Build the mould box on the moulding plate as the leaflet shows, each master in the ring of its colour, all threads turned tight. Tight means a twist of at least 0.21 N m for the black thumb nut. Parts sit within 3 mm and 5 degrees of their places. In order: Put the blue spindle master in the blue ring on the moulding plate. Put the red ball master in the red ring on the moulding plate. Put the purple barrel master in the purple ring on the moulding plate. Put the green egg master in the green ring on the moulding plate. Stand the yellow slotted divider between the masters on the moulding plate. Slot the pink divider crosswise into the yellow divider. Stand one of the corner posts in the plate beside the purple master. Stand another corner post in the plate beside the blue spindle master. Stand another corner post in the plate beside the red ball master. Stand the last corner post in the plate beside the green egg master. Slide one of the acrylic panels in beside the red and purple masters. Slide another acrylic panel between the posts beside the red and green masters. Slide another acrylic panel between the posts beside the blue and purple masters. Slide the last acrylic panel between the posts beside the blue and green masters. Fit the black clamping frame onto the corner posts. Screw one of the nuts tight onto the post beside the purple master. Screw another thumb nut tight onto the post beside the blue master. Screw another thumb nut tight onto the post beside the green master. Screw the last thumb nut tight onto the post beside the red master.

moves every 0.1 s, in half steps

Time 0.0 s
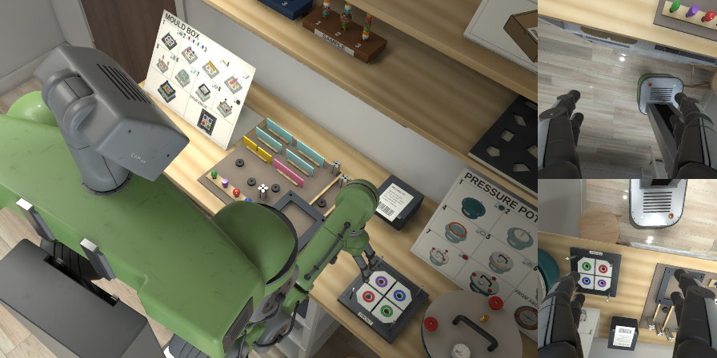C554 R548782397500600500415500553126t518426647i518574647m482574647r482426647e499747344 L408782466500600500585500447126t518574647i518426647m482426647r482574647e412747394

R498500499 L498500499
B502503500
B508511499
B516523498
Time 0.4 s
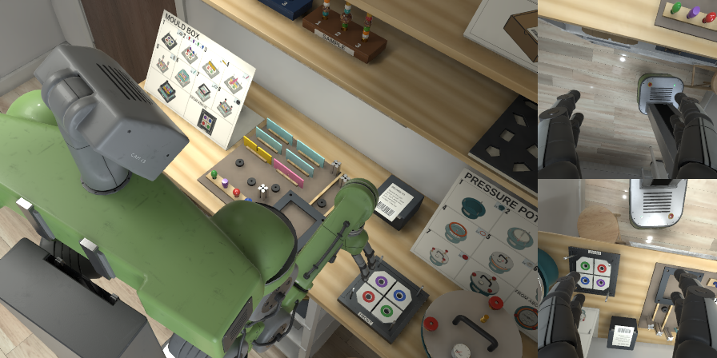C554 R547782399500600501415499553126t518426647i518574647m482574647r482426647e498747346 L408781468499600501585501447126t518574647i518426647m482426647r482574647e411747396

L496502507 B524534497
R494498513 B530542497
L494506513 B535548496
B537552496
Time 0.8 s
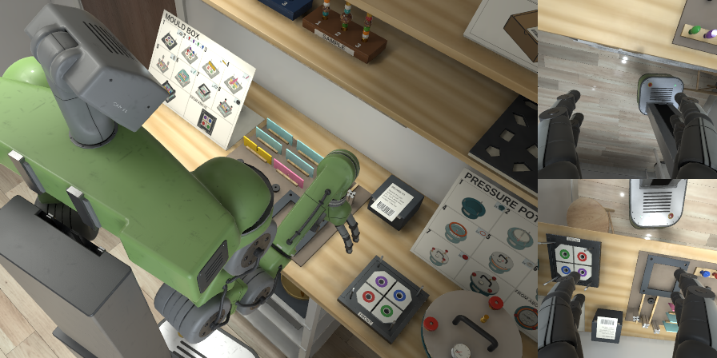C554 R540781416500600500416500554126t518426647i518574647m482574647r482426647e491747364 L401782487500600500584500446126t518574647i518426647m482426647r482574647e404747415

B537553495
B535550496
B532544496
B526537497
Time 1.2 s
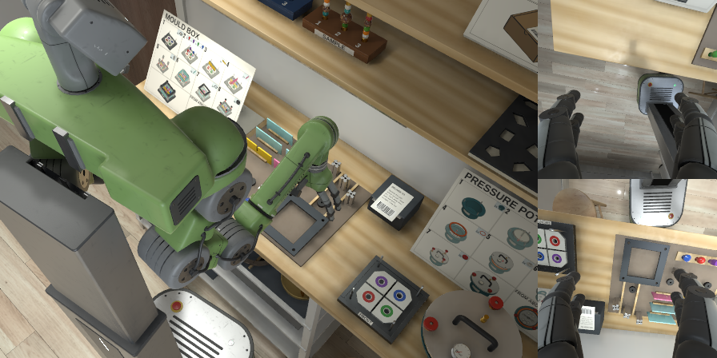C554 R531782440500600500416500555126t518426647i518574647m482574647r482426647e481747388 L392782512500600500584500445126t518574647i518426647m482426647r482574647e395747439

B519527498
B512516499
hold
R503500490
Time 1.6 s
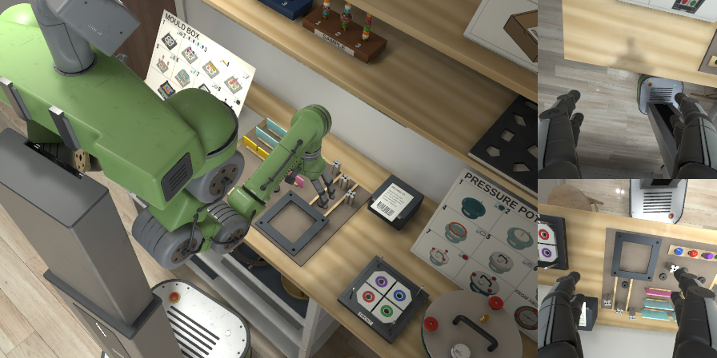C554 R528782448500600500417500555126t518426647i518574647m482574647r482426647e477747396 L390782521500600500583500445126t518574647i518426647m482426647r482574647e392747448

hold
hold
hold
hold
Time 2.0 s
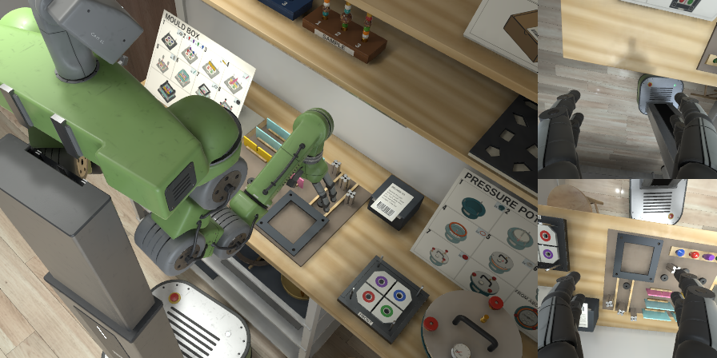C554 R528782446500600500417500555126t518426647i518574647m482574647r482426647e478747396 L390782519500600500583500445126t518574647i518426647m482426647r482574647e392747448

hold
hold
hold
hold
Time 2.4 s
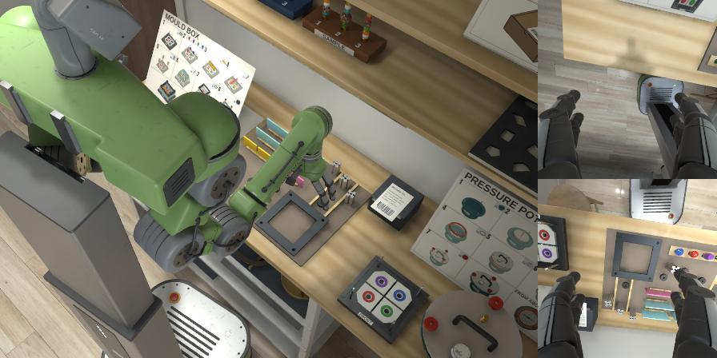C554 R528782447500600500417500555126t518426647i518574647m482574647r482426647e477747396 L390782520500600500583500445126t518574647i518426647m482426647r482574647e392747448

R503514515t500504500i500496500m500496500r500504500 L502500507
R504532541t500510500i500490500m500490500r500510500e518514522 L502502520
R500550568t500512500i500489500m500489500r500512500e521512532 L502504530
R489562585t500510500i500489500m500489500r500511500 L501506531
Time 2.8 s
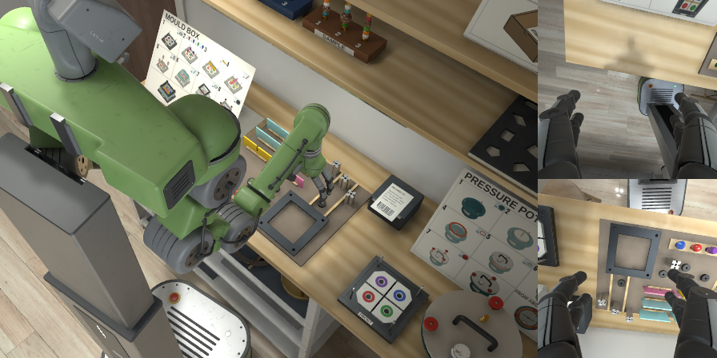C554 R528790457500600499417500555110t518437647i518563647m482563647r482437647e481749400 L391783524500600500583500445126t518574647i518426647m482426647r482574647e392747452

R469562589501496498500t500507500i500489500m500489500r500511500 L499506527
R446556580503490500500t500505500i500489500m500489500r500511500 L497504523
R423548557503472500500t500505500i500489500m500489500r500511500 L497504520
R406542533503454500500t500506500i500489500m500489500r500511500 L498502519
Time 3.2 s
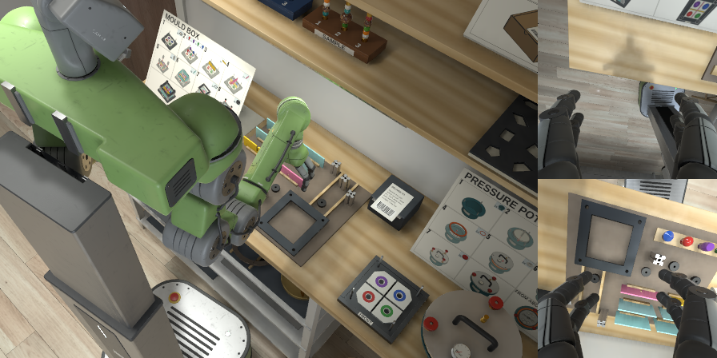C554 R516801472500600499410501543090t518444647i518550647m482550647r482450647e482755406 L391784530500600499584500445126t518574647i518426647m482426647r482574647e392748457

R392540502503444500500t500507500i500489500m500489500r500511500 L499500514
R387540476504444501500t500508500i500489500m500489500r500511500 L498500509
R399544454503450502500t500509500i500489500m500489500r500511500 L499500504
R419548447502460501500t500509500i500488500m500488500r500512500
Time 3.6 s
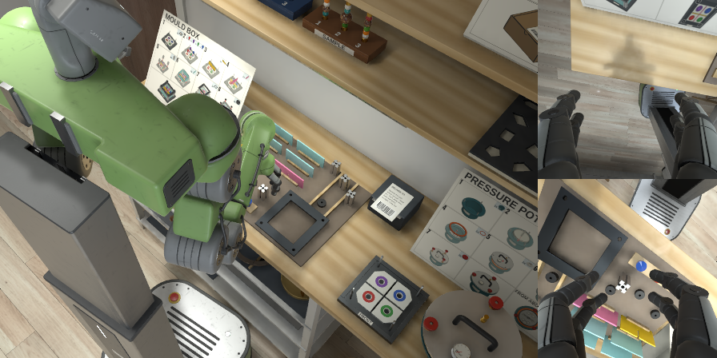C554 R494810467501600500400501507067t518455647i518537647m482537647r482463647e475758396 L390784532500600500583500445126t518574647i518426647m482426647r482574647e391749460

R448546457502474501500t500509500i500488500m500488500r500512500
R472540471500486503500t500509500i500489500m500489500r500507500 L501500498
R488526486500494503500t500512500i500494500m500494500r500506500
Rt500512499i500496499m500496499
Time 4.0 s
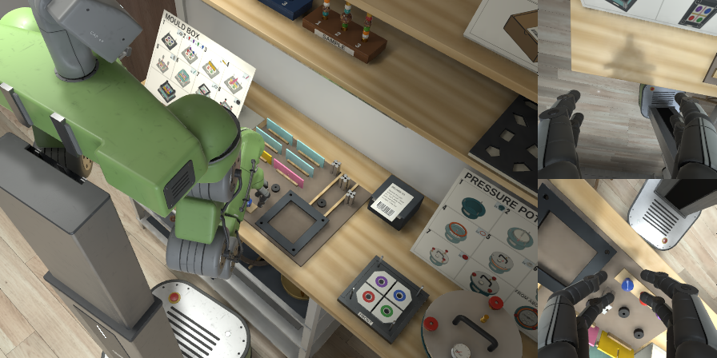C554 R489817462500600500400500497043t518467647i518526647m482526647r482473647e473760387 L390784532500600500583500445126t518574647i518426647m482426647r482574647e391749460

Rt500503499i500494498m500494498r500506498
R500498497500500500500t500510497i500482494m500482494r500519494
R500498497t500504500i500501500m500501500r500501500
Rt500509499i500492498m500492498r500509498
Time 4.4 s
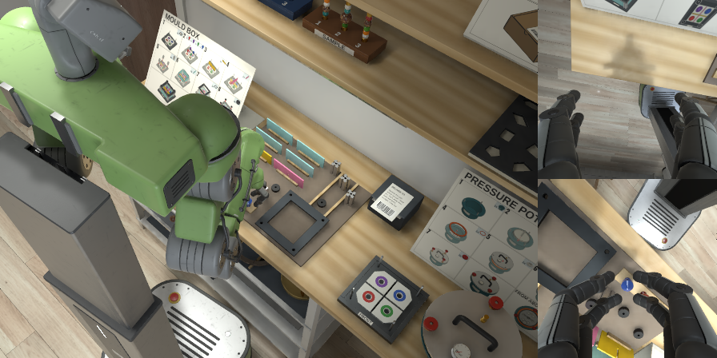C554 R489817462500600500400500497026t518476645i518518644m482518644r482482645e473760387 L390784532500600500583500445126t518574647i518426647m482426647r482574647e392749460

Rt500499502i500510503m500510503r500491503
hold
Rt500497501i500508502m500508502 L500498497
hold
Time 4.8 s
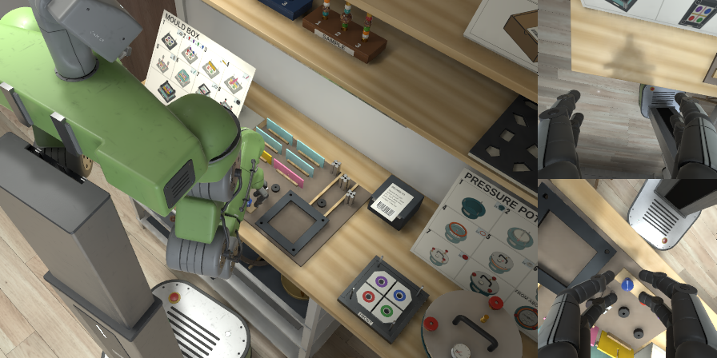C554 R489817462500600500400500497033t518475647i518524646m482524646r482477647e473760387 L390784532500600500583500445126t518574647i518426647m482426647r482574647e391749460

hold
L500498497
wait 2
R500520500
R500540500
R500544500 L500498497
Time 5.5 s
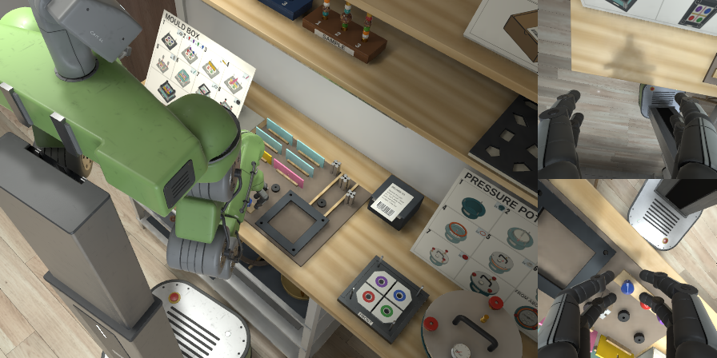C554 R489821463500600500400500497034t518475647i518525646m482525646r482476647e473761388 L390784532500600500583500445126t518574647i518426647m482426647r482574647e391749460

R500536500
R500524500
R500516497
hold
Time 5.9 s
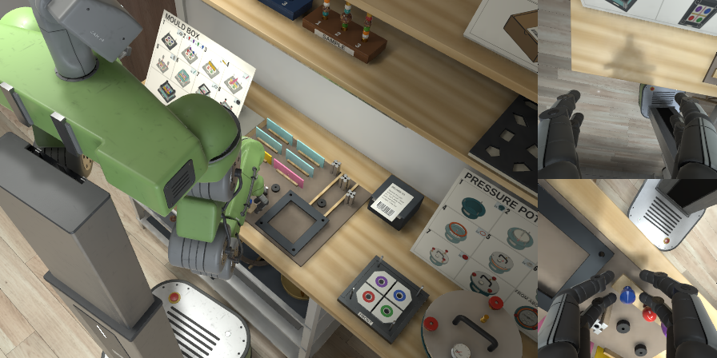C554 R489827463500600500400500497034t518475647i518525646m482525646r482476647e473762388 L390784532500600500583500445126t518574647i518426647m482426647r482574647e391749460

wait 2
R500500497
Rt500503500i500497500m500497500r500503500
Rt500505500i500495500m500495500r500506500
Rt500505500
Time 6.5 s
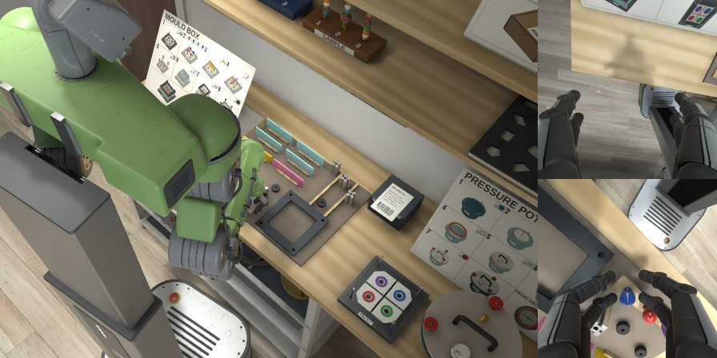C554 R489828463500600500400500497029t518478647i518523647m482523647r482478647e473762387 L390784532500600500583500445126t518574647i518426647m482426647r482574647e391749460

Rt500505500i500495500m500495500r500506500
Rt500505500i500495500m500495500
Rt500502499i500498499m500498499r500503499
Rt500504498i500494498m500493498r500508497
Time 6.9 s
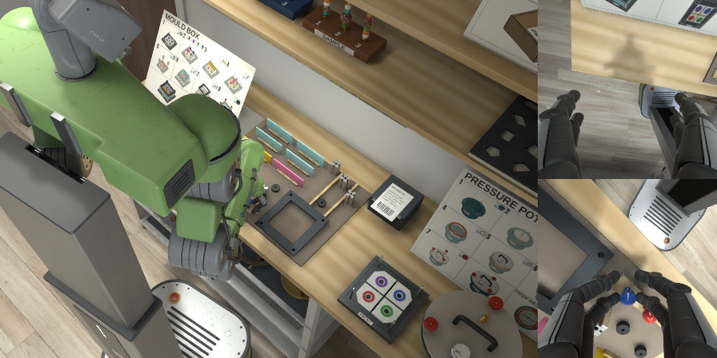C554 R489828463500600500400500497018t518483646i518518646m482519647r482482647e473762387 L390784532500600500583500445126t518574647i518426647m482426647r482574647e391749460

Rt500504498i500492497m500491497r500511496
Rm500491497
Rt500503499i500495498m500490496r500510496
Rm500490497
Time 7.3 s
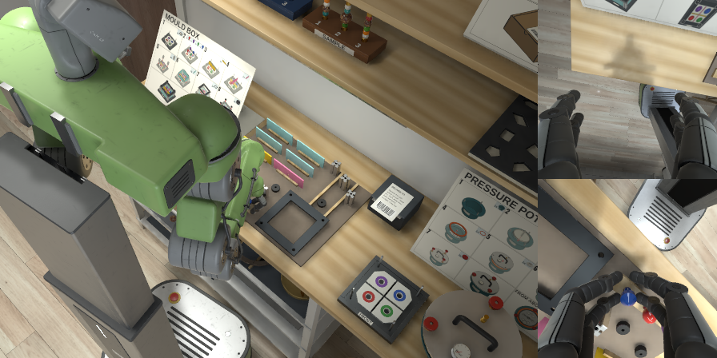C554 R489828463500600500400500497008t518487645i518511644m482519646r482483646e473762387 L390784532500600500583500445126t518574647i518426647m482426647r482574647e391749460

Ri500499500
Rt500501500r500510497
hold
hold
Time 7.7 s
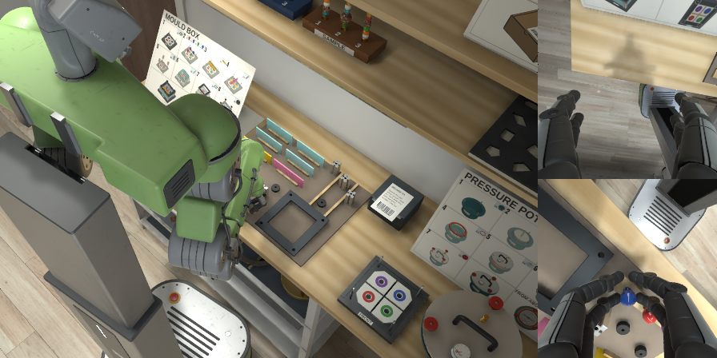C554 R489828463500600500400500497005t518489644i518510643m482519646r482483646e473762387 L390784532500600500583500445126t518574647i518426647m482426647r482574647e391749460

hold
hold
R500498497
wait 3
R500480497
R502462497500502500500
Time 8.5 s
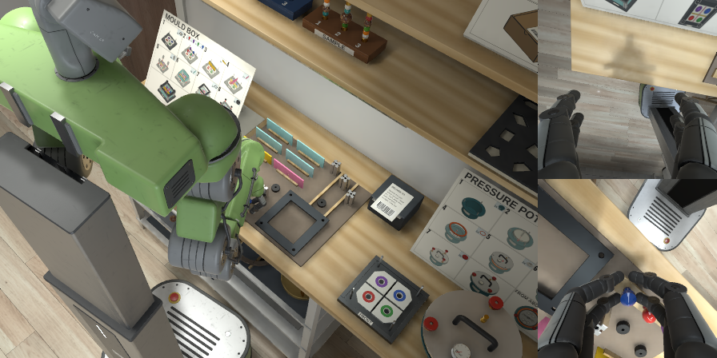C554 R489826463500600500400500497005t518489644i518509643m482519646r482483646e473762387 L390784532500600500583500445126t518574647i518426647m482426647r482574647e391749460

R516450492500510500500t500495502i500507503m500497500r500501500
R535446487500520500500
R564452476500534500500t500496502m500496500
R591462467500548500500i500502501m500495500
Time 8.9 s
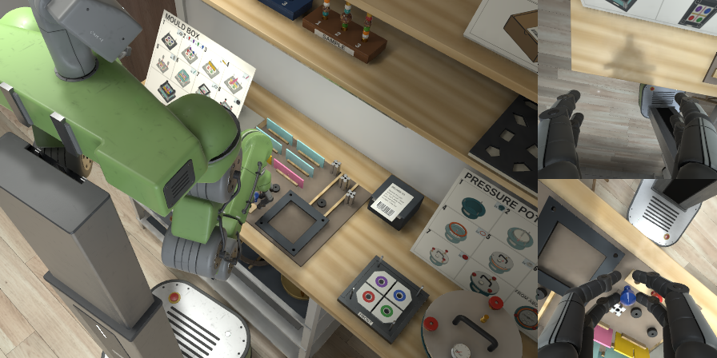C554 R496816460500600501401500511015t518484646i518515646m482519647r482482647e472760387 L390784532500600500583500445126t518574647i518426647m482426647r482574647e391749460

R606478458498554499500m500495499
R611490452498556499500m500494499r500504499
R611498445498558499500
R609500441498558499500r500505499
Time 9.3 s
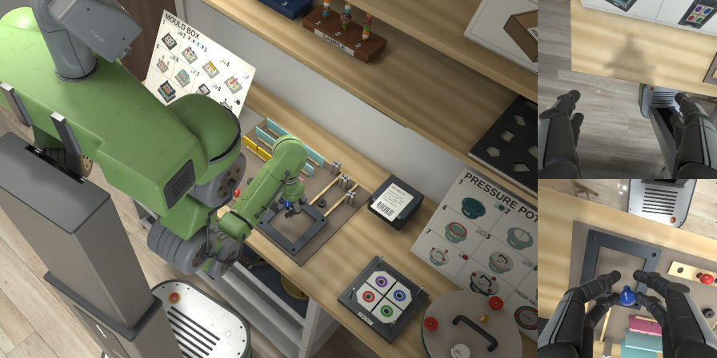C554 R516813452499600501410499544016t518484647i518516647m482518648r482481647e472760390 L390784532500600500583500445126t518574647i518426647m482426647r482574647e391749460

R607500437498556499500m500494498
R607500434498554499500r500506499
R604500429498556499500m500494498r500507498
R602500424498556496500m500494498
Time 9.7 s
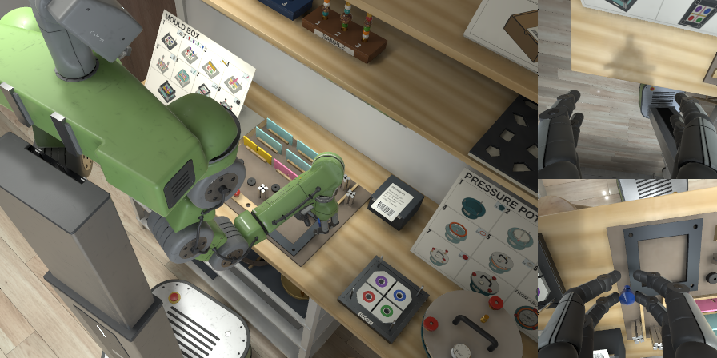C554 R541813438499600501439498579016t518484647i518516647m482517647r482481648e478760395 L390784532500600500583500445126t518574647i518426647m482426647r482574647e391749460

R599500422498556496500m500493498r500508498
R597500418498552499500m500493497r500508497
R596500415498534499500r500509497
R597500411
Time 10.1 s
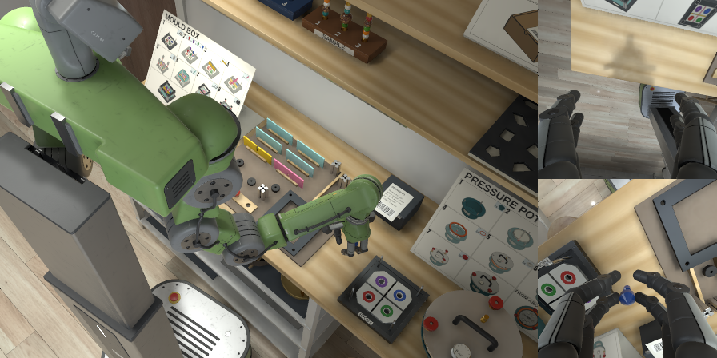C554 R561813421499600501469499595016t518484647i518516647m482517647r482482647e489760397 L390784532500600500583500445126t518574647i518426647m482426647r482574647e391749460

R595498407m500492497r500509497e572480495
R592498404498500499500e574476489
R586498409r500510497
R574500418m500491497
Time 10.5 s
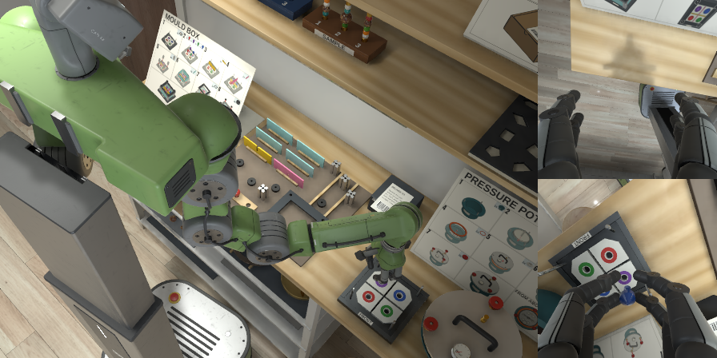C554 R580813402499600501470499595016t518484647i518516647m482517647r482482647e504756395 L391784532500600500583500445126t518574647i518426647m482426647r482574647e391749460

R557498436r500510496
R538498454r500511496
R520498475
Rm500490497
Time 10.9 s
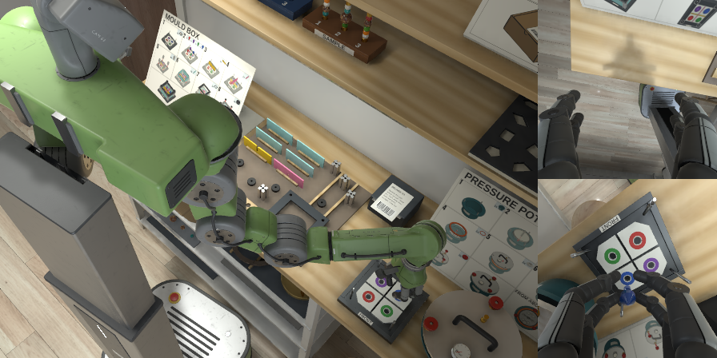C554 R589813392499600501470499595016t518484647i518516647m482518647r482482647e512753392 L391784532500600500583500445126t518574647i518426647m482426647r482574647e391749460

Rr500511496
hold
Rm500489496r500512496
hold
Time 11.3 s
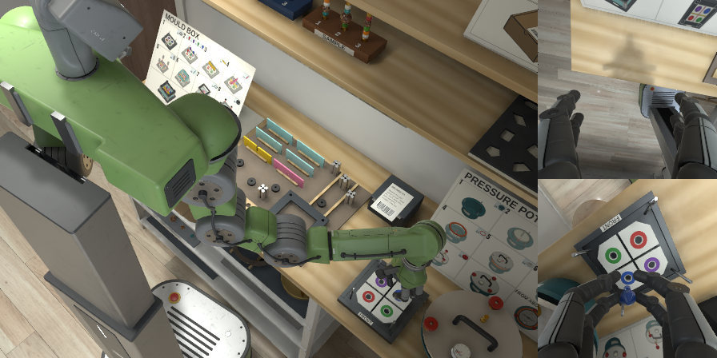C554 R589813392500600500470500595016t518484647i518516647m482518647r482483647e512753392 L391784532500600500583500445126t518574647i518426647m482426647r482574647e391749460

R497498500m500488496
hold
Rr500513495
Rm500488496
Rm500487496
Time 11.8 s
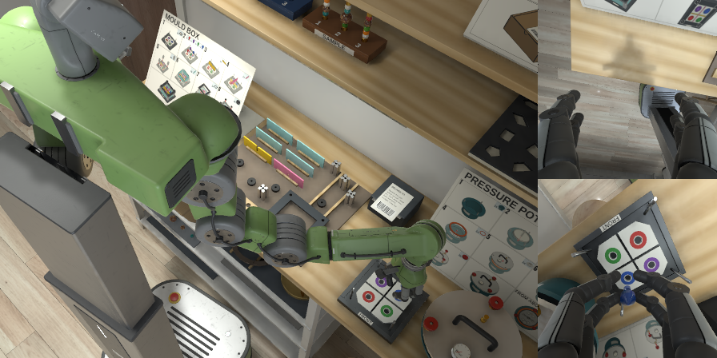C554 R589813392500600500470500595016t518484647i518516647m482518647r482483647e512753392 L391784532500600500583500445126t518574647i518426647m482426647r482574647e391749460

hold
R498506499502500501500m500487495r500513495
R498520499505500504500m500486495r500514495
R498532499505500504500
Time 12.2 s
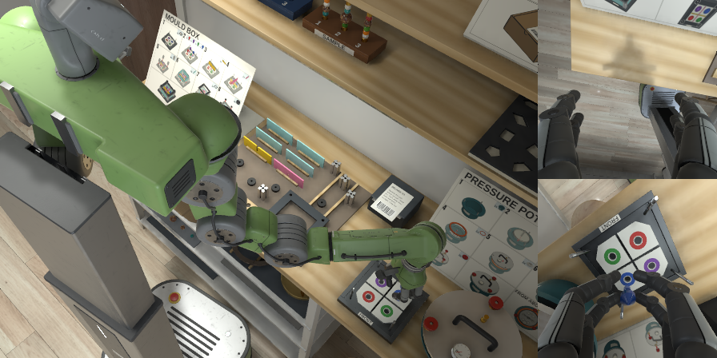C554 R589815392498600502470498595016t518484647i518516647m482518647r482483647e513753392 L391784532500600500583500445126t518574647i518426647m482426647r482574647e391749460

R500536500503500502500
R498534499m500486495
R498524499
R497514500m500485495r500515495
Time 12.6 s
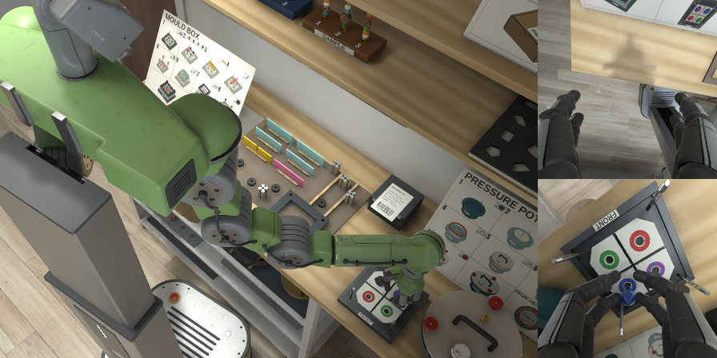C554 R589822392497600503470496595016t518484647i518516647m482517647r482483647e514754392 L391784532500600500583500445126t518574647i518426647m482426647r482574647e391749460

hold
Rm500485494
hold
Rm500484494r500516494
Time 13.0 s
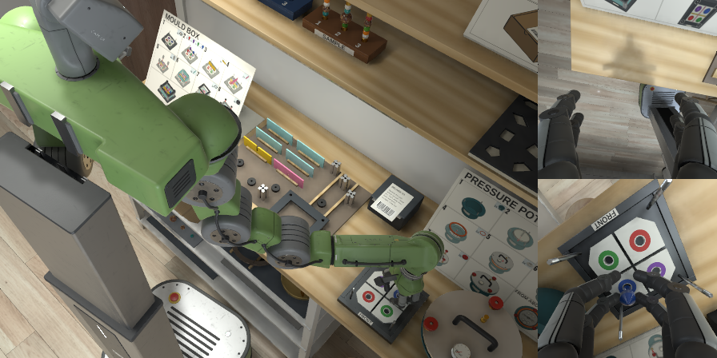C554 R589823392497600503470496595016t518484647i518516647m482517647r482483647e514754392 L391784532500600500583500445126t518574647i518426647m482426647r482574647e391749460

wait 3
Rm500484494r500517494
hold
R498500499m500483494r500517493
hold
R498500499
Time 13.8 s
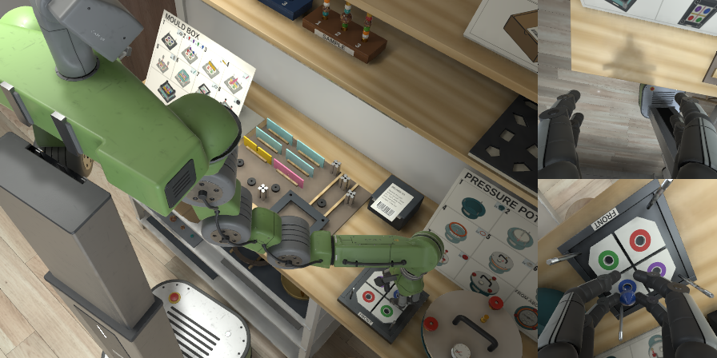C554 R589823392497600503470496595016t518484647i518516647m482517647r482483647e514754392 L391784532500600500583500445126t518574647i518426647m482426647r482574647e391749460

R497502500m500483493r500517493
Rr500518493
R498504499m500482493
R498504499
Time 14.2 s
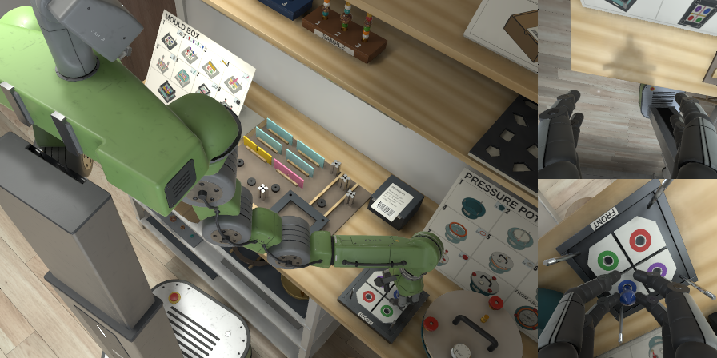C554 R589824392497600503470496595016t518484647i518516647m482517647r482483647e514754392 L391784532500600500583500445126t518574647i518426647m482426647r482574647e391749460

R498504499
R498504499
R498504499m500481493
R497504500
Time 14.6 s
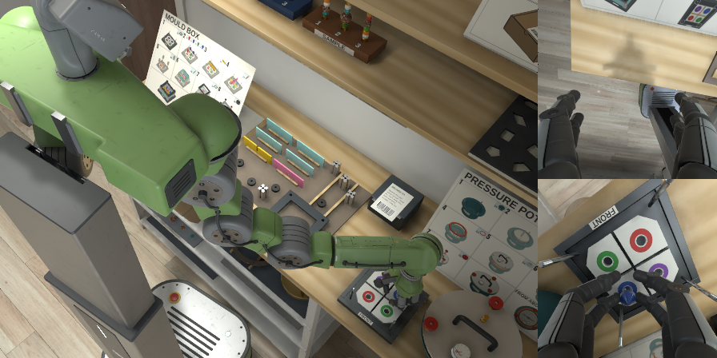C554 R589826392497600503470496595016t518484647i518516647m482517647r482483647e514754392 L391784532500600500583500445126t518574647i518426647m482426647r482574647e391749460

Rr500519492
Rm500481492
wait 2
Rt500495500i500505500m500486493r500514493
Rt500492500i500508500m500490494r500510494
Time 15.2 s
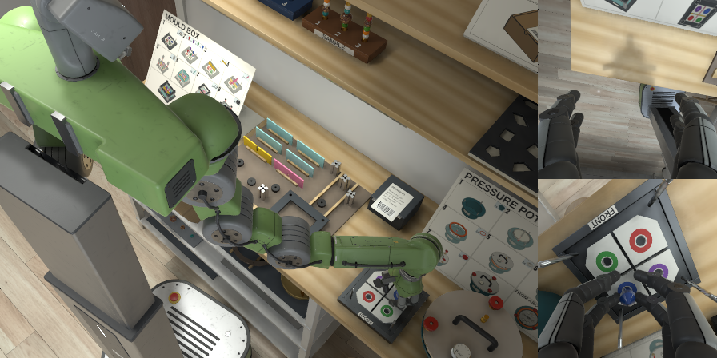C554 R589826393497600503470496595018t518483647i518517647m482517647r482483647e514754392 L391784532500600500583500445126t518574647i518426647m482426647r482574647e391749460

Rm500491494r500509494
Rm500492495r500508495
Rm500493496r500507496
Rm500495497r500506497
Rm500496498r500505498
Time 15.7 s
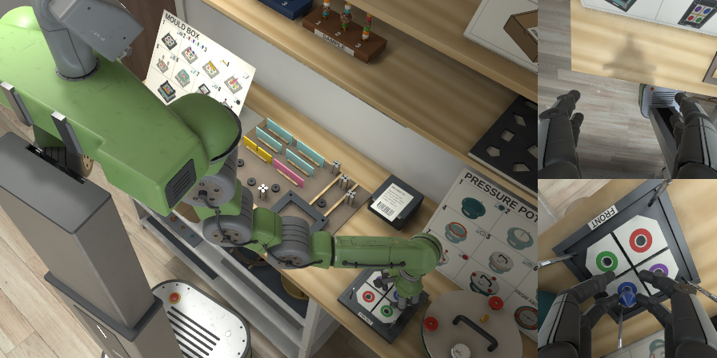C554 R589826393497600503470496595032t518476647i518524647m482518644r482482644e514754392 L391784532500600500583500445126t518574647i518426647m482426647r482574647e391749460

Rm500497499r500503499
Rm500498500r500502500
Rm500498501r500501500
Rm500499501r500500501
Rm500500501r500499501
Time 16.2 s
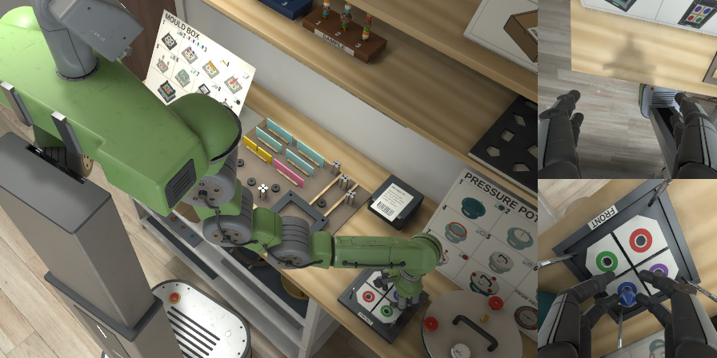C554 R589826393497600503470496595032t518476647i518524647m482519645r482481645e514754392 L391784532500600500583500445126t518574647i518426647m482426647r482574647e391749460

Rm500501501r500499501
Rm500502501r500498501
Rm500504501r500497501
Rr500497501
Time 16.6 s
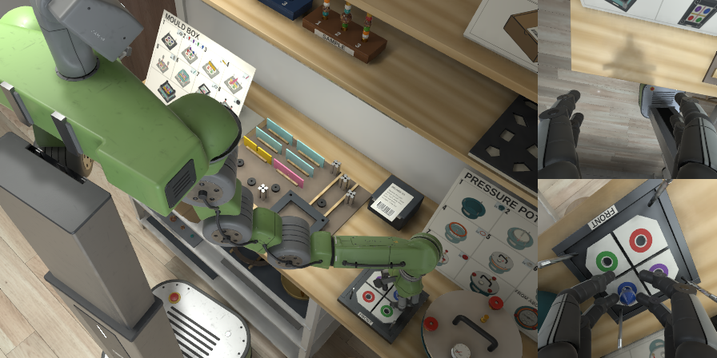C554 R589826393497600503470496595032t518476647i518524647m482521646r482478646e514754392 L391784532500600500583500445126t518574647i518426647m482426647r482574647e391749460

Rr500497501
Rm500502500
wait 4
R498474499
R496452499
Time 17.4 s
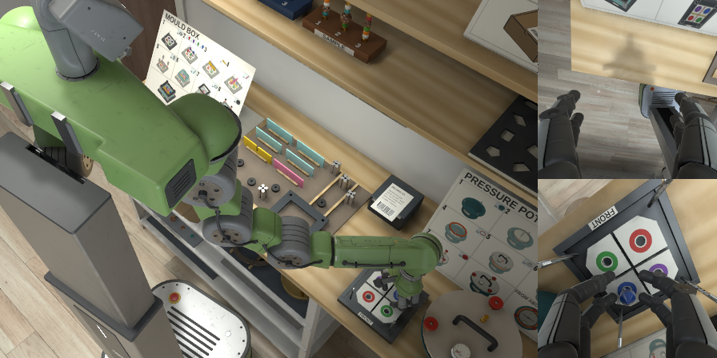C554 R589824392497600503470496595032t518476647i518524647m482524646r482476647e514754392 L391784532500600500583500445126t518574647i518426647m482426647r482574647e391749460

R488442509500496500500
R476448524500488500500
R456462547500478500500
R437476565500470500500
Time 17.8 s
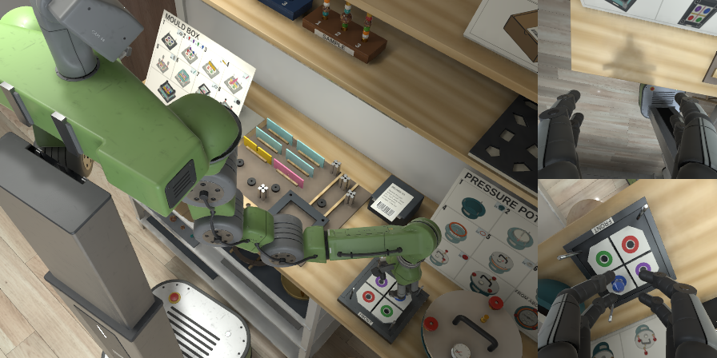C554 R585814397498600503462497593032t518476647i518524647m482524646r482476647e509754394 L391784532500600500583500445126t518574647i518426647m482426647r482574647e391749460

R422490581500466500500
R413496589500462500500
R405500593499462502500
R403500592499462502500
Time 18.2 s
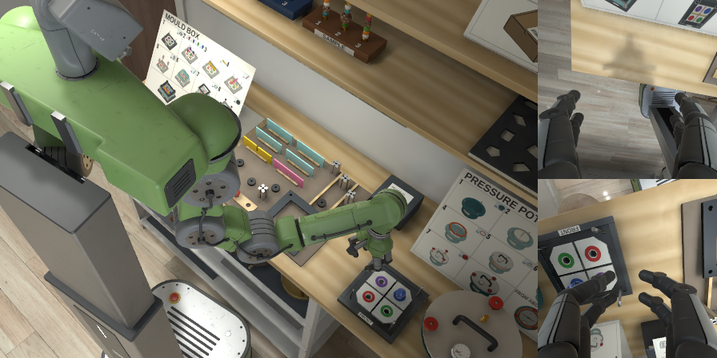C554 R570812413498600501443498582032t518476647i518524647m482524646r482476647e494757397 L391784532500600500583500445126t518574647i518426647m482426647r482574647e391749460

R401500588502464501500
R401500585502466501500
R399500584502466501500
R398502583502466501500
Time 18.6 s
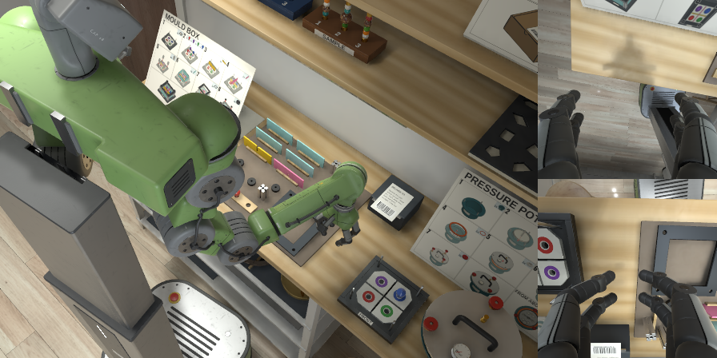C554 R548812434499600500422499562032t518476647i518524647m482524646r482476647e481759397 L390784532500600500583500445126t518574647i518426647m482426647r482574647e391749460

R394502577502468501500
R392502573502468501500
R389502571502468501500
R388502570502468501500
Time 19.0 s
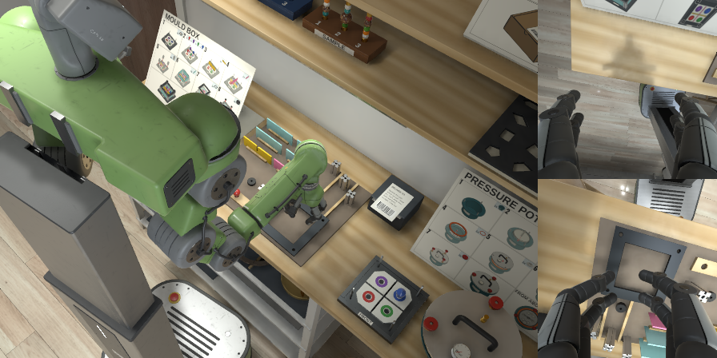C554 R529812448499600499411500545032t518476647i518524647m482524646r482476647e475759393 L390784532500600500583500445126t518574647i518426647m482426647r482574647e391749460

R386500566502468501500
R382500560502468501500
R381500555502466501500
R382500550502466501500
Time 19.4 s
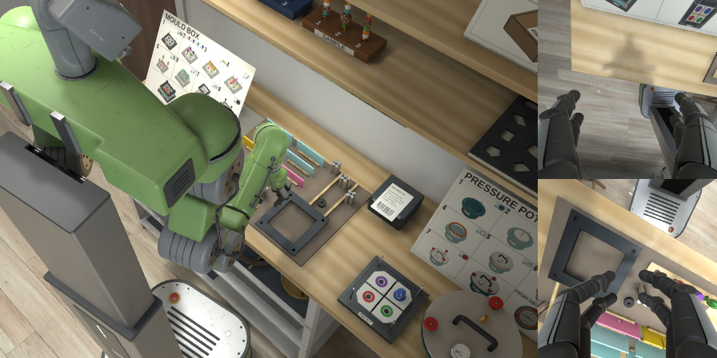C554 R502812463501600499402501521032t518476647i518524647m482524646r482476647e474760392 L390784532500600500583500445126t518574647i518426647m482426647r482574647e392749460

R390504544503466502500
R401510537503470502500
R428520525502478501500
R455526513502486501500
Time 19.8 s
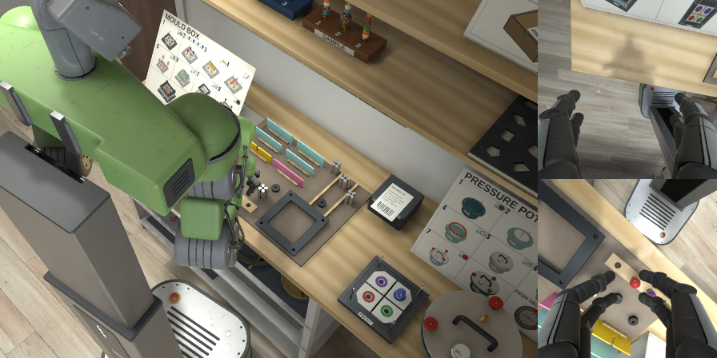C554 R482814471501600500400501500032t518476647i518524647m482524646r482476647e474761395 L390784532500600500583500445126t518574647i518426647m482426647r482574647e391749460

R479520504
hold
hold
hold
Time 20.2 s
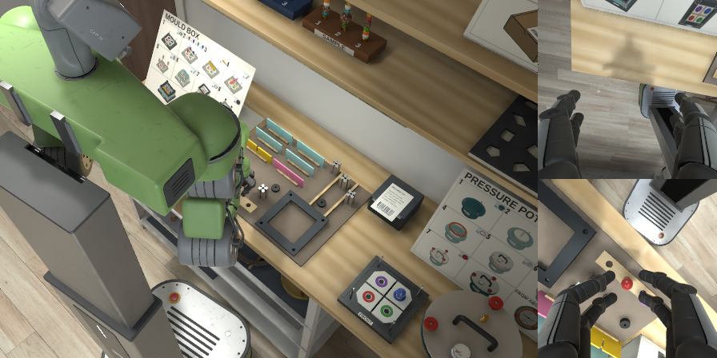C554 R480817472501600500400501497032t518476647i518524647m482524646r482476647e474762395 L390784532500600500583500445126t518574647i518426647m482426647r482574647e391749460

hold
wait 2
R501498496
hold
hold
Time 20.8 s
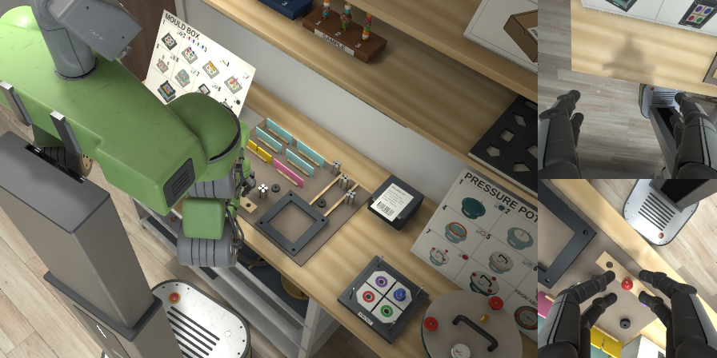C554 R480817471500600500400500497032t518476647i518524647m482524646r482476647e474762394 L390784532500600500583500445126t518574647i518426647m482426647r482574647e391749460

hold
R501520498
R502542497
R501546496
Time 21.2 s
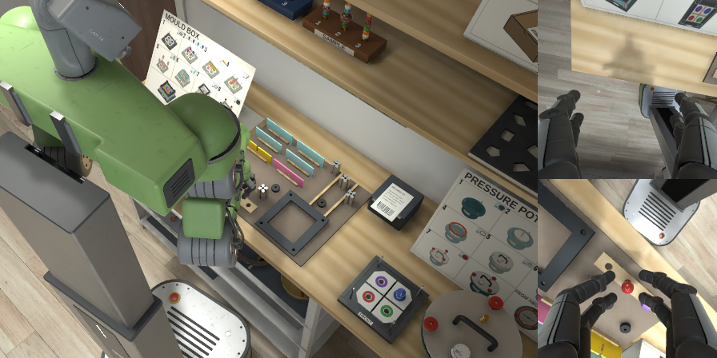C554 R480820471500600500400500497032t518476647i518524647m482524646r482476647e474762394 L390784532500600500583500445126t518574647i518426647m482426647r482574647e391749460

R500536497
R500524497
R500516497
hold
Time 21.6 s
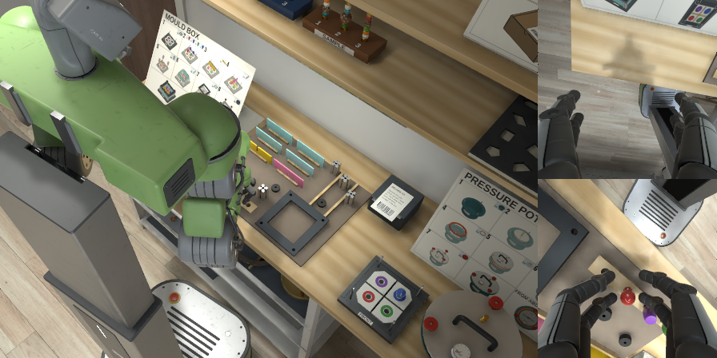C554 R480827471500600500400500497032t518476647i518524647m482524646r482476647e474763394 L390784532500600500583500445126t518574647i518426647m482426647r482574647e391749460

hold
hold
Rt500505500i500495500m500496500r500506500
hold
Rt500505500i500495500m500496500r500506500
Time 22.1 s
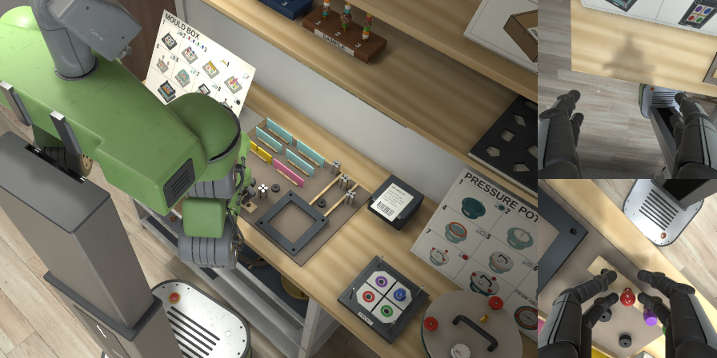C554 R480828471500600500400500497025t518480647i518521647m482522646r482480647e474763394 L390784532500600500583500445126t518574647i518426647m482426647r482574647e391749460

Rt500504500i500495500m500496500r500504500
Rt500503500m500496500
Rt500502499i500497499m500497499r500505498
Rt500504498i500493497m500492497r500510496
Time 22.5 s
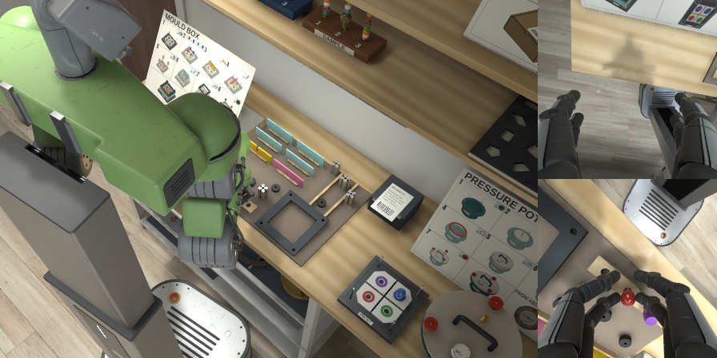C554 R480827471500600500400500497017t518484646i518516647m482519647r482482647e474763394 L390784532500600500583500445126t518574647i518426647m482426647r482574647e391749460

Rt500505498i500492497m500491497r500511496
Rm500491497
Ri500497499
hold
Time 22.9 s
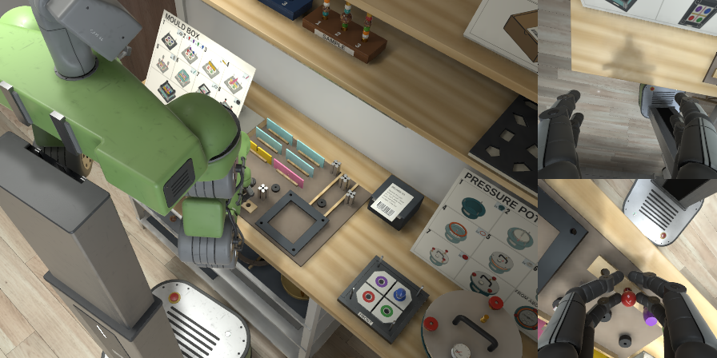C554 R480828471500600500400500497005t518488644i518509644m482519646r482484646e474763394 L390784532500600500583500445126t518574647i518426647m482426647r482574647e391749460

Rt500496502i500507503m500497500r500500501
Rm500496500
R500490497m500495500
R500472497m500495500r500502499
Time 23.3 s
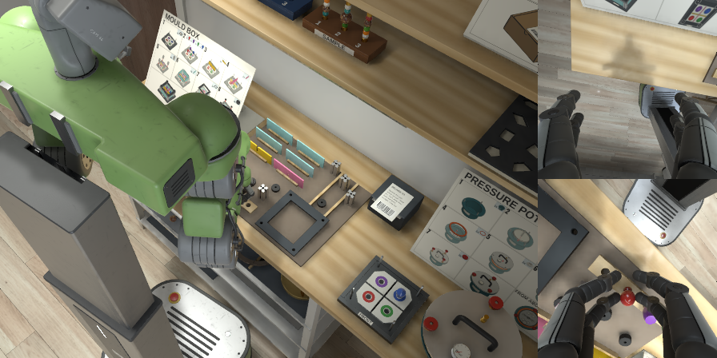C554 R480826471500600500400500497015t518485646i518515647m482518647r482482648e474763394 L390784532500600500583500445126t518574647i518426647m482426647r482574647e391749460

R509454495500504500500m500495499
R526440490500510500500m500494499r500504498
R550436478499522502500
R581442464499534502500r500505498
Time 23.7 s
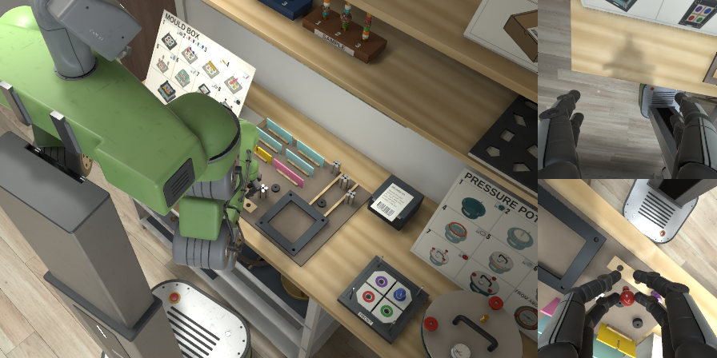C554 R485816469500600501400500505015t518484646i518516647m482518648r482481647e474761393 L390784532500600500583500445126t518574647i518426647m482426647r482574647e391749460

R601456452498544499500m500494498e495480486 Le500502500
R610474443498548499500r500506499
R612488437498548499500r500506499
R612496430498548499500m500493497
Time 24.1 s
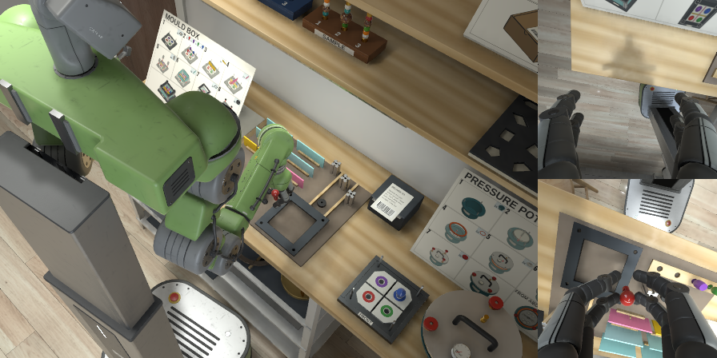C554 R510809457499600501409499541015t518484646i518516647m482517648r482482647e473759390 L390784532500600500583500445126t518574647i518426647m482426647r482574647e391749460

R608498427498550499500r500507498
R604500421497550498500
R602500417497548498500r500508497
R599500412500548497500m500493497
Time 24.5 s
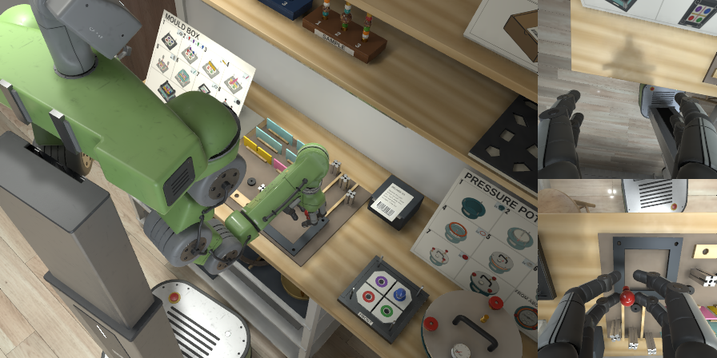C554 R532809441499600501428499570015t518484646i518516647m482517647r482482647e473759392 L390784532500600500583500445126t518574647i518426647m482426647r482574647e391749460

R595500407500548497500m500492497r500508497
R590500403497548498500r500508498
R587500401497546498500r500508498
R583500397498546499500m500491497r500509498
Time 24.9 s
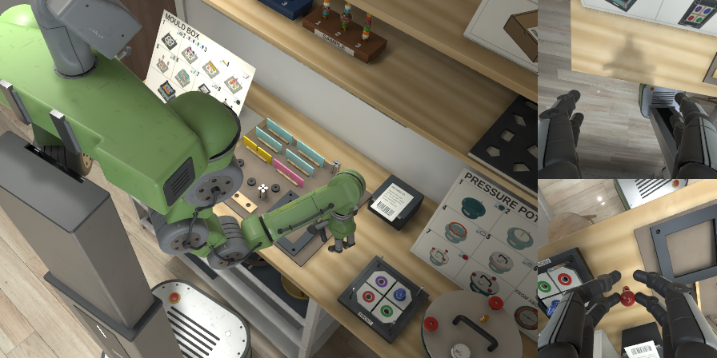C554 R548809424500600501452499587015t518484646i518516647m482518647r482482647e478759394 L390784532500600500583500445126t518574647i518426647m482426647r482574647e391749460

R576500392498548499500
R570500390497548500500r500509497
R560502397497542500500m500490497
R549506411497536498500r500510497
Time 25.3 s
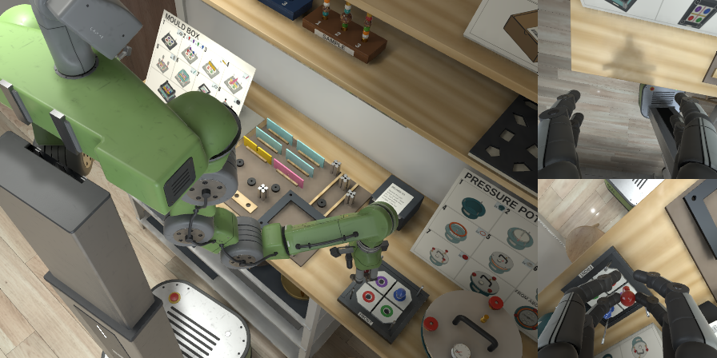C554 R564810400499600501485499599015t518484646i518516647m482518647r482483647e488758394 L391784532500600500583500445126t518574647i518426647m482426647r482574647e391749460

R533514435497528498500m500489496
R519522459498516499500
R508522481498508499500r500510497
Rm500488496
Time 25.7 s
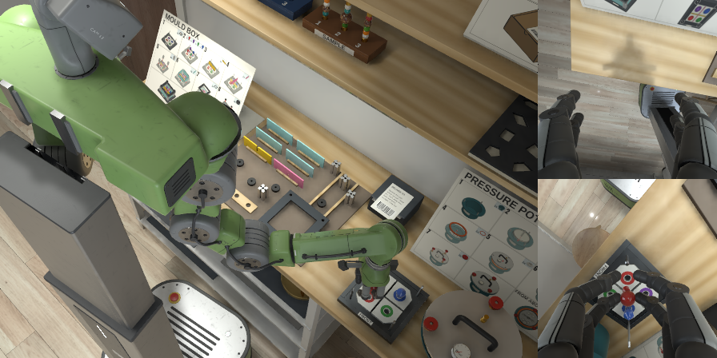C554 R568814393500600500496500600015t518484646i518516647m482518647r482483647e492759393 L391784532500600500583500445126t518574647i518426647m482426647r482574647e391749460

Rr500510496
hold
hold
Rm500487495r500511496
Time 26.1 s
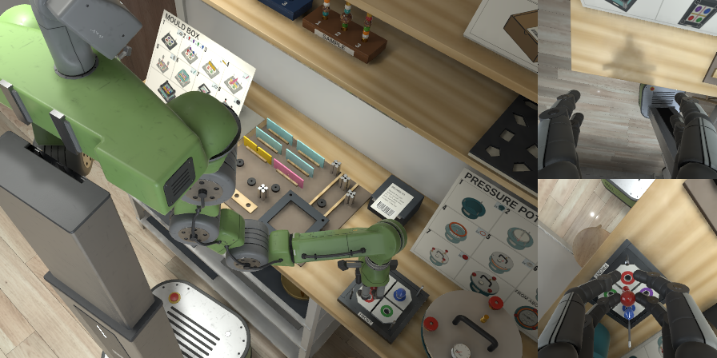C554 R568814393500600500496500600015t518484646i518516647m482518647r482483647e491759393 L391784532500600500583500445126t518574647i518426647m482426647r482574647e392749460

hold
hold
hold
R497508498512500501500m500486495
R498516496520500503500
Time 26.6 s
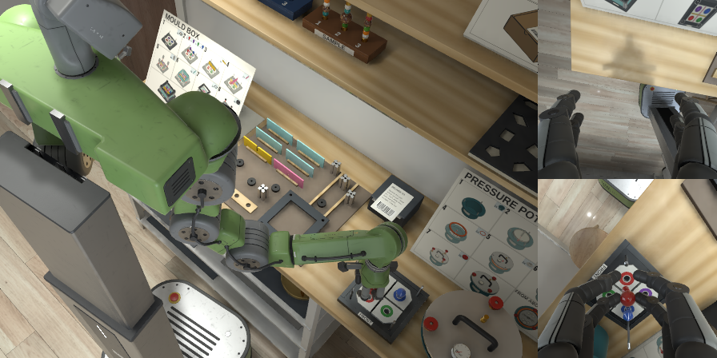C554 R568815393499600505496495600015t518484646i518516647m482517647r482483647e491759392 L391784532500600500583500445126t518574647i518426647m482426647r482574647e392749460

R498522496520500503500
R500524497514500501500
R498526496m500485495r500512496
R498524499
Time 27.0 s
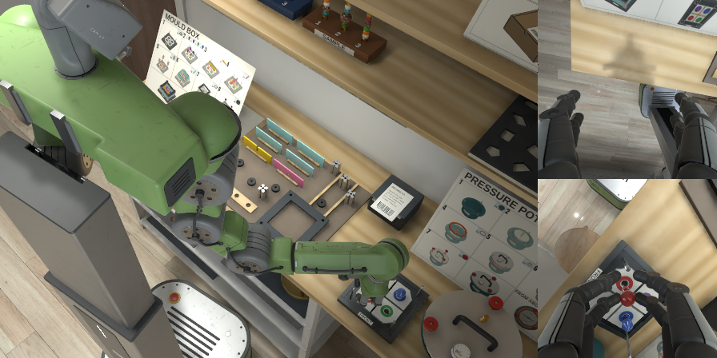C554 R568820393498599513497487599015t518484646i518516647m482517647r482483647e492760391 L391784532500600500583500445126t518574647i518426647m482426647r482574647e391749460

R498522499
R498518499m500485494
R497512498
hold
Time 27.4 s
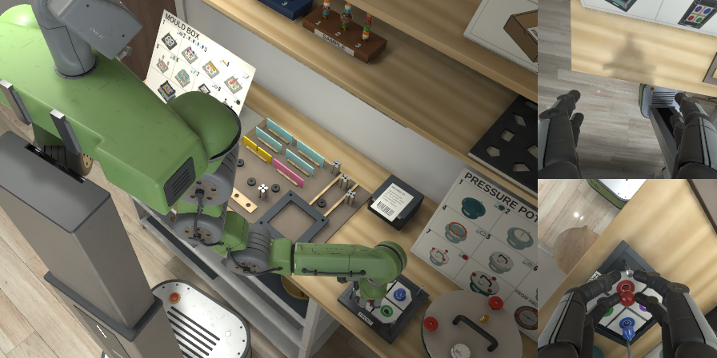C554 R568824393498599513496487599015t518484646i518516647m482517647r482483647e492761391 L391784532500600500583500445126t518574647i518426647m482426647r482574647e391749460

hold
Rm500484494r500513496
hold
hold
hold
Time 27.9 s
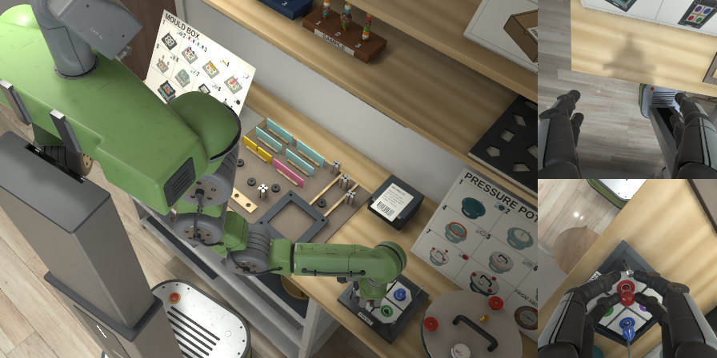C554 R568824393498599513496487599015t518484646i518516647m482517647r482483647e492761391 L391784532500600500583500445126t518574647i518426647m482426647r482574647e391749460

Rm500484493
Rr500514495
hold
R500498500497500500500
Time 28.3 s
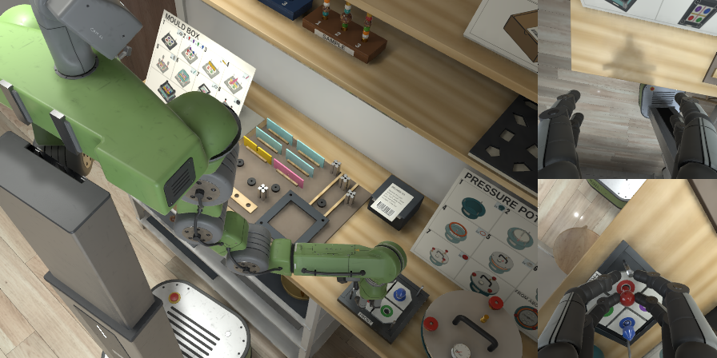C554 R568824393498599513496487599015t518484646i518516647m482516647r482483647e492761391 L391784532500600500583500445126t518574647i518426647m482426647r482574647e391749460

R499500502r500515495
hold
R498504499m500484493
R498504499
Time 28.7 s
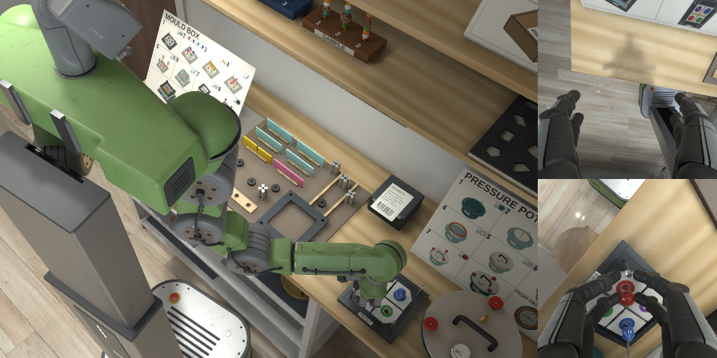C554 R568824393498599512496488599015t518484646i518516647m482516647r482483647e492761391 L391784532500600500583500445126t518574647i518426647m482426647r482574647e391749460

R498504499r500516495
R497504498
R498506499r500516494
R498506499
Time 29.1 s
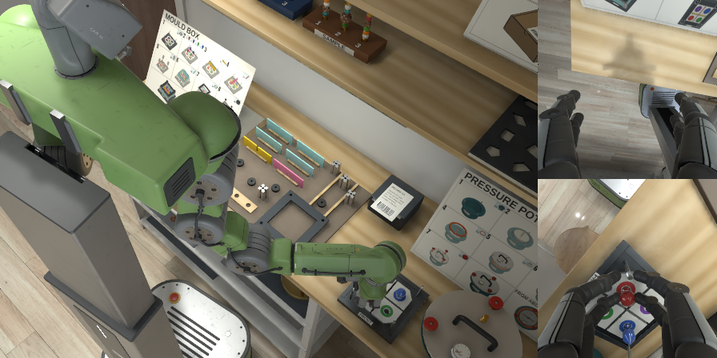C554 R568826393498599512497488599015t518484646i518516647m482517647r482483647e492761391 L391784532500600500583500445126t518574647i518426647m482426647r482574647e391749460

R498506499m500483493r500516494
Rr500516494
Rr500516494
hold
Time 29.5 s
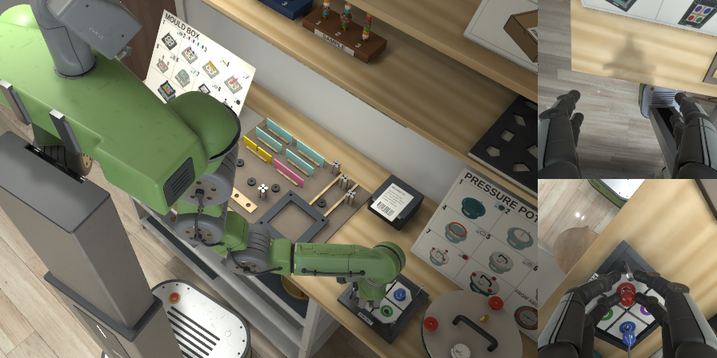C554 R568826393498599512496488599015t518484646i518516647m482517647r482483647e492761391 L390784532500600500583500445126t518574647i518426647m482426647r482574647e391749460

hold
Rt500494500i500505500m500488494r500511495
Rt500492500i500508500m500492494r500507495
Rt500493500m500493495r500506496
Rm500494496r500504496
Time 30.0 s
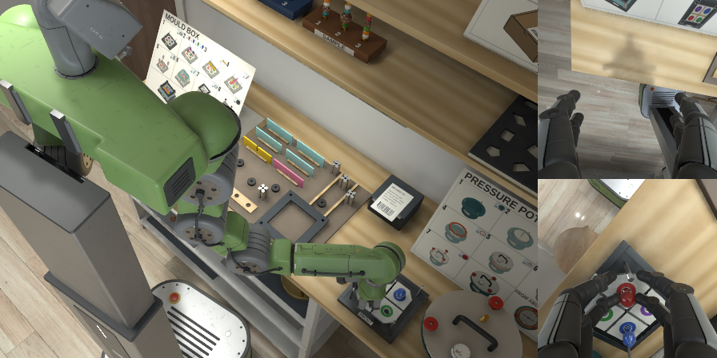C554 R568826393498599512496488599029t518477646i518522647m482517645r482483645e492761391 L391784532500600500583500445126t518574647i518426647m482426647r482574647e391749460

Rm500495497r500503498
Rm500496498r500502498
Rm500498499r500502499
Rm500499500r500501500
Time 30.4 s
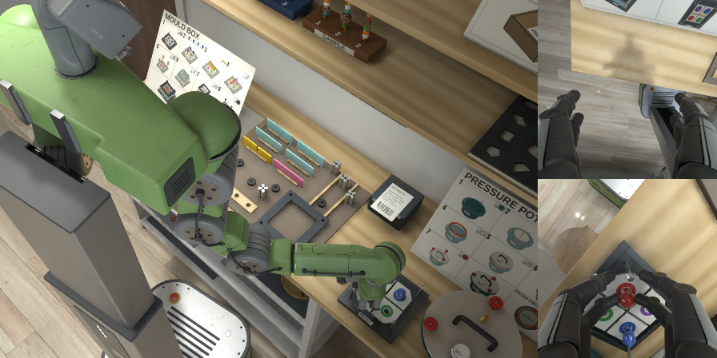C554 R568826393498599512496488599031t518476646i518524647m482517644r482481644e492761391 L391784532500600500583500445126t518574647i518426647m482426647r482574647e392749460

Rm500500501r500500501
Rm500501501r500499501
Rm500502501r500499501
Rm500503501r500498501
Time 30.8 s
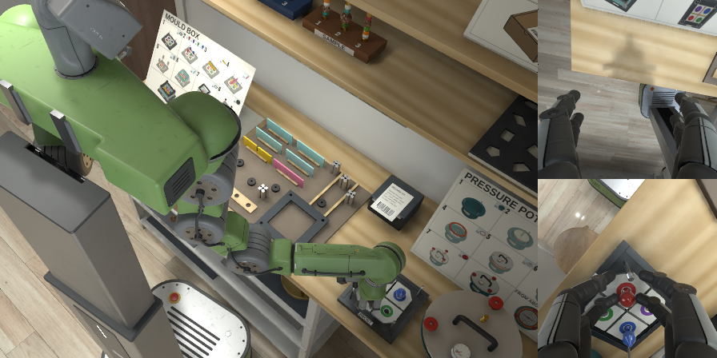C554 R568826393498599512496488599031t518476646i518524647m482519645r482480645e492761391 L391784532500600500583500445126t518574647i518426647m482426647r482574647e391749460

Rm500504501r500496501
Rm500504501
Rm500503501
hold
hold
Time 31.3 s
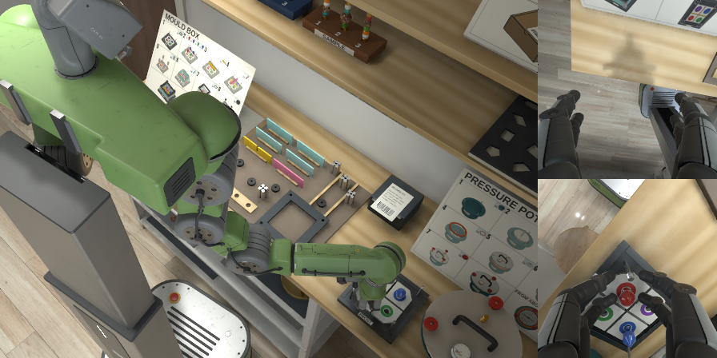C554 R568826393498599512496488599031t518476646i518524647m482523646r482477646e492761391 L391784532500600500583500445126t518574647i518426647m482426647r482574647e391749460

hold
hold
R498474499
R498448499
R498432499
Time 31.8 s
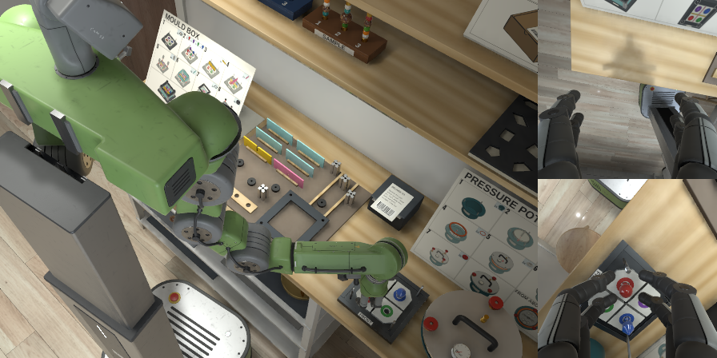C554 R568820393498599512496488599031t518476646i518524647m482524647r482477646e492761391 L391784532500600500583500445126t518574647i518426647m482426647r482574647e391749460

R497430500500498500500
R494444511500494500500
R488462526499488502500
R475480549499478502500
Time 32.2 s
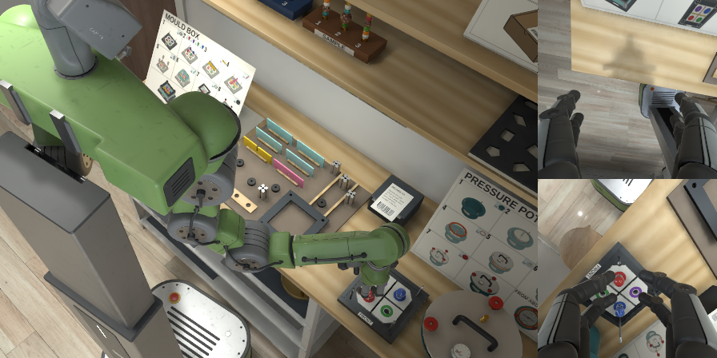C554 R566809396498599511490489599031t518476646i518524647m482524647r482476646e492758392 L391784532500600500583500445126t518574647i518426647m482426647r482574647e392749460

R462488572497468500500 L498500499
R448494594497458500500
R436496605498452499500
R429498607500450500500
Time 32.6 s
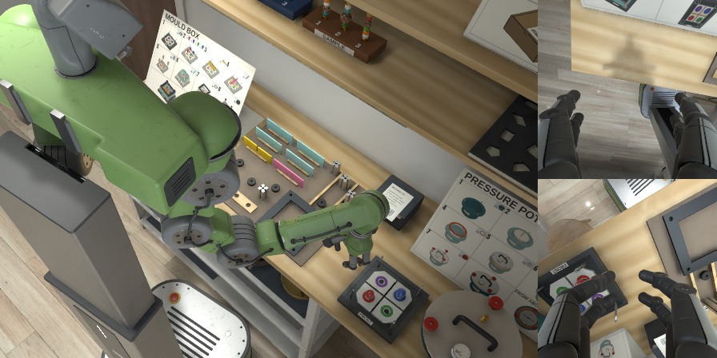C554 R557808413496600508465491593031t518476646i518524647m482524647r482476646e485759395 L391784532500600500583500445126t518574647i518426647m482426647r482574647e392749460

R425500604500450500500
R419500601498450499500
R414500598498450499500
R412500594501450498500
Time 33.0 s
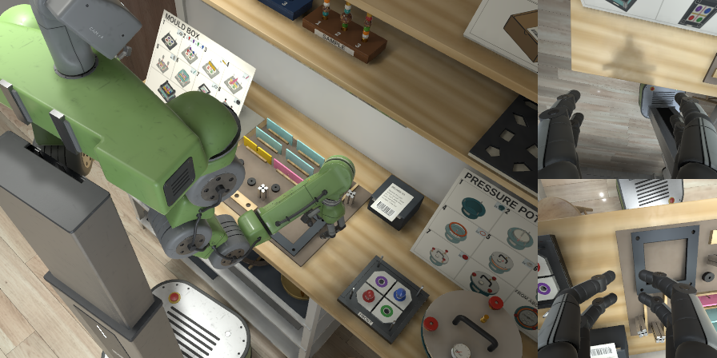C554 R538808437495600503430495572031t518476646i518524647m482524647r482476646e478759395 L390784532500600500583500445126t518574647i518426647m482426647r482574647e391749460

R409500591501450498500
R403500586500450500500
R401498582501450498500
R396500579503450500500
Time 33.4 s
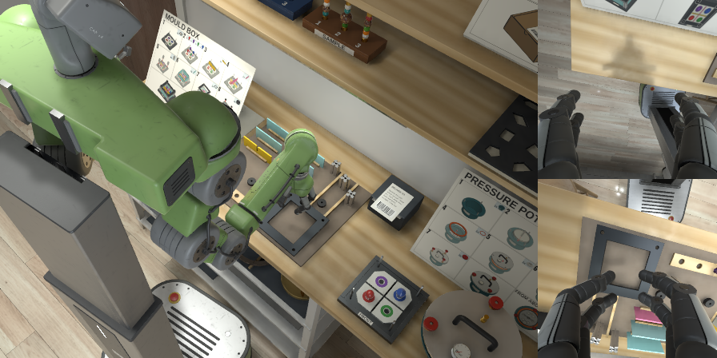C554 R518808455497600501409497542031t518476646i518524647m482524647r482476646e475759394 L390784532500600500583500445126t518574647i518426647m482426647r482574647e392749460

R392500573503450500500
R390500569501450498500
R388498565501450498500
R385500560503450500500
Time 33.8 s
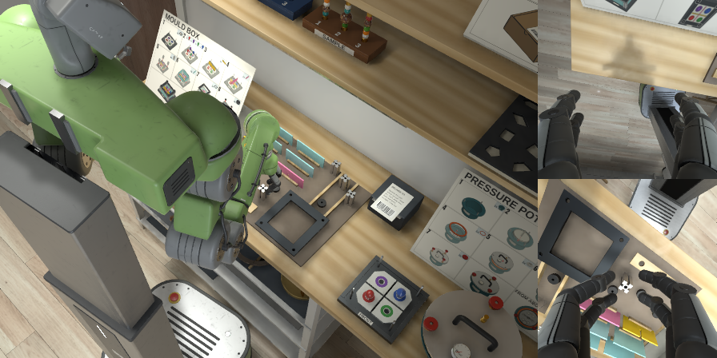C554 R495808470499600499400499507031t518476646i518524647m482524647r482476646e475759397 L390784532500600500583500445126t518574647i518426647m482426647r482574647e392749460

R387504554503450500500
R394516545503452500500
R409530536502460501500
R436538524502472501500
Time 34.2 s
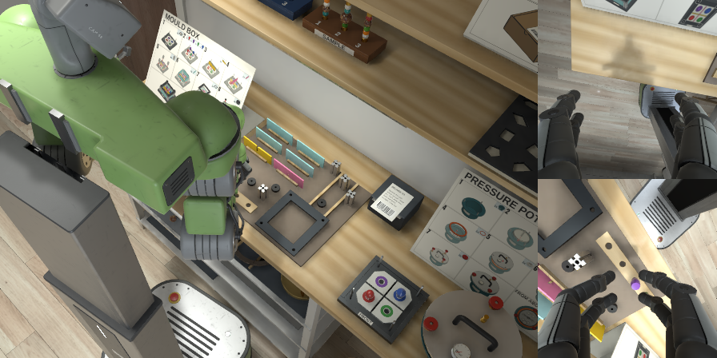C554 R475813479501600499403500476031t518476646i518524647m482524647r482476646e474760402 L390784532500600500583500445126t518574647i518426647m482426647r482574647e391749460

R466538511502484501500
R486526502
hold
hold
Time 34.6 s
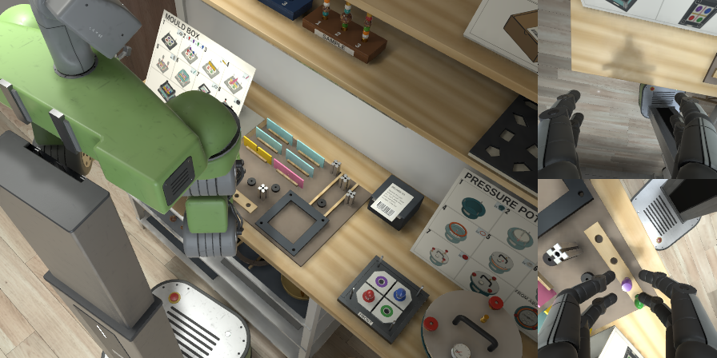C554 R472817480500600500404500471031t518476646i518524647m482524647r482476646e474761403 L390784532500600500583500445126t518574647i518426647m482426647r482574647e391749460

R501498498
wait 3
R501500498
hold
hold
R501498498
hold
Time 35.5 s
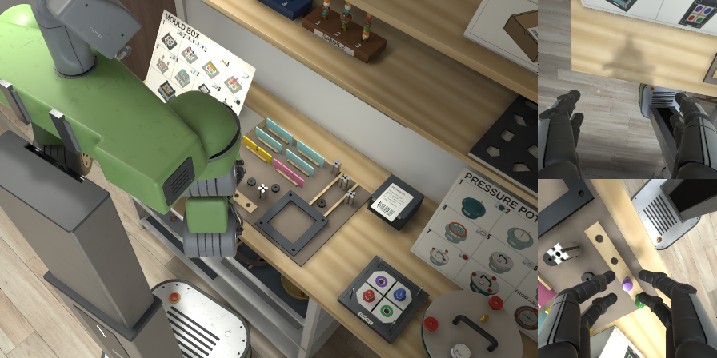C554 R472817480500600500404500471031t518476646i518524647m482524647r482476646e474761403 L390784532500600500583500445126t518574647i518426647m482426647r482574647e391749460

R500510497
R500530497
R500542497
R500540500
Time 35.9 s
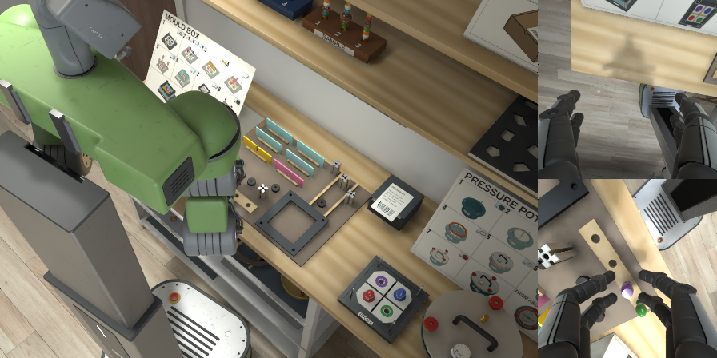C554 R472823480500600499404500471031t518476646i518524647m482524647r482476646e474762403 L390784532500600500583500445126t518574647i518426647m482426647r482574647e391749460

R501532498
R501520498
R500510497
R500504497
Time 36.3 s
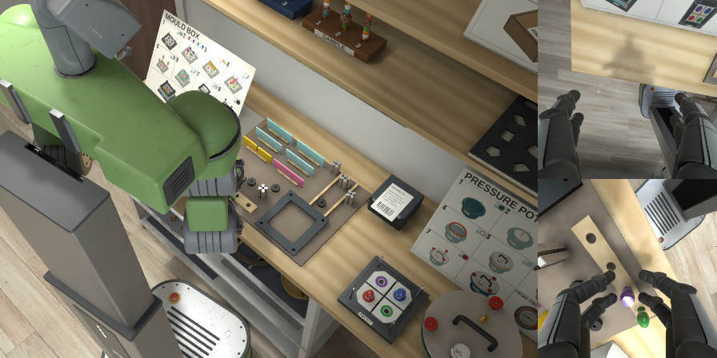C554 R472827480500600500404500471031t518476646i518524647m482524647r482476646e474763403 L390784532500600500583500445126t518574647i518426647m482426647r482574647e391749460

R500500497
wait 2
Rt500505500i500495500m500495500r500504500
hold
Rt500505500i500495500m500495500
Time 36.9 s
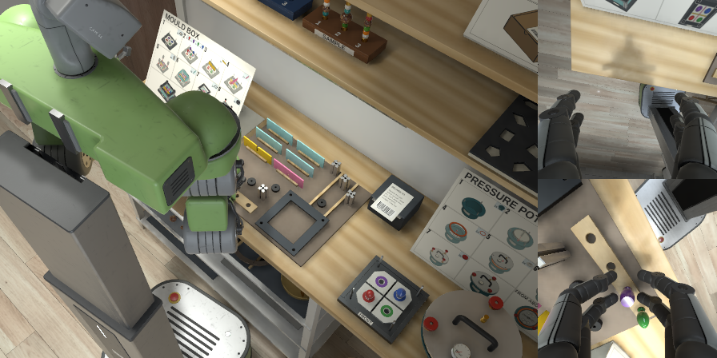C554 R472827480500600500404500471025t518480646i518521647m482521647r482479646e474763403 L390784532500600500583500445126t518574647i518426647m482426647r482574647e391749460

Rt500505500i500495500m500495500r500504500
Ri500496500m500496500r500504500
hold
Ri500497499m500497499
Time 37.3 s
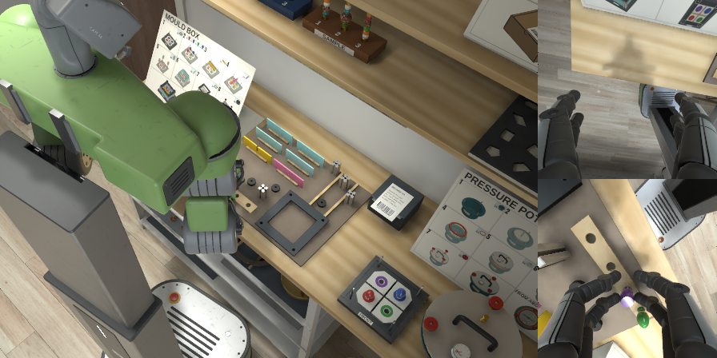C554 R472827480500600500404500471015t518485646i518516647m482517647r482482646e474763403 L390784532500600500583500445126t518574647i518426647m482426647r482574647e391749460

Rt500504498i500493497m500492497r500507498
Rt500505498i500491497m500490496r500509497
Rt500506498i500492497m500489496r500510496
hold
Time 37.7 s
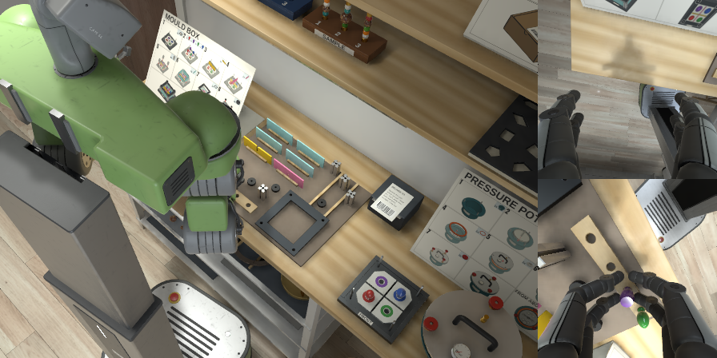C554 R472827480500600500404500471003t518489645i518508644m482516646r482482646e474763403 L390784532500600500583500445126t518574647i518426647m482426647r482574647e391749460

Rt500496502i500507503m500499501r500503501
Rr500503501
R500490497t500495502
R501472496m500497500r500504500
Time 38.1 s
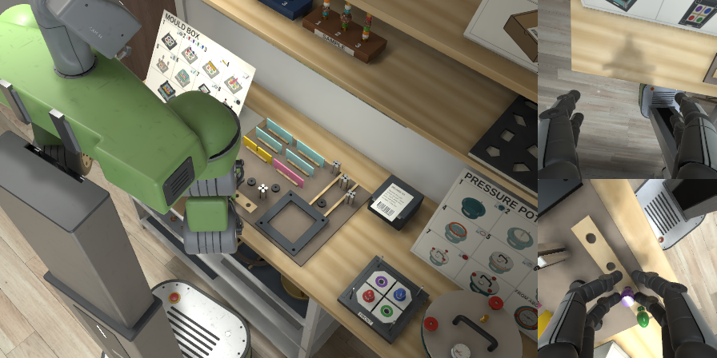C554 R472827480500600500404500472012t518486646i518514646m482518648r482483648e474763403 L390784532500600500583500445126t518574647i518426647m482426647r482574647e391749460

R509454492500502500500m500496499r500505499
R525444481500506500500m500495498
R551448461500514500500r500505498
R577458443500520500500m500494498
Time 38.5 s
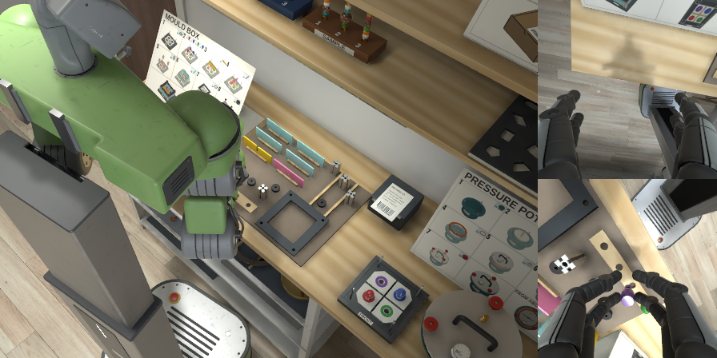C554 R477817476500600501403500476013t518485647i518515647m482517648r482483648e474761399 L390784532500600500583500445126t518574647i518426647m482426647r482574647e391749460

R595472427498526499500m500494498r500506498
R605488420498530499500r500506498
R609498418498530499500m500493498
R609500418498530499500m500493497r500507497
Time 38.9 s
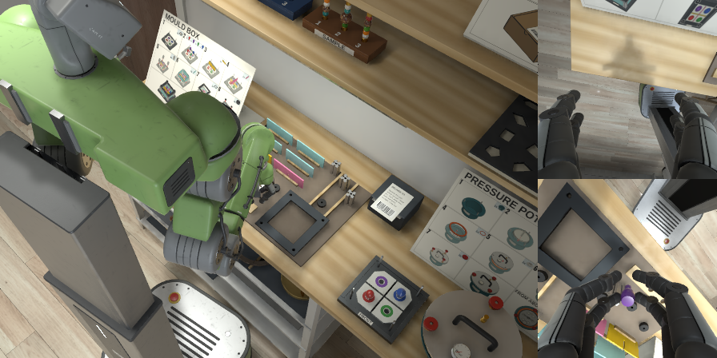C554 R495813463499600501400499493013t518485647i518515647m482517647r482483648e473760389 L390784532500600500583500445126t518574647i518426647m482426647r482574647e391749460

R609500418498530499500m500492497
R609500418498530499500
R608500417497532498500m500492497
R609500418498532496500r500508497
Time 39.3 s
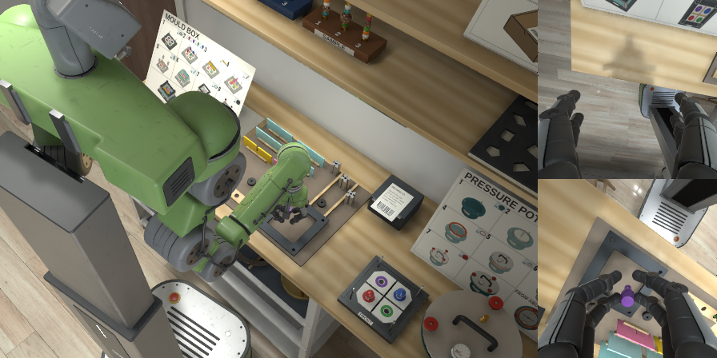C554 R521813444499600501402499518013t518485647i518515647m482517647r482483647e469760388 L390784532500600500583500445126t518574647i518426647m482426647r482574647e391749460

R609500418498530496500m500491497
R609500418498530499500
R609500418498530499500r500509497
R609500418497530498500m500490497
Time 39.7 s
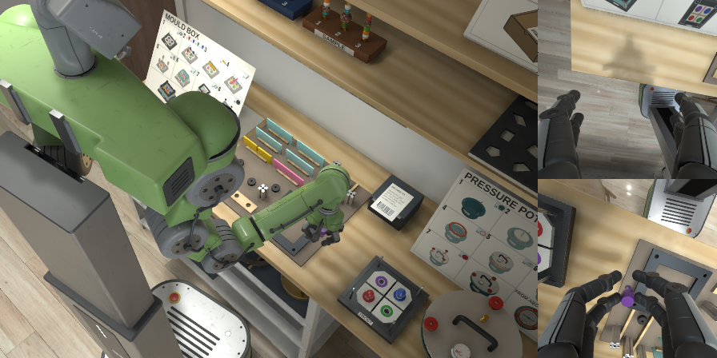C554 R543813428499600501408498539013t518485647i518515647m482517647r482483647e475760393 L390784532500600500583500445126t518574647i518426647m482426647r482574647e391749460

R609500418497530498500
R611498416498530499500r500510497
R607498418498530499500
R598498426498528499500m500489496r500510496
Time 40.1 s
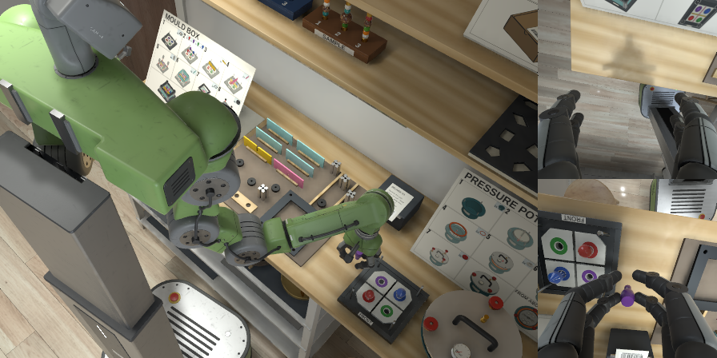C554 R563813413499600501417498555013t518485647i518515647m482517647r482483647e491758396 L390784532500600500583500445126t518574647i518426647m482426647r482574647e391749460

R581498439498522496500r500511496
R560498453498516496500
R537498468498510499500m500488496r500511496
R515496487498506499500
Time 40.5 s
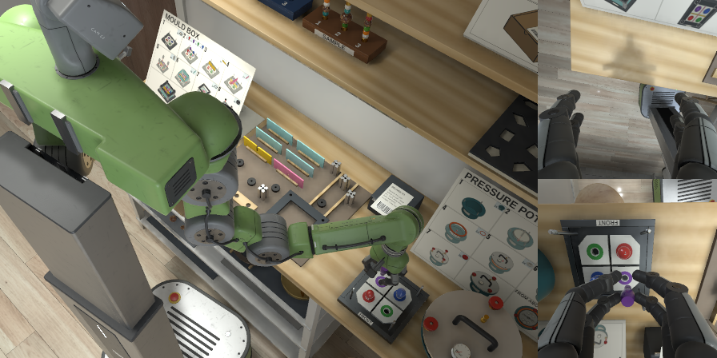C554 R578813402499600500425499567014t518485647i518515647m482517647r482483647e503756395 L391784532500600500583500445126t518574647i518426647m482426647r482574647e391749460

R502498497r500512496
hold
Rm500487496
R498498499
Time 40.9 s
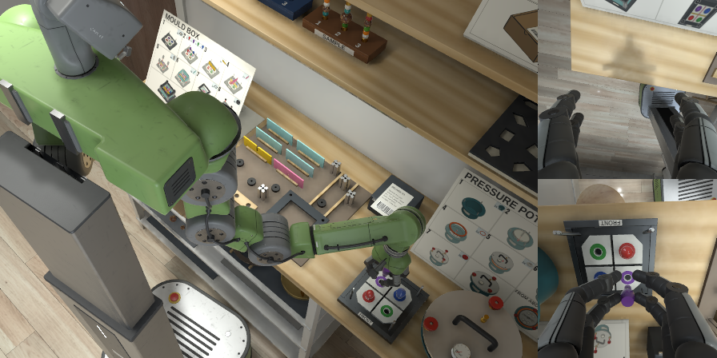C554 R580813401500600500427500568014t518485647i518515647m482517647r482484647e503756395 L391784532500600500583500445126t518574647i518426647m482426647r482574647e391749460

Rr500513496
Rm500487495r500513495
R497498500
Rm500486495r500514495
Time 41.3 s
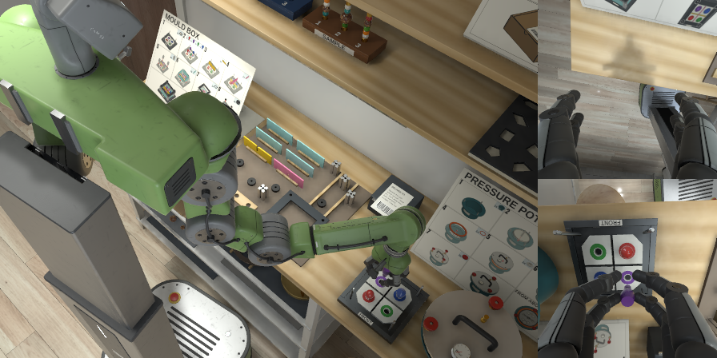C554 R580813401500600500427500568014t518485647i518515647m482516647r482483647e503756395 L391784532500600500583500445126t518574647i518426647m482426647r482574647e391749460

hold
hold
R497524498r500515495
R497548498m500486494
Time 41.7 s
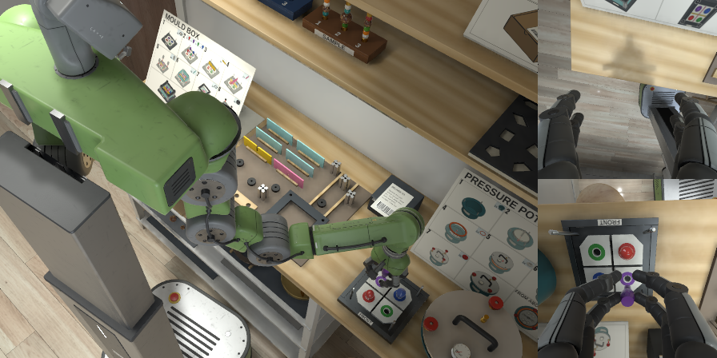C554 R579815401500600500426500568014t518485647i518515647m482516647r482483647e503757395 L390784532500600500583500445126t518574647i518426647m482426647r482574647e391749460

R498550499
R500536500m500485494r500515494
R497518500
Rr500516494
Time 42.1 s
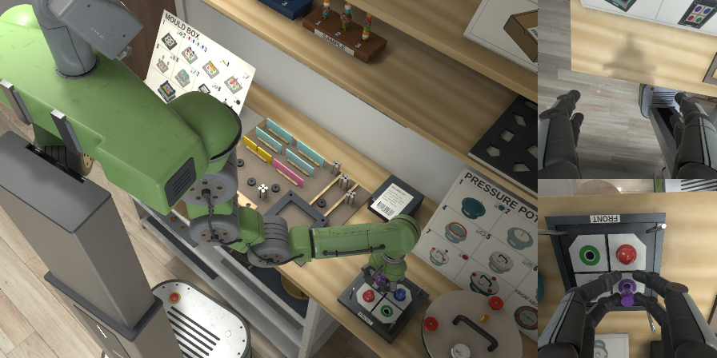C554 R579823401499600500427500568014t518485647i518515647m482516647r482484647e503758395 L391784532500600500583500445126t518574647i518426647m482426647r482574647e391749460

R498498499m500485494
hold
Rr500516493
Rm500484494r500517493
hold
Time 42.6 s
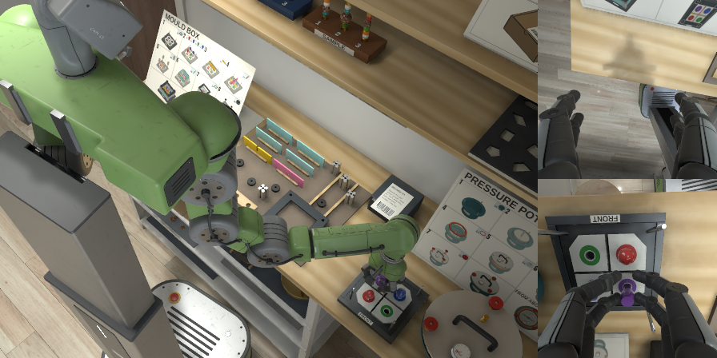C554 R579823401500600500427500568014t518485647i518515647m482516647r482484647e503758395 L391784532500600500583500445126t518574647i518426647m482426647r482574647e391749460

hold
Rm500484493r500517493
hold
Rm500483493
R498500499r500518493
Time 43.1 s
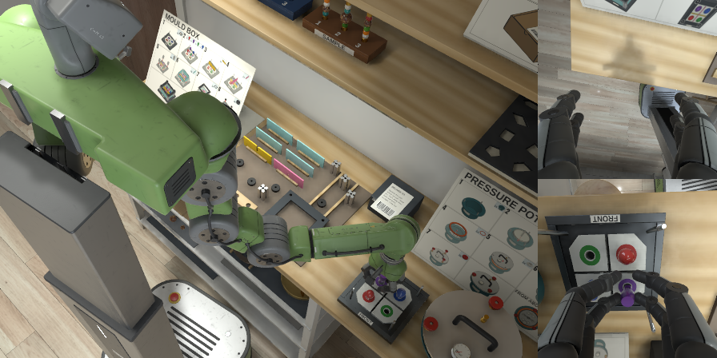C554 R579823401500600500427500568014t518485647i518515647m482516647r482484647e503758395 L391784532500600500583500445126t518574647i518426647m482426647r482574647e391749460

R498502499
R498502499
R498502499
R498504499m500482493r500518492
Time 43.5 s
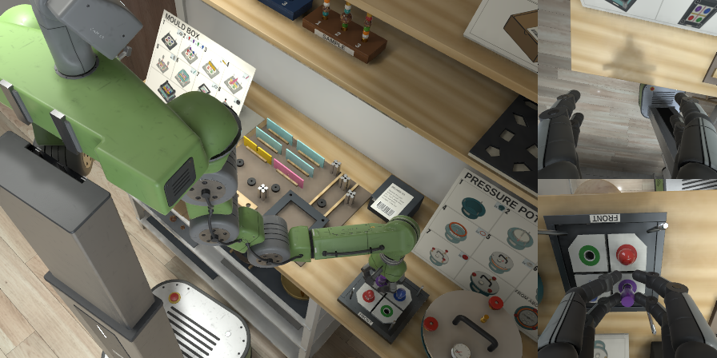C554 R579824401500600500426500568014t518485647i518515647m482516647r482484647e503758395 L391784532500600500583500445126t518574647i518426647m482426647r482574647e391749460

R498506499
R498506499r500519492
R498504499
R497504498
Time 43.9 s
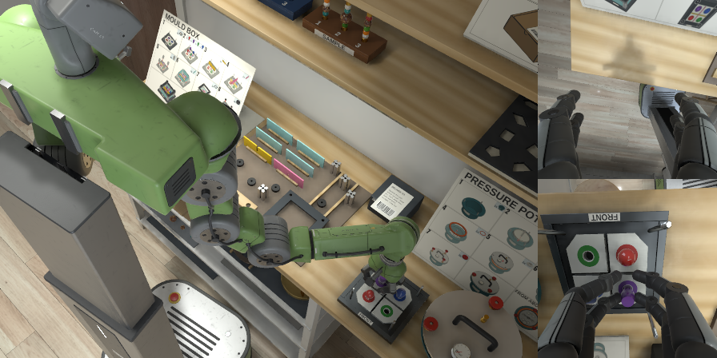C554 R580825401500600500427500568014t518485647i518515647m482516647r482484647e503758395 L391784532500600500583500445126t518574647i518426647m482426647r482574647e391749460

R496504499m500481492
Rr500519492
hold
R498498499
Rt500498500i500502500m500483492r500517492
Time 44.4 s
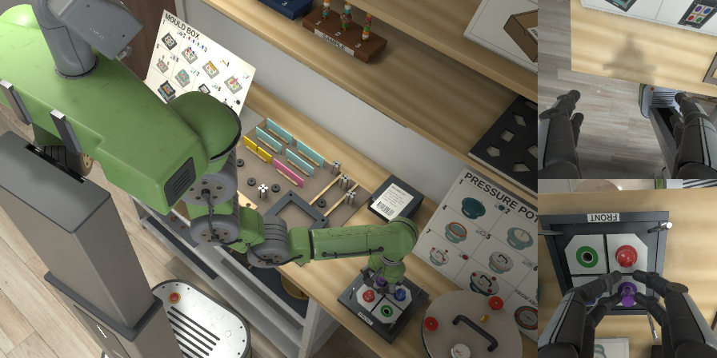C554 R579826401500600500427500568014t518485647i518515647m482516647r482484647e503759395 L391784532500600500583500445126t518574647i518426647m482426647r482574647e391749460

Rt500492500i500508500m500489494r500511494
Rt500491500i500509500m500491494r500509494
Rm500493495r500507495
Rm500494496r500506496
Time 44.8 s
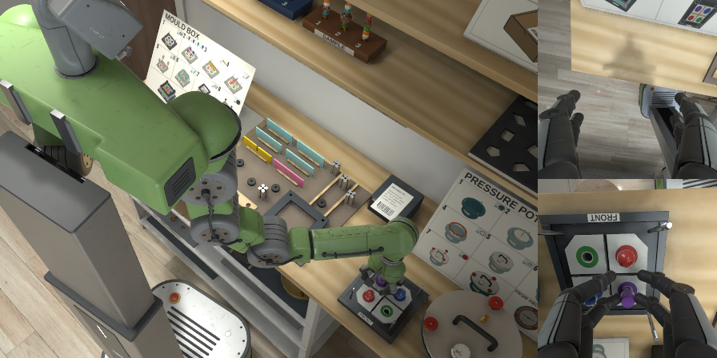C554 R579826401500600500427500568030t518477647i518523647m482517645r482484645e503759395 L391784532500600500583500445126t518574647i518426647m482426647r482574647e391749460

Rm500495497r500505497
Rm500496498r500503498
Rm500497499r500502499
Rm500499500r500501500
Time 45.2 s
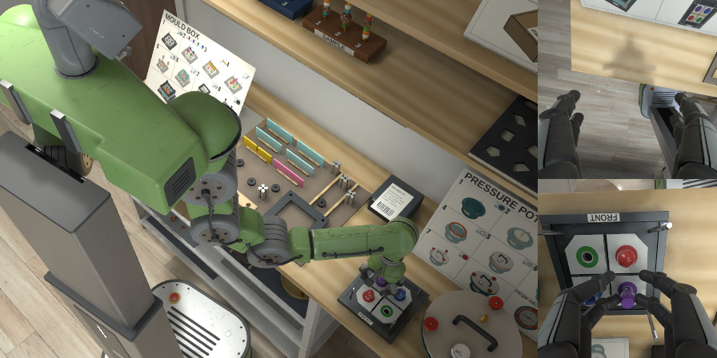C554 R579826401500600500427500568032t518476647i518524647m482517644r482483644e503759395 L391784532500600500583500445126t518574647i518426647m482426647r482574647e391749460

Rm500500501r500500501
Rm500501501r500499501
Rm500502501r500498501
Rm500503501r500497501
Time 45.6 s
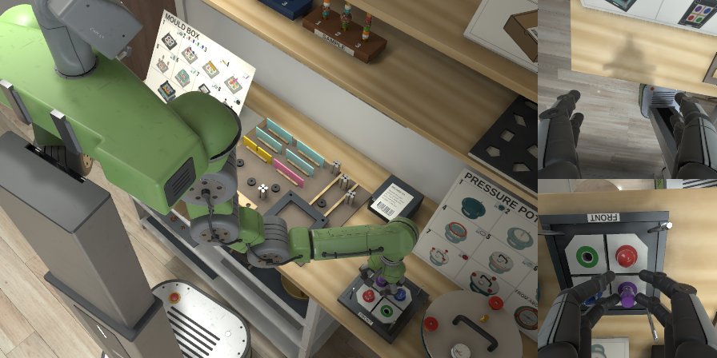C554 R579826401500600500427500568032t518476647i518524647m482519645r482481645e503759395 L391784532500600500583500445126t518574647i518426647m482426647r482574647e391749460

Rm500504501r500496501
Rm500504501r500496501
Rm500503501r500497501
hold
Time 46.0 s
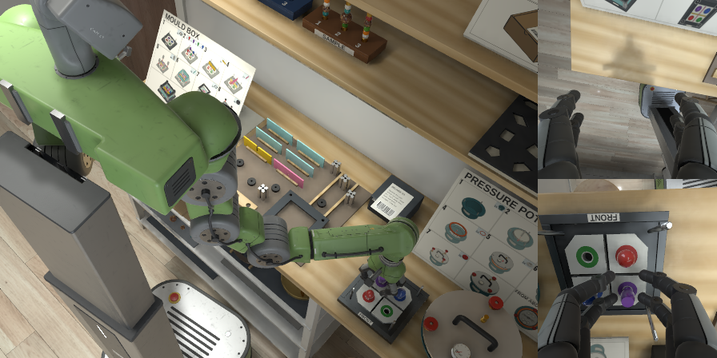C554 R579826401500600500427500568032t518476647i518524647m482523646r482477646e503759395 L391784532500600500583500445126t518574647i518426647m482426647r482574647e391749460

hold
Rm500501500
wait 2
R498476499t500499500i500501500m500501500r500498500
R497454500m500501500
R485450509500494500500
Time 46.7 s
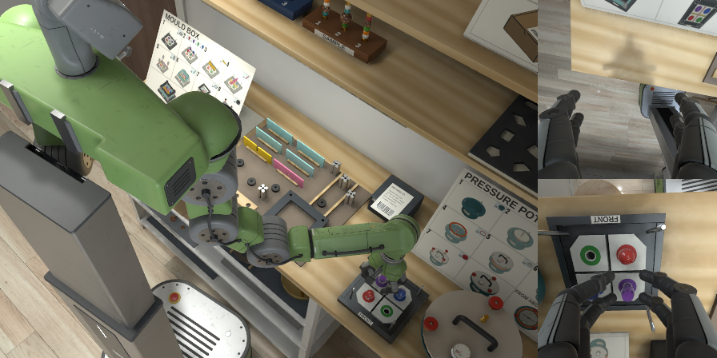C554 R579821401500600500427500568033t518475647i518525647m482524647r482475646e502758395 L391784532500600500583500445126t518574647i518426647m482426647r482574647e391749460

R467460523500488503500
R444474543500478503500
R421484560500470500500
R402494574500464500500
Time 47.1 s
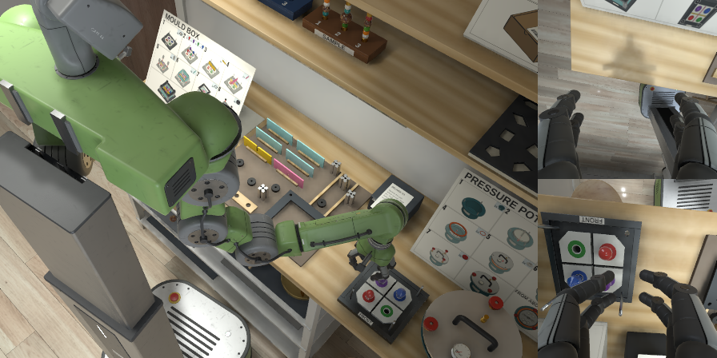C554 R569815409500600500417500556034t518475647i518525647m482525647r482475646e493759396 L391784532500600500583500445126t518574647i518426647m482426647r482574647e391749460

R395498580500460500500
R392500581502458501500
R392502581502458501500
R393502582502458501500
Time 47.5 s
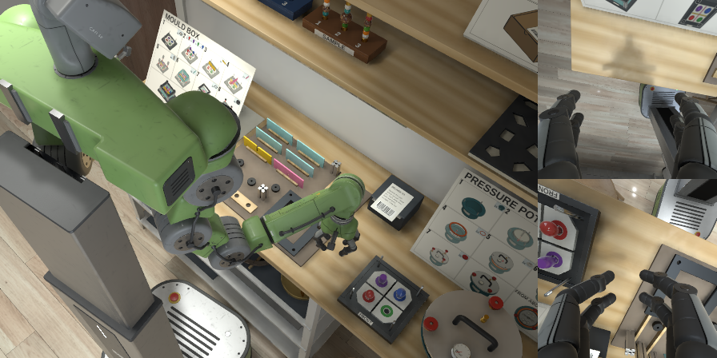C554 R547815426501600499405501530034t518475647i518525647m482525647r482475646e477760394 L390784532500600500583500445126t518574647i518426647m482426647r482574647e391749460

R393502582500458503500
R392500581500458503500
R392500581503458502500
R392500581503458502500
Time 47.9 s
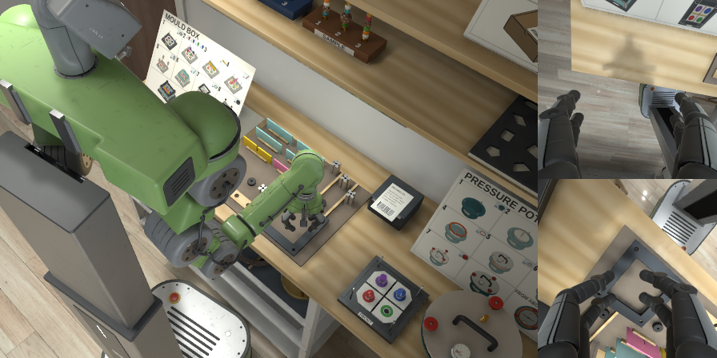C554 R525815443501600499400501501034t518475647i518525647m482525647r482475646e471760389 L390784532500600500583500445126t518574647i518426647m482426647r482574647e392749460

R391500582503458502500
R392500583503458502500
R392500583503458502500
R393500582500458503500
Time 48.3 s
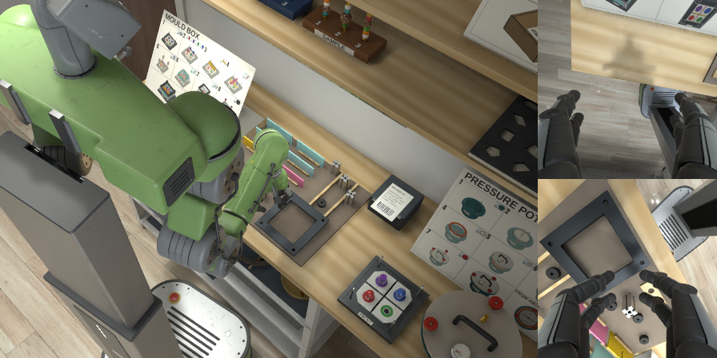C554 R503815460501600499404501471034t518475647i518525647m482525647r482475646e473760390 L390784532500600500583500445126t518574647i518426647m482426647r482574647e392749460

R392500581500458503500
R392500583503458502500
R393500582503458502500
R401500575503462502500
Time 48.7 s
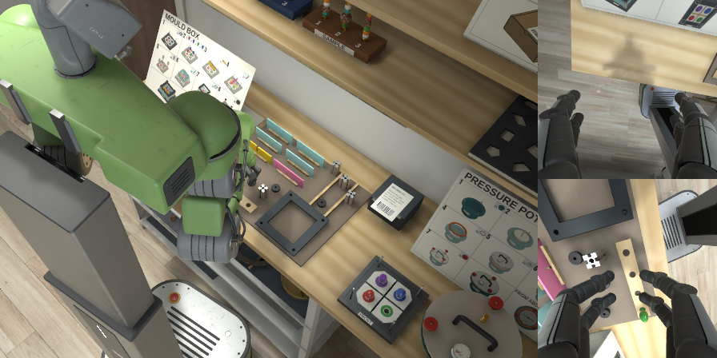C554 R481815478501600499418501443034t518475647i518525647m482525647r482475646e475760402 L390784532500600500583500445126t518574647i518426647m482426647r482574647e392749460

R410500567500466503500
R430506552500472503500
R452510536503480502500
R477508517
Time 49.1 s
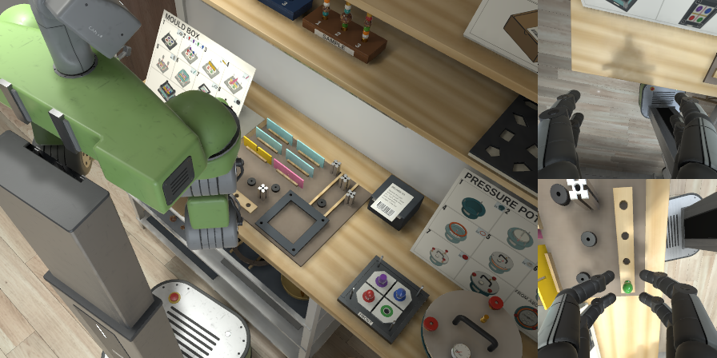C554 R466816488501600499430500429034t518475647i518525647m482525647r482475646e472759413 L390784532500600500583500445126t518574647i518426647m482426647r482574647e391749460

hold
hold
hold
R500498497500500500500
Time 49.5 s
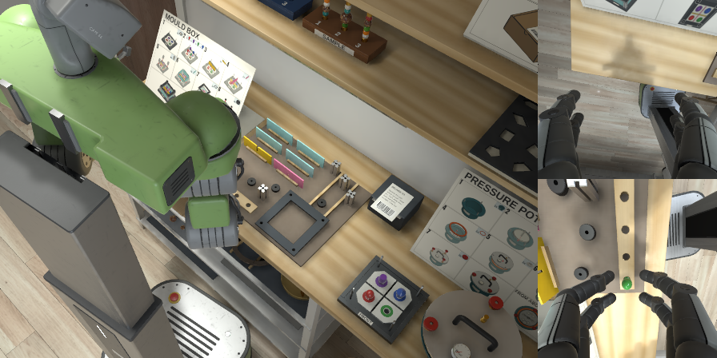C554 R465817490500600500431500427034t518475647i518525647m482525647r482475646e472759413 L390784532500600500583500445126t518574647i518426647m482426647r482574647e391749460

hold
R500510500
R501532498
R501544498
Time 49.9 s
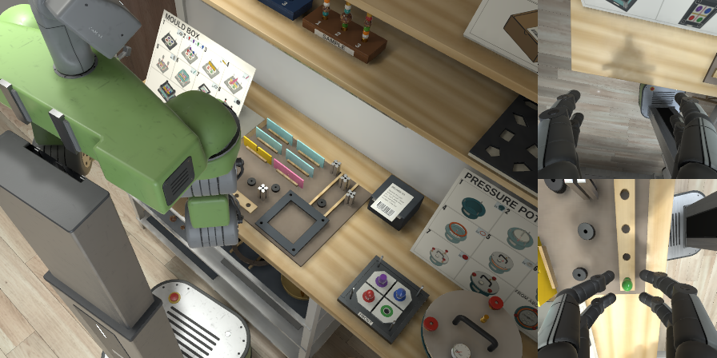C554 R465820490500600500431500427034t518475647i518525647m482525647r482475646e472760413 L390784532500600500583500445126t518574647i518426647m482426647r482574647e391749460

R501542498
R501530498
R501520496
R500510497
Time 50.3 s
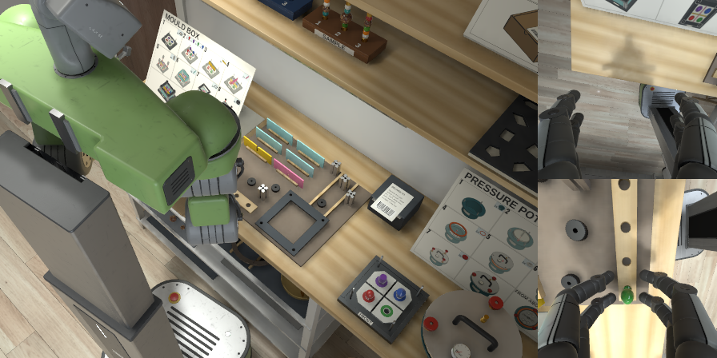C554 R465827490500600500431500427034t518475647i518525647m482525647r482475646e472761413 L390784532500600500583500445126t518574647i518426647m482426647r482574647e391749460

hold
R501500498
hold
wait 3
R501498496
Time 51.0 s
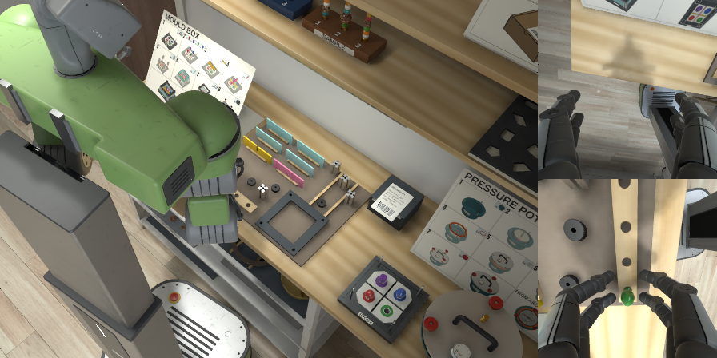C554 R465828490500600500431500427034t518475647i518525647m482525647r482475646e472761413 L390784532500600500583500445126t518574647i518426647m482426647r482574647e391749460

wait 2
R501500498
hold
Rt500503500i500497500m500497500r500503500
Rt500509500i500494500m500492500r500508500
Rt500505500m500490500r500511500
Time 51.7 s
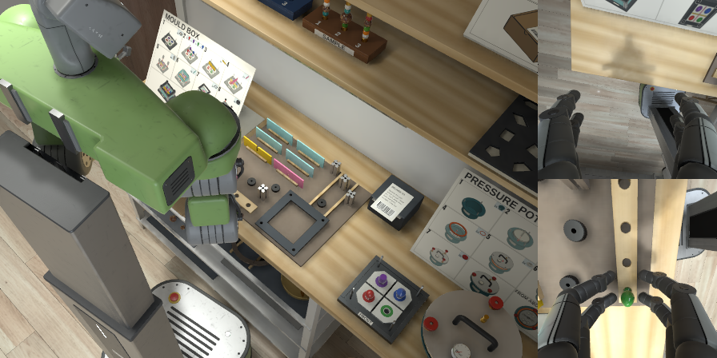C554 R465828490500600500431500427028t518478647i518523647m482522647r482477647e472761413 L390784532500600500583500445126t518574647i518426647m482426647r482574647e391749460

Rt500505500i500494500m500495500r500505500
Rt500504500i500494500m500496500r500505500
Rt500503499i500496499m500496499r500503499
Rt500505498i500493497m500491497r500509497
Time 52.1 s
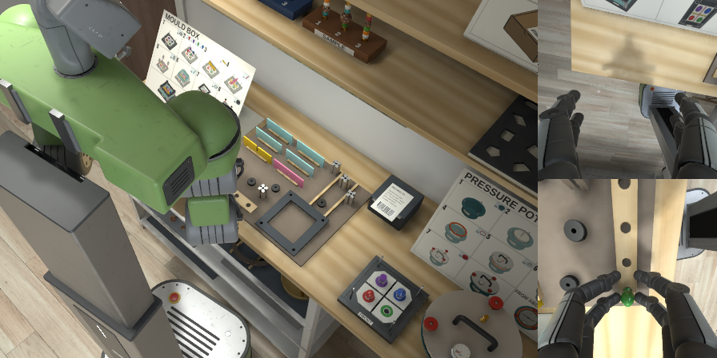C554 R465828490500600500431500427015t518484647i518516647m482517647r482483647e472761413 L390784532500600500583500445126t518574647i518426647m482426647r482574647e391749460

Rt500505498i500493497m500490496r500510496
Ri500494497m500490496
Rt500502499
hold
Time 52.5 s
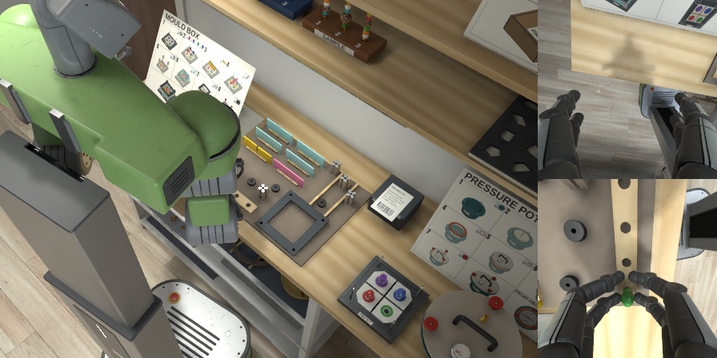C554 R465828490500600500431500427004t518489645i518509643m482516646r482483646e472761413 L390784532500600500583500445126t518574647i518426647m482426647r482574647e391749460

hold
R500480497
R502462497500502500500
R516446489500512500500
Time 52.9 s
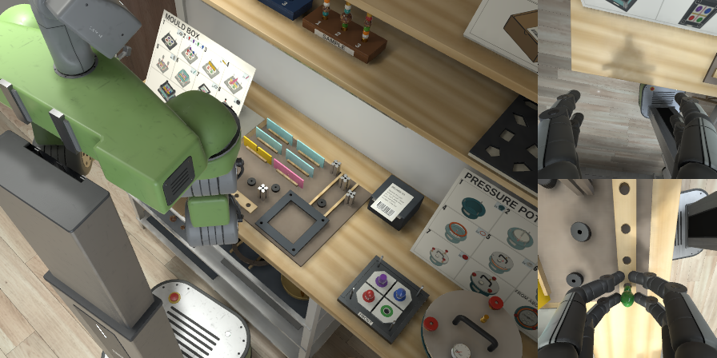C554 R465823490500600500430500428004t518489644i518509643m482516646r482483646e472761413 L390784532500600500583500445126t518574647i518426647m482426647r482574647e391749460

R532440479500524500500
R553442468500540500500
R573452455500554500500
R586470445497564500500
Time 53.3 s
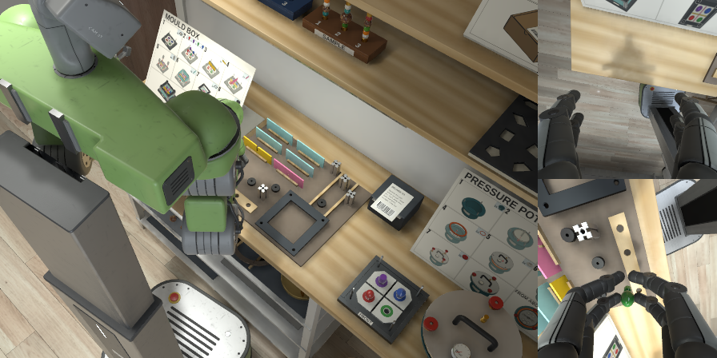C554 R477811483500600501412500453004t518489644i518509643m482516646r482483646e474760407 L390784532500600500583500445126t518574647i518426647m482426647r482574647e391749460

R591484442497566500500
R594494441498566499500
R596500438498566499500
R594502434498566499500
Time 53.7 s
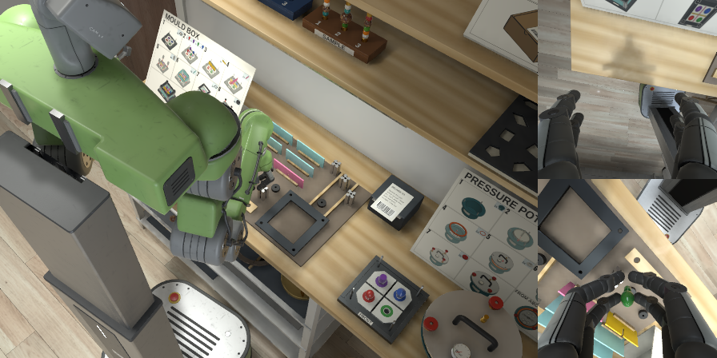C554 R497810470499600501400499499004t518489644i518509643m482516646r482483646e476761398 L390784532500600500583500445126t518574647i518426647m482426647r482574647e391749460

R594500431498564499500
R595500430498562499500
R596500428498562499500
R593502426498562499500
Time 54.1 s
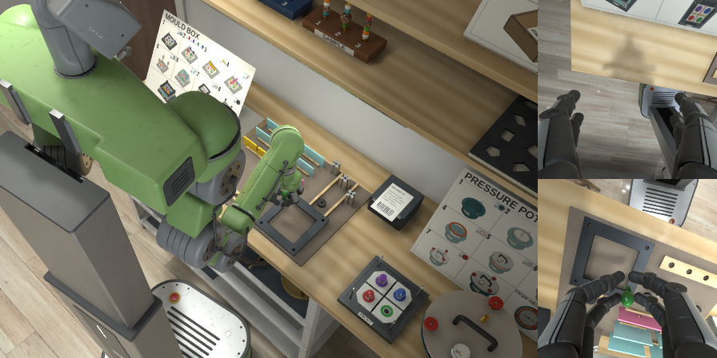C554 R516810456499600501409499542004t518489644i518509643m482516646r482483646e474761393 L390784532500600500583500445126t518574647i518426647m482426647r482574647e391749460

R590502423497560498500
R588500419497560498500
R587500418498560499500
R586500415498562499500
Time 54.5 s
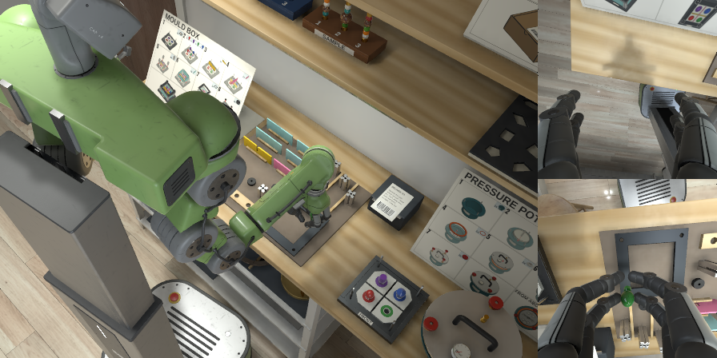C554 R532810442499600501431499573004t518489644i518509643m482516646r482483646e475761393 L390784532500600500583500445126t518574647i518426647m482426647r482574647e391749460

R583500413498562499500
R581500411497562498500
R578500409497562498500
R577500410498562499500
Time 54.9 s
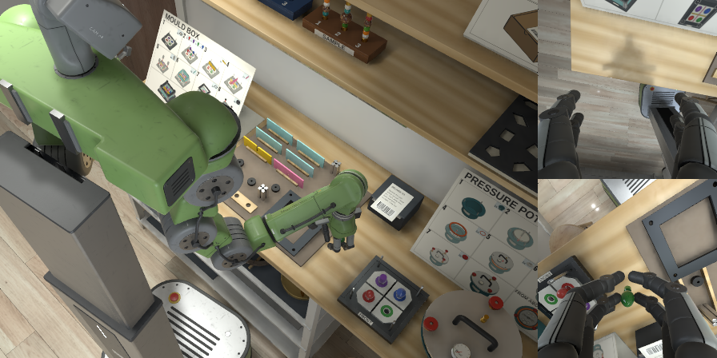C554 R551810422499600501475499597004t518489644i518509643m482516646r482483646e480762395 L390784532500600500583500445126t518574647i518426647m482426647r482574647e391749460

R574500411498564499500
R571498411498566499500
R568498409498568499500
R567498410498568499500
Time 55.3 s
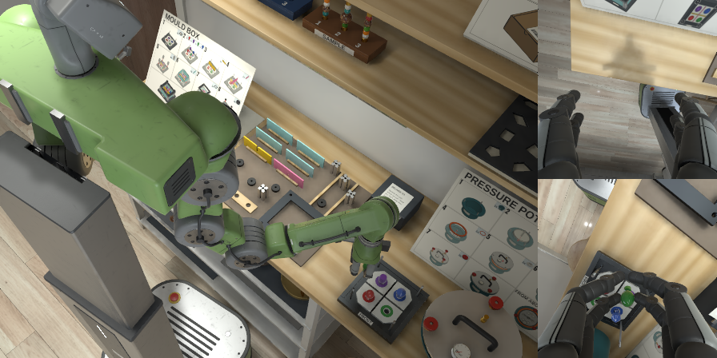C554 R564810406499600501516499599004t518489644i518509643m482516646r482483646e490761395 L390784532500600500583500445126t518574647i518426647m482426647r482574647e391749460

R565500413498566499500
R559502421498562499500
R548504431498556499500
R535510449498544499500
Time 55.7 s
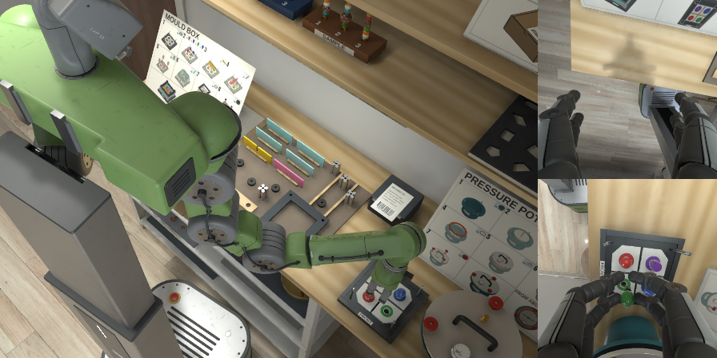C554 R578811389499600501560500580004t518489644i518509643m482516646r482483646e501760392 L391784532500600500583500445126t518574647i518426647m482426647r482574647e391749460

R523516467498530499500
R511512483498514499500
R502502494498504499500
R498498499
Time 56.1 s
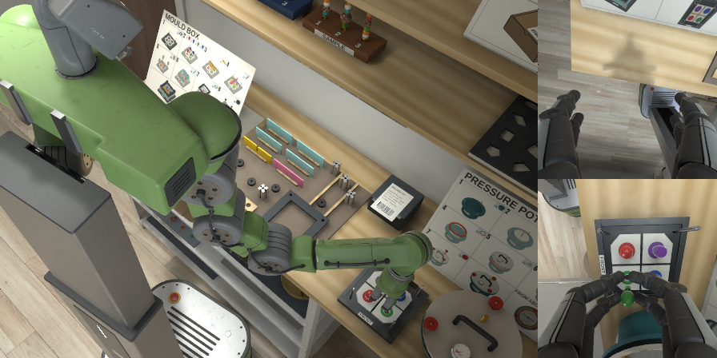C554 R580813386500600500568500574004t518489644i518509643m482516646r482483646e504759391 L391784532500600500583500445126t518574647i518426647m482426647r482574647e391749460

hold
R497502500
R498524499
R498546499
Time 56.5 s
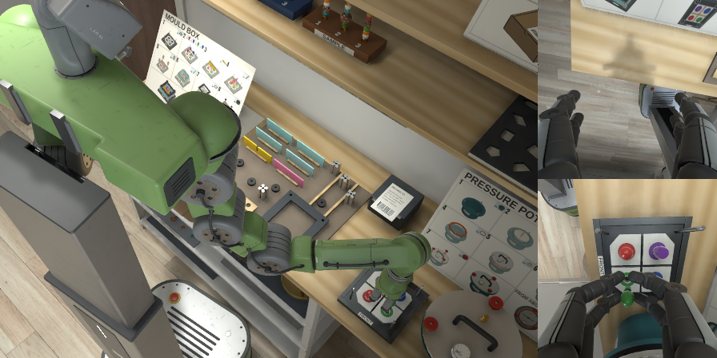C554 R580817386500600500568500574004t518489644i518509643m482516646r482483646e504760391 L390784532500600500583500445126t518574647i518426647m482426647r482574647e391749460

R498548499
R498534499
R498518499
hold
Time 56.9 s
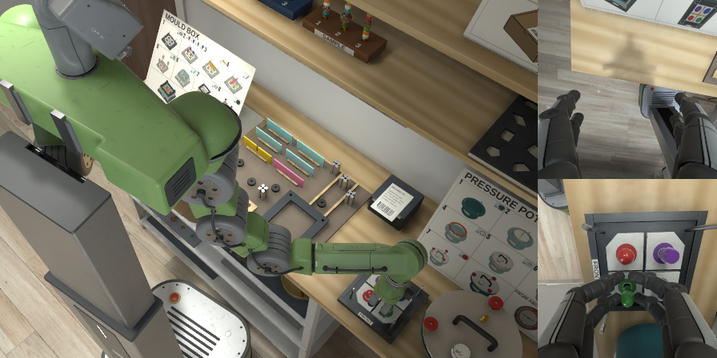C554 R580823386500600500568500574004t518489644i518509643m482516646r482483646e504761391 L391784532500600500583500445126t518574647i518426647m482426647r482574647e391749460

hold
hold
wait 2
R496498499
hold
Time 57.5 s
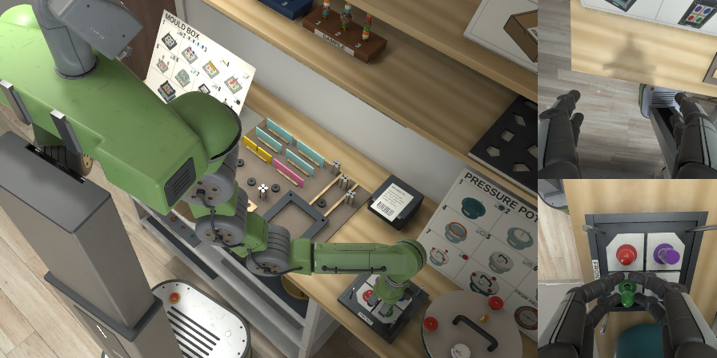C554 R580823386500600500568500574004t518489644i518509643m482516646r482483646e503761391 L391784532500600500583500445126t518574647i518426647m482426647r482574647e391749460

hold
hold
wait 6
R498500499
R498502499
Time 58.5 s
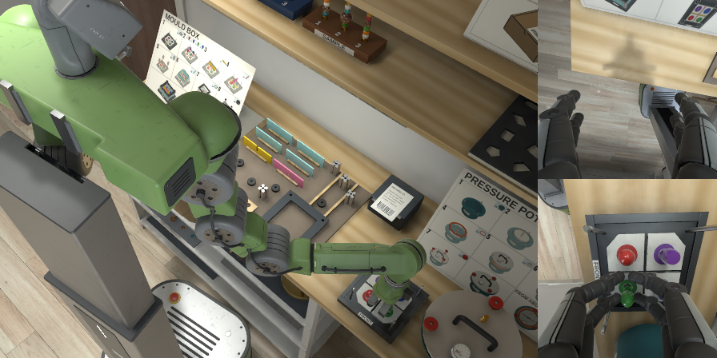C554 R580824386500600500568500574004t518489644i518509643m482516646r482483646e503761391 L391784532500600500583500445126t518574647i518426647m482426647r482574647e391749460

R498502499
R498504499
R500504500
R497504500
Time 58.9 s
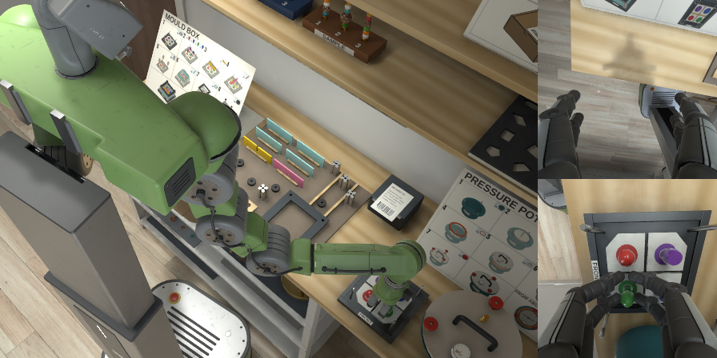C554 R580825386500600500568500574004t518489644i518509643m482516646r482483646e503761391 L391784532500600500583500445126t518574647i518426647m482426647r482574647e391749460

R497504500
R498506499
R498504499
R498502499
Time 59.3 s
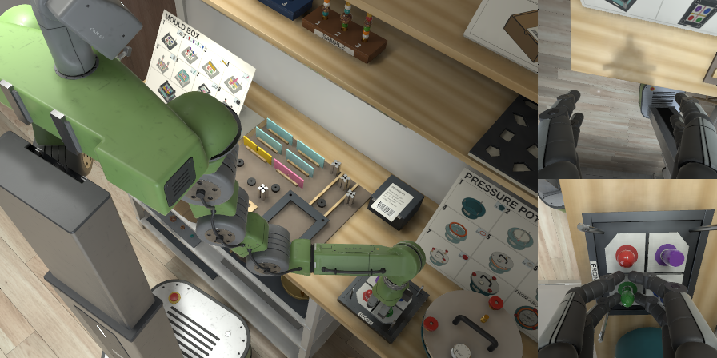C554 R580826386500600500568500574004t518489644i518509643m482516646r482483646e503761391 L391784532500600500583500445126t518574647i518426647m482426647r482574647e391749460

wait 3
Rt500499500i500502501m500492497r500508497
Rt500494501i500507502m500498498r500502498
Rt500489502i500513503m500505500r500495500
Rt500488502i500513502m500508500r500493500
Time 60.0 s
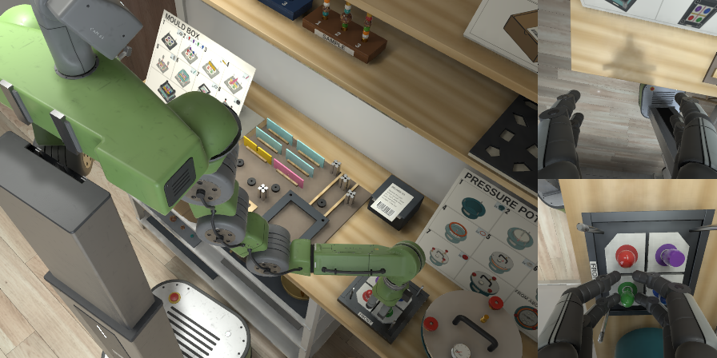C554 R580826386500600500568500574015t518484645i518515645m482517646r482482646e503761391 L391784532500600500583500445126t518574647i518426647m482426647r482574647e391749460

Ri500509502m500508501r500493501
Rm500505501
Rm500502500r500498500
Ri500501500
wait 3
Re500502500 L498506499e500506500
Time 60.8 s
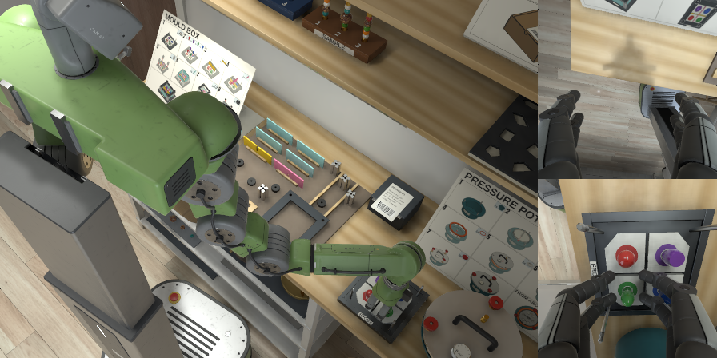C554 R580826386500600500568500574032t518476646i518524647m482524646r482476646e503761391 L391784532500600500583500445126t518574647i518426647m482426647r482574647e391749460

Re500510500 L498514499e500514500
R497496500e500518500 L497520500e500522500
Re502524501 L497524500e500526500
R498496499e503526500 L497530498e500530500
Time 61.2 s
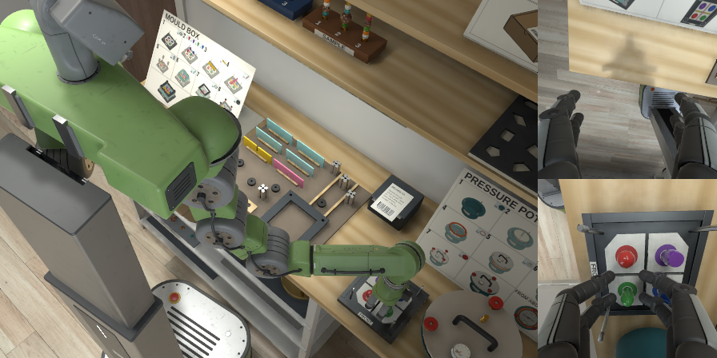C554 R580826386500600500568500574032t518476646i518524647m482524646r482476646e503764391 L391788532500600500583500445126t518574647i518426647m482426647r482574647e391753460

Rm500499500e506528499 L497536498e500536500
Re506528499 L498538499e500540500
Re506526499 L498540499e500540500
Re506524499 L498536499e500534500
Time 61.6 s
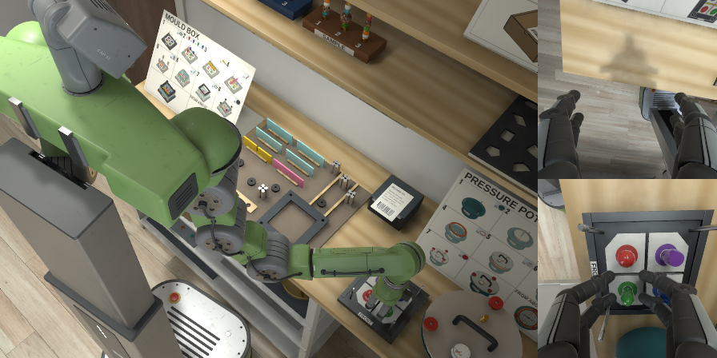C554 R580826386500600500568500574032t518476646i518524647m482524646r482476646e503770391 L391796532500600500583500445126t518574647i518426647m482426647r482574647e391761460

Re506522499 L497528500e500528500
Re506520499 L498522499e500524503
Re506518499 L498522499e500524500
R498500499e506516499 L498522499e500522500
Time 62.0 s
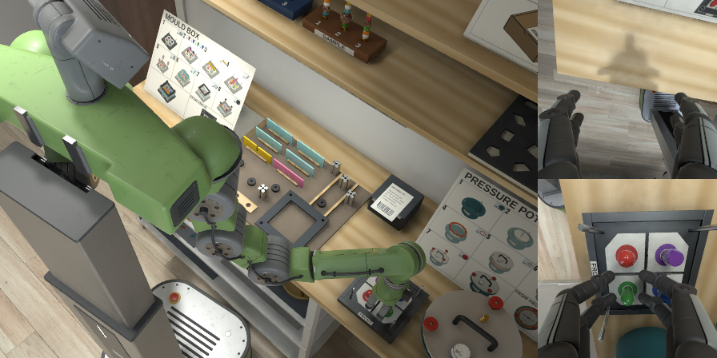C554 R580826386500600500568500574032t518476646i518524647m482524646r482476646e504775391 L391802532500600500583500445126t518574647i518426647m482426647r482574647e391766460

Re506514499 L498520499e500518500
Re506512499 L497518498e500518500
Re506510499 L497516498e500516500
Re504510501 L497512500e500512503
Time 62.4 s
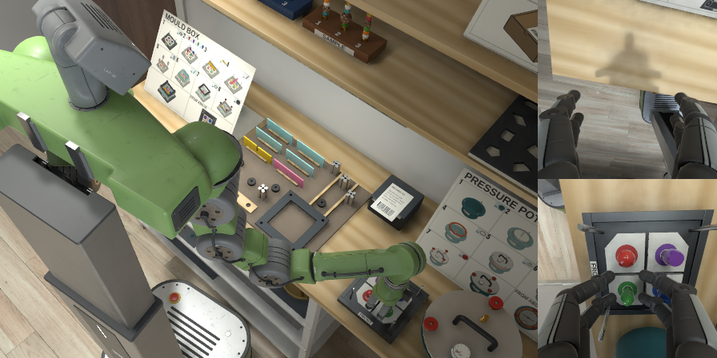C554 R580826386500600500568500574032t518476646i518524647m482524646r482476646e505777391 L390806532500600500583500445126t518574647i518426647m482426647r482574647e391770460

Re504510501 L498510499e500512503
Re504508501 L498512499e500514503
Re503506500 L498510499e500510500
Re503504500 L498508499e500506500
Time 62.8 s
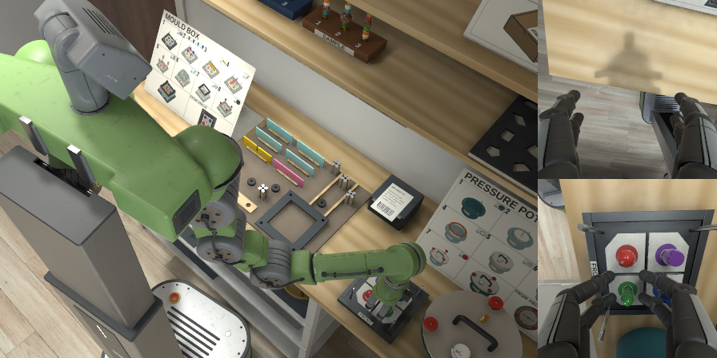C554 R580826386500600500568500574032t518476646i518524647m482524646r482476646e505779391 L391808532500600500583500445126t518574647i518426647m482426647r482574647e391773460

R498500499e503504500 Le500506500
Re503504500 L498506499e500506503
Re503504500 Le500504503
Re503504500 L497504500e500504503
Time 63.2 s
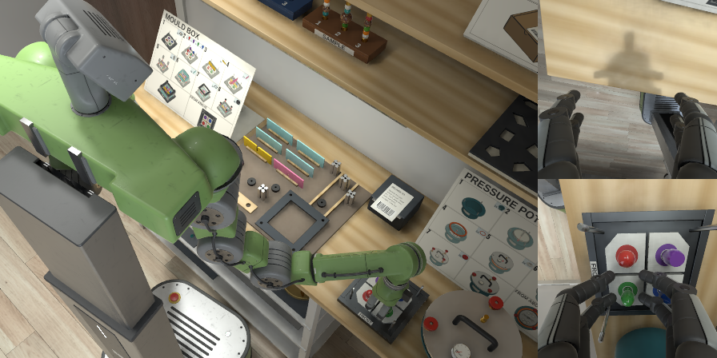C554 R580826386500600500568500574032t518476646i518524647m482524646r482476646e505780391 L391809532500600500583500445126t518574647i518426647m482426647r482574647e391774460

Re503504500 L497504500e499504502
L498506499e500506500
L498506499e500506500
Le500506500
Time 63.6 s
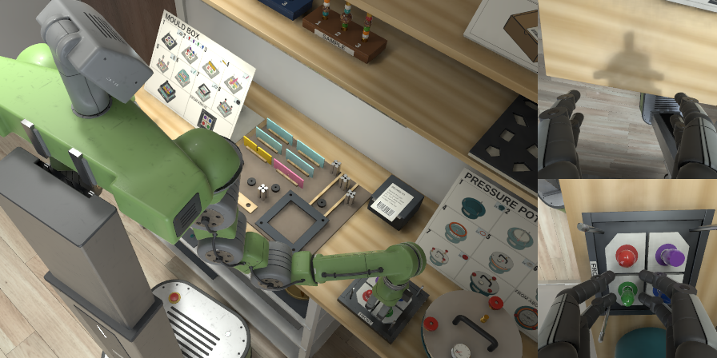C554 R580826386500600500568500574032t518476646i518524647m482524646r482476646e505781391 L391810532500600500583500445126t518574647i518426647m482426647r482574647e391775460

L498502499
R497500500
hold
hold
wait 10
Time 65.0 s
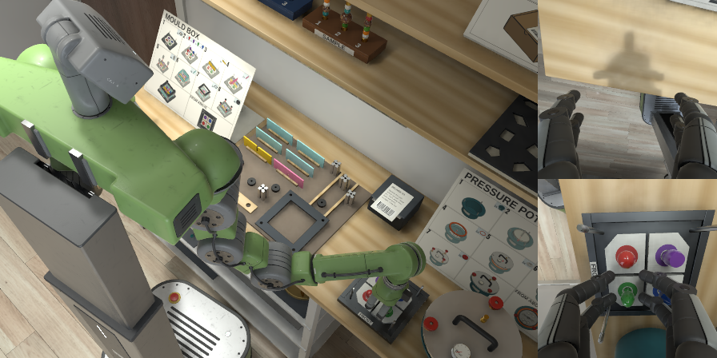C554 R580826386500600500568500574032t518476646i518524647m482524646r482476646e505781391 L391811532500600500583500445126t518574647i518426647m482426647r482574647e391775460

R498476499t500504500i500496500m500496500r500504500
R497454500500498500500i500495500
R490444513500492500500t500504500m500496500r500504500
R481450528500482500500t500503499i500495499m500495499r500505499
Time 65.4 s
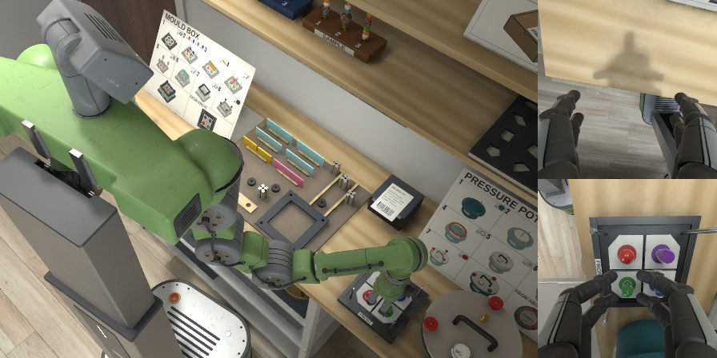C554 R579819387500600500566500575024t518480646i518520647m482520646r482479646e506779391 L391811532500600500583500445126t518574647i518426647m482426647r482574647e392775460

R464462553500464500500t500510497i500485495m500485495r500515495
R448474576500448500500t500501500i500497500m500498500r500502500
R439486592499436502500t500506498i500491497m500492497r500509497
R434494598500432503500t500495502i500508503m500508503r500493503
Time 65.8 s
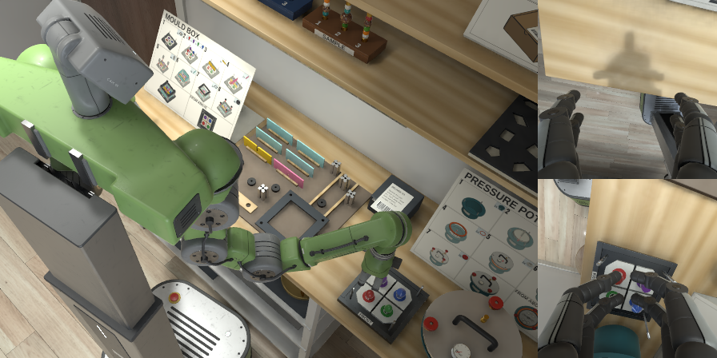C554 R570813401501600499537500593011t518484645i518512645m482513644r482487645e498777395 L391811532500600500583500445126t518574647i518426647m482426647r482574647e392775460

R432500601502430501500i500507502
R432500604502428501500
R433500602502428501500
R433500603502430501500
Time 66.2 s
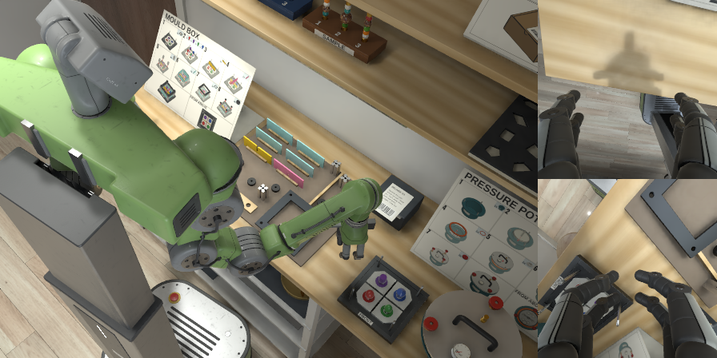C554 R556813423501600499487501599021t518481647i518518647m482519647r482481647e488777398 L390811532500600500583500445126t518574647i518426647m482426647r482574647e391775460

R433502603502430501500
R433500603502430501500
R432500601502428501500
R432500601502428501500
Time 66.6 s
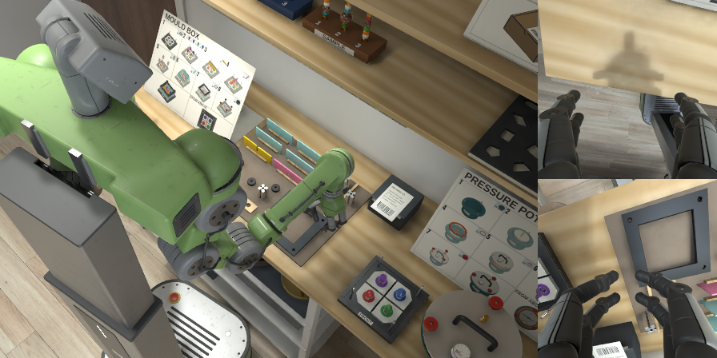C554 R543813444501600499440501580022t518481647i518519647m482519647r482481647e485776401 L390811532500600500583500445126t518574647i518426647m482426647r482574647e392775460

R433502603502430501500
R433500603502430501500
R432500604502428501500
R432500604502428501500
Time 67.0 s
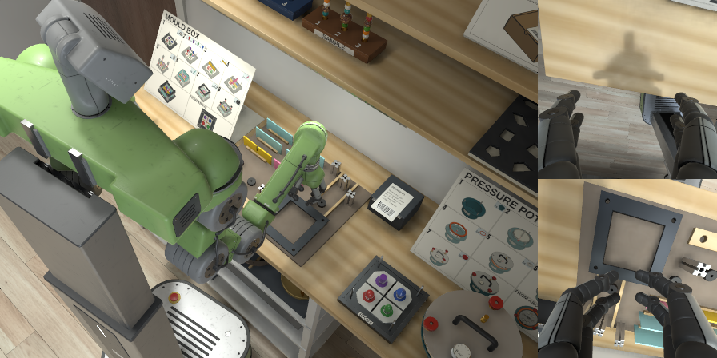C554 R529813466501600499409501541022t518481647i518519647m482519647r482481647e485775407 L390811532500600500583500445126t518574647i518426647m482426647r482574647e392775460

R433500603502430501500
R433498603503430502500
R433498603503430502500
R433498603502428501500
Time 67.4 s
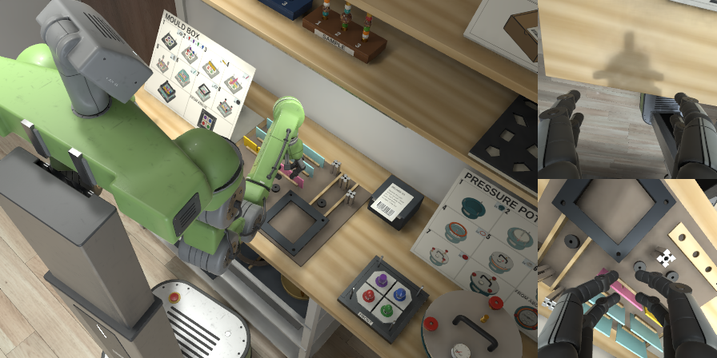C554 R517813485500600499400500498022t518481647i518519647m482519647r482481647e486772420 L390811532500600500583500445126t518574647i518426647m482426647r482574647e391775460

R433498603502428501500
R432498601502430501500
R438500593504436501500
R446504582504444501500
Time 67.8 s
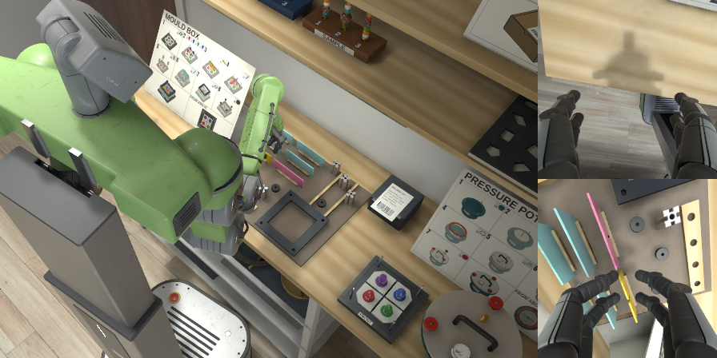C554 R503813506500600498414499450022t518481647i518519647m482519647r482481647e484767435 L390811532500600500583500445126t518574647i518426647m482426647r482574647e392775460

R461510561504458501500
R474514540503472500500
R487512517503484500500
R496504505
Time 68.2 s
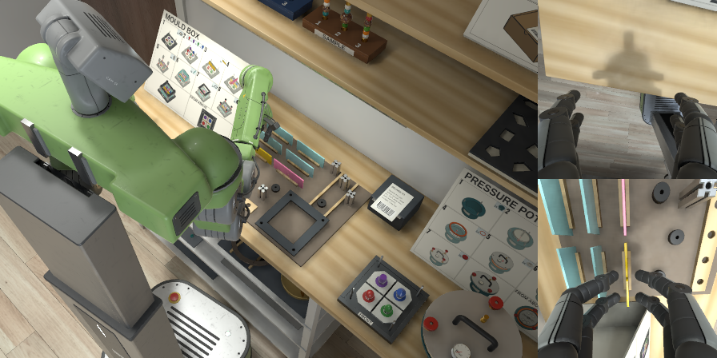C554 R495816518501600499431500427022t518481647i518519647m482519647r482481647e482764443 L390811532500600500583500445126t518574647i518426647m482426647r482574647e391775460

hold
hold
hold
hold
R502500497
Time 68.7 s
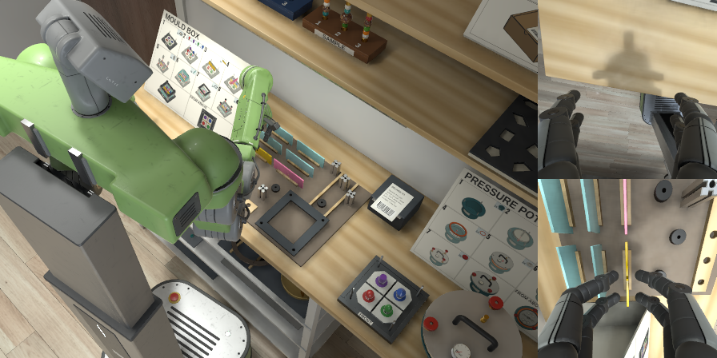C554 R495816518501600500431500427022t518481647i518519647m482519647r482481647e482765443 L390811532500600500583500445126t518574647i518426647m482426647r482574647e391775460

hold
hold
hold
R501516498
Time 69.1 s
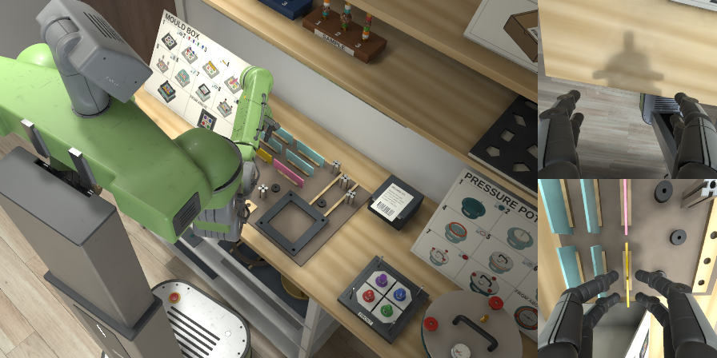C554 R495816518501600500431500427022t518481647i518519647m482519647r482481647e482765442 L390811532500600500583500445126t518574647i518426647m482426647r482574647e391775460

R501532498500500503500
R500536497
R500528497
R500518497
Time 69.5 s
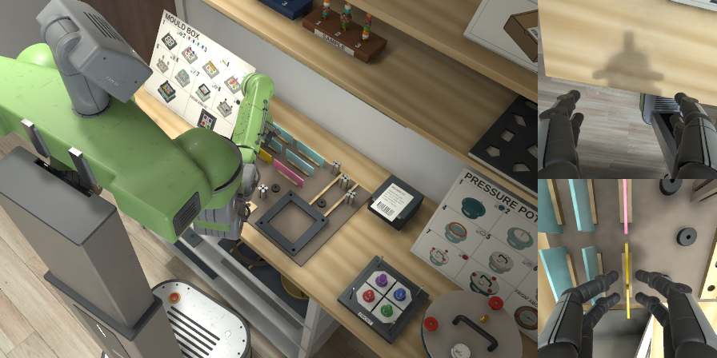C554 R496823518499600500431499427022t518481647i518519647m482519647r482481647e483767442 L390811532500600500583500445126t518574647i518426647m482426647r482574647e391775460

R500510497
R500504497
hold
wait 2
Rt500505500i500495500m500495500r500505500
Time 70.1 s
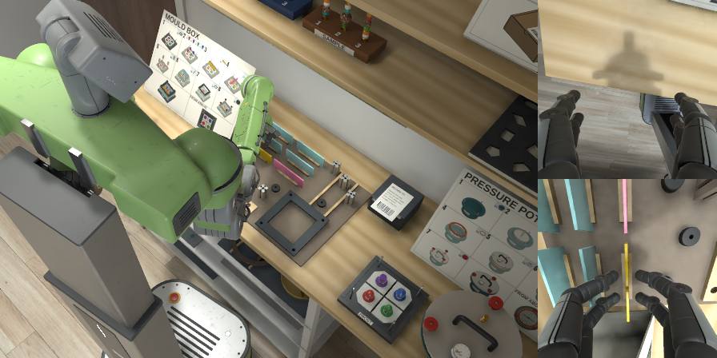C554 R495824518499600500431500427022t518481647i518519647m482519647r482481647e483767442 L390811532500600500583500445126t518574647i518426647m482426647r482574647e391775460

hold
Rt500505500i500495500m500495500r500506500
Rt500505500i500495500m500495500r500506500
Rt500505500i500495500m500495500r500506500
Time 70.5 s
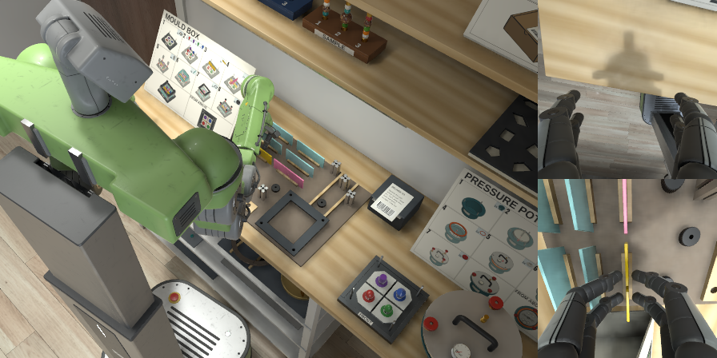C554 R495824518499600500431500427011t518487647i518513647m482514647r482487647e483767442 L390811532500600500583500445126t518574647i518426647m482426647r482574647e391775460

Rt500505500i500495500m500495500r500506500
Rt500505500i500495500m500494500r500506500
Rt500505500i500495500m500494500r500505500
R501488498t500501500i500498499m500498499r500503499
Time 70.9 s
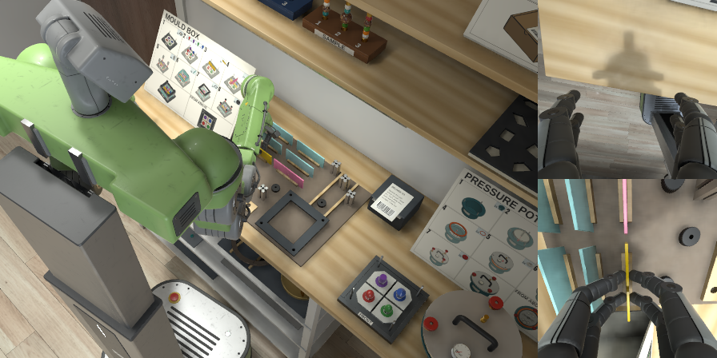C554 R495824518499600500431500427001t518492647i518509647m482509648r482492648e483767442 L390811532500600500583500445126t518574647i518426647m482426647r482574647e391775460

R501466498t500510494i500483491m500484491r500517491
R501446498t500520488i500470481m500470481r500530480
R500434497t500526483i500463474m500463474r500538473
R505440486r500536474
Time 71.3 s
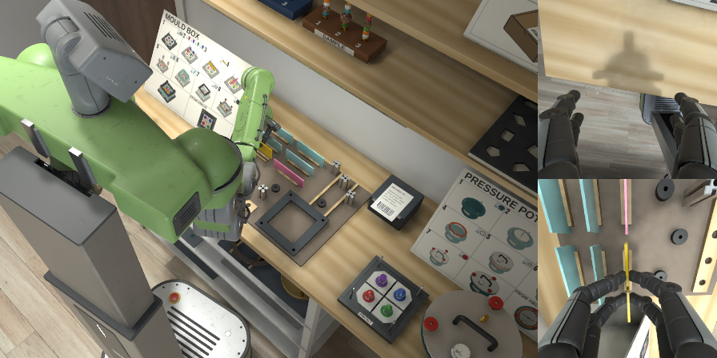C554 R496815518499600500431500427000t518494646i518507646m482508646r482494646e483765442 L390811532500600500583500445126t518574647i518426647m482426647r482574647e391775460

R517452475
R532468452t500524485
R550482430
R564494408
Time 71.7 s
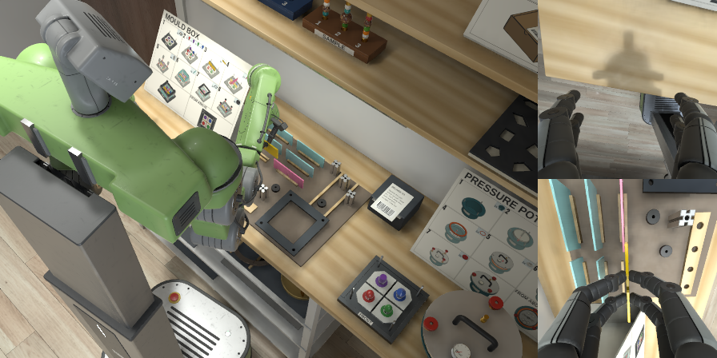C554 R502808509499600501431500427000t518494645i518507646m482508646r482494646e484764436 L390811532500600500583500445126t518574647i518426647m482426647r482574647e391775460

R573498397498500499500
R573500392
R575500391
R576502392
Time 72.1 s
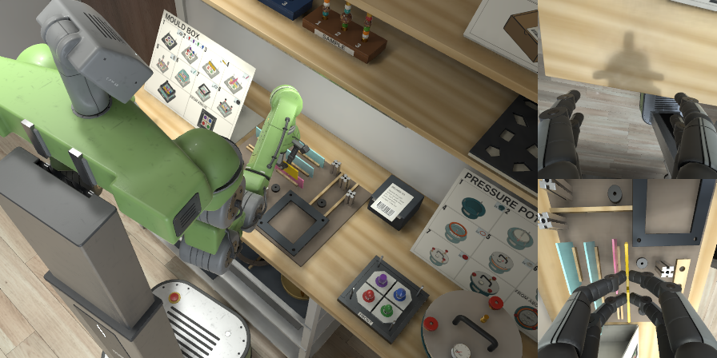C554 R515807491500600501431501427000t518494645i518507646m482508646r482494646e486767420 L390811532500600500583500445126t518574647i518426647m482426647r482574647e391775460

R576502392
R575502391
R575500391
R575500391
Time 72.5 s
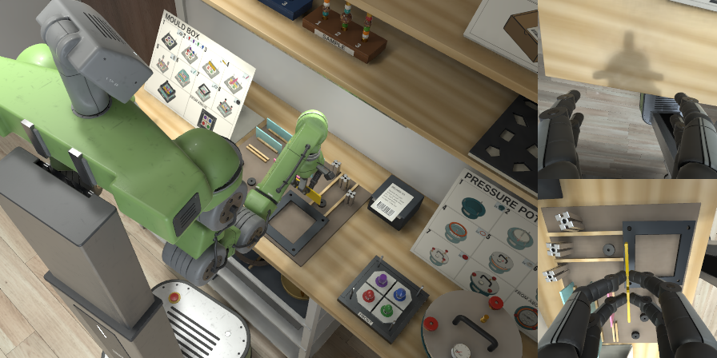C554 R532807466500600501431501427000t518494645i518507646m482508646r482494646e486767408 L390811532500600500583500445126t518574647i518426647m482426647r482574647e391775460

R575500391
R573502392
R576502392
R576500392
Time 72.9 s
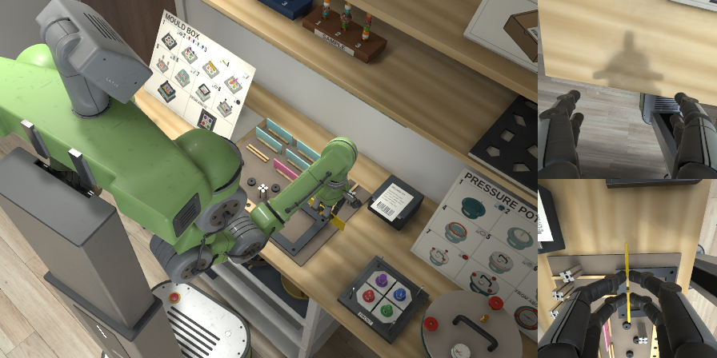C554 R548807444499600501431500427000t518494645i518507646m482508646r482494646e487766401 L390811532500600500583500445126t518574647i518426647m482426647r482574647e391775460

R575500391498498499500
R575500391
R575500391
R575500391
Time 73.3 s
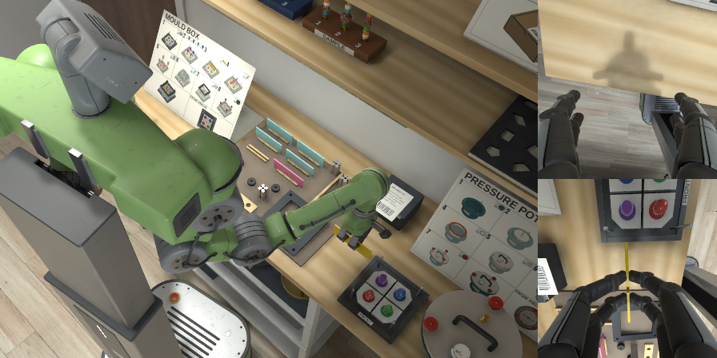C554 R561807425499600501432500427000t518494645i518507646m482508646r482494646e492764399 L390811532500600500583500445126t518574647i518426647m482426647r482574647e391775460

R575500391
R570502397
R564504405
R552508424
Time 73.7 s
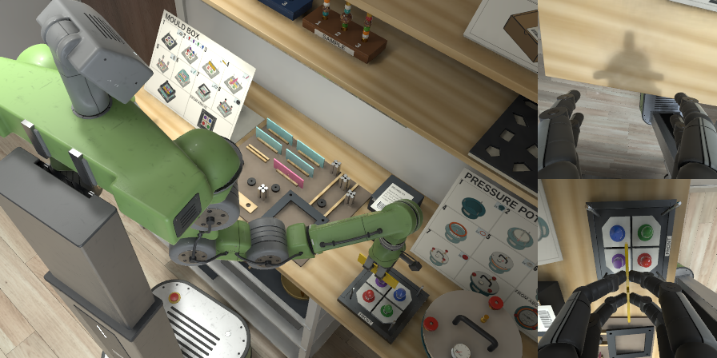C554 R576808403499600501432500427000t518494645i518507646m482508646r482494646e503761395 L391811532500600500583500445126t518574647i518426647m482426647r482574647e391775460

R536516447
R519518469
R507510485
hold
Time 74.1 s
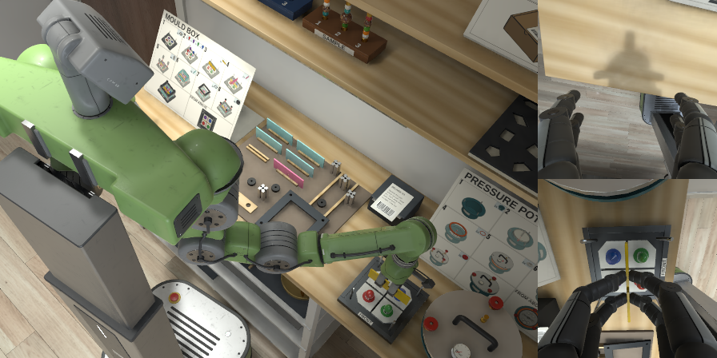C554 R583811393499600501432500427000t518494645i518507646m482508646r482494646e508762393 L391811532500600500583500445126t518574647i518426647m482426647r482574647e391775460

hold
hold
hold
hold
R497498500
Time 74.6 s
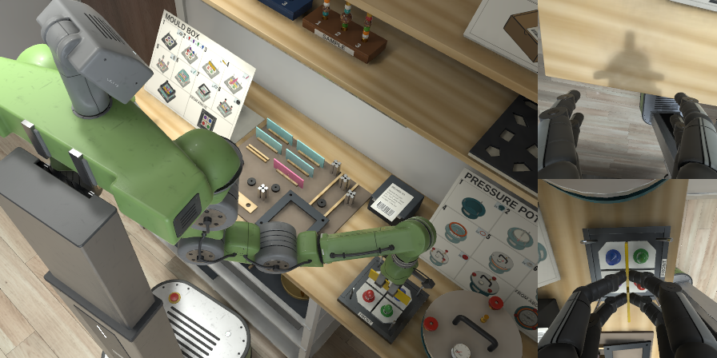C554 R583811393500600500432500427000t518494645i518507646m482508646r482494646e507762393 L391811532500600500583500445126t518574647i518426647m482426647r482574647e391775460

hold
hold
hold
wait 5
R496510502494500498500
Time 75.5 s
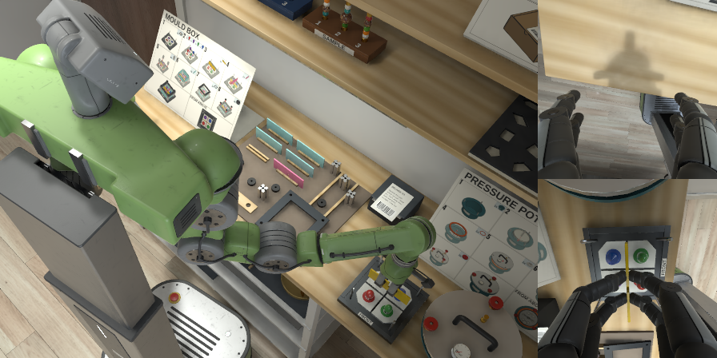C554 R583811393500600500432500427000t518494645i518507646m482508646r482494646e507762393 L391811532500600500583500445126t518574647i518426647m482426647r482574647e391775460

R496522505491500495500
R496530505492500497500
R499530502
R498528499
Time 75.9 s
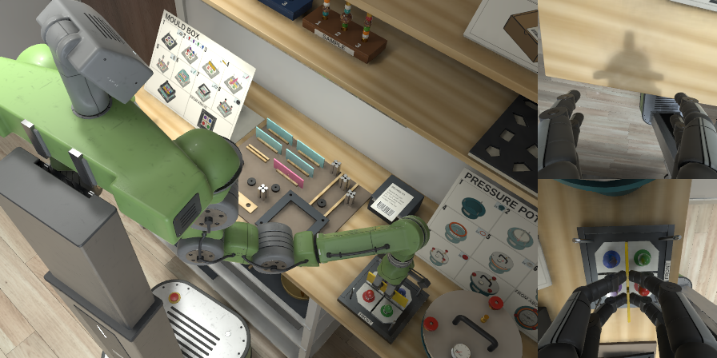C554 R583817394501600495432498427000t518494645i518507646m482508646r482494646e506765394 L391811532500600500583500445126t518574647i518426647m482426647r482574647e391775460

R498524499
R498518499
R498510499
hold
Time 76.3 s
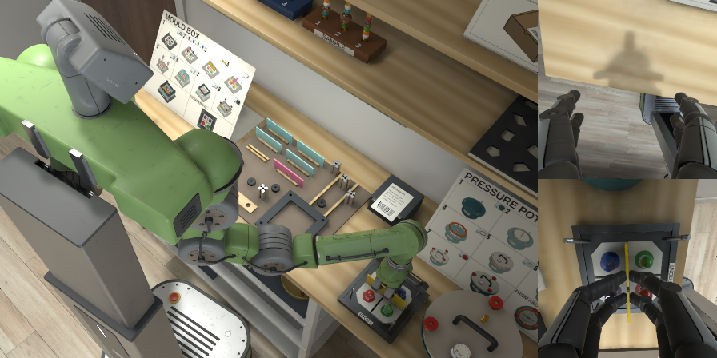C554 R583821394502600495432498427000t518494645i518507646m482508646r482494646e505767394 L391811532500600500583500445126t518574647i518426647m482426647r482574647e391775460

R497500498
R495498496
R495500496
R495500496
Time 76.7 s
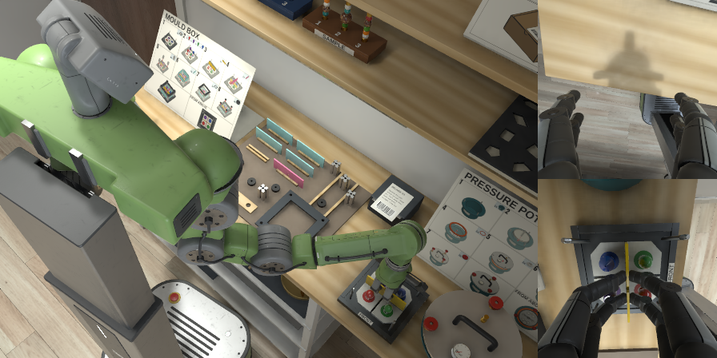C554 R583821394502600496432498427000t518494645i518507646m482507646r482494646e505767394 L391811532500600500583500445126t518574647i518426647m482426647r482574647e391775460

R495500496
R497500498
R500502500
R500506500
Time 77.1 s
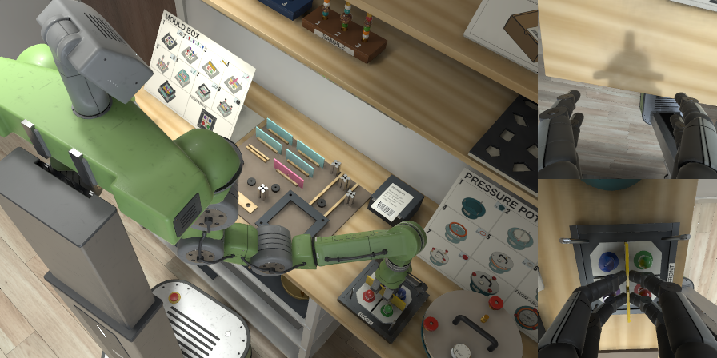C554 R583822394502600496432498427000t518494645i518507646m482507646r482494646e505767394 L391811532500600500583500445126t518574647i518426647m482426647r482574647e391775460

R500506500502500501500
R501506498505500504500
R502506497505500506500
R502502497505500504500
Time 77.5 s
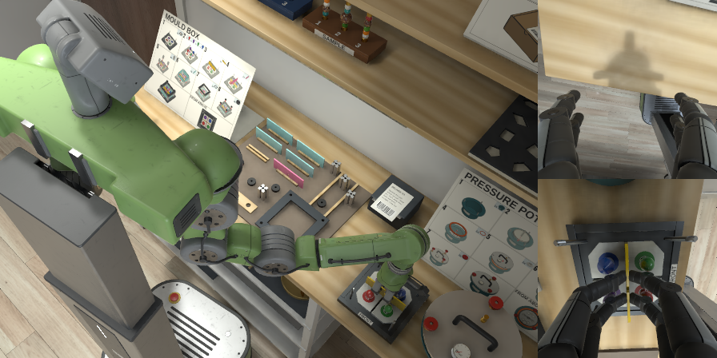C554 R583823394498600498432498427000t518494645i518507646m482507646r482494646e507767393 L391811532500600500583500445126t518574647i518426647m482426647r482574647e391775460

R500500497
hold
hold
Rt500518490i500472483m500471483r500528483
Rt500506497i500489495m500489495r500510495
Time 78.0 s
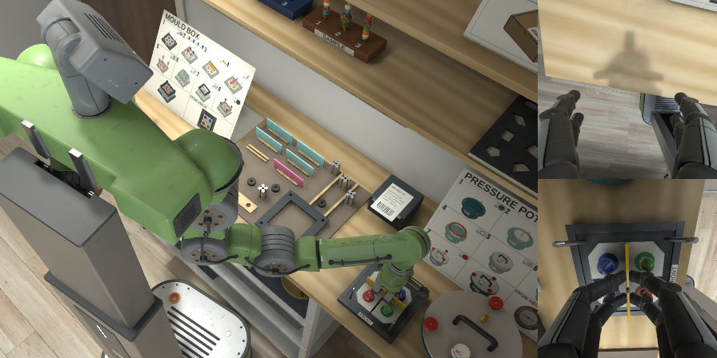C554 R583823393499600499432498427000t518494645i518507646m482508646r482494646e507767393 L391811532500600500583500445126t518574647i518426647m482426647r482574647e391775460

Rt500499500i500501500m500501500r500499500
Rt500499500i500501500m500501500
Rt500499500i500502500m500502500r500499500
Rt500498500i500502500m500502500r500499500
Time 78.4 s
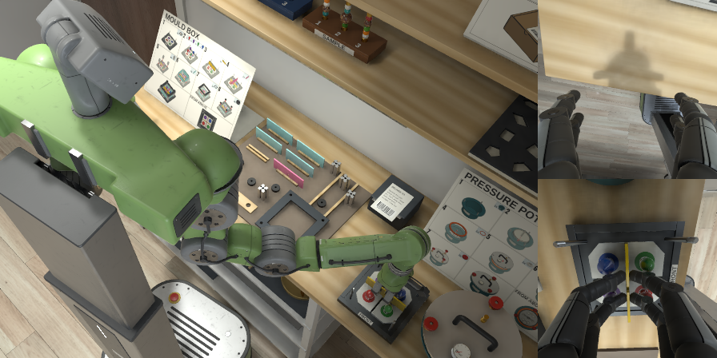C554 R583823393499600499432498427002t518492646i518510646m482510646r482492646e507767393 L391811532500600500583500445126t518574647i518426647m482426647r482574647e391775460

Rt500496500i500503500m500503500r500496500
hold
Ri500502500r500496500
Rt500498500i500502500m500502500r500497500
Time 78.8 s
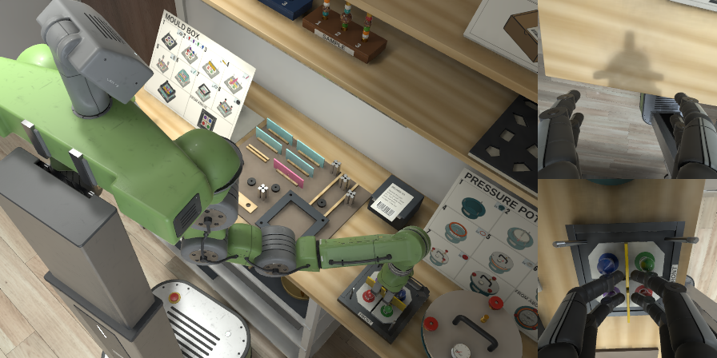C554 R583823393499600499432498427009t518487646i518513646m482513646r482487646e507767393 L391811532500600500583500445126t518574647i518426647m482426647r482574647e391775460

hold
Rr500498500
Ri500501500
Rt500499501
hold
R497496500t500496500i500503500m500504500r500497500
R496478502t500495500i500505500m500505500r500495500
R494460508t500496500r500496500
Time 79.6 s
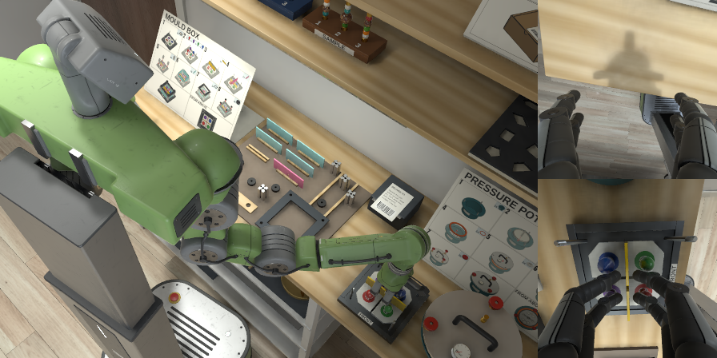C554 R583822394499600499432498427017t518483646i518516646m482517646r482484646e507766393 L391811532500600500583500445126t518574647i518426647m482426647r482574647e391775460

R481452528
R465458551
R450472578
R437484598
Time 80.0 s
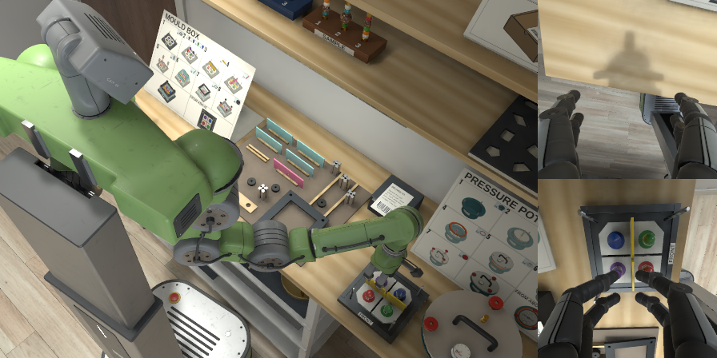C554 R578814401499600499432499427022t518481647i518519646m482519647r482481646e502764396 L391811532500600500583500445126t518574647i518426647m482426647r482574647e391775460

R429494607
R428498609
R429500612
R430500610502502501500
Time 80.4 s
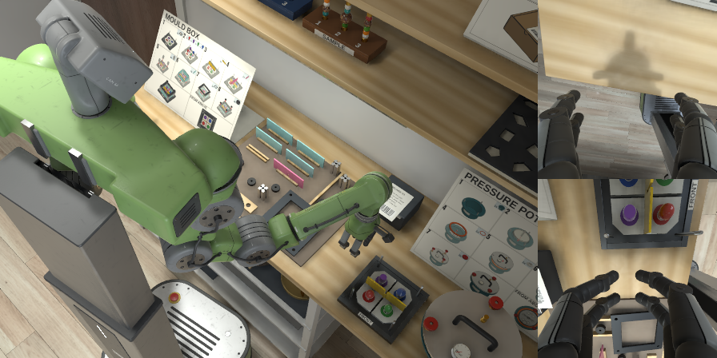C554 R562813427500600498432499427022t518481647i518519646m482519647r482481646e493766400 L390811532500600500583500445126t518574647i518426647m482426647r482574647e392775460

R430502610
R429502612
R429500612
R429500612
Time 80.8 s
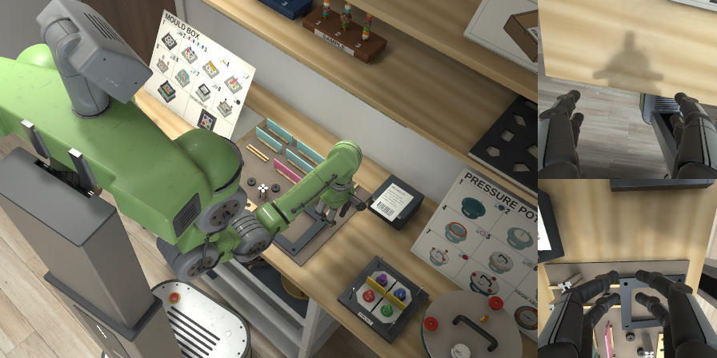C554 R548813450500600498431498427022t518481647i518519646m482519647r482481646e489768405 L391811532500600500583500445126t518574647i518426647m482426647r482574647e392775460

R430500610504500501500
R430500610
R430498610503500500500
R430498610
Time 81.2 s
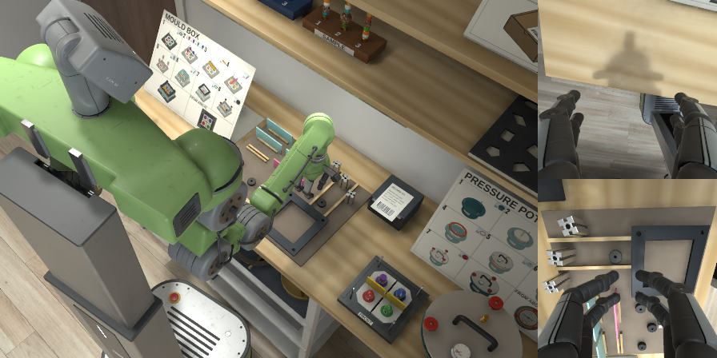C554 R533813473500600499431499427022t518481647i518519646m482519647r482481646e489769413 L390811532500600500583500445126t518574647i518426647m482426647r482574647e391775460

R434500601
R443504590e500492553
R457512568
R471516544
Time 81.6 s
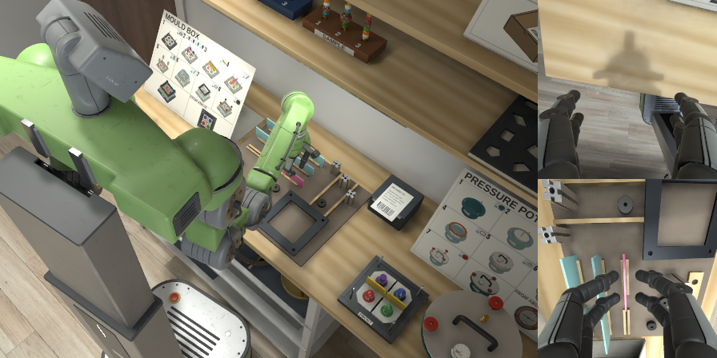C554 R522814492500600499431499427022t518481647i518519646m482519647r482481646e489767424 L390811532500600500583500445126t518574647i518426647m482426647r482574647e391775460

R485512519
hold
hold
hold
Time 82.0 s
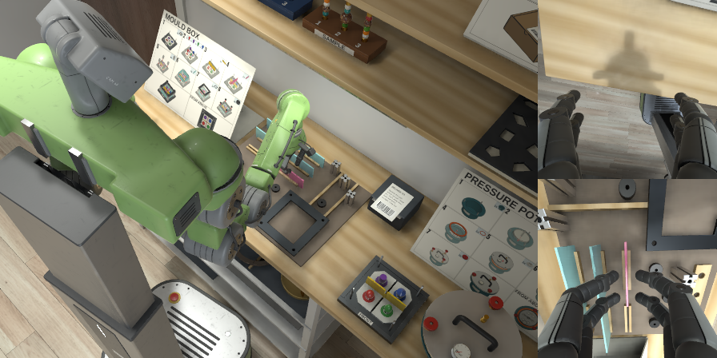C554 R520816495500600499431499427022t518481647i518519646m482519647r482481646e489768426 L390811532500600500583500445126t518574647i518426647m482426647r482574647e391775460

hold
hold
R503498500
hold
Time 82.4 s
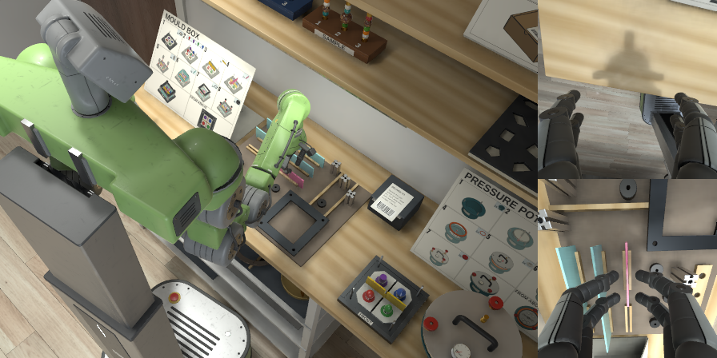C554 R520816495500600500431500427022t518481647i518519646m482519647r482481646e489768426 L390811532500600500583500445126t518574647i518426647m482426647r482574647e391775460

hold
R500500497
hold
R500502497
R498516499
R496530499
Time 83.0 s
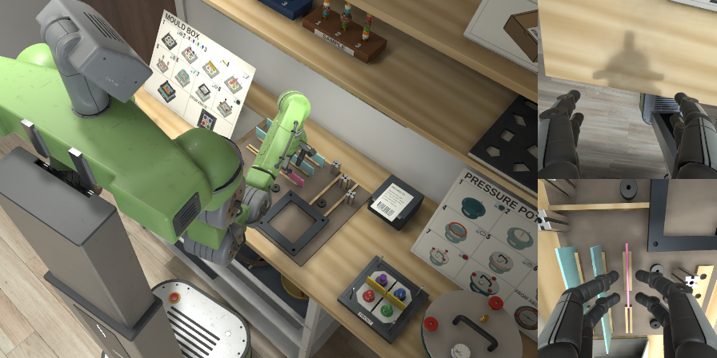C554 R520817495500600500431500427022t518481647i518519646m482519647r482481646e489769426 L390811532500600500583500445126t518574647i518426647m482426647r482574647e391775460

R496534499
R498528499
R500520497
R500514497
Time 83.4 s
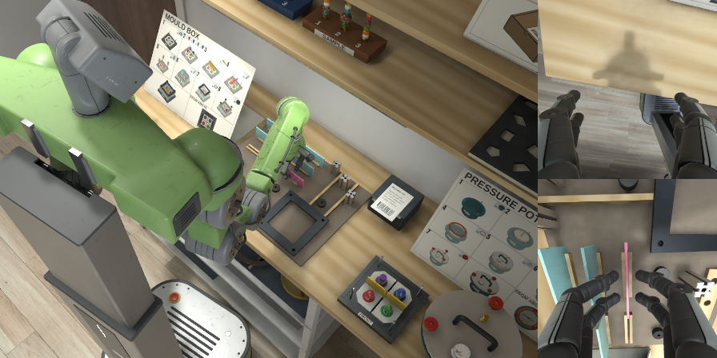C554 R520824495500600499431499427022t518481647i518519646m482519647r482481646e489771425 L390811532500600500583500445126t518574647i518426647m482426647r482574647e391775460

hold
hold
hold
Rt500505500i500495500m500495500r500505500
hold
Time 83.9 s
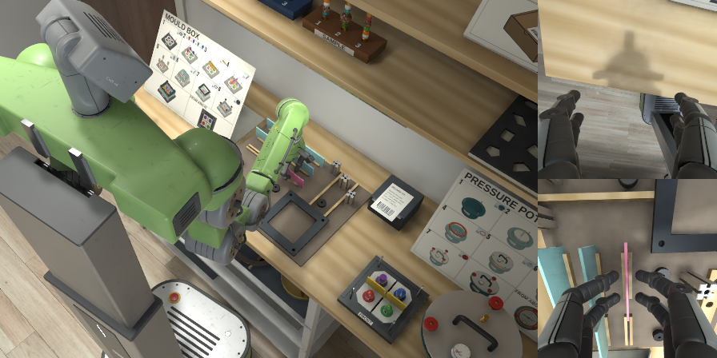C554 R520825495500600500431500427020t518482647i518519646m482518647r482482646e489772425 L390811532500600500583500445126t518574647i518426647m482426647r482574647e391775460

Rt500505500m500495500
Rt500505500i500495500m500495500r500505500
Rt500505500i500495500m500495500r500505500
Rt500505500i500495500m500495500r500505500
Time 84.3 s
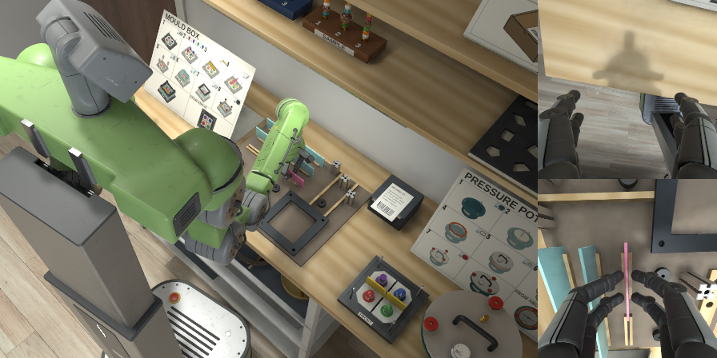C554 R520824495500600500431500427007t518489647i518512647m482512647r482488647e489772425 L390811532500600500583500445126t518574647i518426647m482426647r482574647e391775460

Rt500505500i500495500m500495500r500505500
Rt500505500i500495500m500495500r500505500
R500490497t500500499i500498500m500499500r500505500
R500472497t500506497i500491496m500491496r500508496
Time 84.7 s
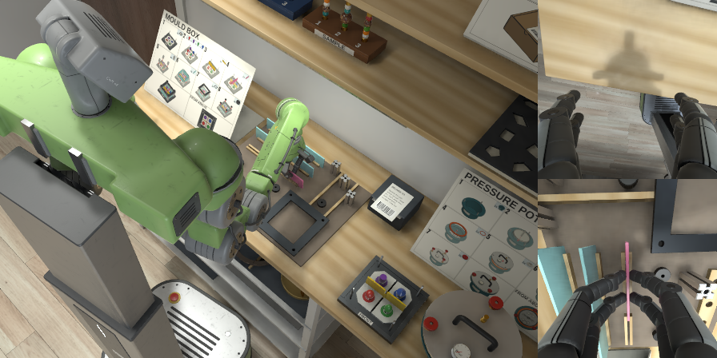C554 R520824495500600500431500427001t518492647i518509647m482509648r482492647e489771425 L390811532500600500583500445126t518574647i518426647m482426647r482574647e391775460

R503450492500502500500t500516491i500477487m500476487r500522487
R508432486500506500500t500526485i500465477m500464476r500533477
R521426466500514500500t500527484i500464475m500463474r500535475
R537426440500526500500
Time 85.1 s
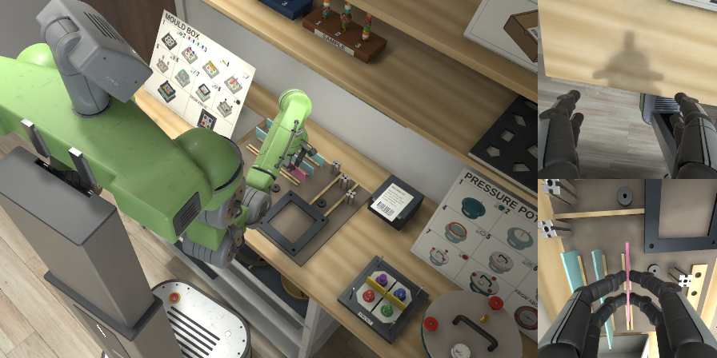C554 R522811492500600500428500431000t518494646i518508646m482507646r482494646e489767424 L390811532500600500583500445126t518574647i518426647m482426647r482574647e391775460

R551438415500536500500i500464475
R561454398499544502500
R566470392497546500500t500525485
R569482389497548500500
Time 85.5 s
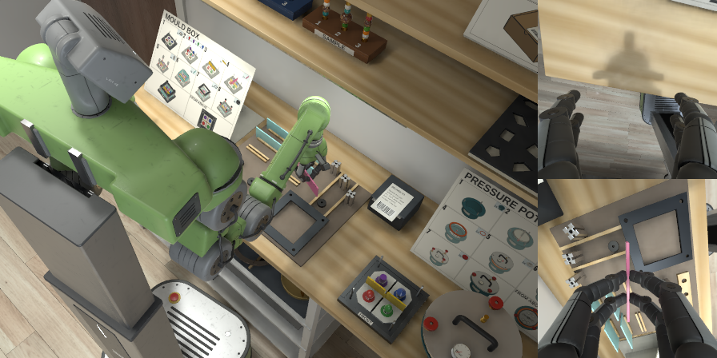C554 R532802475500600501413500451000t518494646i518508646m482507646r482494646e490764414 L390811532500600500583500445126t518574647i518426647m482426647r482574647e391775460

R570492387497550500500
R570498387497550500500
R569500389497548500500
R567500388498548499500
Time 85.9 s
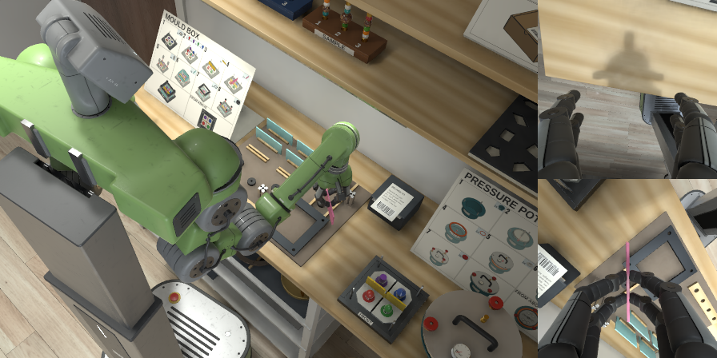C554 R548800450500600501401500488000t518494646i518508646m482507646r482494646e491764405 L390811532500600500583500445126t518574647i518426647m482426647r482574647e391775460

R568500386498550499500
R568502386497550500500
R570500387497550500500
R570500387498550499500
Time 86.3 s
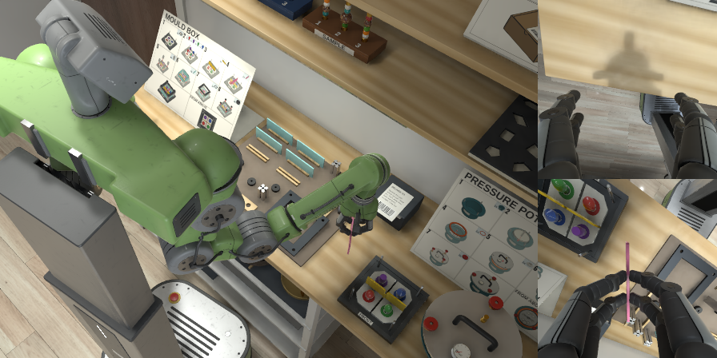C554 R562800427499600501403499523000t518494646i518508646m482507646r482494646e495764401 L390811532500600500583500445126t518574647i518426647m482426647r482574647e391775460

R567500387498548499500
R567502387498548499500
R563510392498546499500
R558524403498542499500
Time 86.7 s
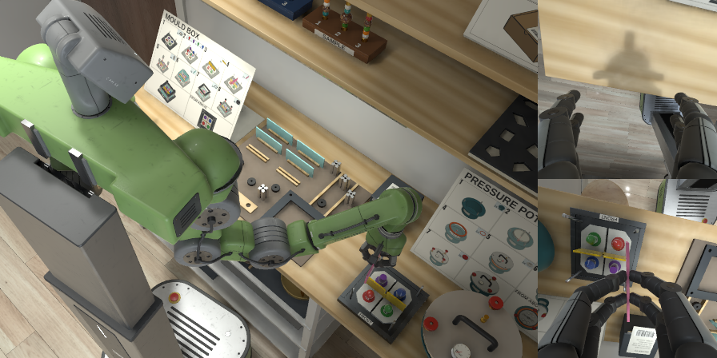C554 R576801405499600501416499554000t518494646i518508646m482507646r482494646e504764396 L391811532500600500583500445126t518574647i518426647m482426647r482574647e391775460

R544534423498534499500
R528540451497522498500
R511532476497510498500
R502516491
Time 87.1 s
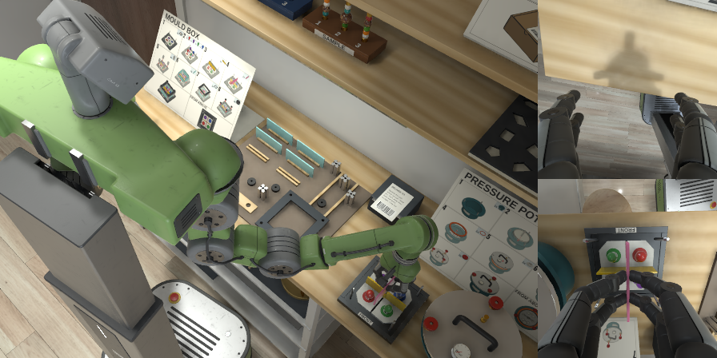C554 R583809393499600500426499568000t518494646i518508646m482507646r482494646e510769393 L391811532500600500583500445126t518574647i518426647m482426647r482574647e391775460

hold
hold
hold
hold
hold
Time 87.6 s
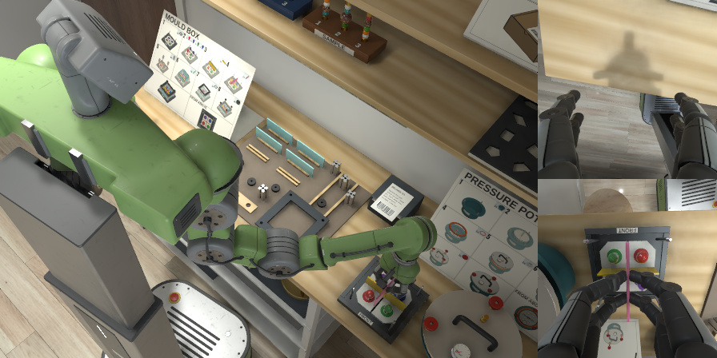C554 R583810393500600500426500568000t518494646i518508646m482507646r482494646e509769393 L391811532500600500583500445126t518574647i518426647m482426647r482574647e391775460

R497498500
hold
hold
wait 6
R498502499503498502500
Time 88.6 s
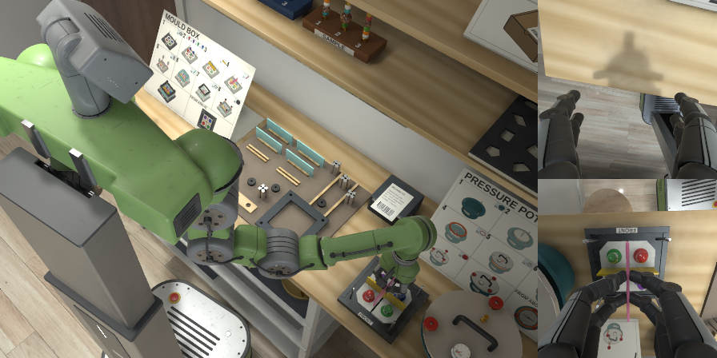C554 R583809393500600500426500568000t518494646i518508646m482507646r482494646e509769393 L391811532500600500583500445126t518574647i518426647m482426647r482574647e391775460

R500504497506498505500
R500506497
R500508500
R497512500
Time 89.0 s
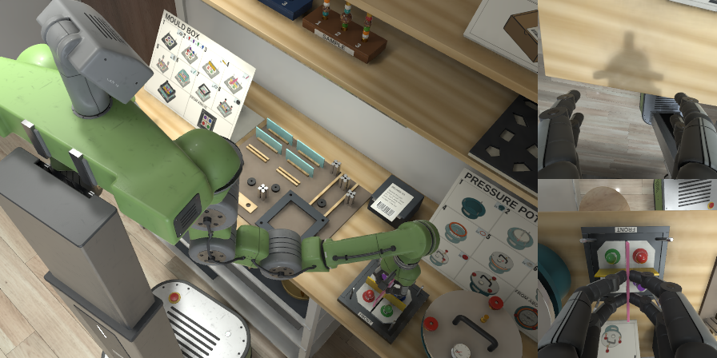C554 R583811393498600502426497567000t518494646i518508646m482507646r482494646e510769392 L391811532500600500583500445126t518574647i518426647m482426647r482574647e391775460

R497516500
R498524499
R498528499
R498524499t500524485i500463474r500534477
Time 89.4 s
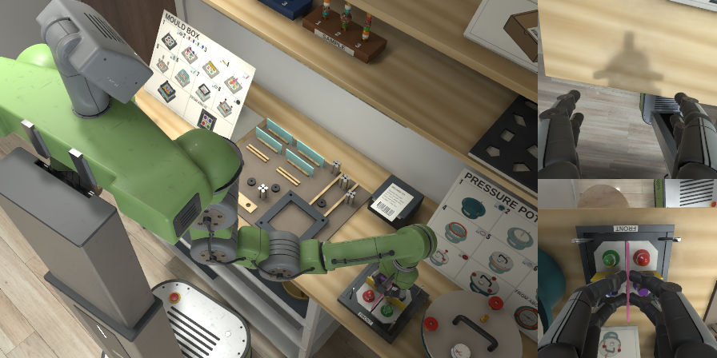C554 R583816393497600502426497567000t518494646i518508646m482507646r482494646e510772392 L391811532500600500583500445126t518574647i518426647m482426647r482574647e391775460

R498518499499500502500
R500514500495500504500
R503512500492500507500
R503508500
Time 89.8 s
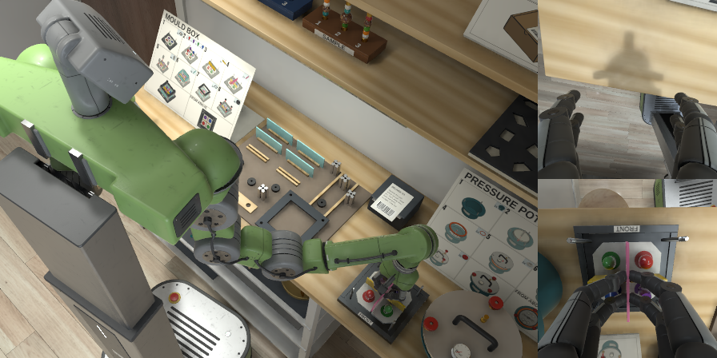C554 R584820393494600499426496567000t518494646i518508646m482507646r482494646e511772393 L391811532500600500583500445126t518574647i518426647m482426647r482574647e391775460

R500508500
R496504502
R496500502
R496500502
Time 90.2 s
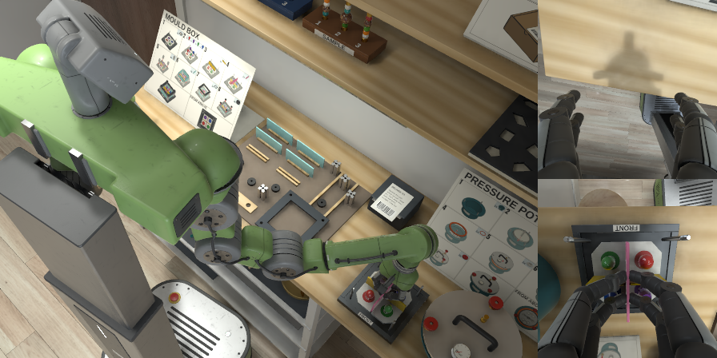C554 R584821394494600499426496567000t518494646i518508646m482507646r482494646e511772393 L391811532500600500583500445126t518574647i518426647m482426647r482574647e391775460

R496500502
R495500504
R496502502
R498502499
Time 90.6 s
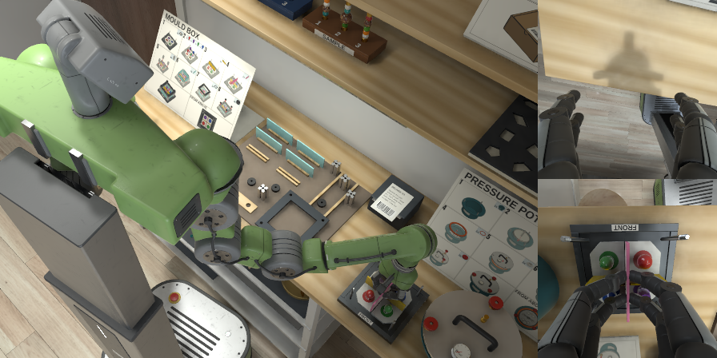C554 R583821394494600499426497567000t519494646i518508646m482507646r482494646e511772393 L391811532500600500583500445126t518574647i518426647m482426647r482574647e391775460

R500504497
R498504496
R498506496501500498500
R496510495504500495500
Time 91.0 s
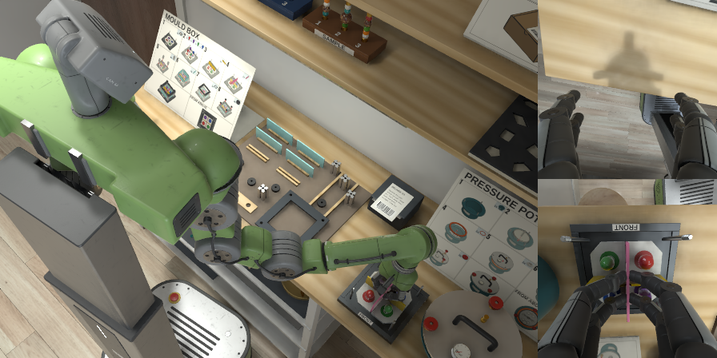C554 R583822394495600499426497567000t519494646i518508646m482507646r482494646e511773393 L391811532500600500583500445126t518574647i518426647m482426647r482574647e391775460

R495512494506500495500
R495504496505500494500
R497498498502500497500
R498498499
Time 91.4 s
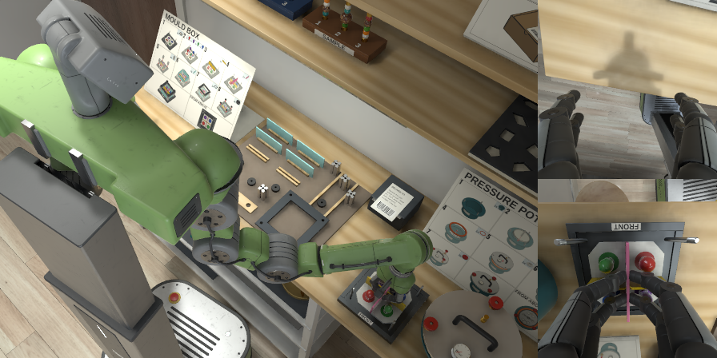C554 R583823393498600502426497567000t518494646i518508646m482507646r482494646e509775392 L391811532500600500583500445126t518574647i518426647m482426647r482574647e391775460

hold
Rt500519490i500471482m500471483r500527484
Rt500507497i500489495m500489495r500510495
Rt500499500i500501500m500501500r500499500
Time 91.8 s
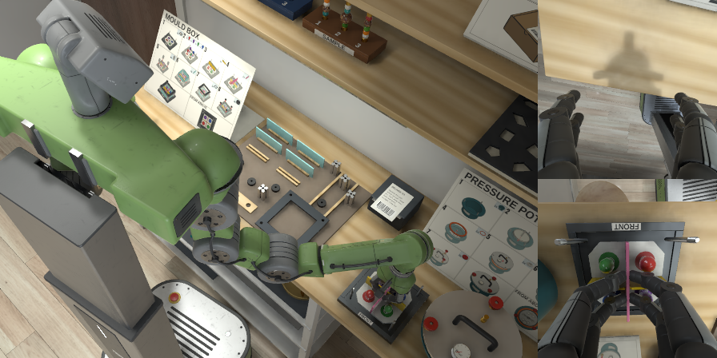C554 R583823393498600502426497567000t518493646i518509646m482508646r482492646e509774392 L391811532500600500583500445126t518574647i518426647m482426647r482574647e391775460

Rt500499500m500501500
Rt500498500i500501500m500501500r500499500
Ri500501500m500501500r500499500
Rt500495500i500504500m500504500r500495500
Rt500495500i500505500m500505500r500494500
Ri500504500r500495500
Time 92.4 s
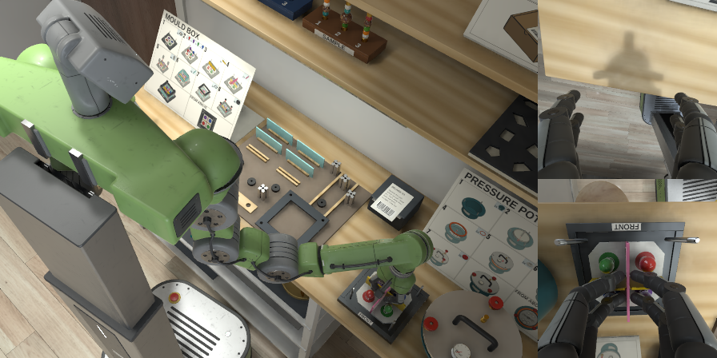C554 R583823393498600502426497567009t518488646i518513646m482512647r482488646e509774392 L391811532500600500583500445126t518574647i518426647m482426647r482574647e391775460

Rt500498500i500502500m500502500
Rt500499500
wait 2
L498502499
Re503506500 L498510499e500510500
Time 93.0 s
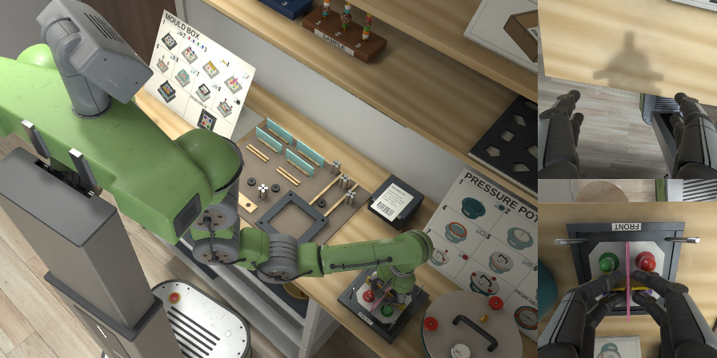C554 R583823393498600502426497567013t518486646i518515647m482514647r482485646e509774392 L391811532500600500583500445126t518574647i518426647m482426647r482574647e391776460

Re503512500 L498518499e500518500
Re504514501 L498520499e500522500
R498498499e503510500 L497514500e500516500
hold
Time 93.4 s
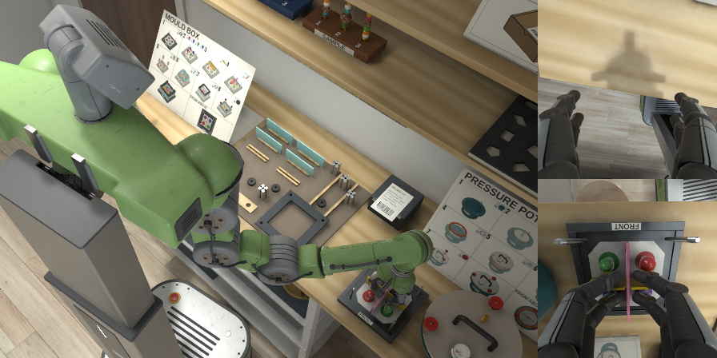C554 R583823393498600502426497567013t518486646i518515647m482514647r482485646e509777392 L391815532500600500583500445126t518574647i518426647m482426647r482574647e391779460

hold
hold
hold
R497478500t500498500i500501500m500502500r500499500 L498500499
R498456503500498500500t500493500i500507500m500507500r500493500
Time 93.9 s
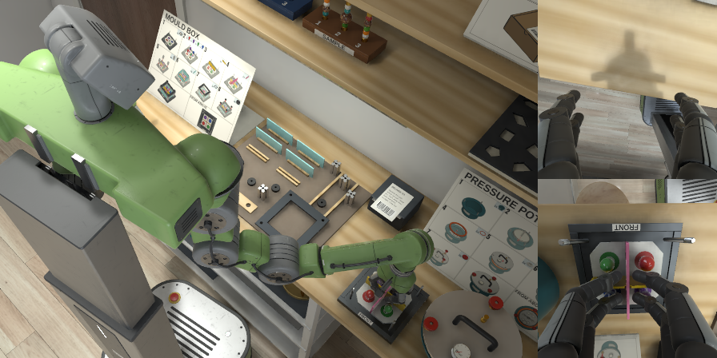C554 R583822393498600502426497567013t518486646i518515647m482514647r482485646e509776392 L391815532500600500583500445126t518574647i518426647m482426647r482574647e391779460

R495446519500496500500t500490500i500509500m500509500r500491500
R489448540500492500500m500508500
R482456569500488500500t500496500
R476468596500482500500
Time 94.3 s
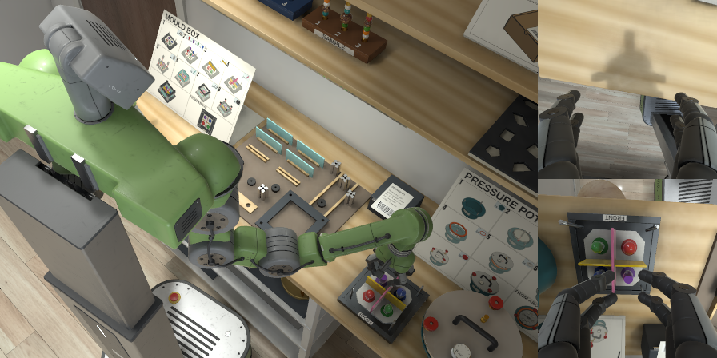C554 R581812401498600502422497563031t518476647i518523647m482523647r482477646e509772395 L391815532500600500583500445126t518574647i518426647m482426647r482574647e391779460

R474482612500480500500
R474492619500478500500
R472498620500478500500
R472500620500478500500
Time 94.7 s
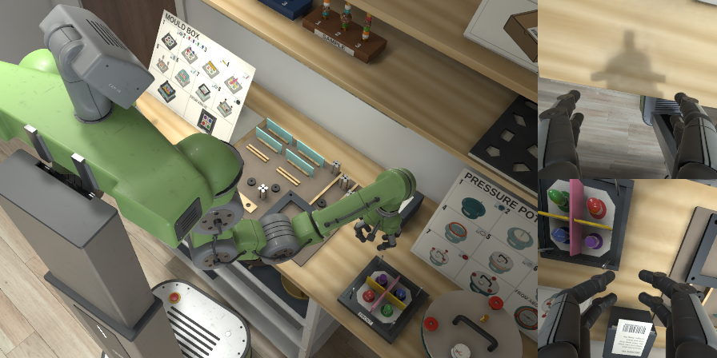C554 R575809429498600500412498548032t518476647i518524647m482524647r482476646e508771403 L391815532500600500583500445126t518574647i518426647m482426647r482574647e391779460

R471500619500478500500
R471498619501478498500
R472498620501478498500
R472498620503478500500
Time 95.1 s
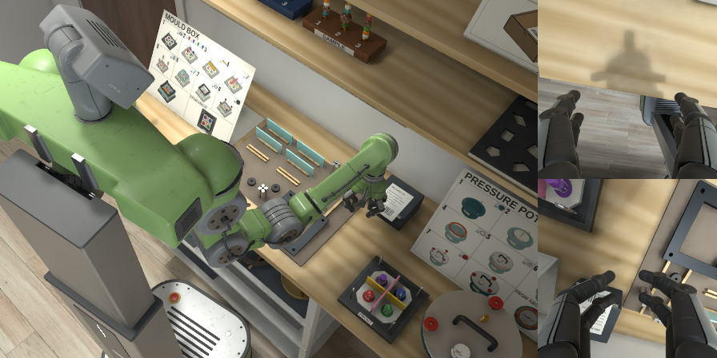C554 R570810455499600499406499534032t518476647i518524647m482524647r482476646e509770414 L391815532500600500583500445126t518574647i518426647m482426647r482574647e392779460

R472498620503478500500
R472500618501478498500
R475506607501480498500
R479516590503484500500
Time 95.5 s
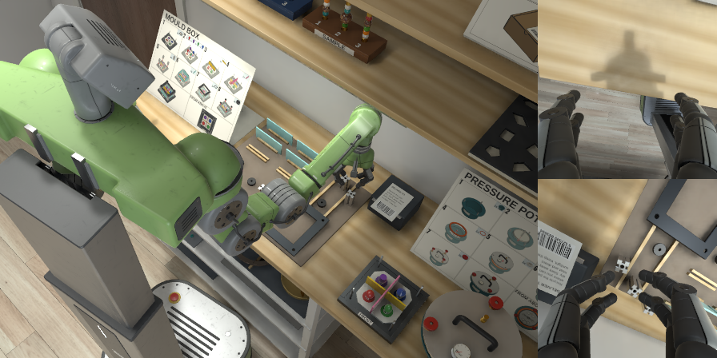C554 R564811479499600498402499519032t518476647i518524647m482524647r482476646e511768427 L390815532500600500583500445126t518574647i518426647m482426647r482574647e391779460

R485524562504490498500
R491528534504494498500
R497518513
hold
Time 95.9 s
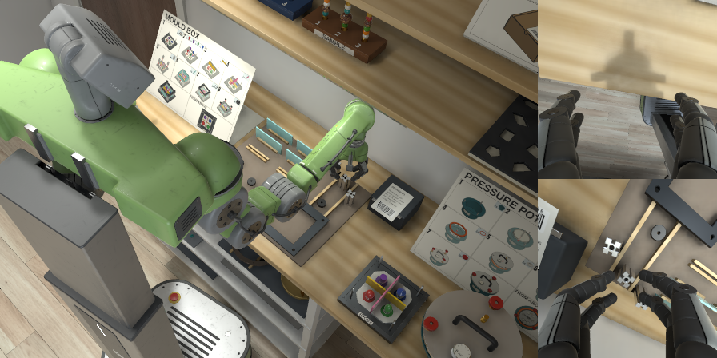C554 R563815486500600499401500515032t518476647i518524647m482524647r482476646e511769431 L390815532500600500583500445126t518574647i518426647m482426647r482574647e391779460

hold
R500500497500500500500
hold
hold
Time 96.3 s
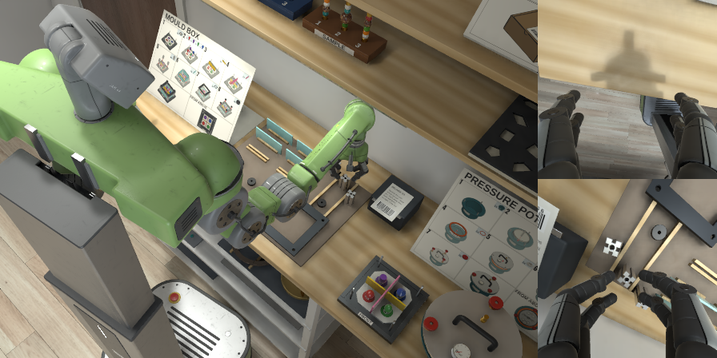C554 R563815486500600500401500515032t518476647i518524647m482524647r482476646e511769431 L390815532500600500583500445126t518574647i518426647m482426647r482574647e391779460

R500516497500496500500
R500532500500494500500
R500536500
R498530499501498498500
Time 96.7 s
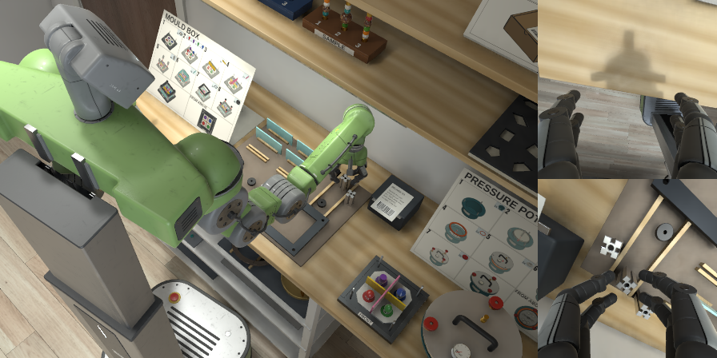C554 R563822486500600499401500512032t518476647i518524647m482524647r482476646e511770431 L390815532500600500583500445126t518574647i518426647m482426647r482574647e391779460

R500522497
R500514497
R498504499
R498502499
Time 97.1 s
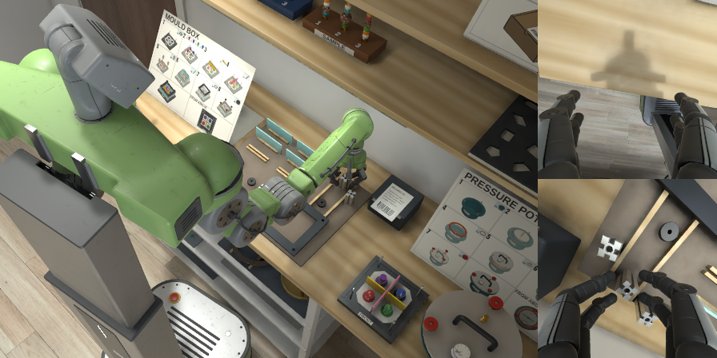C554 R563824486500600500401500512032t518476647i518524647m482524647r482476646e510772431 L390815532500600500583500445126t518574647i518426647m482426647r482574647e391779460

hold
hold
Rt500503500i500497500m500497500r500502500
Rt500505500i500495500m500495500r500504500
Rm500495500r500504500
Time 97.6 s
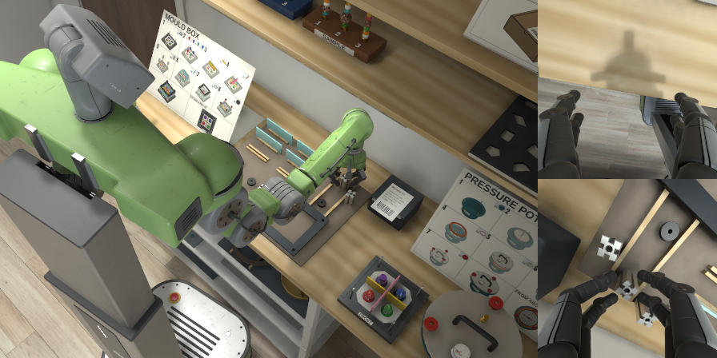C554 R563825486500600500401500512025t518479647i518521647m482521647r482479646e510772431 L390815532500600500583500445126t518574647i518426647m482426647r482574647e391779460

Rt500505500i500495500m500495500r500504500
Rt500505500i500495500m500495500r500504500
Rt500505500i500495500m500495500r500504500
Rt500505500i500495500m500495500r500504500
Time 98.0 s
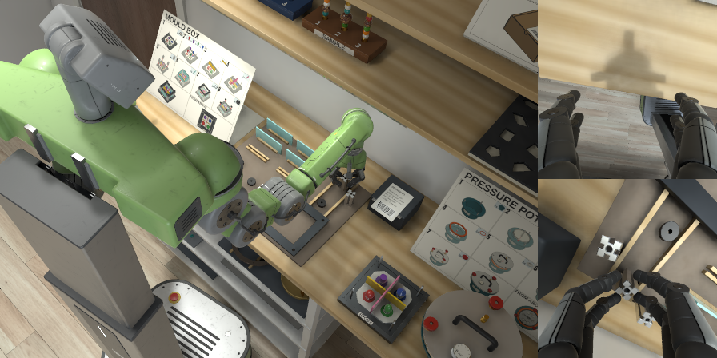C554 R563825486500600500401500512014t518485646i518515647m482515647r482483646e510772431 L390815532500600500583500445126t518574647i518426647m482426647r482574647e391779460

Rt500505500i500495500m500495500r500504500
Rt500505500i500495500m500495500r500504500
Rt500505500i500495500m500495500r500504500
Rt500505500i500495500m500495500r500504500
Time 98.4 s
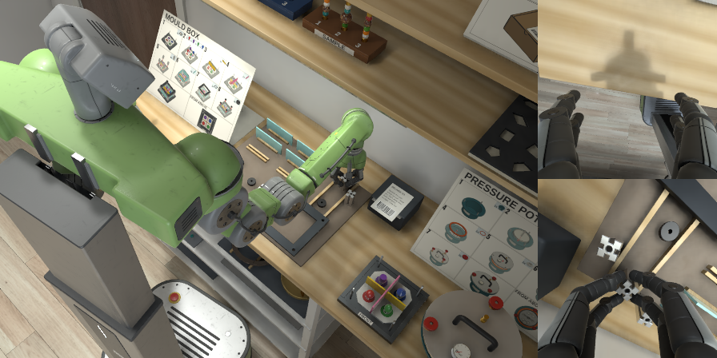C554 R563825486500600500401500512003t518491647i518510647m482510647r482487646e510772431 L390815532500600500583500445126t518574647i518426647m482426647r482574647e391779460

Rt500505500i500495500m500495500r500504500
Rt500500499i500497500m500495500r500504500
Rt500499499i500500499m500499499r500505500
R500498497t500504499i500494498m500495498r500504499
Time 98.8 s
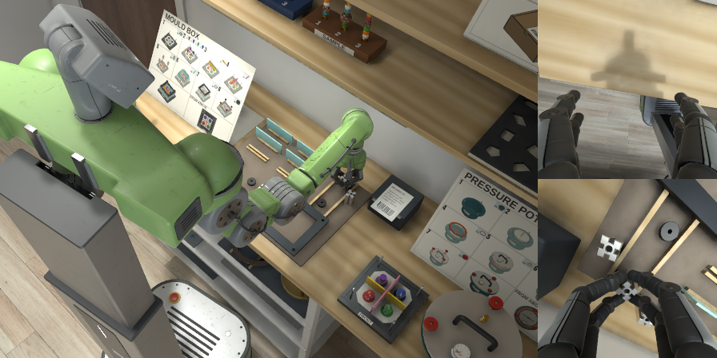C554 R563824486500600500401500512001t519492646i518508647m482508647r482490647e510772431 L390815532500600500583500445126t518574647i518426647m482426647r482574647e391779460

Rt500512496i500486493m500486493r500512494
Rt500515494i500480491m500480490r500517491
Ri500481490r500517491
hold
Ri500482491
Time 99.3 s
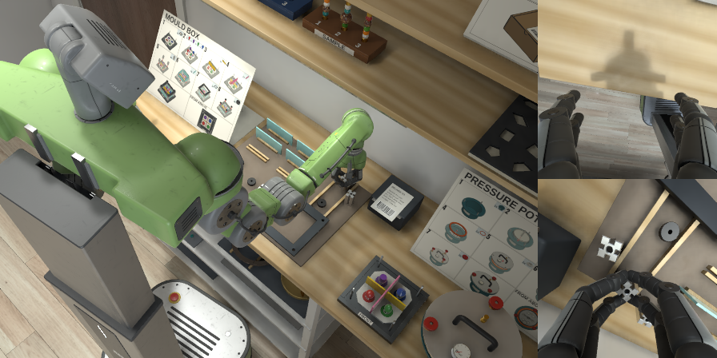C554 R563825486500600500401500512000t519496646i518506646m482505646r482492646e510772430 L390815532500600500583500445126t518574647i518426647m482426647r482574647e391779460

Rm500483491
R498496499
R498484499
R498466499
R498446499
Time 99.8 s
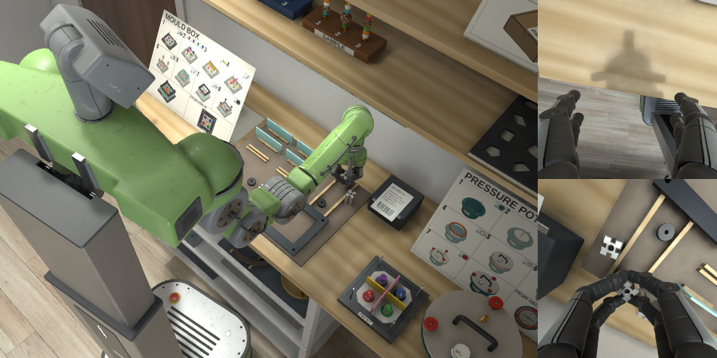C554 R563820486500600500401500512000t519496646i518506646m482505646r482492646e510771431 L391815532500600500583500445126t518574647i518426647m482426647r482574647e391779460

R499432494500502500500i500481490m500482490r500517491
R503430482500508500500
R509436466499518502500t499514492i500479488m500480488r500520489
R515446441499534502500t499516491i500477487m500478487r500522488
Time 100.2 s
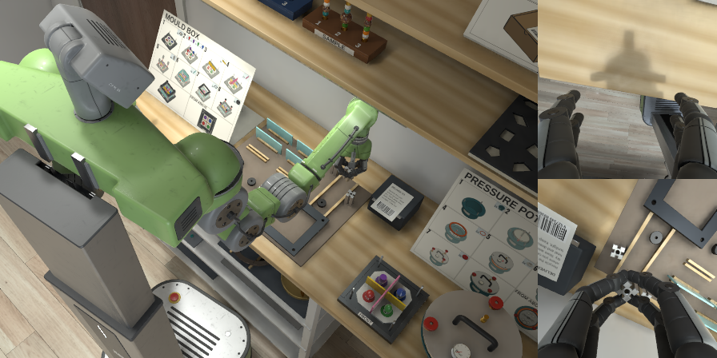C554 R564806481500600500402500521000t519496646i518506646m482505646r482492646e511767430 L390815532500600500583500445126t518574647i518426647m482426647r482574647e391779460

R521456418499548502500i500475486m500477487r500523487
R526472401499556502500
R527484394499560502500
R528494392499562502500
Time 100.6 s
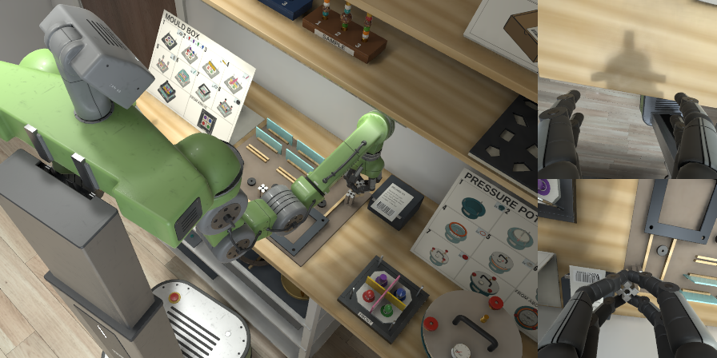C554 R570801461500600501418500558000t519496646i518505646m482504646r482492645e511766420 L390815532500600500583500445126t518574647i518426647m482426647r482574647e391779460

R528498392499562502500
R528500392499562502500
R528500392497562500500
R528500392497562500500
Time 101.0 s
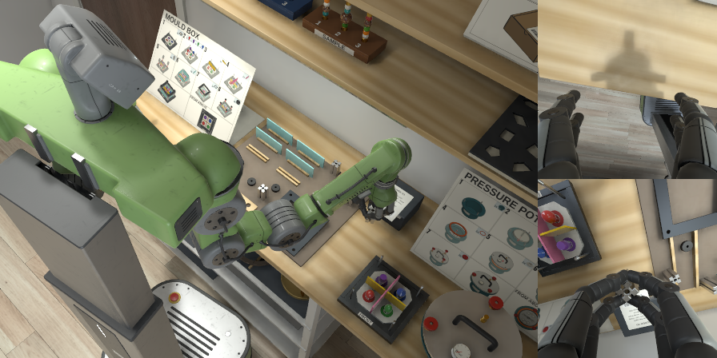C554 R576801439500600500452500587000t519496646i518505646m482504646r482492645e511767410 L391815532500600500583500445126t518574647i518426647m482426647r482574647e391779460

R527500394498562499500
R523502402500556500500t498513493i501479489m501481490r501520490
R521506415499548502500t498515492i501477487m501478488r501522488
R516512437497536500500t498516491i501476486m501477487r501523487
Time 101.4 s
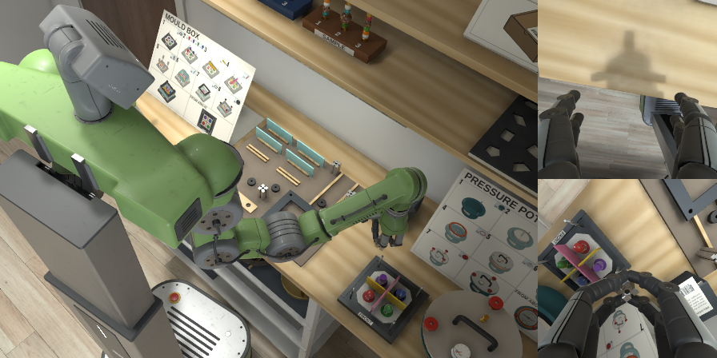C554 R581802420499600501488499599000t519496646i518506646m482505646r482492646e511767403 L391815532500600500583500445126t518574647i518426647m482426647r482574647e391779460

R510516457498524499500t499514492i501478487m501479488r501521488
R504510478498512499500t499511495i501483491m501484492r501516492
Ri501483491m501484492r501516492
Ri501483492m501484492r501516492e484462498
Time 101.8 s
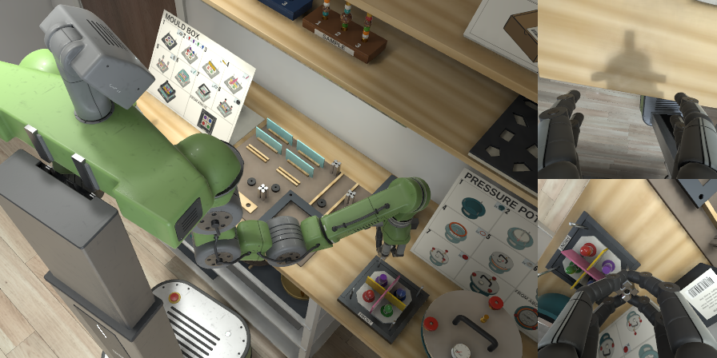C554 R582804416500600500496500600000t519496646i518506646m482505646r482492646e512769401 L391815532500600500583500445126t518574647i518426647m482426647r482574647e391779460

Ri501483491m501484492r501516492
hold
R498500499500494500500
R498502499500488500500i501482491m501484492r501517492
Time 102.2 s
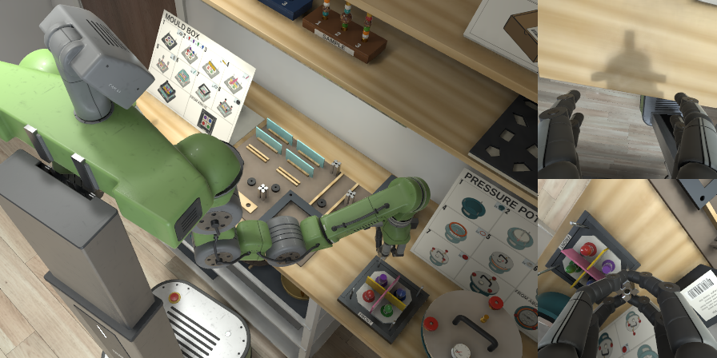C554 R582805416500600500493500600000t519496646i518506646m482505646r482492646e512769401 L391815532500600500583500445126t518574647i518426647m482426647r482574647e391779460

R498504499500490500500i501482491m501484492r501517492
R497504500t498511494i501482491m501484492r501517492e497498500
R498506499i501483491m501484492r501517491e497498500
R498508499i501483491m501484492r501517491e497500500
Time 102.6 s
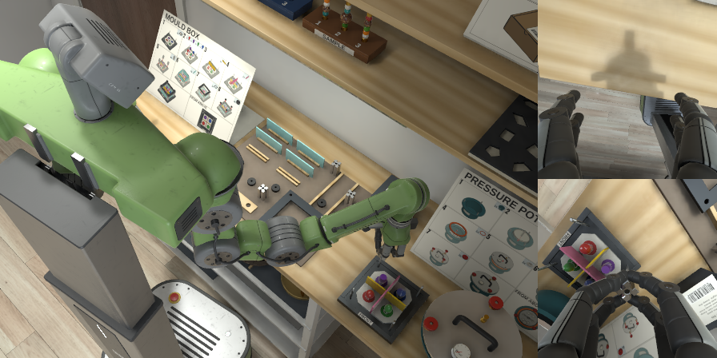C554 R582806416500600500490500599000t519496646i518506646m482505646r482492646e511769401 L391815532500600500583500445126t518574647i518426647m482426647r482574647e391779460

R497510498i501483491m501484492r501517491e497504500
R498508499i501482491m501484492r501517492e497504500
R498506499i501482491m501484492r501517492e497502500
Ri501483491m501484492r501517491e499500502
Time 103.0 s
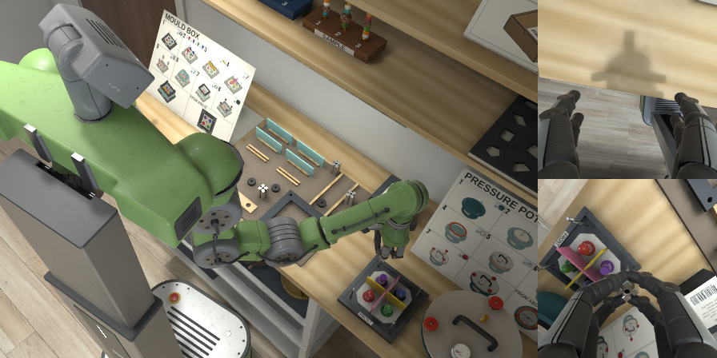C554 R582808416500600500490500599000t519496646i518506646m482505646r482492646e511770401 L391815532500600500583500445126t518574647i518426647m482426647r482574647e391779460

Ri501483491m501484492r501517491
Ri501483491m501484492r501517491
R498502499i501483491m501484492r501517491
R498526499i501483491m501484492r501517491e493510499
R498550499i501483491m501484492r501517491e490518497
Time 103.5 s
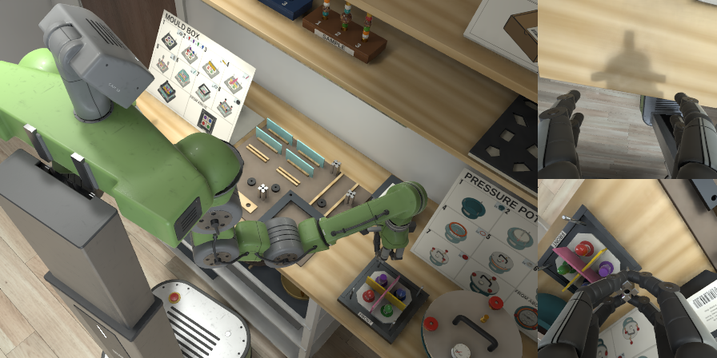C554 R582810416500600500490500599000t519496646i518506646m482505646r482492646e510770401 L390815532500600500583500445126t518574647i518426647m482426647r482574647e391779460

R498564499i501483491m501484492r501517491
R498560499t499513493i501480489m501481490r501519490
R498542499t499515492i501478488m501479488r501521488
R498522499t499516491i501475486m501477487r501524487
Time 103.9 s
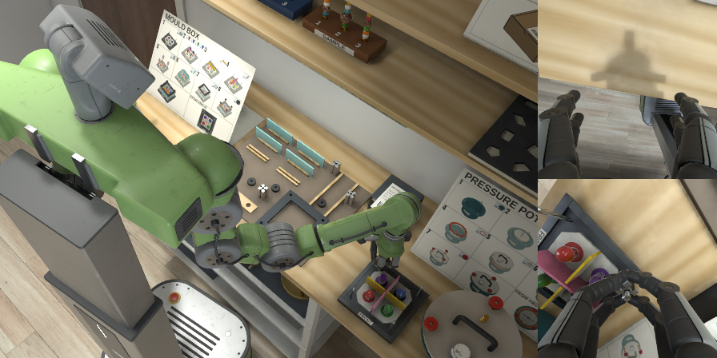C554 R582823416499600500490500599000t519496646i518506646m482505646r482492645e509775400 L391815532500600500583500445126t518574647i518426647m482426647r482574647e391779460

R498508499i501476486m501477487r501524487
Rt498511494i501483491m501484492r501516491
Ri501483491m502484492r501516491
Ri502483491m502484492r502516491
Rt499508496i501487494m501488494r501513494
Rt500503498i500495498m500496498r500505498
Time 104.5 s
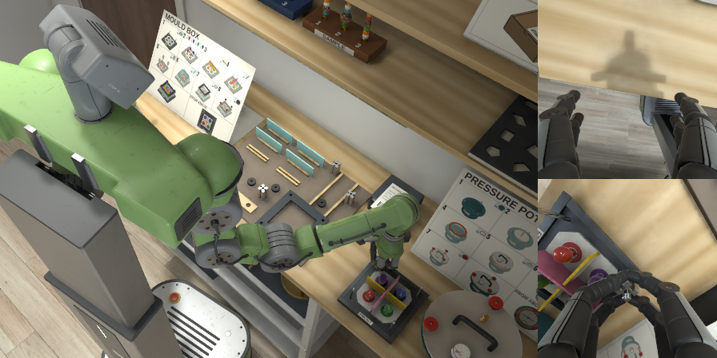C554 R582823416500600500490500599000t519496646i518506646m482505646r482492645e508776400 L391815532500600500583500445126t518574647i518426647m482426647r482574647e391779460

Rt500499500i500501500m500501500r500499500
Rt500499500i500501500m500501500
Rt500499500i500502500m500501500r500499500
Rt500498500i500502500m500502500r500498500
Rt499493500i500506500m500506500r500494500
Rt499486500i500513500m500514500r500486500
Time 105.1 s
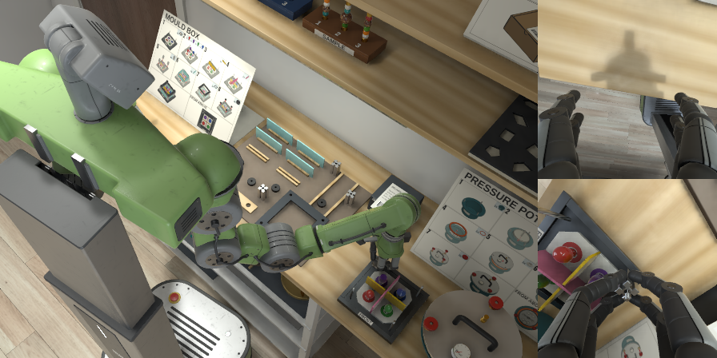C554 R582823416500600500490500599002t519491646i518510647m482509646r482488646e508776400 L391815532500600500583500445126t518574647i518426647m482426647r482574647e391779460

Rt499485500i500513500m500516500r500487501
Rt500491500i500509500m500511500r500492501
Rm500504500r500499500
Rr500501500
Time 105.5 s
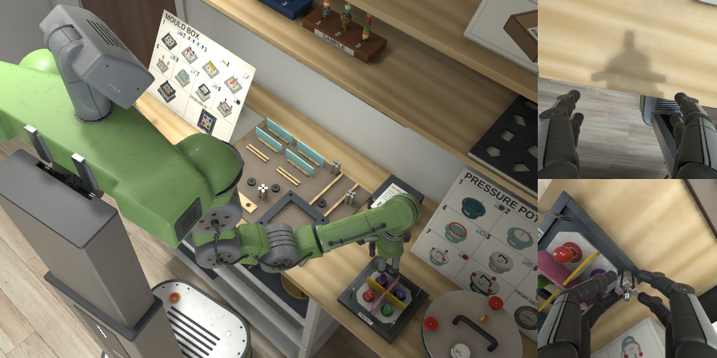C554 R582823416500600500490500599028t519478646i518522647m482522646r482478646e508776400 L391815532500600500583500445126t518574647i518426647m482426647r482574647e391779460

hold
hold
R498476499t500498500i500502500m500502500r500498500
R498454499
R497446500
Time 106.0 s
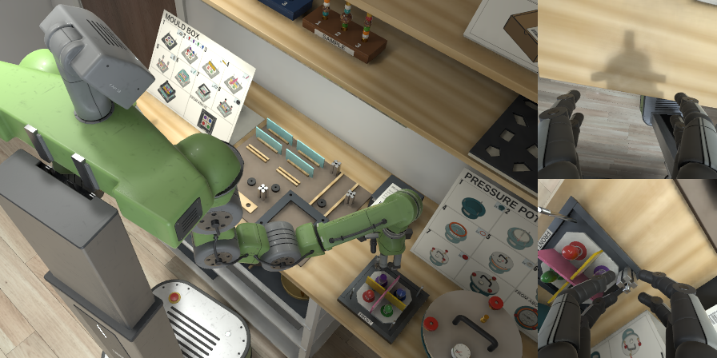C554 R582817416500600500490500599031t519476646i518524647m482524646r482476647e509774400 L391815532500600500583500445126t518574647i518426647m482426647r482574647e391779460

R494452508
R490462530500498500500
R484470553500496500500
R476482580500492500500
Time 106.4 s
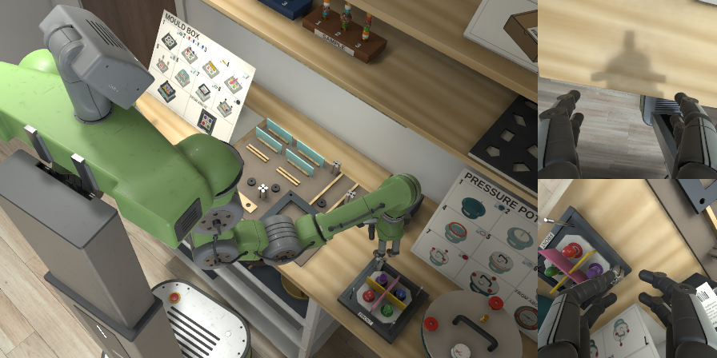C554 R580810424500600500488500599032t519476646i518524647m482524646r482476647e509771403 L391815532500600500583500445126t518574647i518426647m482426647r482574647e391779460

R468492599502492501500
R467498611502492501500
R464498614500490500500
R464500614500490500500
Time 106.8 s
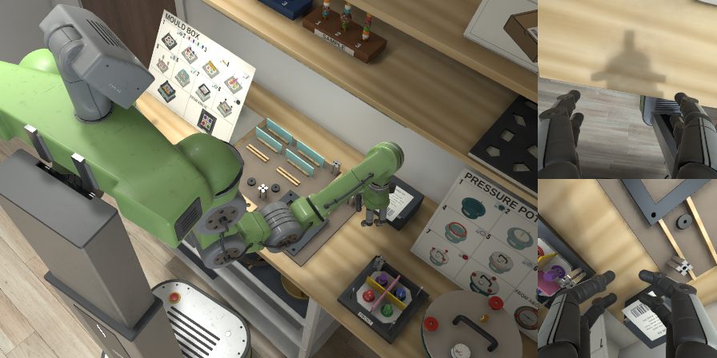C554 R573810448500600499481501598032t519476646i518524647m482524646r482476647e509770411 L391815532500600500583500445126t518574647i518426647m482426647r482574647e391779460

R464500611502490501500
R469506602503492500500
R474512586503492500500
R482522559
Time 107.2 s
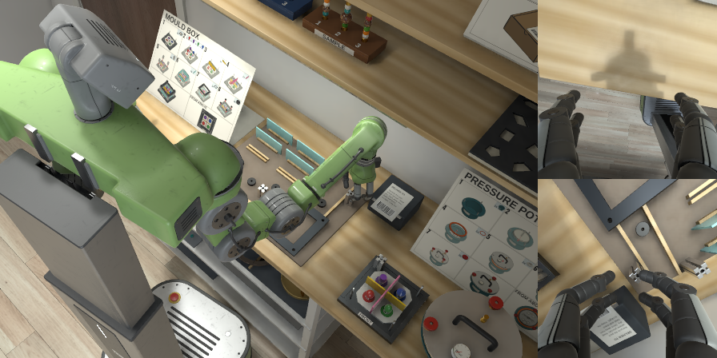C554 R567812468500600499475501597032t519476646i518524647m482524646r482476647e509770421 L390815532500600500583500445126t518574647i518426647m482426647r482574647e392779460

R489526534
R495518514
hold
R500500497
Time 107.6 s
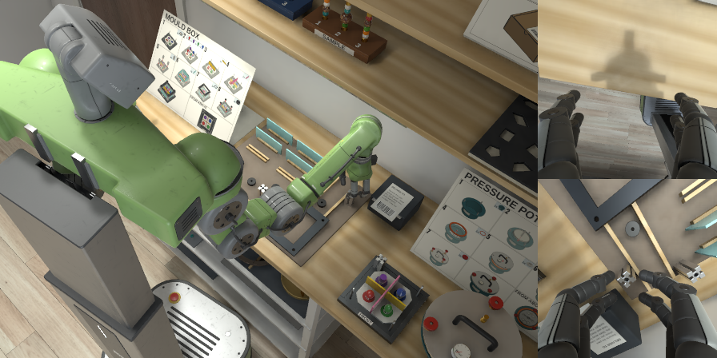C554 R566815471500600500475500597032t519476646i518524647m482524646r482476647e509771423 L390815532500600500583500445126t518574647i518426647m482426647r482574647e391779460

hold
R500502497
R500516497500498500500
R500532497
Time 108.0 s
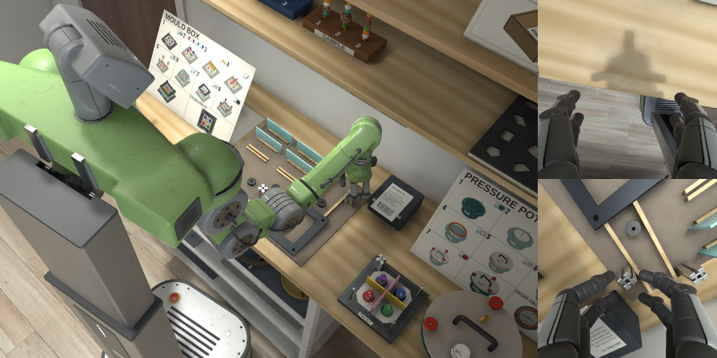C554 R566818471500600500475500597032t519476646i518524647m482524646r482476647e509772423 L390815532500600500583500445126t518574647i518426647m482426647r482574647e391779460

R498536499
R498530499
R498520499
R500512497
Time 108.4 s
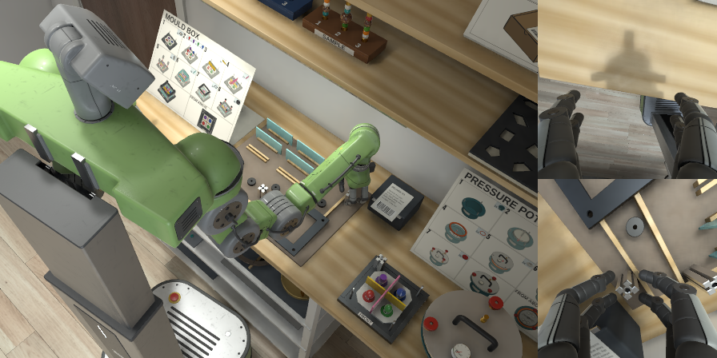C554 R566824471500600500474500597032t519476646i518524647m482524646r482476647e509775422 L391815532500600500583500445126t518574647i518426647m482426647r482574647e391779460

R498506499
R498502499
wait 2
Rt500504500i500495500m500495500r500505500
hold
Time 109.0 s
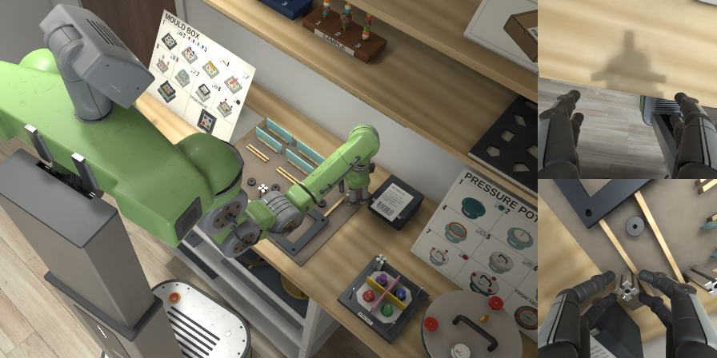C554 R566824471500600500474500597031t519477646i518523647m482523646r482477647e508775422 L390815532500600500583500445126t518574647i518426647m482426647r482574647e391779460

Rt500504500i500495500r500505500
Rt500504500i500495500m500495500r500505500
Rt500504500i500495500m500495500r500505500
Rt500504500i500495500r500505500
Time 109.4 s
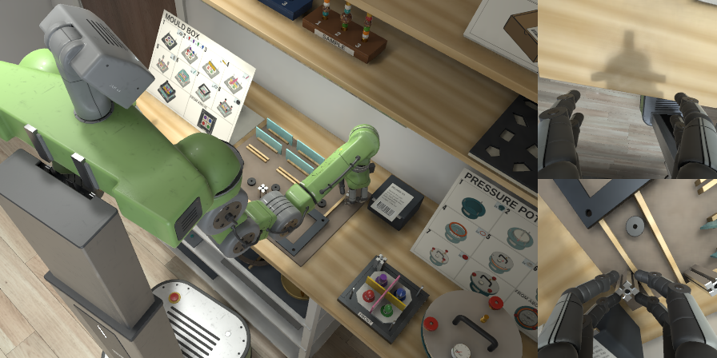C554 R566824471500600500474500597019t519482646i518517647m482517646r482483647e508775422 L390815532500600500583500445126t518574647i518426647m482426647r482574647e391779460

Rt500504500i500494500m500495500r500505500
Rt500504500i500494500m500495500r500505500
Rt500504500i500494500m500495500r500505500
Rt500504500i500494500m500495500r500505500
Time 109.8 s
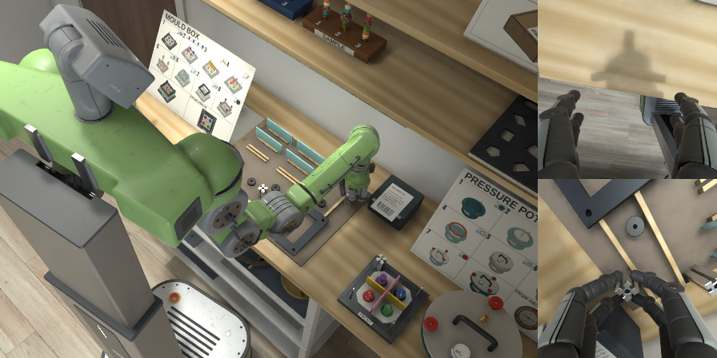C554 R566824471500600500474500597007t519487646i518510647m482512647r482489647e508775422 L390815532500600500583500445126t518574647i518426647m482426647r482574647e391779460

Rt500504500i500494500m500495500r500505500
Rt500504501m500495500r500505500
Rt500504501i500499500m500499500r500501500
Rt500501500i500498499m500498499r500502499
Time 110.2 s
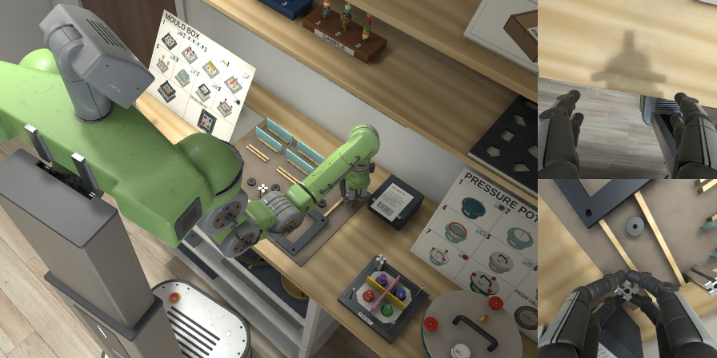C554 R566824471500600500474500597000t519491647i518507648m482509647r482491647e508775422 L390815532500600500583500445126t518574647i518426647m482426647r482574647e391779460

Rt500506496i500488494m500489494r500512494
Rt500512493i500478488m500479489r500521489
Ri500480489m500481490r500520490
Ri500482491m500482492r500518491
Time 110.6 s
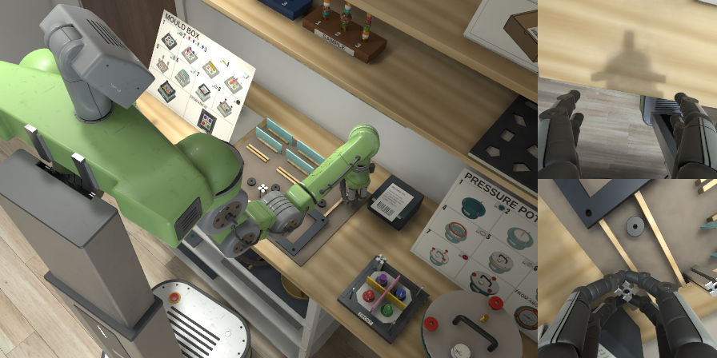C554 R566825471500600500474500597000t519493646i518504646m482506646r482494646e508775422 L391815532500600500583500445126t518574647i518426647m482426647r482574647e391779460

Ri500483491m500483492
hold
hold
R500476497
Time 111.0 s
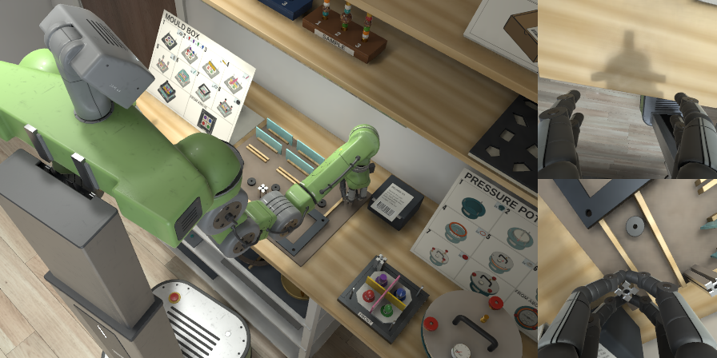C554 R566824471500600500474500597000t519493646i518504646m482506646r482494646e508775422 L390815532500600500583500445126t518574647i518426647m482426647r482574647e391779460

R500450497
R498426499t499512494i500482491m500482491r500519490
R498416499t499514493i500480489m500479489r500522489
R498422499500500500500t499515492i500478487m500477487r500524487
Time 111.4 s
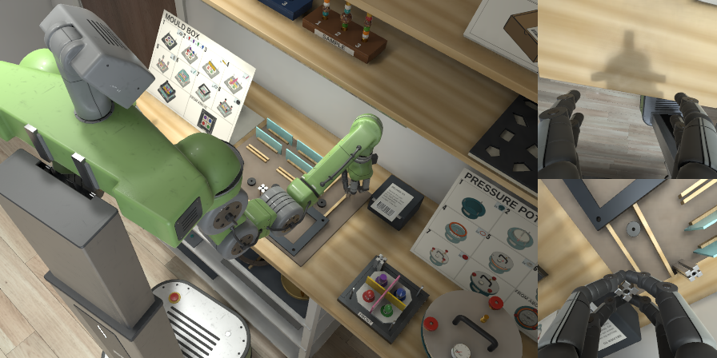C554 R566814471500600500474500597000t519493646i518503646m482506646r482494646e510770423 L391815532500600500583500445126t518574647i518426647m482426647r482574647e391779460

R502438494500502500500t499516491i500477486m500476487r500525486
R509458479499512502500
R519472459499526502500
R532486436500542500500t499513493i500480489m500480489r500521488
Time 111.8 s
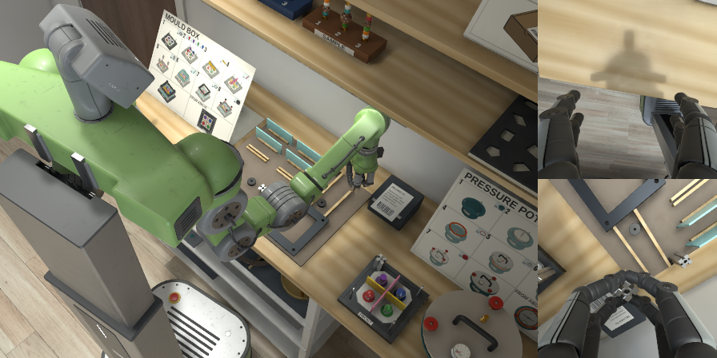C554 R568802467500600500483500599000t519493645i518503646m482506646r482494646e511765422 L390815532500600500583500445126t518574647i518426647m482426647r482574647e391779460

R540494419500552500500t499510495i500484492m500483492r500517491
R546496409500560500500
R548498403500564500500
R550498400500566500500m500483491
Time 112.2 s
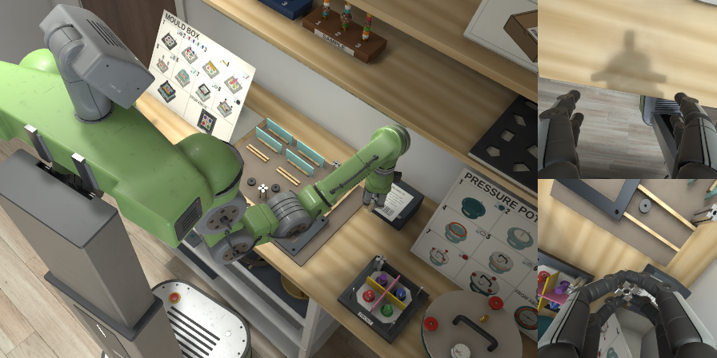C554 R578801449500600501525499597000t519493645i518504646m482507646r482494646e514766414 L391815532500600500583500445126t518574647i518426647m482426647r482574647e391779460

R550498400499566502500
R549498401497566500500
R549498401498566499500t499513494i500481490m500480490r500520490
R549500401498564499500t499513493i500480489m500479489r500521489
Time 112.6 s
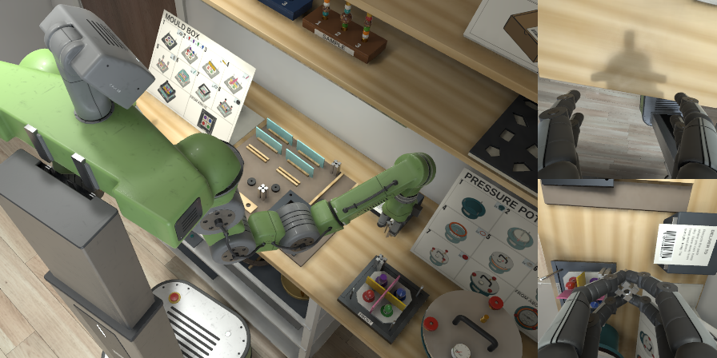C554 R587801431500600500562500578000t519493645i518504646m482506646r482494646e520766407 L391815532500600500583500445126t518574647i518426647m482426647r482574647e391779460

R549498401500564500500t499515492i500478487m500477487r500523487
R549498401498566499500t499516491i500477486m500476486r500525486
R548498403498564499500
R543500409500560497500
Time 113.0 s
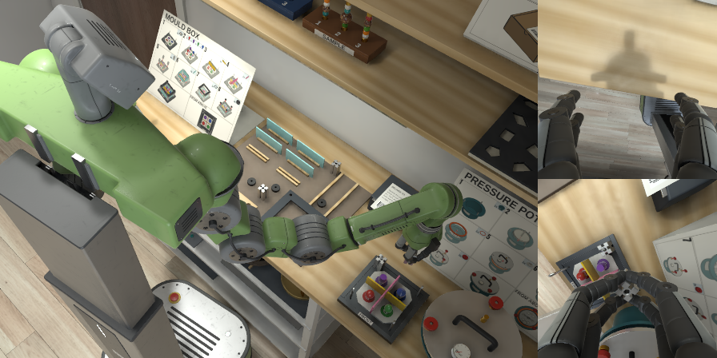C554 R598801410499600500591501541000t519493645i518503646m482506646r482494646e528766399 L391815532500600500583500445126t518574647i518426647m482426647r482574647e391779460

R537502420500552497500
R528510441498540499500
R518516461498526499500
R506512482
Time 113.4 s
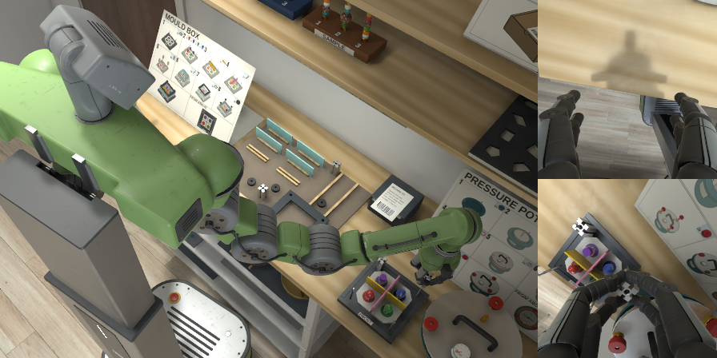C554 R606804395499600500600501506000t519493645i518503646m482506646r482494646e533766394 L391815532500600500583500445126t518574647i518426647m482426647r482574647e391779460

R499502494500504497500
Rt499513494i500481490m500479489r500521489
Rt499510495i500484492m500483491r500517491
hold
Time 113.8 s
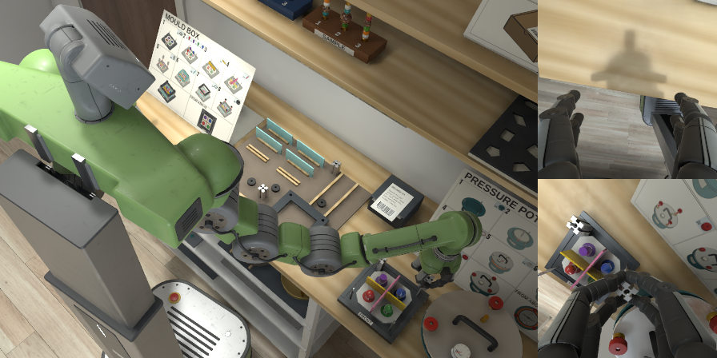C554 R606804394500600500600500504000t519493646i518503646m482506646r482494646e533767393 L391815532500600500583500445126t518574647i518426647m482426647r482574647e391779460

hold
hold
R497496500
hold
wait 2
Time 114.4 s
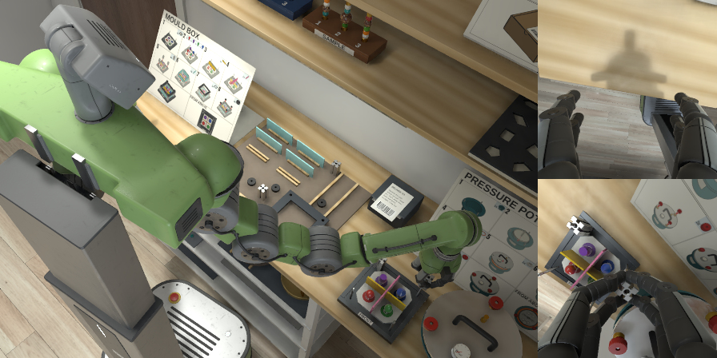C554 R606804394500600500600500504000t519493646i518504646m482506646r482494646e533767393 L391815532500600500583500445126t518574647i518426647m482426647r482574647e391779460

R497500500500506500500
R497502500499514502500
R497502500
R497502500
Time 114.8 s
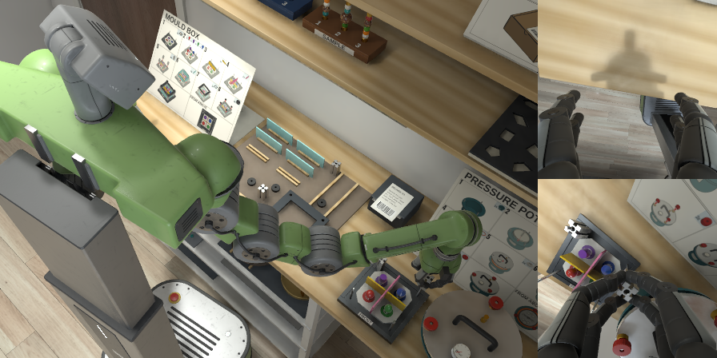C554 R606805394500600500600500498000t519493646i518504646m482506646r482494646e533767394 L391815532500600500583500445126t518574647i518426647m482426647r482574647e391779460

R497504500500502500500
R497506500
R497508500
R498508499
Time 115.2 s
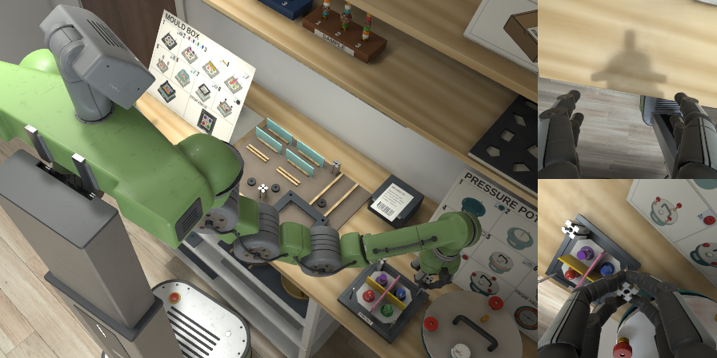C554 R606807395499600499600501497000t519493646i518504646m482506646r482494646e533768394 L391815532500600500583500445126t518574647i518426647m482426647r482574647e391779460

R498506499
hold
hold
hold
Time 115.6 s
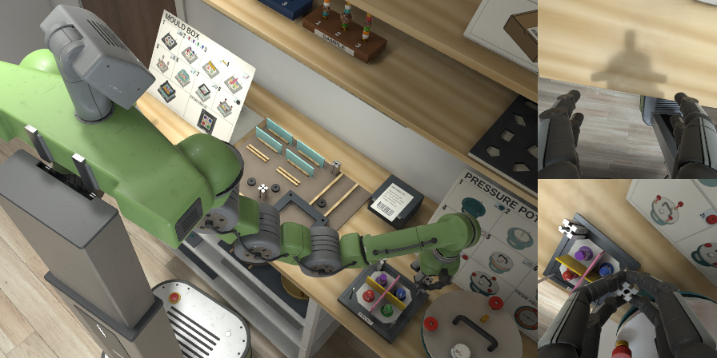C554 R606808394499600499600501497000t519493646i518504646m482506646r482494646e533768394 L391815532500600500583500445126t518574647i518426647m482426647r482574647e391779460

R496524499
R496552499
R497564500t499512494m501482490r501519490
R498558499t499514493i501481490m501479489r501521488
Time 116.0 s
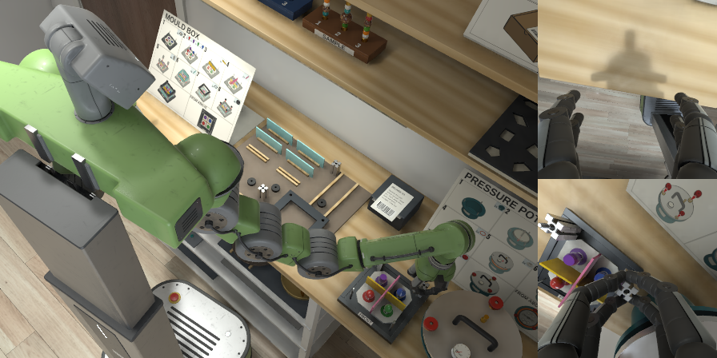C554 R606818395499600499600501497000t519493646i518504646m482506646r482494646e531771394 L391815532500600500583500445126t518574647i518426647m482426647r482574647e391779460

R497542500t499516492i501478488m501477487r501524487
R496524499t499516491i501477487m501476486r501525485
hold
Rt499511495i501485492m501483491r501517491
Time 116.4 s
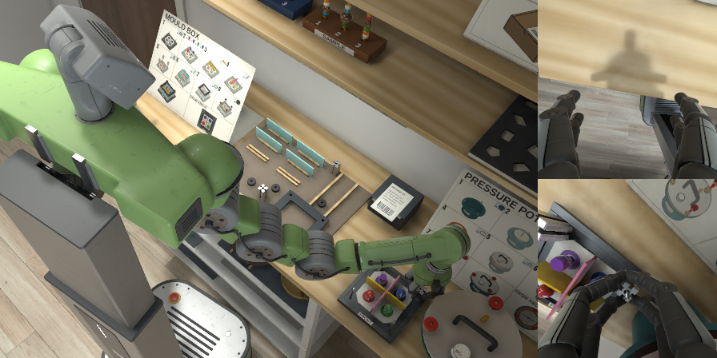C554 R606823394499600500600501497000t519493645i518503646m482506646r482494646e530772394 L391815532500600500583500445126t518574647i518426647m482426647r482574647e391779460

R498498499i501485492m501483491r501517491
Ri501484492m501483491r501517491
Ri501484492m501483491r501518491
R497498500t499509496i501488495m501487494r501514494
Rt500503499i500496498m500495498r500505498
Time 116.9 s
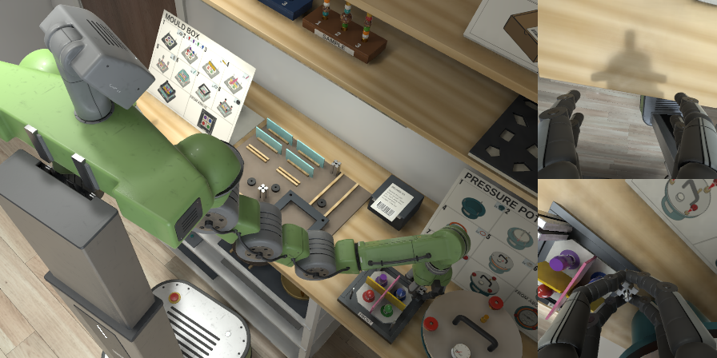C554 R606823394499600499600501497000t519493646i518504646m482506646r482494646e530772394 L391815532500600500583500445126t518574647i518426647m482426647r482574647e391779460

Rt500499500i500501500m500501500r500499500
Rt500499500m500501500
Rt500498500i500501500m500501500r500499500
Rt500498500i500502500m500502500r500498500
Rt500494500i500508500m500506500r500493500
Rt500488500i500517499m500513499r500486499
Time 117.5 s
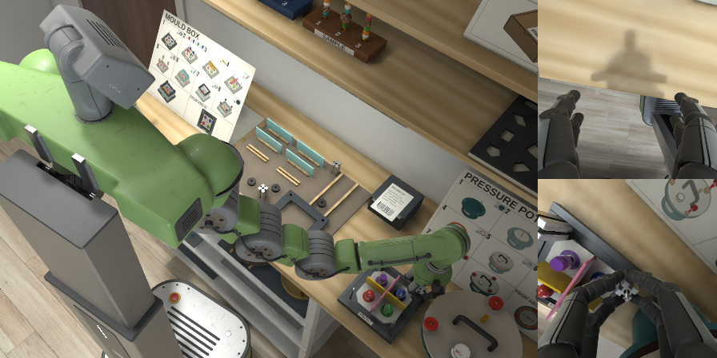C554 R606823394499600499600501497003t519489646i518508647m482510647r482490647e530772394 L391815532500600500583500445126t518574647i518426647m482426647r482574647e391779460

Ri500517499m500513500r500486499
Ri500511500m500509500r500491500
Ri500504500r500497500
Rm500501500
hold
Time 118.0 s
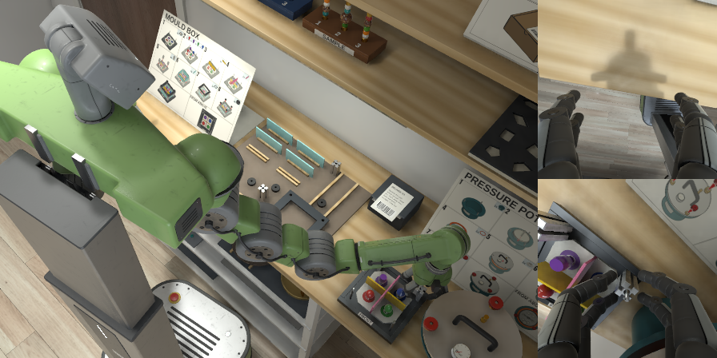C554 R606823395499600499600501497028t519478646i518523646m482522646r482478646e530773394 L391815532500600500583500445126t518574647i518426647m482426647r482574647e391779460

hold
R498474499t500498500i500501500m500502500r500498500
R497450500
R495440504500498500500
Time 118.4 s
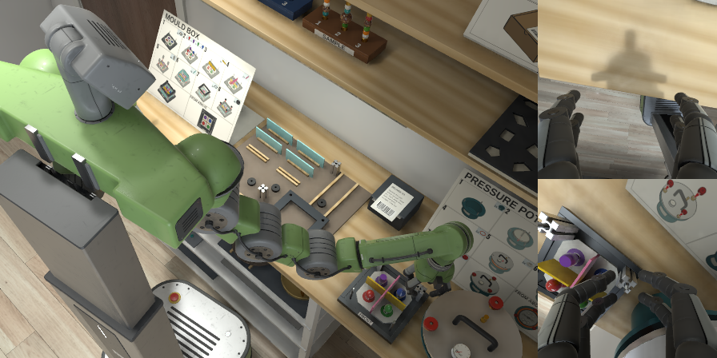C554 R606817395500600500600500497031t519477646i518523646m482524646r482476646e531772394 L391815532500600500583500445126t518574647i518426647m482426647r482574647e391779460

R490448513500492500500
R482458537500482500500
R469470562500472500500
R457484588500460500500
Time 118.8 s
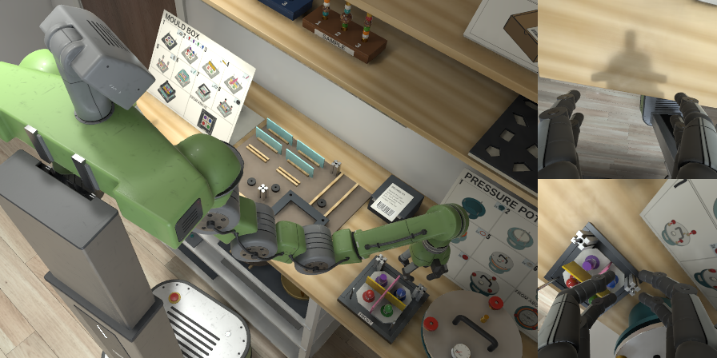C554 R602809404501600499599499512031t519476646i518523646m482524646r482476646e529771397 L391815532500600500583500445126t518574647i518426647m482426647r482574647e391779460

R449494605500452500500
R445498614499446502500
R443498615500446503500
R443498615502446501500
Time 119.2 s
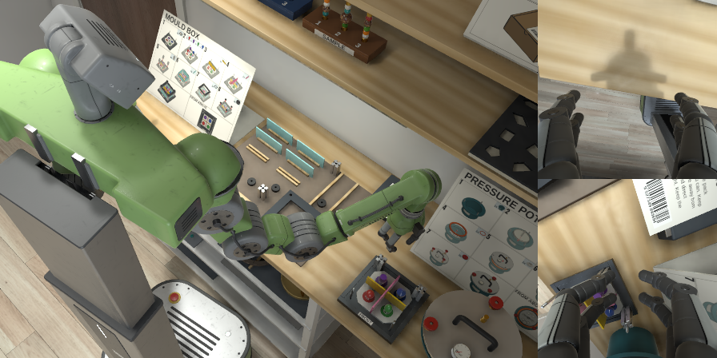C554 R592809425500600499590500544031t519476646i518523646m482524646r482476646e522773406 L391815532500600500583500445126t518574647i518426647m482426647r482574647e391779460

R444498614502446501500
R446498612502448501500
R446500612502448501500
R445500614502446501500
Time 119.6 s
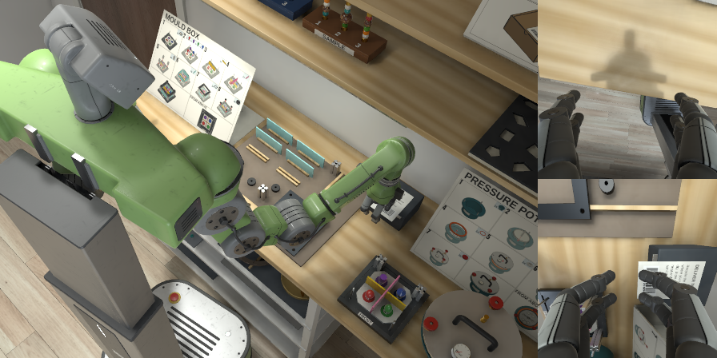C554 R579809452500600499562500578031t519476646i518523646m482524646r482476646e517774415 L391815532500600500583500445126t518574647i518426647m482426647r482574647e392779460

R445498614502446501500
R445498614502448501500
R446496612503448500500
R446498612503446500500
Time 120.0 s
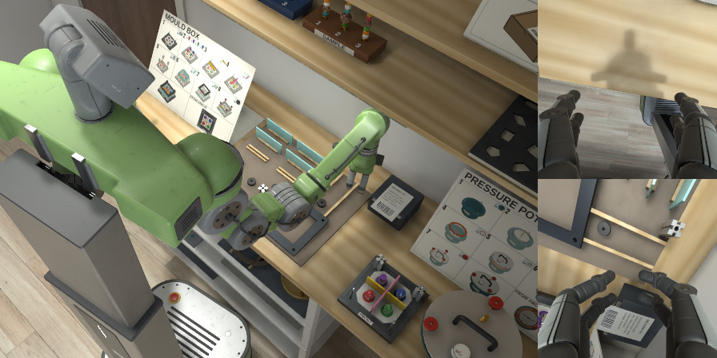C554 R569809473500600499533501594031t519476646i518523646m482524646r482476646e514772426 L391815532500600500583500445126t518574647i518426647m482426647r482574647e391779460

R447498611502446501500
R450506603502452501500
R457514588503458500500
R468524561503472500500
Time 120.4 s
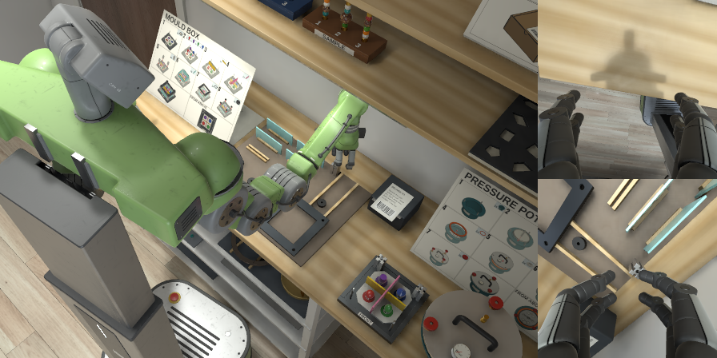C554 R558812497500600499495501600031t519476646i518523646m482524646r482476646e512768438 L390815532500600500583500445126t518574647i518426647m482426647r482574647e391779460

R481528534503484500500
R493520512
R500506500501498498500
hold
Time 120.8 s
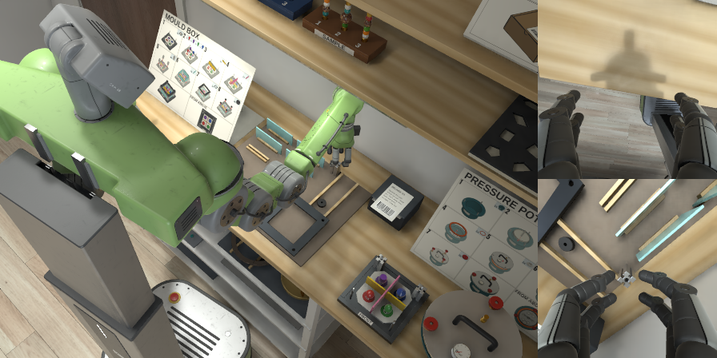C554 R557815500500600500490500599031t519476646i518523646m482524646r482476646e511767440 L390815532500600500583500445126t518574647i518426647m482426647r482574647e391779460

hold
hold
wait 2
R501500496
hold
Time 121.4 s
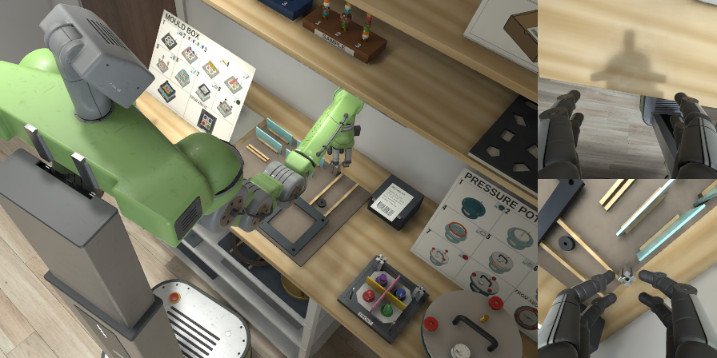C554 R557815500500600500490500599031t519476646i518523646m482524646r482476646e511768440 L390815532500600500583500445126t518574647i518426647m482426647r482574647e391779460

hold
hold
R500516497500496500500
R500534497500492500500
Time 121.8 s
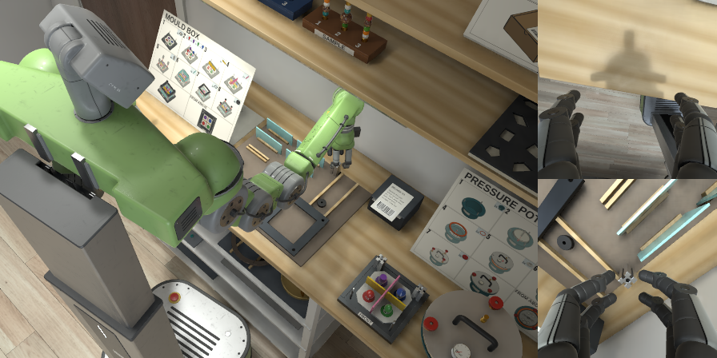C554 R557818500500600500488500599031t519476646i518523646m482524646r482476646e511768440 L390815532500600500583500445126t518574647i518426647m482426647r482574647e391779460

R500538497
R500528497
R500520497
R498514499
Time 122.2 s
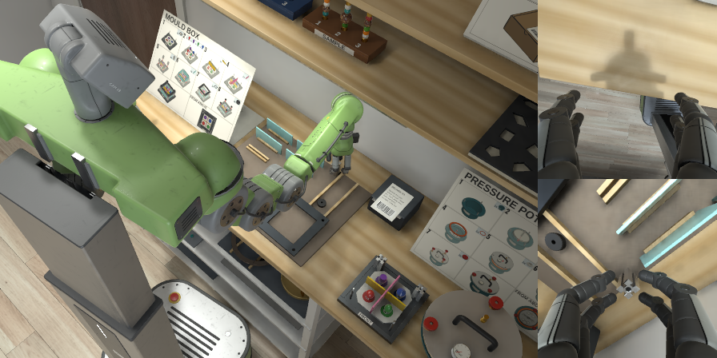C554 R557823500500600500487500599031t519476646i518523646m482524646r482476646e510769439 L390815532500600500583500445126t518574647i518426647m482426647r482574647e391779460

hold
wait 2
R500498497
Rt500502500i500498500m500498500r500502500
Rt500504500i500496500m500496500r500504500
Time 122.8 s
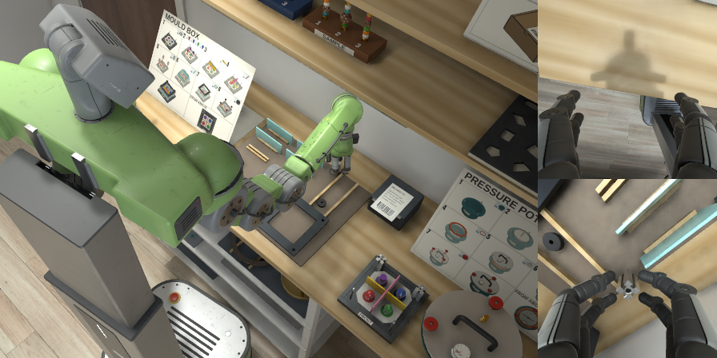C554 R557824500500600500487500599029t519477646i518523646m482524646r482476646e510770439 L390815532500600500583500445126t518574647i518426647m482426647r482574647e391779460

Rt500504500m500496500
Rt500504500i500496500m500496500r500504500
Rt500504500i500496500m500496500r500504500
Rt500504500m500496500r500504500
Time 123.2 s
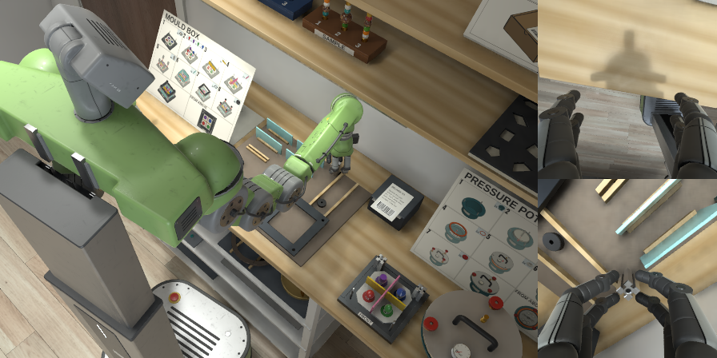C554 R557824500500600500487500599021t519482646i518519646m482519646r482481646e510770439 L390815532500600500583500445126t518574647i518426647m482426647r482574647e391779460

Rt500504500i500496500m500496500r500504500
Rt500504500i500496500m500496500r500504500
Rt500504500m500496500r500504500
Rt500504500i500496500m500496500r500504500
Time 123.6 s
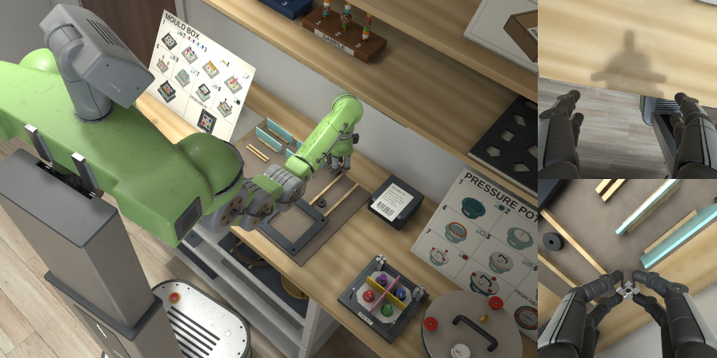C554 R557824500500600500487500599011t519487646i518514646m482515646r482485646e510770439 L390815532500600500583500445126t518574647i518426647m482426647r482574647e391779460

Rt500504500i500496500m500496500r500504500
Rt499504500m500495500r500504500
Rt499504500i500496500m500495500r500504500
Rt500504500i500496500m500495500r500504500
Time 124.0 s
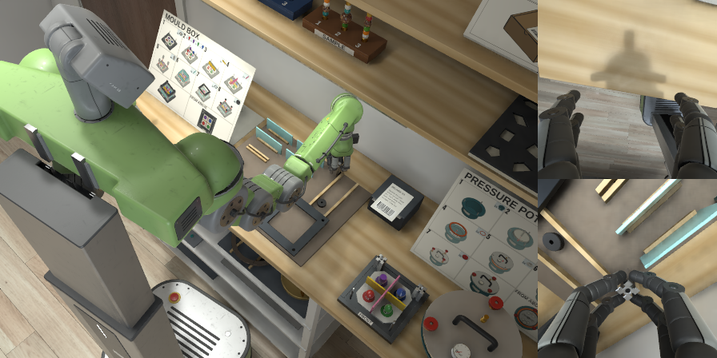C554 R557824500500600500487500599002t518492646i518510646m482509647r482490646e510770439 L390815532500600500583500445126t518574647i518426647m482426647r482574647e391779460

Rt500504500i500496500m500495500r500504500
Rt500499500i500501500m500501500r500505500
Rt500503498i500495497m500494497r500506497
Rt500510494i500485492m500484491r500515492
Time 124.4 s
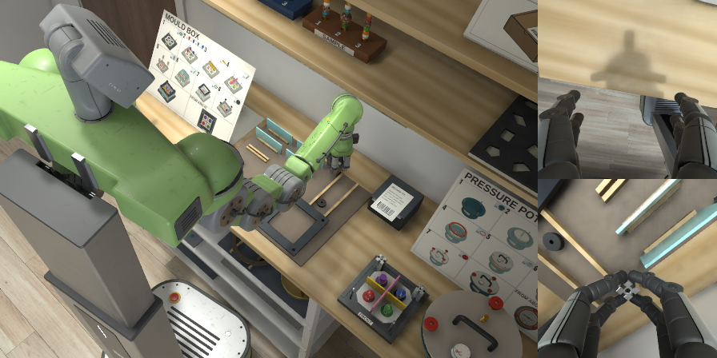C554 R557824500500600500487500599000t518493646i518509646m482508647r482493646e510770439 L390815532500600500583500445126t518574647i518426647m482426647r482574647e391779460

Rt500516492i500478489m500476487r500520489
Rt500512494i500484492m500482491r500515492
Rt500511495i500485493
Ri500484493r500516492
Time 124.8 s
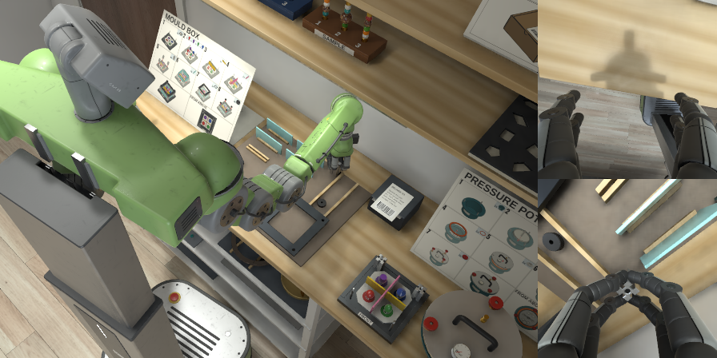C554 R557824500500600500487500599000t519495645i518507645m482506645r482494645e510770439 L390815532500600500583500445126t518574647i518426647m482426647r482574647e391779460

Rt499511495m500483492
Ri500483491m500482491r500517491
Rt499511494
R500496497t499512493i500482490m500481490r500518490
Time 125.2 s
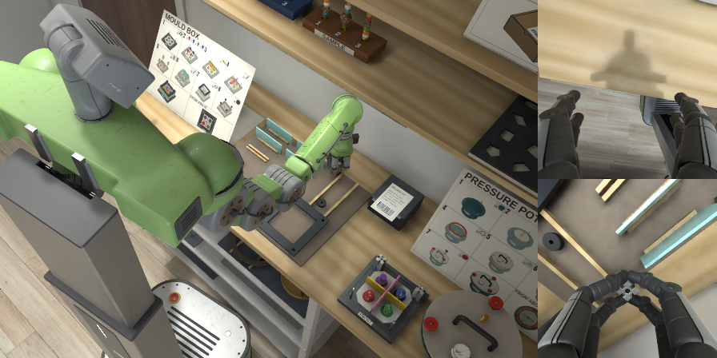C554 R557824500500600500487500599000t519495645i518506645m482506646r482494645e510770439 L390815532500600500583500445126t518574647i518426647m482426647r482574647e391779460

R500482497
R504466495t499513493i500481490m500480489r500519489
R517446488
R532432475m500479489r500520489
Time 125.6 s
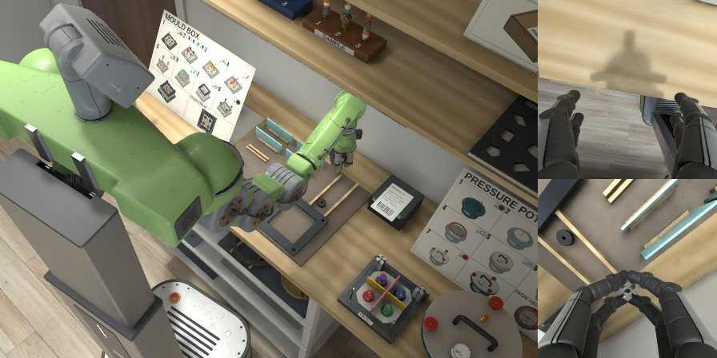C554 R559818499500600500487500599000t519496645i518506645m482506645r482494645e511768439 L390815532500600500583500445126t518574647i518426647m482426647r482574647e391779460

R551428454t499514493i500479489m500478488r500521489
R566436435t499515492i500478488m500477487r500522488
R572448414
R570460400
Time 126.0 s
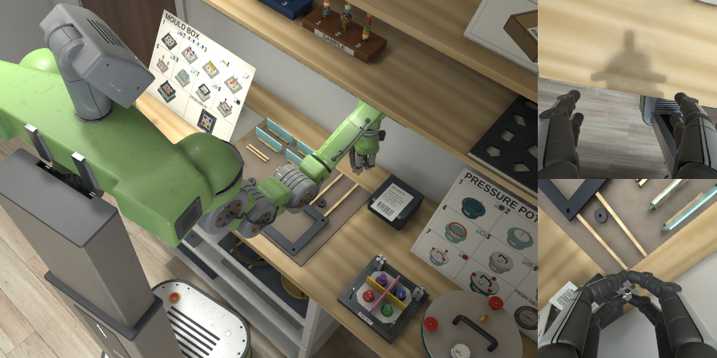C554 R573804484500600500487500599000t519496645i518506645m482505645r482494645e518765435 L390815532500600500583500445126t518574647i518426647m482426647r482574647e391779460

R557474390
R548484383
R534492377
R524496374499502502500
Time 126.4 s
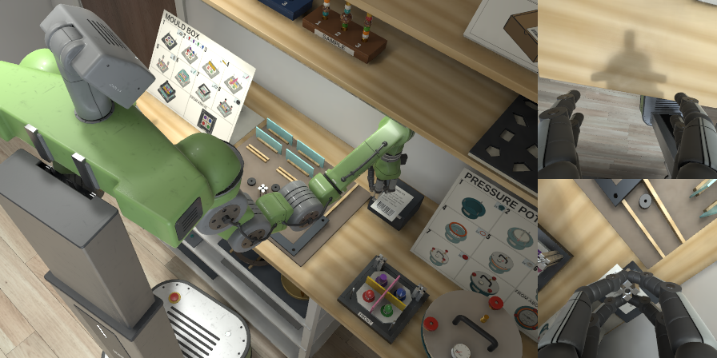C554 R583801460500600501487499599000t519496645i518506645m482505645r482494645e521765423 L391815532500600500583500445126t518574647i518426647m482426647r482574647e391779460

R511500372499504502500
R502500370497506500500
R489502370497506500500
R478500372
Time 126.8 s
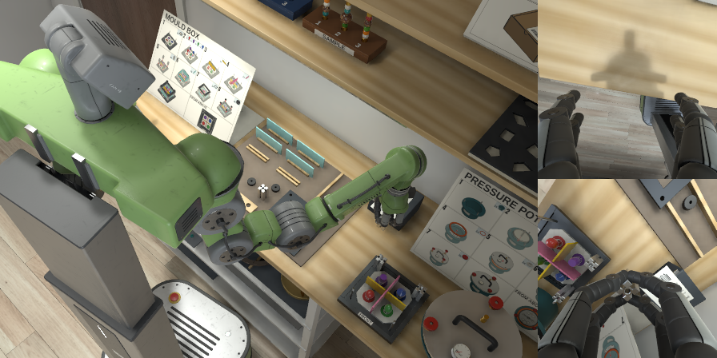C554 R582801433500600501490499600000t519496645i518506645m482505645r482494645e516767409 L391815532500600500583500445126t518574647i518426647m482426647r482574647e391779460

R466500375499504502500
R456500380497504500500
R446502384497504500500
R437502388499504502500
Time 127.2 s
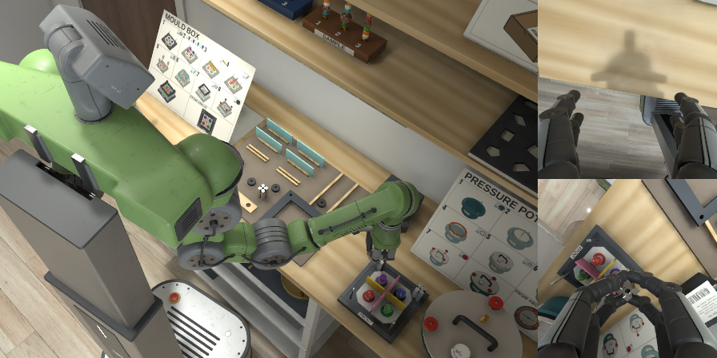C554 R573801409501600501493499600000t519496645i518506645m482505645r482494645e504767398 L391815532500600500583500445126t518574647i518426647m482426647r482574647e391779460

R434504403499504502500
R436508420498504503500
R449514442
R464518462499502502500i501478488m501478487r501522487
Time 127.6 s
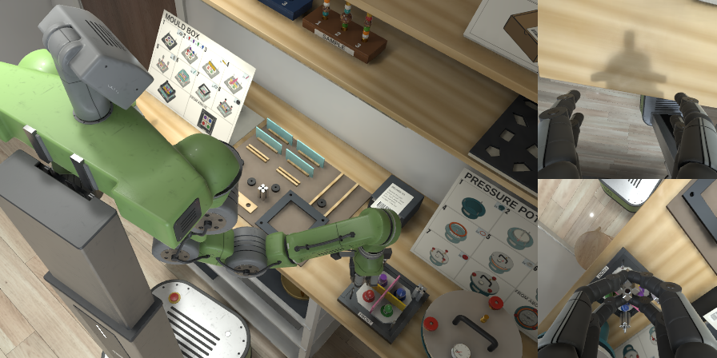C554 R562802395500600501495499600000t519496645i518506645m482505645r482494645e491768393 L390815532500600500583500445126t518574647i518426647m482426647r482574647e391779460

R479514481i501478488m501478487r501522487
Ri501478488m501478487r501522487
Rt498515492i501478488m501478487r501522487
Ri501478488m501478487r501522487
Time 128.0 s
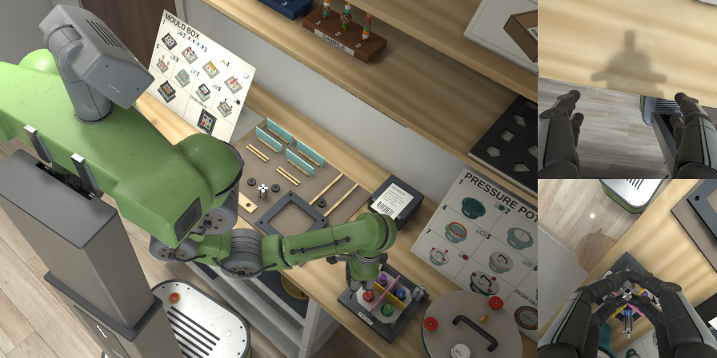C554 R560804393500600501496499600000t519496645i518506645m482505645r482494645e488769393 L391815532500600500583500445126t518574647i518426647m482426647r482574647e391779460

Ri501478488m501478487r501522487
R498500496500498500500i501478488m501478488r501522488
R498502496500494500500i501478488m501478488r501522488
R498504496i501478488m501478487r501522487
R500506497i501478488m501478487r501522487e497498500
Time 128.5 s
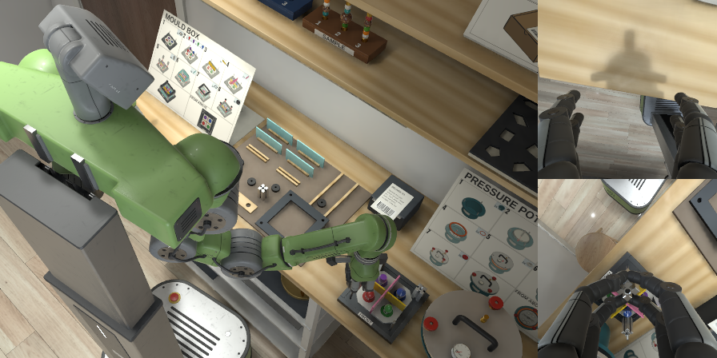C554 R560805392500600501493499600000t519496645i518506645m482506645r482494645e488769393 L391815532500600500583500445126t518574647i518426647m482426647r482574647e392779460

R498506499i502478488m502478487r501522487e497496500
R498508499i502478488m502478487r502522487e497500500
R498510499i502478488m502478487r502522487e497502500
R498510499i502478488m502478487r502522487e497502500
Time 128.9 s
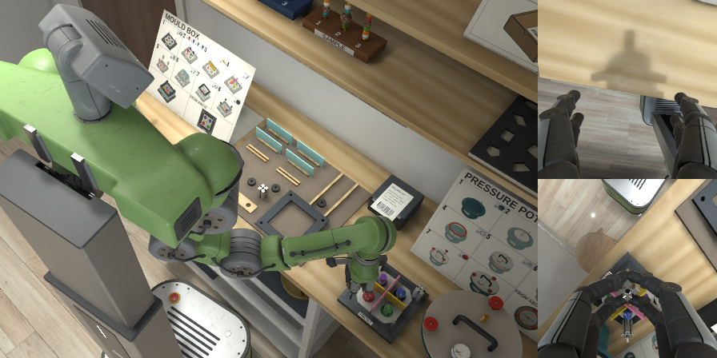C554 R560807392500600501493499600000t519496645i518506645m482506645r482494645e487769393 L391815532500600500583500445126t518574647i518426647m482426647r482574647e391779460

R498506499i502478488m502478487r502522487e497502500
Ri502478488m502478487r502522487
Ri502478488m502478488r502522488
Ri502478488m502478488r502522488
R498502499i502478488m502478487r502522487
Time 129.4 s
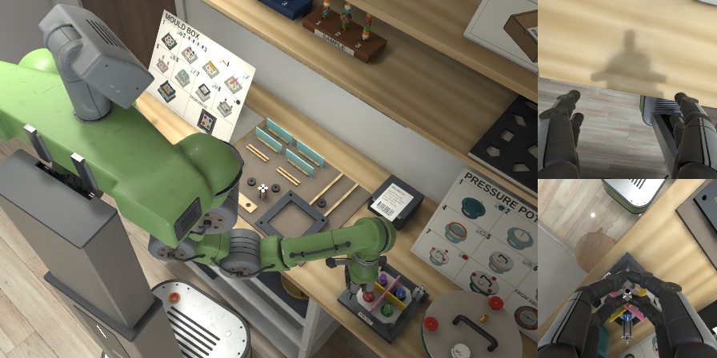C554 R560808392500600501493499600000t519496645i518506645m482506645r482494645e487770393 L391815532500600500583500445126t518574647i518426647m482426647r482574647e391779460

R498526499i502478488m502478487r502522487e496508499
R498550499i502478488m502478487r502522487e492518501
R498564499i502478488m502478487r502522487
R500560497i502478488m502478487r502522487
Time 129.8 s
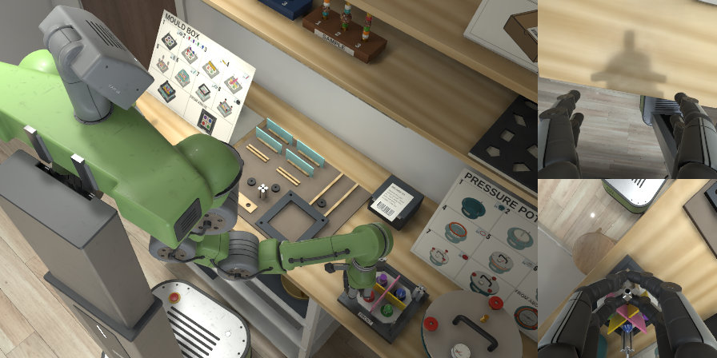C554 R560817392499600501493499600000t519496645i518506645m482506645r482494645e486773393 L390815532500600500583500445126t518574647i518426647m482426647r482574647e391780460

R500542497i502478488m502478488r502522488
R498524499i502478488m502478488r502522488
Ri502478488m502478488r502522488
R498502499i502478488m502478487r502522487
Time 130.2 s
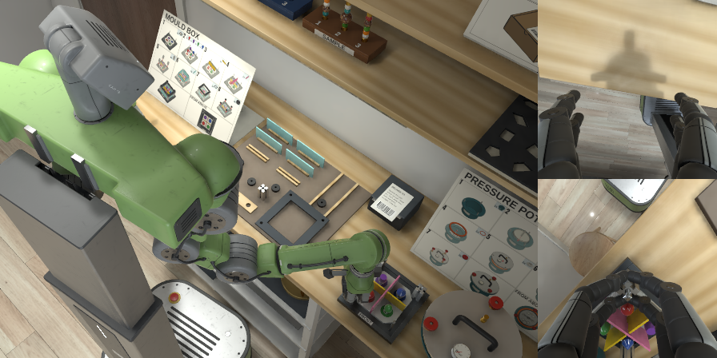C554 R560823392500600500493500600000t519496645i518506645m482506645r482494645e485776393 L390815532500600500583500445126t518574647i518426647m482426647r482574647e391779460

Ri502478488m502478487r502522487
Ri502478488m502478487r502522487
Ri502478488m502478488r502522488
Ri502478488m502478488r502522488
Ri502478488m502478487r502522487
R497500498i502478488m502478487r502522487
Ri502478488m502478487r502522487
Ri502478488m502478488r502522488
R498500499i502478488m502478488r502522488
Ri502478488m502478488r502522488
Rt499508497i501489495m501488495r501512495
Rt500501500i500499500m500499500r500501500
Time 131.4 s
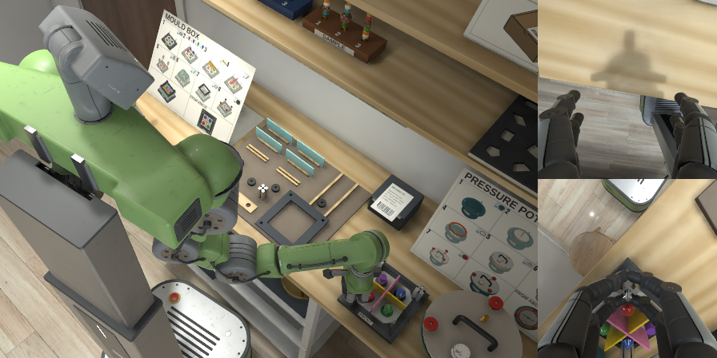C554 R560823392500600501493499600000t519495646i518507645m482506646r482494646e485777393 L390815532500600500583500445126t518574647i518426647m482426647r482574647e392779460

Rt500499500i500501500m500501500r500499500
R498502499t500499499i500501499m500501499r500499499
Rt500498499i500501499m500501499r500498499
Rt500497500i500502500m500502500r500498500
Rt499489501i500510501m500510501r500490501
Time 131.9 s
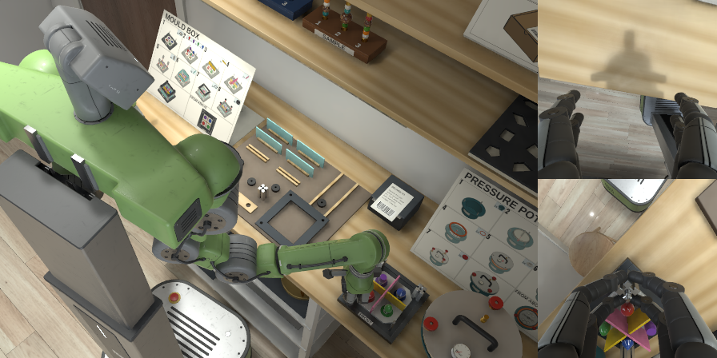C554 R560823392500600501493499600001t519492645i518509645m482509646r482491645e485777393 L391815532500600500583500445126t518574647i518426647m482426647r482574647e392779460

Rt499483501i500517501m500516501r500484501
Rt500488501i500513501r500488501
Ri500506500m500507500r500494500
Rm500501500r500499500
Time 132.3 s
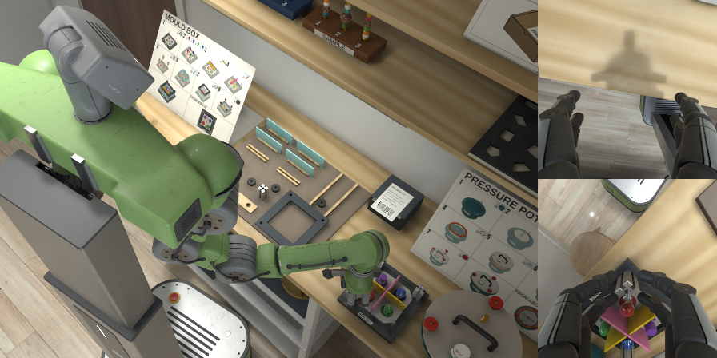C554 R560823392500600501493499600029t519478647i518522646m482522647r482478646e485777393 L391815532500600500583500445126t518574647i518426647m482426647r482574647e391779460

Ri500499500
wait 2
R498476499t500498500i500502500m500502500r500498500
R498452499
R500446503
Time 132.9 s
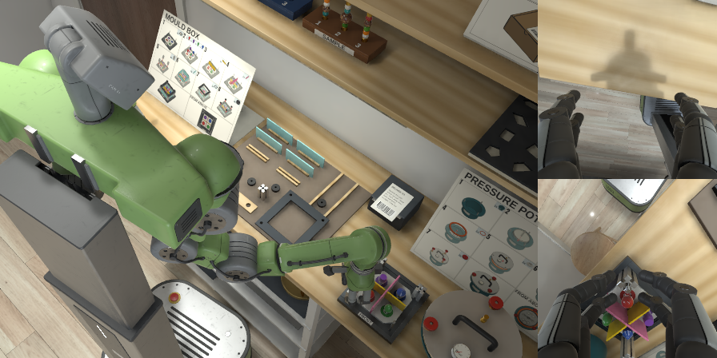C554 R560817392500600501493499600032t519476647i518524646m482524647r482476646e485775393 L391815532500600500583500445126t518574647i518426647m482426647r482574647e392779460

R499454512
R497468536
R495478562
R489490590e500488513
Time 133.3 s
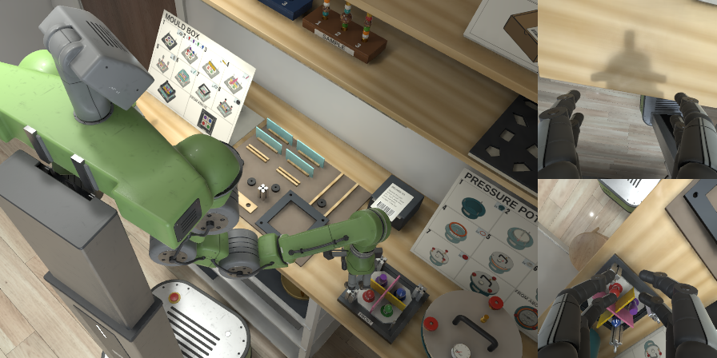C554 R559811402500600500493500600032t519476647i518524646m482524647r482476646e486771394 L390815532500600500583500445126t518574647i518426647m482426647r482574647e391779460

R484494609502500501500e499490514
R471498619
R462500620503498500500
R452500617503488500500e492498517
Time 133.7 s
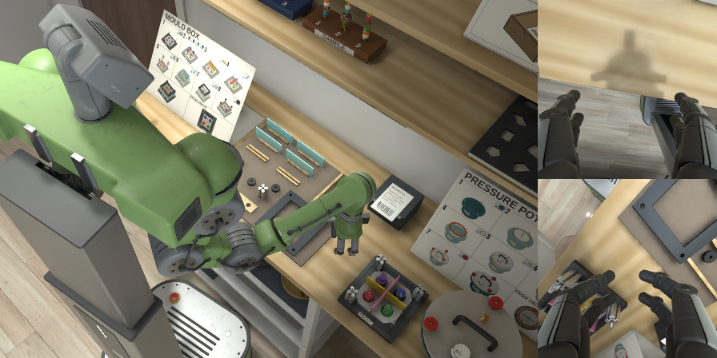C554 R554811424500600500493500600032t519476647i518524646m482524647r482476646e486771397 L391815532500600500583500445126t518574647i518426647m482426647r482574647e391779460

R446498612502476501500e491492515 Le500500500
R437498603502454501500
R432500597503434500500
R426500592503424500500
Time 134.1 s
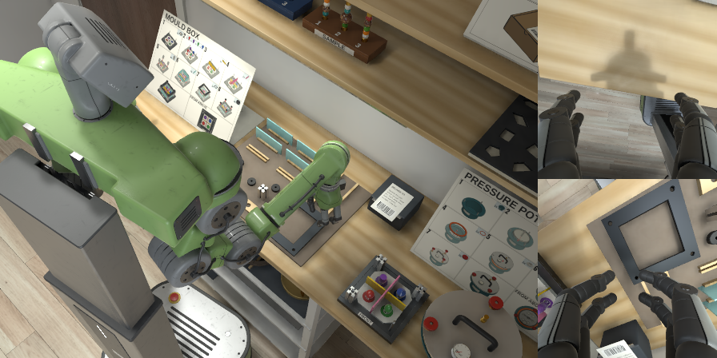C554 R540811448500600500457500590032t519476647i518524646m482524647r482476646e484769400 L390815532500600500583500445126t518574647i518426647m482426647r482574647e391779460

R421498585502422501500
R414498578502420501500
R408500573502420501500
R403500566502422501500
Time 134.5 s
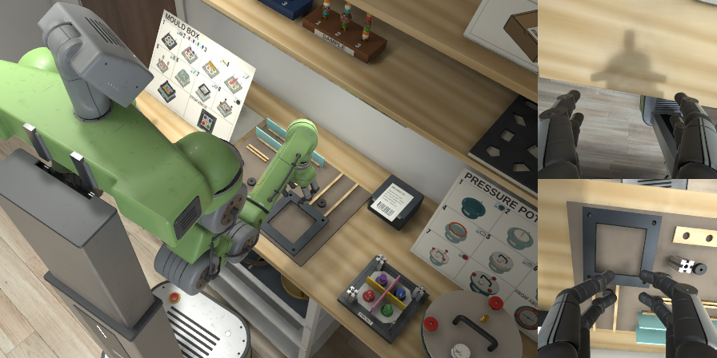C554 R524811463500600499419501559032t519476647i518524646m482524647r482476646e481768403 L390815532500600500583500445126t518574647i518426647m482426647r482574647e391779460

R402498558502424501500
R405504548502428501500
R415510538502436501500
R438518525502454501500
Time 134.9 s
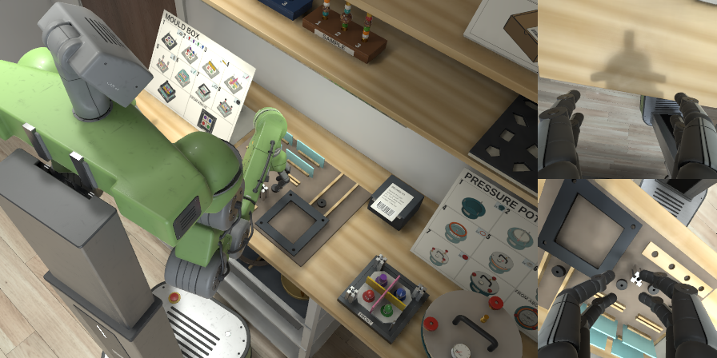C554 R505812474501600499401501512032t519476647i518524646m482524647r482476646e478768404 L390815532500600500583500445126t518574647i518426647m482426647r482574647e391779460

R461524515503470502500
R481518505
R493506499502496501500
hold
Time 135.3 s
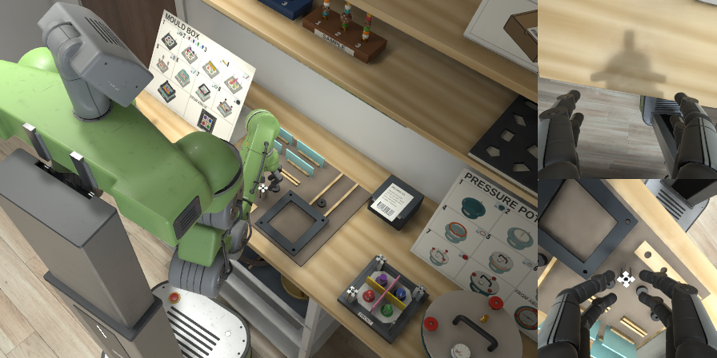C554 R499816476500600500400500499033t519476647i518524646m482524647r482476646e478769404 L390815532500600500583500445126t518574647i518426647m482426647r482574647e391779460

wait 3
R501498498
hold
R501498498
hold
hold
R501518498500498500500e500500497 Le500502500
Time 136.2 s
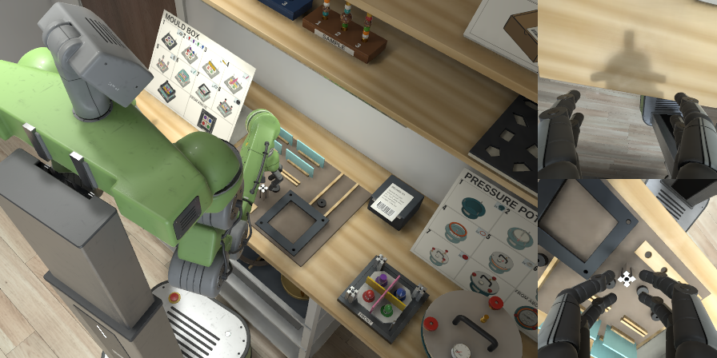C554 R500815476500600500400500499033t519476647i518524646m482524647r482476646e478769404 L390815532500600500583500445126t518574647i518426647m482426647r482574647e391779460

R502536497
R502538497
R501528498
R498520499
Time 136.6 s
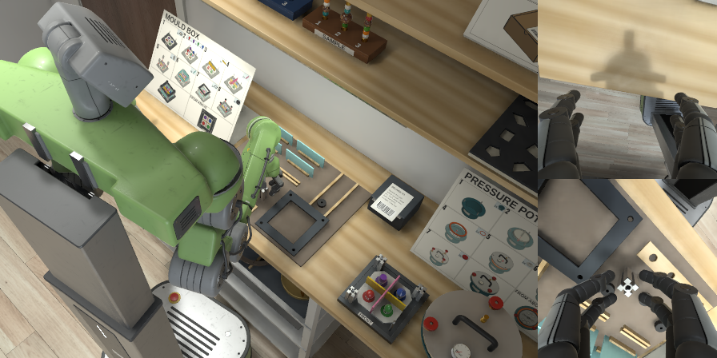C554 R500823476500600499400500498032t519476647i518524646m482524647r482476646e477771404 L390815532500600500583500445126t518574647i518426647m482426647r482574647e391779460

R498514499
hold
R500502497
hold
hold
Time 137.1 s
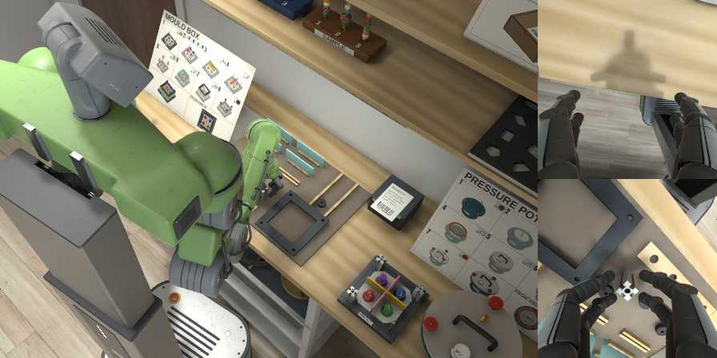C554 R500824476500600500400500498032t519476647i518524646m482524647r482476646e477772403 L390815532500600500583500445126t518574647i518426647m482426647r482574647e391780460

Rt500503500i500498500m500497500r500502500
Rt500506500i500496500m500495500r500504500
Rr500504500
Rt500506500i500496500m500495500r500504500
Rt500506500i500496500m500495500r500504500
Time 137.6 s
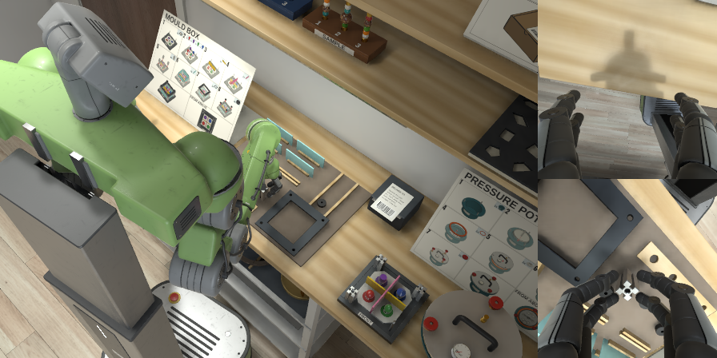C554 R500824476500600500400500498023t519482647i518521646m482519647r482480646e477772403 L390815532500600500583500445126t518574647i518426647m482426647r482574647e391779460

Rt500506500i500496500m500495500r500504500
Rt500506500i500496500m500495500r500504500
Rt500506500i500496500m500495500r500504500
Rt500506500i500496500m500495500r500504500
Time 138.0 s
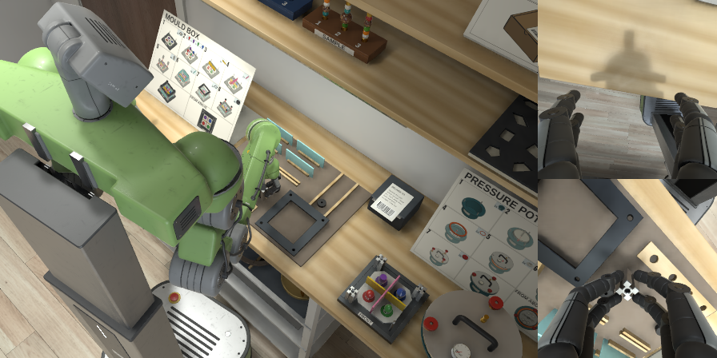C554 R500824476500600500400500498010t519490647i518516646m482514647r482484646e477772403 L390815532500600500583500445126t518574647i518426647m482426647r482574647e391779460

Rt500506500i500496500m500495500r500504500
Ri500496500m500495500r500504500
Ri500496501m500495500r500504501
Ri500496500m500499499r500504500
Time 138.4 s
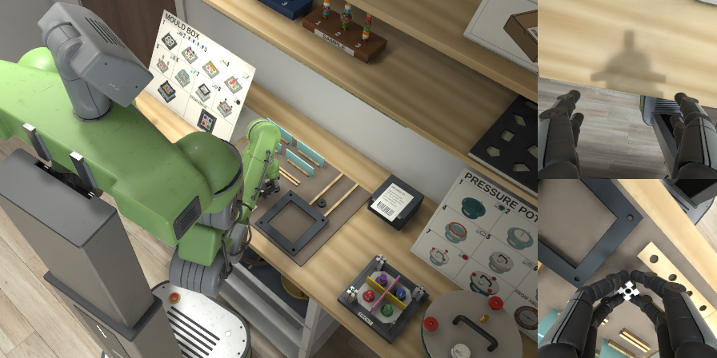C554 R500824476500600500400500498001t519495647i518512646m482509647r482488646e477772403 L390815532500600500583500445126t518574647i518426647m482426647r482574647e391779460

Ri500495500r500505500
Ri500499500m500501500r500503500
Rt500508496i500490496m500489496r500509496
Rt500514493i500481491m500478490r500518491
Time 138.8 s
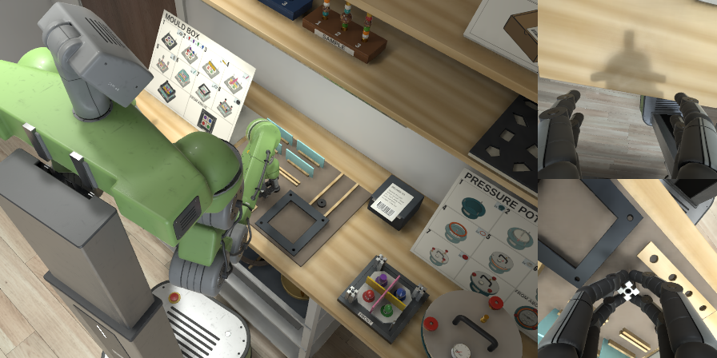C554 R500824476500600500400500498000t519495647i518510647m482508646r482492647e477772403 L390815532500600500583500445126t518574647i518426647m482426647r482574647e391779460

Rt499519489i500474485m500472484r500524485
Ri500476486m500475486r500524486
Rt499516491
hold
hold
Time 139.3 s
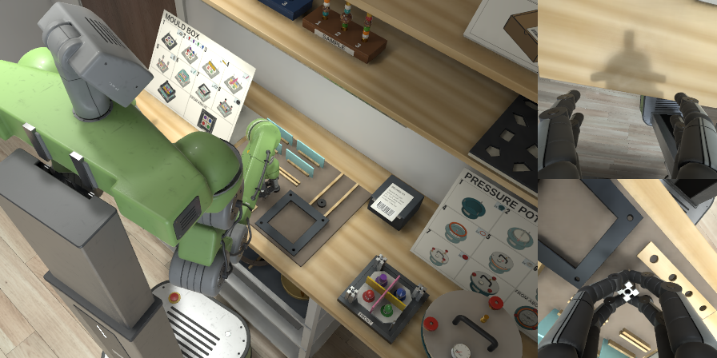C554 R500824476500600500400500498000t520498645i518508646m482505645r482493646e477772403 L390815532500600500583500445126t518574647i518426647m482426647r482574647e391779460

R501482498
R507464498
R522446494500506500500
R540434491500514500500
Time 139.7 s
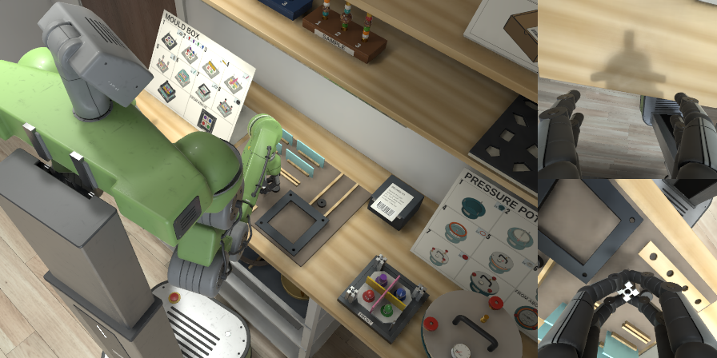C554 R501820476500600500400500498000t520498645i518508646m482505645r482493646e478770404 L390815532500600500583500445126t518574647i518426647m482426647r482574647e391779460

R568430484500524500500
R591436477500532500500
R607448467500538500500
R612462457500540500500
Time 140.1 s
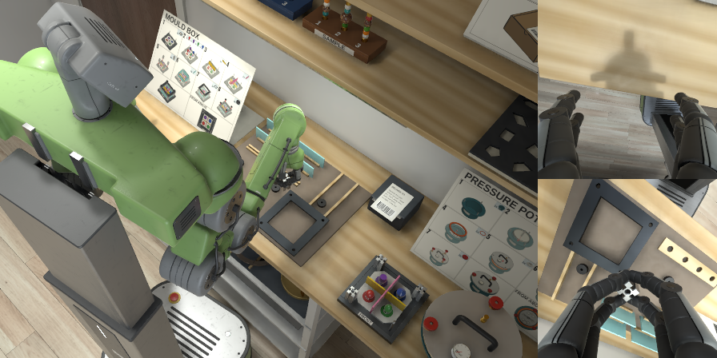C554 R519805472500600501402500520000t520498645i518507646m482505645r482493646e482763407 L390815532500600500583500445126t518574647i518426647m482426647r482574647e391779460

R610474446498540499500
R609482438498540499500
R605490430498540499500
R602496424498538499500
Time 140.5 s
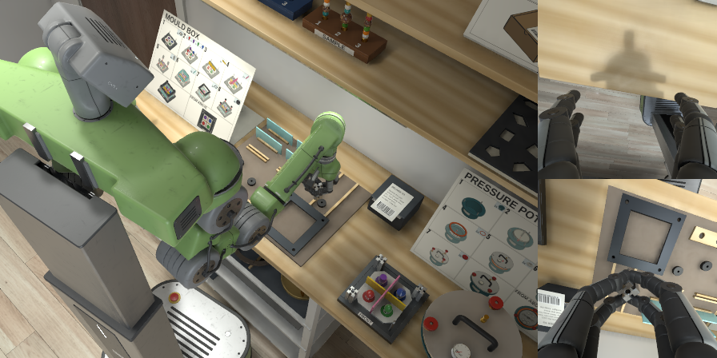C554 R542801460499600501412499547000t520498645i518507646m482505645r482493646e490761408 L390815532500600500583500445126t518574647i518426647m482426647r482574647e391779460

R595500417498538499500
R590500410498540499500
R584500405498540499500
R576500399498538499500
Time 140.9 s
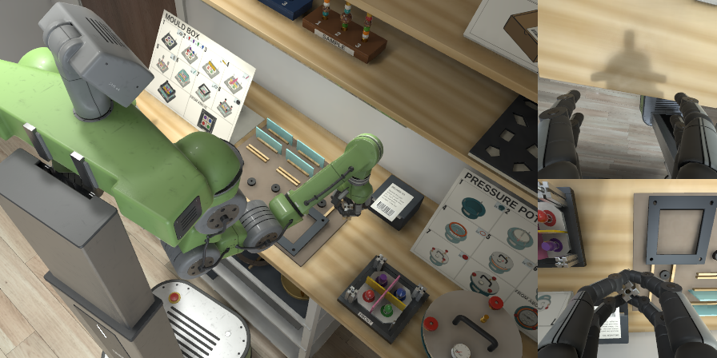C554 R561801442499600500429499570000t520498645i518507646m482505645r482493646e497761406 L390815532500600500583500445126t518574647i518426647m482426647r482574647e391779460

R569500394500538497500
R563498389500538497500
R557498385498536499500t498514492i501477487m501477487r501524486
R548500383498536499500
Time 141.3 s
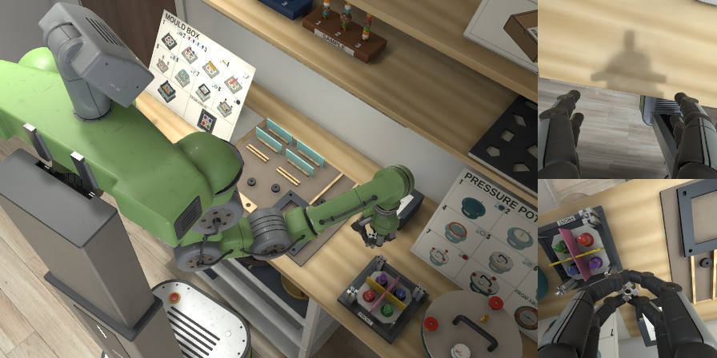C554 R573801422500600501447499585000t520498645i518507646m482505645r482493646e504760400 L391815532500600500583500445126t518574647i518426647m482426647r482574647e391779460

R540500379498536499500
R533498379498536499500
R524498377498534499500
R517500377498534499500
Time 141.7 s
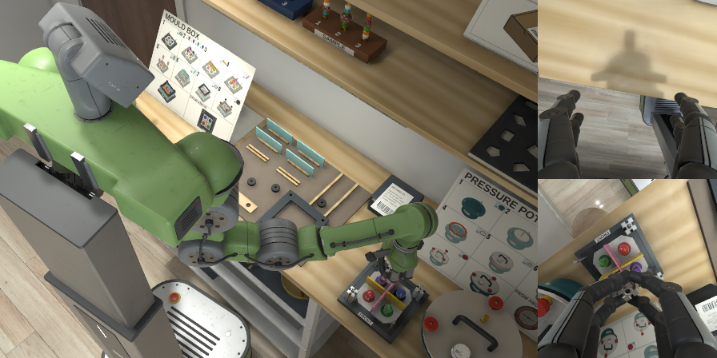C554 R582801394500600501473499596000t519498645i518507646m482505645r482493646e509760393 L391815532500600500583500445126t518574647i518426647m482426647r482574647e391779460

R511502385498532499500
R504504400498528499500
R499510426497520500500
R498514450497514500500
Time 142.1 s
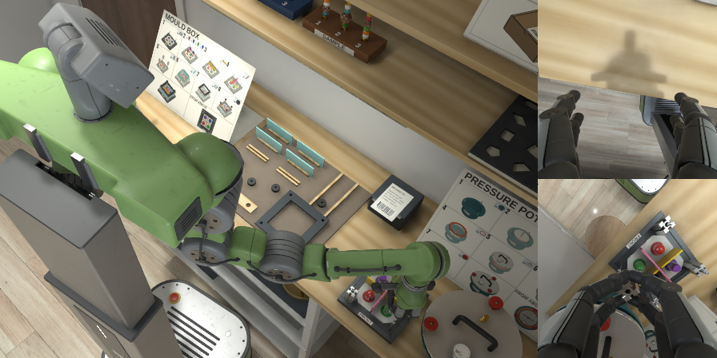C554 R584803373500600501493499600000t519498645i518507646m482505645r482493646e511761386 L391815532500600500583500445126t518574647i518426647m482426647r482574647e391779460

R496512476
hold
R497498500i501477487m501477487r501524486
Ri501477487m501477487r501524486
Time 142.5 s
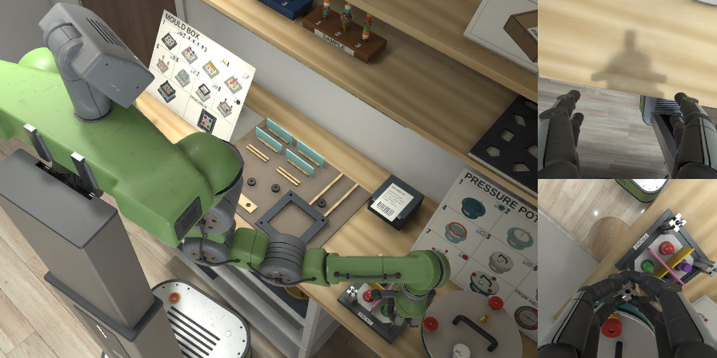C554 R584805370500600500496500600000t519498645i518507646m482505645r482493646e511762385 L391815532500600500583500445126t518574647i518426647m482426647r482574647e391779460

Ri501477487m501477487r501524486
Ri501477487m501477487r501524486
Ri501477487m501477487r501524486
R496498499i501477487m501477487r501524486
Ri501476487m501477487r501524486
Rt498514492i501476486m501477486r501524486
R497498500i501477486m501477486r501524486
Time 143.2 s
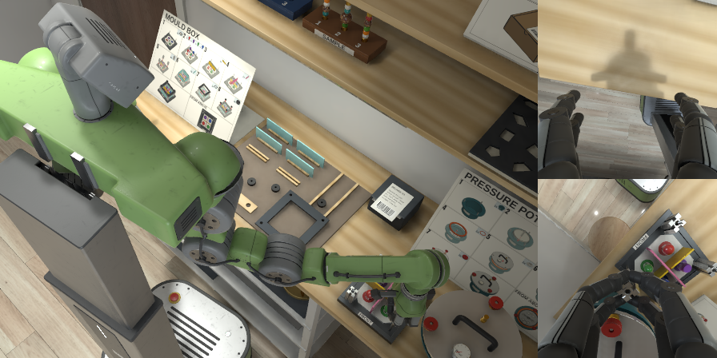C554 R584804370500600500496500600000t519498645i518507646m482505645r482493646e511762385 L391815532500600500583500445126t518574647i518426647m482426647r482574647e391780460

Ri501477487m501477487r501524486
R498498499501494498500i501477487m501477487r501524486
R498500499503484500500i501477487m501477487r501524486
R497502498503480500500i501477487m501477487r501524486
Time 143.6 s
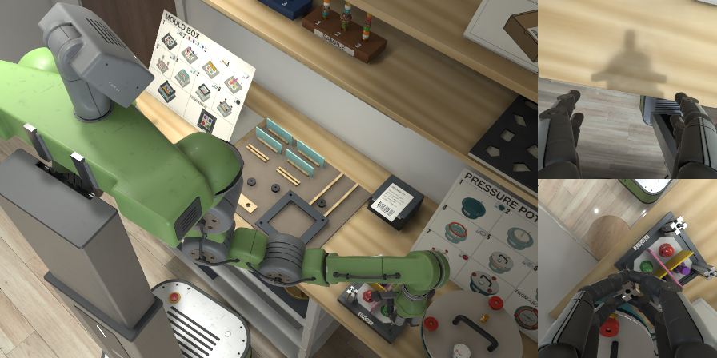C554 R584805371500600501489499599000t519498645i518507646m482505645r482493646e511762385 L391815532500600500583500445126t518574647i518426647m482426647r482574647e391780460

R497502498501486498500i502477487m501477487r501524486
R498504499i502477487m502477487r502524486
R498506499i502477487m502477487r502524486
R498508499i502477487m502477487r502524486
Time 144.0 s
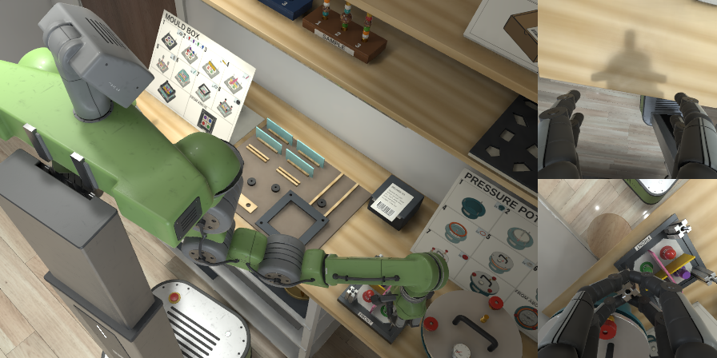C554 R584806370500600501485499599000t519498645i518507646m482505645r482493646e511762385 L391815532500600500583500445126t518574647i518426647m482426647r482574647e391780460

R498510499i502477487m502477487r502524486
R498510499i502477487m502477487r502524486
Ri502477487m502477487r502524486
Ri502477487m502477487r502524486
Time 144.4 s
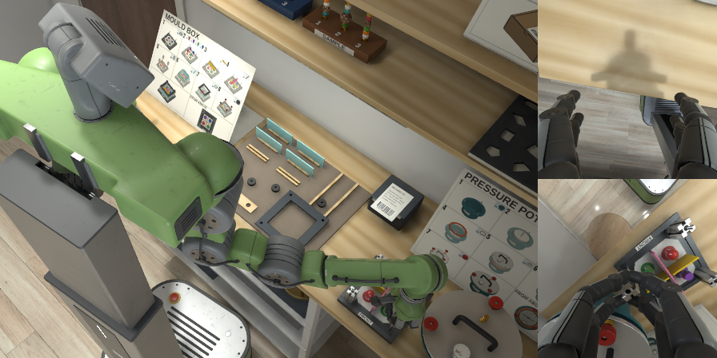C554 R584808370500600501485499599000t519498645i518507646m482505645r482493646e510764385 L391815532500600500583500445126t518574647i518426647m482426647r482574647e391780460

Ri502477487m502477487r502524486
Ri502477487m502477487r502524486
R497512500i502477487m502477487r502524486
R497538500i502477487m502477487r502524486
R498558499i502477487m502477487r502524486
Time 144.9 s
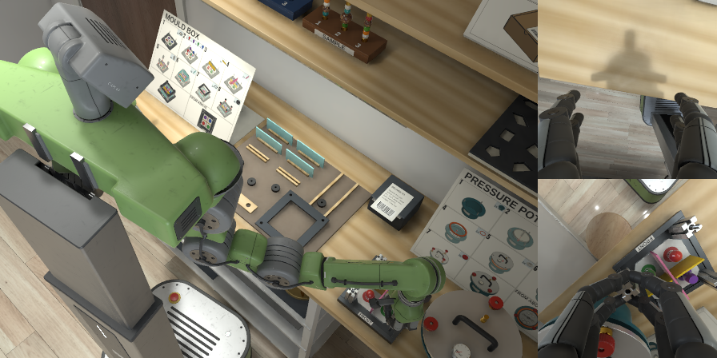C554 R584813370500600501485499599000t519498645i518507646m482505645r482493646e510765385 L391815532500600500583500445126t518574647i518426647m482426647r482574647e391780460

R498564499i502477487m502477487r502524486
R498550499i502477487m502477487r502524486
R496532499i502477487m502477487r502524486
R496514499i502477487m502477487r502524486
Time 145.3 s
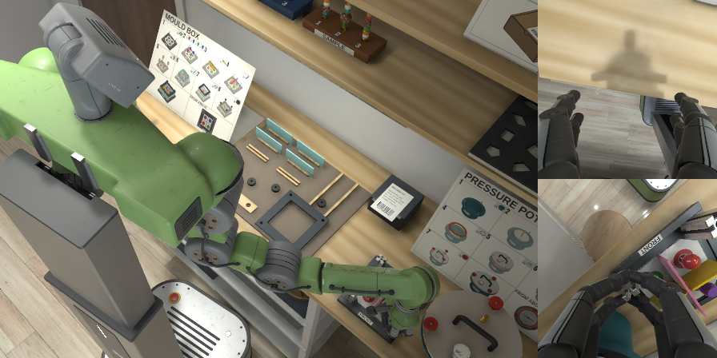C554 R584823370500600501485499599000t519498645i518507646m482505645r482493646e509770385 L391815532500600500583500445126t518574647i518426647m482426647r482574647e391779460

R496504499i502477487m502477487r502524486
R498500499i502477487m502477487r502524486
Ri502477487m502477487r502524486
Ri502477487m502477487r502524486
Rt499507497i501488494m501488494r501513494
Rt500500501i500499500m500499500r500501500
Rt500499500i500501500m500501500r500499500
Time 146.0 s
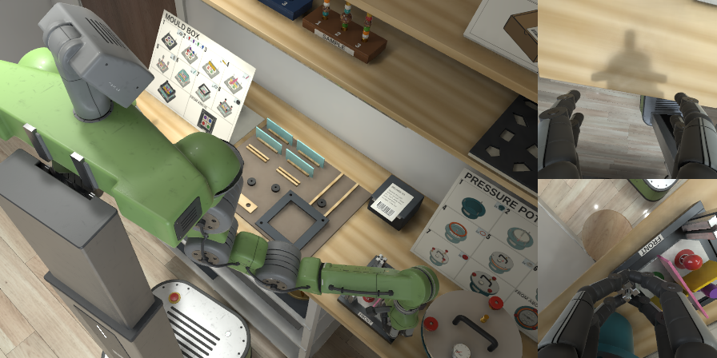C554 R584823370500600501485499599000t519498646i518508646m482505646r482493646e509771385 L391815532500600500583500445126t518574647i518426647m482426647r482574647e391780460

Rt500499500i500501500m500501500r500499500
Rt500498499i500501499m500501499r500499499
Rt500497499i500502499m500502499r500498499
Rt499488500i500509500m500510500r500491500
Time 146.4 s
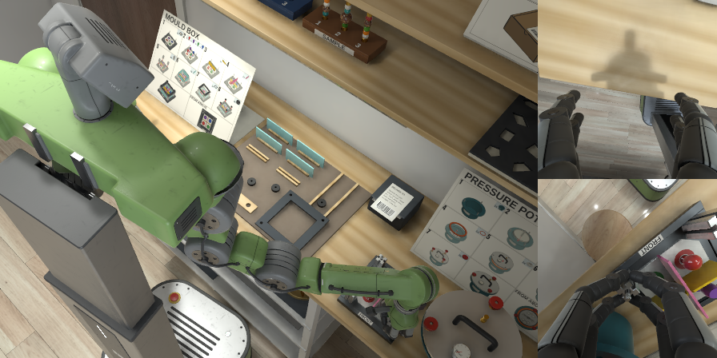C554 R584823370500600501485499599000t520495646i518511646m482507646r482490646e509771385 L391815532500600500583500445126t518574647i518426647m482426647r482574647e391780460

Rt499480500i500517500m500518500r500483500
Rt499484501i500513501m500516501r500487501
Rt499492501i500506501m500508501r500495501
Rt500500501i500499501m500501501
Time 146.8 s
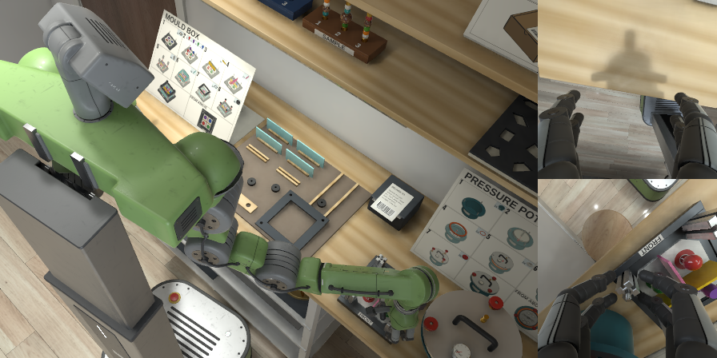C554 R584823370500600501485499599031t518477647i518524647m482523647r482477647e509771385 L391815532500600500583500445126t518574647i518426647m482426647r482574647e391780460

Rt500501500r500502500
Ri500498500
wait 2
R498474499
R497452500
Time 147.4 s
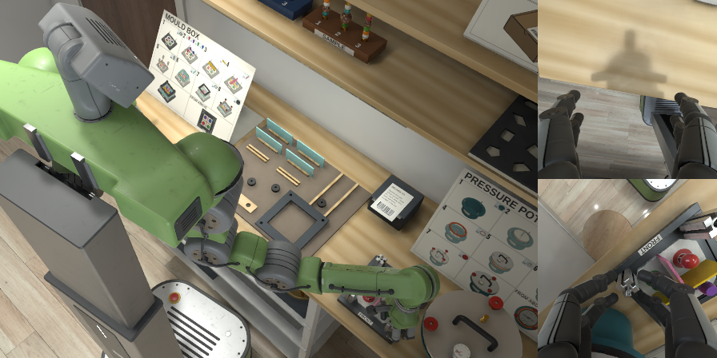C554 R584820370501600501485499599028t519478646i518522647m482522647r482478647e509770385 L391815532500600500583500445126t518574647i518426647m482426647r482574647e391780460

R497442500500498500500
R495448506500496500500
R492460524500488500500
R483476548500480503500
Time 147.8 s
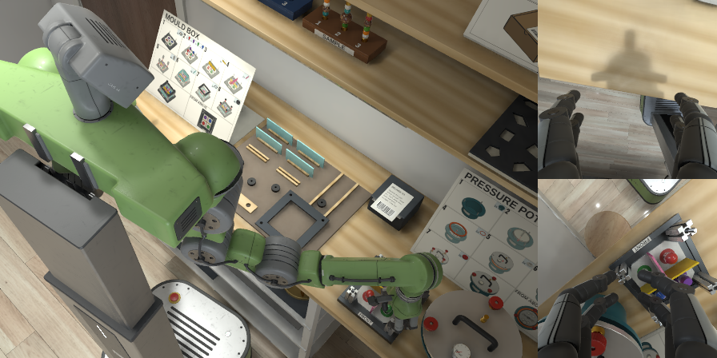C554 R583811373501600501481499598028t519478646i518522647m482522647r482478647e509766386 L391815532500600500583500445126t518574647i518426647m482426647r482574647e391780460

R477488576500470503500
R470494598500460500500
R463498613500454500500
R459498618500454500500
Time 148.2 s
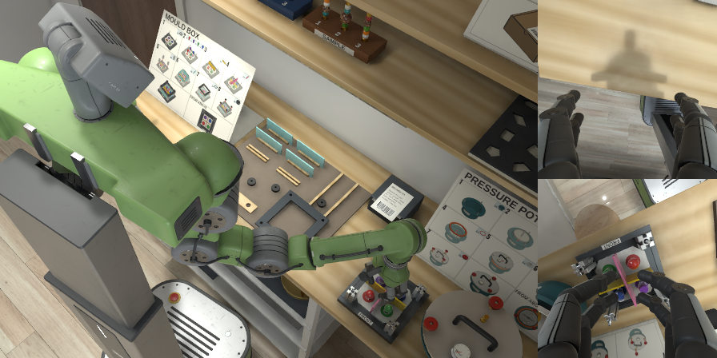C554 R576810395500600500452500588028t519478646i518522647m482522647r482478647e503766392 L391815532500600500583500445126t518574647i518426647m482426647r482574647e392780460

R458498619502454501500
R458498619502454501500
R456500618502456501500
R452500617502458501500
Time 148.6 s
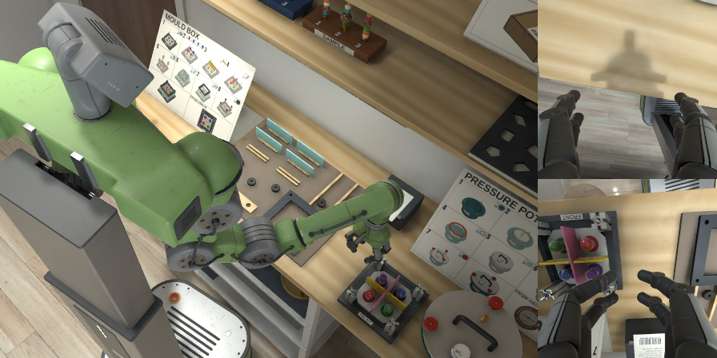C554 R568810420500600500426500568028t519478646i518522647m482522647r482478647e497767399 L391815532500600500583500445126t518574647i518426647m482426647r482574647e391780460

R450500616502458501500
R449500615502458501500
R446498615503458500500
R443498615503458500500
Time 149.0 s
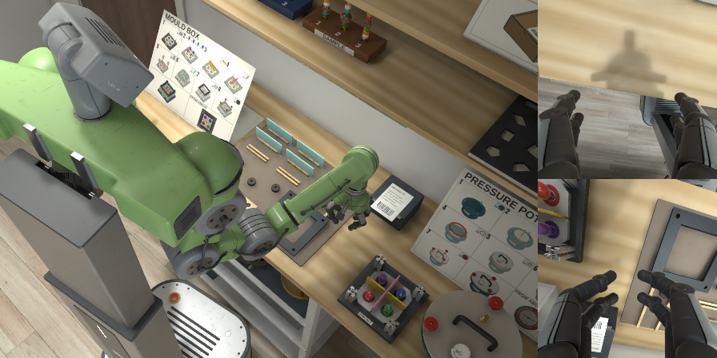C554 R557810444500600500409500542028t519478646i518522647m482522647r482478647e494767404 L390815532500600500583500445126t518574647i518426647m482426647r482574647e391780460

R440500613502458501500
R439500612502458501500
R438498609503458500500
R437498608503456500500
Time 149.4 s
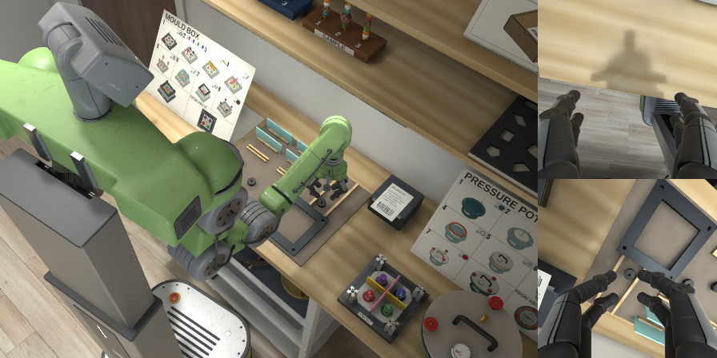C554 R544810468500600499401500513028t519478646i518522647m482522647r482478647e493766412 L390815532500600500583500445126t518574647i518426647m482426647r482574647e391780460

R434498608502456501500
R433498610502456501500
R432498607502456501500
R429498604504454501500
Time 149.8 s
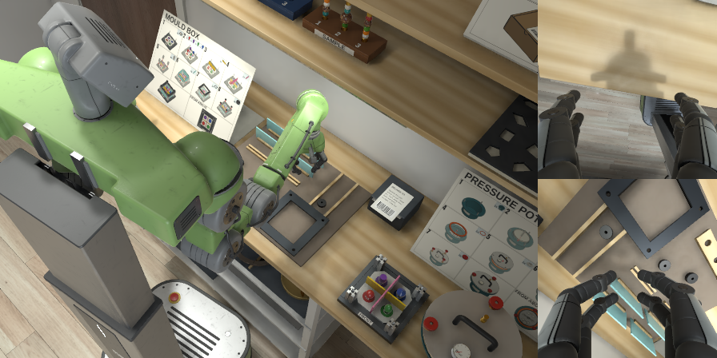C554 R530810490500600499402500481028t519478646i518522647m482522647r482478647e493764424 L390815532500600500583500445126t518574647i518426647m482426647r482574647e391780460

R427498603504454501500
R427498603503452500500
R427496603503450500500
R428498599503450500500
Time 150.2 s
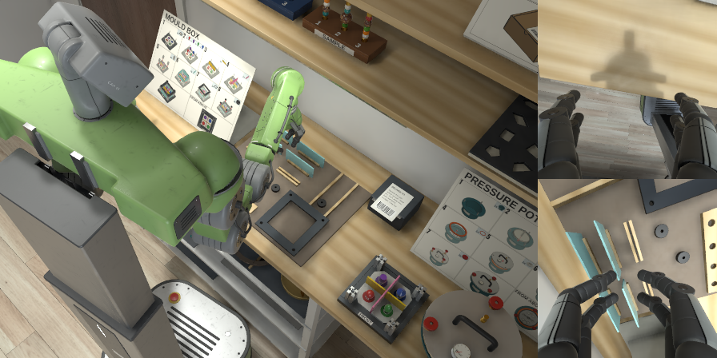C554 R516810510500600499413500452028t519478646i518522647m482522647r482478647e490760439 L390815532500600500583500445126t518574647i518426647m482426647r482574647e391780460

R436502589502456501500
R444508575503462502500
R462518552504472501500
R478526528504482501500
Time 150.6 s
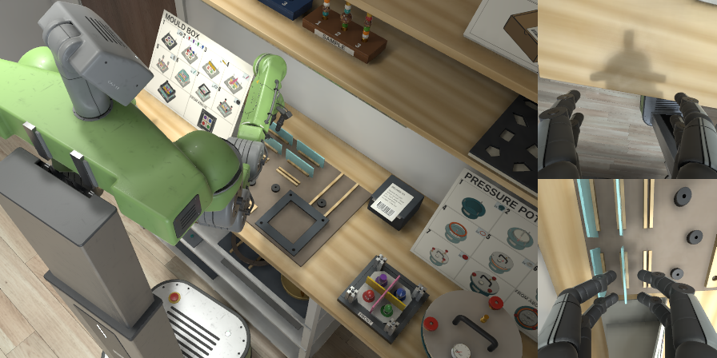C554 R504813526500600499430499428028t519478646i518522647m482522647r482478647e487755451 L390815532500600500583500445126t518574647i518426647m482426647r482574647e391780460

R493520512
hold
hold
hold
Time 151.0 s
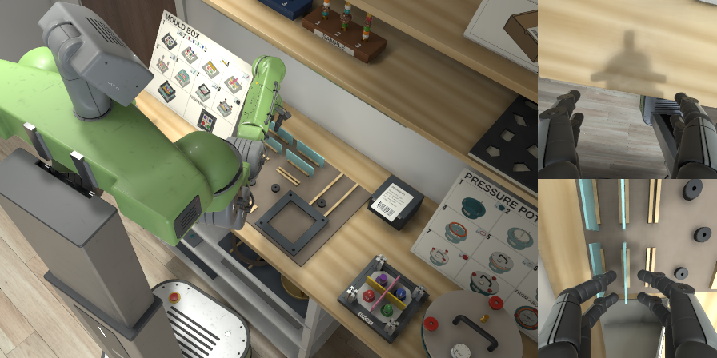C554 R503815528500600500432500427028t519478646i518522647m482522647r482478647e487755452 L390815532500600500583500445126t518574647i518426647m482426647r482574647e391779460

hold
hold
R502498497
R504498495
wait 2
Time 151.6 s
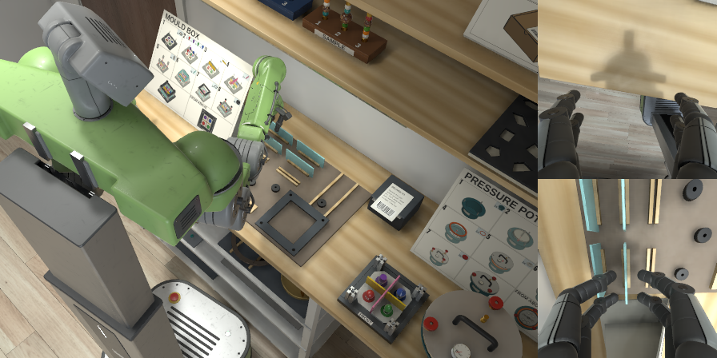C554 R504815527500600500432500427028t519478646i518522647m482522647r482478647e487756452 L390815532500600500583500445126t518574647i518426647m482426647r482574647e391779460

hold
R502512497t500501500i500498500m500498500r500502500
R507526498t500507498i500489497m500489497r500511497
R507534498t500502500i500497500m500498500r500502500
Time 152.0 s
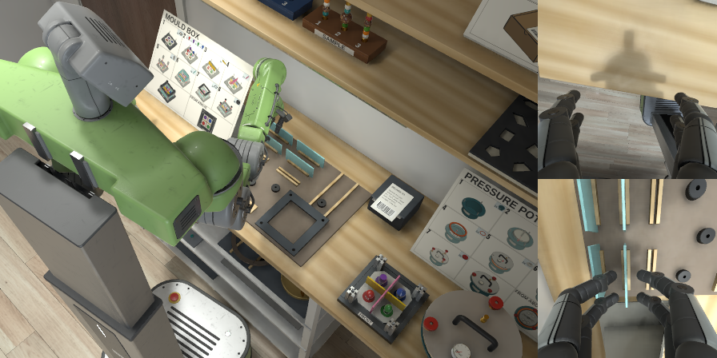C554 R504817527499600500432500427027t519478646i518521647m482521647r482479647e488757452 L390815532500600500583500445126t518574647i518426647m482426647r482574647e391780460

R502532497501502498500t500505499i500492498m500492498r500508498
R500524497t500499501i500503501m500503501r500497501
R500514497
R500506497
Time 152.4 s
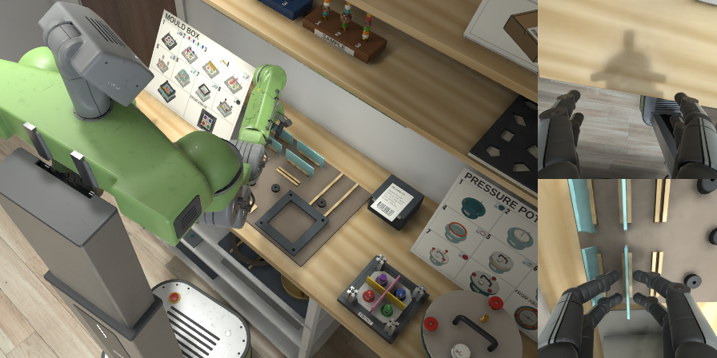C554 R505823527500600500431500428019t519482646i518517646m482517646r482483646e487758452 L390815532500600500583500445126t518574647i518426647m482426647r482574647e391779460

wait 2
Rt500502500i500498500m500498500r500502500
Rt500504500i500496500m500496500r500504500
Rt500505500
Rt500504500i500496500m500496500r500504500
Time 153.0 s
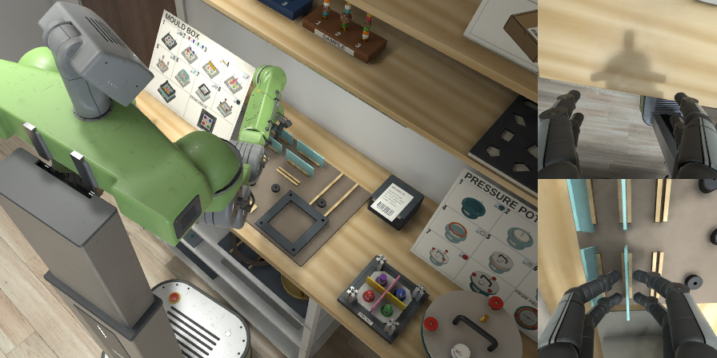C554 R505823527500600500431500428015t519485646i518516646m482516646r482485646e487759452 L390815532500600500583500445126t518574647i518426647m482426647r482574647e391779460

Rt500504500i500496500m500496500r500504500
Rt500504500i500496500m500496500r500504500
Rt500504500i500495500m500496500r500504500
Rt500504500i500495500m500496500r500504500
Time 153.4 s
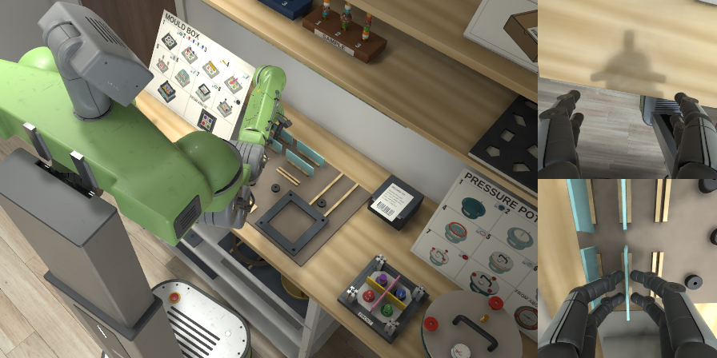C554 R505823527500600500431500428005t519490646i518511646m482511646r482489646e487759452 L390815532500600500583500445126t518574647i518426647m482426647r482574647e391779460

Rt500504500i500495500m500496500r500504500
Rt500505500i500495500m500496500r500504500
Rt500499500i500500499m500500501r500505500
Rt500506497i500491495m500492496r500508496
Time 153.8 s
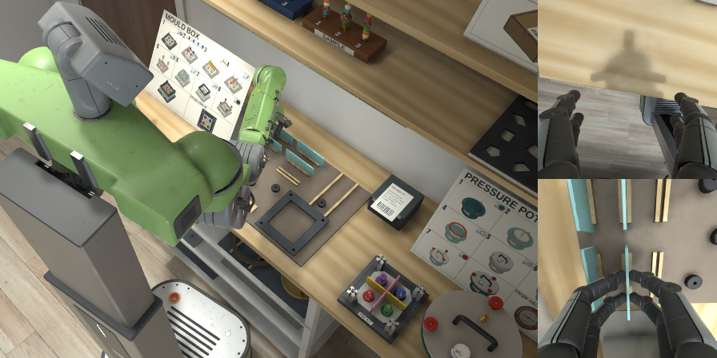C554 R505823527500600500431500428002t519491647i518509647m482510647r482492647e487759452 L390815532500600500583500445126t518574647i518426647m482426647r482574647e391779460

Rt500516491i500476487m500477487r500522488
Rt500525485i500464477m500465476r500533477
R500494497t500526484i500463475m500464475r500535476
R500474497r500534476
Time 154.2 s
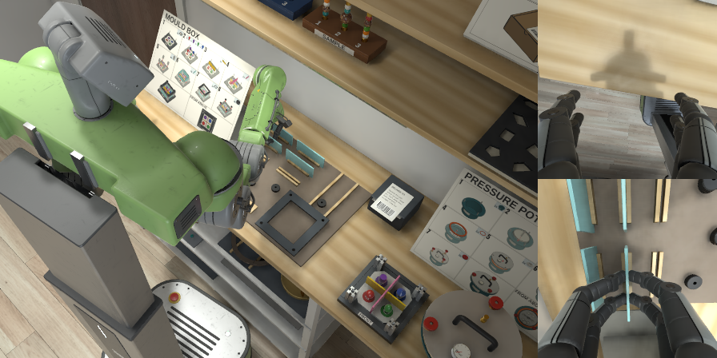C554 R505823527500600500431500428000t519493646i518507646m482507645r482494646e487759452 L390815532500600500583500445126t518574647i518426647m482426647r482574647e391779460

R500452497m500465476
R500436497
R502430494
R509438485499504502500
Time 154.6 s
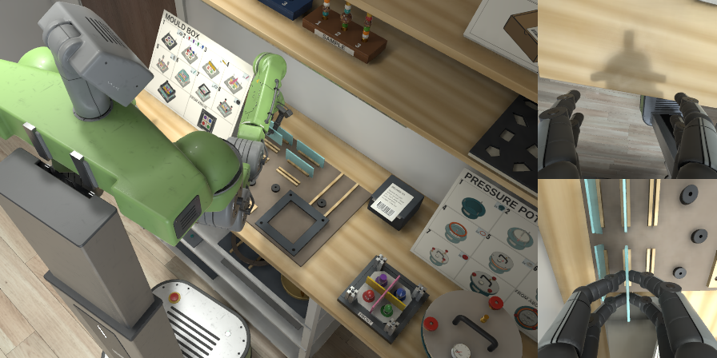C554 R504811527500600501431501428000t519494646i518507646m482507645r482494645e487755451 L390815532500600500583500445126t518574647i518426647m482426647r482574647e391779460

R519456466497512500500
R533474437497522500500
R545486413500530500500
R557494395500536500500
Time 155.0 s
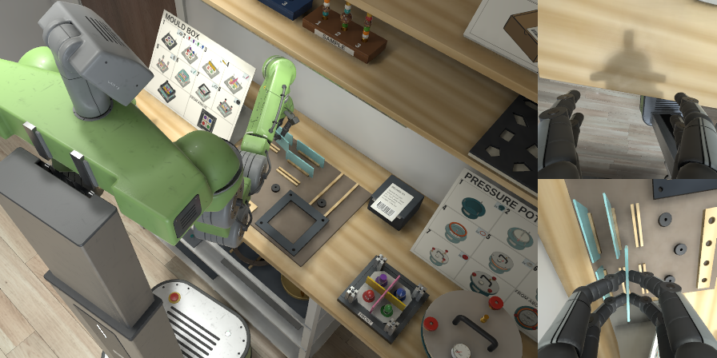C554 R511805516500600501422501438000t519494646i518507646m482507645r482494645e489757443 L390815532500600500583500445126t518574647i518426647m482426647r482574647e391779460

R561498385497540500500
R564500382497542500500
R564502382497544500500
R562502384497542500500
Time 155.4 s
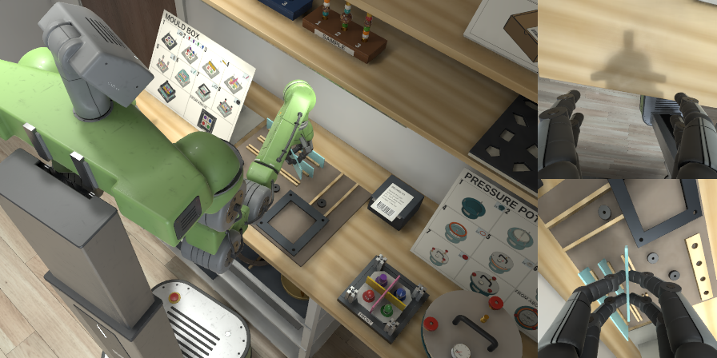C554 R523805493500600501407501463000t519494646i518507646m482507645r482494645e490763425 L390815532500600500583500445126t518574647i518426647m482426647r482574647e391779460

R562502384497542500500
R564502382497542500500
R562500381497542500500
R562500381497542500500
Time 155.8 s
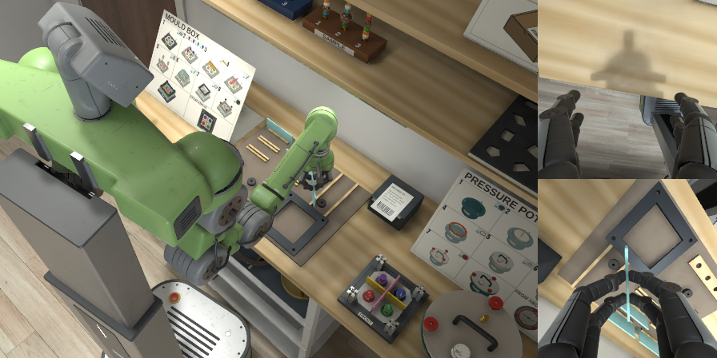C554 R536805469500600501400500493000t519494646i518507646m482507645r482494645e489765411 L390815532500600500583500445126t518574647i518426647m482426647r482574647e391779460

R564502382497542500500
R564502382497544500500
R562500384497542500500
R561500383497542500500
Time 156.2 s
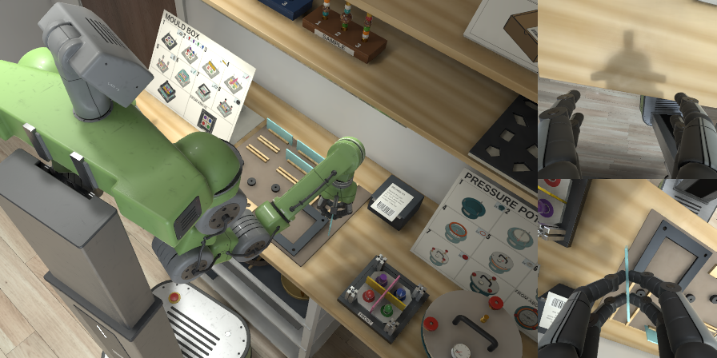C554 R551804442499600501404499526000t519494646i518507646m482507645r482494645e489766403 L390815532500600500583500445126t518574647i518426647m482426647r482574647e391779460

R562500381496542499500e508494476
R562502381497542498500e516496479
R560502384498542499500e522498482
R556502392498540499500e528498484
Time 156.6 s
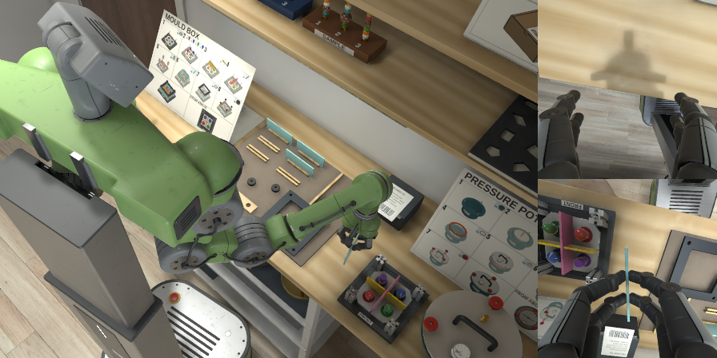C554 R562805421500600501414499551000t519494646i518507646m482507645r482494645e492765398 L390815532500600500583500445126t518574647i518426647m482426647r482574647e391779460

R552502401497536500500
R539510424497526500500
R525514448498518499500
R512510474
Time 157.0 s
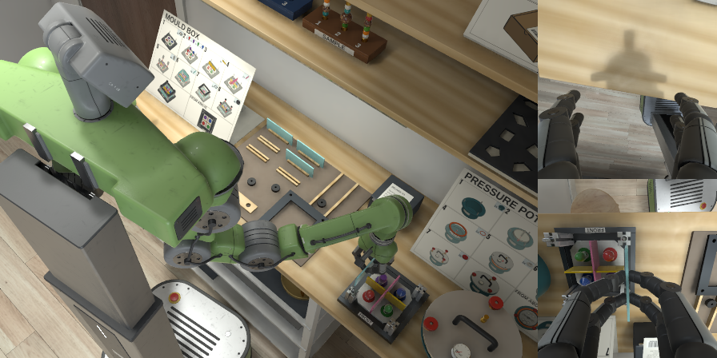C554 R570807405499600501426499567000t519494646i518507646m482507645r482494645e497765396 L391815532500600500583500445126t518574647i518426647m482426647r482574647e391779460

hold
hold
hold
R498500499
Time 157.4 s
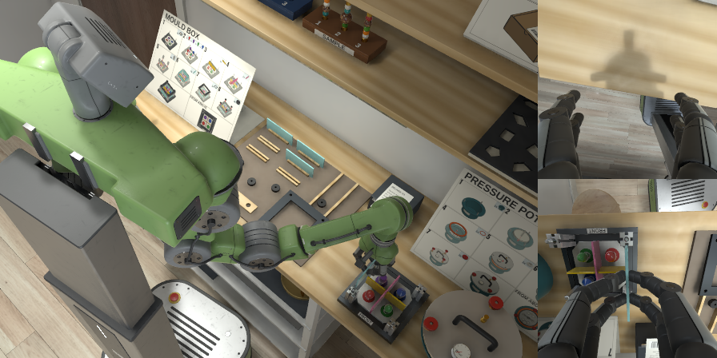C554 R571807405500600500426500567000t519494646i518507646m482507645r482494645e498766396 L390815532500600500583500445126t518574647i518426647m482426647r482574647e391779460

hold
R498502496502502497500
R496504495505502496500
R495506496505500496500
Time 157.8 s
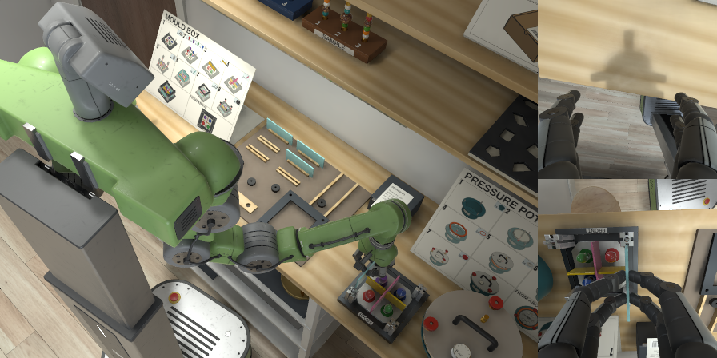C554 R571808404501600502427500568000t519494646i518507646m482507645r482494645e497767395 L391815532500600500583500445126t518574647i518426647m482426647r482574647e391779460

R497504498505500496500
hold
R498500496
R498504499
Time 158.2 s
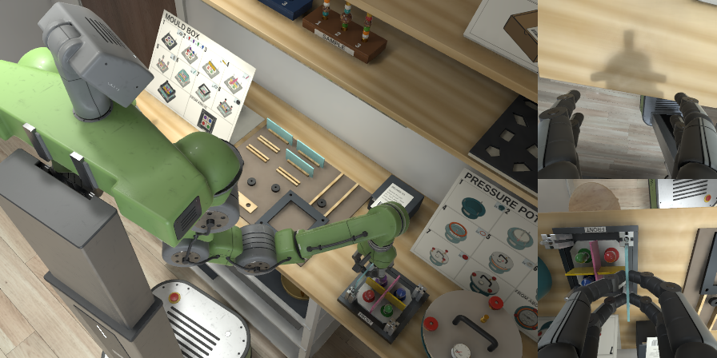C554 R571809404503600504427499568000t519494646i518507646m482507645r482494645e496768395 L391815532500600500583500445126t518574647i518426647m482426647r482574647e391779460

R498506499
R498506499
R498504496
R498502496
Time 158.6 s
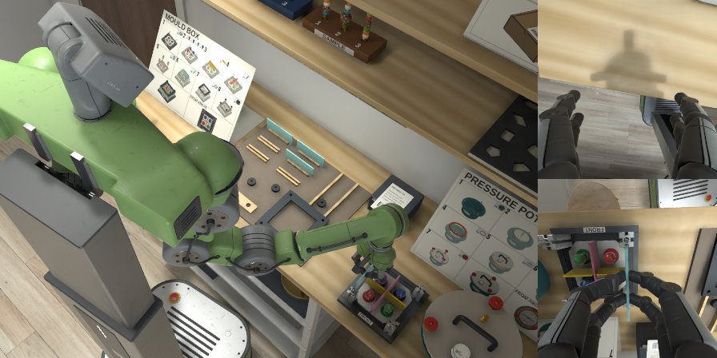C554 R571810404503600504427499568000t519494646i518507646m482507645r482494645e495769395 L391815532500600500583500445126t518574647i518426647m482426647r482574647e391779460

R497502498
R497504498
R498504499
R500504500498500503500i500465477r500534476
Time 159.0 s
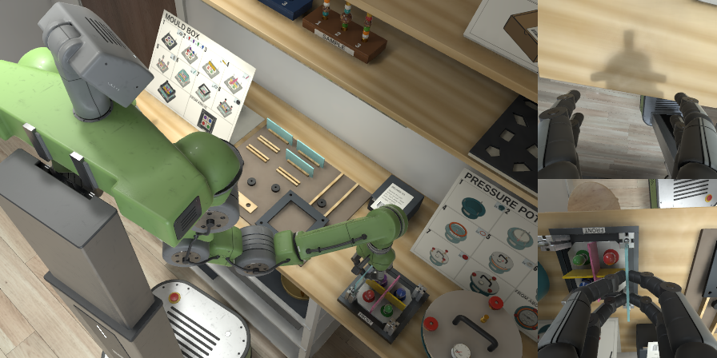C554 R571811404503600504427499568000t519494646i518507646m482507645r482494645e495769395 L391815532500600500583500445126t518574647i518426647m482426647r482574647e391779460

R502504501495500504500
hold
hold
R498498499500500500500
hold
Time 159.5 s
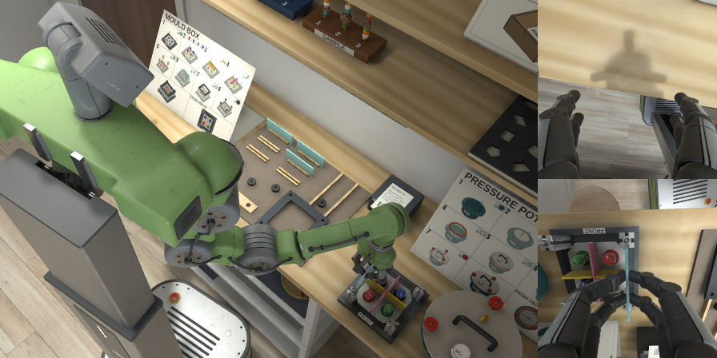C554 R571812404501600502427500568000t519494646i518507646m482507645r482494645e496769395 L391815532500600500583500445126t518574647i518426647m482426647r482574647e391779460

R498502499
R500518500499500502500
R502536501498500503500
R499544502
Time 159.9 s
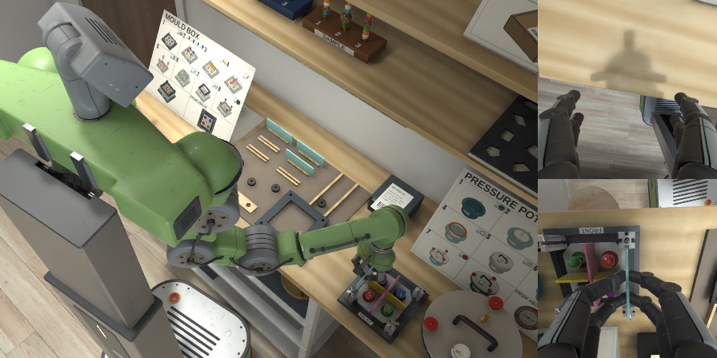C554 R571817404499600500427499568000t519494646i518507646m482507645r482494645e497770395 L390815532500600500583500445126t518574647i518426647m482426647r482574647e391779460

R498542499
R498528499
R498516499
R498508499
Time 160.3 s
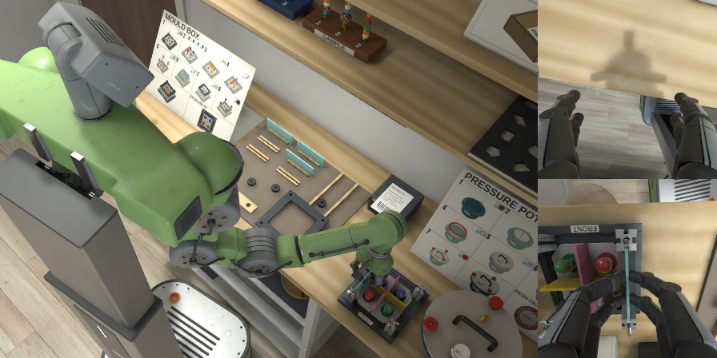C554 R571822404499600500427499568000t519494646i518507646m482507645r482494645e496773395 L391815532500600500583500445126t518574647i518426647m482426647r482574647e391779460

hold
R497502498
hold
Rt500520489i500472484m500473484r500527483
Rt500507497i500490496m500490496r500510496
Rt500499500i500501500m500501500r500499500
Rt500499500r500499500
Rt500498500i500501500m500501500r500499500
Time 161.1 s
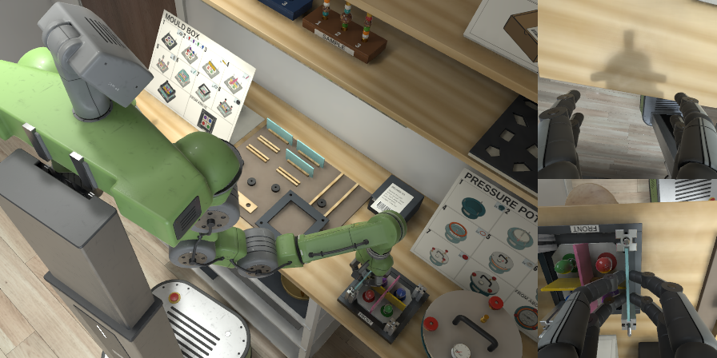C554 R571822404500600500427499568001t519492646i518509646m482509646r482492646e496773395 L390815532500600500583500445126t518574647i518426647m482426647r482574647e391779460

Rt500498500i500502500m500502500r500498500
Rt500496500i500504500m500504500r500496500
Rr500496499
Rm500502500r500497500
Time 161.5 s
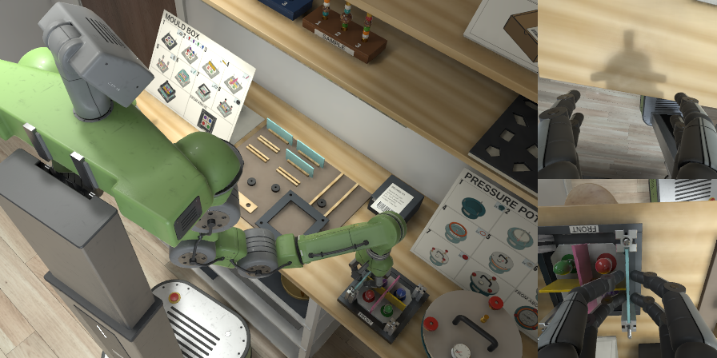C554 R571823404499600500427499568008t519488646i518512646m482512646r482489646e496774395 L391815532500600500583500445126t518574647i518426647m482426647r482574647e391779460

Rt500498500i500502500m500501500r500498500
Rm500501500r500498501
hold
Rm500501501
hold
Rt500499500
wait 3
R497500500
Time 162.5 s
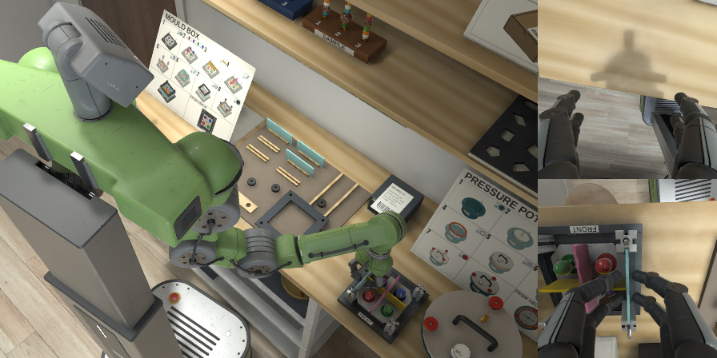C554 R571823404499600500427499568013t519485646i518514646m482514647r482486646e496773395 L391815532500600500583500445126t518574647i518426647m482426647r482574647e391779460

hold
hold
R498498499
hold
R498486499t500496500i500505500m500505499r500495500
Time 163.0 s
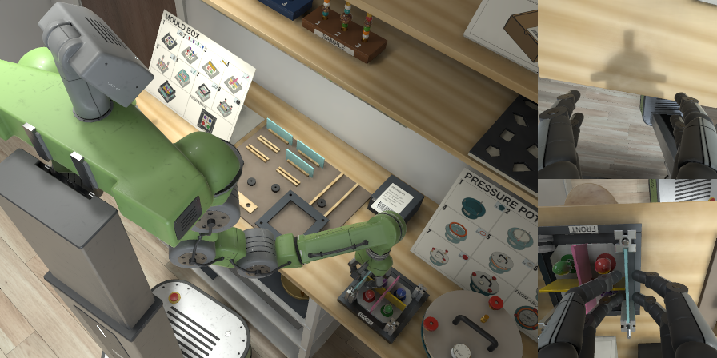C554 R571823404499600500427499568013t519485646i518514646m482514647r482486646e496774395 L391815532500600500583500445126t518574647i518426647m482426647r482574647e391779460

R498466499
R495456506500498500500m500504500
R490460520500492500500
R478474544500484500500
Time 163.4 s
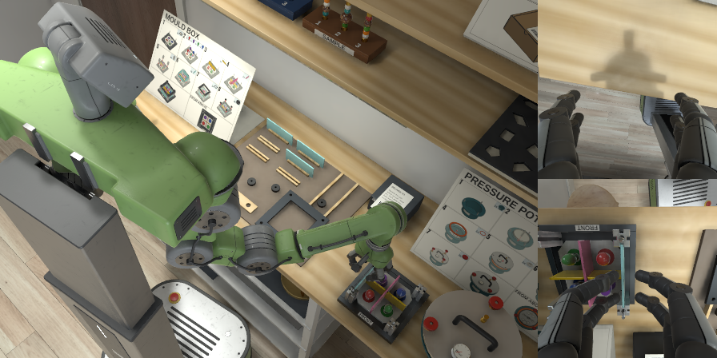C554 R569815407500600500424500565021t519481646i518519646m482519647r482481646e496771396 L391815532500600500583500445126t518574647i518426647m482426647r482574647e391779460

R466486573500476500500
R457492598500468500500
R450496613500462500500
R445498620502458501500
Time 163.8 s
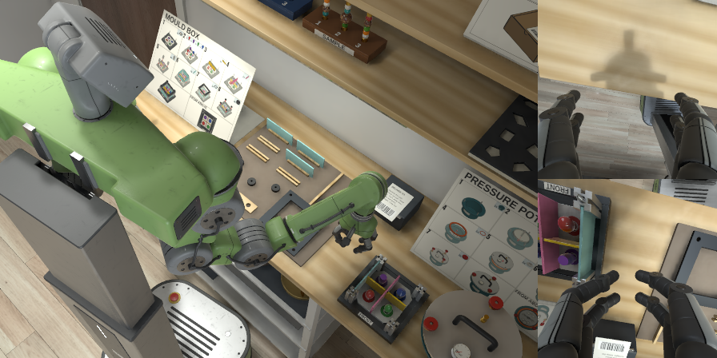C554 R560814428500600499411500545021t519481646i518519646m482519647r482481646e492770399 L391815532500600500583500445126t518574647i518426647m482426647r482574647e392779460

R445500620502458501500
R446500622502458501500
R446500622502458501500
R446498622502458501500
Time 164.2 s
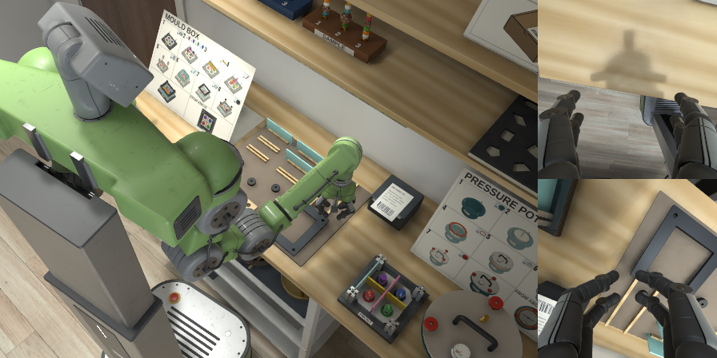C554 R549814454500600499401500516021t519481646i518519646m482519647r482481646e491770406 L390815532500600500583500445126t518574647i518426647m482426647r482574647e391779460

R446498622503458500500
R447498624503458500500
R447498624504458501500
R446498622503458502500
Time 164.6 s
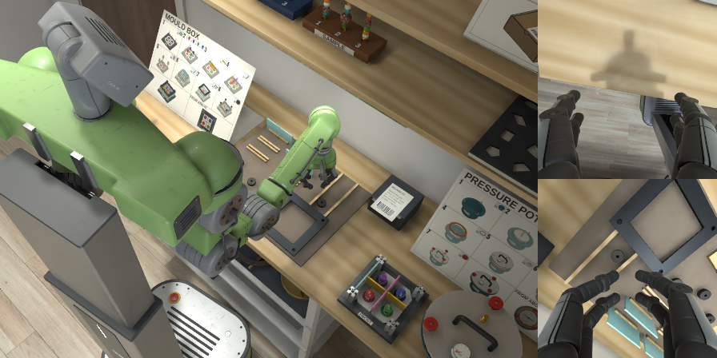C554 R538814480500600499401500486021t519481646i518519646m482519647r482481646e494768418 L390815532500600500583500445126t518574647i518426647m482426647r482574647e391779460

R447498621503458500500
R446498622503458500500
R447498624503458500500
R447496624503458500500
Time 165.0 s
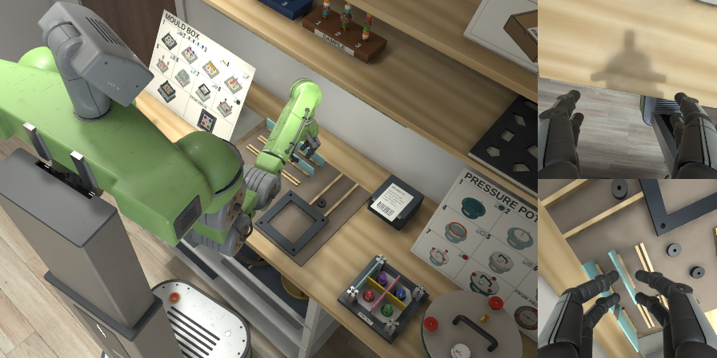C554 R527814506500600498410499457021t519481646i518519646m482519647r482481646e495763435 L390815532500600500583500445126t518574647i518426647m482426647r482574647e391779460

R447496624504458501500
R449496618504460501500
R454498608504462501500
R461500589503468500500
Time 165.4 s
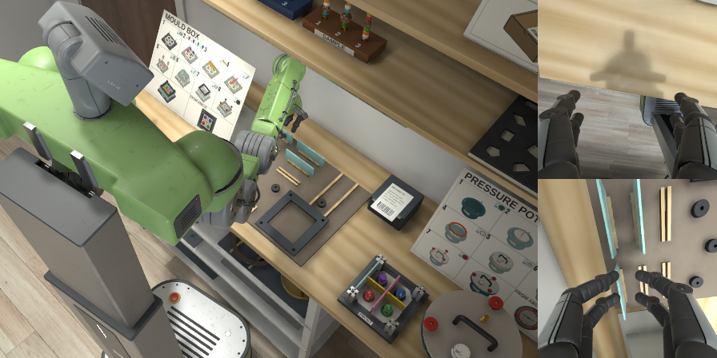C554 R516814530500600498425499433021t519481646i518519646m482519647r482481646e494753454 L390815532500600500583500445126t518574647i518426647m482426647r482574647e391779460

R471504566503478500500
R485506539504486501500
R495502516
hold
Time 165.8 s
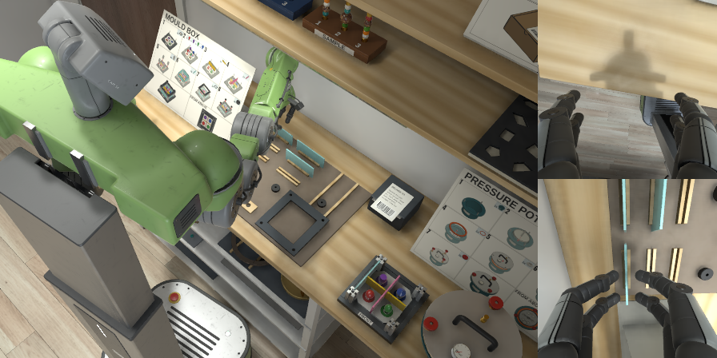C554 R513815537500600499432499427021t519481646i518519646m482519647r482481646e493746463 L390815532500600500583500445126t518574647i518426647m482426647r482574647e391779460

hold
hold
hold
R501500496
R502500494
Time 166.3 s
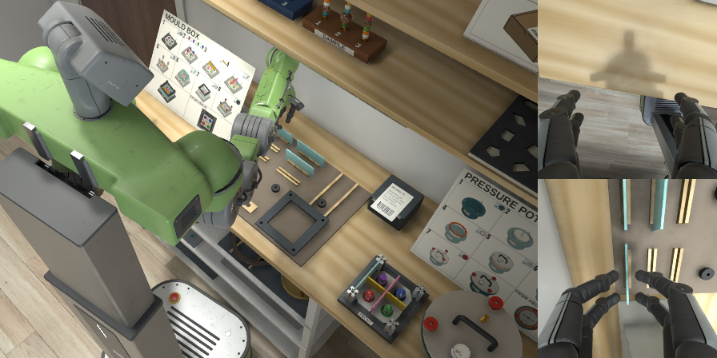C554 R513815537500600500431500427021t519481646i518519646m482519647r482481646e493746463 L390815532500600500583500445126t518574647i518426647m482426647r482574647e391779460

hold
hold
R501498496
hold
R500500497
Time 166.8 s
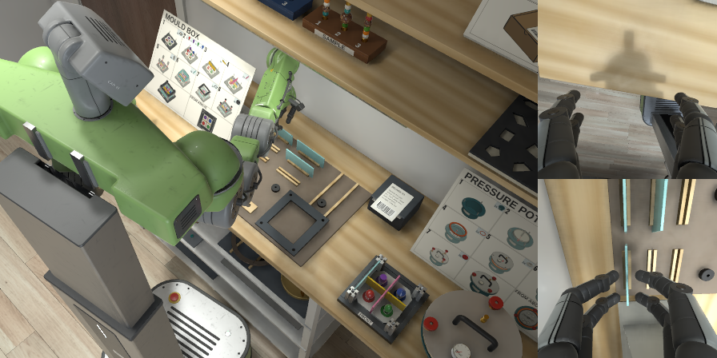C554 R514815537500600500431500427021t519481646i518519646m482519647r482481646e493746463 L390815532500600500583500445126t518574647i518426647m482426647r482574647e391779460

R500514497
R500530497
R500534497
R501526498
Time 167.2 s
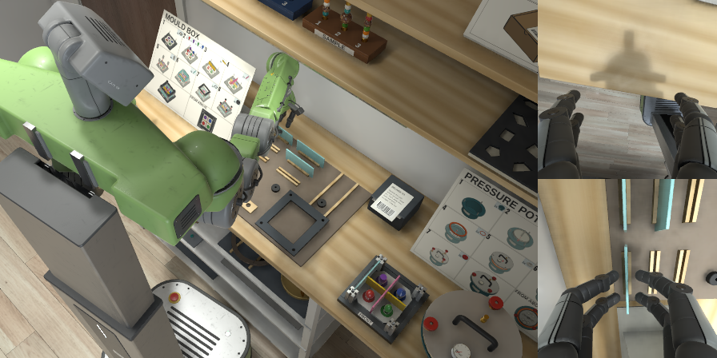C554 R513820537500600499431499427021t519481646i518519646m482519647r482481646e493747463 L390815532500600500583500445126t518574647i518426647m482426647r482574647e391779460

R500518497
R500510497
R500504497501500498500
hold
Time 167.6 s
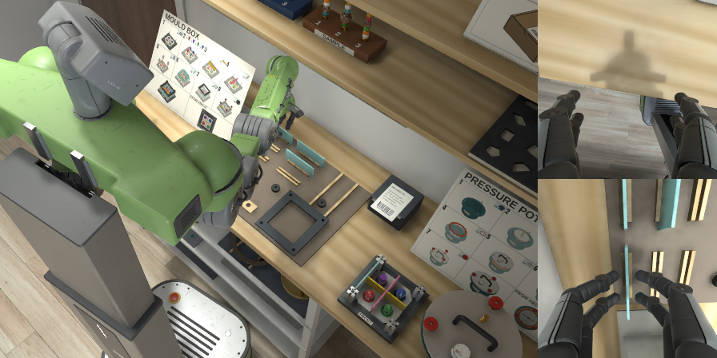C554 R513823537500600500431500427021t519481646i518519646m482519647r482481646e493747464 L390815532500600500583500445126t518574647i518426647m482426647r482574647e391779460

hold
R501498496
Rt500502500i500498500m500497500r500502500
Rt500504500i500496500m500495500r500505500
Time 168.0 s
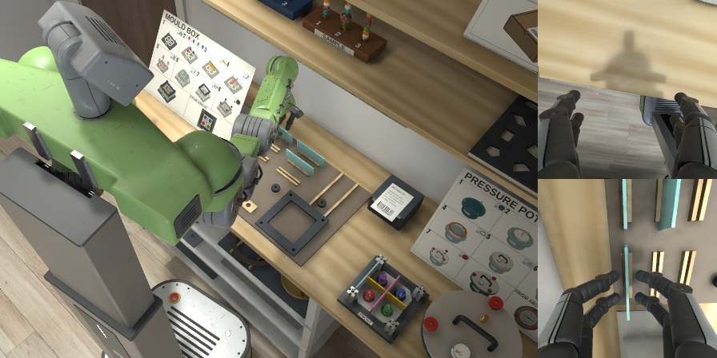C554 R514823537500600500431500427021t519482646i518519646m482518647r482481646e493747464 L390815532500600500583500445126t518574647i518426647m482426647r482574647e391779460

Rm500495500
Rt500504500i500496500m500495500r500505500
Rt500504500i500496500m500495500r500505500
Rt500504500i500496500m500495500r500505500
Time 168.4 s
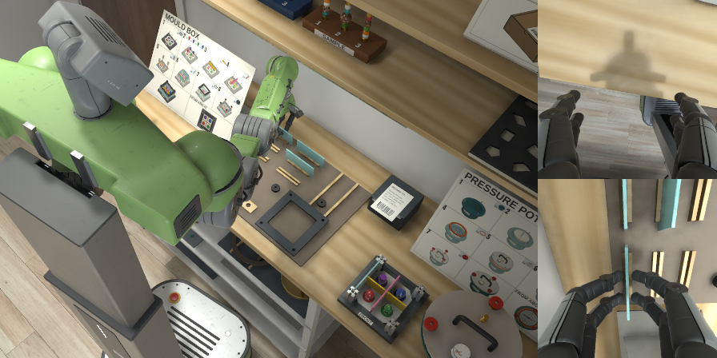C554 R514823537500600500431500427010t519488646i518513646m482512647r482488647e493747464 L390815532500600500583500445126t518574647i518426647m482426647r482574647e391779460

Rt500504500i500496500m500495500r500505500
Rt500504500i500496500m500494500r500505500
Rt500504500i500496500m500494500r500505500
Rt500504500i500496500m500499499r500500499
Rt500499500i500495500r500500499
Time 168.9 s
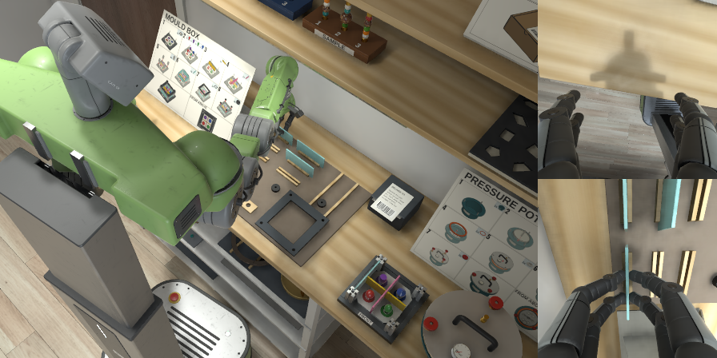C554 R514823537500600500431500427002t519492647i518509647m482508648r482491647e493747464 L390815532500600500583500445126t518574647i518426647m482426647r482574647e391779460

Rt500505498i500493497m500489495r500510496
Rt500515492i500479488m500474487r500525488
Rt500526485i500468478m500463477r500537477
R500496497t500527483i500465475m500462473r500539473
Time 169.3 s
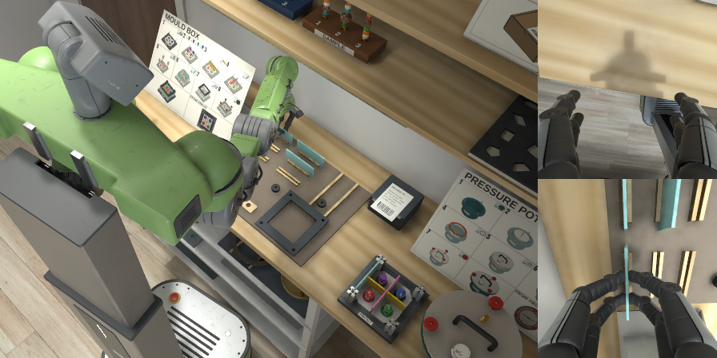C554 R514823537500600500431500427000t519492646i518507646m482507647r482492647e493747464 L390815532500600500583500445126t518574647i518426647m482426647r482574647e391779460

R501482496i500466476
R501462496
R501440496t500525484r500537474
R503428492
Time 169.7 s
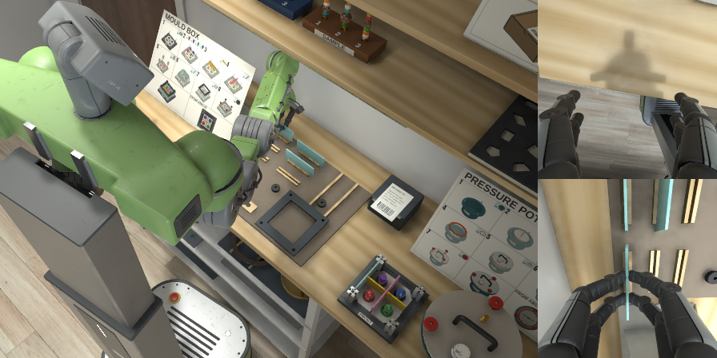C554 R514819537500600500431500427000t519494646i518507646m482506646r482493646e493747462 L390815532500600500583500445126t518574647i518426647m482426647r482574647e391779460

R514426478
R531432461
R553442435
R572452414
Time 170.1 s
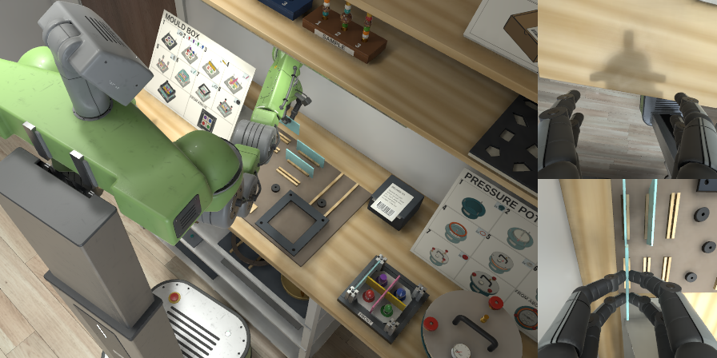C554 R520803530501600501431501427000t519494645i518507646m482506646r482493646e495747456 L390815532500600500583500445126t518574647i518426647m482426647r482574647e391779460

R580470397
R580482390
R577494388
R574498385
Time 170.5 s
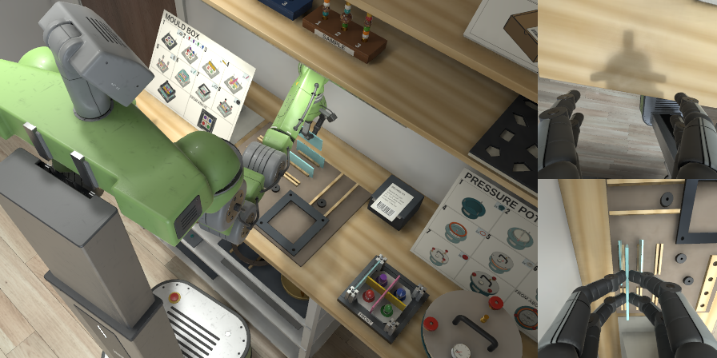C554 R536798509500600501431501427000t519494645i518507646m482506646r482493646e500752441 L390815532500600500583500445126t518574647i518426647m482426647r482574647e391779460

R571500383
R566500382
R562502378
R558500376
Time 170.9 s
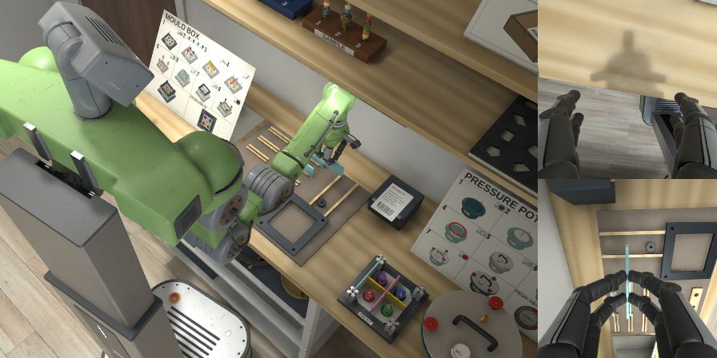C554 R548798488500600501431501427000t519494645i518507646m482506646r482493646e502755426 L390815532500600500583500445126t518574647i518426647m482426647r482574647e391779460

R555500373
R551500372
R544502372e493486441 Le502502501
R542500371e492492445
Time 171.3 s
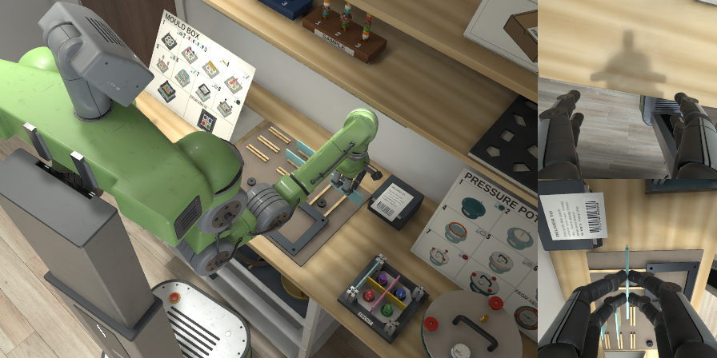C554 R560798459500600501431501427000t519494645i518507646m482506646r482493646e501755413 L390815532500600500583500445126t518574647i518426647m482426647r482574647e391780460

R538500370e494508452
R533502369e494516455
R527502367e495512458
R526500366e495506461
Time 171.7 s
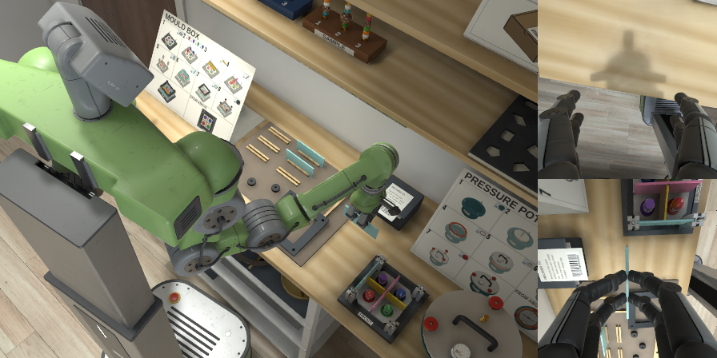C554 R567798432500600501431501427000t519494645i518507646m482506646r482493646e499757403 L391815532500600500583500445126t518574647i518426647m482426647r482574647e391780460

R521500365e495508464
R517500364e497504465
R510502363e497502468
R507500367e502502468
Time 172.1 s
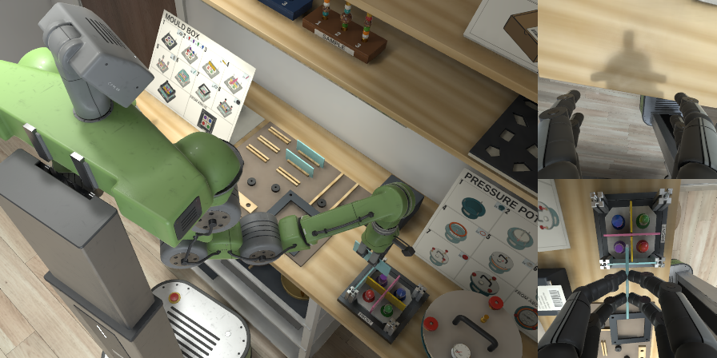C554 R571798405500600501431501427000t519494645i518507646m482506646r482493646e498758395 L391815532500600500583500445126t518574647i518426647m482426647r482574647e391780460

R503504378497498500500
R501508397
R498518428
R497526455i500465475m500463474
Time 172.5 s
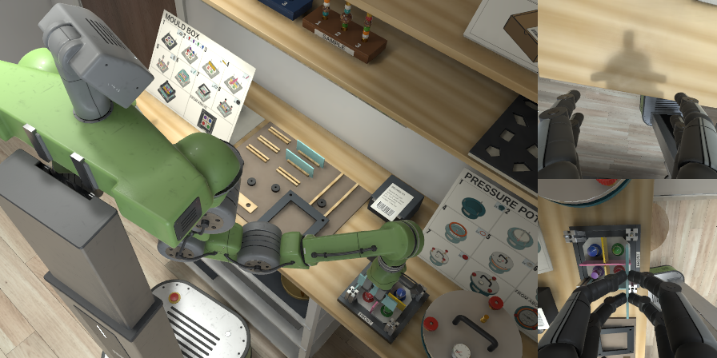C554 R572799385500600501432501427000t519494645i518507646m482506646r482493646e498758390 L391815532500600500583500445126t518574647i518426647m482426647r482574647e391780460

R499536479
R499540494
R498528499
hold
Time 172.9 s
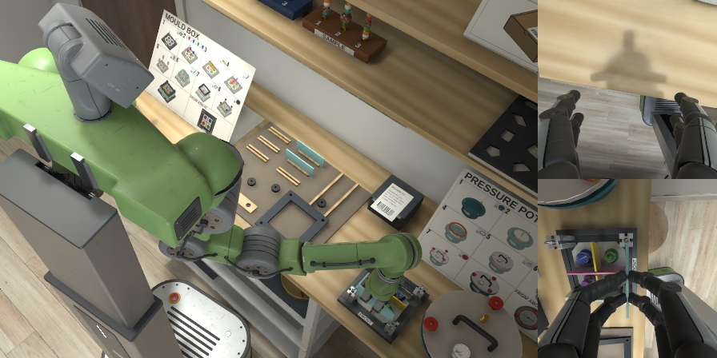C554 R572807381500600500432500427000t519494645i518507646m482506646r482493646e498762390 L391815532500600500583500445126t518574647i518426647m482426647r482574647e392780460

hold
hold
hold
R497498500
R496498502
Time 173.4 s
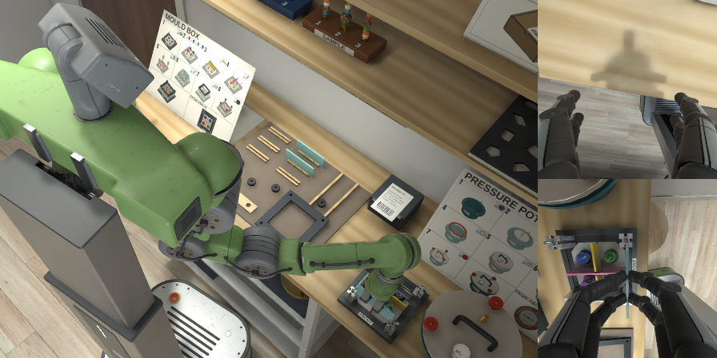C554 R572807381500600500432500427000t519494645i518507646m482506646r482493646e497762390 L391815532500600500583500445126t518574647i518426647m482426647r482574647e392780460

hold
hold
hold
R498500499503498502500
R498500499505498504500
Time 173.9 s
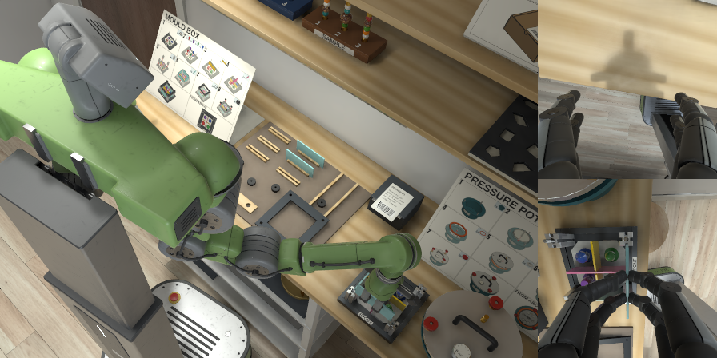C554 R572807382499600501433500426000t519494645i518507646m482506646r482493646e498762390 L391815532500600500583500445126t518574647i518426647m482426647r482574647e391780460

R500500497505498504500
R500500497505498504500
hold
R500498500502500501500
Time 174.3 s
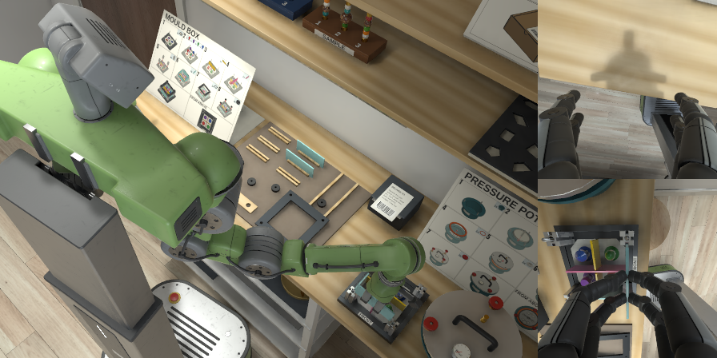C554 R572808381497600503433500426000t519494645i518507646m482506646r482493646e499761389 L391815532500600500583500445126t518574647i518426647m482426647r482574647e391780460

R498502499
R498506499
R498506499
R498504499
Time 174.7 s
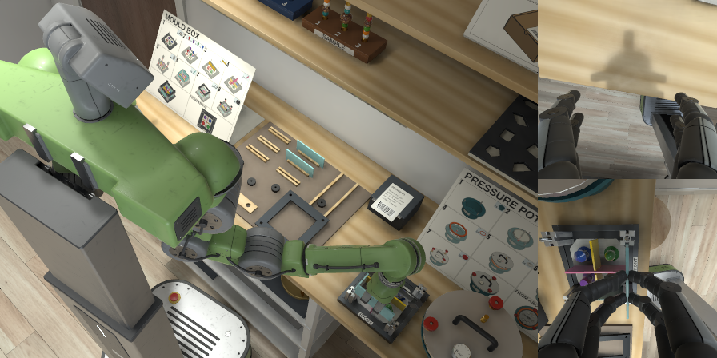C554 R572809382496600504433500426000t519494645i518507646m482506646r482493646e499762389 L391815532500600500583500445126t518574647i518426647m482426647r482574647e391780460

R500504497
hold
R500502497
R498504499498500499500m500463475
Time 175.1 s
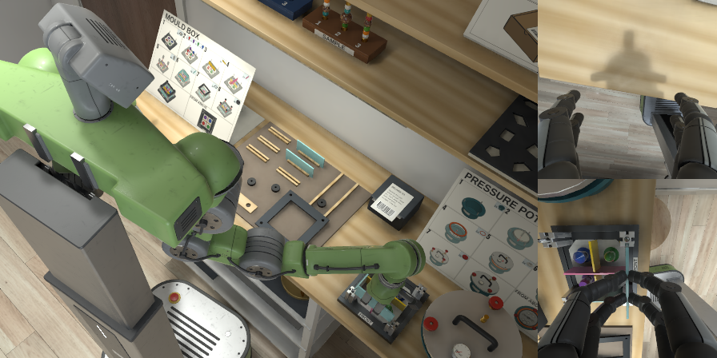C554 R572810381496600503433500426000t519494645i518507646m482506646r482493646e500762389 L391815532500600500583500445126t518574647i518426647m482426647r482574647e392780460

R497504500497500498500
R494504501496500495500
hold
R496500502498500499500
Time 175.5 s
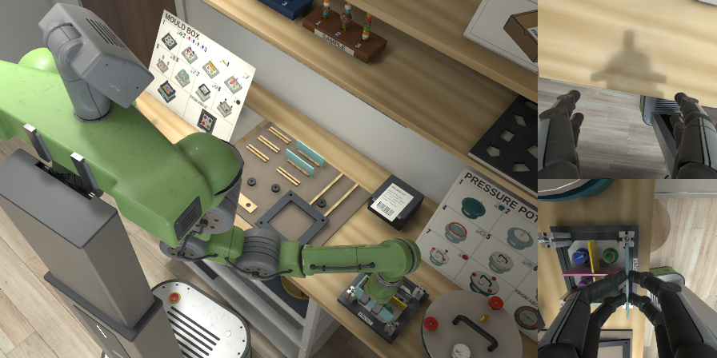C554 R572811381499600501433500426000t519494645i518507646m482506646r482493646e498764390 L391815532500600500583500445126t518574647i518426647m482426647r482574647e392780460

hold
R498498499
R498502499
R497518500498500499500
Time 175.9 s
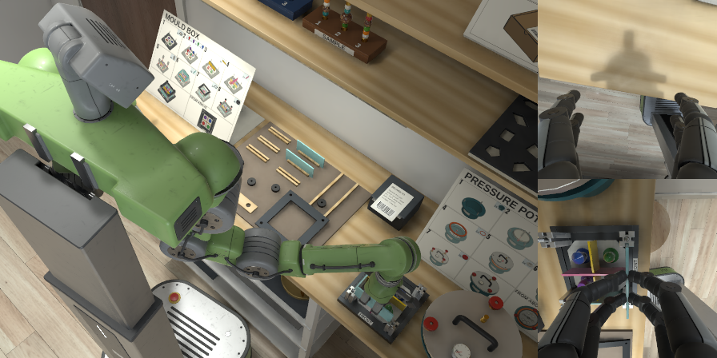C554 R572811382499600501433500426000t519494645i518507646m482506646r482493646e498764390 L391815532500600500583500445126t518574647i518426647m482426647r482574647e391780460

R497536500
R497544500500500497500
R497540500
R496530499
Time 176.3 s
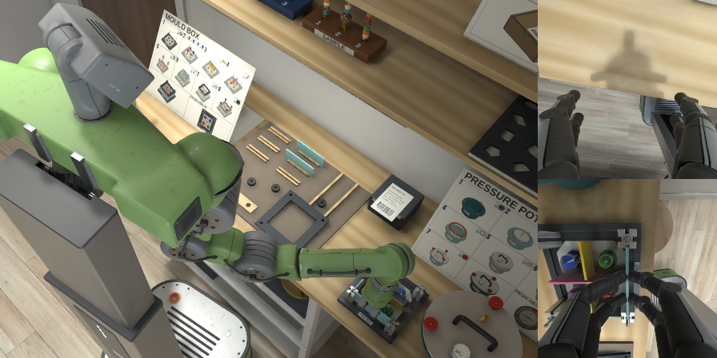C554 R572820382500600500433500426000t519494645i518507646m482506646r482493646e496768390 L391815532500600500583500445126t518574647i518426647m482426647r482574647e392780460

R498518499
R498508499
hold
hold
Rt500513493i500480489m500480490r500521489
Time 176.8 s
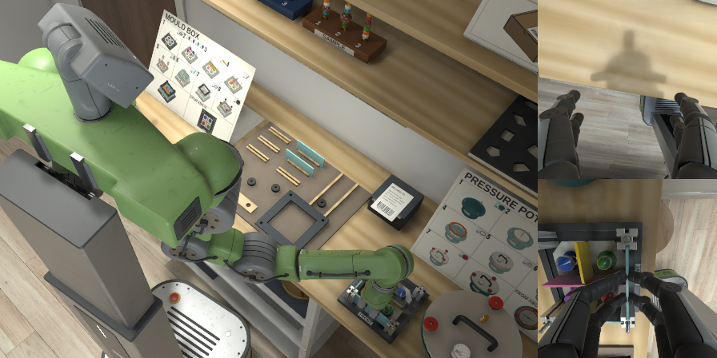C554 R572821382500600500433500426000t519493645i518507646m482506646r482493646e496769390 L391815532500600500583500445126t518574647i518426647m482426647r482574647e391780460

Rt500499500i500499500m500499500r500501500
Ri500501500m500501500r500499500
Rt500499500i500501500m500501500r500499500
Rt500499499i500501499m500502499r500499499
Rt500498500i500502500m500502500r500498500
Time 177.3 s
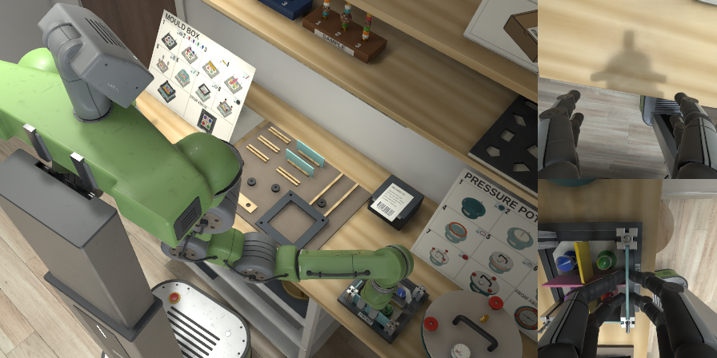C554 R571822382500600500433500426003t519491646i518509646m482509647r482490647e496769390 L391815532500600500583500445126t518574647i518426647m482426647r482574647e391780460

Rt500495500i500505500m500507500r500495500
Rt500495501i500505501m500506500r500495500
Rm500504500
Rr500499500
hold
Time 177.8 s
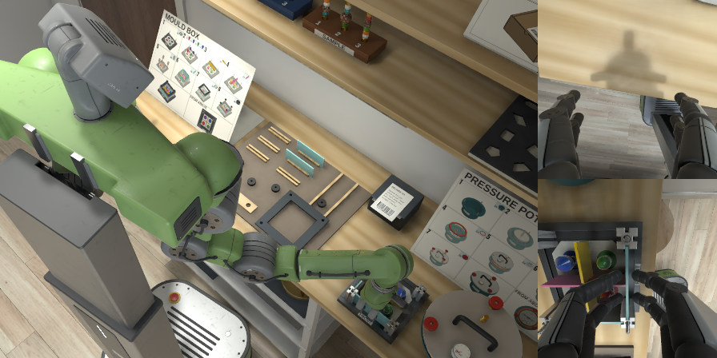C554 R571822382500600500433500426013t519486646i518514647m482515647r482485647e496770390 L391815532500600500583500445126t518574647i518426647m482426647r482574647e391780460

hold
R499478502t500495500i500505500m500504500r500495500
R498458509
R495450532i500504500m500504500r500496500
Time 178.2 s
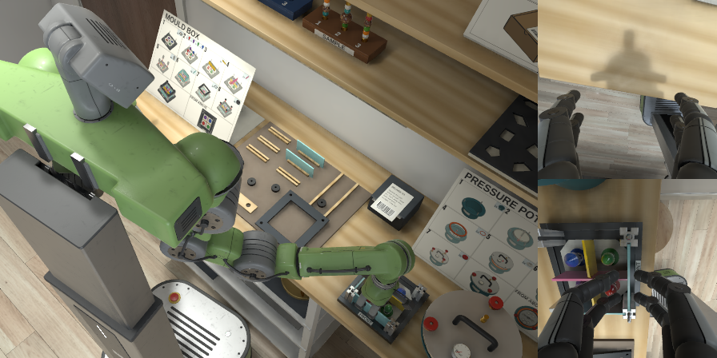C554 R571816383500600500433500426021t519481646i518518647m482518647r482482647e496768390 L391815532500600500583500445126t518574647i518426647m482426647r482574647e391780460

R495454559
R491468589
R489482613
R484492625
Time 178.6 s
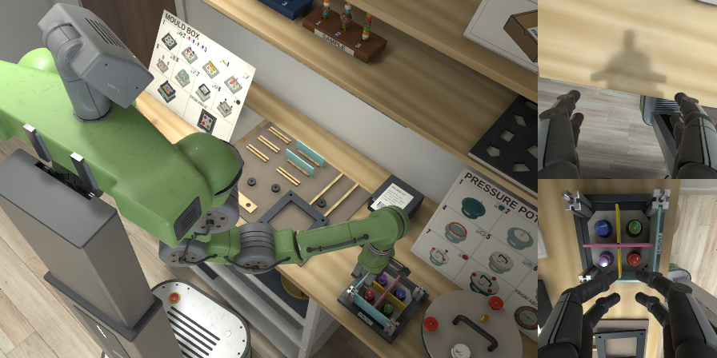C554 R570811403500600499433500426022t519481646i518519647m482519647r482481647e495766394 L390815532500600500583500445126t518574647i518426647m482426647r482574647e391780460

R479496628
R473498629502502501500
R470498626
R466500625
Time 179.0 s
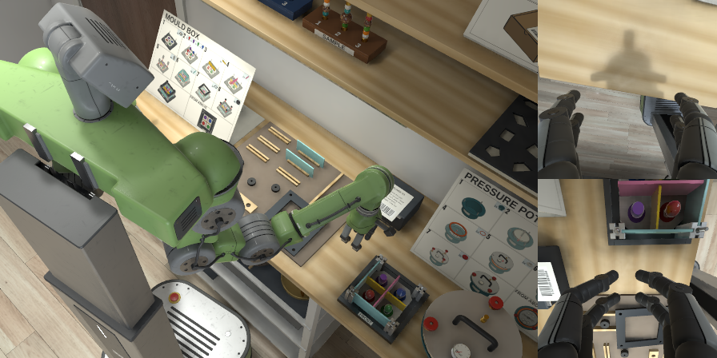C554 R564810430500600499433499426022t519481646i518519647m482519647r482481647e495767401 L391815532500600500583500445126t518574647i518426647m482426647r482574647e392780460

R462500625
R457500624
R453498623
R450498620503502500500
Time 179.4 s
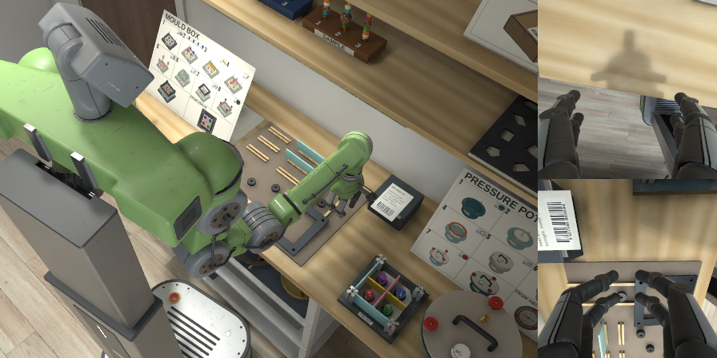C554 R555810456500600499433499426022t519481646i518519647m482519647r482481647e497767409 L391815532500600500583500445126t518574647i518426647m482426647r482574647e391780460

R446498618
R442498617
R440498616
R437500613
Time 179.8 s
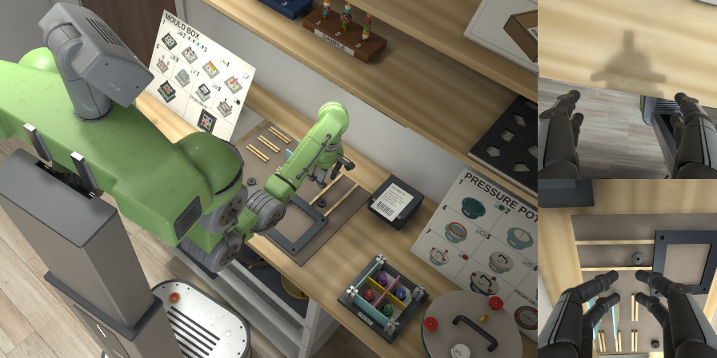C554 R543811481500600499432500427022t519481646i518519647m482519647r482481647e497767421 L390815532500600500583500445126t518574647i518426647m482426647r482574647e391780460

R434498611
R437502601502502501500
R443506587
R458516561
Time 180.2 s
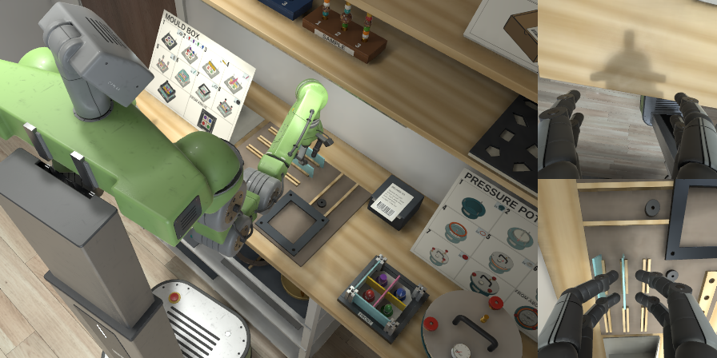C554 R531812501500600499431499427022t519481646i518519647m482519647r482481647e496765434 L390815532500600500583500445126t518574647i518426647m482426647r482574647e391780460

R475524536
R490520513
hold
R501498498503500500500
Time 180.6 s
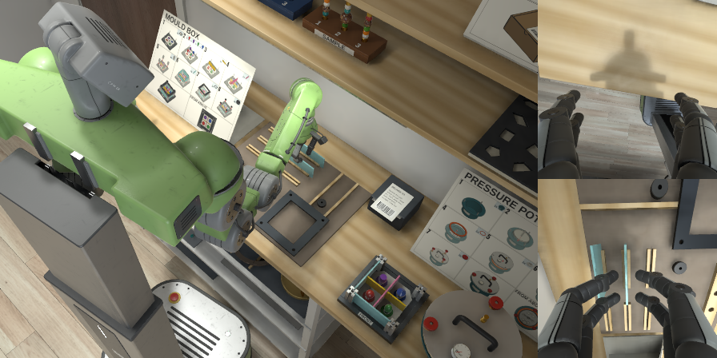C554 R528815504500600499431499427022t519481646i518519647m482519647r482481647e495766436 L390815532500600500583500445126t518574647i518426647m482426647r482574647e391780460

R501498498
R501502498
R501516498
R501532498
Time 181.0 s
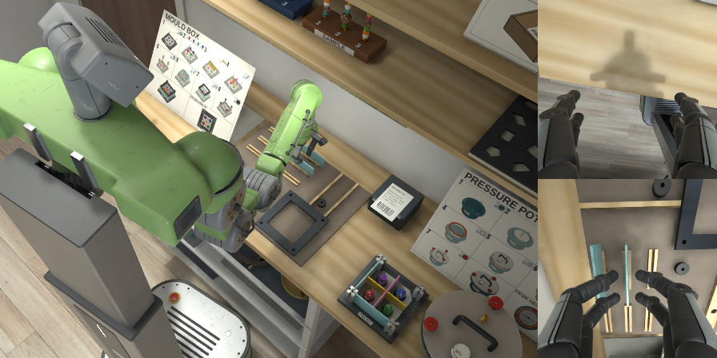C554 R529817504500600500431500427022t519481646i518519647m482519647r482481647e495767436 L390815532500600500583500445126t518574647i518426647m482426647r482574647e391780460

R500534497
R500528497
R500518497
R500512497
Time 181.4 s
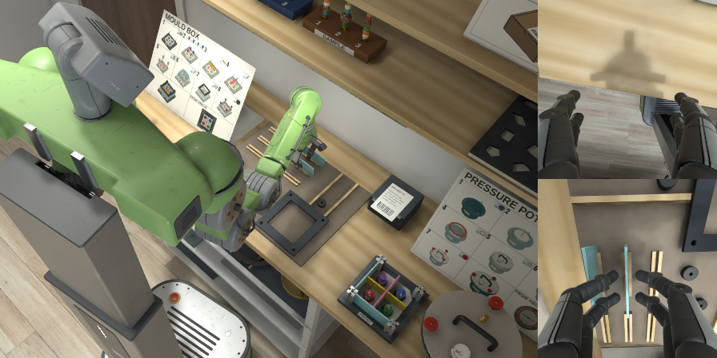C554 R529823504500600500431500427022t519481646i518519647m482519647r482481647e495769436 L390815532500600500583500445126t518574647i518426647m482426647r482574647e391780460

hold
hold
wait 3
R501500498
hold
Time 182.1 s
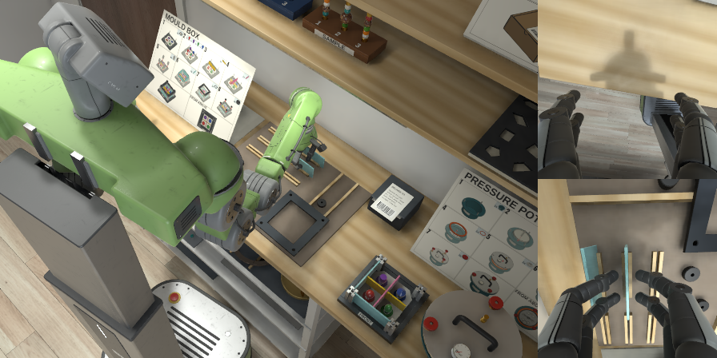C554 R529823504500600500431500427022t519481646i518519647m482519647r482481647e495770435 L390815532500600500583500445126t518574647i518426647m482426647r482574647e391780460

hold
R500498497
hold
Rt500502500i500497500m500497500r500503500
Rt500505500i500495500m500495500r500505500
Ri500495500m500495500r500505500
Rt500505500i500495500m500494500r500505500
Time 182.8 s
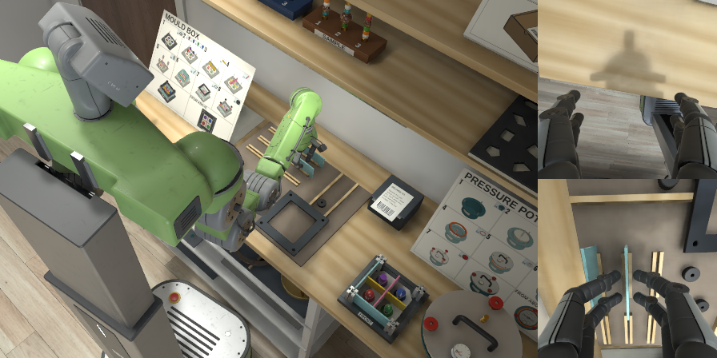C554 R529823504500600500431500427016t519484646i518516647m482516647r482484647e495770435 L390815532500600500583500445126t518574647i518426647m482426647r482574647e391780460

Rt500505500i500495500m500494500r500505500
Ri500495500m500494500r500505500
Rt500505500i500495500m500494500r500505500
Rt500505500i500494500m500494500r500505500
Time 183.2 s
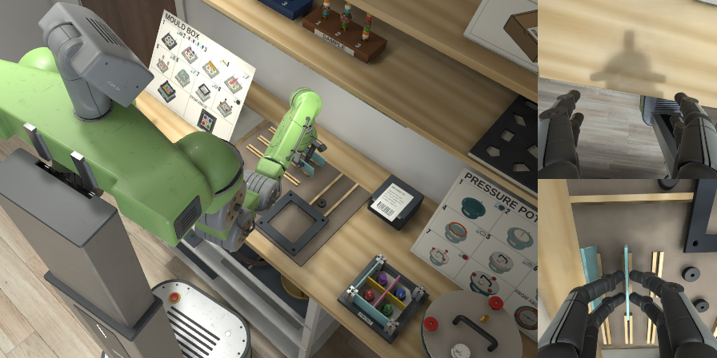C554 R529823504500600500431500427005t519489646i518511647m482510647r482490647e495770435 L390815532500600500583500445126t518574647i518426647m482426647r482574647e391780460

Ri500494500m500498500r500505500
Rt499504498i500492497m500491496r500508497
Rt499514492i500478487m500476486r500523487
Rt500524485i500466476m500464475r500534476
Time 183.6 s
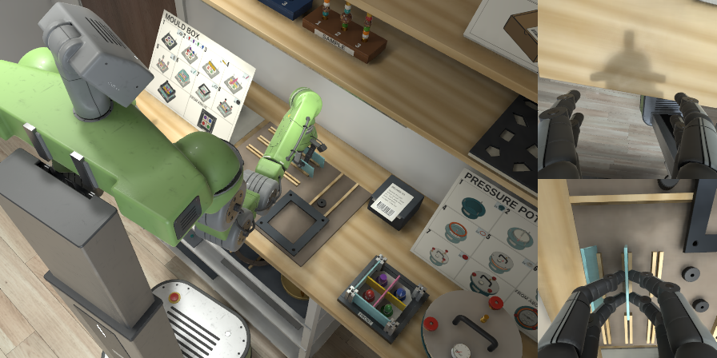C554 R529823504500600500431500427000t518492646i518507647m482507647r482492647e495770435 L390815532500600500583500445126t518574647i518426647m482426647r482574647e391780460

R500496497t500526484i500464474m500462473r500537474
R500480497i500465475
R501462496m500463474
R507442488e504474498
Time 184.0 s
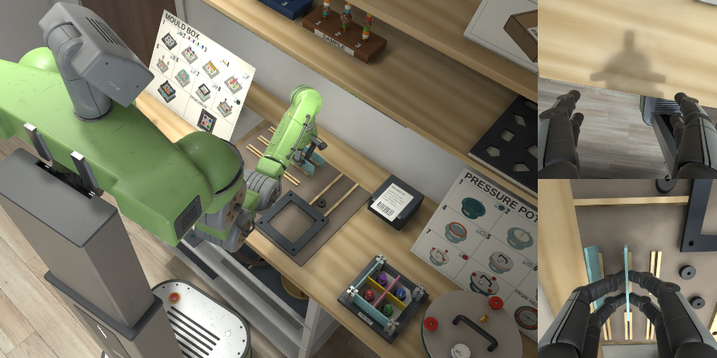C554 R529820504500600500431500427000t518493646i518506646m482506646r482493646e495769435 L390815532500600500583500445126t518574647i518426647m482426647r482574647e391780460

R516430472
R533426447
R550434420
R563446402
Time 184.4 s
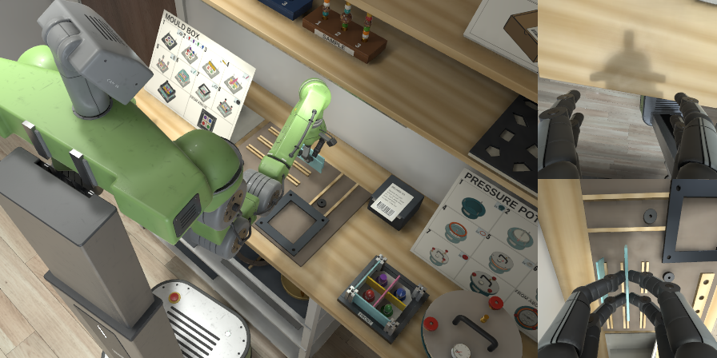C554 R535805494500600501431501427000t518493646i518506646m482506646r482493646e497763430 L390815532500600500583500445126t518574647i518426647m482426647r482574647e391780460

R571462393
R571478388
R573488387
R574494385
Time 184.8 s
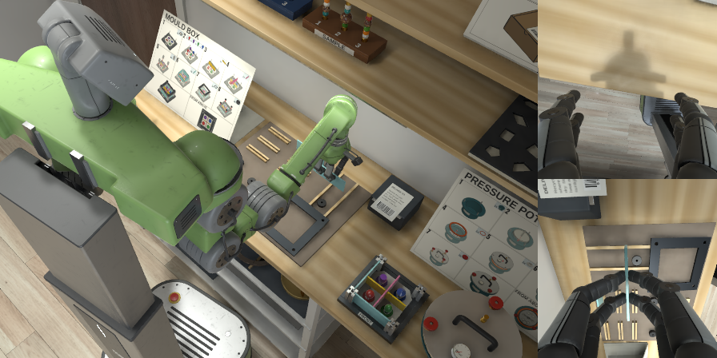C554 R550800472500600501431501427000t518493646i518506646m482506646r482493646e499761419 L390815532500600500583500445126t518574647i518426647m482426647r482574647e391780460

R574498385
R574500385
R574500385
R574500388
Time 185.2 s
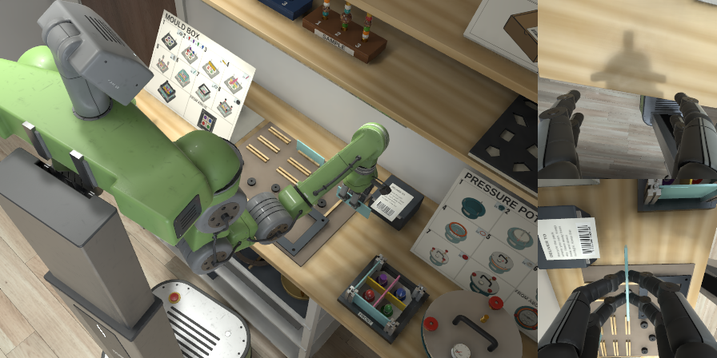C554 R565800449499600501431500427000t518493646i518506646m482506646r482493646e503760410 L390815532500600500583500445126t518574647i518426647m482426647r482574647e391780460

R575500394
R579500405
R585500414
R582498417
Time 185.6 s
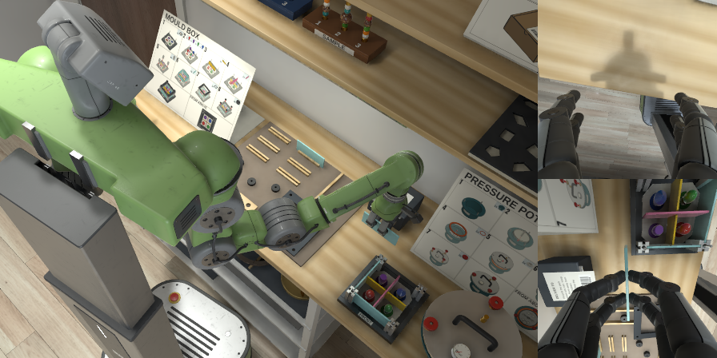C554 R582800429499600501431500427000t518493646i518506646m482506646r482493646e512757405 L390815532500600500583500445126t518574647i518426647m482426647r482574647e391780460

R573498420
R554498428500498497500
R533498437
R507502442
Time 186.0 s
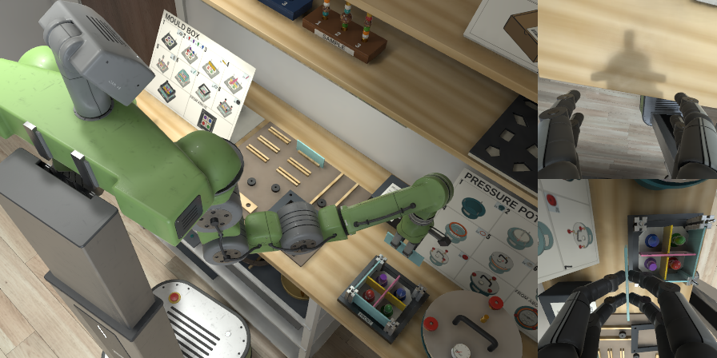C554 R594800414499600501432500427000t518493646i518506646m482506646r482493646e520754401 L391815532500600500583500445126t518574647i518426647m482426647r482574647e391780460

R489506443
R489510459
R500516477
R506526492
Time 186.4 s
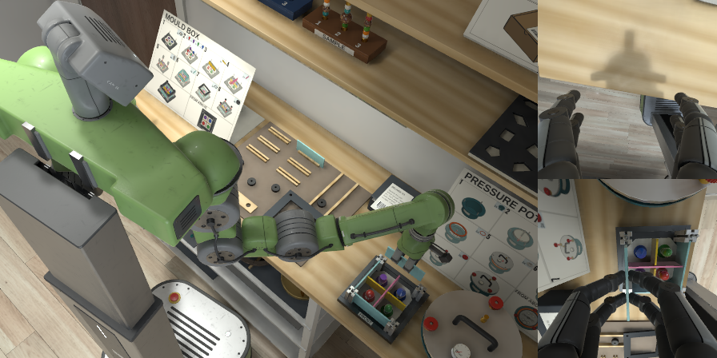C554 R593802406500600501432500427000t518493646i518506646m482506646r482493646e519756397 L390815532500600500583500445126t518574647i518426647m482426647r482574647e391780460

R503534500
R499524502
hold
hold
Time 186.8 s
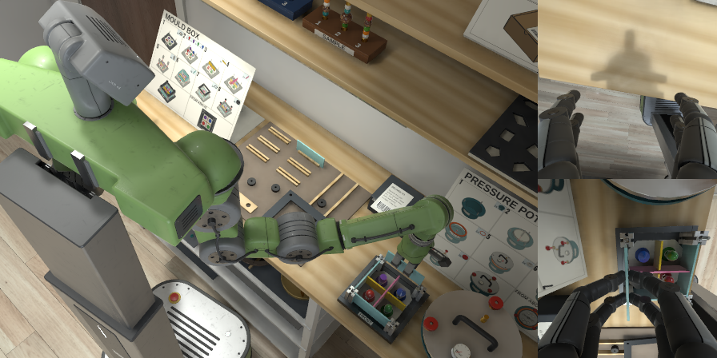C554 R594808405500600500432500427000t518493646i518506646m482506646r482493646e519759397 L391815532500600500583500445126t518574647i518426647m482426647r482574647e391780460

hold
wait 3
R497498500
hold
hold
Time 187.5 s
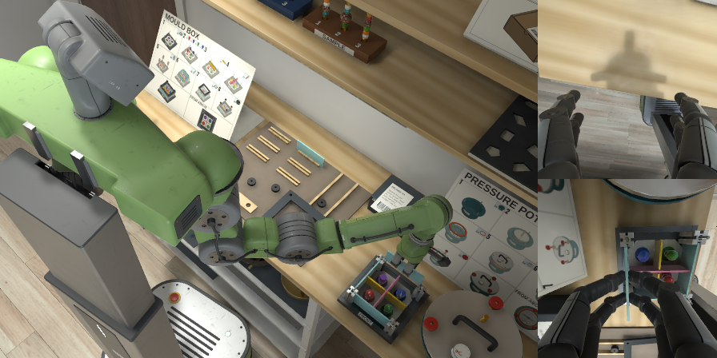C554 R594807406500600500432500427000t518493646i518506646m482506646r482493646e518759397 L391815532500600500583500445126t518574647i518426647m482426647r482574647e391780460

hold
R498502499503500502500
R500504497505500504500
R501502496505500504500
R500500497505500504500
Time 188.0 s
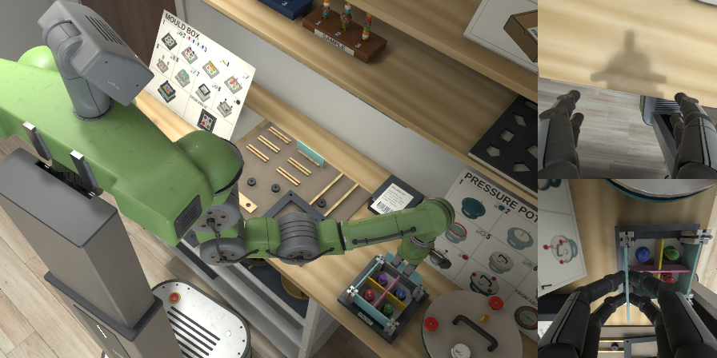C554 R594808405498600503432500427000t518493646i518506646m482506646r482493646e520758397 L391815532500600500583500445126t518574647i518426647m482426647r482574647e391780460

R498500499
R498502499502500501500
R498502499
R497504498t501524485i499465475m499464475r499536475
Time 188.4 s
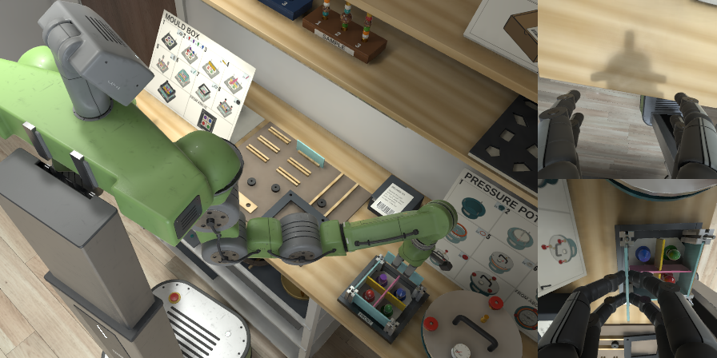C554 R594809405496600504432501426000t518493646i518506646m482506646r482493646e520758396 L391815532500600500583500445126t518574647i518426647m482426647r482574647e391780460

R498504499
R498504499
R500502497
R500502497
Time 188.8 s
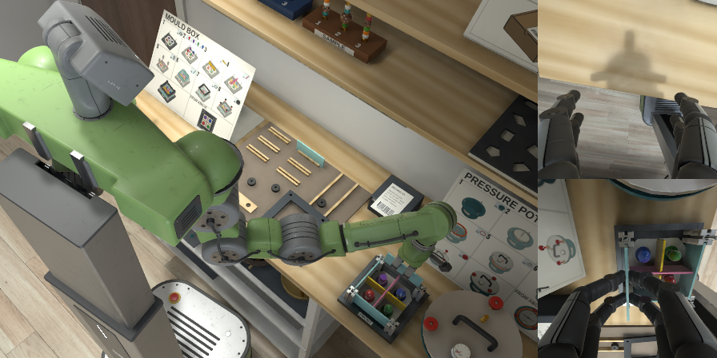C554 R594810405496600504432501427000t519493645i518506646m482506646r482493646e520759396 L391815532500600500583500445126t518574647i518426647m482426647r482574647e391780460

R500502497
R498504499
R496504502498500496500
R495502504496500495500
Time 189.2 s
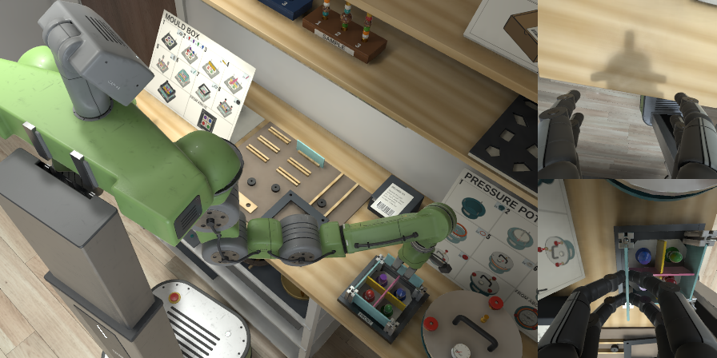C554 R594811405497600504432501427000t519493645i518506646m482506646r482493646e520760396 L391815532500600500583500445126t518574647i518426647m482426647r482574647e391780460

hold
R497500500498500499500
hold
R498498499
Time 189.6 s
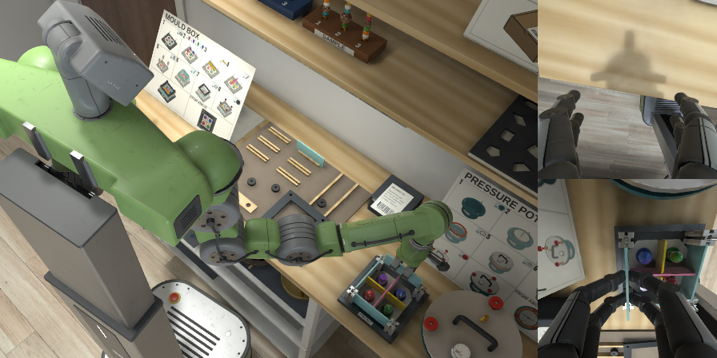C554 R594812405499600502432501426000t519493645i518506646m482507646r482493646e519760397 L391815532500600500583500445126t518574647i518426647m482426647r482574647e391780460

R498500499
R496518499498500499500
R494536501497500498500
R496544502
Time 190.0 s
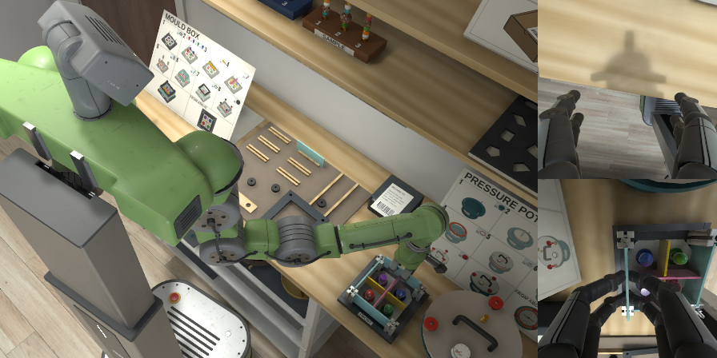C554 R594817405499600501432500426000t519493645i518506646m482506646r482493646e518762397 L391815532500600500583500445126t518574647i518426647m482426647r482574647e391780460

R497540500
R498530499
R498518499
R498506499
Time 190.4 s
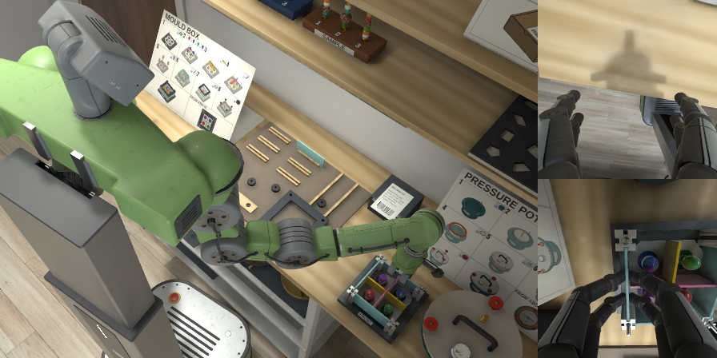C554 R594822406500600501432500426000t519493645i518506646m482507646r482493646e518765397 L391815532500600500583500445126t518574647i518426647m482426647r482574647e391780460

hold
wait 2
Rt500513493i499480489m499480489r499520489
Rt500499500i500499500m500499500r500501500
Ri500501500m500501500r500499500
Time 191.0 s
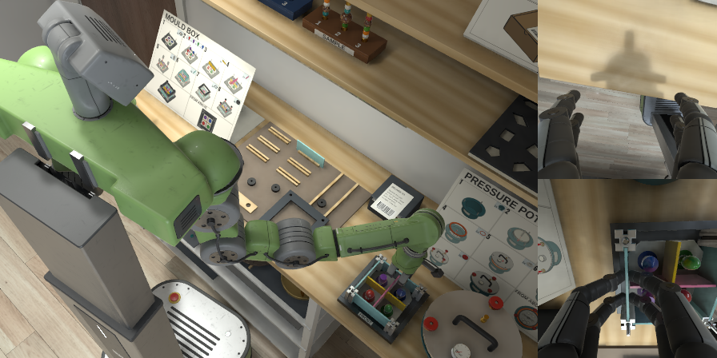C554 R594822405500600501432500426000t519492646i518507646m482507646r482492646e517765397 L391815532500600500583500445126t518574647i518426647m482426647r482574647e391780460

Rt500499500i500501500m500501500r500499500
Rt500499500i500501500m500502500r500499500
Rt500498500i500502500m500502500r500498500
Rt500495500i500506500m500506500r500495500
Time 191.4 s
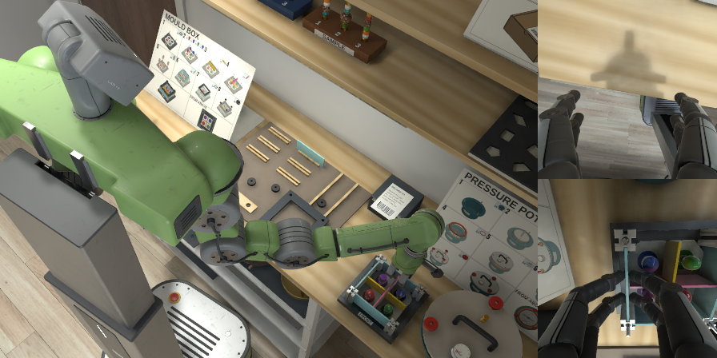C554 R594823405500600501432500426004t519489646i518510647m482510647r482490647e517765397 L391815532500600500583500445126t518574647i518426647m482426647r482574647e391780460

Rt500495501
Rt500497501m500504500
hold
hold
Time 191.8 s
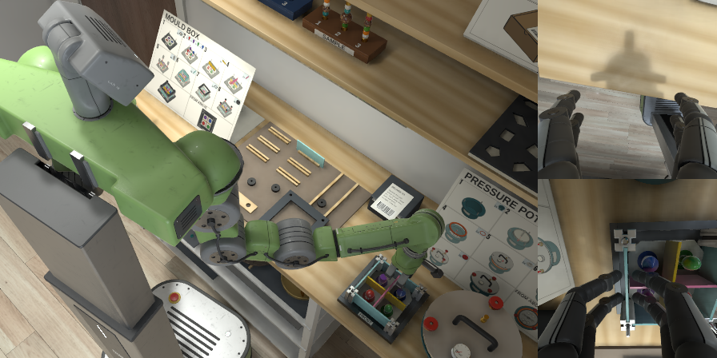C554 R594823405500600501432500426013t519485647i518515647m482515647r482486647e517765397 L391815532500600500583500445126t518574647i518426647m482426647r482574647e391780460

hold
hold
R498474499t499495500i500504500m500504500r500495500
R497452500
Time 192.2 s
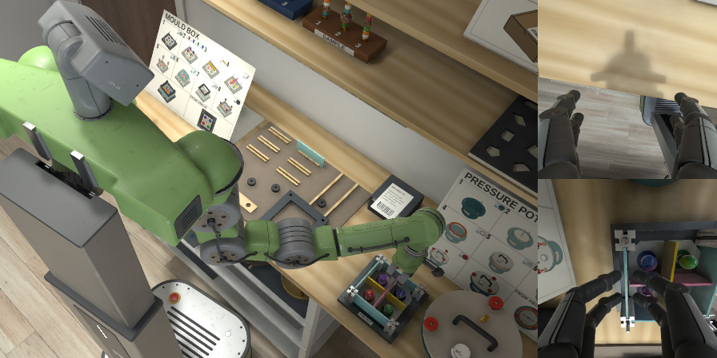C554 R594819405500600501432500426017t518483647i518516647m482516647r482484647e517765397 L391815532500600500583500445126t518574647i518426647m482426647r482574647e391780460

R494442508m500504500r500496500
R486450522t500499500i500502500
R473460548
R461472573
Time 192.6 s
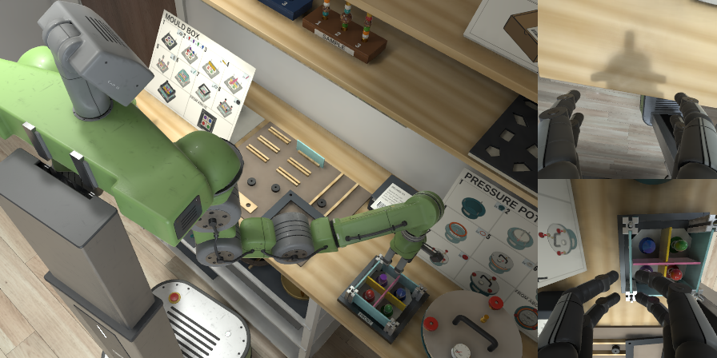C554 R590810412500600501432501426022t518481647i518519647m482519647r482481647e516761399 L391815532500600500583500445126t518574647i518426647m482426647r482574647e391780460

R450486598
R443494610
R439498615500502500500
R439498615
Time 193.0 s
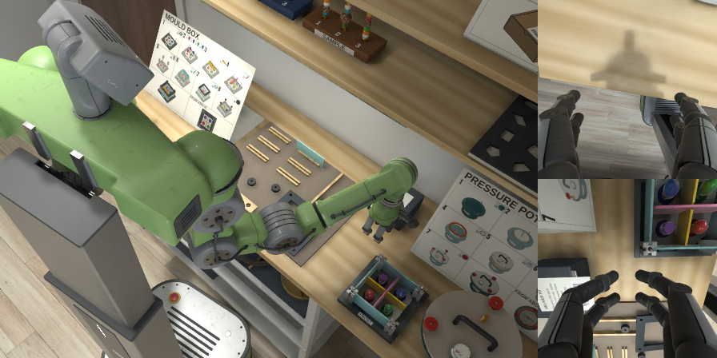C554 R580809432501600500432500427022t518481647i518519647m482519647r482481647e509763406 L391815532500600500583500445126t518574647i518426647m482426647r482574647e391780460

R439500615
R440498613
R439498615
R439498615
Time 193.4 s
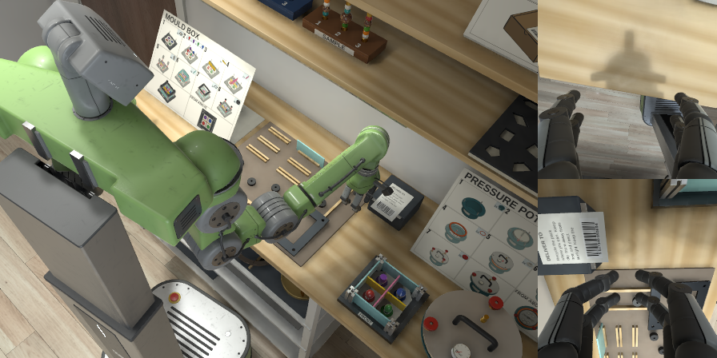C554 R566809460501600500432500427022t518481647i518519647m482519647r482481647e505764414 L391815532500600500583500445126t518574647i518426647m482426647r482574647e391780460

R439500615
R440498613
R440498613
R439498615
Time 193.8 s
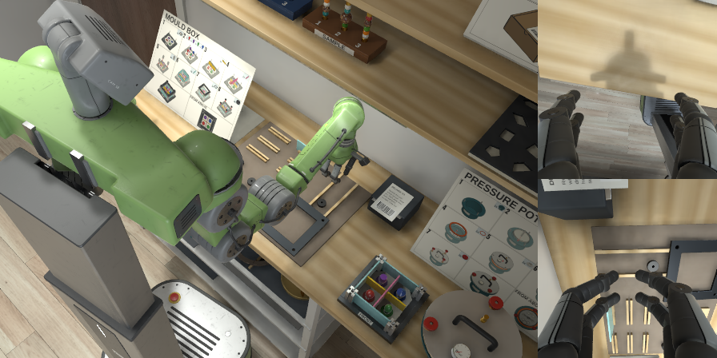C554 R553809484500600499432500427022t518481647i518519647m482519647r482481647e504763426 L390815532500600500583500445126t518574647i518426647m482426647r482574647e391780460

R439498615
R441500611
R447506604
R454514588
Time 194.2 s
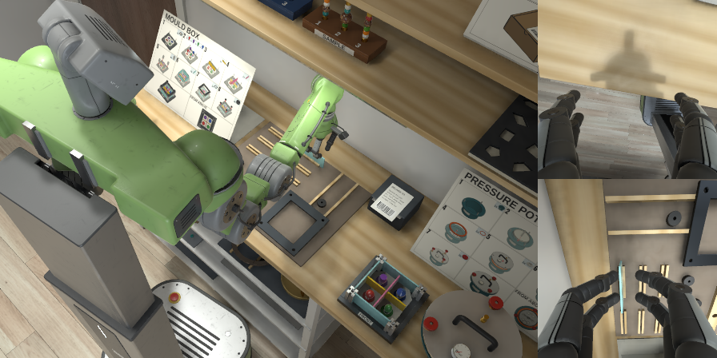C554 R542810507500600499432499427022t518481647i518519647m482519647r482481647e503760440 L390815532500600500583500445126t518574647i518426647m482426647r482574647e391780460

R468522561503502500500
R480528535
R493520512
hold
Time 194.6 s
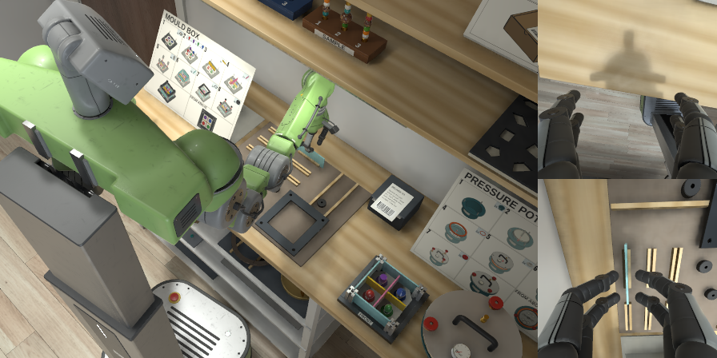C554 R538815514500600499431500428022t518481647i518519647m482519647r482481647e502759446 L390815532500600500583500445126t518574647i518426647m482426647r482574647e391780460

R502500497
hold
R501502498
R501516498
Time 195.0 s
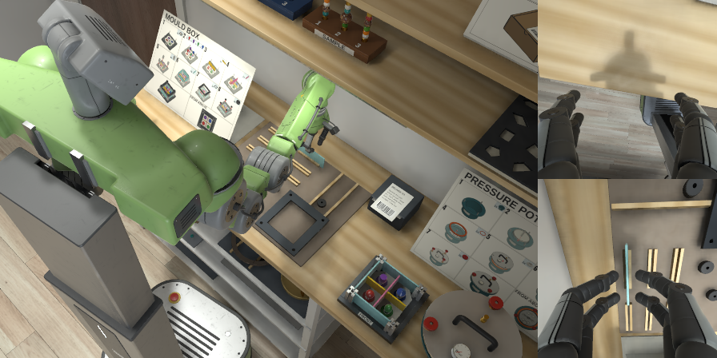C554 R538815514500600500431500428022t518481647i518519647m482519647r482481647e502759446 L390815532500600500583500445126t518574647i518426647m482426647r482574647e391780460

R501532498
R500534497
R500526497
R500518497
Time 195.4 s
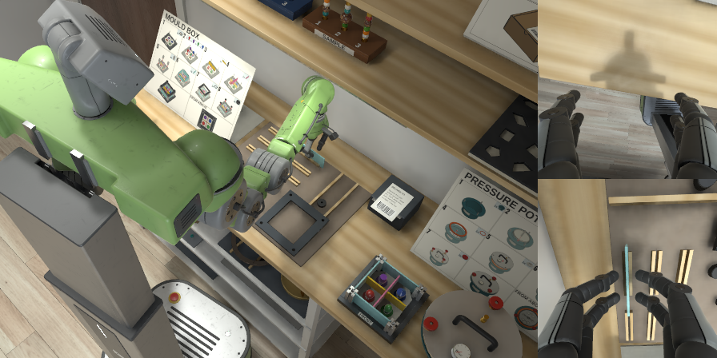C554 R538822514500600500431500428022t518481647i518519647m482519647r482481647e502761446 L390815532500600500583500445126t518574647i518426647m482426647r482574647e391780460

R500512497
R500506497
hold
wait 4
R501498496
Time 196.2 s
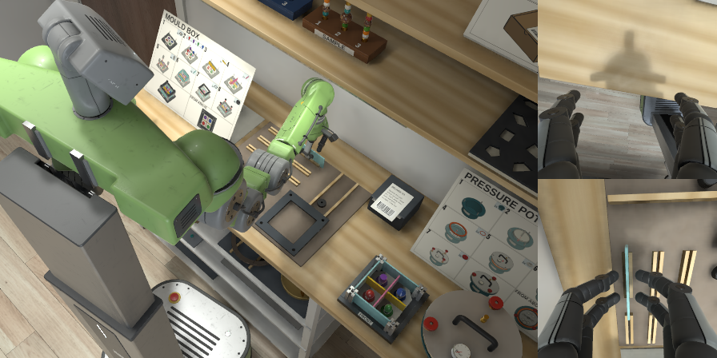C554 R538823514500600500431500428022t518481647i518519647m482519647r482481647e502762445 L390815532500600500583500445126t518574647i518426647m482426647r482574647e391780460

hold
hold
hold
Rt500506500i500495500m500494500r500506500
hold
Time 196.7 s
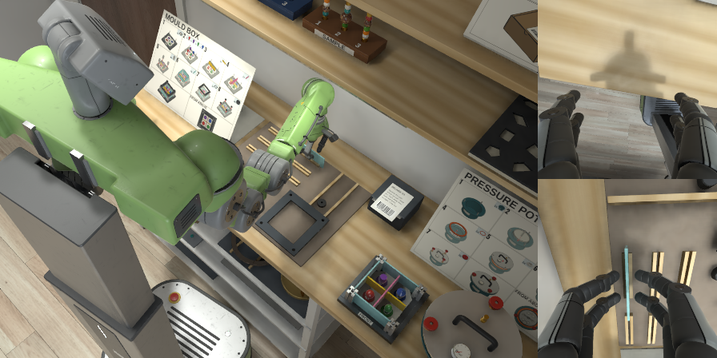C554 R538823514500600500431500428017t518484647i518517647m482517647r482483647e502762445 L390815532500600500583500445126t518574647i518426647m482426647r482574647e391780460

Rt500506500i500495500
Rt500506500i500494500m500494500r500506500
Rt500506500i500495500m500494500r500506500
Rt500506500i500494500m500494500r500506500
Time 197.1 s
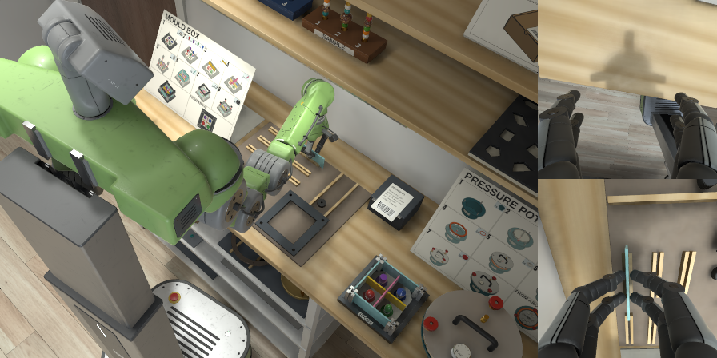C554 R538823514500600500431500428005t518490647i518512647m482511647r482489647e502762445 L390815532500600500583500445126t518574647i518426647m482426647r482574647e391780460

Rt500506500i500494500m500494500r500506500
Rt500501500i500494500m500499500r500505500
Rt500507496i500491495m500490495r500509495
Rt500517490i500476486m500475486r500523486
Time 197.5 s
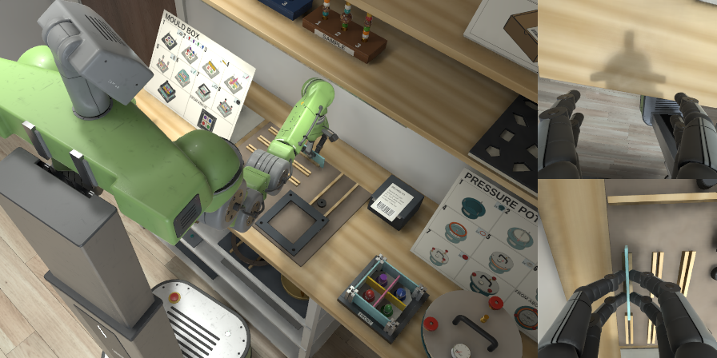C554 R538823514500600500431500428000t518492648i518509648m482509648r482493648e502762445 L390815532500600500583500445126t518574647i518426647m482426647r482574647e391780460

Rt500527484i500465476m500463475r500534476
Rt500527483i500463474m500462473r500536474
R500488497
R500470497m500463474r500535475
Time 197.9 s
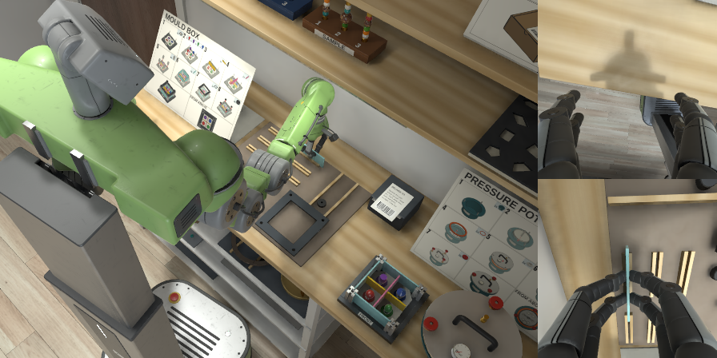C554 R538823514500600500431500428000t518494646i518508646m482507646r482494646e502762445 L390815532500600500583500445126t518574647i518426647m482426647r482574647e391780460

R502452494
R505436486500504500500
R513432467499510502500
R524434440499520502500
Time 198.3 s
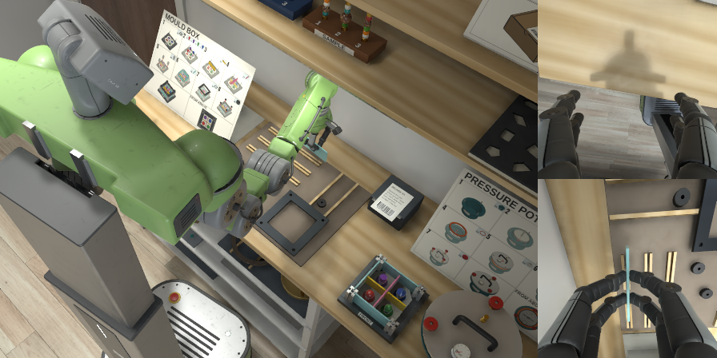C554 R540809510500600501428501431000t518494646i518508646m482507646r482494646e502759444 L390815532500600500583500445126t518574647i518426647m482426647r482574647e391780460

R535444413499528502500
R544458395499534502500
R548472386499538502500
R551486382497540500500
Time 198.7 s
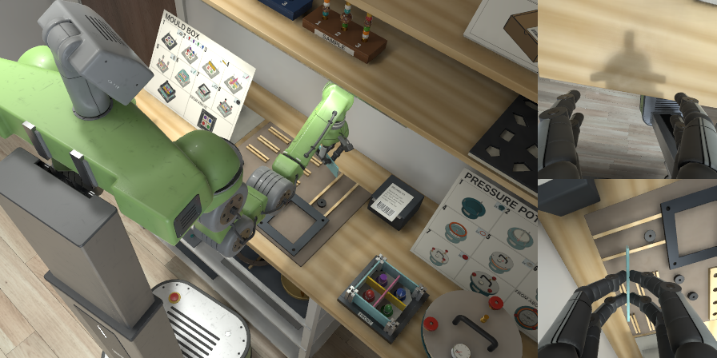C554 R549801488500600502413501451000t518494646i518508646m482507646r482494646e503761431 L390815532500600500583500445126t518574647i518426647m482426647r482574647e391780460

R552496381497540500500
R550500380497540500500
R549500381497540500500
R549500381497540500500
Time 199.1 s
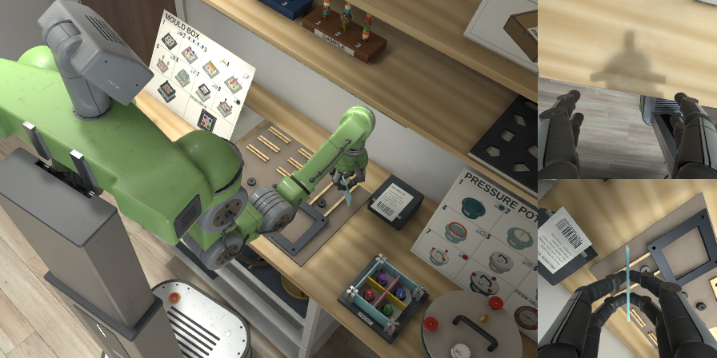C554 R560801464501600501403501478000t518494646i518508646m482507646r482494646e503763418 L390815532500600500583500445126t518574647i518426647m482426647r482574647e391780460

R550500380497540500500
R550502380497540500500
R550502380499540502500
R550500380499540502500
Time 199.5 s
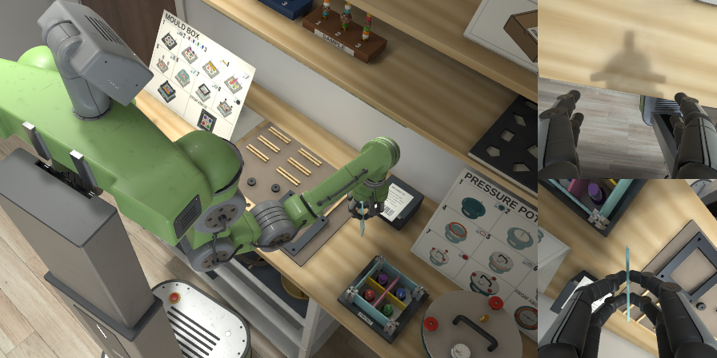C554 R570801440500600501400500506000t518494646i518508646m482507646r482494646e504764408 L390815532500600500583500445126t518574647i518426647m482426647r482574647e391780460

R549500381497540500500
R549500381497540500500
R549500381497540500500
R549500381498540499500
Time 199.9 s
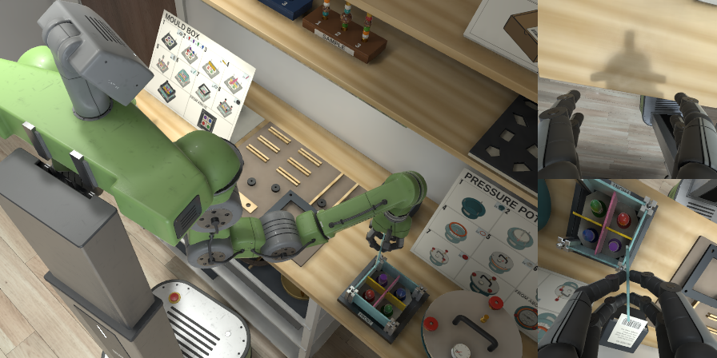C554 R581801415499600501406499534000t518494646i518508646m482507646r482494646e509764401 L391815532500600500583500445126t518574647i518426647m482426647r482574647e391780460

R549500381498540499500
R549498381498540499500
R546502389498538499500
R540510399498534499500
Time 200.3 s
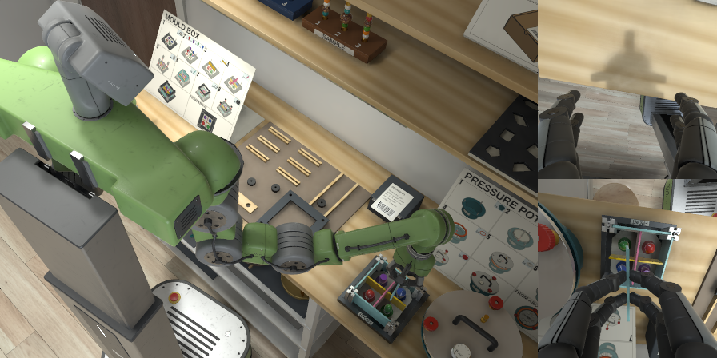C554 R591802392499600501419499559000t518494646i518508646m482507646r482494646e517763393 L391815532500600500583500445126t518574647i518426647m482426647r482574647e391780460

R530520422498526499500
R518528451498516499500
R508526476498508499500
R502512491
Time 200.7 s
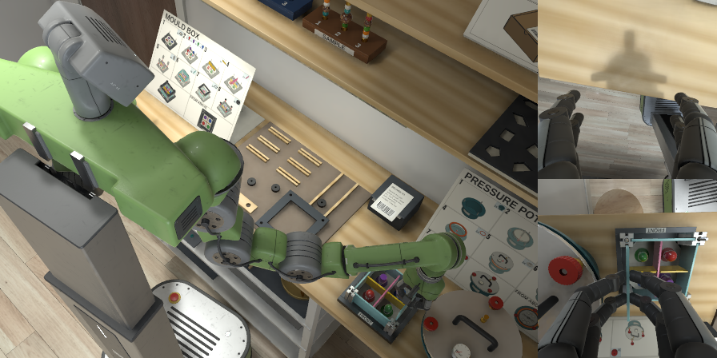C554 R595807382499600500426499568000t518494646i518508646m482507646r482494646e521765389 L391815532500600500583500445126t518574647i518426647m482426647r482574647e391780460

hold
hold
hold
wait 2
R497500500
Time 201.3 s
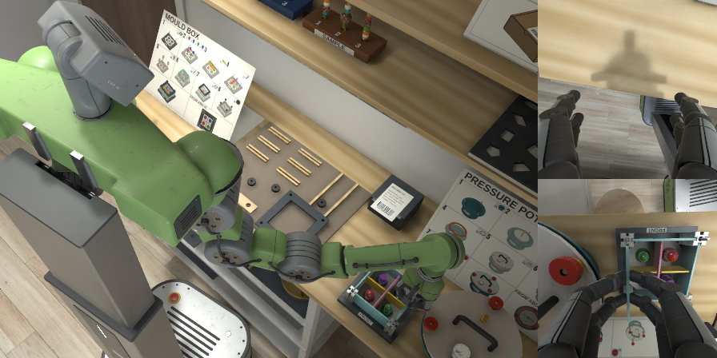C554 R595807382500600500426500567000t518494646i518508646m482507646r482494646e521765389 L391815532500600500583500445126t518574647i518426647m482426647r482574647e391780460

hold
R497498500
hold
hold
R497500498502500497500
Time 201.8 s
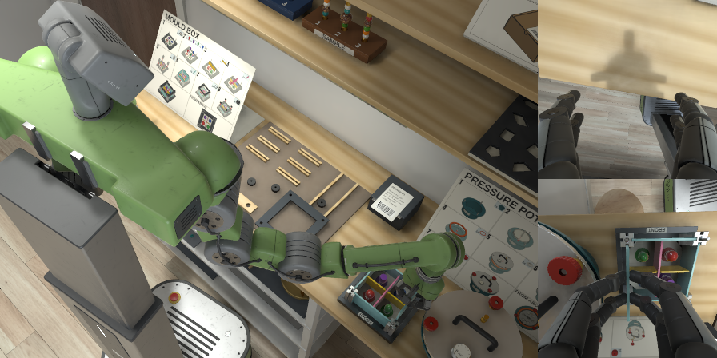C554 R595807382500600500426500567000t518494646i518508646m482507646r482494646e521765389 L391815532500600500583500445126t518574647i518426647m482426647r482574647e391780460

R497502498505500496500
R497502498507500498500
R497502498505498496500
R497500498i500463473r500535476
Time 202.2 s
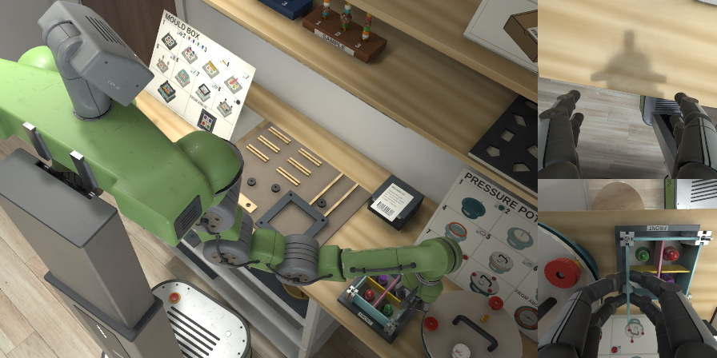C554 R595809382502600504426499567000t518494646i518508646m482507646r482494646e520767388 L391815532500600500583500445126t518574647i518426647m482426647r482574647e391780460

R497500498501500498500
R498502499
R498506499
R497504500
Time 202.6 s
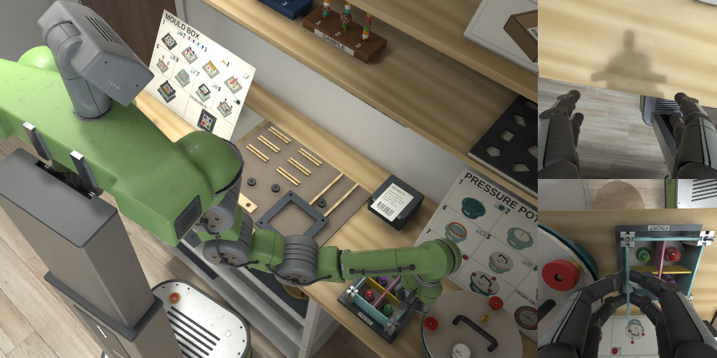C554 R595809382502600504426499567000t518494646i518508646m482507646r482494646e520768387 L391815532500600500583500445126t518574647i518426647m482426647r482574647e391780460

R496504499
R495504496
hold
R497502498
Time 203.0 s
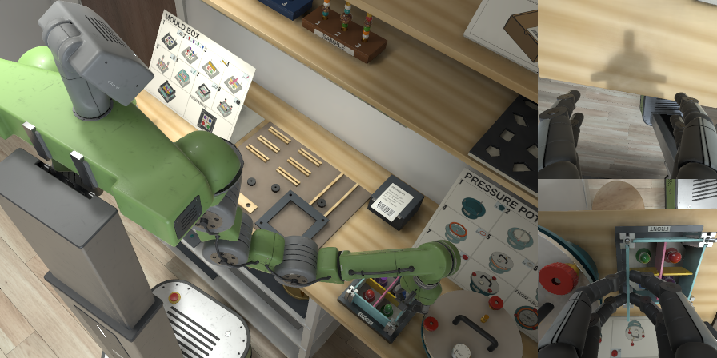C554 R594810381502600504426499567000t518494646i518508646m482507646r482494646e519768387 L391815532500600500583500445126t518574647i518426647m482426647r482574647e391780460

R497504500
R499504502498500503500
R500502503496500505500
hold
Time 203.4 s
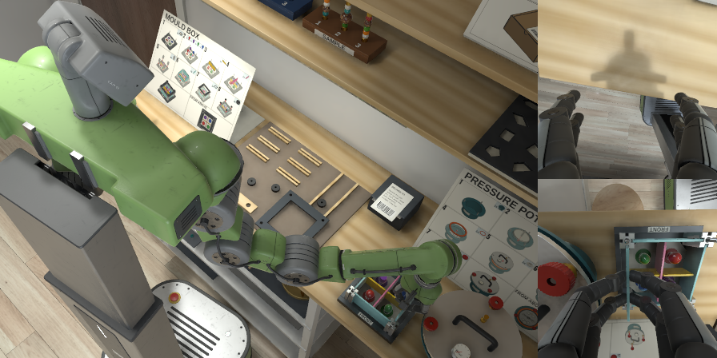C554 R595811382500600503426498567000t518494646i518508646m482507646r482494646e520768388 L391815532500600500583500445126t518574647i518426647m482426647r482574647e391780460

hold
hold
R498506499497500500500
R499514502496500502500
R499520502496500499500
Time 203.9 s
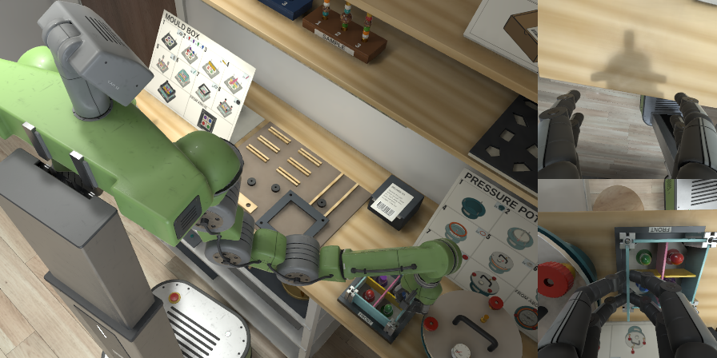C554 R595813382499600501426499567000t518494646i518508646m482507646r482494646e520768388 L391815532500600500583500445126t518574647i518426647m482426647r482574647e391780460

R499520502495500494500
R496518502490500487500
R494516501485500483500
R494516501483500482500
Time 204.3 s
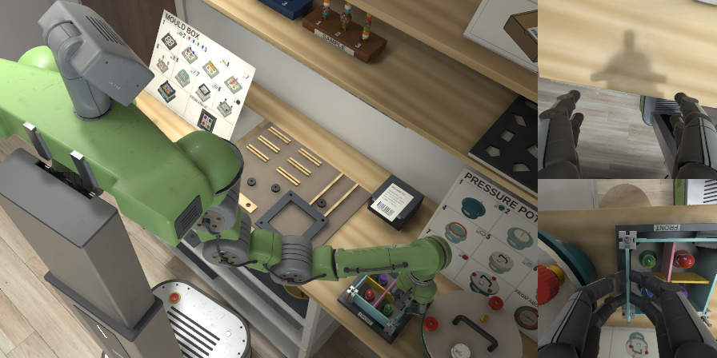C554 R595817382507600494426509567000t518494646i518508646m482507646r482494646e516773390 L391815532500600500583500445126t518574647i518426647m482426647r482574647e391780460

R497518500485500483500
R497518500490500487500
R498516499493500492500
R498512499
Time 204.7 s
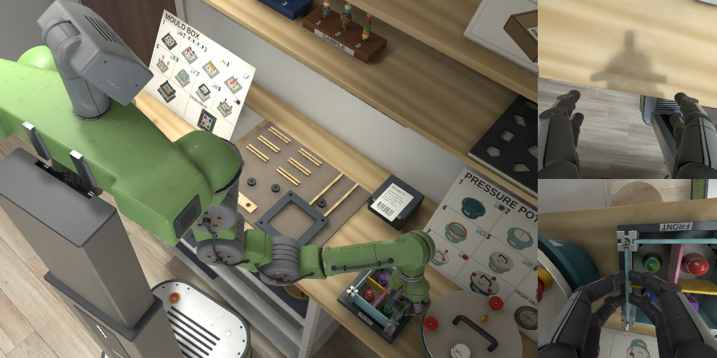C554 R594821382515598487427520566000t518494646i518507646m482507646r482493646e510777392 L390815532500600500583500445126t518574647i518426647m482426647r482574647e391780460

R498510499
R498508499
hold
Ri500464475m500464476
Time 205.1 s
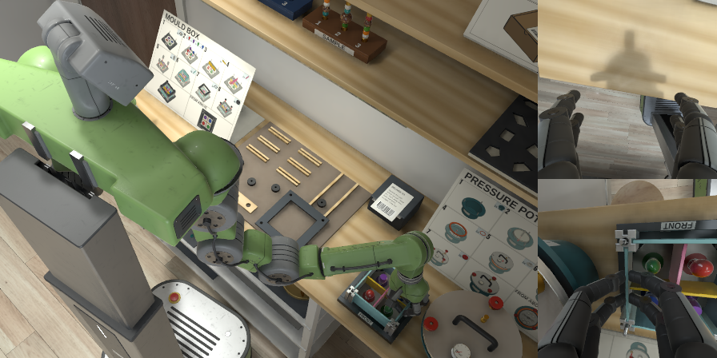C554 R594822383516598486427521565000t518494646i518507645m482507646r482493646e510778392 L390815532500600500583500445126t518574647i518426647m482426647r482574647e391780460

hold
Rt500520488i500472482m500472483r500528483
Rt500507497i500489496m500490496r500510496
Rt500499500i500500501m500501500r500499500
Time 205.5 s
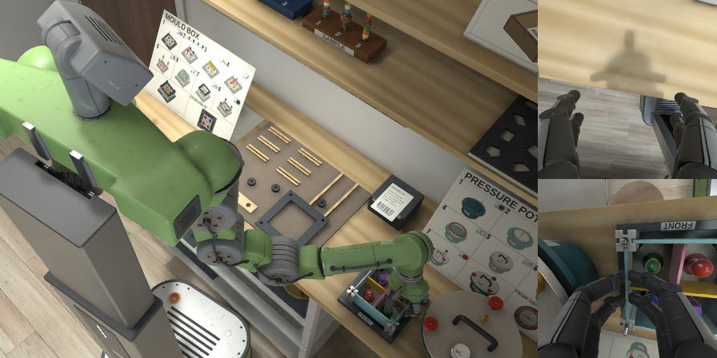C554 R595822383516598486427521565000t518493646i518507646m482507646r482493647e510778392 L390815532500600500583500445126t518574647i518426647m482426647r482574647e391780460

Rt500499500i500501500
Rt500499499i500502499m500502499r500499499
Rt500499499i500502499m500502500r500499499
Rt500495499i500506500m500506500r500495499
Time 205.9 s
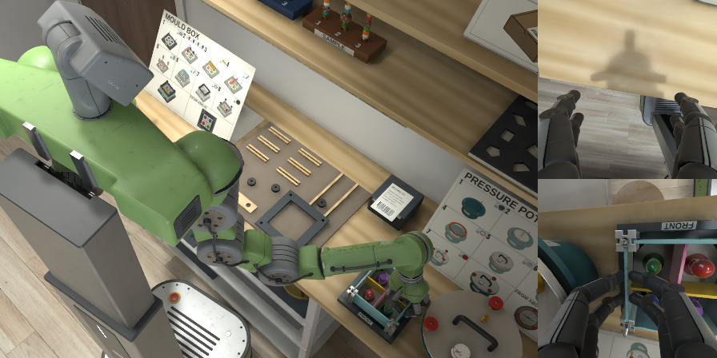C554 R595823382516598486427521565004t518490646i518510645m482510646r482490646e509778392 L391815532500600500583500445126t518574647i518426647m482426647r482574647e391780460

Rt500494500i500507501m500507501r500495500
Rt500496500i500505501m500504501
Ri500501501
hold
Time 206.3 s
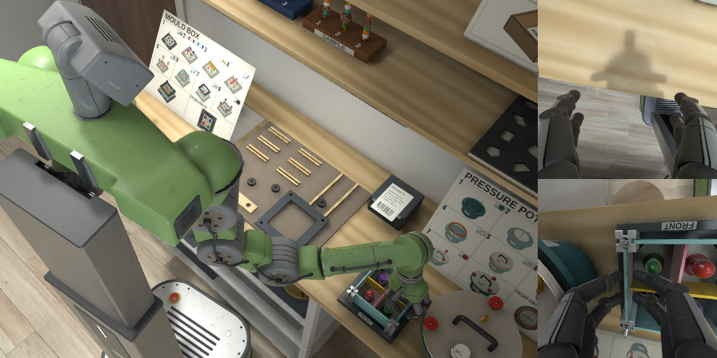C554 R595823382516598486427521565014t518485646i518515647m482515647r482486646e509778392 L391815532500600500583500445126t518574647i518426647m482426647r482574647e391780460

hold
R498472499
R498442499
R498418499
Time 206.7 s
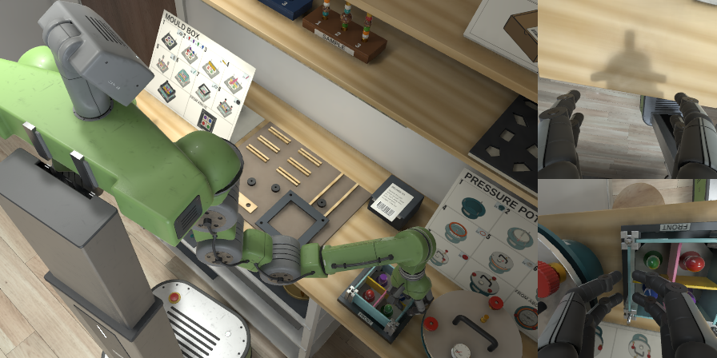C554 R595815382516598486427521565013t518485646i518514647m482514647r482485646e510776392 L391815532500600500583500445126t518574647i518426647m482426647r482574647e391780460

R498412499
R498420499
R500440500
R500466500
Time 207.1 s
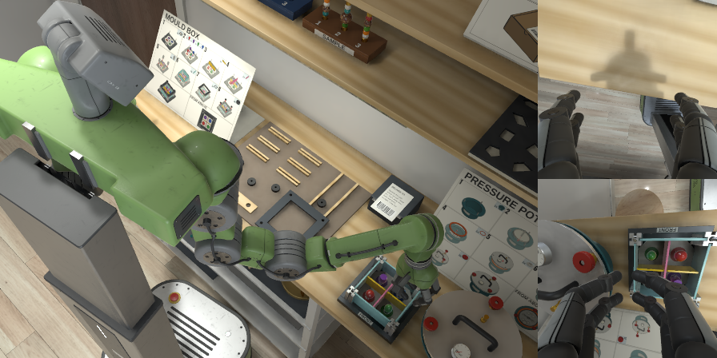C554 R595801382516598486427521565013t518485646i518514647m482514647r482485646e514770392 L391815532500600500583500445126t518574647i518426647m482426647r482574647e391780460

hold
hold
hold
Rt500497502i500503501m500503501r500497502
Rt500483505i500517504m500517504r500483504
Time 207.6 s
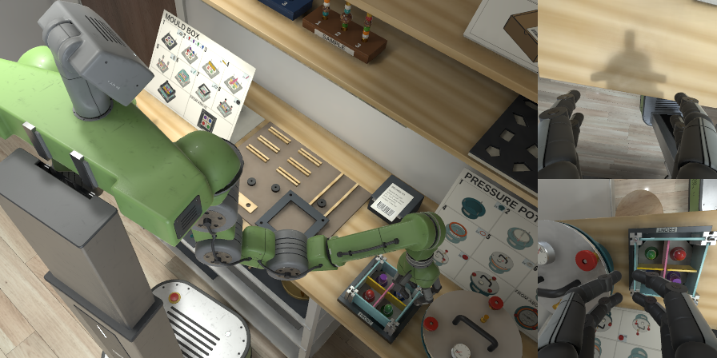C554 R595800382516598486427521565014t518485647i518515647m482515647r482485647e514769392 L391815532500600500583500445126t518574647i518426647m482426647r482574647e391780460

Rt500462506i500538505m500538505r500462505
Rt500451500i500549500m500549500r500451500
Rt500460496i500544496m500544496r500456496
Rt500475494
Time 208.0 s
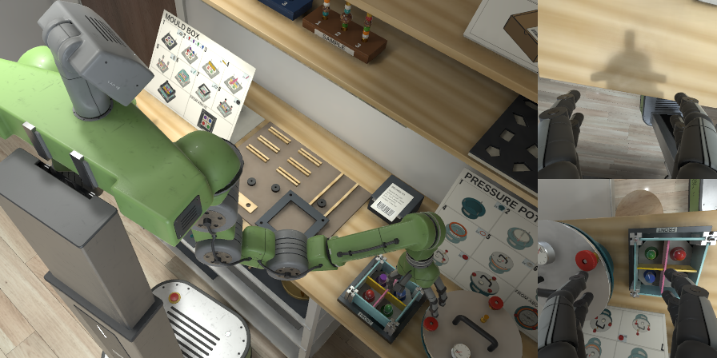C554 R595800382516598486427521565118t518432649i518566649m482567649r482433649e514769392 L391815532500600500583500445126t518574647i518426647m482426647r482574647e391780460

Rt500488496
Ri500504498m500504498
hold
Rt500501500
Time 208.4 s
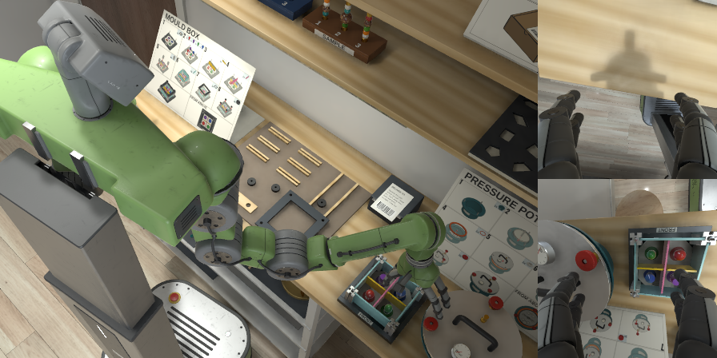C554 R595800382516598486427521565126t518424646i518573647m482573647r482426647e514769392 L391815532500600500583500445126t518574647i518426647m482426647r482574647e391780460

L498498499
R497500498e497496500 L498490499e500490500
Re494490501 L498480499e500480500
Re493484499 L498472499e500472500
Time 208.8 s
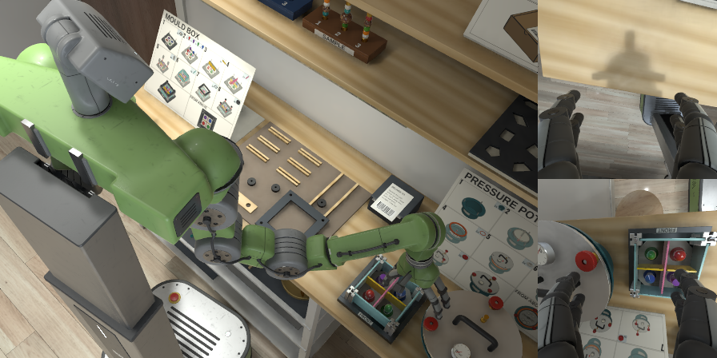C554 R595800382516598486427521565126t518426646i518574646m482574646r482426647e514768392 L391812532500600500583500445126t518574647i518426647m482426647r482574647e391778460

Re493482502 L498468499e500468500
Re492482501 L498464499e500466500
R497498500e492482501 L498466499e500468500
Re492482501 L497474500e500472500
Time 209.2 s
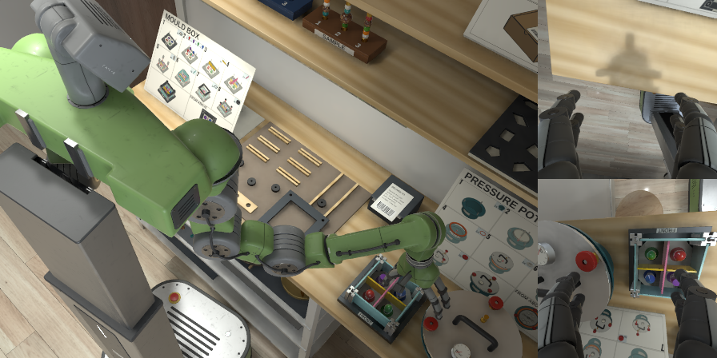C554 R595800382516598486427521565126t518426646i518574646m482574646r482426647e512764392 L391806532500600500583500445126t518574647i518426647m482426647r482574647e392771460

Re494488501 L497484500e500482500
R498498499
Re500500500 L497498498e500498500
hold
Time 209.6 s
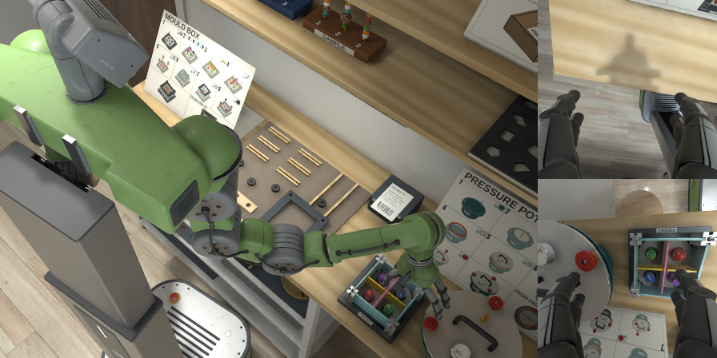C554 R595800382516598486427521565126t518426646i518574646m482574646r482426647e512763392 L391804532500600500583500445126t518574647i518426647m482426647r482574647e391768460

hold
R498498503t500501500i500499500m500499500
R494498524500506500500t500507500i500493500m500493500r500506499
R492500549502512501500t500512500i500488500m500488500r500512499
R487500576502520501500t500512500i500488500m500488500
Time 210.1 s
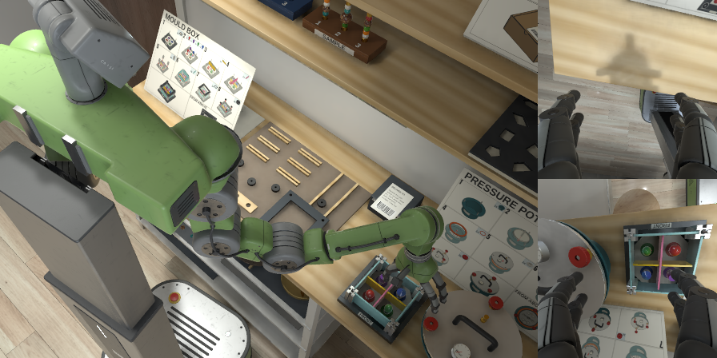C554 R594800387515598486430521568118t518433647i518567647m482567647r482433647e512763394 L391803532500600500583500445126t518574647i518426647m482426647r482574647e391768460

R481502599503526502500t500509500i500489500m500489500r500511500
R471502612503530502500t500506500i500488500m500488500r500512500
R464502619505532504500t500504500i500488500m500488500r500513500
R455502617505536504500t500505500i500488500m500488500r500512500
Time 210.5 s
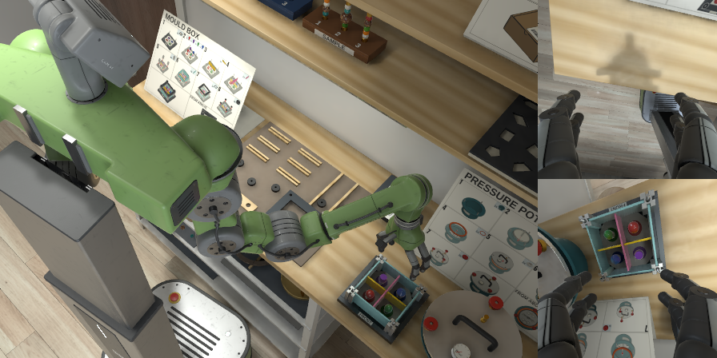C554 R589801410510598485446518582093t518443647i518552647m482552647r482447647e511763402 L391804532500600500583500445126t518574647i518426647m482426647r482574647e392768460

R447502614506538502500t500507500i500488496m500488496r500512496
R438500609506538502500t500508500i500488491m500488491r500512491
R429500604506540502500t500509500i500487485m500487485r500513486e478494531
R418500596508544503500t500509497i500489488m500489488r500512488
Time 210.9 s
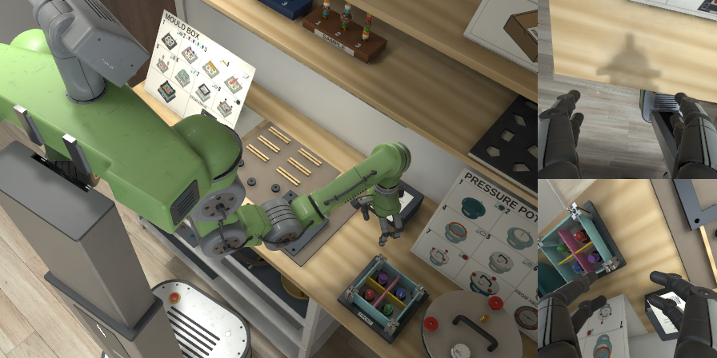C554 R576801433505599486471515594068t518452647i518536638m482536638r482464638e507763409 L391804532500600500583500445126t518574647i518426647m482426647r482574647e391768460

R408502586508546503500t500509493i500491492m500491492r500509492
R398502573509548502500t500509489i500497497m500497497r500503497
R391502559509550502500t500512487i500497499m500497499r500503499
R384504539509550502500t500511491
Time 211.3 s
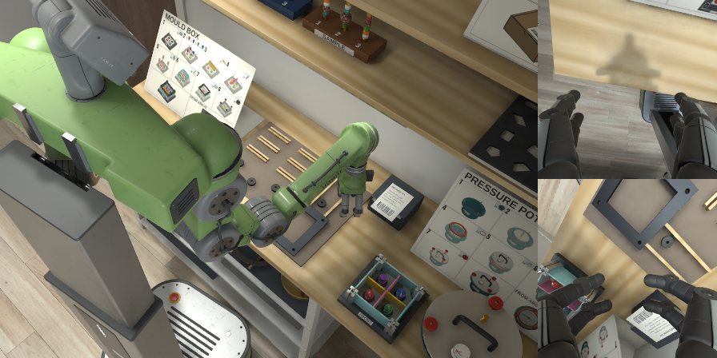C554 R559802448501599489500511599049t518463638i518528631m482528631r482471631e497764411 L390804532500600500583500445126t518574647i518426647m482426647r482574647e391768460

R379510522507552501500t500507498i500496499m500496499r500504499
R378518501508554499500t500503503i500488495m500488495r500512495
R379528482508552499500t500496501i500501500m500500501r500500501
R386540464507550501500t500499497i500503501m500503501r500497501
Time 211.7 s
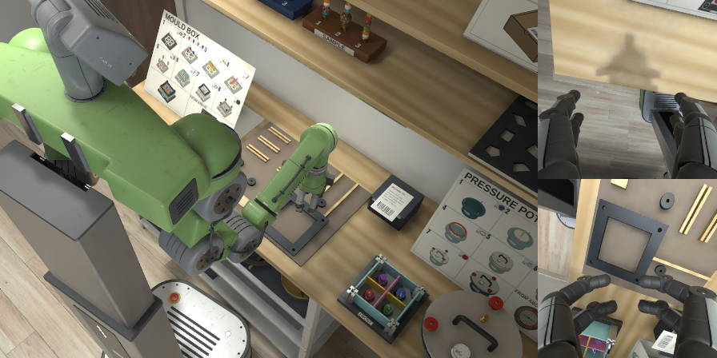C554 R531806452500600495541504591034t518471634i518521628m482521628r482479628e482769401 L390804532500600500583500445126t518574647i518426647m482426647r482574647e391768460

R397552453506548499500t500502496i500504502m500504502r500496502
R418562449506540499500t500510494i500492497m500492496r500508496
R438568452504530501500t500498499i500501500m500502500r500499500
R463562469502520501500t500500501i500501501m500502501r500499501
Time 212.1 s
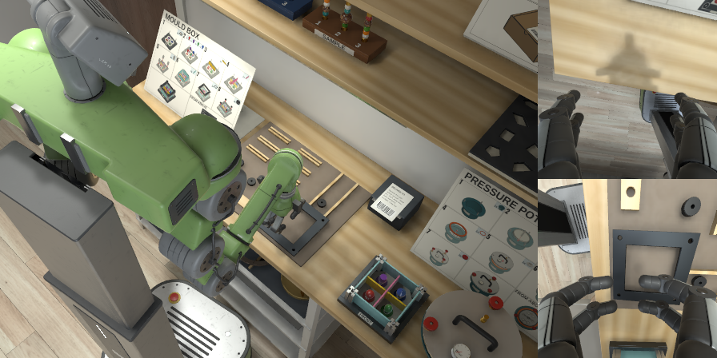C554 R513818442500600499566500575029t518476629i518521628m482521628r482479628e468778385 L390804532500600500583500445126t518574647i518426647m482426647r482574647e392768460

R481550482500510500500t500497502i500506502m500506502r500494502
R493528492500504500500m500503501
hold
Re495478494
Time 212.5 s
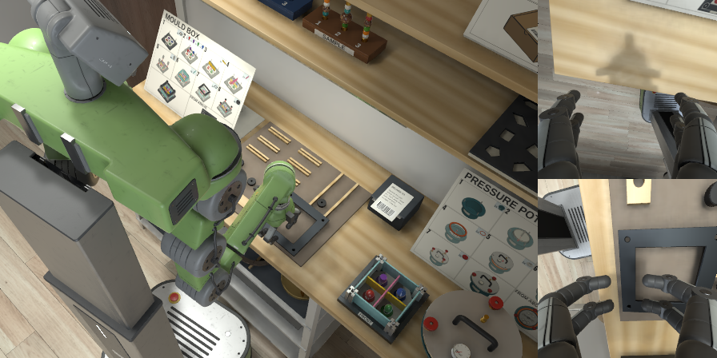C554 R510825440500600499569500572038t518473631i518527630m482527630r482473630e465779381 L390804532500600500583500445126t518574647i518426647m482426647r482574647e392768460

hold
hold
hold
Re495478494
R500500497
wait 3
R500524500
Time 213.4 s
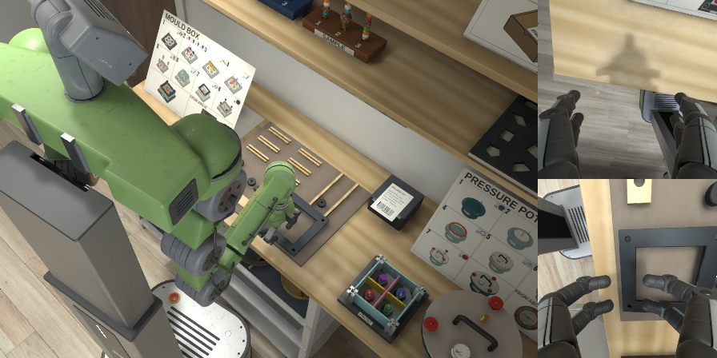C554 R511825440500600499569500572038t518473631i518527630m482527630r482473630e465779381 L390804532500600500583500445126t518574647i518426647m482426647r482574647e392768460

R500546503503500500500
R500552503
R500544500
R500532497
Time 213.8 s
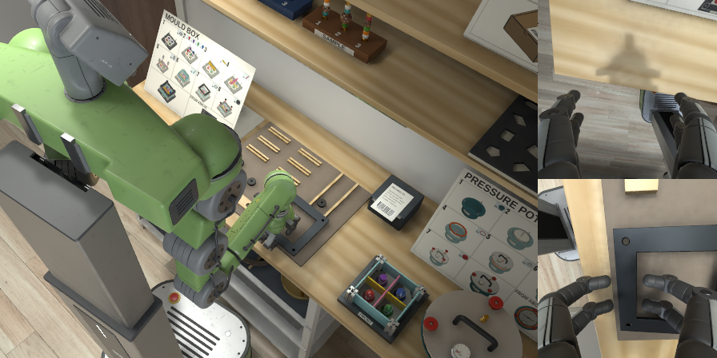C554 R511835441500600500569500572038t518473631i518527630m482527630r482473630e464779380 L390804532500600500583500445126t518574647i518426647m482426647r482574647e391768460

R500518497
R501506498
R500504497
Rt500501500i500501501m500501501
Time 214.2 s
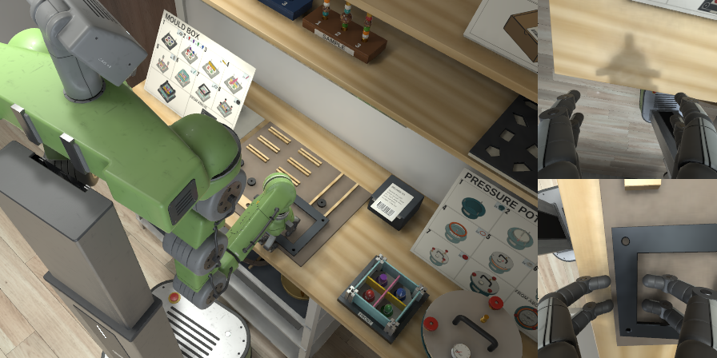C554 R511837441500600501569499572038t518472631i518526630m482526630r482473630e464779379 L390804532500600500583500445126t518574647i518426647m482426647r482574647e391768460

hold
Rt500502500i500498501m500498501r500502500
Ri500496501m500496501r500505500
Rt500501500r500502501
Ri500495501m500496501r500499500
Ri500495500m500496500r500500499
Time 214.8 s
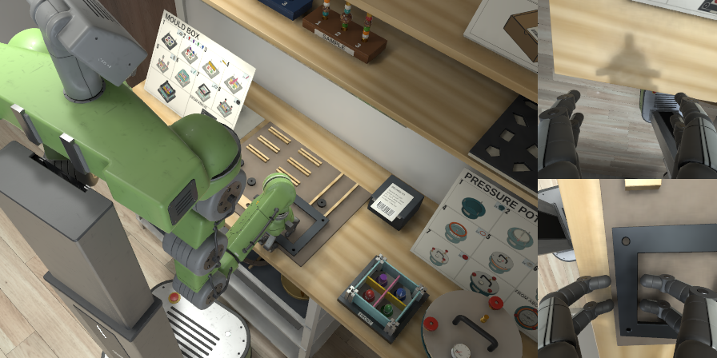C554 R511837441501600501569499572035t518473631i518523630m482523630r482474631e464779379 L390804532500600500583500445126t518574647i518426647m482426647r482574647e392768460

Ri500495500m500495500
Ri500495500
Ri500496500m500496500
Ri500501500m500496500
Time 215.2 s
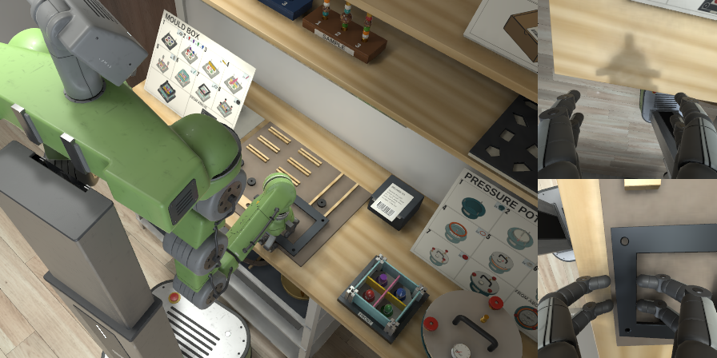C554 R511837441500600501569499572031t518472631i518519630m482519630r482473630e464779379 L390804532500600500583500445126t518574647i518426647m482426647r482574647e392768460

Rm500496501
Ri500502501m500496501
Rt500508497i500491497m500493497r500509497
Rt500515493i500482491m500484491r500519491
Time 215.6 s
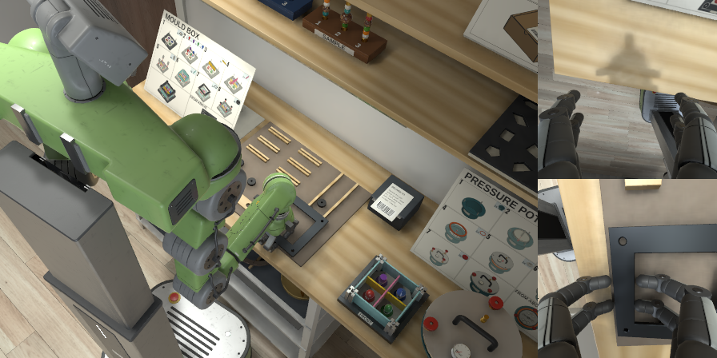C554 R511837441500600501569499572030t518473631i518519630m482516630r482473630e464779379 L390804532500600500583500445126t518574647i518426647m482426647r482574647e392768460

R500502497t500520490i500476485m500478486r500526486
Rt500517492i500481488m500481488r500523488
Rm500481489
Rr500521490
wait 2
R503486502
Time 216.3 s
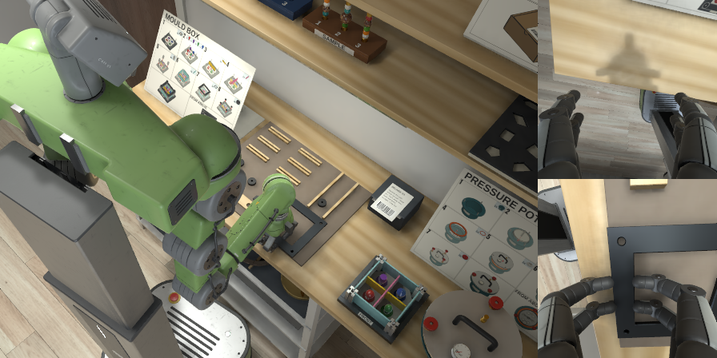C554 R510837440500600500569500572021t518477630i518514628m482514628r482478628e464779379 L390804532500600500583500445126t518574647i518426647m482426647r482574647e391768460

R503472502
R503454502
R503442500i500480487m500480487
R511428506
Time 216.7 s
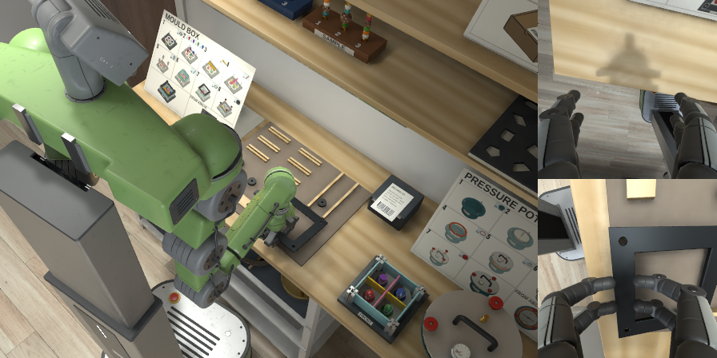C554 R511831441500600500569500572020t518479629i518515630m482515630r482479628e464779380 L390804532500600500583500445126t518574647i518426647m482426647r482574647e392768460

R524424511t501513495i500478484m500478485r500518492
R553426523t501511496i500477482m500477483r500516494
R584430532t500508499i500476479m500476480r500513497
R612442529498500499500
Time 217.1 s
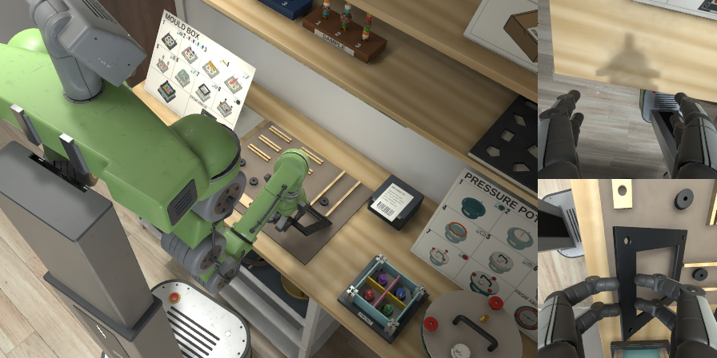C554 R520814445500600501569500572016t518485623i518516633m482517633r482485623e472778391 L390804532500600500583500445126t518574647i518426647m482426647r482574647e392768460

R626454514t500504504i500475476m500475477r500509502
R630468489500500497500r500507504
R624478467
R615488443501500498500t500513495i500490497m500489498r500517493
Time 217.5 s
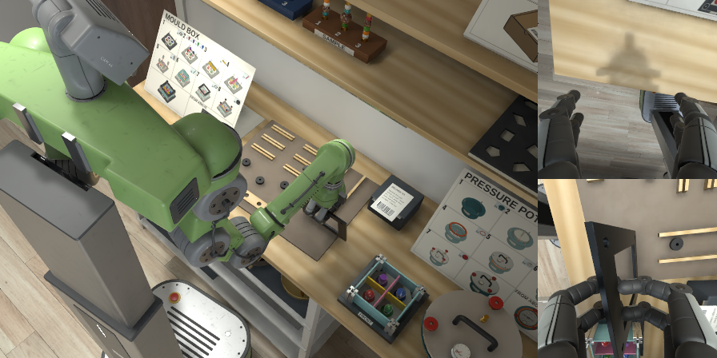C554 R546808444499600500569501573000t518487628i518495613m482496614r482489627e488773403 L391804532500600500583500445126t518574647i518426647m482426647r482574647e391768460

R607492424t500514493i500496508m500495507r500518488
R594496408t500513494i500497509m500496509r500516489 L498498499
R580496400500498497500t500514492i500494506m500495507r500517488
R547496430t500516490i500493503m500494505r500519486
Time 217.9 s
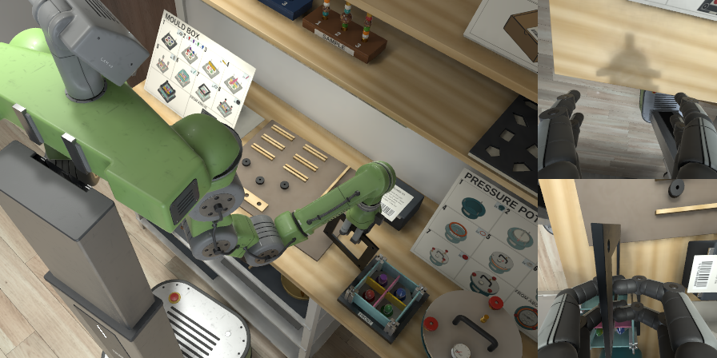C554 R567807427499600501568500573000t518491630i518492617m482489615r482493629e499770402 L391803532500600500583500445126t518574647i518426647m482426647r482574647e391768460

R515498471t500517488i500491501m500494504r500520484
Rt500518487i500490500m500495504r500521483
Rt500518486i500490499m500495503r500521482
R498498499500500500500i500490499m500495503r500522482
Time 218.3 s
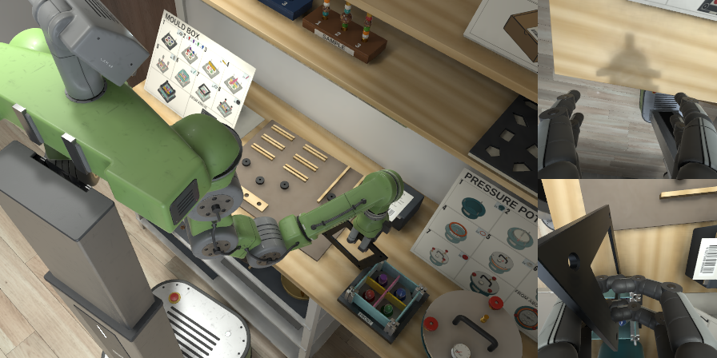C554 R569807423500600500568500573000t518492632i518491619m482487616r482494631e500770401 L391804532500600500583500445126t518574647i518426647m482426647r482574647e391768460

Rt500519485
Ri500490499
Rt500516487i500493501m500498505r500519485
Rt500513491i500497505m500502508r500514490
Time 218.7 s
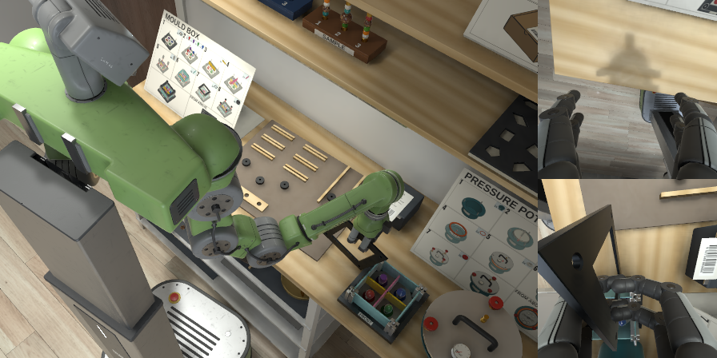C554 R569807423500600501568500573000t518492633i518491619m482486616r482494631e500770401 L391803532500600500583500445126t518574647i518426647m482426647r482574647e391768460

Rt501509494i500502508m500507511r500508494
Rt501505496i500507510m500511513r500502497
Rr500502497
R498498499i500506509
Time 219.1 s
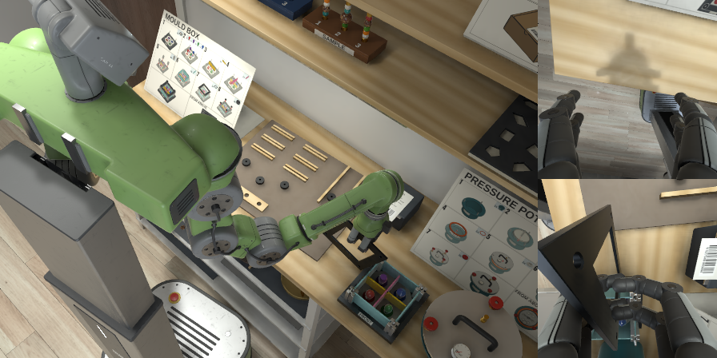C554 R569807423500600501568500573000t519491635i518492620m482489618r482492633e500770401 L391804532500600500583500445126t518574647i518426647m482426647r482574647e391768460

hold
Rr500506495
hold
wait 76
R489498507
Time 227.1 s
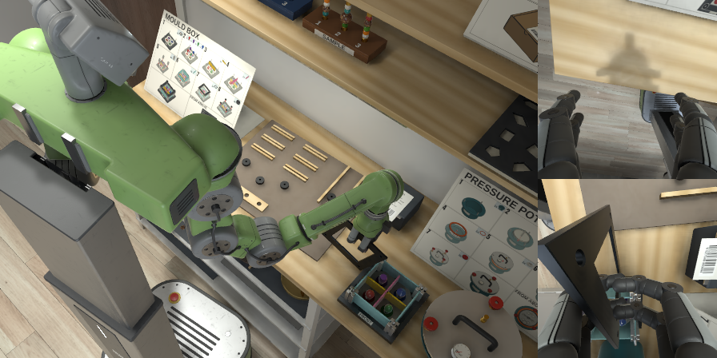C554 R569807423500600501568500573000t519491635i518492620m482489619r482491634e500770401 L391804532500600500583500445126t518574647i518426647m482426647r482574647e391768460

R479496514498500499500
R471492521
R470490525
R469486527500498500500
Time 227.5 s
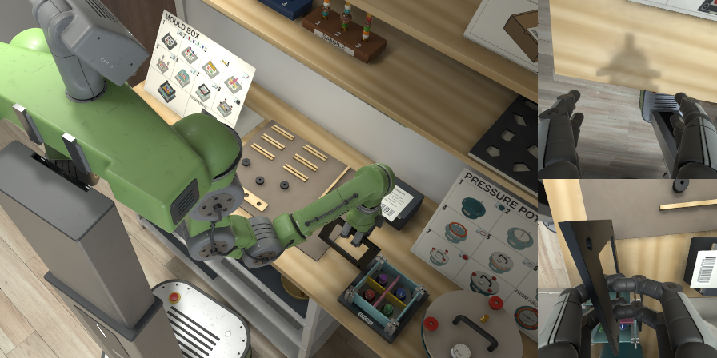C554 R564806427500600500568500573000t519491635i518492620m482490619r482491634e497771401 L391803532500600500583500445126t518574647i518426647m482426647r482574647e391768460

R468484528t500512491i500499505m500502506r500514489
R465480529500498500500t500517486i500493500m500496502r500521483
R464478530500496500500t499520483i500489497m500492499r500525478
R460478535500492500500t499520482i500489496m500491498r500526477
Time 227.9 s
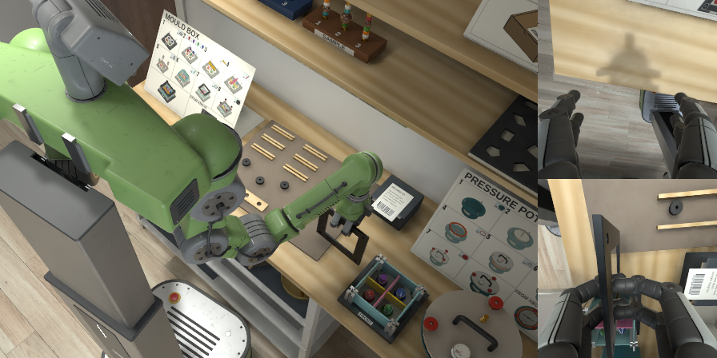C554 R557803434501600500567500575000t519492634i518491620m482488618r482493633e493768402 L391804532500600500583500445126t518574647i518426647m482426647r482574647e391768460

R457478540502488501500t500520482
R453480542500480503500t501520483m500494502r500522481
R450482545499472502500i500490498
R449488546500464500500
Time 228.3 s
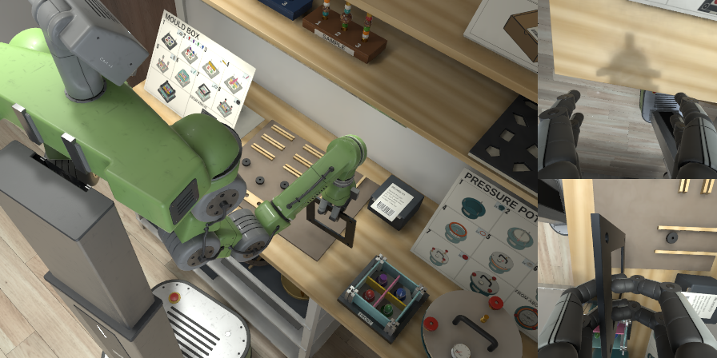C554 R548799443500600499556500583000t519493633i518490619m482487617r482495632e488764402 L390804532500600500583500445126t518574647i518426647m482426647r482574647e391768460

R447494545502456501500
R447496542502450501500
R449498539502446501500
R452498536502446501500
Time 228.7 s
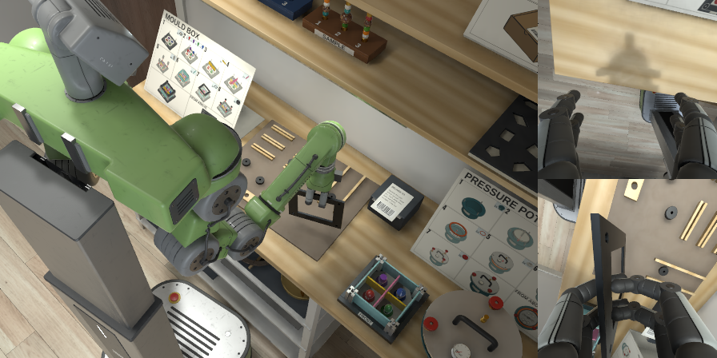C554 R538798451501600500529500596000t519493633i518490619m482487617r482495632e484763403 L390804532500600500583500445126t518574647i518426647m482426647r482574647e391768460

R454498533500444500500
R453498532500444500500m500494501
R451498528500444503500
R450498525500444503500
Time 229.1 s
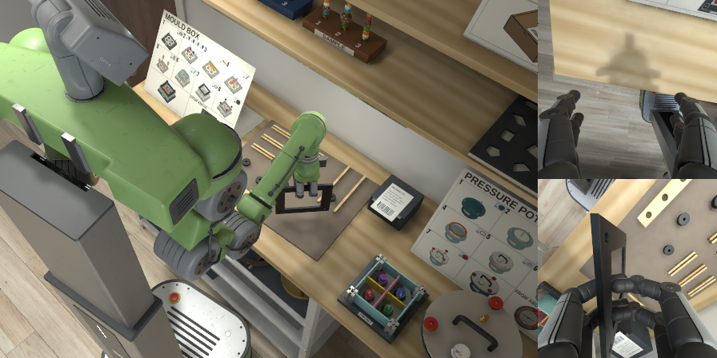C554 R527798459501600500483500599000t519493633i518490619m482486616r482495632e482762402 L390804532500600500583500445126t518574647i518426647m482426647r482574647e391768460

R451500520500446500500
R451500518500450500500
R452500516500454500500
R452500516502458501500
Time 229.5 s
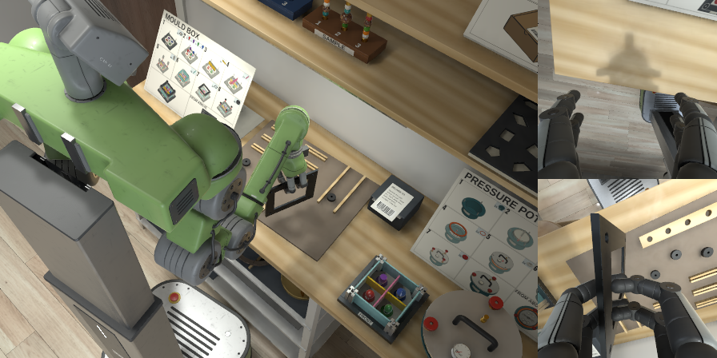C554 R517799463501600500448501586000t519493633i518490619m482486616r482495632e479761401 L390804532500600500583500445126t518574647i518426647m482426647r482574647e391768460

R455502516502464501500
R459504514499472502500
R463506512499478502500
R468504508500484500500
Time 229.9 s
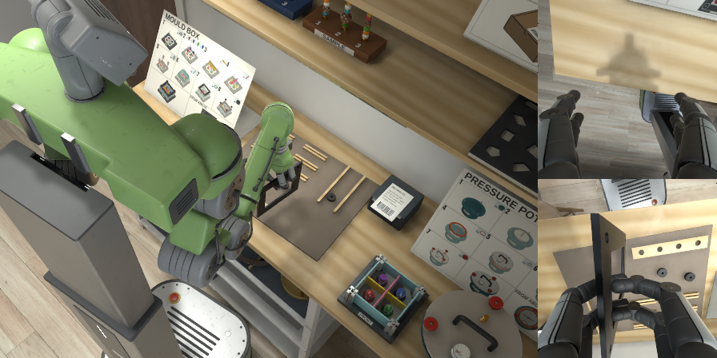C554 R508800467500600499431501572000t519493633i518490619m482486616r482495632e478761401 L390804532500600500583500445126t518574647i518426647m482426647r482574647e391768460

R476504504502490501500
R486502502
Rr500522482
R500498497500500500500
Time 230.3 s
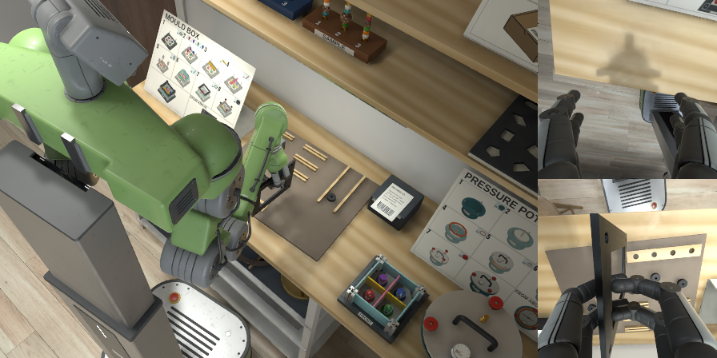C554 R505801468500600500427500569000t519493633i518490619m482486616r482495632e477762400 L390804532500600500583500445126t518574647i518426647m482426647r482574647e391768460

hold
Rt499518485i500492500m500495502r500520484
R503506492500502500500t499514489i500496504m500499505r500515489
R504514488500504500500t499512491i500499506m500502507r500512492
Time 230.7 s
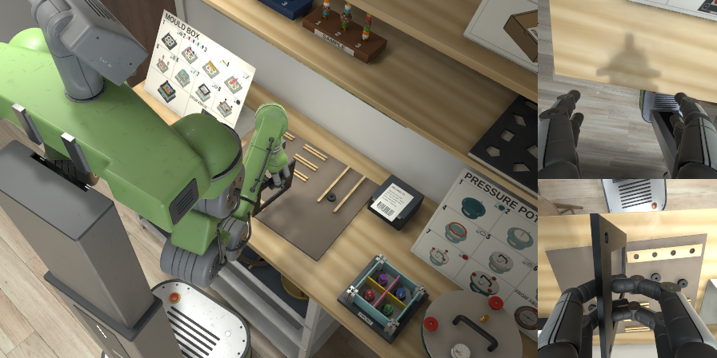C554 R505801468500600500428500569000t518493633i518490619m482487617r482494632e477762400 L390804532500600500583500445126t518574647i518426647m482426647r482574647e391768460

R505520486t500511492i500501507m500504508r500509494e495506486
R505520486501502498500t500510492i500503507m500505508r500507494e495504486
R506522489t500509493i500503508m500505509r500506495e496506489
R503520492t500508493i500504508m500507511r500506495
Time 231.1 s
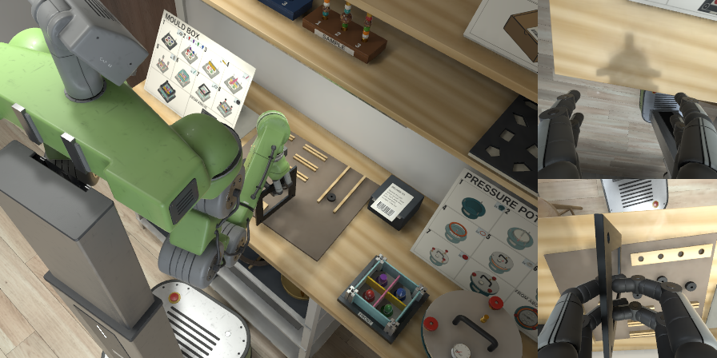C554 R506805465500600500429500570000t518492634i518491619m482488617r482494633e476764397 L390804532500600500583500445126t518574647i518426647m482426647r482574647e391768460

R505516494r500505495
R506510492i500505508m500508510
R509506489t500507493m500508510
R512504484i500505509m500508511
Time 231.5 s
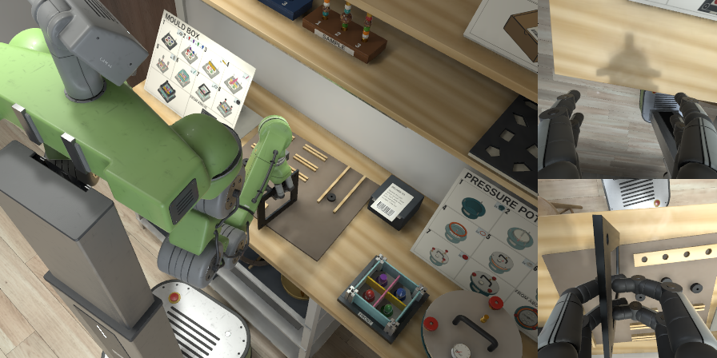C554 R508809464500600500429500570000t518492634i518491619m482488618r482493634e476765396 L390804532500600500583500445126t518574647i518426647m482426647r482574647e391768460

R518504481t500507494
R520506478r500506494
R521506476i500506509
R523506477t500504496i500512511m500515512r500501497
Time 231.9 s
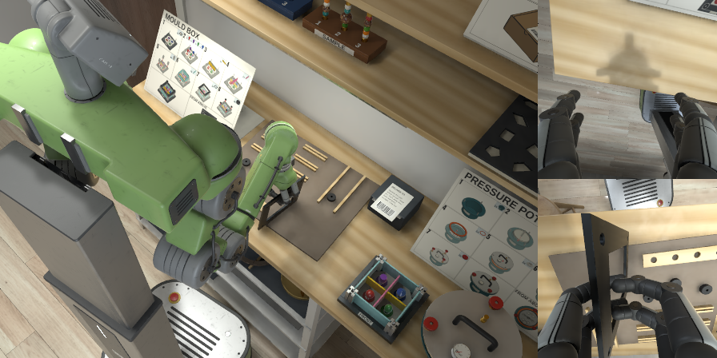C554 R512810460500600500429500570000t518492634i518491619m482488618r482493634e475766395 L390804532500600500583500445126t518574647i518426647m482426647r482574647e391768460

R522508479i500513511m500516512
R520510478
R518510481t501507494i500506509m500505508r500509493
R515508484t501505496i500510510m500506507r500507495
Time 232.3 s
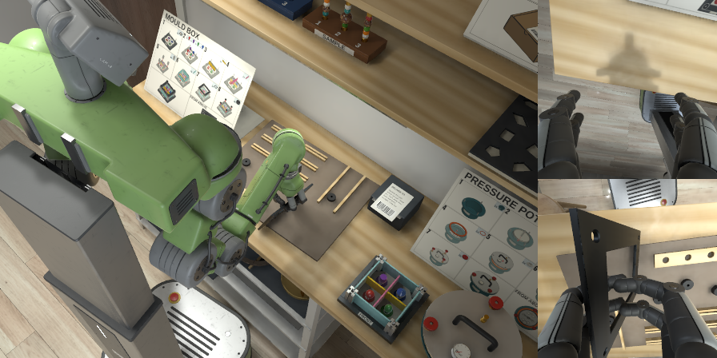C554 R516812456500600500429500570000t518493634i518493620m482497623r482489635e474766393 L390804532500600500583500445126t518574647i518426647m482426647r482574647e391768460

R507504491t500506494i500504509m500499505r500510493
hold
hold
R505502491i500504506r500510493
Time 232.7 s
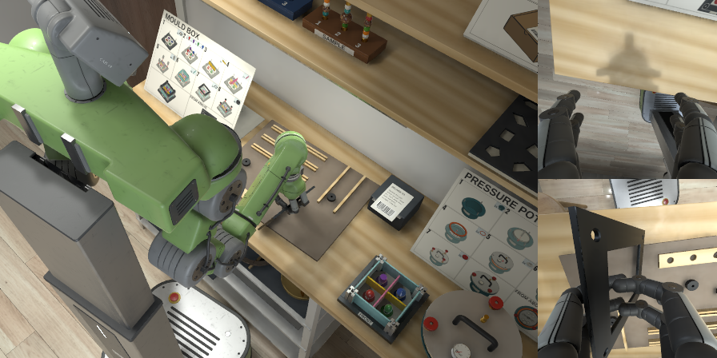C554 R517813455500600500429500570000t518492634i518492620m482495624r482488635e474766393 L390804532500600500583500445126t518574647i518426647m482426647r482574647e391768460

R513506483500502500500t500503495i500509509m500505506r500507494
R520510475t500497496i500517511m500514507r500501495
R523512470500502500500t500493497i500523511m500519507r500498495
R525518468498504499500r500497495
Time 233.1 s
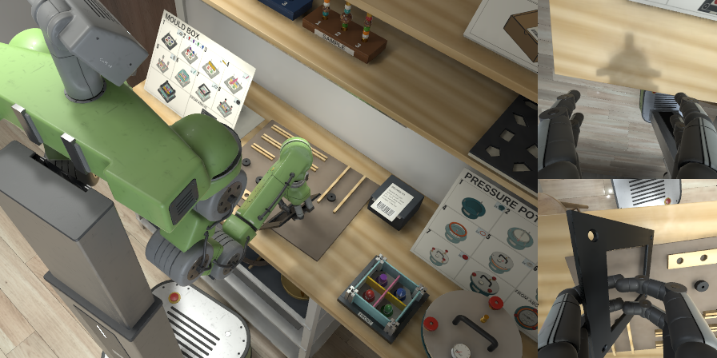C554 R521815451500600500430500571000t518488633i518499622m482505628r482488632e473767392 L390804532500600500583500445126t518574647i518426647m482426647r482574647e391768460

R525522468m500510502
R523524470500502500500r500497499
R520526470500502500500
R518530473
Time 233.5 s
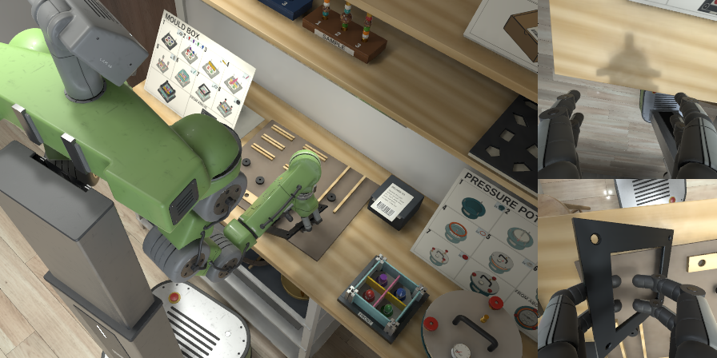C554 R526820445499600500431500573013t518485631i518514630m482514630r482484630e472768391 L390804532500600500583500445126t518574647i518426647m482426647r482574647e391768460

R517532475500502497500
R516532477t501500499
R514532478r500501500
R513532480500502500500r500501501
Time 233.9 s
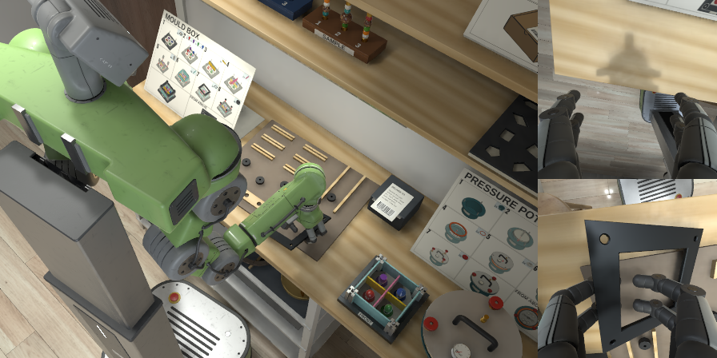C554 R530827440500600500432500573013t519485630i518515630m482515630r482484630e471770390 L390804532500600500583500445126t518574647i518426647m482426647r482574647e391768460

R512532484
R510528487r500501501
R506526489
R506520492
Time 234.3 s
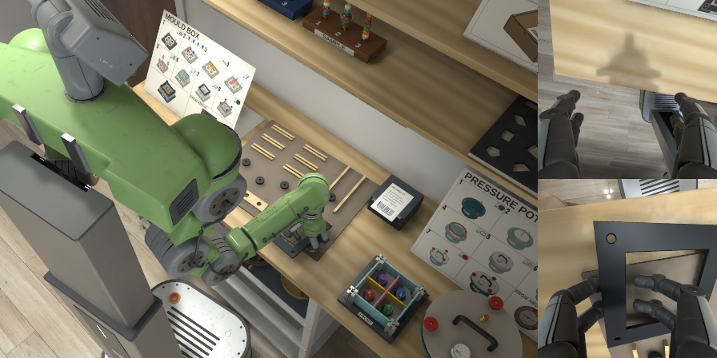C554 R532834437500600500433500574013t519485630i518515630m482515630r482485631e471772390 L390804532500600500583500445126t518574647i518426647m482426647r482574647e391768460

R505516494
Rt500499500
R500502497
Rt499500500
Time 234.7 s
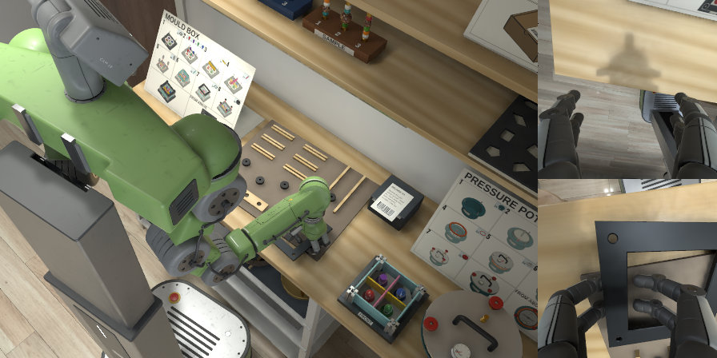C554 R533836437500600500433500574014t519484630i518515630m482515630r482485631e471772391 L390804532500600500583500445126t518574647i518426647m482426647r482574647e391768460

hold
Rt499497500i500503500m500503500r500497499
R501498496t500490502i500509500m500509500r500490499
R502498494t500485501i500512500m500512500r500485499
R503500492t500487501r500485499
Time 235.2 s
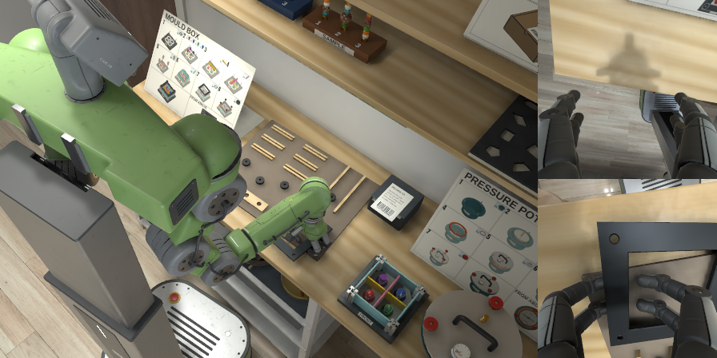C554 R533836436500600500433500574030t518476632i518521630m482521630r482477631e471772391 L390804532500600500583500445126t518574647i518426647m482426647r482574647e392768460

R503500492t500496500r500489499
R505498494t500501499
R503498492t500503499r500501500
R503500492r500505501
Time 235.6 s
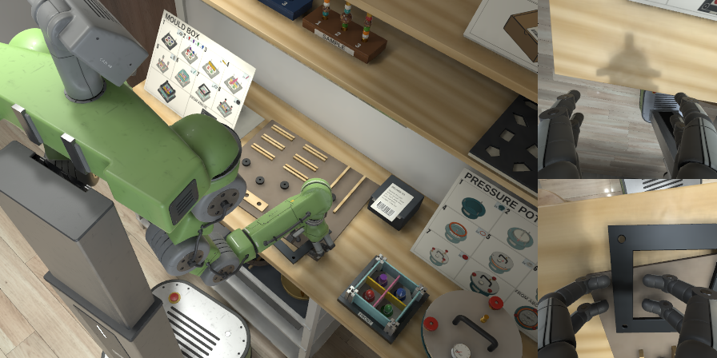C554 R534836436500600500432500574039t518471631i518527630m482527630r482467630e471772391 L390804532500600500583500445126t518574647i518426647m482426647r482574647e391768460

R503500492r500506501
R505500494
R505500494
hold
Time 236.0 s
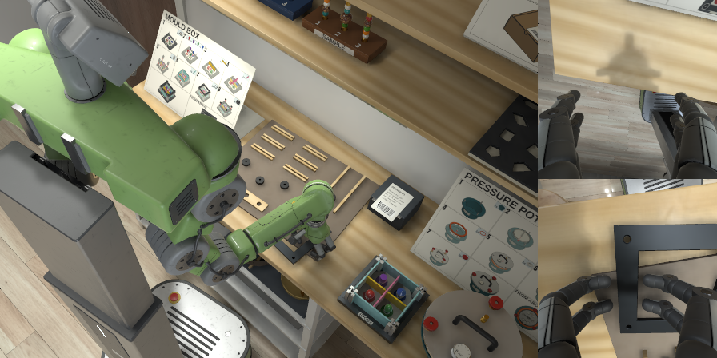C554 R535836434500600500433500574038t518473631i518527630m482527630r482472631e471772391 L390804532500600500583500445126t518574647i518426647m482426647r482574647e391768460

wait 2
R498500499
R496502499
R496504499500502500500
R496504499
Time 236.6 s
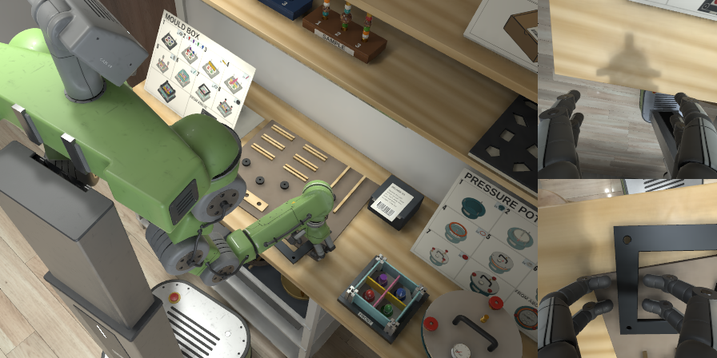C554 R535836434500600500433500574038t518473631i518527630m482527630r482473630e471772391 L390804532500600500583500445126t518574647i518426647m482426647r482574647e392768460

R497504498
hold
Ri500500501
hold
Rt500502500i500498501m500498501r500503501
Rt500505500i500495500m500496500r500505500
Rm500495500
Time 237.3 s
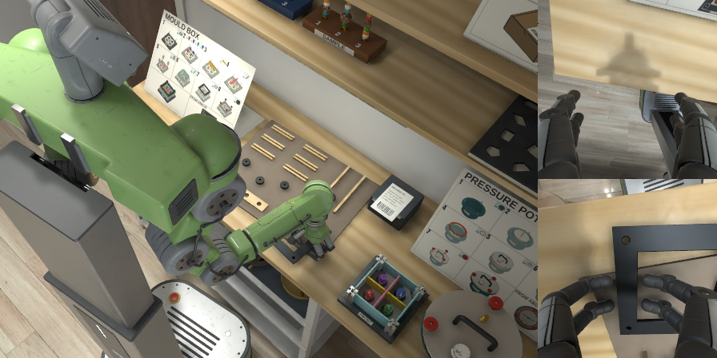C554 R534836434500600500433500574032t518476631i518524630m482525630r482475630e471772391 L390804532500600500583500445126t518574647i518426647m482426647r482574647e392768460

Ri500495500m500495500r500505500
Rt500502500i500495500m500495500r500505500
Rt500502500m500496500
Rt500502500i500496500m500496500r500504500
Rt500503500i500501500m500501500r500500501
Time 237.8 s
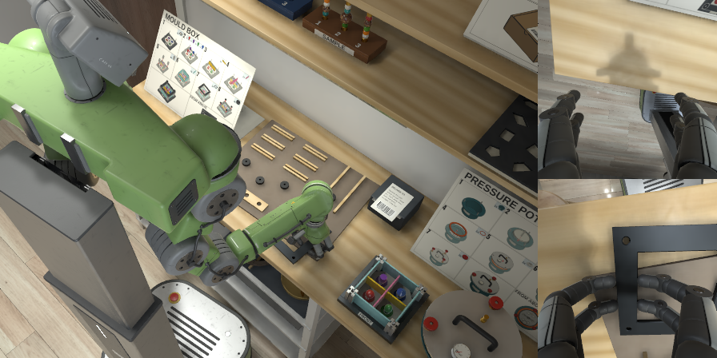C554 R534837434500600500433500574025t518479630i518520630m482520630r482480630e471772391 L390804532500600500583500445126t518574647i518426647m482426647r482574647e391768460

Rt500504500
Rt500502499i500496498m500496498r500504498
Rt500507496i500485493m500485493r500514493
Rt500513493i500476487m500476487r500522488
Rt500514492i500476486m500476486r500523486
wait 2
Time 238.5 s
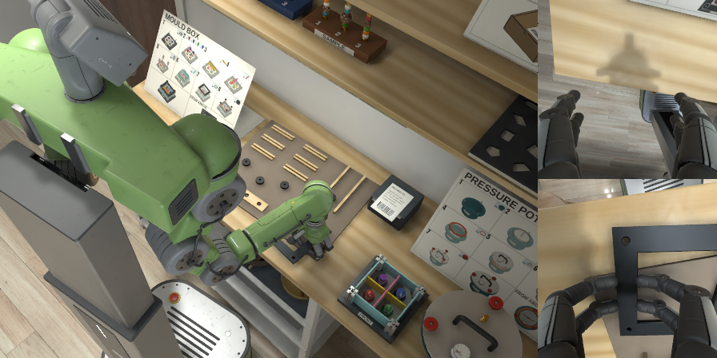C554 R534837434500600500433500575021t518481630i518518629m482519629r482481629e471772391 L390804532500600500583500445126t518574647i518426647m482426647r482574647e391768460

R500490497
R500476497
R500456500
R501440498501502498500
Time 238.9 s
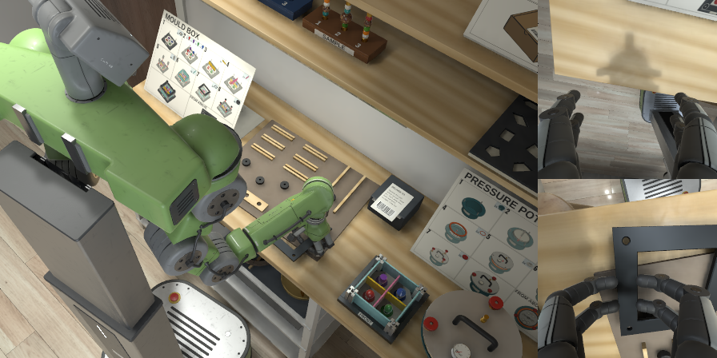C554 R534831434500600500433500575021t518481630i518519631m482519631r482482629e471772390 L391804532500600500583500445126t518574647i518426647m482426647r482574647e391768460

R514426495500510500500
R530422490502522501500i500475483m500475483r500522487
R556426483502538501500
R576436470500554500500
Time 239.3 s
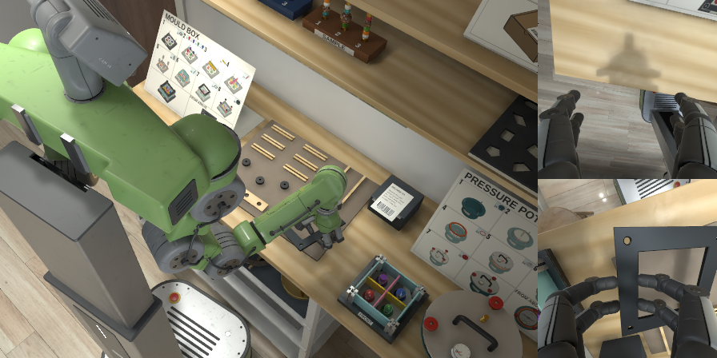C554 R543816432501600500450500586021t518482629i518519632m482519631r482482628e475768393 L390804532500600500583500445126t518574647i518426647m482426647r482574647e391768460

R586450458499562502500
R586462445500564500500i500474481m500474481r500521489
R580474433500564500500
R573484425500564500500
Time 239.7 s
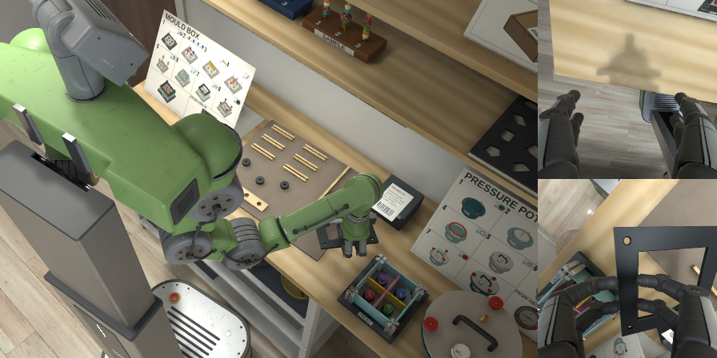C554 R558809422500600500489500599021t518482629i518519632m482519631r482482629e487766397 L391804532500600500583500445126t518574647i518426647m482426647r482574647e391768460

R567490417500564500500
R561494408501562498500
R554496400501562498500
R546498399498558499500t501512494r500521490e536494480
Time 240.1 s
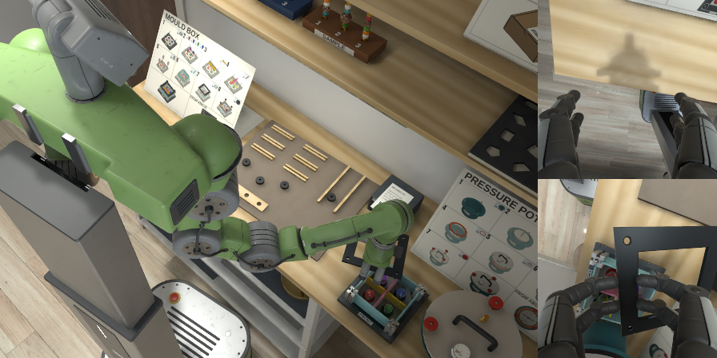C554 R573808401500600500539500592021t518482629i518519632m482519631r482482629e498765395 L391803532500600500583500445126t518574647i518426647m482426647r482574647e391768460

R535498403498554499500e530492478
R523496412500546497500
R514496430500534497500
R506498449500524500500
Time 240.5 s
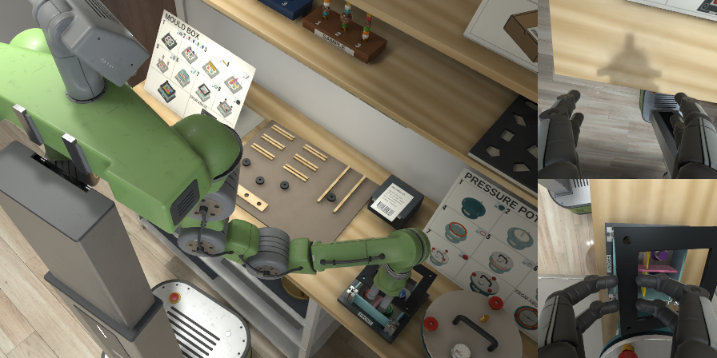C554 R578808385500600500563500577021t519482630i518519631m482519631r482482630e503764391 L391803532500600500583500445126t518574647i518426647m482426647r482574647e391768460

R504498472500512500500
hold
R498496499500500497500
hold
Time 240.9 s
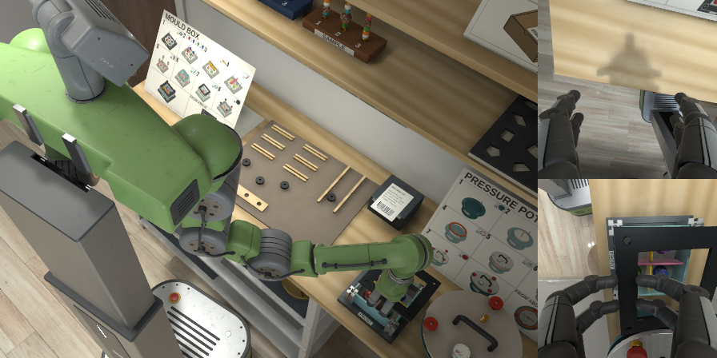C554 R578809382500600500568500574021t519482630i518519631m482519631r482482630e504764390 L391803532500600500583500445126t518574647i518426647m482426647r482574647e391768460

hold
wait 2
R497496500i500475480
R496496502
hold
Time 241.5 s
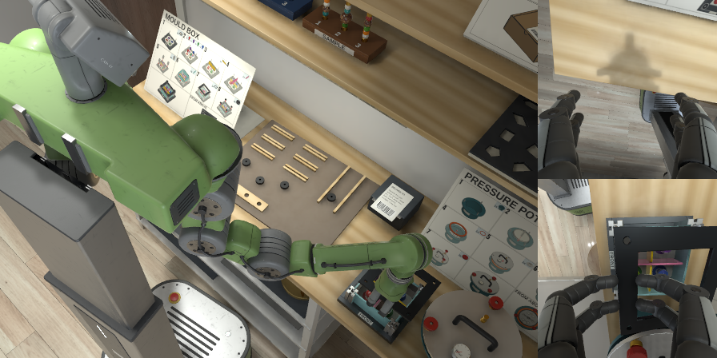C554 R578808382500600500568500574021t519482630i518519631m482518631r482481630e504764390 L391803532500600500583500445126t518574647i518426647m482426647r482574647e391768460

hold
hold
R491500498506500495500
R484502498509500492500
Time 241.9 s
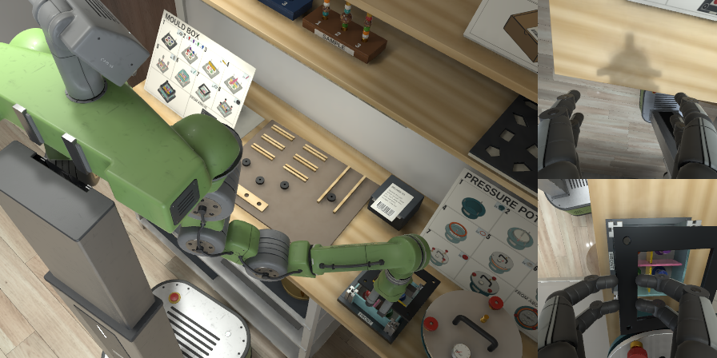C554 R577809382502600502568497574021t519481630i518518631m482518631r482481630e503765389 L391803532500600500583500445126t518574647i518426647m482426647r482574647e391768460

R480504497510500490500
R480504497510500490500i500475480m500475480
R480506497512500491500
R481506498511500493500
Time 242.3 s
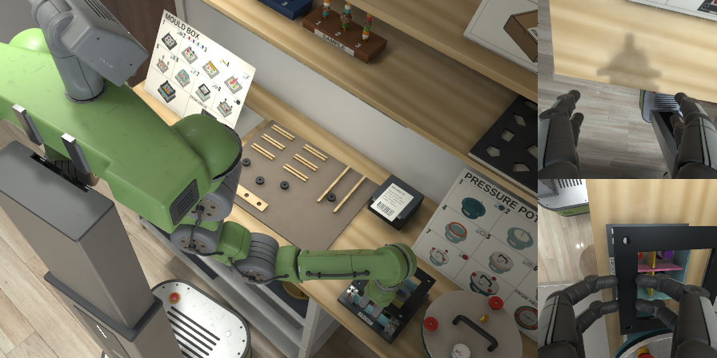C554 R574810382507599508567489573021t519481630i518518631m482518631r482481630e496768389 L391803532500600500583500445126t518574647i518426647m482426647r482574647e391768460

R484508498509500492500
R486510499506500492500
R490514500504500495500
R496514499
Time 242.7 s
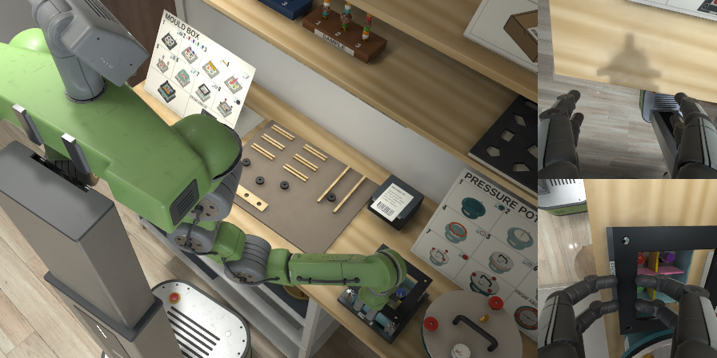C554 R572813382511599512567483573021t519481630i518518631m482518631r482481630e491770389 L391803532500600500583500445126t518574647i518426647m482426647r482574647e392768460

R498516499
R498516499
R498514499
R498514499
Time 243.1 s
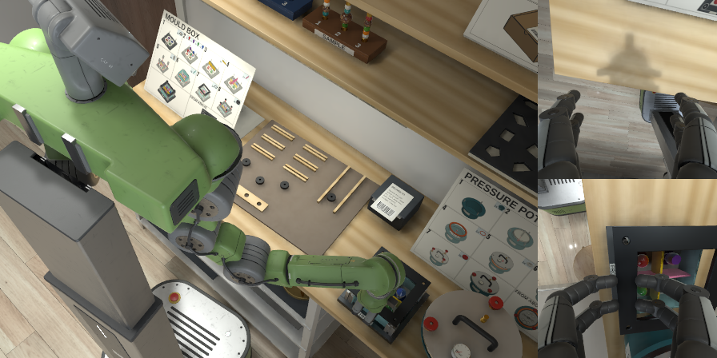C554 R572817382511599512567483573021t519481630i518518630m482518631r482481631e491771389 L391803532500600500583500445126t518574647i518426647m482426647r482574647e391768460

R498512499
R497512498
R496514499
R497516500
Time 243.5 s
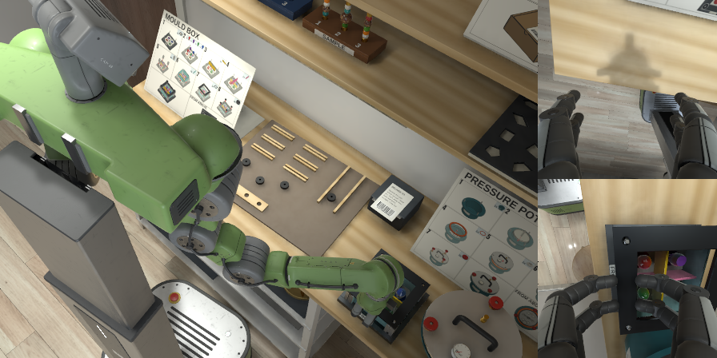C554 R572820382511599512567483573021t519481630i518518630m482518631r482481631e490772389 L391803532500600500583500445126t518574647i518426647m482426647r482574647e391768460

R497514500
R496508499
R496502499
R496502499
hold
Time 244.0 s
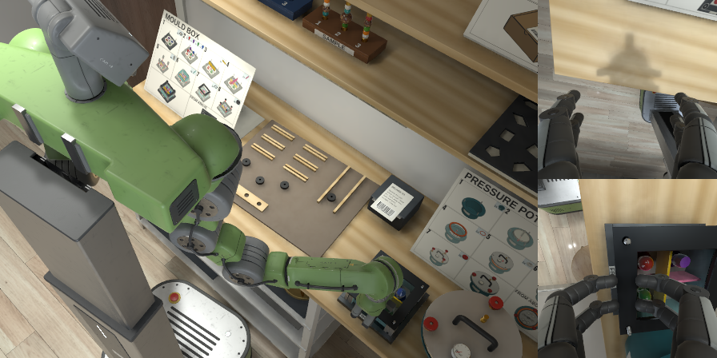C554 R572822382512599512567483573021t519481630i518518630m482518630r482481631e490773389 L391804532500600500583500445126t518574647i518426647m482426647r482574647e391768460

hold
R496500499
R496500499499500502500
R496500499498500503500
R496500499498500503500
R496500499498500503500
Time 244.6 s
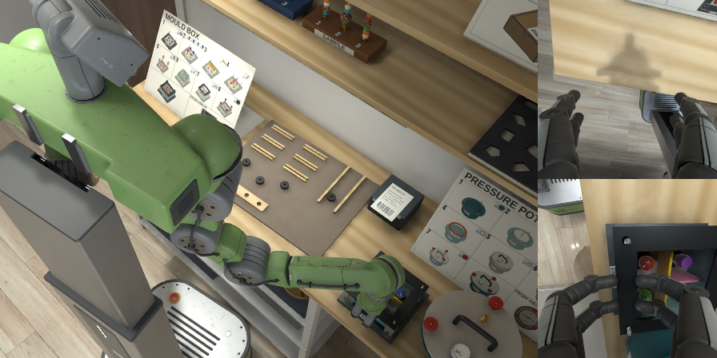C554 R572822382510599510567486573021t519481630i518518630m482518630r482481631e491772389 L391803532500600500583500445126t518574647i518426647m482426647r482574647e391768460

R496500499498500503500
hold
R496500499499500502500
R496500499499500502500
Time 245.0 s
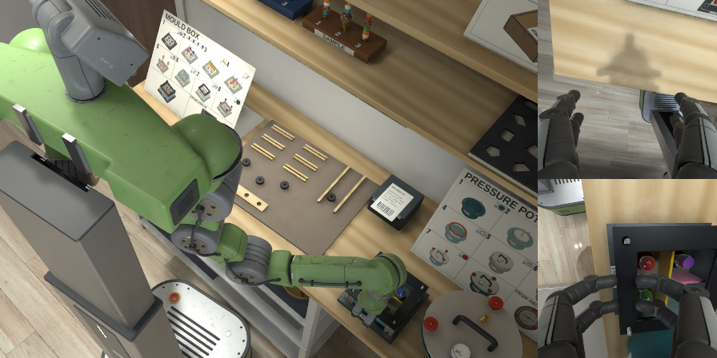C554 R572822382508599508567489573021t519481630i518518630m482518630r482481631e492772390 L391803532500600500583500445126t518574647i518426647m482426647r482574647e391768460

hold
hold
R496502499500500500500t499510495i501480487m501481487r501518491
Rt500504498i500493496m500493496r500507497
Rt500499500i500501500m500501500r500500501
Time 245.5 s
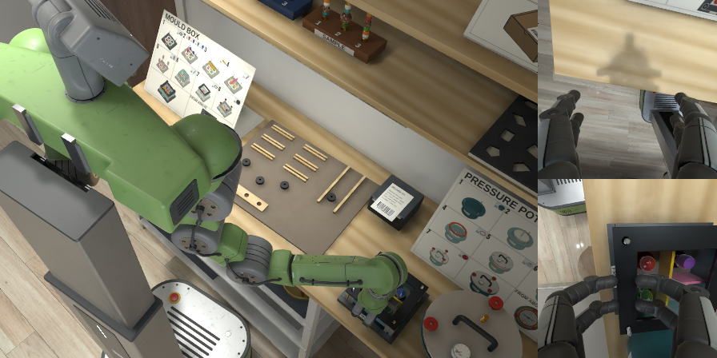C554 R572822382507599507567490573021t518481630i518518630m482518630r482481631e492772390 L391803532500600500583500445126t518574647i518426647m482426647r482574647e391768460

Rt500498500r500499500
Rt500497500i500502500m500502500r500497500
Rt500497500i500503500m500503500r500497500
Rt500495500i500507500m500507500r500494500
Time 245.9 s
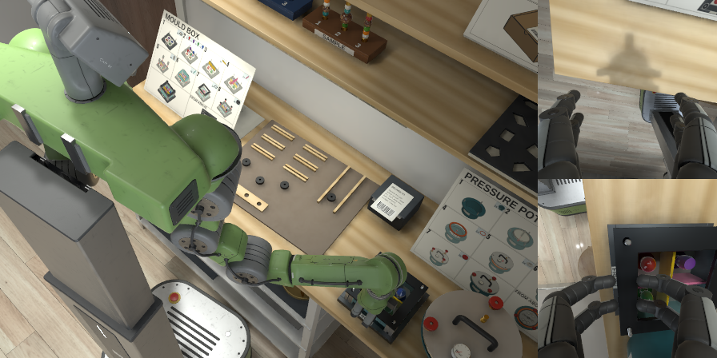C554 R571822382507599508567490573026t519478630i518520630m482520630r482479631e492772390 L391804532500600500583500445126t518574647i518426647m482426647r482574647e391768460

Rt500495500i500509500m500509500r500494500
Ri500506500m500506500
hold
hold
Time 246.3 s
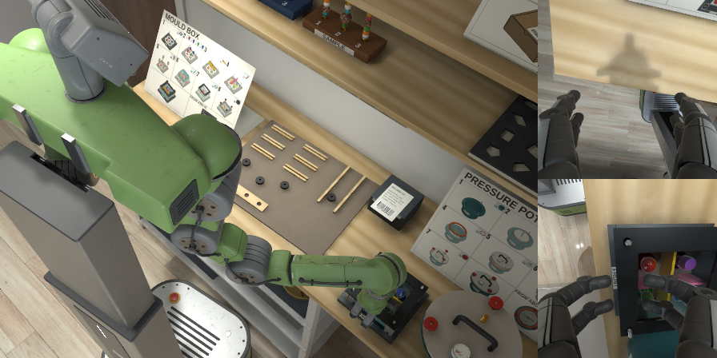C554 R571823382507599508567490573038t519473630i518528630m482528630r482473631e492772390 L391803532500600500583500445126t518574647i518426647m482426647r482574647e391768460

Ri500499500
Rm500499500
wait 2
R498482499
R498466499
R498462499
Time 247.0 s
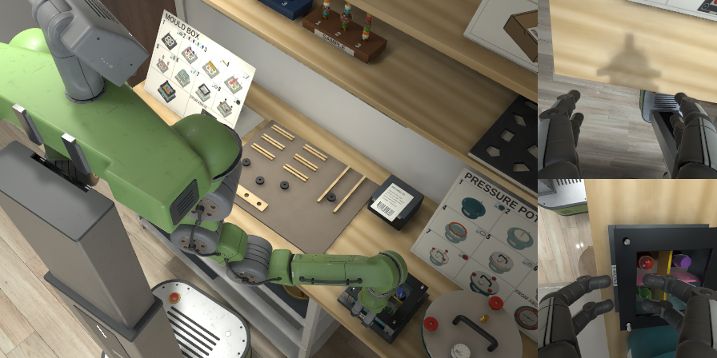C554 R572819382507599508567490573038t519473630i518527630m482527630r482473631e492771390 L391803532500600500583500445126t518574647i518426647m482426647r482574647e391768460

R498468499
R498480499
hold
hold
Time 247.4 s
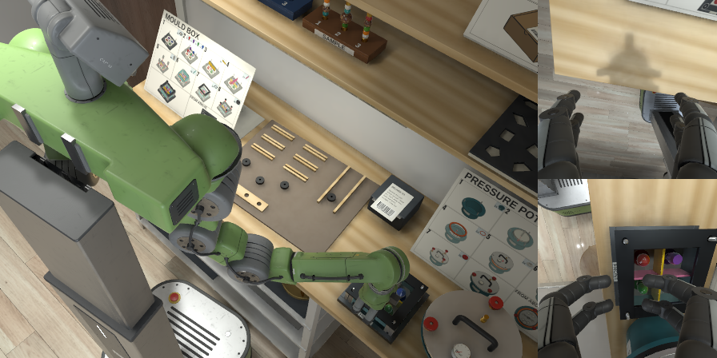C554 R571815382507599508567490573038t519473630i518527630m482527630r482473631e493770389 L391804532500600500583500445126t518574647i518426647m482426647r482574647e391768460

hold
Rt500498502i500502502m500502502r500498502
Rt500490509i500512510m500512510r500488510
Rt500474516i500529516m500529516r500471516
Rt500464514i500536514m500536514r500465514
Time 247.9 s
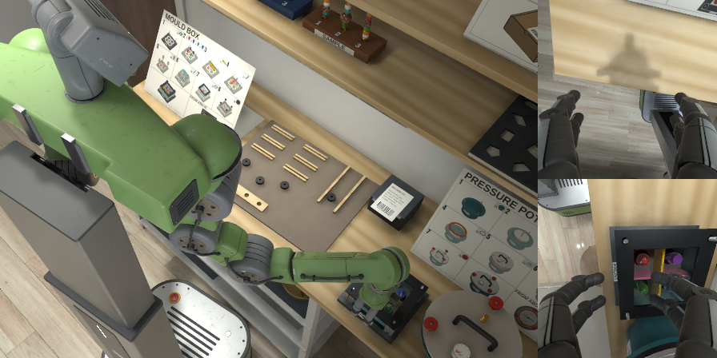C554 R571815382507599508567490573061t519462640i518539640m482539641r482460641e493770389 L391803532500600500583500445126t518574647i518426647m482426647r482574647e391768460

Rt500469508i500531507m500531507r500470507
Rt500480501i500519501m500519501r500480500
Rt500489499i500510499m500510499
Rr500495499
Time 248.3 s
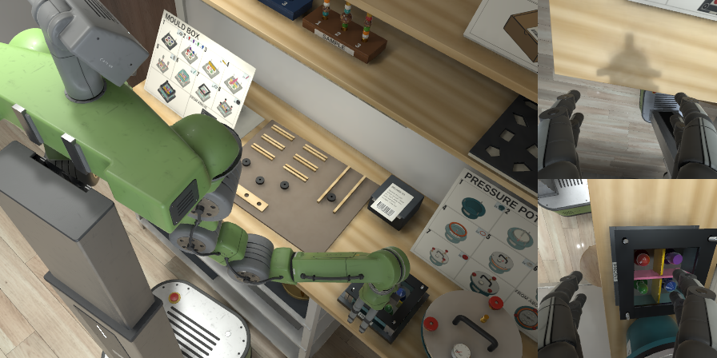C554 R571815382507599508567490573126t519429647i518572647m482572647r482428647e493770389 L391803532500600500583500445126t518574647i518426647m482426647r482574647e391768460

hold
R498492506502492501500t500509500i500494500m500494500r500506500
R494478518500480503500t500513500i500488500m500488500r500512500
R487474536502460504500i500488500m500489500r500512500
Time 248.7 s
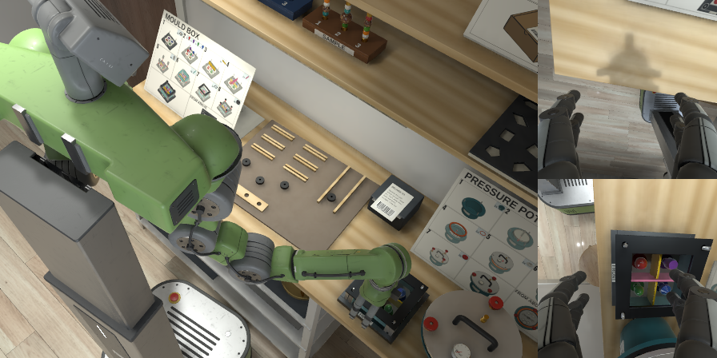C554 R571812384505600508560490580112t519437647i518564647m482564647r482435647e494769390 L391803532500600500583500445126t518574647i518426647m482426647r482574647e391768460

R483480558502440507500t500508499i500489499m500490499r500511499
R481488574503422510500t500505500i500489500m500489500r500511500
R477494581500412510500t500505500i500489500m500489500r500511500
R477498586499408512500t500505500i500488500m500488500r500512500
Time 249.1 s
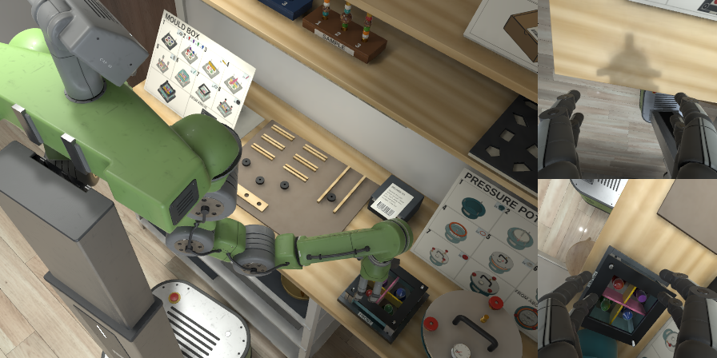C554 R566810400493599508508493599091t519444647i518551647m482552647r482448647e495765393 L391803532500600500583500445126t518574647i518426647m482426647r482574647e391768460

R474500589497406513500t500507500i500488500m500489500r500512500
R476498590497406510500t500508500i500488500m500489500r500512500
R476498590495406509500t500508500i500488500m500488500r500512500
R473498590492406507500t500508500i500488500m500488500r500512500
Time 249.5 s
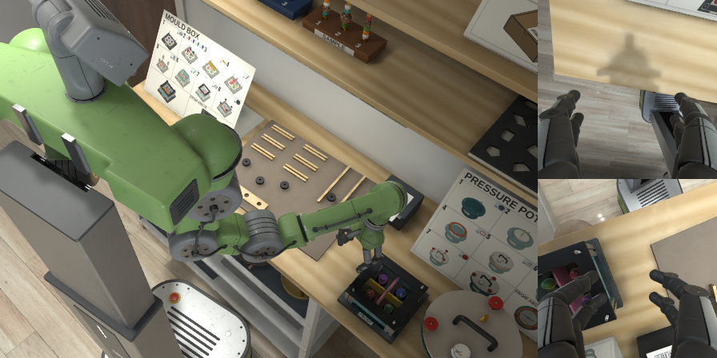C554 R562811416484599498451494587071t519452647i518539647m482540647r482461647e498759399 L391804532500600500583500445126t518574647i518426647m482426647r482574647e392768460

R473498590491406505500t500509500i500488500m500488500r500512500
R473498590491406505500t500509500i500494500m500489500r500510500e501474541
R474498589490406503500t500511500i500495500m500495500r500505500
R471498589492406501500t500512500i500496500m500495500r500504500
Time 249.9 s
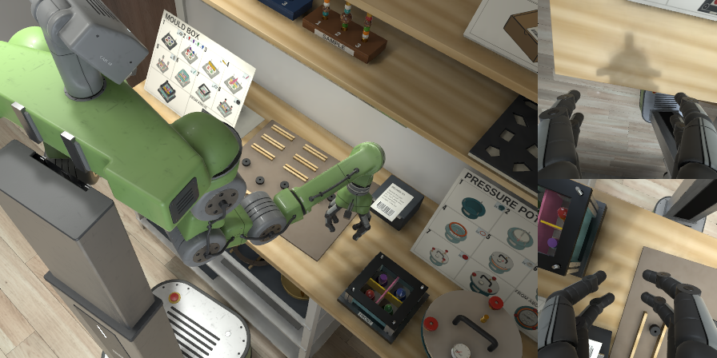C554 R556810437490597477404497527047t519465647i518529647m482528647r482473647e498754407 L391804532500600500583500445126t518574647i518426647m482426647r482574647e392768460

R470498588491406498500t500505500i500498500m500498500r500502500
R470500588491408495500t500507498i500487497m500487497r500513497
R471506586491408495500t500503500i500499500m500499500r500501500
R473514580492412494500t500506499i500493498m500493498r500507498
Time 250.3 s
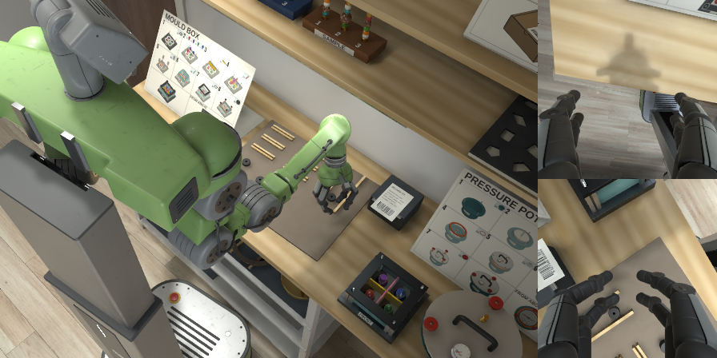C554 R551811453508595470405498469032t519473646i518521645m482520646r482480645e494753415 L390804532500600500583500445126t518574647i518426647m482426647r482574647e391768460

R476526573495420494500t500502501i500505501m500505501r500495501
R481534557498438493500r500496501
R486538535501460496500
R492532517501480498500
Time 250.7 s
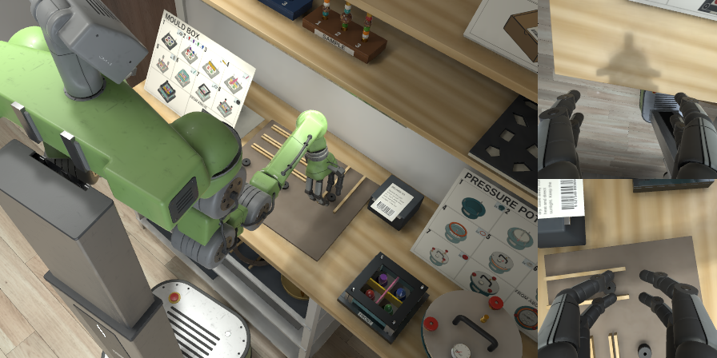C554 R548817466525593474429499430034t519475647i518525646m482524646r482476647e490756418 L390804532500600500583500445126t518574647i518426647m482426647r482574647e391768460

R498516503503492500500
hold
hold
hold
hold
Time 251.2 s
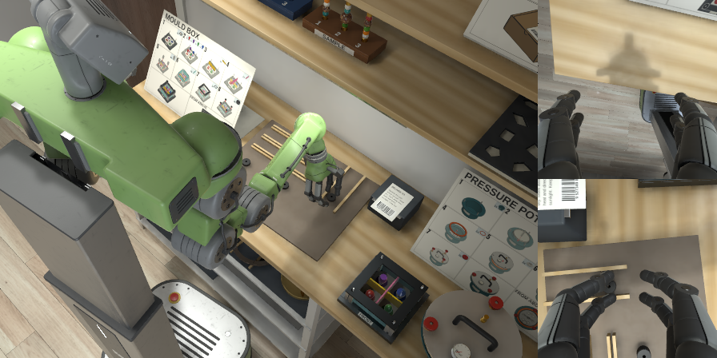C554 R547819467526594476432500427035t519475647i518525646m482525646r482475647e490757417 L390804532500600500583500445126t518574647i518426647m482426647r482574647e391768460

hold
R501500496
hold
hold
hold
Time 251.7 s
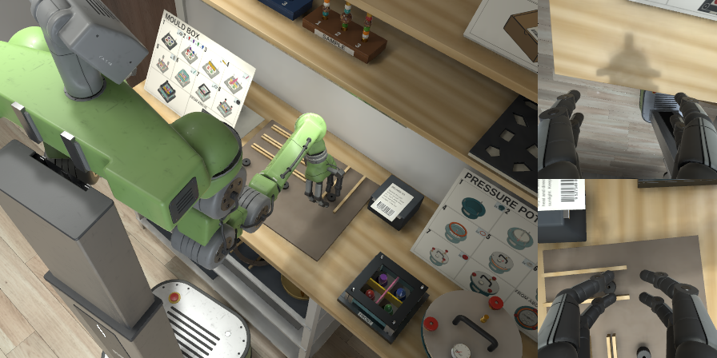C554 R548819467526594476431500427035t519475647i518525646m482525646r482475647e490757417 L390804532500600500583500445126t518574647i518426647m482426647r482574647e391768460

R518500509500496500500
R535500520498492499500
R542498525500490500500
R537500521500490500500
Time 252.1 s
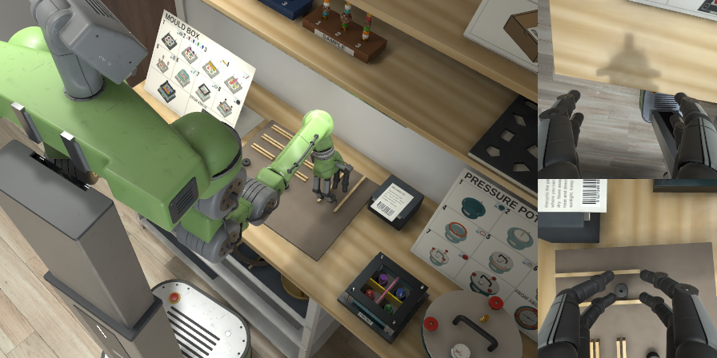C554 R553820470527593476435500424035t519475647i518526646m482525646r482475647e493756421 L390804532500600500583500445126t518574647i518426647m482426647r482574647e391768460

R521500512
R506498502
hold
hold
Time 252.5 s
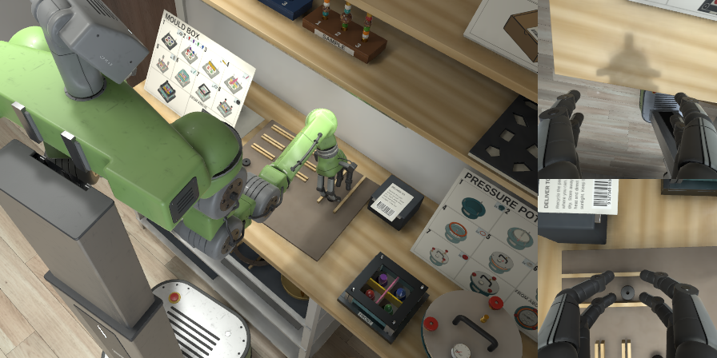C554 R556820472528593477437500423035t519475647i518526646m482525646r482475647e495756423 L390804532500600500583500445126t518574647i518426647m482426647r482574647e391768460

hold
hold
R500500500
R500500500
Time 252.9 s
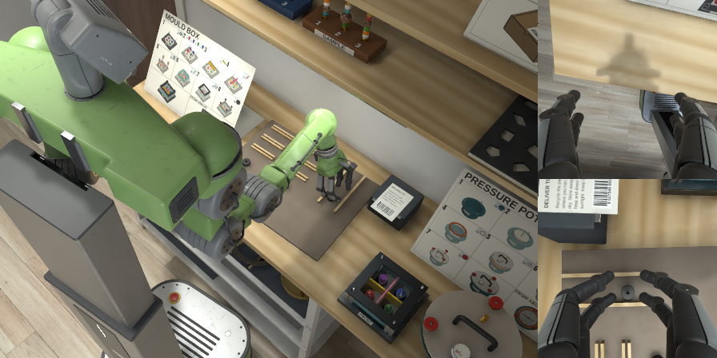C554 R556820472528593477437500423035t519475647i518526646m482525646r482475647e495756423 L390804532500600500583500445126t518574647i518426647m482426647r482574647e391768460

hold
hold
R498520499
R497542500
R497548500
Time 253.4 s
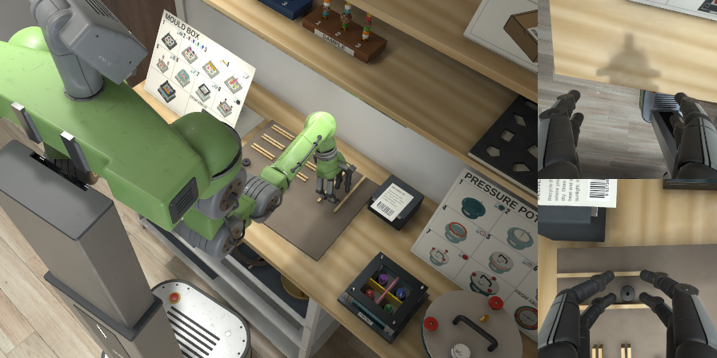C554 R556823472528593477437500423035t519475647i518526646m482525646r482475647e495757423 L390804532500600500583500445126t518574647i518426647m482426647r482574647e391768460

R498538499
R498526499
R500514497
R500506497
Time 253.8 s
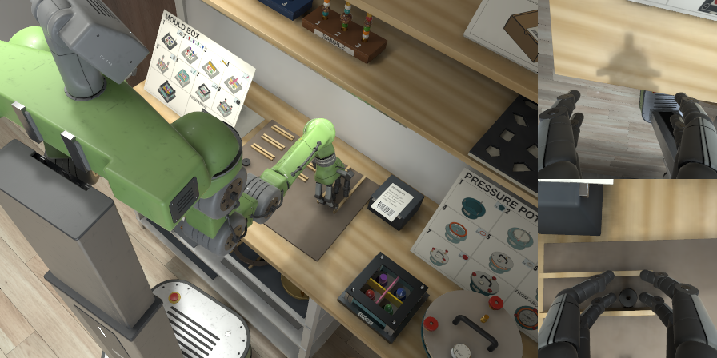C554 R556830472528593477437500423035t519475647i518526646m482525646r482475647e495759424 L390804532500600500583500445126t518574647i518426647m482426647r482574647e391768460

Rr500499500
hold
hold
R498502499500498500500m500492500r500508500
Rm500492501r500508501
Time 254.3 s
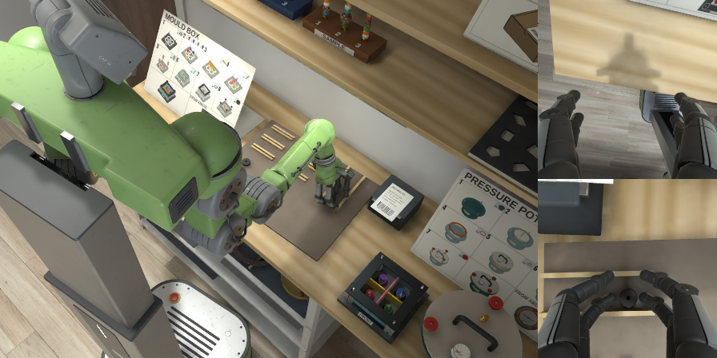C554 R556830473528593477437500422035t519475647i518526646m482525646r482476646e495759424 L390804532500600500583500445126t518574647i518426647m482426647r482574647e391768460

hold
Rr500504500
Rr500504500
hold
hold
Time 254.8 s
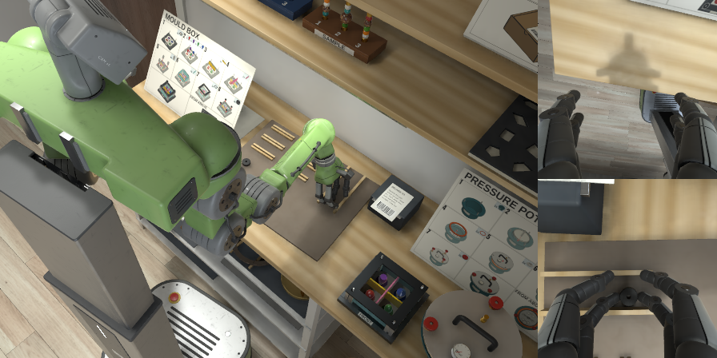C554 R556830473528593478437500422035t519475647i518526646m482523648r482481648e495759424 L390804532500600500583500445126t518574647i518426647m482426647r482574647e391768460

hold
hold
R502488494
R503468490500498500500
R512444474501490498500r500504499
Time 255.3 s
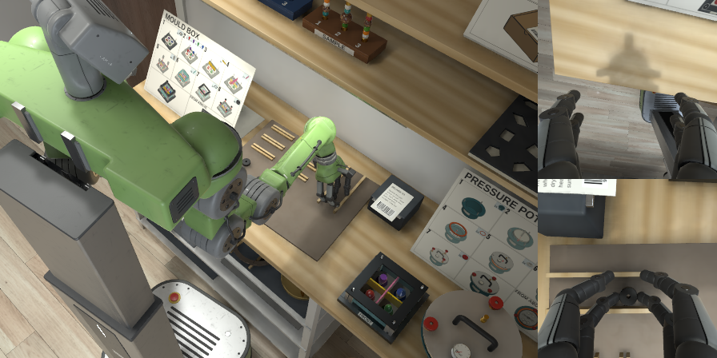C554 R556826472528593478439500421035t519475647i518526646m482521648r482481648e495758423 L391804532500600500583500445126t518574647i518426647m482426647r482574647e391768460

R522432452500482500500m500496499
R536430424500470500500
R549438404500460500500
R557454390498454499500
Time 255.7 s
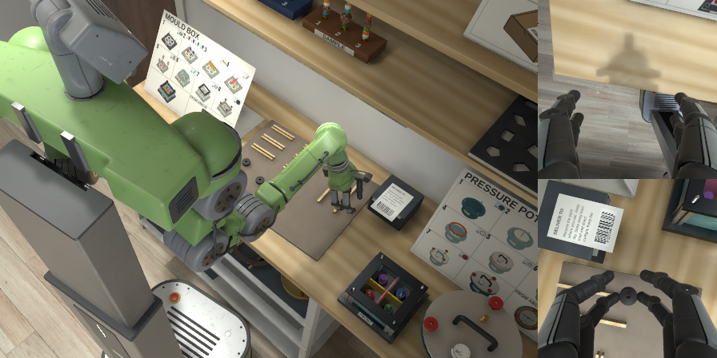C554 R563814458532594485455501411035t519475647i518526646m482521648r482481648e491757411 L390804532500600500583500445126t518574647i518426647m482426647r482574647e391768460

R561466385498452499500
R561480383497450500500
R561490383498450499500
R557496390498454499500
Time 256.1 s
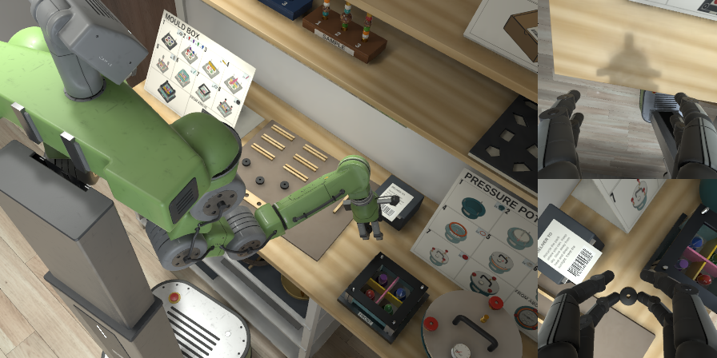C554 R576809435535594497490501401035t519475647i518526646m482521648r482481648e487757400 L390804532500600500583500445126t518574647i518426647m482426647r482574647e391768460

R550498402498458499500
R537500423498466499500
R526500444498476499500
R515498471
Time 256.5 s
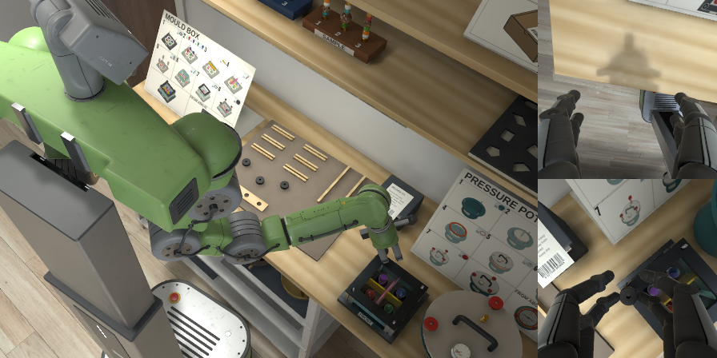C554 R585809418535593506514500401035t519475647i518526646m482521648r482481648e488757396 L391803532500600500583500445126t518574647i518426647m482426647r482574647e391768460

hold
R498498499
hold
hold
hold
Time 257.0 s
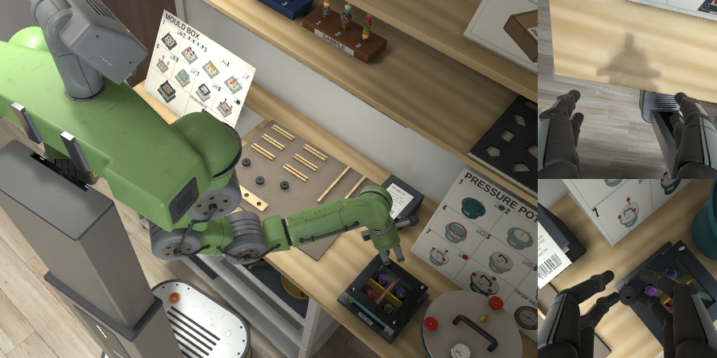C554 R586809417535593505515500401035t519475647i518526646m482521648r482481648e489757396 L390804532500600500583500445126t518574647i518426647m482426647r482574647e391768460

R496502499
hold
R496504499
R496504499
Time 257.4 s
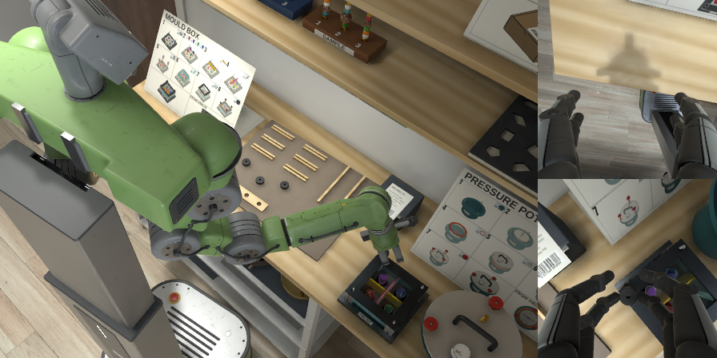C554 R585809417535593505515500401035t519475647i518526646m482521648r482481648e488757396 L391804532500600500583500445126t518574647i518426647m482426647r482574647e392768460

R496506499
R498506499
R500506497
R500506497
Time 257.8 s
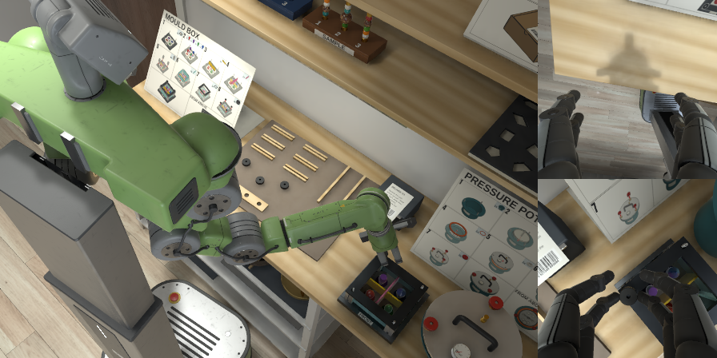C554 R585811417535593505515500401035t519475647i518526646m482521648r482481648e488757396 L390804532500600500583500445126t518574647i518426647m482426647r482574647e392768460

R498508499
R498508499
R498506499
R498506499
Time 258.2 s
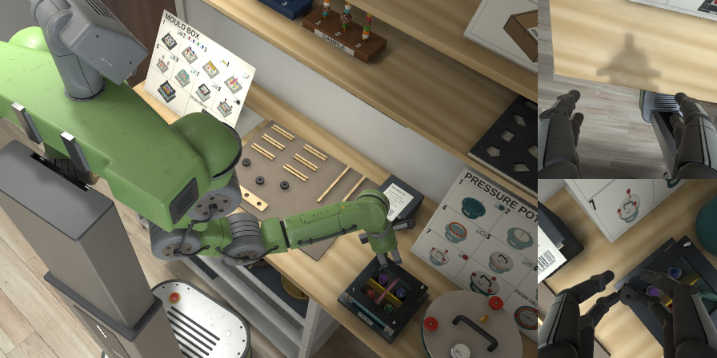C554 R585813417535593505515500401035t519475647i518526646m482521648r482481648e488758396 L391804532500600500583500445126t518574647i518426647m482426647r482574647e392768460

R498508499
R498508499
hold
hold
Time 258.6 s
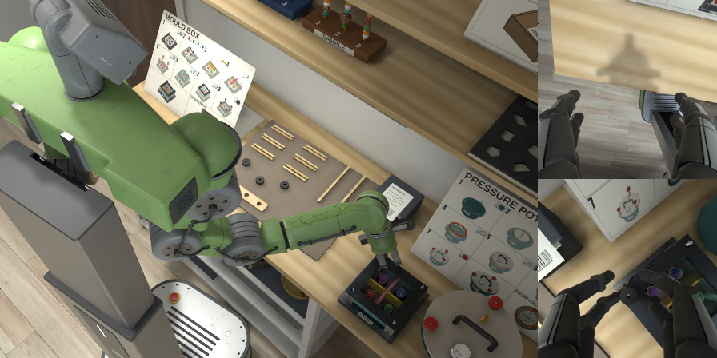C554 R585814417535593505515500401035t519475647i518526646m482521648r482482648e488758396 L390804532500600500583500445126t518574647i518426647m482426647r482574647e392768460

R498502496500538500500
R499502494500578500500
R501502493500598500500
R499500492500598500500
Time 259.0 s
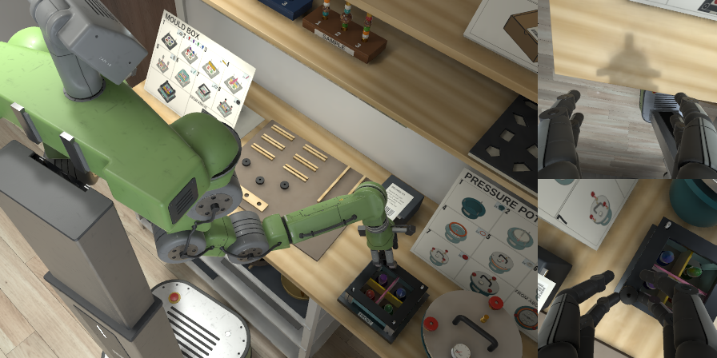C554 R585814416534593490472500404035t519475647i518526646m482521648r482482648e490759398 L390804532500600500583500445126t518574647i518426647m482426647r482574647e391768460

R497500490500598500500
R497500490500598500500
R496500492500600500500
R495500494500598500500
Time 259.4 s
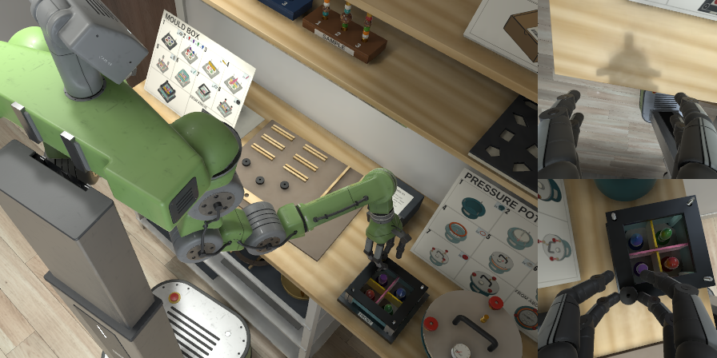C554 R584814414519594470416500446035t519475647i518526646m482521648r482482648e500757403 L390804532500600500583500445126t518574647i518426647m482426647r482574647e391768460

R494500495499598502500
R492498494499598502500
R492498497500598500500
R492500497500598500500
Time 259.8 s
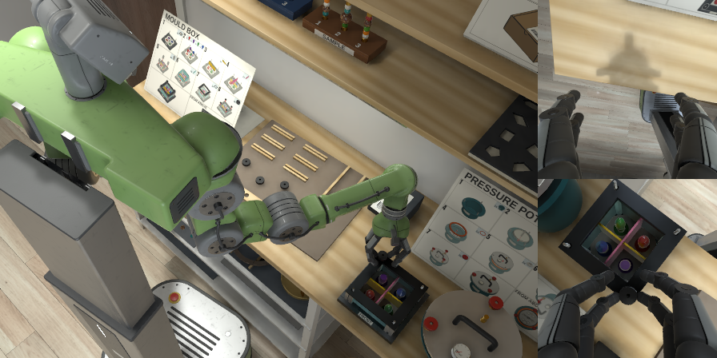C554 R582814414495593465401500514035t519475647i518526646m482521648r482481648e513753408 L391804532500600500583500445126t518574647i518426647m482426647r482574647e391768460

R492498497500598500500m500496499
R491498498500598500500m500495499e549474495 Le500502503
R492500501502598501500
R492500501502596501500
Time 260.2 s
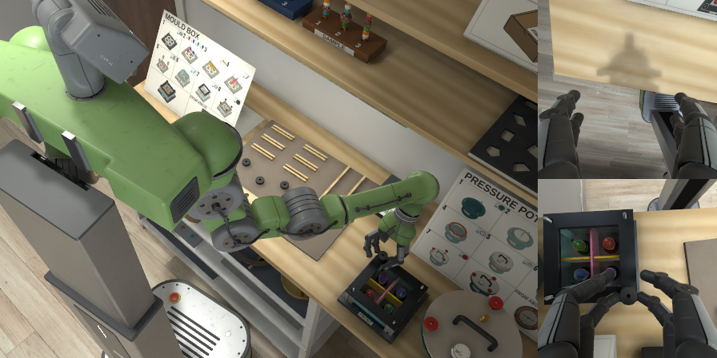C554 R580814414473593476435500576035t519475647i518526646m482521648r482481648e523749407 L391803532500600500583500445126t518574647i518426647m482426647r482574647e391768460

R493500502502596501500
R492498504500598500500e511508476 Le500502503
R494498505501598498500e499514472
R496500505501598498500e489522471
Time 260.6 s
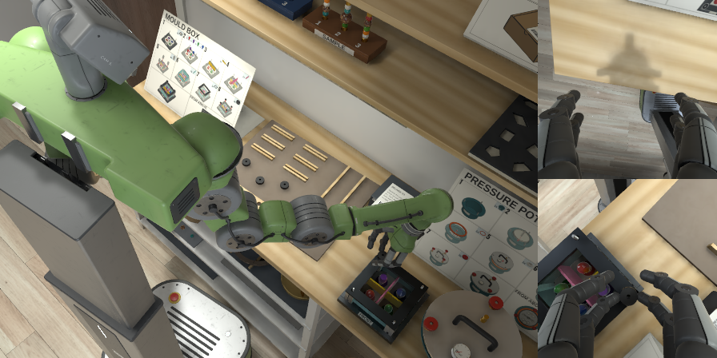C554 R579814416464593496490501600035t519475647i518526646m482521648r482481648e525751402 L391803532500600500583500445126t518574647i518426647m482426647r482574647e391768460

R498500506503598500500
R499498504502598501500
R499498504500598500500
R502500504500598500500
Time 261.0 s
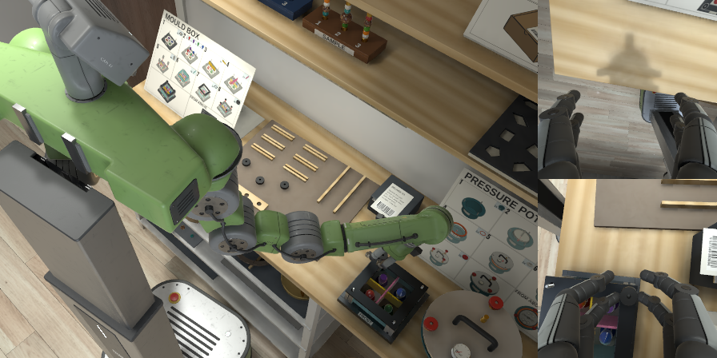C554 R579814418472593523565501576035t519475647i518526646m482521648r482482648e520759397 L391803532500600500583500445126t518574647i518426647m482426647r482574647e391768460

R502500504501598498500
R503498502501592498500
R500498500501558498500
R497500500500522500500
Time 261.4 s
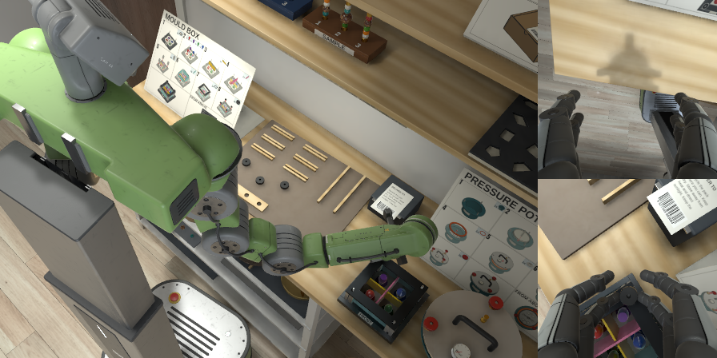C554 R581814419491593535596500527035t519475647i518526646m482522649r482482648e511768394 L391803532500600500583500445126t518574647i518426647m482426647r482574647e391768460

R497500500500504500500
hold
R498498499m500502500r500494500
Rm500504500r500491500
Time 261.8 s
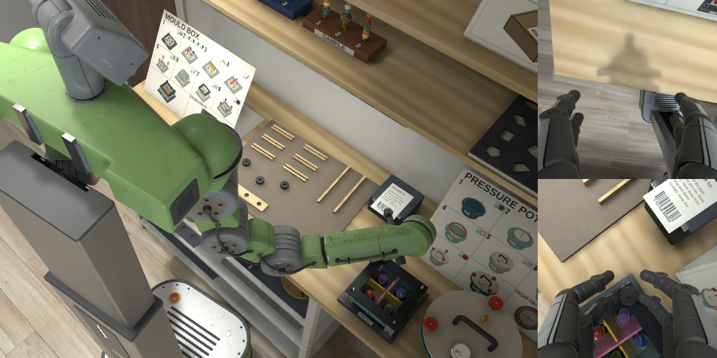C554 R581814419491593535597500525035t519475647i518526646m482522649r482480648e510768394 L391803532500600500583500445126t518574647i518426647m482426647r482574647e391768460

Rm500505500
Rm500503500r500496500
Rm500500499r500500499
Rr500502499
hold
Rm500500499
Rm500500499
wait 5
R496498499
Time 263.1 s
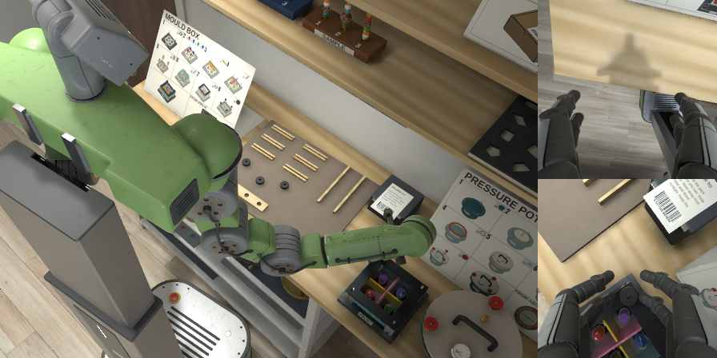C554 R581814419491593535597500525035t519475647i518526646m482525647r482475647e510768394 L391803532500600500583500445126t518574647i518426647m482426647r482574647e391768460

hold
hold
R498498499
R498498499500494500500
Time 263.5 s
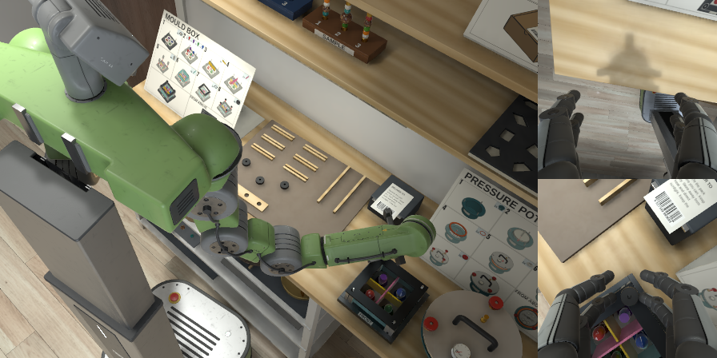C554 R581814419491593535597500525035t519475647i518526646m482525647r482475647e510768394 L391803532500600500583500445126t518574647i518426647m482426647r482574647e391768460

R496500499498458499500
R493500502497418498500
R493500499495398496500
R491500495494396495500
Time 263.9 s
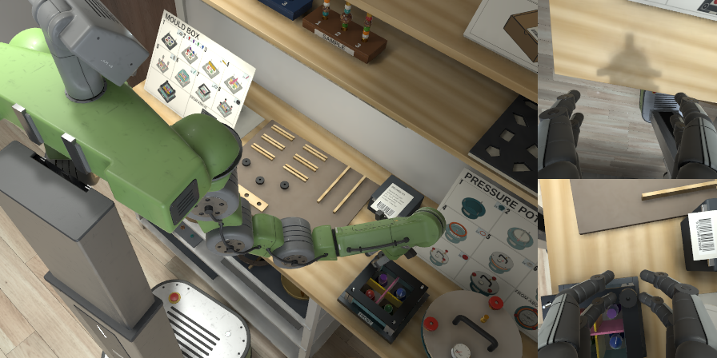C554 R579815419476594522568500574035t519475647i518526646m482525647r482476647e517763397 L391803532500600500583500445126t518574647i518426647m482426647r482574647e391768460

R491498493496394495500
R492498491496394495500r500500499
R494498488498394493500
R495498486501394493500
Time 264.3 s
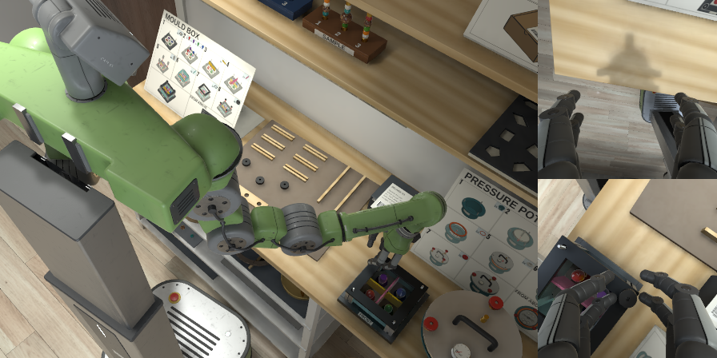C554 R578815416472596500498500600035t519475647i518526646m482525647r482476646e520756401 L391803532500600500583500445126t518574647i518426647m482426647r482574647e391768460

R497498488501394493500
R501498488501394493500
R503500490502394494500
R505500491504396495500
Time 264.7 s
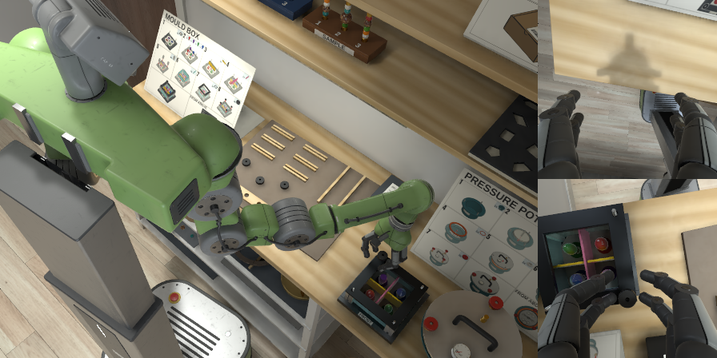C554 R579815414483597483429500570035t519475647i518526646m482525647r482476646e516754404 L391804532500600500583500445126t518574647i518426647m482426647r482574647e391768460

R506500492505396496500
R509498492505394496500
R511498493507394498500
R511500496506394499500
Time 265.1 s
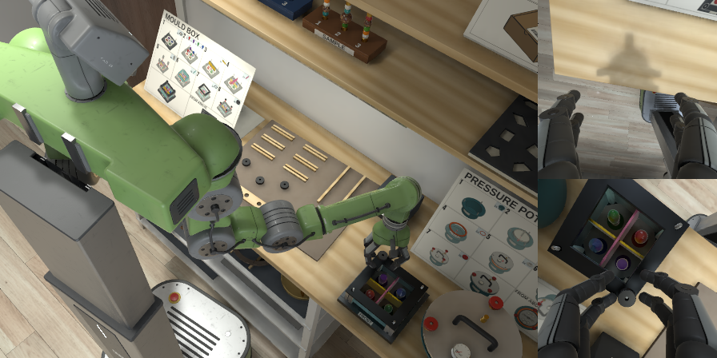C554 R582815412499598481400500501035t519475647i518526646m482525647r482476646e509755403 L391803532500600500583500445126t518574647i518426647m482426647r482574647e391768460

R510500500506396499500
R510500503507396501500
R512500504506394502500
R511500506505394504500
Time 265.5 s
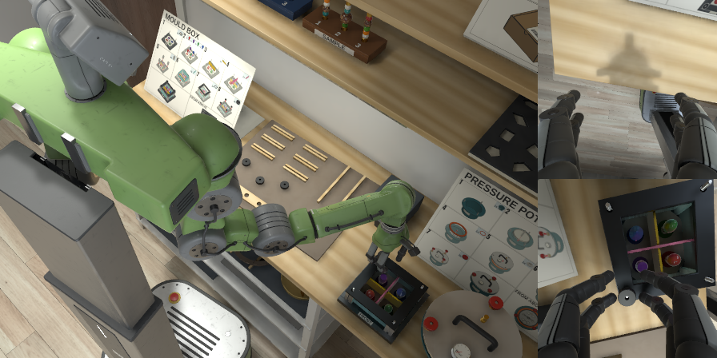C554 R585815413510599489427500432035t519475647i518526646m482525647r482476646e504756401 L390804532500600500583500445126t518574647i518426647m482426647r482574647e391768460

R508500509505396504500
R507498511504396505500
R503500512502394504500
R500500513501394506500
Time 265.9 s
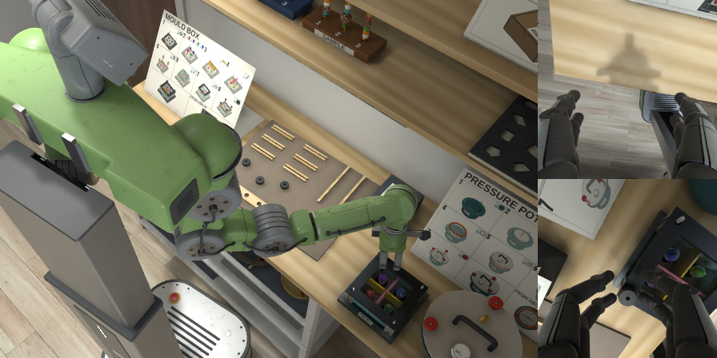C554 R586816416511599499495500400035t519475647i518526646m482525647r482476646e504754400 L391804532500600500583500445126t518574647i518426647m482426647r482574647e391768460

R497500513501394506500
R496498512501402506500
R497498508500438503500
R499498502499476502500
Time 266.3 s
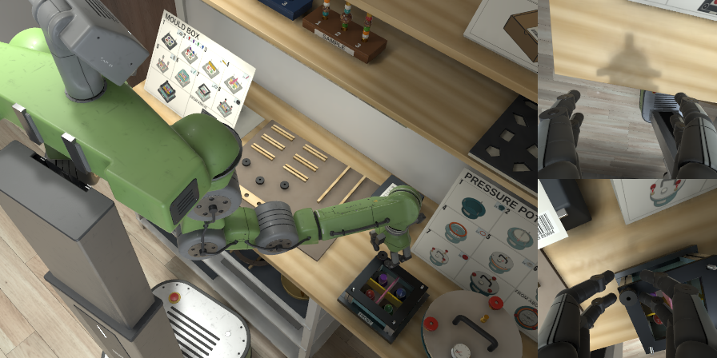C554 R585816419506600504549500413035t519475647i518526646m482525647r482476646e506752400 L391803532500600500583500445126t518574647i518426647m482426647r482574647e391768460

R498498499
R497498498500500500500
hold
Rm500492500r500508501
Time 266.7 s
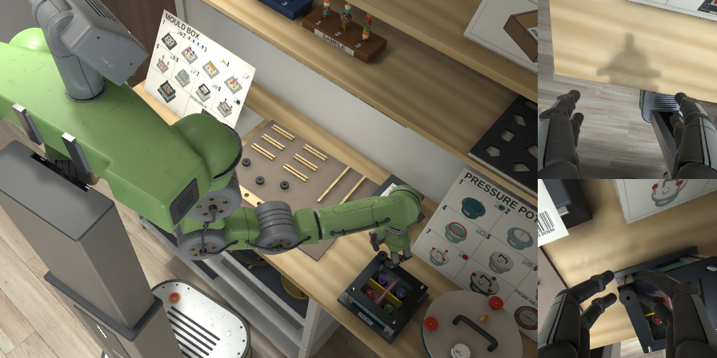C554 R585816419506600503549500413035t519475647i518526646m482524647r482476646e506751400 L391803532500600500583500445126t518574647i518426647m482426647r482574647e391768460

Rm500485495r500515495
Rm500485495r500515495
Rm500485495r500515495
Rm500485495r500515495
hold
Rr500514494
R500498500
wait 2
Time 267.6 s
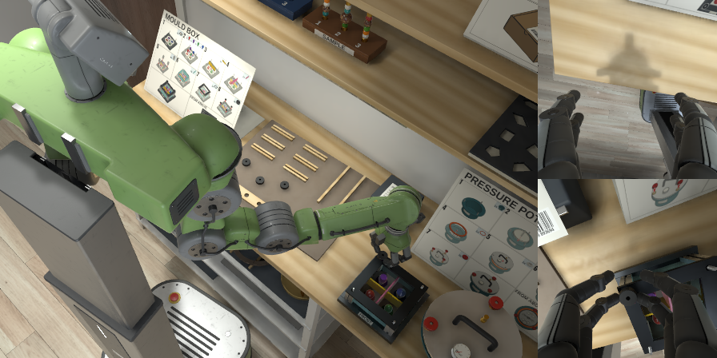C554 R585816419506600503549500413035t519475647i518526646m482520646r482482645e506751400 L391803532500600500583500445126t518574647i518426647m482426647r482574647e391768460

R501498493500546500500
R504498485500592500500
R503498482500614500500
R499498482500614500500
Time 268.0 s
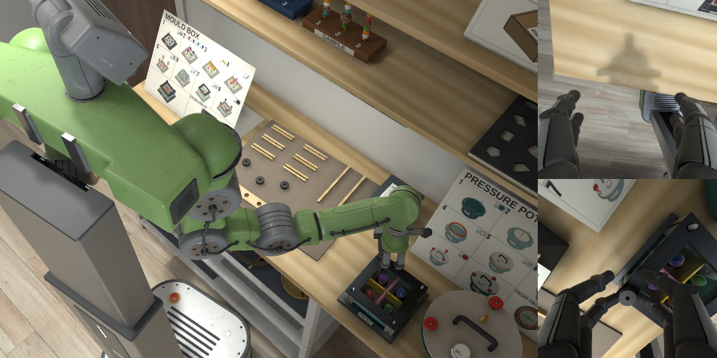C554 R586816416507600499489500401035t519475647i518526646m482519646r482481645e506753400 L390804532500600500583500445126t518574647i518426647m482426647r482574647e391768460

R495498484500614500500
R492498484500616500500
R489498484500616500500
R487498487500616500500
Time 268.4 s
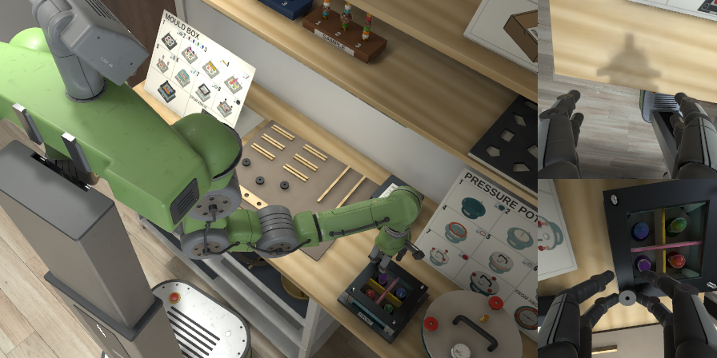C554 R584816413504600495419501442035t519475647i518526646m482519646r482481646e506756400 L391804532500600500583500445126t518574647i518426647m482426647r482574647e391768460

R485498491499614502500
R483498492499614502500
R481498495500614500500
R481498498500616500500
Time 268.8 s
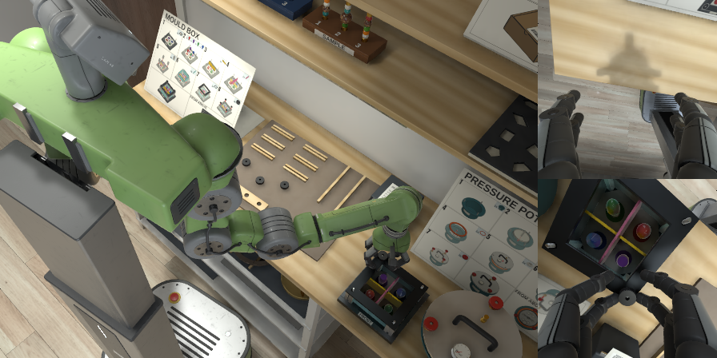C554 R581816412500600493400500510035t519475647i518526646m482519646r482481646e506758400 L391804532500600500583500445126t518574647i518426647m482426647r482574647e391768460

R482498501499616502500
R484498505499616502500
R485498509500614500500
R487498510502614501500
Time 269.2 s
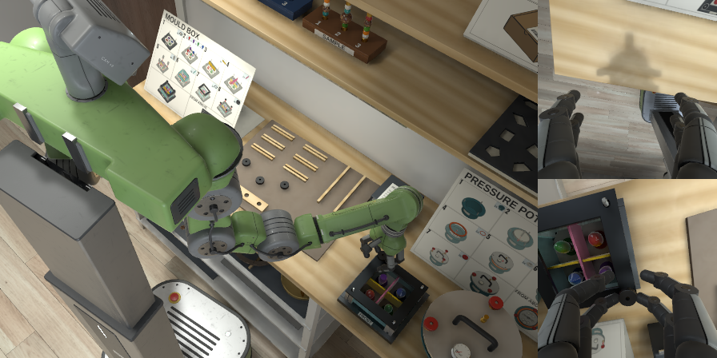C554 R578816414495600496449501586035t519475647i518526646m482519646r482481646e507761400 L391804532500600500583500445126t518574647i518426647m482426647r482574647e391768460

R489498511502614501500
R492498514502616501500e500508500
R496498515500616500500
R499498514500616500500
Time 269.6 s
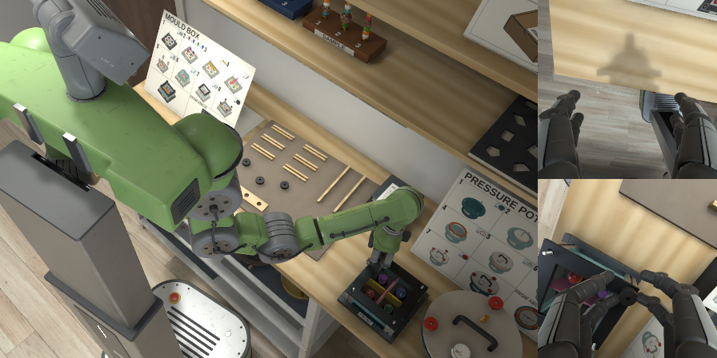C554 R578816417494600502530500596035t519475647i518526646m482519646r482481645e507763400 L391803532500600500583500445126t518574647i518426647m482426647r482574647e391768460

R502498514500614500500
R505498514502614501500
R507498511503614500500
R509498507501616498500
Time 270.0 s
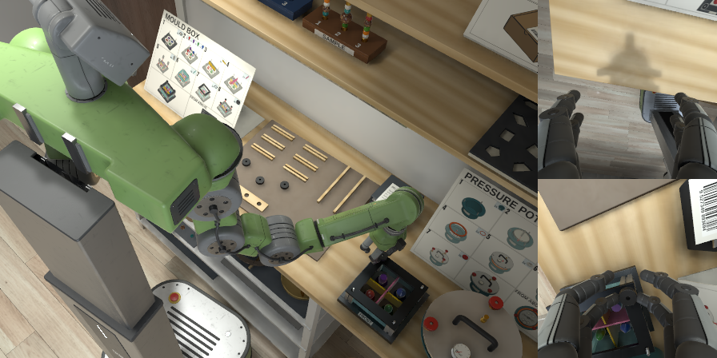C554 R580816420497600506590500543035t519475647i518526646m482519646r482481645e508767400 L391803532500600500583500445126t518574647i518426647m482426647r482574647e392768460

R511498506500616500500
R512498504500608500500
R507498501500568500500
R502498501501526498500
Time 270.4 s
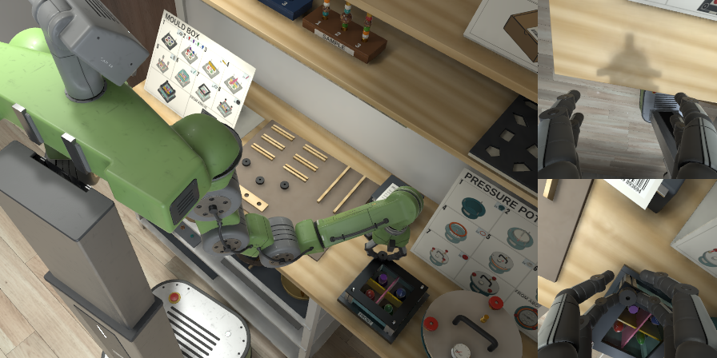C554 R583816420501600506599500483035t519475647i518526646m482519646r482481645e508769400 L391803532500600500583500445126t518574647i518426647m482426647r482574647e391768460

hold
hold
Rm500506500r500494500
Rm500509500r500491500
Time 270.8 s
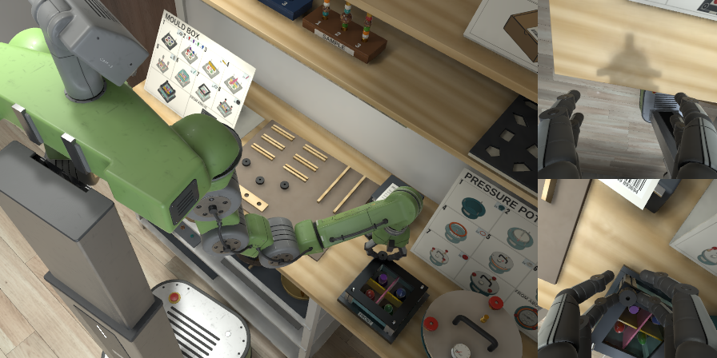C554 R583816420502600507598500482035t519475647i518526646m482521646r482479645e508769400 L391803532500600500583500445126t518574647i518426647m482426647r482574647e391768460

Rm500509499r500491499
Rm500506500r500494500
R497498498m500500501r500500501
Rm500497501r500502502
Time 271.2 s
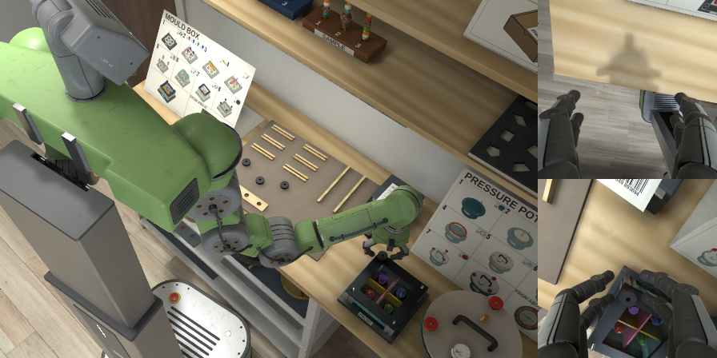C554 R583816421502600507598500483035t519475647i518526646m482528646r482473646e508769400 L391804532500600500583500445126t518574647i518426647m482426647r482574647e391768460

Rr500503501
hold
hold
R493498499500454500500r500501500
R486498499500408500500
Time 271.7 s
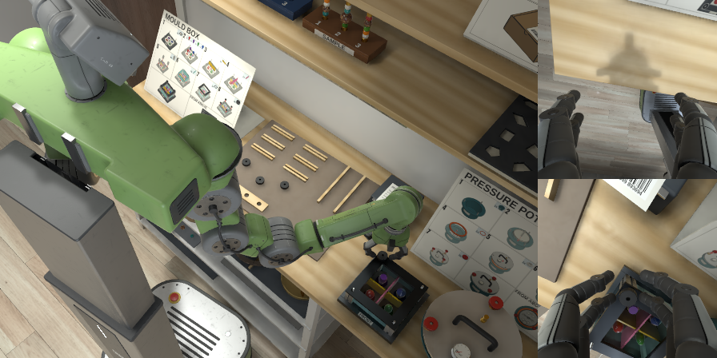C554 R582816421501600507600500494035t519475647i518526646m482525647r482475646e508769400 L391804532500600500583500445126t518574647i518426647m482426647r482574647e391768460

R481498495500386500500
R483500492500386500500
R485500491500386500500
R487498487500384500500
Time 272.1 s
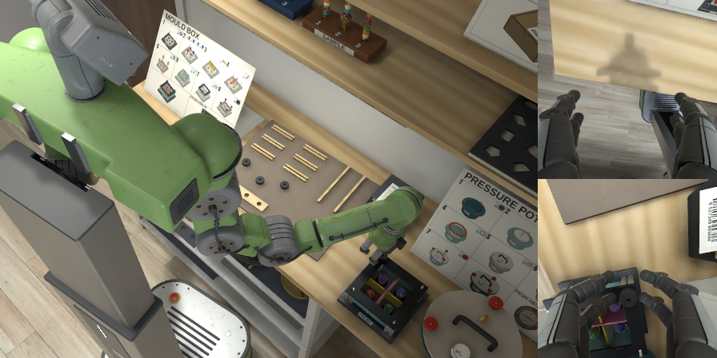C554 R579816419496600505572499569035t519475647i518526646m482525647r482476646e507767400 L391803532500600500583500445126t518574647i518426647m482426647r482574647e391768460

R491498485500384500500
R494498485500386500500
R496500482498386499500
R499498482498384499500
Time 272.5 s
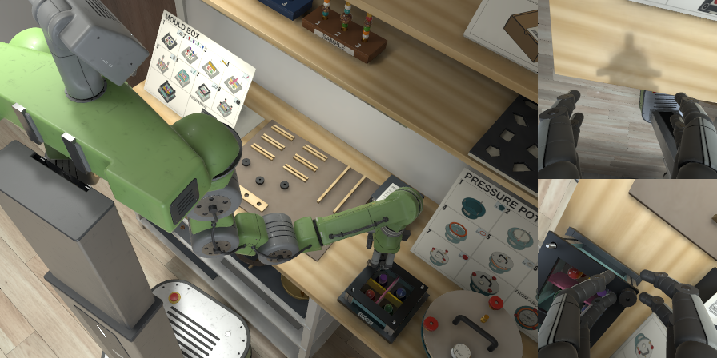C554 R577816417493600501508499600035t519475647i518526646m482525647r482476646e507764400 L391804532500600500583500445126t518574647i518426647m482426647r482574647e391768460

R502498484500384500500
R505498486500386500500
R508498486498386499500
R511500489498384499500
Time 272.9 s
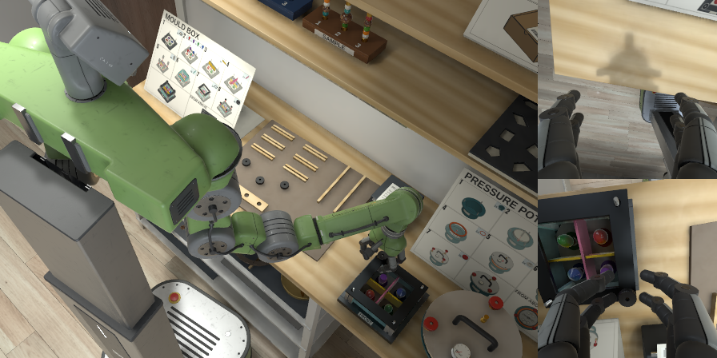C554 R579816413496600495425500566035t519475647i518526646m482525647r482476646e507761400 L391803532500600500583500445126t518574647i518426647m482426647r482574647e391768460

R513500493500384500500
R514498495500386500500
R514498498500386500500
R513498500500386500500
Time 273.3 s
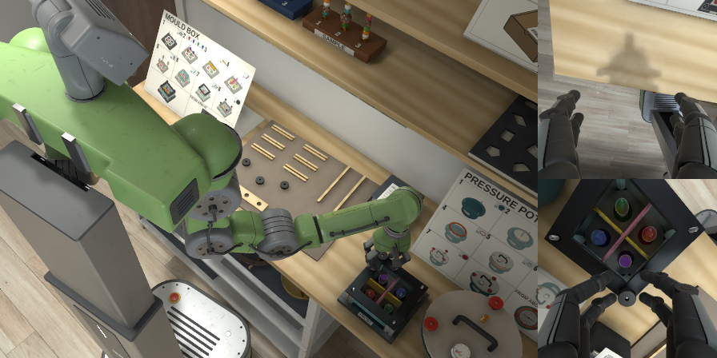C554 R582816412500600493401499489035t519475647i518526646m482525647r482476646e507759400 L391803532500600500583500445126t518574647i518426647m482426647r482574647e391768460

R512498504501386498500
R511498509501384498500
R510498510501384498500
R509498512501386498500
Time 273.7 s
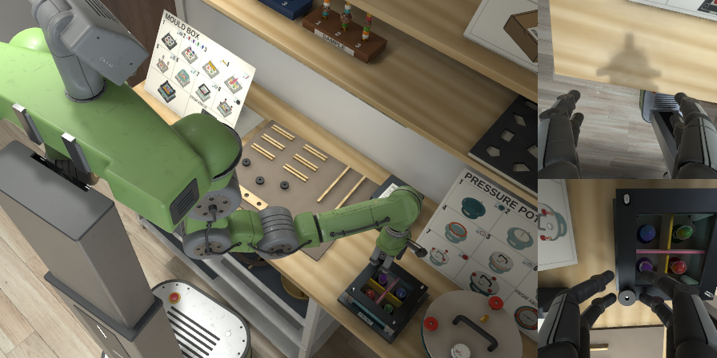C554 R585816414505600496442500419035t519475647i518526646m482525647r482476646e507757400 L391803532500600500583500445126t518574647i518426647m482426647r482574647e391768460

R503500512500386500500
R501498516500386497500
R498498516501386498500
R496498515501392498500
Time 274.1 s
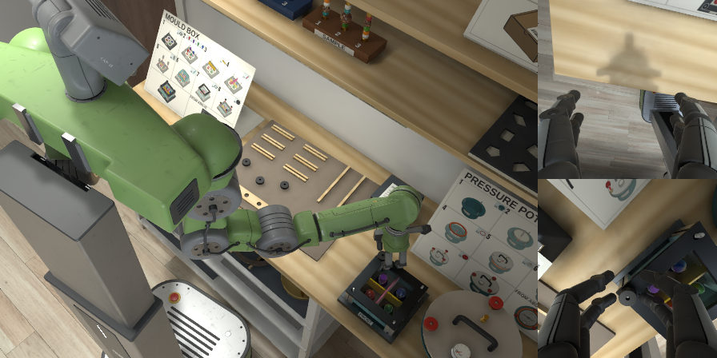C554 R586816417507600502520500402035t519475647i518526646m482525647r482476646e506755400 L391804532500600500583500445126t518574647i518426647m482426647r482574647e391768460

R495498506500430500500
hold
R498498499
hold
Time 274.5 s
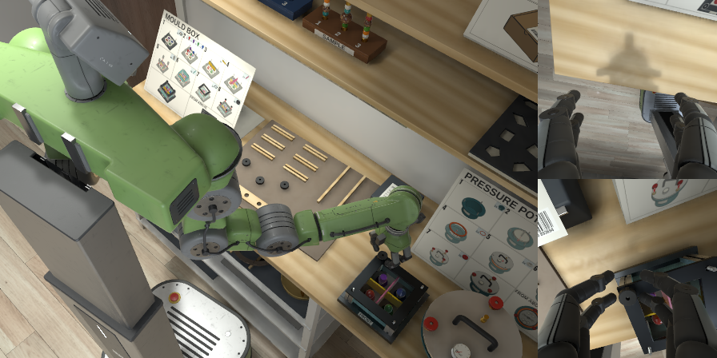C554 R586816419506600503549500413035t519475647i518526646m482525647r482476646e506754400 L391804532500600500583500445126t518574647i518426647m482426647r482574647e391768460

Rm500491500r500508501
Rm500485495r500515495e500480500 Le500502500
Rm500485495r500515495
Rm500485495r500515495
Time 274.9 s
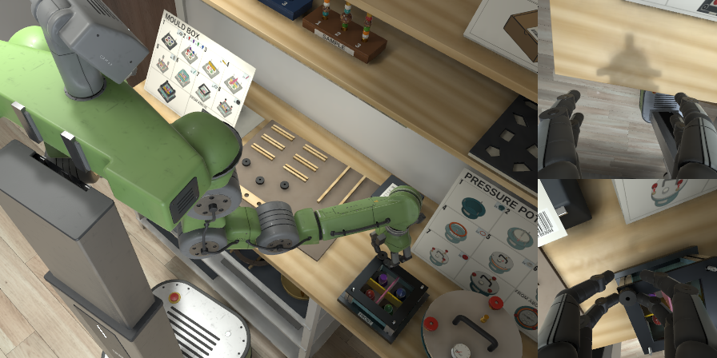C554 R586816419506600503549500413035t519475647i518526646m482520646r482481646e506752400 L391803532500600500583500445126t518574647i518426647m482426647r482574647e391769460

Rm500485495r500515495
hold
Rr500515494
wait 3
R501498493500546500500
R503498487500592500500
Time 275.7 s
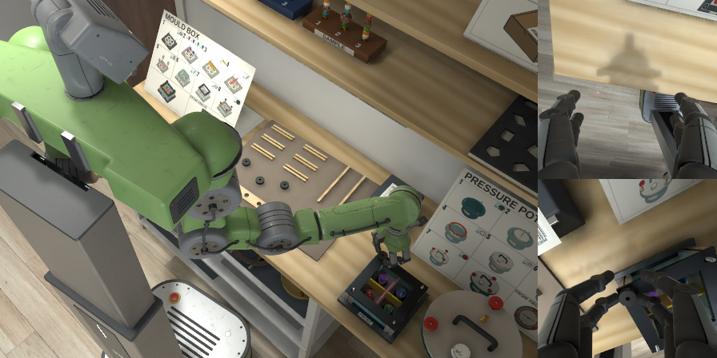C554 R586816418506600503539500408035t519475647i518526646m482520646r482481646e506752400 L391803532500600500583500445126t518574647i518426647m482426647r482574647e391769460

R501498483500614500500
R499498482500614500500
R493498482500614500500
R491498483500614500500
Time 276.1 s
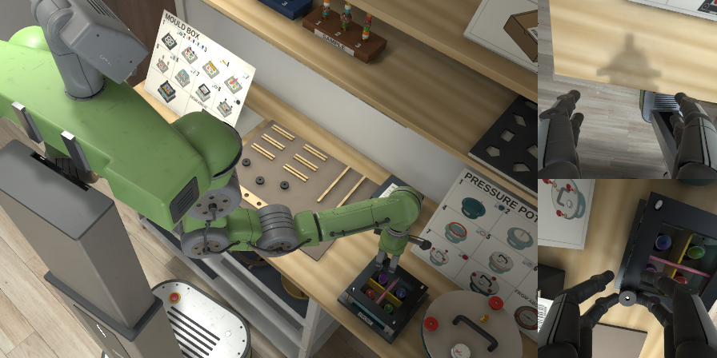C554 R586816414506600497450500414035t519475647i518526646m482519646r482481646e506755400 L391804532500600500583500445126t518574647i518426647m482426647r482574647e391769460

R488498486500616500500
R487498487500616500500
R483498492499614502500
R482498494499614502500
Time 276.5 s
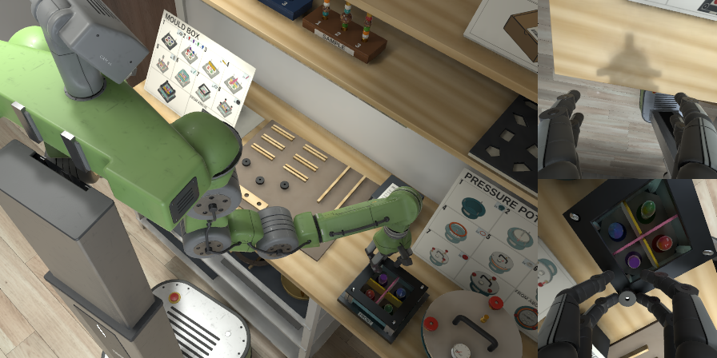C554 R583816412502600493402500479035t519475647i518526646m482519646r482481646e506757400 L391803532500600500583500445126t518574647i518426647m482426647r482574647e391769460

R482498497500614500500
R482498501500616500500
R482498504500614500500
R485498506500614500500
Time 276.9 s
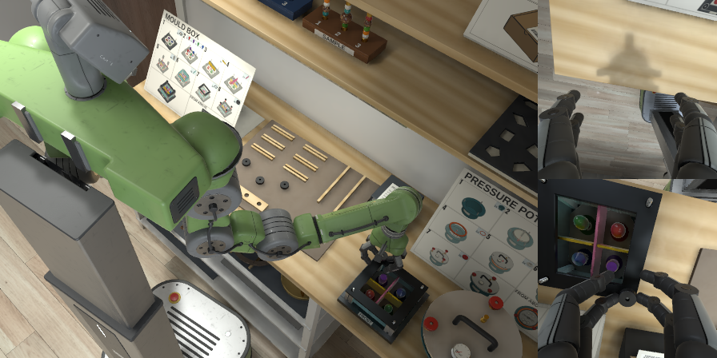C554 R579816413497600494419501558035t519475647i518526646m482519646r482481646e506760400 L391804532500600500583500445126t518574647i518426647m482426647r482574647e391769460

R487498510502614501500
R489498511502614501500
R492498514500616500500
R495498514500616500500
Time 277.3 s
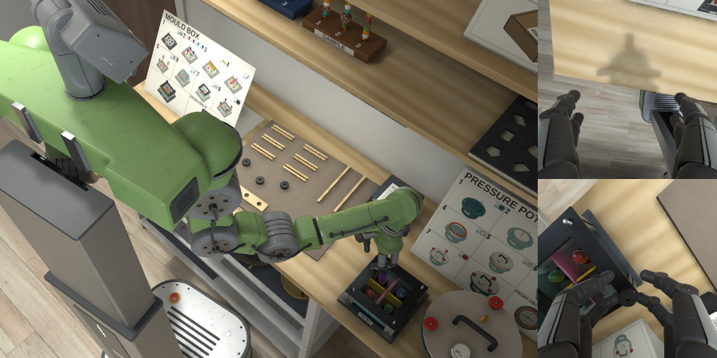C554 R578816416494600499489500599035t519475647i518526646m482519646r482481646e507763400 L391803532500600500583500445126t518574647i518426647m482426647r482574647e391769460

R499498514502614501500
R502498514502614501500
R505498514500616500500
R506498512500616500500
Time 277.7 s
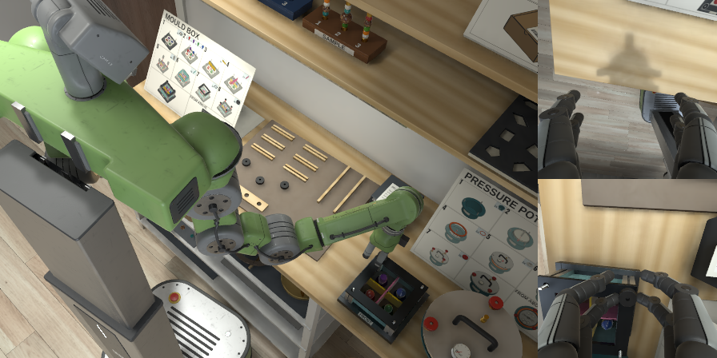C554 R579816419495600504566500576035t519475647i518526646m482519646r482481646e508766400 L391803532500600500583500445126t518574647i518426647m482426647r482574647e391769460

R510498510500614500500
R512498507501614498500
R513496503501616498500
R513496500500608500500
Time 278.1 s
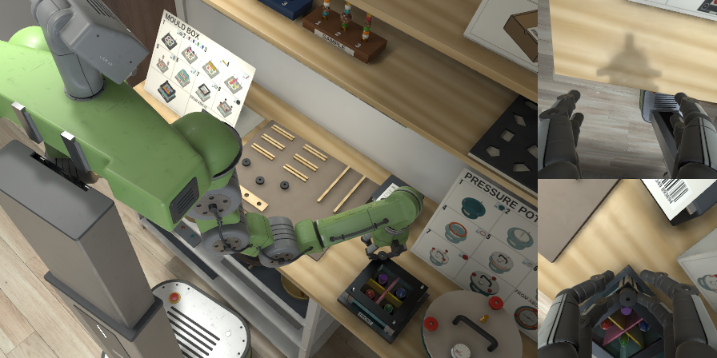C554 R581816421499600507599500513035t519475647i518526646m482520646r482481646e508768400 L391803532500600500583500445126t518574647i518426647m482426647r482574647e391769460

R508498499500568500500
R501498498501526498500
hold
R498498499500500500500
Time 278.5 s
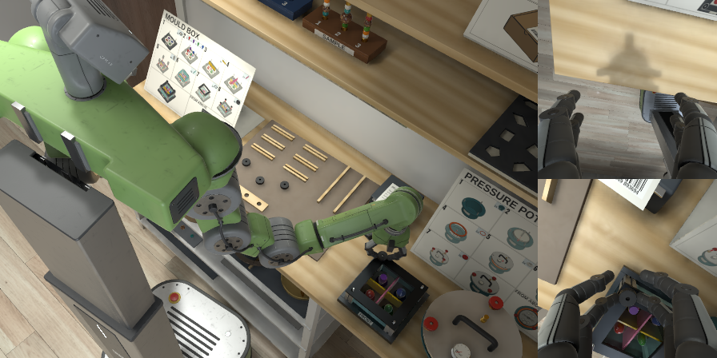C554 R583816421502600507598500483035t519475647i518526646m482520646r482481646e508769400 L391803532500600500583500445126t518574647i518426647m482426647r482574647e391769460

hold
hold
Rm500506500r500494500
Rm500509500r500491500
Rm500509499r500491499
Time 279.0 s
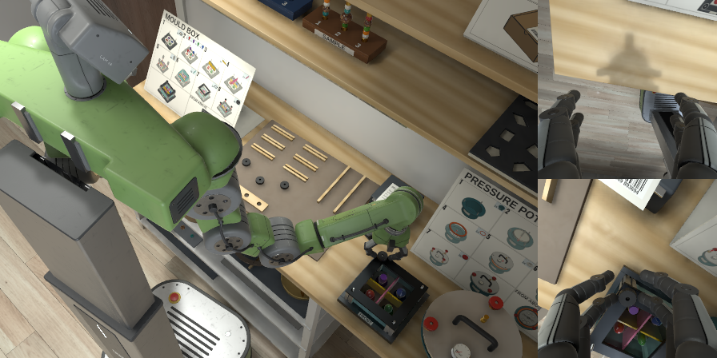C554 R583816421501600507598500483035t519475647i518526646m482525646r482476646e508769400 L391803532500600500583500445126t518574647i518426647m482426647r482574647e391769460

Rm500506500r500494500
Rm500500501r500500501
Rm500497501r500502501
Rr500503501
hold
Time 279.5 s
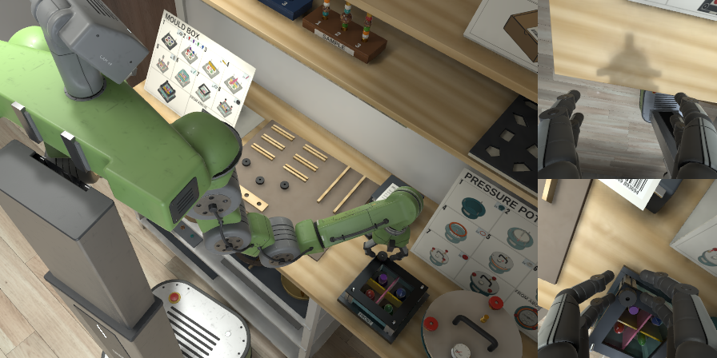C554 R583816421501600507598500483035t519475647i518526646m482525646r482475646e508769400 L391803532500600500583500445126t518574647i518426647m482426647r482574647e391769460

hold
R491498498500454500500
R486498499500408500500
R482498497500388500500
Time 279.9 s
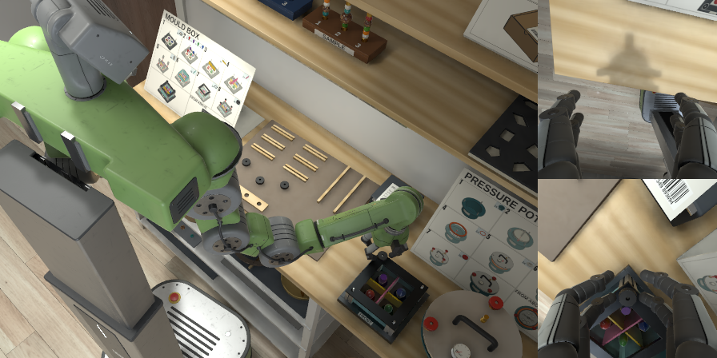C554 R581816421499600507599500514035t519475647i518526646m482525646r482475647e508768400 L391803532500600500583500445126t518574647i518426647m482426647r482574647e391769460

R482498494500386500500
R485498491500384500500
R487500487500384500500
R491500485500386500500
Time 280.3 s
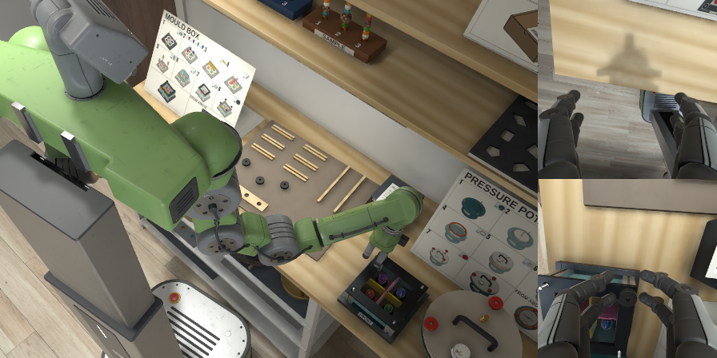C554 R578816418494600504547500588035t519475647i518526646m482525646r482475647e508766400 L391804532500600500583500445126t518574647i518426647m482426647r482574647e391769460

R493498482500386500500
R496498482500386500500
R498498483500384500500
R502498484500384500500
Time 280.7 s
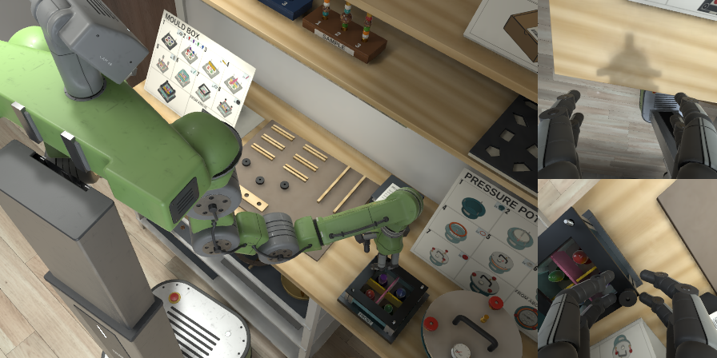C554 R578816415493600498467499594035t519475647i518526646m482525646r482475647e507764400 L391803532500600500583500445126t518574647i518426647m482426647r482574647e391769460

R507498485498384499500
R510500487498386499500
R510500490500386500500
R512498491500386500500
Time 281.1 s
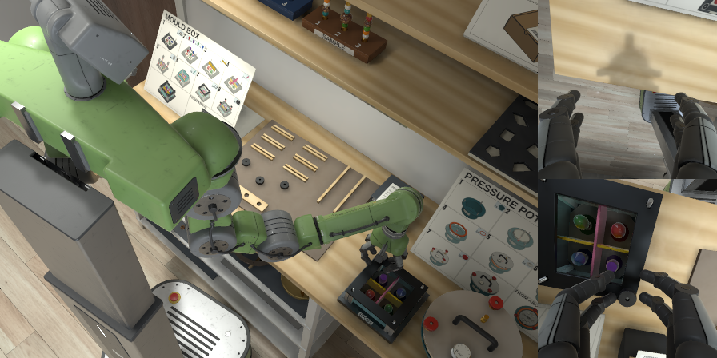C554 R580816412497600494408500539035t519475647i518526646m482525646r482475647e507761400 L391804532500600500583500445126t518574647i518426647m482426647r482574647e391769460

R515498494501386498500
R514498498501386498500
R514498501500384500500
R514498505498386499500
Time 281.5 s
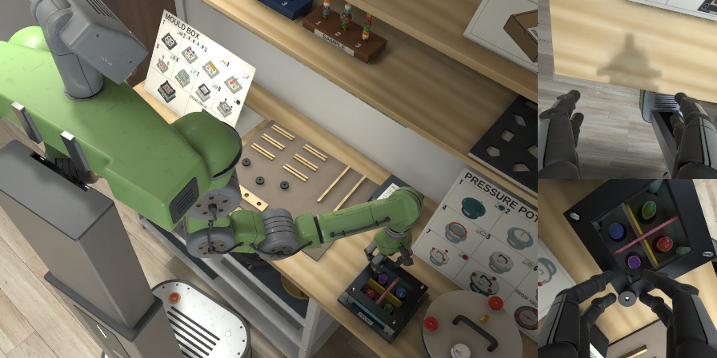C554 R583816412502600494405499468035t519475647i518526646m482525646r482475647e507759400 L391803532500600500583500445126t518574647i518426647m482426647r482574647e391769460

R511498509500386497500
R510498510501386498500
R507498511500384500500
R505498514500386500500
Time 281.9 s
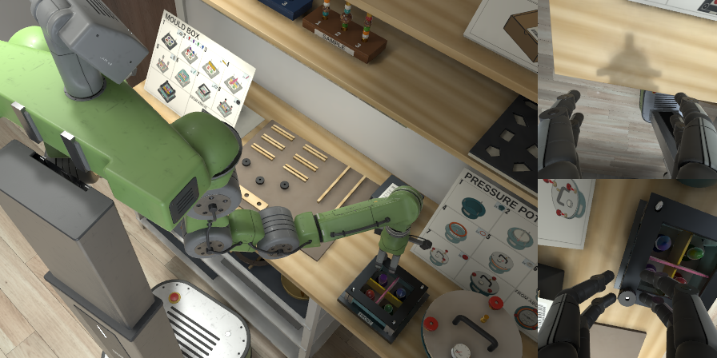C554 R586816415506600498469500405035t519475647i518526646m482525646r482475647e507757400 L391803532500600500583500445126t518574647i518426647m482426647r482574647e391769460

R501498516501386498500
R496498515501386498500
R496498512501392498500
R495500509500430500500
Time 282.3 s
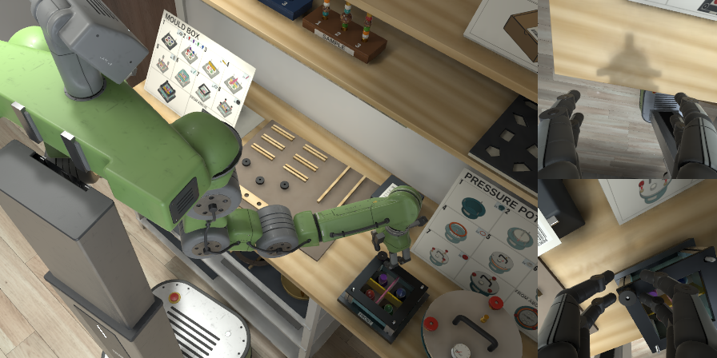C554 R586816418506600503545500411035t519475647i518526646m482525646r482475647e506756400 L391803532500600500583500445126t518574647i518426647m482426647r482574647e391769460

hold
R498498499500496500500
hold
hold
Rm500491500r500508500
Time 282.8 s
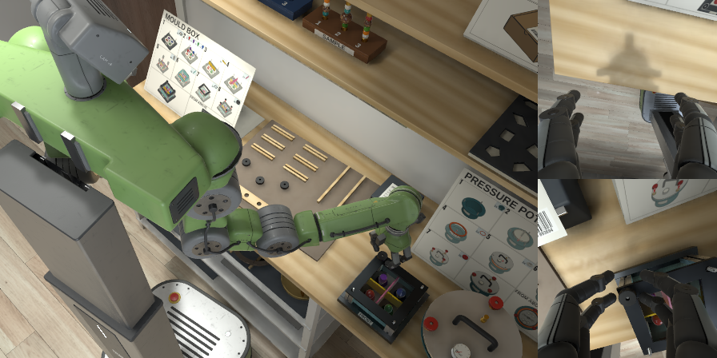C554 R586816419506600503549500413035t519475647i518526646m482525646r482475647e507755400 L391803532500600500583500445126t518574647i518426647m482426647r482574647e391769460

Rm500485495r500515495
Rm500485495r500515495
Rm500485495r500515495
Rm500485494r500515494
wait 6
R498496499
hold
hold
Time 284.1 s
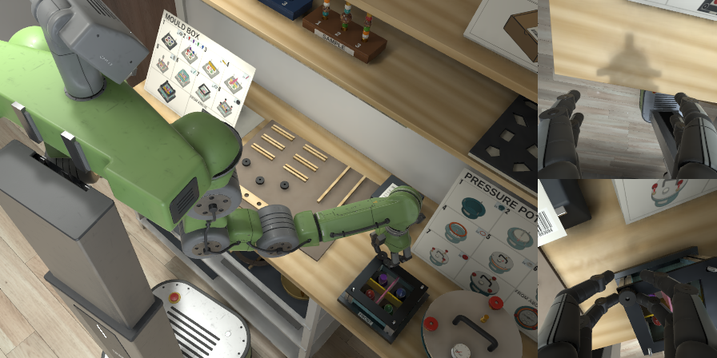C554 R586816418506600503549500413035t519475647i518526646m482519645r482481646e506755400 L391803532500600500583500445126t518574647i518426647m482426647r482574647e391769460

R501496493500546500500
R503496487500592500500
R501496483500614500500
R498496480500614500500
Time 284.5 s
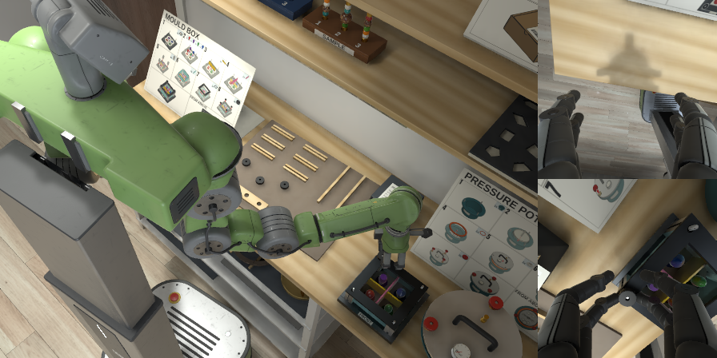C554 R586816416507600499489500401035t519475647i518526646m482519645r482481646e507757400 L391803532500600500583500445126t518574647i518426647m482426647r482574647e391769460

R493496482500614500500
R492496484500616500500
R488496486500616500500
R486496489500614500500
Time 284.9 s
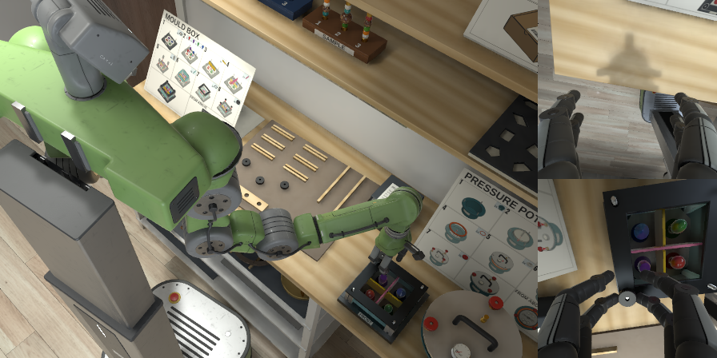C554 R584816413504600495419501442035t519475647i518526646m482518645r482480646e506759400 L391803532500600500583500445126t518574647i518426647m482426647r482574647e391769460

R485496491500614500500
R484496495500614500500
R482496497499616502500
R483496499500616503500
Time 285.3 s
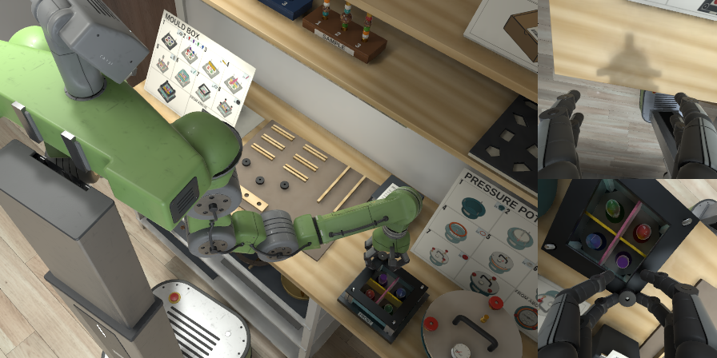C554 R581816412499600493402500520035t519475647i518526646m482519645r482481645e507761400 L391804532500600500583500445126t518574647i518426647m482426647r482574647e391769460

R485496503502614501500
R485496506500614500500
R485496509500614500500
R489496511500614500500
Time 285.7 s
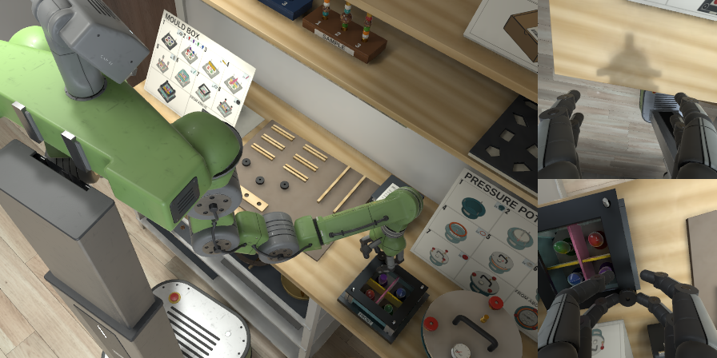C554 R579816414495600495440500580035t519475647i518526646m482519645r482481645e507763400 L391803532500600500583500445126t518574647i518426647m482426647r482574647e391769460

R492496514502614501500
R495496514502614501500
R497496513501610498500
R500496513501604498500
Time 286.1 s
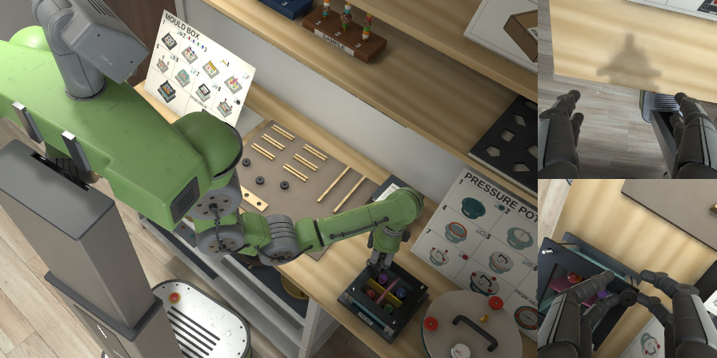C554 R578816417493600501517500599035t519475647i518526646m482519645r482481645e508766400 L391803532500600500583500445126t518574647i518426647m482426647r482574647e391769460

R503496512500598500500
R504496511500594500500
R507496508500590500500
R508496506501590498500
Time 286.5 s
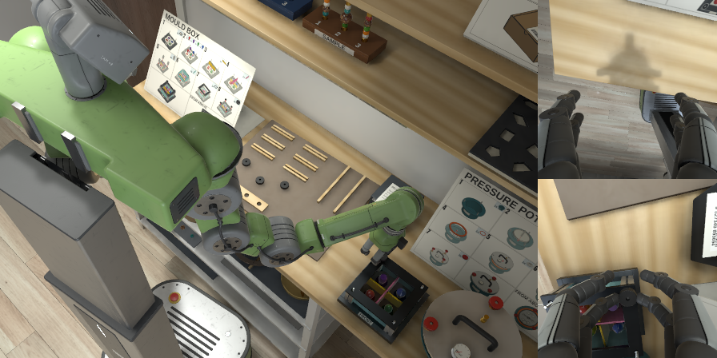C554 R579816420495600506581500559035t519475647i518526646m482519645r482481645e508768400 L391803532500600500583500445126t518574647i518426647m482426647r482574647e391769460

R509496505501590498500
R510496503500590500500
R510496500500590500500
R510496500500584500500
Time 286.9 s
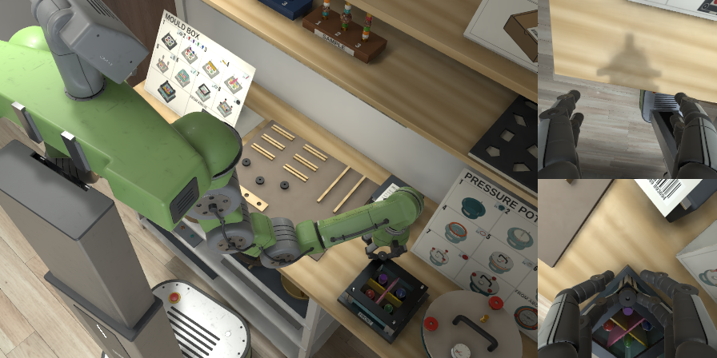C554 R582816421499600507600500506035t519475647i518526646m482519645r482481645e508770400 L391803532500600500583500445126t518574647i518426647m482426647r482574647e391769460

R506496499500554500500
hold
R498496499500504497500
hold
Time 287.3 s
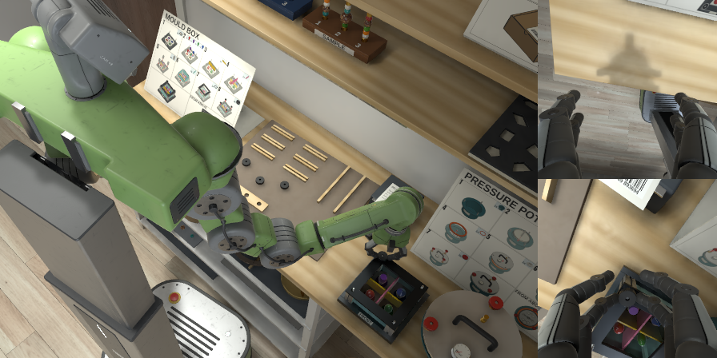C554 R583816421501600507598500483035t519475647i518526646m482519645r482481645e508770400 L391803532500600500583500445126t518574647i518426647m482426647r482574647e391769460

hold
Rm500506500r500494500
Rm500509500r500491500
Rm500509499r500491499
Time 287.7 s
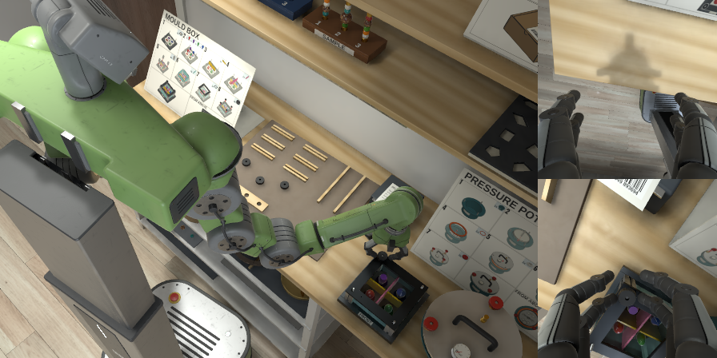C554 R583816421502600507598499483035t519475647i518526646m482524645r482476645e508770400 L391803532500600500583500445126t518574647i518426647m482426647r482574647e391769460

Rm500506500r500493500
Rm500500501r500500501
Rm500497501r500503501
Rm500497501r500504501
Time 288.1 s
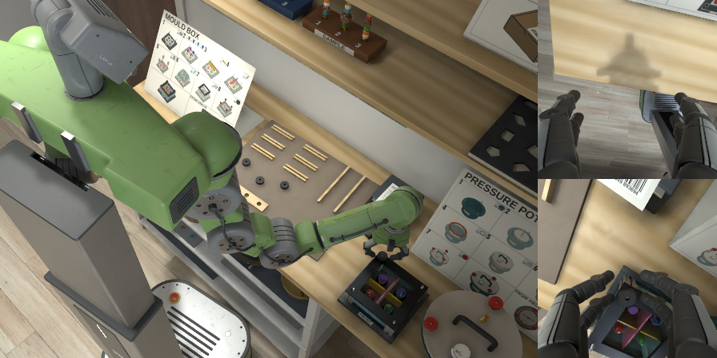C554 R583816421502600507598500483035t519475647i518526646m482526646r482474646e508770400 L391804532500600500583500445126t518574647i518426647m482426647r482574647e391769460

hold
hold
hold
R493498499500462500500
R487498497500422500500
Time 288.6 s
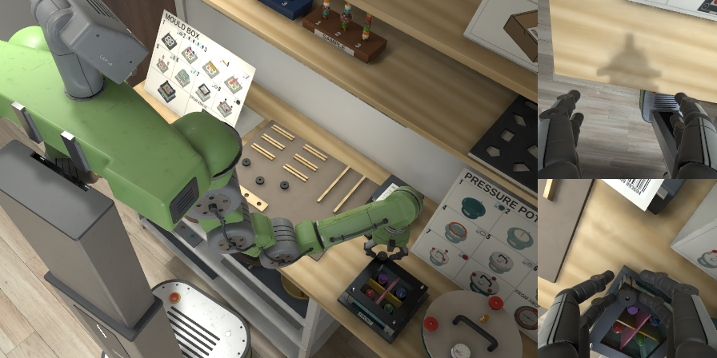C554 R582816421501600507600500492035t519475647i518526646m482525646r482475646e508770400 L391803532500600500583500445126t518574647i518426647m482426647r482574647e391769460

R484498498500406500500
R485498496500404500500
R486500492500404500500
R489498491500410500500
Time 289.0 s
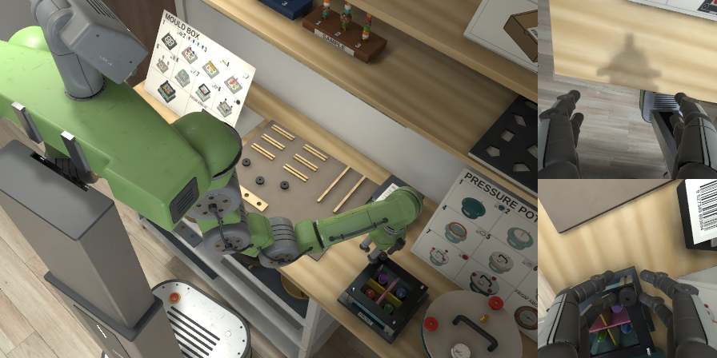C554 R579816420497600506582499557035t519475647i518526646m482525646r482475646e508769400 L391803532500600500583500445126t518574647i518426647m482426647r482574647e391769460

R492498494499442502500
hold
R498500499500496500500
hold
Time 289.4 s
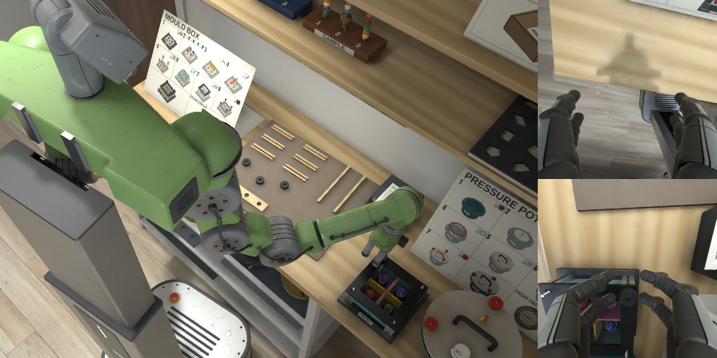C554 R579816419494600504564500576035t519475647i518526646m482525646r482475646e508768400 L391804532500600500583500445126t518574647i518426647m482426647r482574647e391769460

hold
Rm500491501r500508501
Rm500486496r500515495
Rm500485495r500515495
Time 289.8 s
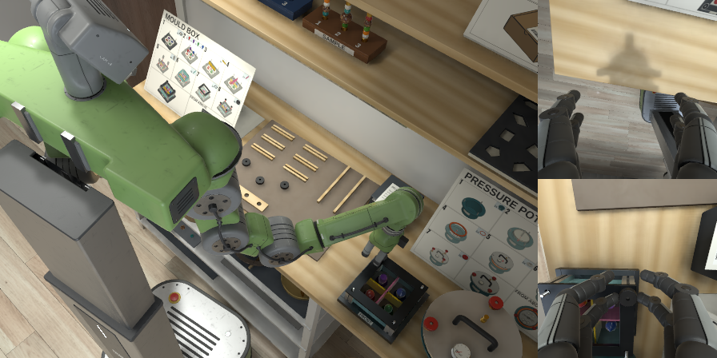C554 R579816419495600505564500577035t519475647i518526646m482520646r482481646e508768400 L391803532500600500583500445126t518574647i518426647m482426647r482574647e391769460

Rm500485495r500515495
R498496499m500485495r500515495
hold
hold
Rm500485494r500514494
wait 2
R500496503500530500500
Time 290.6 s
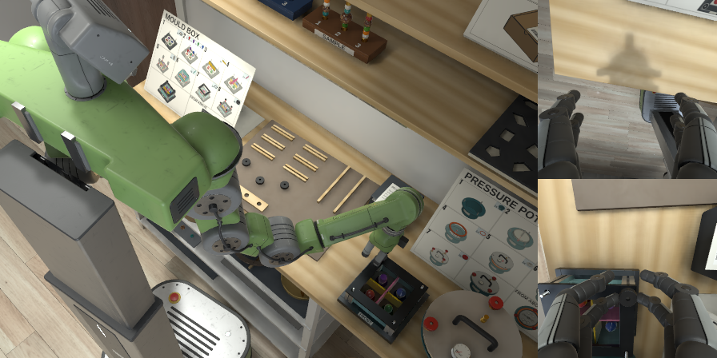C554 R579816419495600505566500575035t519475647i518526646m482520646r482481646e508768400 L391803532500600500583500445126t518574647i518426647m482426647r482574647e391769460

R504496505500558500500
R507496508500572500500
R506496505500572500500
R508496503498572499500
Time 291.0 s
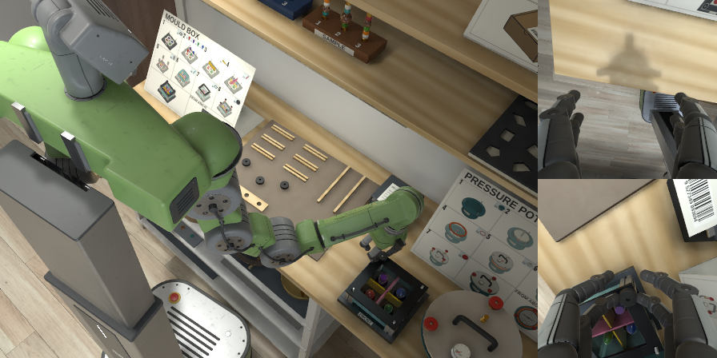C554 R580816420497600507594500534035t519475647i518526646m482519646r482481645e508769400 L391803532500600500583500445126t518574647i518426647m482426647r482574647e391769460

R509498502500568497500
R504498501501544498500
hold
R499498502500504500500
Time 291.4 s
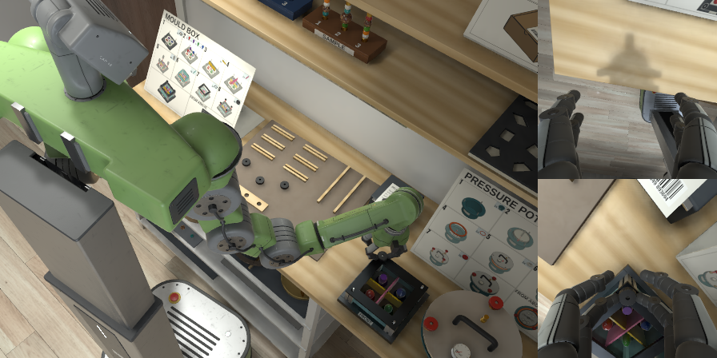C554 R582816420499600507600500509035t519475647i518526646m482519645r482481645e508770400 L391803532500600500583500445126t518574647i518426647m482426647r482574647e391769460

hold
hold
Rm500506500r500494500
Rm500509500r500491500
Rm500509499r500491499
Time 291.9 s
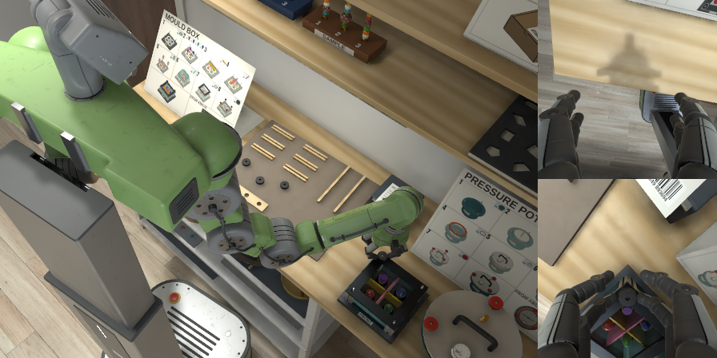C554 R582816421499600507600500508035t519475647i518526646m482521645r482479645e508770400 L391803532500600500583500445126t518574647i518426647m482426647r482574647e391769460

Rm500506500r500493500
R497498498m500500501r500500501
Rm500498501r500503501
Rm500497501r500504501
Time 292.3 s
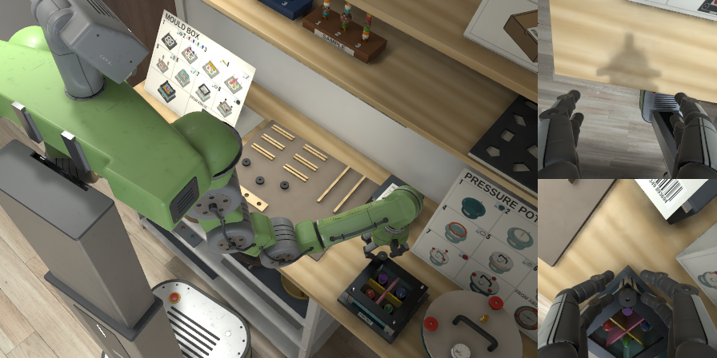C554 R581816421499600507600500508035t519475647i518526646m482527646r482473646e508770400 L391803532500600500583500445126t518574647i518426647m482426647r482574647e391769460

hold
Rr500501501
hold
hold
R497480500500498500500
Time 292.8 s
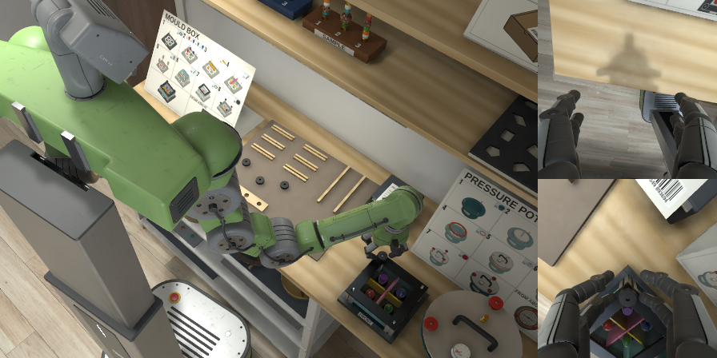C554 R582816421499600507600500508035t519475647i518526646m482525646r482475647e508770400 L391804532500600500583500445126t518574647i518426647m482426647r482574647e391769460

R492464504500496500500
R477460520500486500500
R456470537500474500500
R436482557500458500500
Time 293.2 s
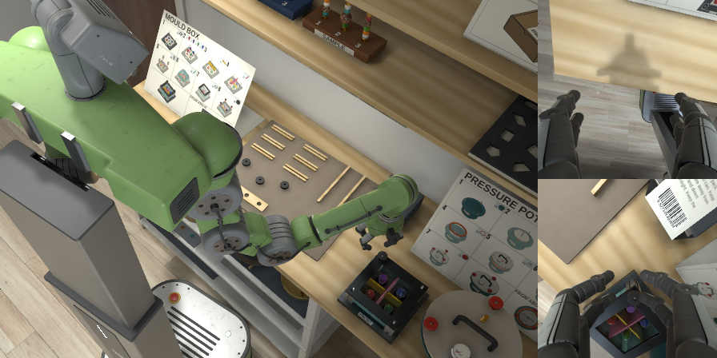C554 R577809425499600507598499518035t519475647i518526646m482525646r482475647e506769401 L391803532500600500583500445126t518574647i518426647m482426647r482574647e391769460

R421492573500448500500
R412498581500444503500
R408500583500442503500e455494513 Le500502500
R408500583502440501500
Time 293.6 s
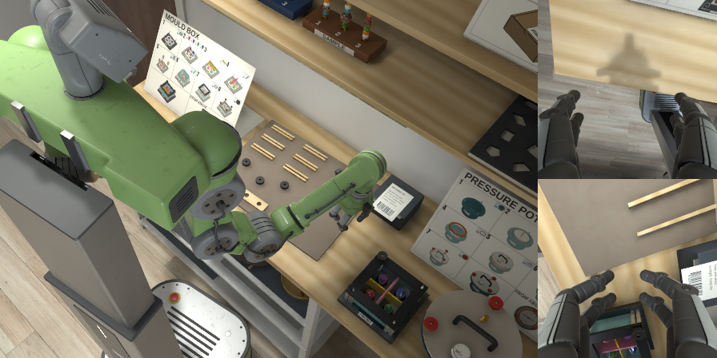C554 R557808443496600505581500559035t519475647i518526646m482525646r482475647e497769404 L390804532500600500583500445126t518574647i518426647m482426647r482574647e391769460

R408500583502438501500
R411500583502440501500
R409500584500440503500
R408500583502440501500
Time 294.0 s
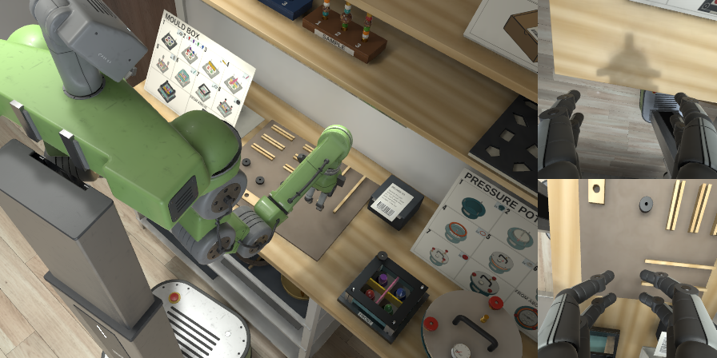C554 R538808461494600503548500588035t519475647i518526646m482525646r482475647e490769407 L390804532500600500583500445126t518574647i518426647m482426647r482574647e391769460

R408502583502440501500
R411508583502442501500
R412516581502442501500
R422532571502448501500
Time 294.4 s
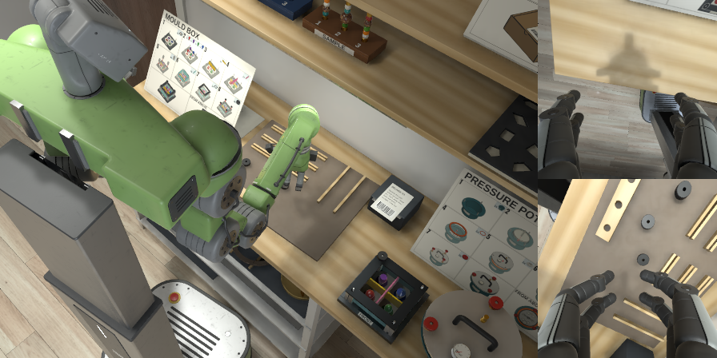C554 R522810476494600500512500599035t519475647i518526646m482525646r482475647e487769413 L390804532500600500583500445126t518574647i518426647m482426647r482574647e391769460

R436544559502458501500
R458546538502474501500
R478540518502486501500
R494526505
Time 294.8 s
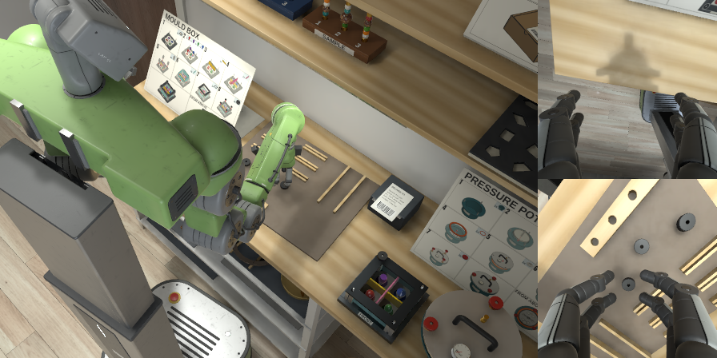C554 R512819485494600498490501600035t519475647i518526646m482525646r482475647e485770417 L390804532500600500583500445126t518574647i518426647m482426647r482574647e391769460

hold
R500500497
hold
hold
hold
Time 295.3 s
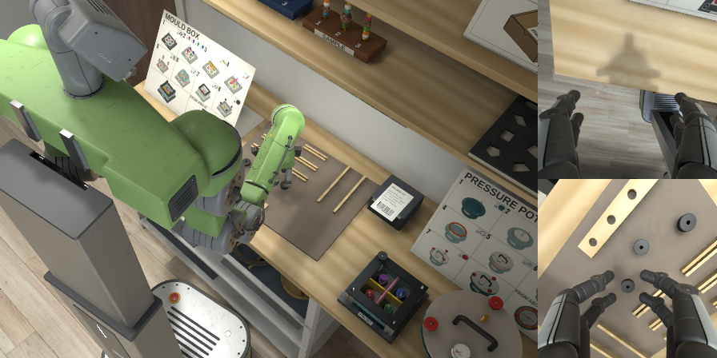C554 R512821485493600499490500599035t519475647i518526646m482525646r482475647e485771416 L390804532500600500583500445126t518574647i518426647m482426647r482574647e391769460

R501500498
hold
R502500497
hold
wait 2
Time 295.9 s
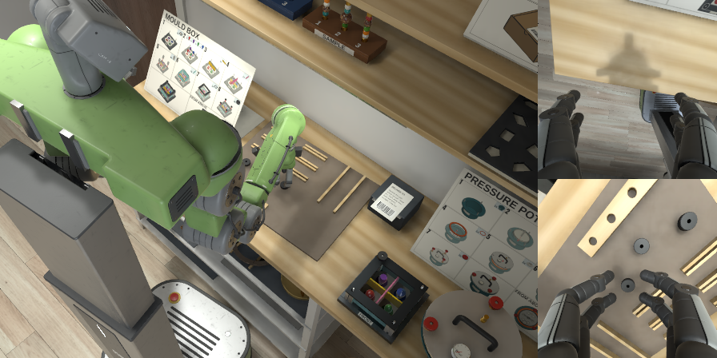C554 R512821485493600499490500599035t519475647i518526646m482525646r482475647e485771416 L390804532500600500583500445126t518574647i518426647m482426647r482574647e391769460

R501522498
R501542498
R501548498
R500538500
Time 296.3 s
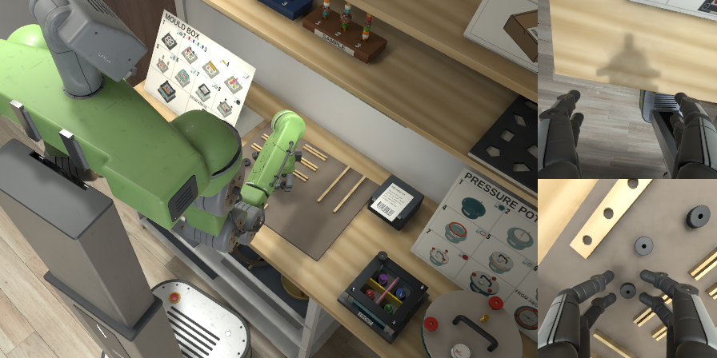C554 R513828485493600499490501599035t519475647i518526646m482525646r482475647e485772416 L390804532500600500583500445126t518574647i518426647m482426647r482574647e391769460

R500526497
R500514497
R500506497
hold
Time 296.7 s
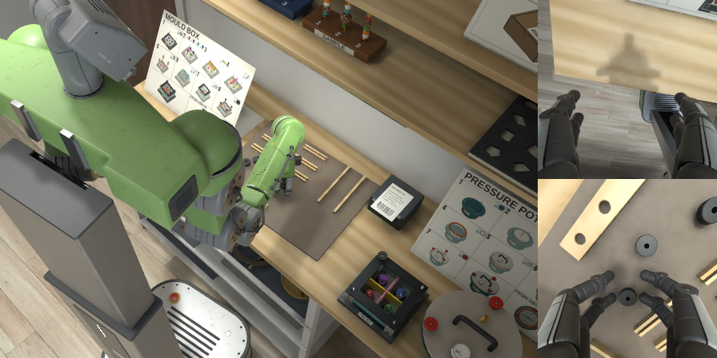C554 R513832485493600499490500599035t519475647i518526646m482525646r482475647e485773416 L390804532500600500583500445126t518574647i518426647m482426647r482574647e391769460

hold
Rm500493500r500509500
hold
Rr500509500
Rm500496500
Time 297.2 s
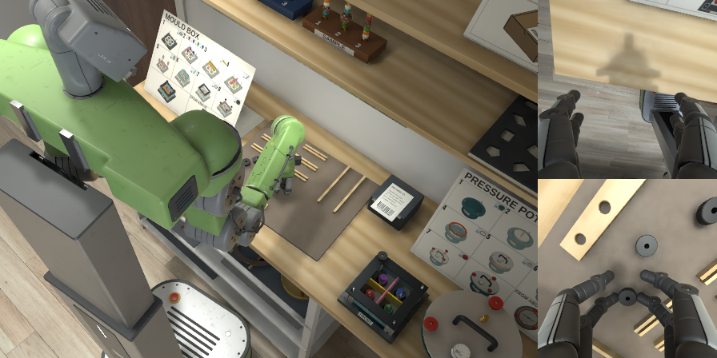C554 R513832485494600499490500600035t519475647i518526646m482521647r482479647e485773416 L390804532500600500583500445126t518574647i518426647m482426647r482574647e391769460

Rm500494500
Rm500491499
Rm500489499
Rm500488497
Rm500488496
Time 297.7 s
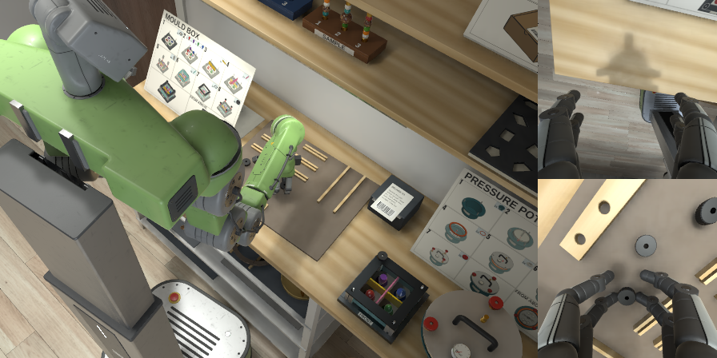C554 R513831485494600499490500599035t519475647i518526646m482518648r482479648e485773416 L390804532500600500583500445126t518574647i518426647m482426647r482574647e391769460

Rm500490496
Rm500493496
Rm500495497
Rm500496497
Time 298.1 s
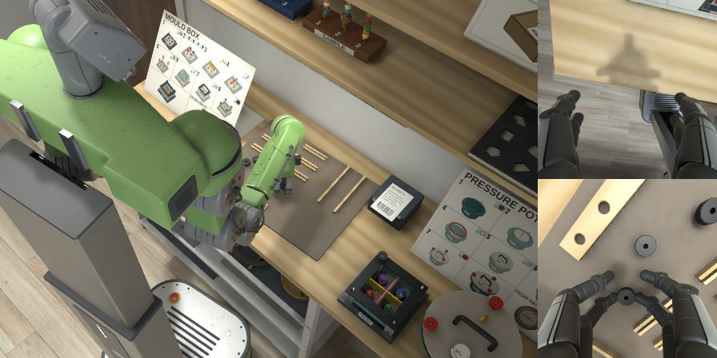C554 R513831485494600499490500599035t519475647i518526646m482518647r482478648e485773416 L390804532500600500583500445126t518574647i518426647m482426647r482574647e391769460

Rm500496497
R500500497
R501486496m500494498
R505468494m500493499
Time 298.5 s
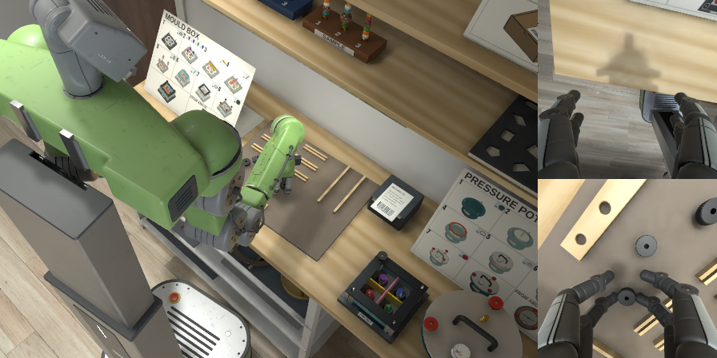C554 R513831485493600499490500599035t519475647i518526646m482519645r482479648e485773416 L390804532500600500583500445126t518574647i518426647m482426647r482574647e391769460

R518448481m500493500
R531434466m500493501
R551432444500502500500m500493501
R569438427
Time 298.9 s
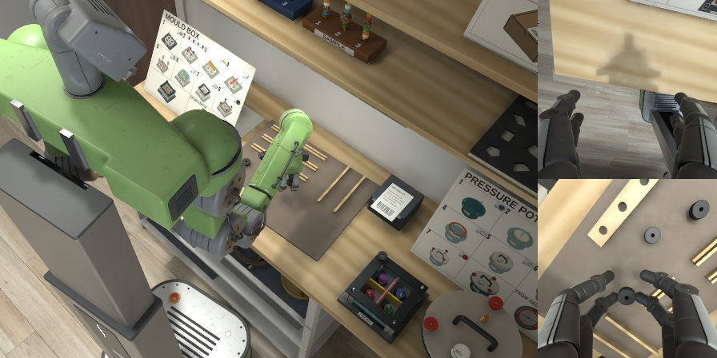C554 R517820481494600500490499599035t519475647i518526646m482518648r482479648e486771413 L390804532500600500583500445126t518574647i518426647m482426647r482574647e391769460

R582452414499504502500m500492498
R587464411m500494497
R590478407497504500500
R591488406
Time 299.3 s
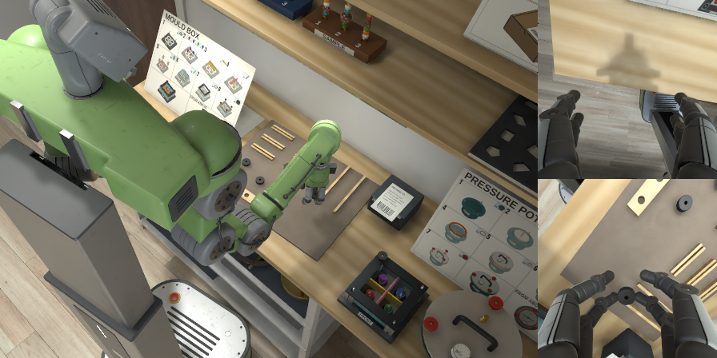C554 R534811463493600501492499600035t519475647i518526646m482518648r482478648e489768408 L390804532500600500583500445126t518574647i518426647m482426647r482574647e391769460

R591496406498504499500
R590500403
R592500404498504499500
R592500404
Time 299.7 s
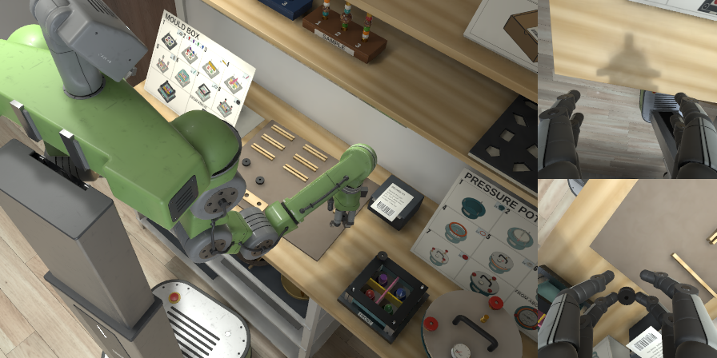C554 R553810444493600501495499600035t519475647i518526646m482518648r482478648e495766404 L390804532500600500583500445126t518574647i518426647m482426647r482574647e391769460

R592498404498504499500
R589498405
R589498405497504498500
R592500404
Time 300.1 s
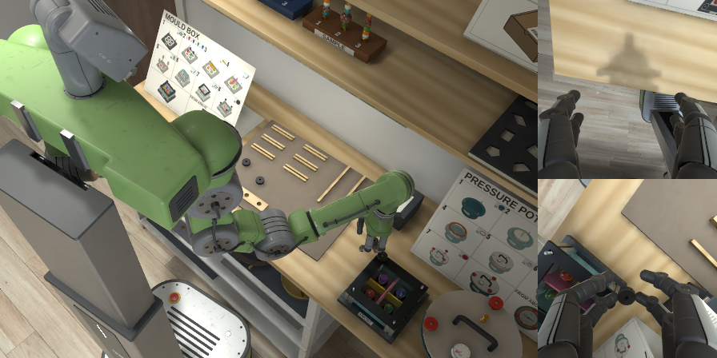C554 R574810423492600501497499600035t519475647i518526646m482518648r482478648e506763402 L391804532500600500583500445126t518574647i518426647m482426647r482574647e391769460

R592500404498504499500
R588498406
R581498411500504497500
R573498422
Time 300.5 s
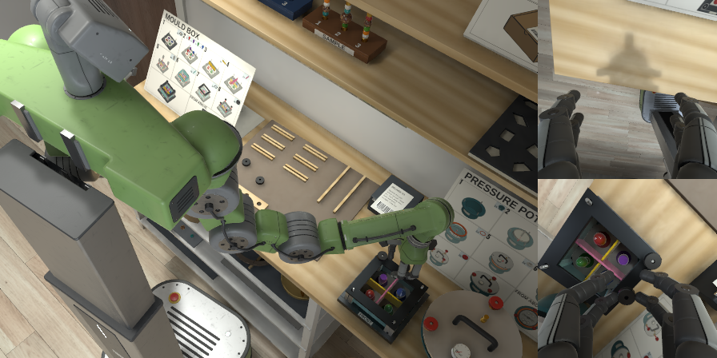C554 R593810404492600501500499600035t519475647i518526646m482518648r482478648e521758397 L391803532500600500583500445126t518574647i518426647m482426647r482574647e391769460

R555496439
R539496457
R518496476
R505496491498502499500
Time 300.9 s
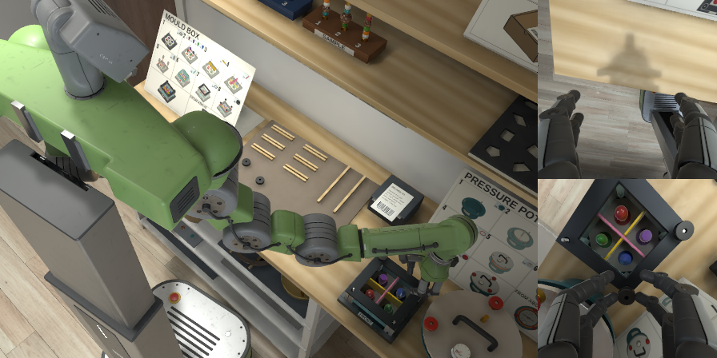C554 R602810394492600501500499600035t519475647i518526646m482518648r482478648e529753393 L391803532500600500583500445126t518574647i518426647m482426647r482574647e391769460

hold
hold
hold
hold
R497498500
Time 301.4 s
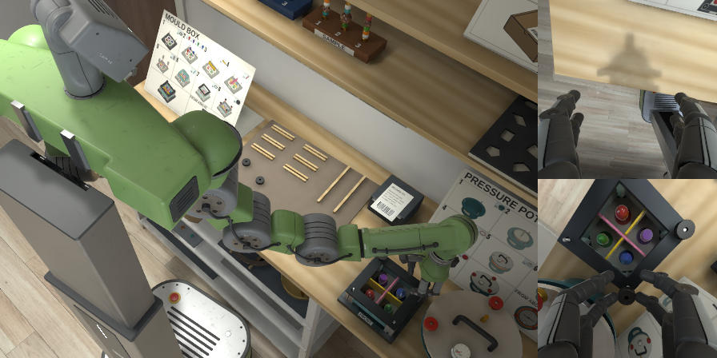C554 R602810394493600500501500600035t519475647i518526646m482518648r482478648e529753393 L391803532500600500583500445126t518574647i518426647m482426647r482574647e391769460

hold
hold
R497498500
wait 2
R497500500
R499504502
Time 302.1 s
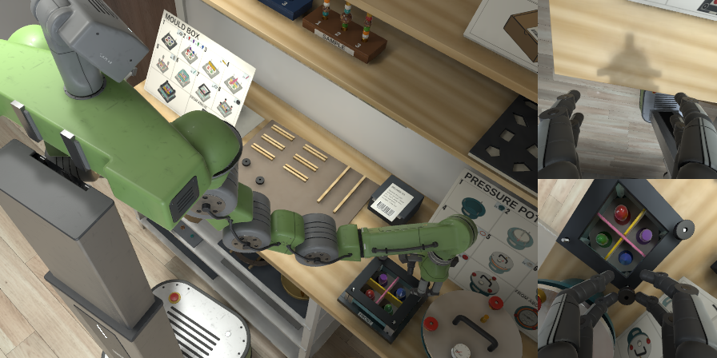C554 R602810395493600500501500600035t519475647i518526646m482518648r482478648e529754393 L391803532500600500583500445126t518574647i518426647m482426647r482574647e391769460

R499506502
R499506502
R497508500
R497506500
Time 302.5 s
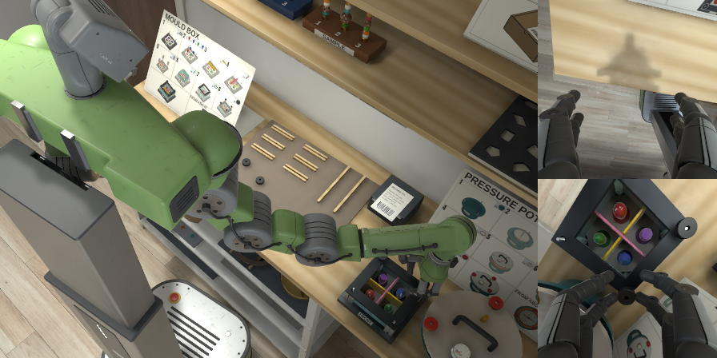C554 R602812395493600500501500600035t519475647i518526646m482518648r482478648e529754394 L391803532500600500583500445126t518574647i518426647m482426647r482574647e391769460

R497506498
R497506498
R496508499
R497508500
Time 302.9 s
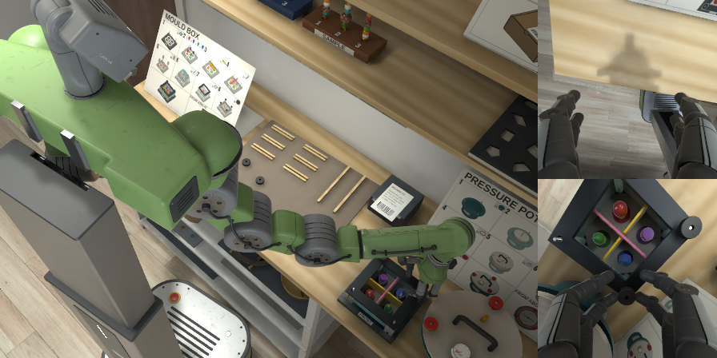C554 R602814395493600500501500600035t519475647i518526646m482518648r482478648e529754393 L391803532500600500583500445126t518574647i518426647m482426647r482574647e391769460

R497506500
R498504499
R497502500
hold
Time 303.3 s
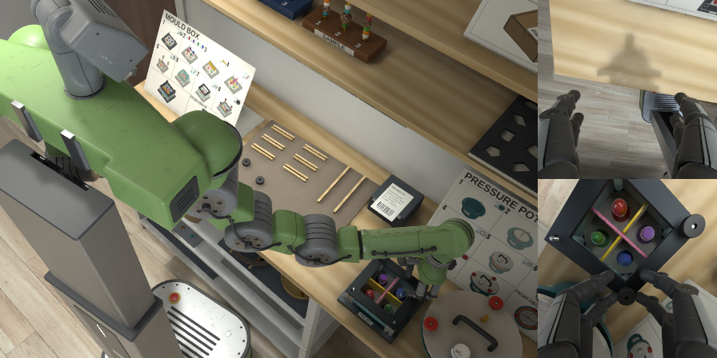C554 R602815395493600500501500600035t519475647i518526646m482518648r482478648e529755394 L391803532500600500583500445126t518574647i518426647m482426647r482574647e391769460

hold
hold
R499500504501546498500
R501500511501592498500
R503500512500614500500
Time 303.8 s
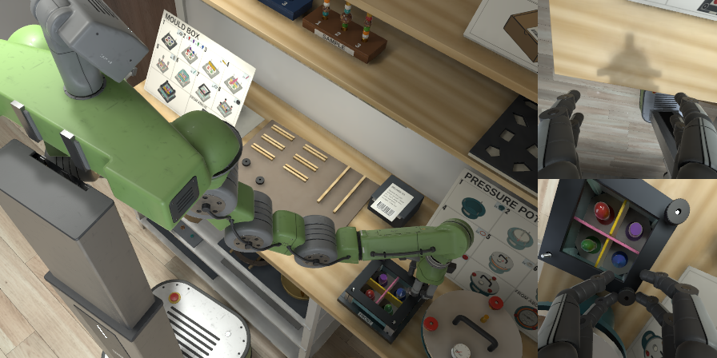C554 R602815396494600502522500597035t519475647i518526646m482518648r482479648e529756393 L391803532500600500583500445126t518574647i518426647m482426647r482574647e391769460

R507498511500616500500
R509498507500616500500
R511498506502616501500
R510498503503616500500
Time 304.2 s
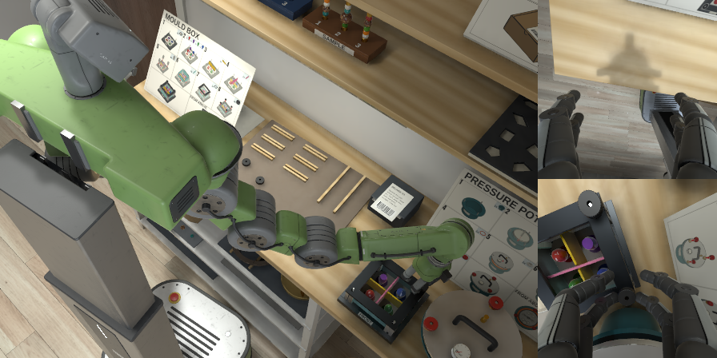C554 R605815398497600506592500540035t519475647i518526646m482518648r482479648e529757393 L391803532500600500583500445126t518574647i518426647m482426647r482574647e391769460

R512498501501616498500
R511498496500616500500
R511498496500608500500
R505498496500568500500
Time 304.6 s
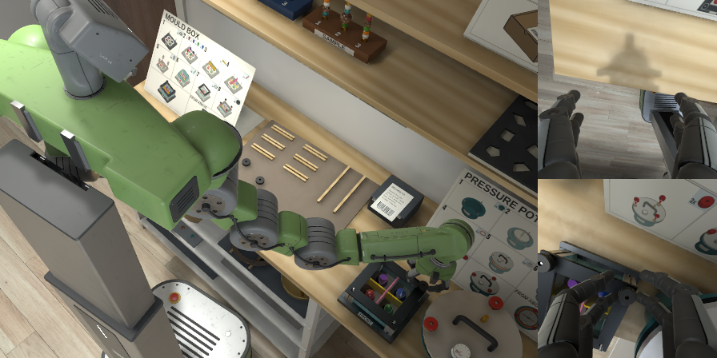C554 R608815398502600506592500460035t519475647i518526646m482519648r482479648e529758393 L391803532500600500583500445126t518574647i518426647m482426647r482574647e391769460

R500498497501526498500
hold
hold
Rm500506500r500498500
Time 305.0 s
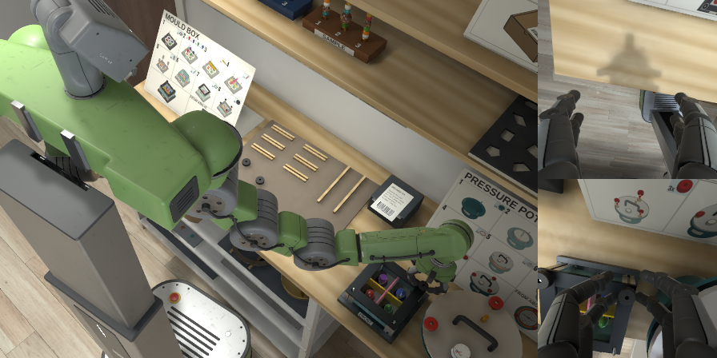C554 R608815398504600507587500450035t519475647i518526646m482519648r482479648e529758393 L391803532500600500583500445126t518574647i518426647m482426647r482574647e391769460

Rm500509500r500496500
Rm500509499r500495500
Rm500505500r500497500
Rm500500499r500500499
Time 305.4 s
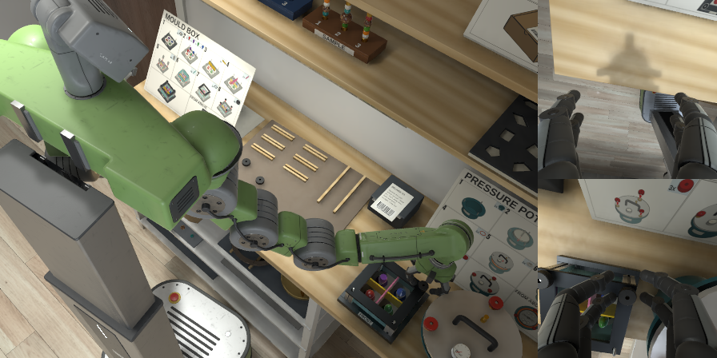C554 R608815398504600507587500450035t519475647i518526646m482526647r482475648e529758393 L391803532500600500583500445126t518574647i518426647m482426647r482574647e391769460

Rm500498500
Rm500495500
hold
Rm500499500
Rm500501500
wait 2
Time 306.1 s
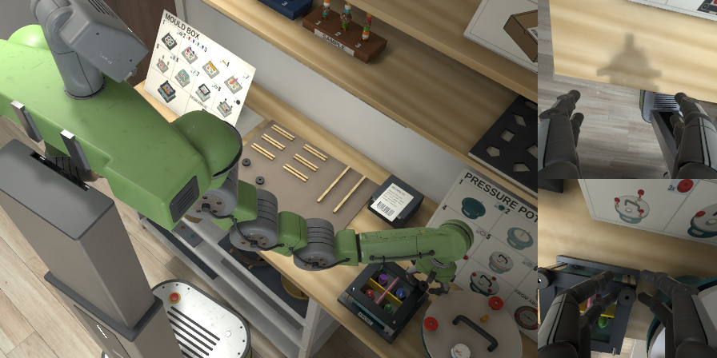C554 R608815398504600507587500450035t519475647i518526646m482523647r482476647e529758393 L391803532500600500583500445126t518574647i518426647m482426647r482574647e391769460

R492500504500454500500m500501499r500499499
R484500508498408499500
R481500505498388499500
R482498501500386500500m500501500
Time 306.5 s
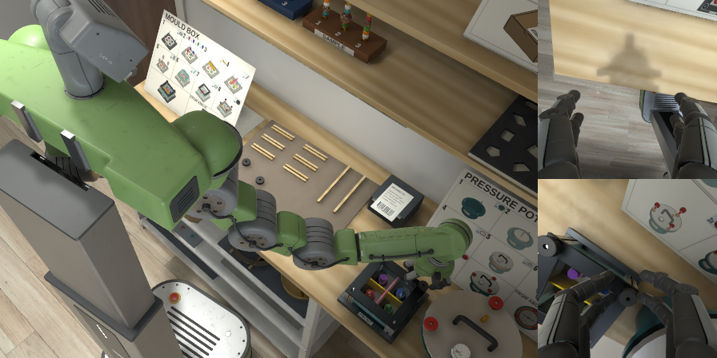C554 R606816399501600507600499500035t519475647i518526646m482524646r482476646e528758393 L391803532500600500583500445126t518574647i518426647m482426647r482574647e391769460

R482498497500384500500
R483498492500384500500
R486498489500384500500
R487498487499386502500
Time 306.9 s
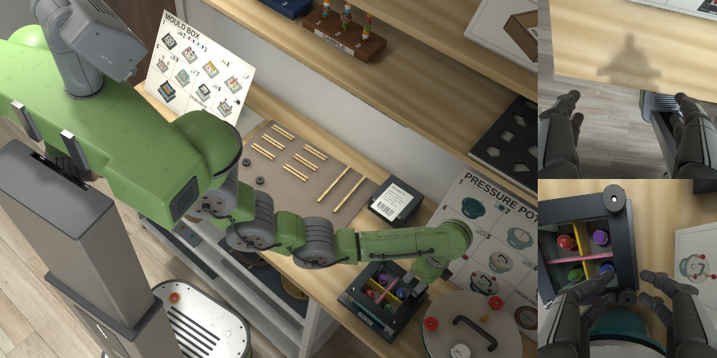C554 R603816398496600506574499567035t519475647i518526646m482524646r482475646e528757393 L391803532500600500583500445126t518574647i518426647m482426647r482574647e391769460

R489498484499386502500
R494496485500392500500
R496498489500430500500
R495498496500472500500
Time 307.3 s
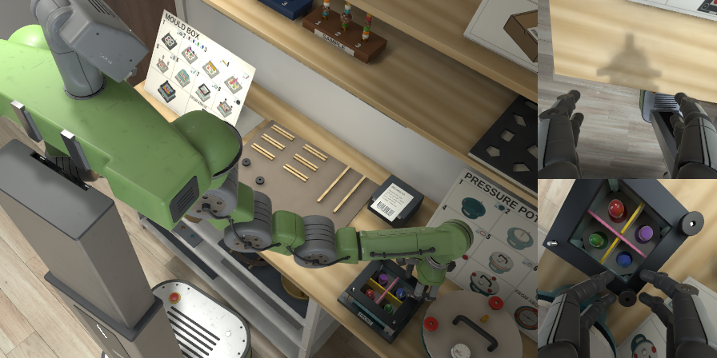C554 R601816395493600501503500600035t519475647i518526646m482524646r482475646e529755393 L391803532500600500583500445126t518574647i518426647m482426647r482574647e391769460

hold
hold
Rm500492500r500508500
Rm500485495r500515495
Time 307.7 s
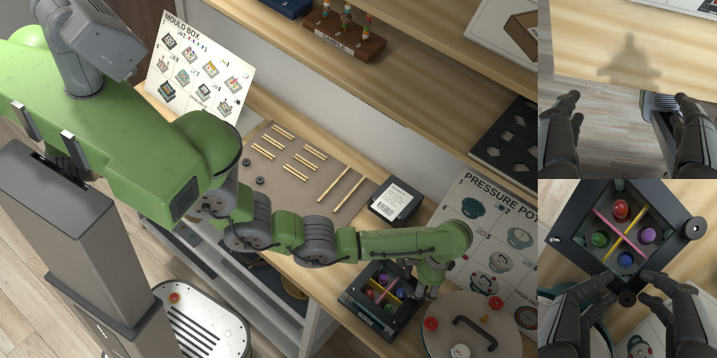C554 R601816395493600500501500600035t519475647i518526646m482521646r482478646e528755393 L391803532500600500583500445126t518574647i518426647m482426647r482574647e391769460

Rm500485495r500515495
Rm500485495r500515495
Rm500485495r500515495
hold
Rm500486494
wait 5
R498496499
hold
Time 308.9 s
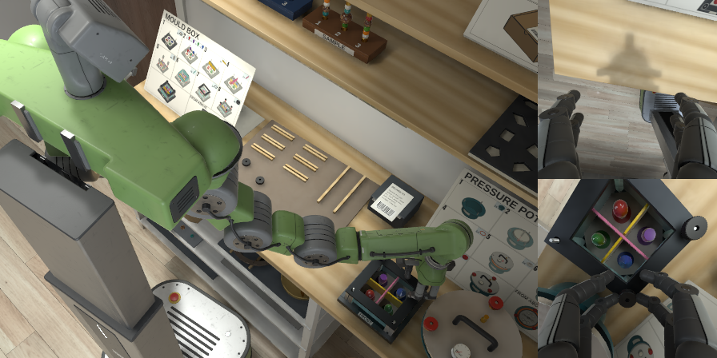C554 R601816395493600500501500600035t519475647i518526646m482519645r482480646e529755393 L391803532500600500583500445126t518574647i518426647m482426647r482574647e391769460

hold
R499496507500548500500
R500496513500594500500
R503496515498614499500
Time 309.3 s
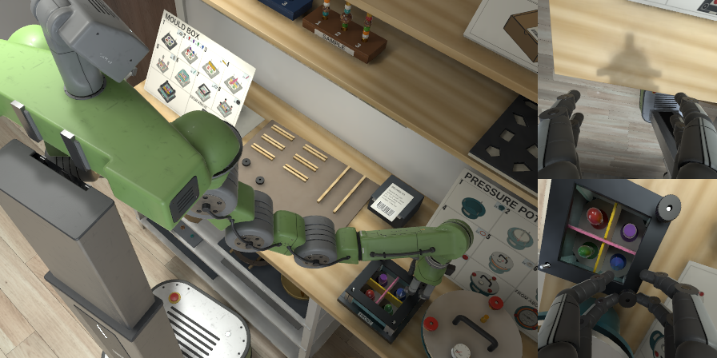C554 R602816396493600503542500591035t519475647i518526646m482519645r482481646e529756393 L391803532500600500583500445126t518574647i518426647m482426647r482574647e391769460

R507496513500616500500
R510496510501618498500
R512496507501616498500
R512496504500616500500
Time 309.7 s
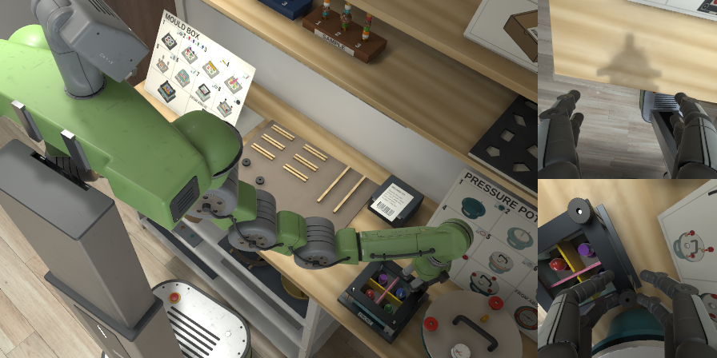C554 R605816399498600507596500529035t519475647i518526646m482519645r482481646e529757393 L391803532500600500583500445126t518574647i518426647m482426647r482574647e391769460

R513496500500616500500
R512496497498616499500
R511496496500610497500
R505496496501570498500
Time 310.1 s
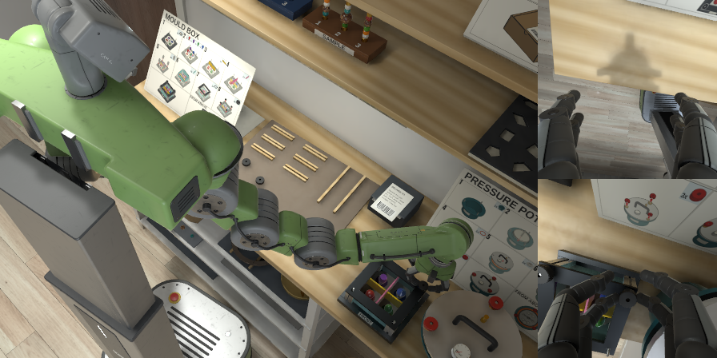C554 R608816399503600506588500453035t519475647i518526646m482520645r482481646e529758393 L391803532500600500583500445126t518574647i518426647m482426647r482574647e391769460

R500496497500528500500
hold
hold
Rm500506500r500494500
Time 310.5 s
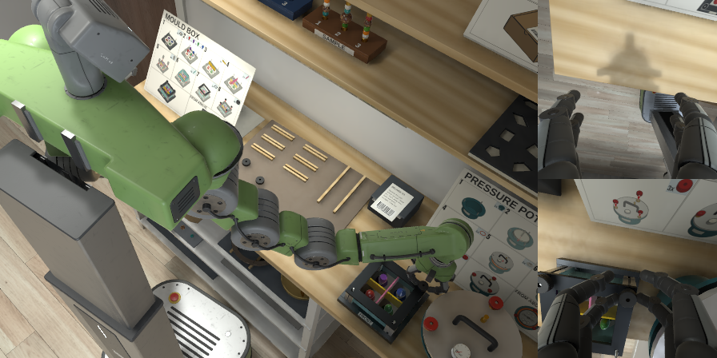C554 R608816398503600506585500448035t519475647i518526646m482520645r482481646e529758393 L391803532500600500583500445126t518574647i518426647m482426647r482574647e391769460

Rm500509500r500491500
Rm500508499r500491499
Rm500506500r500494500
Rm500500501r500500501
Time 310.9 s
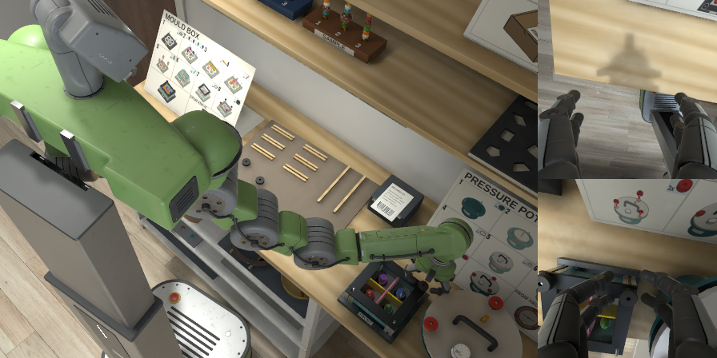C554 R608815398503600506585500448035t519475647i518526646m482528645r482473645e529758393 L391803532500600500583500445126t518574647i518426647m482426647r482574647e391769460

Rm500497502r500502501
Rm500495502r500503501
Rm500497501
hold
hold
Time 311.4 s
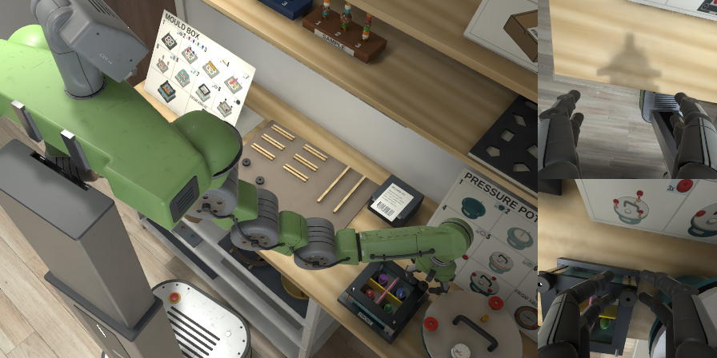C554 R608816398503600506585500448035t519475647i518526646m482524647r482475646e529758393 L391803532500600500583500445126t518574647i518426647m482426647r482574647e391769460

R492498501500454500500
R485498503500406500500
R480498502501384498500
R480498500501384498500
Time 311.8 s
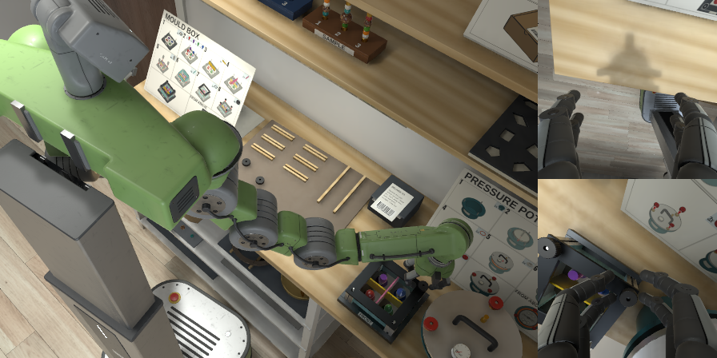C554 R606816399501600507599500488035t519475647i518526646m482524647r482475646e528758393 L391803532500600500583500445126t518574647i518426647m482426647r482574647e391769460

R482496494500384500500
R483498492499384502500
R486498489500384500500
R487498487500384500500
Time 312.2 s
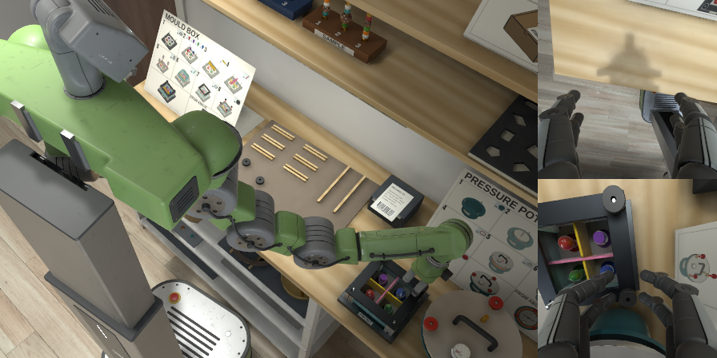C554 R602816397495600505568500574035t519475647i518526646m482524647r482475646e528757393 L391803532500600500583500445126t518574647i518426647m482426647r482574647e391769460

R491496485500384500500
R493498487500392500500
R495498491500430500500
hold
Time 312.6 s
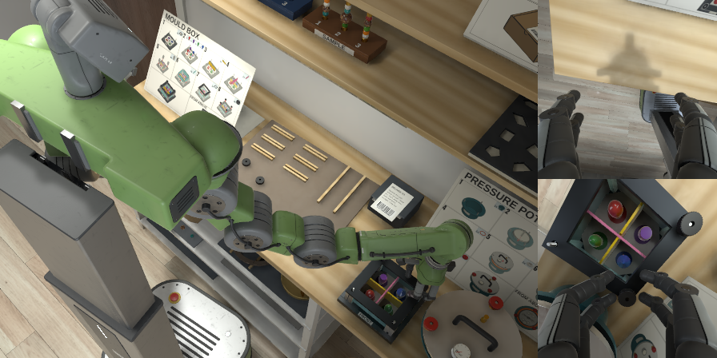C554 R601815395493600501507499600035t519475647i518526646m482524647r482475646e528756393 L391803532500600500583500445126t518574647i518426647m482426647r482574647e391769460

hold
R497498500500500500500
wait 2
R498498499m500491500r500508500
Rm500485495r500515495
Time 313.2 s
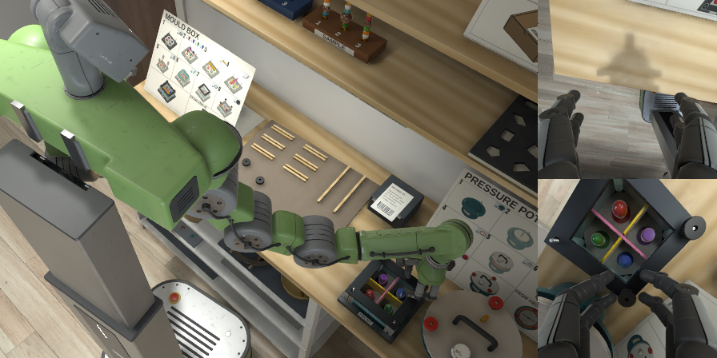C554 R601815395493600501501500600035t519475647i518526646m482523647r482476647e529756393 L391803532500600500583500445126t518574647i518426647m482426647r482574647e391769460

Rm500485495r500515495
Rm500485495r500515495
Rm500485495r500515495
hold
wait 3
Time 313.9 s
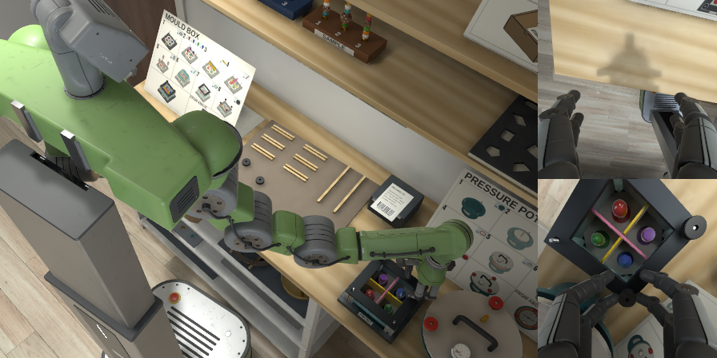C554 R601816395493600501502500600035t519475647i518526646m482519646r482480646e529756393 L391803532500600500583500445126t518574647i518426647m482426647r482574647e391769460

R498498506498546499500
R500498513498592499500
R505498514498614499500
R507498513500616500500
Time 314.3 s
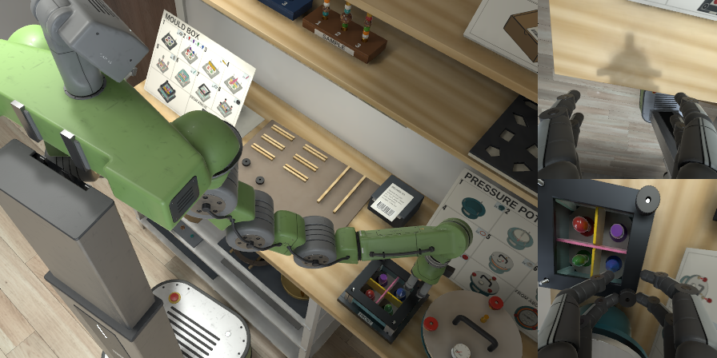C554 R602816397495600503560501580035t519475647i518526646m482519646r482480646e529757394 L391803532500600500583500445126t518574647i518426647m482426647r482574647e391769460

R510498510500618500500
R512498507501616498500
R512498504501616498500
R513498500501616498500
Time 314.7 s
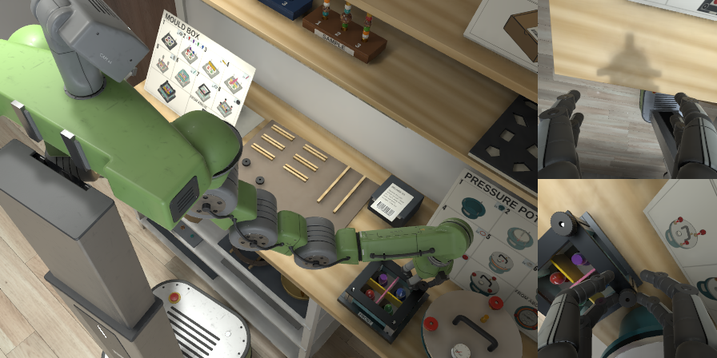C554 R606816399499600507600500509035t519475647i518526646m482519646r482481646e529758394 L391803532500600500583500445126t518574647i518426647m482426647r482574647e391769460

R512498497500616500500
R511498496500610500500
R505498496501572498500
hold
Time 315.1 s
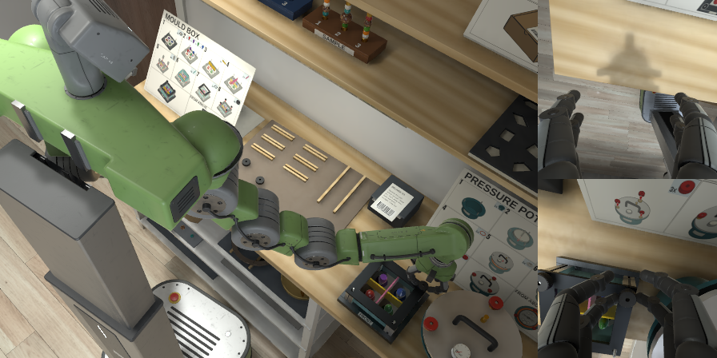C554 R608816398504600506586500449035t519475647i518526646m482519646r482481646e529758393 L391803532500600500583500445126t518574647i518426647m482426647r482574647e391769460

R496498499498504499500
hold
hold
Rm500506500r500494500
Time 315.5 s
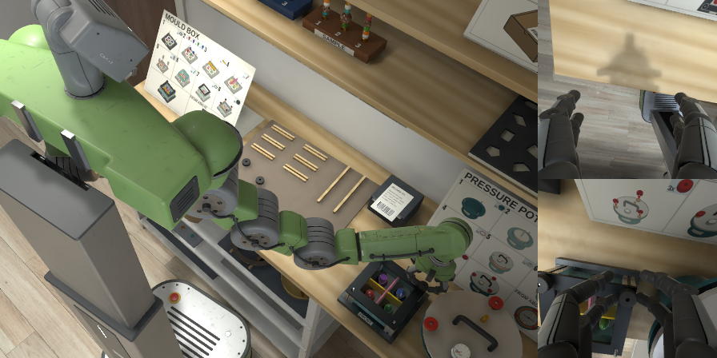C554 R608816398504600505586499449035t519475647i518526646m482519646r482481646e529758394 L391803532500600500583500445126t518574647i518426647m482426647r482574647e391769460

Rm500509500r500491500
Rm500509499r500491499
Rm500507500r500494500
R498496499m500501500r500500501
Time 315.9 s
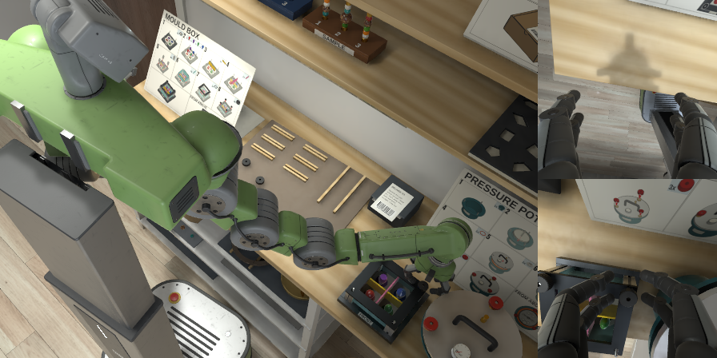C554 R608816398504600505586499449035t519475647i518526646m482528646r482472645e528759394 L391803532500600500583500445126t518574647i518426647m482426647r482574647e391769460

Rm500497500r500502501
Rm500496500r500503501
hold
hold
hold
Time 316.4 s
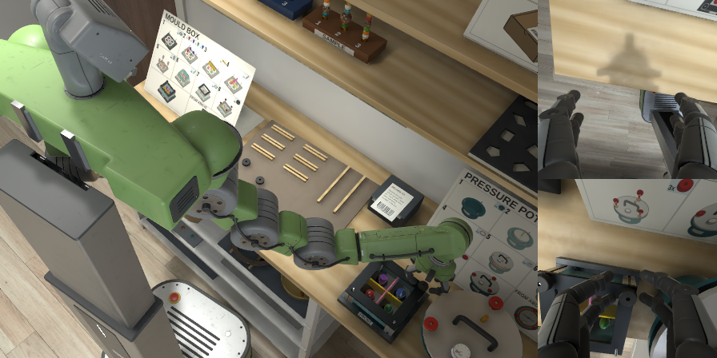C554 R608816398504600505586499449035t519475647i518526646m482525646r482475647e529758394 L391803532500600500583500445126t518574647i518426647m482426647r482574647e391769460

R490498503500454500500
R485498503500408500500
R482498501500386500500
R481498498502384501500
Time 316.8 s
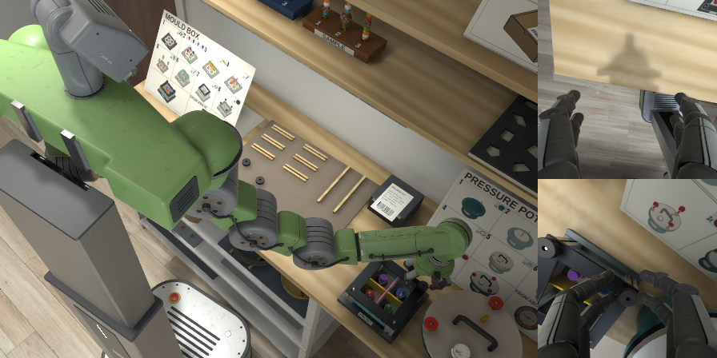C554 R606816399501600506599499488035t519475647i518526646m482525646r482475647e528758393 L391803532500600500583500445126t518574647i518426647m482426647r482574647e391769460

R482498497500384500500
R482498494499384502500
R485498491499384502500
R488496486500382500500
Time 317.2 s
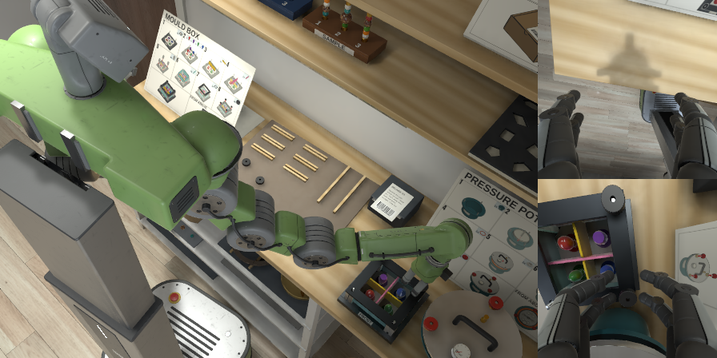C554 R602816397495600504568500573035t519475647i518526646m482525646r482475647e528757394 L391803532500600500583500445126t518574647i518426647m482426647r482574647e391769460

R491498485500384500500
R492498484499392502500
R495498491499430502500
R498498496500472500500
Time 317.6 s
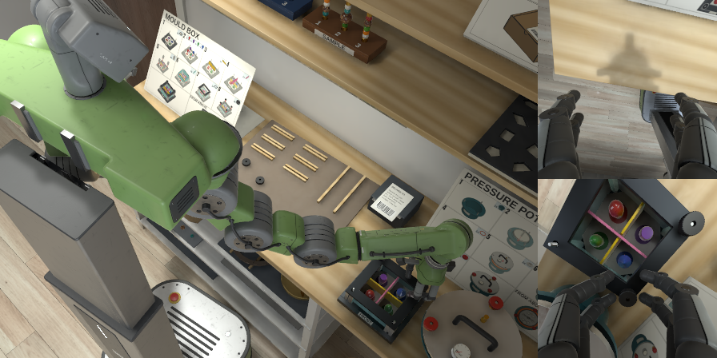C554 R601816395493600500504500600035t519475647i518526646m482525646r482475647e529756393 L391803532500600500583500445126t518574647i518426647m482426647r482574647e391769460

hold
hold
R496498499m500492501r500509500
Rm500485495r500515495
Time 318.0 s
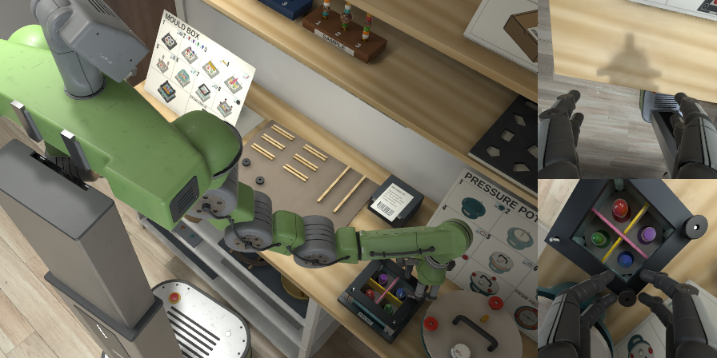C554 R601816395493600500501500600035t519475647i518526646m482521647r482479647e528756393 L391803532500600500583500445126t518574647i518426647m482426647r482574647e391769460

Rm500485495r500515495
Rm500485495r500515495
Rm500485495r500515495
hold
Rm500486494
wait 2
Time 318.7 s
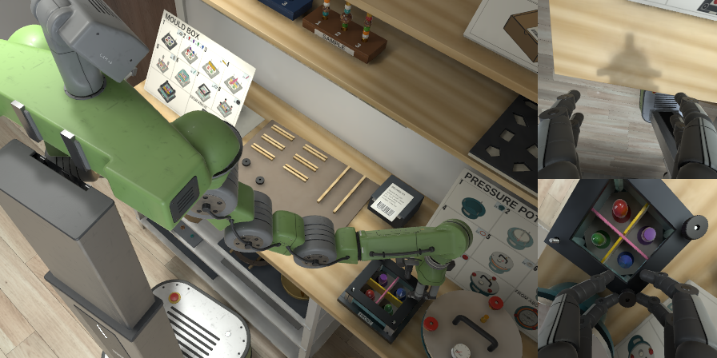C554 R601816395493600500502500600035t519475647i518526646m482519646r482481646e528756393 L391803532500600500583500445126t518574647i518426647m482426647r482574647e391769460

R499496507500546500500
R502496514500594500500
R505496514500616500500
R507498513501616498500
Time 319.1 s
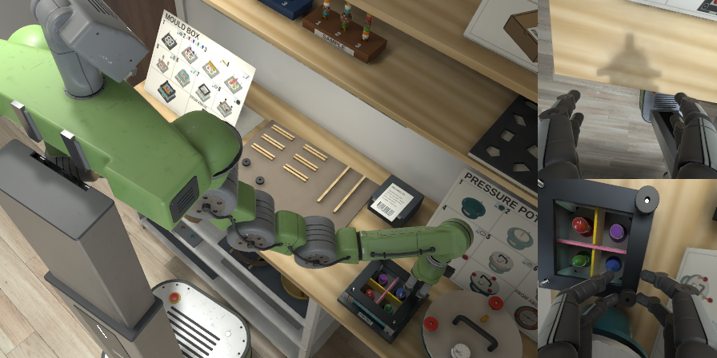C554 R602816397494600504561501579035t519475647i518526646m482519645r482481646e529757394 L391803532500600500583500445126t518574647i518426647m482426647r482574647e391769460

R510498510501616498500
R511496509500616500500
R512496504500616500500
R514498501498616499500
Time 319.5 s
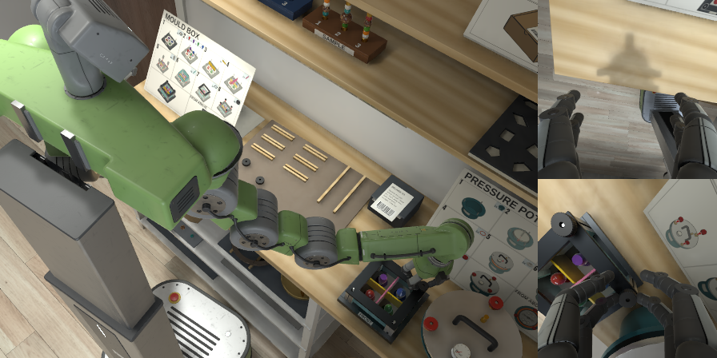C554 R605816399499600507600501508035t519475647i518526646m482519645r482481646e529757393 L391803532500600500583500445126t518574647i518426647m482426647r482574647e391769460

R512498497500616497500
R511496496500608497500
R505496496501570498500
hold
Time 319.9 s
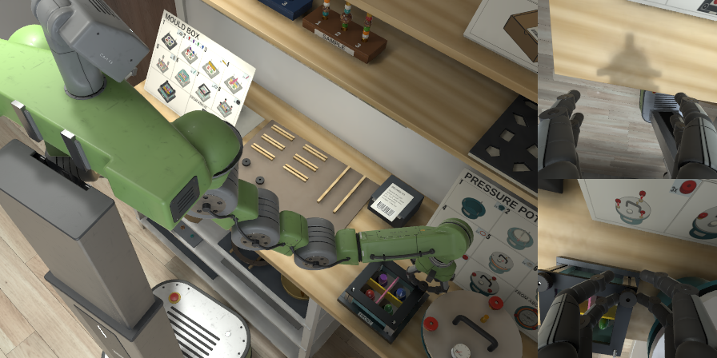C554 R608816398503600506587500450035t519475647i518526646m482520645r482481646e529758393 L391803532500600500583500445126t518574647i518426647m482426647r482574647e391769460

R497496498500504500500
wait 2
Rm500506500r500494500
Rm500509500r500491500
Rm500508499
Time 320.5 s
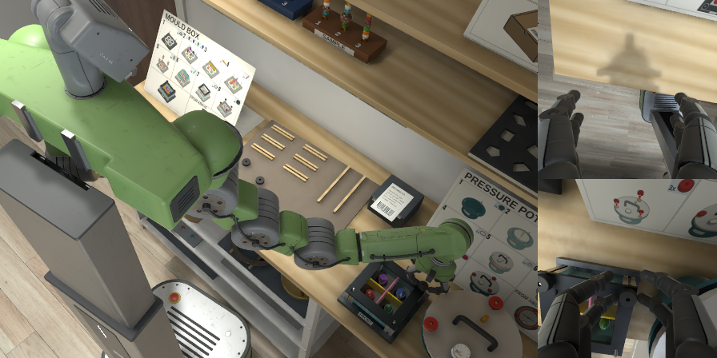C554 R608816398503600506586500449035t519475647i518526646m482521645r482480646e529758393 L391803532500600500583500445126t518574647i518426647m482426647r482574647e391769460

R497498500m500506500r500493500
Rm500500501r500499500
Rm500497502r500502500
Rm500495502r500503500
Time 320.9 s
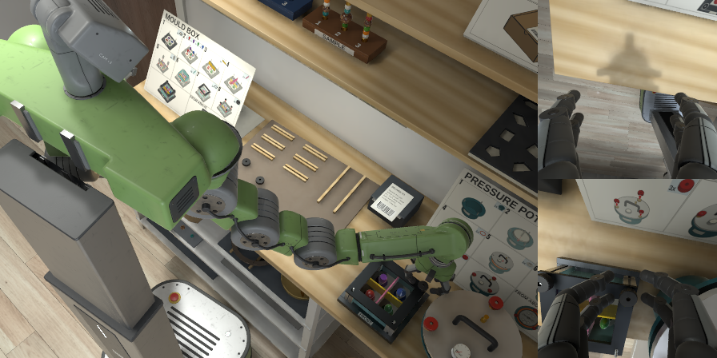C554 R608816398503600506586500449035t519475647i518526646m482527646r482473646e529758393 L391803532500600500583500445126t518574647i518426647m482426647r482574647e391769460

Rm500497501r500503501
Rm500499500
hold
hold
R492498501500454500500
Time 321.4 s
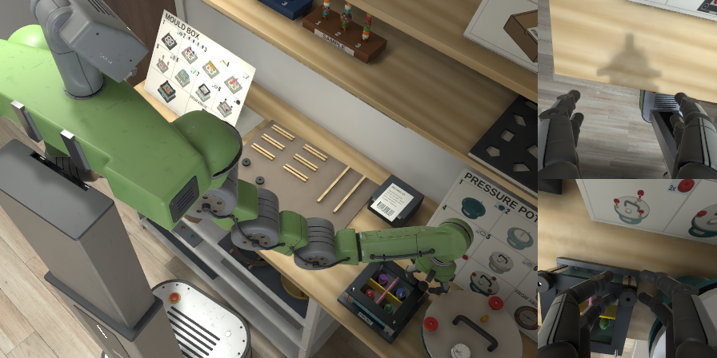C554 R608816398503600506586500449035t519475647i518526646m482524647r482476647e529758393 L391803532500600500583500445126t518574647i518426647m482426647r482574647e391769460

R485498503500408500500
R480498502500386500500
R480498500500384500500
R482498497500384500500
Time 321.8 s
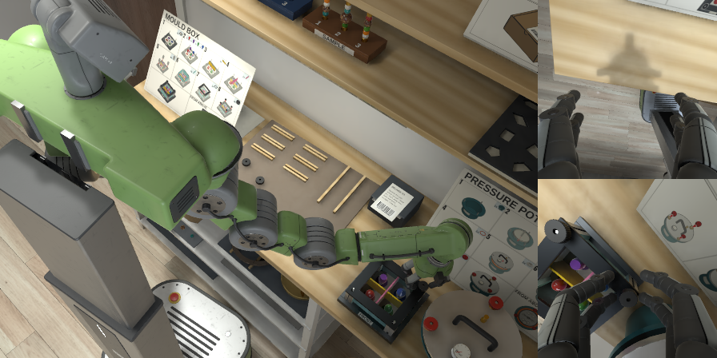C554 R605816399499600506598500519035t519475647i518526646m482524647r482476647e528758393 L391803532500600500583500445126t518574647i518426647m482426647r482574647e391769460

R483498492500384500500
R486498489500384500500
R487498487500384500500
R491496485500384500500
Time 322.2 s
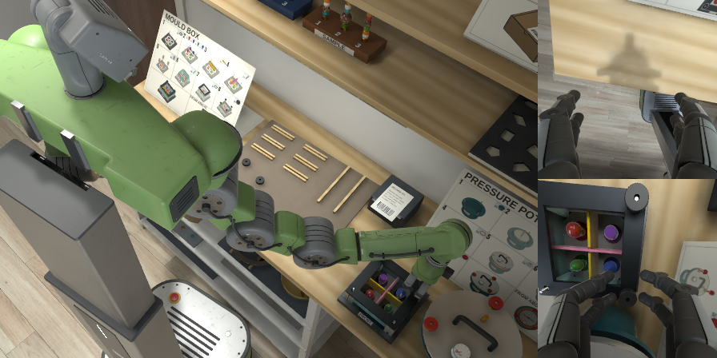C554 R602816397495600504560500580035t519475647i518526646m482524647r482476647e528757393 L391803532500600500583500445126t518574647i518426647m482426647r482574647e391769460

R492498484499392502500
R495498491499432502500
R495498496500474500500
hold
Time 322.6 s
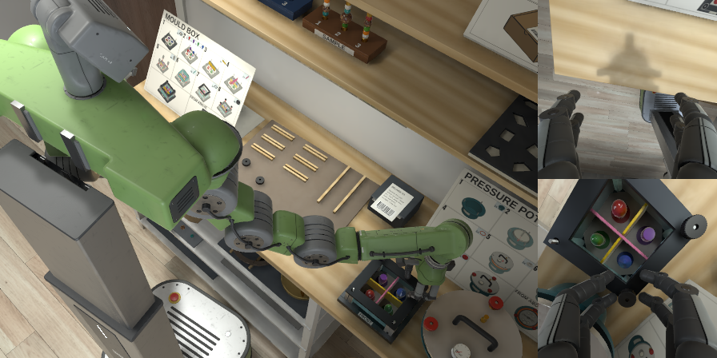C554 R601816395493600500502500600035t519475647i518526646m482524647r482476647e528756393 L391803532500600500583500445126t518574647i518426647m482426647r482574647e391769460

R498498499500500500500
hold
hold
Rm500491500r500509500
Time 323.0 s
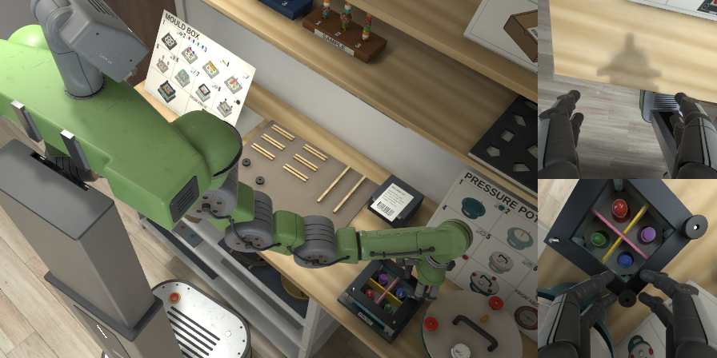C554 R601816395493600500502500600035t519475647i518526646m482524647r482476647e529756393 L391803532500600500583500445126t518574647i518426647m482426647r482574647e391769460

Rm500485495r500515495
Rm500485495r500515495
Rm500485495r500515495
Rm500485495r500515495
hold
hold
Rm500486494
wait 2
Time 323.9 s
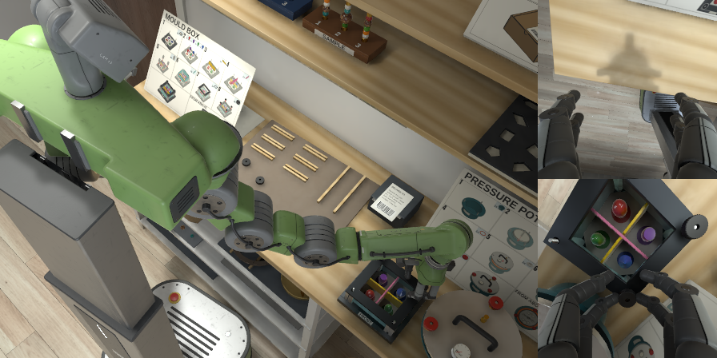C554 R601816395493600500502500600035t519475647i518526646m482519646r482481646e529756393 L391803532500600500583500445126t518574647i518426647m482426647r482574647e391769460

R499496507500546500500
R501496511500592500500
R505496514500614500500
R507496513501614498500
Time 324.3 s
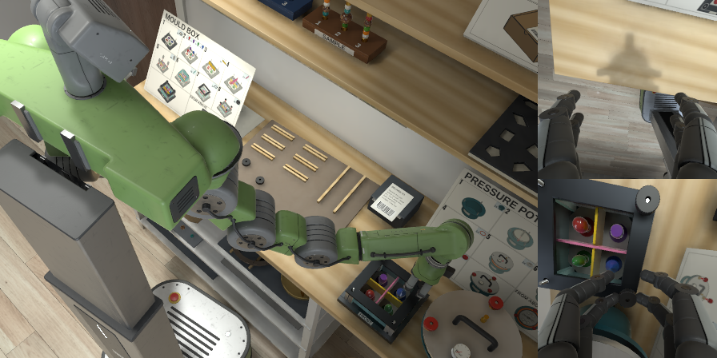C554 R602816397493600503552501586035t519475647i518526646m482519646r482481646e529757393 L391803532500600500583500445126t518574647i518426647m482426647r482574647e391769460

R510496510500616497500
R511496509500616500500
R512496504500616500500
R514496501501616498500
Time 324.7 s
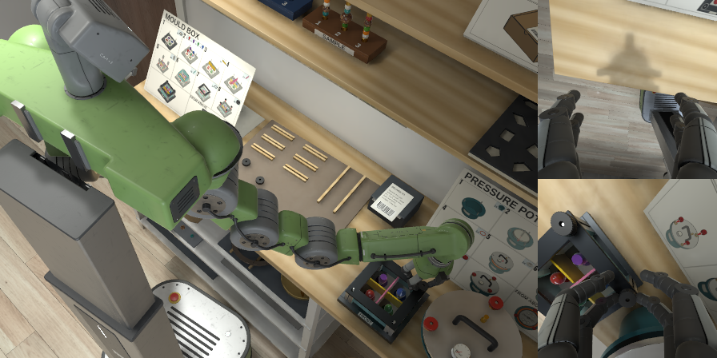C554 R606816399499600507600501509035t519475647i518526646m482519646r482481646e529757393 L391803532500600500583500445126t518574647i518426647m482426647r482574647e391769460

R512496497500616497500
R511496496498608499500
R505496496500570500500
hold
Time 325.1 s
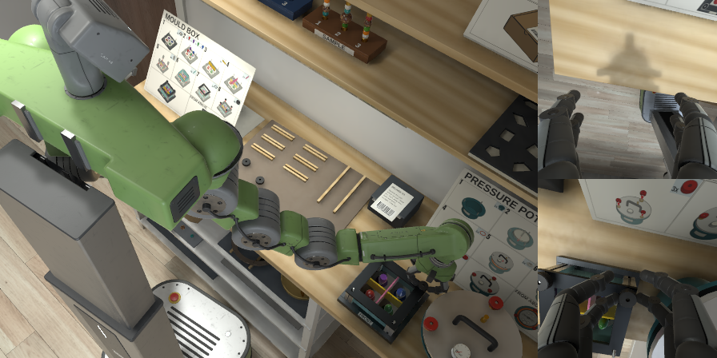C554 R608816398503600506586501450035t519475647i518526646m482519646r482481646e529758393 L391803532500600500583500445126t518574647i518426647m482426647r482574647e391769460

hold
R497496500498500499500
hold
hold
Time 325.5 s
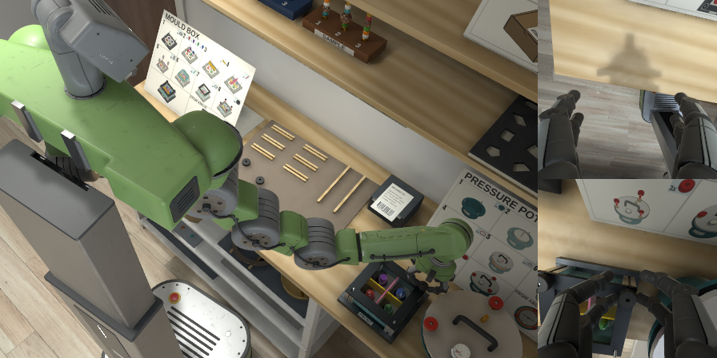C554 R608816398503600506586500449035t519475647i518526646m482519646r482481646e529758393 L391803532500600500583500445126t518574647i518426647m482426647r482574647e391769460

Rm500506500r500494500
Rm500509500r500491500
Rm500509499r500491499
Rm500506500r500494500
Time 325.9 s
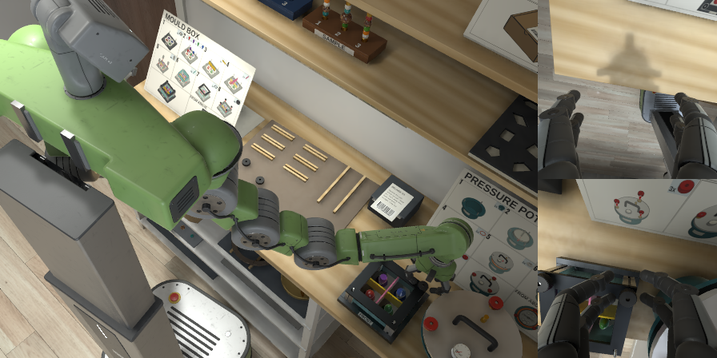C554 R608816398504600506586500449035t519475647i518526646m482527645r482473646e529758394 L391803532500600500583500445126t518574647i518426647m482426647r482574647e391769460

Rm500500501r500499500
Rm500497501r500502501
Rr500503501
hold
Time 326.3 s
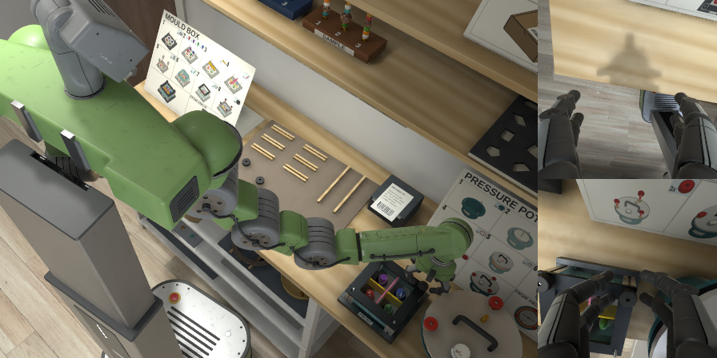C554 R608816398503600506586500449035t519475647i518526646m482525646r482475647e529758394 L391803532500600500583500445126t518574647i518426647m482426647r482574647e391769460

hold
hold
R492498501500454500500
R485498503500408500500
R482498501500386500500
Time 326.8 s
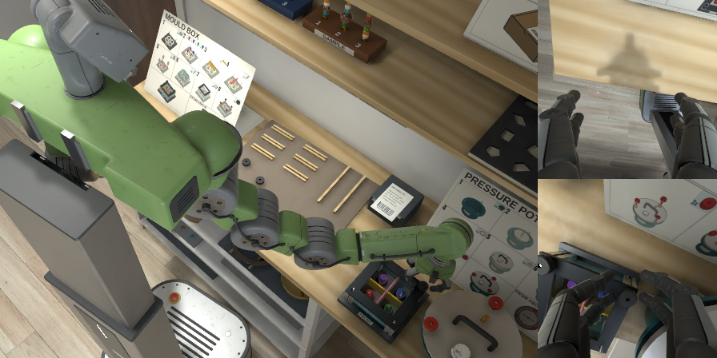C554 R607816399502600506595500469035t519475647i518526646m482525646r482475647e529758394 L391803532500600500583500445126t518574647i518426647m482426647r482574647e391769460

R480498500502384501500
R481498495502384501500
R483498492500386500500
R486498489500384500500
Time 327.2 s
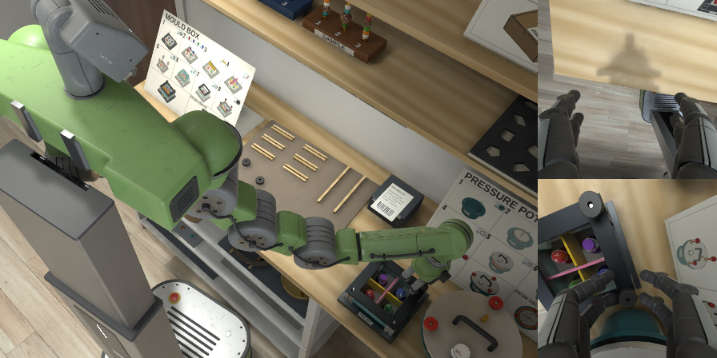C554 R603816398496600506582500558035t519475647i518526646m482525646r482475647e529757393 L391803532500600500583500445126t518574647i518426647m482426647r482574647e391769460

R487498487500384500500
R491496485500384500500
R492498484500392500500
R495498491500430500500
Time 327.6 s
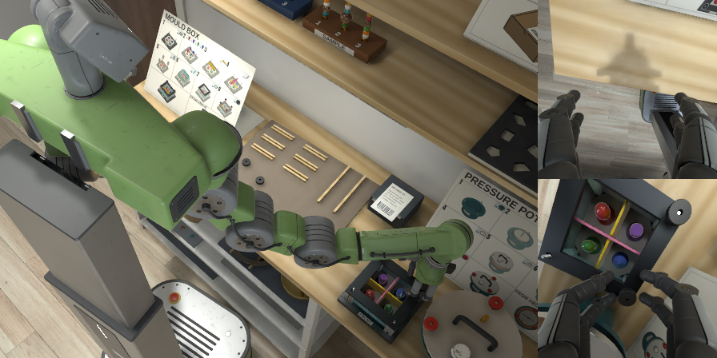C554 R602816395493600501513500599035t519475647i518526646m482525646r482475647e529756393 L391803532500600500583500445126t518574647i518426647m482426647r482574647e391769460

hold
hold
R498498499500500500500
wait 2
Rm500492500r500509499
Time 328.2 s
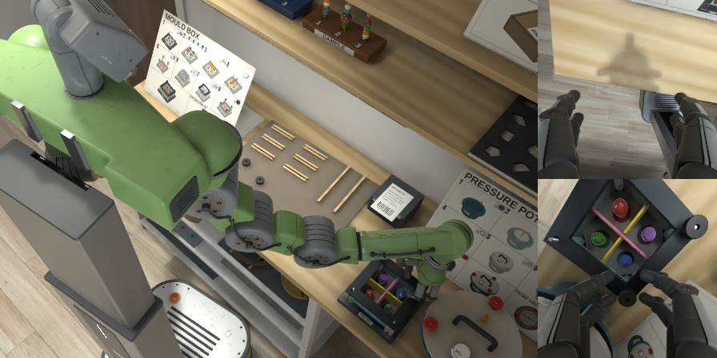C554 R601816395493600500501500600035t519475647i518526646m482525646r482475647e529756393 L391803532500600500583500445126t518574647i518426647m482426647r482574647e391769460

Rm500486496r500515496
Rm500485495r500515495
Rm500485495r500515495
R497496500m500485495r500515495
hold
Rm500486494
Rr500515494
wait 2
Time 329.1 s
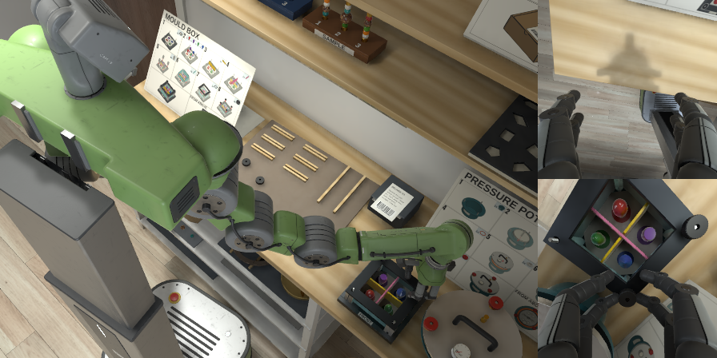C554 R601816395493600500502500600035t519475647i518526646m482519645r482481646e529756393 L391803532500600500583500445126t518574647i518426647m482426647r482574647e391769460

R498496506500546500500
R500496513498594499500
R503496515498614499500
R505496514501616498500
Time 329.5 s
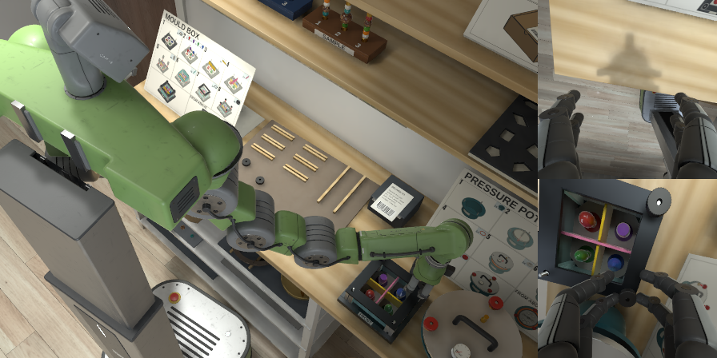C554 R602816397494600503552501586035t519475647i518526646m482519645r482481646e529757394 L391803532500600500583500445126t518574647i518426647m482426647r482574647e391769460

R509496512501616498500
R511496509501616498500
R512496504500616500500
R513496503500616500500
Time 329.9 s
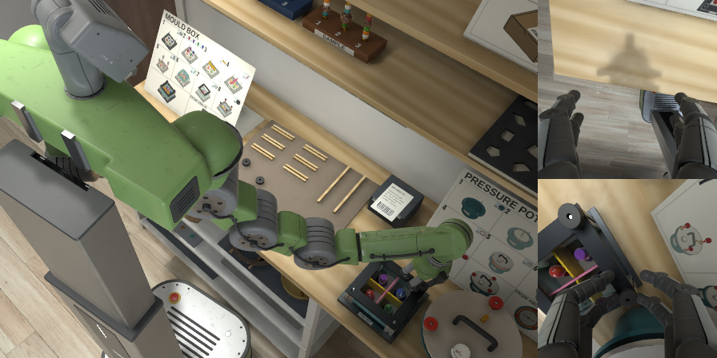C554 R605816399498600507598500519035t519475647i518526646m482519645r482481646e529758393 L391803532500600500583500445126t518574647i518426647m482426647r482574647e391769460

R514496498498616499500
R511496496500608497500
R505496496501570498500
R500496497501528498500
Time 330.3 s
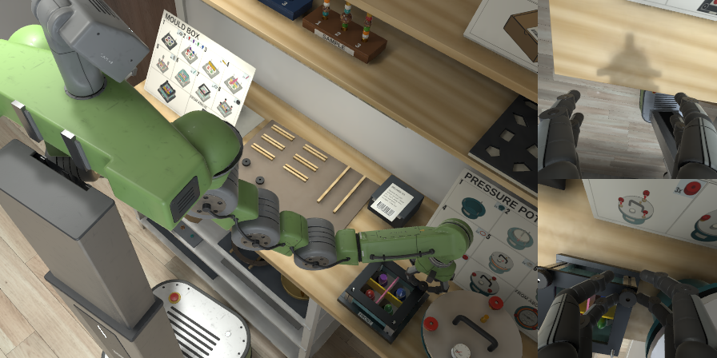C554 R608816398503600506587500451035t519475647i518526646m482519645r482481646e529758393 L391803532500600500583500445126t518574647i518426647m482426647r482574647e391769460

hold
hold
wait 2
Rm500508500r500492500
Rm500509499r500491499
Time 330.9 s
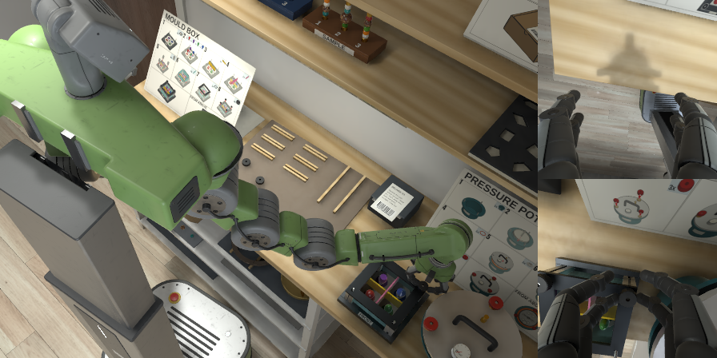C554 R608816398504600506586500449035t519475647i518526646m482520645r482481646e528759393 L391803532500600500583500445126t518574647i518426647m482426647r482574647e391769460

hold
Rm500505500r500495500
Rm500499501r500500501
Rm500495502r500502501
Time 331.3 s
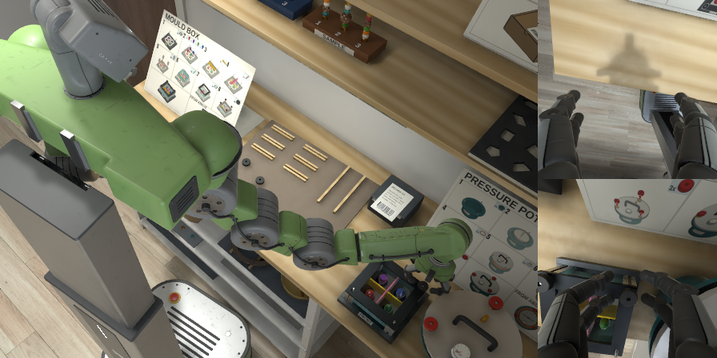C554 R608816398504600506586500449035t519475647i518526646m482527644r482473645e528759393 L391803532500600500583500445126t518574647i518426647m482426647r482574647e391769460

Rm500493502r500503501
Rm500497501
Rm500500501
Rm500502500
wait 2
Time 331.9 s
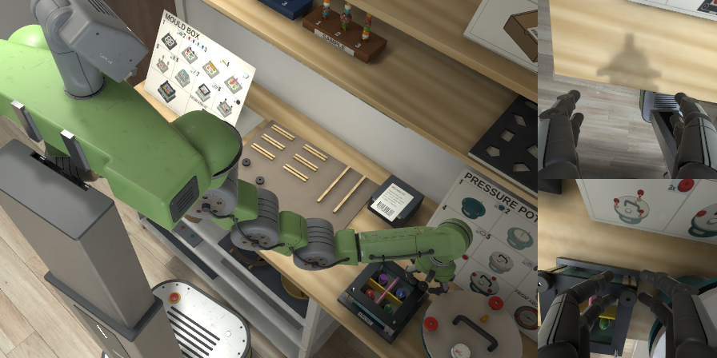C554 R608816398504600506586500449035t519475647i518526646m482524647r482476646e528759393 L391803532500600500583500445126t518574647i518426647m482426647r482574647e391769460

R492498501500454500500
R485498503500408500500
R480498502500386500500
R480498500500384500500
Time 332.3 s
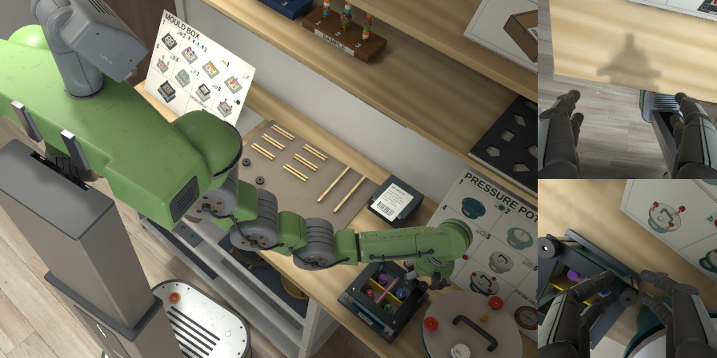C554 R606816399500600507600500498035t519475647i518526646m482524647r482476646e528758393 L391803532500600500583500445126t518574647i518426647m482426647r482574647e391769460

R482498497500382500500
R485498493500384500500
R486498489499384502500
R487498487499384502500
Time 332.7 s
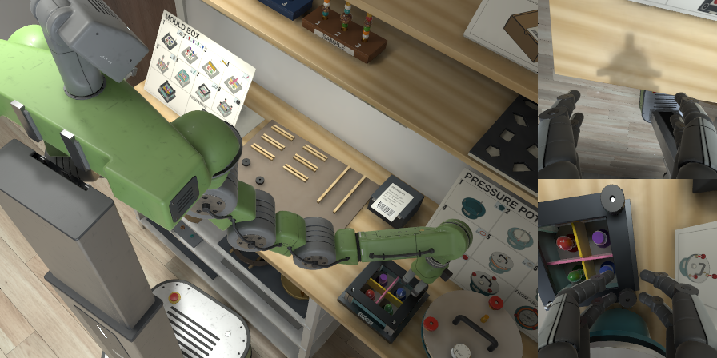C554 R602816397495600505568500573035t519475647i518526646m482524647r482476646e529757393 L391803532500600500583500445126t518574647i518426647m482426647r482574647e391769460

R491496485500384500500
R491498485500392500500
R493498489500430500500
hold
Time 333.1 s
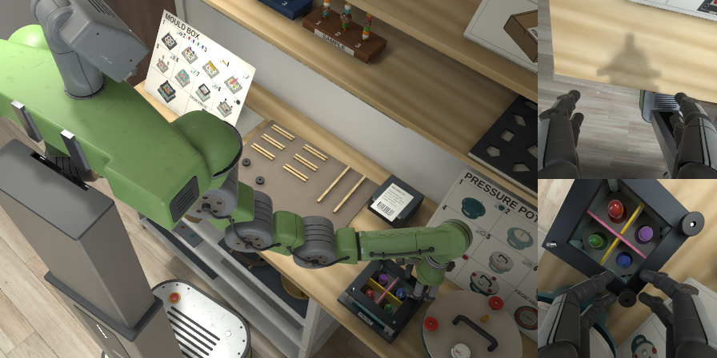C554 R601816395493600500503500600035t519475647i518526646m482524647r482476646e528756393 L391803532500600500583500445126t518574647i518426647m482426647r482574647e391769460

hold
hold
Rm500491500r500508500
Rm500485495r500515495
Rm500485495r500515495
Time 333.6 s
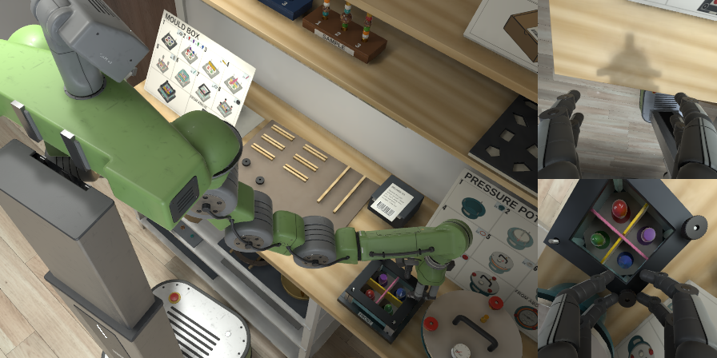C554 R601816395493600500502500600035t519475647i518526646m482519646r482480646e528756393 L391803532500600500583500445126t518574647i518426647m482426647r482574647e391769460

Rm500485495r500515495
Rm500485494r500515494
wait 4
R501496506500546500500
R503496512500592500500
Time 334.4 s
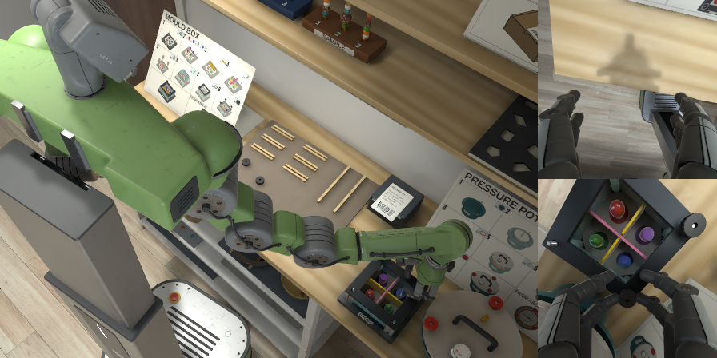C554 R601816395493600501514500599035t519475647i518526646m482518646r482481645e529756393 L391803532500600500583500445126t518574647i518426647m482426647r482574647e391769460

R506496515498614499500
R509496512500616497500
R511496509501616498500
R512496507501616498500
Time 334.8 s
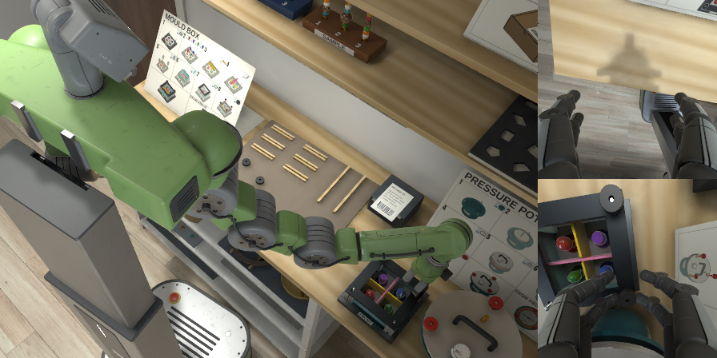C554 R603816398496600506582500557035t519475647i518526646m482518646r482480645e529757393 L391803532500600500583500445126t518574647i518426647m482426647r482574647e391769460

R513496503500616500500
R514496501500616500500
R514496495498616499500
R512496494500608497500
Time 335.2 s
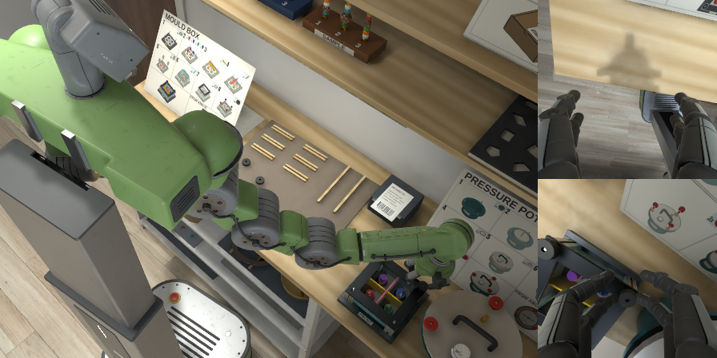C554 R607816399500600507599501488035t519475647i518526646m482518646r482480645e529758393 L391803532500600500583500445126t518574647i518426647m482426647r482574647e391769460

R506496495500570497500
R500496497500528500500
hold
hold
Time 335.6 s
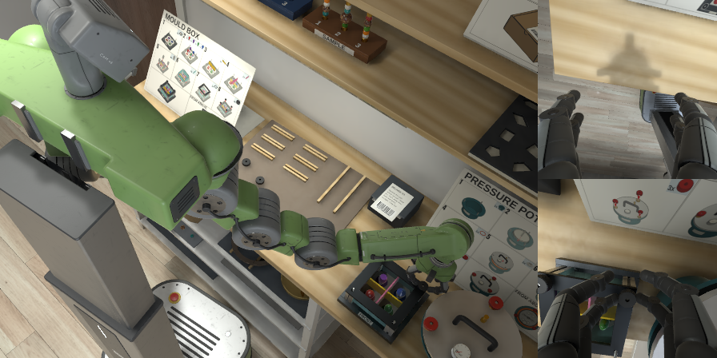C554 R608816398503600506586500448035t519475647i518526646m482518646r482480645e529758393 L391803532500600500583500445126t518574647i518426647m482426647r482574647e391769460

Rm500508500r500494500
Rm500508499r500491499
Rm500508499
Rm500506500r500494500
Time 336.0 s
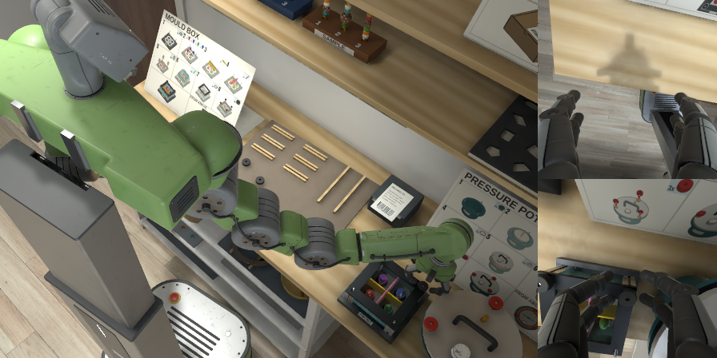C554 R608816398503600506586500449035t519475647i518526646m482526645r482473645e529758393 L391803532500600500583500445126t518574647i518426647m482426647r482574647e391769460

Rm500501501r500500501
Rm500499502r500503501
Rm500495502
Rm500497501r500502501
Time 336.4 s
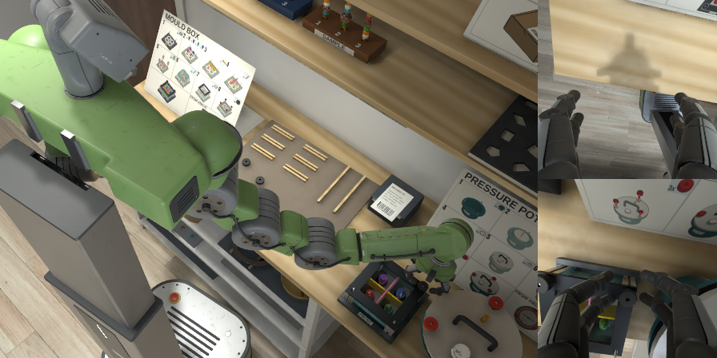C554 R608816398503600506586500449035t519475647i518526646m482524647r482475646e529758393 L391803532500600500583500445126t518574647i518426647m482426647r482574647e391769460

Rm500499500r500501501
hold
hold
R492498501500454500500
R485498503500408500500
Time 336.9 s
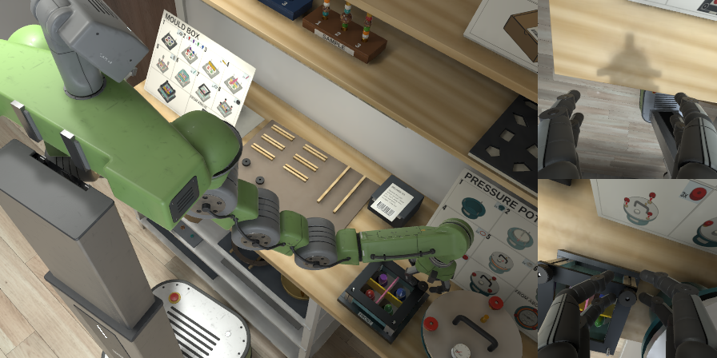C554 R607816399502600506595500468035t519475647i518526646m482524647r482475646e529758393 L391803532500600500583500445126t518574647i518426647m482426647r482574647e391769460

R480498502500386500500
R480498500500384500500
R481498495500384500500
R483498492500384500500
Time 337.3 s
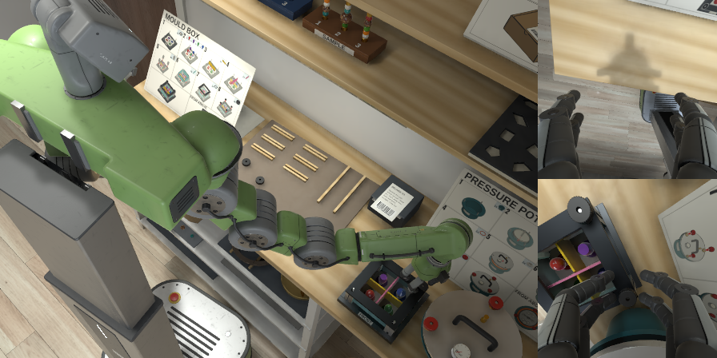C554 R604816398497600506587500549035t519475647i518526646m482524647r482475646e529758394 L391803532500600500583500445126t518574647i518426647m482426647r482574647e391769460

R486498489500384500500
R487498487500384500500
R491498485500384500500
R492498484499392502500
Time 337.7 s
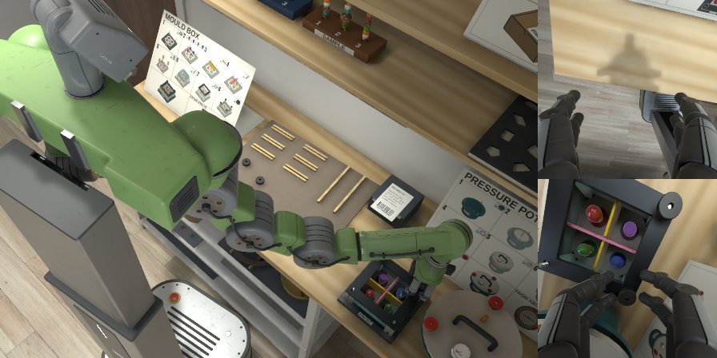C554 R602816396494600502532500595035t519475647i518526646m482524647r482475646e528757393 L391803532500600500583500445126t518574647i518426647m482426647r482574647e391769460

R495498491499430502500
R497498498500472500500
hold
hold
Rm500491500r500508500
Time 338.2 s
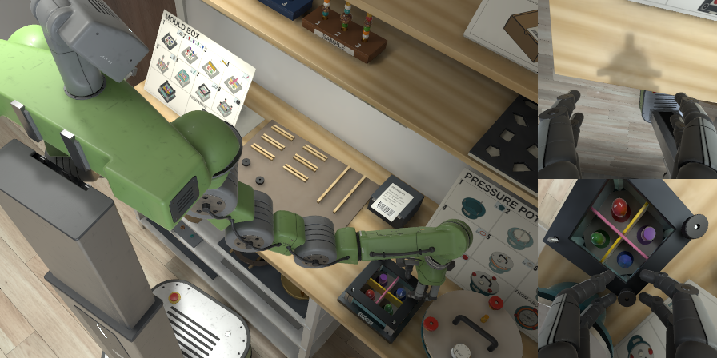C554 R601816395493600500502500600035t519475647i518526646m482524647r482475646e529756393 L391803532500600500583500445126t518574647i518426647m482426647r482574647e391769460

Rm500485495r500515495
Rm500485495r500515495
Rm500485495r500515495
R498496499m500485495r500515495
hold
Rm500486494
hold
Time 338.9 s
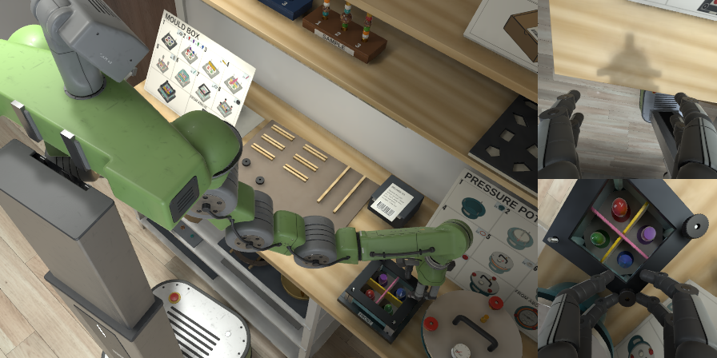C554 R601816395493600500502500600035t519475647i518526646m482518646r482480646e529756393 L391803532500600500583500445126t518574647i518426647m482426647r482574647e391769460

hold
R498496506500546500500
R499496512500594500500
R502496514500614500500
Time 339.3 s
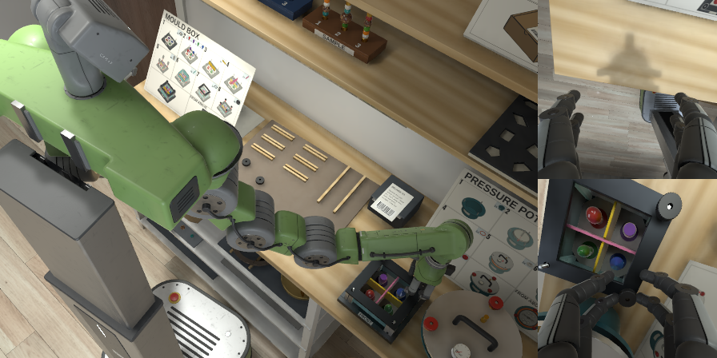C554 R602816396493600503543500590035t519475647i518526646m482519646r482481646e529757393 L391803532500600500583500445126t518574647i518426647m482426647r482574647e391769460

R506496512500616500500
R510496510500616500500
R511496509500616497500
R512496504500616497500
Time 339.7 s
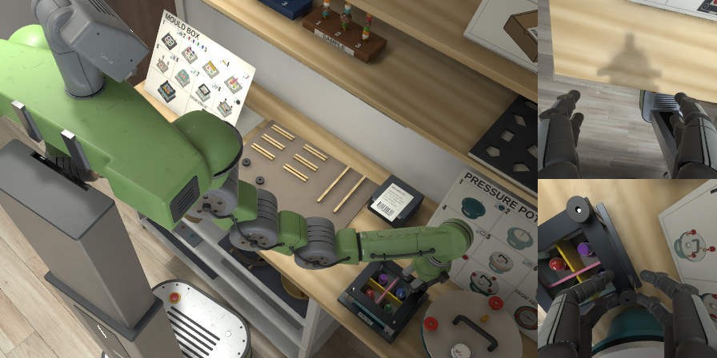C554 R604816398497600506592501539035t519475647i518526646m482519646r482481646e529758393 L391803532500600500583500445126t518574647i518426647m482426647r482574647e391769460

R512496501501616498500
R512496497500616500500
R511496496500608500500
R505496496500570500500
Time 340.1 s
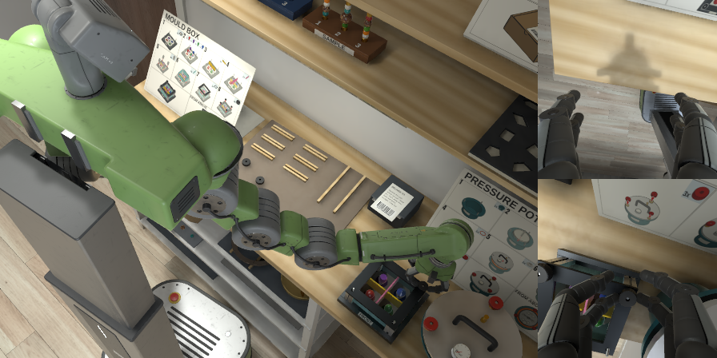C554 R608816398503600506588501453035t519475647i518526646m482519646r482481646e529758393 L391803532500600500583500445126t518574647i518426647m482426647r482574647e391769460

R500496497500528497500
hold
R497496500500500500500
hold
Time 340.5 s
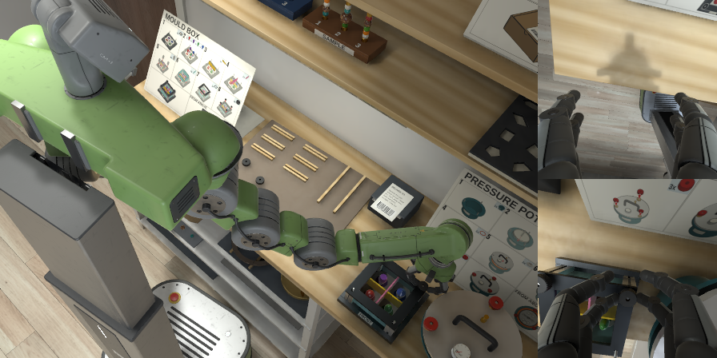C554 R608816398503600506586500449035t519475647i518526646m482519646r482481646e529759393 L391803532500600500583500445126t518574647i518426647m482426647r482574647e391769460

hold
Rm500506500r500494500
Rm500509500r500491500
Rm500509499r500491499
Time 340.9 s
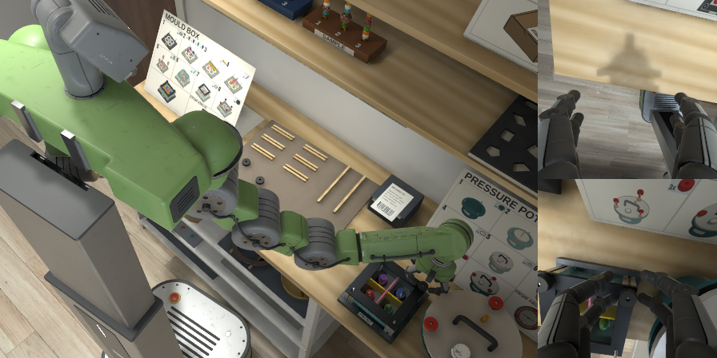C554 R608816398503600506586500449035t519475647i518526646m482525646r482476646e529758393 L391803532500600500583500445126t518574647i518426647m482426647r482574647e391769460

Rm500506500r500494500
Rm500500501r500500501
Rm500497502r500502501
Rm500494502r500503501
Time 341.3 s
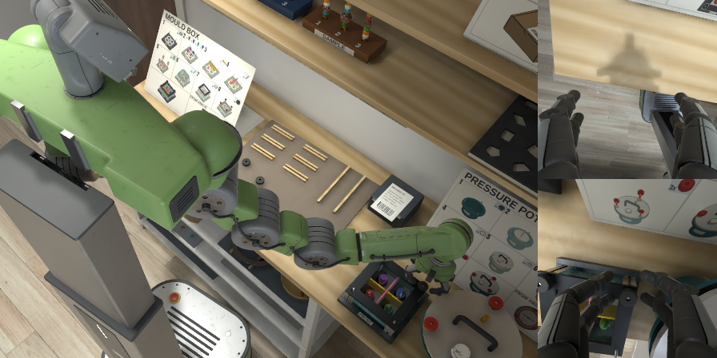C554 R608816398503600506586500449035t519475647i518526646m482526647r482474646e529758393 L391803532500600500583500445126t518574647i518426647m482426647r482574647e391769460

Rm500497500
hold
hold
R492498501500454500500m500501500
R485498503500408500500
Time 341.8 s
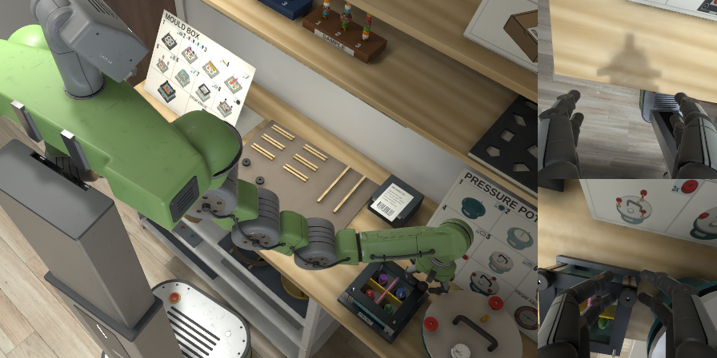C554 R608816398502600506591500459035t519475647i518526646m482524646r482475647e529758393 L391803532500600500583500445126t518574647i518426647m482426647r482574647e391769460

R480498502500386500500
R480498500500384500500
R481498495500384500500
R483498492500384500500
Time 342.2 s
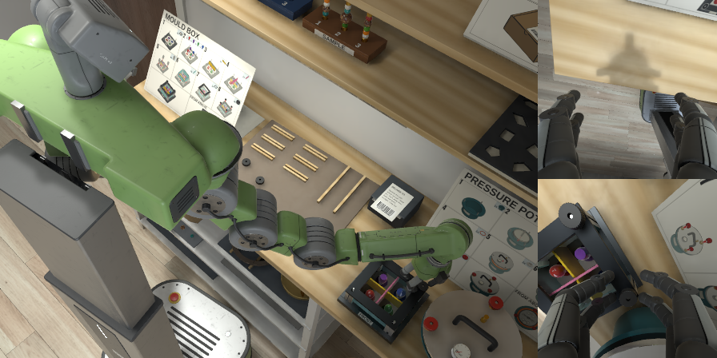C554 R604816398497600506592500539035t519475647i518526646m482524647r482475647e529758393 L391803532500600500583500445126t518574647i518426647m482426647r482574647e391769460

R486498489500384500500
R487498487500384500500
R489498484499384502500
R492498484499392502500
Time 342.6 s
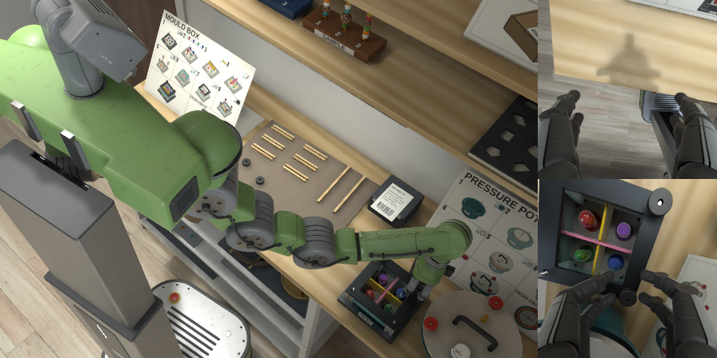C554 R602816396494600503542500591035t519475647i518526646m482524647r482475647e528757393 L391803532500600500583500445126t518574647i518426647m482426647r482574647e391769460

R495498491500430500500
hold
R497498500500496500500
hold
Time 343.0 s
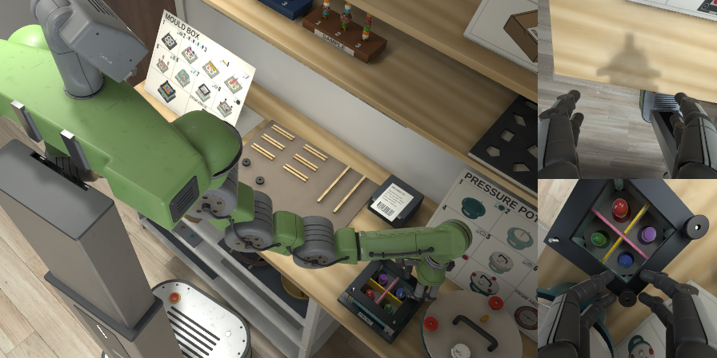C554 R601816395493600500502500600035t519475647i518526646m482524647r482475647e528756393 L391803532500600500583500445126t518574647i518426647m482426647r482574647e391769460

Rm500491500r500509500
Rm500485495r500515495
Rm500485495r500515495
Rm500485495r500515495
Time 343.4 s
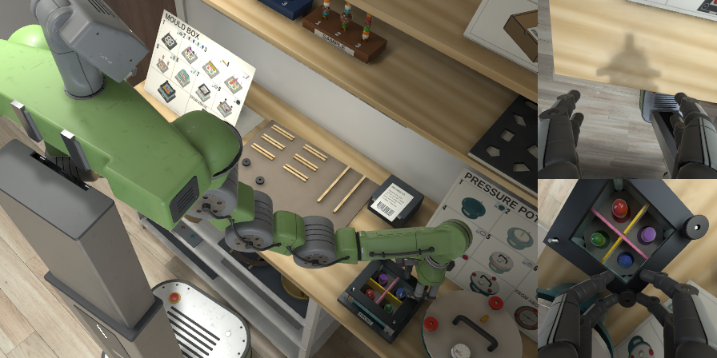C554 R601816395493600500502500600035t519475647i518526646m482519646r482480646e528756393 L391803532500600500583500445126t518574647i518426647m482426647r482574647e391769460

R498496499m500485495r500515495
hold
Rm500485494
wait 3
R501496506500546500500
R502496514500592500500
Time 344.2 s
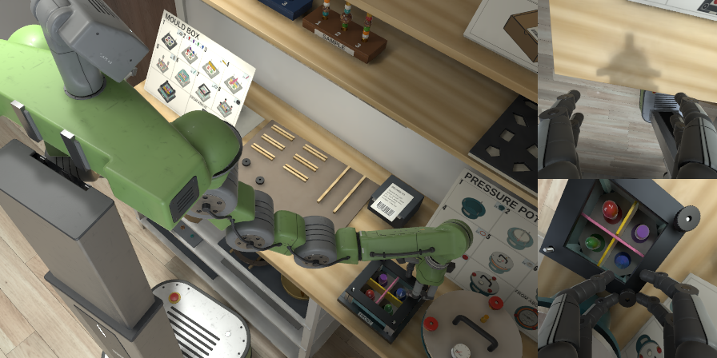C554 R601816396493600501523500597035t519475647i518526646m482519646r482481646e529756393 L391803532500600500583500445126t518574647i518426647m482426647r482574647e391769460

R505496514500614500500
R507496513500616500500
R510496510500616500500
R511496509498616499500
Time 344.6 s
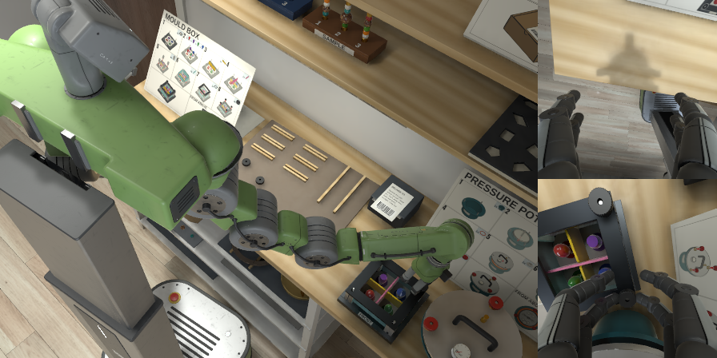C554 R604816399496600506587501549035t519475647i518526646m482519646r482480646e529757394 L391803532500600500583500445126t518574647i518426647m482426647r482574647e391769460

R512496504500616497500
R513496500501616498500
R512496497500616500500
R511498496500608500500
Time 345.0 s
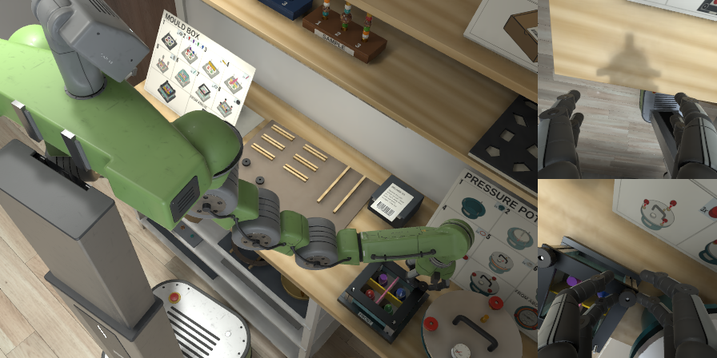C554 R607816399501600507595501468035t519475647i518526646m482519646r482481646e529758393 L391803532500600500583500445126t518574647i518426647m482426647r482574647e391769460

R505496496498570499500
hold
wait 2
R496496499
hold
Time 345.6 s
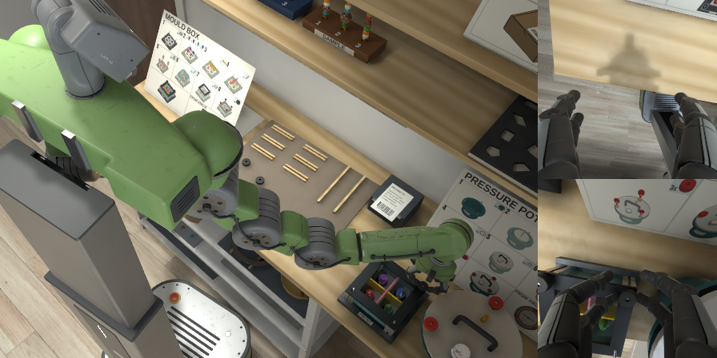C554 R608816398503600506586500450035t519475647i518526646m482519646r482481646e529758393 L391803532500600500583500445126t518574647i518426647m482426647r482574647e391769460

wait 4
Rm500507500r500493500
Rm500509500r500491500
Rm500508499r500492499
Rm500506500r500494500
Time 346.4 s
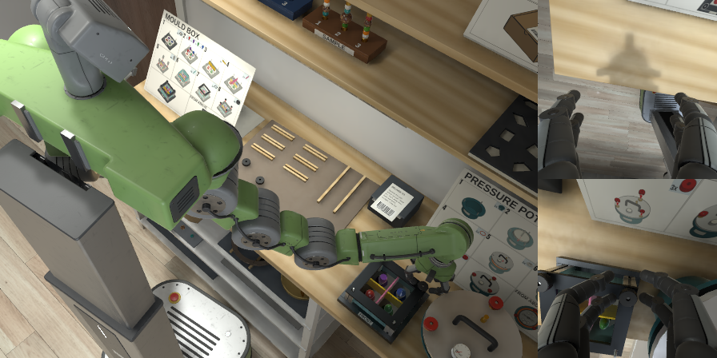C554 R608816398503600506586500449035t519475647i518526646m482526646r482474646e529758393 L391803532500600500583500445126t518574647i518426647m482426647r482574647e391769460

Rm500500501r500500501
Rm500498501r500502501
Rm500497501
Rr500502500
hold
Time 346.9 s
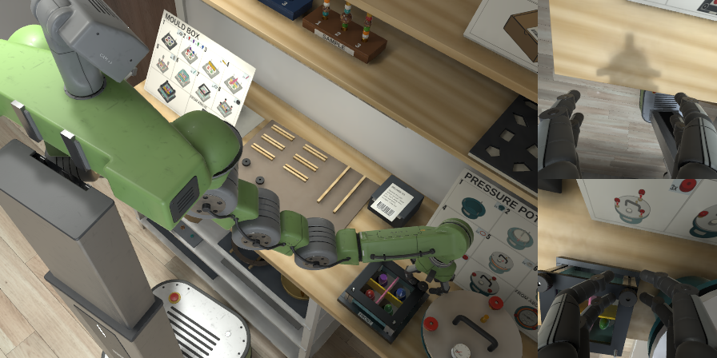C554 R608816398503600506586500449035t519475647i518526646m482525647r482475646e529758394 L391803532500600500583500445126t518574647i518426647m482426647r482574647e391769460

Rm500499500
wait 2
R492498501500454500500
R485498503500408500500
R482498501500388500500
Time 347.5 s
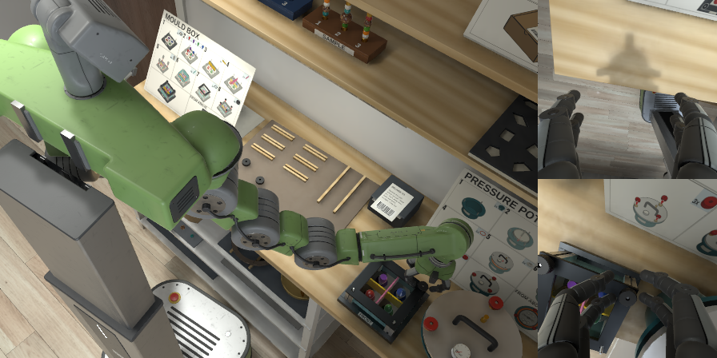C554 R607816399502600506595500469035t519475647i518526646m482525647r482475646e529758394 L391803532500600500583500445126t518574647i518426647m482426647r482574647e391769460

R480498500502384501500
R481498495502384501500
R483498492502384501500
R486498489500384500500
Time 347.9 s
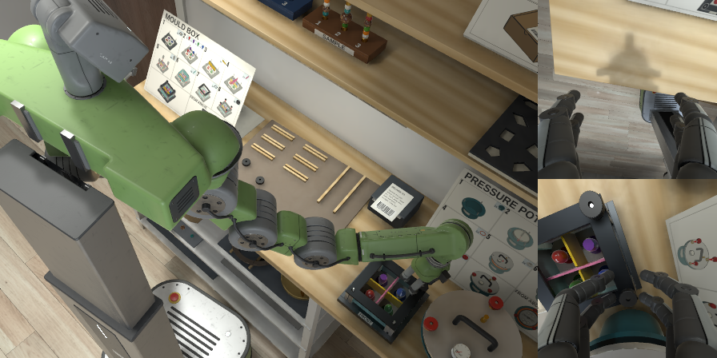C554 R603816398496600506587500549035t519475647i518526646m482525647r482475646e529757393 L391803532500600500583500445126t518574647i518426647m482426647r482574647e391769460

R487498487500384500500
R490498487500384500500
R494498485500392500500
R495498491500432500500
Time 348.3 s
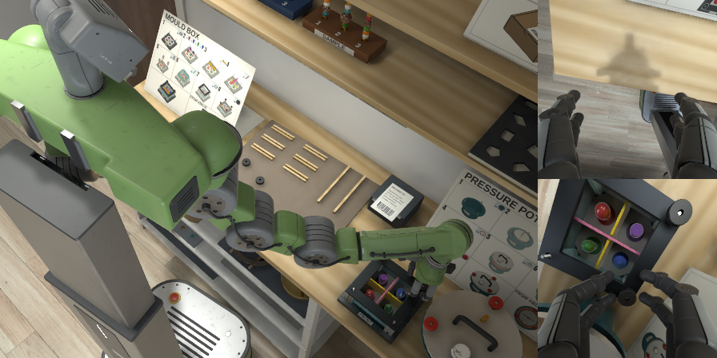C554 R602816395493600501513500599035t519475647i518526646m482525647r482475646e529756393 L391803532500600500583500445126t518574647i518426647m482426647r482574647e391769460

R495498496500474500500
hold
hold
R498498499m500492500r500509500
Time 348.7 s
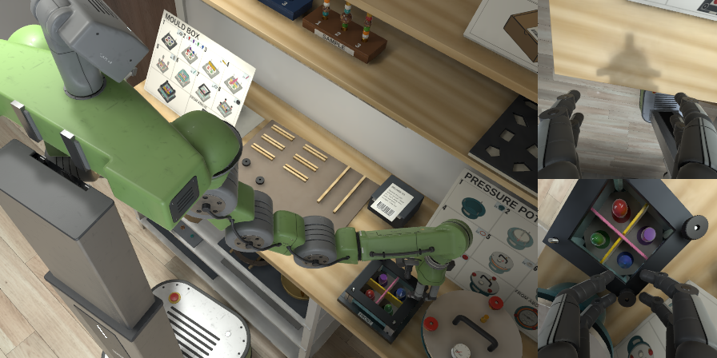C554 R601816395493600500501500600035t519475647i518526646m482525647r482475646e529756393 L391803532500600500583500445126t518574647i518426647m482426647r482574647e391769460

Rm500485495r500515495
Rm500485495r500515495
Rm500485495r500515495
Rm500485495r500515495
hold
Rm500486494
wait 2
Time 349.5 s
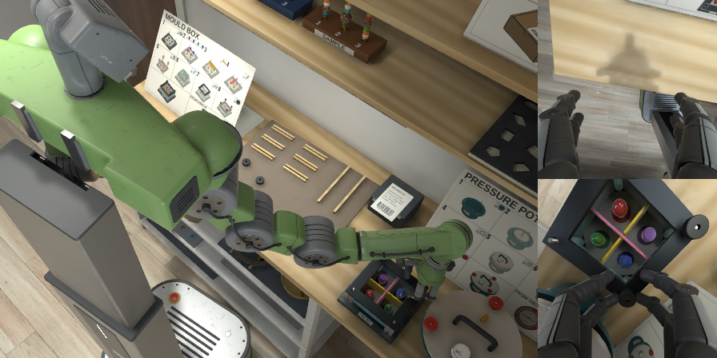C554 R601816395493600500502500600035t519475647i518526646m482519646r482481646e529756393 L391803532500600500583500445126t518574647i518426647m482426647r482574647e391769460

hold
hold
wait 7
R499496507500546500500
R501496511500592500500
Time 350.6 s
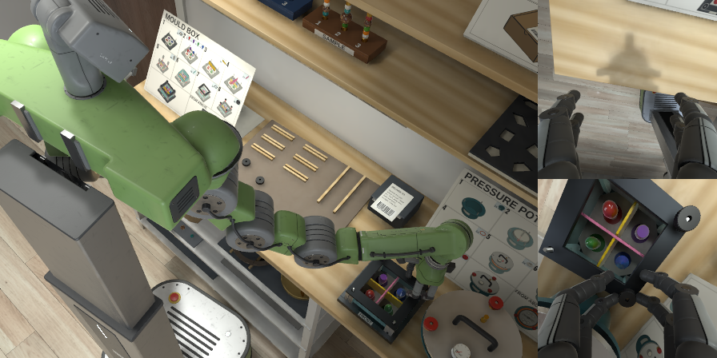C554 R601816396493600501523500597035t519475647i518526646m482519646r482480646e529756393 L391803532500600500583500445126t518574647i518426647m482426647r482574647e391769460

R505496514500608500500
R506496512501602498500
R507496511501596498500
R508496506500592500500
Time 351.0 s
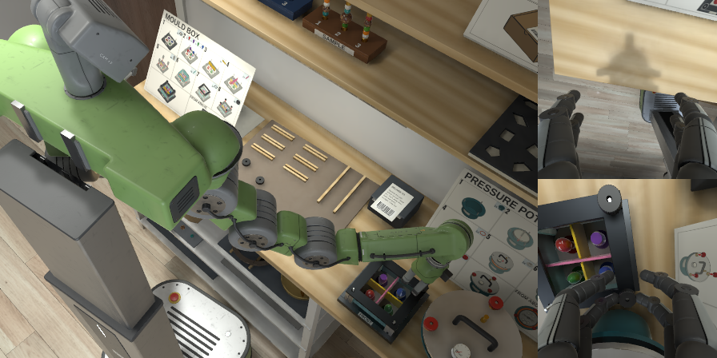C554 R603816398495600506582500557035t519475647i518526646m482519645r482481646e529757393 L391803532500600500583500445126t518574647i518426647m482426647r482574647e391769460

R509496505500592500500
R510496503498592499500
R510496500498592499500
R508496499500592500500
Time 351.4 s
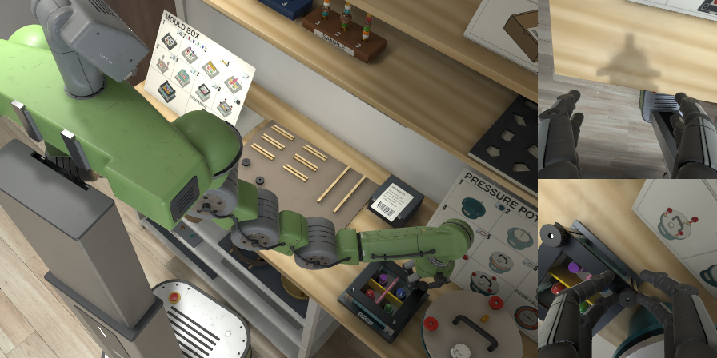C554 R606816399499600507600501503035t519475647i518526646m482519645r482481646e529758393 L391803532500600500583500445126t518574647i518426647m482426647r482574647e391769460

R510496497501592498500
R508496496500586497500
R504496495498554499500
R498498496500522500500
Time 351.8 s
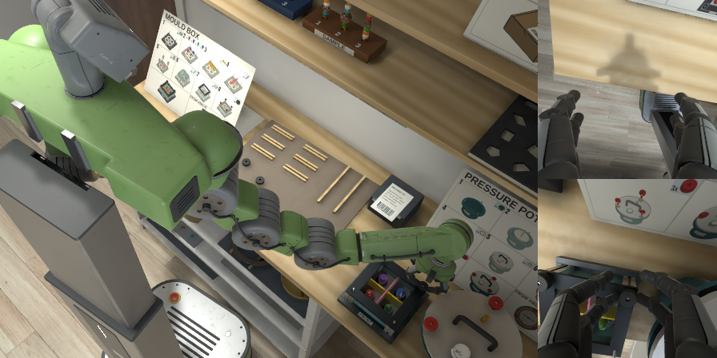C554 R608816398503600506586500449035t519475647i518526646m482519646r482481646e529758393 L391803532500600500583500445126t518574647i518426647m482426647r482574647e391769460

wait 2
R497496500
hold
Rm500508500r500492500
Rm500509499r500491499
hold
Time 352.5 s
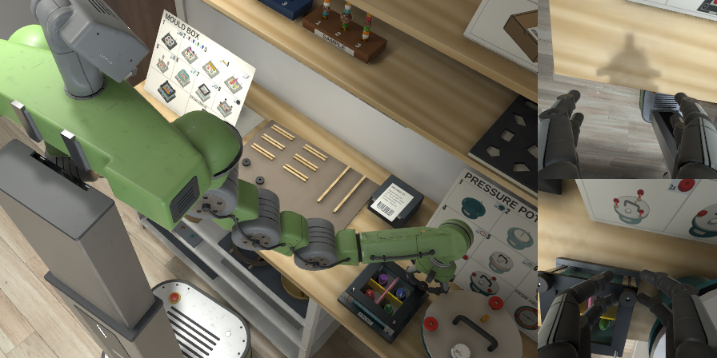C554 R608816398503600506586500449035t519475647i518526646m482523645r482477645e529758393 L391803532500600500583500445126t518574647i518426647m482426647r482574647e391769460

Rm500505500r500495500
Rm500500502r500500501
Rm500497502r500503501
Rm500493502
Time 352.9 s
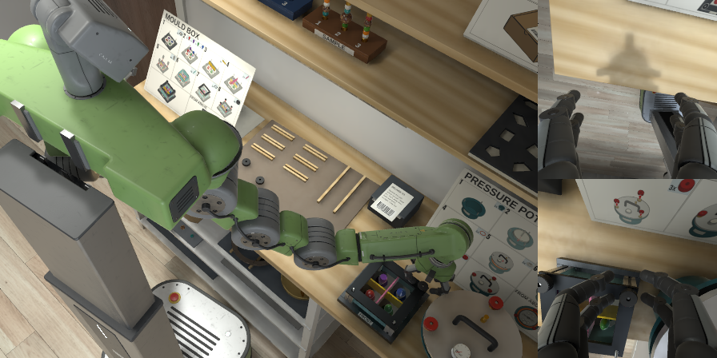C554 R608816398503600506586500449035t519475647i518526646m482527646r482473646e529758393 L391803532500600500583500445126t518574647i518426647m482426647r482574647e391769460

Rm500497501
hold
Rm500502500r500500501
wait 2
R492498501500462500500
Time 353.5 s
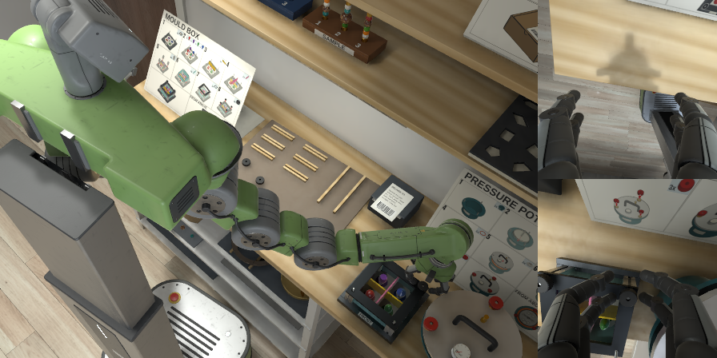C554 R608816398503600506586500449035t519475647i518526646m482524647r482475647e529758393 L391803532500600500583500445126t518574647i518426647m482426647r482574647e391769460

R488498503500422500500
R483498502500404500500
R484498501500404500500
R484498498500404500500
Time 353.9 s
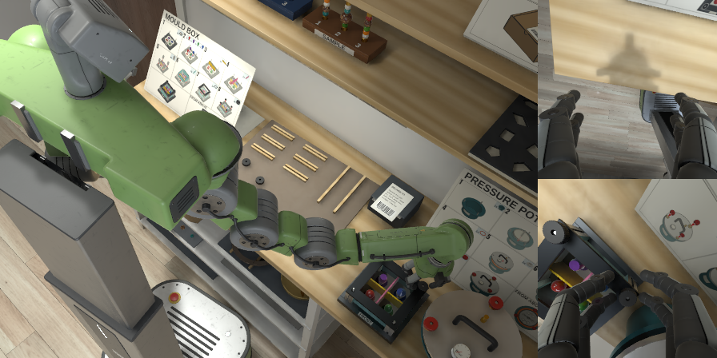C554 R605816399499600507599500516035t519475647i518526646m482525647r482475647e529758393 L391803532500600500583500445126t518574647i518426647m482426647r482574647e391769460

R485500496500410500500
R490498497500442500500
hold
R497498500500496500500
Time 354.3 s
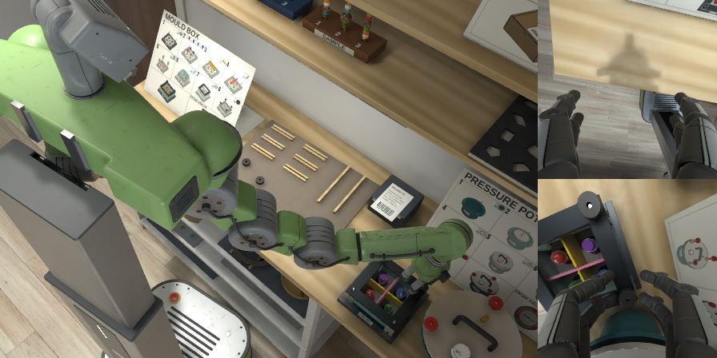C554 R604816398496600506588500548035t519475647i518526646m482525647r482475647e529758393 L391803532500600500583500445126t518574647i518426647m482426647r482574647e391769460

hold
hold
Rm500492500
Rm500485495r500509500
Rm500485495r500515495
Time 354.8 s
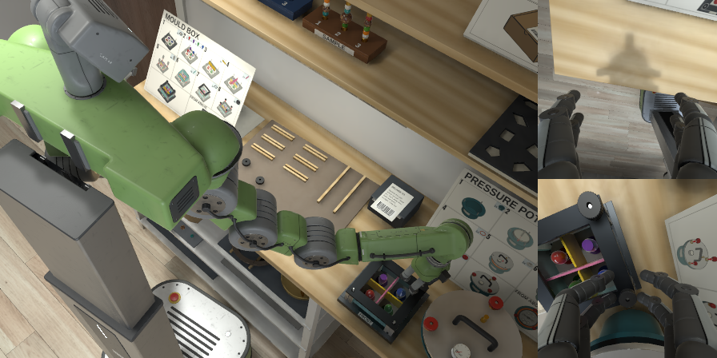C554 R604816398496600506587500549035t519475647i518526646m482520647r482477647e529758393 L391803532500600500583500445126t518574647i518426647m482426647r482574647e391769460

Rm500485495r500515495
Rm500485495r500515495
Rr500515495
hold
Rm500485494
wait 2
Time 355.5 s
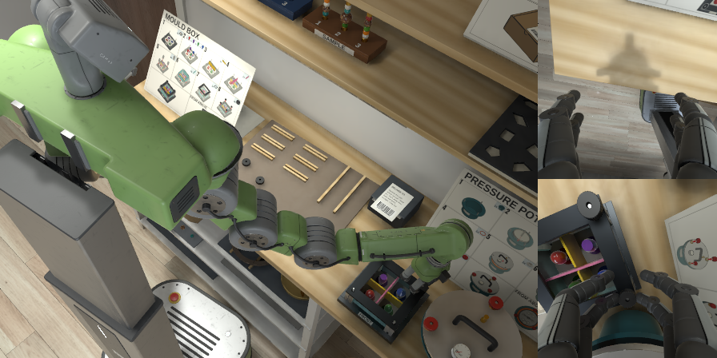C554 R604816399496600506587500549035t519475647i518526646m482519646r482481646e529758393 L391803532500600500583500445126t518574647i518426647m482426647r482574647e391769460

R503496500500538500500
R507496501501576498500
R510496500501592498500
R510498500500588500500
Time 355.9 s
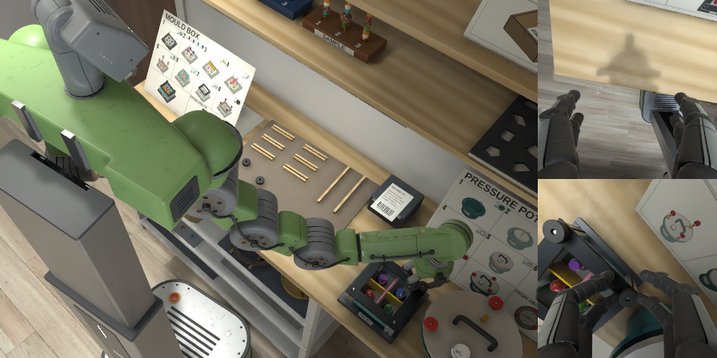C554 R606816399500600507600500500035t519475647i518526646m482519646r482481646e529758393 L391803532500600500583500445126t518574647i518426647m482426647r482574647e391769460

R506498499500556500500
R500496500500522500500
hold
hold
Rm500506500r500494500
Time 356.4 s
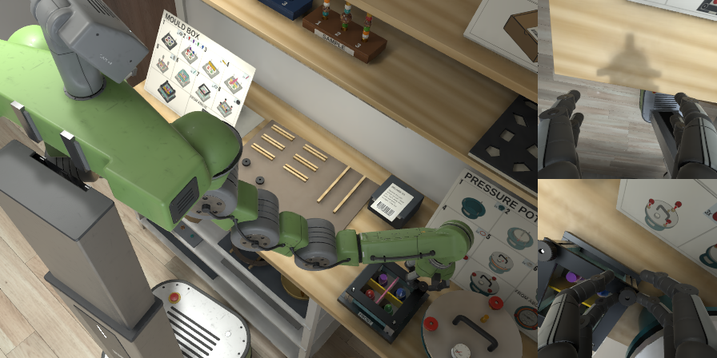C554 R607816398501600507599501483035t519475647i518526646m482519646r482481646e529758393 L391803532500600500583500445126t518574647i518426647m482426647r482574647e392769460

Rm500509500r500491500
Rr500491499
Rm500507500r500494500
Rm500501500r500500501
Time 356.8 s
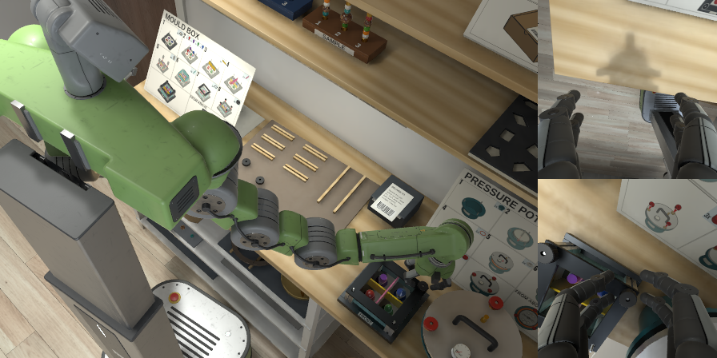C554 R607816399501600507599500483035t519475647i518526646m482527646r482472646e529758393 L391804532500600500583500445126t518574647i518426647m482426647r482574647e391769460

Rm500498501r500503501
hold
Rm500497500
hold
Rm500499500
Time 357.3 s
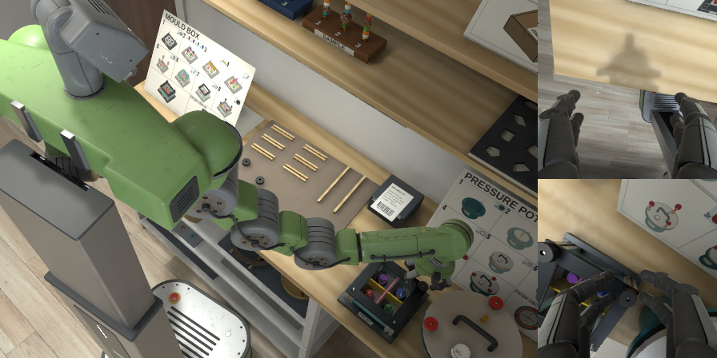C554 R607816399501600507599500484035t519475647i518526646m482525647r482475647e529758393 L391803532500600500583500445126t518574647i518426647m482426647r482574647e391769460

hold
hold
R491498498500456500500
R484498498498410499500
R481498495501390498500
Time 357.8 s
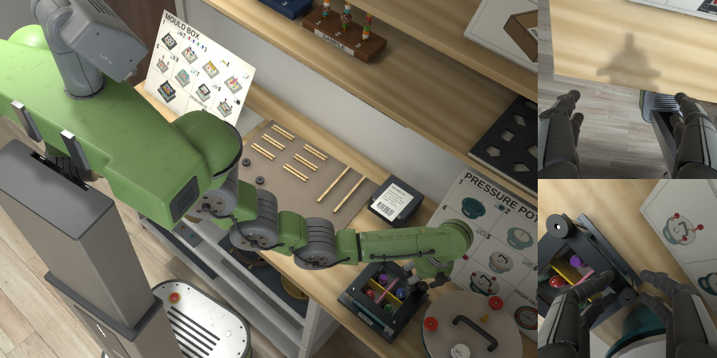C554 R605816399498600507597500524035t519475647i518526646m482525647r482475647e529758393 L391803532500600500583500445126t518574647i518426647m482426647r482574647e391769460

R481500495500388500500
R485498491500388500500
R487498490500394500500
R492498491500432500500
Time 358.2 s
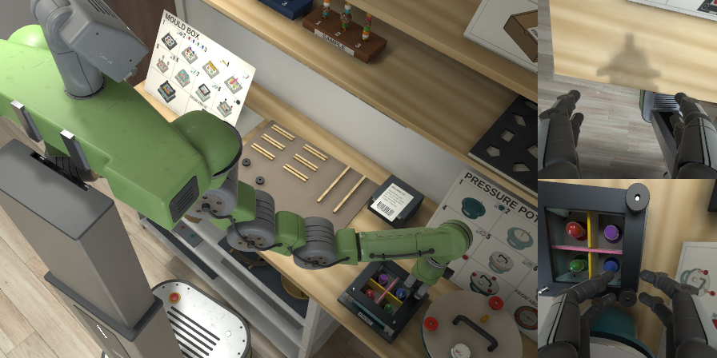C554 R602816397495600505560500580035t519475647i518526646m482525647r482475647e529757393 L391803532500600500583500445126t518574647i518426647m482426647r482574647e391769460

Rr500501500
R497498500500496500500
hold
Rm500492500r500508500
Rm500485495r500515495
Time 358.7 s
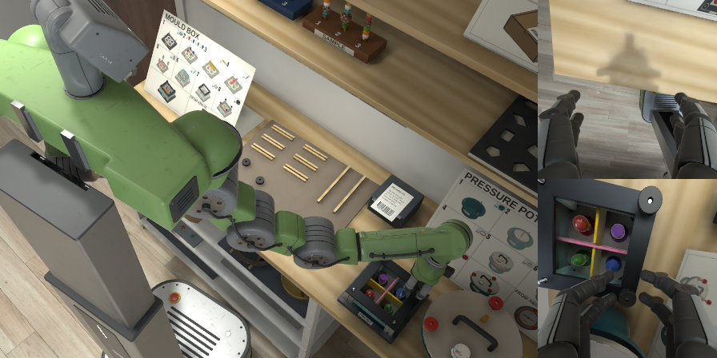C554 R602816397494600504550500587035t519475647i518526646m482523647r482477647e529757393 L391803532500600500583500445126t518574647i518426647m482426647r482574647e391769460

R498498499m500485495r500515495
Rm500485495r500515495
Rm500485495r500515495
hold
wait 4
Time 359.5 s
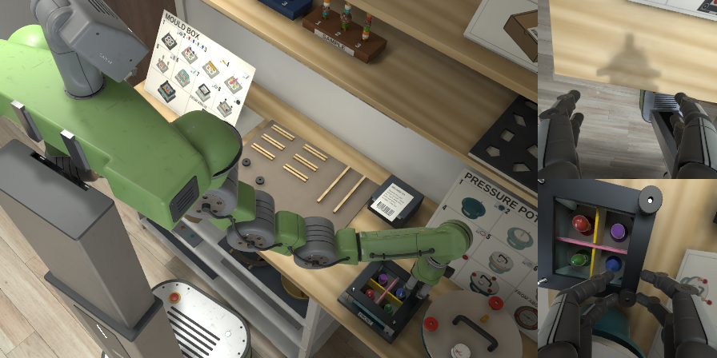C554 R602816397494600504550500587035t519475647i518526646m482519646r482480646e529757393 L391803532500600500583500445126t518574647i518426647m482426647r482574647e391769460

R500496503500534500500
R504496508500568500500
R507498508500582500500
R508498506500584500500
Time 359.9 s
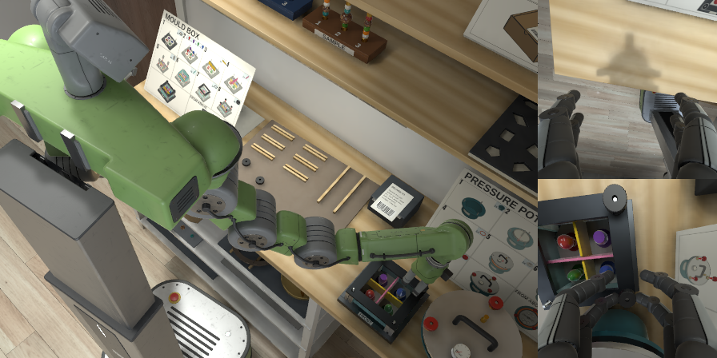C554 R603816398495600506578500562035t519475647i518526646m482518646r482480646e529757393 L391803532500600500583500445126t518574647i518426647m482426647r482574647e391769460

R508498503500584500500
R508498503500586500500
R509498502498586499500
R508498499500580500500
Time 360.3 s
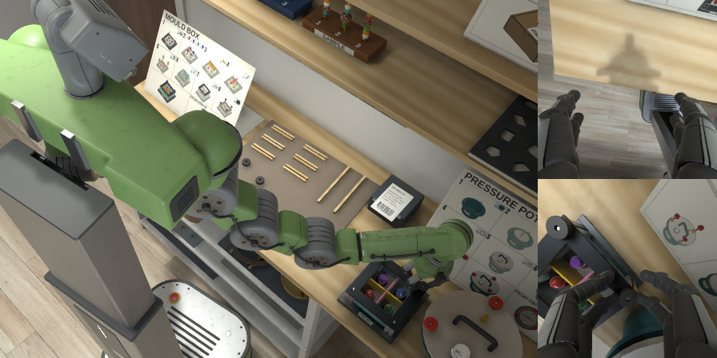C554 R605816399499600507599500514035t519475647i518526646m482519646r482481646e529758393 L391803532500600500583500445126t518574647i518426647m482426647r482574647e391769460

R504498498500552500500
hold
hold
hold
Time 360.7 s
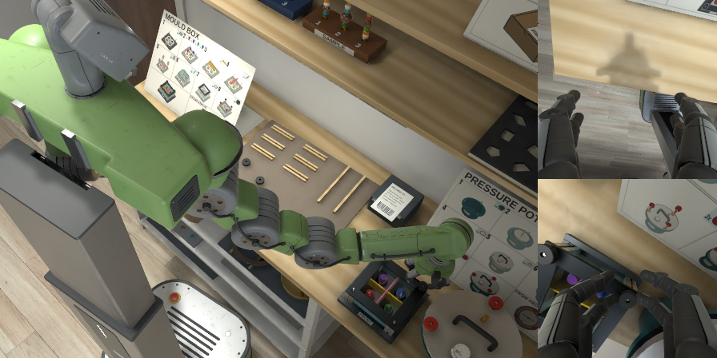C554 R607816400501600507599501484035t519475647i518526646m482519646r482481646e529758394 L391804532500600500583500445126t518574647i518426647m482426647r482574647e391769460

Rm500506500r500494500
Rm500509500r500491500
Rm500509499r500491499
Rr500494500
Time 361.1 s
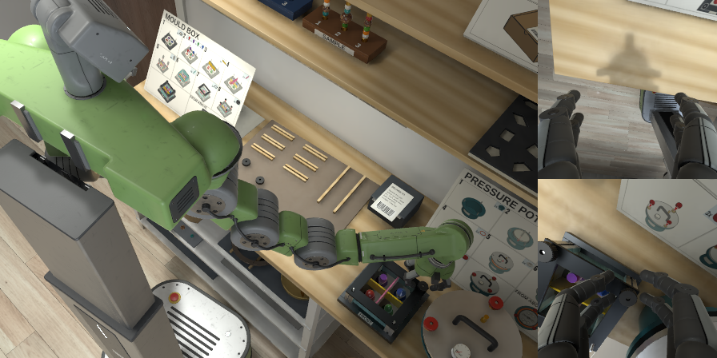C554 R606816399501600507599500483035t519475647i518526646m482527646r482473645e529758393 L391803532500600500583500445126t518574647i518426647m482426647r482574647e391769460

Rm500500501r500500501
Rm500498501r500502501
Rm500497501r500503501
hold
hold
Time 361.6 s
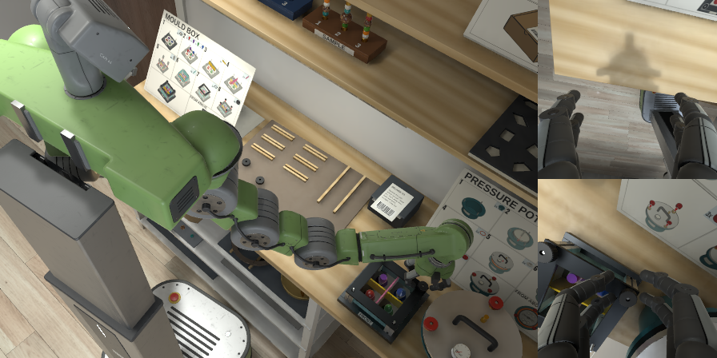C554 R606816399501600507599500483035t519475647i518526646m482525647r482475647e529758393 L391803532500600500583500445126t518574647i518426647m482426647r482574647e391769460

Rm500499500
hold
hold
R497478500
R495460504
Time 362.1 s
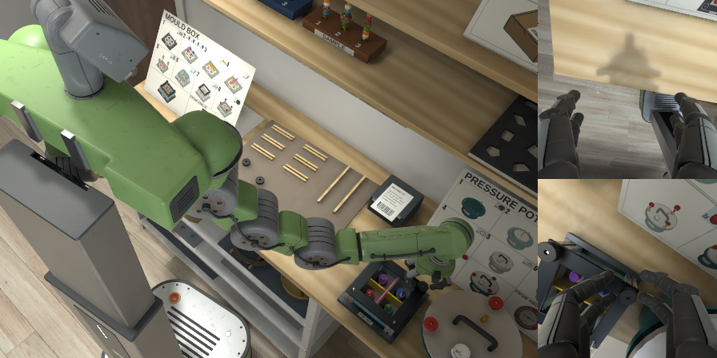C554 R607813399501600507599500483035t519475647i518526646m482525647r482475647e529758393 L391803532500600500583500445126t518574647i518426647m482426647r482574647e391769460

R482460514501492498500
R464474527500482500500
R442484546500468500500
R424492565500458500500
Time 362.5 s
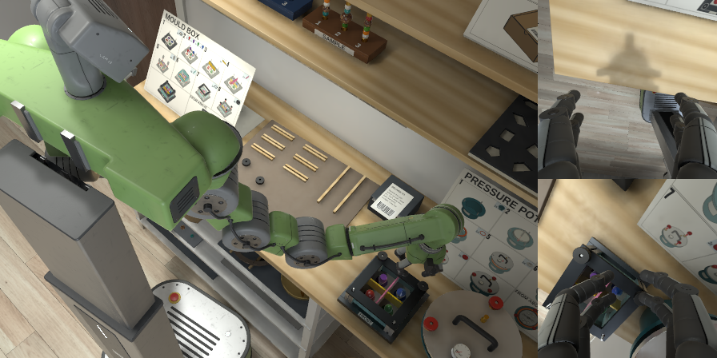C554 R598809406501600507600499500035t519475647i518526646m482525647r482475647e524761396 L391803532500600500583500445126t518574647i518426647m482426647r482574647e391769460

R410498577499452502500
R403498582499448502500
R399498584500446503500
R399500584500446503500
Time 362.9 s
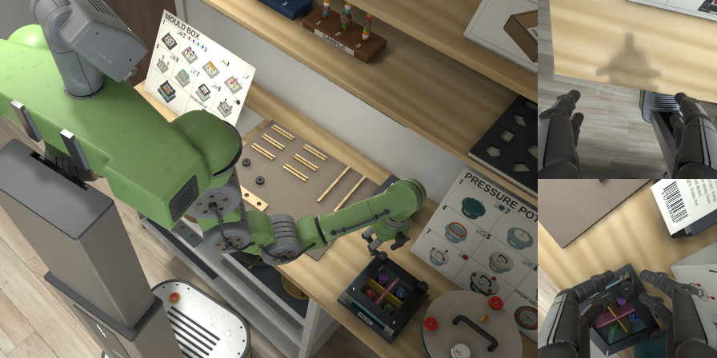C554 R578808423498600506593499536035t519475647i518526646m482525647r482475647e509767401 L391804532500600500583500445126t518574647i518426647m482426647r482574647e392769460

R399500584500446503500
R401502585502444501500
R401500585502444501500
R399500584500446503500
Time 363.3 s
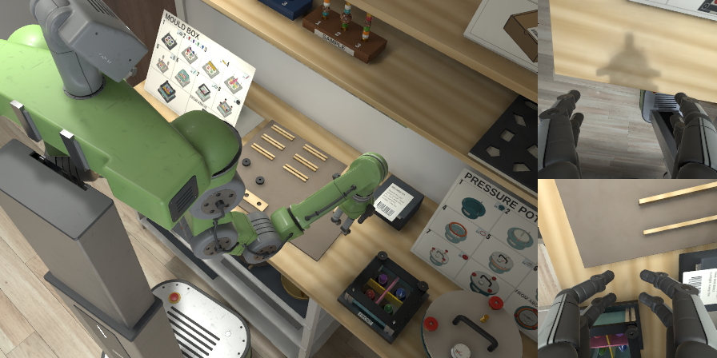C554 R560808439497600505575499566035t519475647i518526646m482525647r482475647e496769403 L391804532500600500583500445126t518574647i518426647m482426647r482574647e391769460

R399500584500446503500e457492510 Le500502500
R401502585500446503500
R401500585502444501500
R399500584502444501500
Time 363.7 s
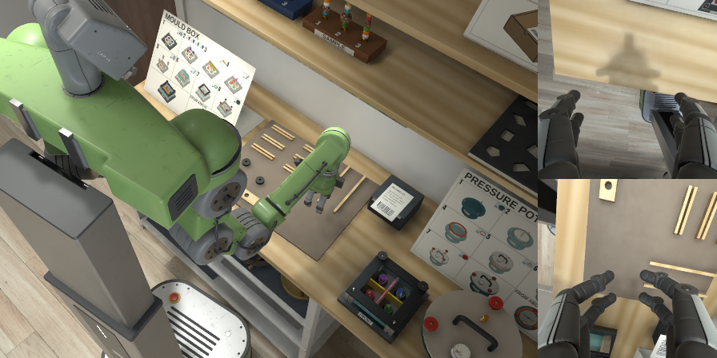C554 R540808457495600503545500589035t519475647i518526646m482525647r482475647e488768406 L390804532500600500583500445126t518574647i518426647m482426647r482574647e391769460

R401500582502446501500
R401500585500446503500
R401500585500446503500
R399500584502446501500
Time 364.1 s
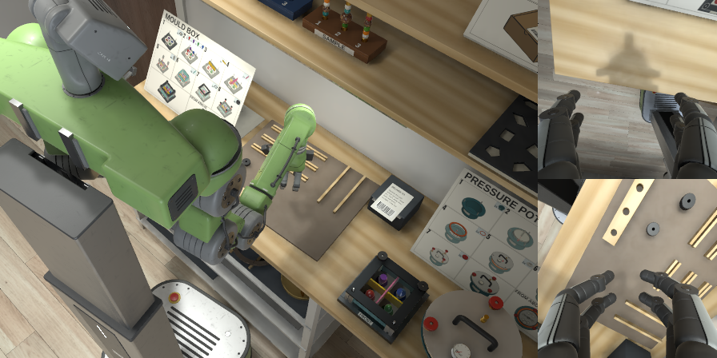C554 R517809476494600499502501600035t519475647i518526646m482525647r482475647e485768411 L390804532500600500583500445126t518574647i518426647m482426647r482574647e391769460

R399500584502446501500
R402500584502446501500
R402506584502446501500
R402516581502446501500
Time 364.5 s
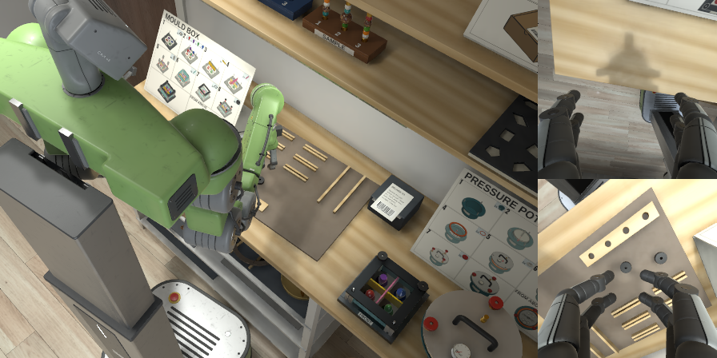C554 R496810494495600497464501593035t519475647i518526646m482525647r482475647e482766422 L390804532500600500583500445126t518574647i518426647m482426647r482574647e391769460

R412530574502452501500
R428542560503460502500
R452546539503474502500
R474542520503486502500
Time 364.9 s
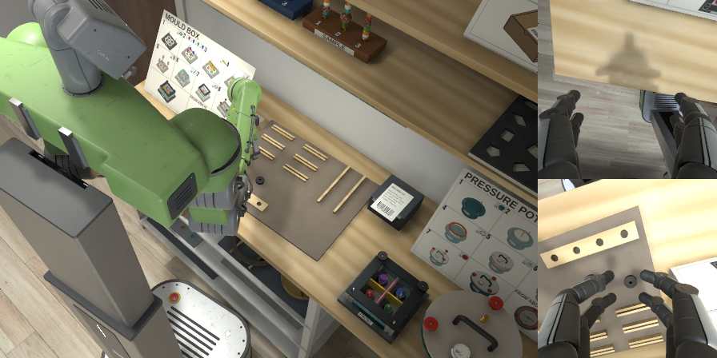C554 R483818505495600495443501582035t519475647i518526646m482525647r482475647e478765431 L390804532500600500583500445126t518574647i518426647m482426647r482574647e391769460

R491526505
R498510499
hold
hold
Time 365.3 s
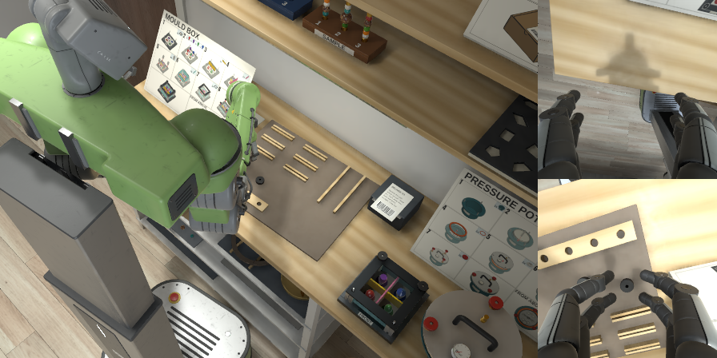C554 R482821506494600496442500581035t519475647i518526646m482525647r482475647e478765432 L390804532500600500583500445126t518574647i518426647m482426647r482574647e391769460

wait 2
R502500497
hold
R502500497
hold
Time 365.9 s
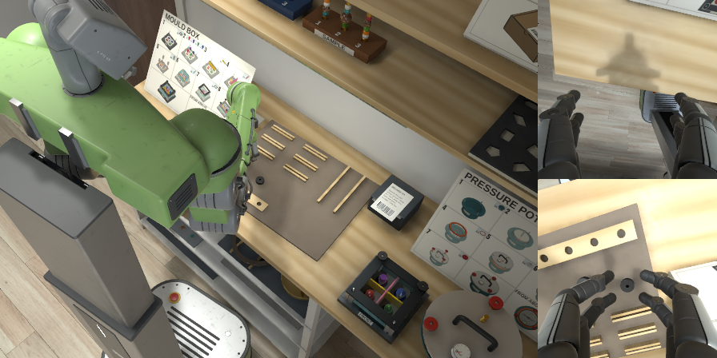C554 R483821506494600496442500581035t519475647i518526646m482525647r482475647e478766431 L390804532500600500583500445126t518574647i518426647m482426647r482574647e391769460

hold
hold
R500522497
R500542497
R500546497
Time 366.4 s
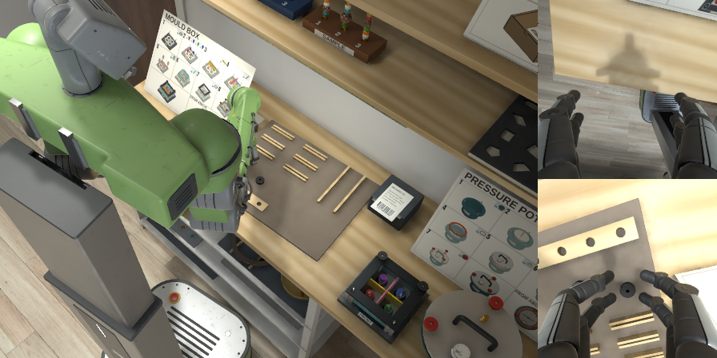C554 R483827506494600496442500581035t519475647i518526646m482525647r482475647e478766431 L390804532500600500583500445126t518574647i518426647m482426647r482574647e391769460

R501536498
R500526497
R501516496
R500506497
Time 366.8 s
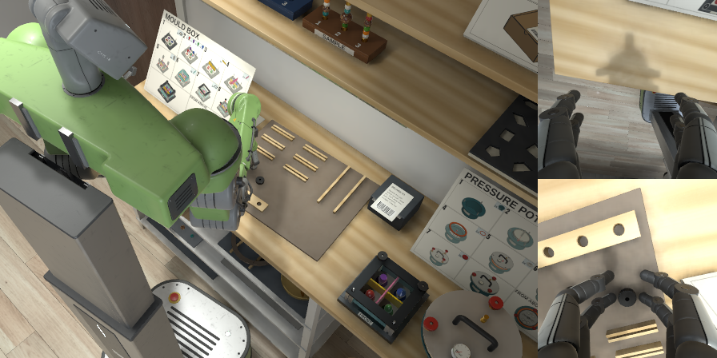C554 R483832506494600496442500581035t519475647i518526646m482525647r482475647e478767431 L390804532500600500583500445126t518574647i518426647m482426647r482574647e391769460

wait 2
Rr500501500
Rm500493500r500502500
Rr500509500
Rm500492500
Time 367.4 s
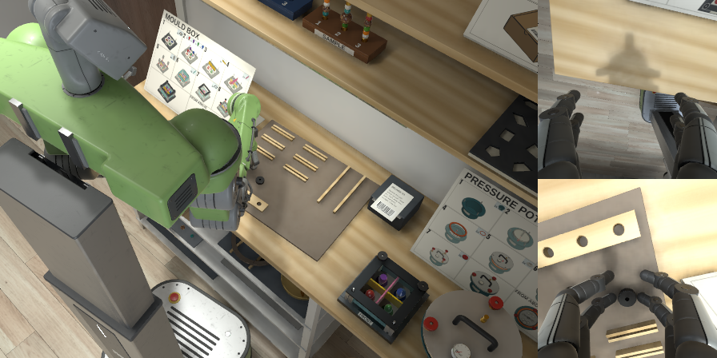C554 R483832506494600496442500581035t519475647i518526646m482522647r482475647e478767431 L390804532500600500583500445126t518574647i518426647m482426647r482574647e391769460

Rm500492500
hold
Rm500493498
Rm500493497
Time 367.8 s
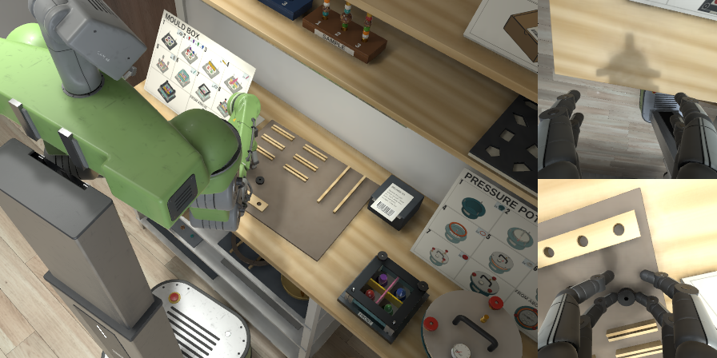C554 R483831506495600496442500581035t519475647i518526646m482518648r482478648e478767431 L390804532500600500583500445126t518574647i518426647m482426647r482574647e391769460

Rm500494497
Rm500495497
Rm500496497
hold
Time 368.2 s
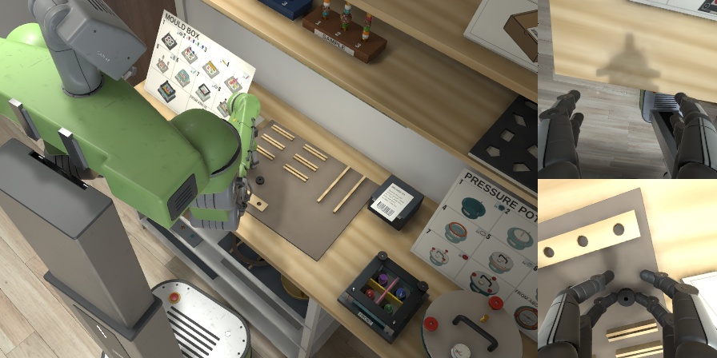C554 R483831506495600496442500581035t519475647i518526646m482518646r482478648e478767431 L390804532500600500583500445126t518574647i518426647m482426647r482574647e391769460

Rm500496498
Rm500496499
R502500497m500496500
R502486497m500496501
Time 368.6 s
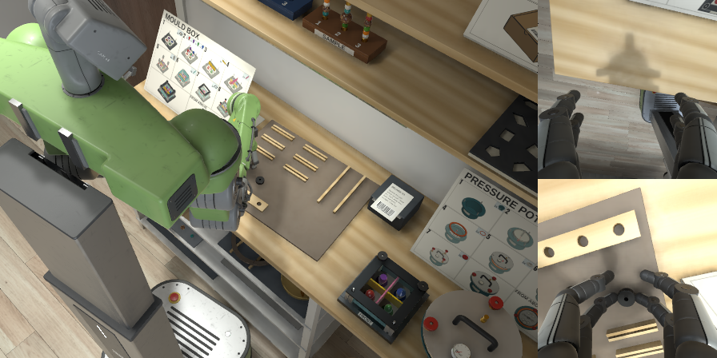C554 R483831506495600496442500581035t519475647i518526646m482519646r482478648e478767431 L390804532500600500583500445126t518574647i518426647m482426647r482574647e391769460

R505466494500498500500m500495501
R516442482500496500500m500493500
R533430465500492500500m500492499
R554430443499488502500m500491497
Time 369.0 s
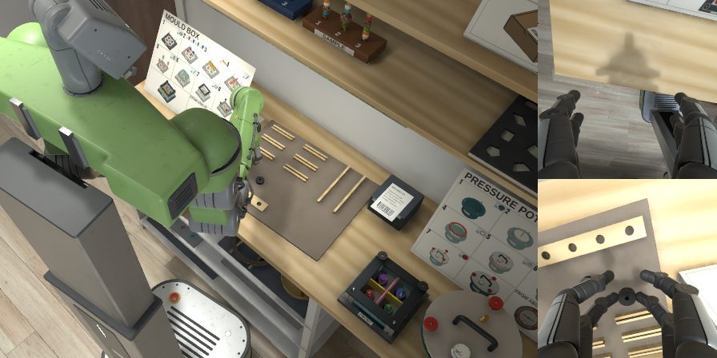C554 R485823503495600496440500580035t519475647i518526646m482519648r482479648e479767428 L390804532500600500583500445126t518574647i518426647m482426647r482574647e391769460

R575436426499484502500m500493497
R587452413498482499500m500496497
R591468409498480499500m500498497
R592484404497480500500
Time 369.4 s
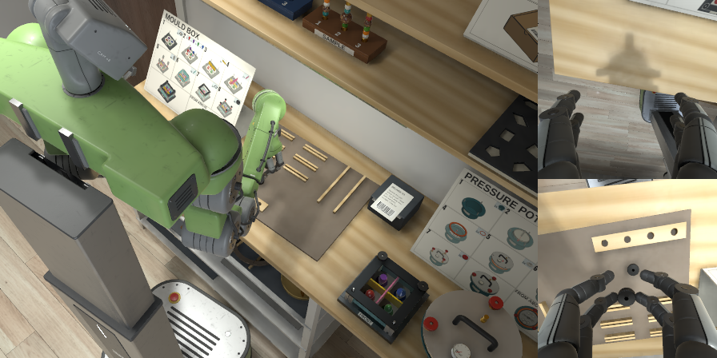C554 R503811486495600497430499571035t519475647i518526646m482519647r482478648e482767417 L390804532500600500583500445126t518574647i518426647m482426647r482574647e391769460

R593492403497482500500
R592498402497482498500
R591500399497482498500
R588500396498482499500
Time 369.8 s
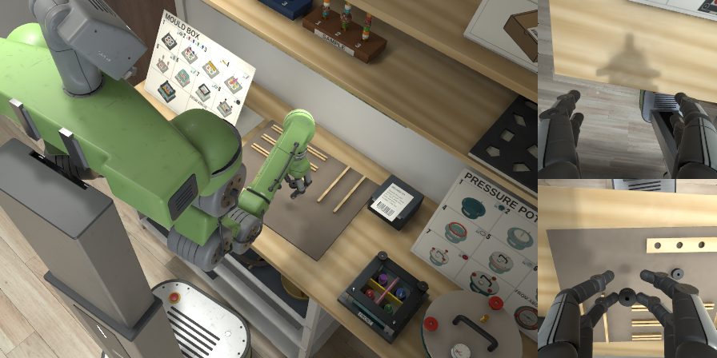C554 R522810466495600496421499561035t519475647i518526646m482520646r482479648e483766406 L390804532500600500583500445126t518574647i518426647m482426647r482574647e391769460

R587500395498484499500
R583500393497484498500
R582500391497484498500
R580500390498484499500
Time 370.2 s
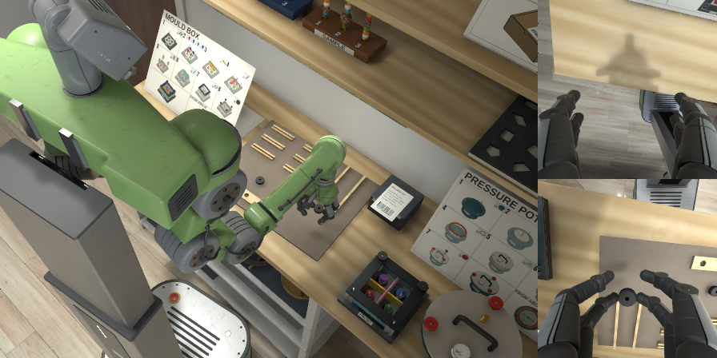C554 R540810444496600495414499552035t519475647i518526646m482520646r482479648e483764400 L390804532500600500583500445126t518574647i518426647m482426647r482574647e391769460

R576500389498484499500
R574500385497482498500
R571500383497482498500
R568500383498482499500
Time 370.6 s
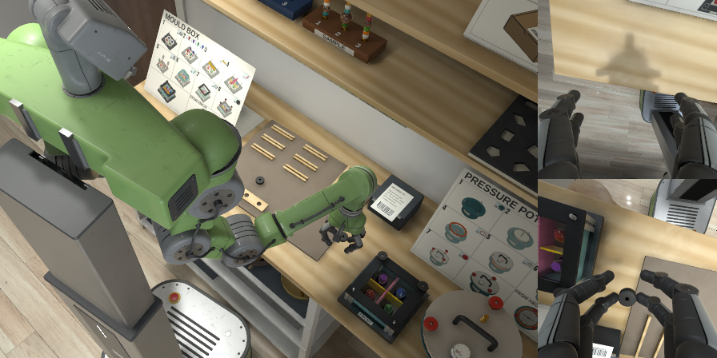C554 R555810421497600494409499541035t519475647i518526646m482520646r482479648e487763397 L390804532500600500583500445126t518574647i518426647m482426647r482574647e391769460

R566500382498482499500
R565500381498482499500
R563498379497482498500
R562498378497482498500
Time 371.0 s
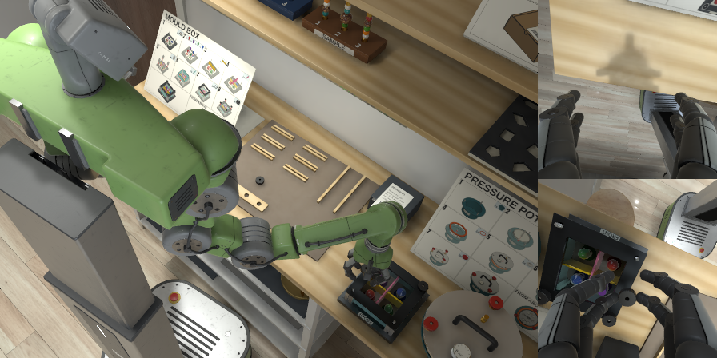C554 R568810397497600494404499529035t519475647i518526646m482520646r482479648e495761394 L391804532500600500583500445126t518574647i518426647m482426647r482574647e391769460

R559498379498480499500
R553498386498480499500
R547498397497482498500
R537498420498486496500
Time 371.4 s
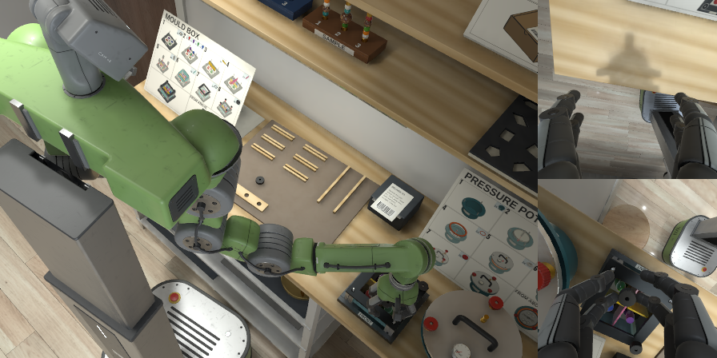C554 R579810376498600494402499518035t519475647i518526646m482520646r482479648e505758388 L391803532500600500583500445126t518574647i518426647m482426647r482574647e391769460

R526498444500490497500
R512498469
hold
hold
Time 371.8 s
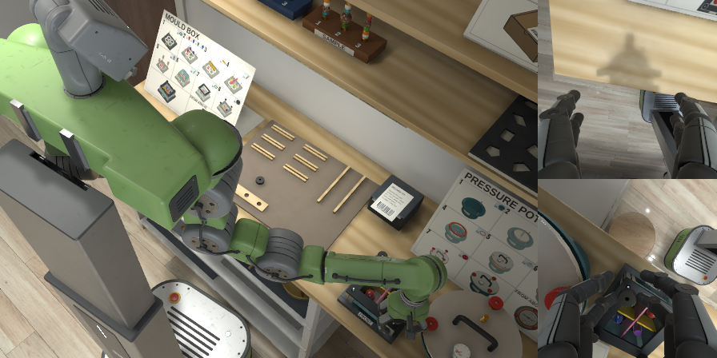C554 R584810366499600494401500512035t519475647i518526646m482520646r482479648e509756385 L391803532500600500583500445126t518574647i518426647m482426647r482574647e391769460

hold
hold
hold
R497498500
hold
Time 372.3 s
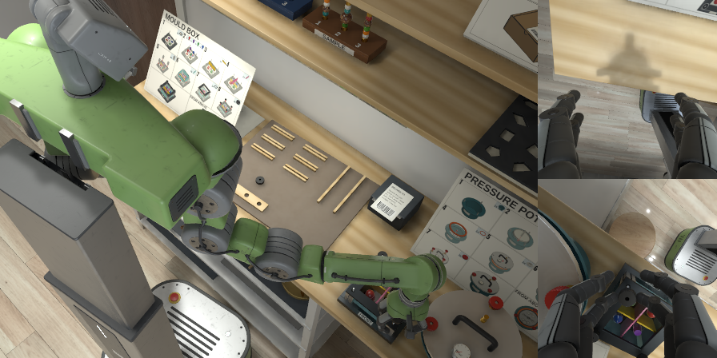C554 R583810366499600493401500512035t519475647i518526646m482520646r482479648e509756386 L391803532500600500583500445126t518574647i518426647m482426647r482574647e391769460

hold
hold
R496504499
R496508499
R496510499
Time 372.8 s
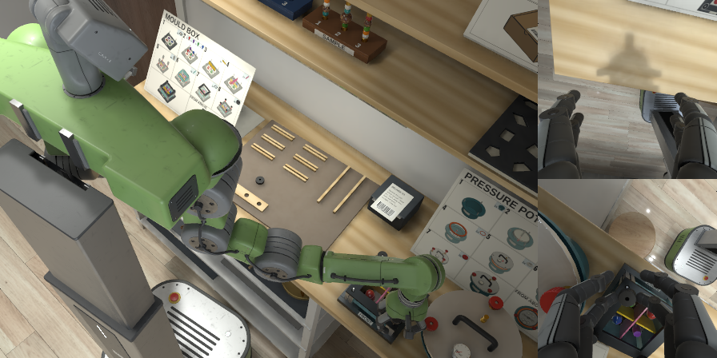C554 R583811366499600493401500512035t519475647i518526646m482520646r482479648e508757386 L391803532500600500583500445126t518574647i518426647m482426647r482574647e391769460

R497510498
R497510498
R498508499
R498508499
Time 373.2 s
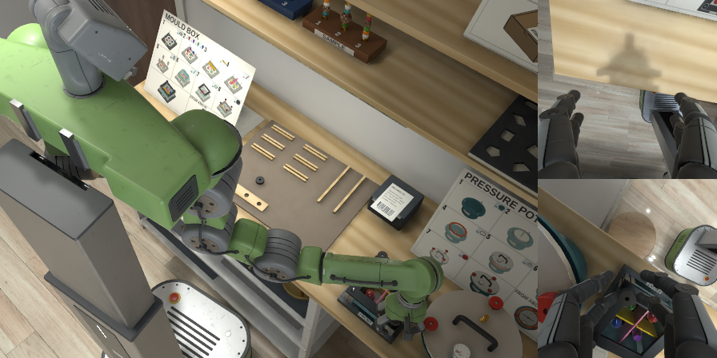C554 R583814366499600493401500512035t519475647i518526646m482520646r482479648e508758386 L391803532500600500583500445126t518574647i518426647m482426647r482574647e391769460

R498508499
R497508498
R498508499m500498501
Rm500496501
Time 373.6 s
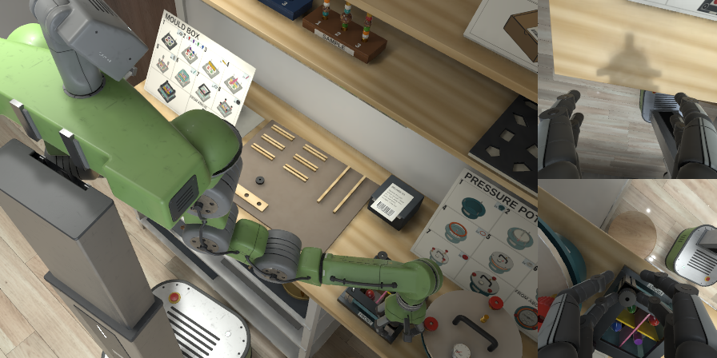C554 R583815366499600493401500512035t519475647i518526646m482520646r482479648e508758386 L391803532500600500583500445126t518574647i518426647m482426647r482574647e391769460

Rm500495501
R496500499m500492500
Rm500491499
R496502499500508500500m500490497
R492502501500544500500
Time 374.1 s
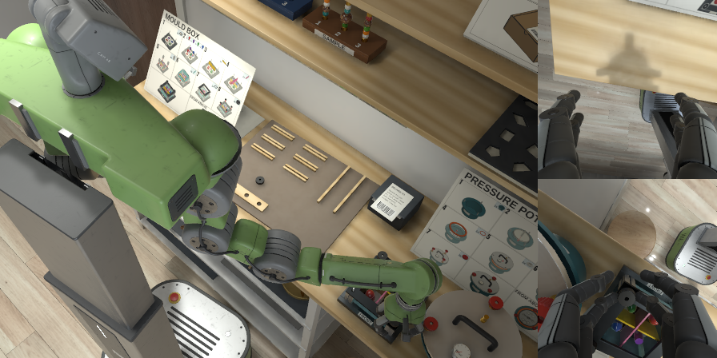C554 R583815366499600494401500517035t519475647i518526646m482518648r482479648e508758386 L390804532500600500583500445126t518574647i518426647m482426647r482574647e391769460

R488500503500584500500
R485500506499606502500
R488500509499612502500
R489502511500612500500
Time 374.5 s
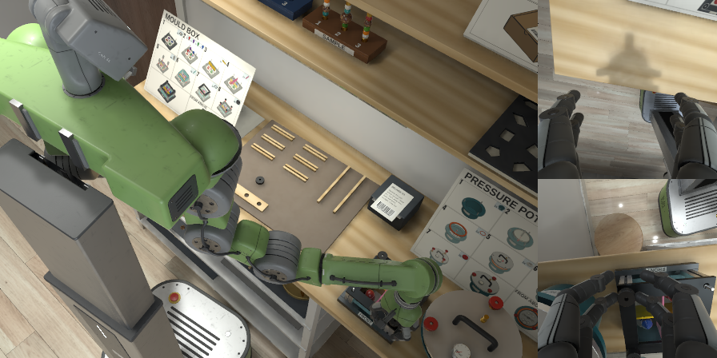C554 R580815368495600495432500573035t519475647i518526646m482518648r482478648e508760386 L391804532500600500583500445126t518574647i518426647m482426647r482574647e391769460

R491500511500612500500
R493500512502612501500
R497500513502610501500
R500500513500610500500
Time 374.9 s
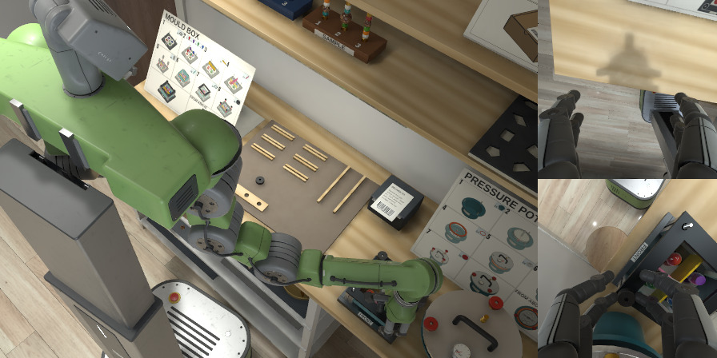C554 R579815371493600500505500600035t519475647i518526646m482518648r482478648e509762386 L391804532500600500583500445126t518574647i518426647m482426647r482574647e391769460

R503500512500612500500
R504498511500612500500
R507500508500612500500
R509500507501612498500
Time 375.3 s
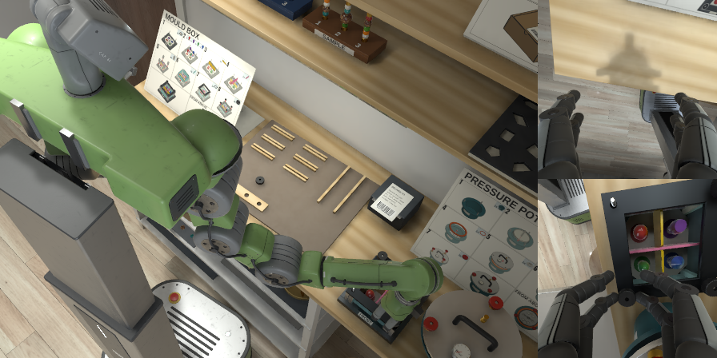C554 R581815374495600505575500566035t519475647i518526646m482518648r482479648e509765386 L391803532500600500583500445126t518574647i518426647m482426647r482574647e391769460

R512500504501612498500m500499498
R512498501502610501500m500501498
R511498499502610501500m500502498
R514498495501612498500m500499497r500506499
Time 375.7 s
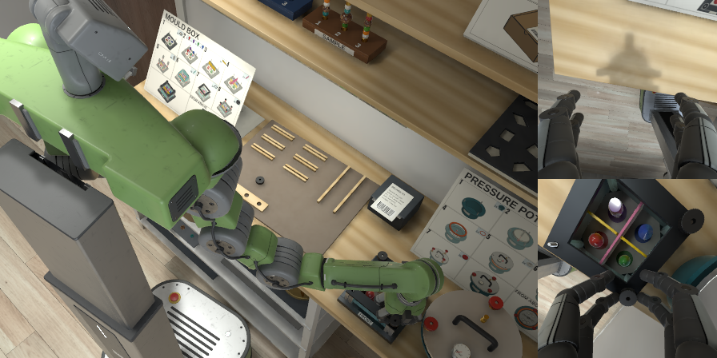C554 R584816375501600507598501482035t519475647i518526646m482521646r482481648e510767385 L391803532500600500583500445126t518574647i518426647m482426647r482574647e392769460

R512498494500604497500m500495498r500506499
R508498496498566499500m500492498r500507499
hold
R500498500501504498500
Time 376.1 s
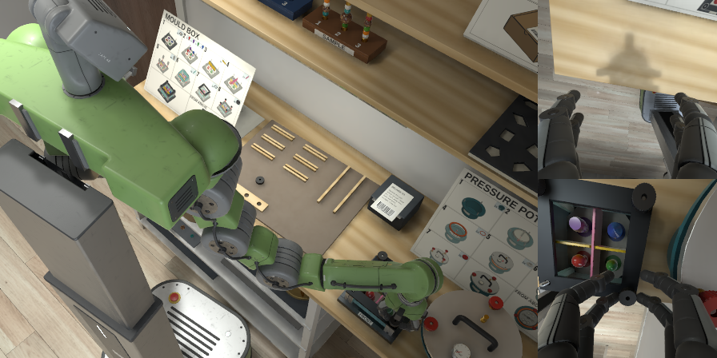C554 R586816374504600505584500445035t519475647i518526646m482520646r482481648e510768385 L391803532500600500583500445126t518574647i518426647m482426647r482574647e391769460

Rm500496501
Rm500493501
Rm500500501r500496500
Rm500503499r500493500
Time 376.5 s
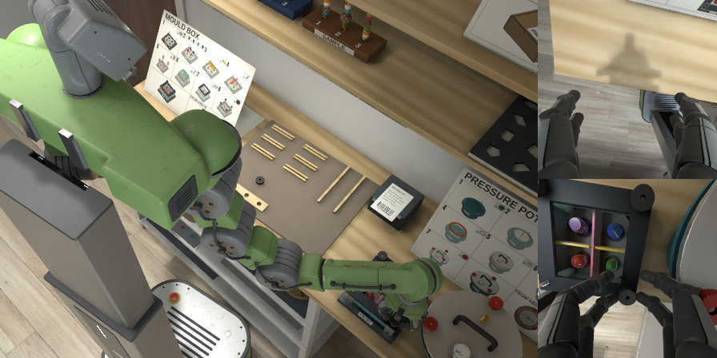C554 R586815374504600506584500445035t519475647i518526646m482520648r482479648e510768385 L391803532500600500583500445126t518574647i518426647m482426647r482574647e391769460

Rm500507498r500491500
R497500500r500495500
Rm500504499r500500499
R497498498500500500500m500500501r500503499
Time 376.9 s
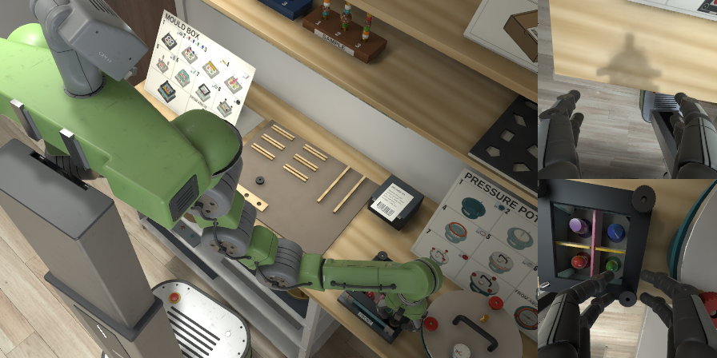C554 R586816374504600506584500445035t519475647i518526646m482526646r482473648e509768386 L391803532500600500583500445126t518574647i518426647m482426647r482574647e391769460

hold
Rr500501499
hold
Rm500499500
hold
R497498500
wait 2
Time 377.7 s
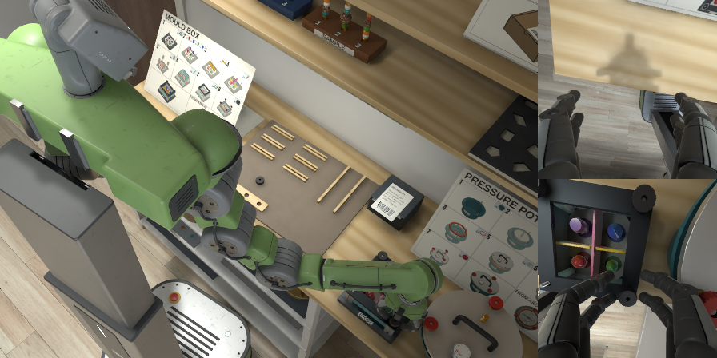C554 R586816374504600506584500445035t519475647i518526646m482525647r482475647e509768386 L391803532500600500583500445126t518574647i518426647m482426647r482574647e392769460

hold
R492500501500456500500
R486500505500412500500
R482498504500390500500
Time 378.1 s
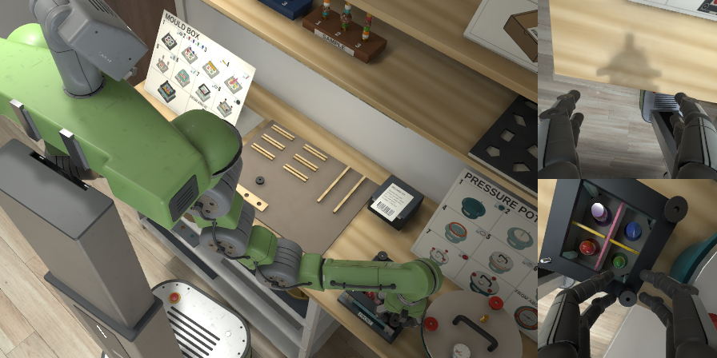C554 R585816375502600507596500473035t519475647i518526646m482525647r482475647e509768386 L391803532500600500583500445126t518574647i518426647m482426647r482574647e391769460

R482498501500390500500
R484498495500390500500
R483498492500388500500
R486498489500388500500
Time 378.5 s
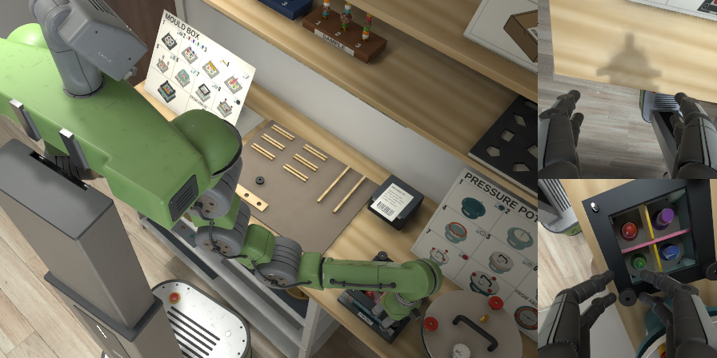C554 R581816374496600506581499559035t519475647i518526646m482525647r482475647e509766386 L391803532500600500583500445126t518574647i518426647m482426647r482574647e391769460

R486500489500390500500
R490498487500390500500
R491498485499390502500
R495498484499390502500
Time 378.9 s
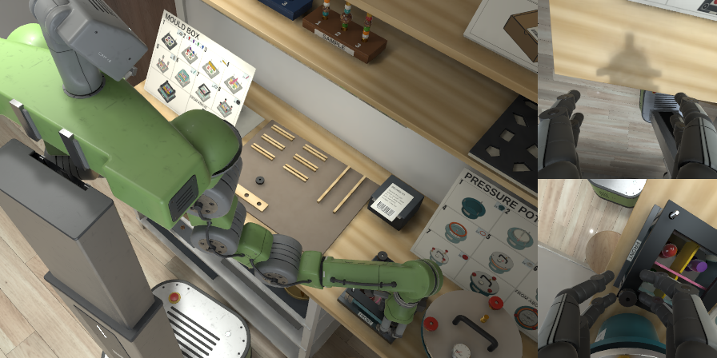C554 R579816371493600501515500599035t519475647i518526646m482525647r482475647e509764386 L391803532500600500583500445126t518574647i518426647m482426647r482574647e391769460

R498498483500390500500
R502498484500388500500
R504498485500388500500
R505498486500390500500
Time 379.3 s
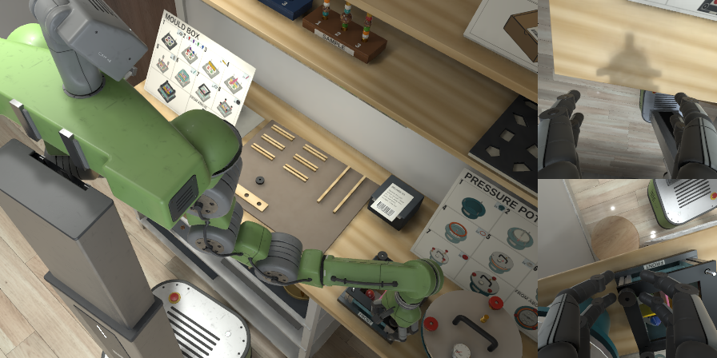C554 R580816368494600496439499579035t519475647i518526646m482525647r482475647e509761386 L391803532500600500583500445126t518574647i518426647m482426647r482574647e391769460

R509498489501390498500
R512498491500390497500
R511498493498396499500
R506500495500434500500
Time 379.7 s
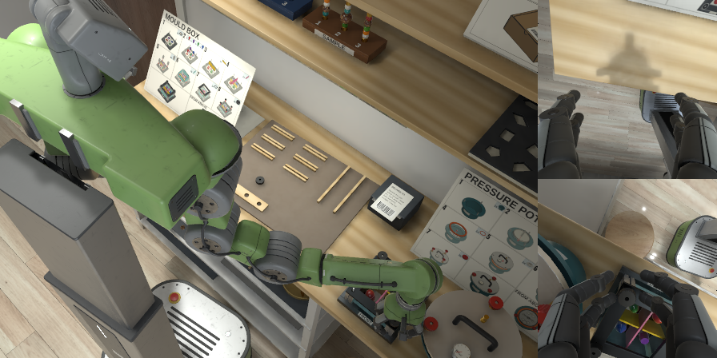C554 R583816366499600493401500516035t519475647i518526646m482525647r482475647e508760386 L391803532500600500583500445126t518574647i518426647m482426647r482574647e391769460

hold
R498498499
R497498500498500499500
hold
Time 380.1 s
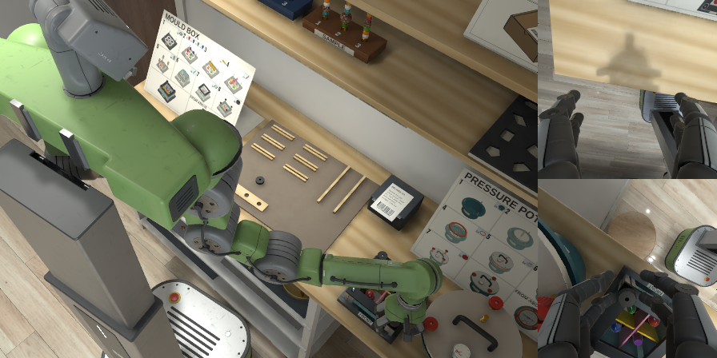C554 R583816366499600493401500512035t519475647i518526646m482525647r482475647e508760386 L391803532500600500583500445126t518574647i518426647m482426647r482574647e391769460

Rm500492500r500508500
Rm500485495r500515495
Rm500485495r500515495
Rm500485495r500515495
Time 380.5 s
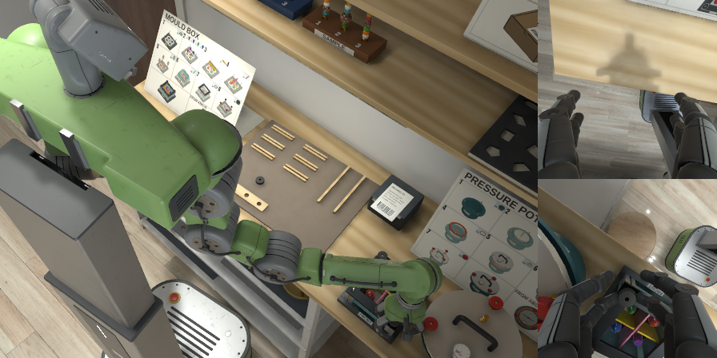C554 R583816366499600493401500512035t519475647i518526646m482519646r482480646e508760386 L391803532500600500583500445126t518574647i518426647m482426647r482574647e391769460

Rm500485495r500515495
R497496498
hold
hold
Rm500486494
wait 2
R493496499501544498500
R486496502501590498500
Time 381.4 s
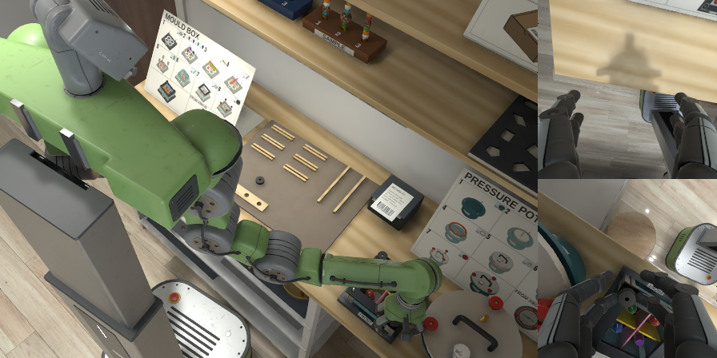C554 R583816366499600493403500522035t519475647i518526646m482519646r482480646e508760386 L391803532500600500583500445126t518574647i518426647m482426647r482574647e391769460

R484496505500610500500
R485496509502612501500
R487498510502612501500
R489496511500612500500
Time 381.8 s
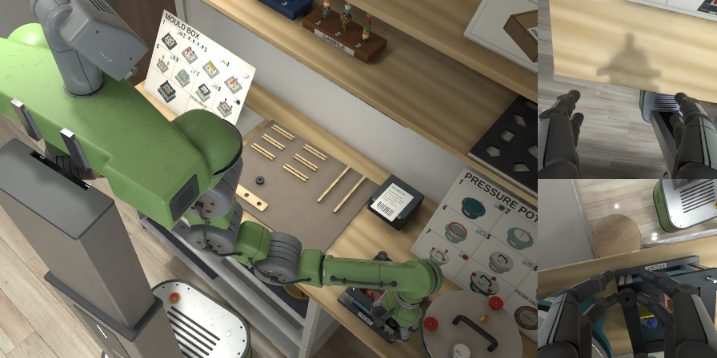C554 R580816368494600496448500585035t519475647i518526646m482519646r482480646e509762386 L391803532500600500583500445126t518574647i518426647m482426647r482574647e391769460

R492496514500612500500
R493498515500612500500
R498496516501612498500
R501496516501610498500
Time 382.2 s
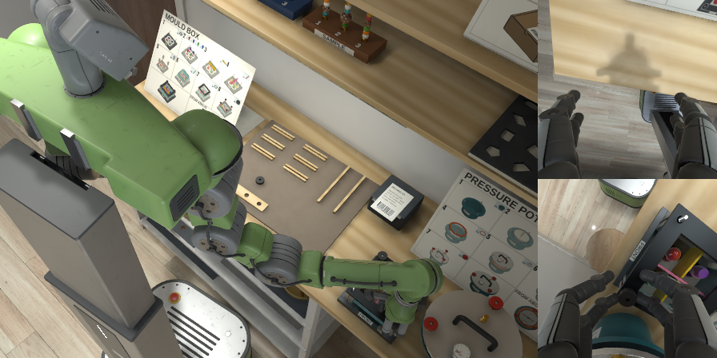C554 R580816372494600501525501597035t519475647i518526646m482519646r482481646e509764386 L391803532500600500583500445126t518574647i518426647m482426647r482574647e392769460

R503498512503612500500
R506496512502612501500
R507496511500612500500
R511498509500612500500
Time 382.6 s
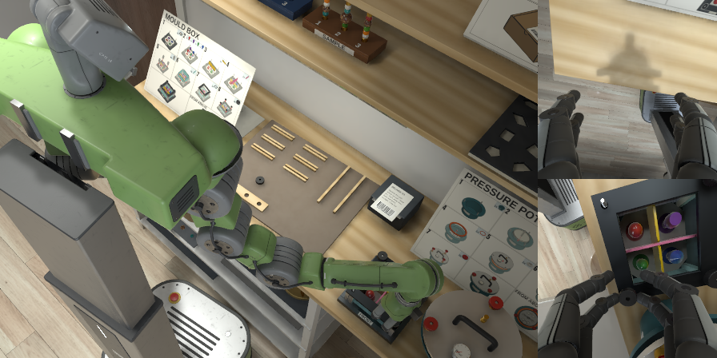C554 R582816374496600505587501550035t519475647i518526646m482520646r482481646e509766386 L391803532500600500583500445126t518574647i518426647m482426647r482574647e392769460

R511496506501612498500
R512496501501612498500
R513496500501610498500
R511496499500602500500
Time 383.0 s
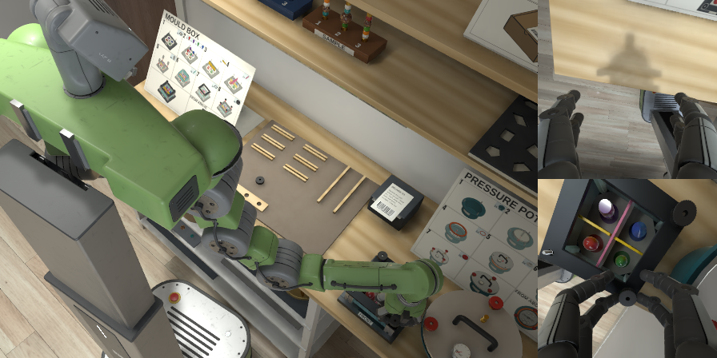C554 R585816374502600507596500472035t519475647i518526646m482520646r482481646e510768385 L391803532500600500583500445126t518574647i518426647m482426647r482574647e391769460

R507496498500566500500
hold
R497496500500504497500
hold
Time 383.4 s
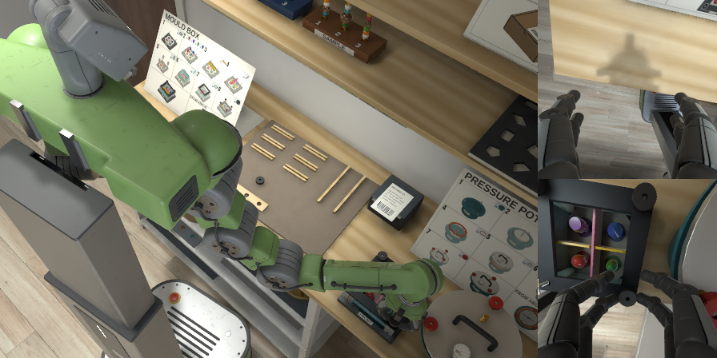C554 R586816374504600506584500445035t519475647i518526646m482520646r482481646e510768385 L391803532500600500583500445126t518574647i518426647m482426647r482574647e391769460

R497496500500500500500
hold
hold
Rm500506500r500494500
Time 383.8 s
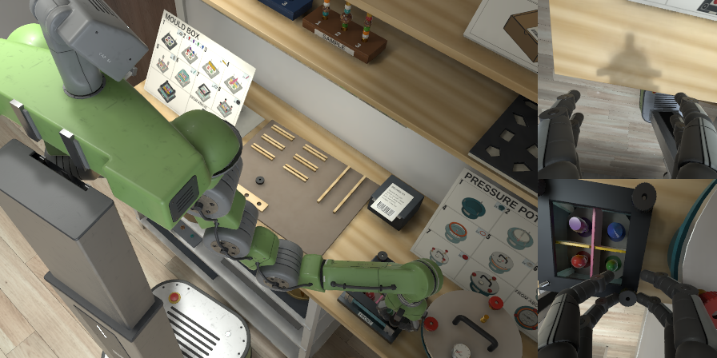C554 R586816374504600506584500445035t519475647i518526646m482520646r482481646e510768385 L391803532500600500583500445126t518574647i518426647m482426647r482574647e391769460

Rm500509500r500491500
Rm500508499r500491499
R497498500m500506500r500494500
Rm500500501r500500501
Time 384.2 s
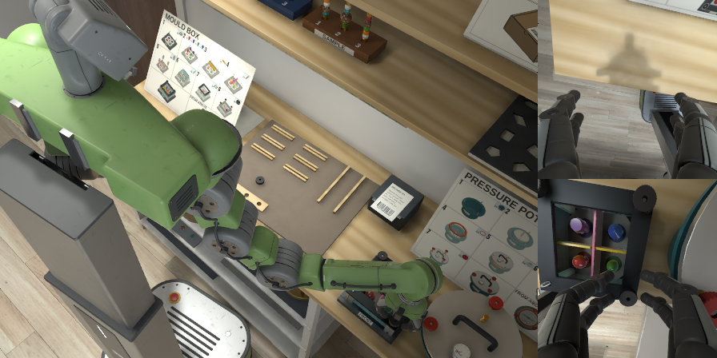C554 R586816374504600506584500445035t519475647i518526646m482528645r482473646e510768386 L391804532500600500583500445126t518574647i518426647m482426647r482574647e391769460

Rm500497501r500502501
Rr500503501
hold
hold
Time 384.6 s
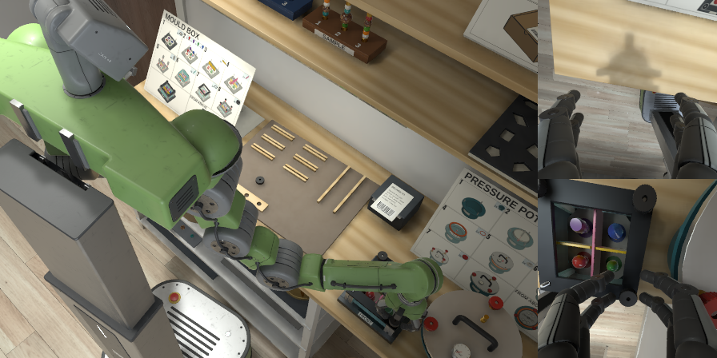C554 R586816374504600506584500445035t519475647i518526646m482525646r482475647e510768386 L391803532500600500583500445126t518574647i518426647m482426647r482574647e391769460

hold
R492498501500456500500
R485498503500412500500
R483498502500392500500
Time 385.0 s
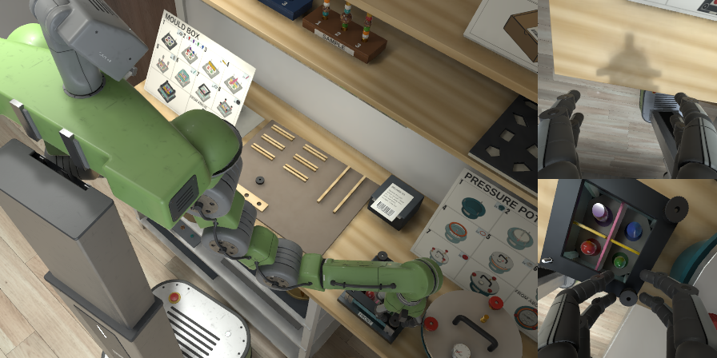C554 R584816375501600507598500482035t519475647i518526646m482525646r482475647e509768386 L391803532500600500583500445126t518574647i518426647m482426647r482574647e391769460

R483500499500390500500
R482500497500388500500
R482498494500388500500
R486498492500390500500
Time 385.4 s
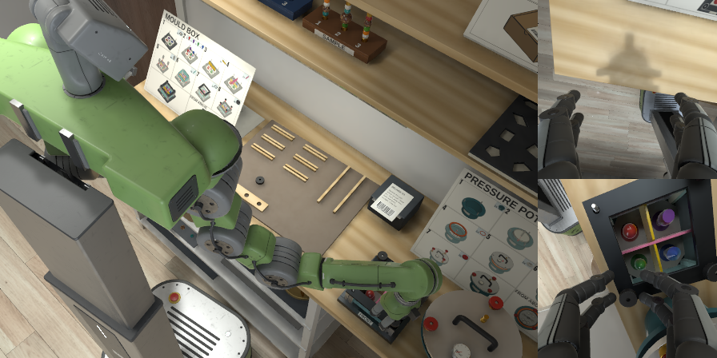C554 R581816374496600505581500559035t519475647i518526646m482525646r482475647e509767386 L391803532500600500583500445126t518574647i518426647m482426647r482574647e391769460

R487498487500390500500
R488498486500388500500e500482500 Le500502500
R492498484500390500500
R495498484500390500500
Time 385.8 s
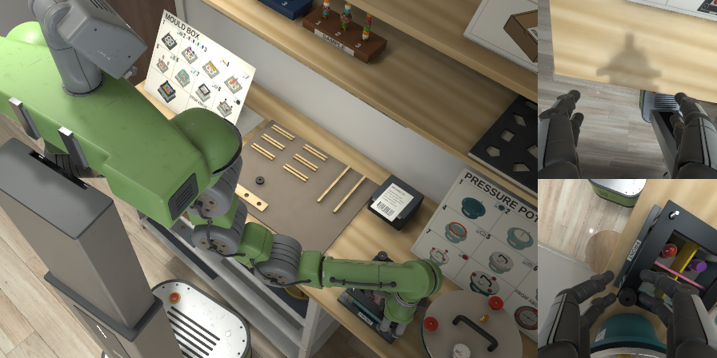C554 R579816372494600502524500597035t519475647i518526646m482525646r482475647e509764386 L391803532500600500583500445126t518574647i518426647m482426647r482574647e391769460

R498500483500390500500
R502498484500390500500
R504498485498388499500
R507498488498388499500
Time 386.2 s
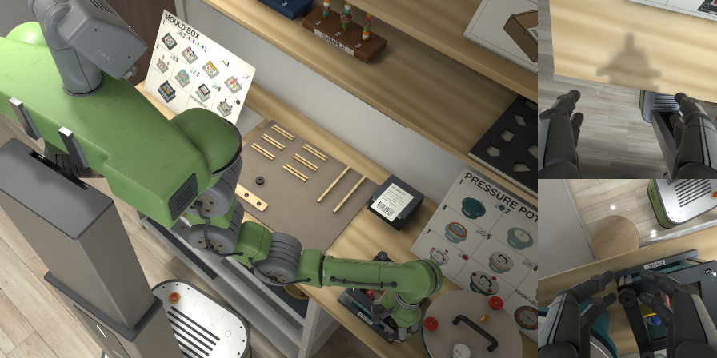C554 R580816368495600496439500579035t519475647i518526646m482525646r482475647e509762386 L391803532500600500583500445126t518574647i518426647m482426647r482574647e391769460

R509498489500390500500
R510498490500390500500
R511500493498398499500
R508498496498434499500
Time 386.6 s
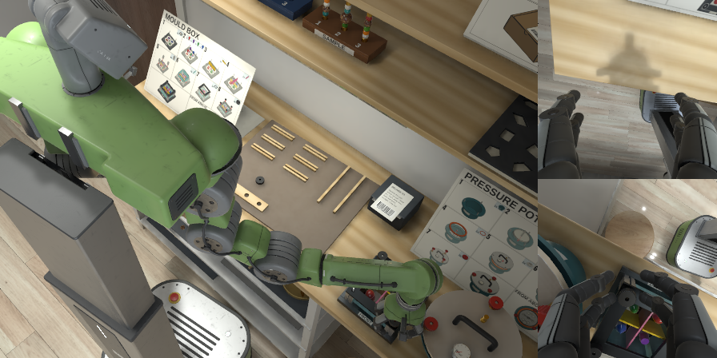C554 R583816366498600493403500523035t519475647i518526646m482525646r482475647e509760386 L391803532500600500583500445126t518574647i518426647m482426647r482574647e391769460

R501498498
hold
hold
R498498499500500500500m500492501r500509500
Rm500485495r500515495
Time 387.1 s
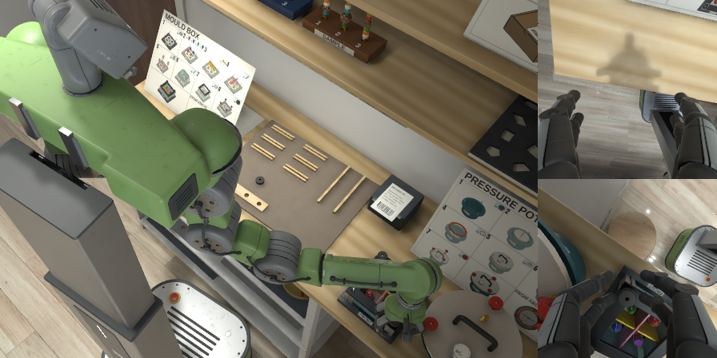C554 R583816366499600493401500512035t519475647i518526646m482524646r482476647e508760386 L391803532500600500583500445126t518574647i518426647m482426647r482574647e391769460

Rm500485495r500515495
Rm500485495r500515495
Rm500485495r500515495
hold
hold
Rm500486494
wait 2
R490498500501544498500
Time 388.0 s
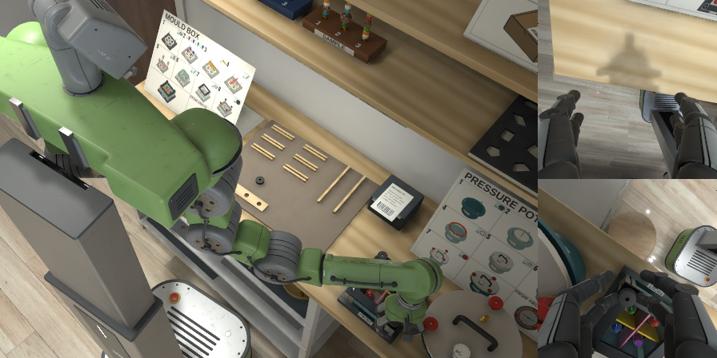C554 R583816366499600493401500512035t519475647i518526646m482519645r482480646e509760386 L391803532500600500583500445126t518574647i518426647m482426647r482574647e391769460

R485498503501588498500
R484498508500610500500
R485496509502610501500
R487496510502610501500
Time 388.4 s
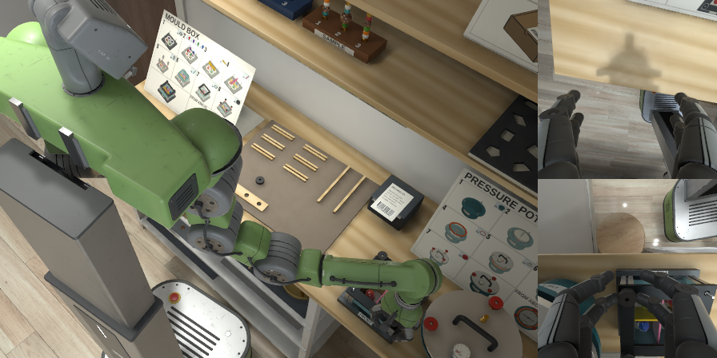C554 R581816367496600494425500566035t519475647i518526646m482518645r482480646e508762386 L391803532500600500583500445126t518574647i518426647m482426647r482574647e391769460

R490498513500610500500
R493498515500610500500
R496496515500612500500
R499498514501610498500
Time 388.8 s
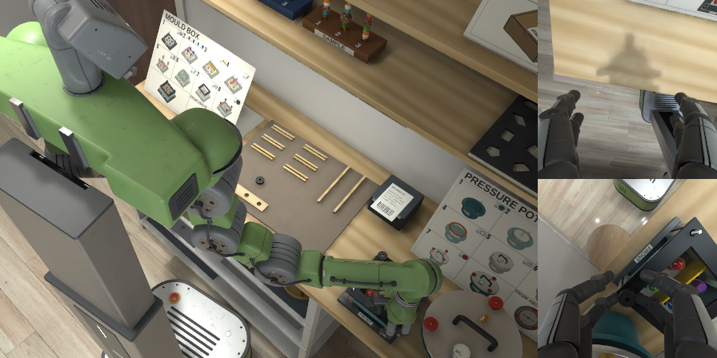C554 R579816371493600500505501600035t519475647i518526646m482519645r482480646e509763386 L391803532500600500583500445126t518574647i518426647m482426647r482574647e391769460

R502498514501610498500
R503496512503610500500
R507496511502612501500
R508498509500612500500
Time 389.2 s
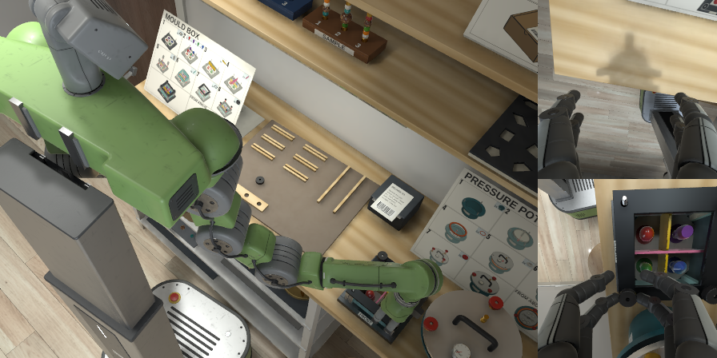C554 R581816374495600505575500566035t519475647i518526646m482519645r482481646e509765386 L391803532500600500583500445126t518574647i518426647m482426647r482574647e391769460

R511498506500610500500
R512496504501610498500
R513496500501610498500
R512498497500612500500
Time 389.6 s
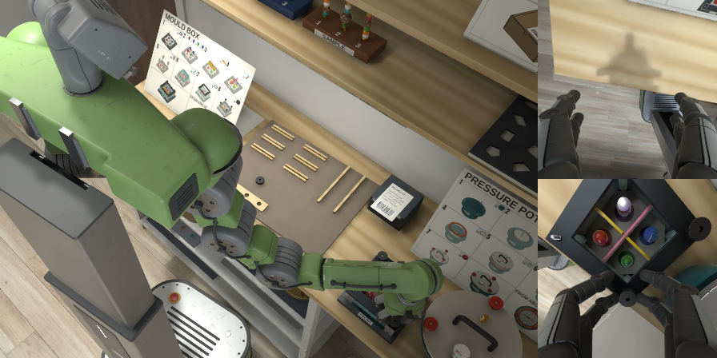C554 R584816375500600507600500502035t519475647i518526646m482519645r482481646e509767385 L391803532500600500583500445126t518574647i518426647m482426647r482574647e391769460

R511496496500604500500
R505496496498566499500
R500498497498526499500
hold
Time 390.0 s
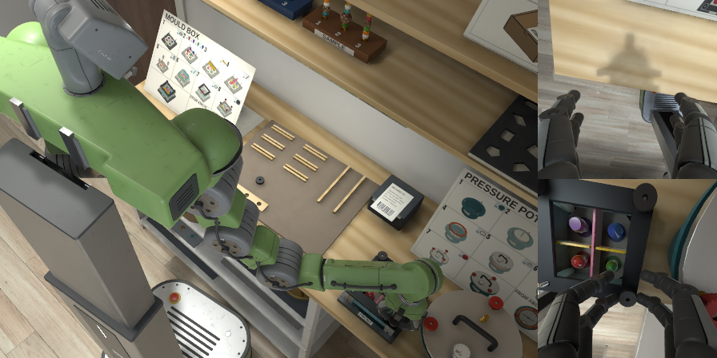C554 R586816374504600506584500445035t519475647i518526646m482519645r482481646e510768386 L391803532500600500583500445126t518574647i518426647m482426647r482574647e391769460

R497496500
Rm500506500r500494500
Rm500509500r500491500
Rm500508499r500491499
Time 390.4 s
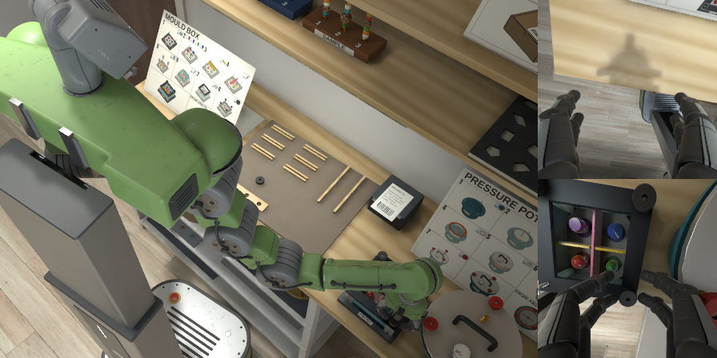C554 R586816374504600505584500445035t519475647i518526646m482525645r482476646e509768386 L391803532500600500583500445126t518574647i518426647m482426647r482574647e391769460

Rm500506500r500494500
Rm500500501r500500501
Rm500498502r500502501
Rm500497501r500503500
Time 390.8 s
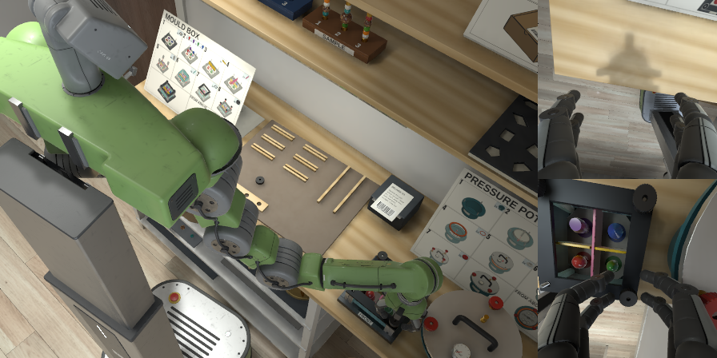C554 R586816374504600505584500445035t519475647i518526646m482527646r482474647e509768386 L391803532500600500583500445126t518574647i518426647m482426647r482574647e391769460

Rr500502500
Rm500498500
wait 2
R492498501501456498500
R485498503500410500500
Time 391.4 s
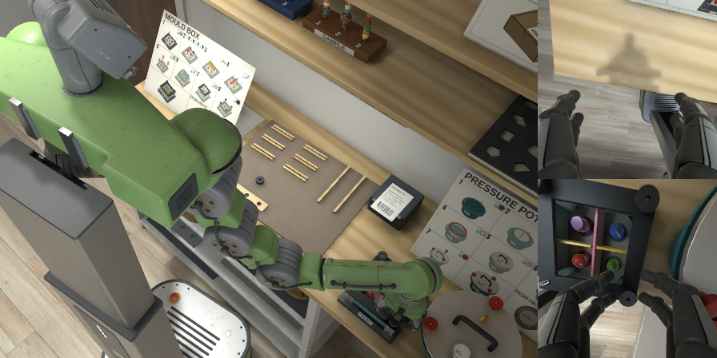C554 R586816374504600506585500448035t519475647i518526646m482524646r482475647e509768386 L391803532500600500583500445126t518574647i518426647m482426647r482574647e391769460

R482500501500390500500
R483498499500390500500
R482498497500390500500
R484498495500390500500
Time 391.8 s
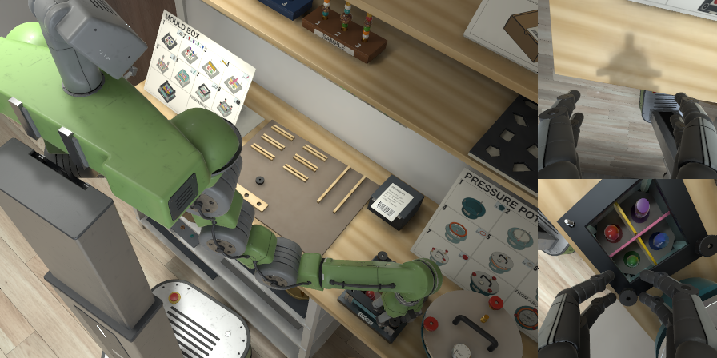C554 R582816375498600506595500532035t519475647i518526646m482524646r482475647e509767386 L391803532500600500583500445126t518574647i518426647m482426647r482574647e392769460

R485500491500390500500
R486500489499388502500
R490498487499388502500
R494498485500388500500
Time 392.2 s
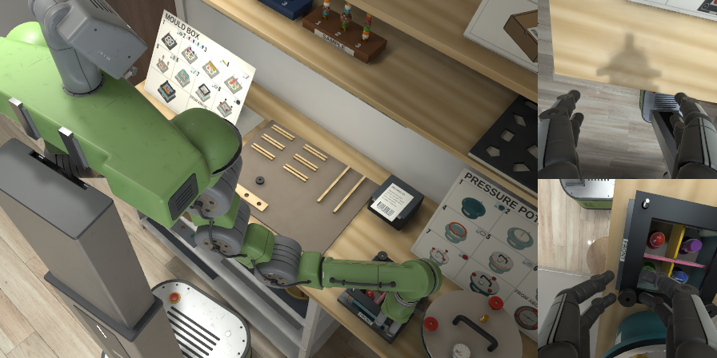C554 R580816373494600503552500586035t519475647i518526646m482524646r482475647e509765386 L391803532500600500583500445126t518574647i518426647m482426647r482574647e391769460

R495498484500390500500
R498498483500390500500
R499498484500390500500
R504498485500390500500
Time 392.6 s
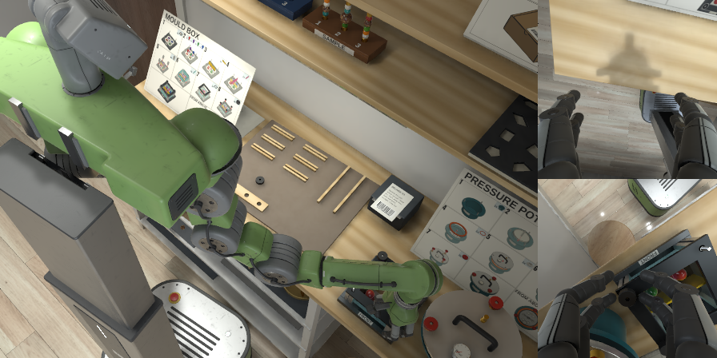C554 R580816369493600498475500597035t519475647i518526646m482524646r482475647e509763386 L391803532500600500583500445126t518574647i518426647m482426647r482574647e391769460

R507498485498390499500
R510498487498388499500
R510498490500390500500
R511500496500398500500
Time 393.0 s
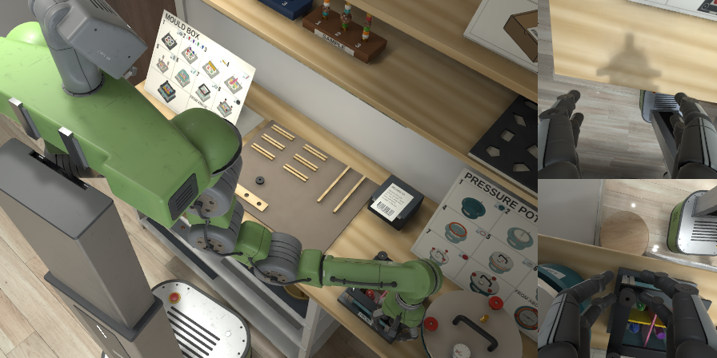C554 R582816367497600494413500549035t519475647i518526646m482524646r482475647e509761386 L391803532500600500583500445126t518574647i518426647m482426647r482574647e391769460

R505498496500434500500
R501498498
hold
hold
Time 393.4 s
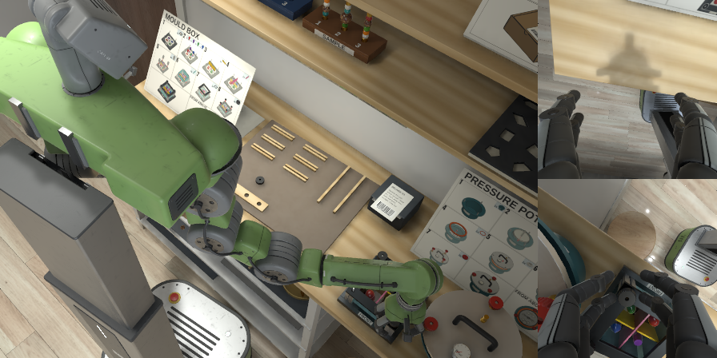C554 R583816366499600493401500512035t519475647i518526646m482524646r482475647e509761386 L391803532500600500583500445126t518574647i518426647m482426647r482574647e391769460

Rm500491500r500509500
Rm500485495r500515495
Rm500485495r500515495
Rm500485495r500515495
Rm500485495r500515495
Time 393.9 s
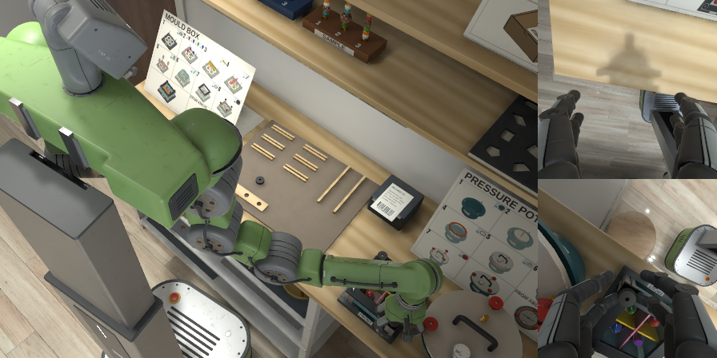C554 R583816366499600493401500512035t519475647i518526646m482518646r482480646e509761386 L391803532500600500583500445126t518574647i518426647m482426647r482574647e391769460

hold
Rm500485494
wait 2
R492498501501544498500
R486498502501588498500
R485498506500608500500
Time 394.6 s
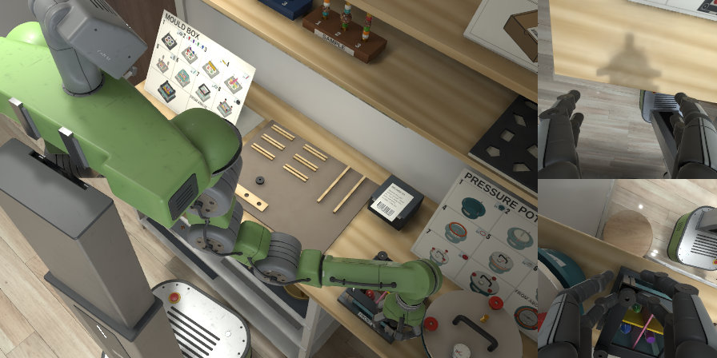C554 R582816367497600494409500541035t519475647i518526646m482518646r482480646e508762386 L391803532500600500583500445126t518574647i518426647m482426647r482574647e391769460

R485498509500610500500
R489498511500610500500
R490498513500610500500
R493498512500610500500
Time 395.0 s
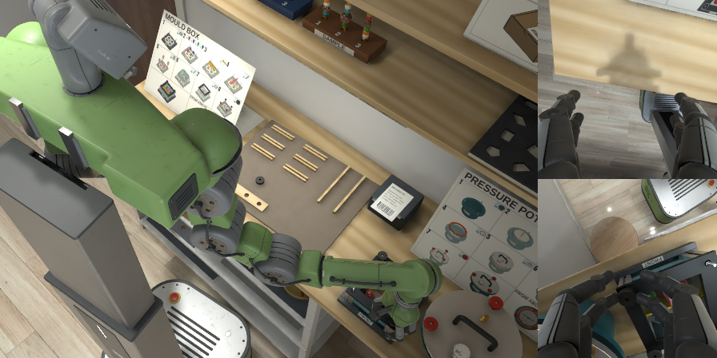C554 R580816369494600497457500590035t519475647i518526646m482518646r482480646e509763386 L391803532500600500583500445126t518574647i518426647m482426647r482574647e391769460

R496498515502612501500
R499498514502612501500
R502498514500612500500
R504498511501610498500
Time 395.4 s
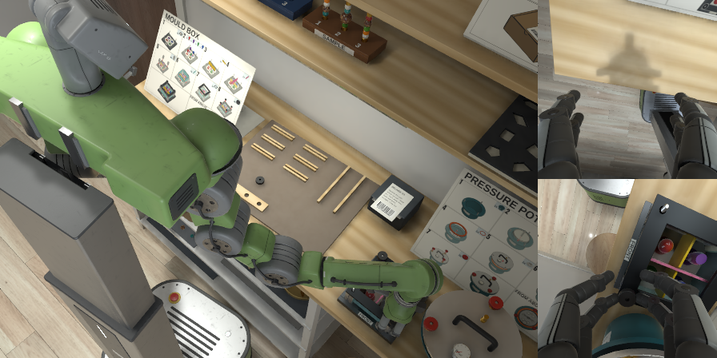C554 R580816372493600502535500594035t519475647i518526646m482518646r482480646e509765386 L391803532500600500583500445126t518574647i518426647m482426647r482574647e391769460

R507498511501610498500
R509498507500610500500
R511498506500610500500
R512498504501612498500
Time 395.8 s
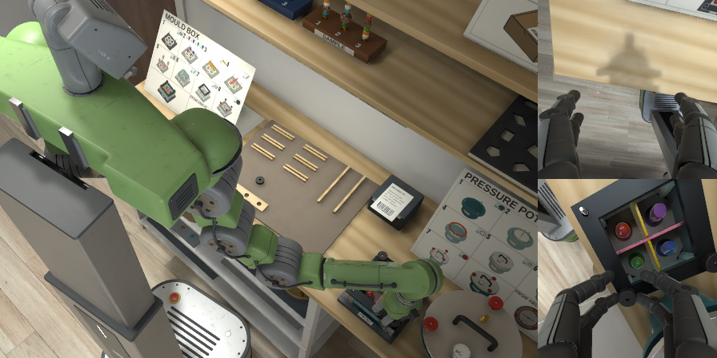C554 R583816375498600506595500532035t519475647i518526646m482519646r482481646e510767386 L391803532500600500583500445126t518574647i518426647m482426647r482574647e391769460

R513498500501612498500
R512496497500610500500
R511498496500604500500
R505498496501566498500
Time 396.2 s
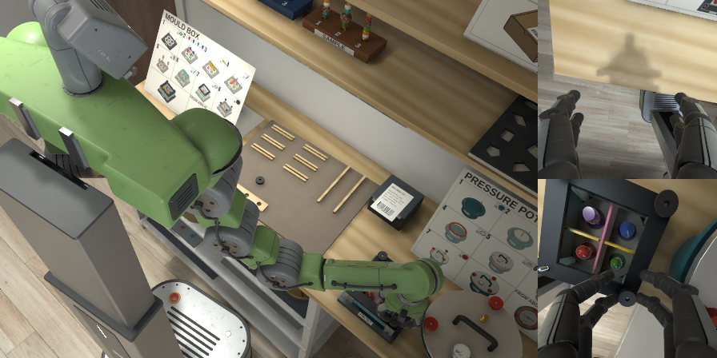C554 R585816375502600506593500463035t519475647i518526646m482519646r482481646e510768385 L391803532500600500583500445126t518574647i518426647m482426647r482574647e391769460

R500496497501526498500
hold
R497498500
Rm500506500r500494500
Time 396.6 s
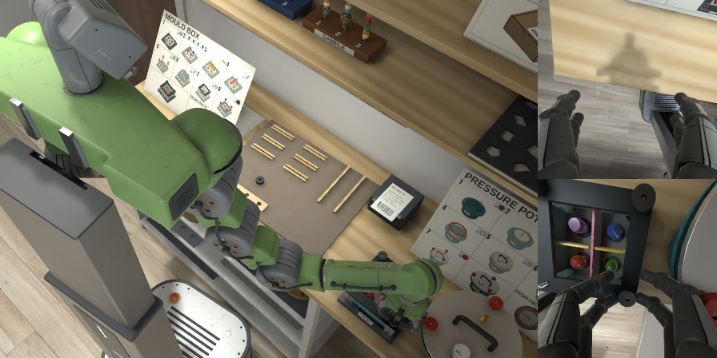C554 R586816374504600506584500445035t519475647i518526646m482519646r482481646e510768385 L391803532500600500583500445126t518574647i518426647m482426647r482574647e391769460

Rm500509500r500491500
Rr500491499
Rm500507500r500494500
Rm500501500r500500501
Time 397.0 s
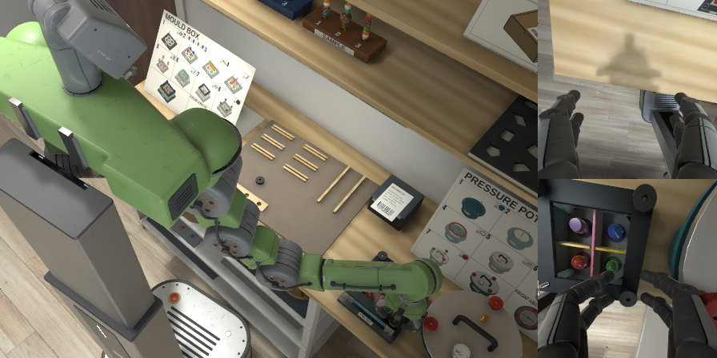C554 R586816374504600506584500445035t519475647i518526646m482528646r482472646e509768385 L391803532500600500583500445126t518574647i518426647m482426647r482574647e391769460

Rm500498501r500503501
Rm500497501
hold
hold
Rm500499500
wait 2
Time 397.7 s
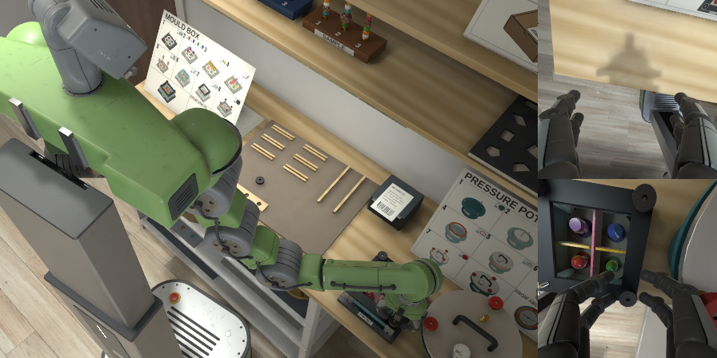C554 R586816374504600506584500445035t519475647i518526646m482525647r482475646e510768385 L391803532500600500583500445126t518574647i518426647m482426647r482574647e391769460

R492498501500456500500
R485498503500412500500
R483498502500392500500
R483498499500390500500
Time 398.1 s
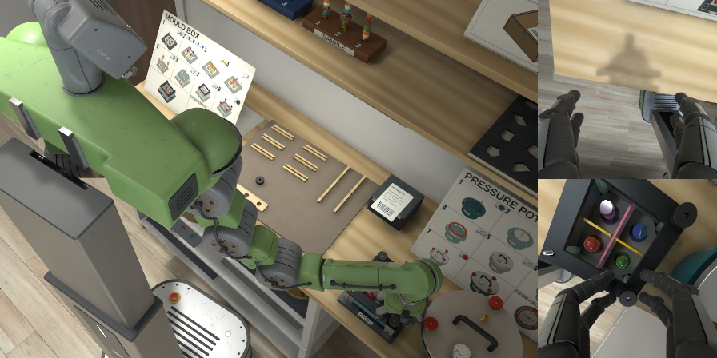C554 R584816375501600507600500492035t519475647i518526646m482525646r482475646e509767385 L391803532500600500583500445126t518574647i518426647m482426647r482574647e392769460

R482500497500388500500
R484498495500388500500
R485498491500388500500
R487498487500390500500
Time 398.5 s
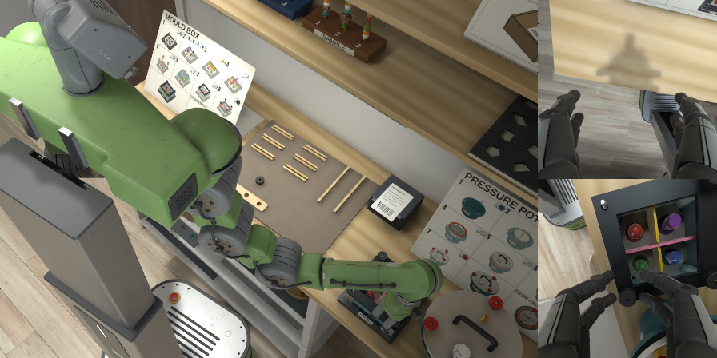C554 R581816374496600505575500567035t519475647i518526646m482525646r482475646e509766386 L391803532500600500583500445126t518574647i518426647m482426647r482574647e391769460

R488500486500390500500
R491500485500390500500
R495498484500388500500
R498498483498390499500
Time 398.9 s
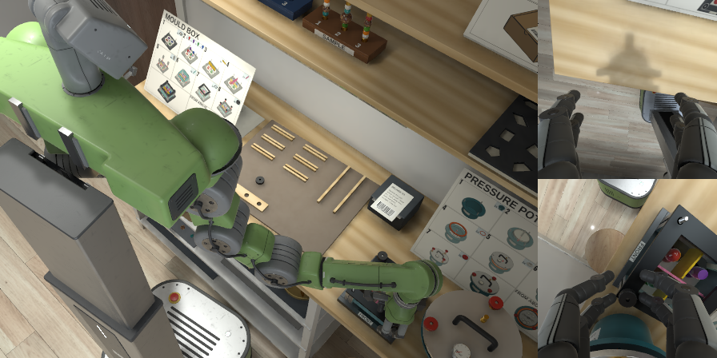C554 R579816371493600501504500600035t519475647i518526646m482525646r482475646e509764386 L391803532500600500583500445126t518574647i518426647m482426647r482574647e391769460

R502498484498390499500
R504498485500390500500
R508496486500388500500
R509498489500390500500
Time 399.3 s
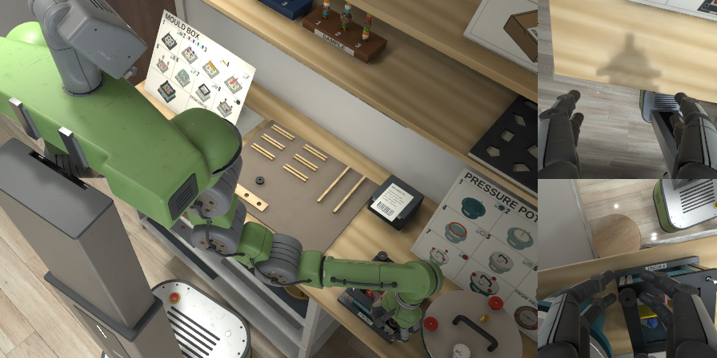C554 R580816368494600496439500579035t519475647i518526646m482525646r482475646e509763386 L391803532500600500583500445126t518574647i518426647m482426647r482574647e391769460

R509500492498390499500
R511498493498396499500
R506498495500434500500
R501498498500474500500
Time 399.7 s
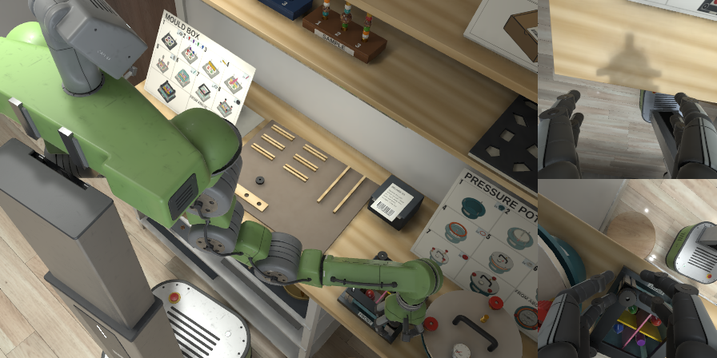C554 R583816366499600493401500513035t519475647i518526646m482525646r482475646e509761386 L391803532500600500583500445126t518574647i518426647m482426647r482574647e391769460

hold
hold
Rm500492500r500508500
Rm500485495r500515495
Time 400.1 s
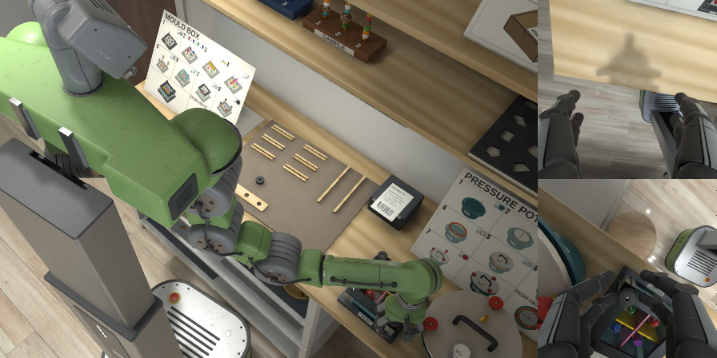C554 R583816366499600493401500511035t519475647i518526646m482523647r482476646e509761386 L391803532500600500583500445126t518574647i518426647m482426647r482574647e391769460

Rm500485495r500515495
Rm500485495r500515495
Rm500485494r500515494
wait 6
R497496498
hold
hold
R492496501501546498500
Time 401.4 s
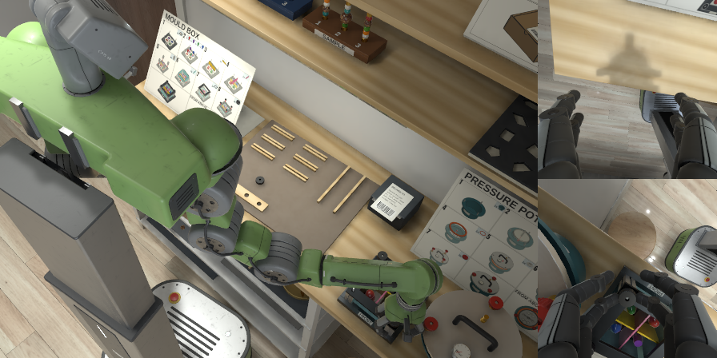C554 R583816366499600493401500511035t519475647i518526646m482518645r482481645e509762386 L391803532500600500583500445126t518574647i518426647m482426647r482574647e391769460

R485496503501590498500
R484496508500610500500
R485496509500610500500
R489496511500610500500
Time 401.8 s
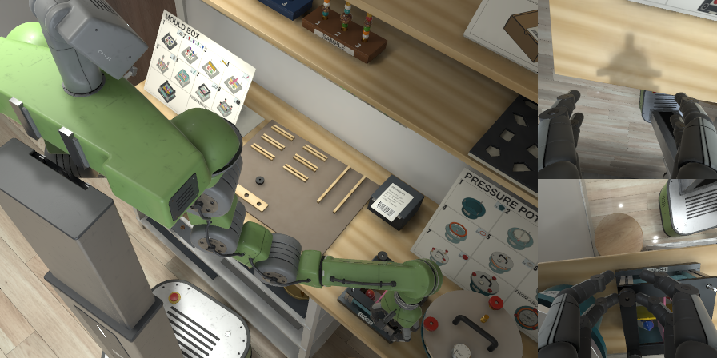C554 R580816368495600495440501580035t519475647i518526646m482518645r482480645e508763386 L391803532500600500583500445126t518574647i518426647m482426647r482574647e391769460

R490496513500610500500
R492496514501610498500
R496496515501612498500
R499496514503612500500
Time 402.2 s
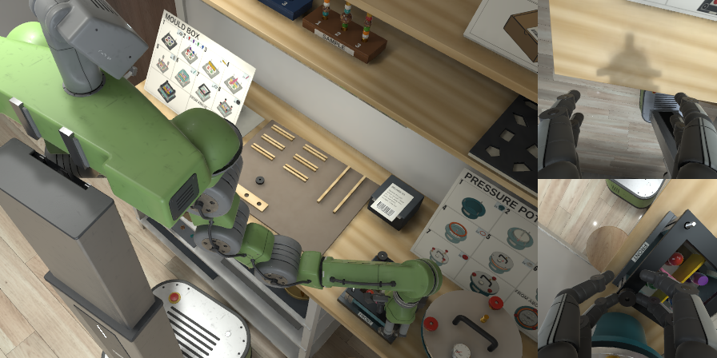C554 R579816371494600500505500600035t519475647i518526646m482519645r482480645e509765386 L391803532500600500583500445126t518574647i518426647m482426647r482574647e391769460

R502496514502610501500
R504496511500610500500
R507496511500610500500
R508496509501610498500
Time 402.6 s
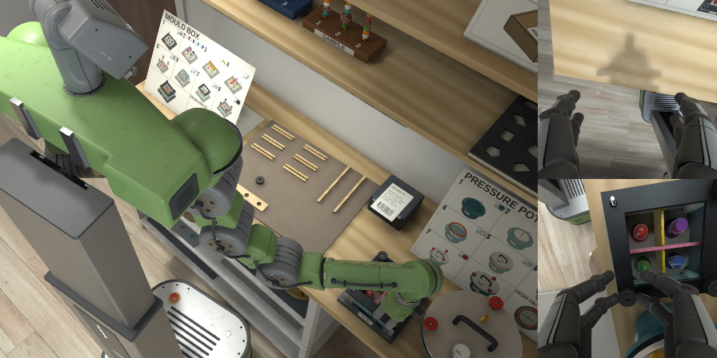C554 R581816374495600505575500566035t519475647i518526646m482519645r482481645e509766386 L391803532500600500583500445126t518574647i518426647m482426647r482574647e391769460

R511496506501612498500
R512496504500612500500
R512496501500610500500
R512496497498610499500
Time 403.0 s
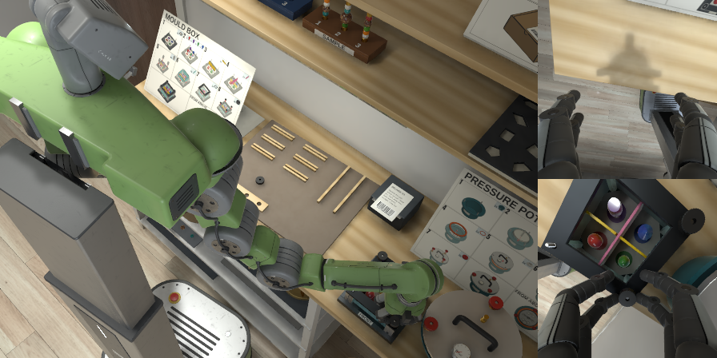C554 R584816375500600507600500492035t519475647i518526646m482519645r482481645e510768385 L391803532500600500583500445126t518574647i518426647m482426647r482574647e391769460

R511496496500604497500
R505496496501566498500
R500496497500526500500
hold
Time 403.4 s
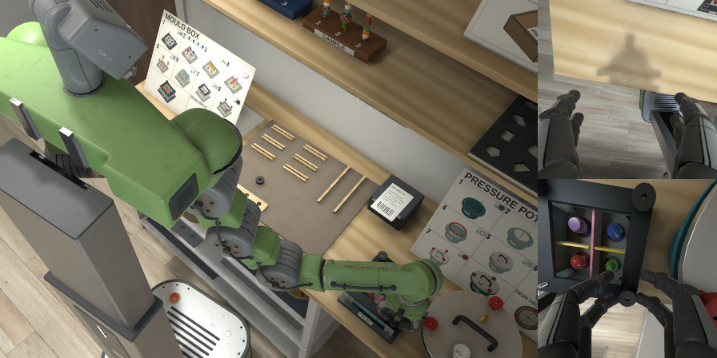C554 R586816374504600506584500445035t519475647i518526646m482519645r482481645e510768385 L391803532500600500583500445126t518574647i518426647m482426647r482574647e391769460

hold
Rm500506500r500494500
Rm500509500r500491500
Rm500509499r500491499
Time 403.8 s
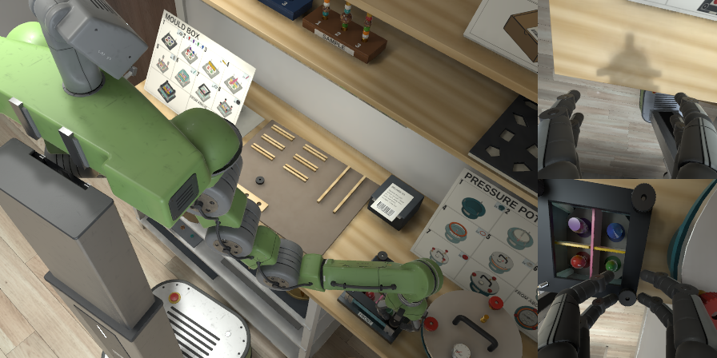C554 R586816374504600506584500445035t519475647i518526646m482522645r482477645e510768385 L391803532500600500583500445126t518574647i518426647m482426647r482574647e391769460

Rm500506500r500494500
Rm500500501r500500501
Rm500498501r500503501
Rm500497501r500503501
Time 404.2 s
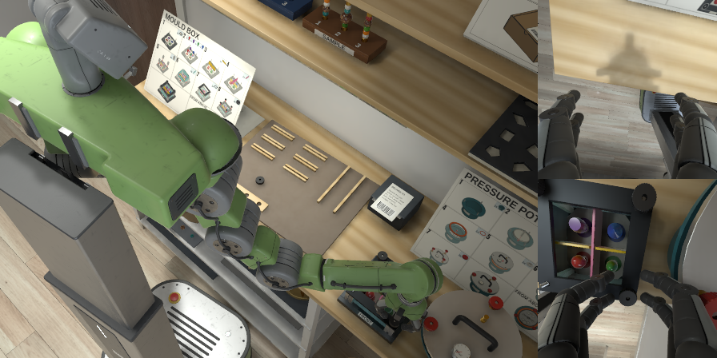C554 R586816374504600506584500445035t519475647i518526646m482526646r482474646e510768386 L391803532500600500583500445126t518574647i518426647m482426647r482574647e391769460

hold
R497498500r500501501
hold
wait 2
R492498501501456498500
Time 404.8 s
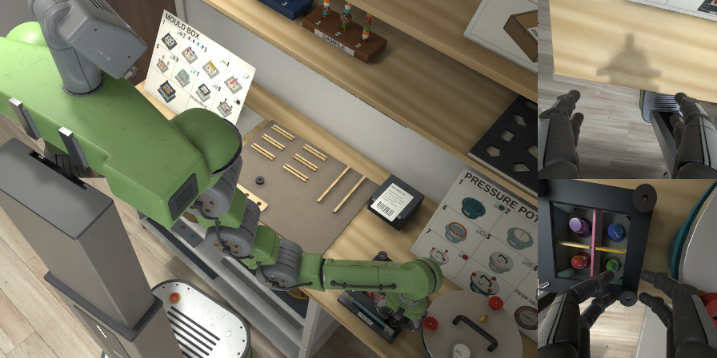C554 R586816374504600506585500448035t519475647i518526646m482525646r482475647e510768386 L391803532500600500583500445126t518574647i518426647m482426647r482574647e391769460

R486498502501412498500
R483498502500392500500
R483498499500390500500
R482498497500388500500
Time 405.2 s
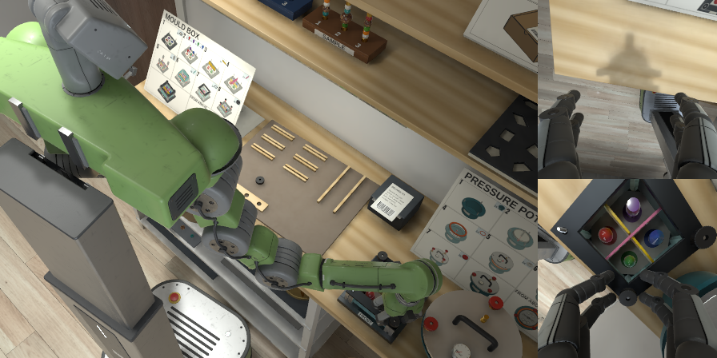C554 R583816375499600507598500522035t519475647i518526646m482525646r482475647e509767385 L391803532500600500583500445126t518574647i518426647m482426647r482574647e391769460

R482498494500388500500
R486498492500388500500
R486500489499390502500
R490498487500390500500
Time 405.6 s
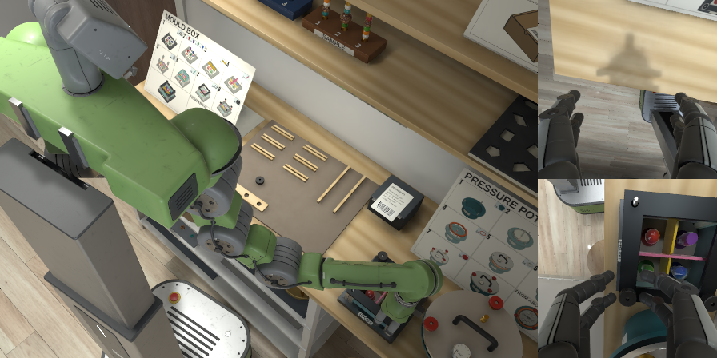C554 R580816373494600504552500585035t519475647i518526646m482525646r482475647e509766386 L391803532500600500583500445126t518574647i518426647m482426647r482574647e391769460

R491500485500390500500
R495498484498390499500
R498498483498388499500
R501498483500388500500
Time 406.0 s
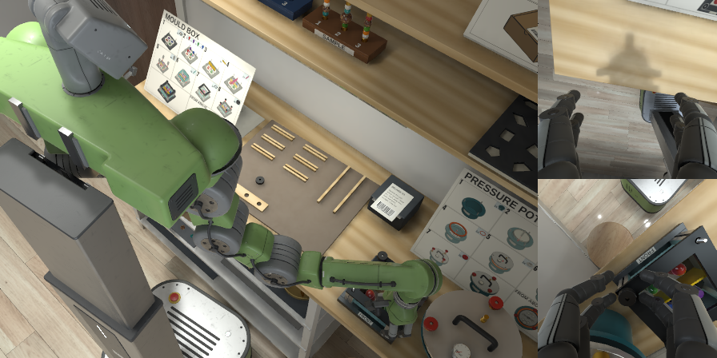C554 R579816370494600499484500599035t519475647i518526646m482525646r482475647e509764386 L391803532500600500583500445126t518574647i518426647m482426647r482574647e391769460

R502498484500390500500
R505498486500390500500
R510498487498390499500
R512500491498390499500
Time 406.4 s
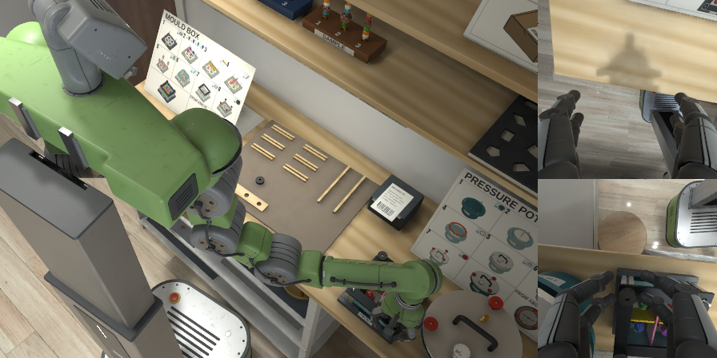C554 R582816367497600494413500549035t519475647i518526646m482525646r482475647e509763386 L391803532500600500583500445126t518574647i518426647m482426647r482574647e391769460

R512500494500396500500
R508498496500434500500
hold
R498498499500496497500
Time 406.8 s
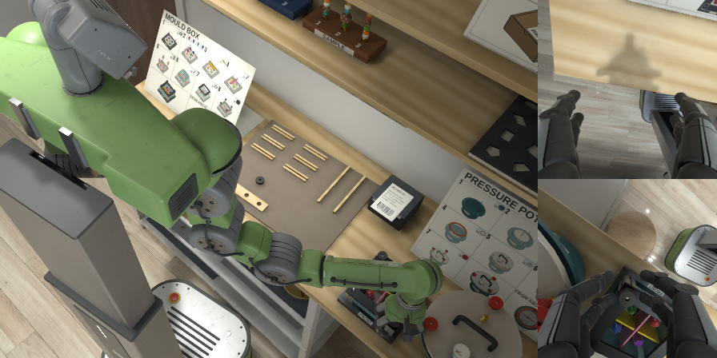C554 R583816366499600493401500512035t519475647i518526646m482525646r482475647e509762386 L391803532500600500583500445126t518574647i518426647m482426647r482574647e391769460

hold
R496498499500500500500
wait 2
R498498499
hold
Rm500493502r500508501
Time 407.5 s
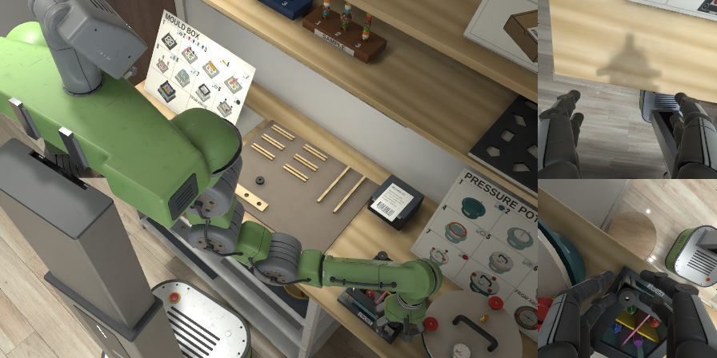C554 R583816366499600493401500512035t519475647i518526646m482525646r482475647e509762386 L391803532500600500583500445126t518574647i518426647m482426647r482574647e391769460

Rm500485495r500515495
Rm500485495r500515495
Rm500485495r500515495
Rm500485495r500515495
Rm500485494
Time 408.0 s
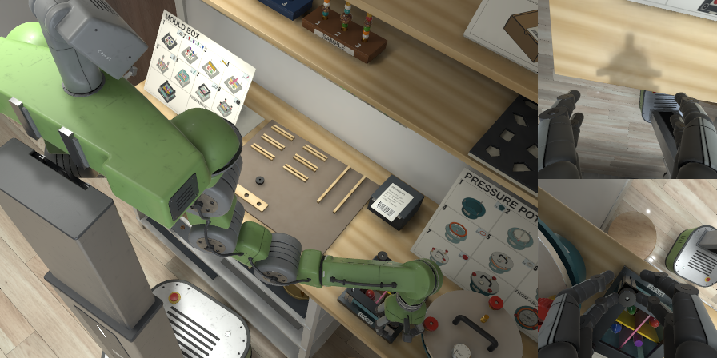C554 R583816366499600493401500512035t519475647i518526646m482519646r482480646e509762386 L391803532500600500583500445126t518574647i518426647m482426647r482574647e391769460

hold
hold
Rm500486494r500515494
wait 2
R492498501501548498500
R485498503501594498500
R484496508500614500500
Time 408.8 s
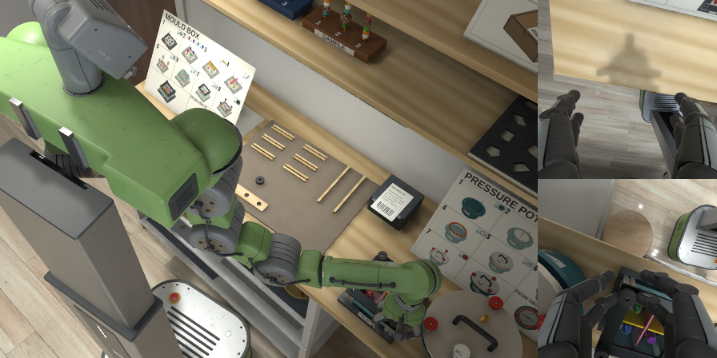C554 R582816367498600494410501543035t519475647i518526646m482519645r482481646e508763386 L391803532500600500583500445126t518574647i518426647m482426647r482574647e391769460

R486496512502616501500
R487496513502618501500
R490496513500616500500
R495496514500608500500
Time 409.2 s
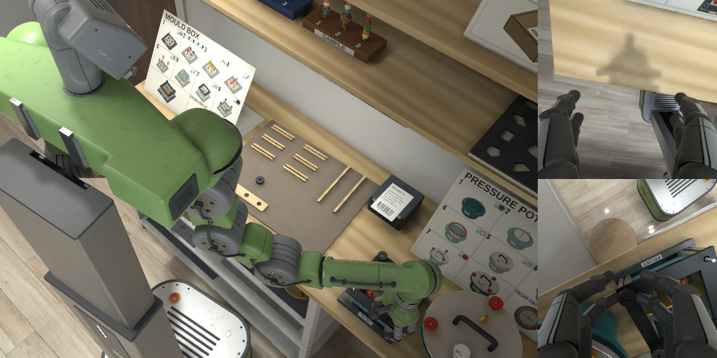C554 R580816369493600498472500596035t519475647i518526646m482519645r482481646e509764386 L391803532500600500583500445126t518574647i518426647m482426647r482574647e391769460

R497498513500600500500
R499498512501596498500
R501496511501594498500
R503496510500592500500
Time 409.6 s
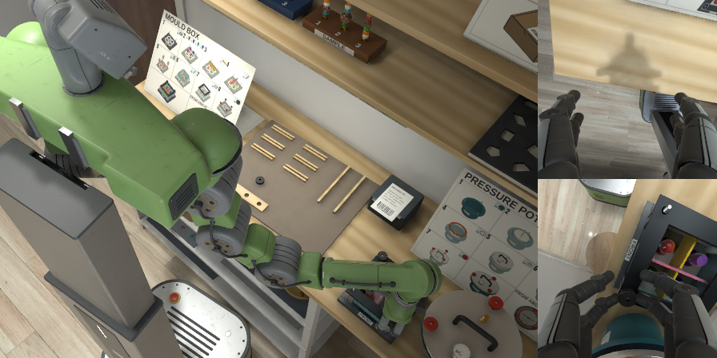C554 R580816372494600503541500591035t519475647i518526646m482519645r482481646e509766386 L391803532500600500583500445126t518574647i518426647m482426647r482574647e391769460

R505496509502590501500
R507496508501592498500
R508496506501592498500
R509496505500592500500
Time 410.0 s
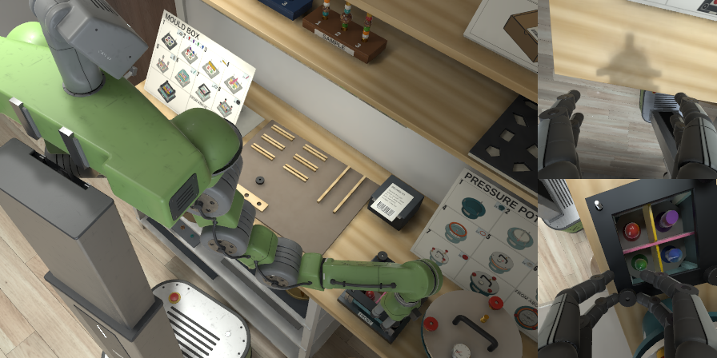C554 R582816374497600506588500547035t519475647i518526646m482519646r482481646e509767386 L391803532500600500583500445126t518574647i518426647m482426647r482574647e391769460

R510498503500592500500
R510498503500592500500
R510496500500592500500
R510496497501592498500
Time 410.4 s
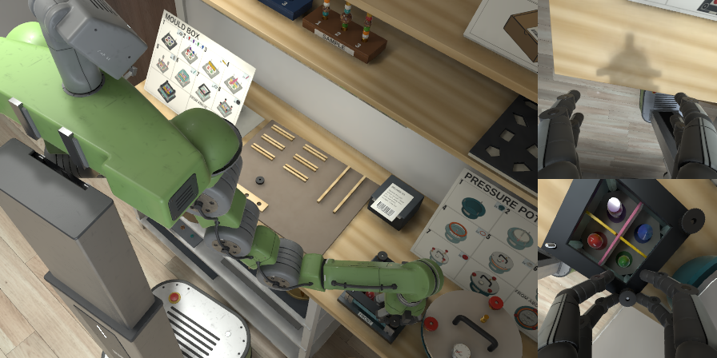C554 R585816375501600507599501483035t519475647i518526646m482519645r482481646e510768385 L391803532500600500583500445126t518574647i518426647m482426647r482574647e391769460

R508498493500586497500
R504498495498556499500
hold
hold
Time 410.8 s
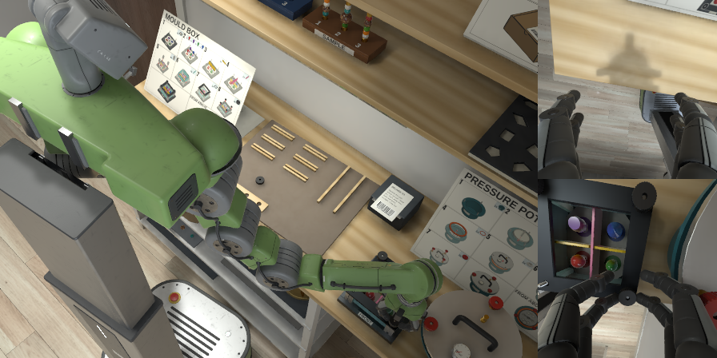C554 R586816374504600506584500445035t519475647i518526646m482519645r482481646e510768385 L391803532500600500583500445126t518574647i518426647m482426647r482574647e392769460

hold
Rm500506500r500494500
Rm500509500r500491500
Rm500509499r500491499
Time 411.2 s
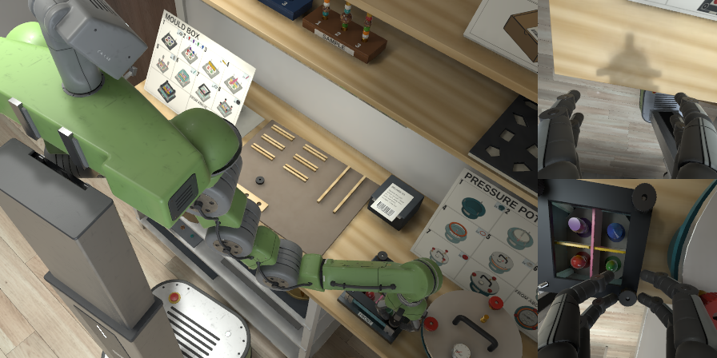C554 R586816374504600506584500445035t519475647i518526646m482524645r482475646e509768386 L391803532500600500583500445126t518574647i518426647m482426647r482574647e391769460

Rm500506500r500494500
R497498498m500500501r500500501
R497498498m500497501r500503501
Rm500497501
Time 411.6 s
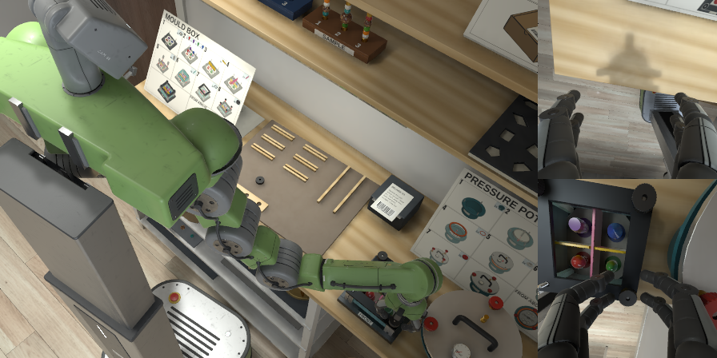C554 R586816374504600506584500445035t519475647i518526646m482526646r482474646e509768386 L391803532500600500583500445126t518574647i518426647m482426647r482574647e391769460

hold
hold
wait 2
R496478502500498500500
R492460507500492500500
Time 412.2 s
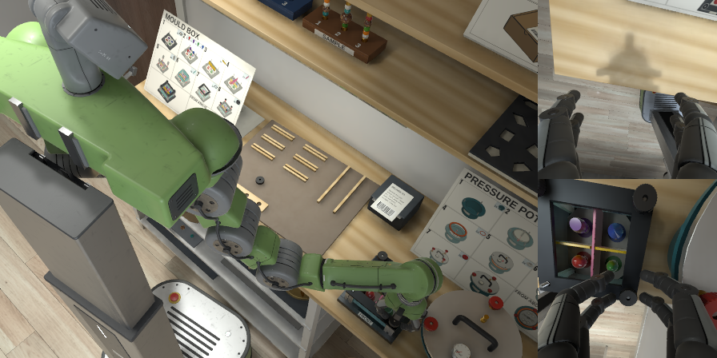C554 R586815374504600506584500446035t519475647i518526646m482525646r482475646e510768386 L391803532500600500583500445126t518574647i518426647m482426647r482574647e392769460

R480456522500474500500
R467464540500452500500
R455478558502430501500
R445488571502416501500
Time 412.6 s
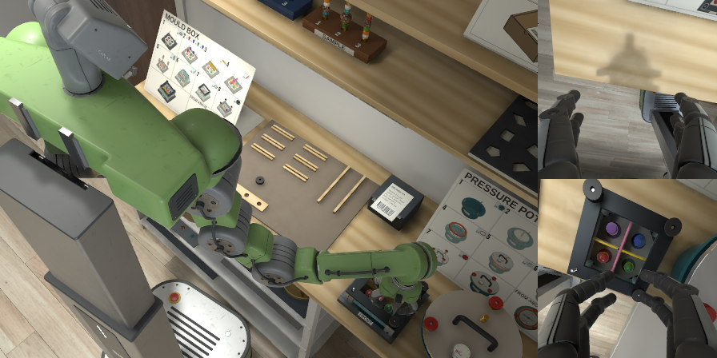C554 R581808380503600506595499467035t519475647i518526646m482525646r482475646e506768388 L391803532500600500583500445126t518574647i518426647m482426647r482574647e392769460

R440496577500408500500
R437498581500406500500
R437500581500406503500
R437500581500404503500
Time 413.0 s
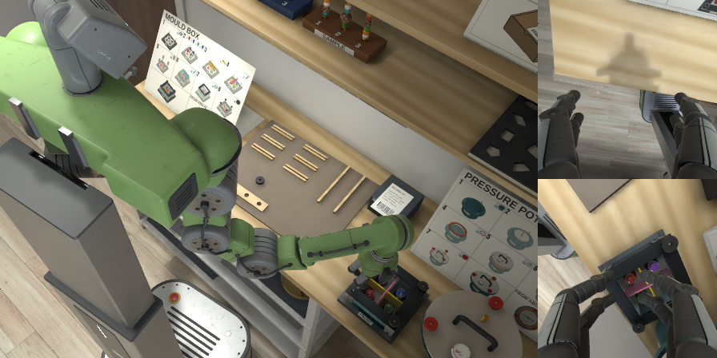C554 R568807399498600506592499540035t519475647i518526646m482525646r482475646e496769393 L391804532500600500583500445126t518574647i518426647m482426647r482574647e392769460

R439502579500404503500
R439502579502406501500
R439500579502406501500
R439500579502406501500
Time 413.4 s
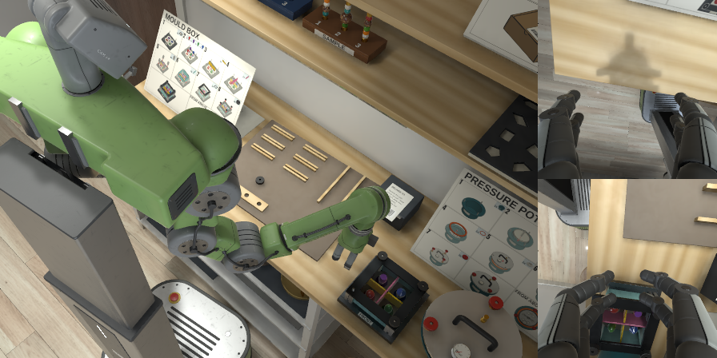C554 R555807415495600503546500589035t519475647i518526646m482525646r482475646e487767396 L391804532500600500583500445126t518574647i518426647m482426647r482574647e392769460

R440500580502406501500
R439500579502406501500
R439500579500406500500
R439500579500408500500
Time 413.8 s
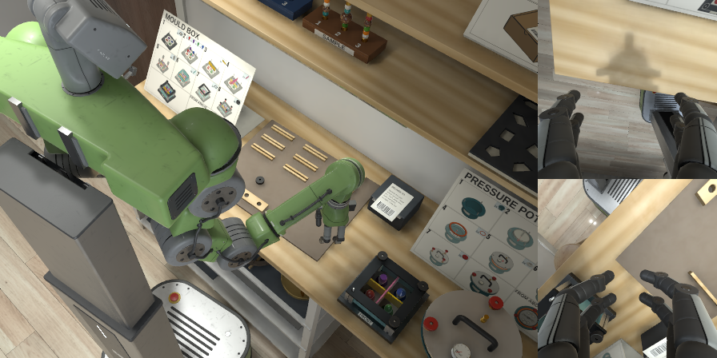C554 R542807432494600498479501598035t519475647i518526646m482525646r482475646e481765397 L390804532500600500583500445126t518574647i518426647m482426647r482574647e392769460

R439500579502408501500
R439500579502408501500
R439500579500406503500
R439498579500406503500
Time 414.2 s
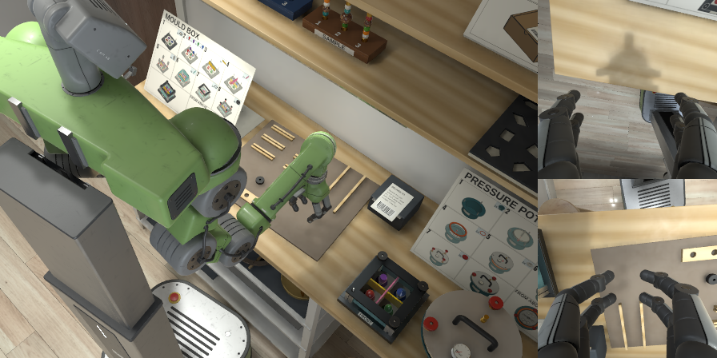C554 R531807447496600494428501569035t519475647i518526646m482525646r482475646e480763399 L390804532500600500583500445126t518574647i518426647m482426647r482574647e392769460

R439498579502406501500
R440500577502408501500
R440500577502408501500
R440504577502408501500
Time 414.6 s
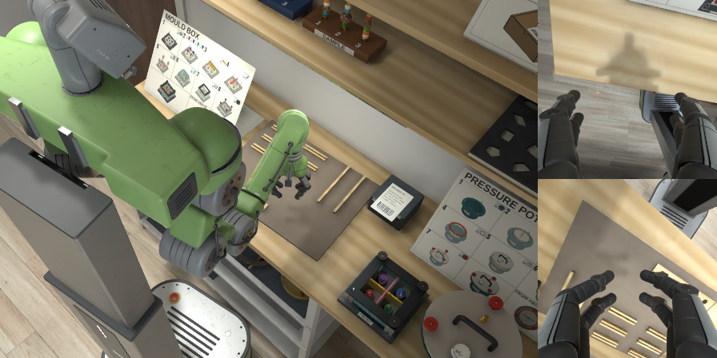C554 R517807466501600492400501500035t519475647i518526646m482525646r482475646e481761405 L390804532500600500583500445126t518574647i518426647m482426647r482574647e392769460

R440512577503408502500
R443522577503410502500
R449536569502418501500
R455546558503430500500e494486528 Le500502500
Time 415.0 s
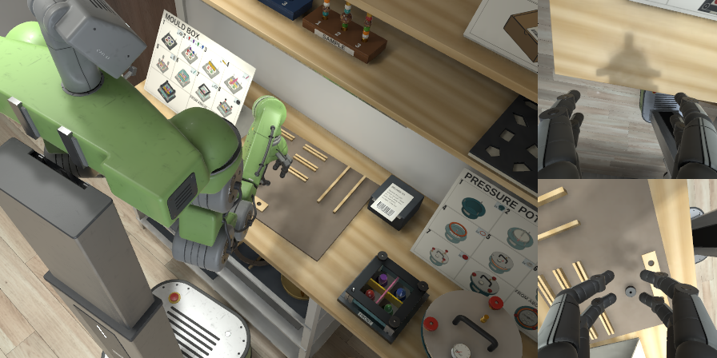C554 R505812482505600493420499440035t519475647i518526646m482525646r482475646e480760413 L390804532500600500583500445126t518574647i518426647m482426647r482574647e391769460

R471548538503452500500e495492516
R482542519504474501500
R495526506
R500508500
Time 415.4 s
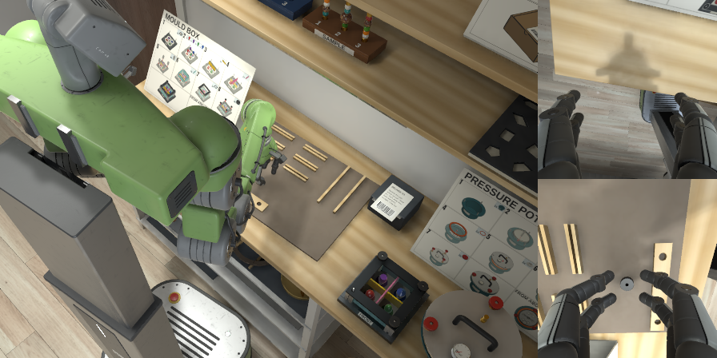C554 R500820488506600495437500422035t519475647i518526646m482525646r482475646e479760416 L390804532500600500583500445126t518574647i518426647m482426647r482574647e391769460

hold
R502500497
hold
hold
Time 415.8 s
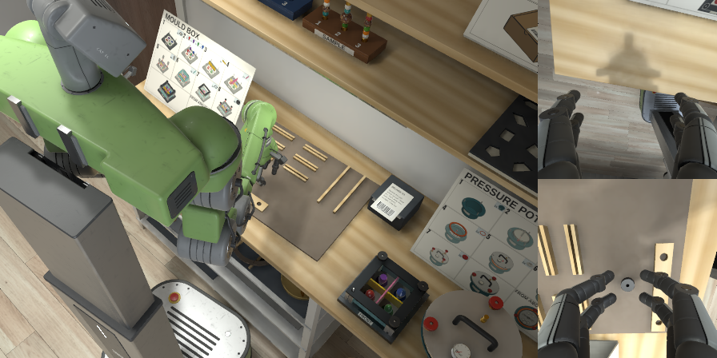C554 R501821488506600496437500423035t519475647i518526646m482525646r482475646e479760415 L390804532500600500583500445126t518574647i518426647m482426647r482574647e391769460

R501500498
R502500497
R502500497
hold
hold
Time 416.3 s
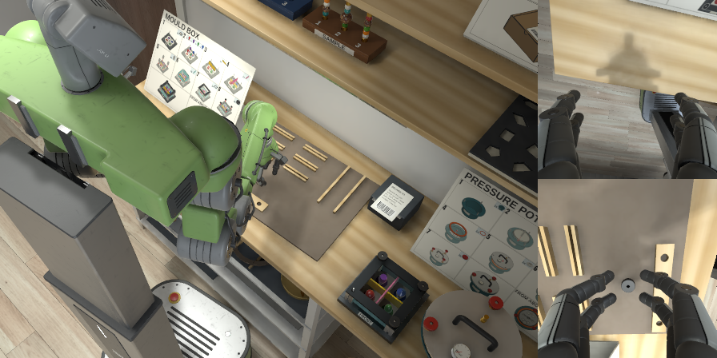C554 R501821488506600496437500423035t519475647i518526646m482525646r482475646e480760415 L390804532500600500583500445126t518574647i518426647m482426647r482574647e391769460

R500522497
R500542497
R500546497
R500536497
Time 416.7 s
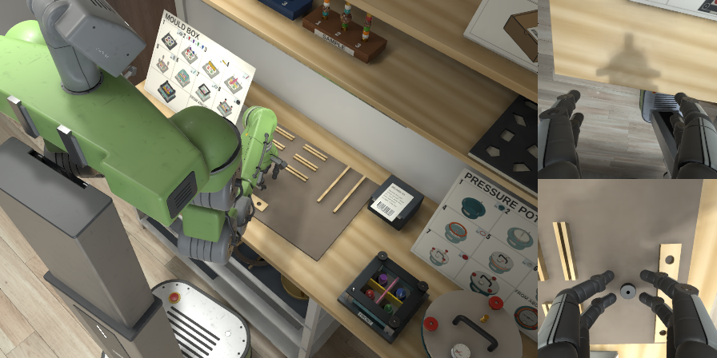C554 R501828488506600496437500423035t519475647i518526646m482525646r482475646e480762415 L390804532500600500583500445126t518574647i518426647m482426647r482574647e391769460

R500526497
R501516498
hold
R500502497
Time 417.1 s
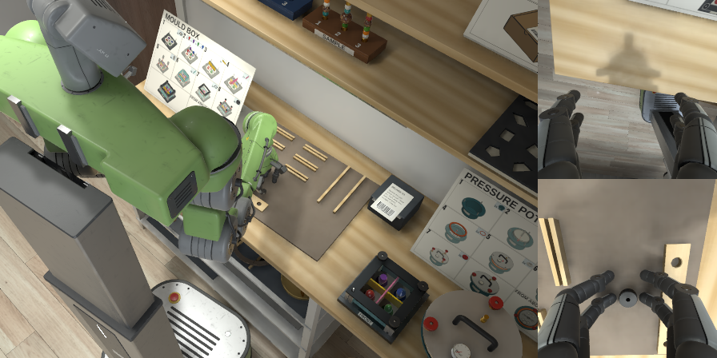C554 R501832487506600496437500423035t519475647i518526646m482525646r482475646e480763415 L390804532500600500583500445126t518574647i518426647m482426647r482574647e391769460

Rm500499501r500500501
hold
Rm500492501r500508500
Rm500493502r500508501
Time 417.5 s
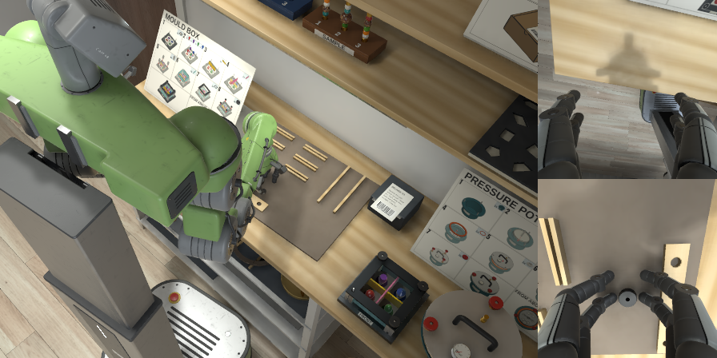C554 R501832487506600496437500423035t519475647i518526646m482523647r482478647e480763415 L390804532500600500583500445126t518574647i518426647m482426647r482574647e391769460

Rr500508500
Rm500491500
Rm500488498r500504499
Rm500485495r500504498
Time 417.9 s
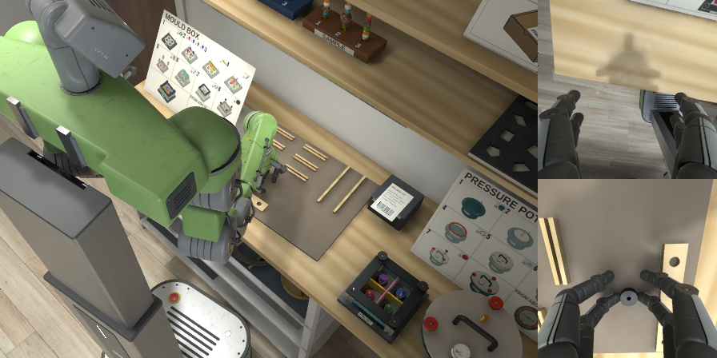C554 R501831487505600496437500422035t519475647i518526646m482522649r482482647e480763415 L390804532500600500583500445126t518574647i518426647m482426647r482574647e391769460

Rr500504497
Rm500486495r500504497
Rm500487495r500506497
Rm500487495r500509497
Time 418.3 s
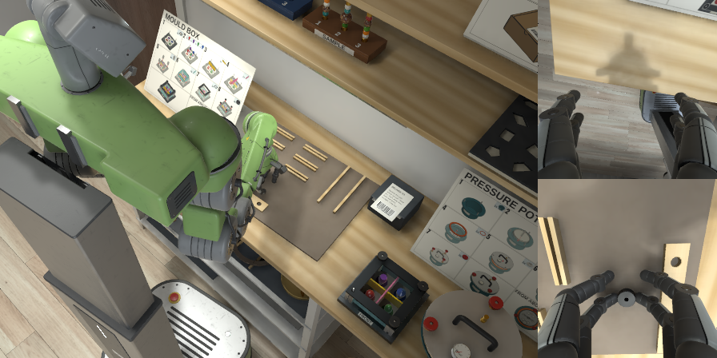C554 R501832487505600496437500422035t519475647i518526646m482517646r482479646e480763415 L390804532500600500583500445126t518574647i518426647m482426647r482574647e391769460

Rr500513497
Rm500489496r500512497
Rr500511498
R500498497m500490496r500511498
R502484497
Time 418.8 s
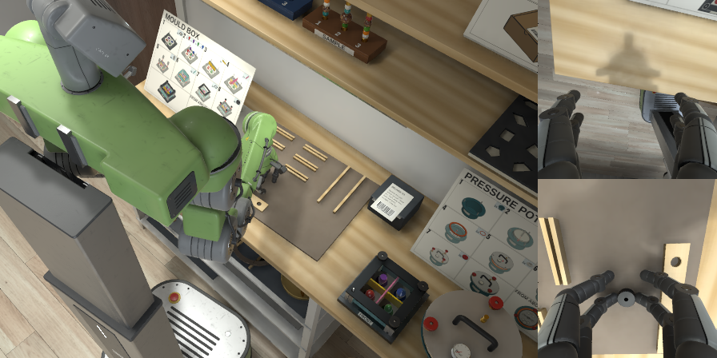C554 R501831487506600496437500423035t519475647i518526646m482517646r482479647e479763415 L390804532500600500583500445126t518574647i518426647m482426647r482574647e391769460

R505468496
R519446495
R537434488
R563430478
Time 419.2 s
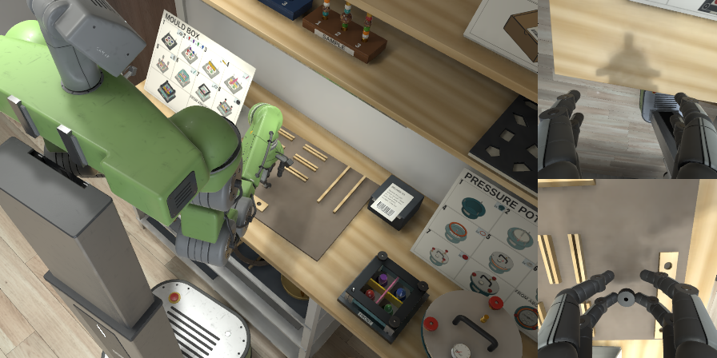C554 R507820486506600497437501423035t519475647i518526646m482517646r482479648e480761414 L390804532500600500583500445126t518574647i518426647m482426647r482574647e391769460

R584436464
R598452449
R605466437
R603478426
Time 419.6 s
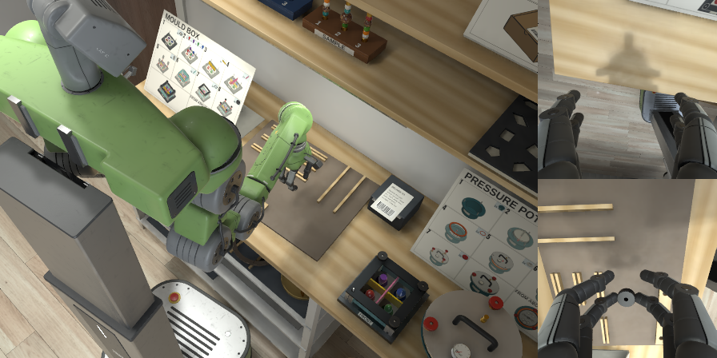C554 R524811477505600497437501423035t519475647i518526646m482517646r482479648e484757412 L390804532500600500583500445126t518574647i518426647m482426647r482574647e391769460

R599488418498498499500
R593494410498488499500
R586498405498474499500
R578500399498464499500
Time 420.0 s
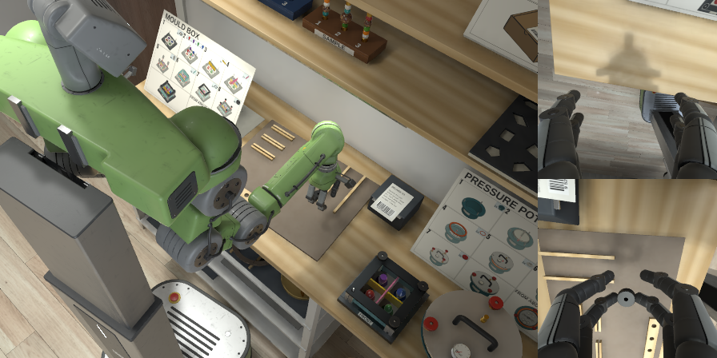C554 R545810457505600497447500415035t519475647i518526646m482517646r482479648e487756406 L390804532500600500583500445126t518574647i518426647m482426647r482574647e391769460

R572500394498460499500
R564500388498460499500
R560500384498458499500
R549500381498456499500
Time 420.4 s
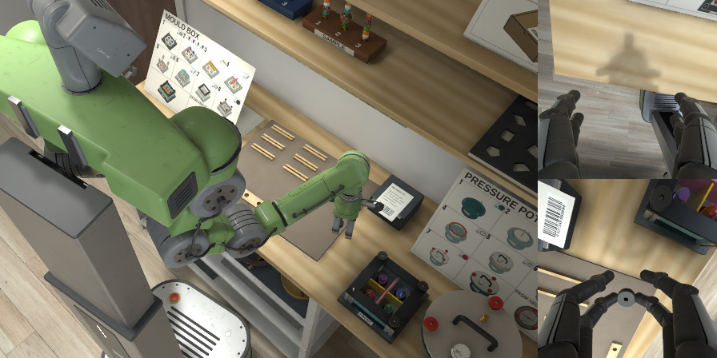C554 R559810434506600499474501404035t519475647i518526646m482517646r482479648e487755400 L390804532500600500583500445126t518574647i518426647m482426647r482574647e391769460

R542498378500454497500
R530500376498454499500
R523500376498454499500
R513500386498454499500
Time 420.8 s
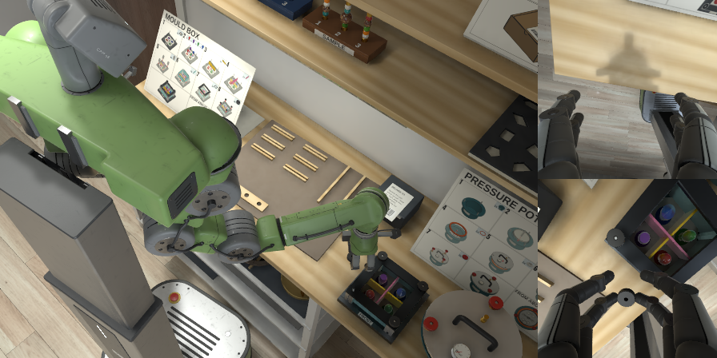C554 R565810409506600502507501400035t519475647i518526646m482517646r482479648e485753395 L390804532500600500583500445126t518574647i518426647m482426647r482574647e391769460

R503500398498458499500
R496500421497466498500
R493500444498474499500
R496498469
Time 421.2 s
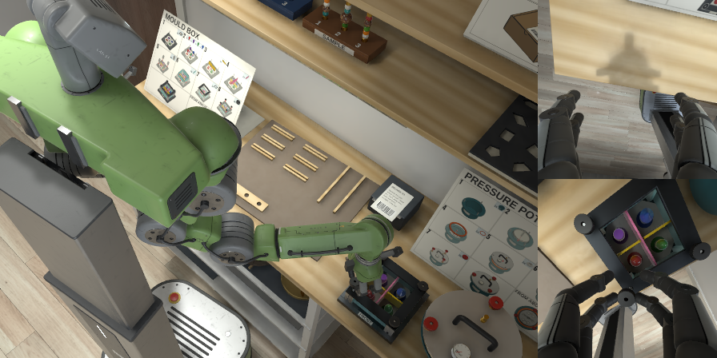C554 R564810394507600503529501404035t519475647i518526646m482517646r482479648e483752393 L390803532500600500583500445126t518574647i518426647m482426647r482574647e391769460

hold
R500500497
R498500499
hold
hold
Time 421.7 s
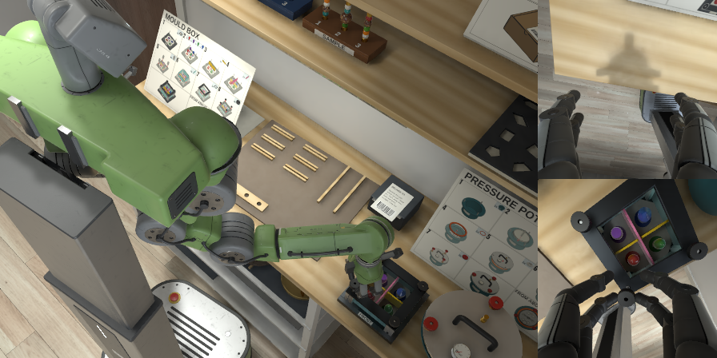C554 R564810394507600502529500404035t519475647i518526646m482517646r482479648e483752393 L391804532500600500583500445126t518574647i518426647m482426647r482574647e391769460

hold
R497498500
hold
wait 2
R501502496500498500500
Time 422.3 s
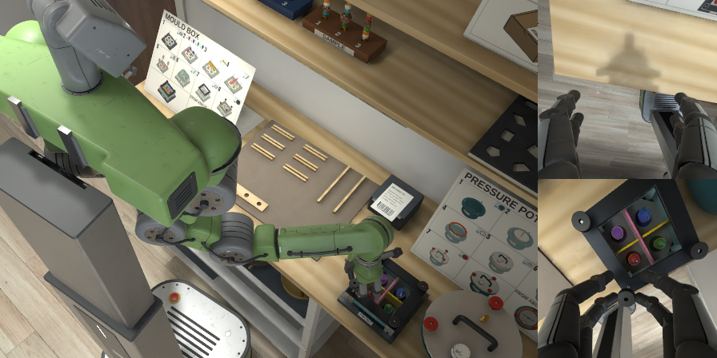C554 R564810394507600502529500404035t519475647i518526646m482517646r482479648e483752393 L391804532500600500583500445126t518574647i518426647m482426647r482574647e391769460

R499506494
R499510494
R500510497
R498508499
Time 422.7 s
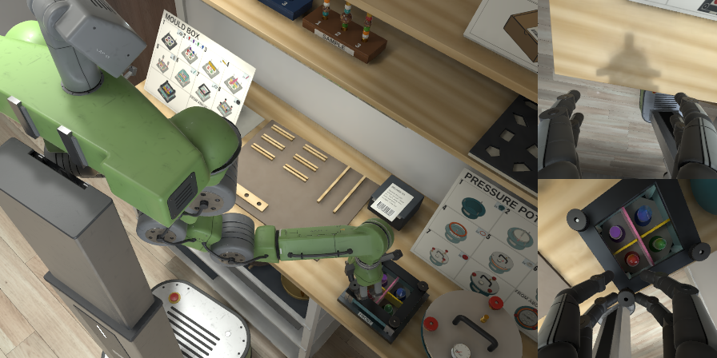C554 R564812393507600502530500405035t519475647i518526646m482517646r482479648e483753393 L391804532500600500583500445126t518574647i518426647m482426647r482574647e391769460

R498508499
R498508499
R498508499
R498508499
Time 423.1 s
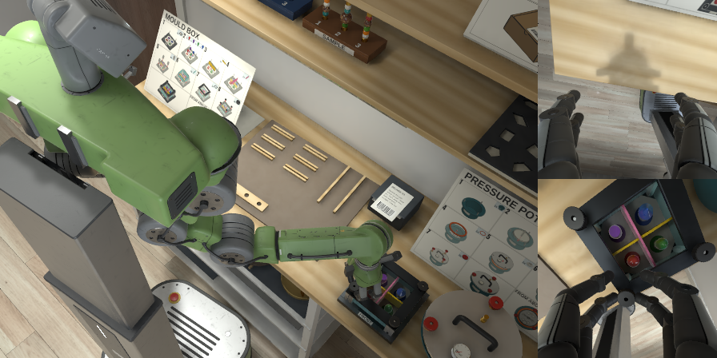C554 R564814393507600502530500405035t519475647i518526646m482517646r482479648e483753393 L390804532500600500583500445126t518574647i518426647m482426647r482574647e391769460

R498508499
R498508499
R498508499
hold
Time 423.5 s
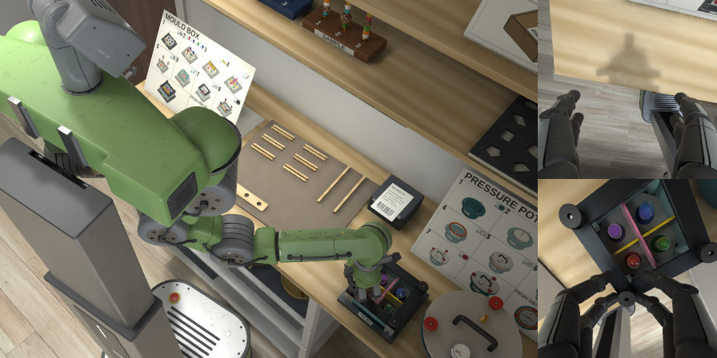C554 R564816394507600502530500405035t519475647i518526646m482518646r482479647e483754393 L391804532500600500583500445126t518574647i518426647m482426647r482574647e391769460

Rm500500501r500504499
Rr500506498
Rr500508497
R500502497498508499500m500498500r500510496
R500500490500546500500m500496499r500512496e497494500 Le500502500
R499500482500588500500m500494498r500513496
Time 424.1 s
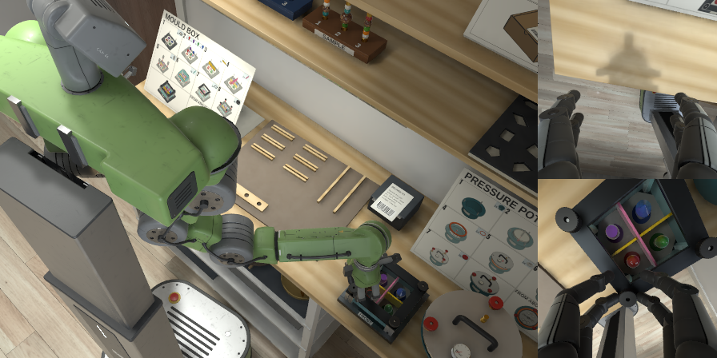C554 R564816393507600501517500402035t519475647i518526646m482520648r482481646e483754393 L390804532500600500583500445126t518574647i518426647m482426647r482574647e391769460

R496500479500610500500
R493500479500616500500
R489500481500616500500
R487500485500616500500
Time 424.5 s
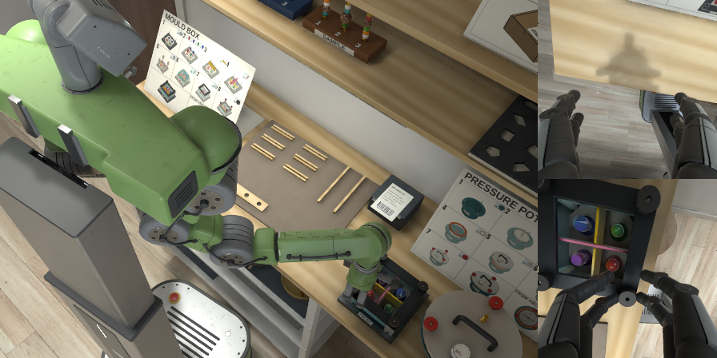C554 R564816390506600497449501414035t519475647i518526646m482519647r482481647e483756393 L391804532500600500583500445126t518574647i518426647m482426647r482574647e391769460

R483500489500616500500
R482498491499616502500
R479498494499614502500
R478500498499614502500
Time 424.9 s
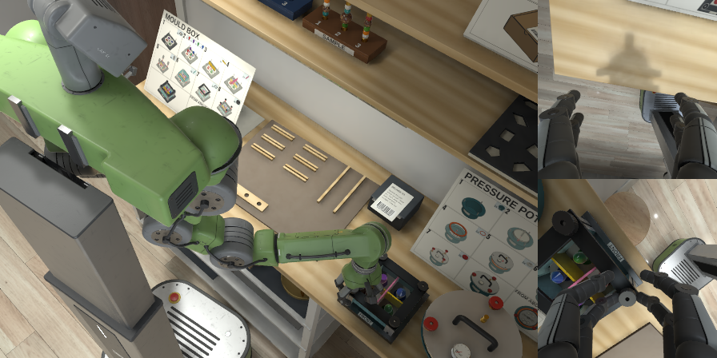C554 R560815388501600493401500490035t519475647i518526646m482519647r482480647e483758393 L391803532500600500583500445126t518574647i518426647m482426647r482574647e392769460

R479500504500616500500
R479500507502616501500
R483500509502614501500
R485500513502614501500
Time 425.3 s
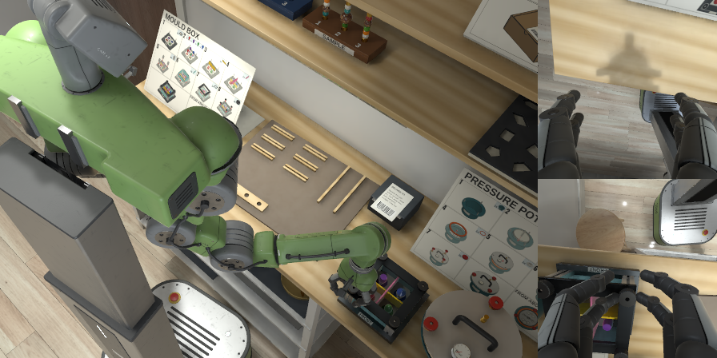C554 R557816389496600495425500567035t519475647i518526646m482519647r482481647e483761393 L391803532500600500583500445126t518574647i518426647m482426647r482574647e392769460

R488498516502616501500
R491498518502614501500
R497500518502614501500m500498499r500502500
R501500518502614501500m500496499r500503500
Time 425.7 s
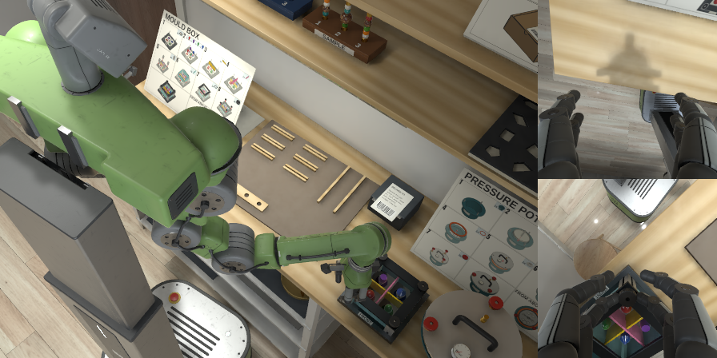C554 R556816393493600500499500600035t519475647i518526646m482520647r482481647e483764393 L391803532500600500583500445126t518574647i518426647m482426647r482574647e392769460

R504498518502614501500m500494498r500504500
R508498516500614500500m500493497r500507498
R510500513500614500500m500492497r500509497
R513500510501614498500m500492497r500512496
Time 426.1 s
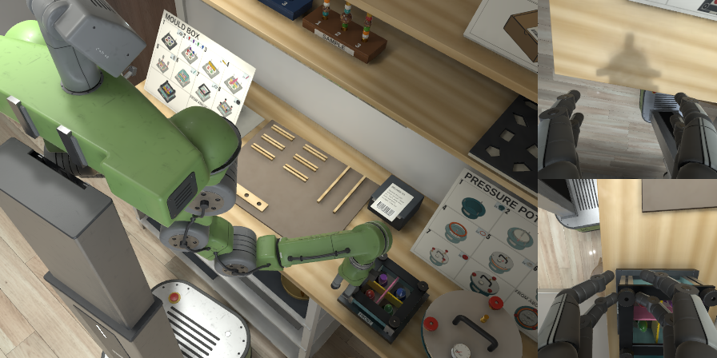C554 R557816396495600504573501568035t519475647i518526646m482518646r482479647e485767393 L390803532500600500583500445126t518574647i518426647m482426647r482574647e391769460

R514498505501616498500
R516498502501616498500
R517500498501616498500
R515498497501606498500
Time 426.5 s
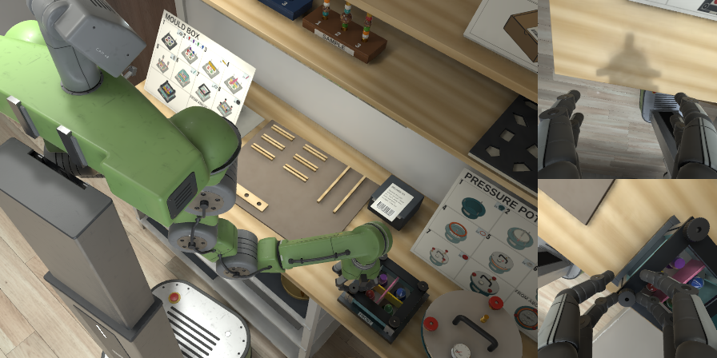C554 R561816397501600507600500492035t519475647i518526646m482519646r482480647e485771393 L390803532500600500583500445126t518574647i518426647m482426647r482574647e391769460

R511498496500568500500
R504500498500526500500
hold
hold
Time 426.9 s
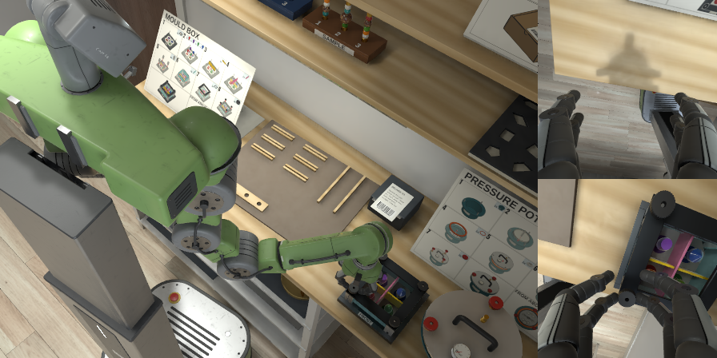C554 R562816397503600506592500462035t519475647i518526646m482519646r482480647e486772393 L390803532500600500583500445126t518574647i518426647m482426647r482574647e391769460

Rm500506500r500496500
Rm500509500r500493500
Rm500509499r500490500
Rm500505500r500494500
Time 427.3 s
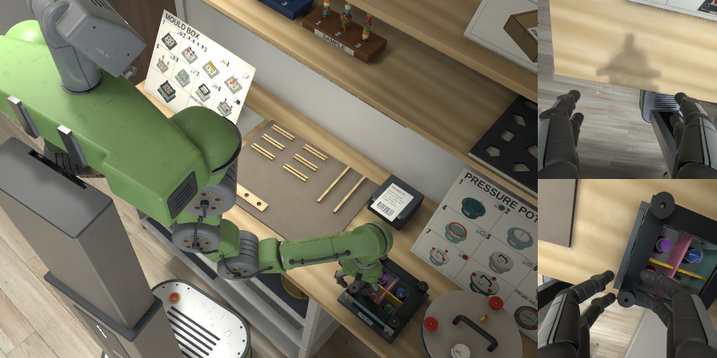C554 R562816397503600506593500462035t519475647i518526646m482525646r482474647e486772393 L391804532500600500583500445126t518574647i518426647m482426647r482574647e391769460

Rm500500501r500500499
R497498498m500498501r500503500
Rr500504500
hold
hold
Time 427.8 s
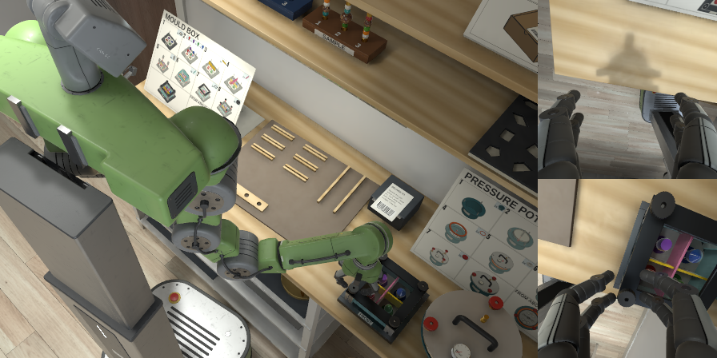C554 R562816397503600506593500462035t519475647i518526646m482525647r482475647e486772393 L391804532500600500583500445126t518574647i518426647m482426647r482574647e391769460

R490500500500454500500
R482500501500408500500
R480498500500388500500
R481498495502386501500
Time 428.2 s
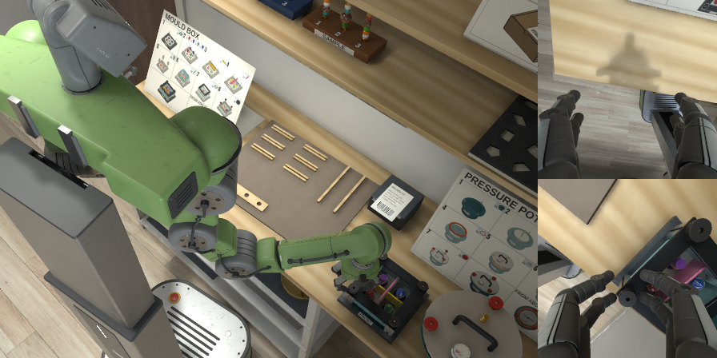C554 R560816397500600507600500503035t519475647i518526646m482525647r482476647e485770393 L391804532500600500583500445126t518574647i518426647m482426647r482574647e391769460

R483500492502384501500
R486500489500386500500
R487500487500386500500
R491498485500384500500
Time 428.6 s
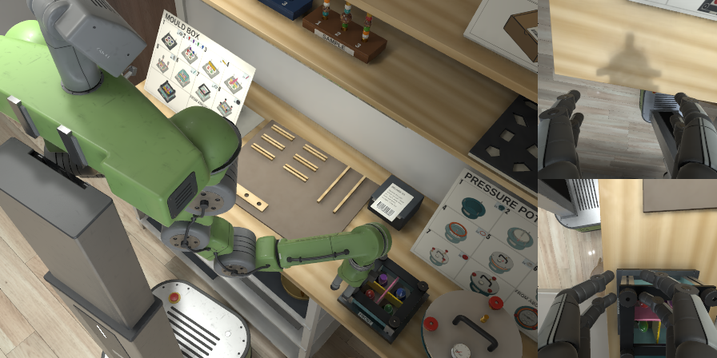C554 R556816395494600504557500582035t519475647i518526646m482525647r482476647e484767393 L391804532500600500583500445126t518574647i518426647m482426647r482574647e391769460

R495498484500384500500
R496500482500386500500
R499500482498386499500
R503498482498386499500
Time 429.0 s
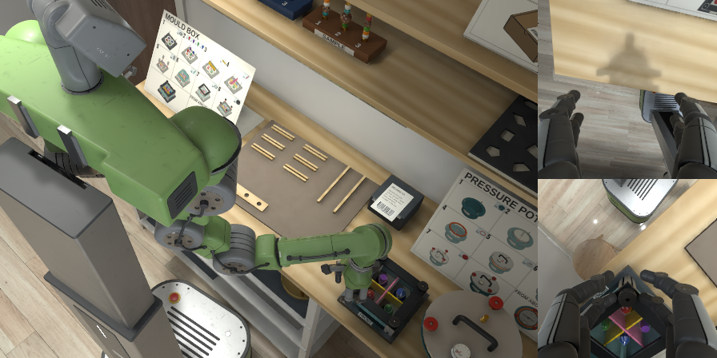C554 R556816392493600499478500597035t519475647i518526646m482525647r482476647e484764393 L391804532500600500583500445126t518574647i518426647m482426647r482574647e391769460

R507498485500384500500
R510498487500384500500
R511500489500386500500
R512500491500386500500
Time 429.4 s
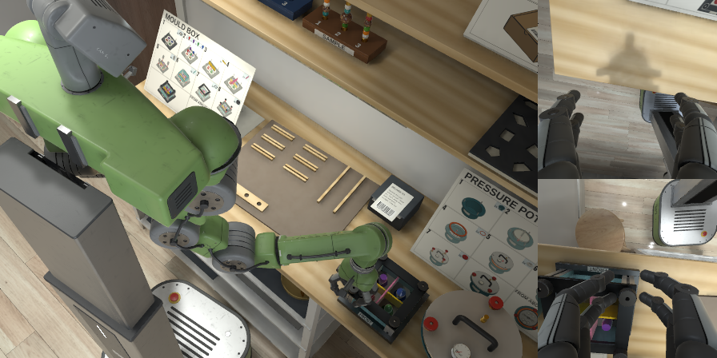C554 R558816389496600494413500549035t519475647i518526646m482525647r482476647e484762393 L391804532500600500583500445126t518574647i518426647m482426647r482574647e391769460

R514500495500386500500
R514498498501386498500
R516496499500384497500
R513498503500384497500
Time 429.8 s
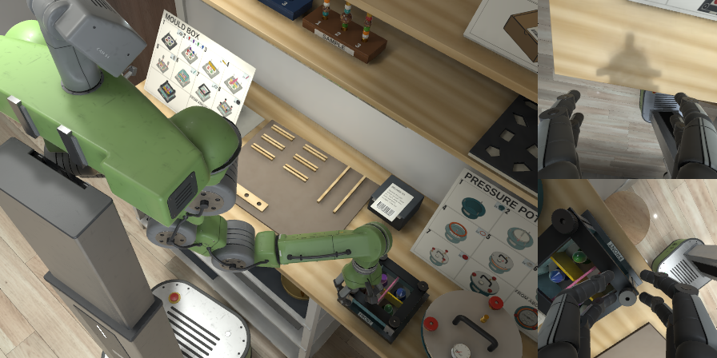C554 R561816388501600494402500479035t519475647i518526646m482525647r482476647e483760393 L391804532500600500583500445126t518574647i518426647m482426647r482574647e391769460

R511500509500386500500
R510500510500386500500
R509500512500386500500
R505498514501386498500
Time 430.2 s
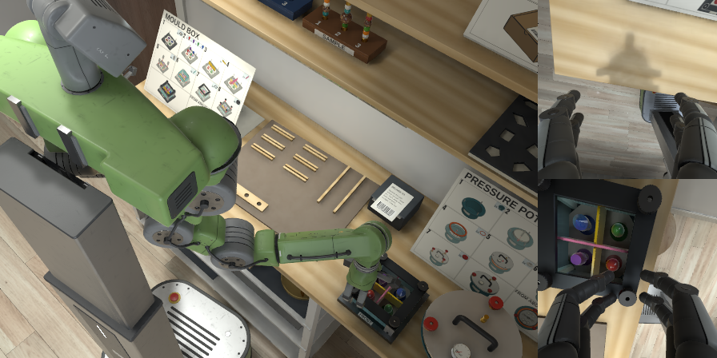C554 R564816391506600497459499409035t519475647i518526646m482525647r482476647e483758393 L391804532500600500583500445126t518574647i518426647m482426647r482574647e391769460

R502498514501386498500
R497498513501392498500
R498498509500432500500
R499500502500474500500
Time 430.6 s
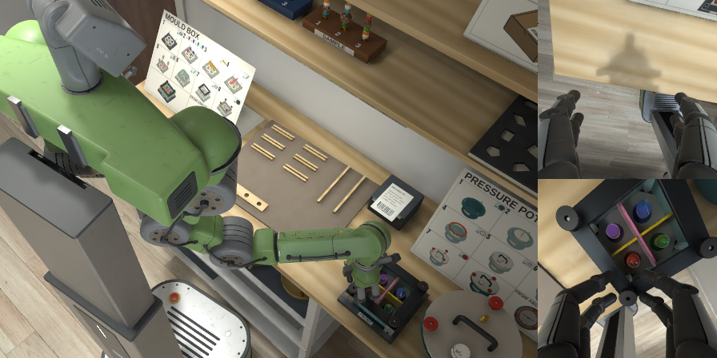C554 R564816394507600502528500404035t519475647i518526646m482525647r482476647e483756393 L390804532500600500583500445126t518574647i518426647m482426647r482574647e391769460

hold
hold
Rm500491500r500508500
Rm500485495r500515495
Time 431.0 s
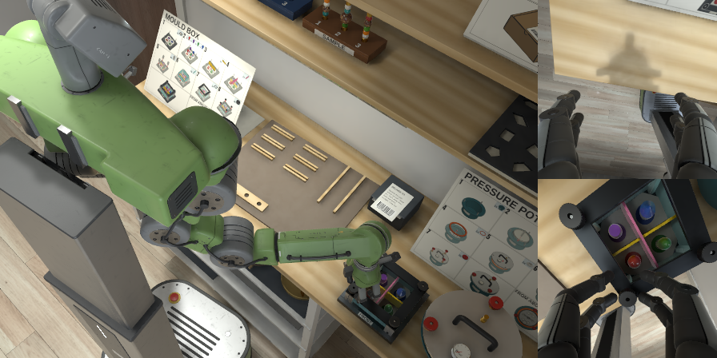C554 R564816394507600502530500404035t519475647i518526646m482521647r482479647e483756393 L391804532500600500583500445126t518574647i518426647m482426647r482574647e391769460

Rm500485495r500515495
Rm500485495r500515495
Rm500485495r500515495
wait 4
R499498492500546500500
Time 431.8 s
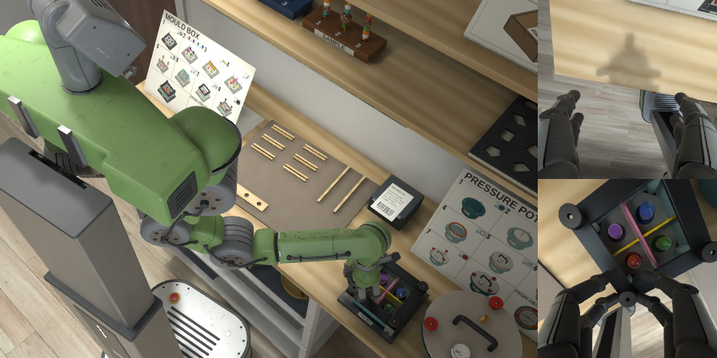C554 R564816394507600502529500404035t519475647i518526646m482519646r482481646e483756393 L391804532500600500583500445126t518574647i518426647m482426647r482574647e391769460

R501498483500592500500
R499498482500612500500
R496498482500614500500
R491498483500616500500
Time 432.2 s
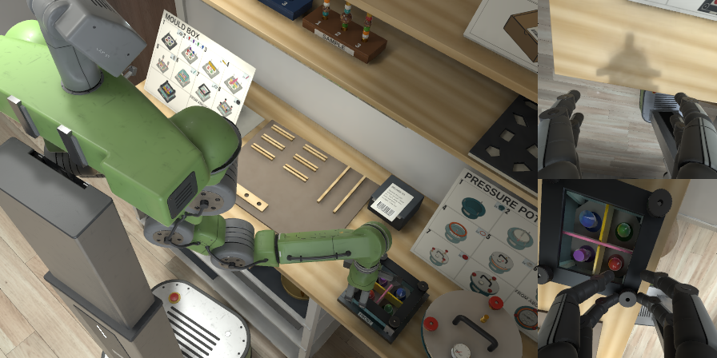C554 R564816390506600497449500414035t519475647i518526646m482519646r482481646e483758393 L390804532500600500583500445126t518574647i518426647m482426647r482574647e391769460

R488498486500614500500
R487498487500614500500
R485498491500614500500
R484498495500616500500
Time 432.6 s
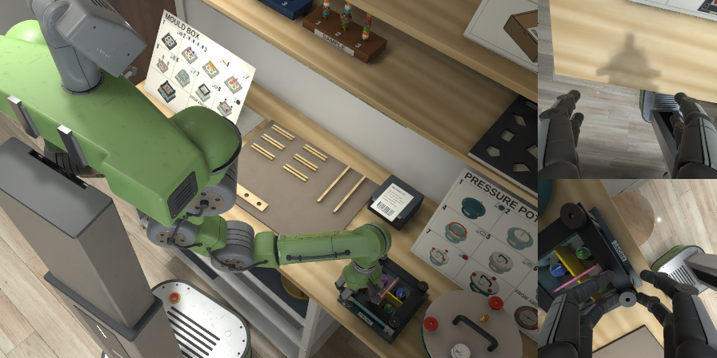C554 R561816388502600493402500479035t519475647i518526646m482519646r482481646e483761393 L391804532500600500583500445126t518574647i518426647m482426647r482574647e391769460

R484498498500616500500
R484498501502614501500
R485498503502614501500
R487498507500616500500
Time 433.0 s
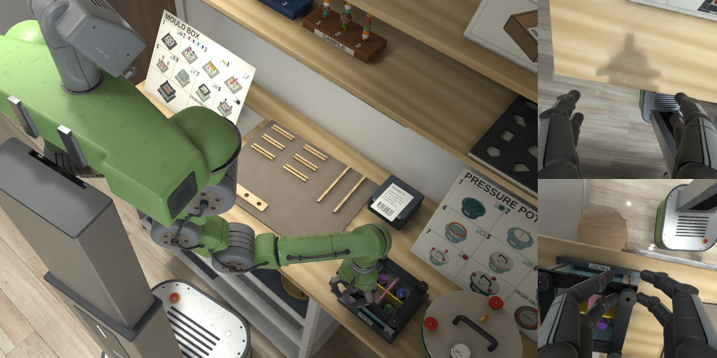C554 R558816389496600494419500559035t519475647i518526646m482520646r482482646e483763393 L391804532500600500583500445126t518574647i518426647m482426647r482574647e391769460

R487498510500616500500
R490498513502614501500
R495498514502614501500
R496498515500614500500
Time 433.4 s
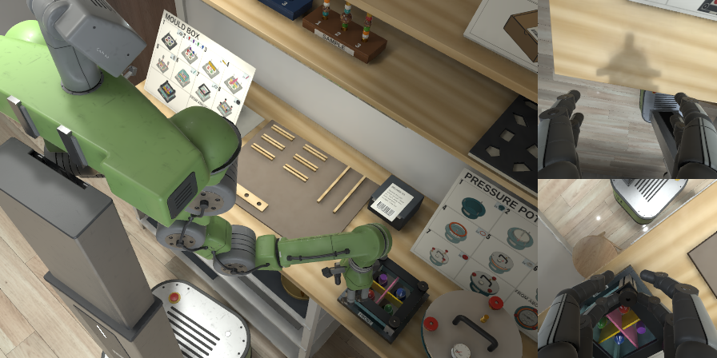C554 R556816392493600499489500599035t519475647i518526646m482520646r482481646e484766393 L391803532500600500583500445126t518574647i518426647m482426647r482574647e391769460

R499498514500614500500
R505498514500616500500
R507498513502616501500
R510498510501614498500
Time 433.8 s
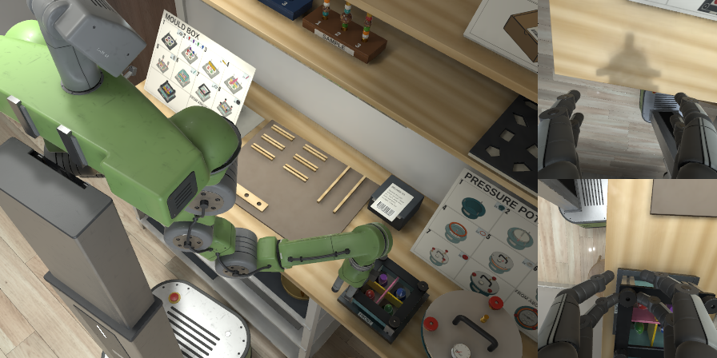C554 R557816395494600504566500575035t519475647i518526646m482519646r482481646e485769393 L390804532500600500583500445126t518574647i518426647m482426647r482574647e391769460

R512498507501614498500
R514498505500614500500
R516498502500616500500
R516498499500616500500
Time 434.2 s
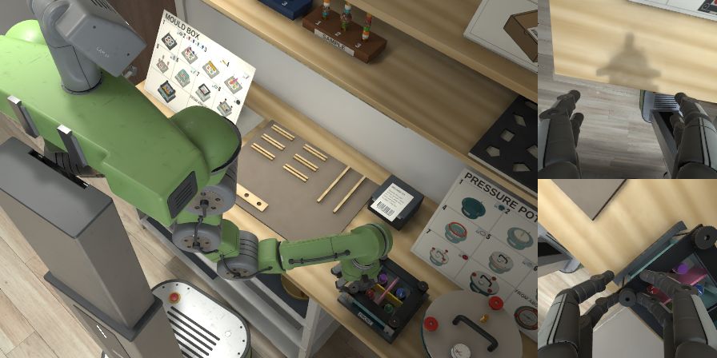C554 R559816397499600507599501513035t519475647i518526646m482519646r482481646e486772393 L390804532500600500583500445126t518574647i518426647m482426647r482574647e391769460

R515498497501608498500
R509498495501568498500
R502498497500526500500
hold
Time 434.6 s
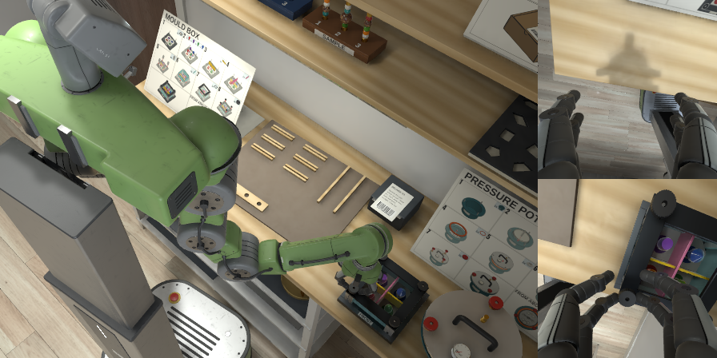C554 R562816397502600507592501462035t519475647i518526646m482519646r482481647e486773393 L390804532500600500583500445126t518574647i518426647m482426647r482574647e391769460

hold
Rm500506500r500494500
Rm500509500r500491500
Rm500509499r500491499
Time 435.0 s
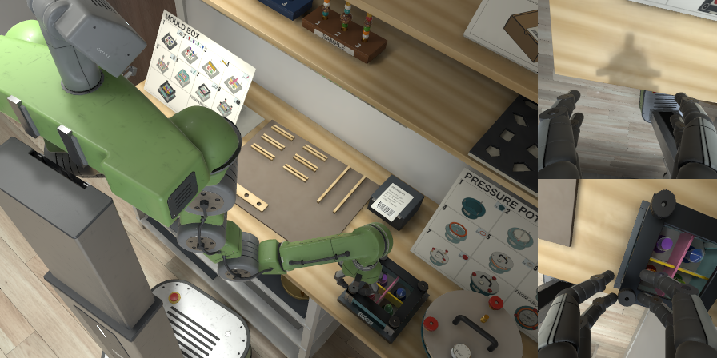C554 R562816396502600507593500462035t519475647i518526646m482522646r482477647e486773393 L391804532500600500583500445126t518574647i518426647m482426647r482574647e391769460

Rm500506500
Rm500500501r500500501
Rm500498501r500503501
hold
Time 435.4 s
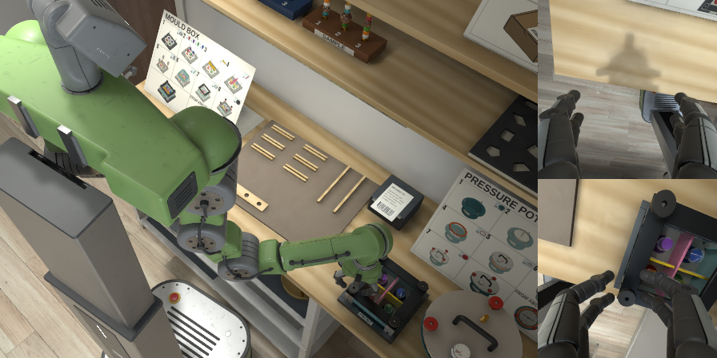C554 R562816396502600507593500462035t519475647i518526646m482526647r482473647e486773393 L391804532500600500583500445126t518574647i518426647m482426647r482574647e391769460

Rm500498500r500503500
hold
hold
R493498499500454500500
R484498501500408500500
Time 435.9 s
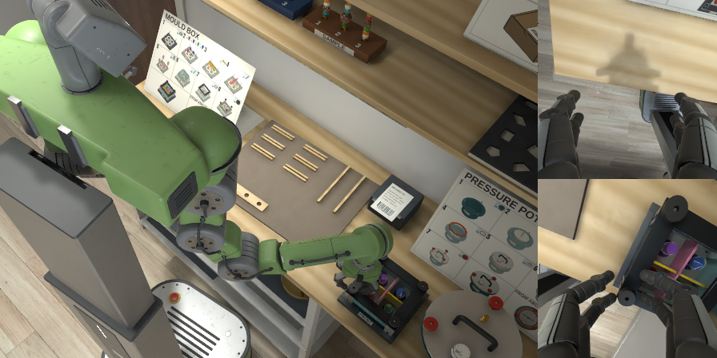C554 R561816397501600507599500483035t519475647i518526646m482525647r482475647e486773393 L391804532500600500583500445126t518574647i518426647m482426647r482574647e391769460

R483498499501388498500
R482500497501386498500
R483500492500384500500
R486500489500386500500
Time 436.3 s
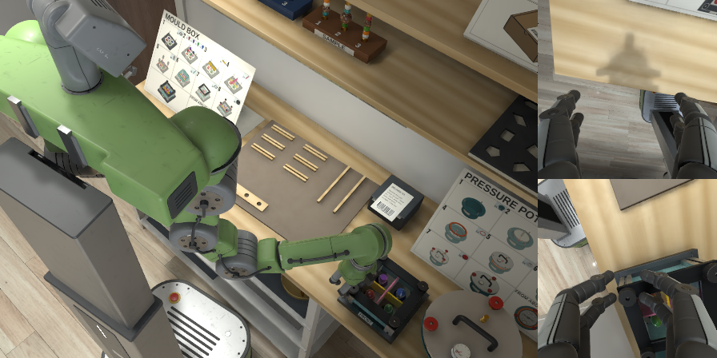C554 R557816396496600506579500561035t519475647i518526646m482525647r482475647e485771393 L390804532500600500583500445126t518574647i518426647m482426647r482574647e391769460

R488498486500386500500
R491498485500386500500e497476500 Le500502500
R492500484500384500500
R496500482500384500500
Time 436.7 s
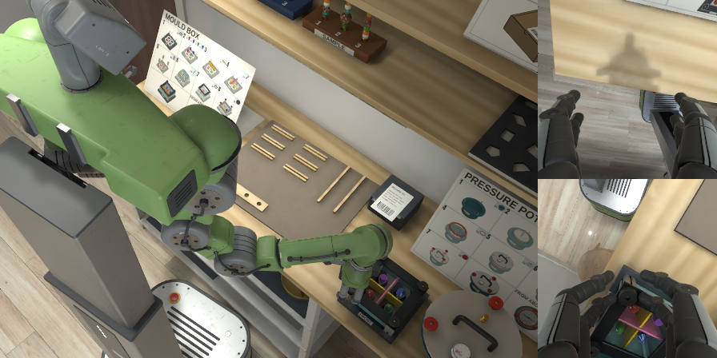C554 R556816393493600501508500600035t519475647i518526646m482525647r482475647e484767393 L391803532500600500583500445126t518574647i518426647m482426647r482574647e391769460

R499500482498386499500
R503498482498386499500
R507498485500384500500
R510498487500384500500
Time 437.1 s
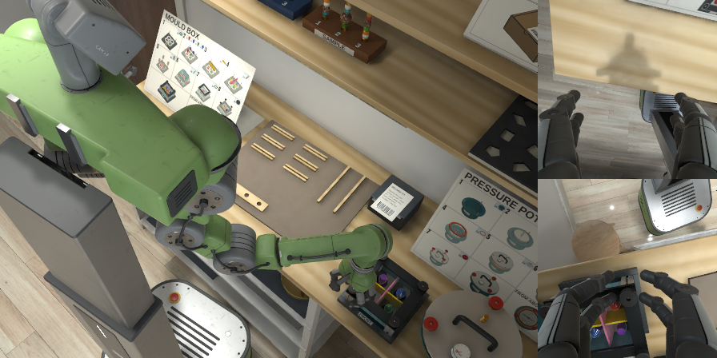C554 R557816390494600496440500580035t519475647i518526646m482525647r482475647e484764393 L390804532500600500583500445126t518574647i518426647m482426647r482574647e391769460

R511498489500386500500
R512500491500386500500
R514500495500386500500
R514498498500384497500
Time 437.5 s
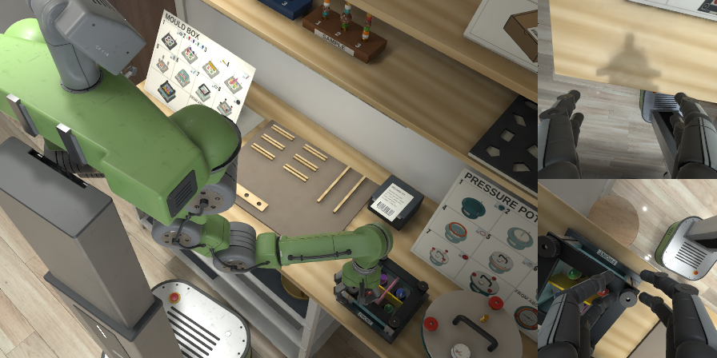C554 R560816388499600493400499499035t519475647i518526646m482525647r482475647e484762393 L391804532500600500583500445126t518574647i518426647m482426647r482574647e391769460

R514498501501386498500
R512500504500386500500
R512498507501386498500
R510498510501386498500
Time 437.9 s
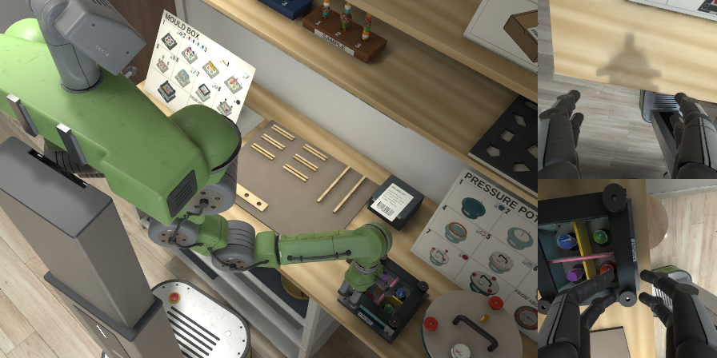C554 R563816390505600496433500426035t519475647i518526646m482525647r482475647e484760393 L391804532500600500583500445126t518574647i518426647m482426647r482574647e391769460

R509498512500386500500
R506498512500384500500
R502500514501384498500
R497500513501394498500
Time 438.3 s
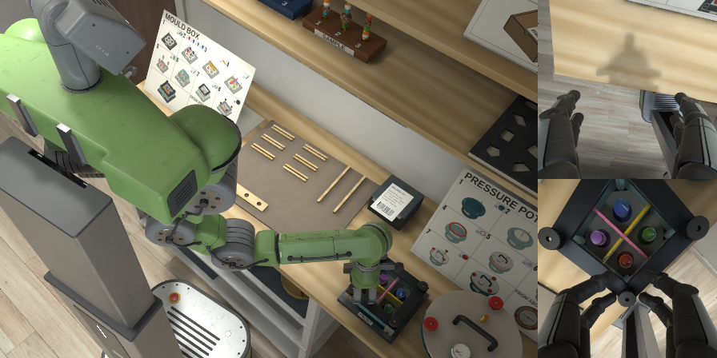C554 R564816393507600501510500400035t519475647i518526646m482525647r482475647e484758393 L391804532500600500583500445126t518574647i518426647m482426647r482574647e391769460

R497498508501432498500
hold
R498500499500496500500
hold
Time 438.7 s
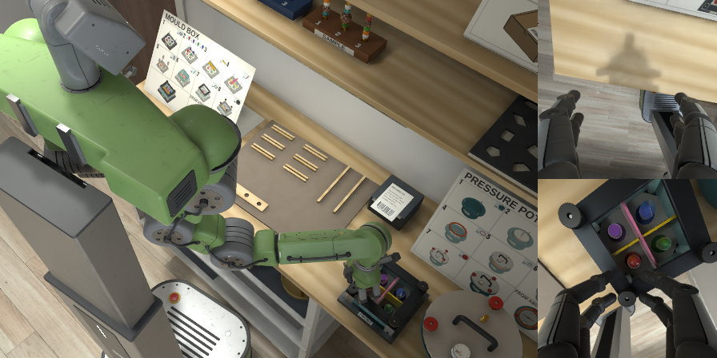C554 R564816394507600502530500405035t519475647i518526646m482525647r482475647e483758393 L390804532500600500583500445126t518574647i518426647m482426647r482574647e391769460

Rm500492500r500508500
Rm500485495r500515495
Rm500485495r500515495
Rm500485495r500515495
Rm500485495r500515495
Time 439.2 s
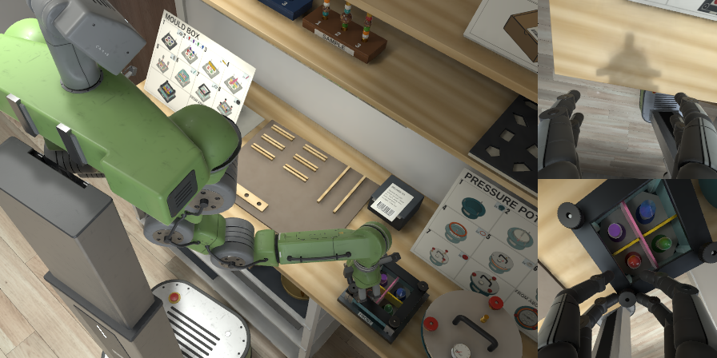C554 R564816394507600502530500404035t519475647i518526646m482519646r482480646e483758393 L391804532500600500583500445126t518574647i518426647m482426647r482574647e391769460

hold
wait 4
R499498492500546500500
R499498484500592500500
R498498483500614500500
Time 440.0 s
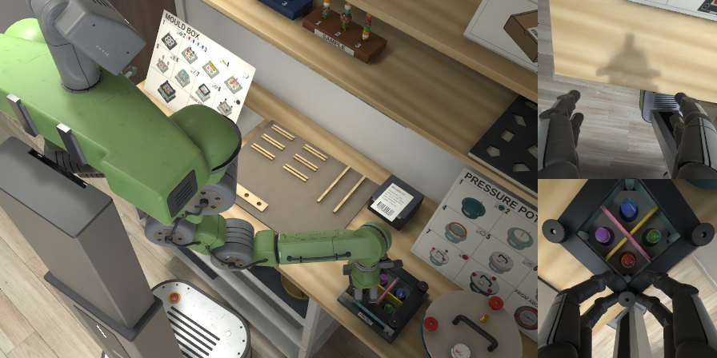C554 R564816392507600500498500400035t519475647i518526646m482518646r482480646e483759393 L391804532500600500583500445126t518574647i518426647m482426647r482574647e391769460

R495496484500614500500
R491498485500614500500
R488498486500614500500
R486498489500616500500
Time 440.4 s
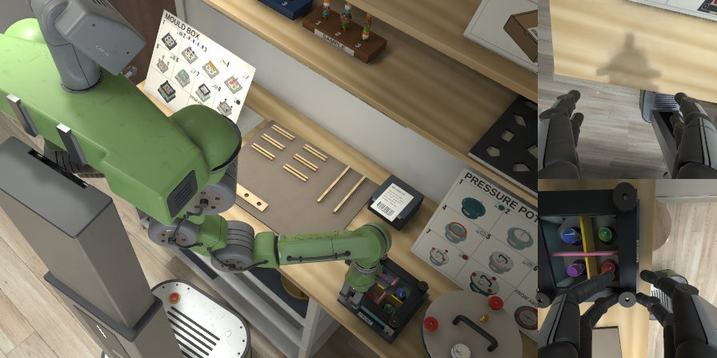C554 R563816389505600495425500434035t519475647i518526646m482519646r482480646e483761393 L391803532500600500583500445126t518574647i518426647m482426647r482574647e391769460

R485498491500616500500
R484498495500616500500
R484498498500614500500
R484498501500614500500
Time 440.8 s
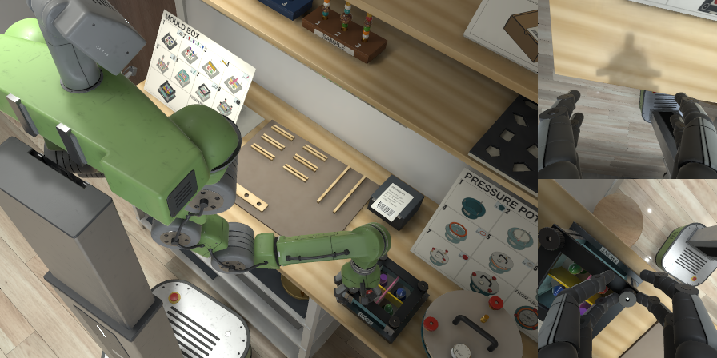C554 R559816388500600493401501511035t519475647i518526646m482519646r482480646e483763393 L391804532500600500583500445126t518574647i518426647m482426647r482574647e391769460

R485498503502614501500
R487498507502616501500
R488498509500616500500
R491498511500614500500
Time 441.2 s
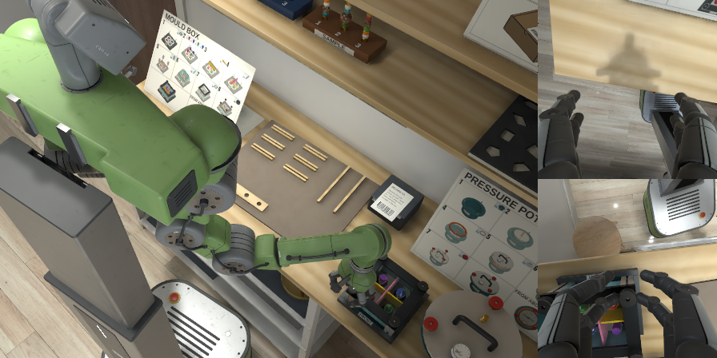C554 R556816390495600496441500581035t519475647i518526646m482519646r482481646e484765393 L391804532500600500583500445126t518574647i518426647m482426647r482574647e391769460

R495498514502614501500
R496498515502616501500
R499498514500616500500
R505498514500614500500
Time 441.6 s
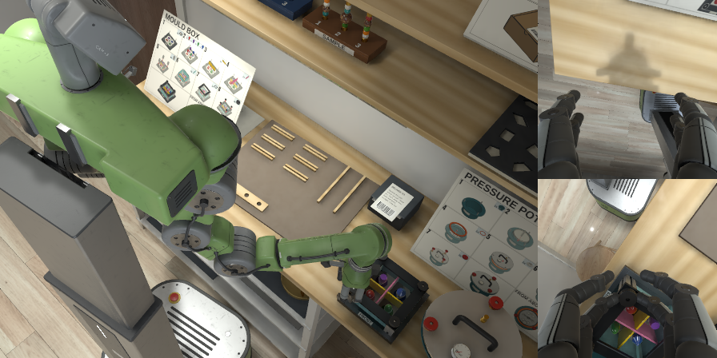C554 R556816393493600501520500598035t519475647i518526646m482519646r482481646e484768393 L391804532500600500583500445126t518574647i518426647m482426647r482574647e391769460

R506498512500614500500
R510498510501616498500
R512498507501616498500
R514498505500614500500
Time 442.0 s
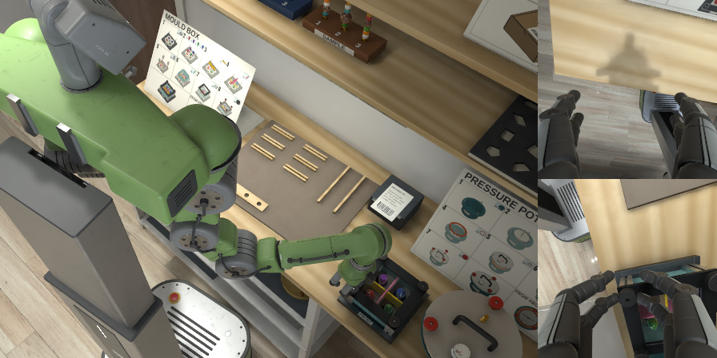C554 R558816396497600506586500551035t519475647i518526646m482519646r482481646e485771393 L390804532500600500583500445126t518574647i518426647m482426647r482574647e391769460

R516498502500614500500
R516498499501614498500
R514498495501608498500
R508498496500570500500
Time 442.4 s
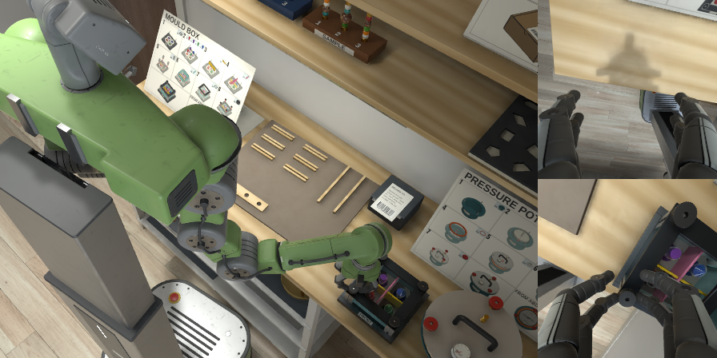C554 R561816397502600507596500474035t519475647i518526646m482519646r482480646e485773393 L391804532500600500583500445126t518574647i518426647m482426647r482574647e391769460

R502498497
hold
hold
Rm500508500r500494500
Rm500509500r500491500
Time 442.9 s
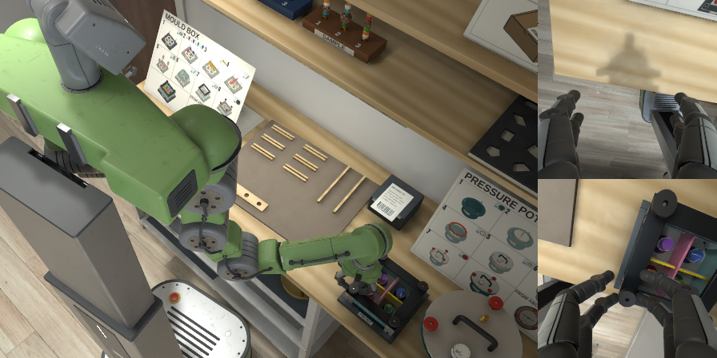C554 R562816397502600506593500462035t519475647i518526646m482519646r482480646e486773393 L391804532500600500583500445126t518574647i518426647m482426647r482574647e392769460

Rm500508499r500491500
Rm500505500r500495500
Rm500500501r500501500
Rm500498501r500503500
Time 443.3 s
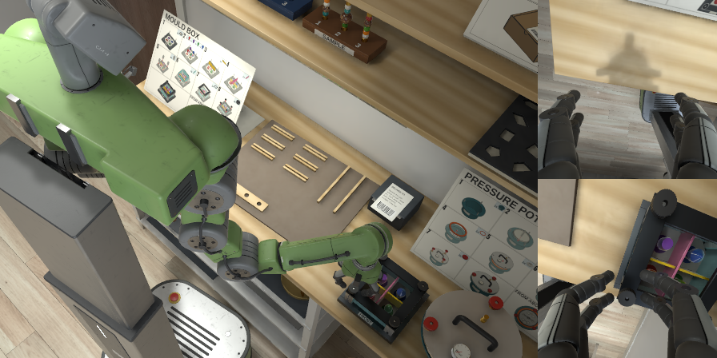C554 R562816396502600506593500462035t519475647i518526646m482527646r482472646e486773393 L391804532500600500583500445126t518574647i518426647m482426647r482574647e391769460

Rr500504500
hold
Rr500501500
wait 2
R491498498500454500500
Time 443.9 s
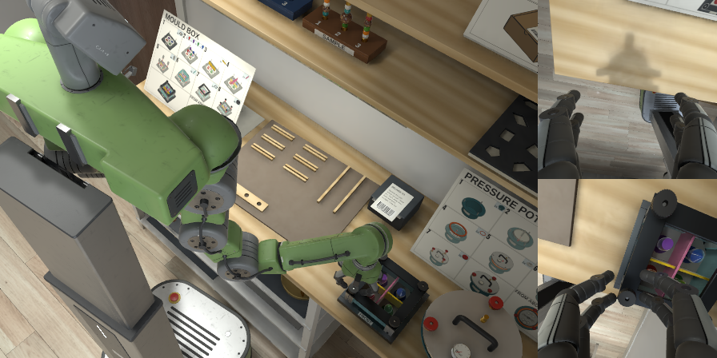C554 R562816397502600506594500465035t519475647i518526646m482525647r482475646e486773393 L391804532500600500583500445126t518574647i518426647m482426647r482574647e391769460

R484498501500408500500
R483500499500388500500
R482500497500386500500
R483500492500384500500
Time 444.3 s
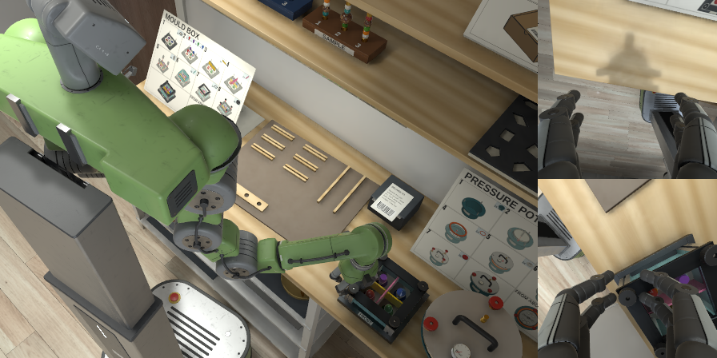C554 R558816396497600506590500543035t519475647i518526646m482525647r482475646e485771393 L391804532500600500583500445126t518574647i518426647m482426647r482574647e391769460

R486498489502386501500
R488500486502386501500
R491500485500384500500
R492500484500384500500
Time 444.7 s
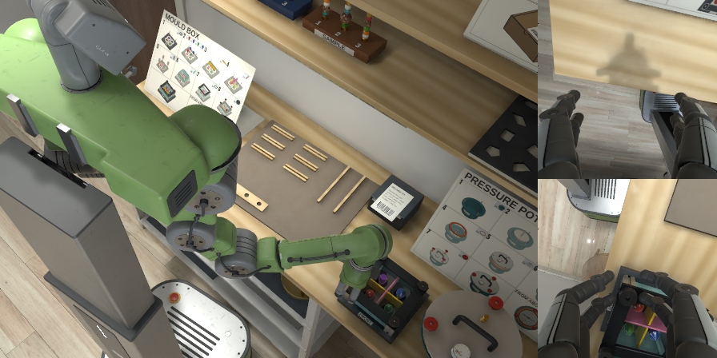C554 R556816394493600502528500596035t519475647i518526646m482525646r482475646e485769393 L391804532500600500583500445126t518574647i518426647m482426647r482574647e391769460

R495498484500386500500
R499498482500386500500
R503498482500386500500
R507500485500384500500
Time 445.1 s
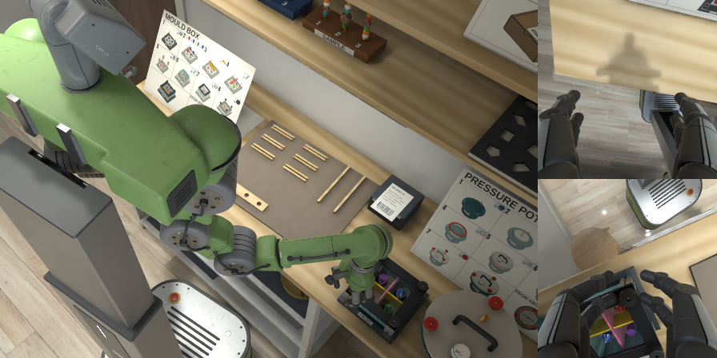C554 R556816390494600497449500586035t519475647i518526646m482525647r482475646e484766393 L390804532500600500583500445126t518574647i518426647m482426647r482574647e391769460

R510500487498386499500
R511500489498386499500
R512498491501384498500
R514498495501384498500
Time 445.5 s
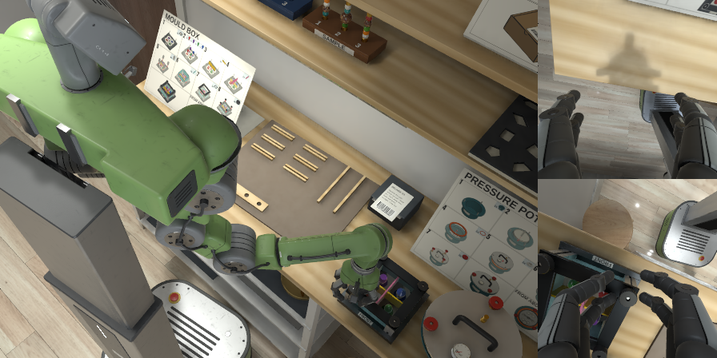C554 R559816388498600494402500520035t519475647i518526646m482525647r482475646e484764393 L391804532500600500583500445126t518574647i518426647m482426647r482574647e391769460

R514498498500386500500
R514498501500386500500
R513500503500386500500
R512500507501386498500
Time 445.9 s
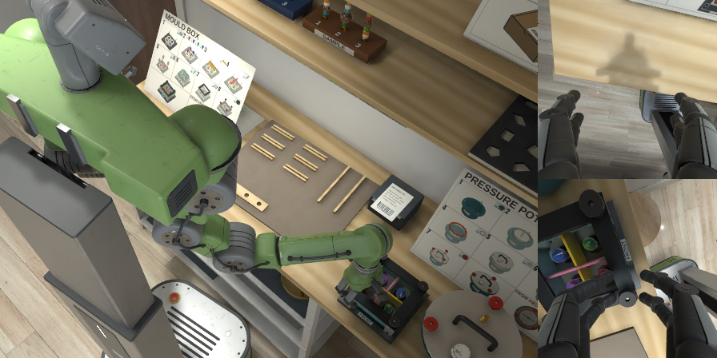C554 R563816389503600494419499441035t519475647i518526646m482525647r482475646e484762393 L391804532500600500583500445126t518574647i518426647m482426647r482574647e391769460

R510498510501386498500
R507498511501386498500
R505500514500386500500
R502498514500384500500
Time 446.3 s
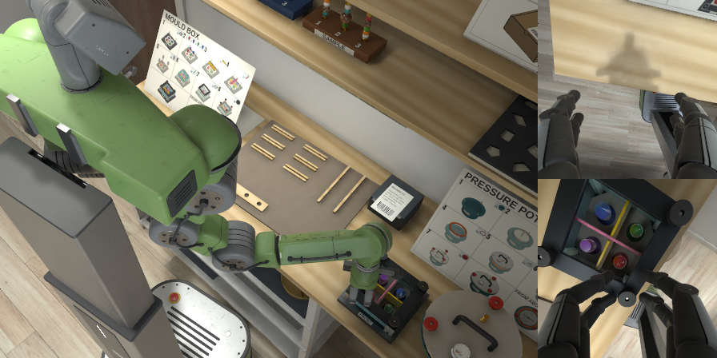C554 R564816392506600499489500401035t519475647i518526646m482525647r482475646e484761393 L390804532500600500583500445126t518574647i518426647m482426647r482574647e391769460

R499498514501392498500
R497500508501432498500
hold
R498498499500496500500
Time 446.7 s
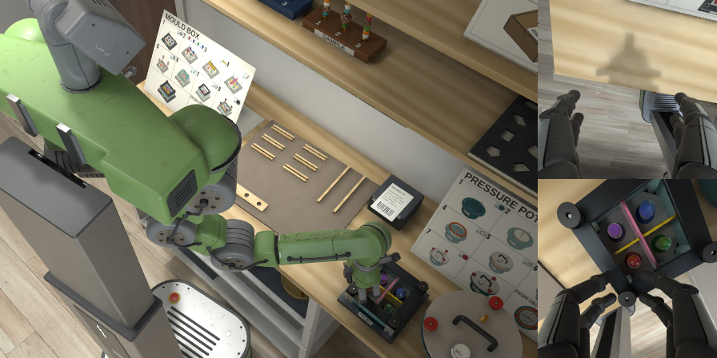C554 R564816394507600502530500405035t519475647i518526646m482525647r482475646e483759393 L390804532500600500583500445126t518574647i518426647m482426647r482574647e391769460

hold
hold
Rm500491500r500509500
Rm500485495r500515495
Rm500485495r500515495
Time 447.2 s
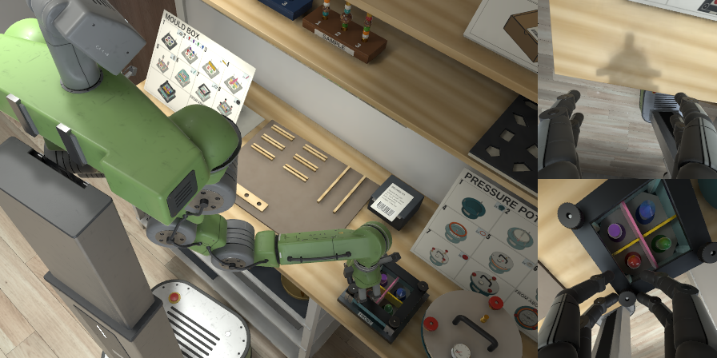C554 R564816394507600502530500405035t519475647i518526646m482520646r482479646e483759393 L391804532500600500583500445126t518574647i518426647m482426647r482574647e391769460

Rm500485495r500515495
Rm500485495r500515495
hold
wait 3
R499498492500548500500
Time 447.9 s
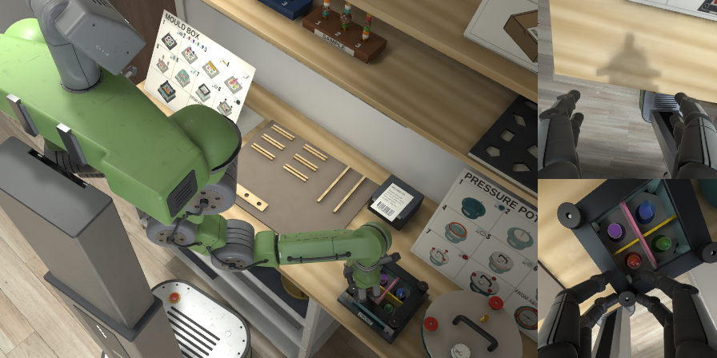C554 R564816394507600502527500404035t519475647i518526646m482519646r482480646e483759393 L391804532500600500583500445126t518574647i518426647m482426647r482574647e391769460

R499498484500596500500
R496500482500618500500
R493498482500618500500
R489498484500618500500
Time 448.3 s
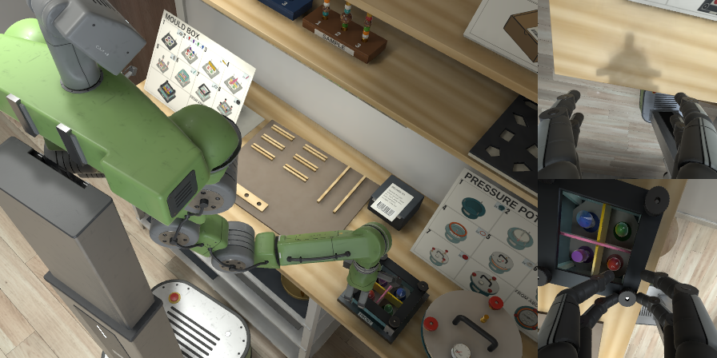C554 R563816390506600496447500415035t519475647i518526646m482519646r482480646e483761393 L391804532500600500583500445126t518574647i518426647m482426647r482574647e391769460

R488498486500618500500
R486500489500620500500
R485498491500620500500
R484498495500618500500
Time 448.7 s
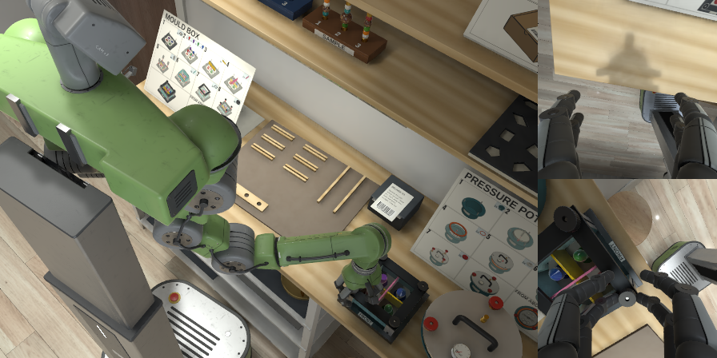C554 R561816388502600494403500475035t519475647i518526646m482519646r482480646e483763393 L390804532500600500583500445126t518574647i518426647m482426647r482574647e391769460

R483500499500618500500
R483498502500620500500
R484498505502620501500
R487500507502618501500
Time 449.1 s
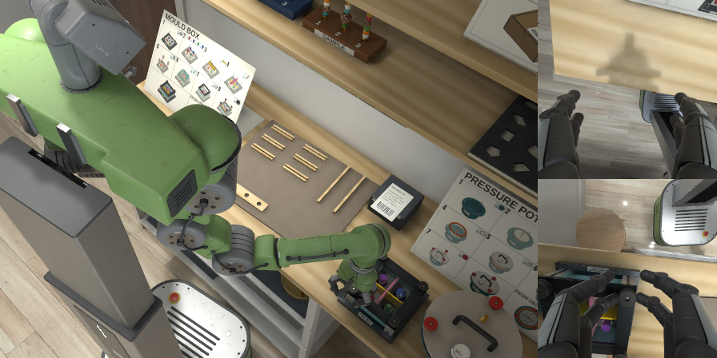C554 R557816389496600495424500565035t519475647i518526646m482519646r482480646e483765393 L391804532500600500583500445126t518574647i518426647m482426647r482574647e391769460

R490500510499618502500
R493498512499612502500
R494498511500606500500
R497500510503598500500
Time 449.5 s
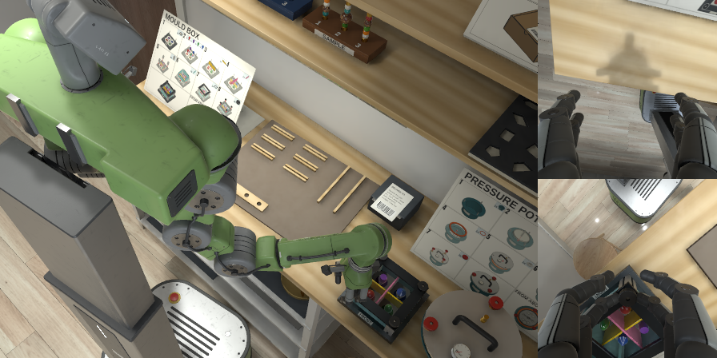C554 R556816392493600498485501599035t519475647i518526646m482519646r482481646e484768393 L391804532500600500583500445126t518574647i518426647m482426647r482574647e391769460

R500500510502594501500
R501498511500594500500
R504498511500594500500
R505500509500592500500
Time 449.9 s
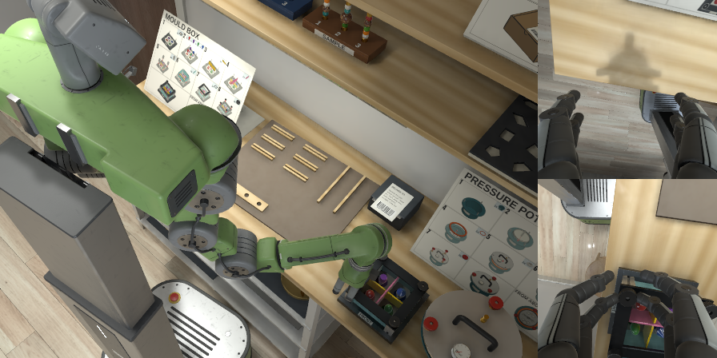C554 R556816395494600503551500586035t519475647i518526646m482519646r482481646e485770393 L391804532500600500583500445126t518574647i518426647m482426647r482574647e391769460

R507498508500592500500
R509498507500594500500
R512498504501594498500
R512498501501594498500
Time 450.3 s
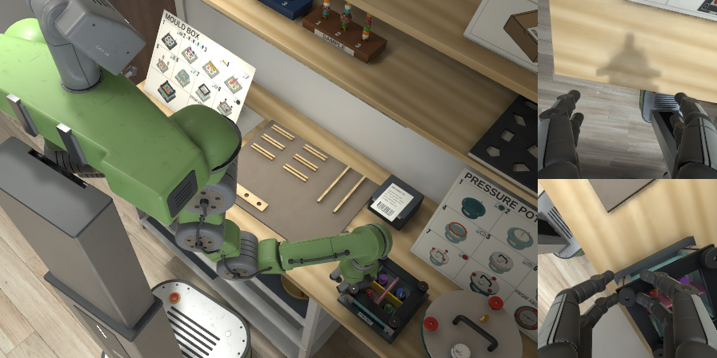C554 R559816396498600507596500529035t519475647i518526646m482519646r482481646e485772393 L391804532500600500583500445126t518574647i518426647m482426647r482574647e391769460

R510498500500594500500
R511498499500594500500
R510500500501588498500
R506498502501558498500
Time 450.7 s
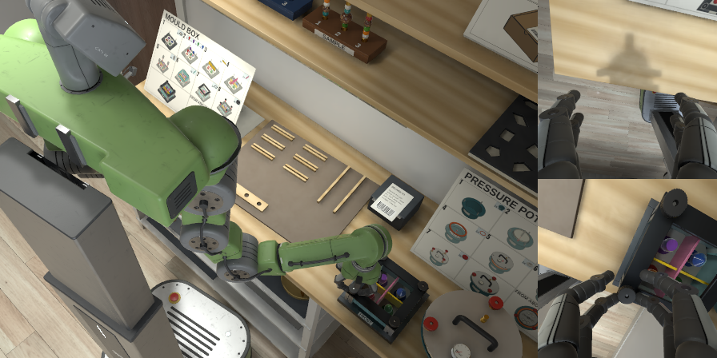C554 R561816395502600506594500466035t519475647i518526646m482518646r482481646e485773393 L391803532500600500583500445126t518574647i518426647m482426647r482574647e392769460

R504498505
hold
hold
Rm500508500r500494500
Rm500508499r500491500
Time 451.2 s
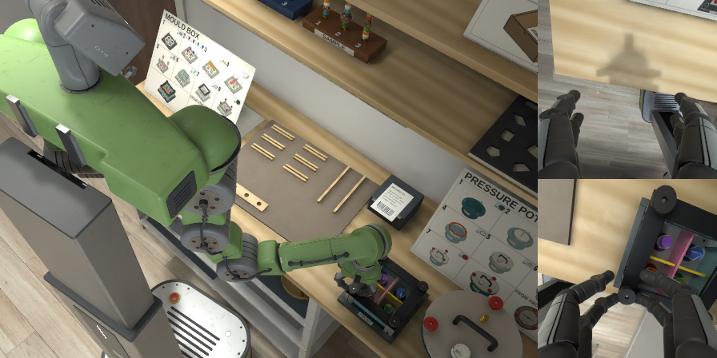C554 R561816396503600506592500462035t519475647i518526646m482519646r482480646e485773393 L390803532500600500583500445126t518574647i518426647m482426647r482574647e391769460

Rr500491499
Rm500507500r500494500
Rm500502501r500500501
Rm500499501r500503501
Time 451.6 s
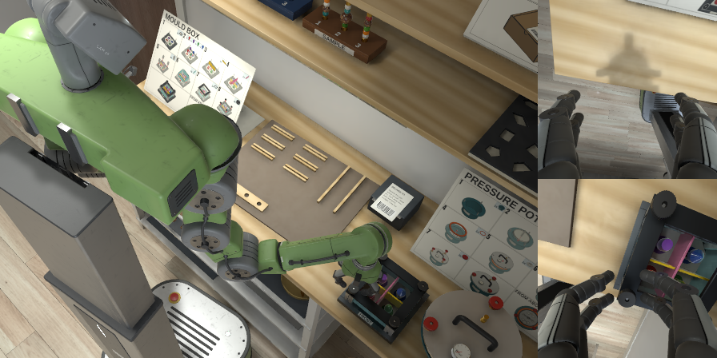C554 R562816397503600506593500462035t519475647i518526646m482527645r482472646e486773393 L391804532500600500583500445126t518574647i518426647m482426647r482574647e391769460

hold
Rm500498501
hold
hold
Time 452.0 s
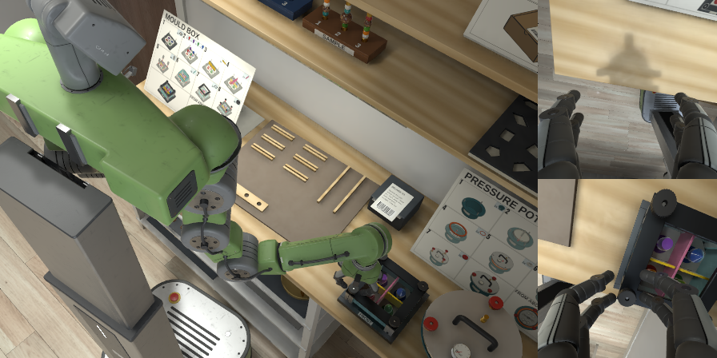C554 R562816396503600506593500462035t519475647i518526646m482525646r482475646e486773393 L391803532500600500583500445126t518574647i518426647m482426647r482574647e391769460

R498476499
R496450502m500499500
R491436518
R482436539
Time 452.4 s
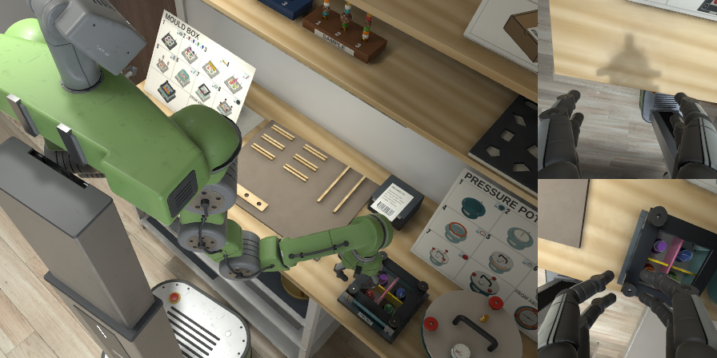C554 R561806399503600506593499462035t519475647i518526646m482524647r482475646e487772393 L391803532500600500583500445126t518574647i518426647m482426647r482574647e392769460

R470442571
R461452596
R453470613
R450484616
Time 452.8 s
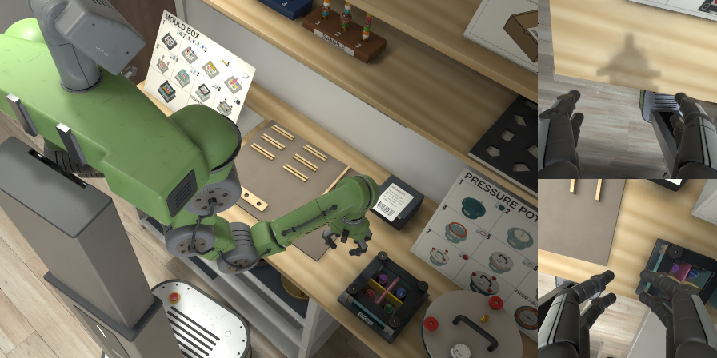C554 R553798419503600506593499462035t519475647i518526646m482524647r482475646e484767395 L390804532500600500583500445126t518574647i518426647m482426647r482574647e392769460

R454494611
R460498598
R468500577
R477500553
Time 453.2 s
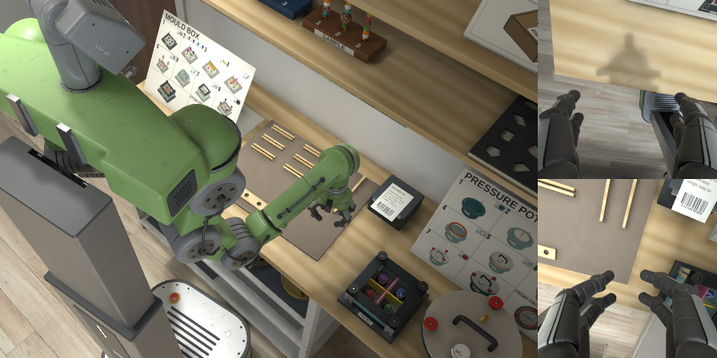C554 R545797438503600506593499462035t519475647i518526646m482524647r482475646e483767398 L390804532500600500583500445126t518574647i518426647m482426647r482574647e392769460

R486500527
hold
hold
hold
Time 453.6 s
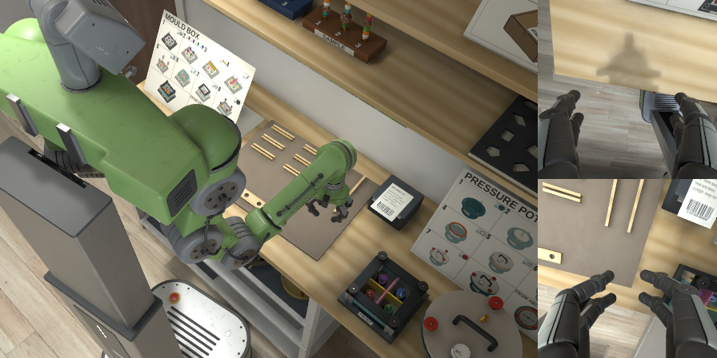C554 R544797441503600506593500462035t519475647i518526646m482524647r482475646e483767399 L390804532500600500583500445126t518574647i518426647m482426647r482574647e391769460

Re501490498
hold
hold
hold
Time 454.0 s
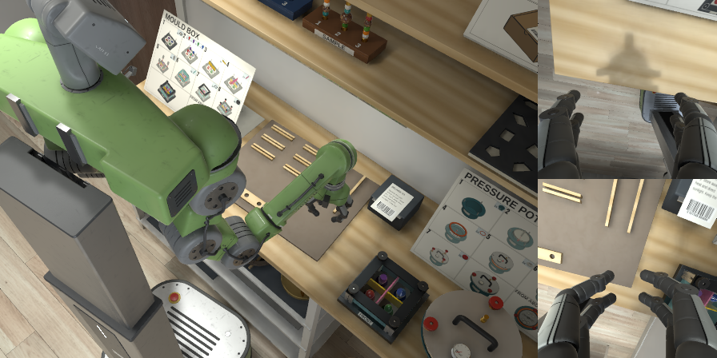C554 R544798441503600506593500462035t519475647i518526646m482524647r482475646e483767399 L390804532500600500583500445126t518574647i518426647m482426647r482574647e391769460

hold
hold
hold
hold
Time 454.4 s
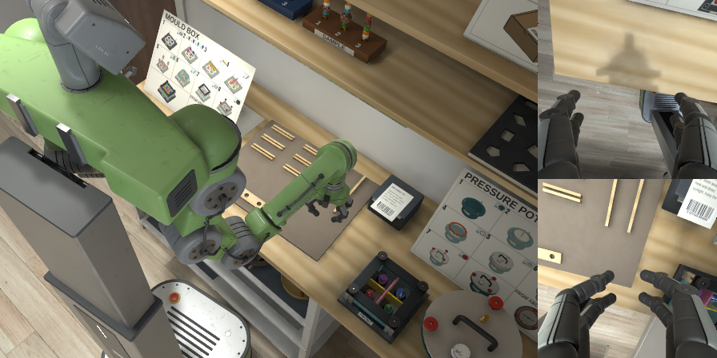C554 R544797441503600506593500462035t519475647i518526646m482524647r482475646e483767399 L390804532500600500583500445126t518574647i518426647m482426647r482574647e391769460

hold
hold
hold
hold
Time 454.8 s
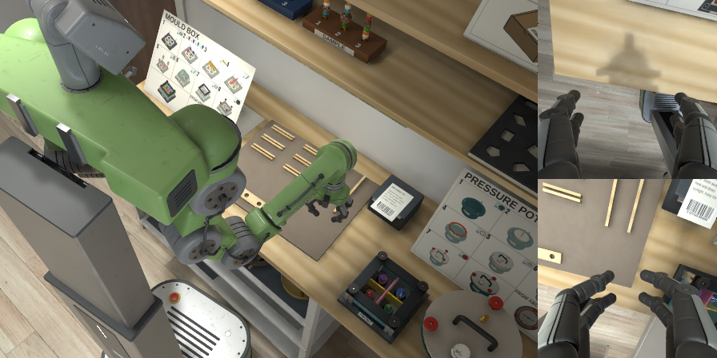C554 R544797441503600506593500462035t519475647i518526646m482524647r482475646e483767399 L390804532500600500583500445126t518574647i518426647m482426647r482574647e391769460

done
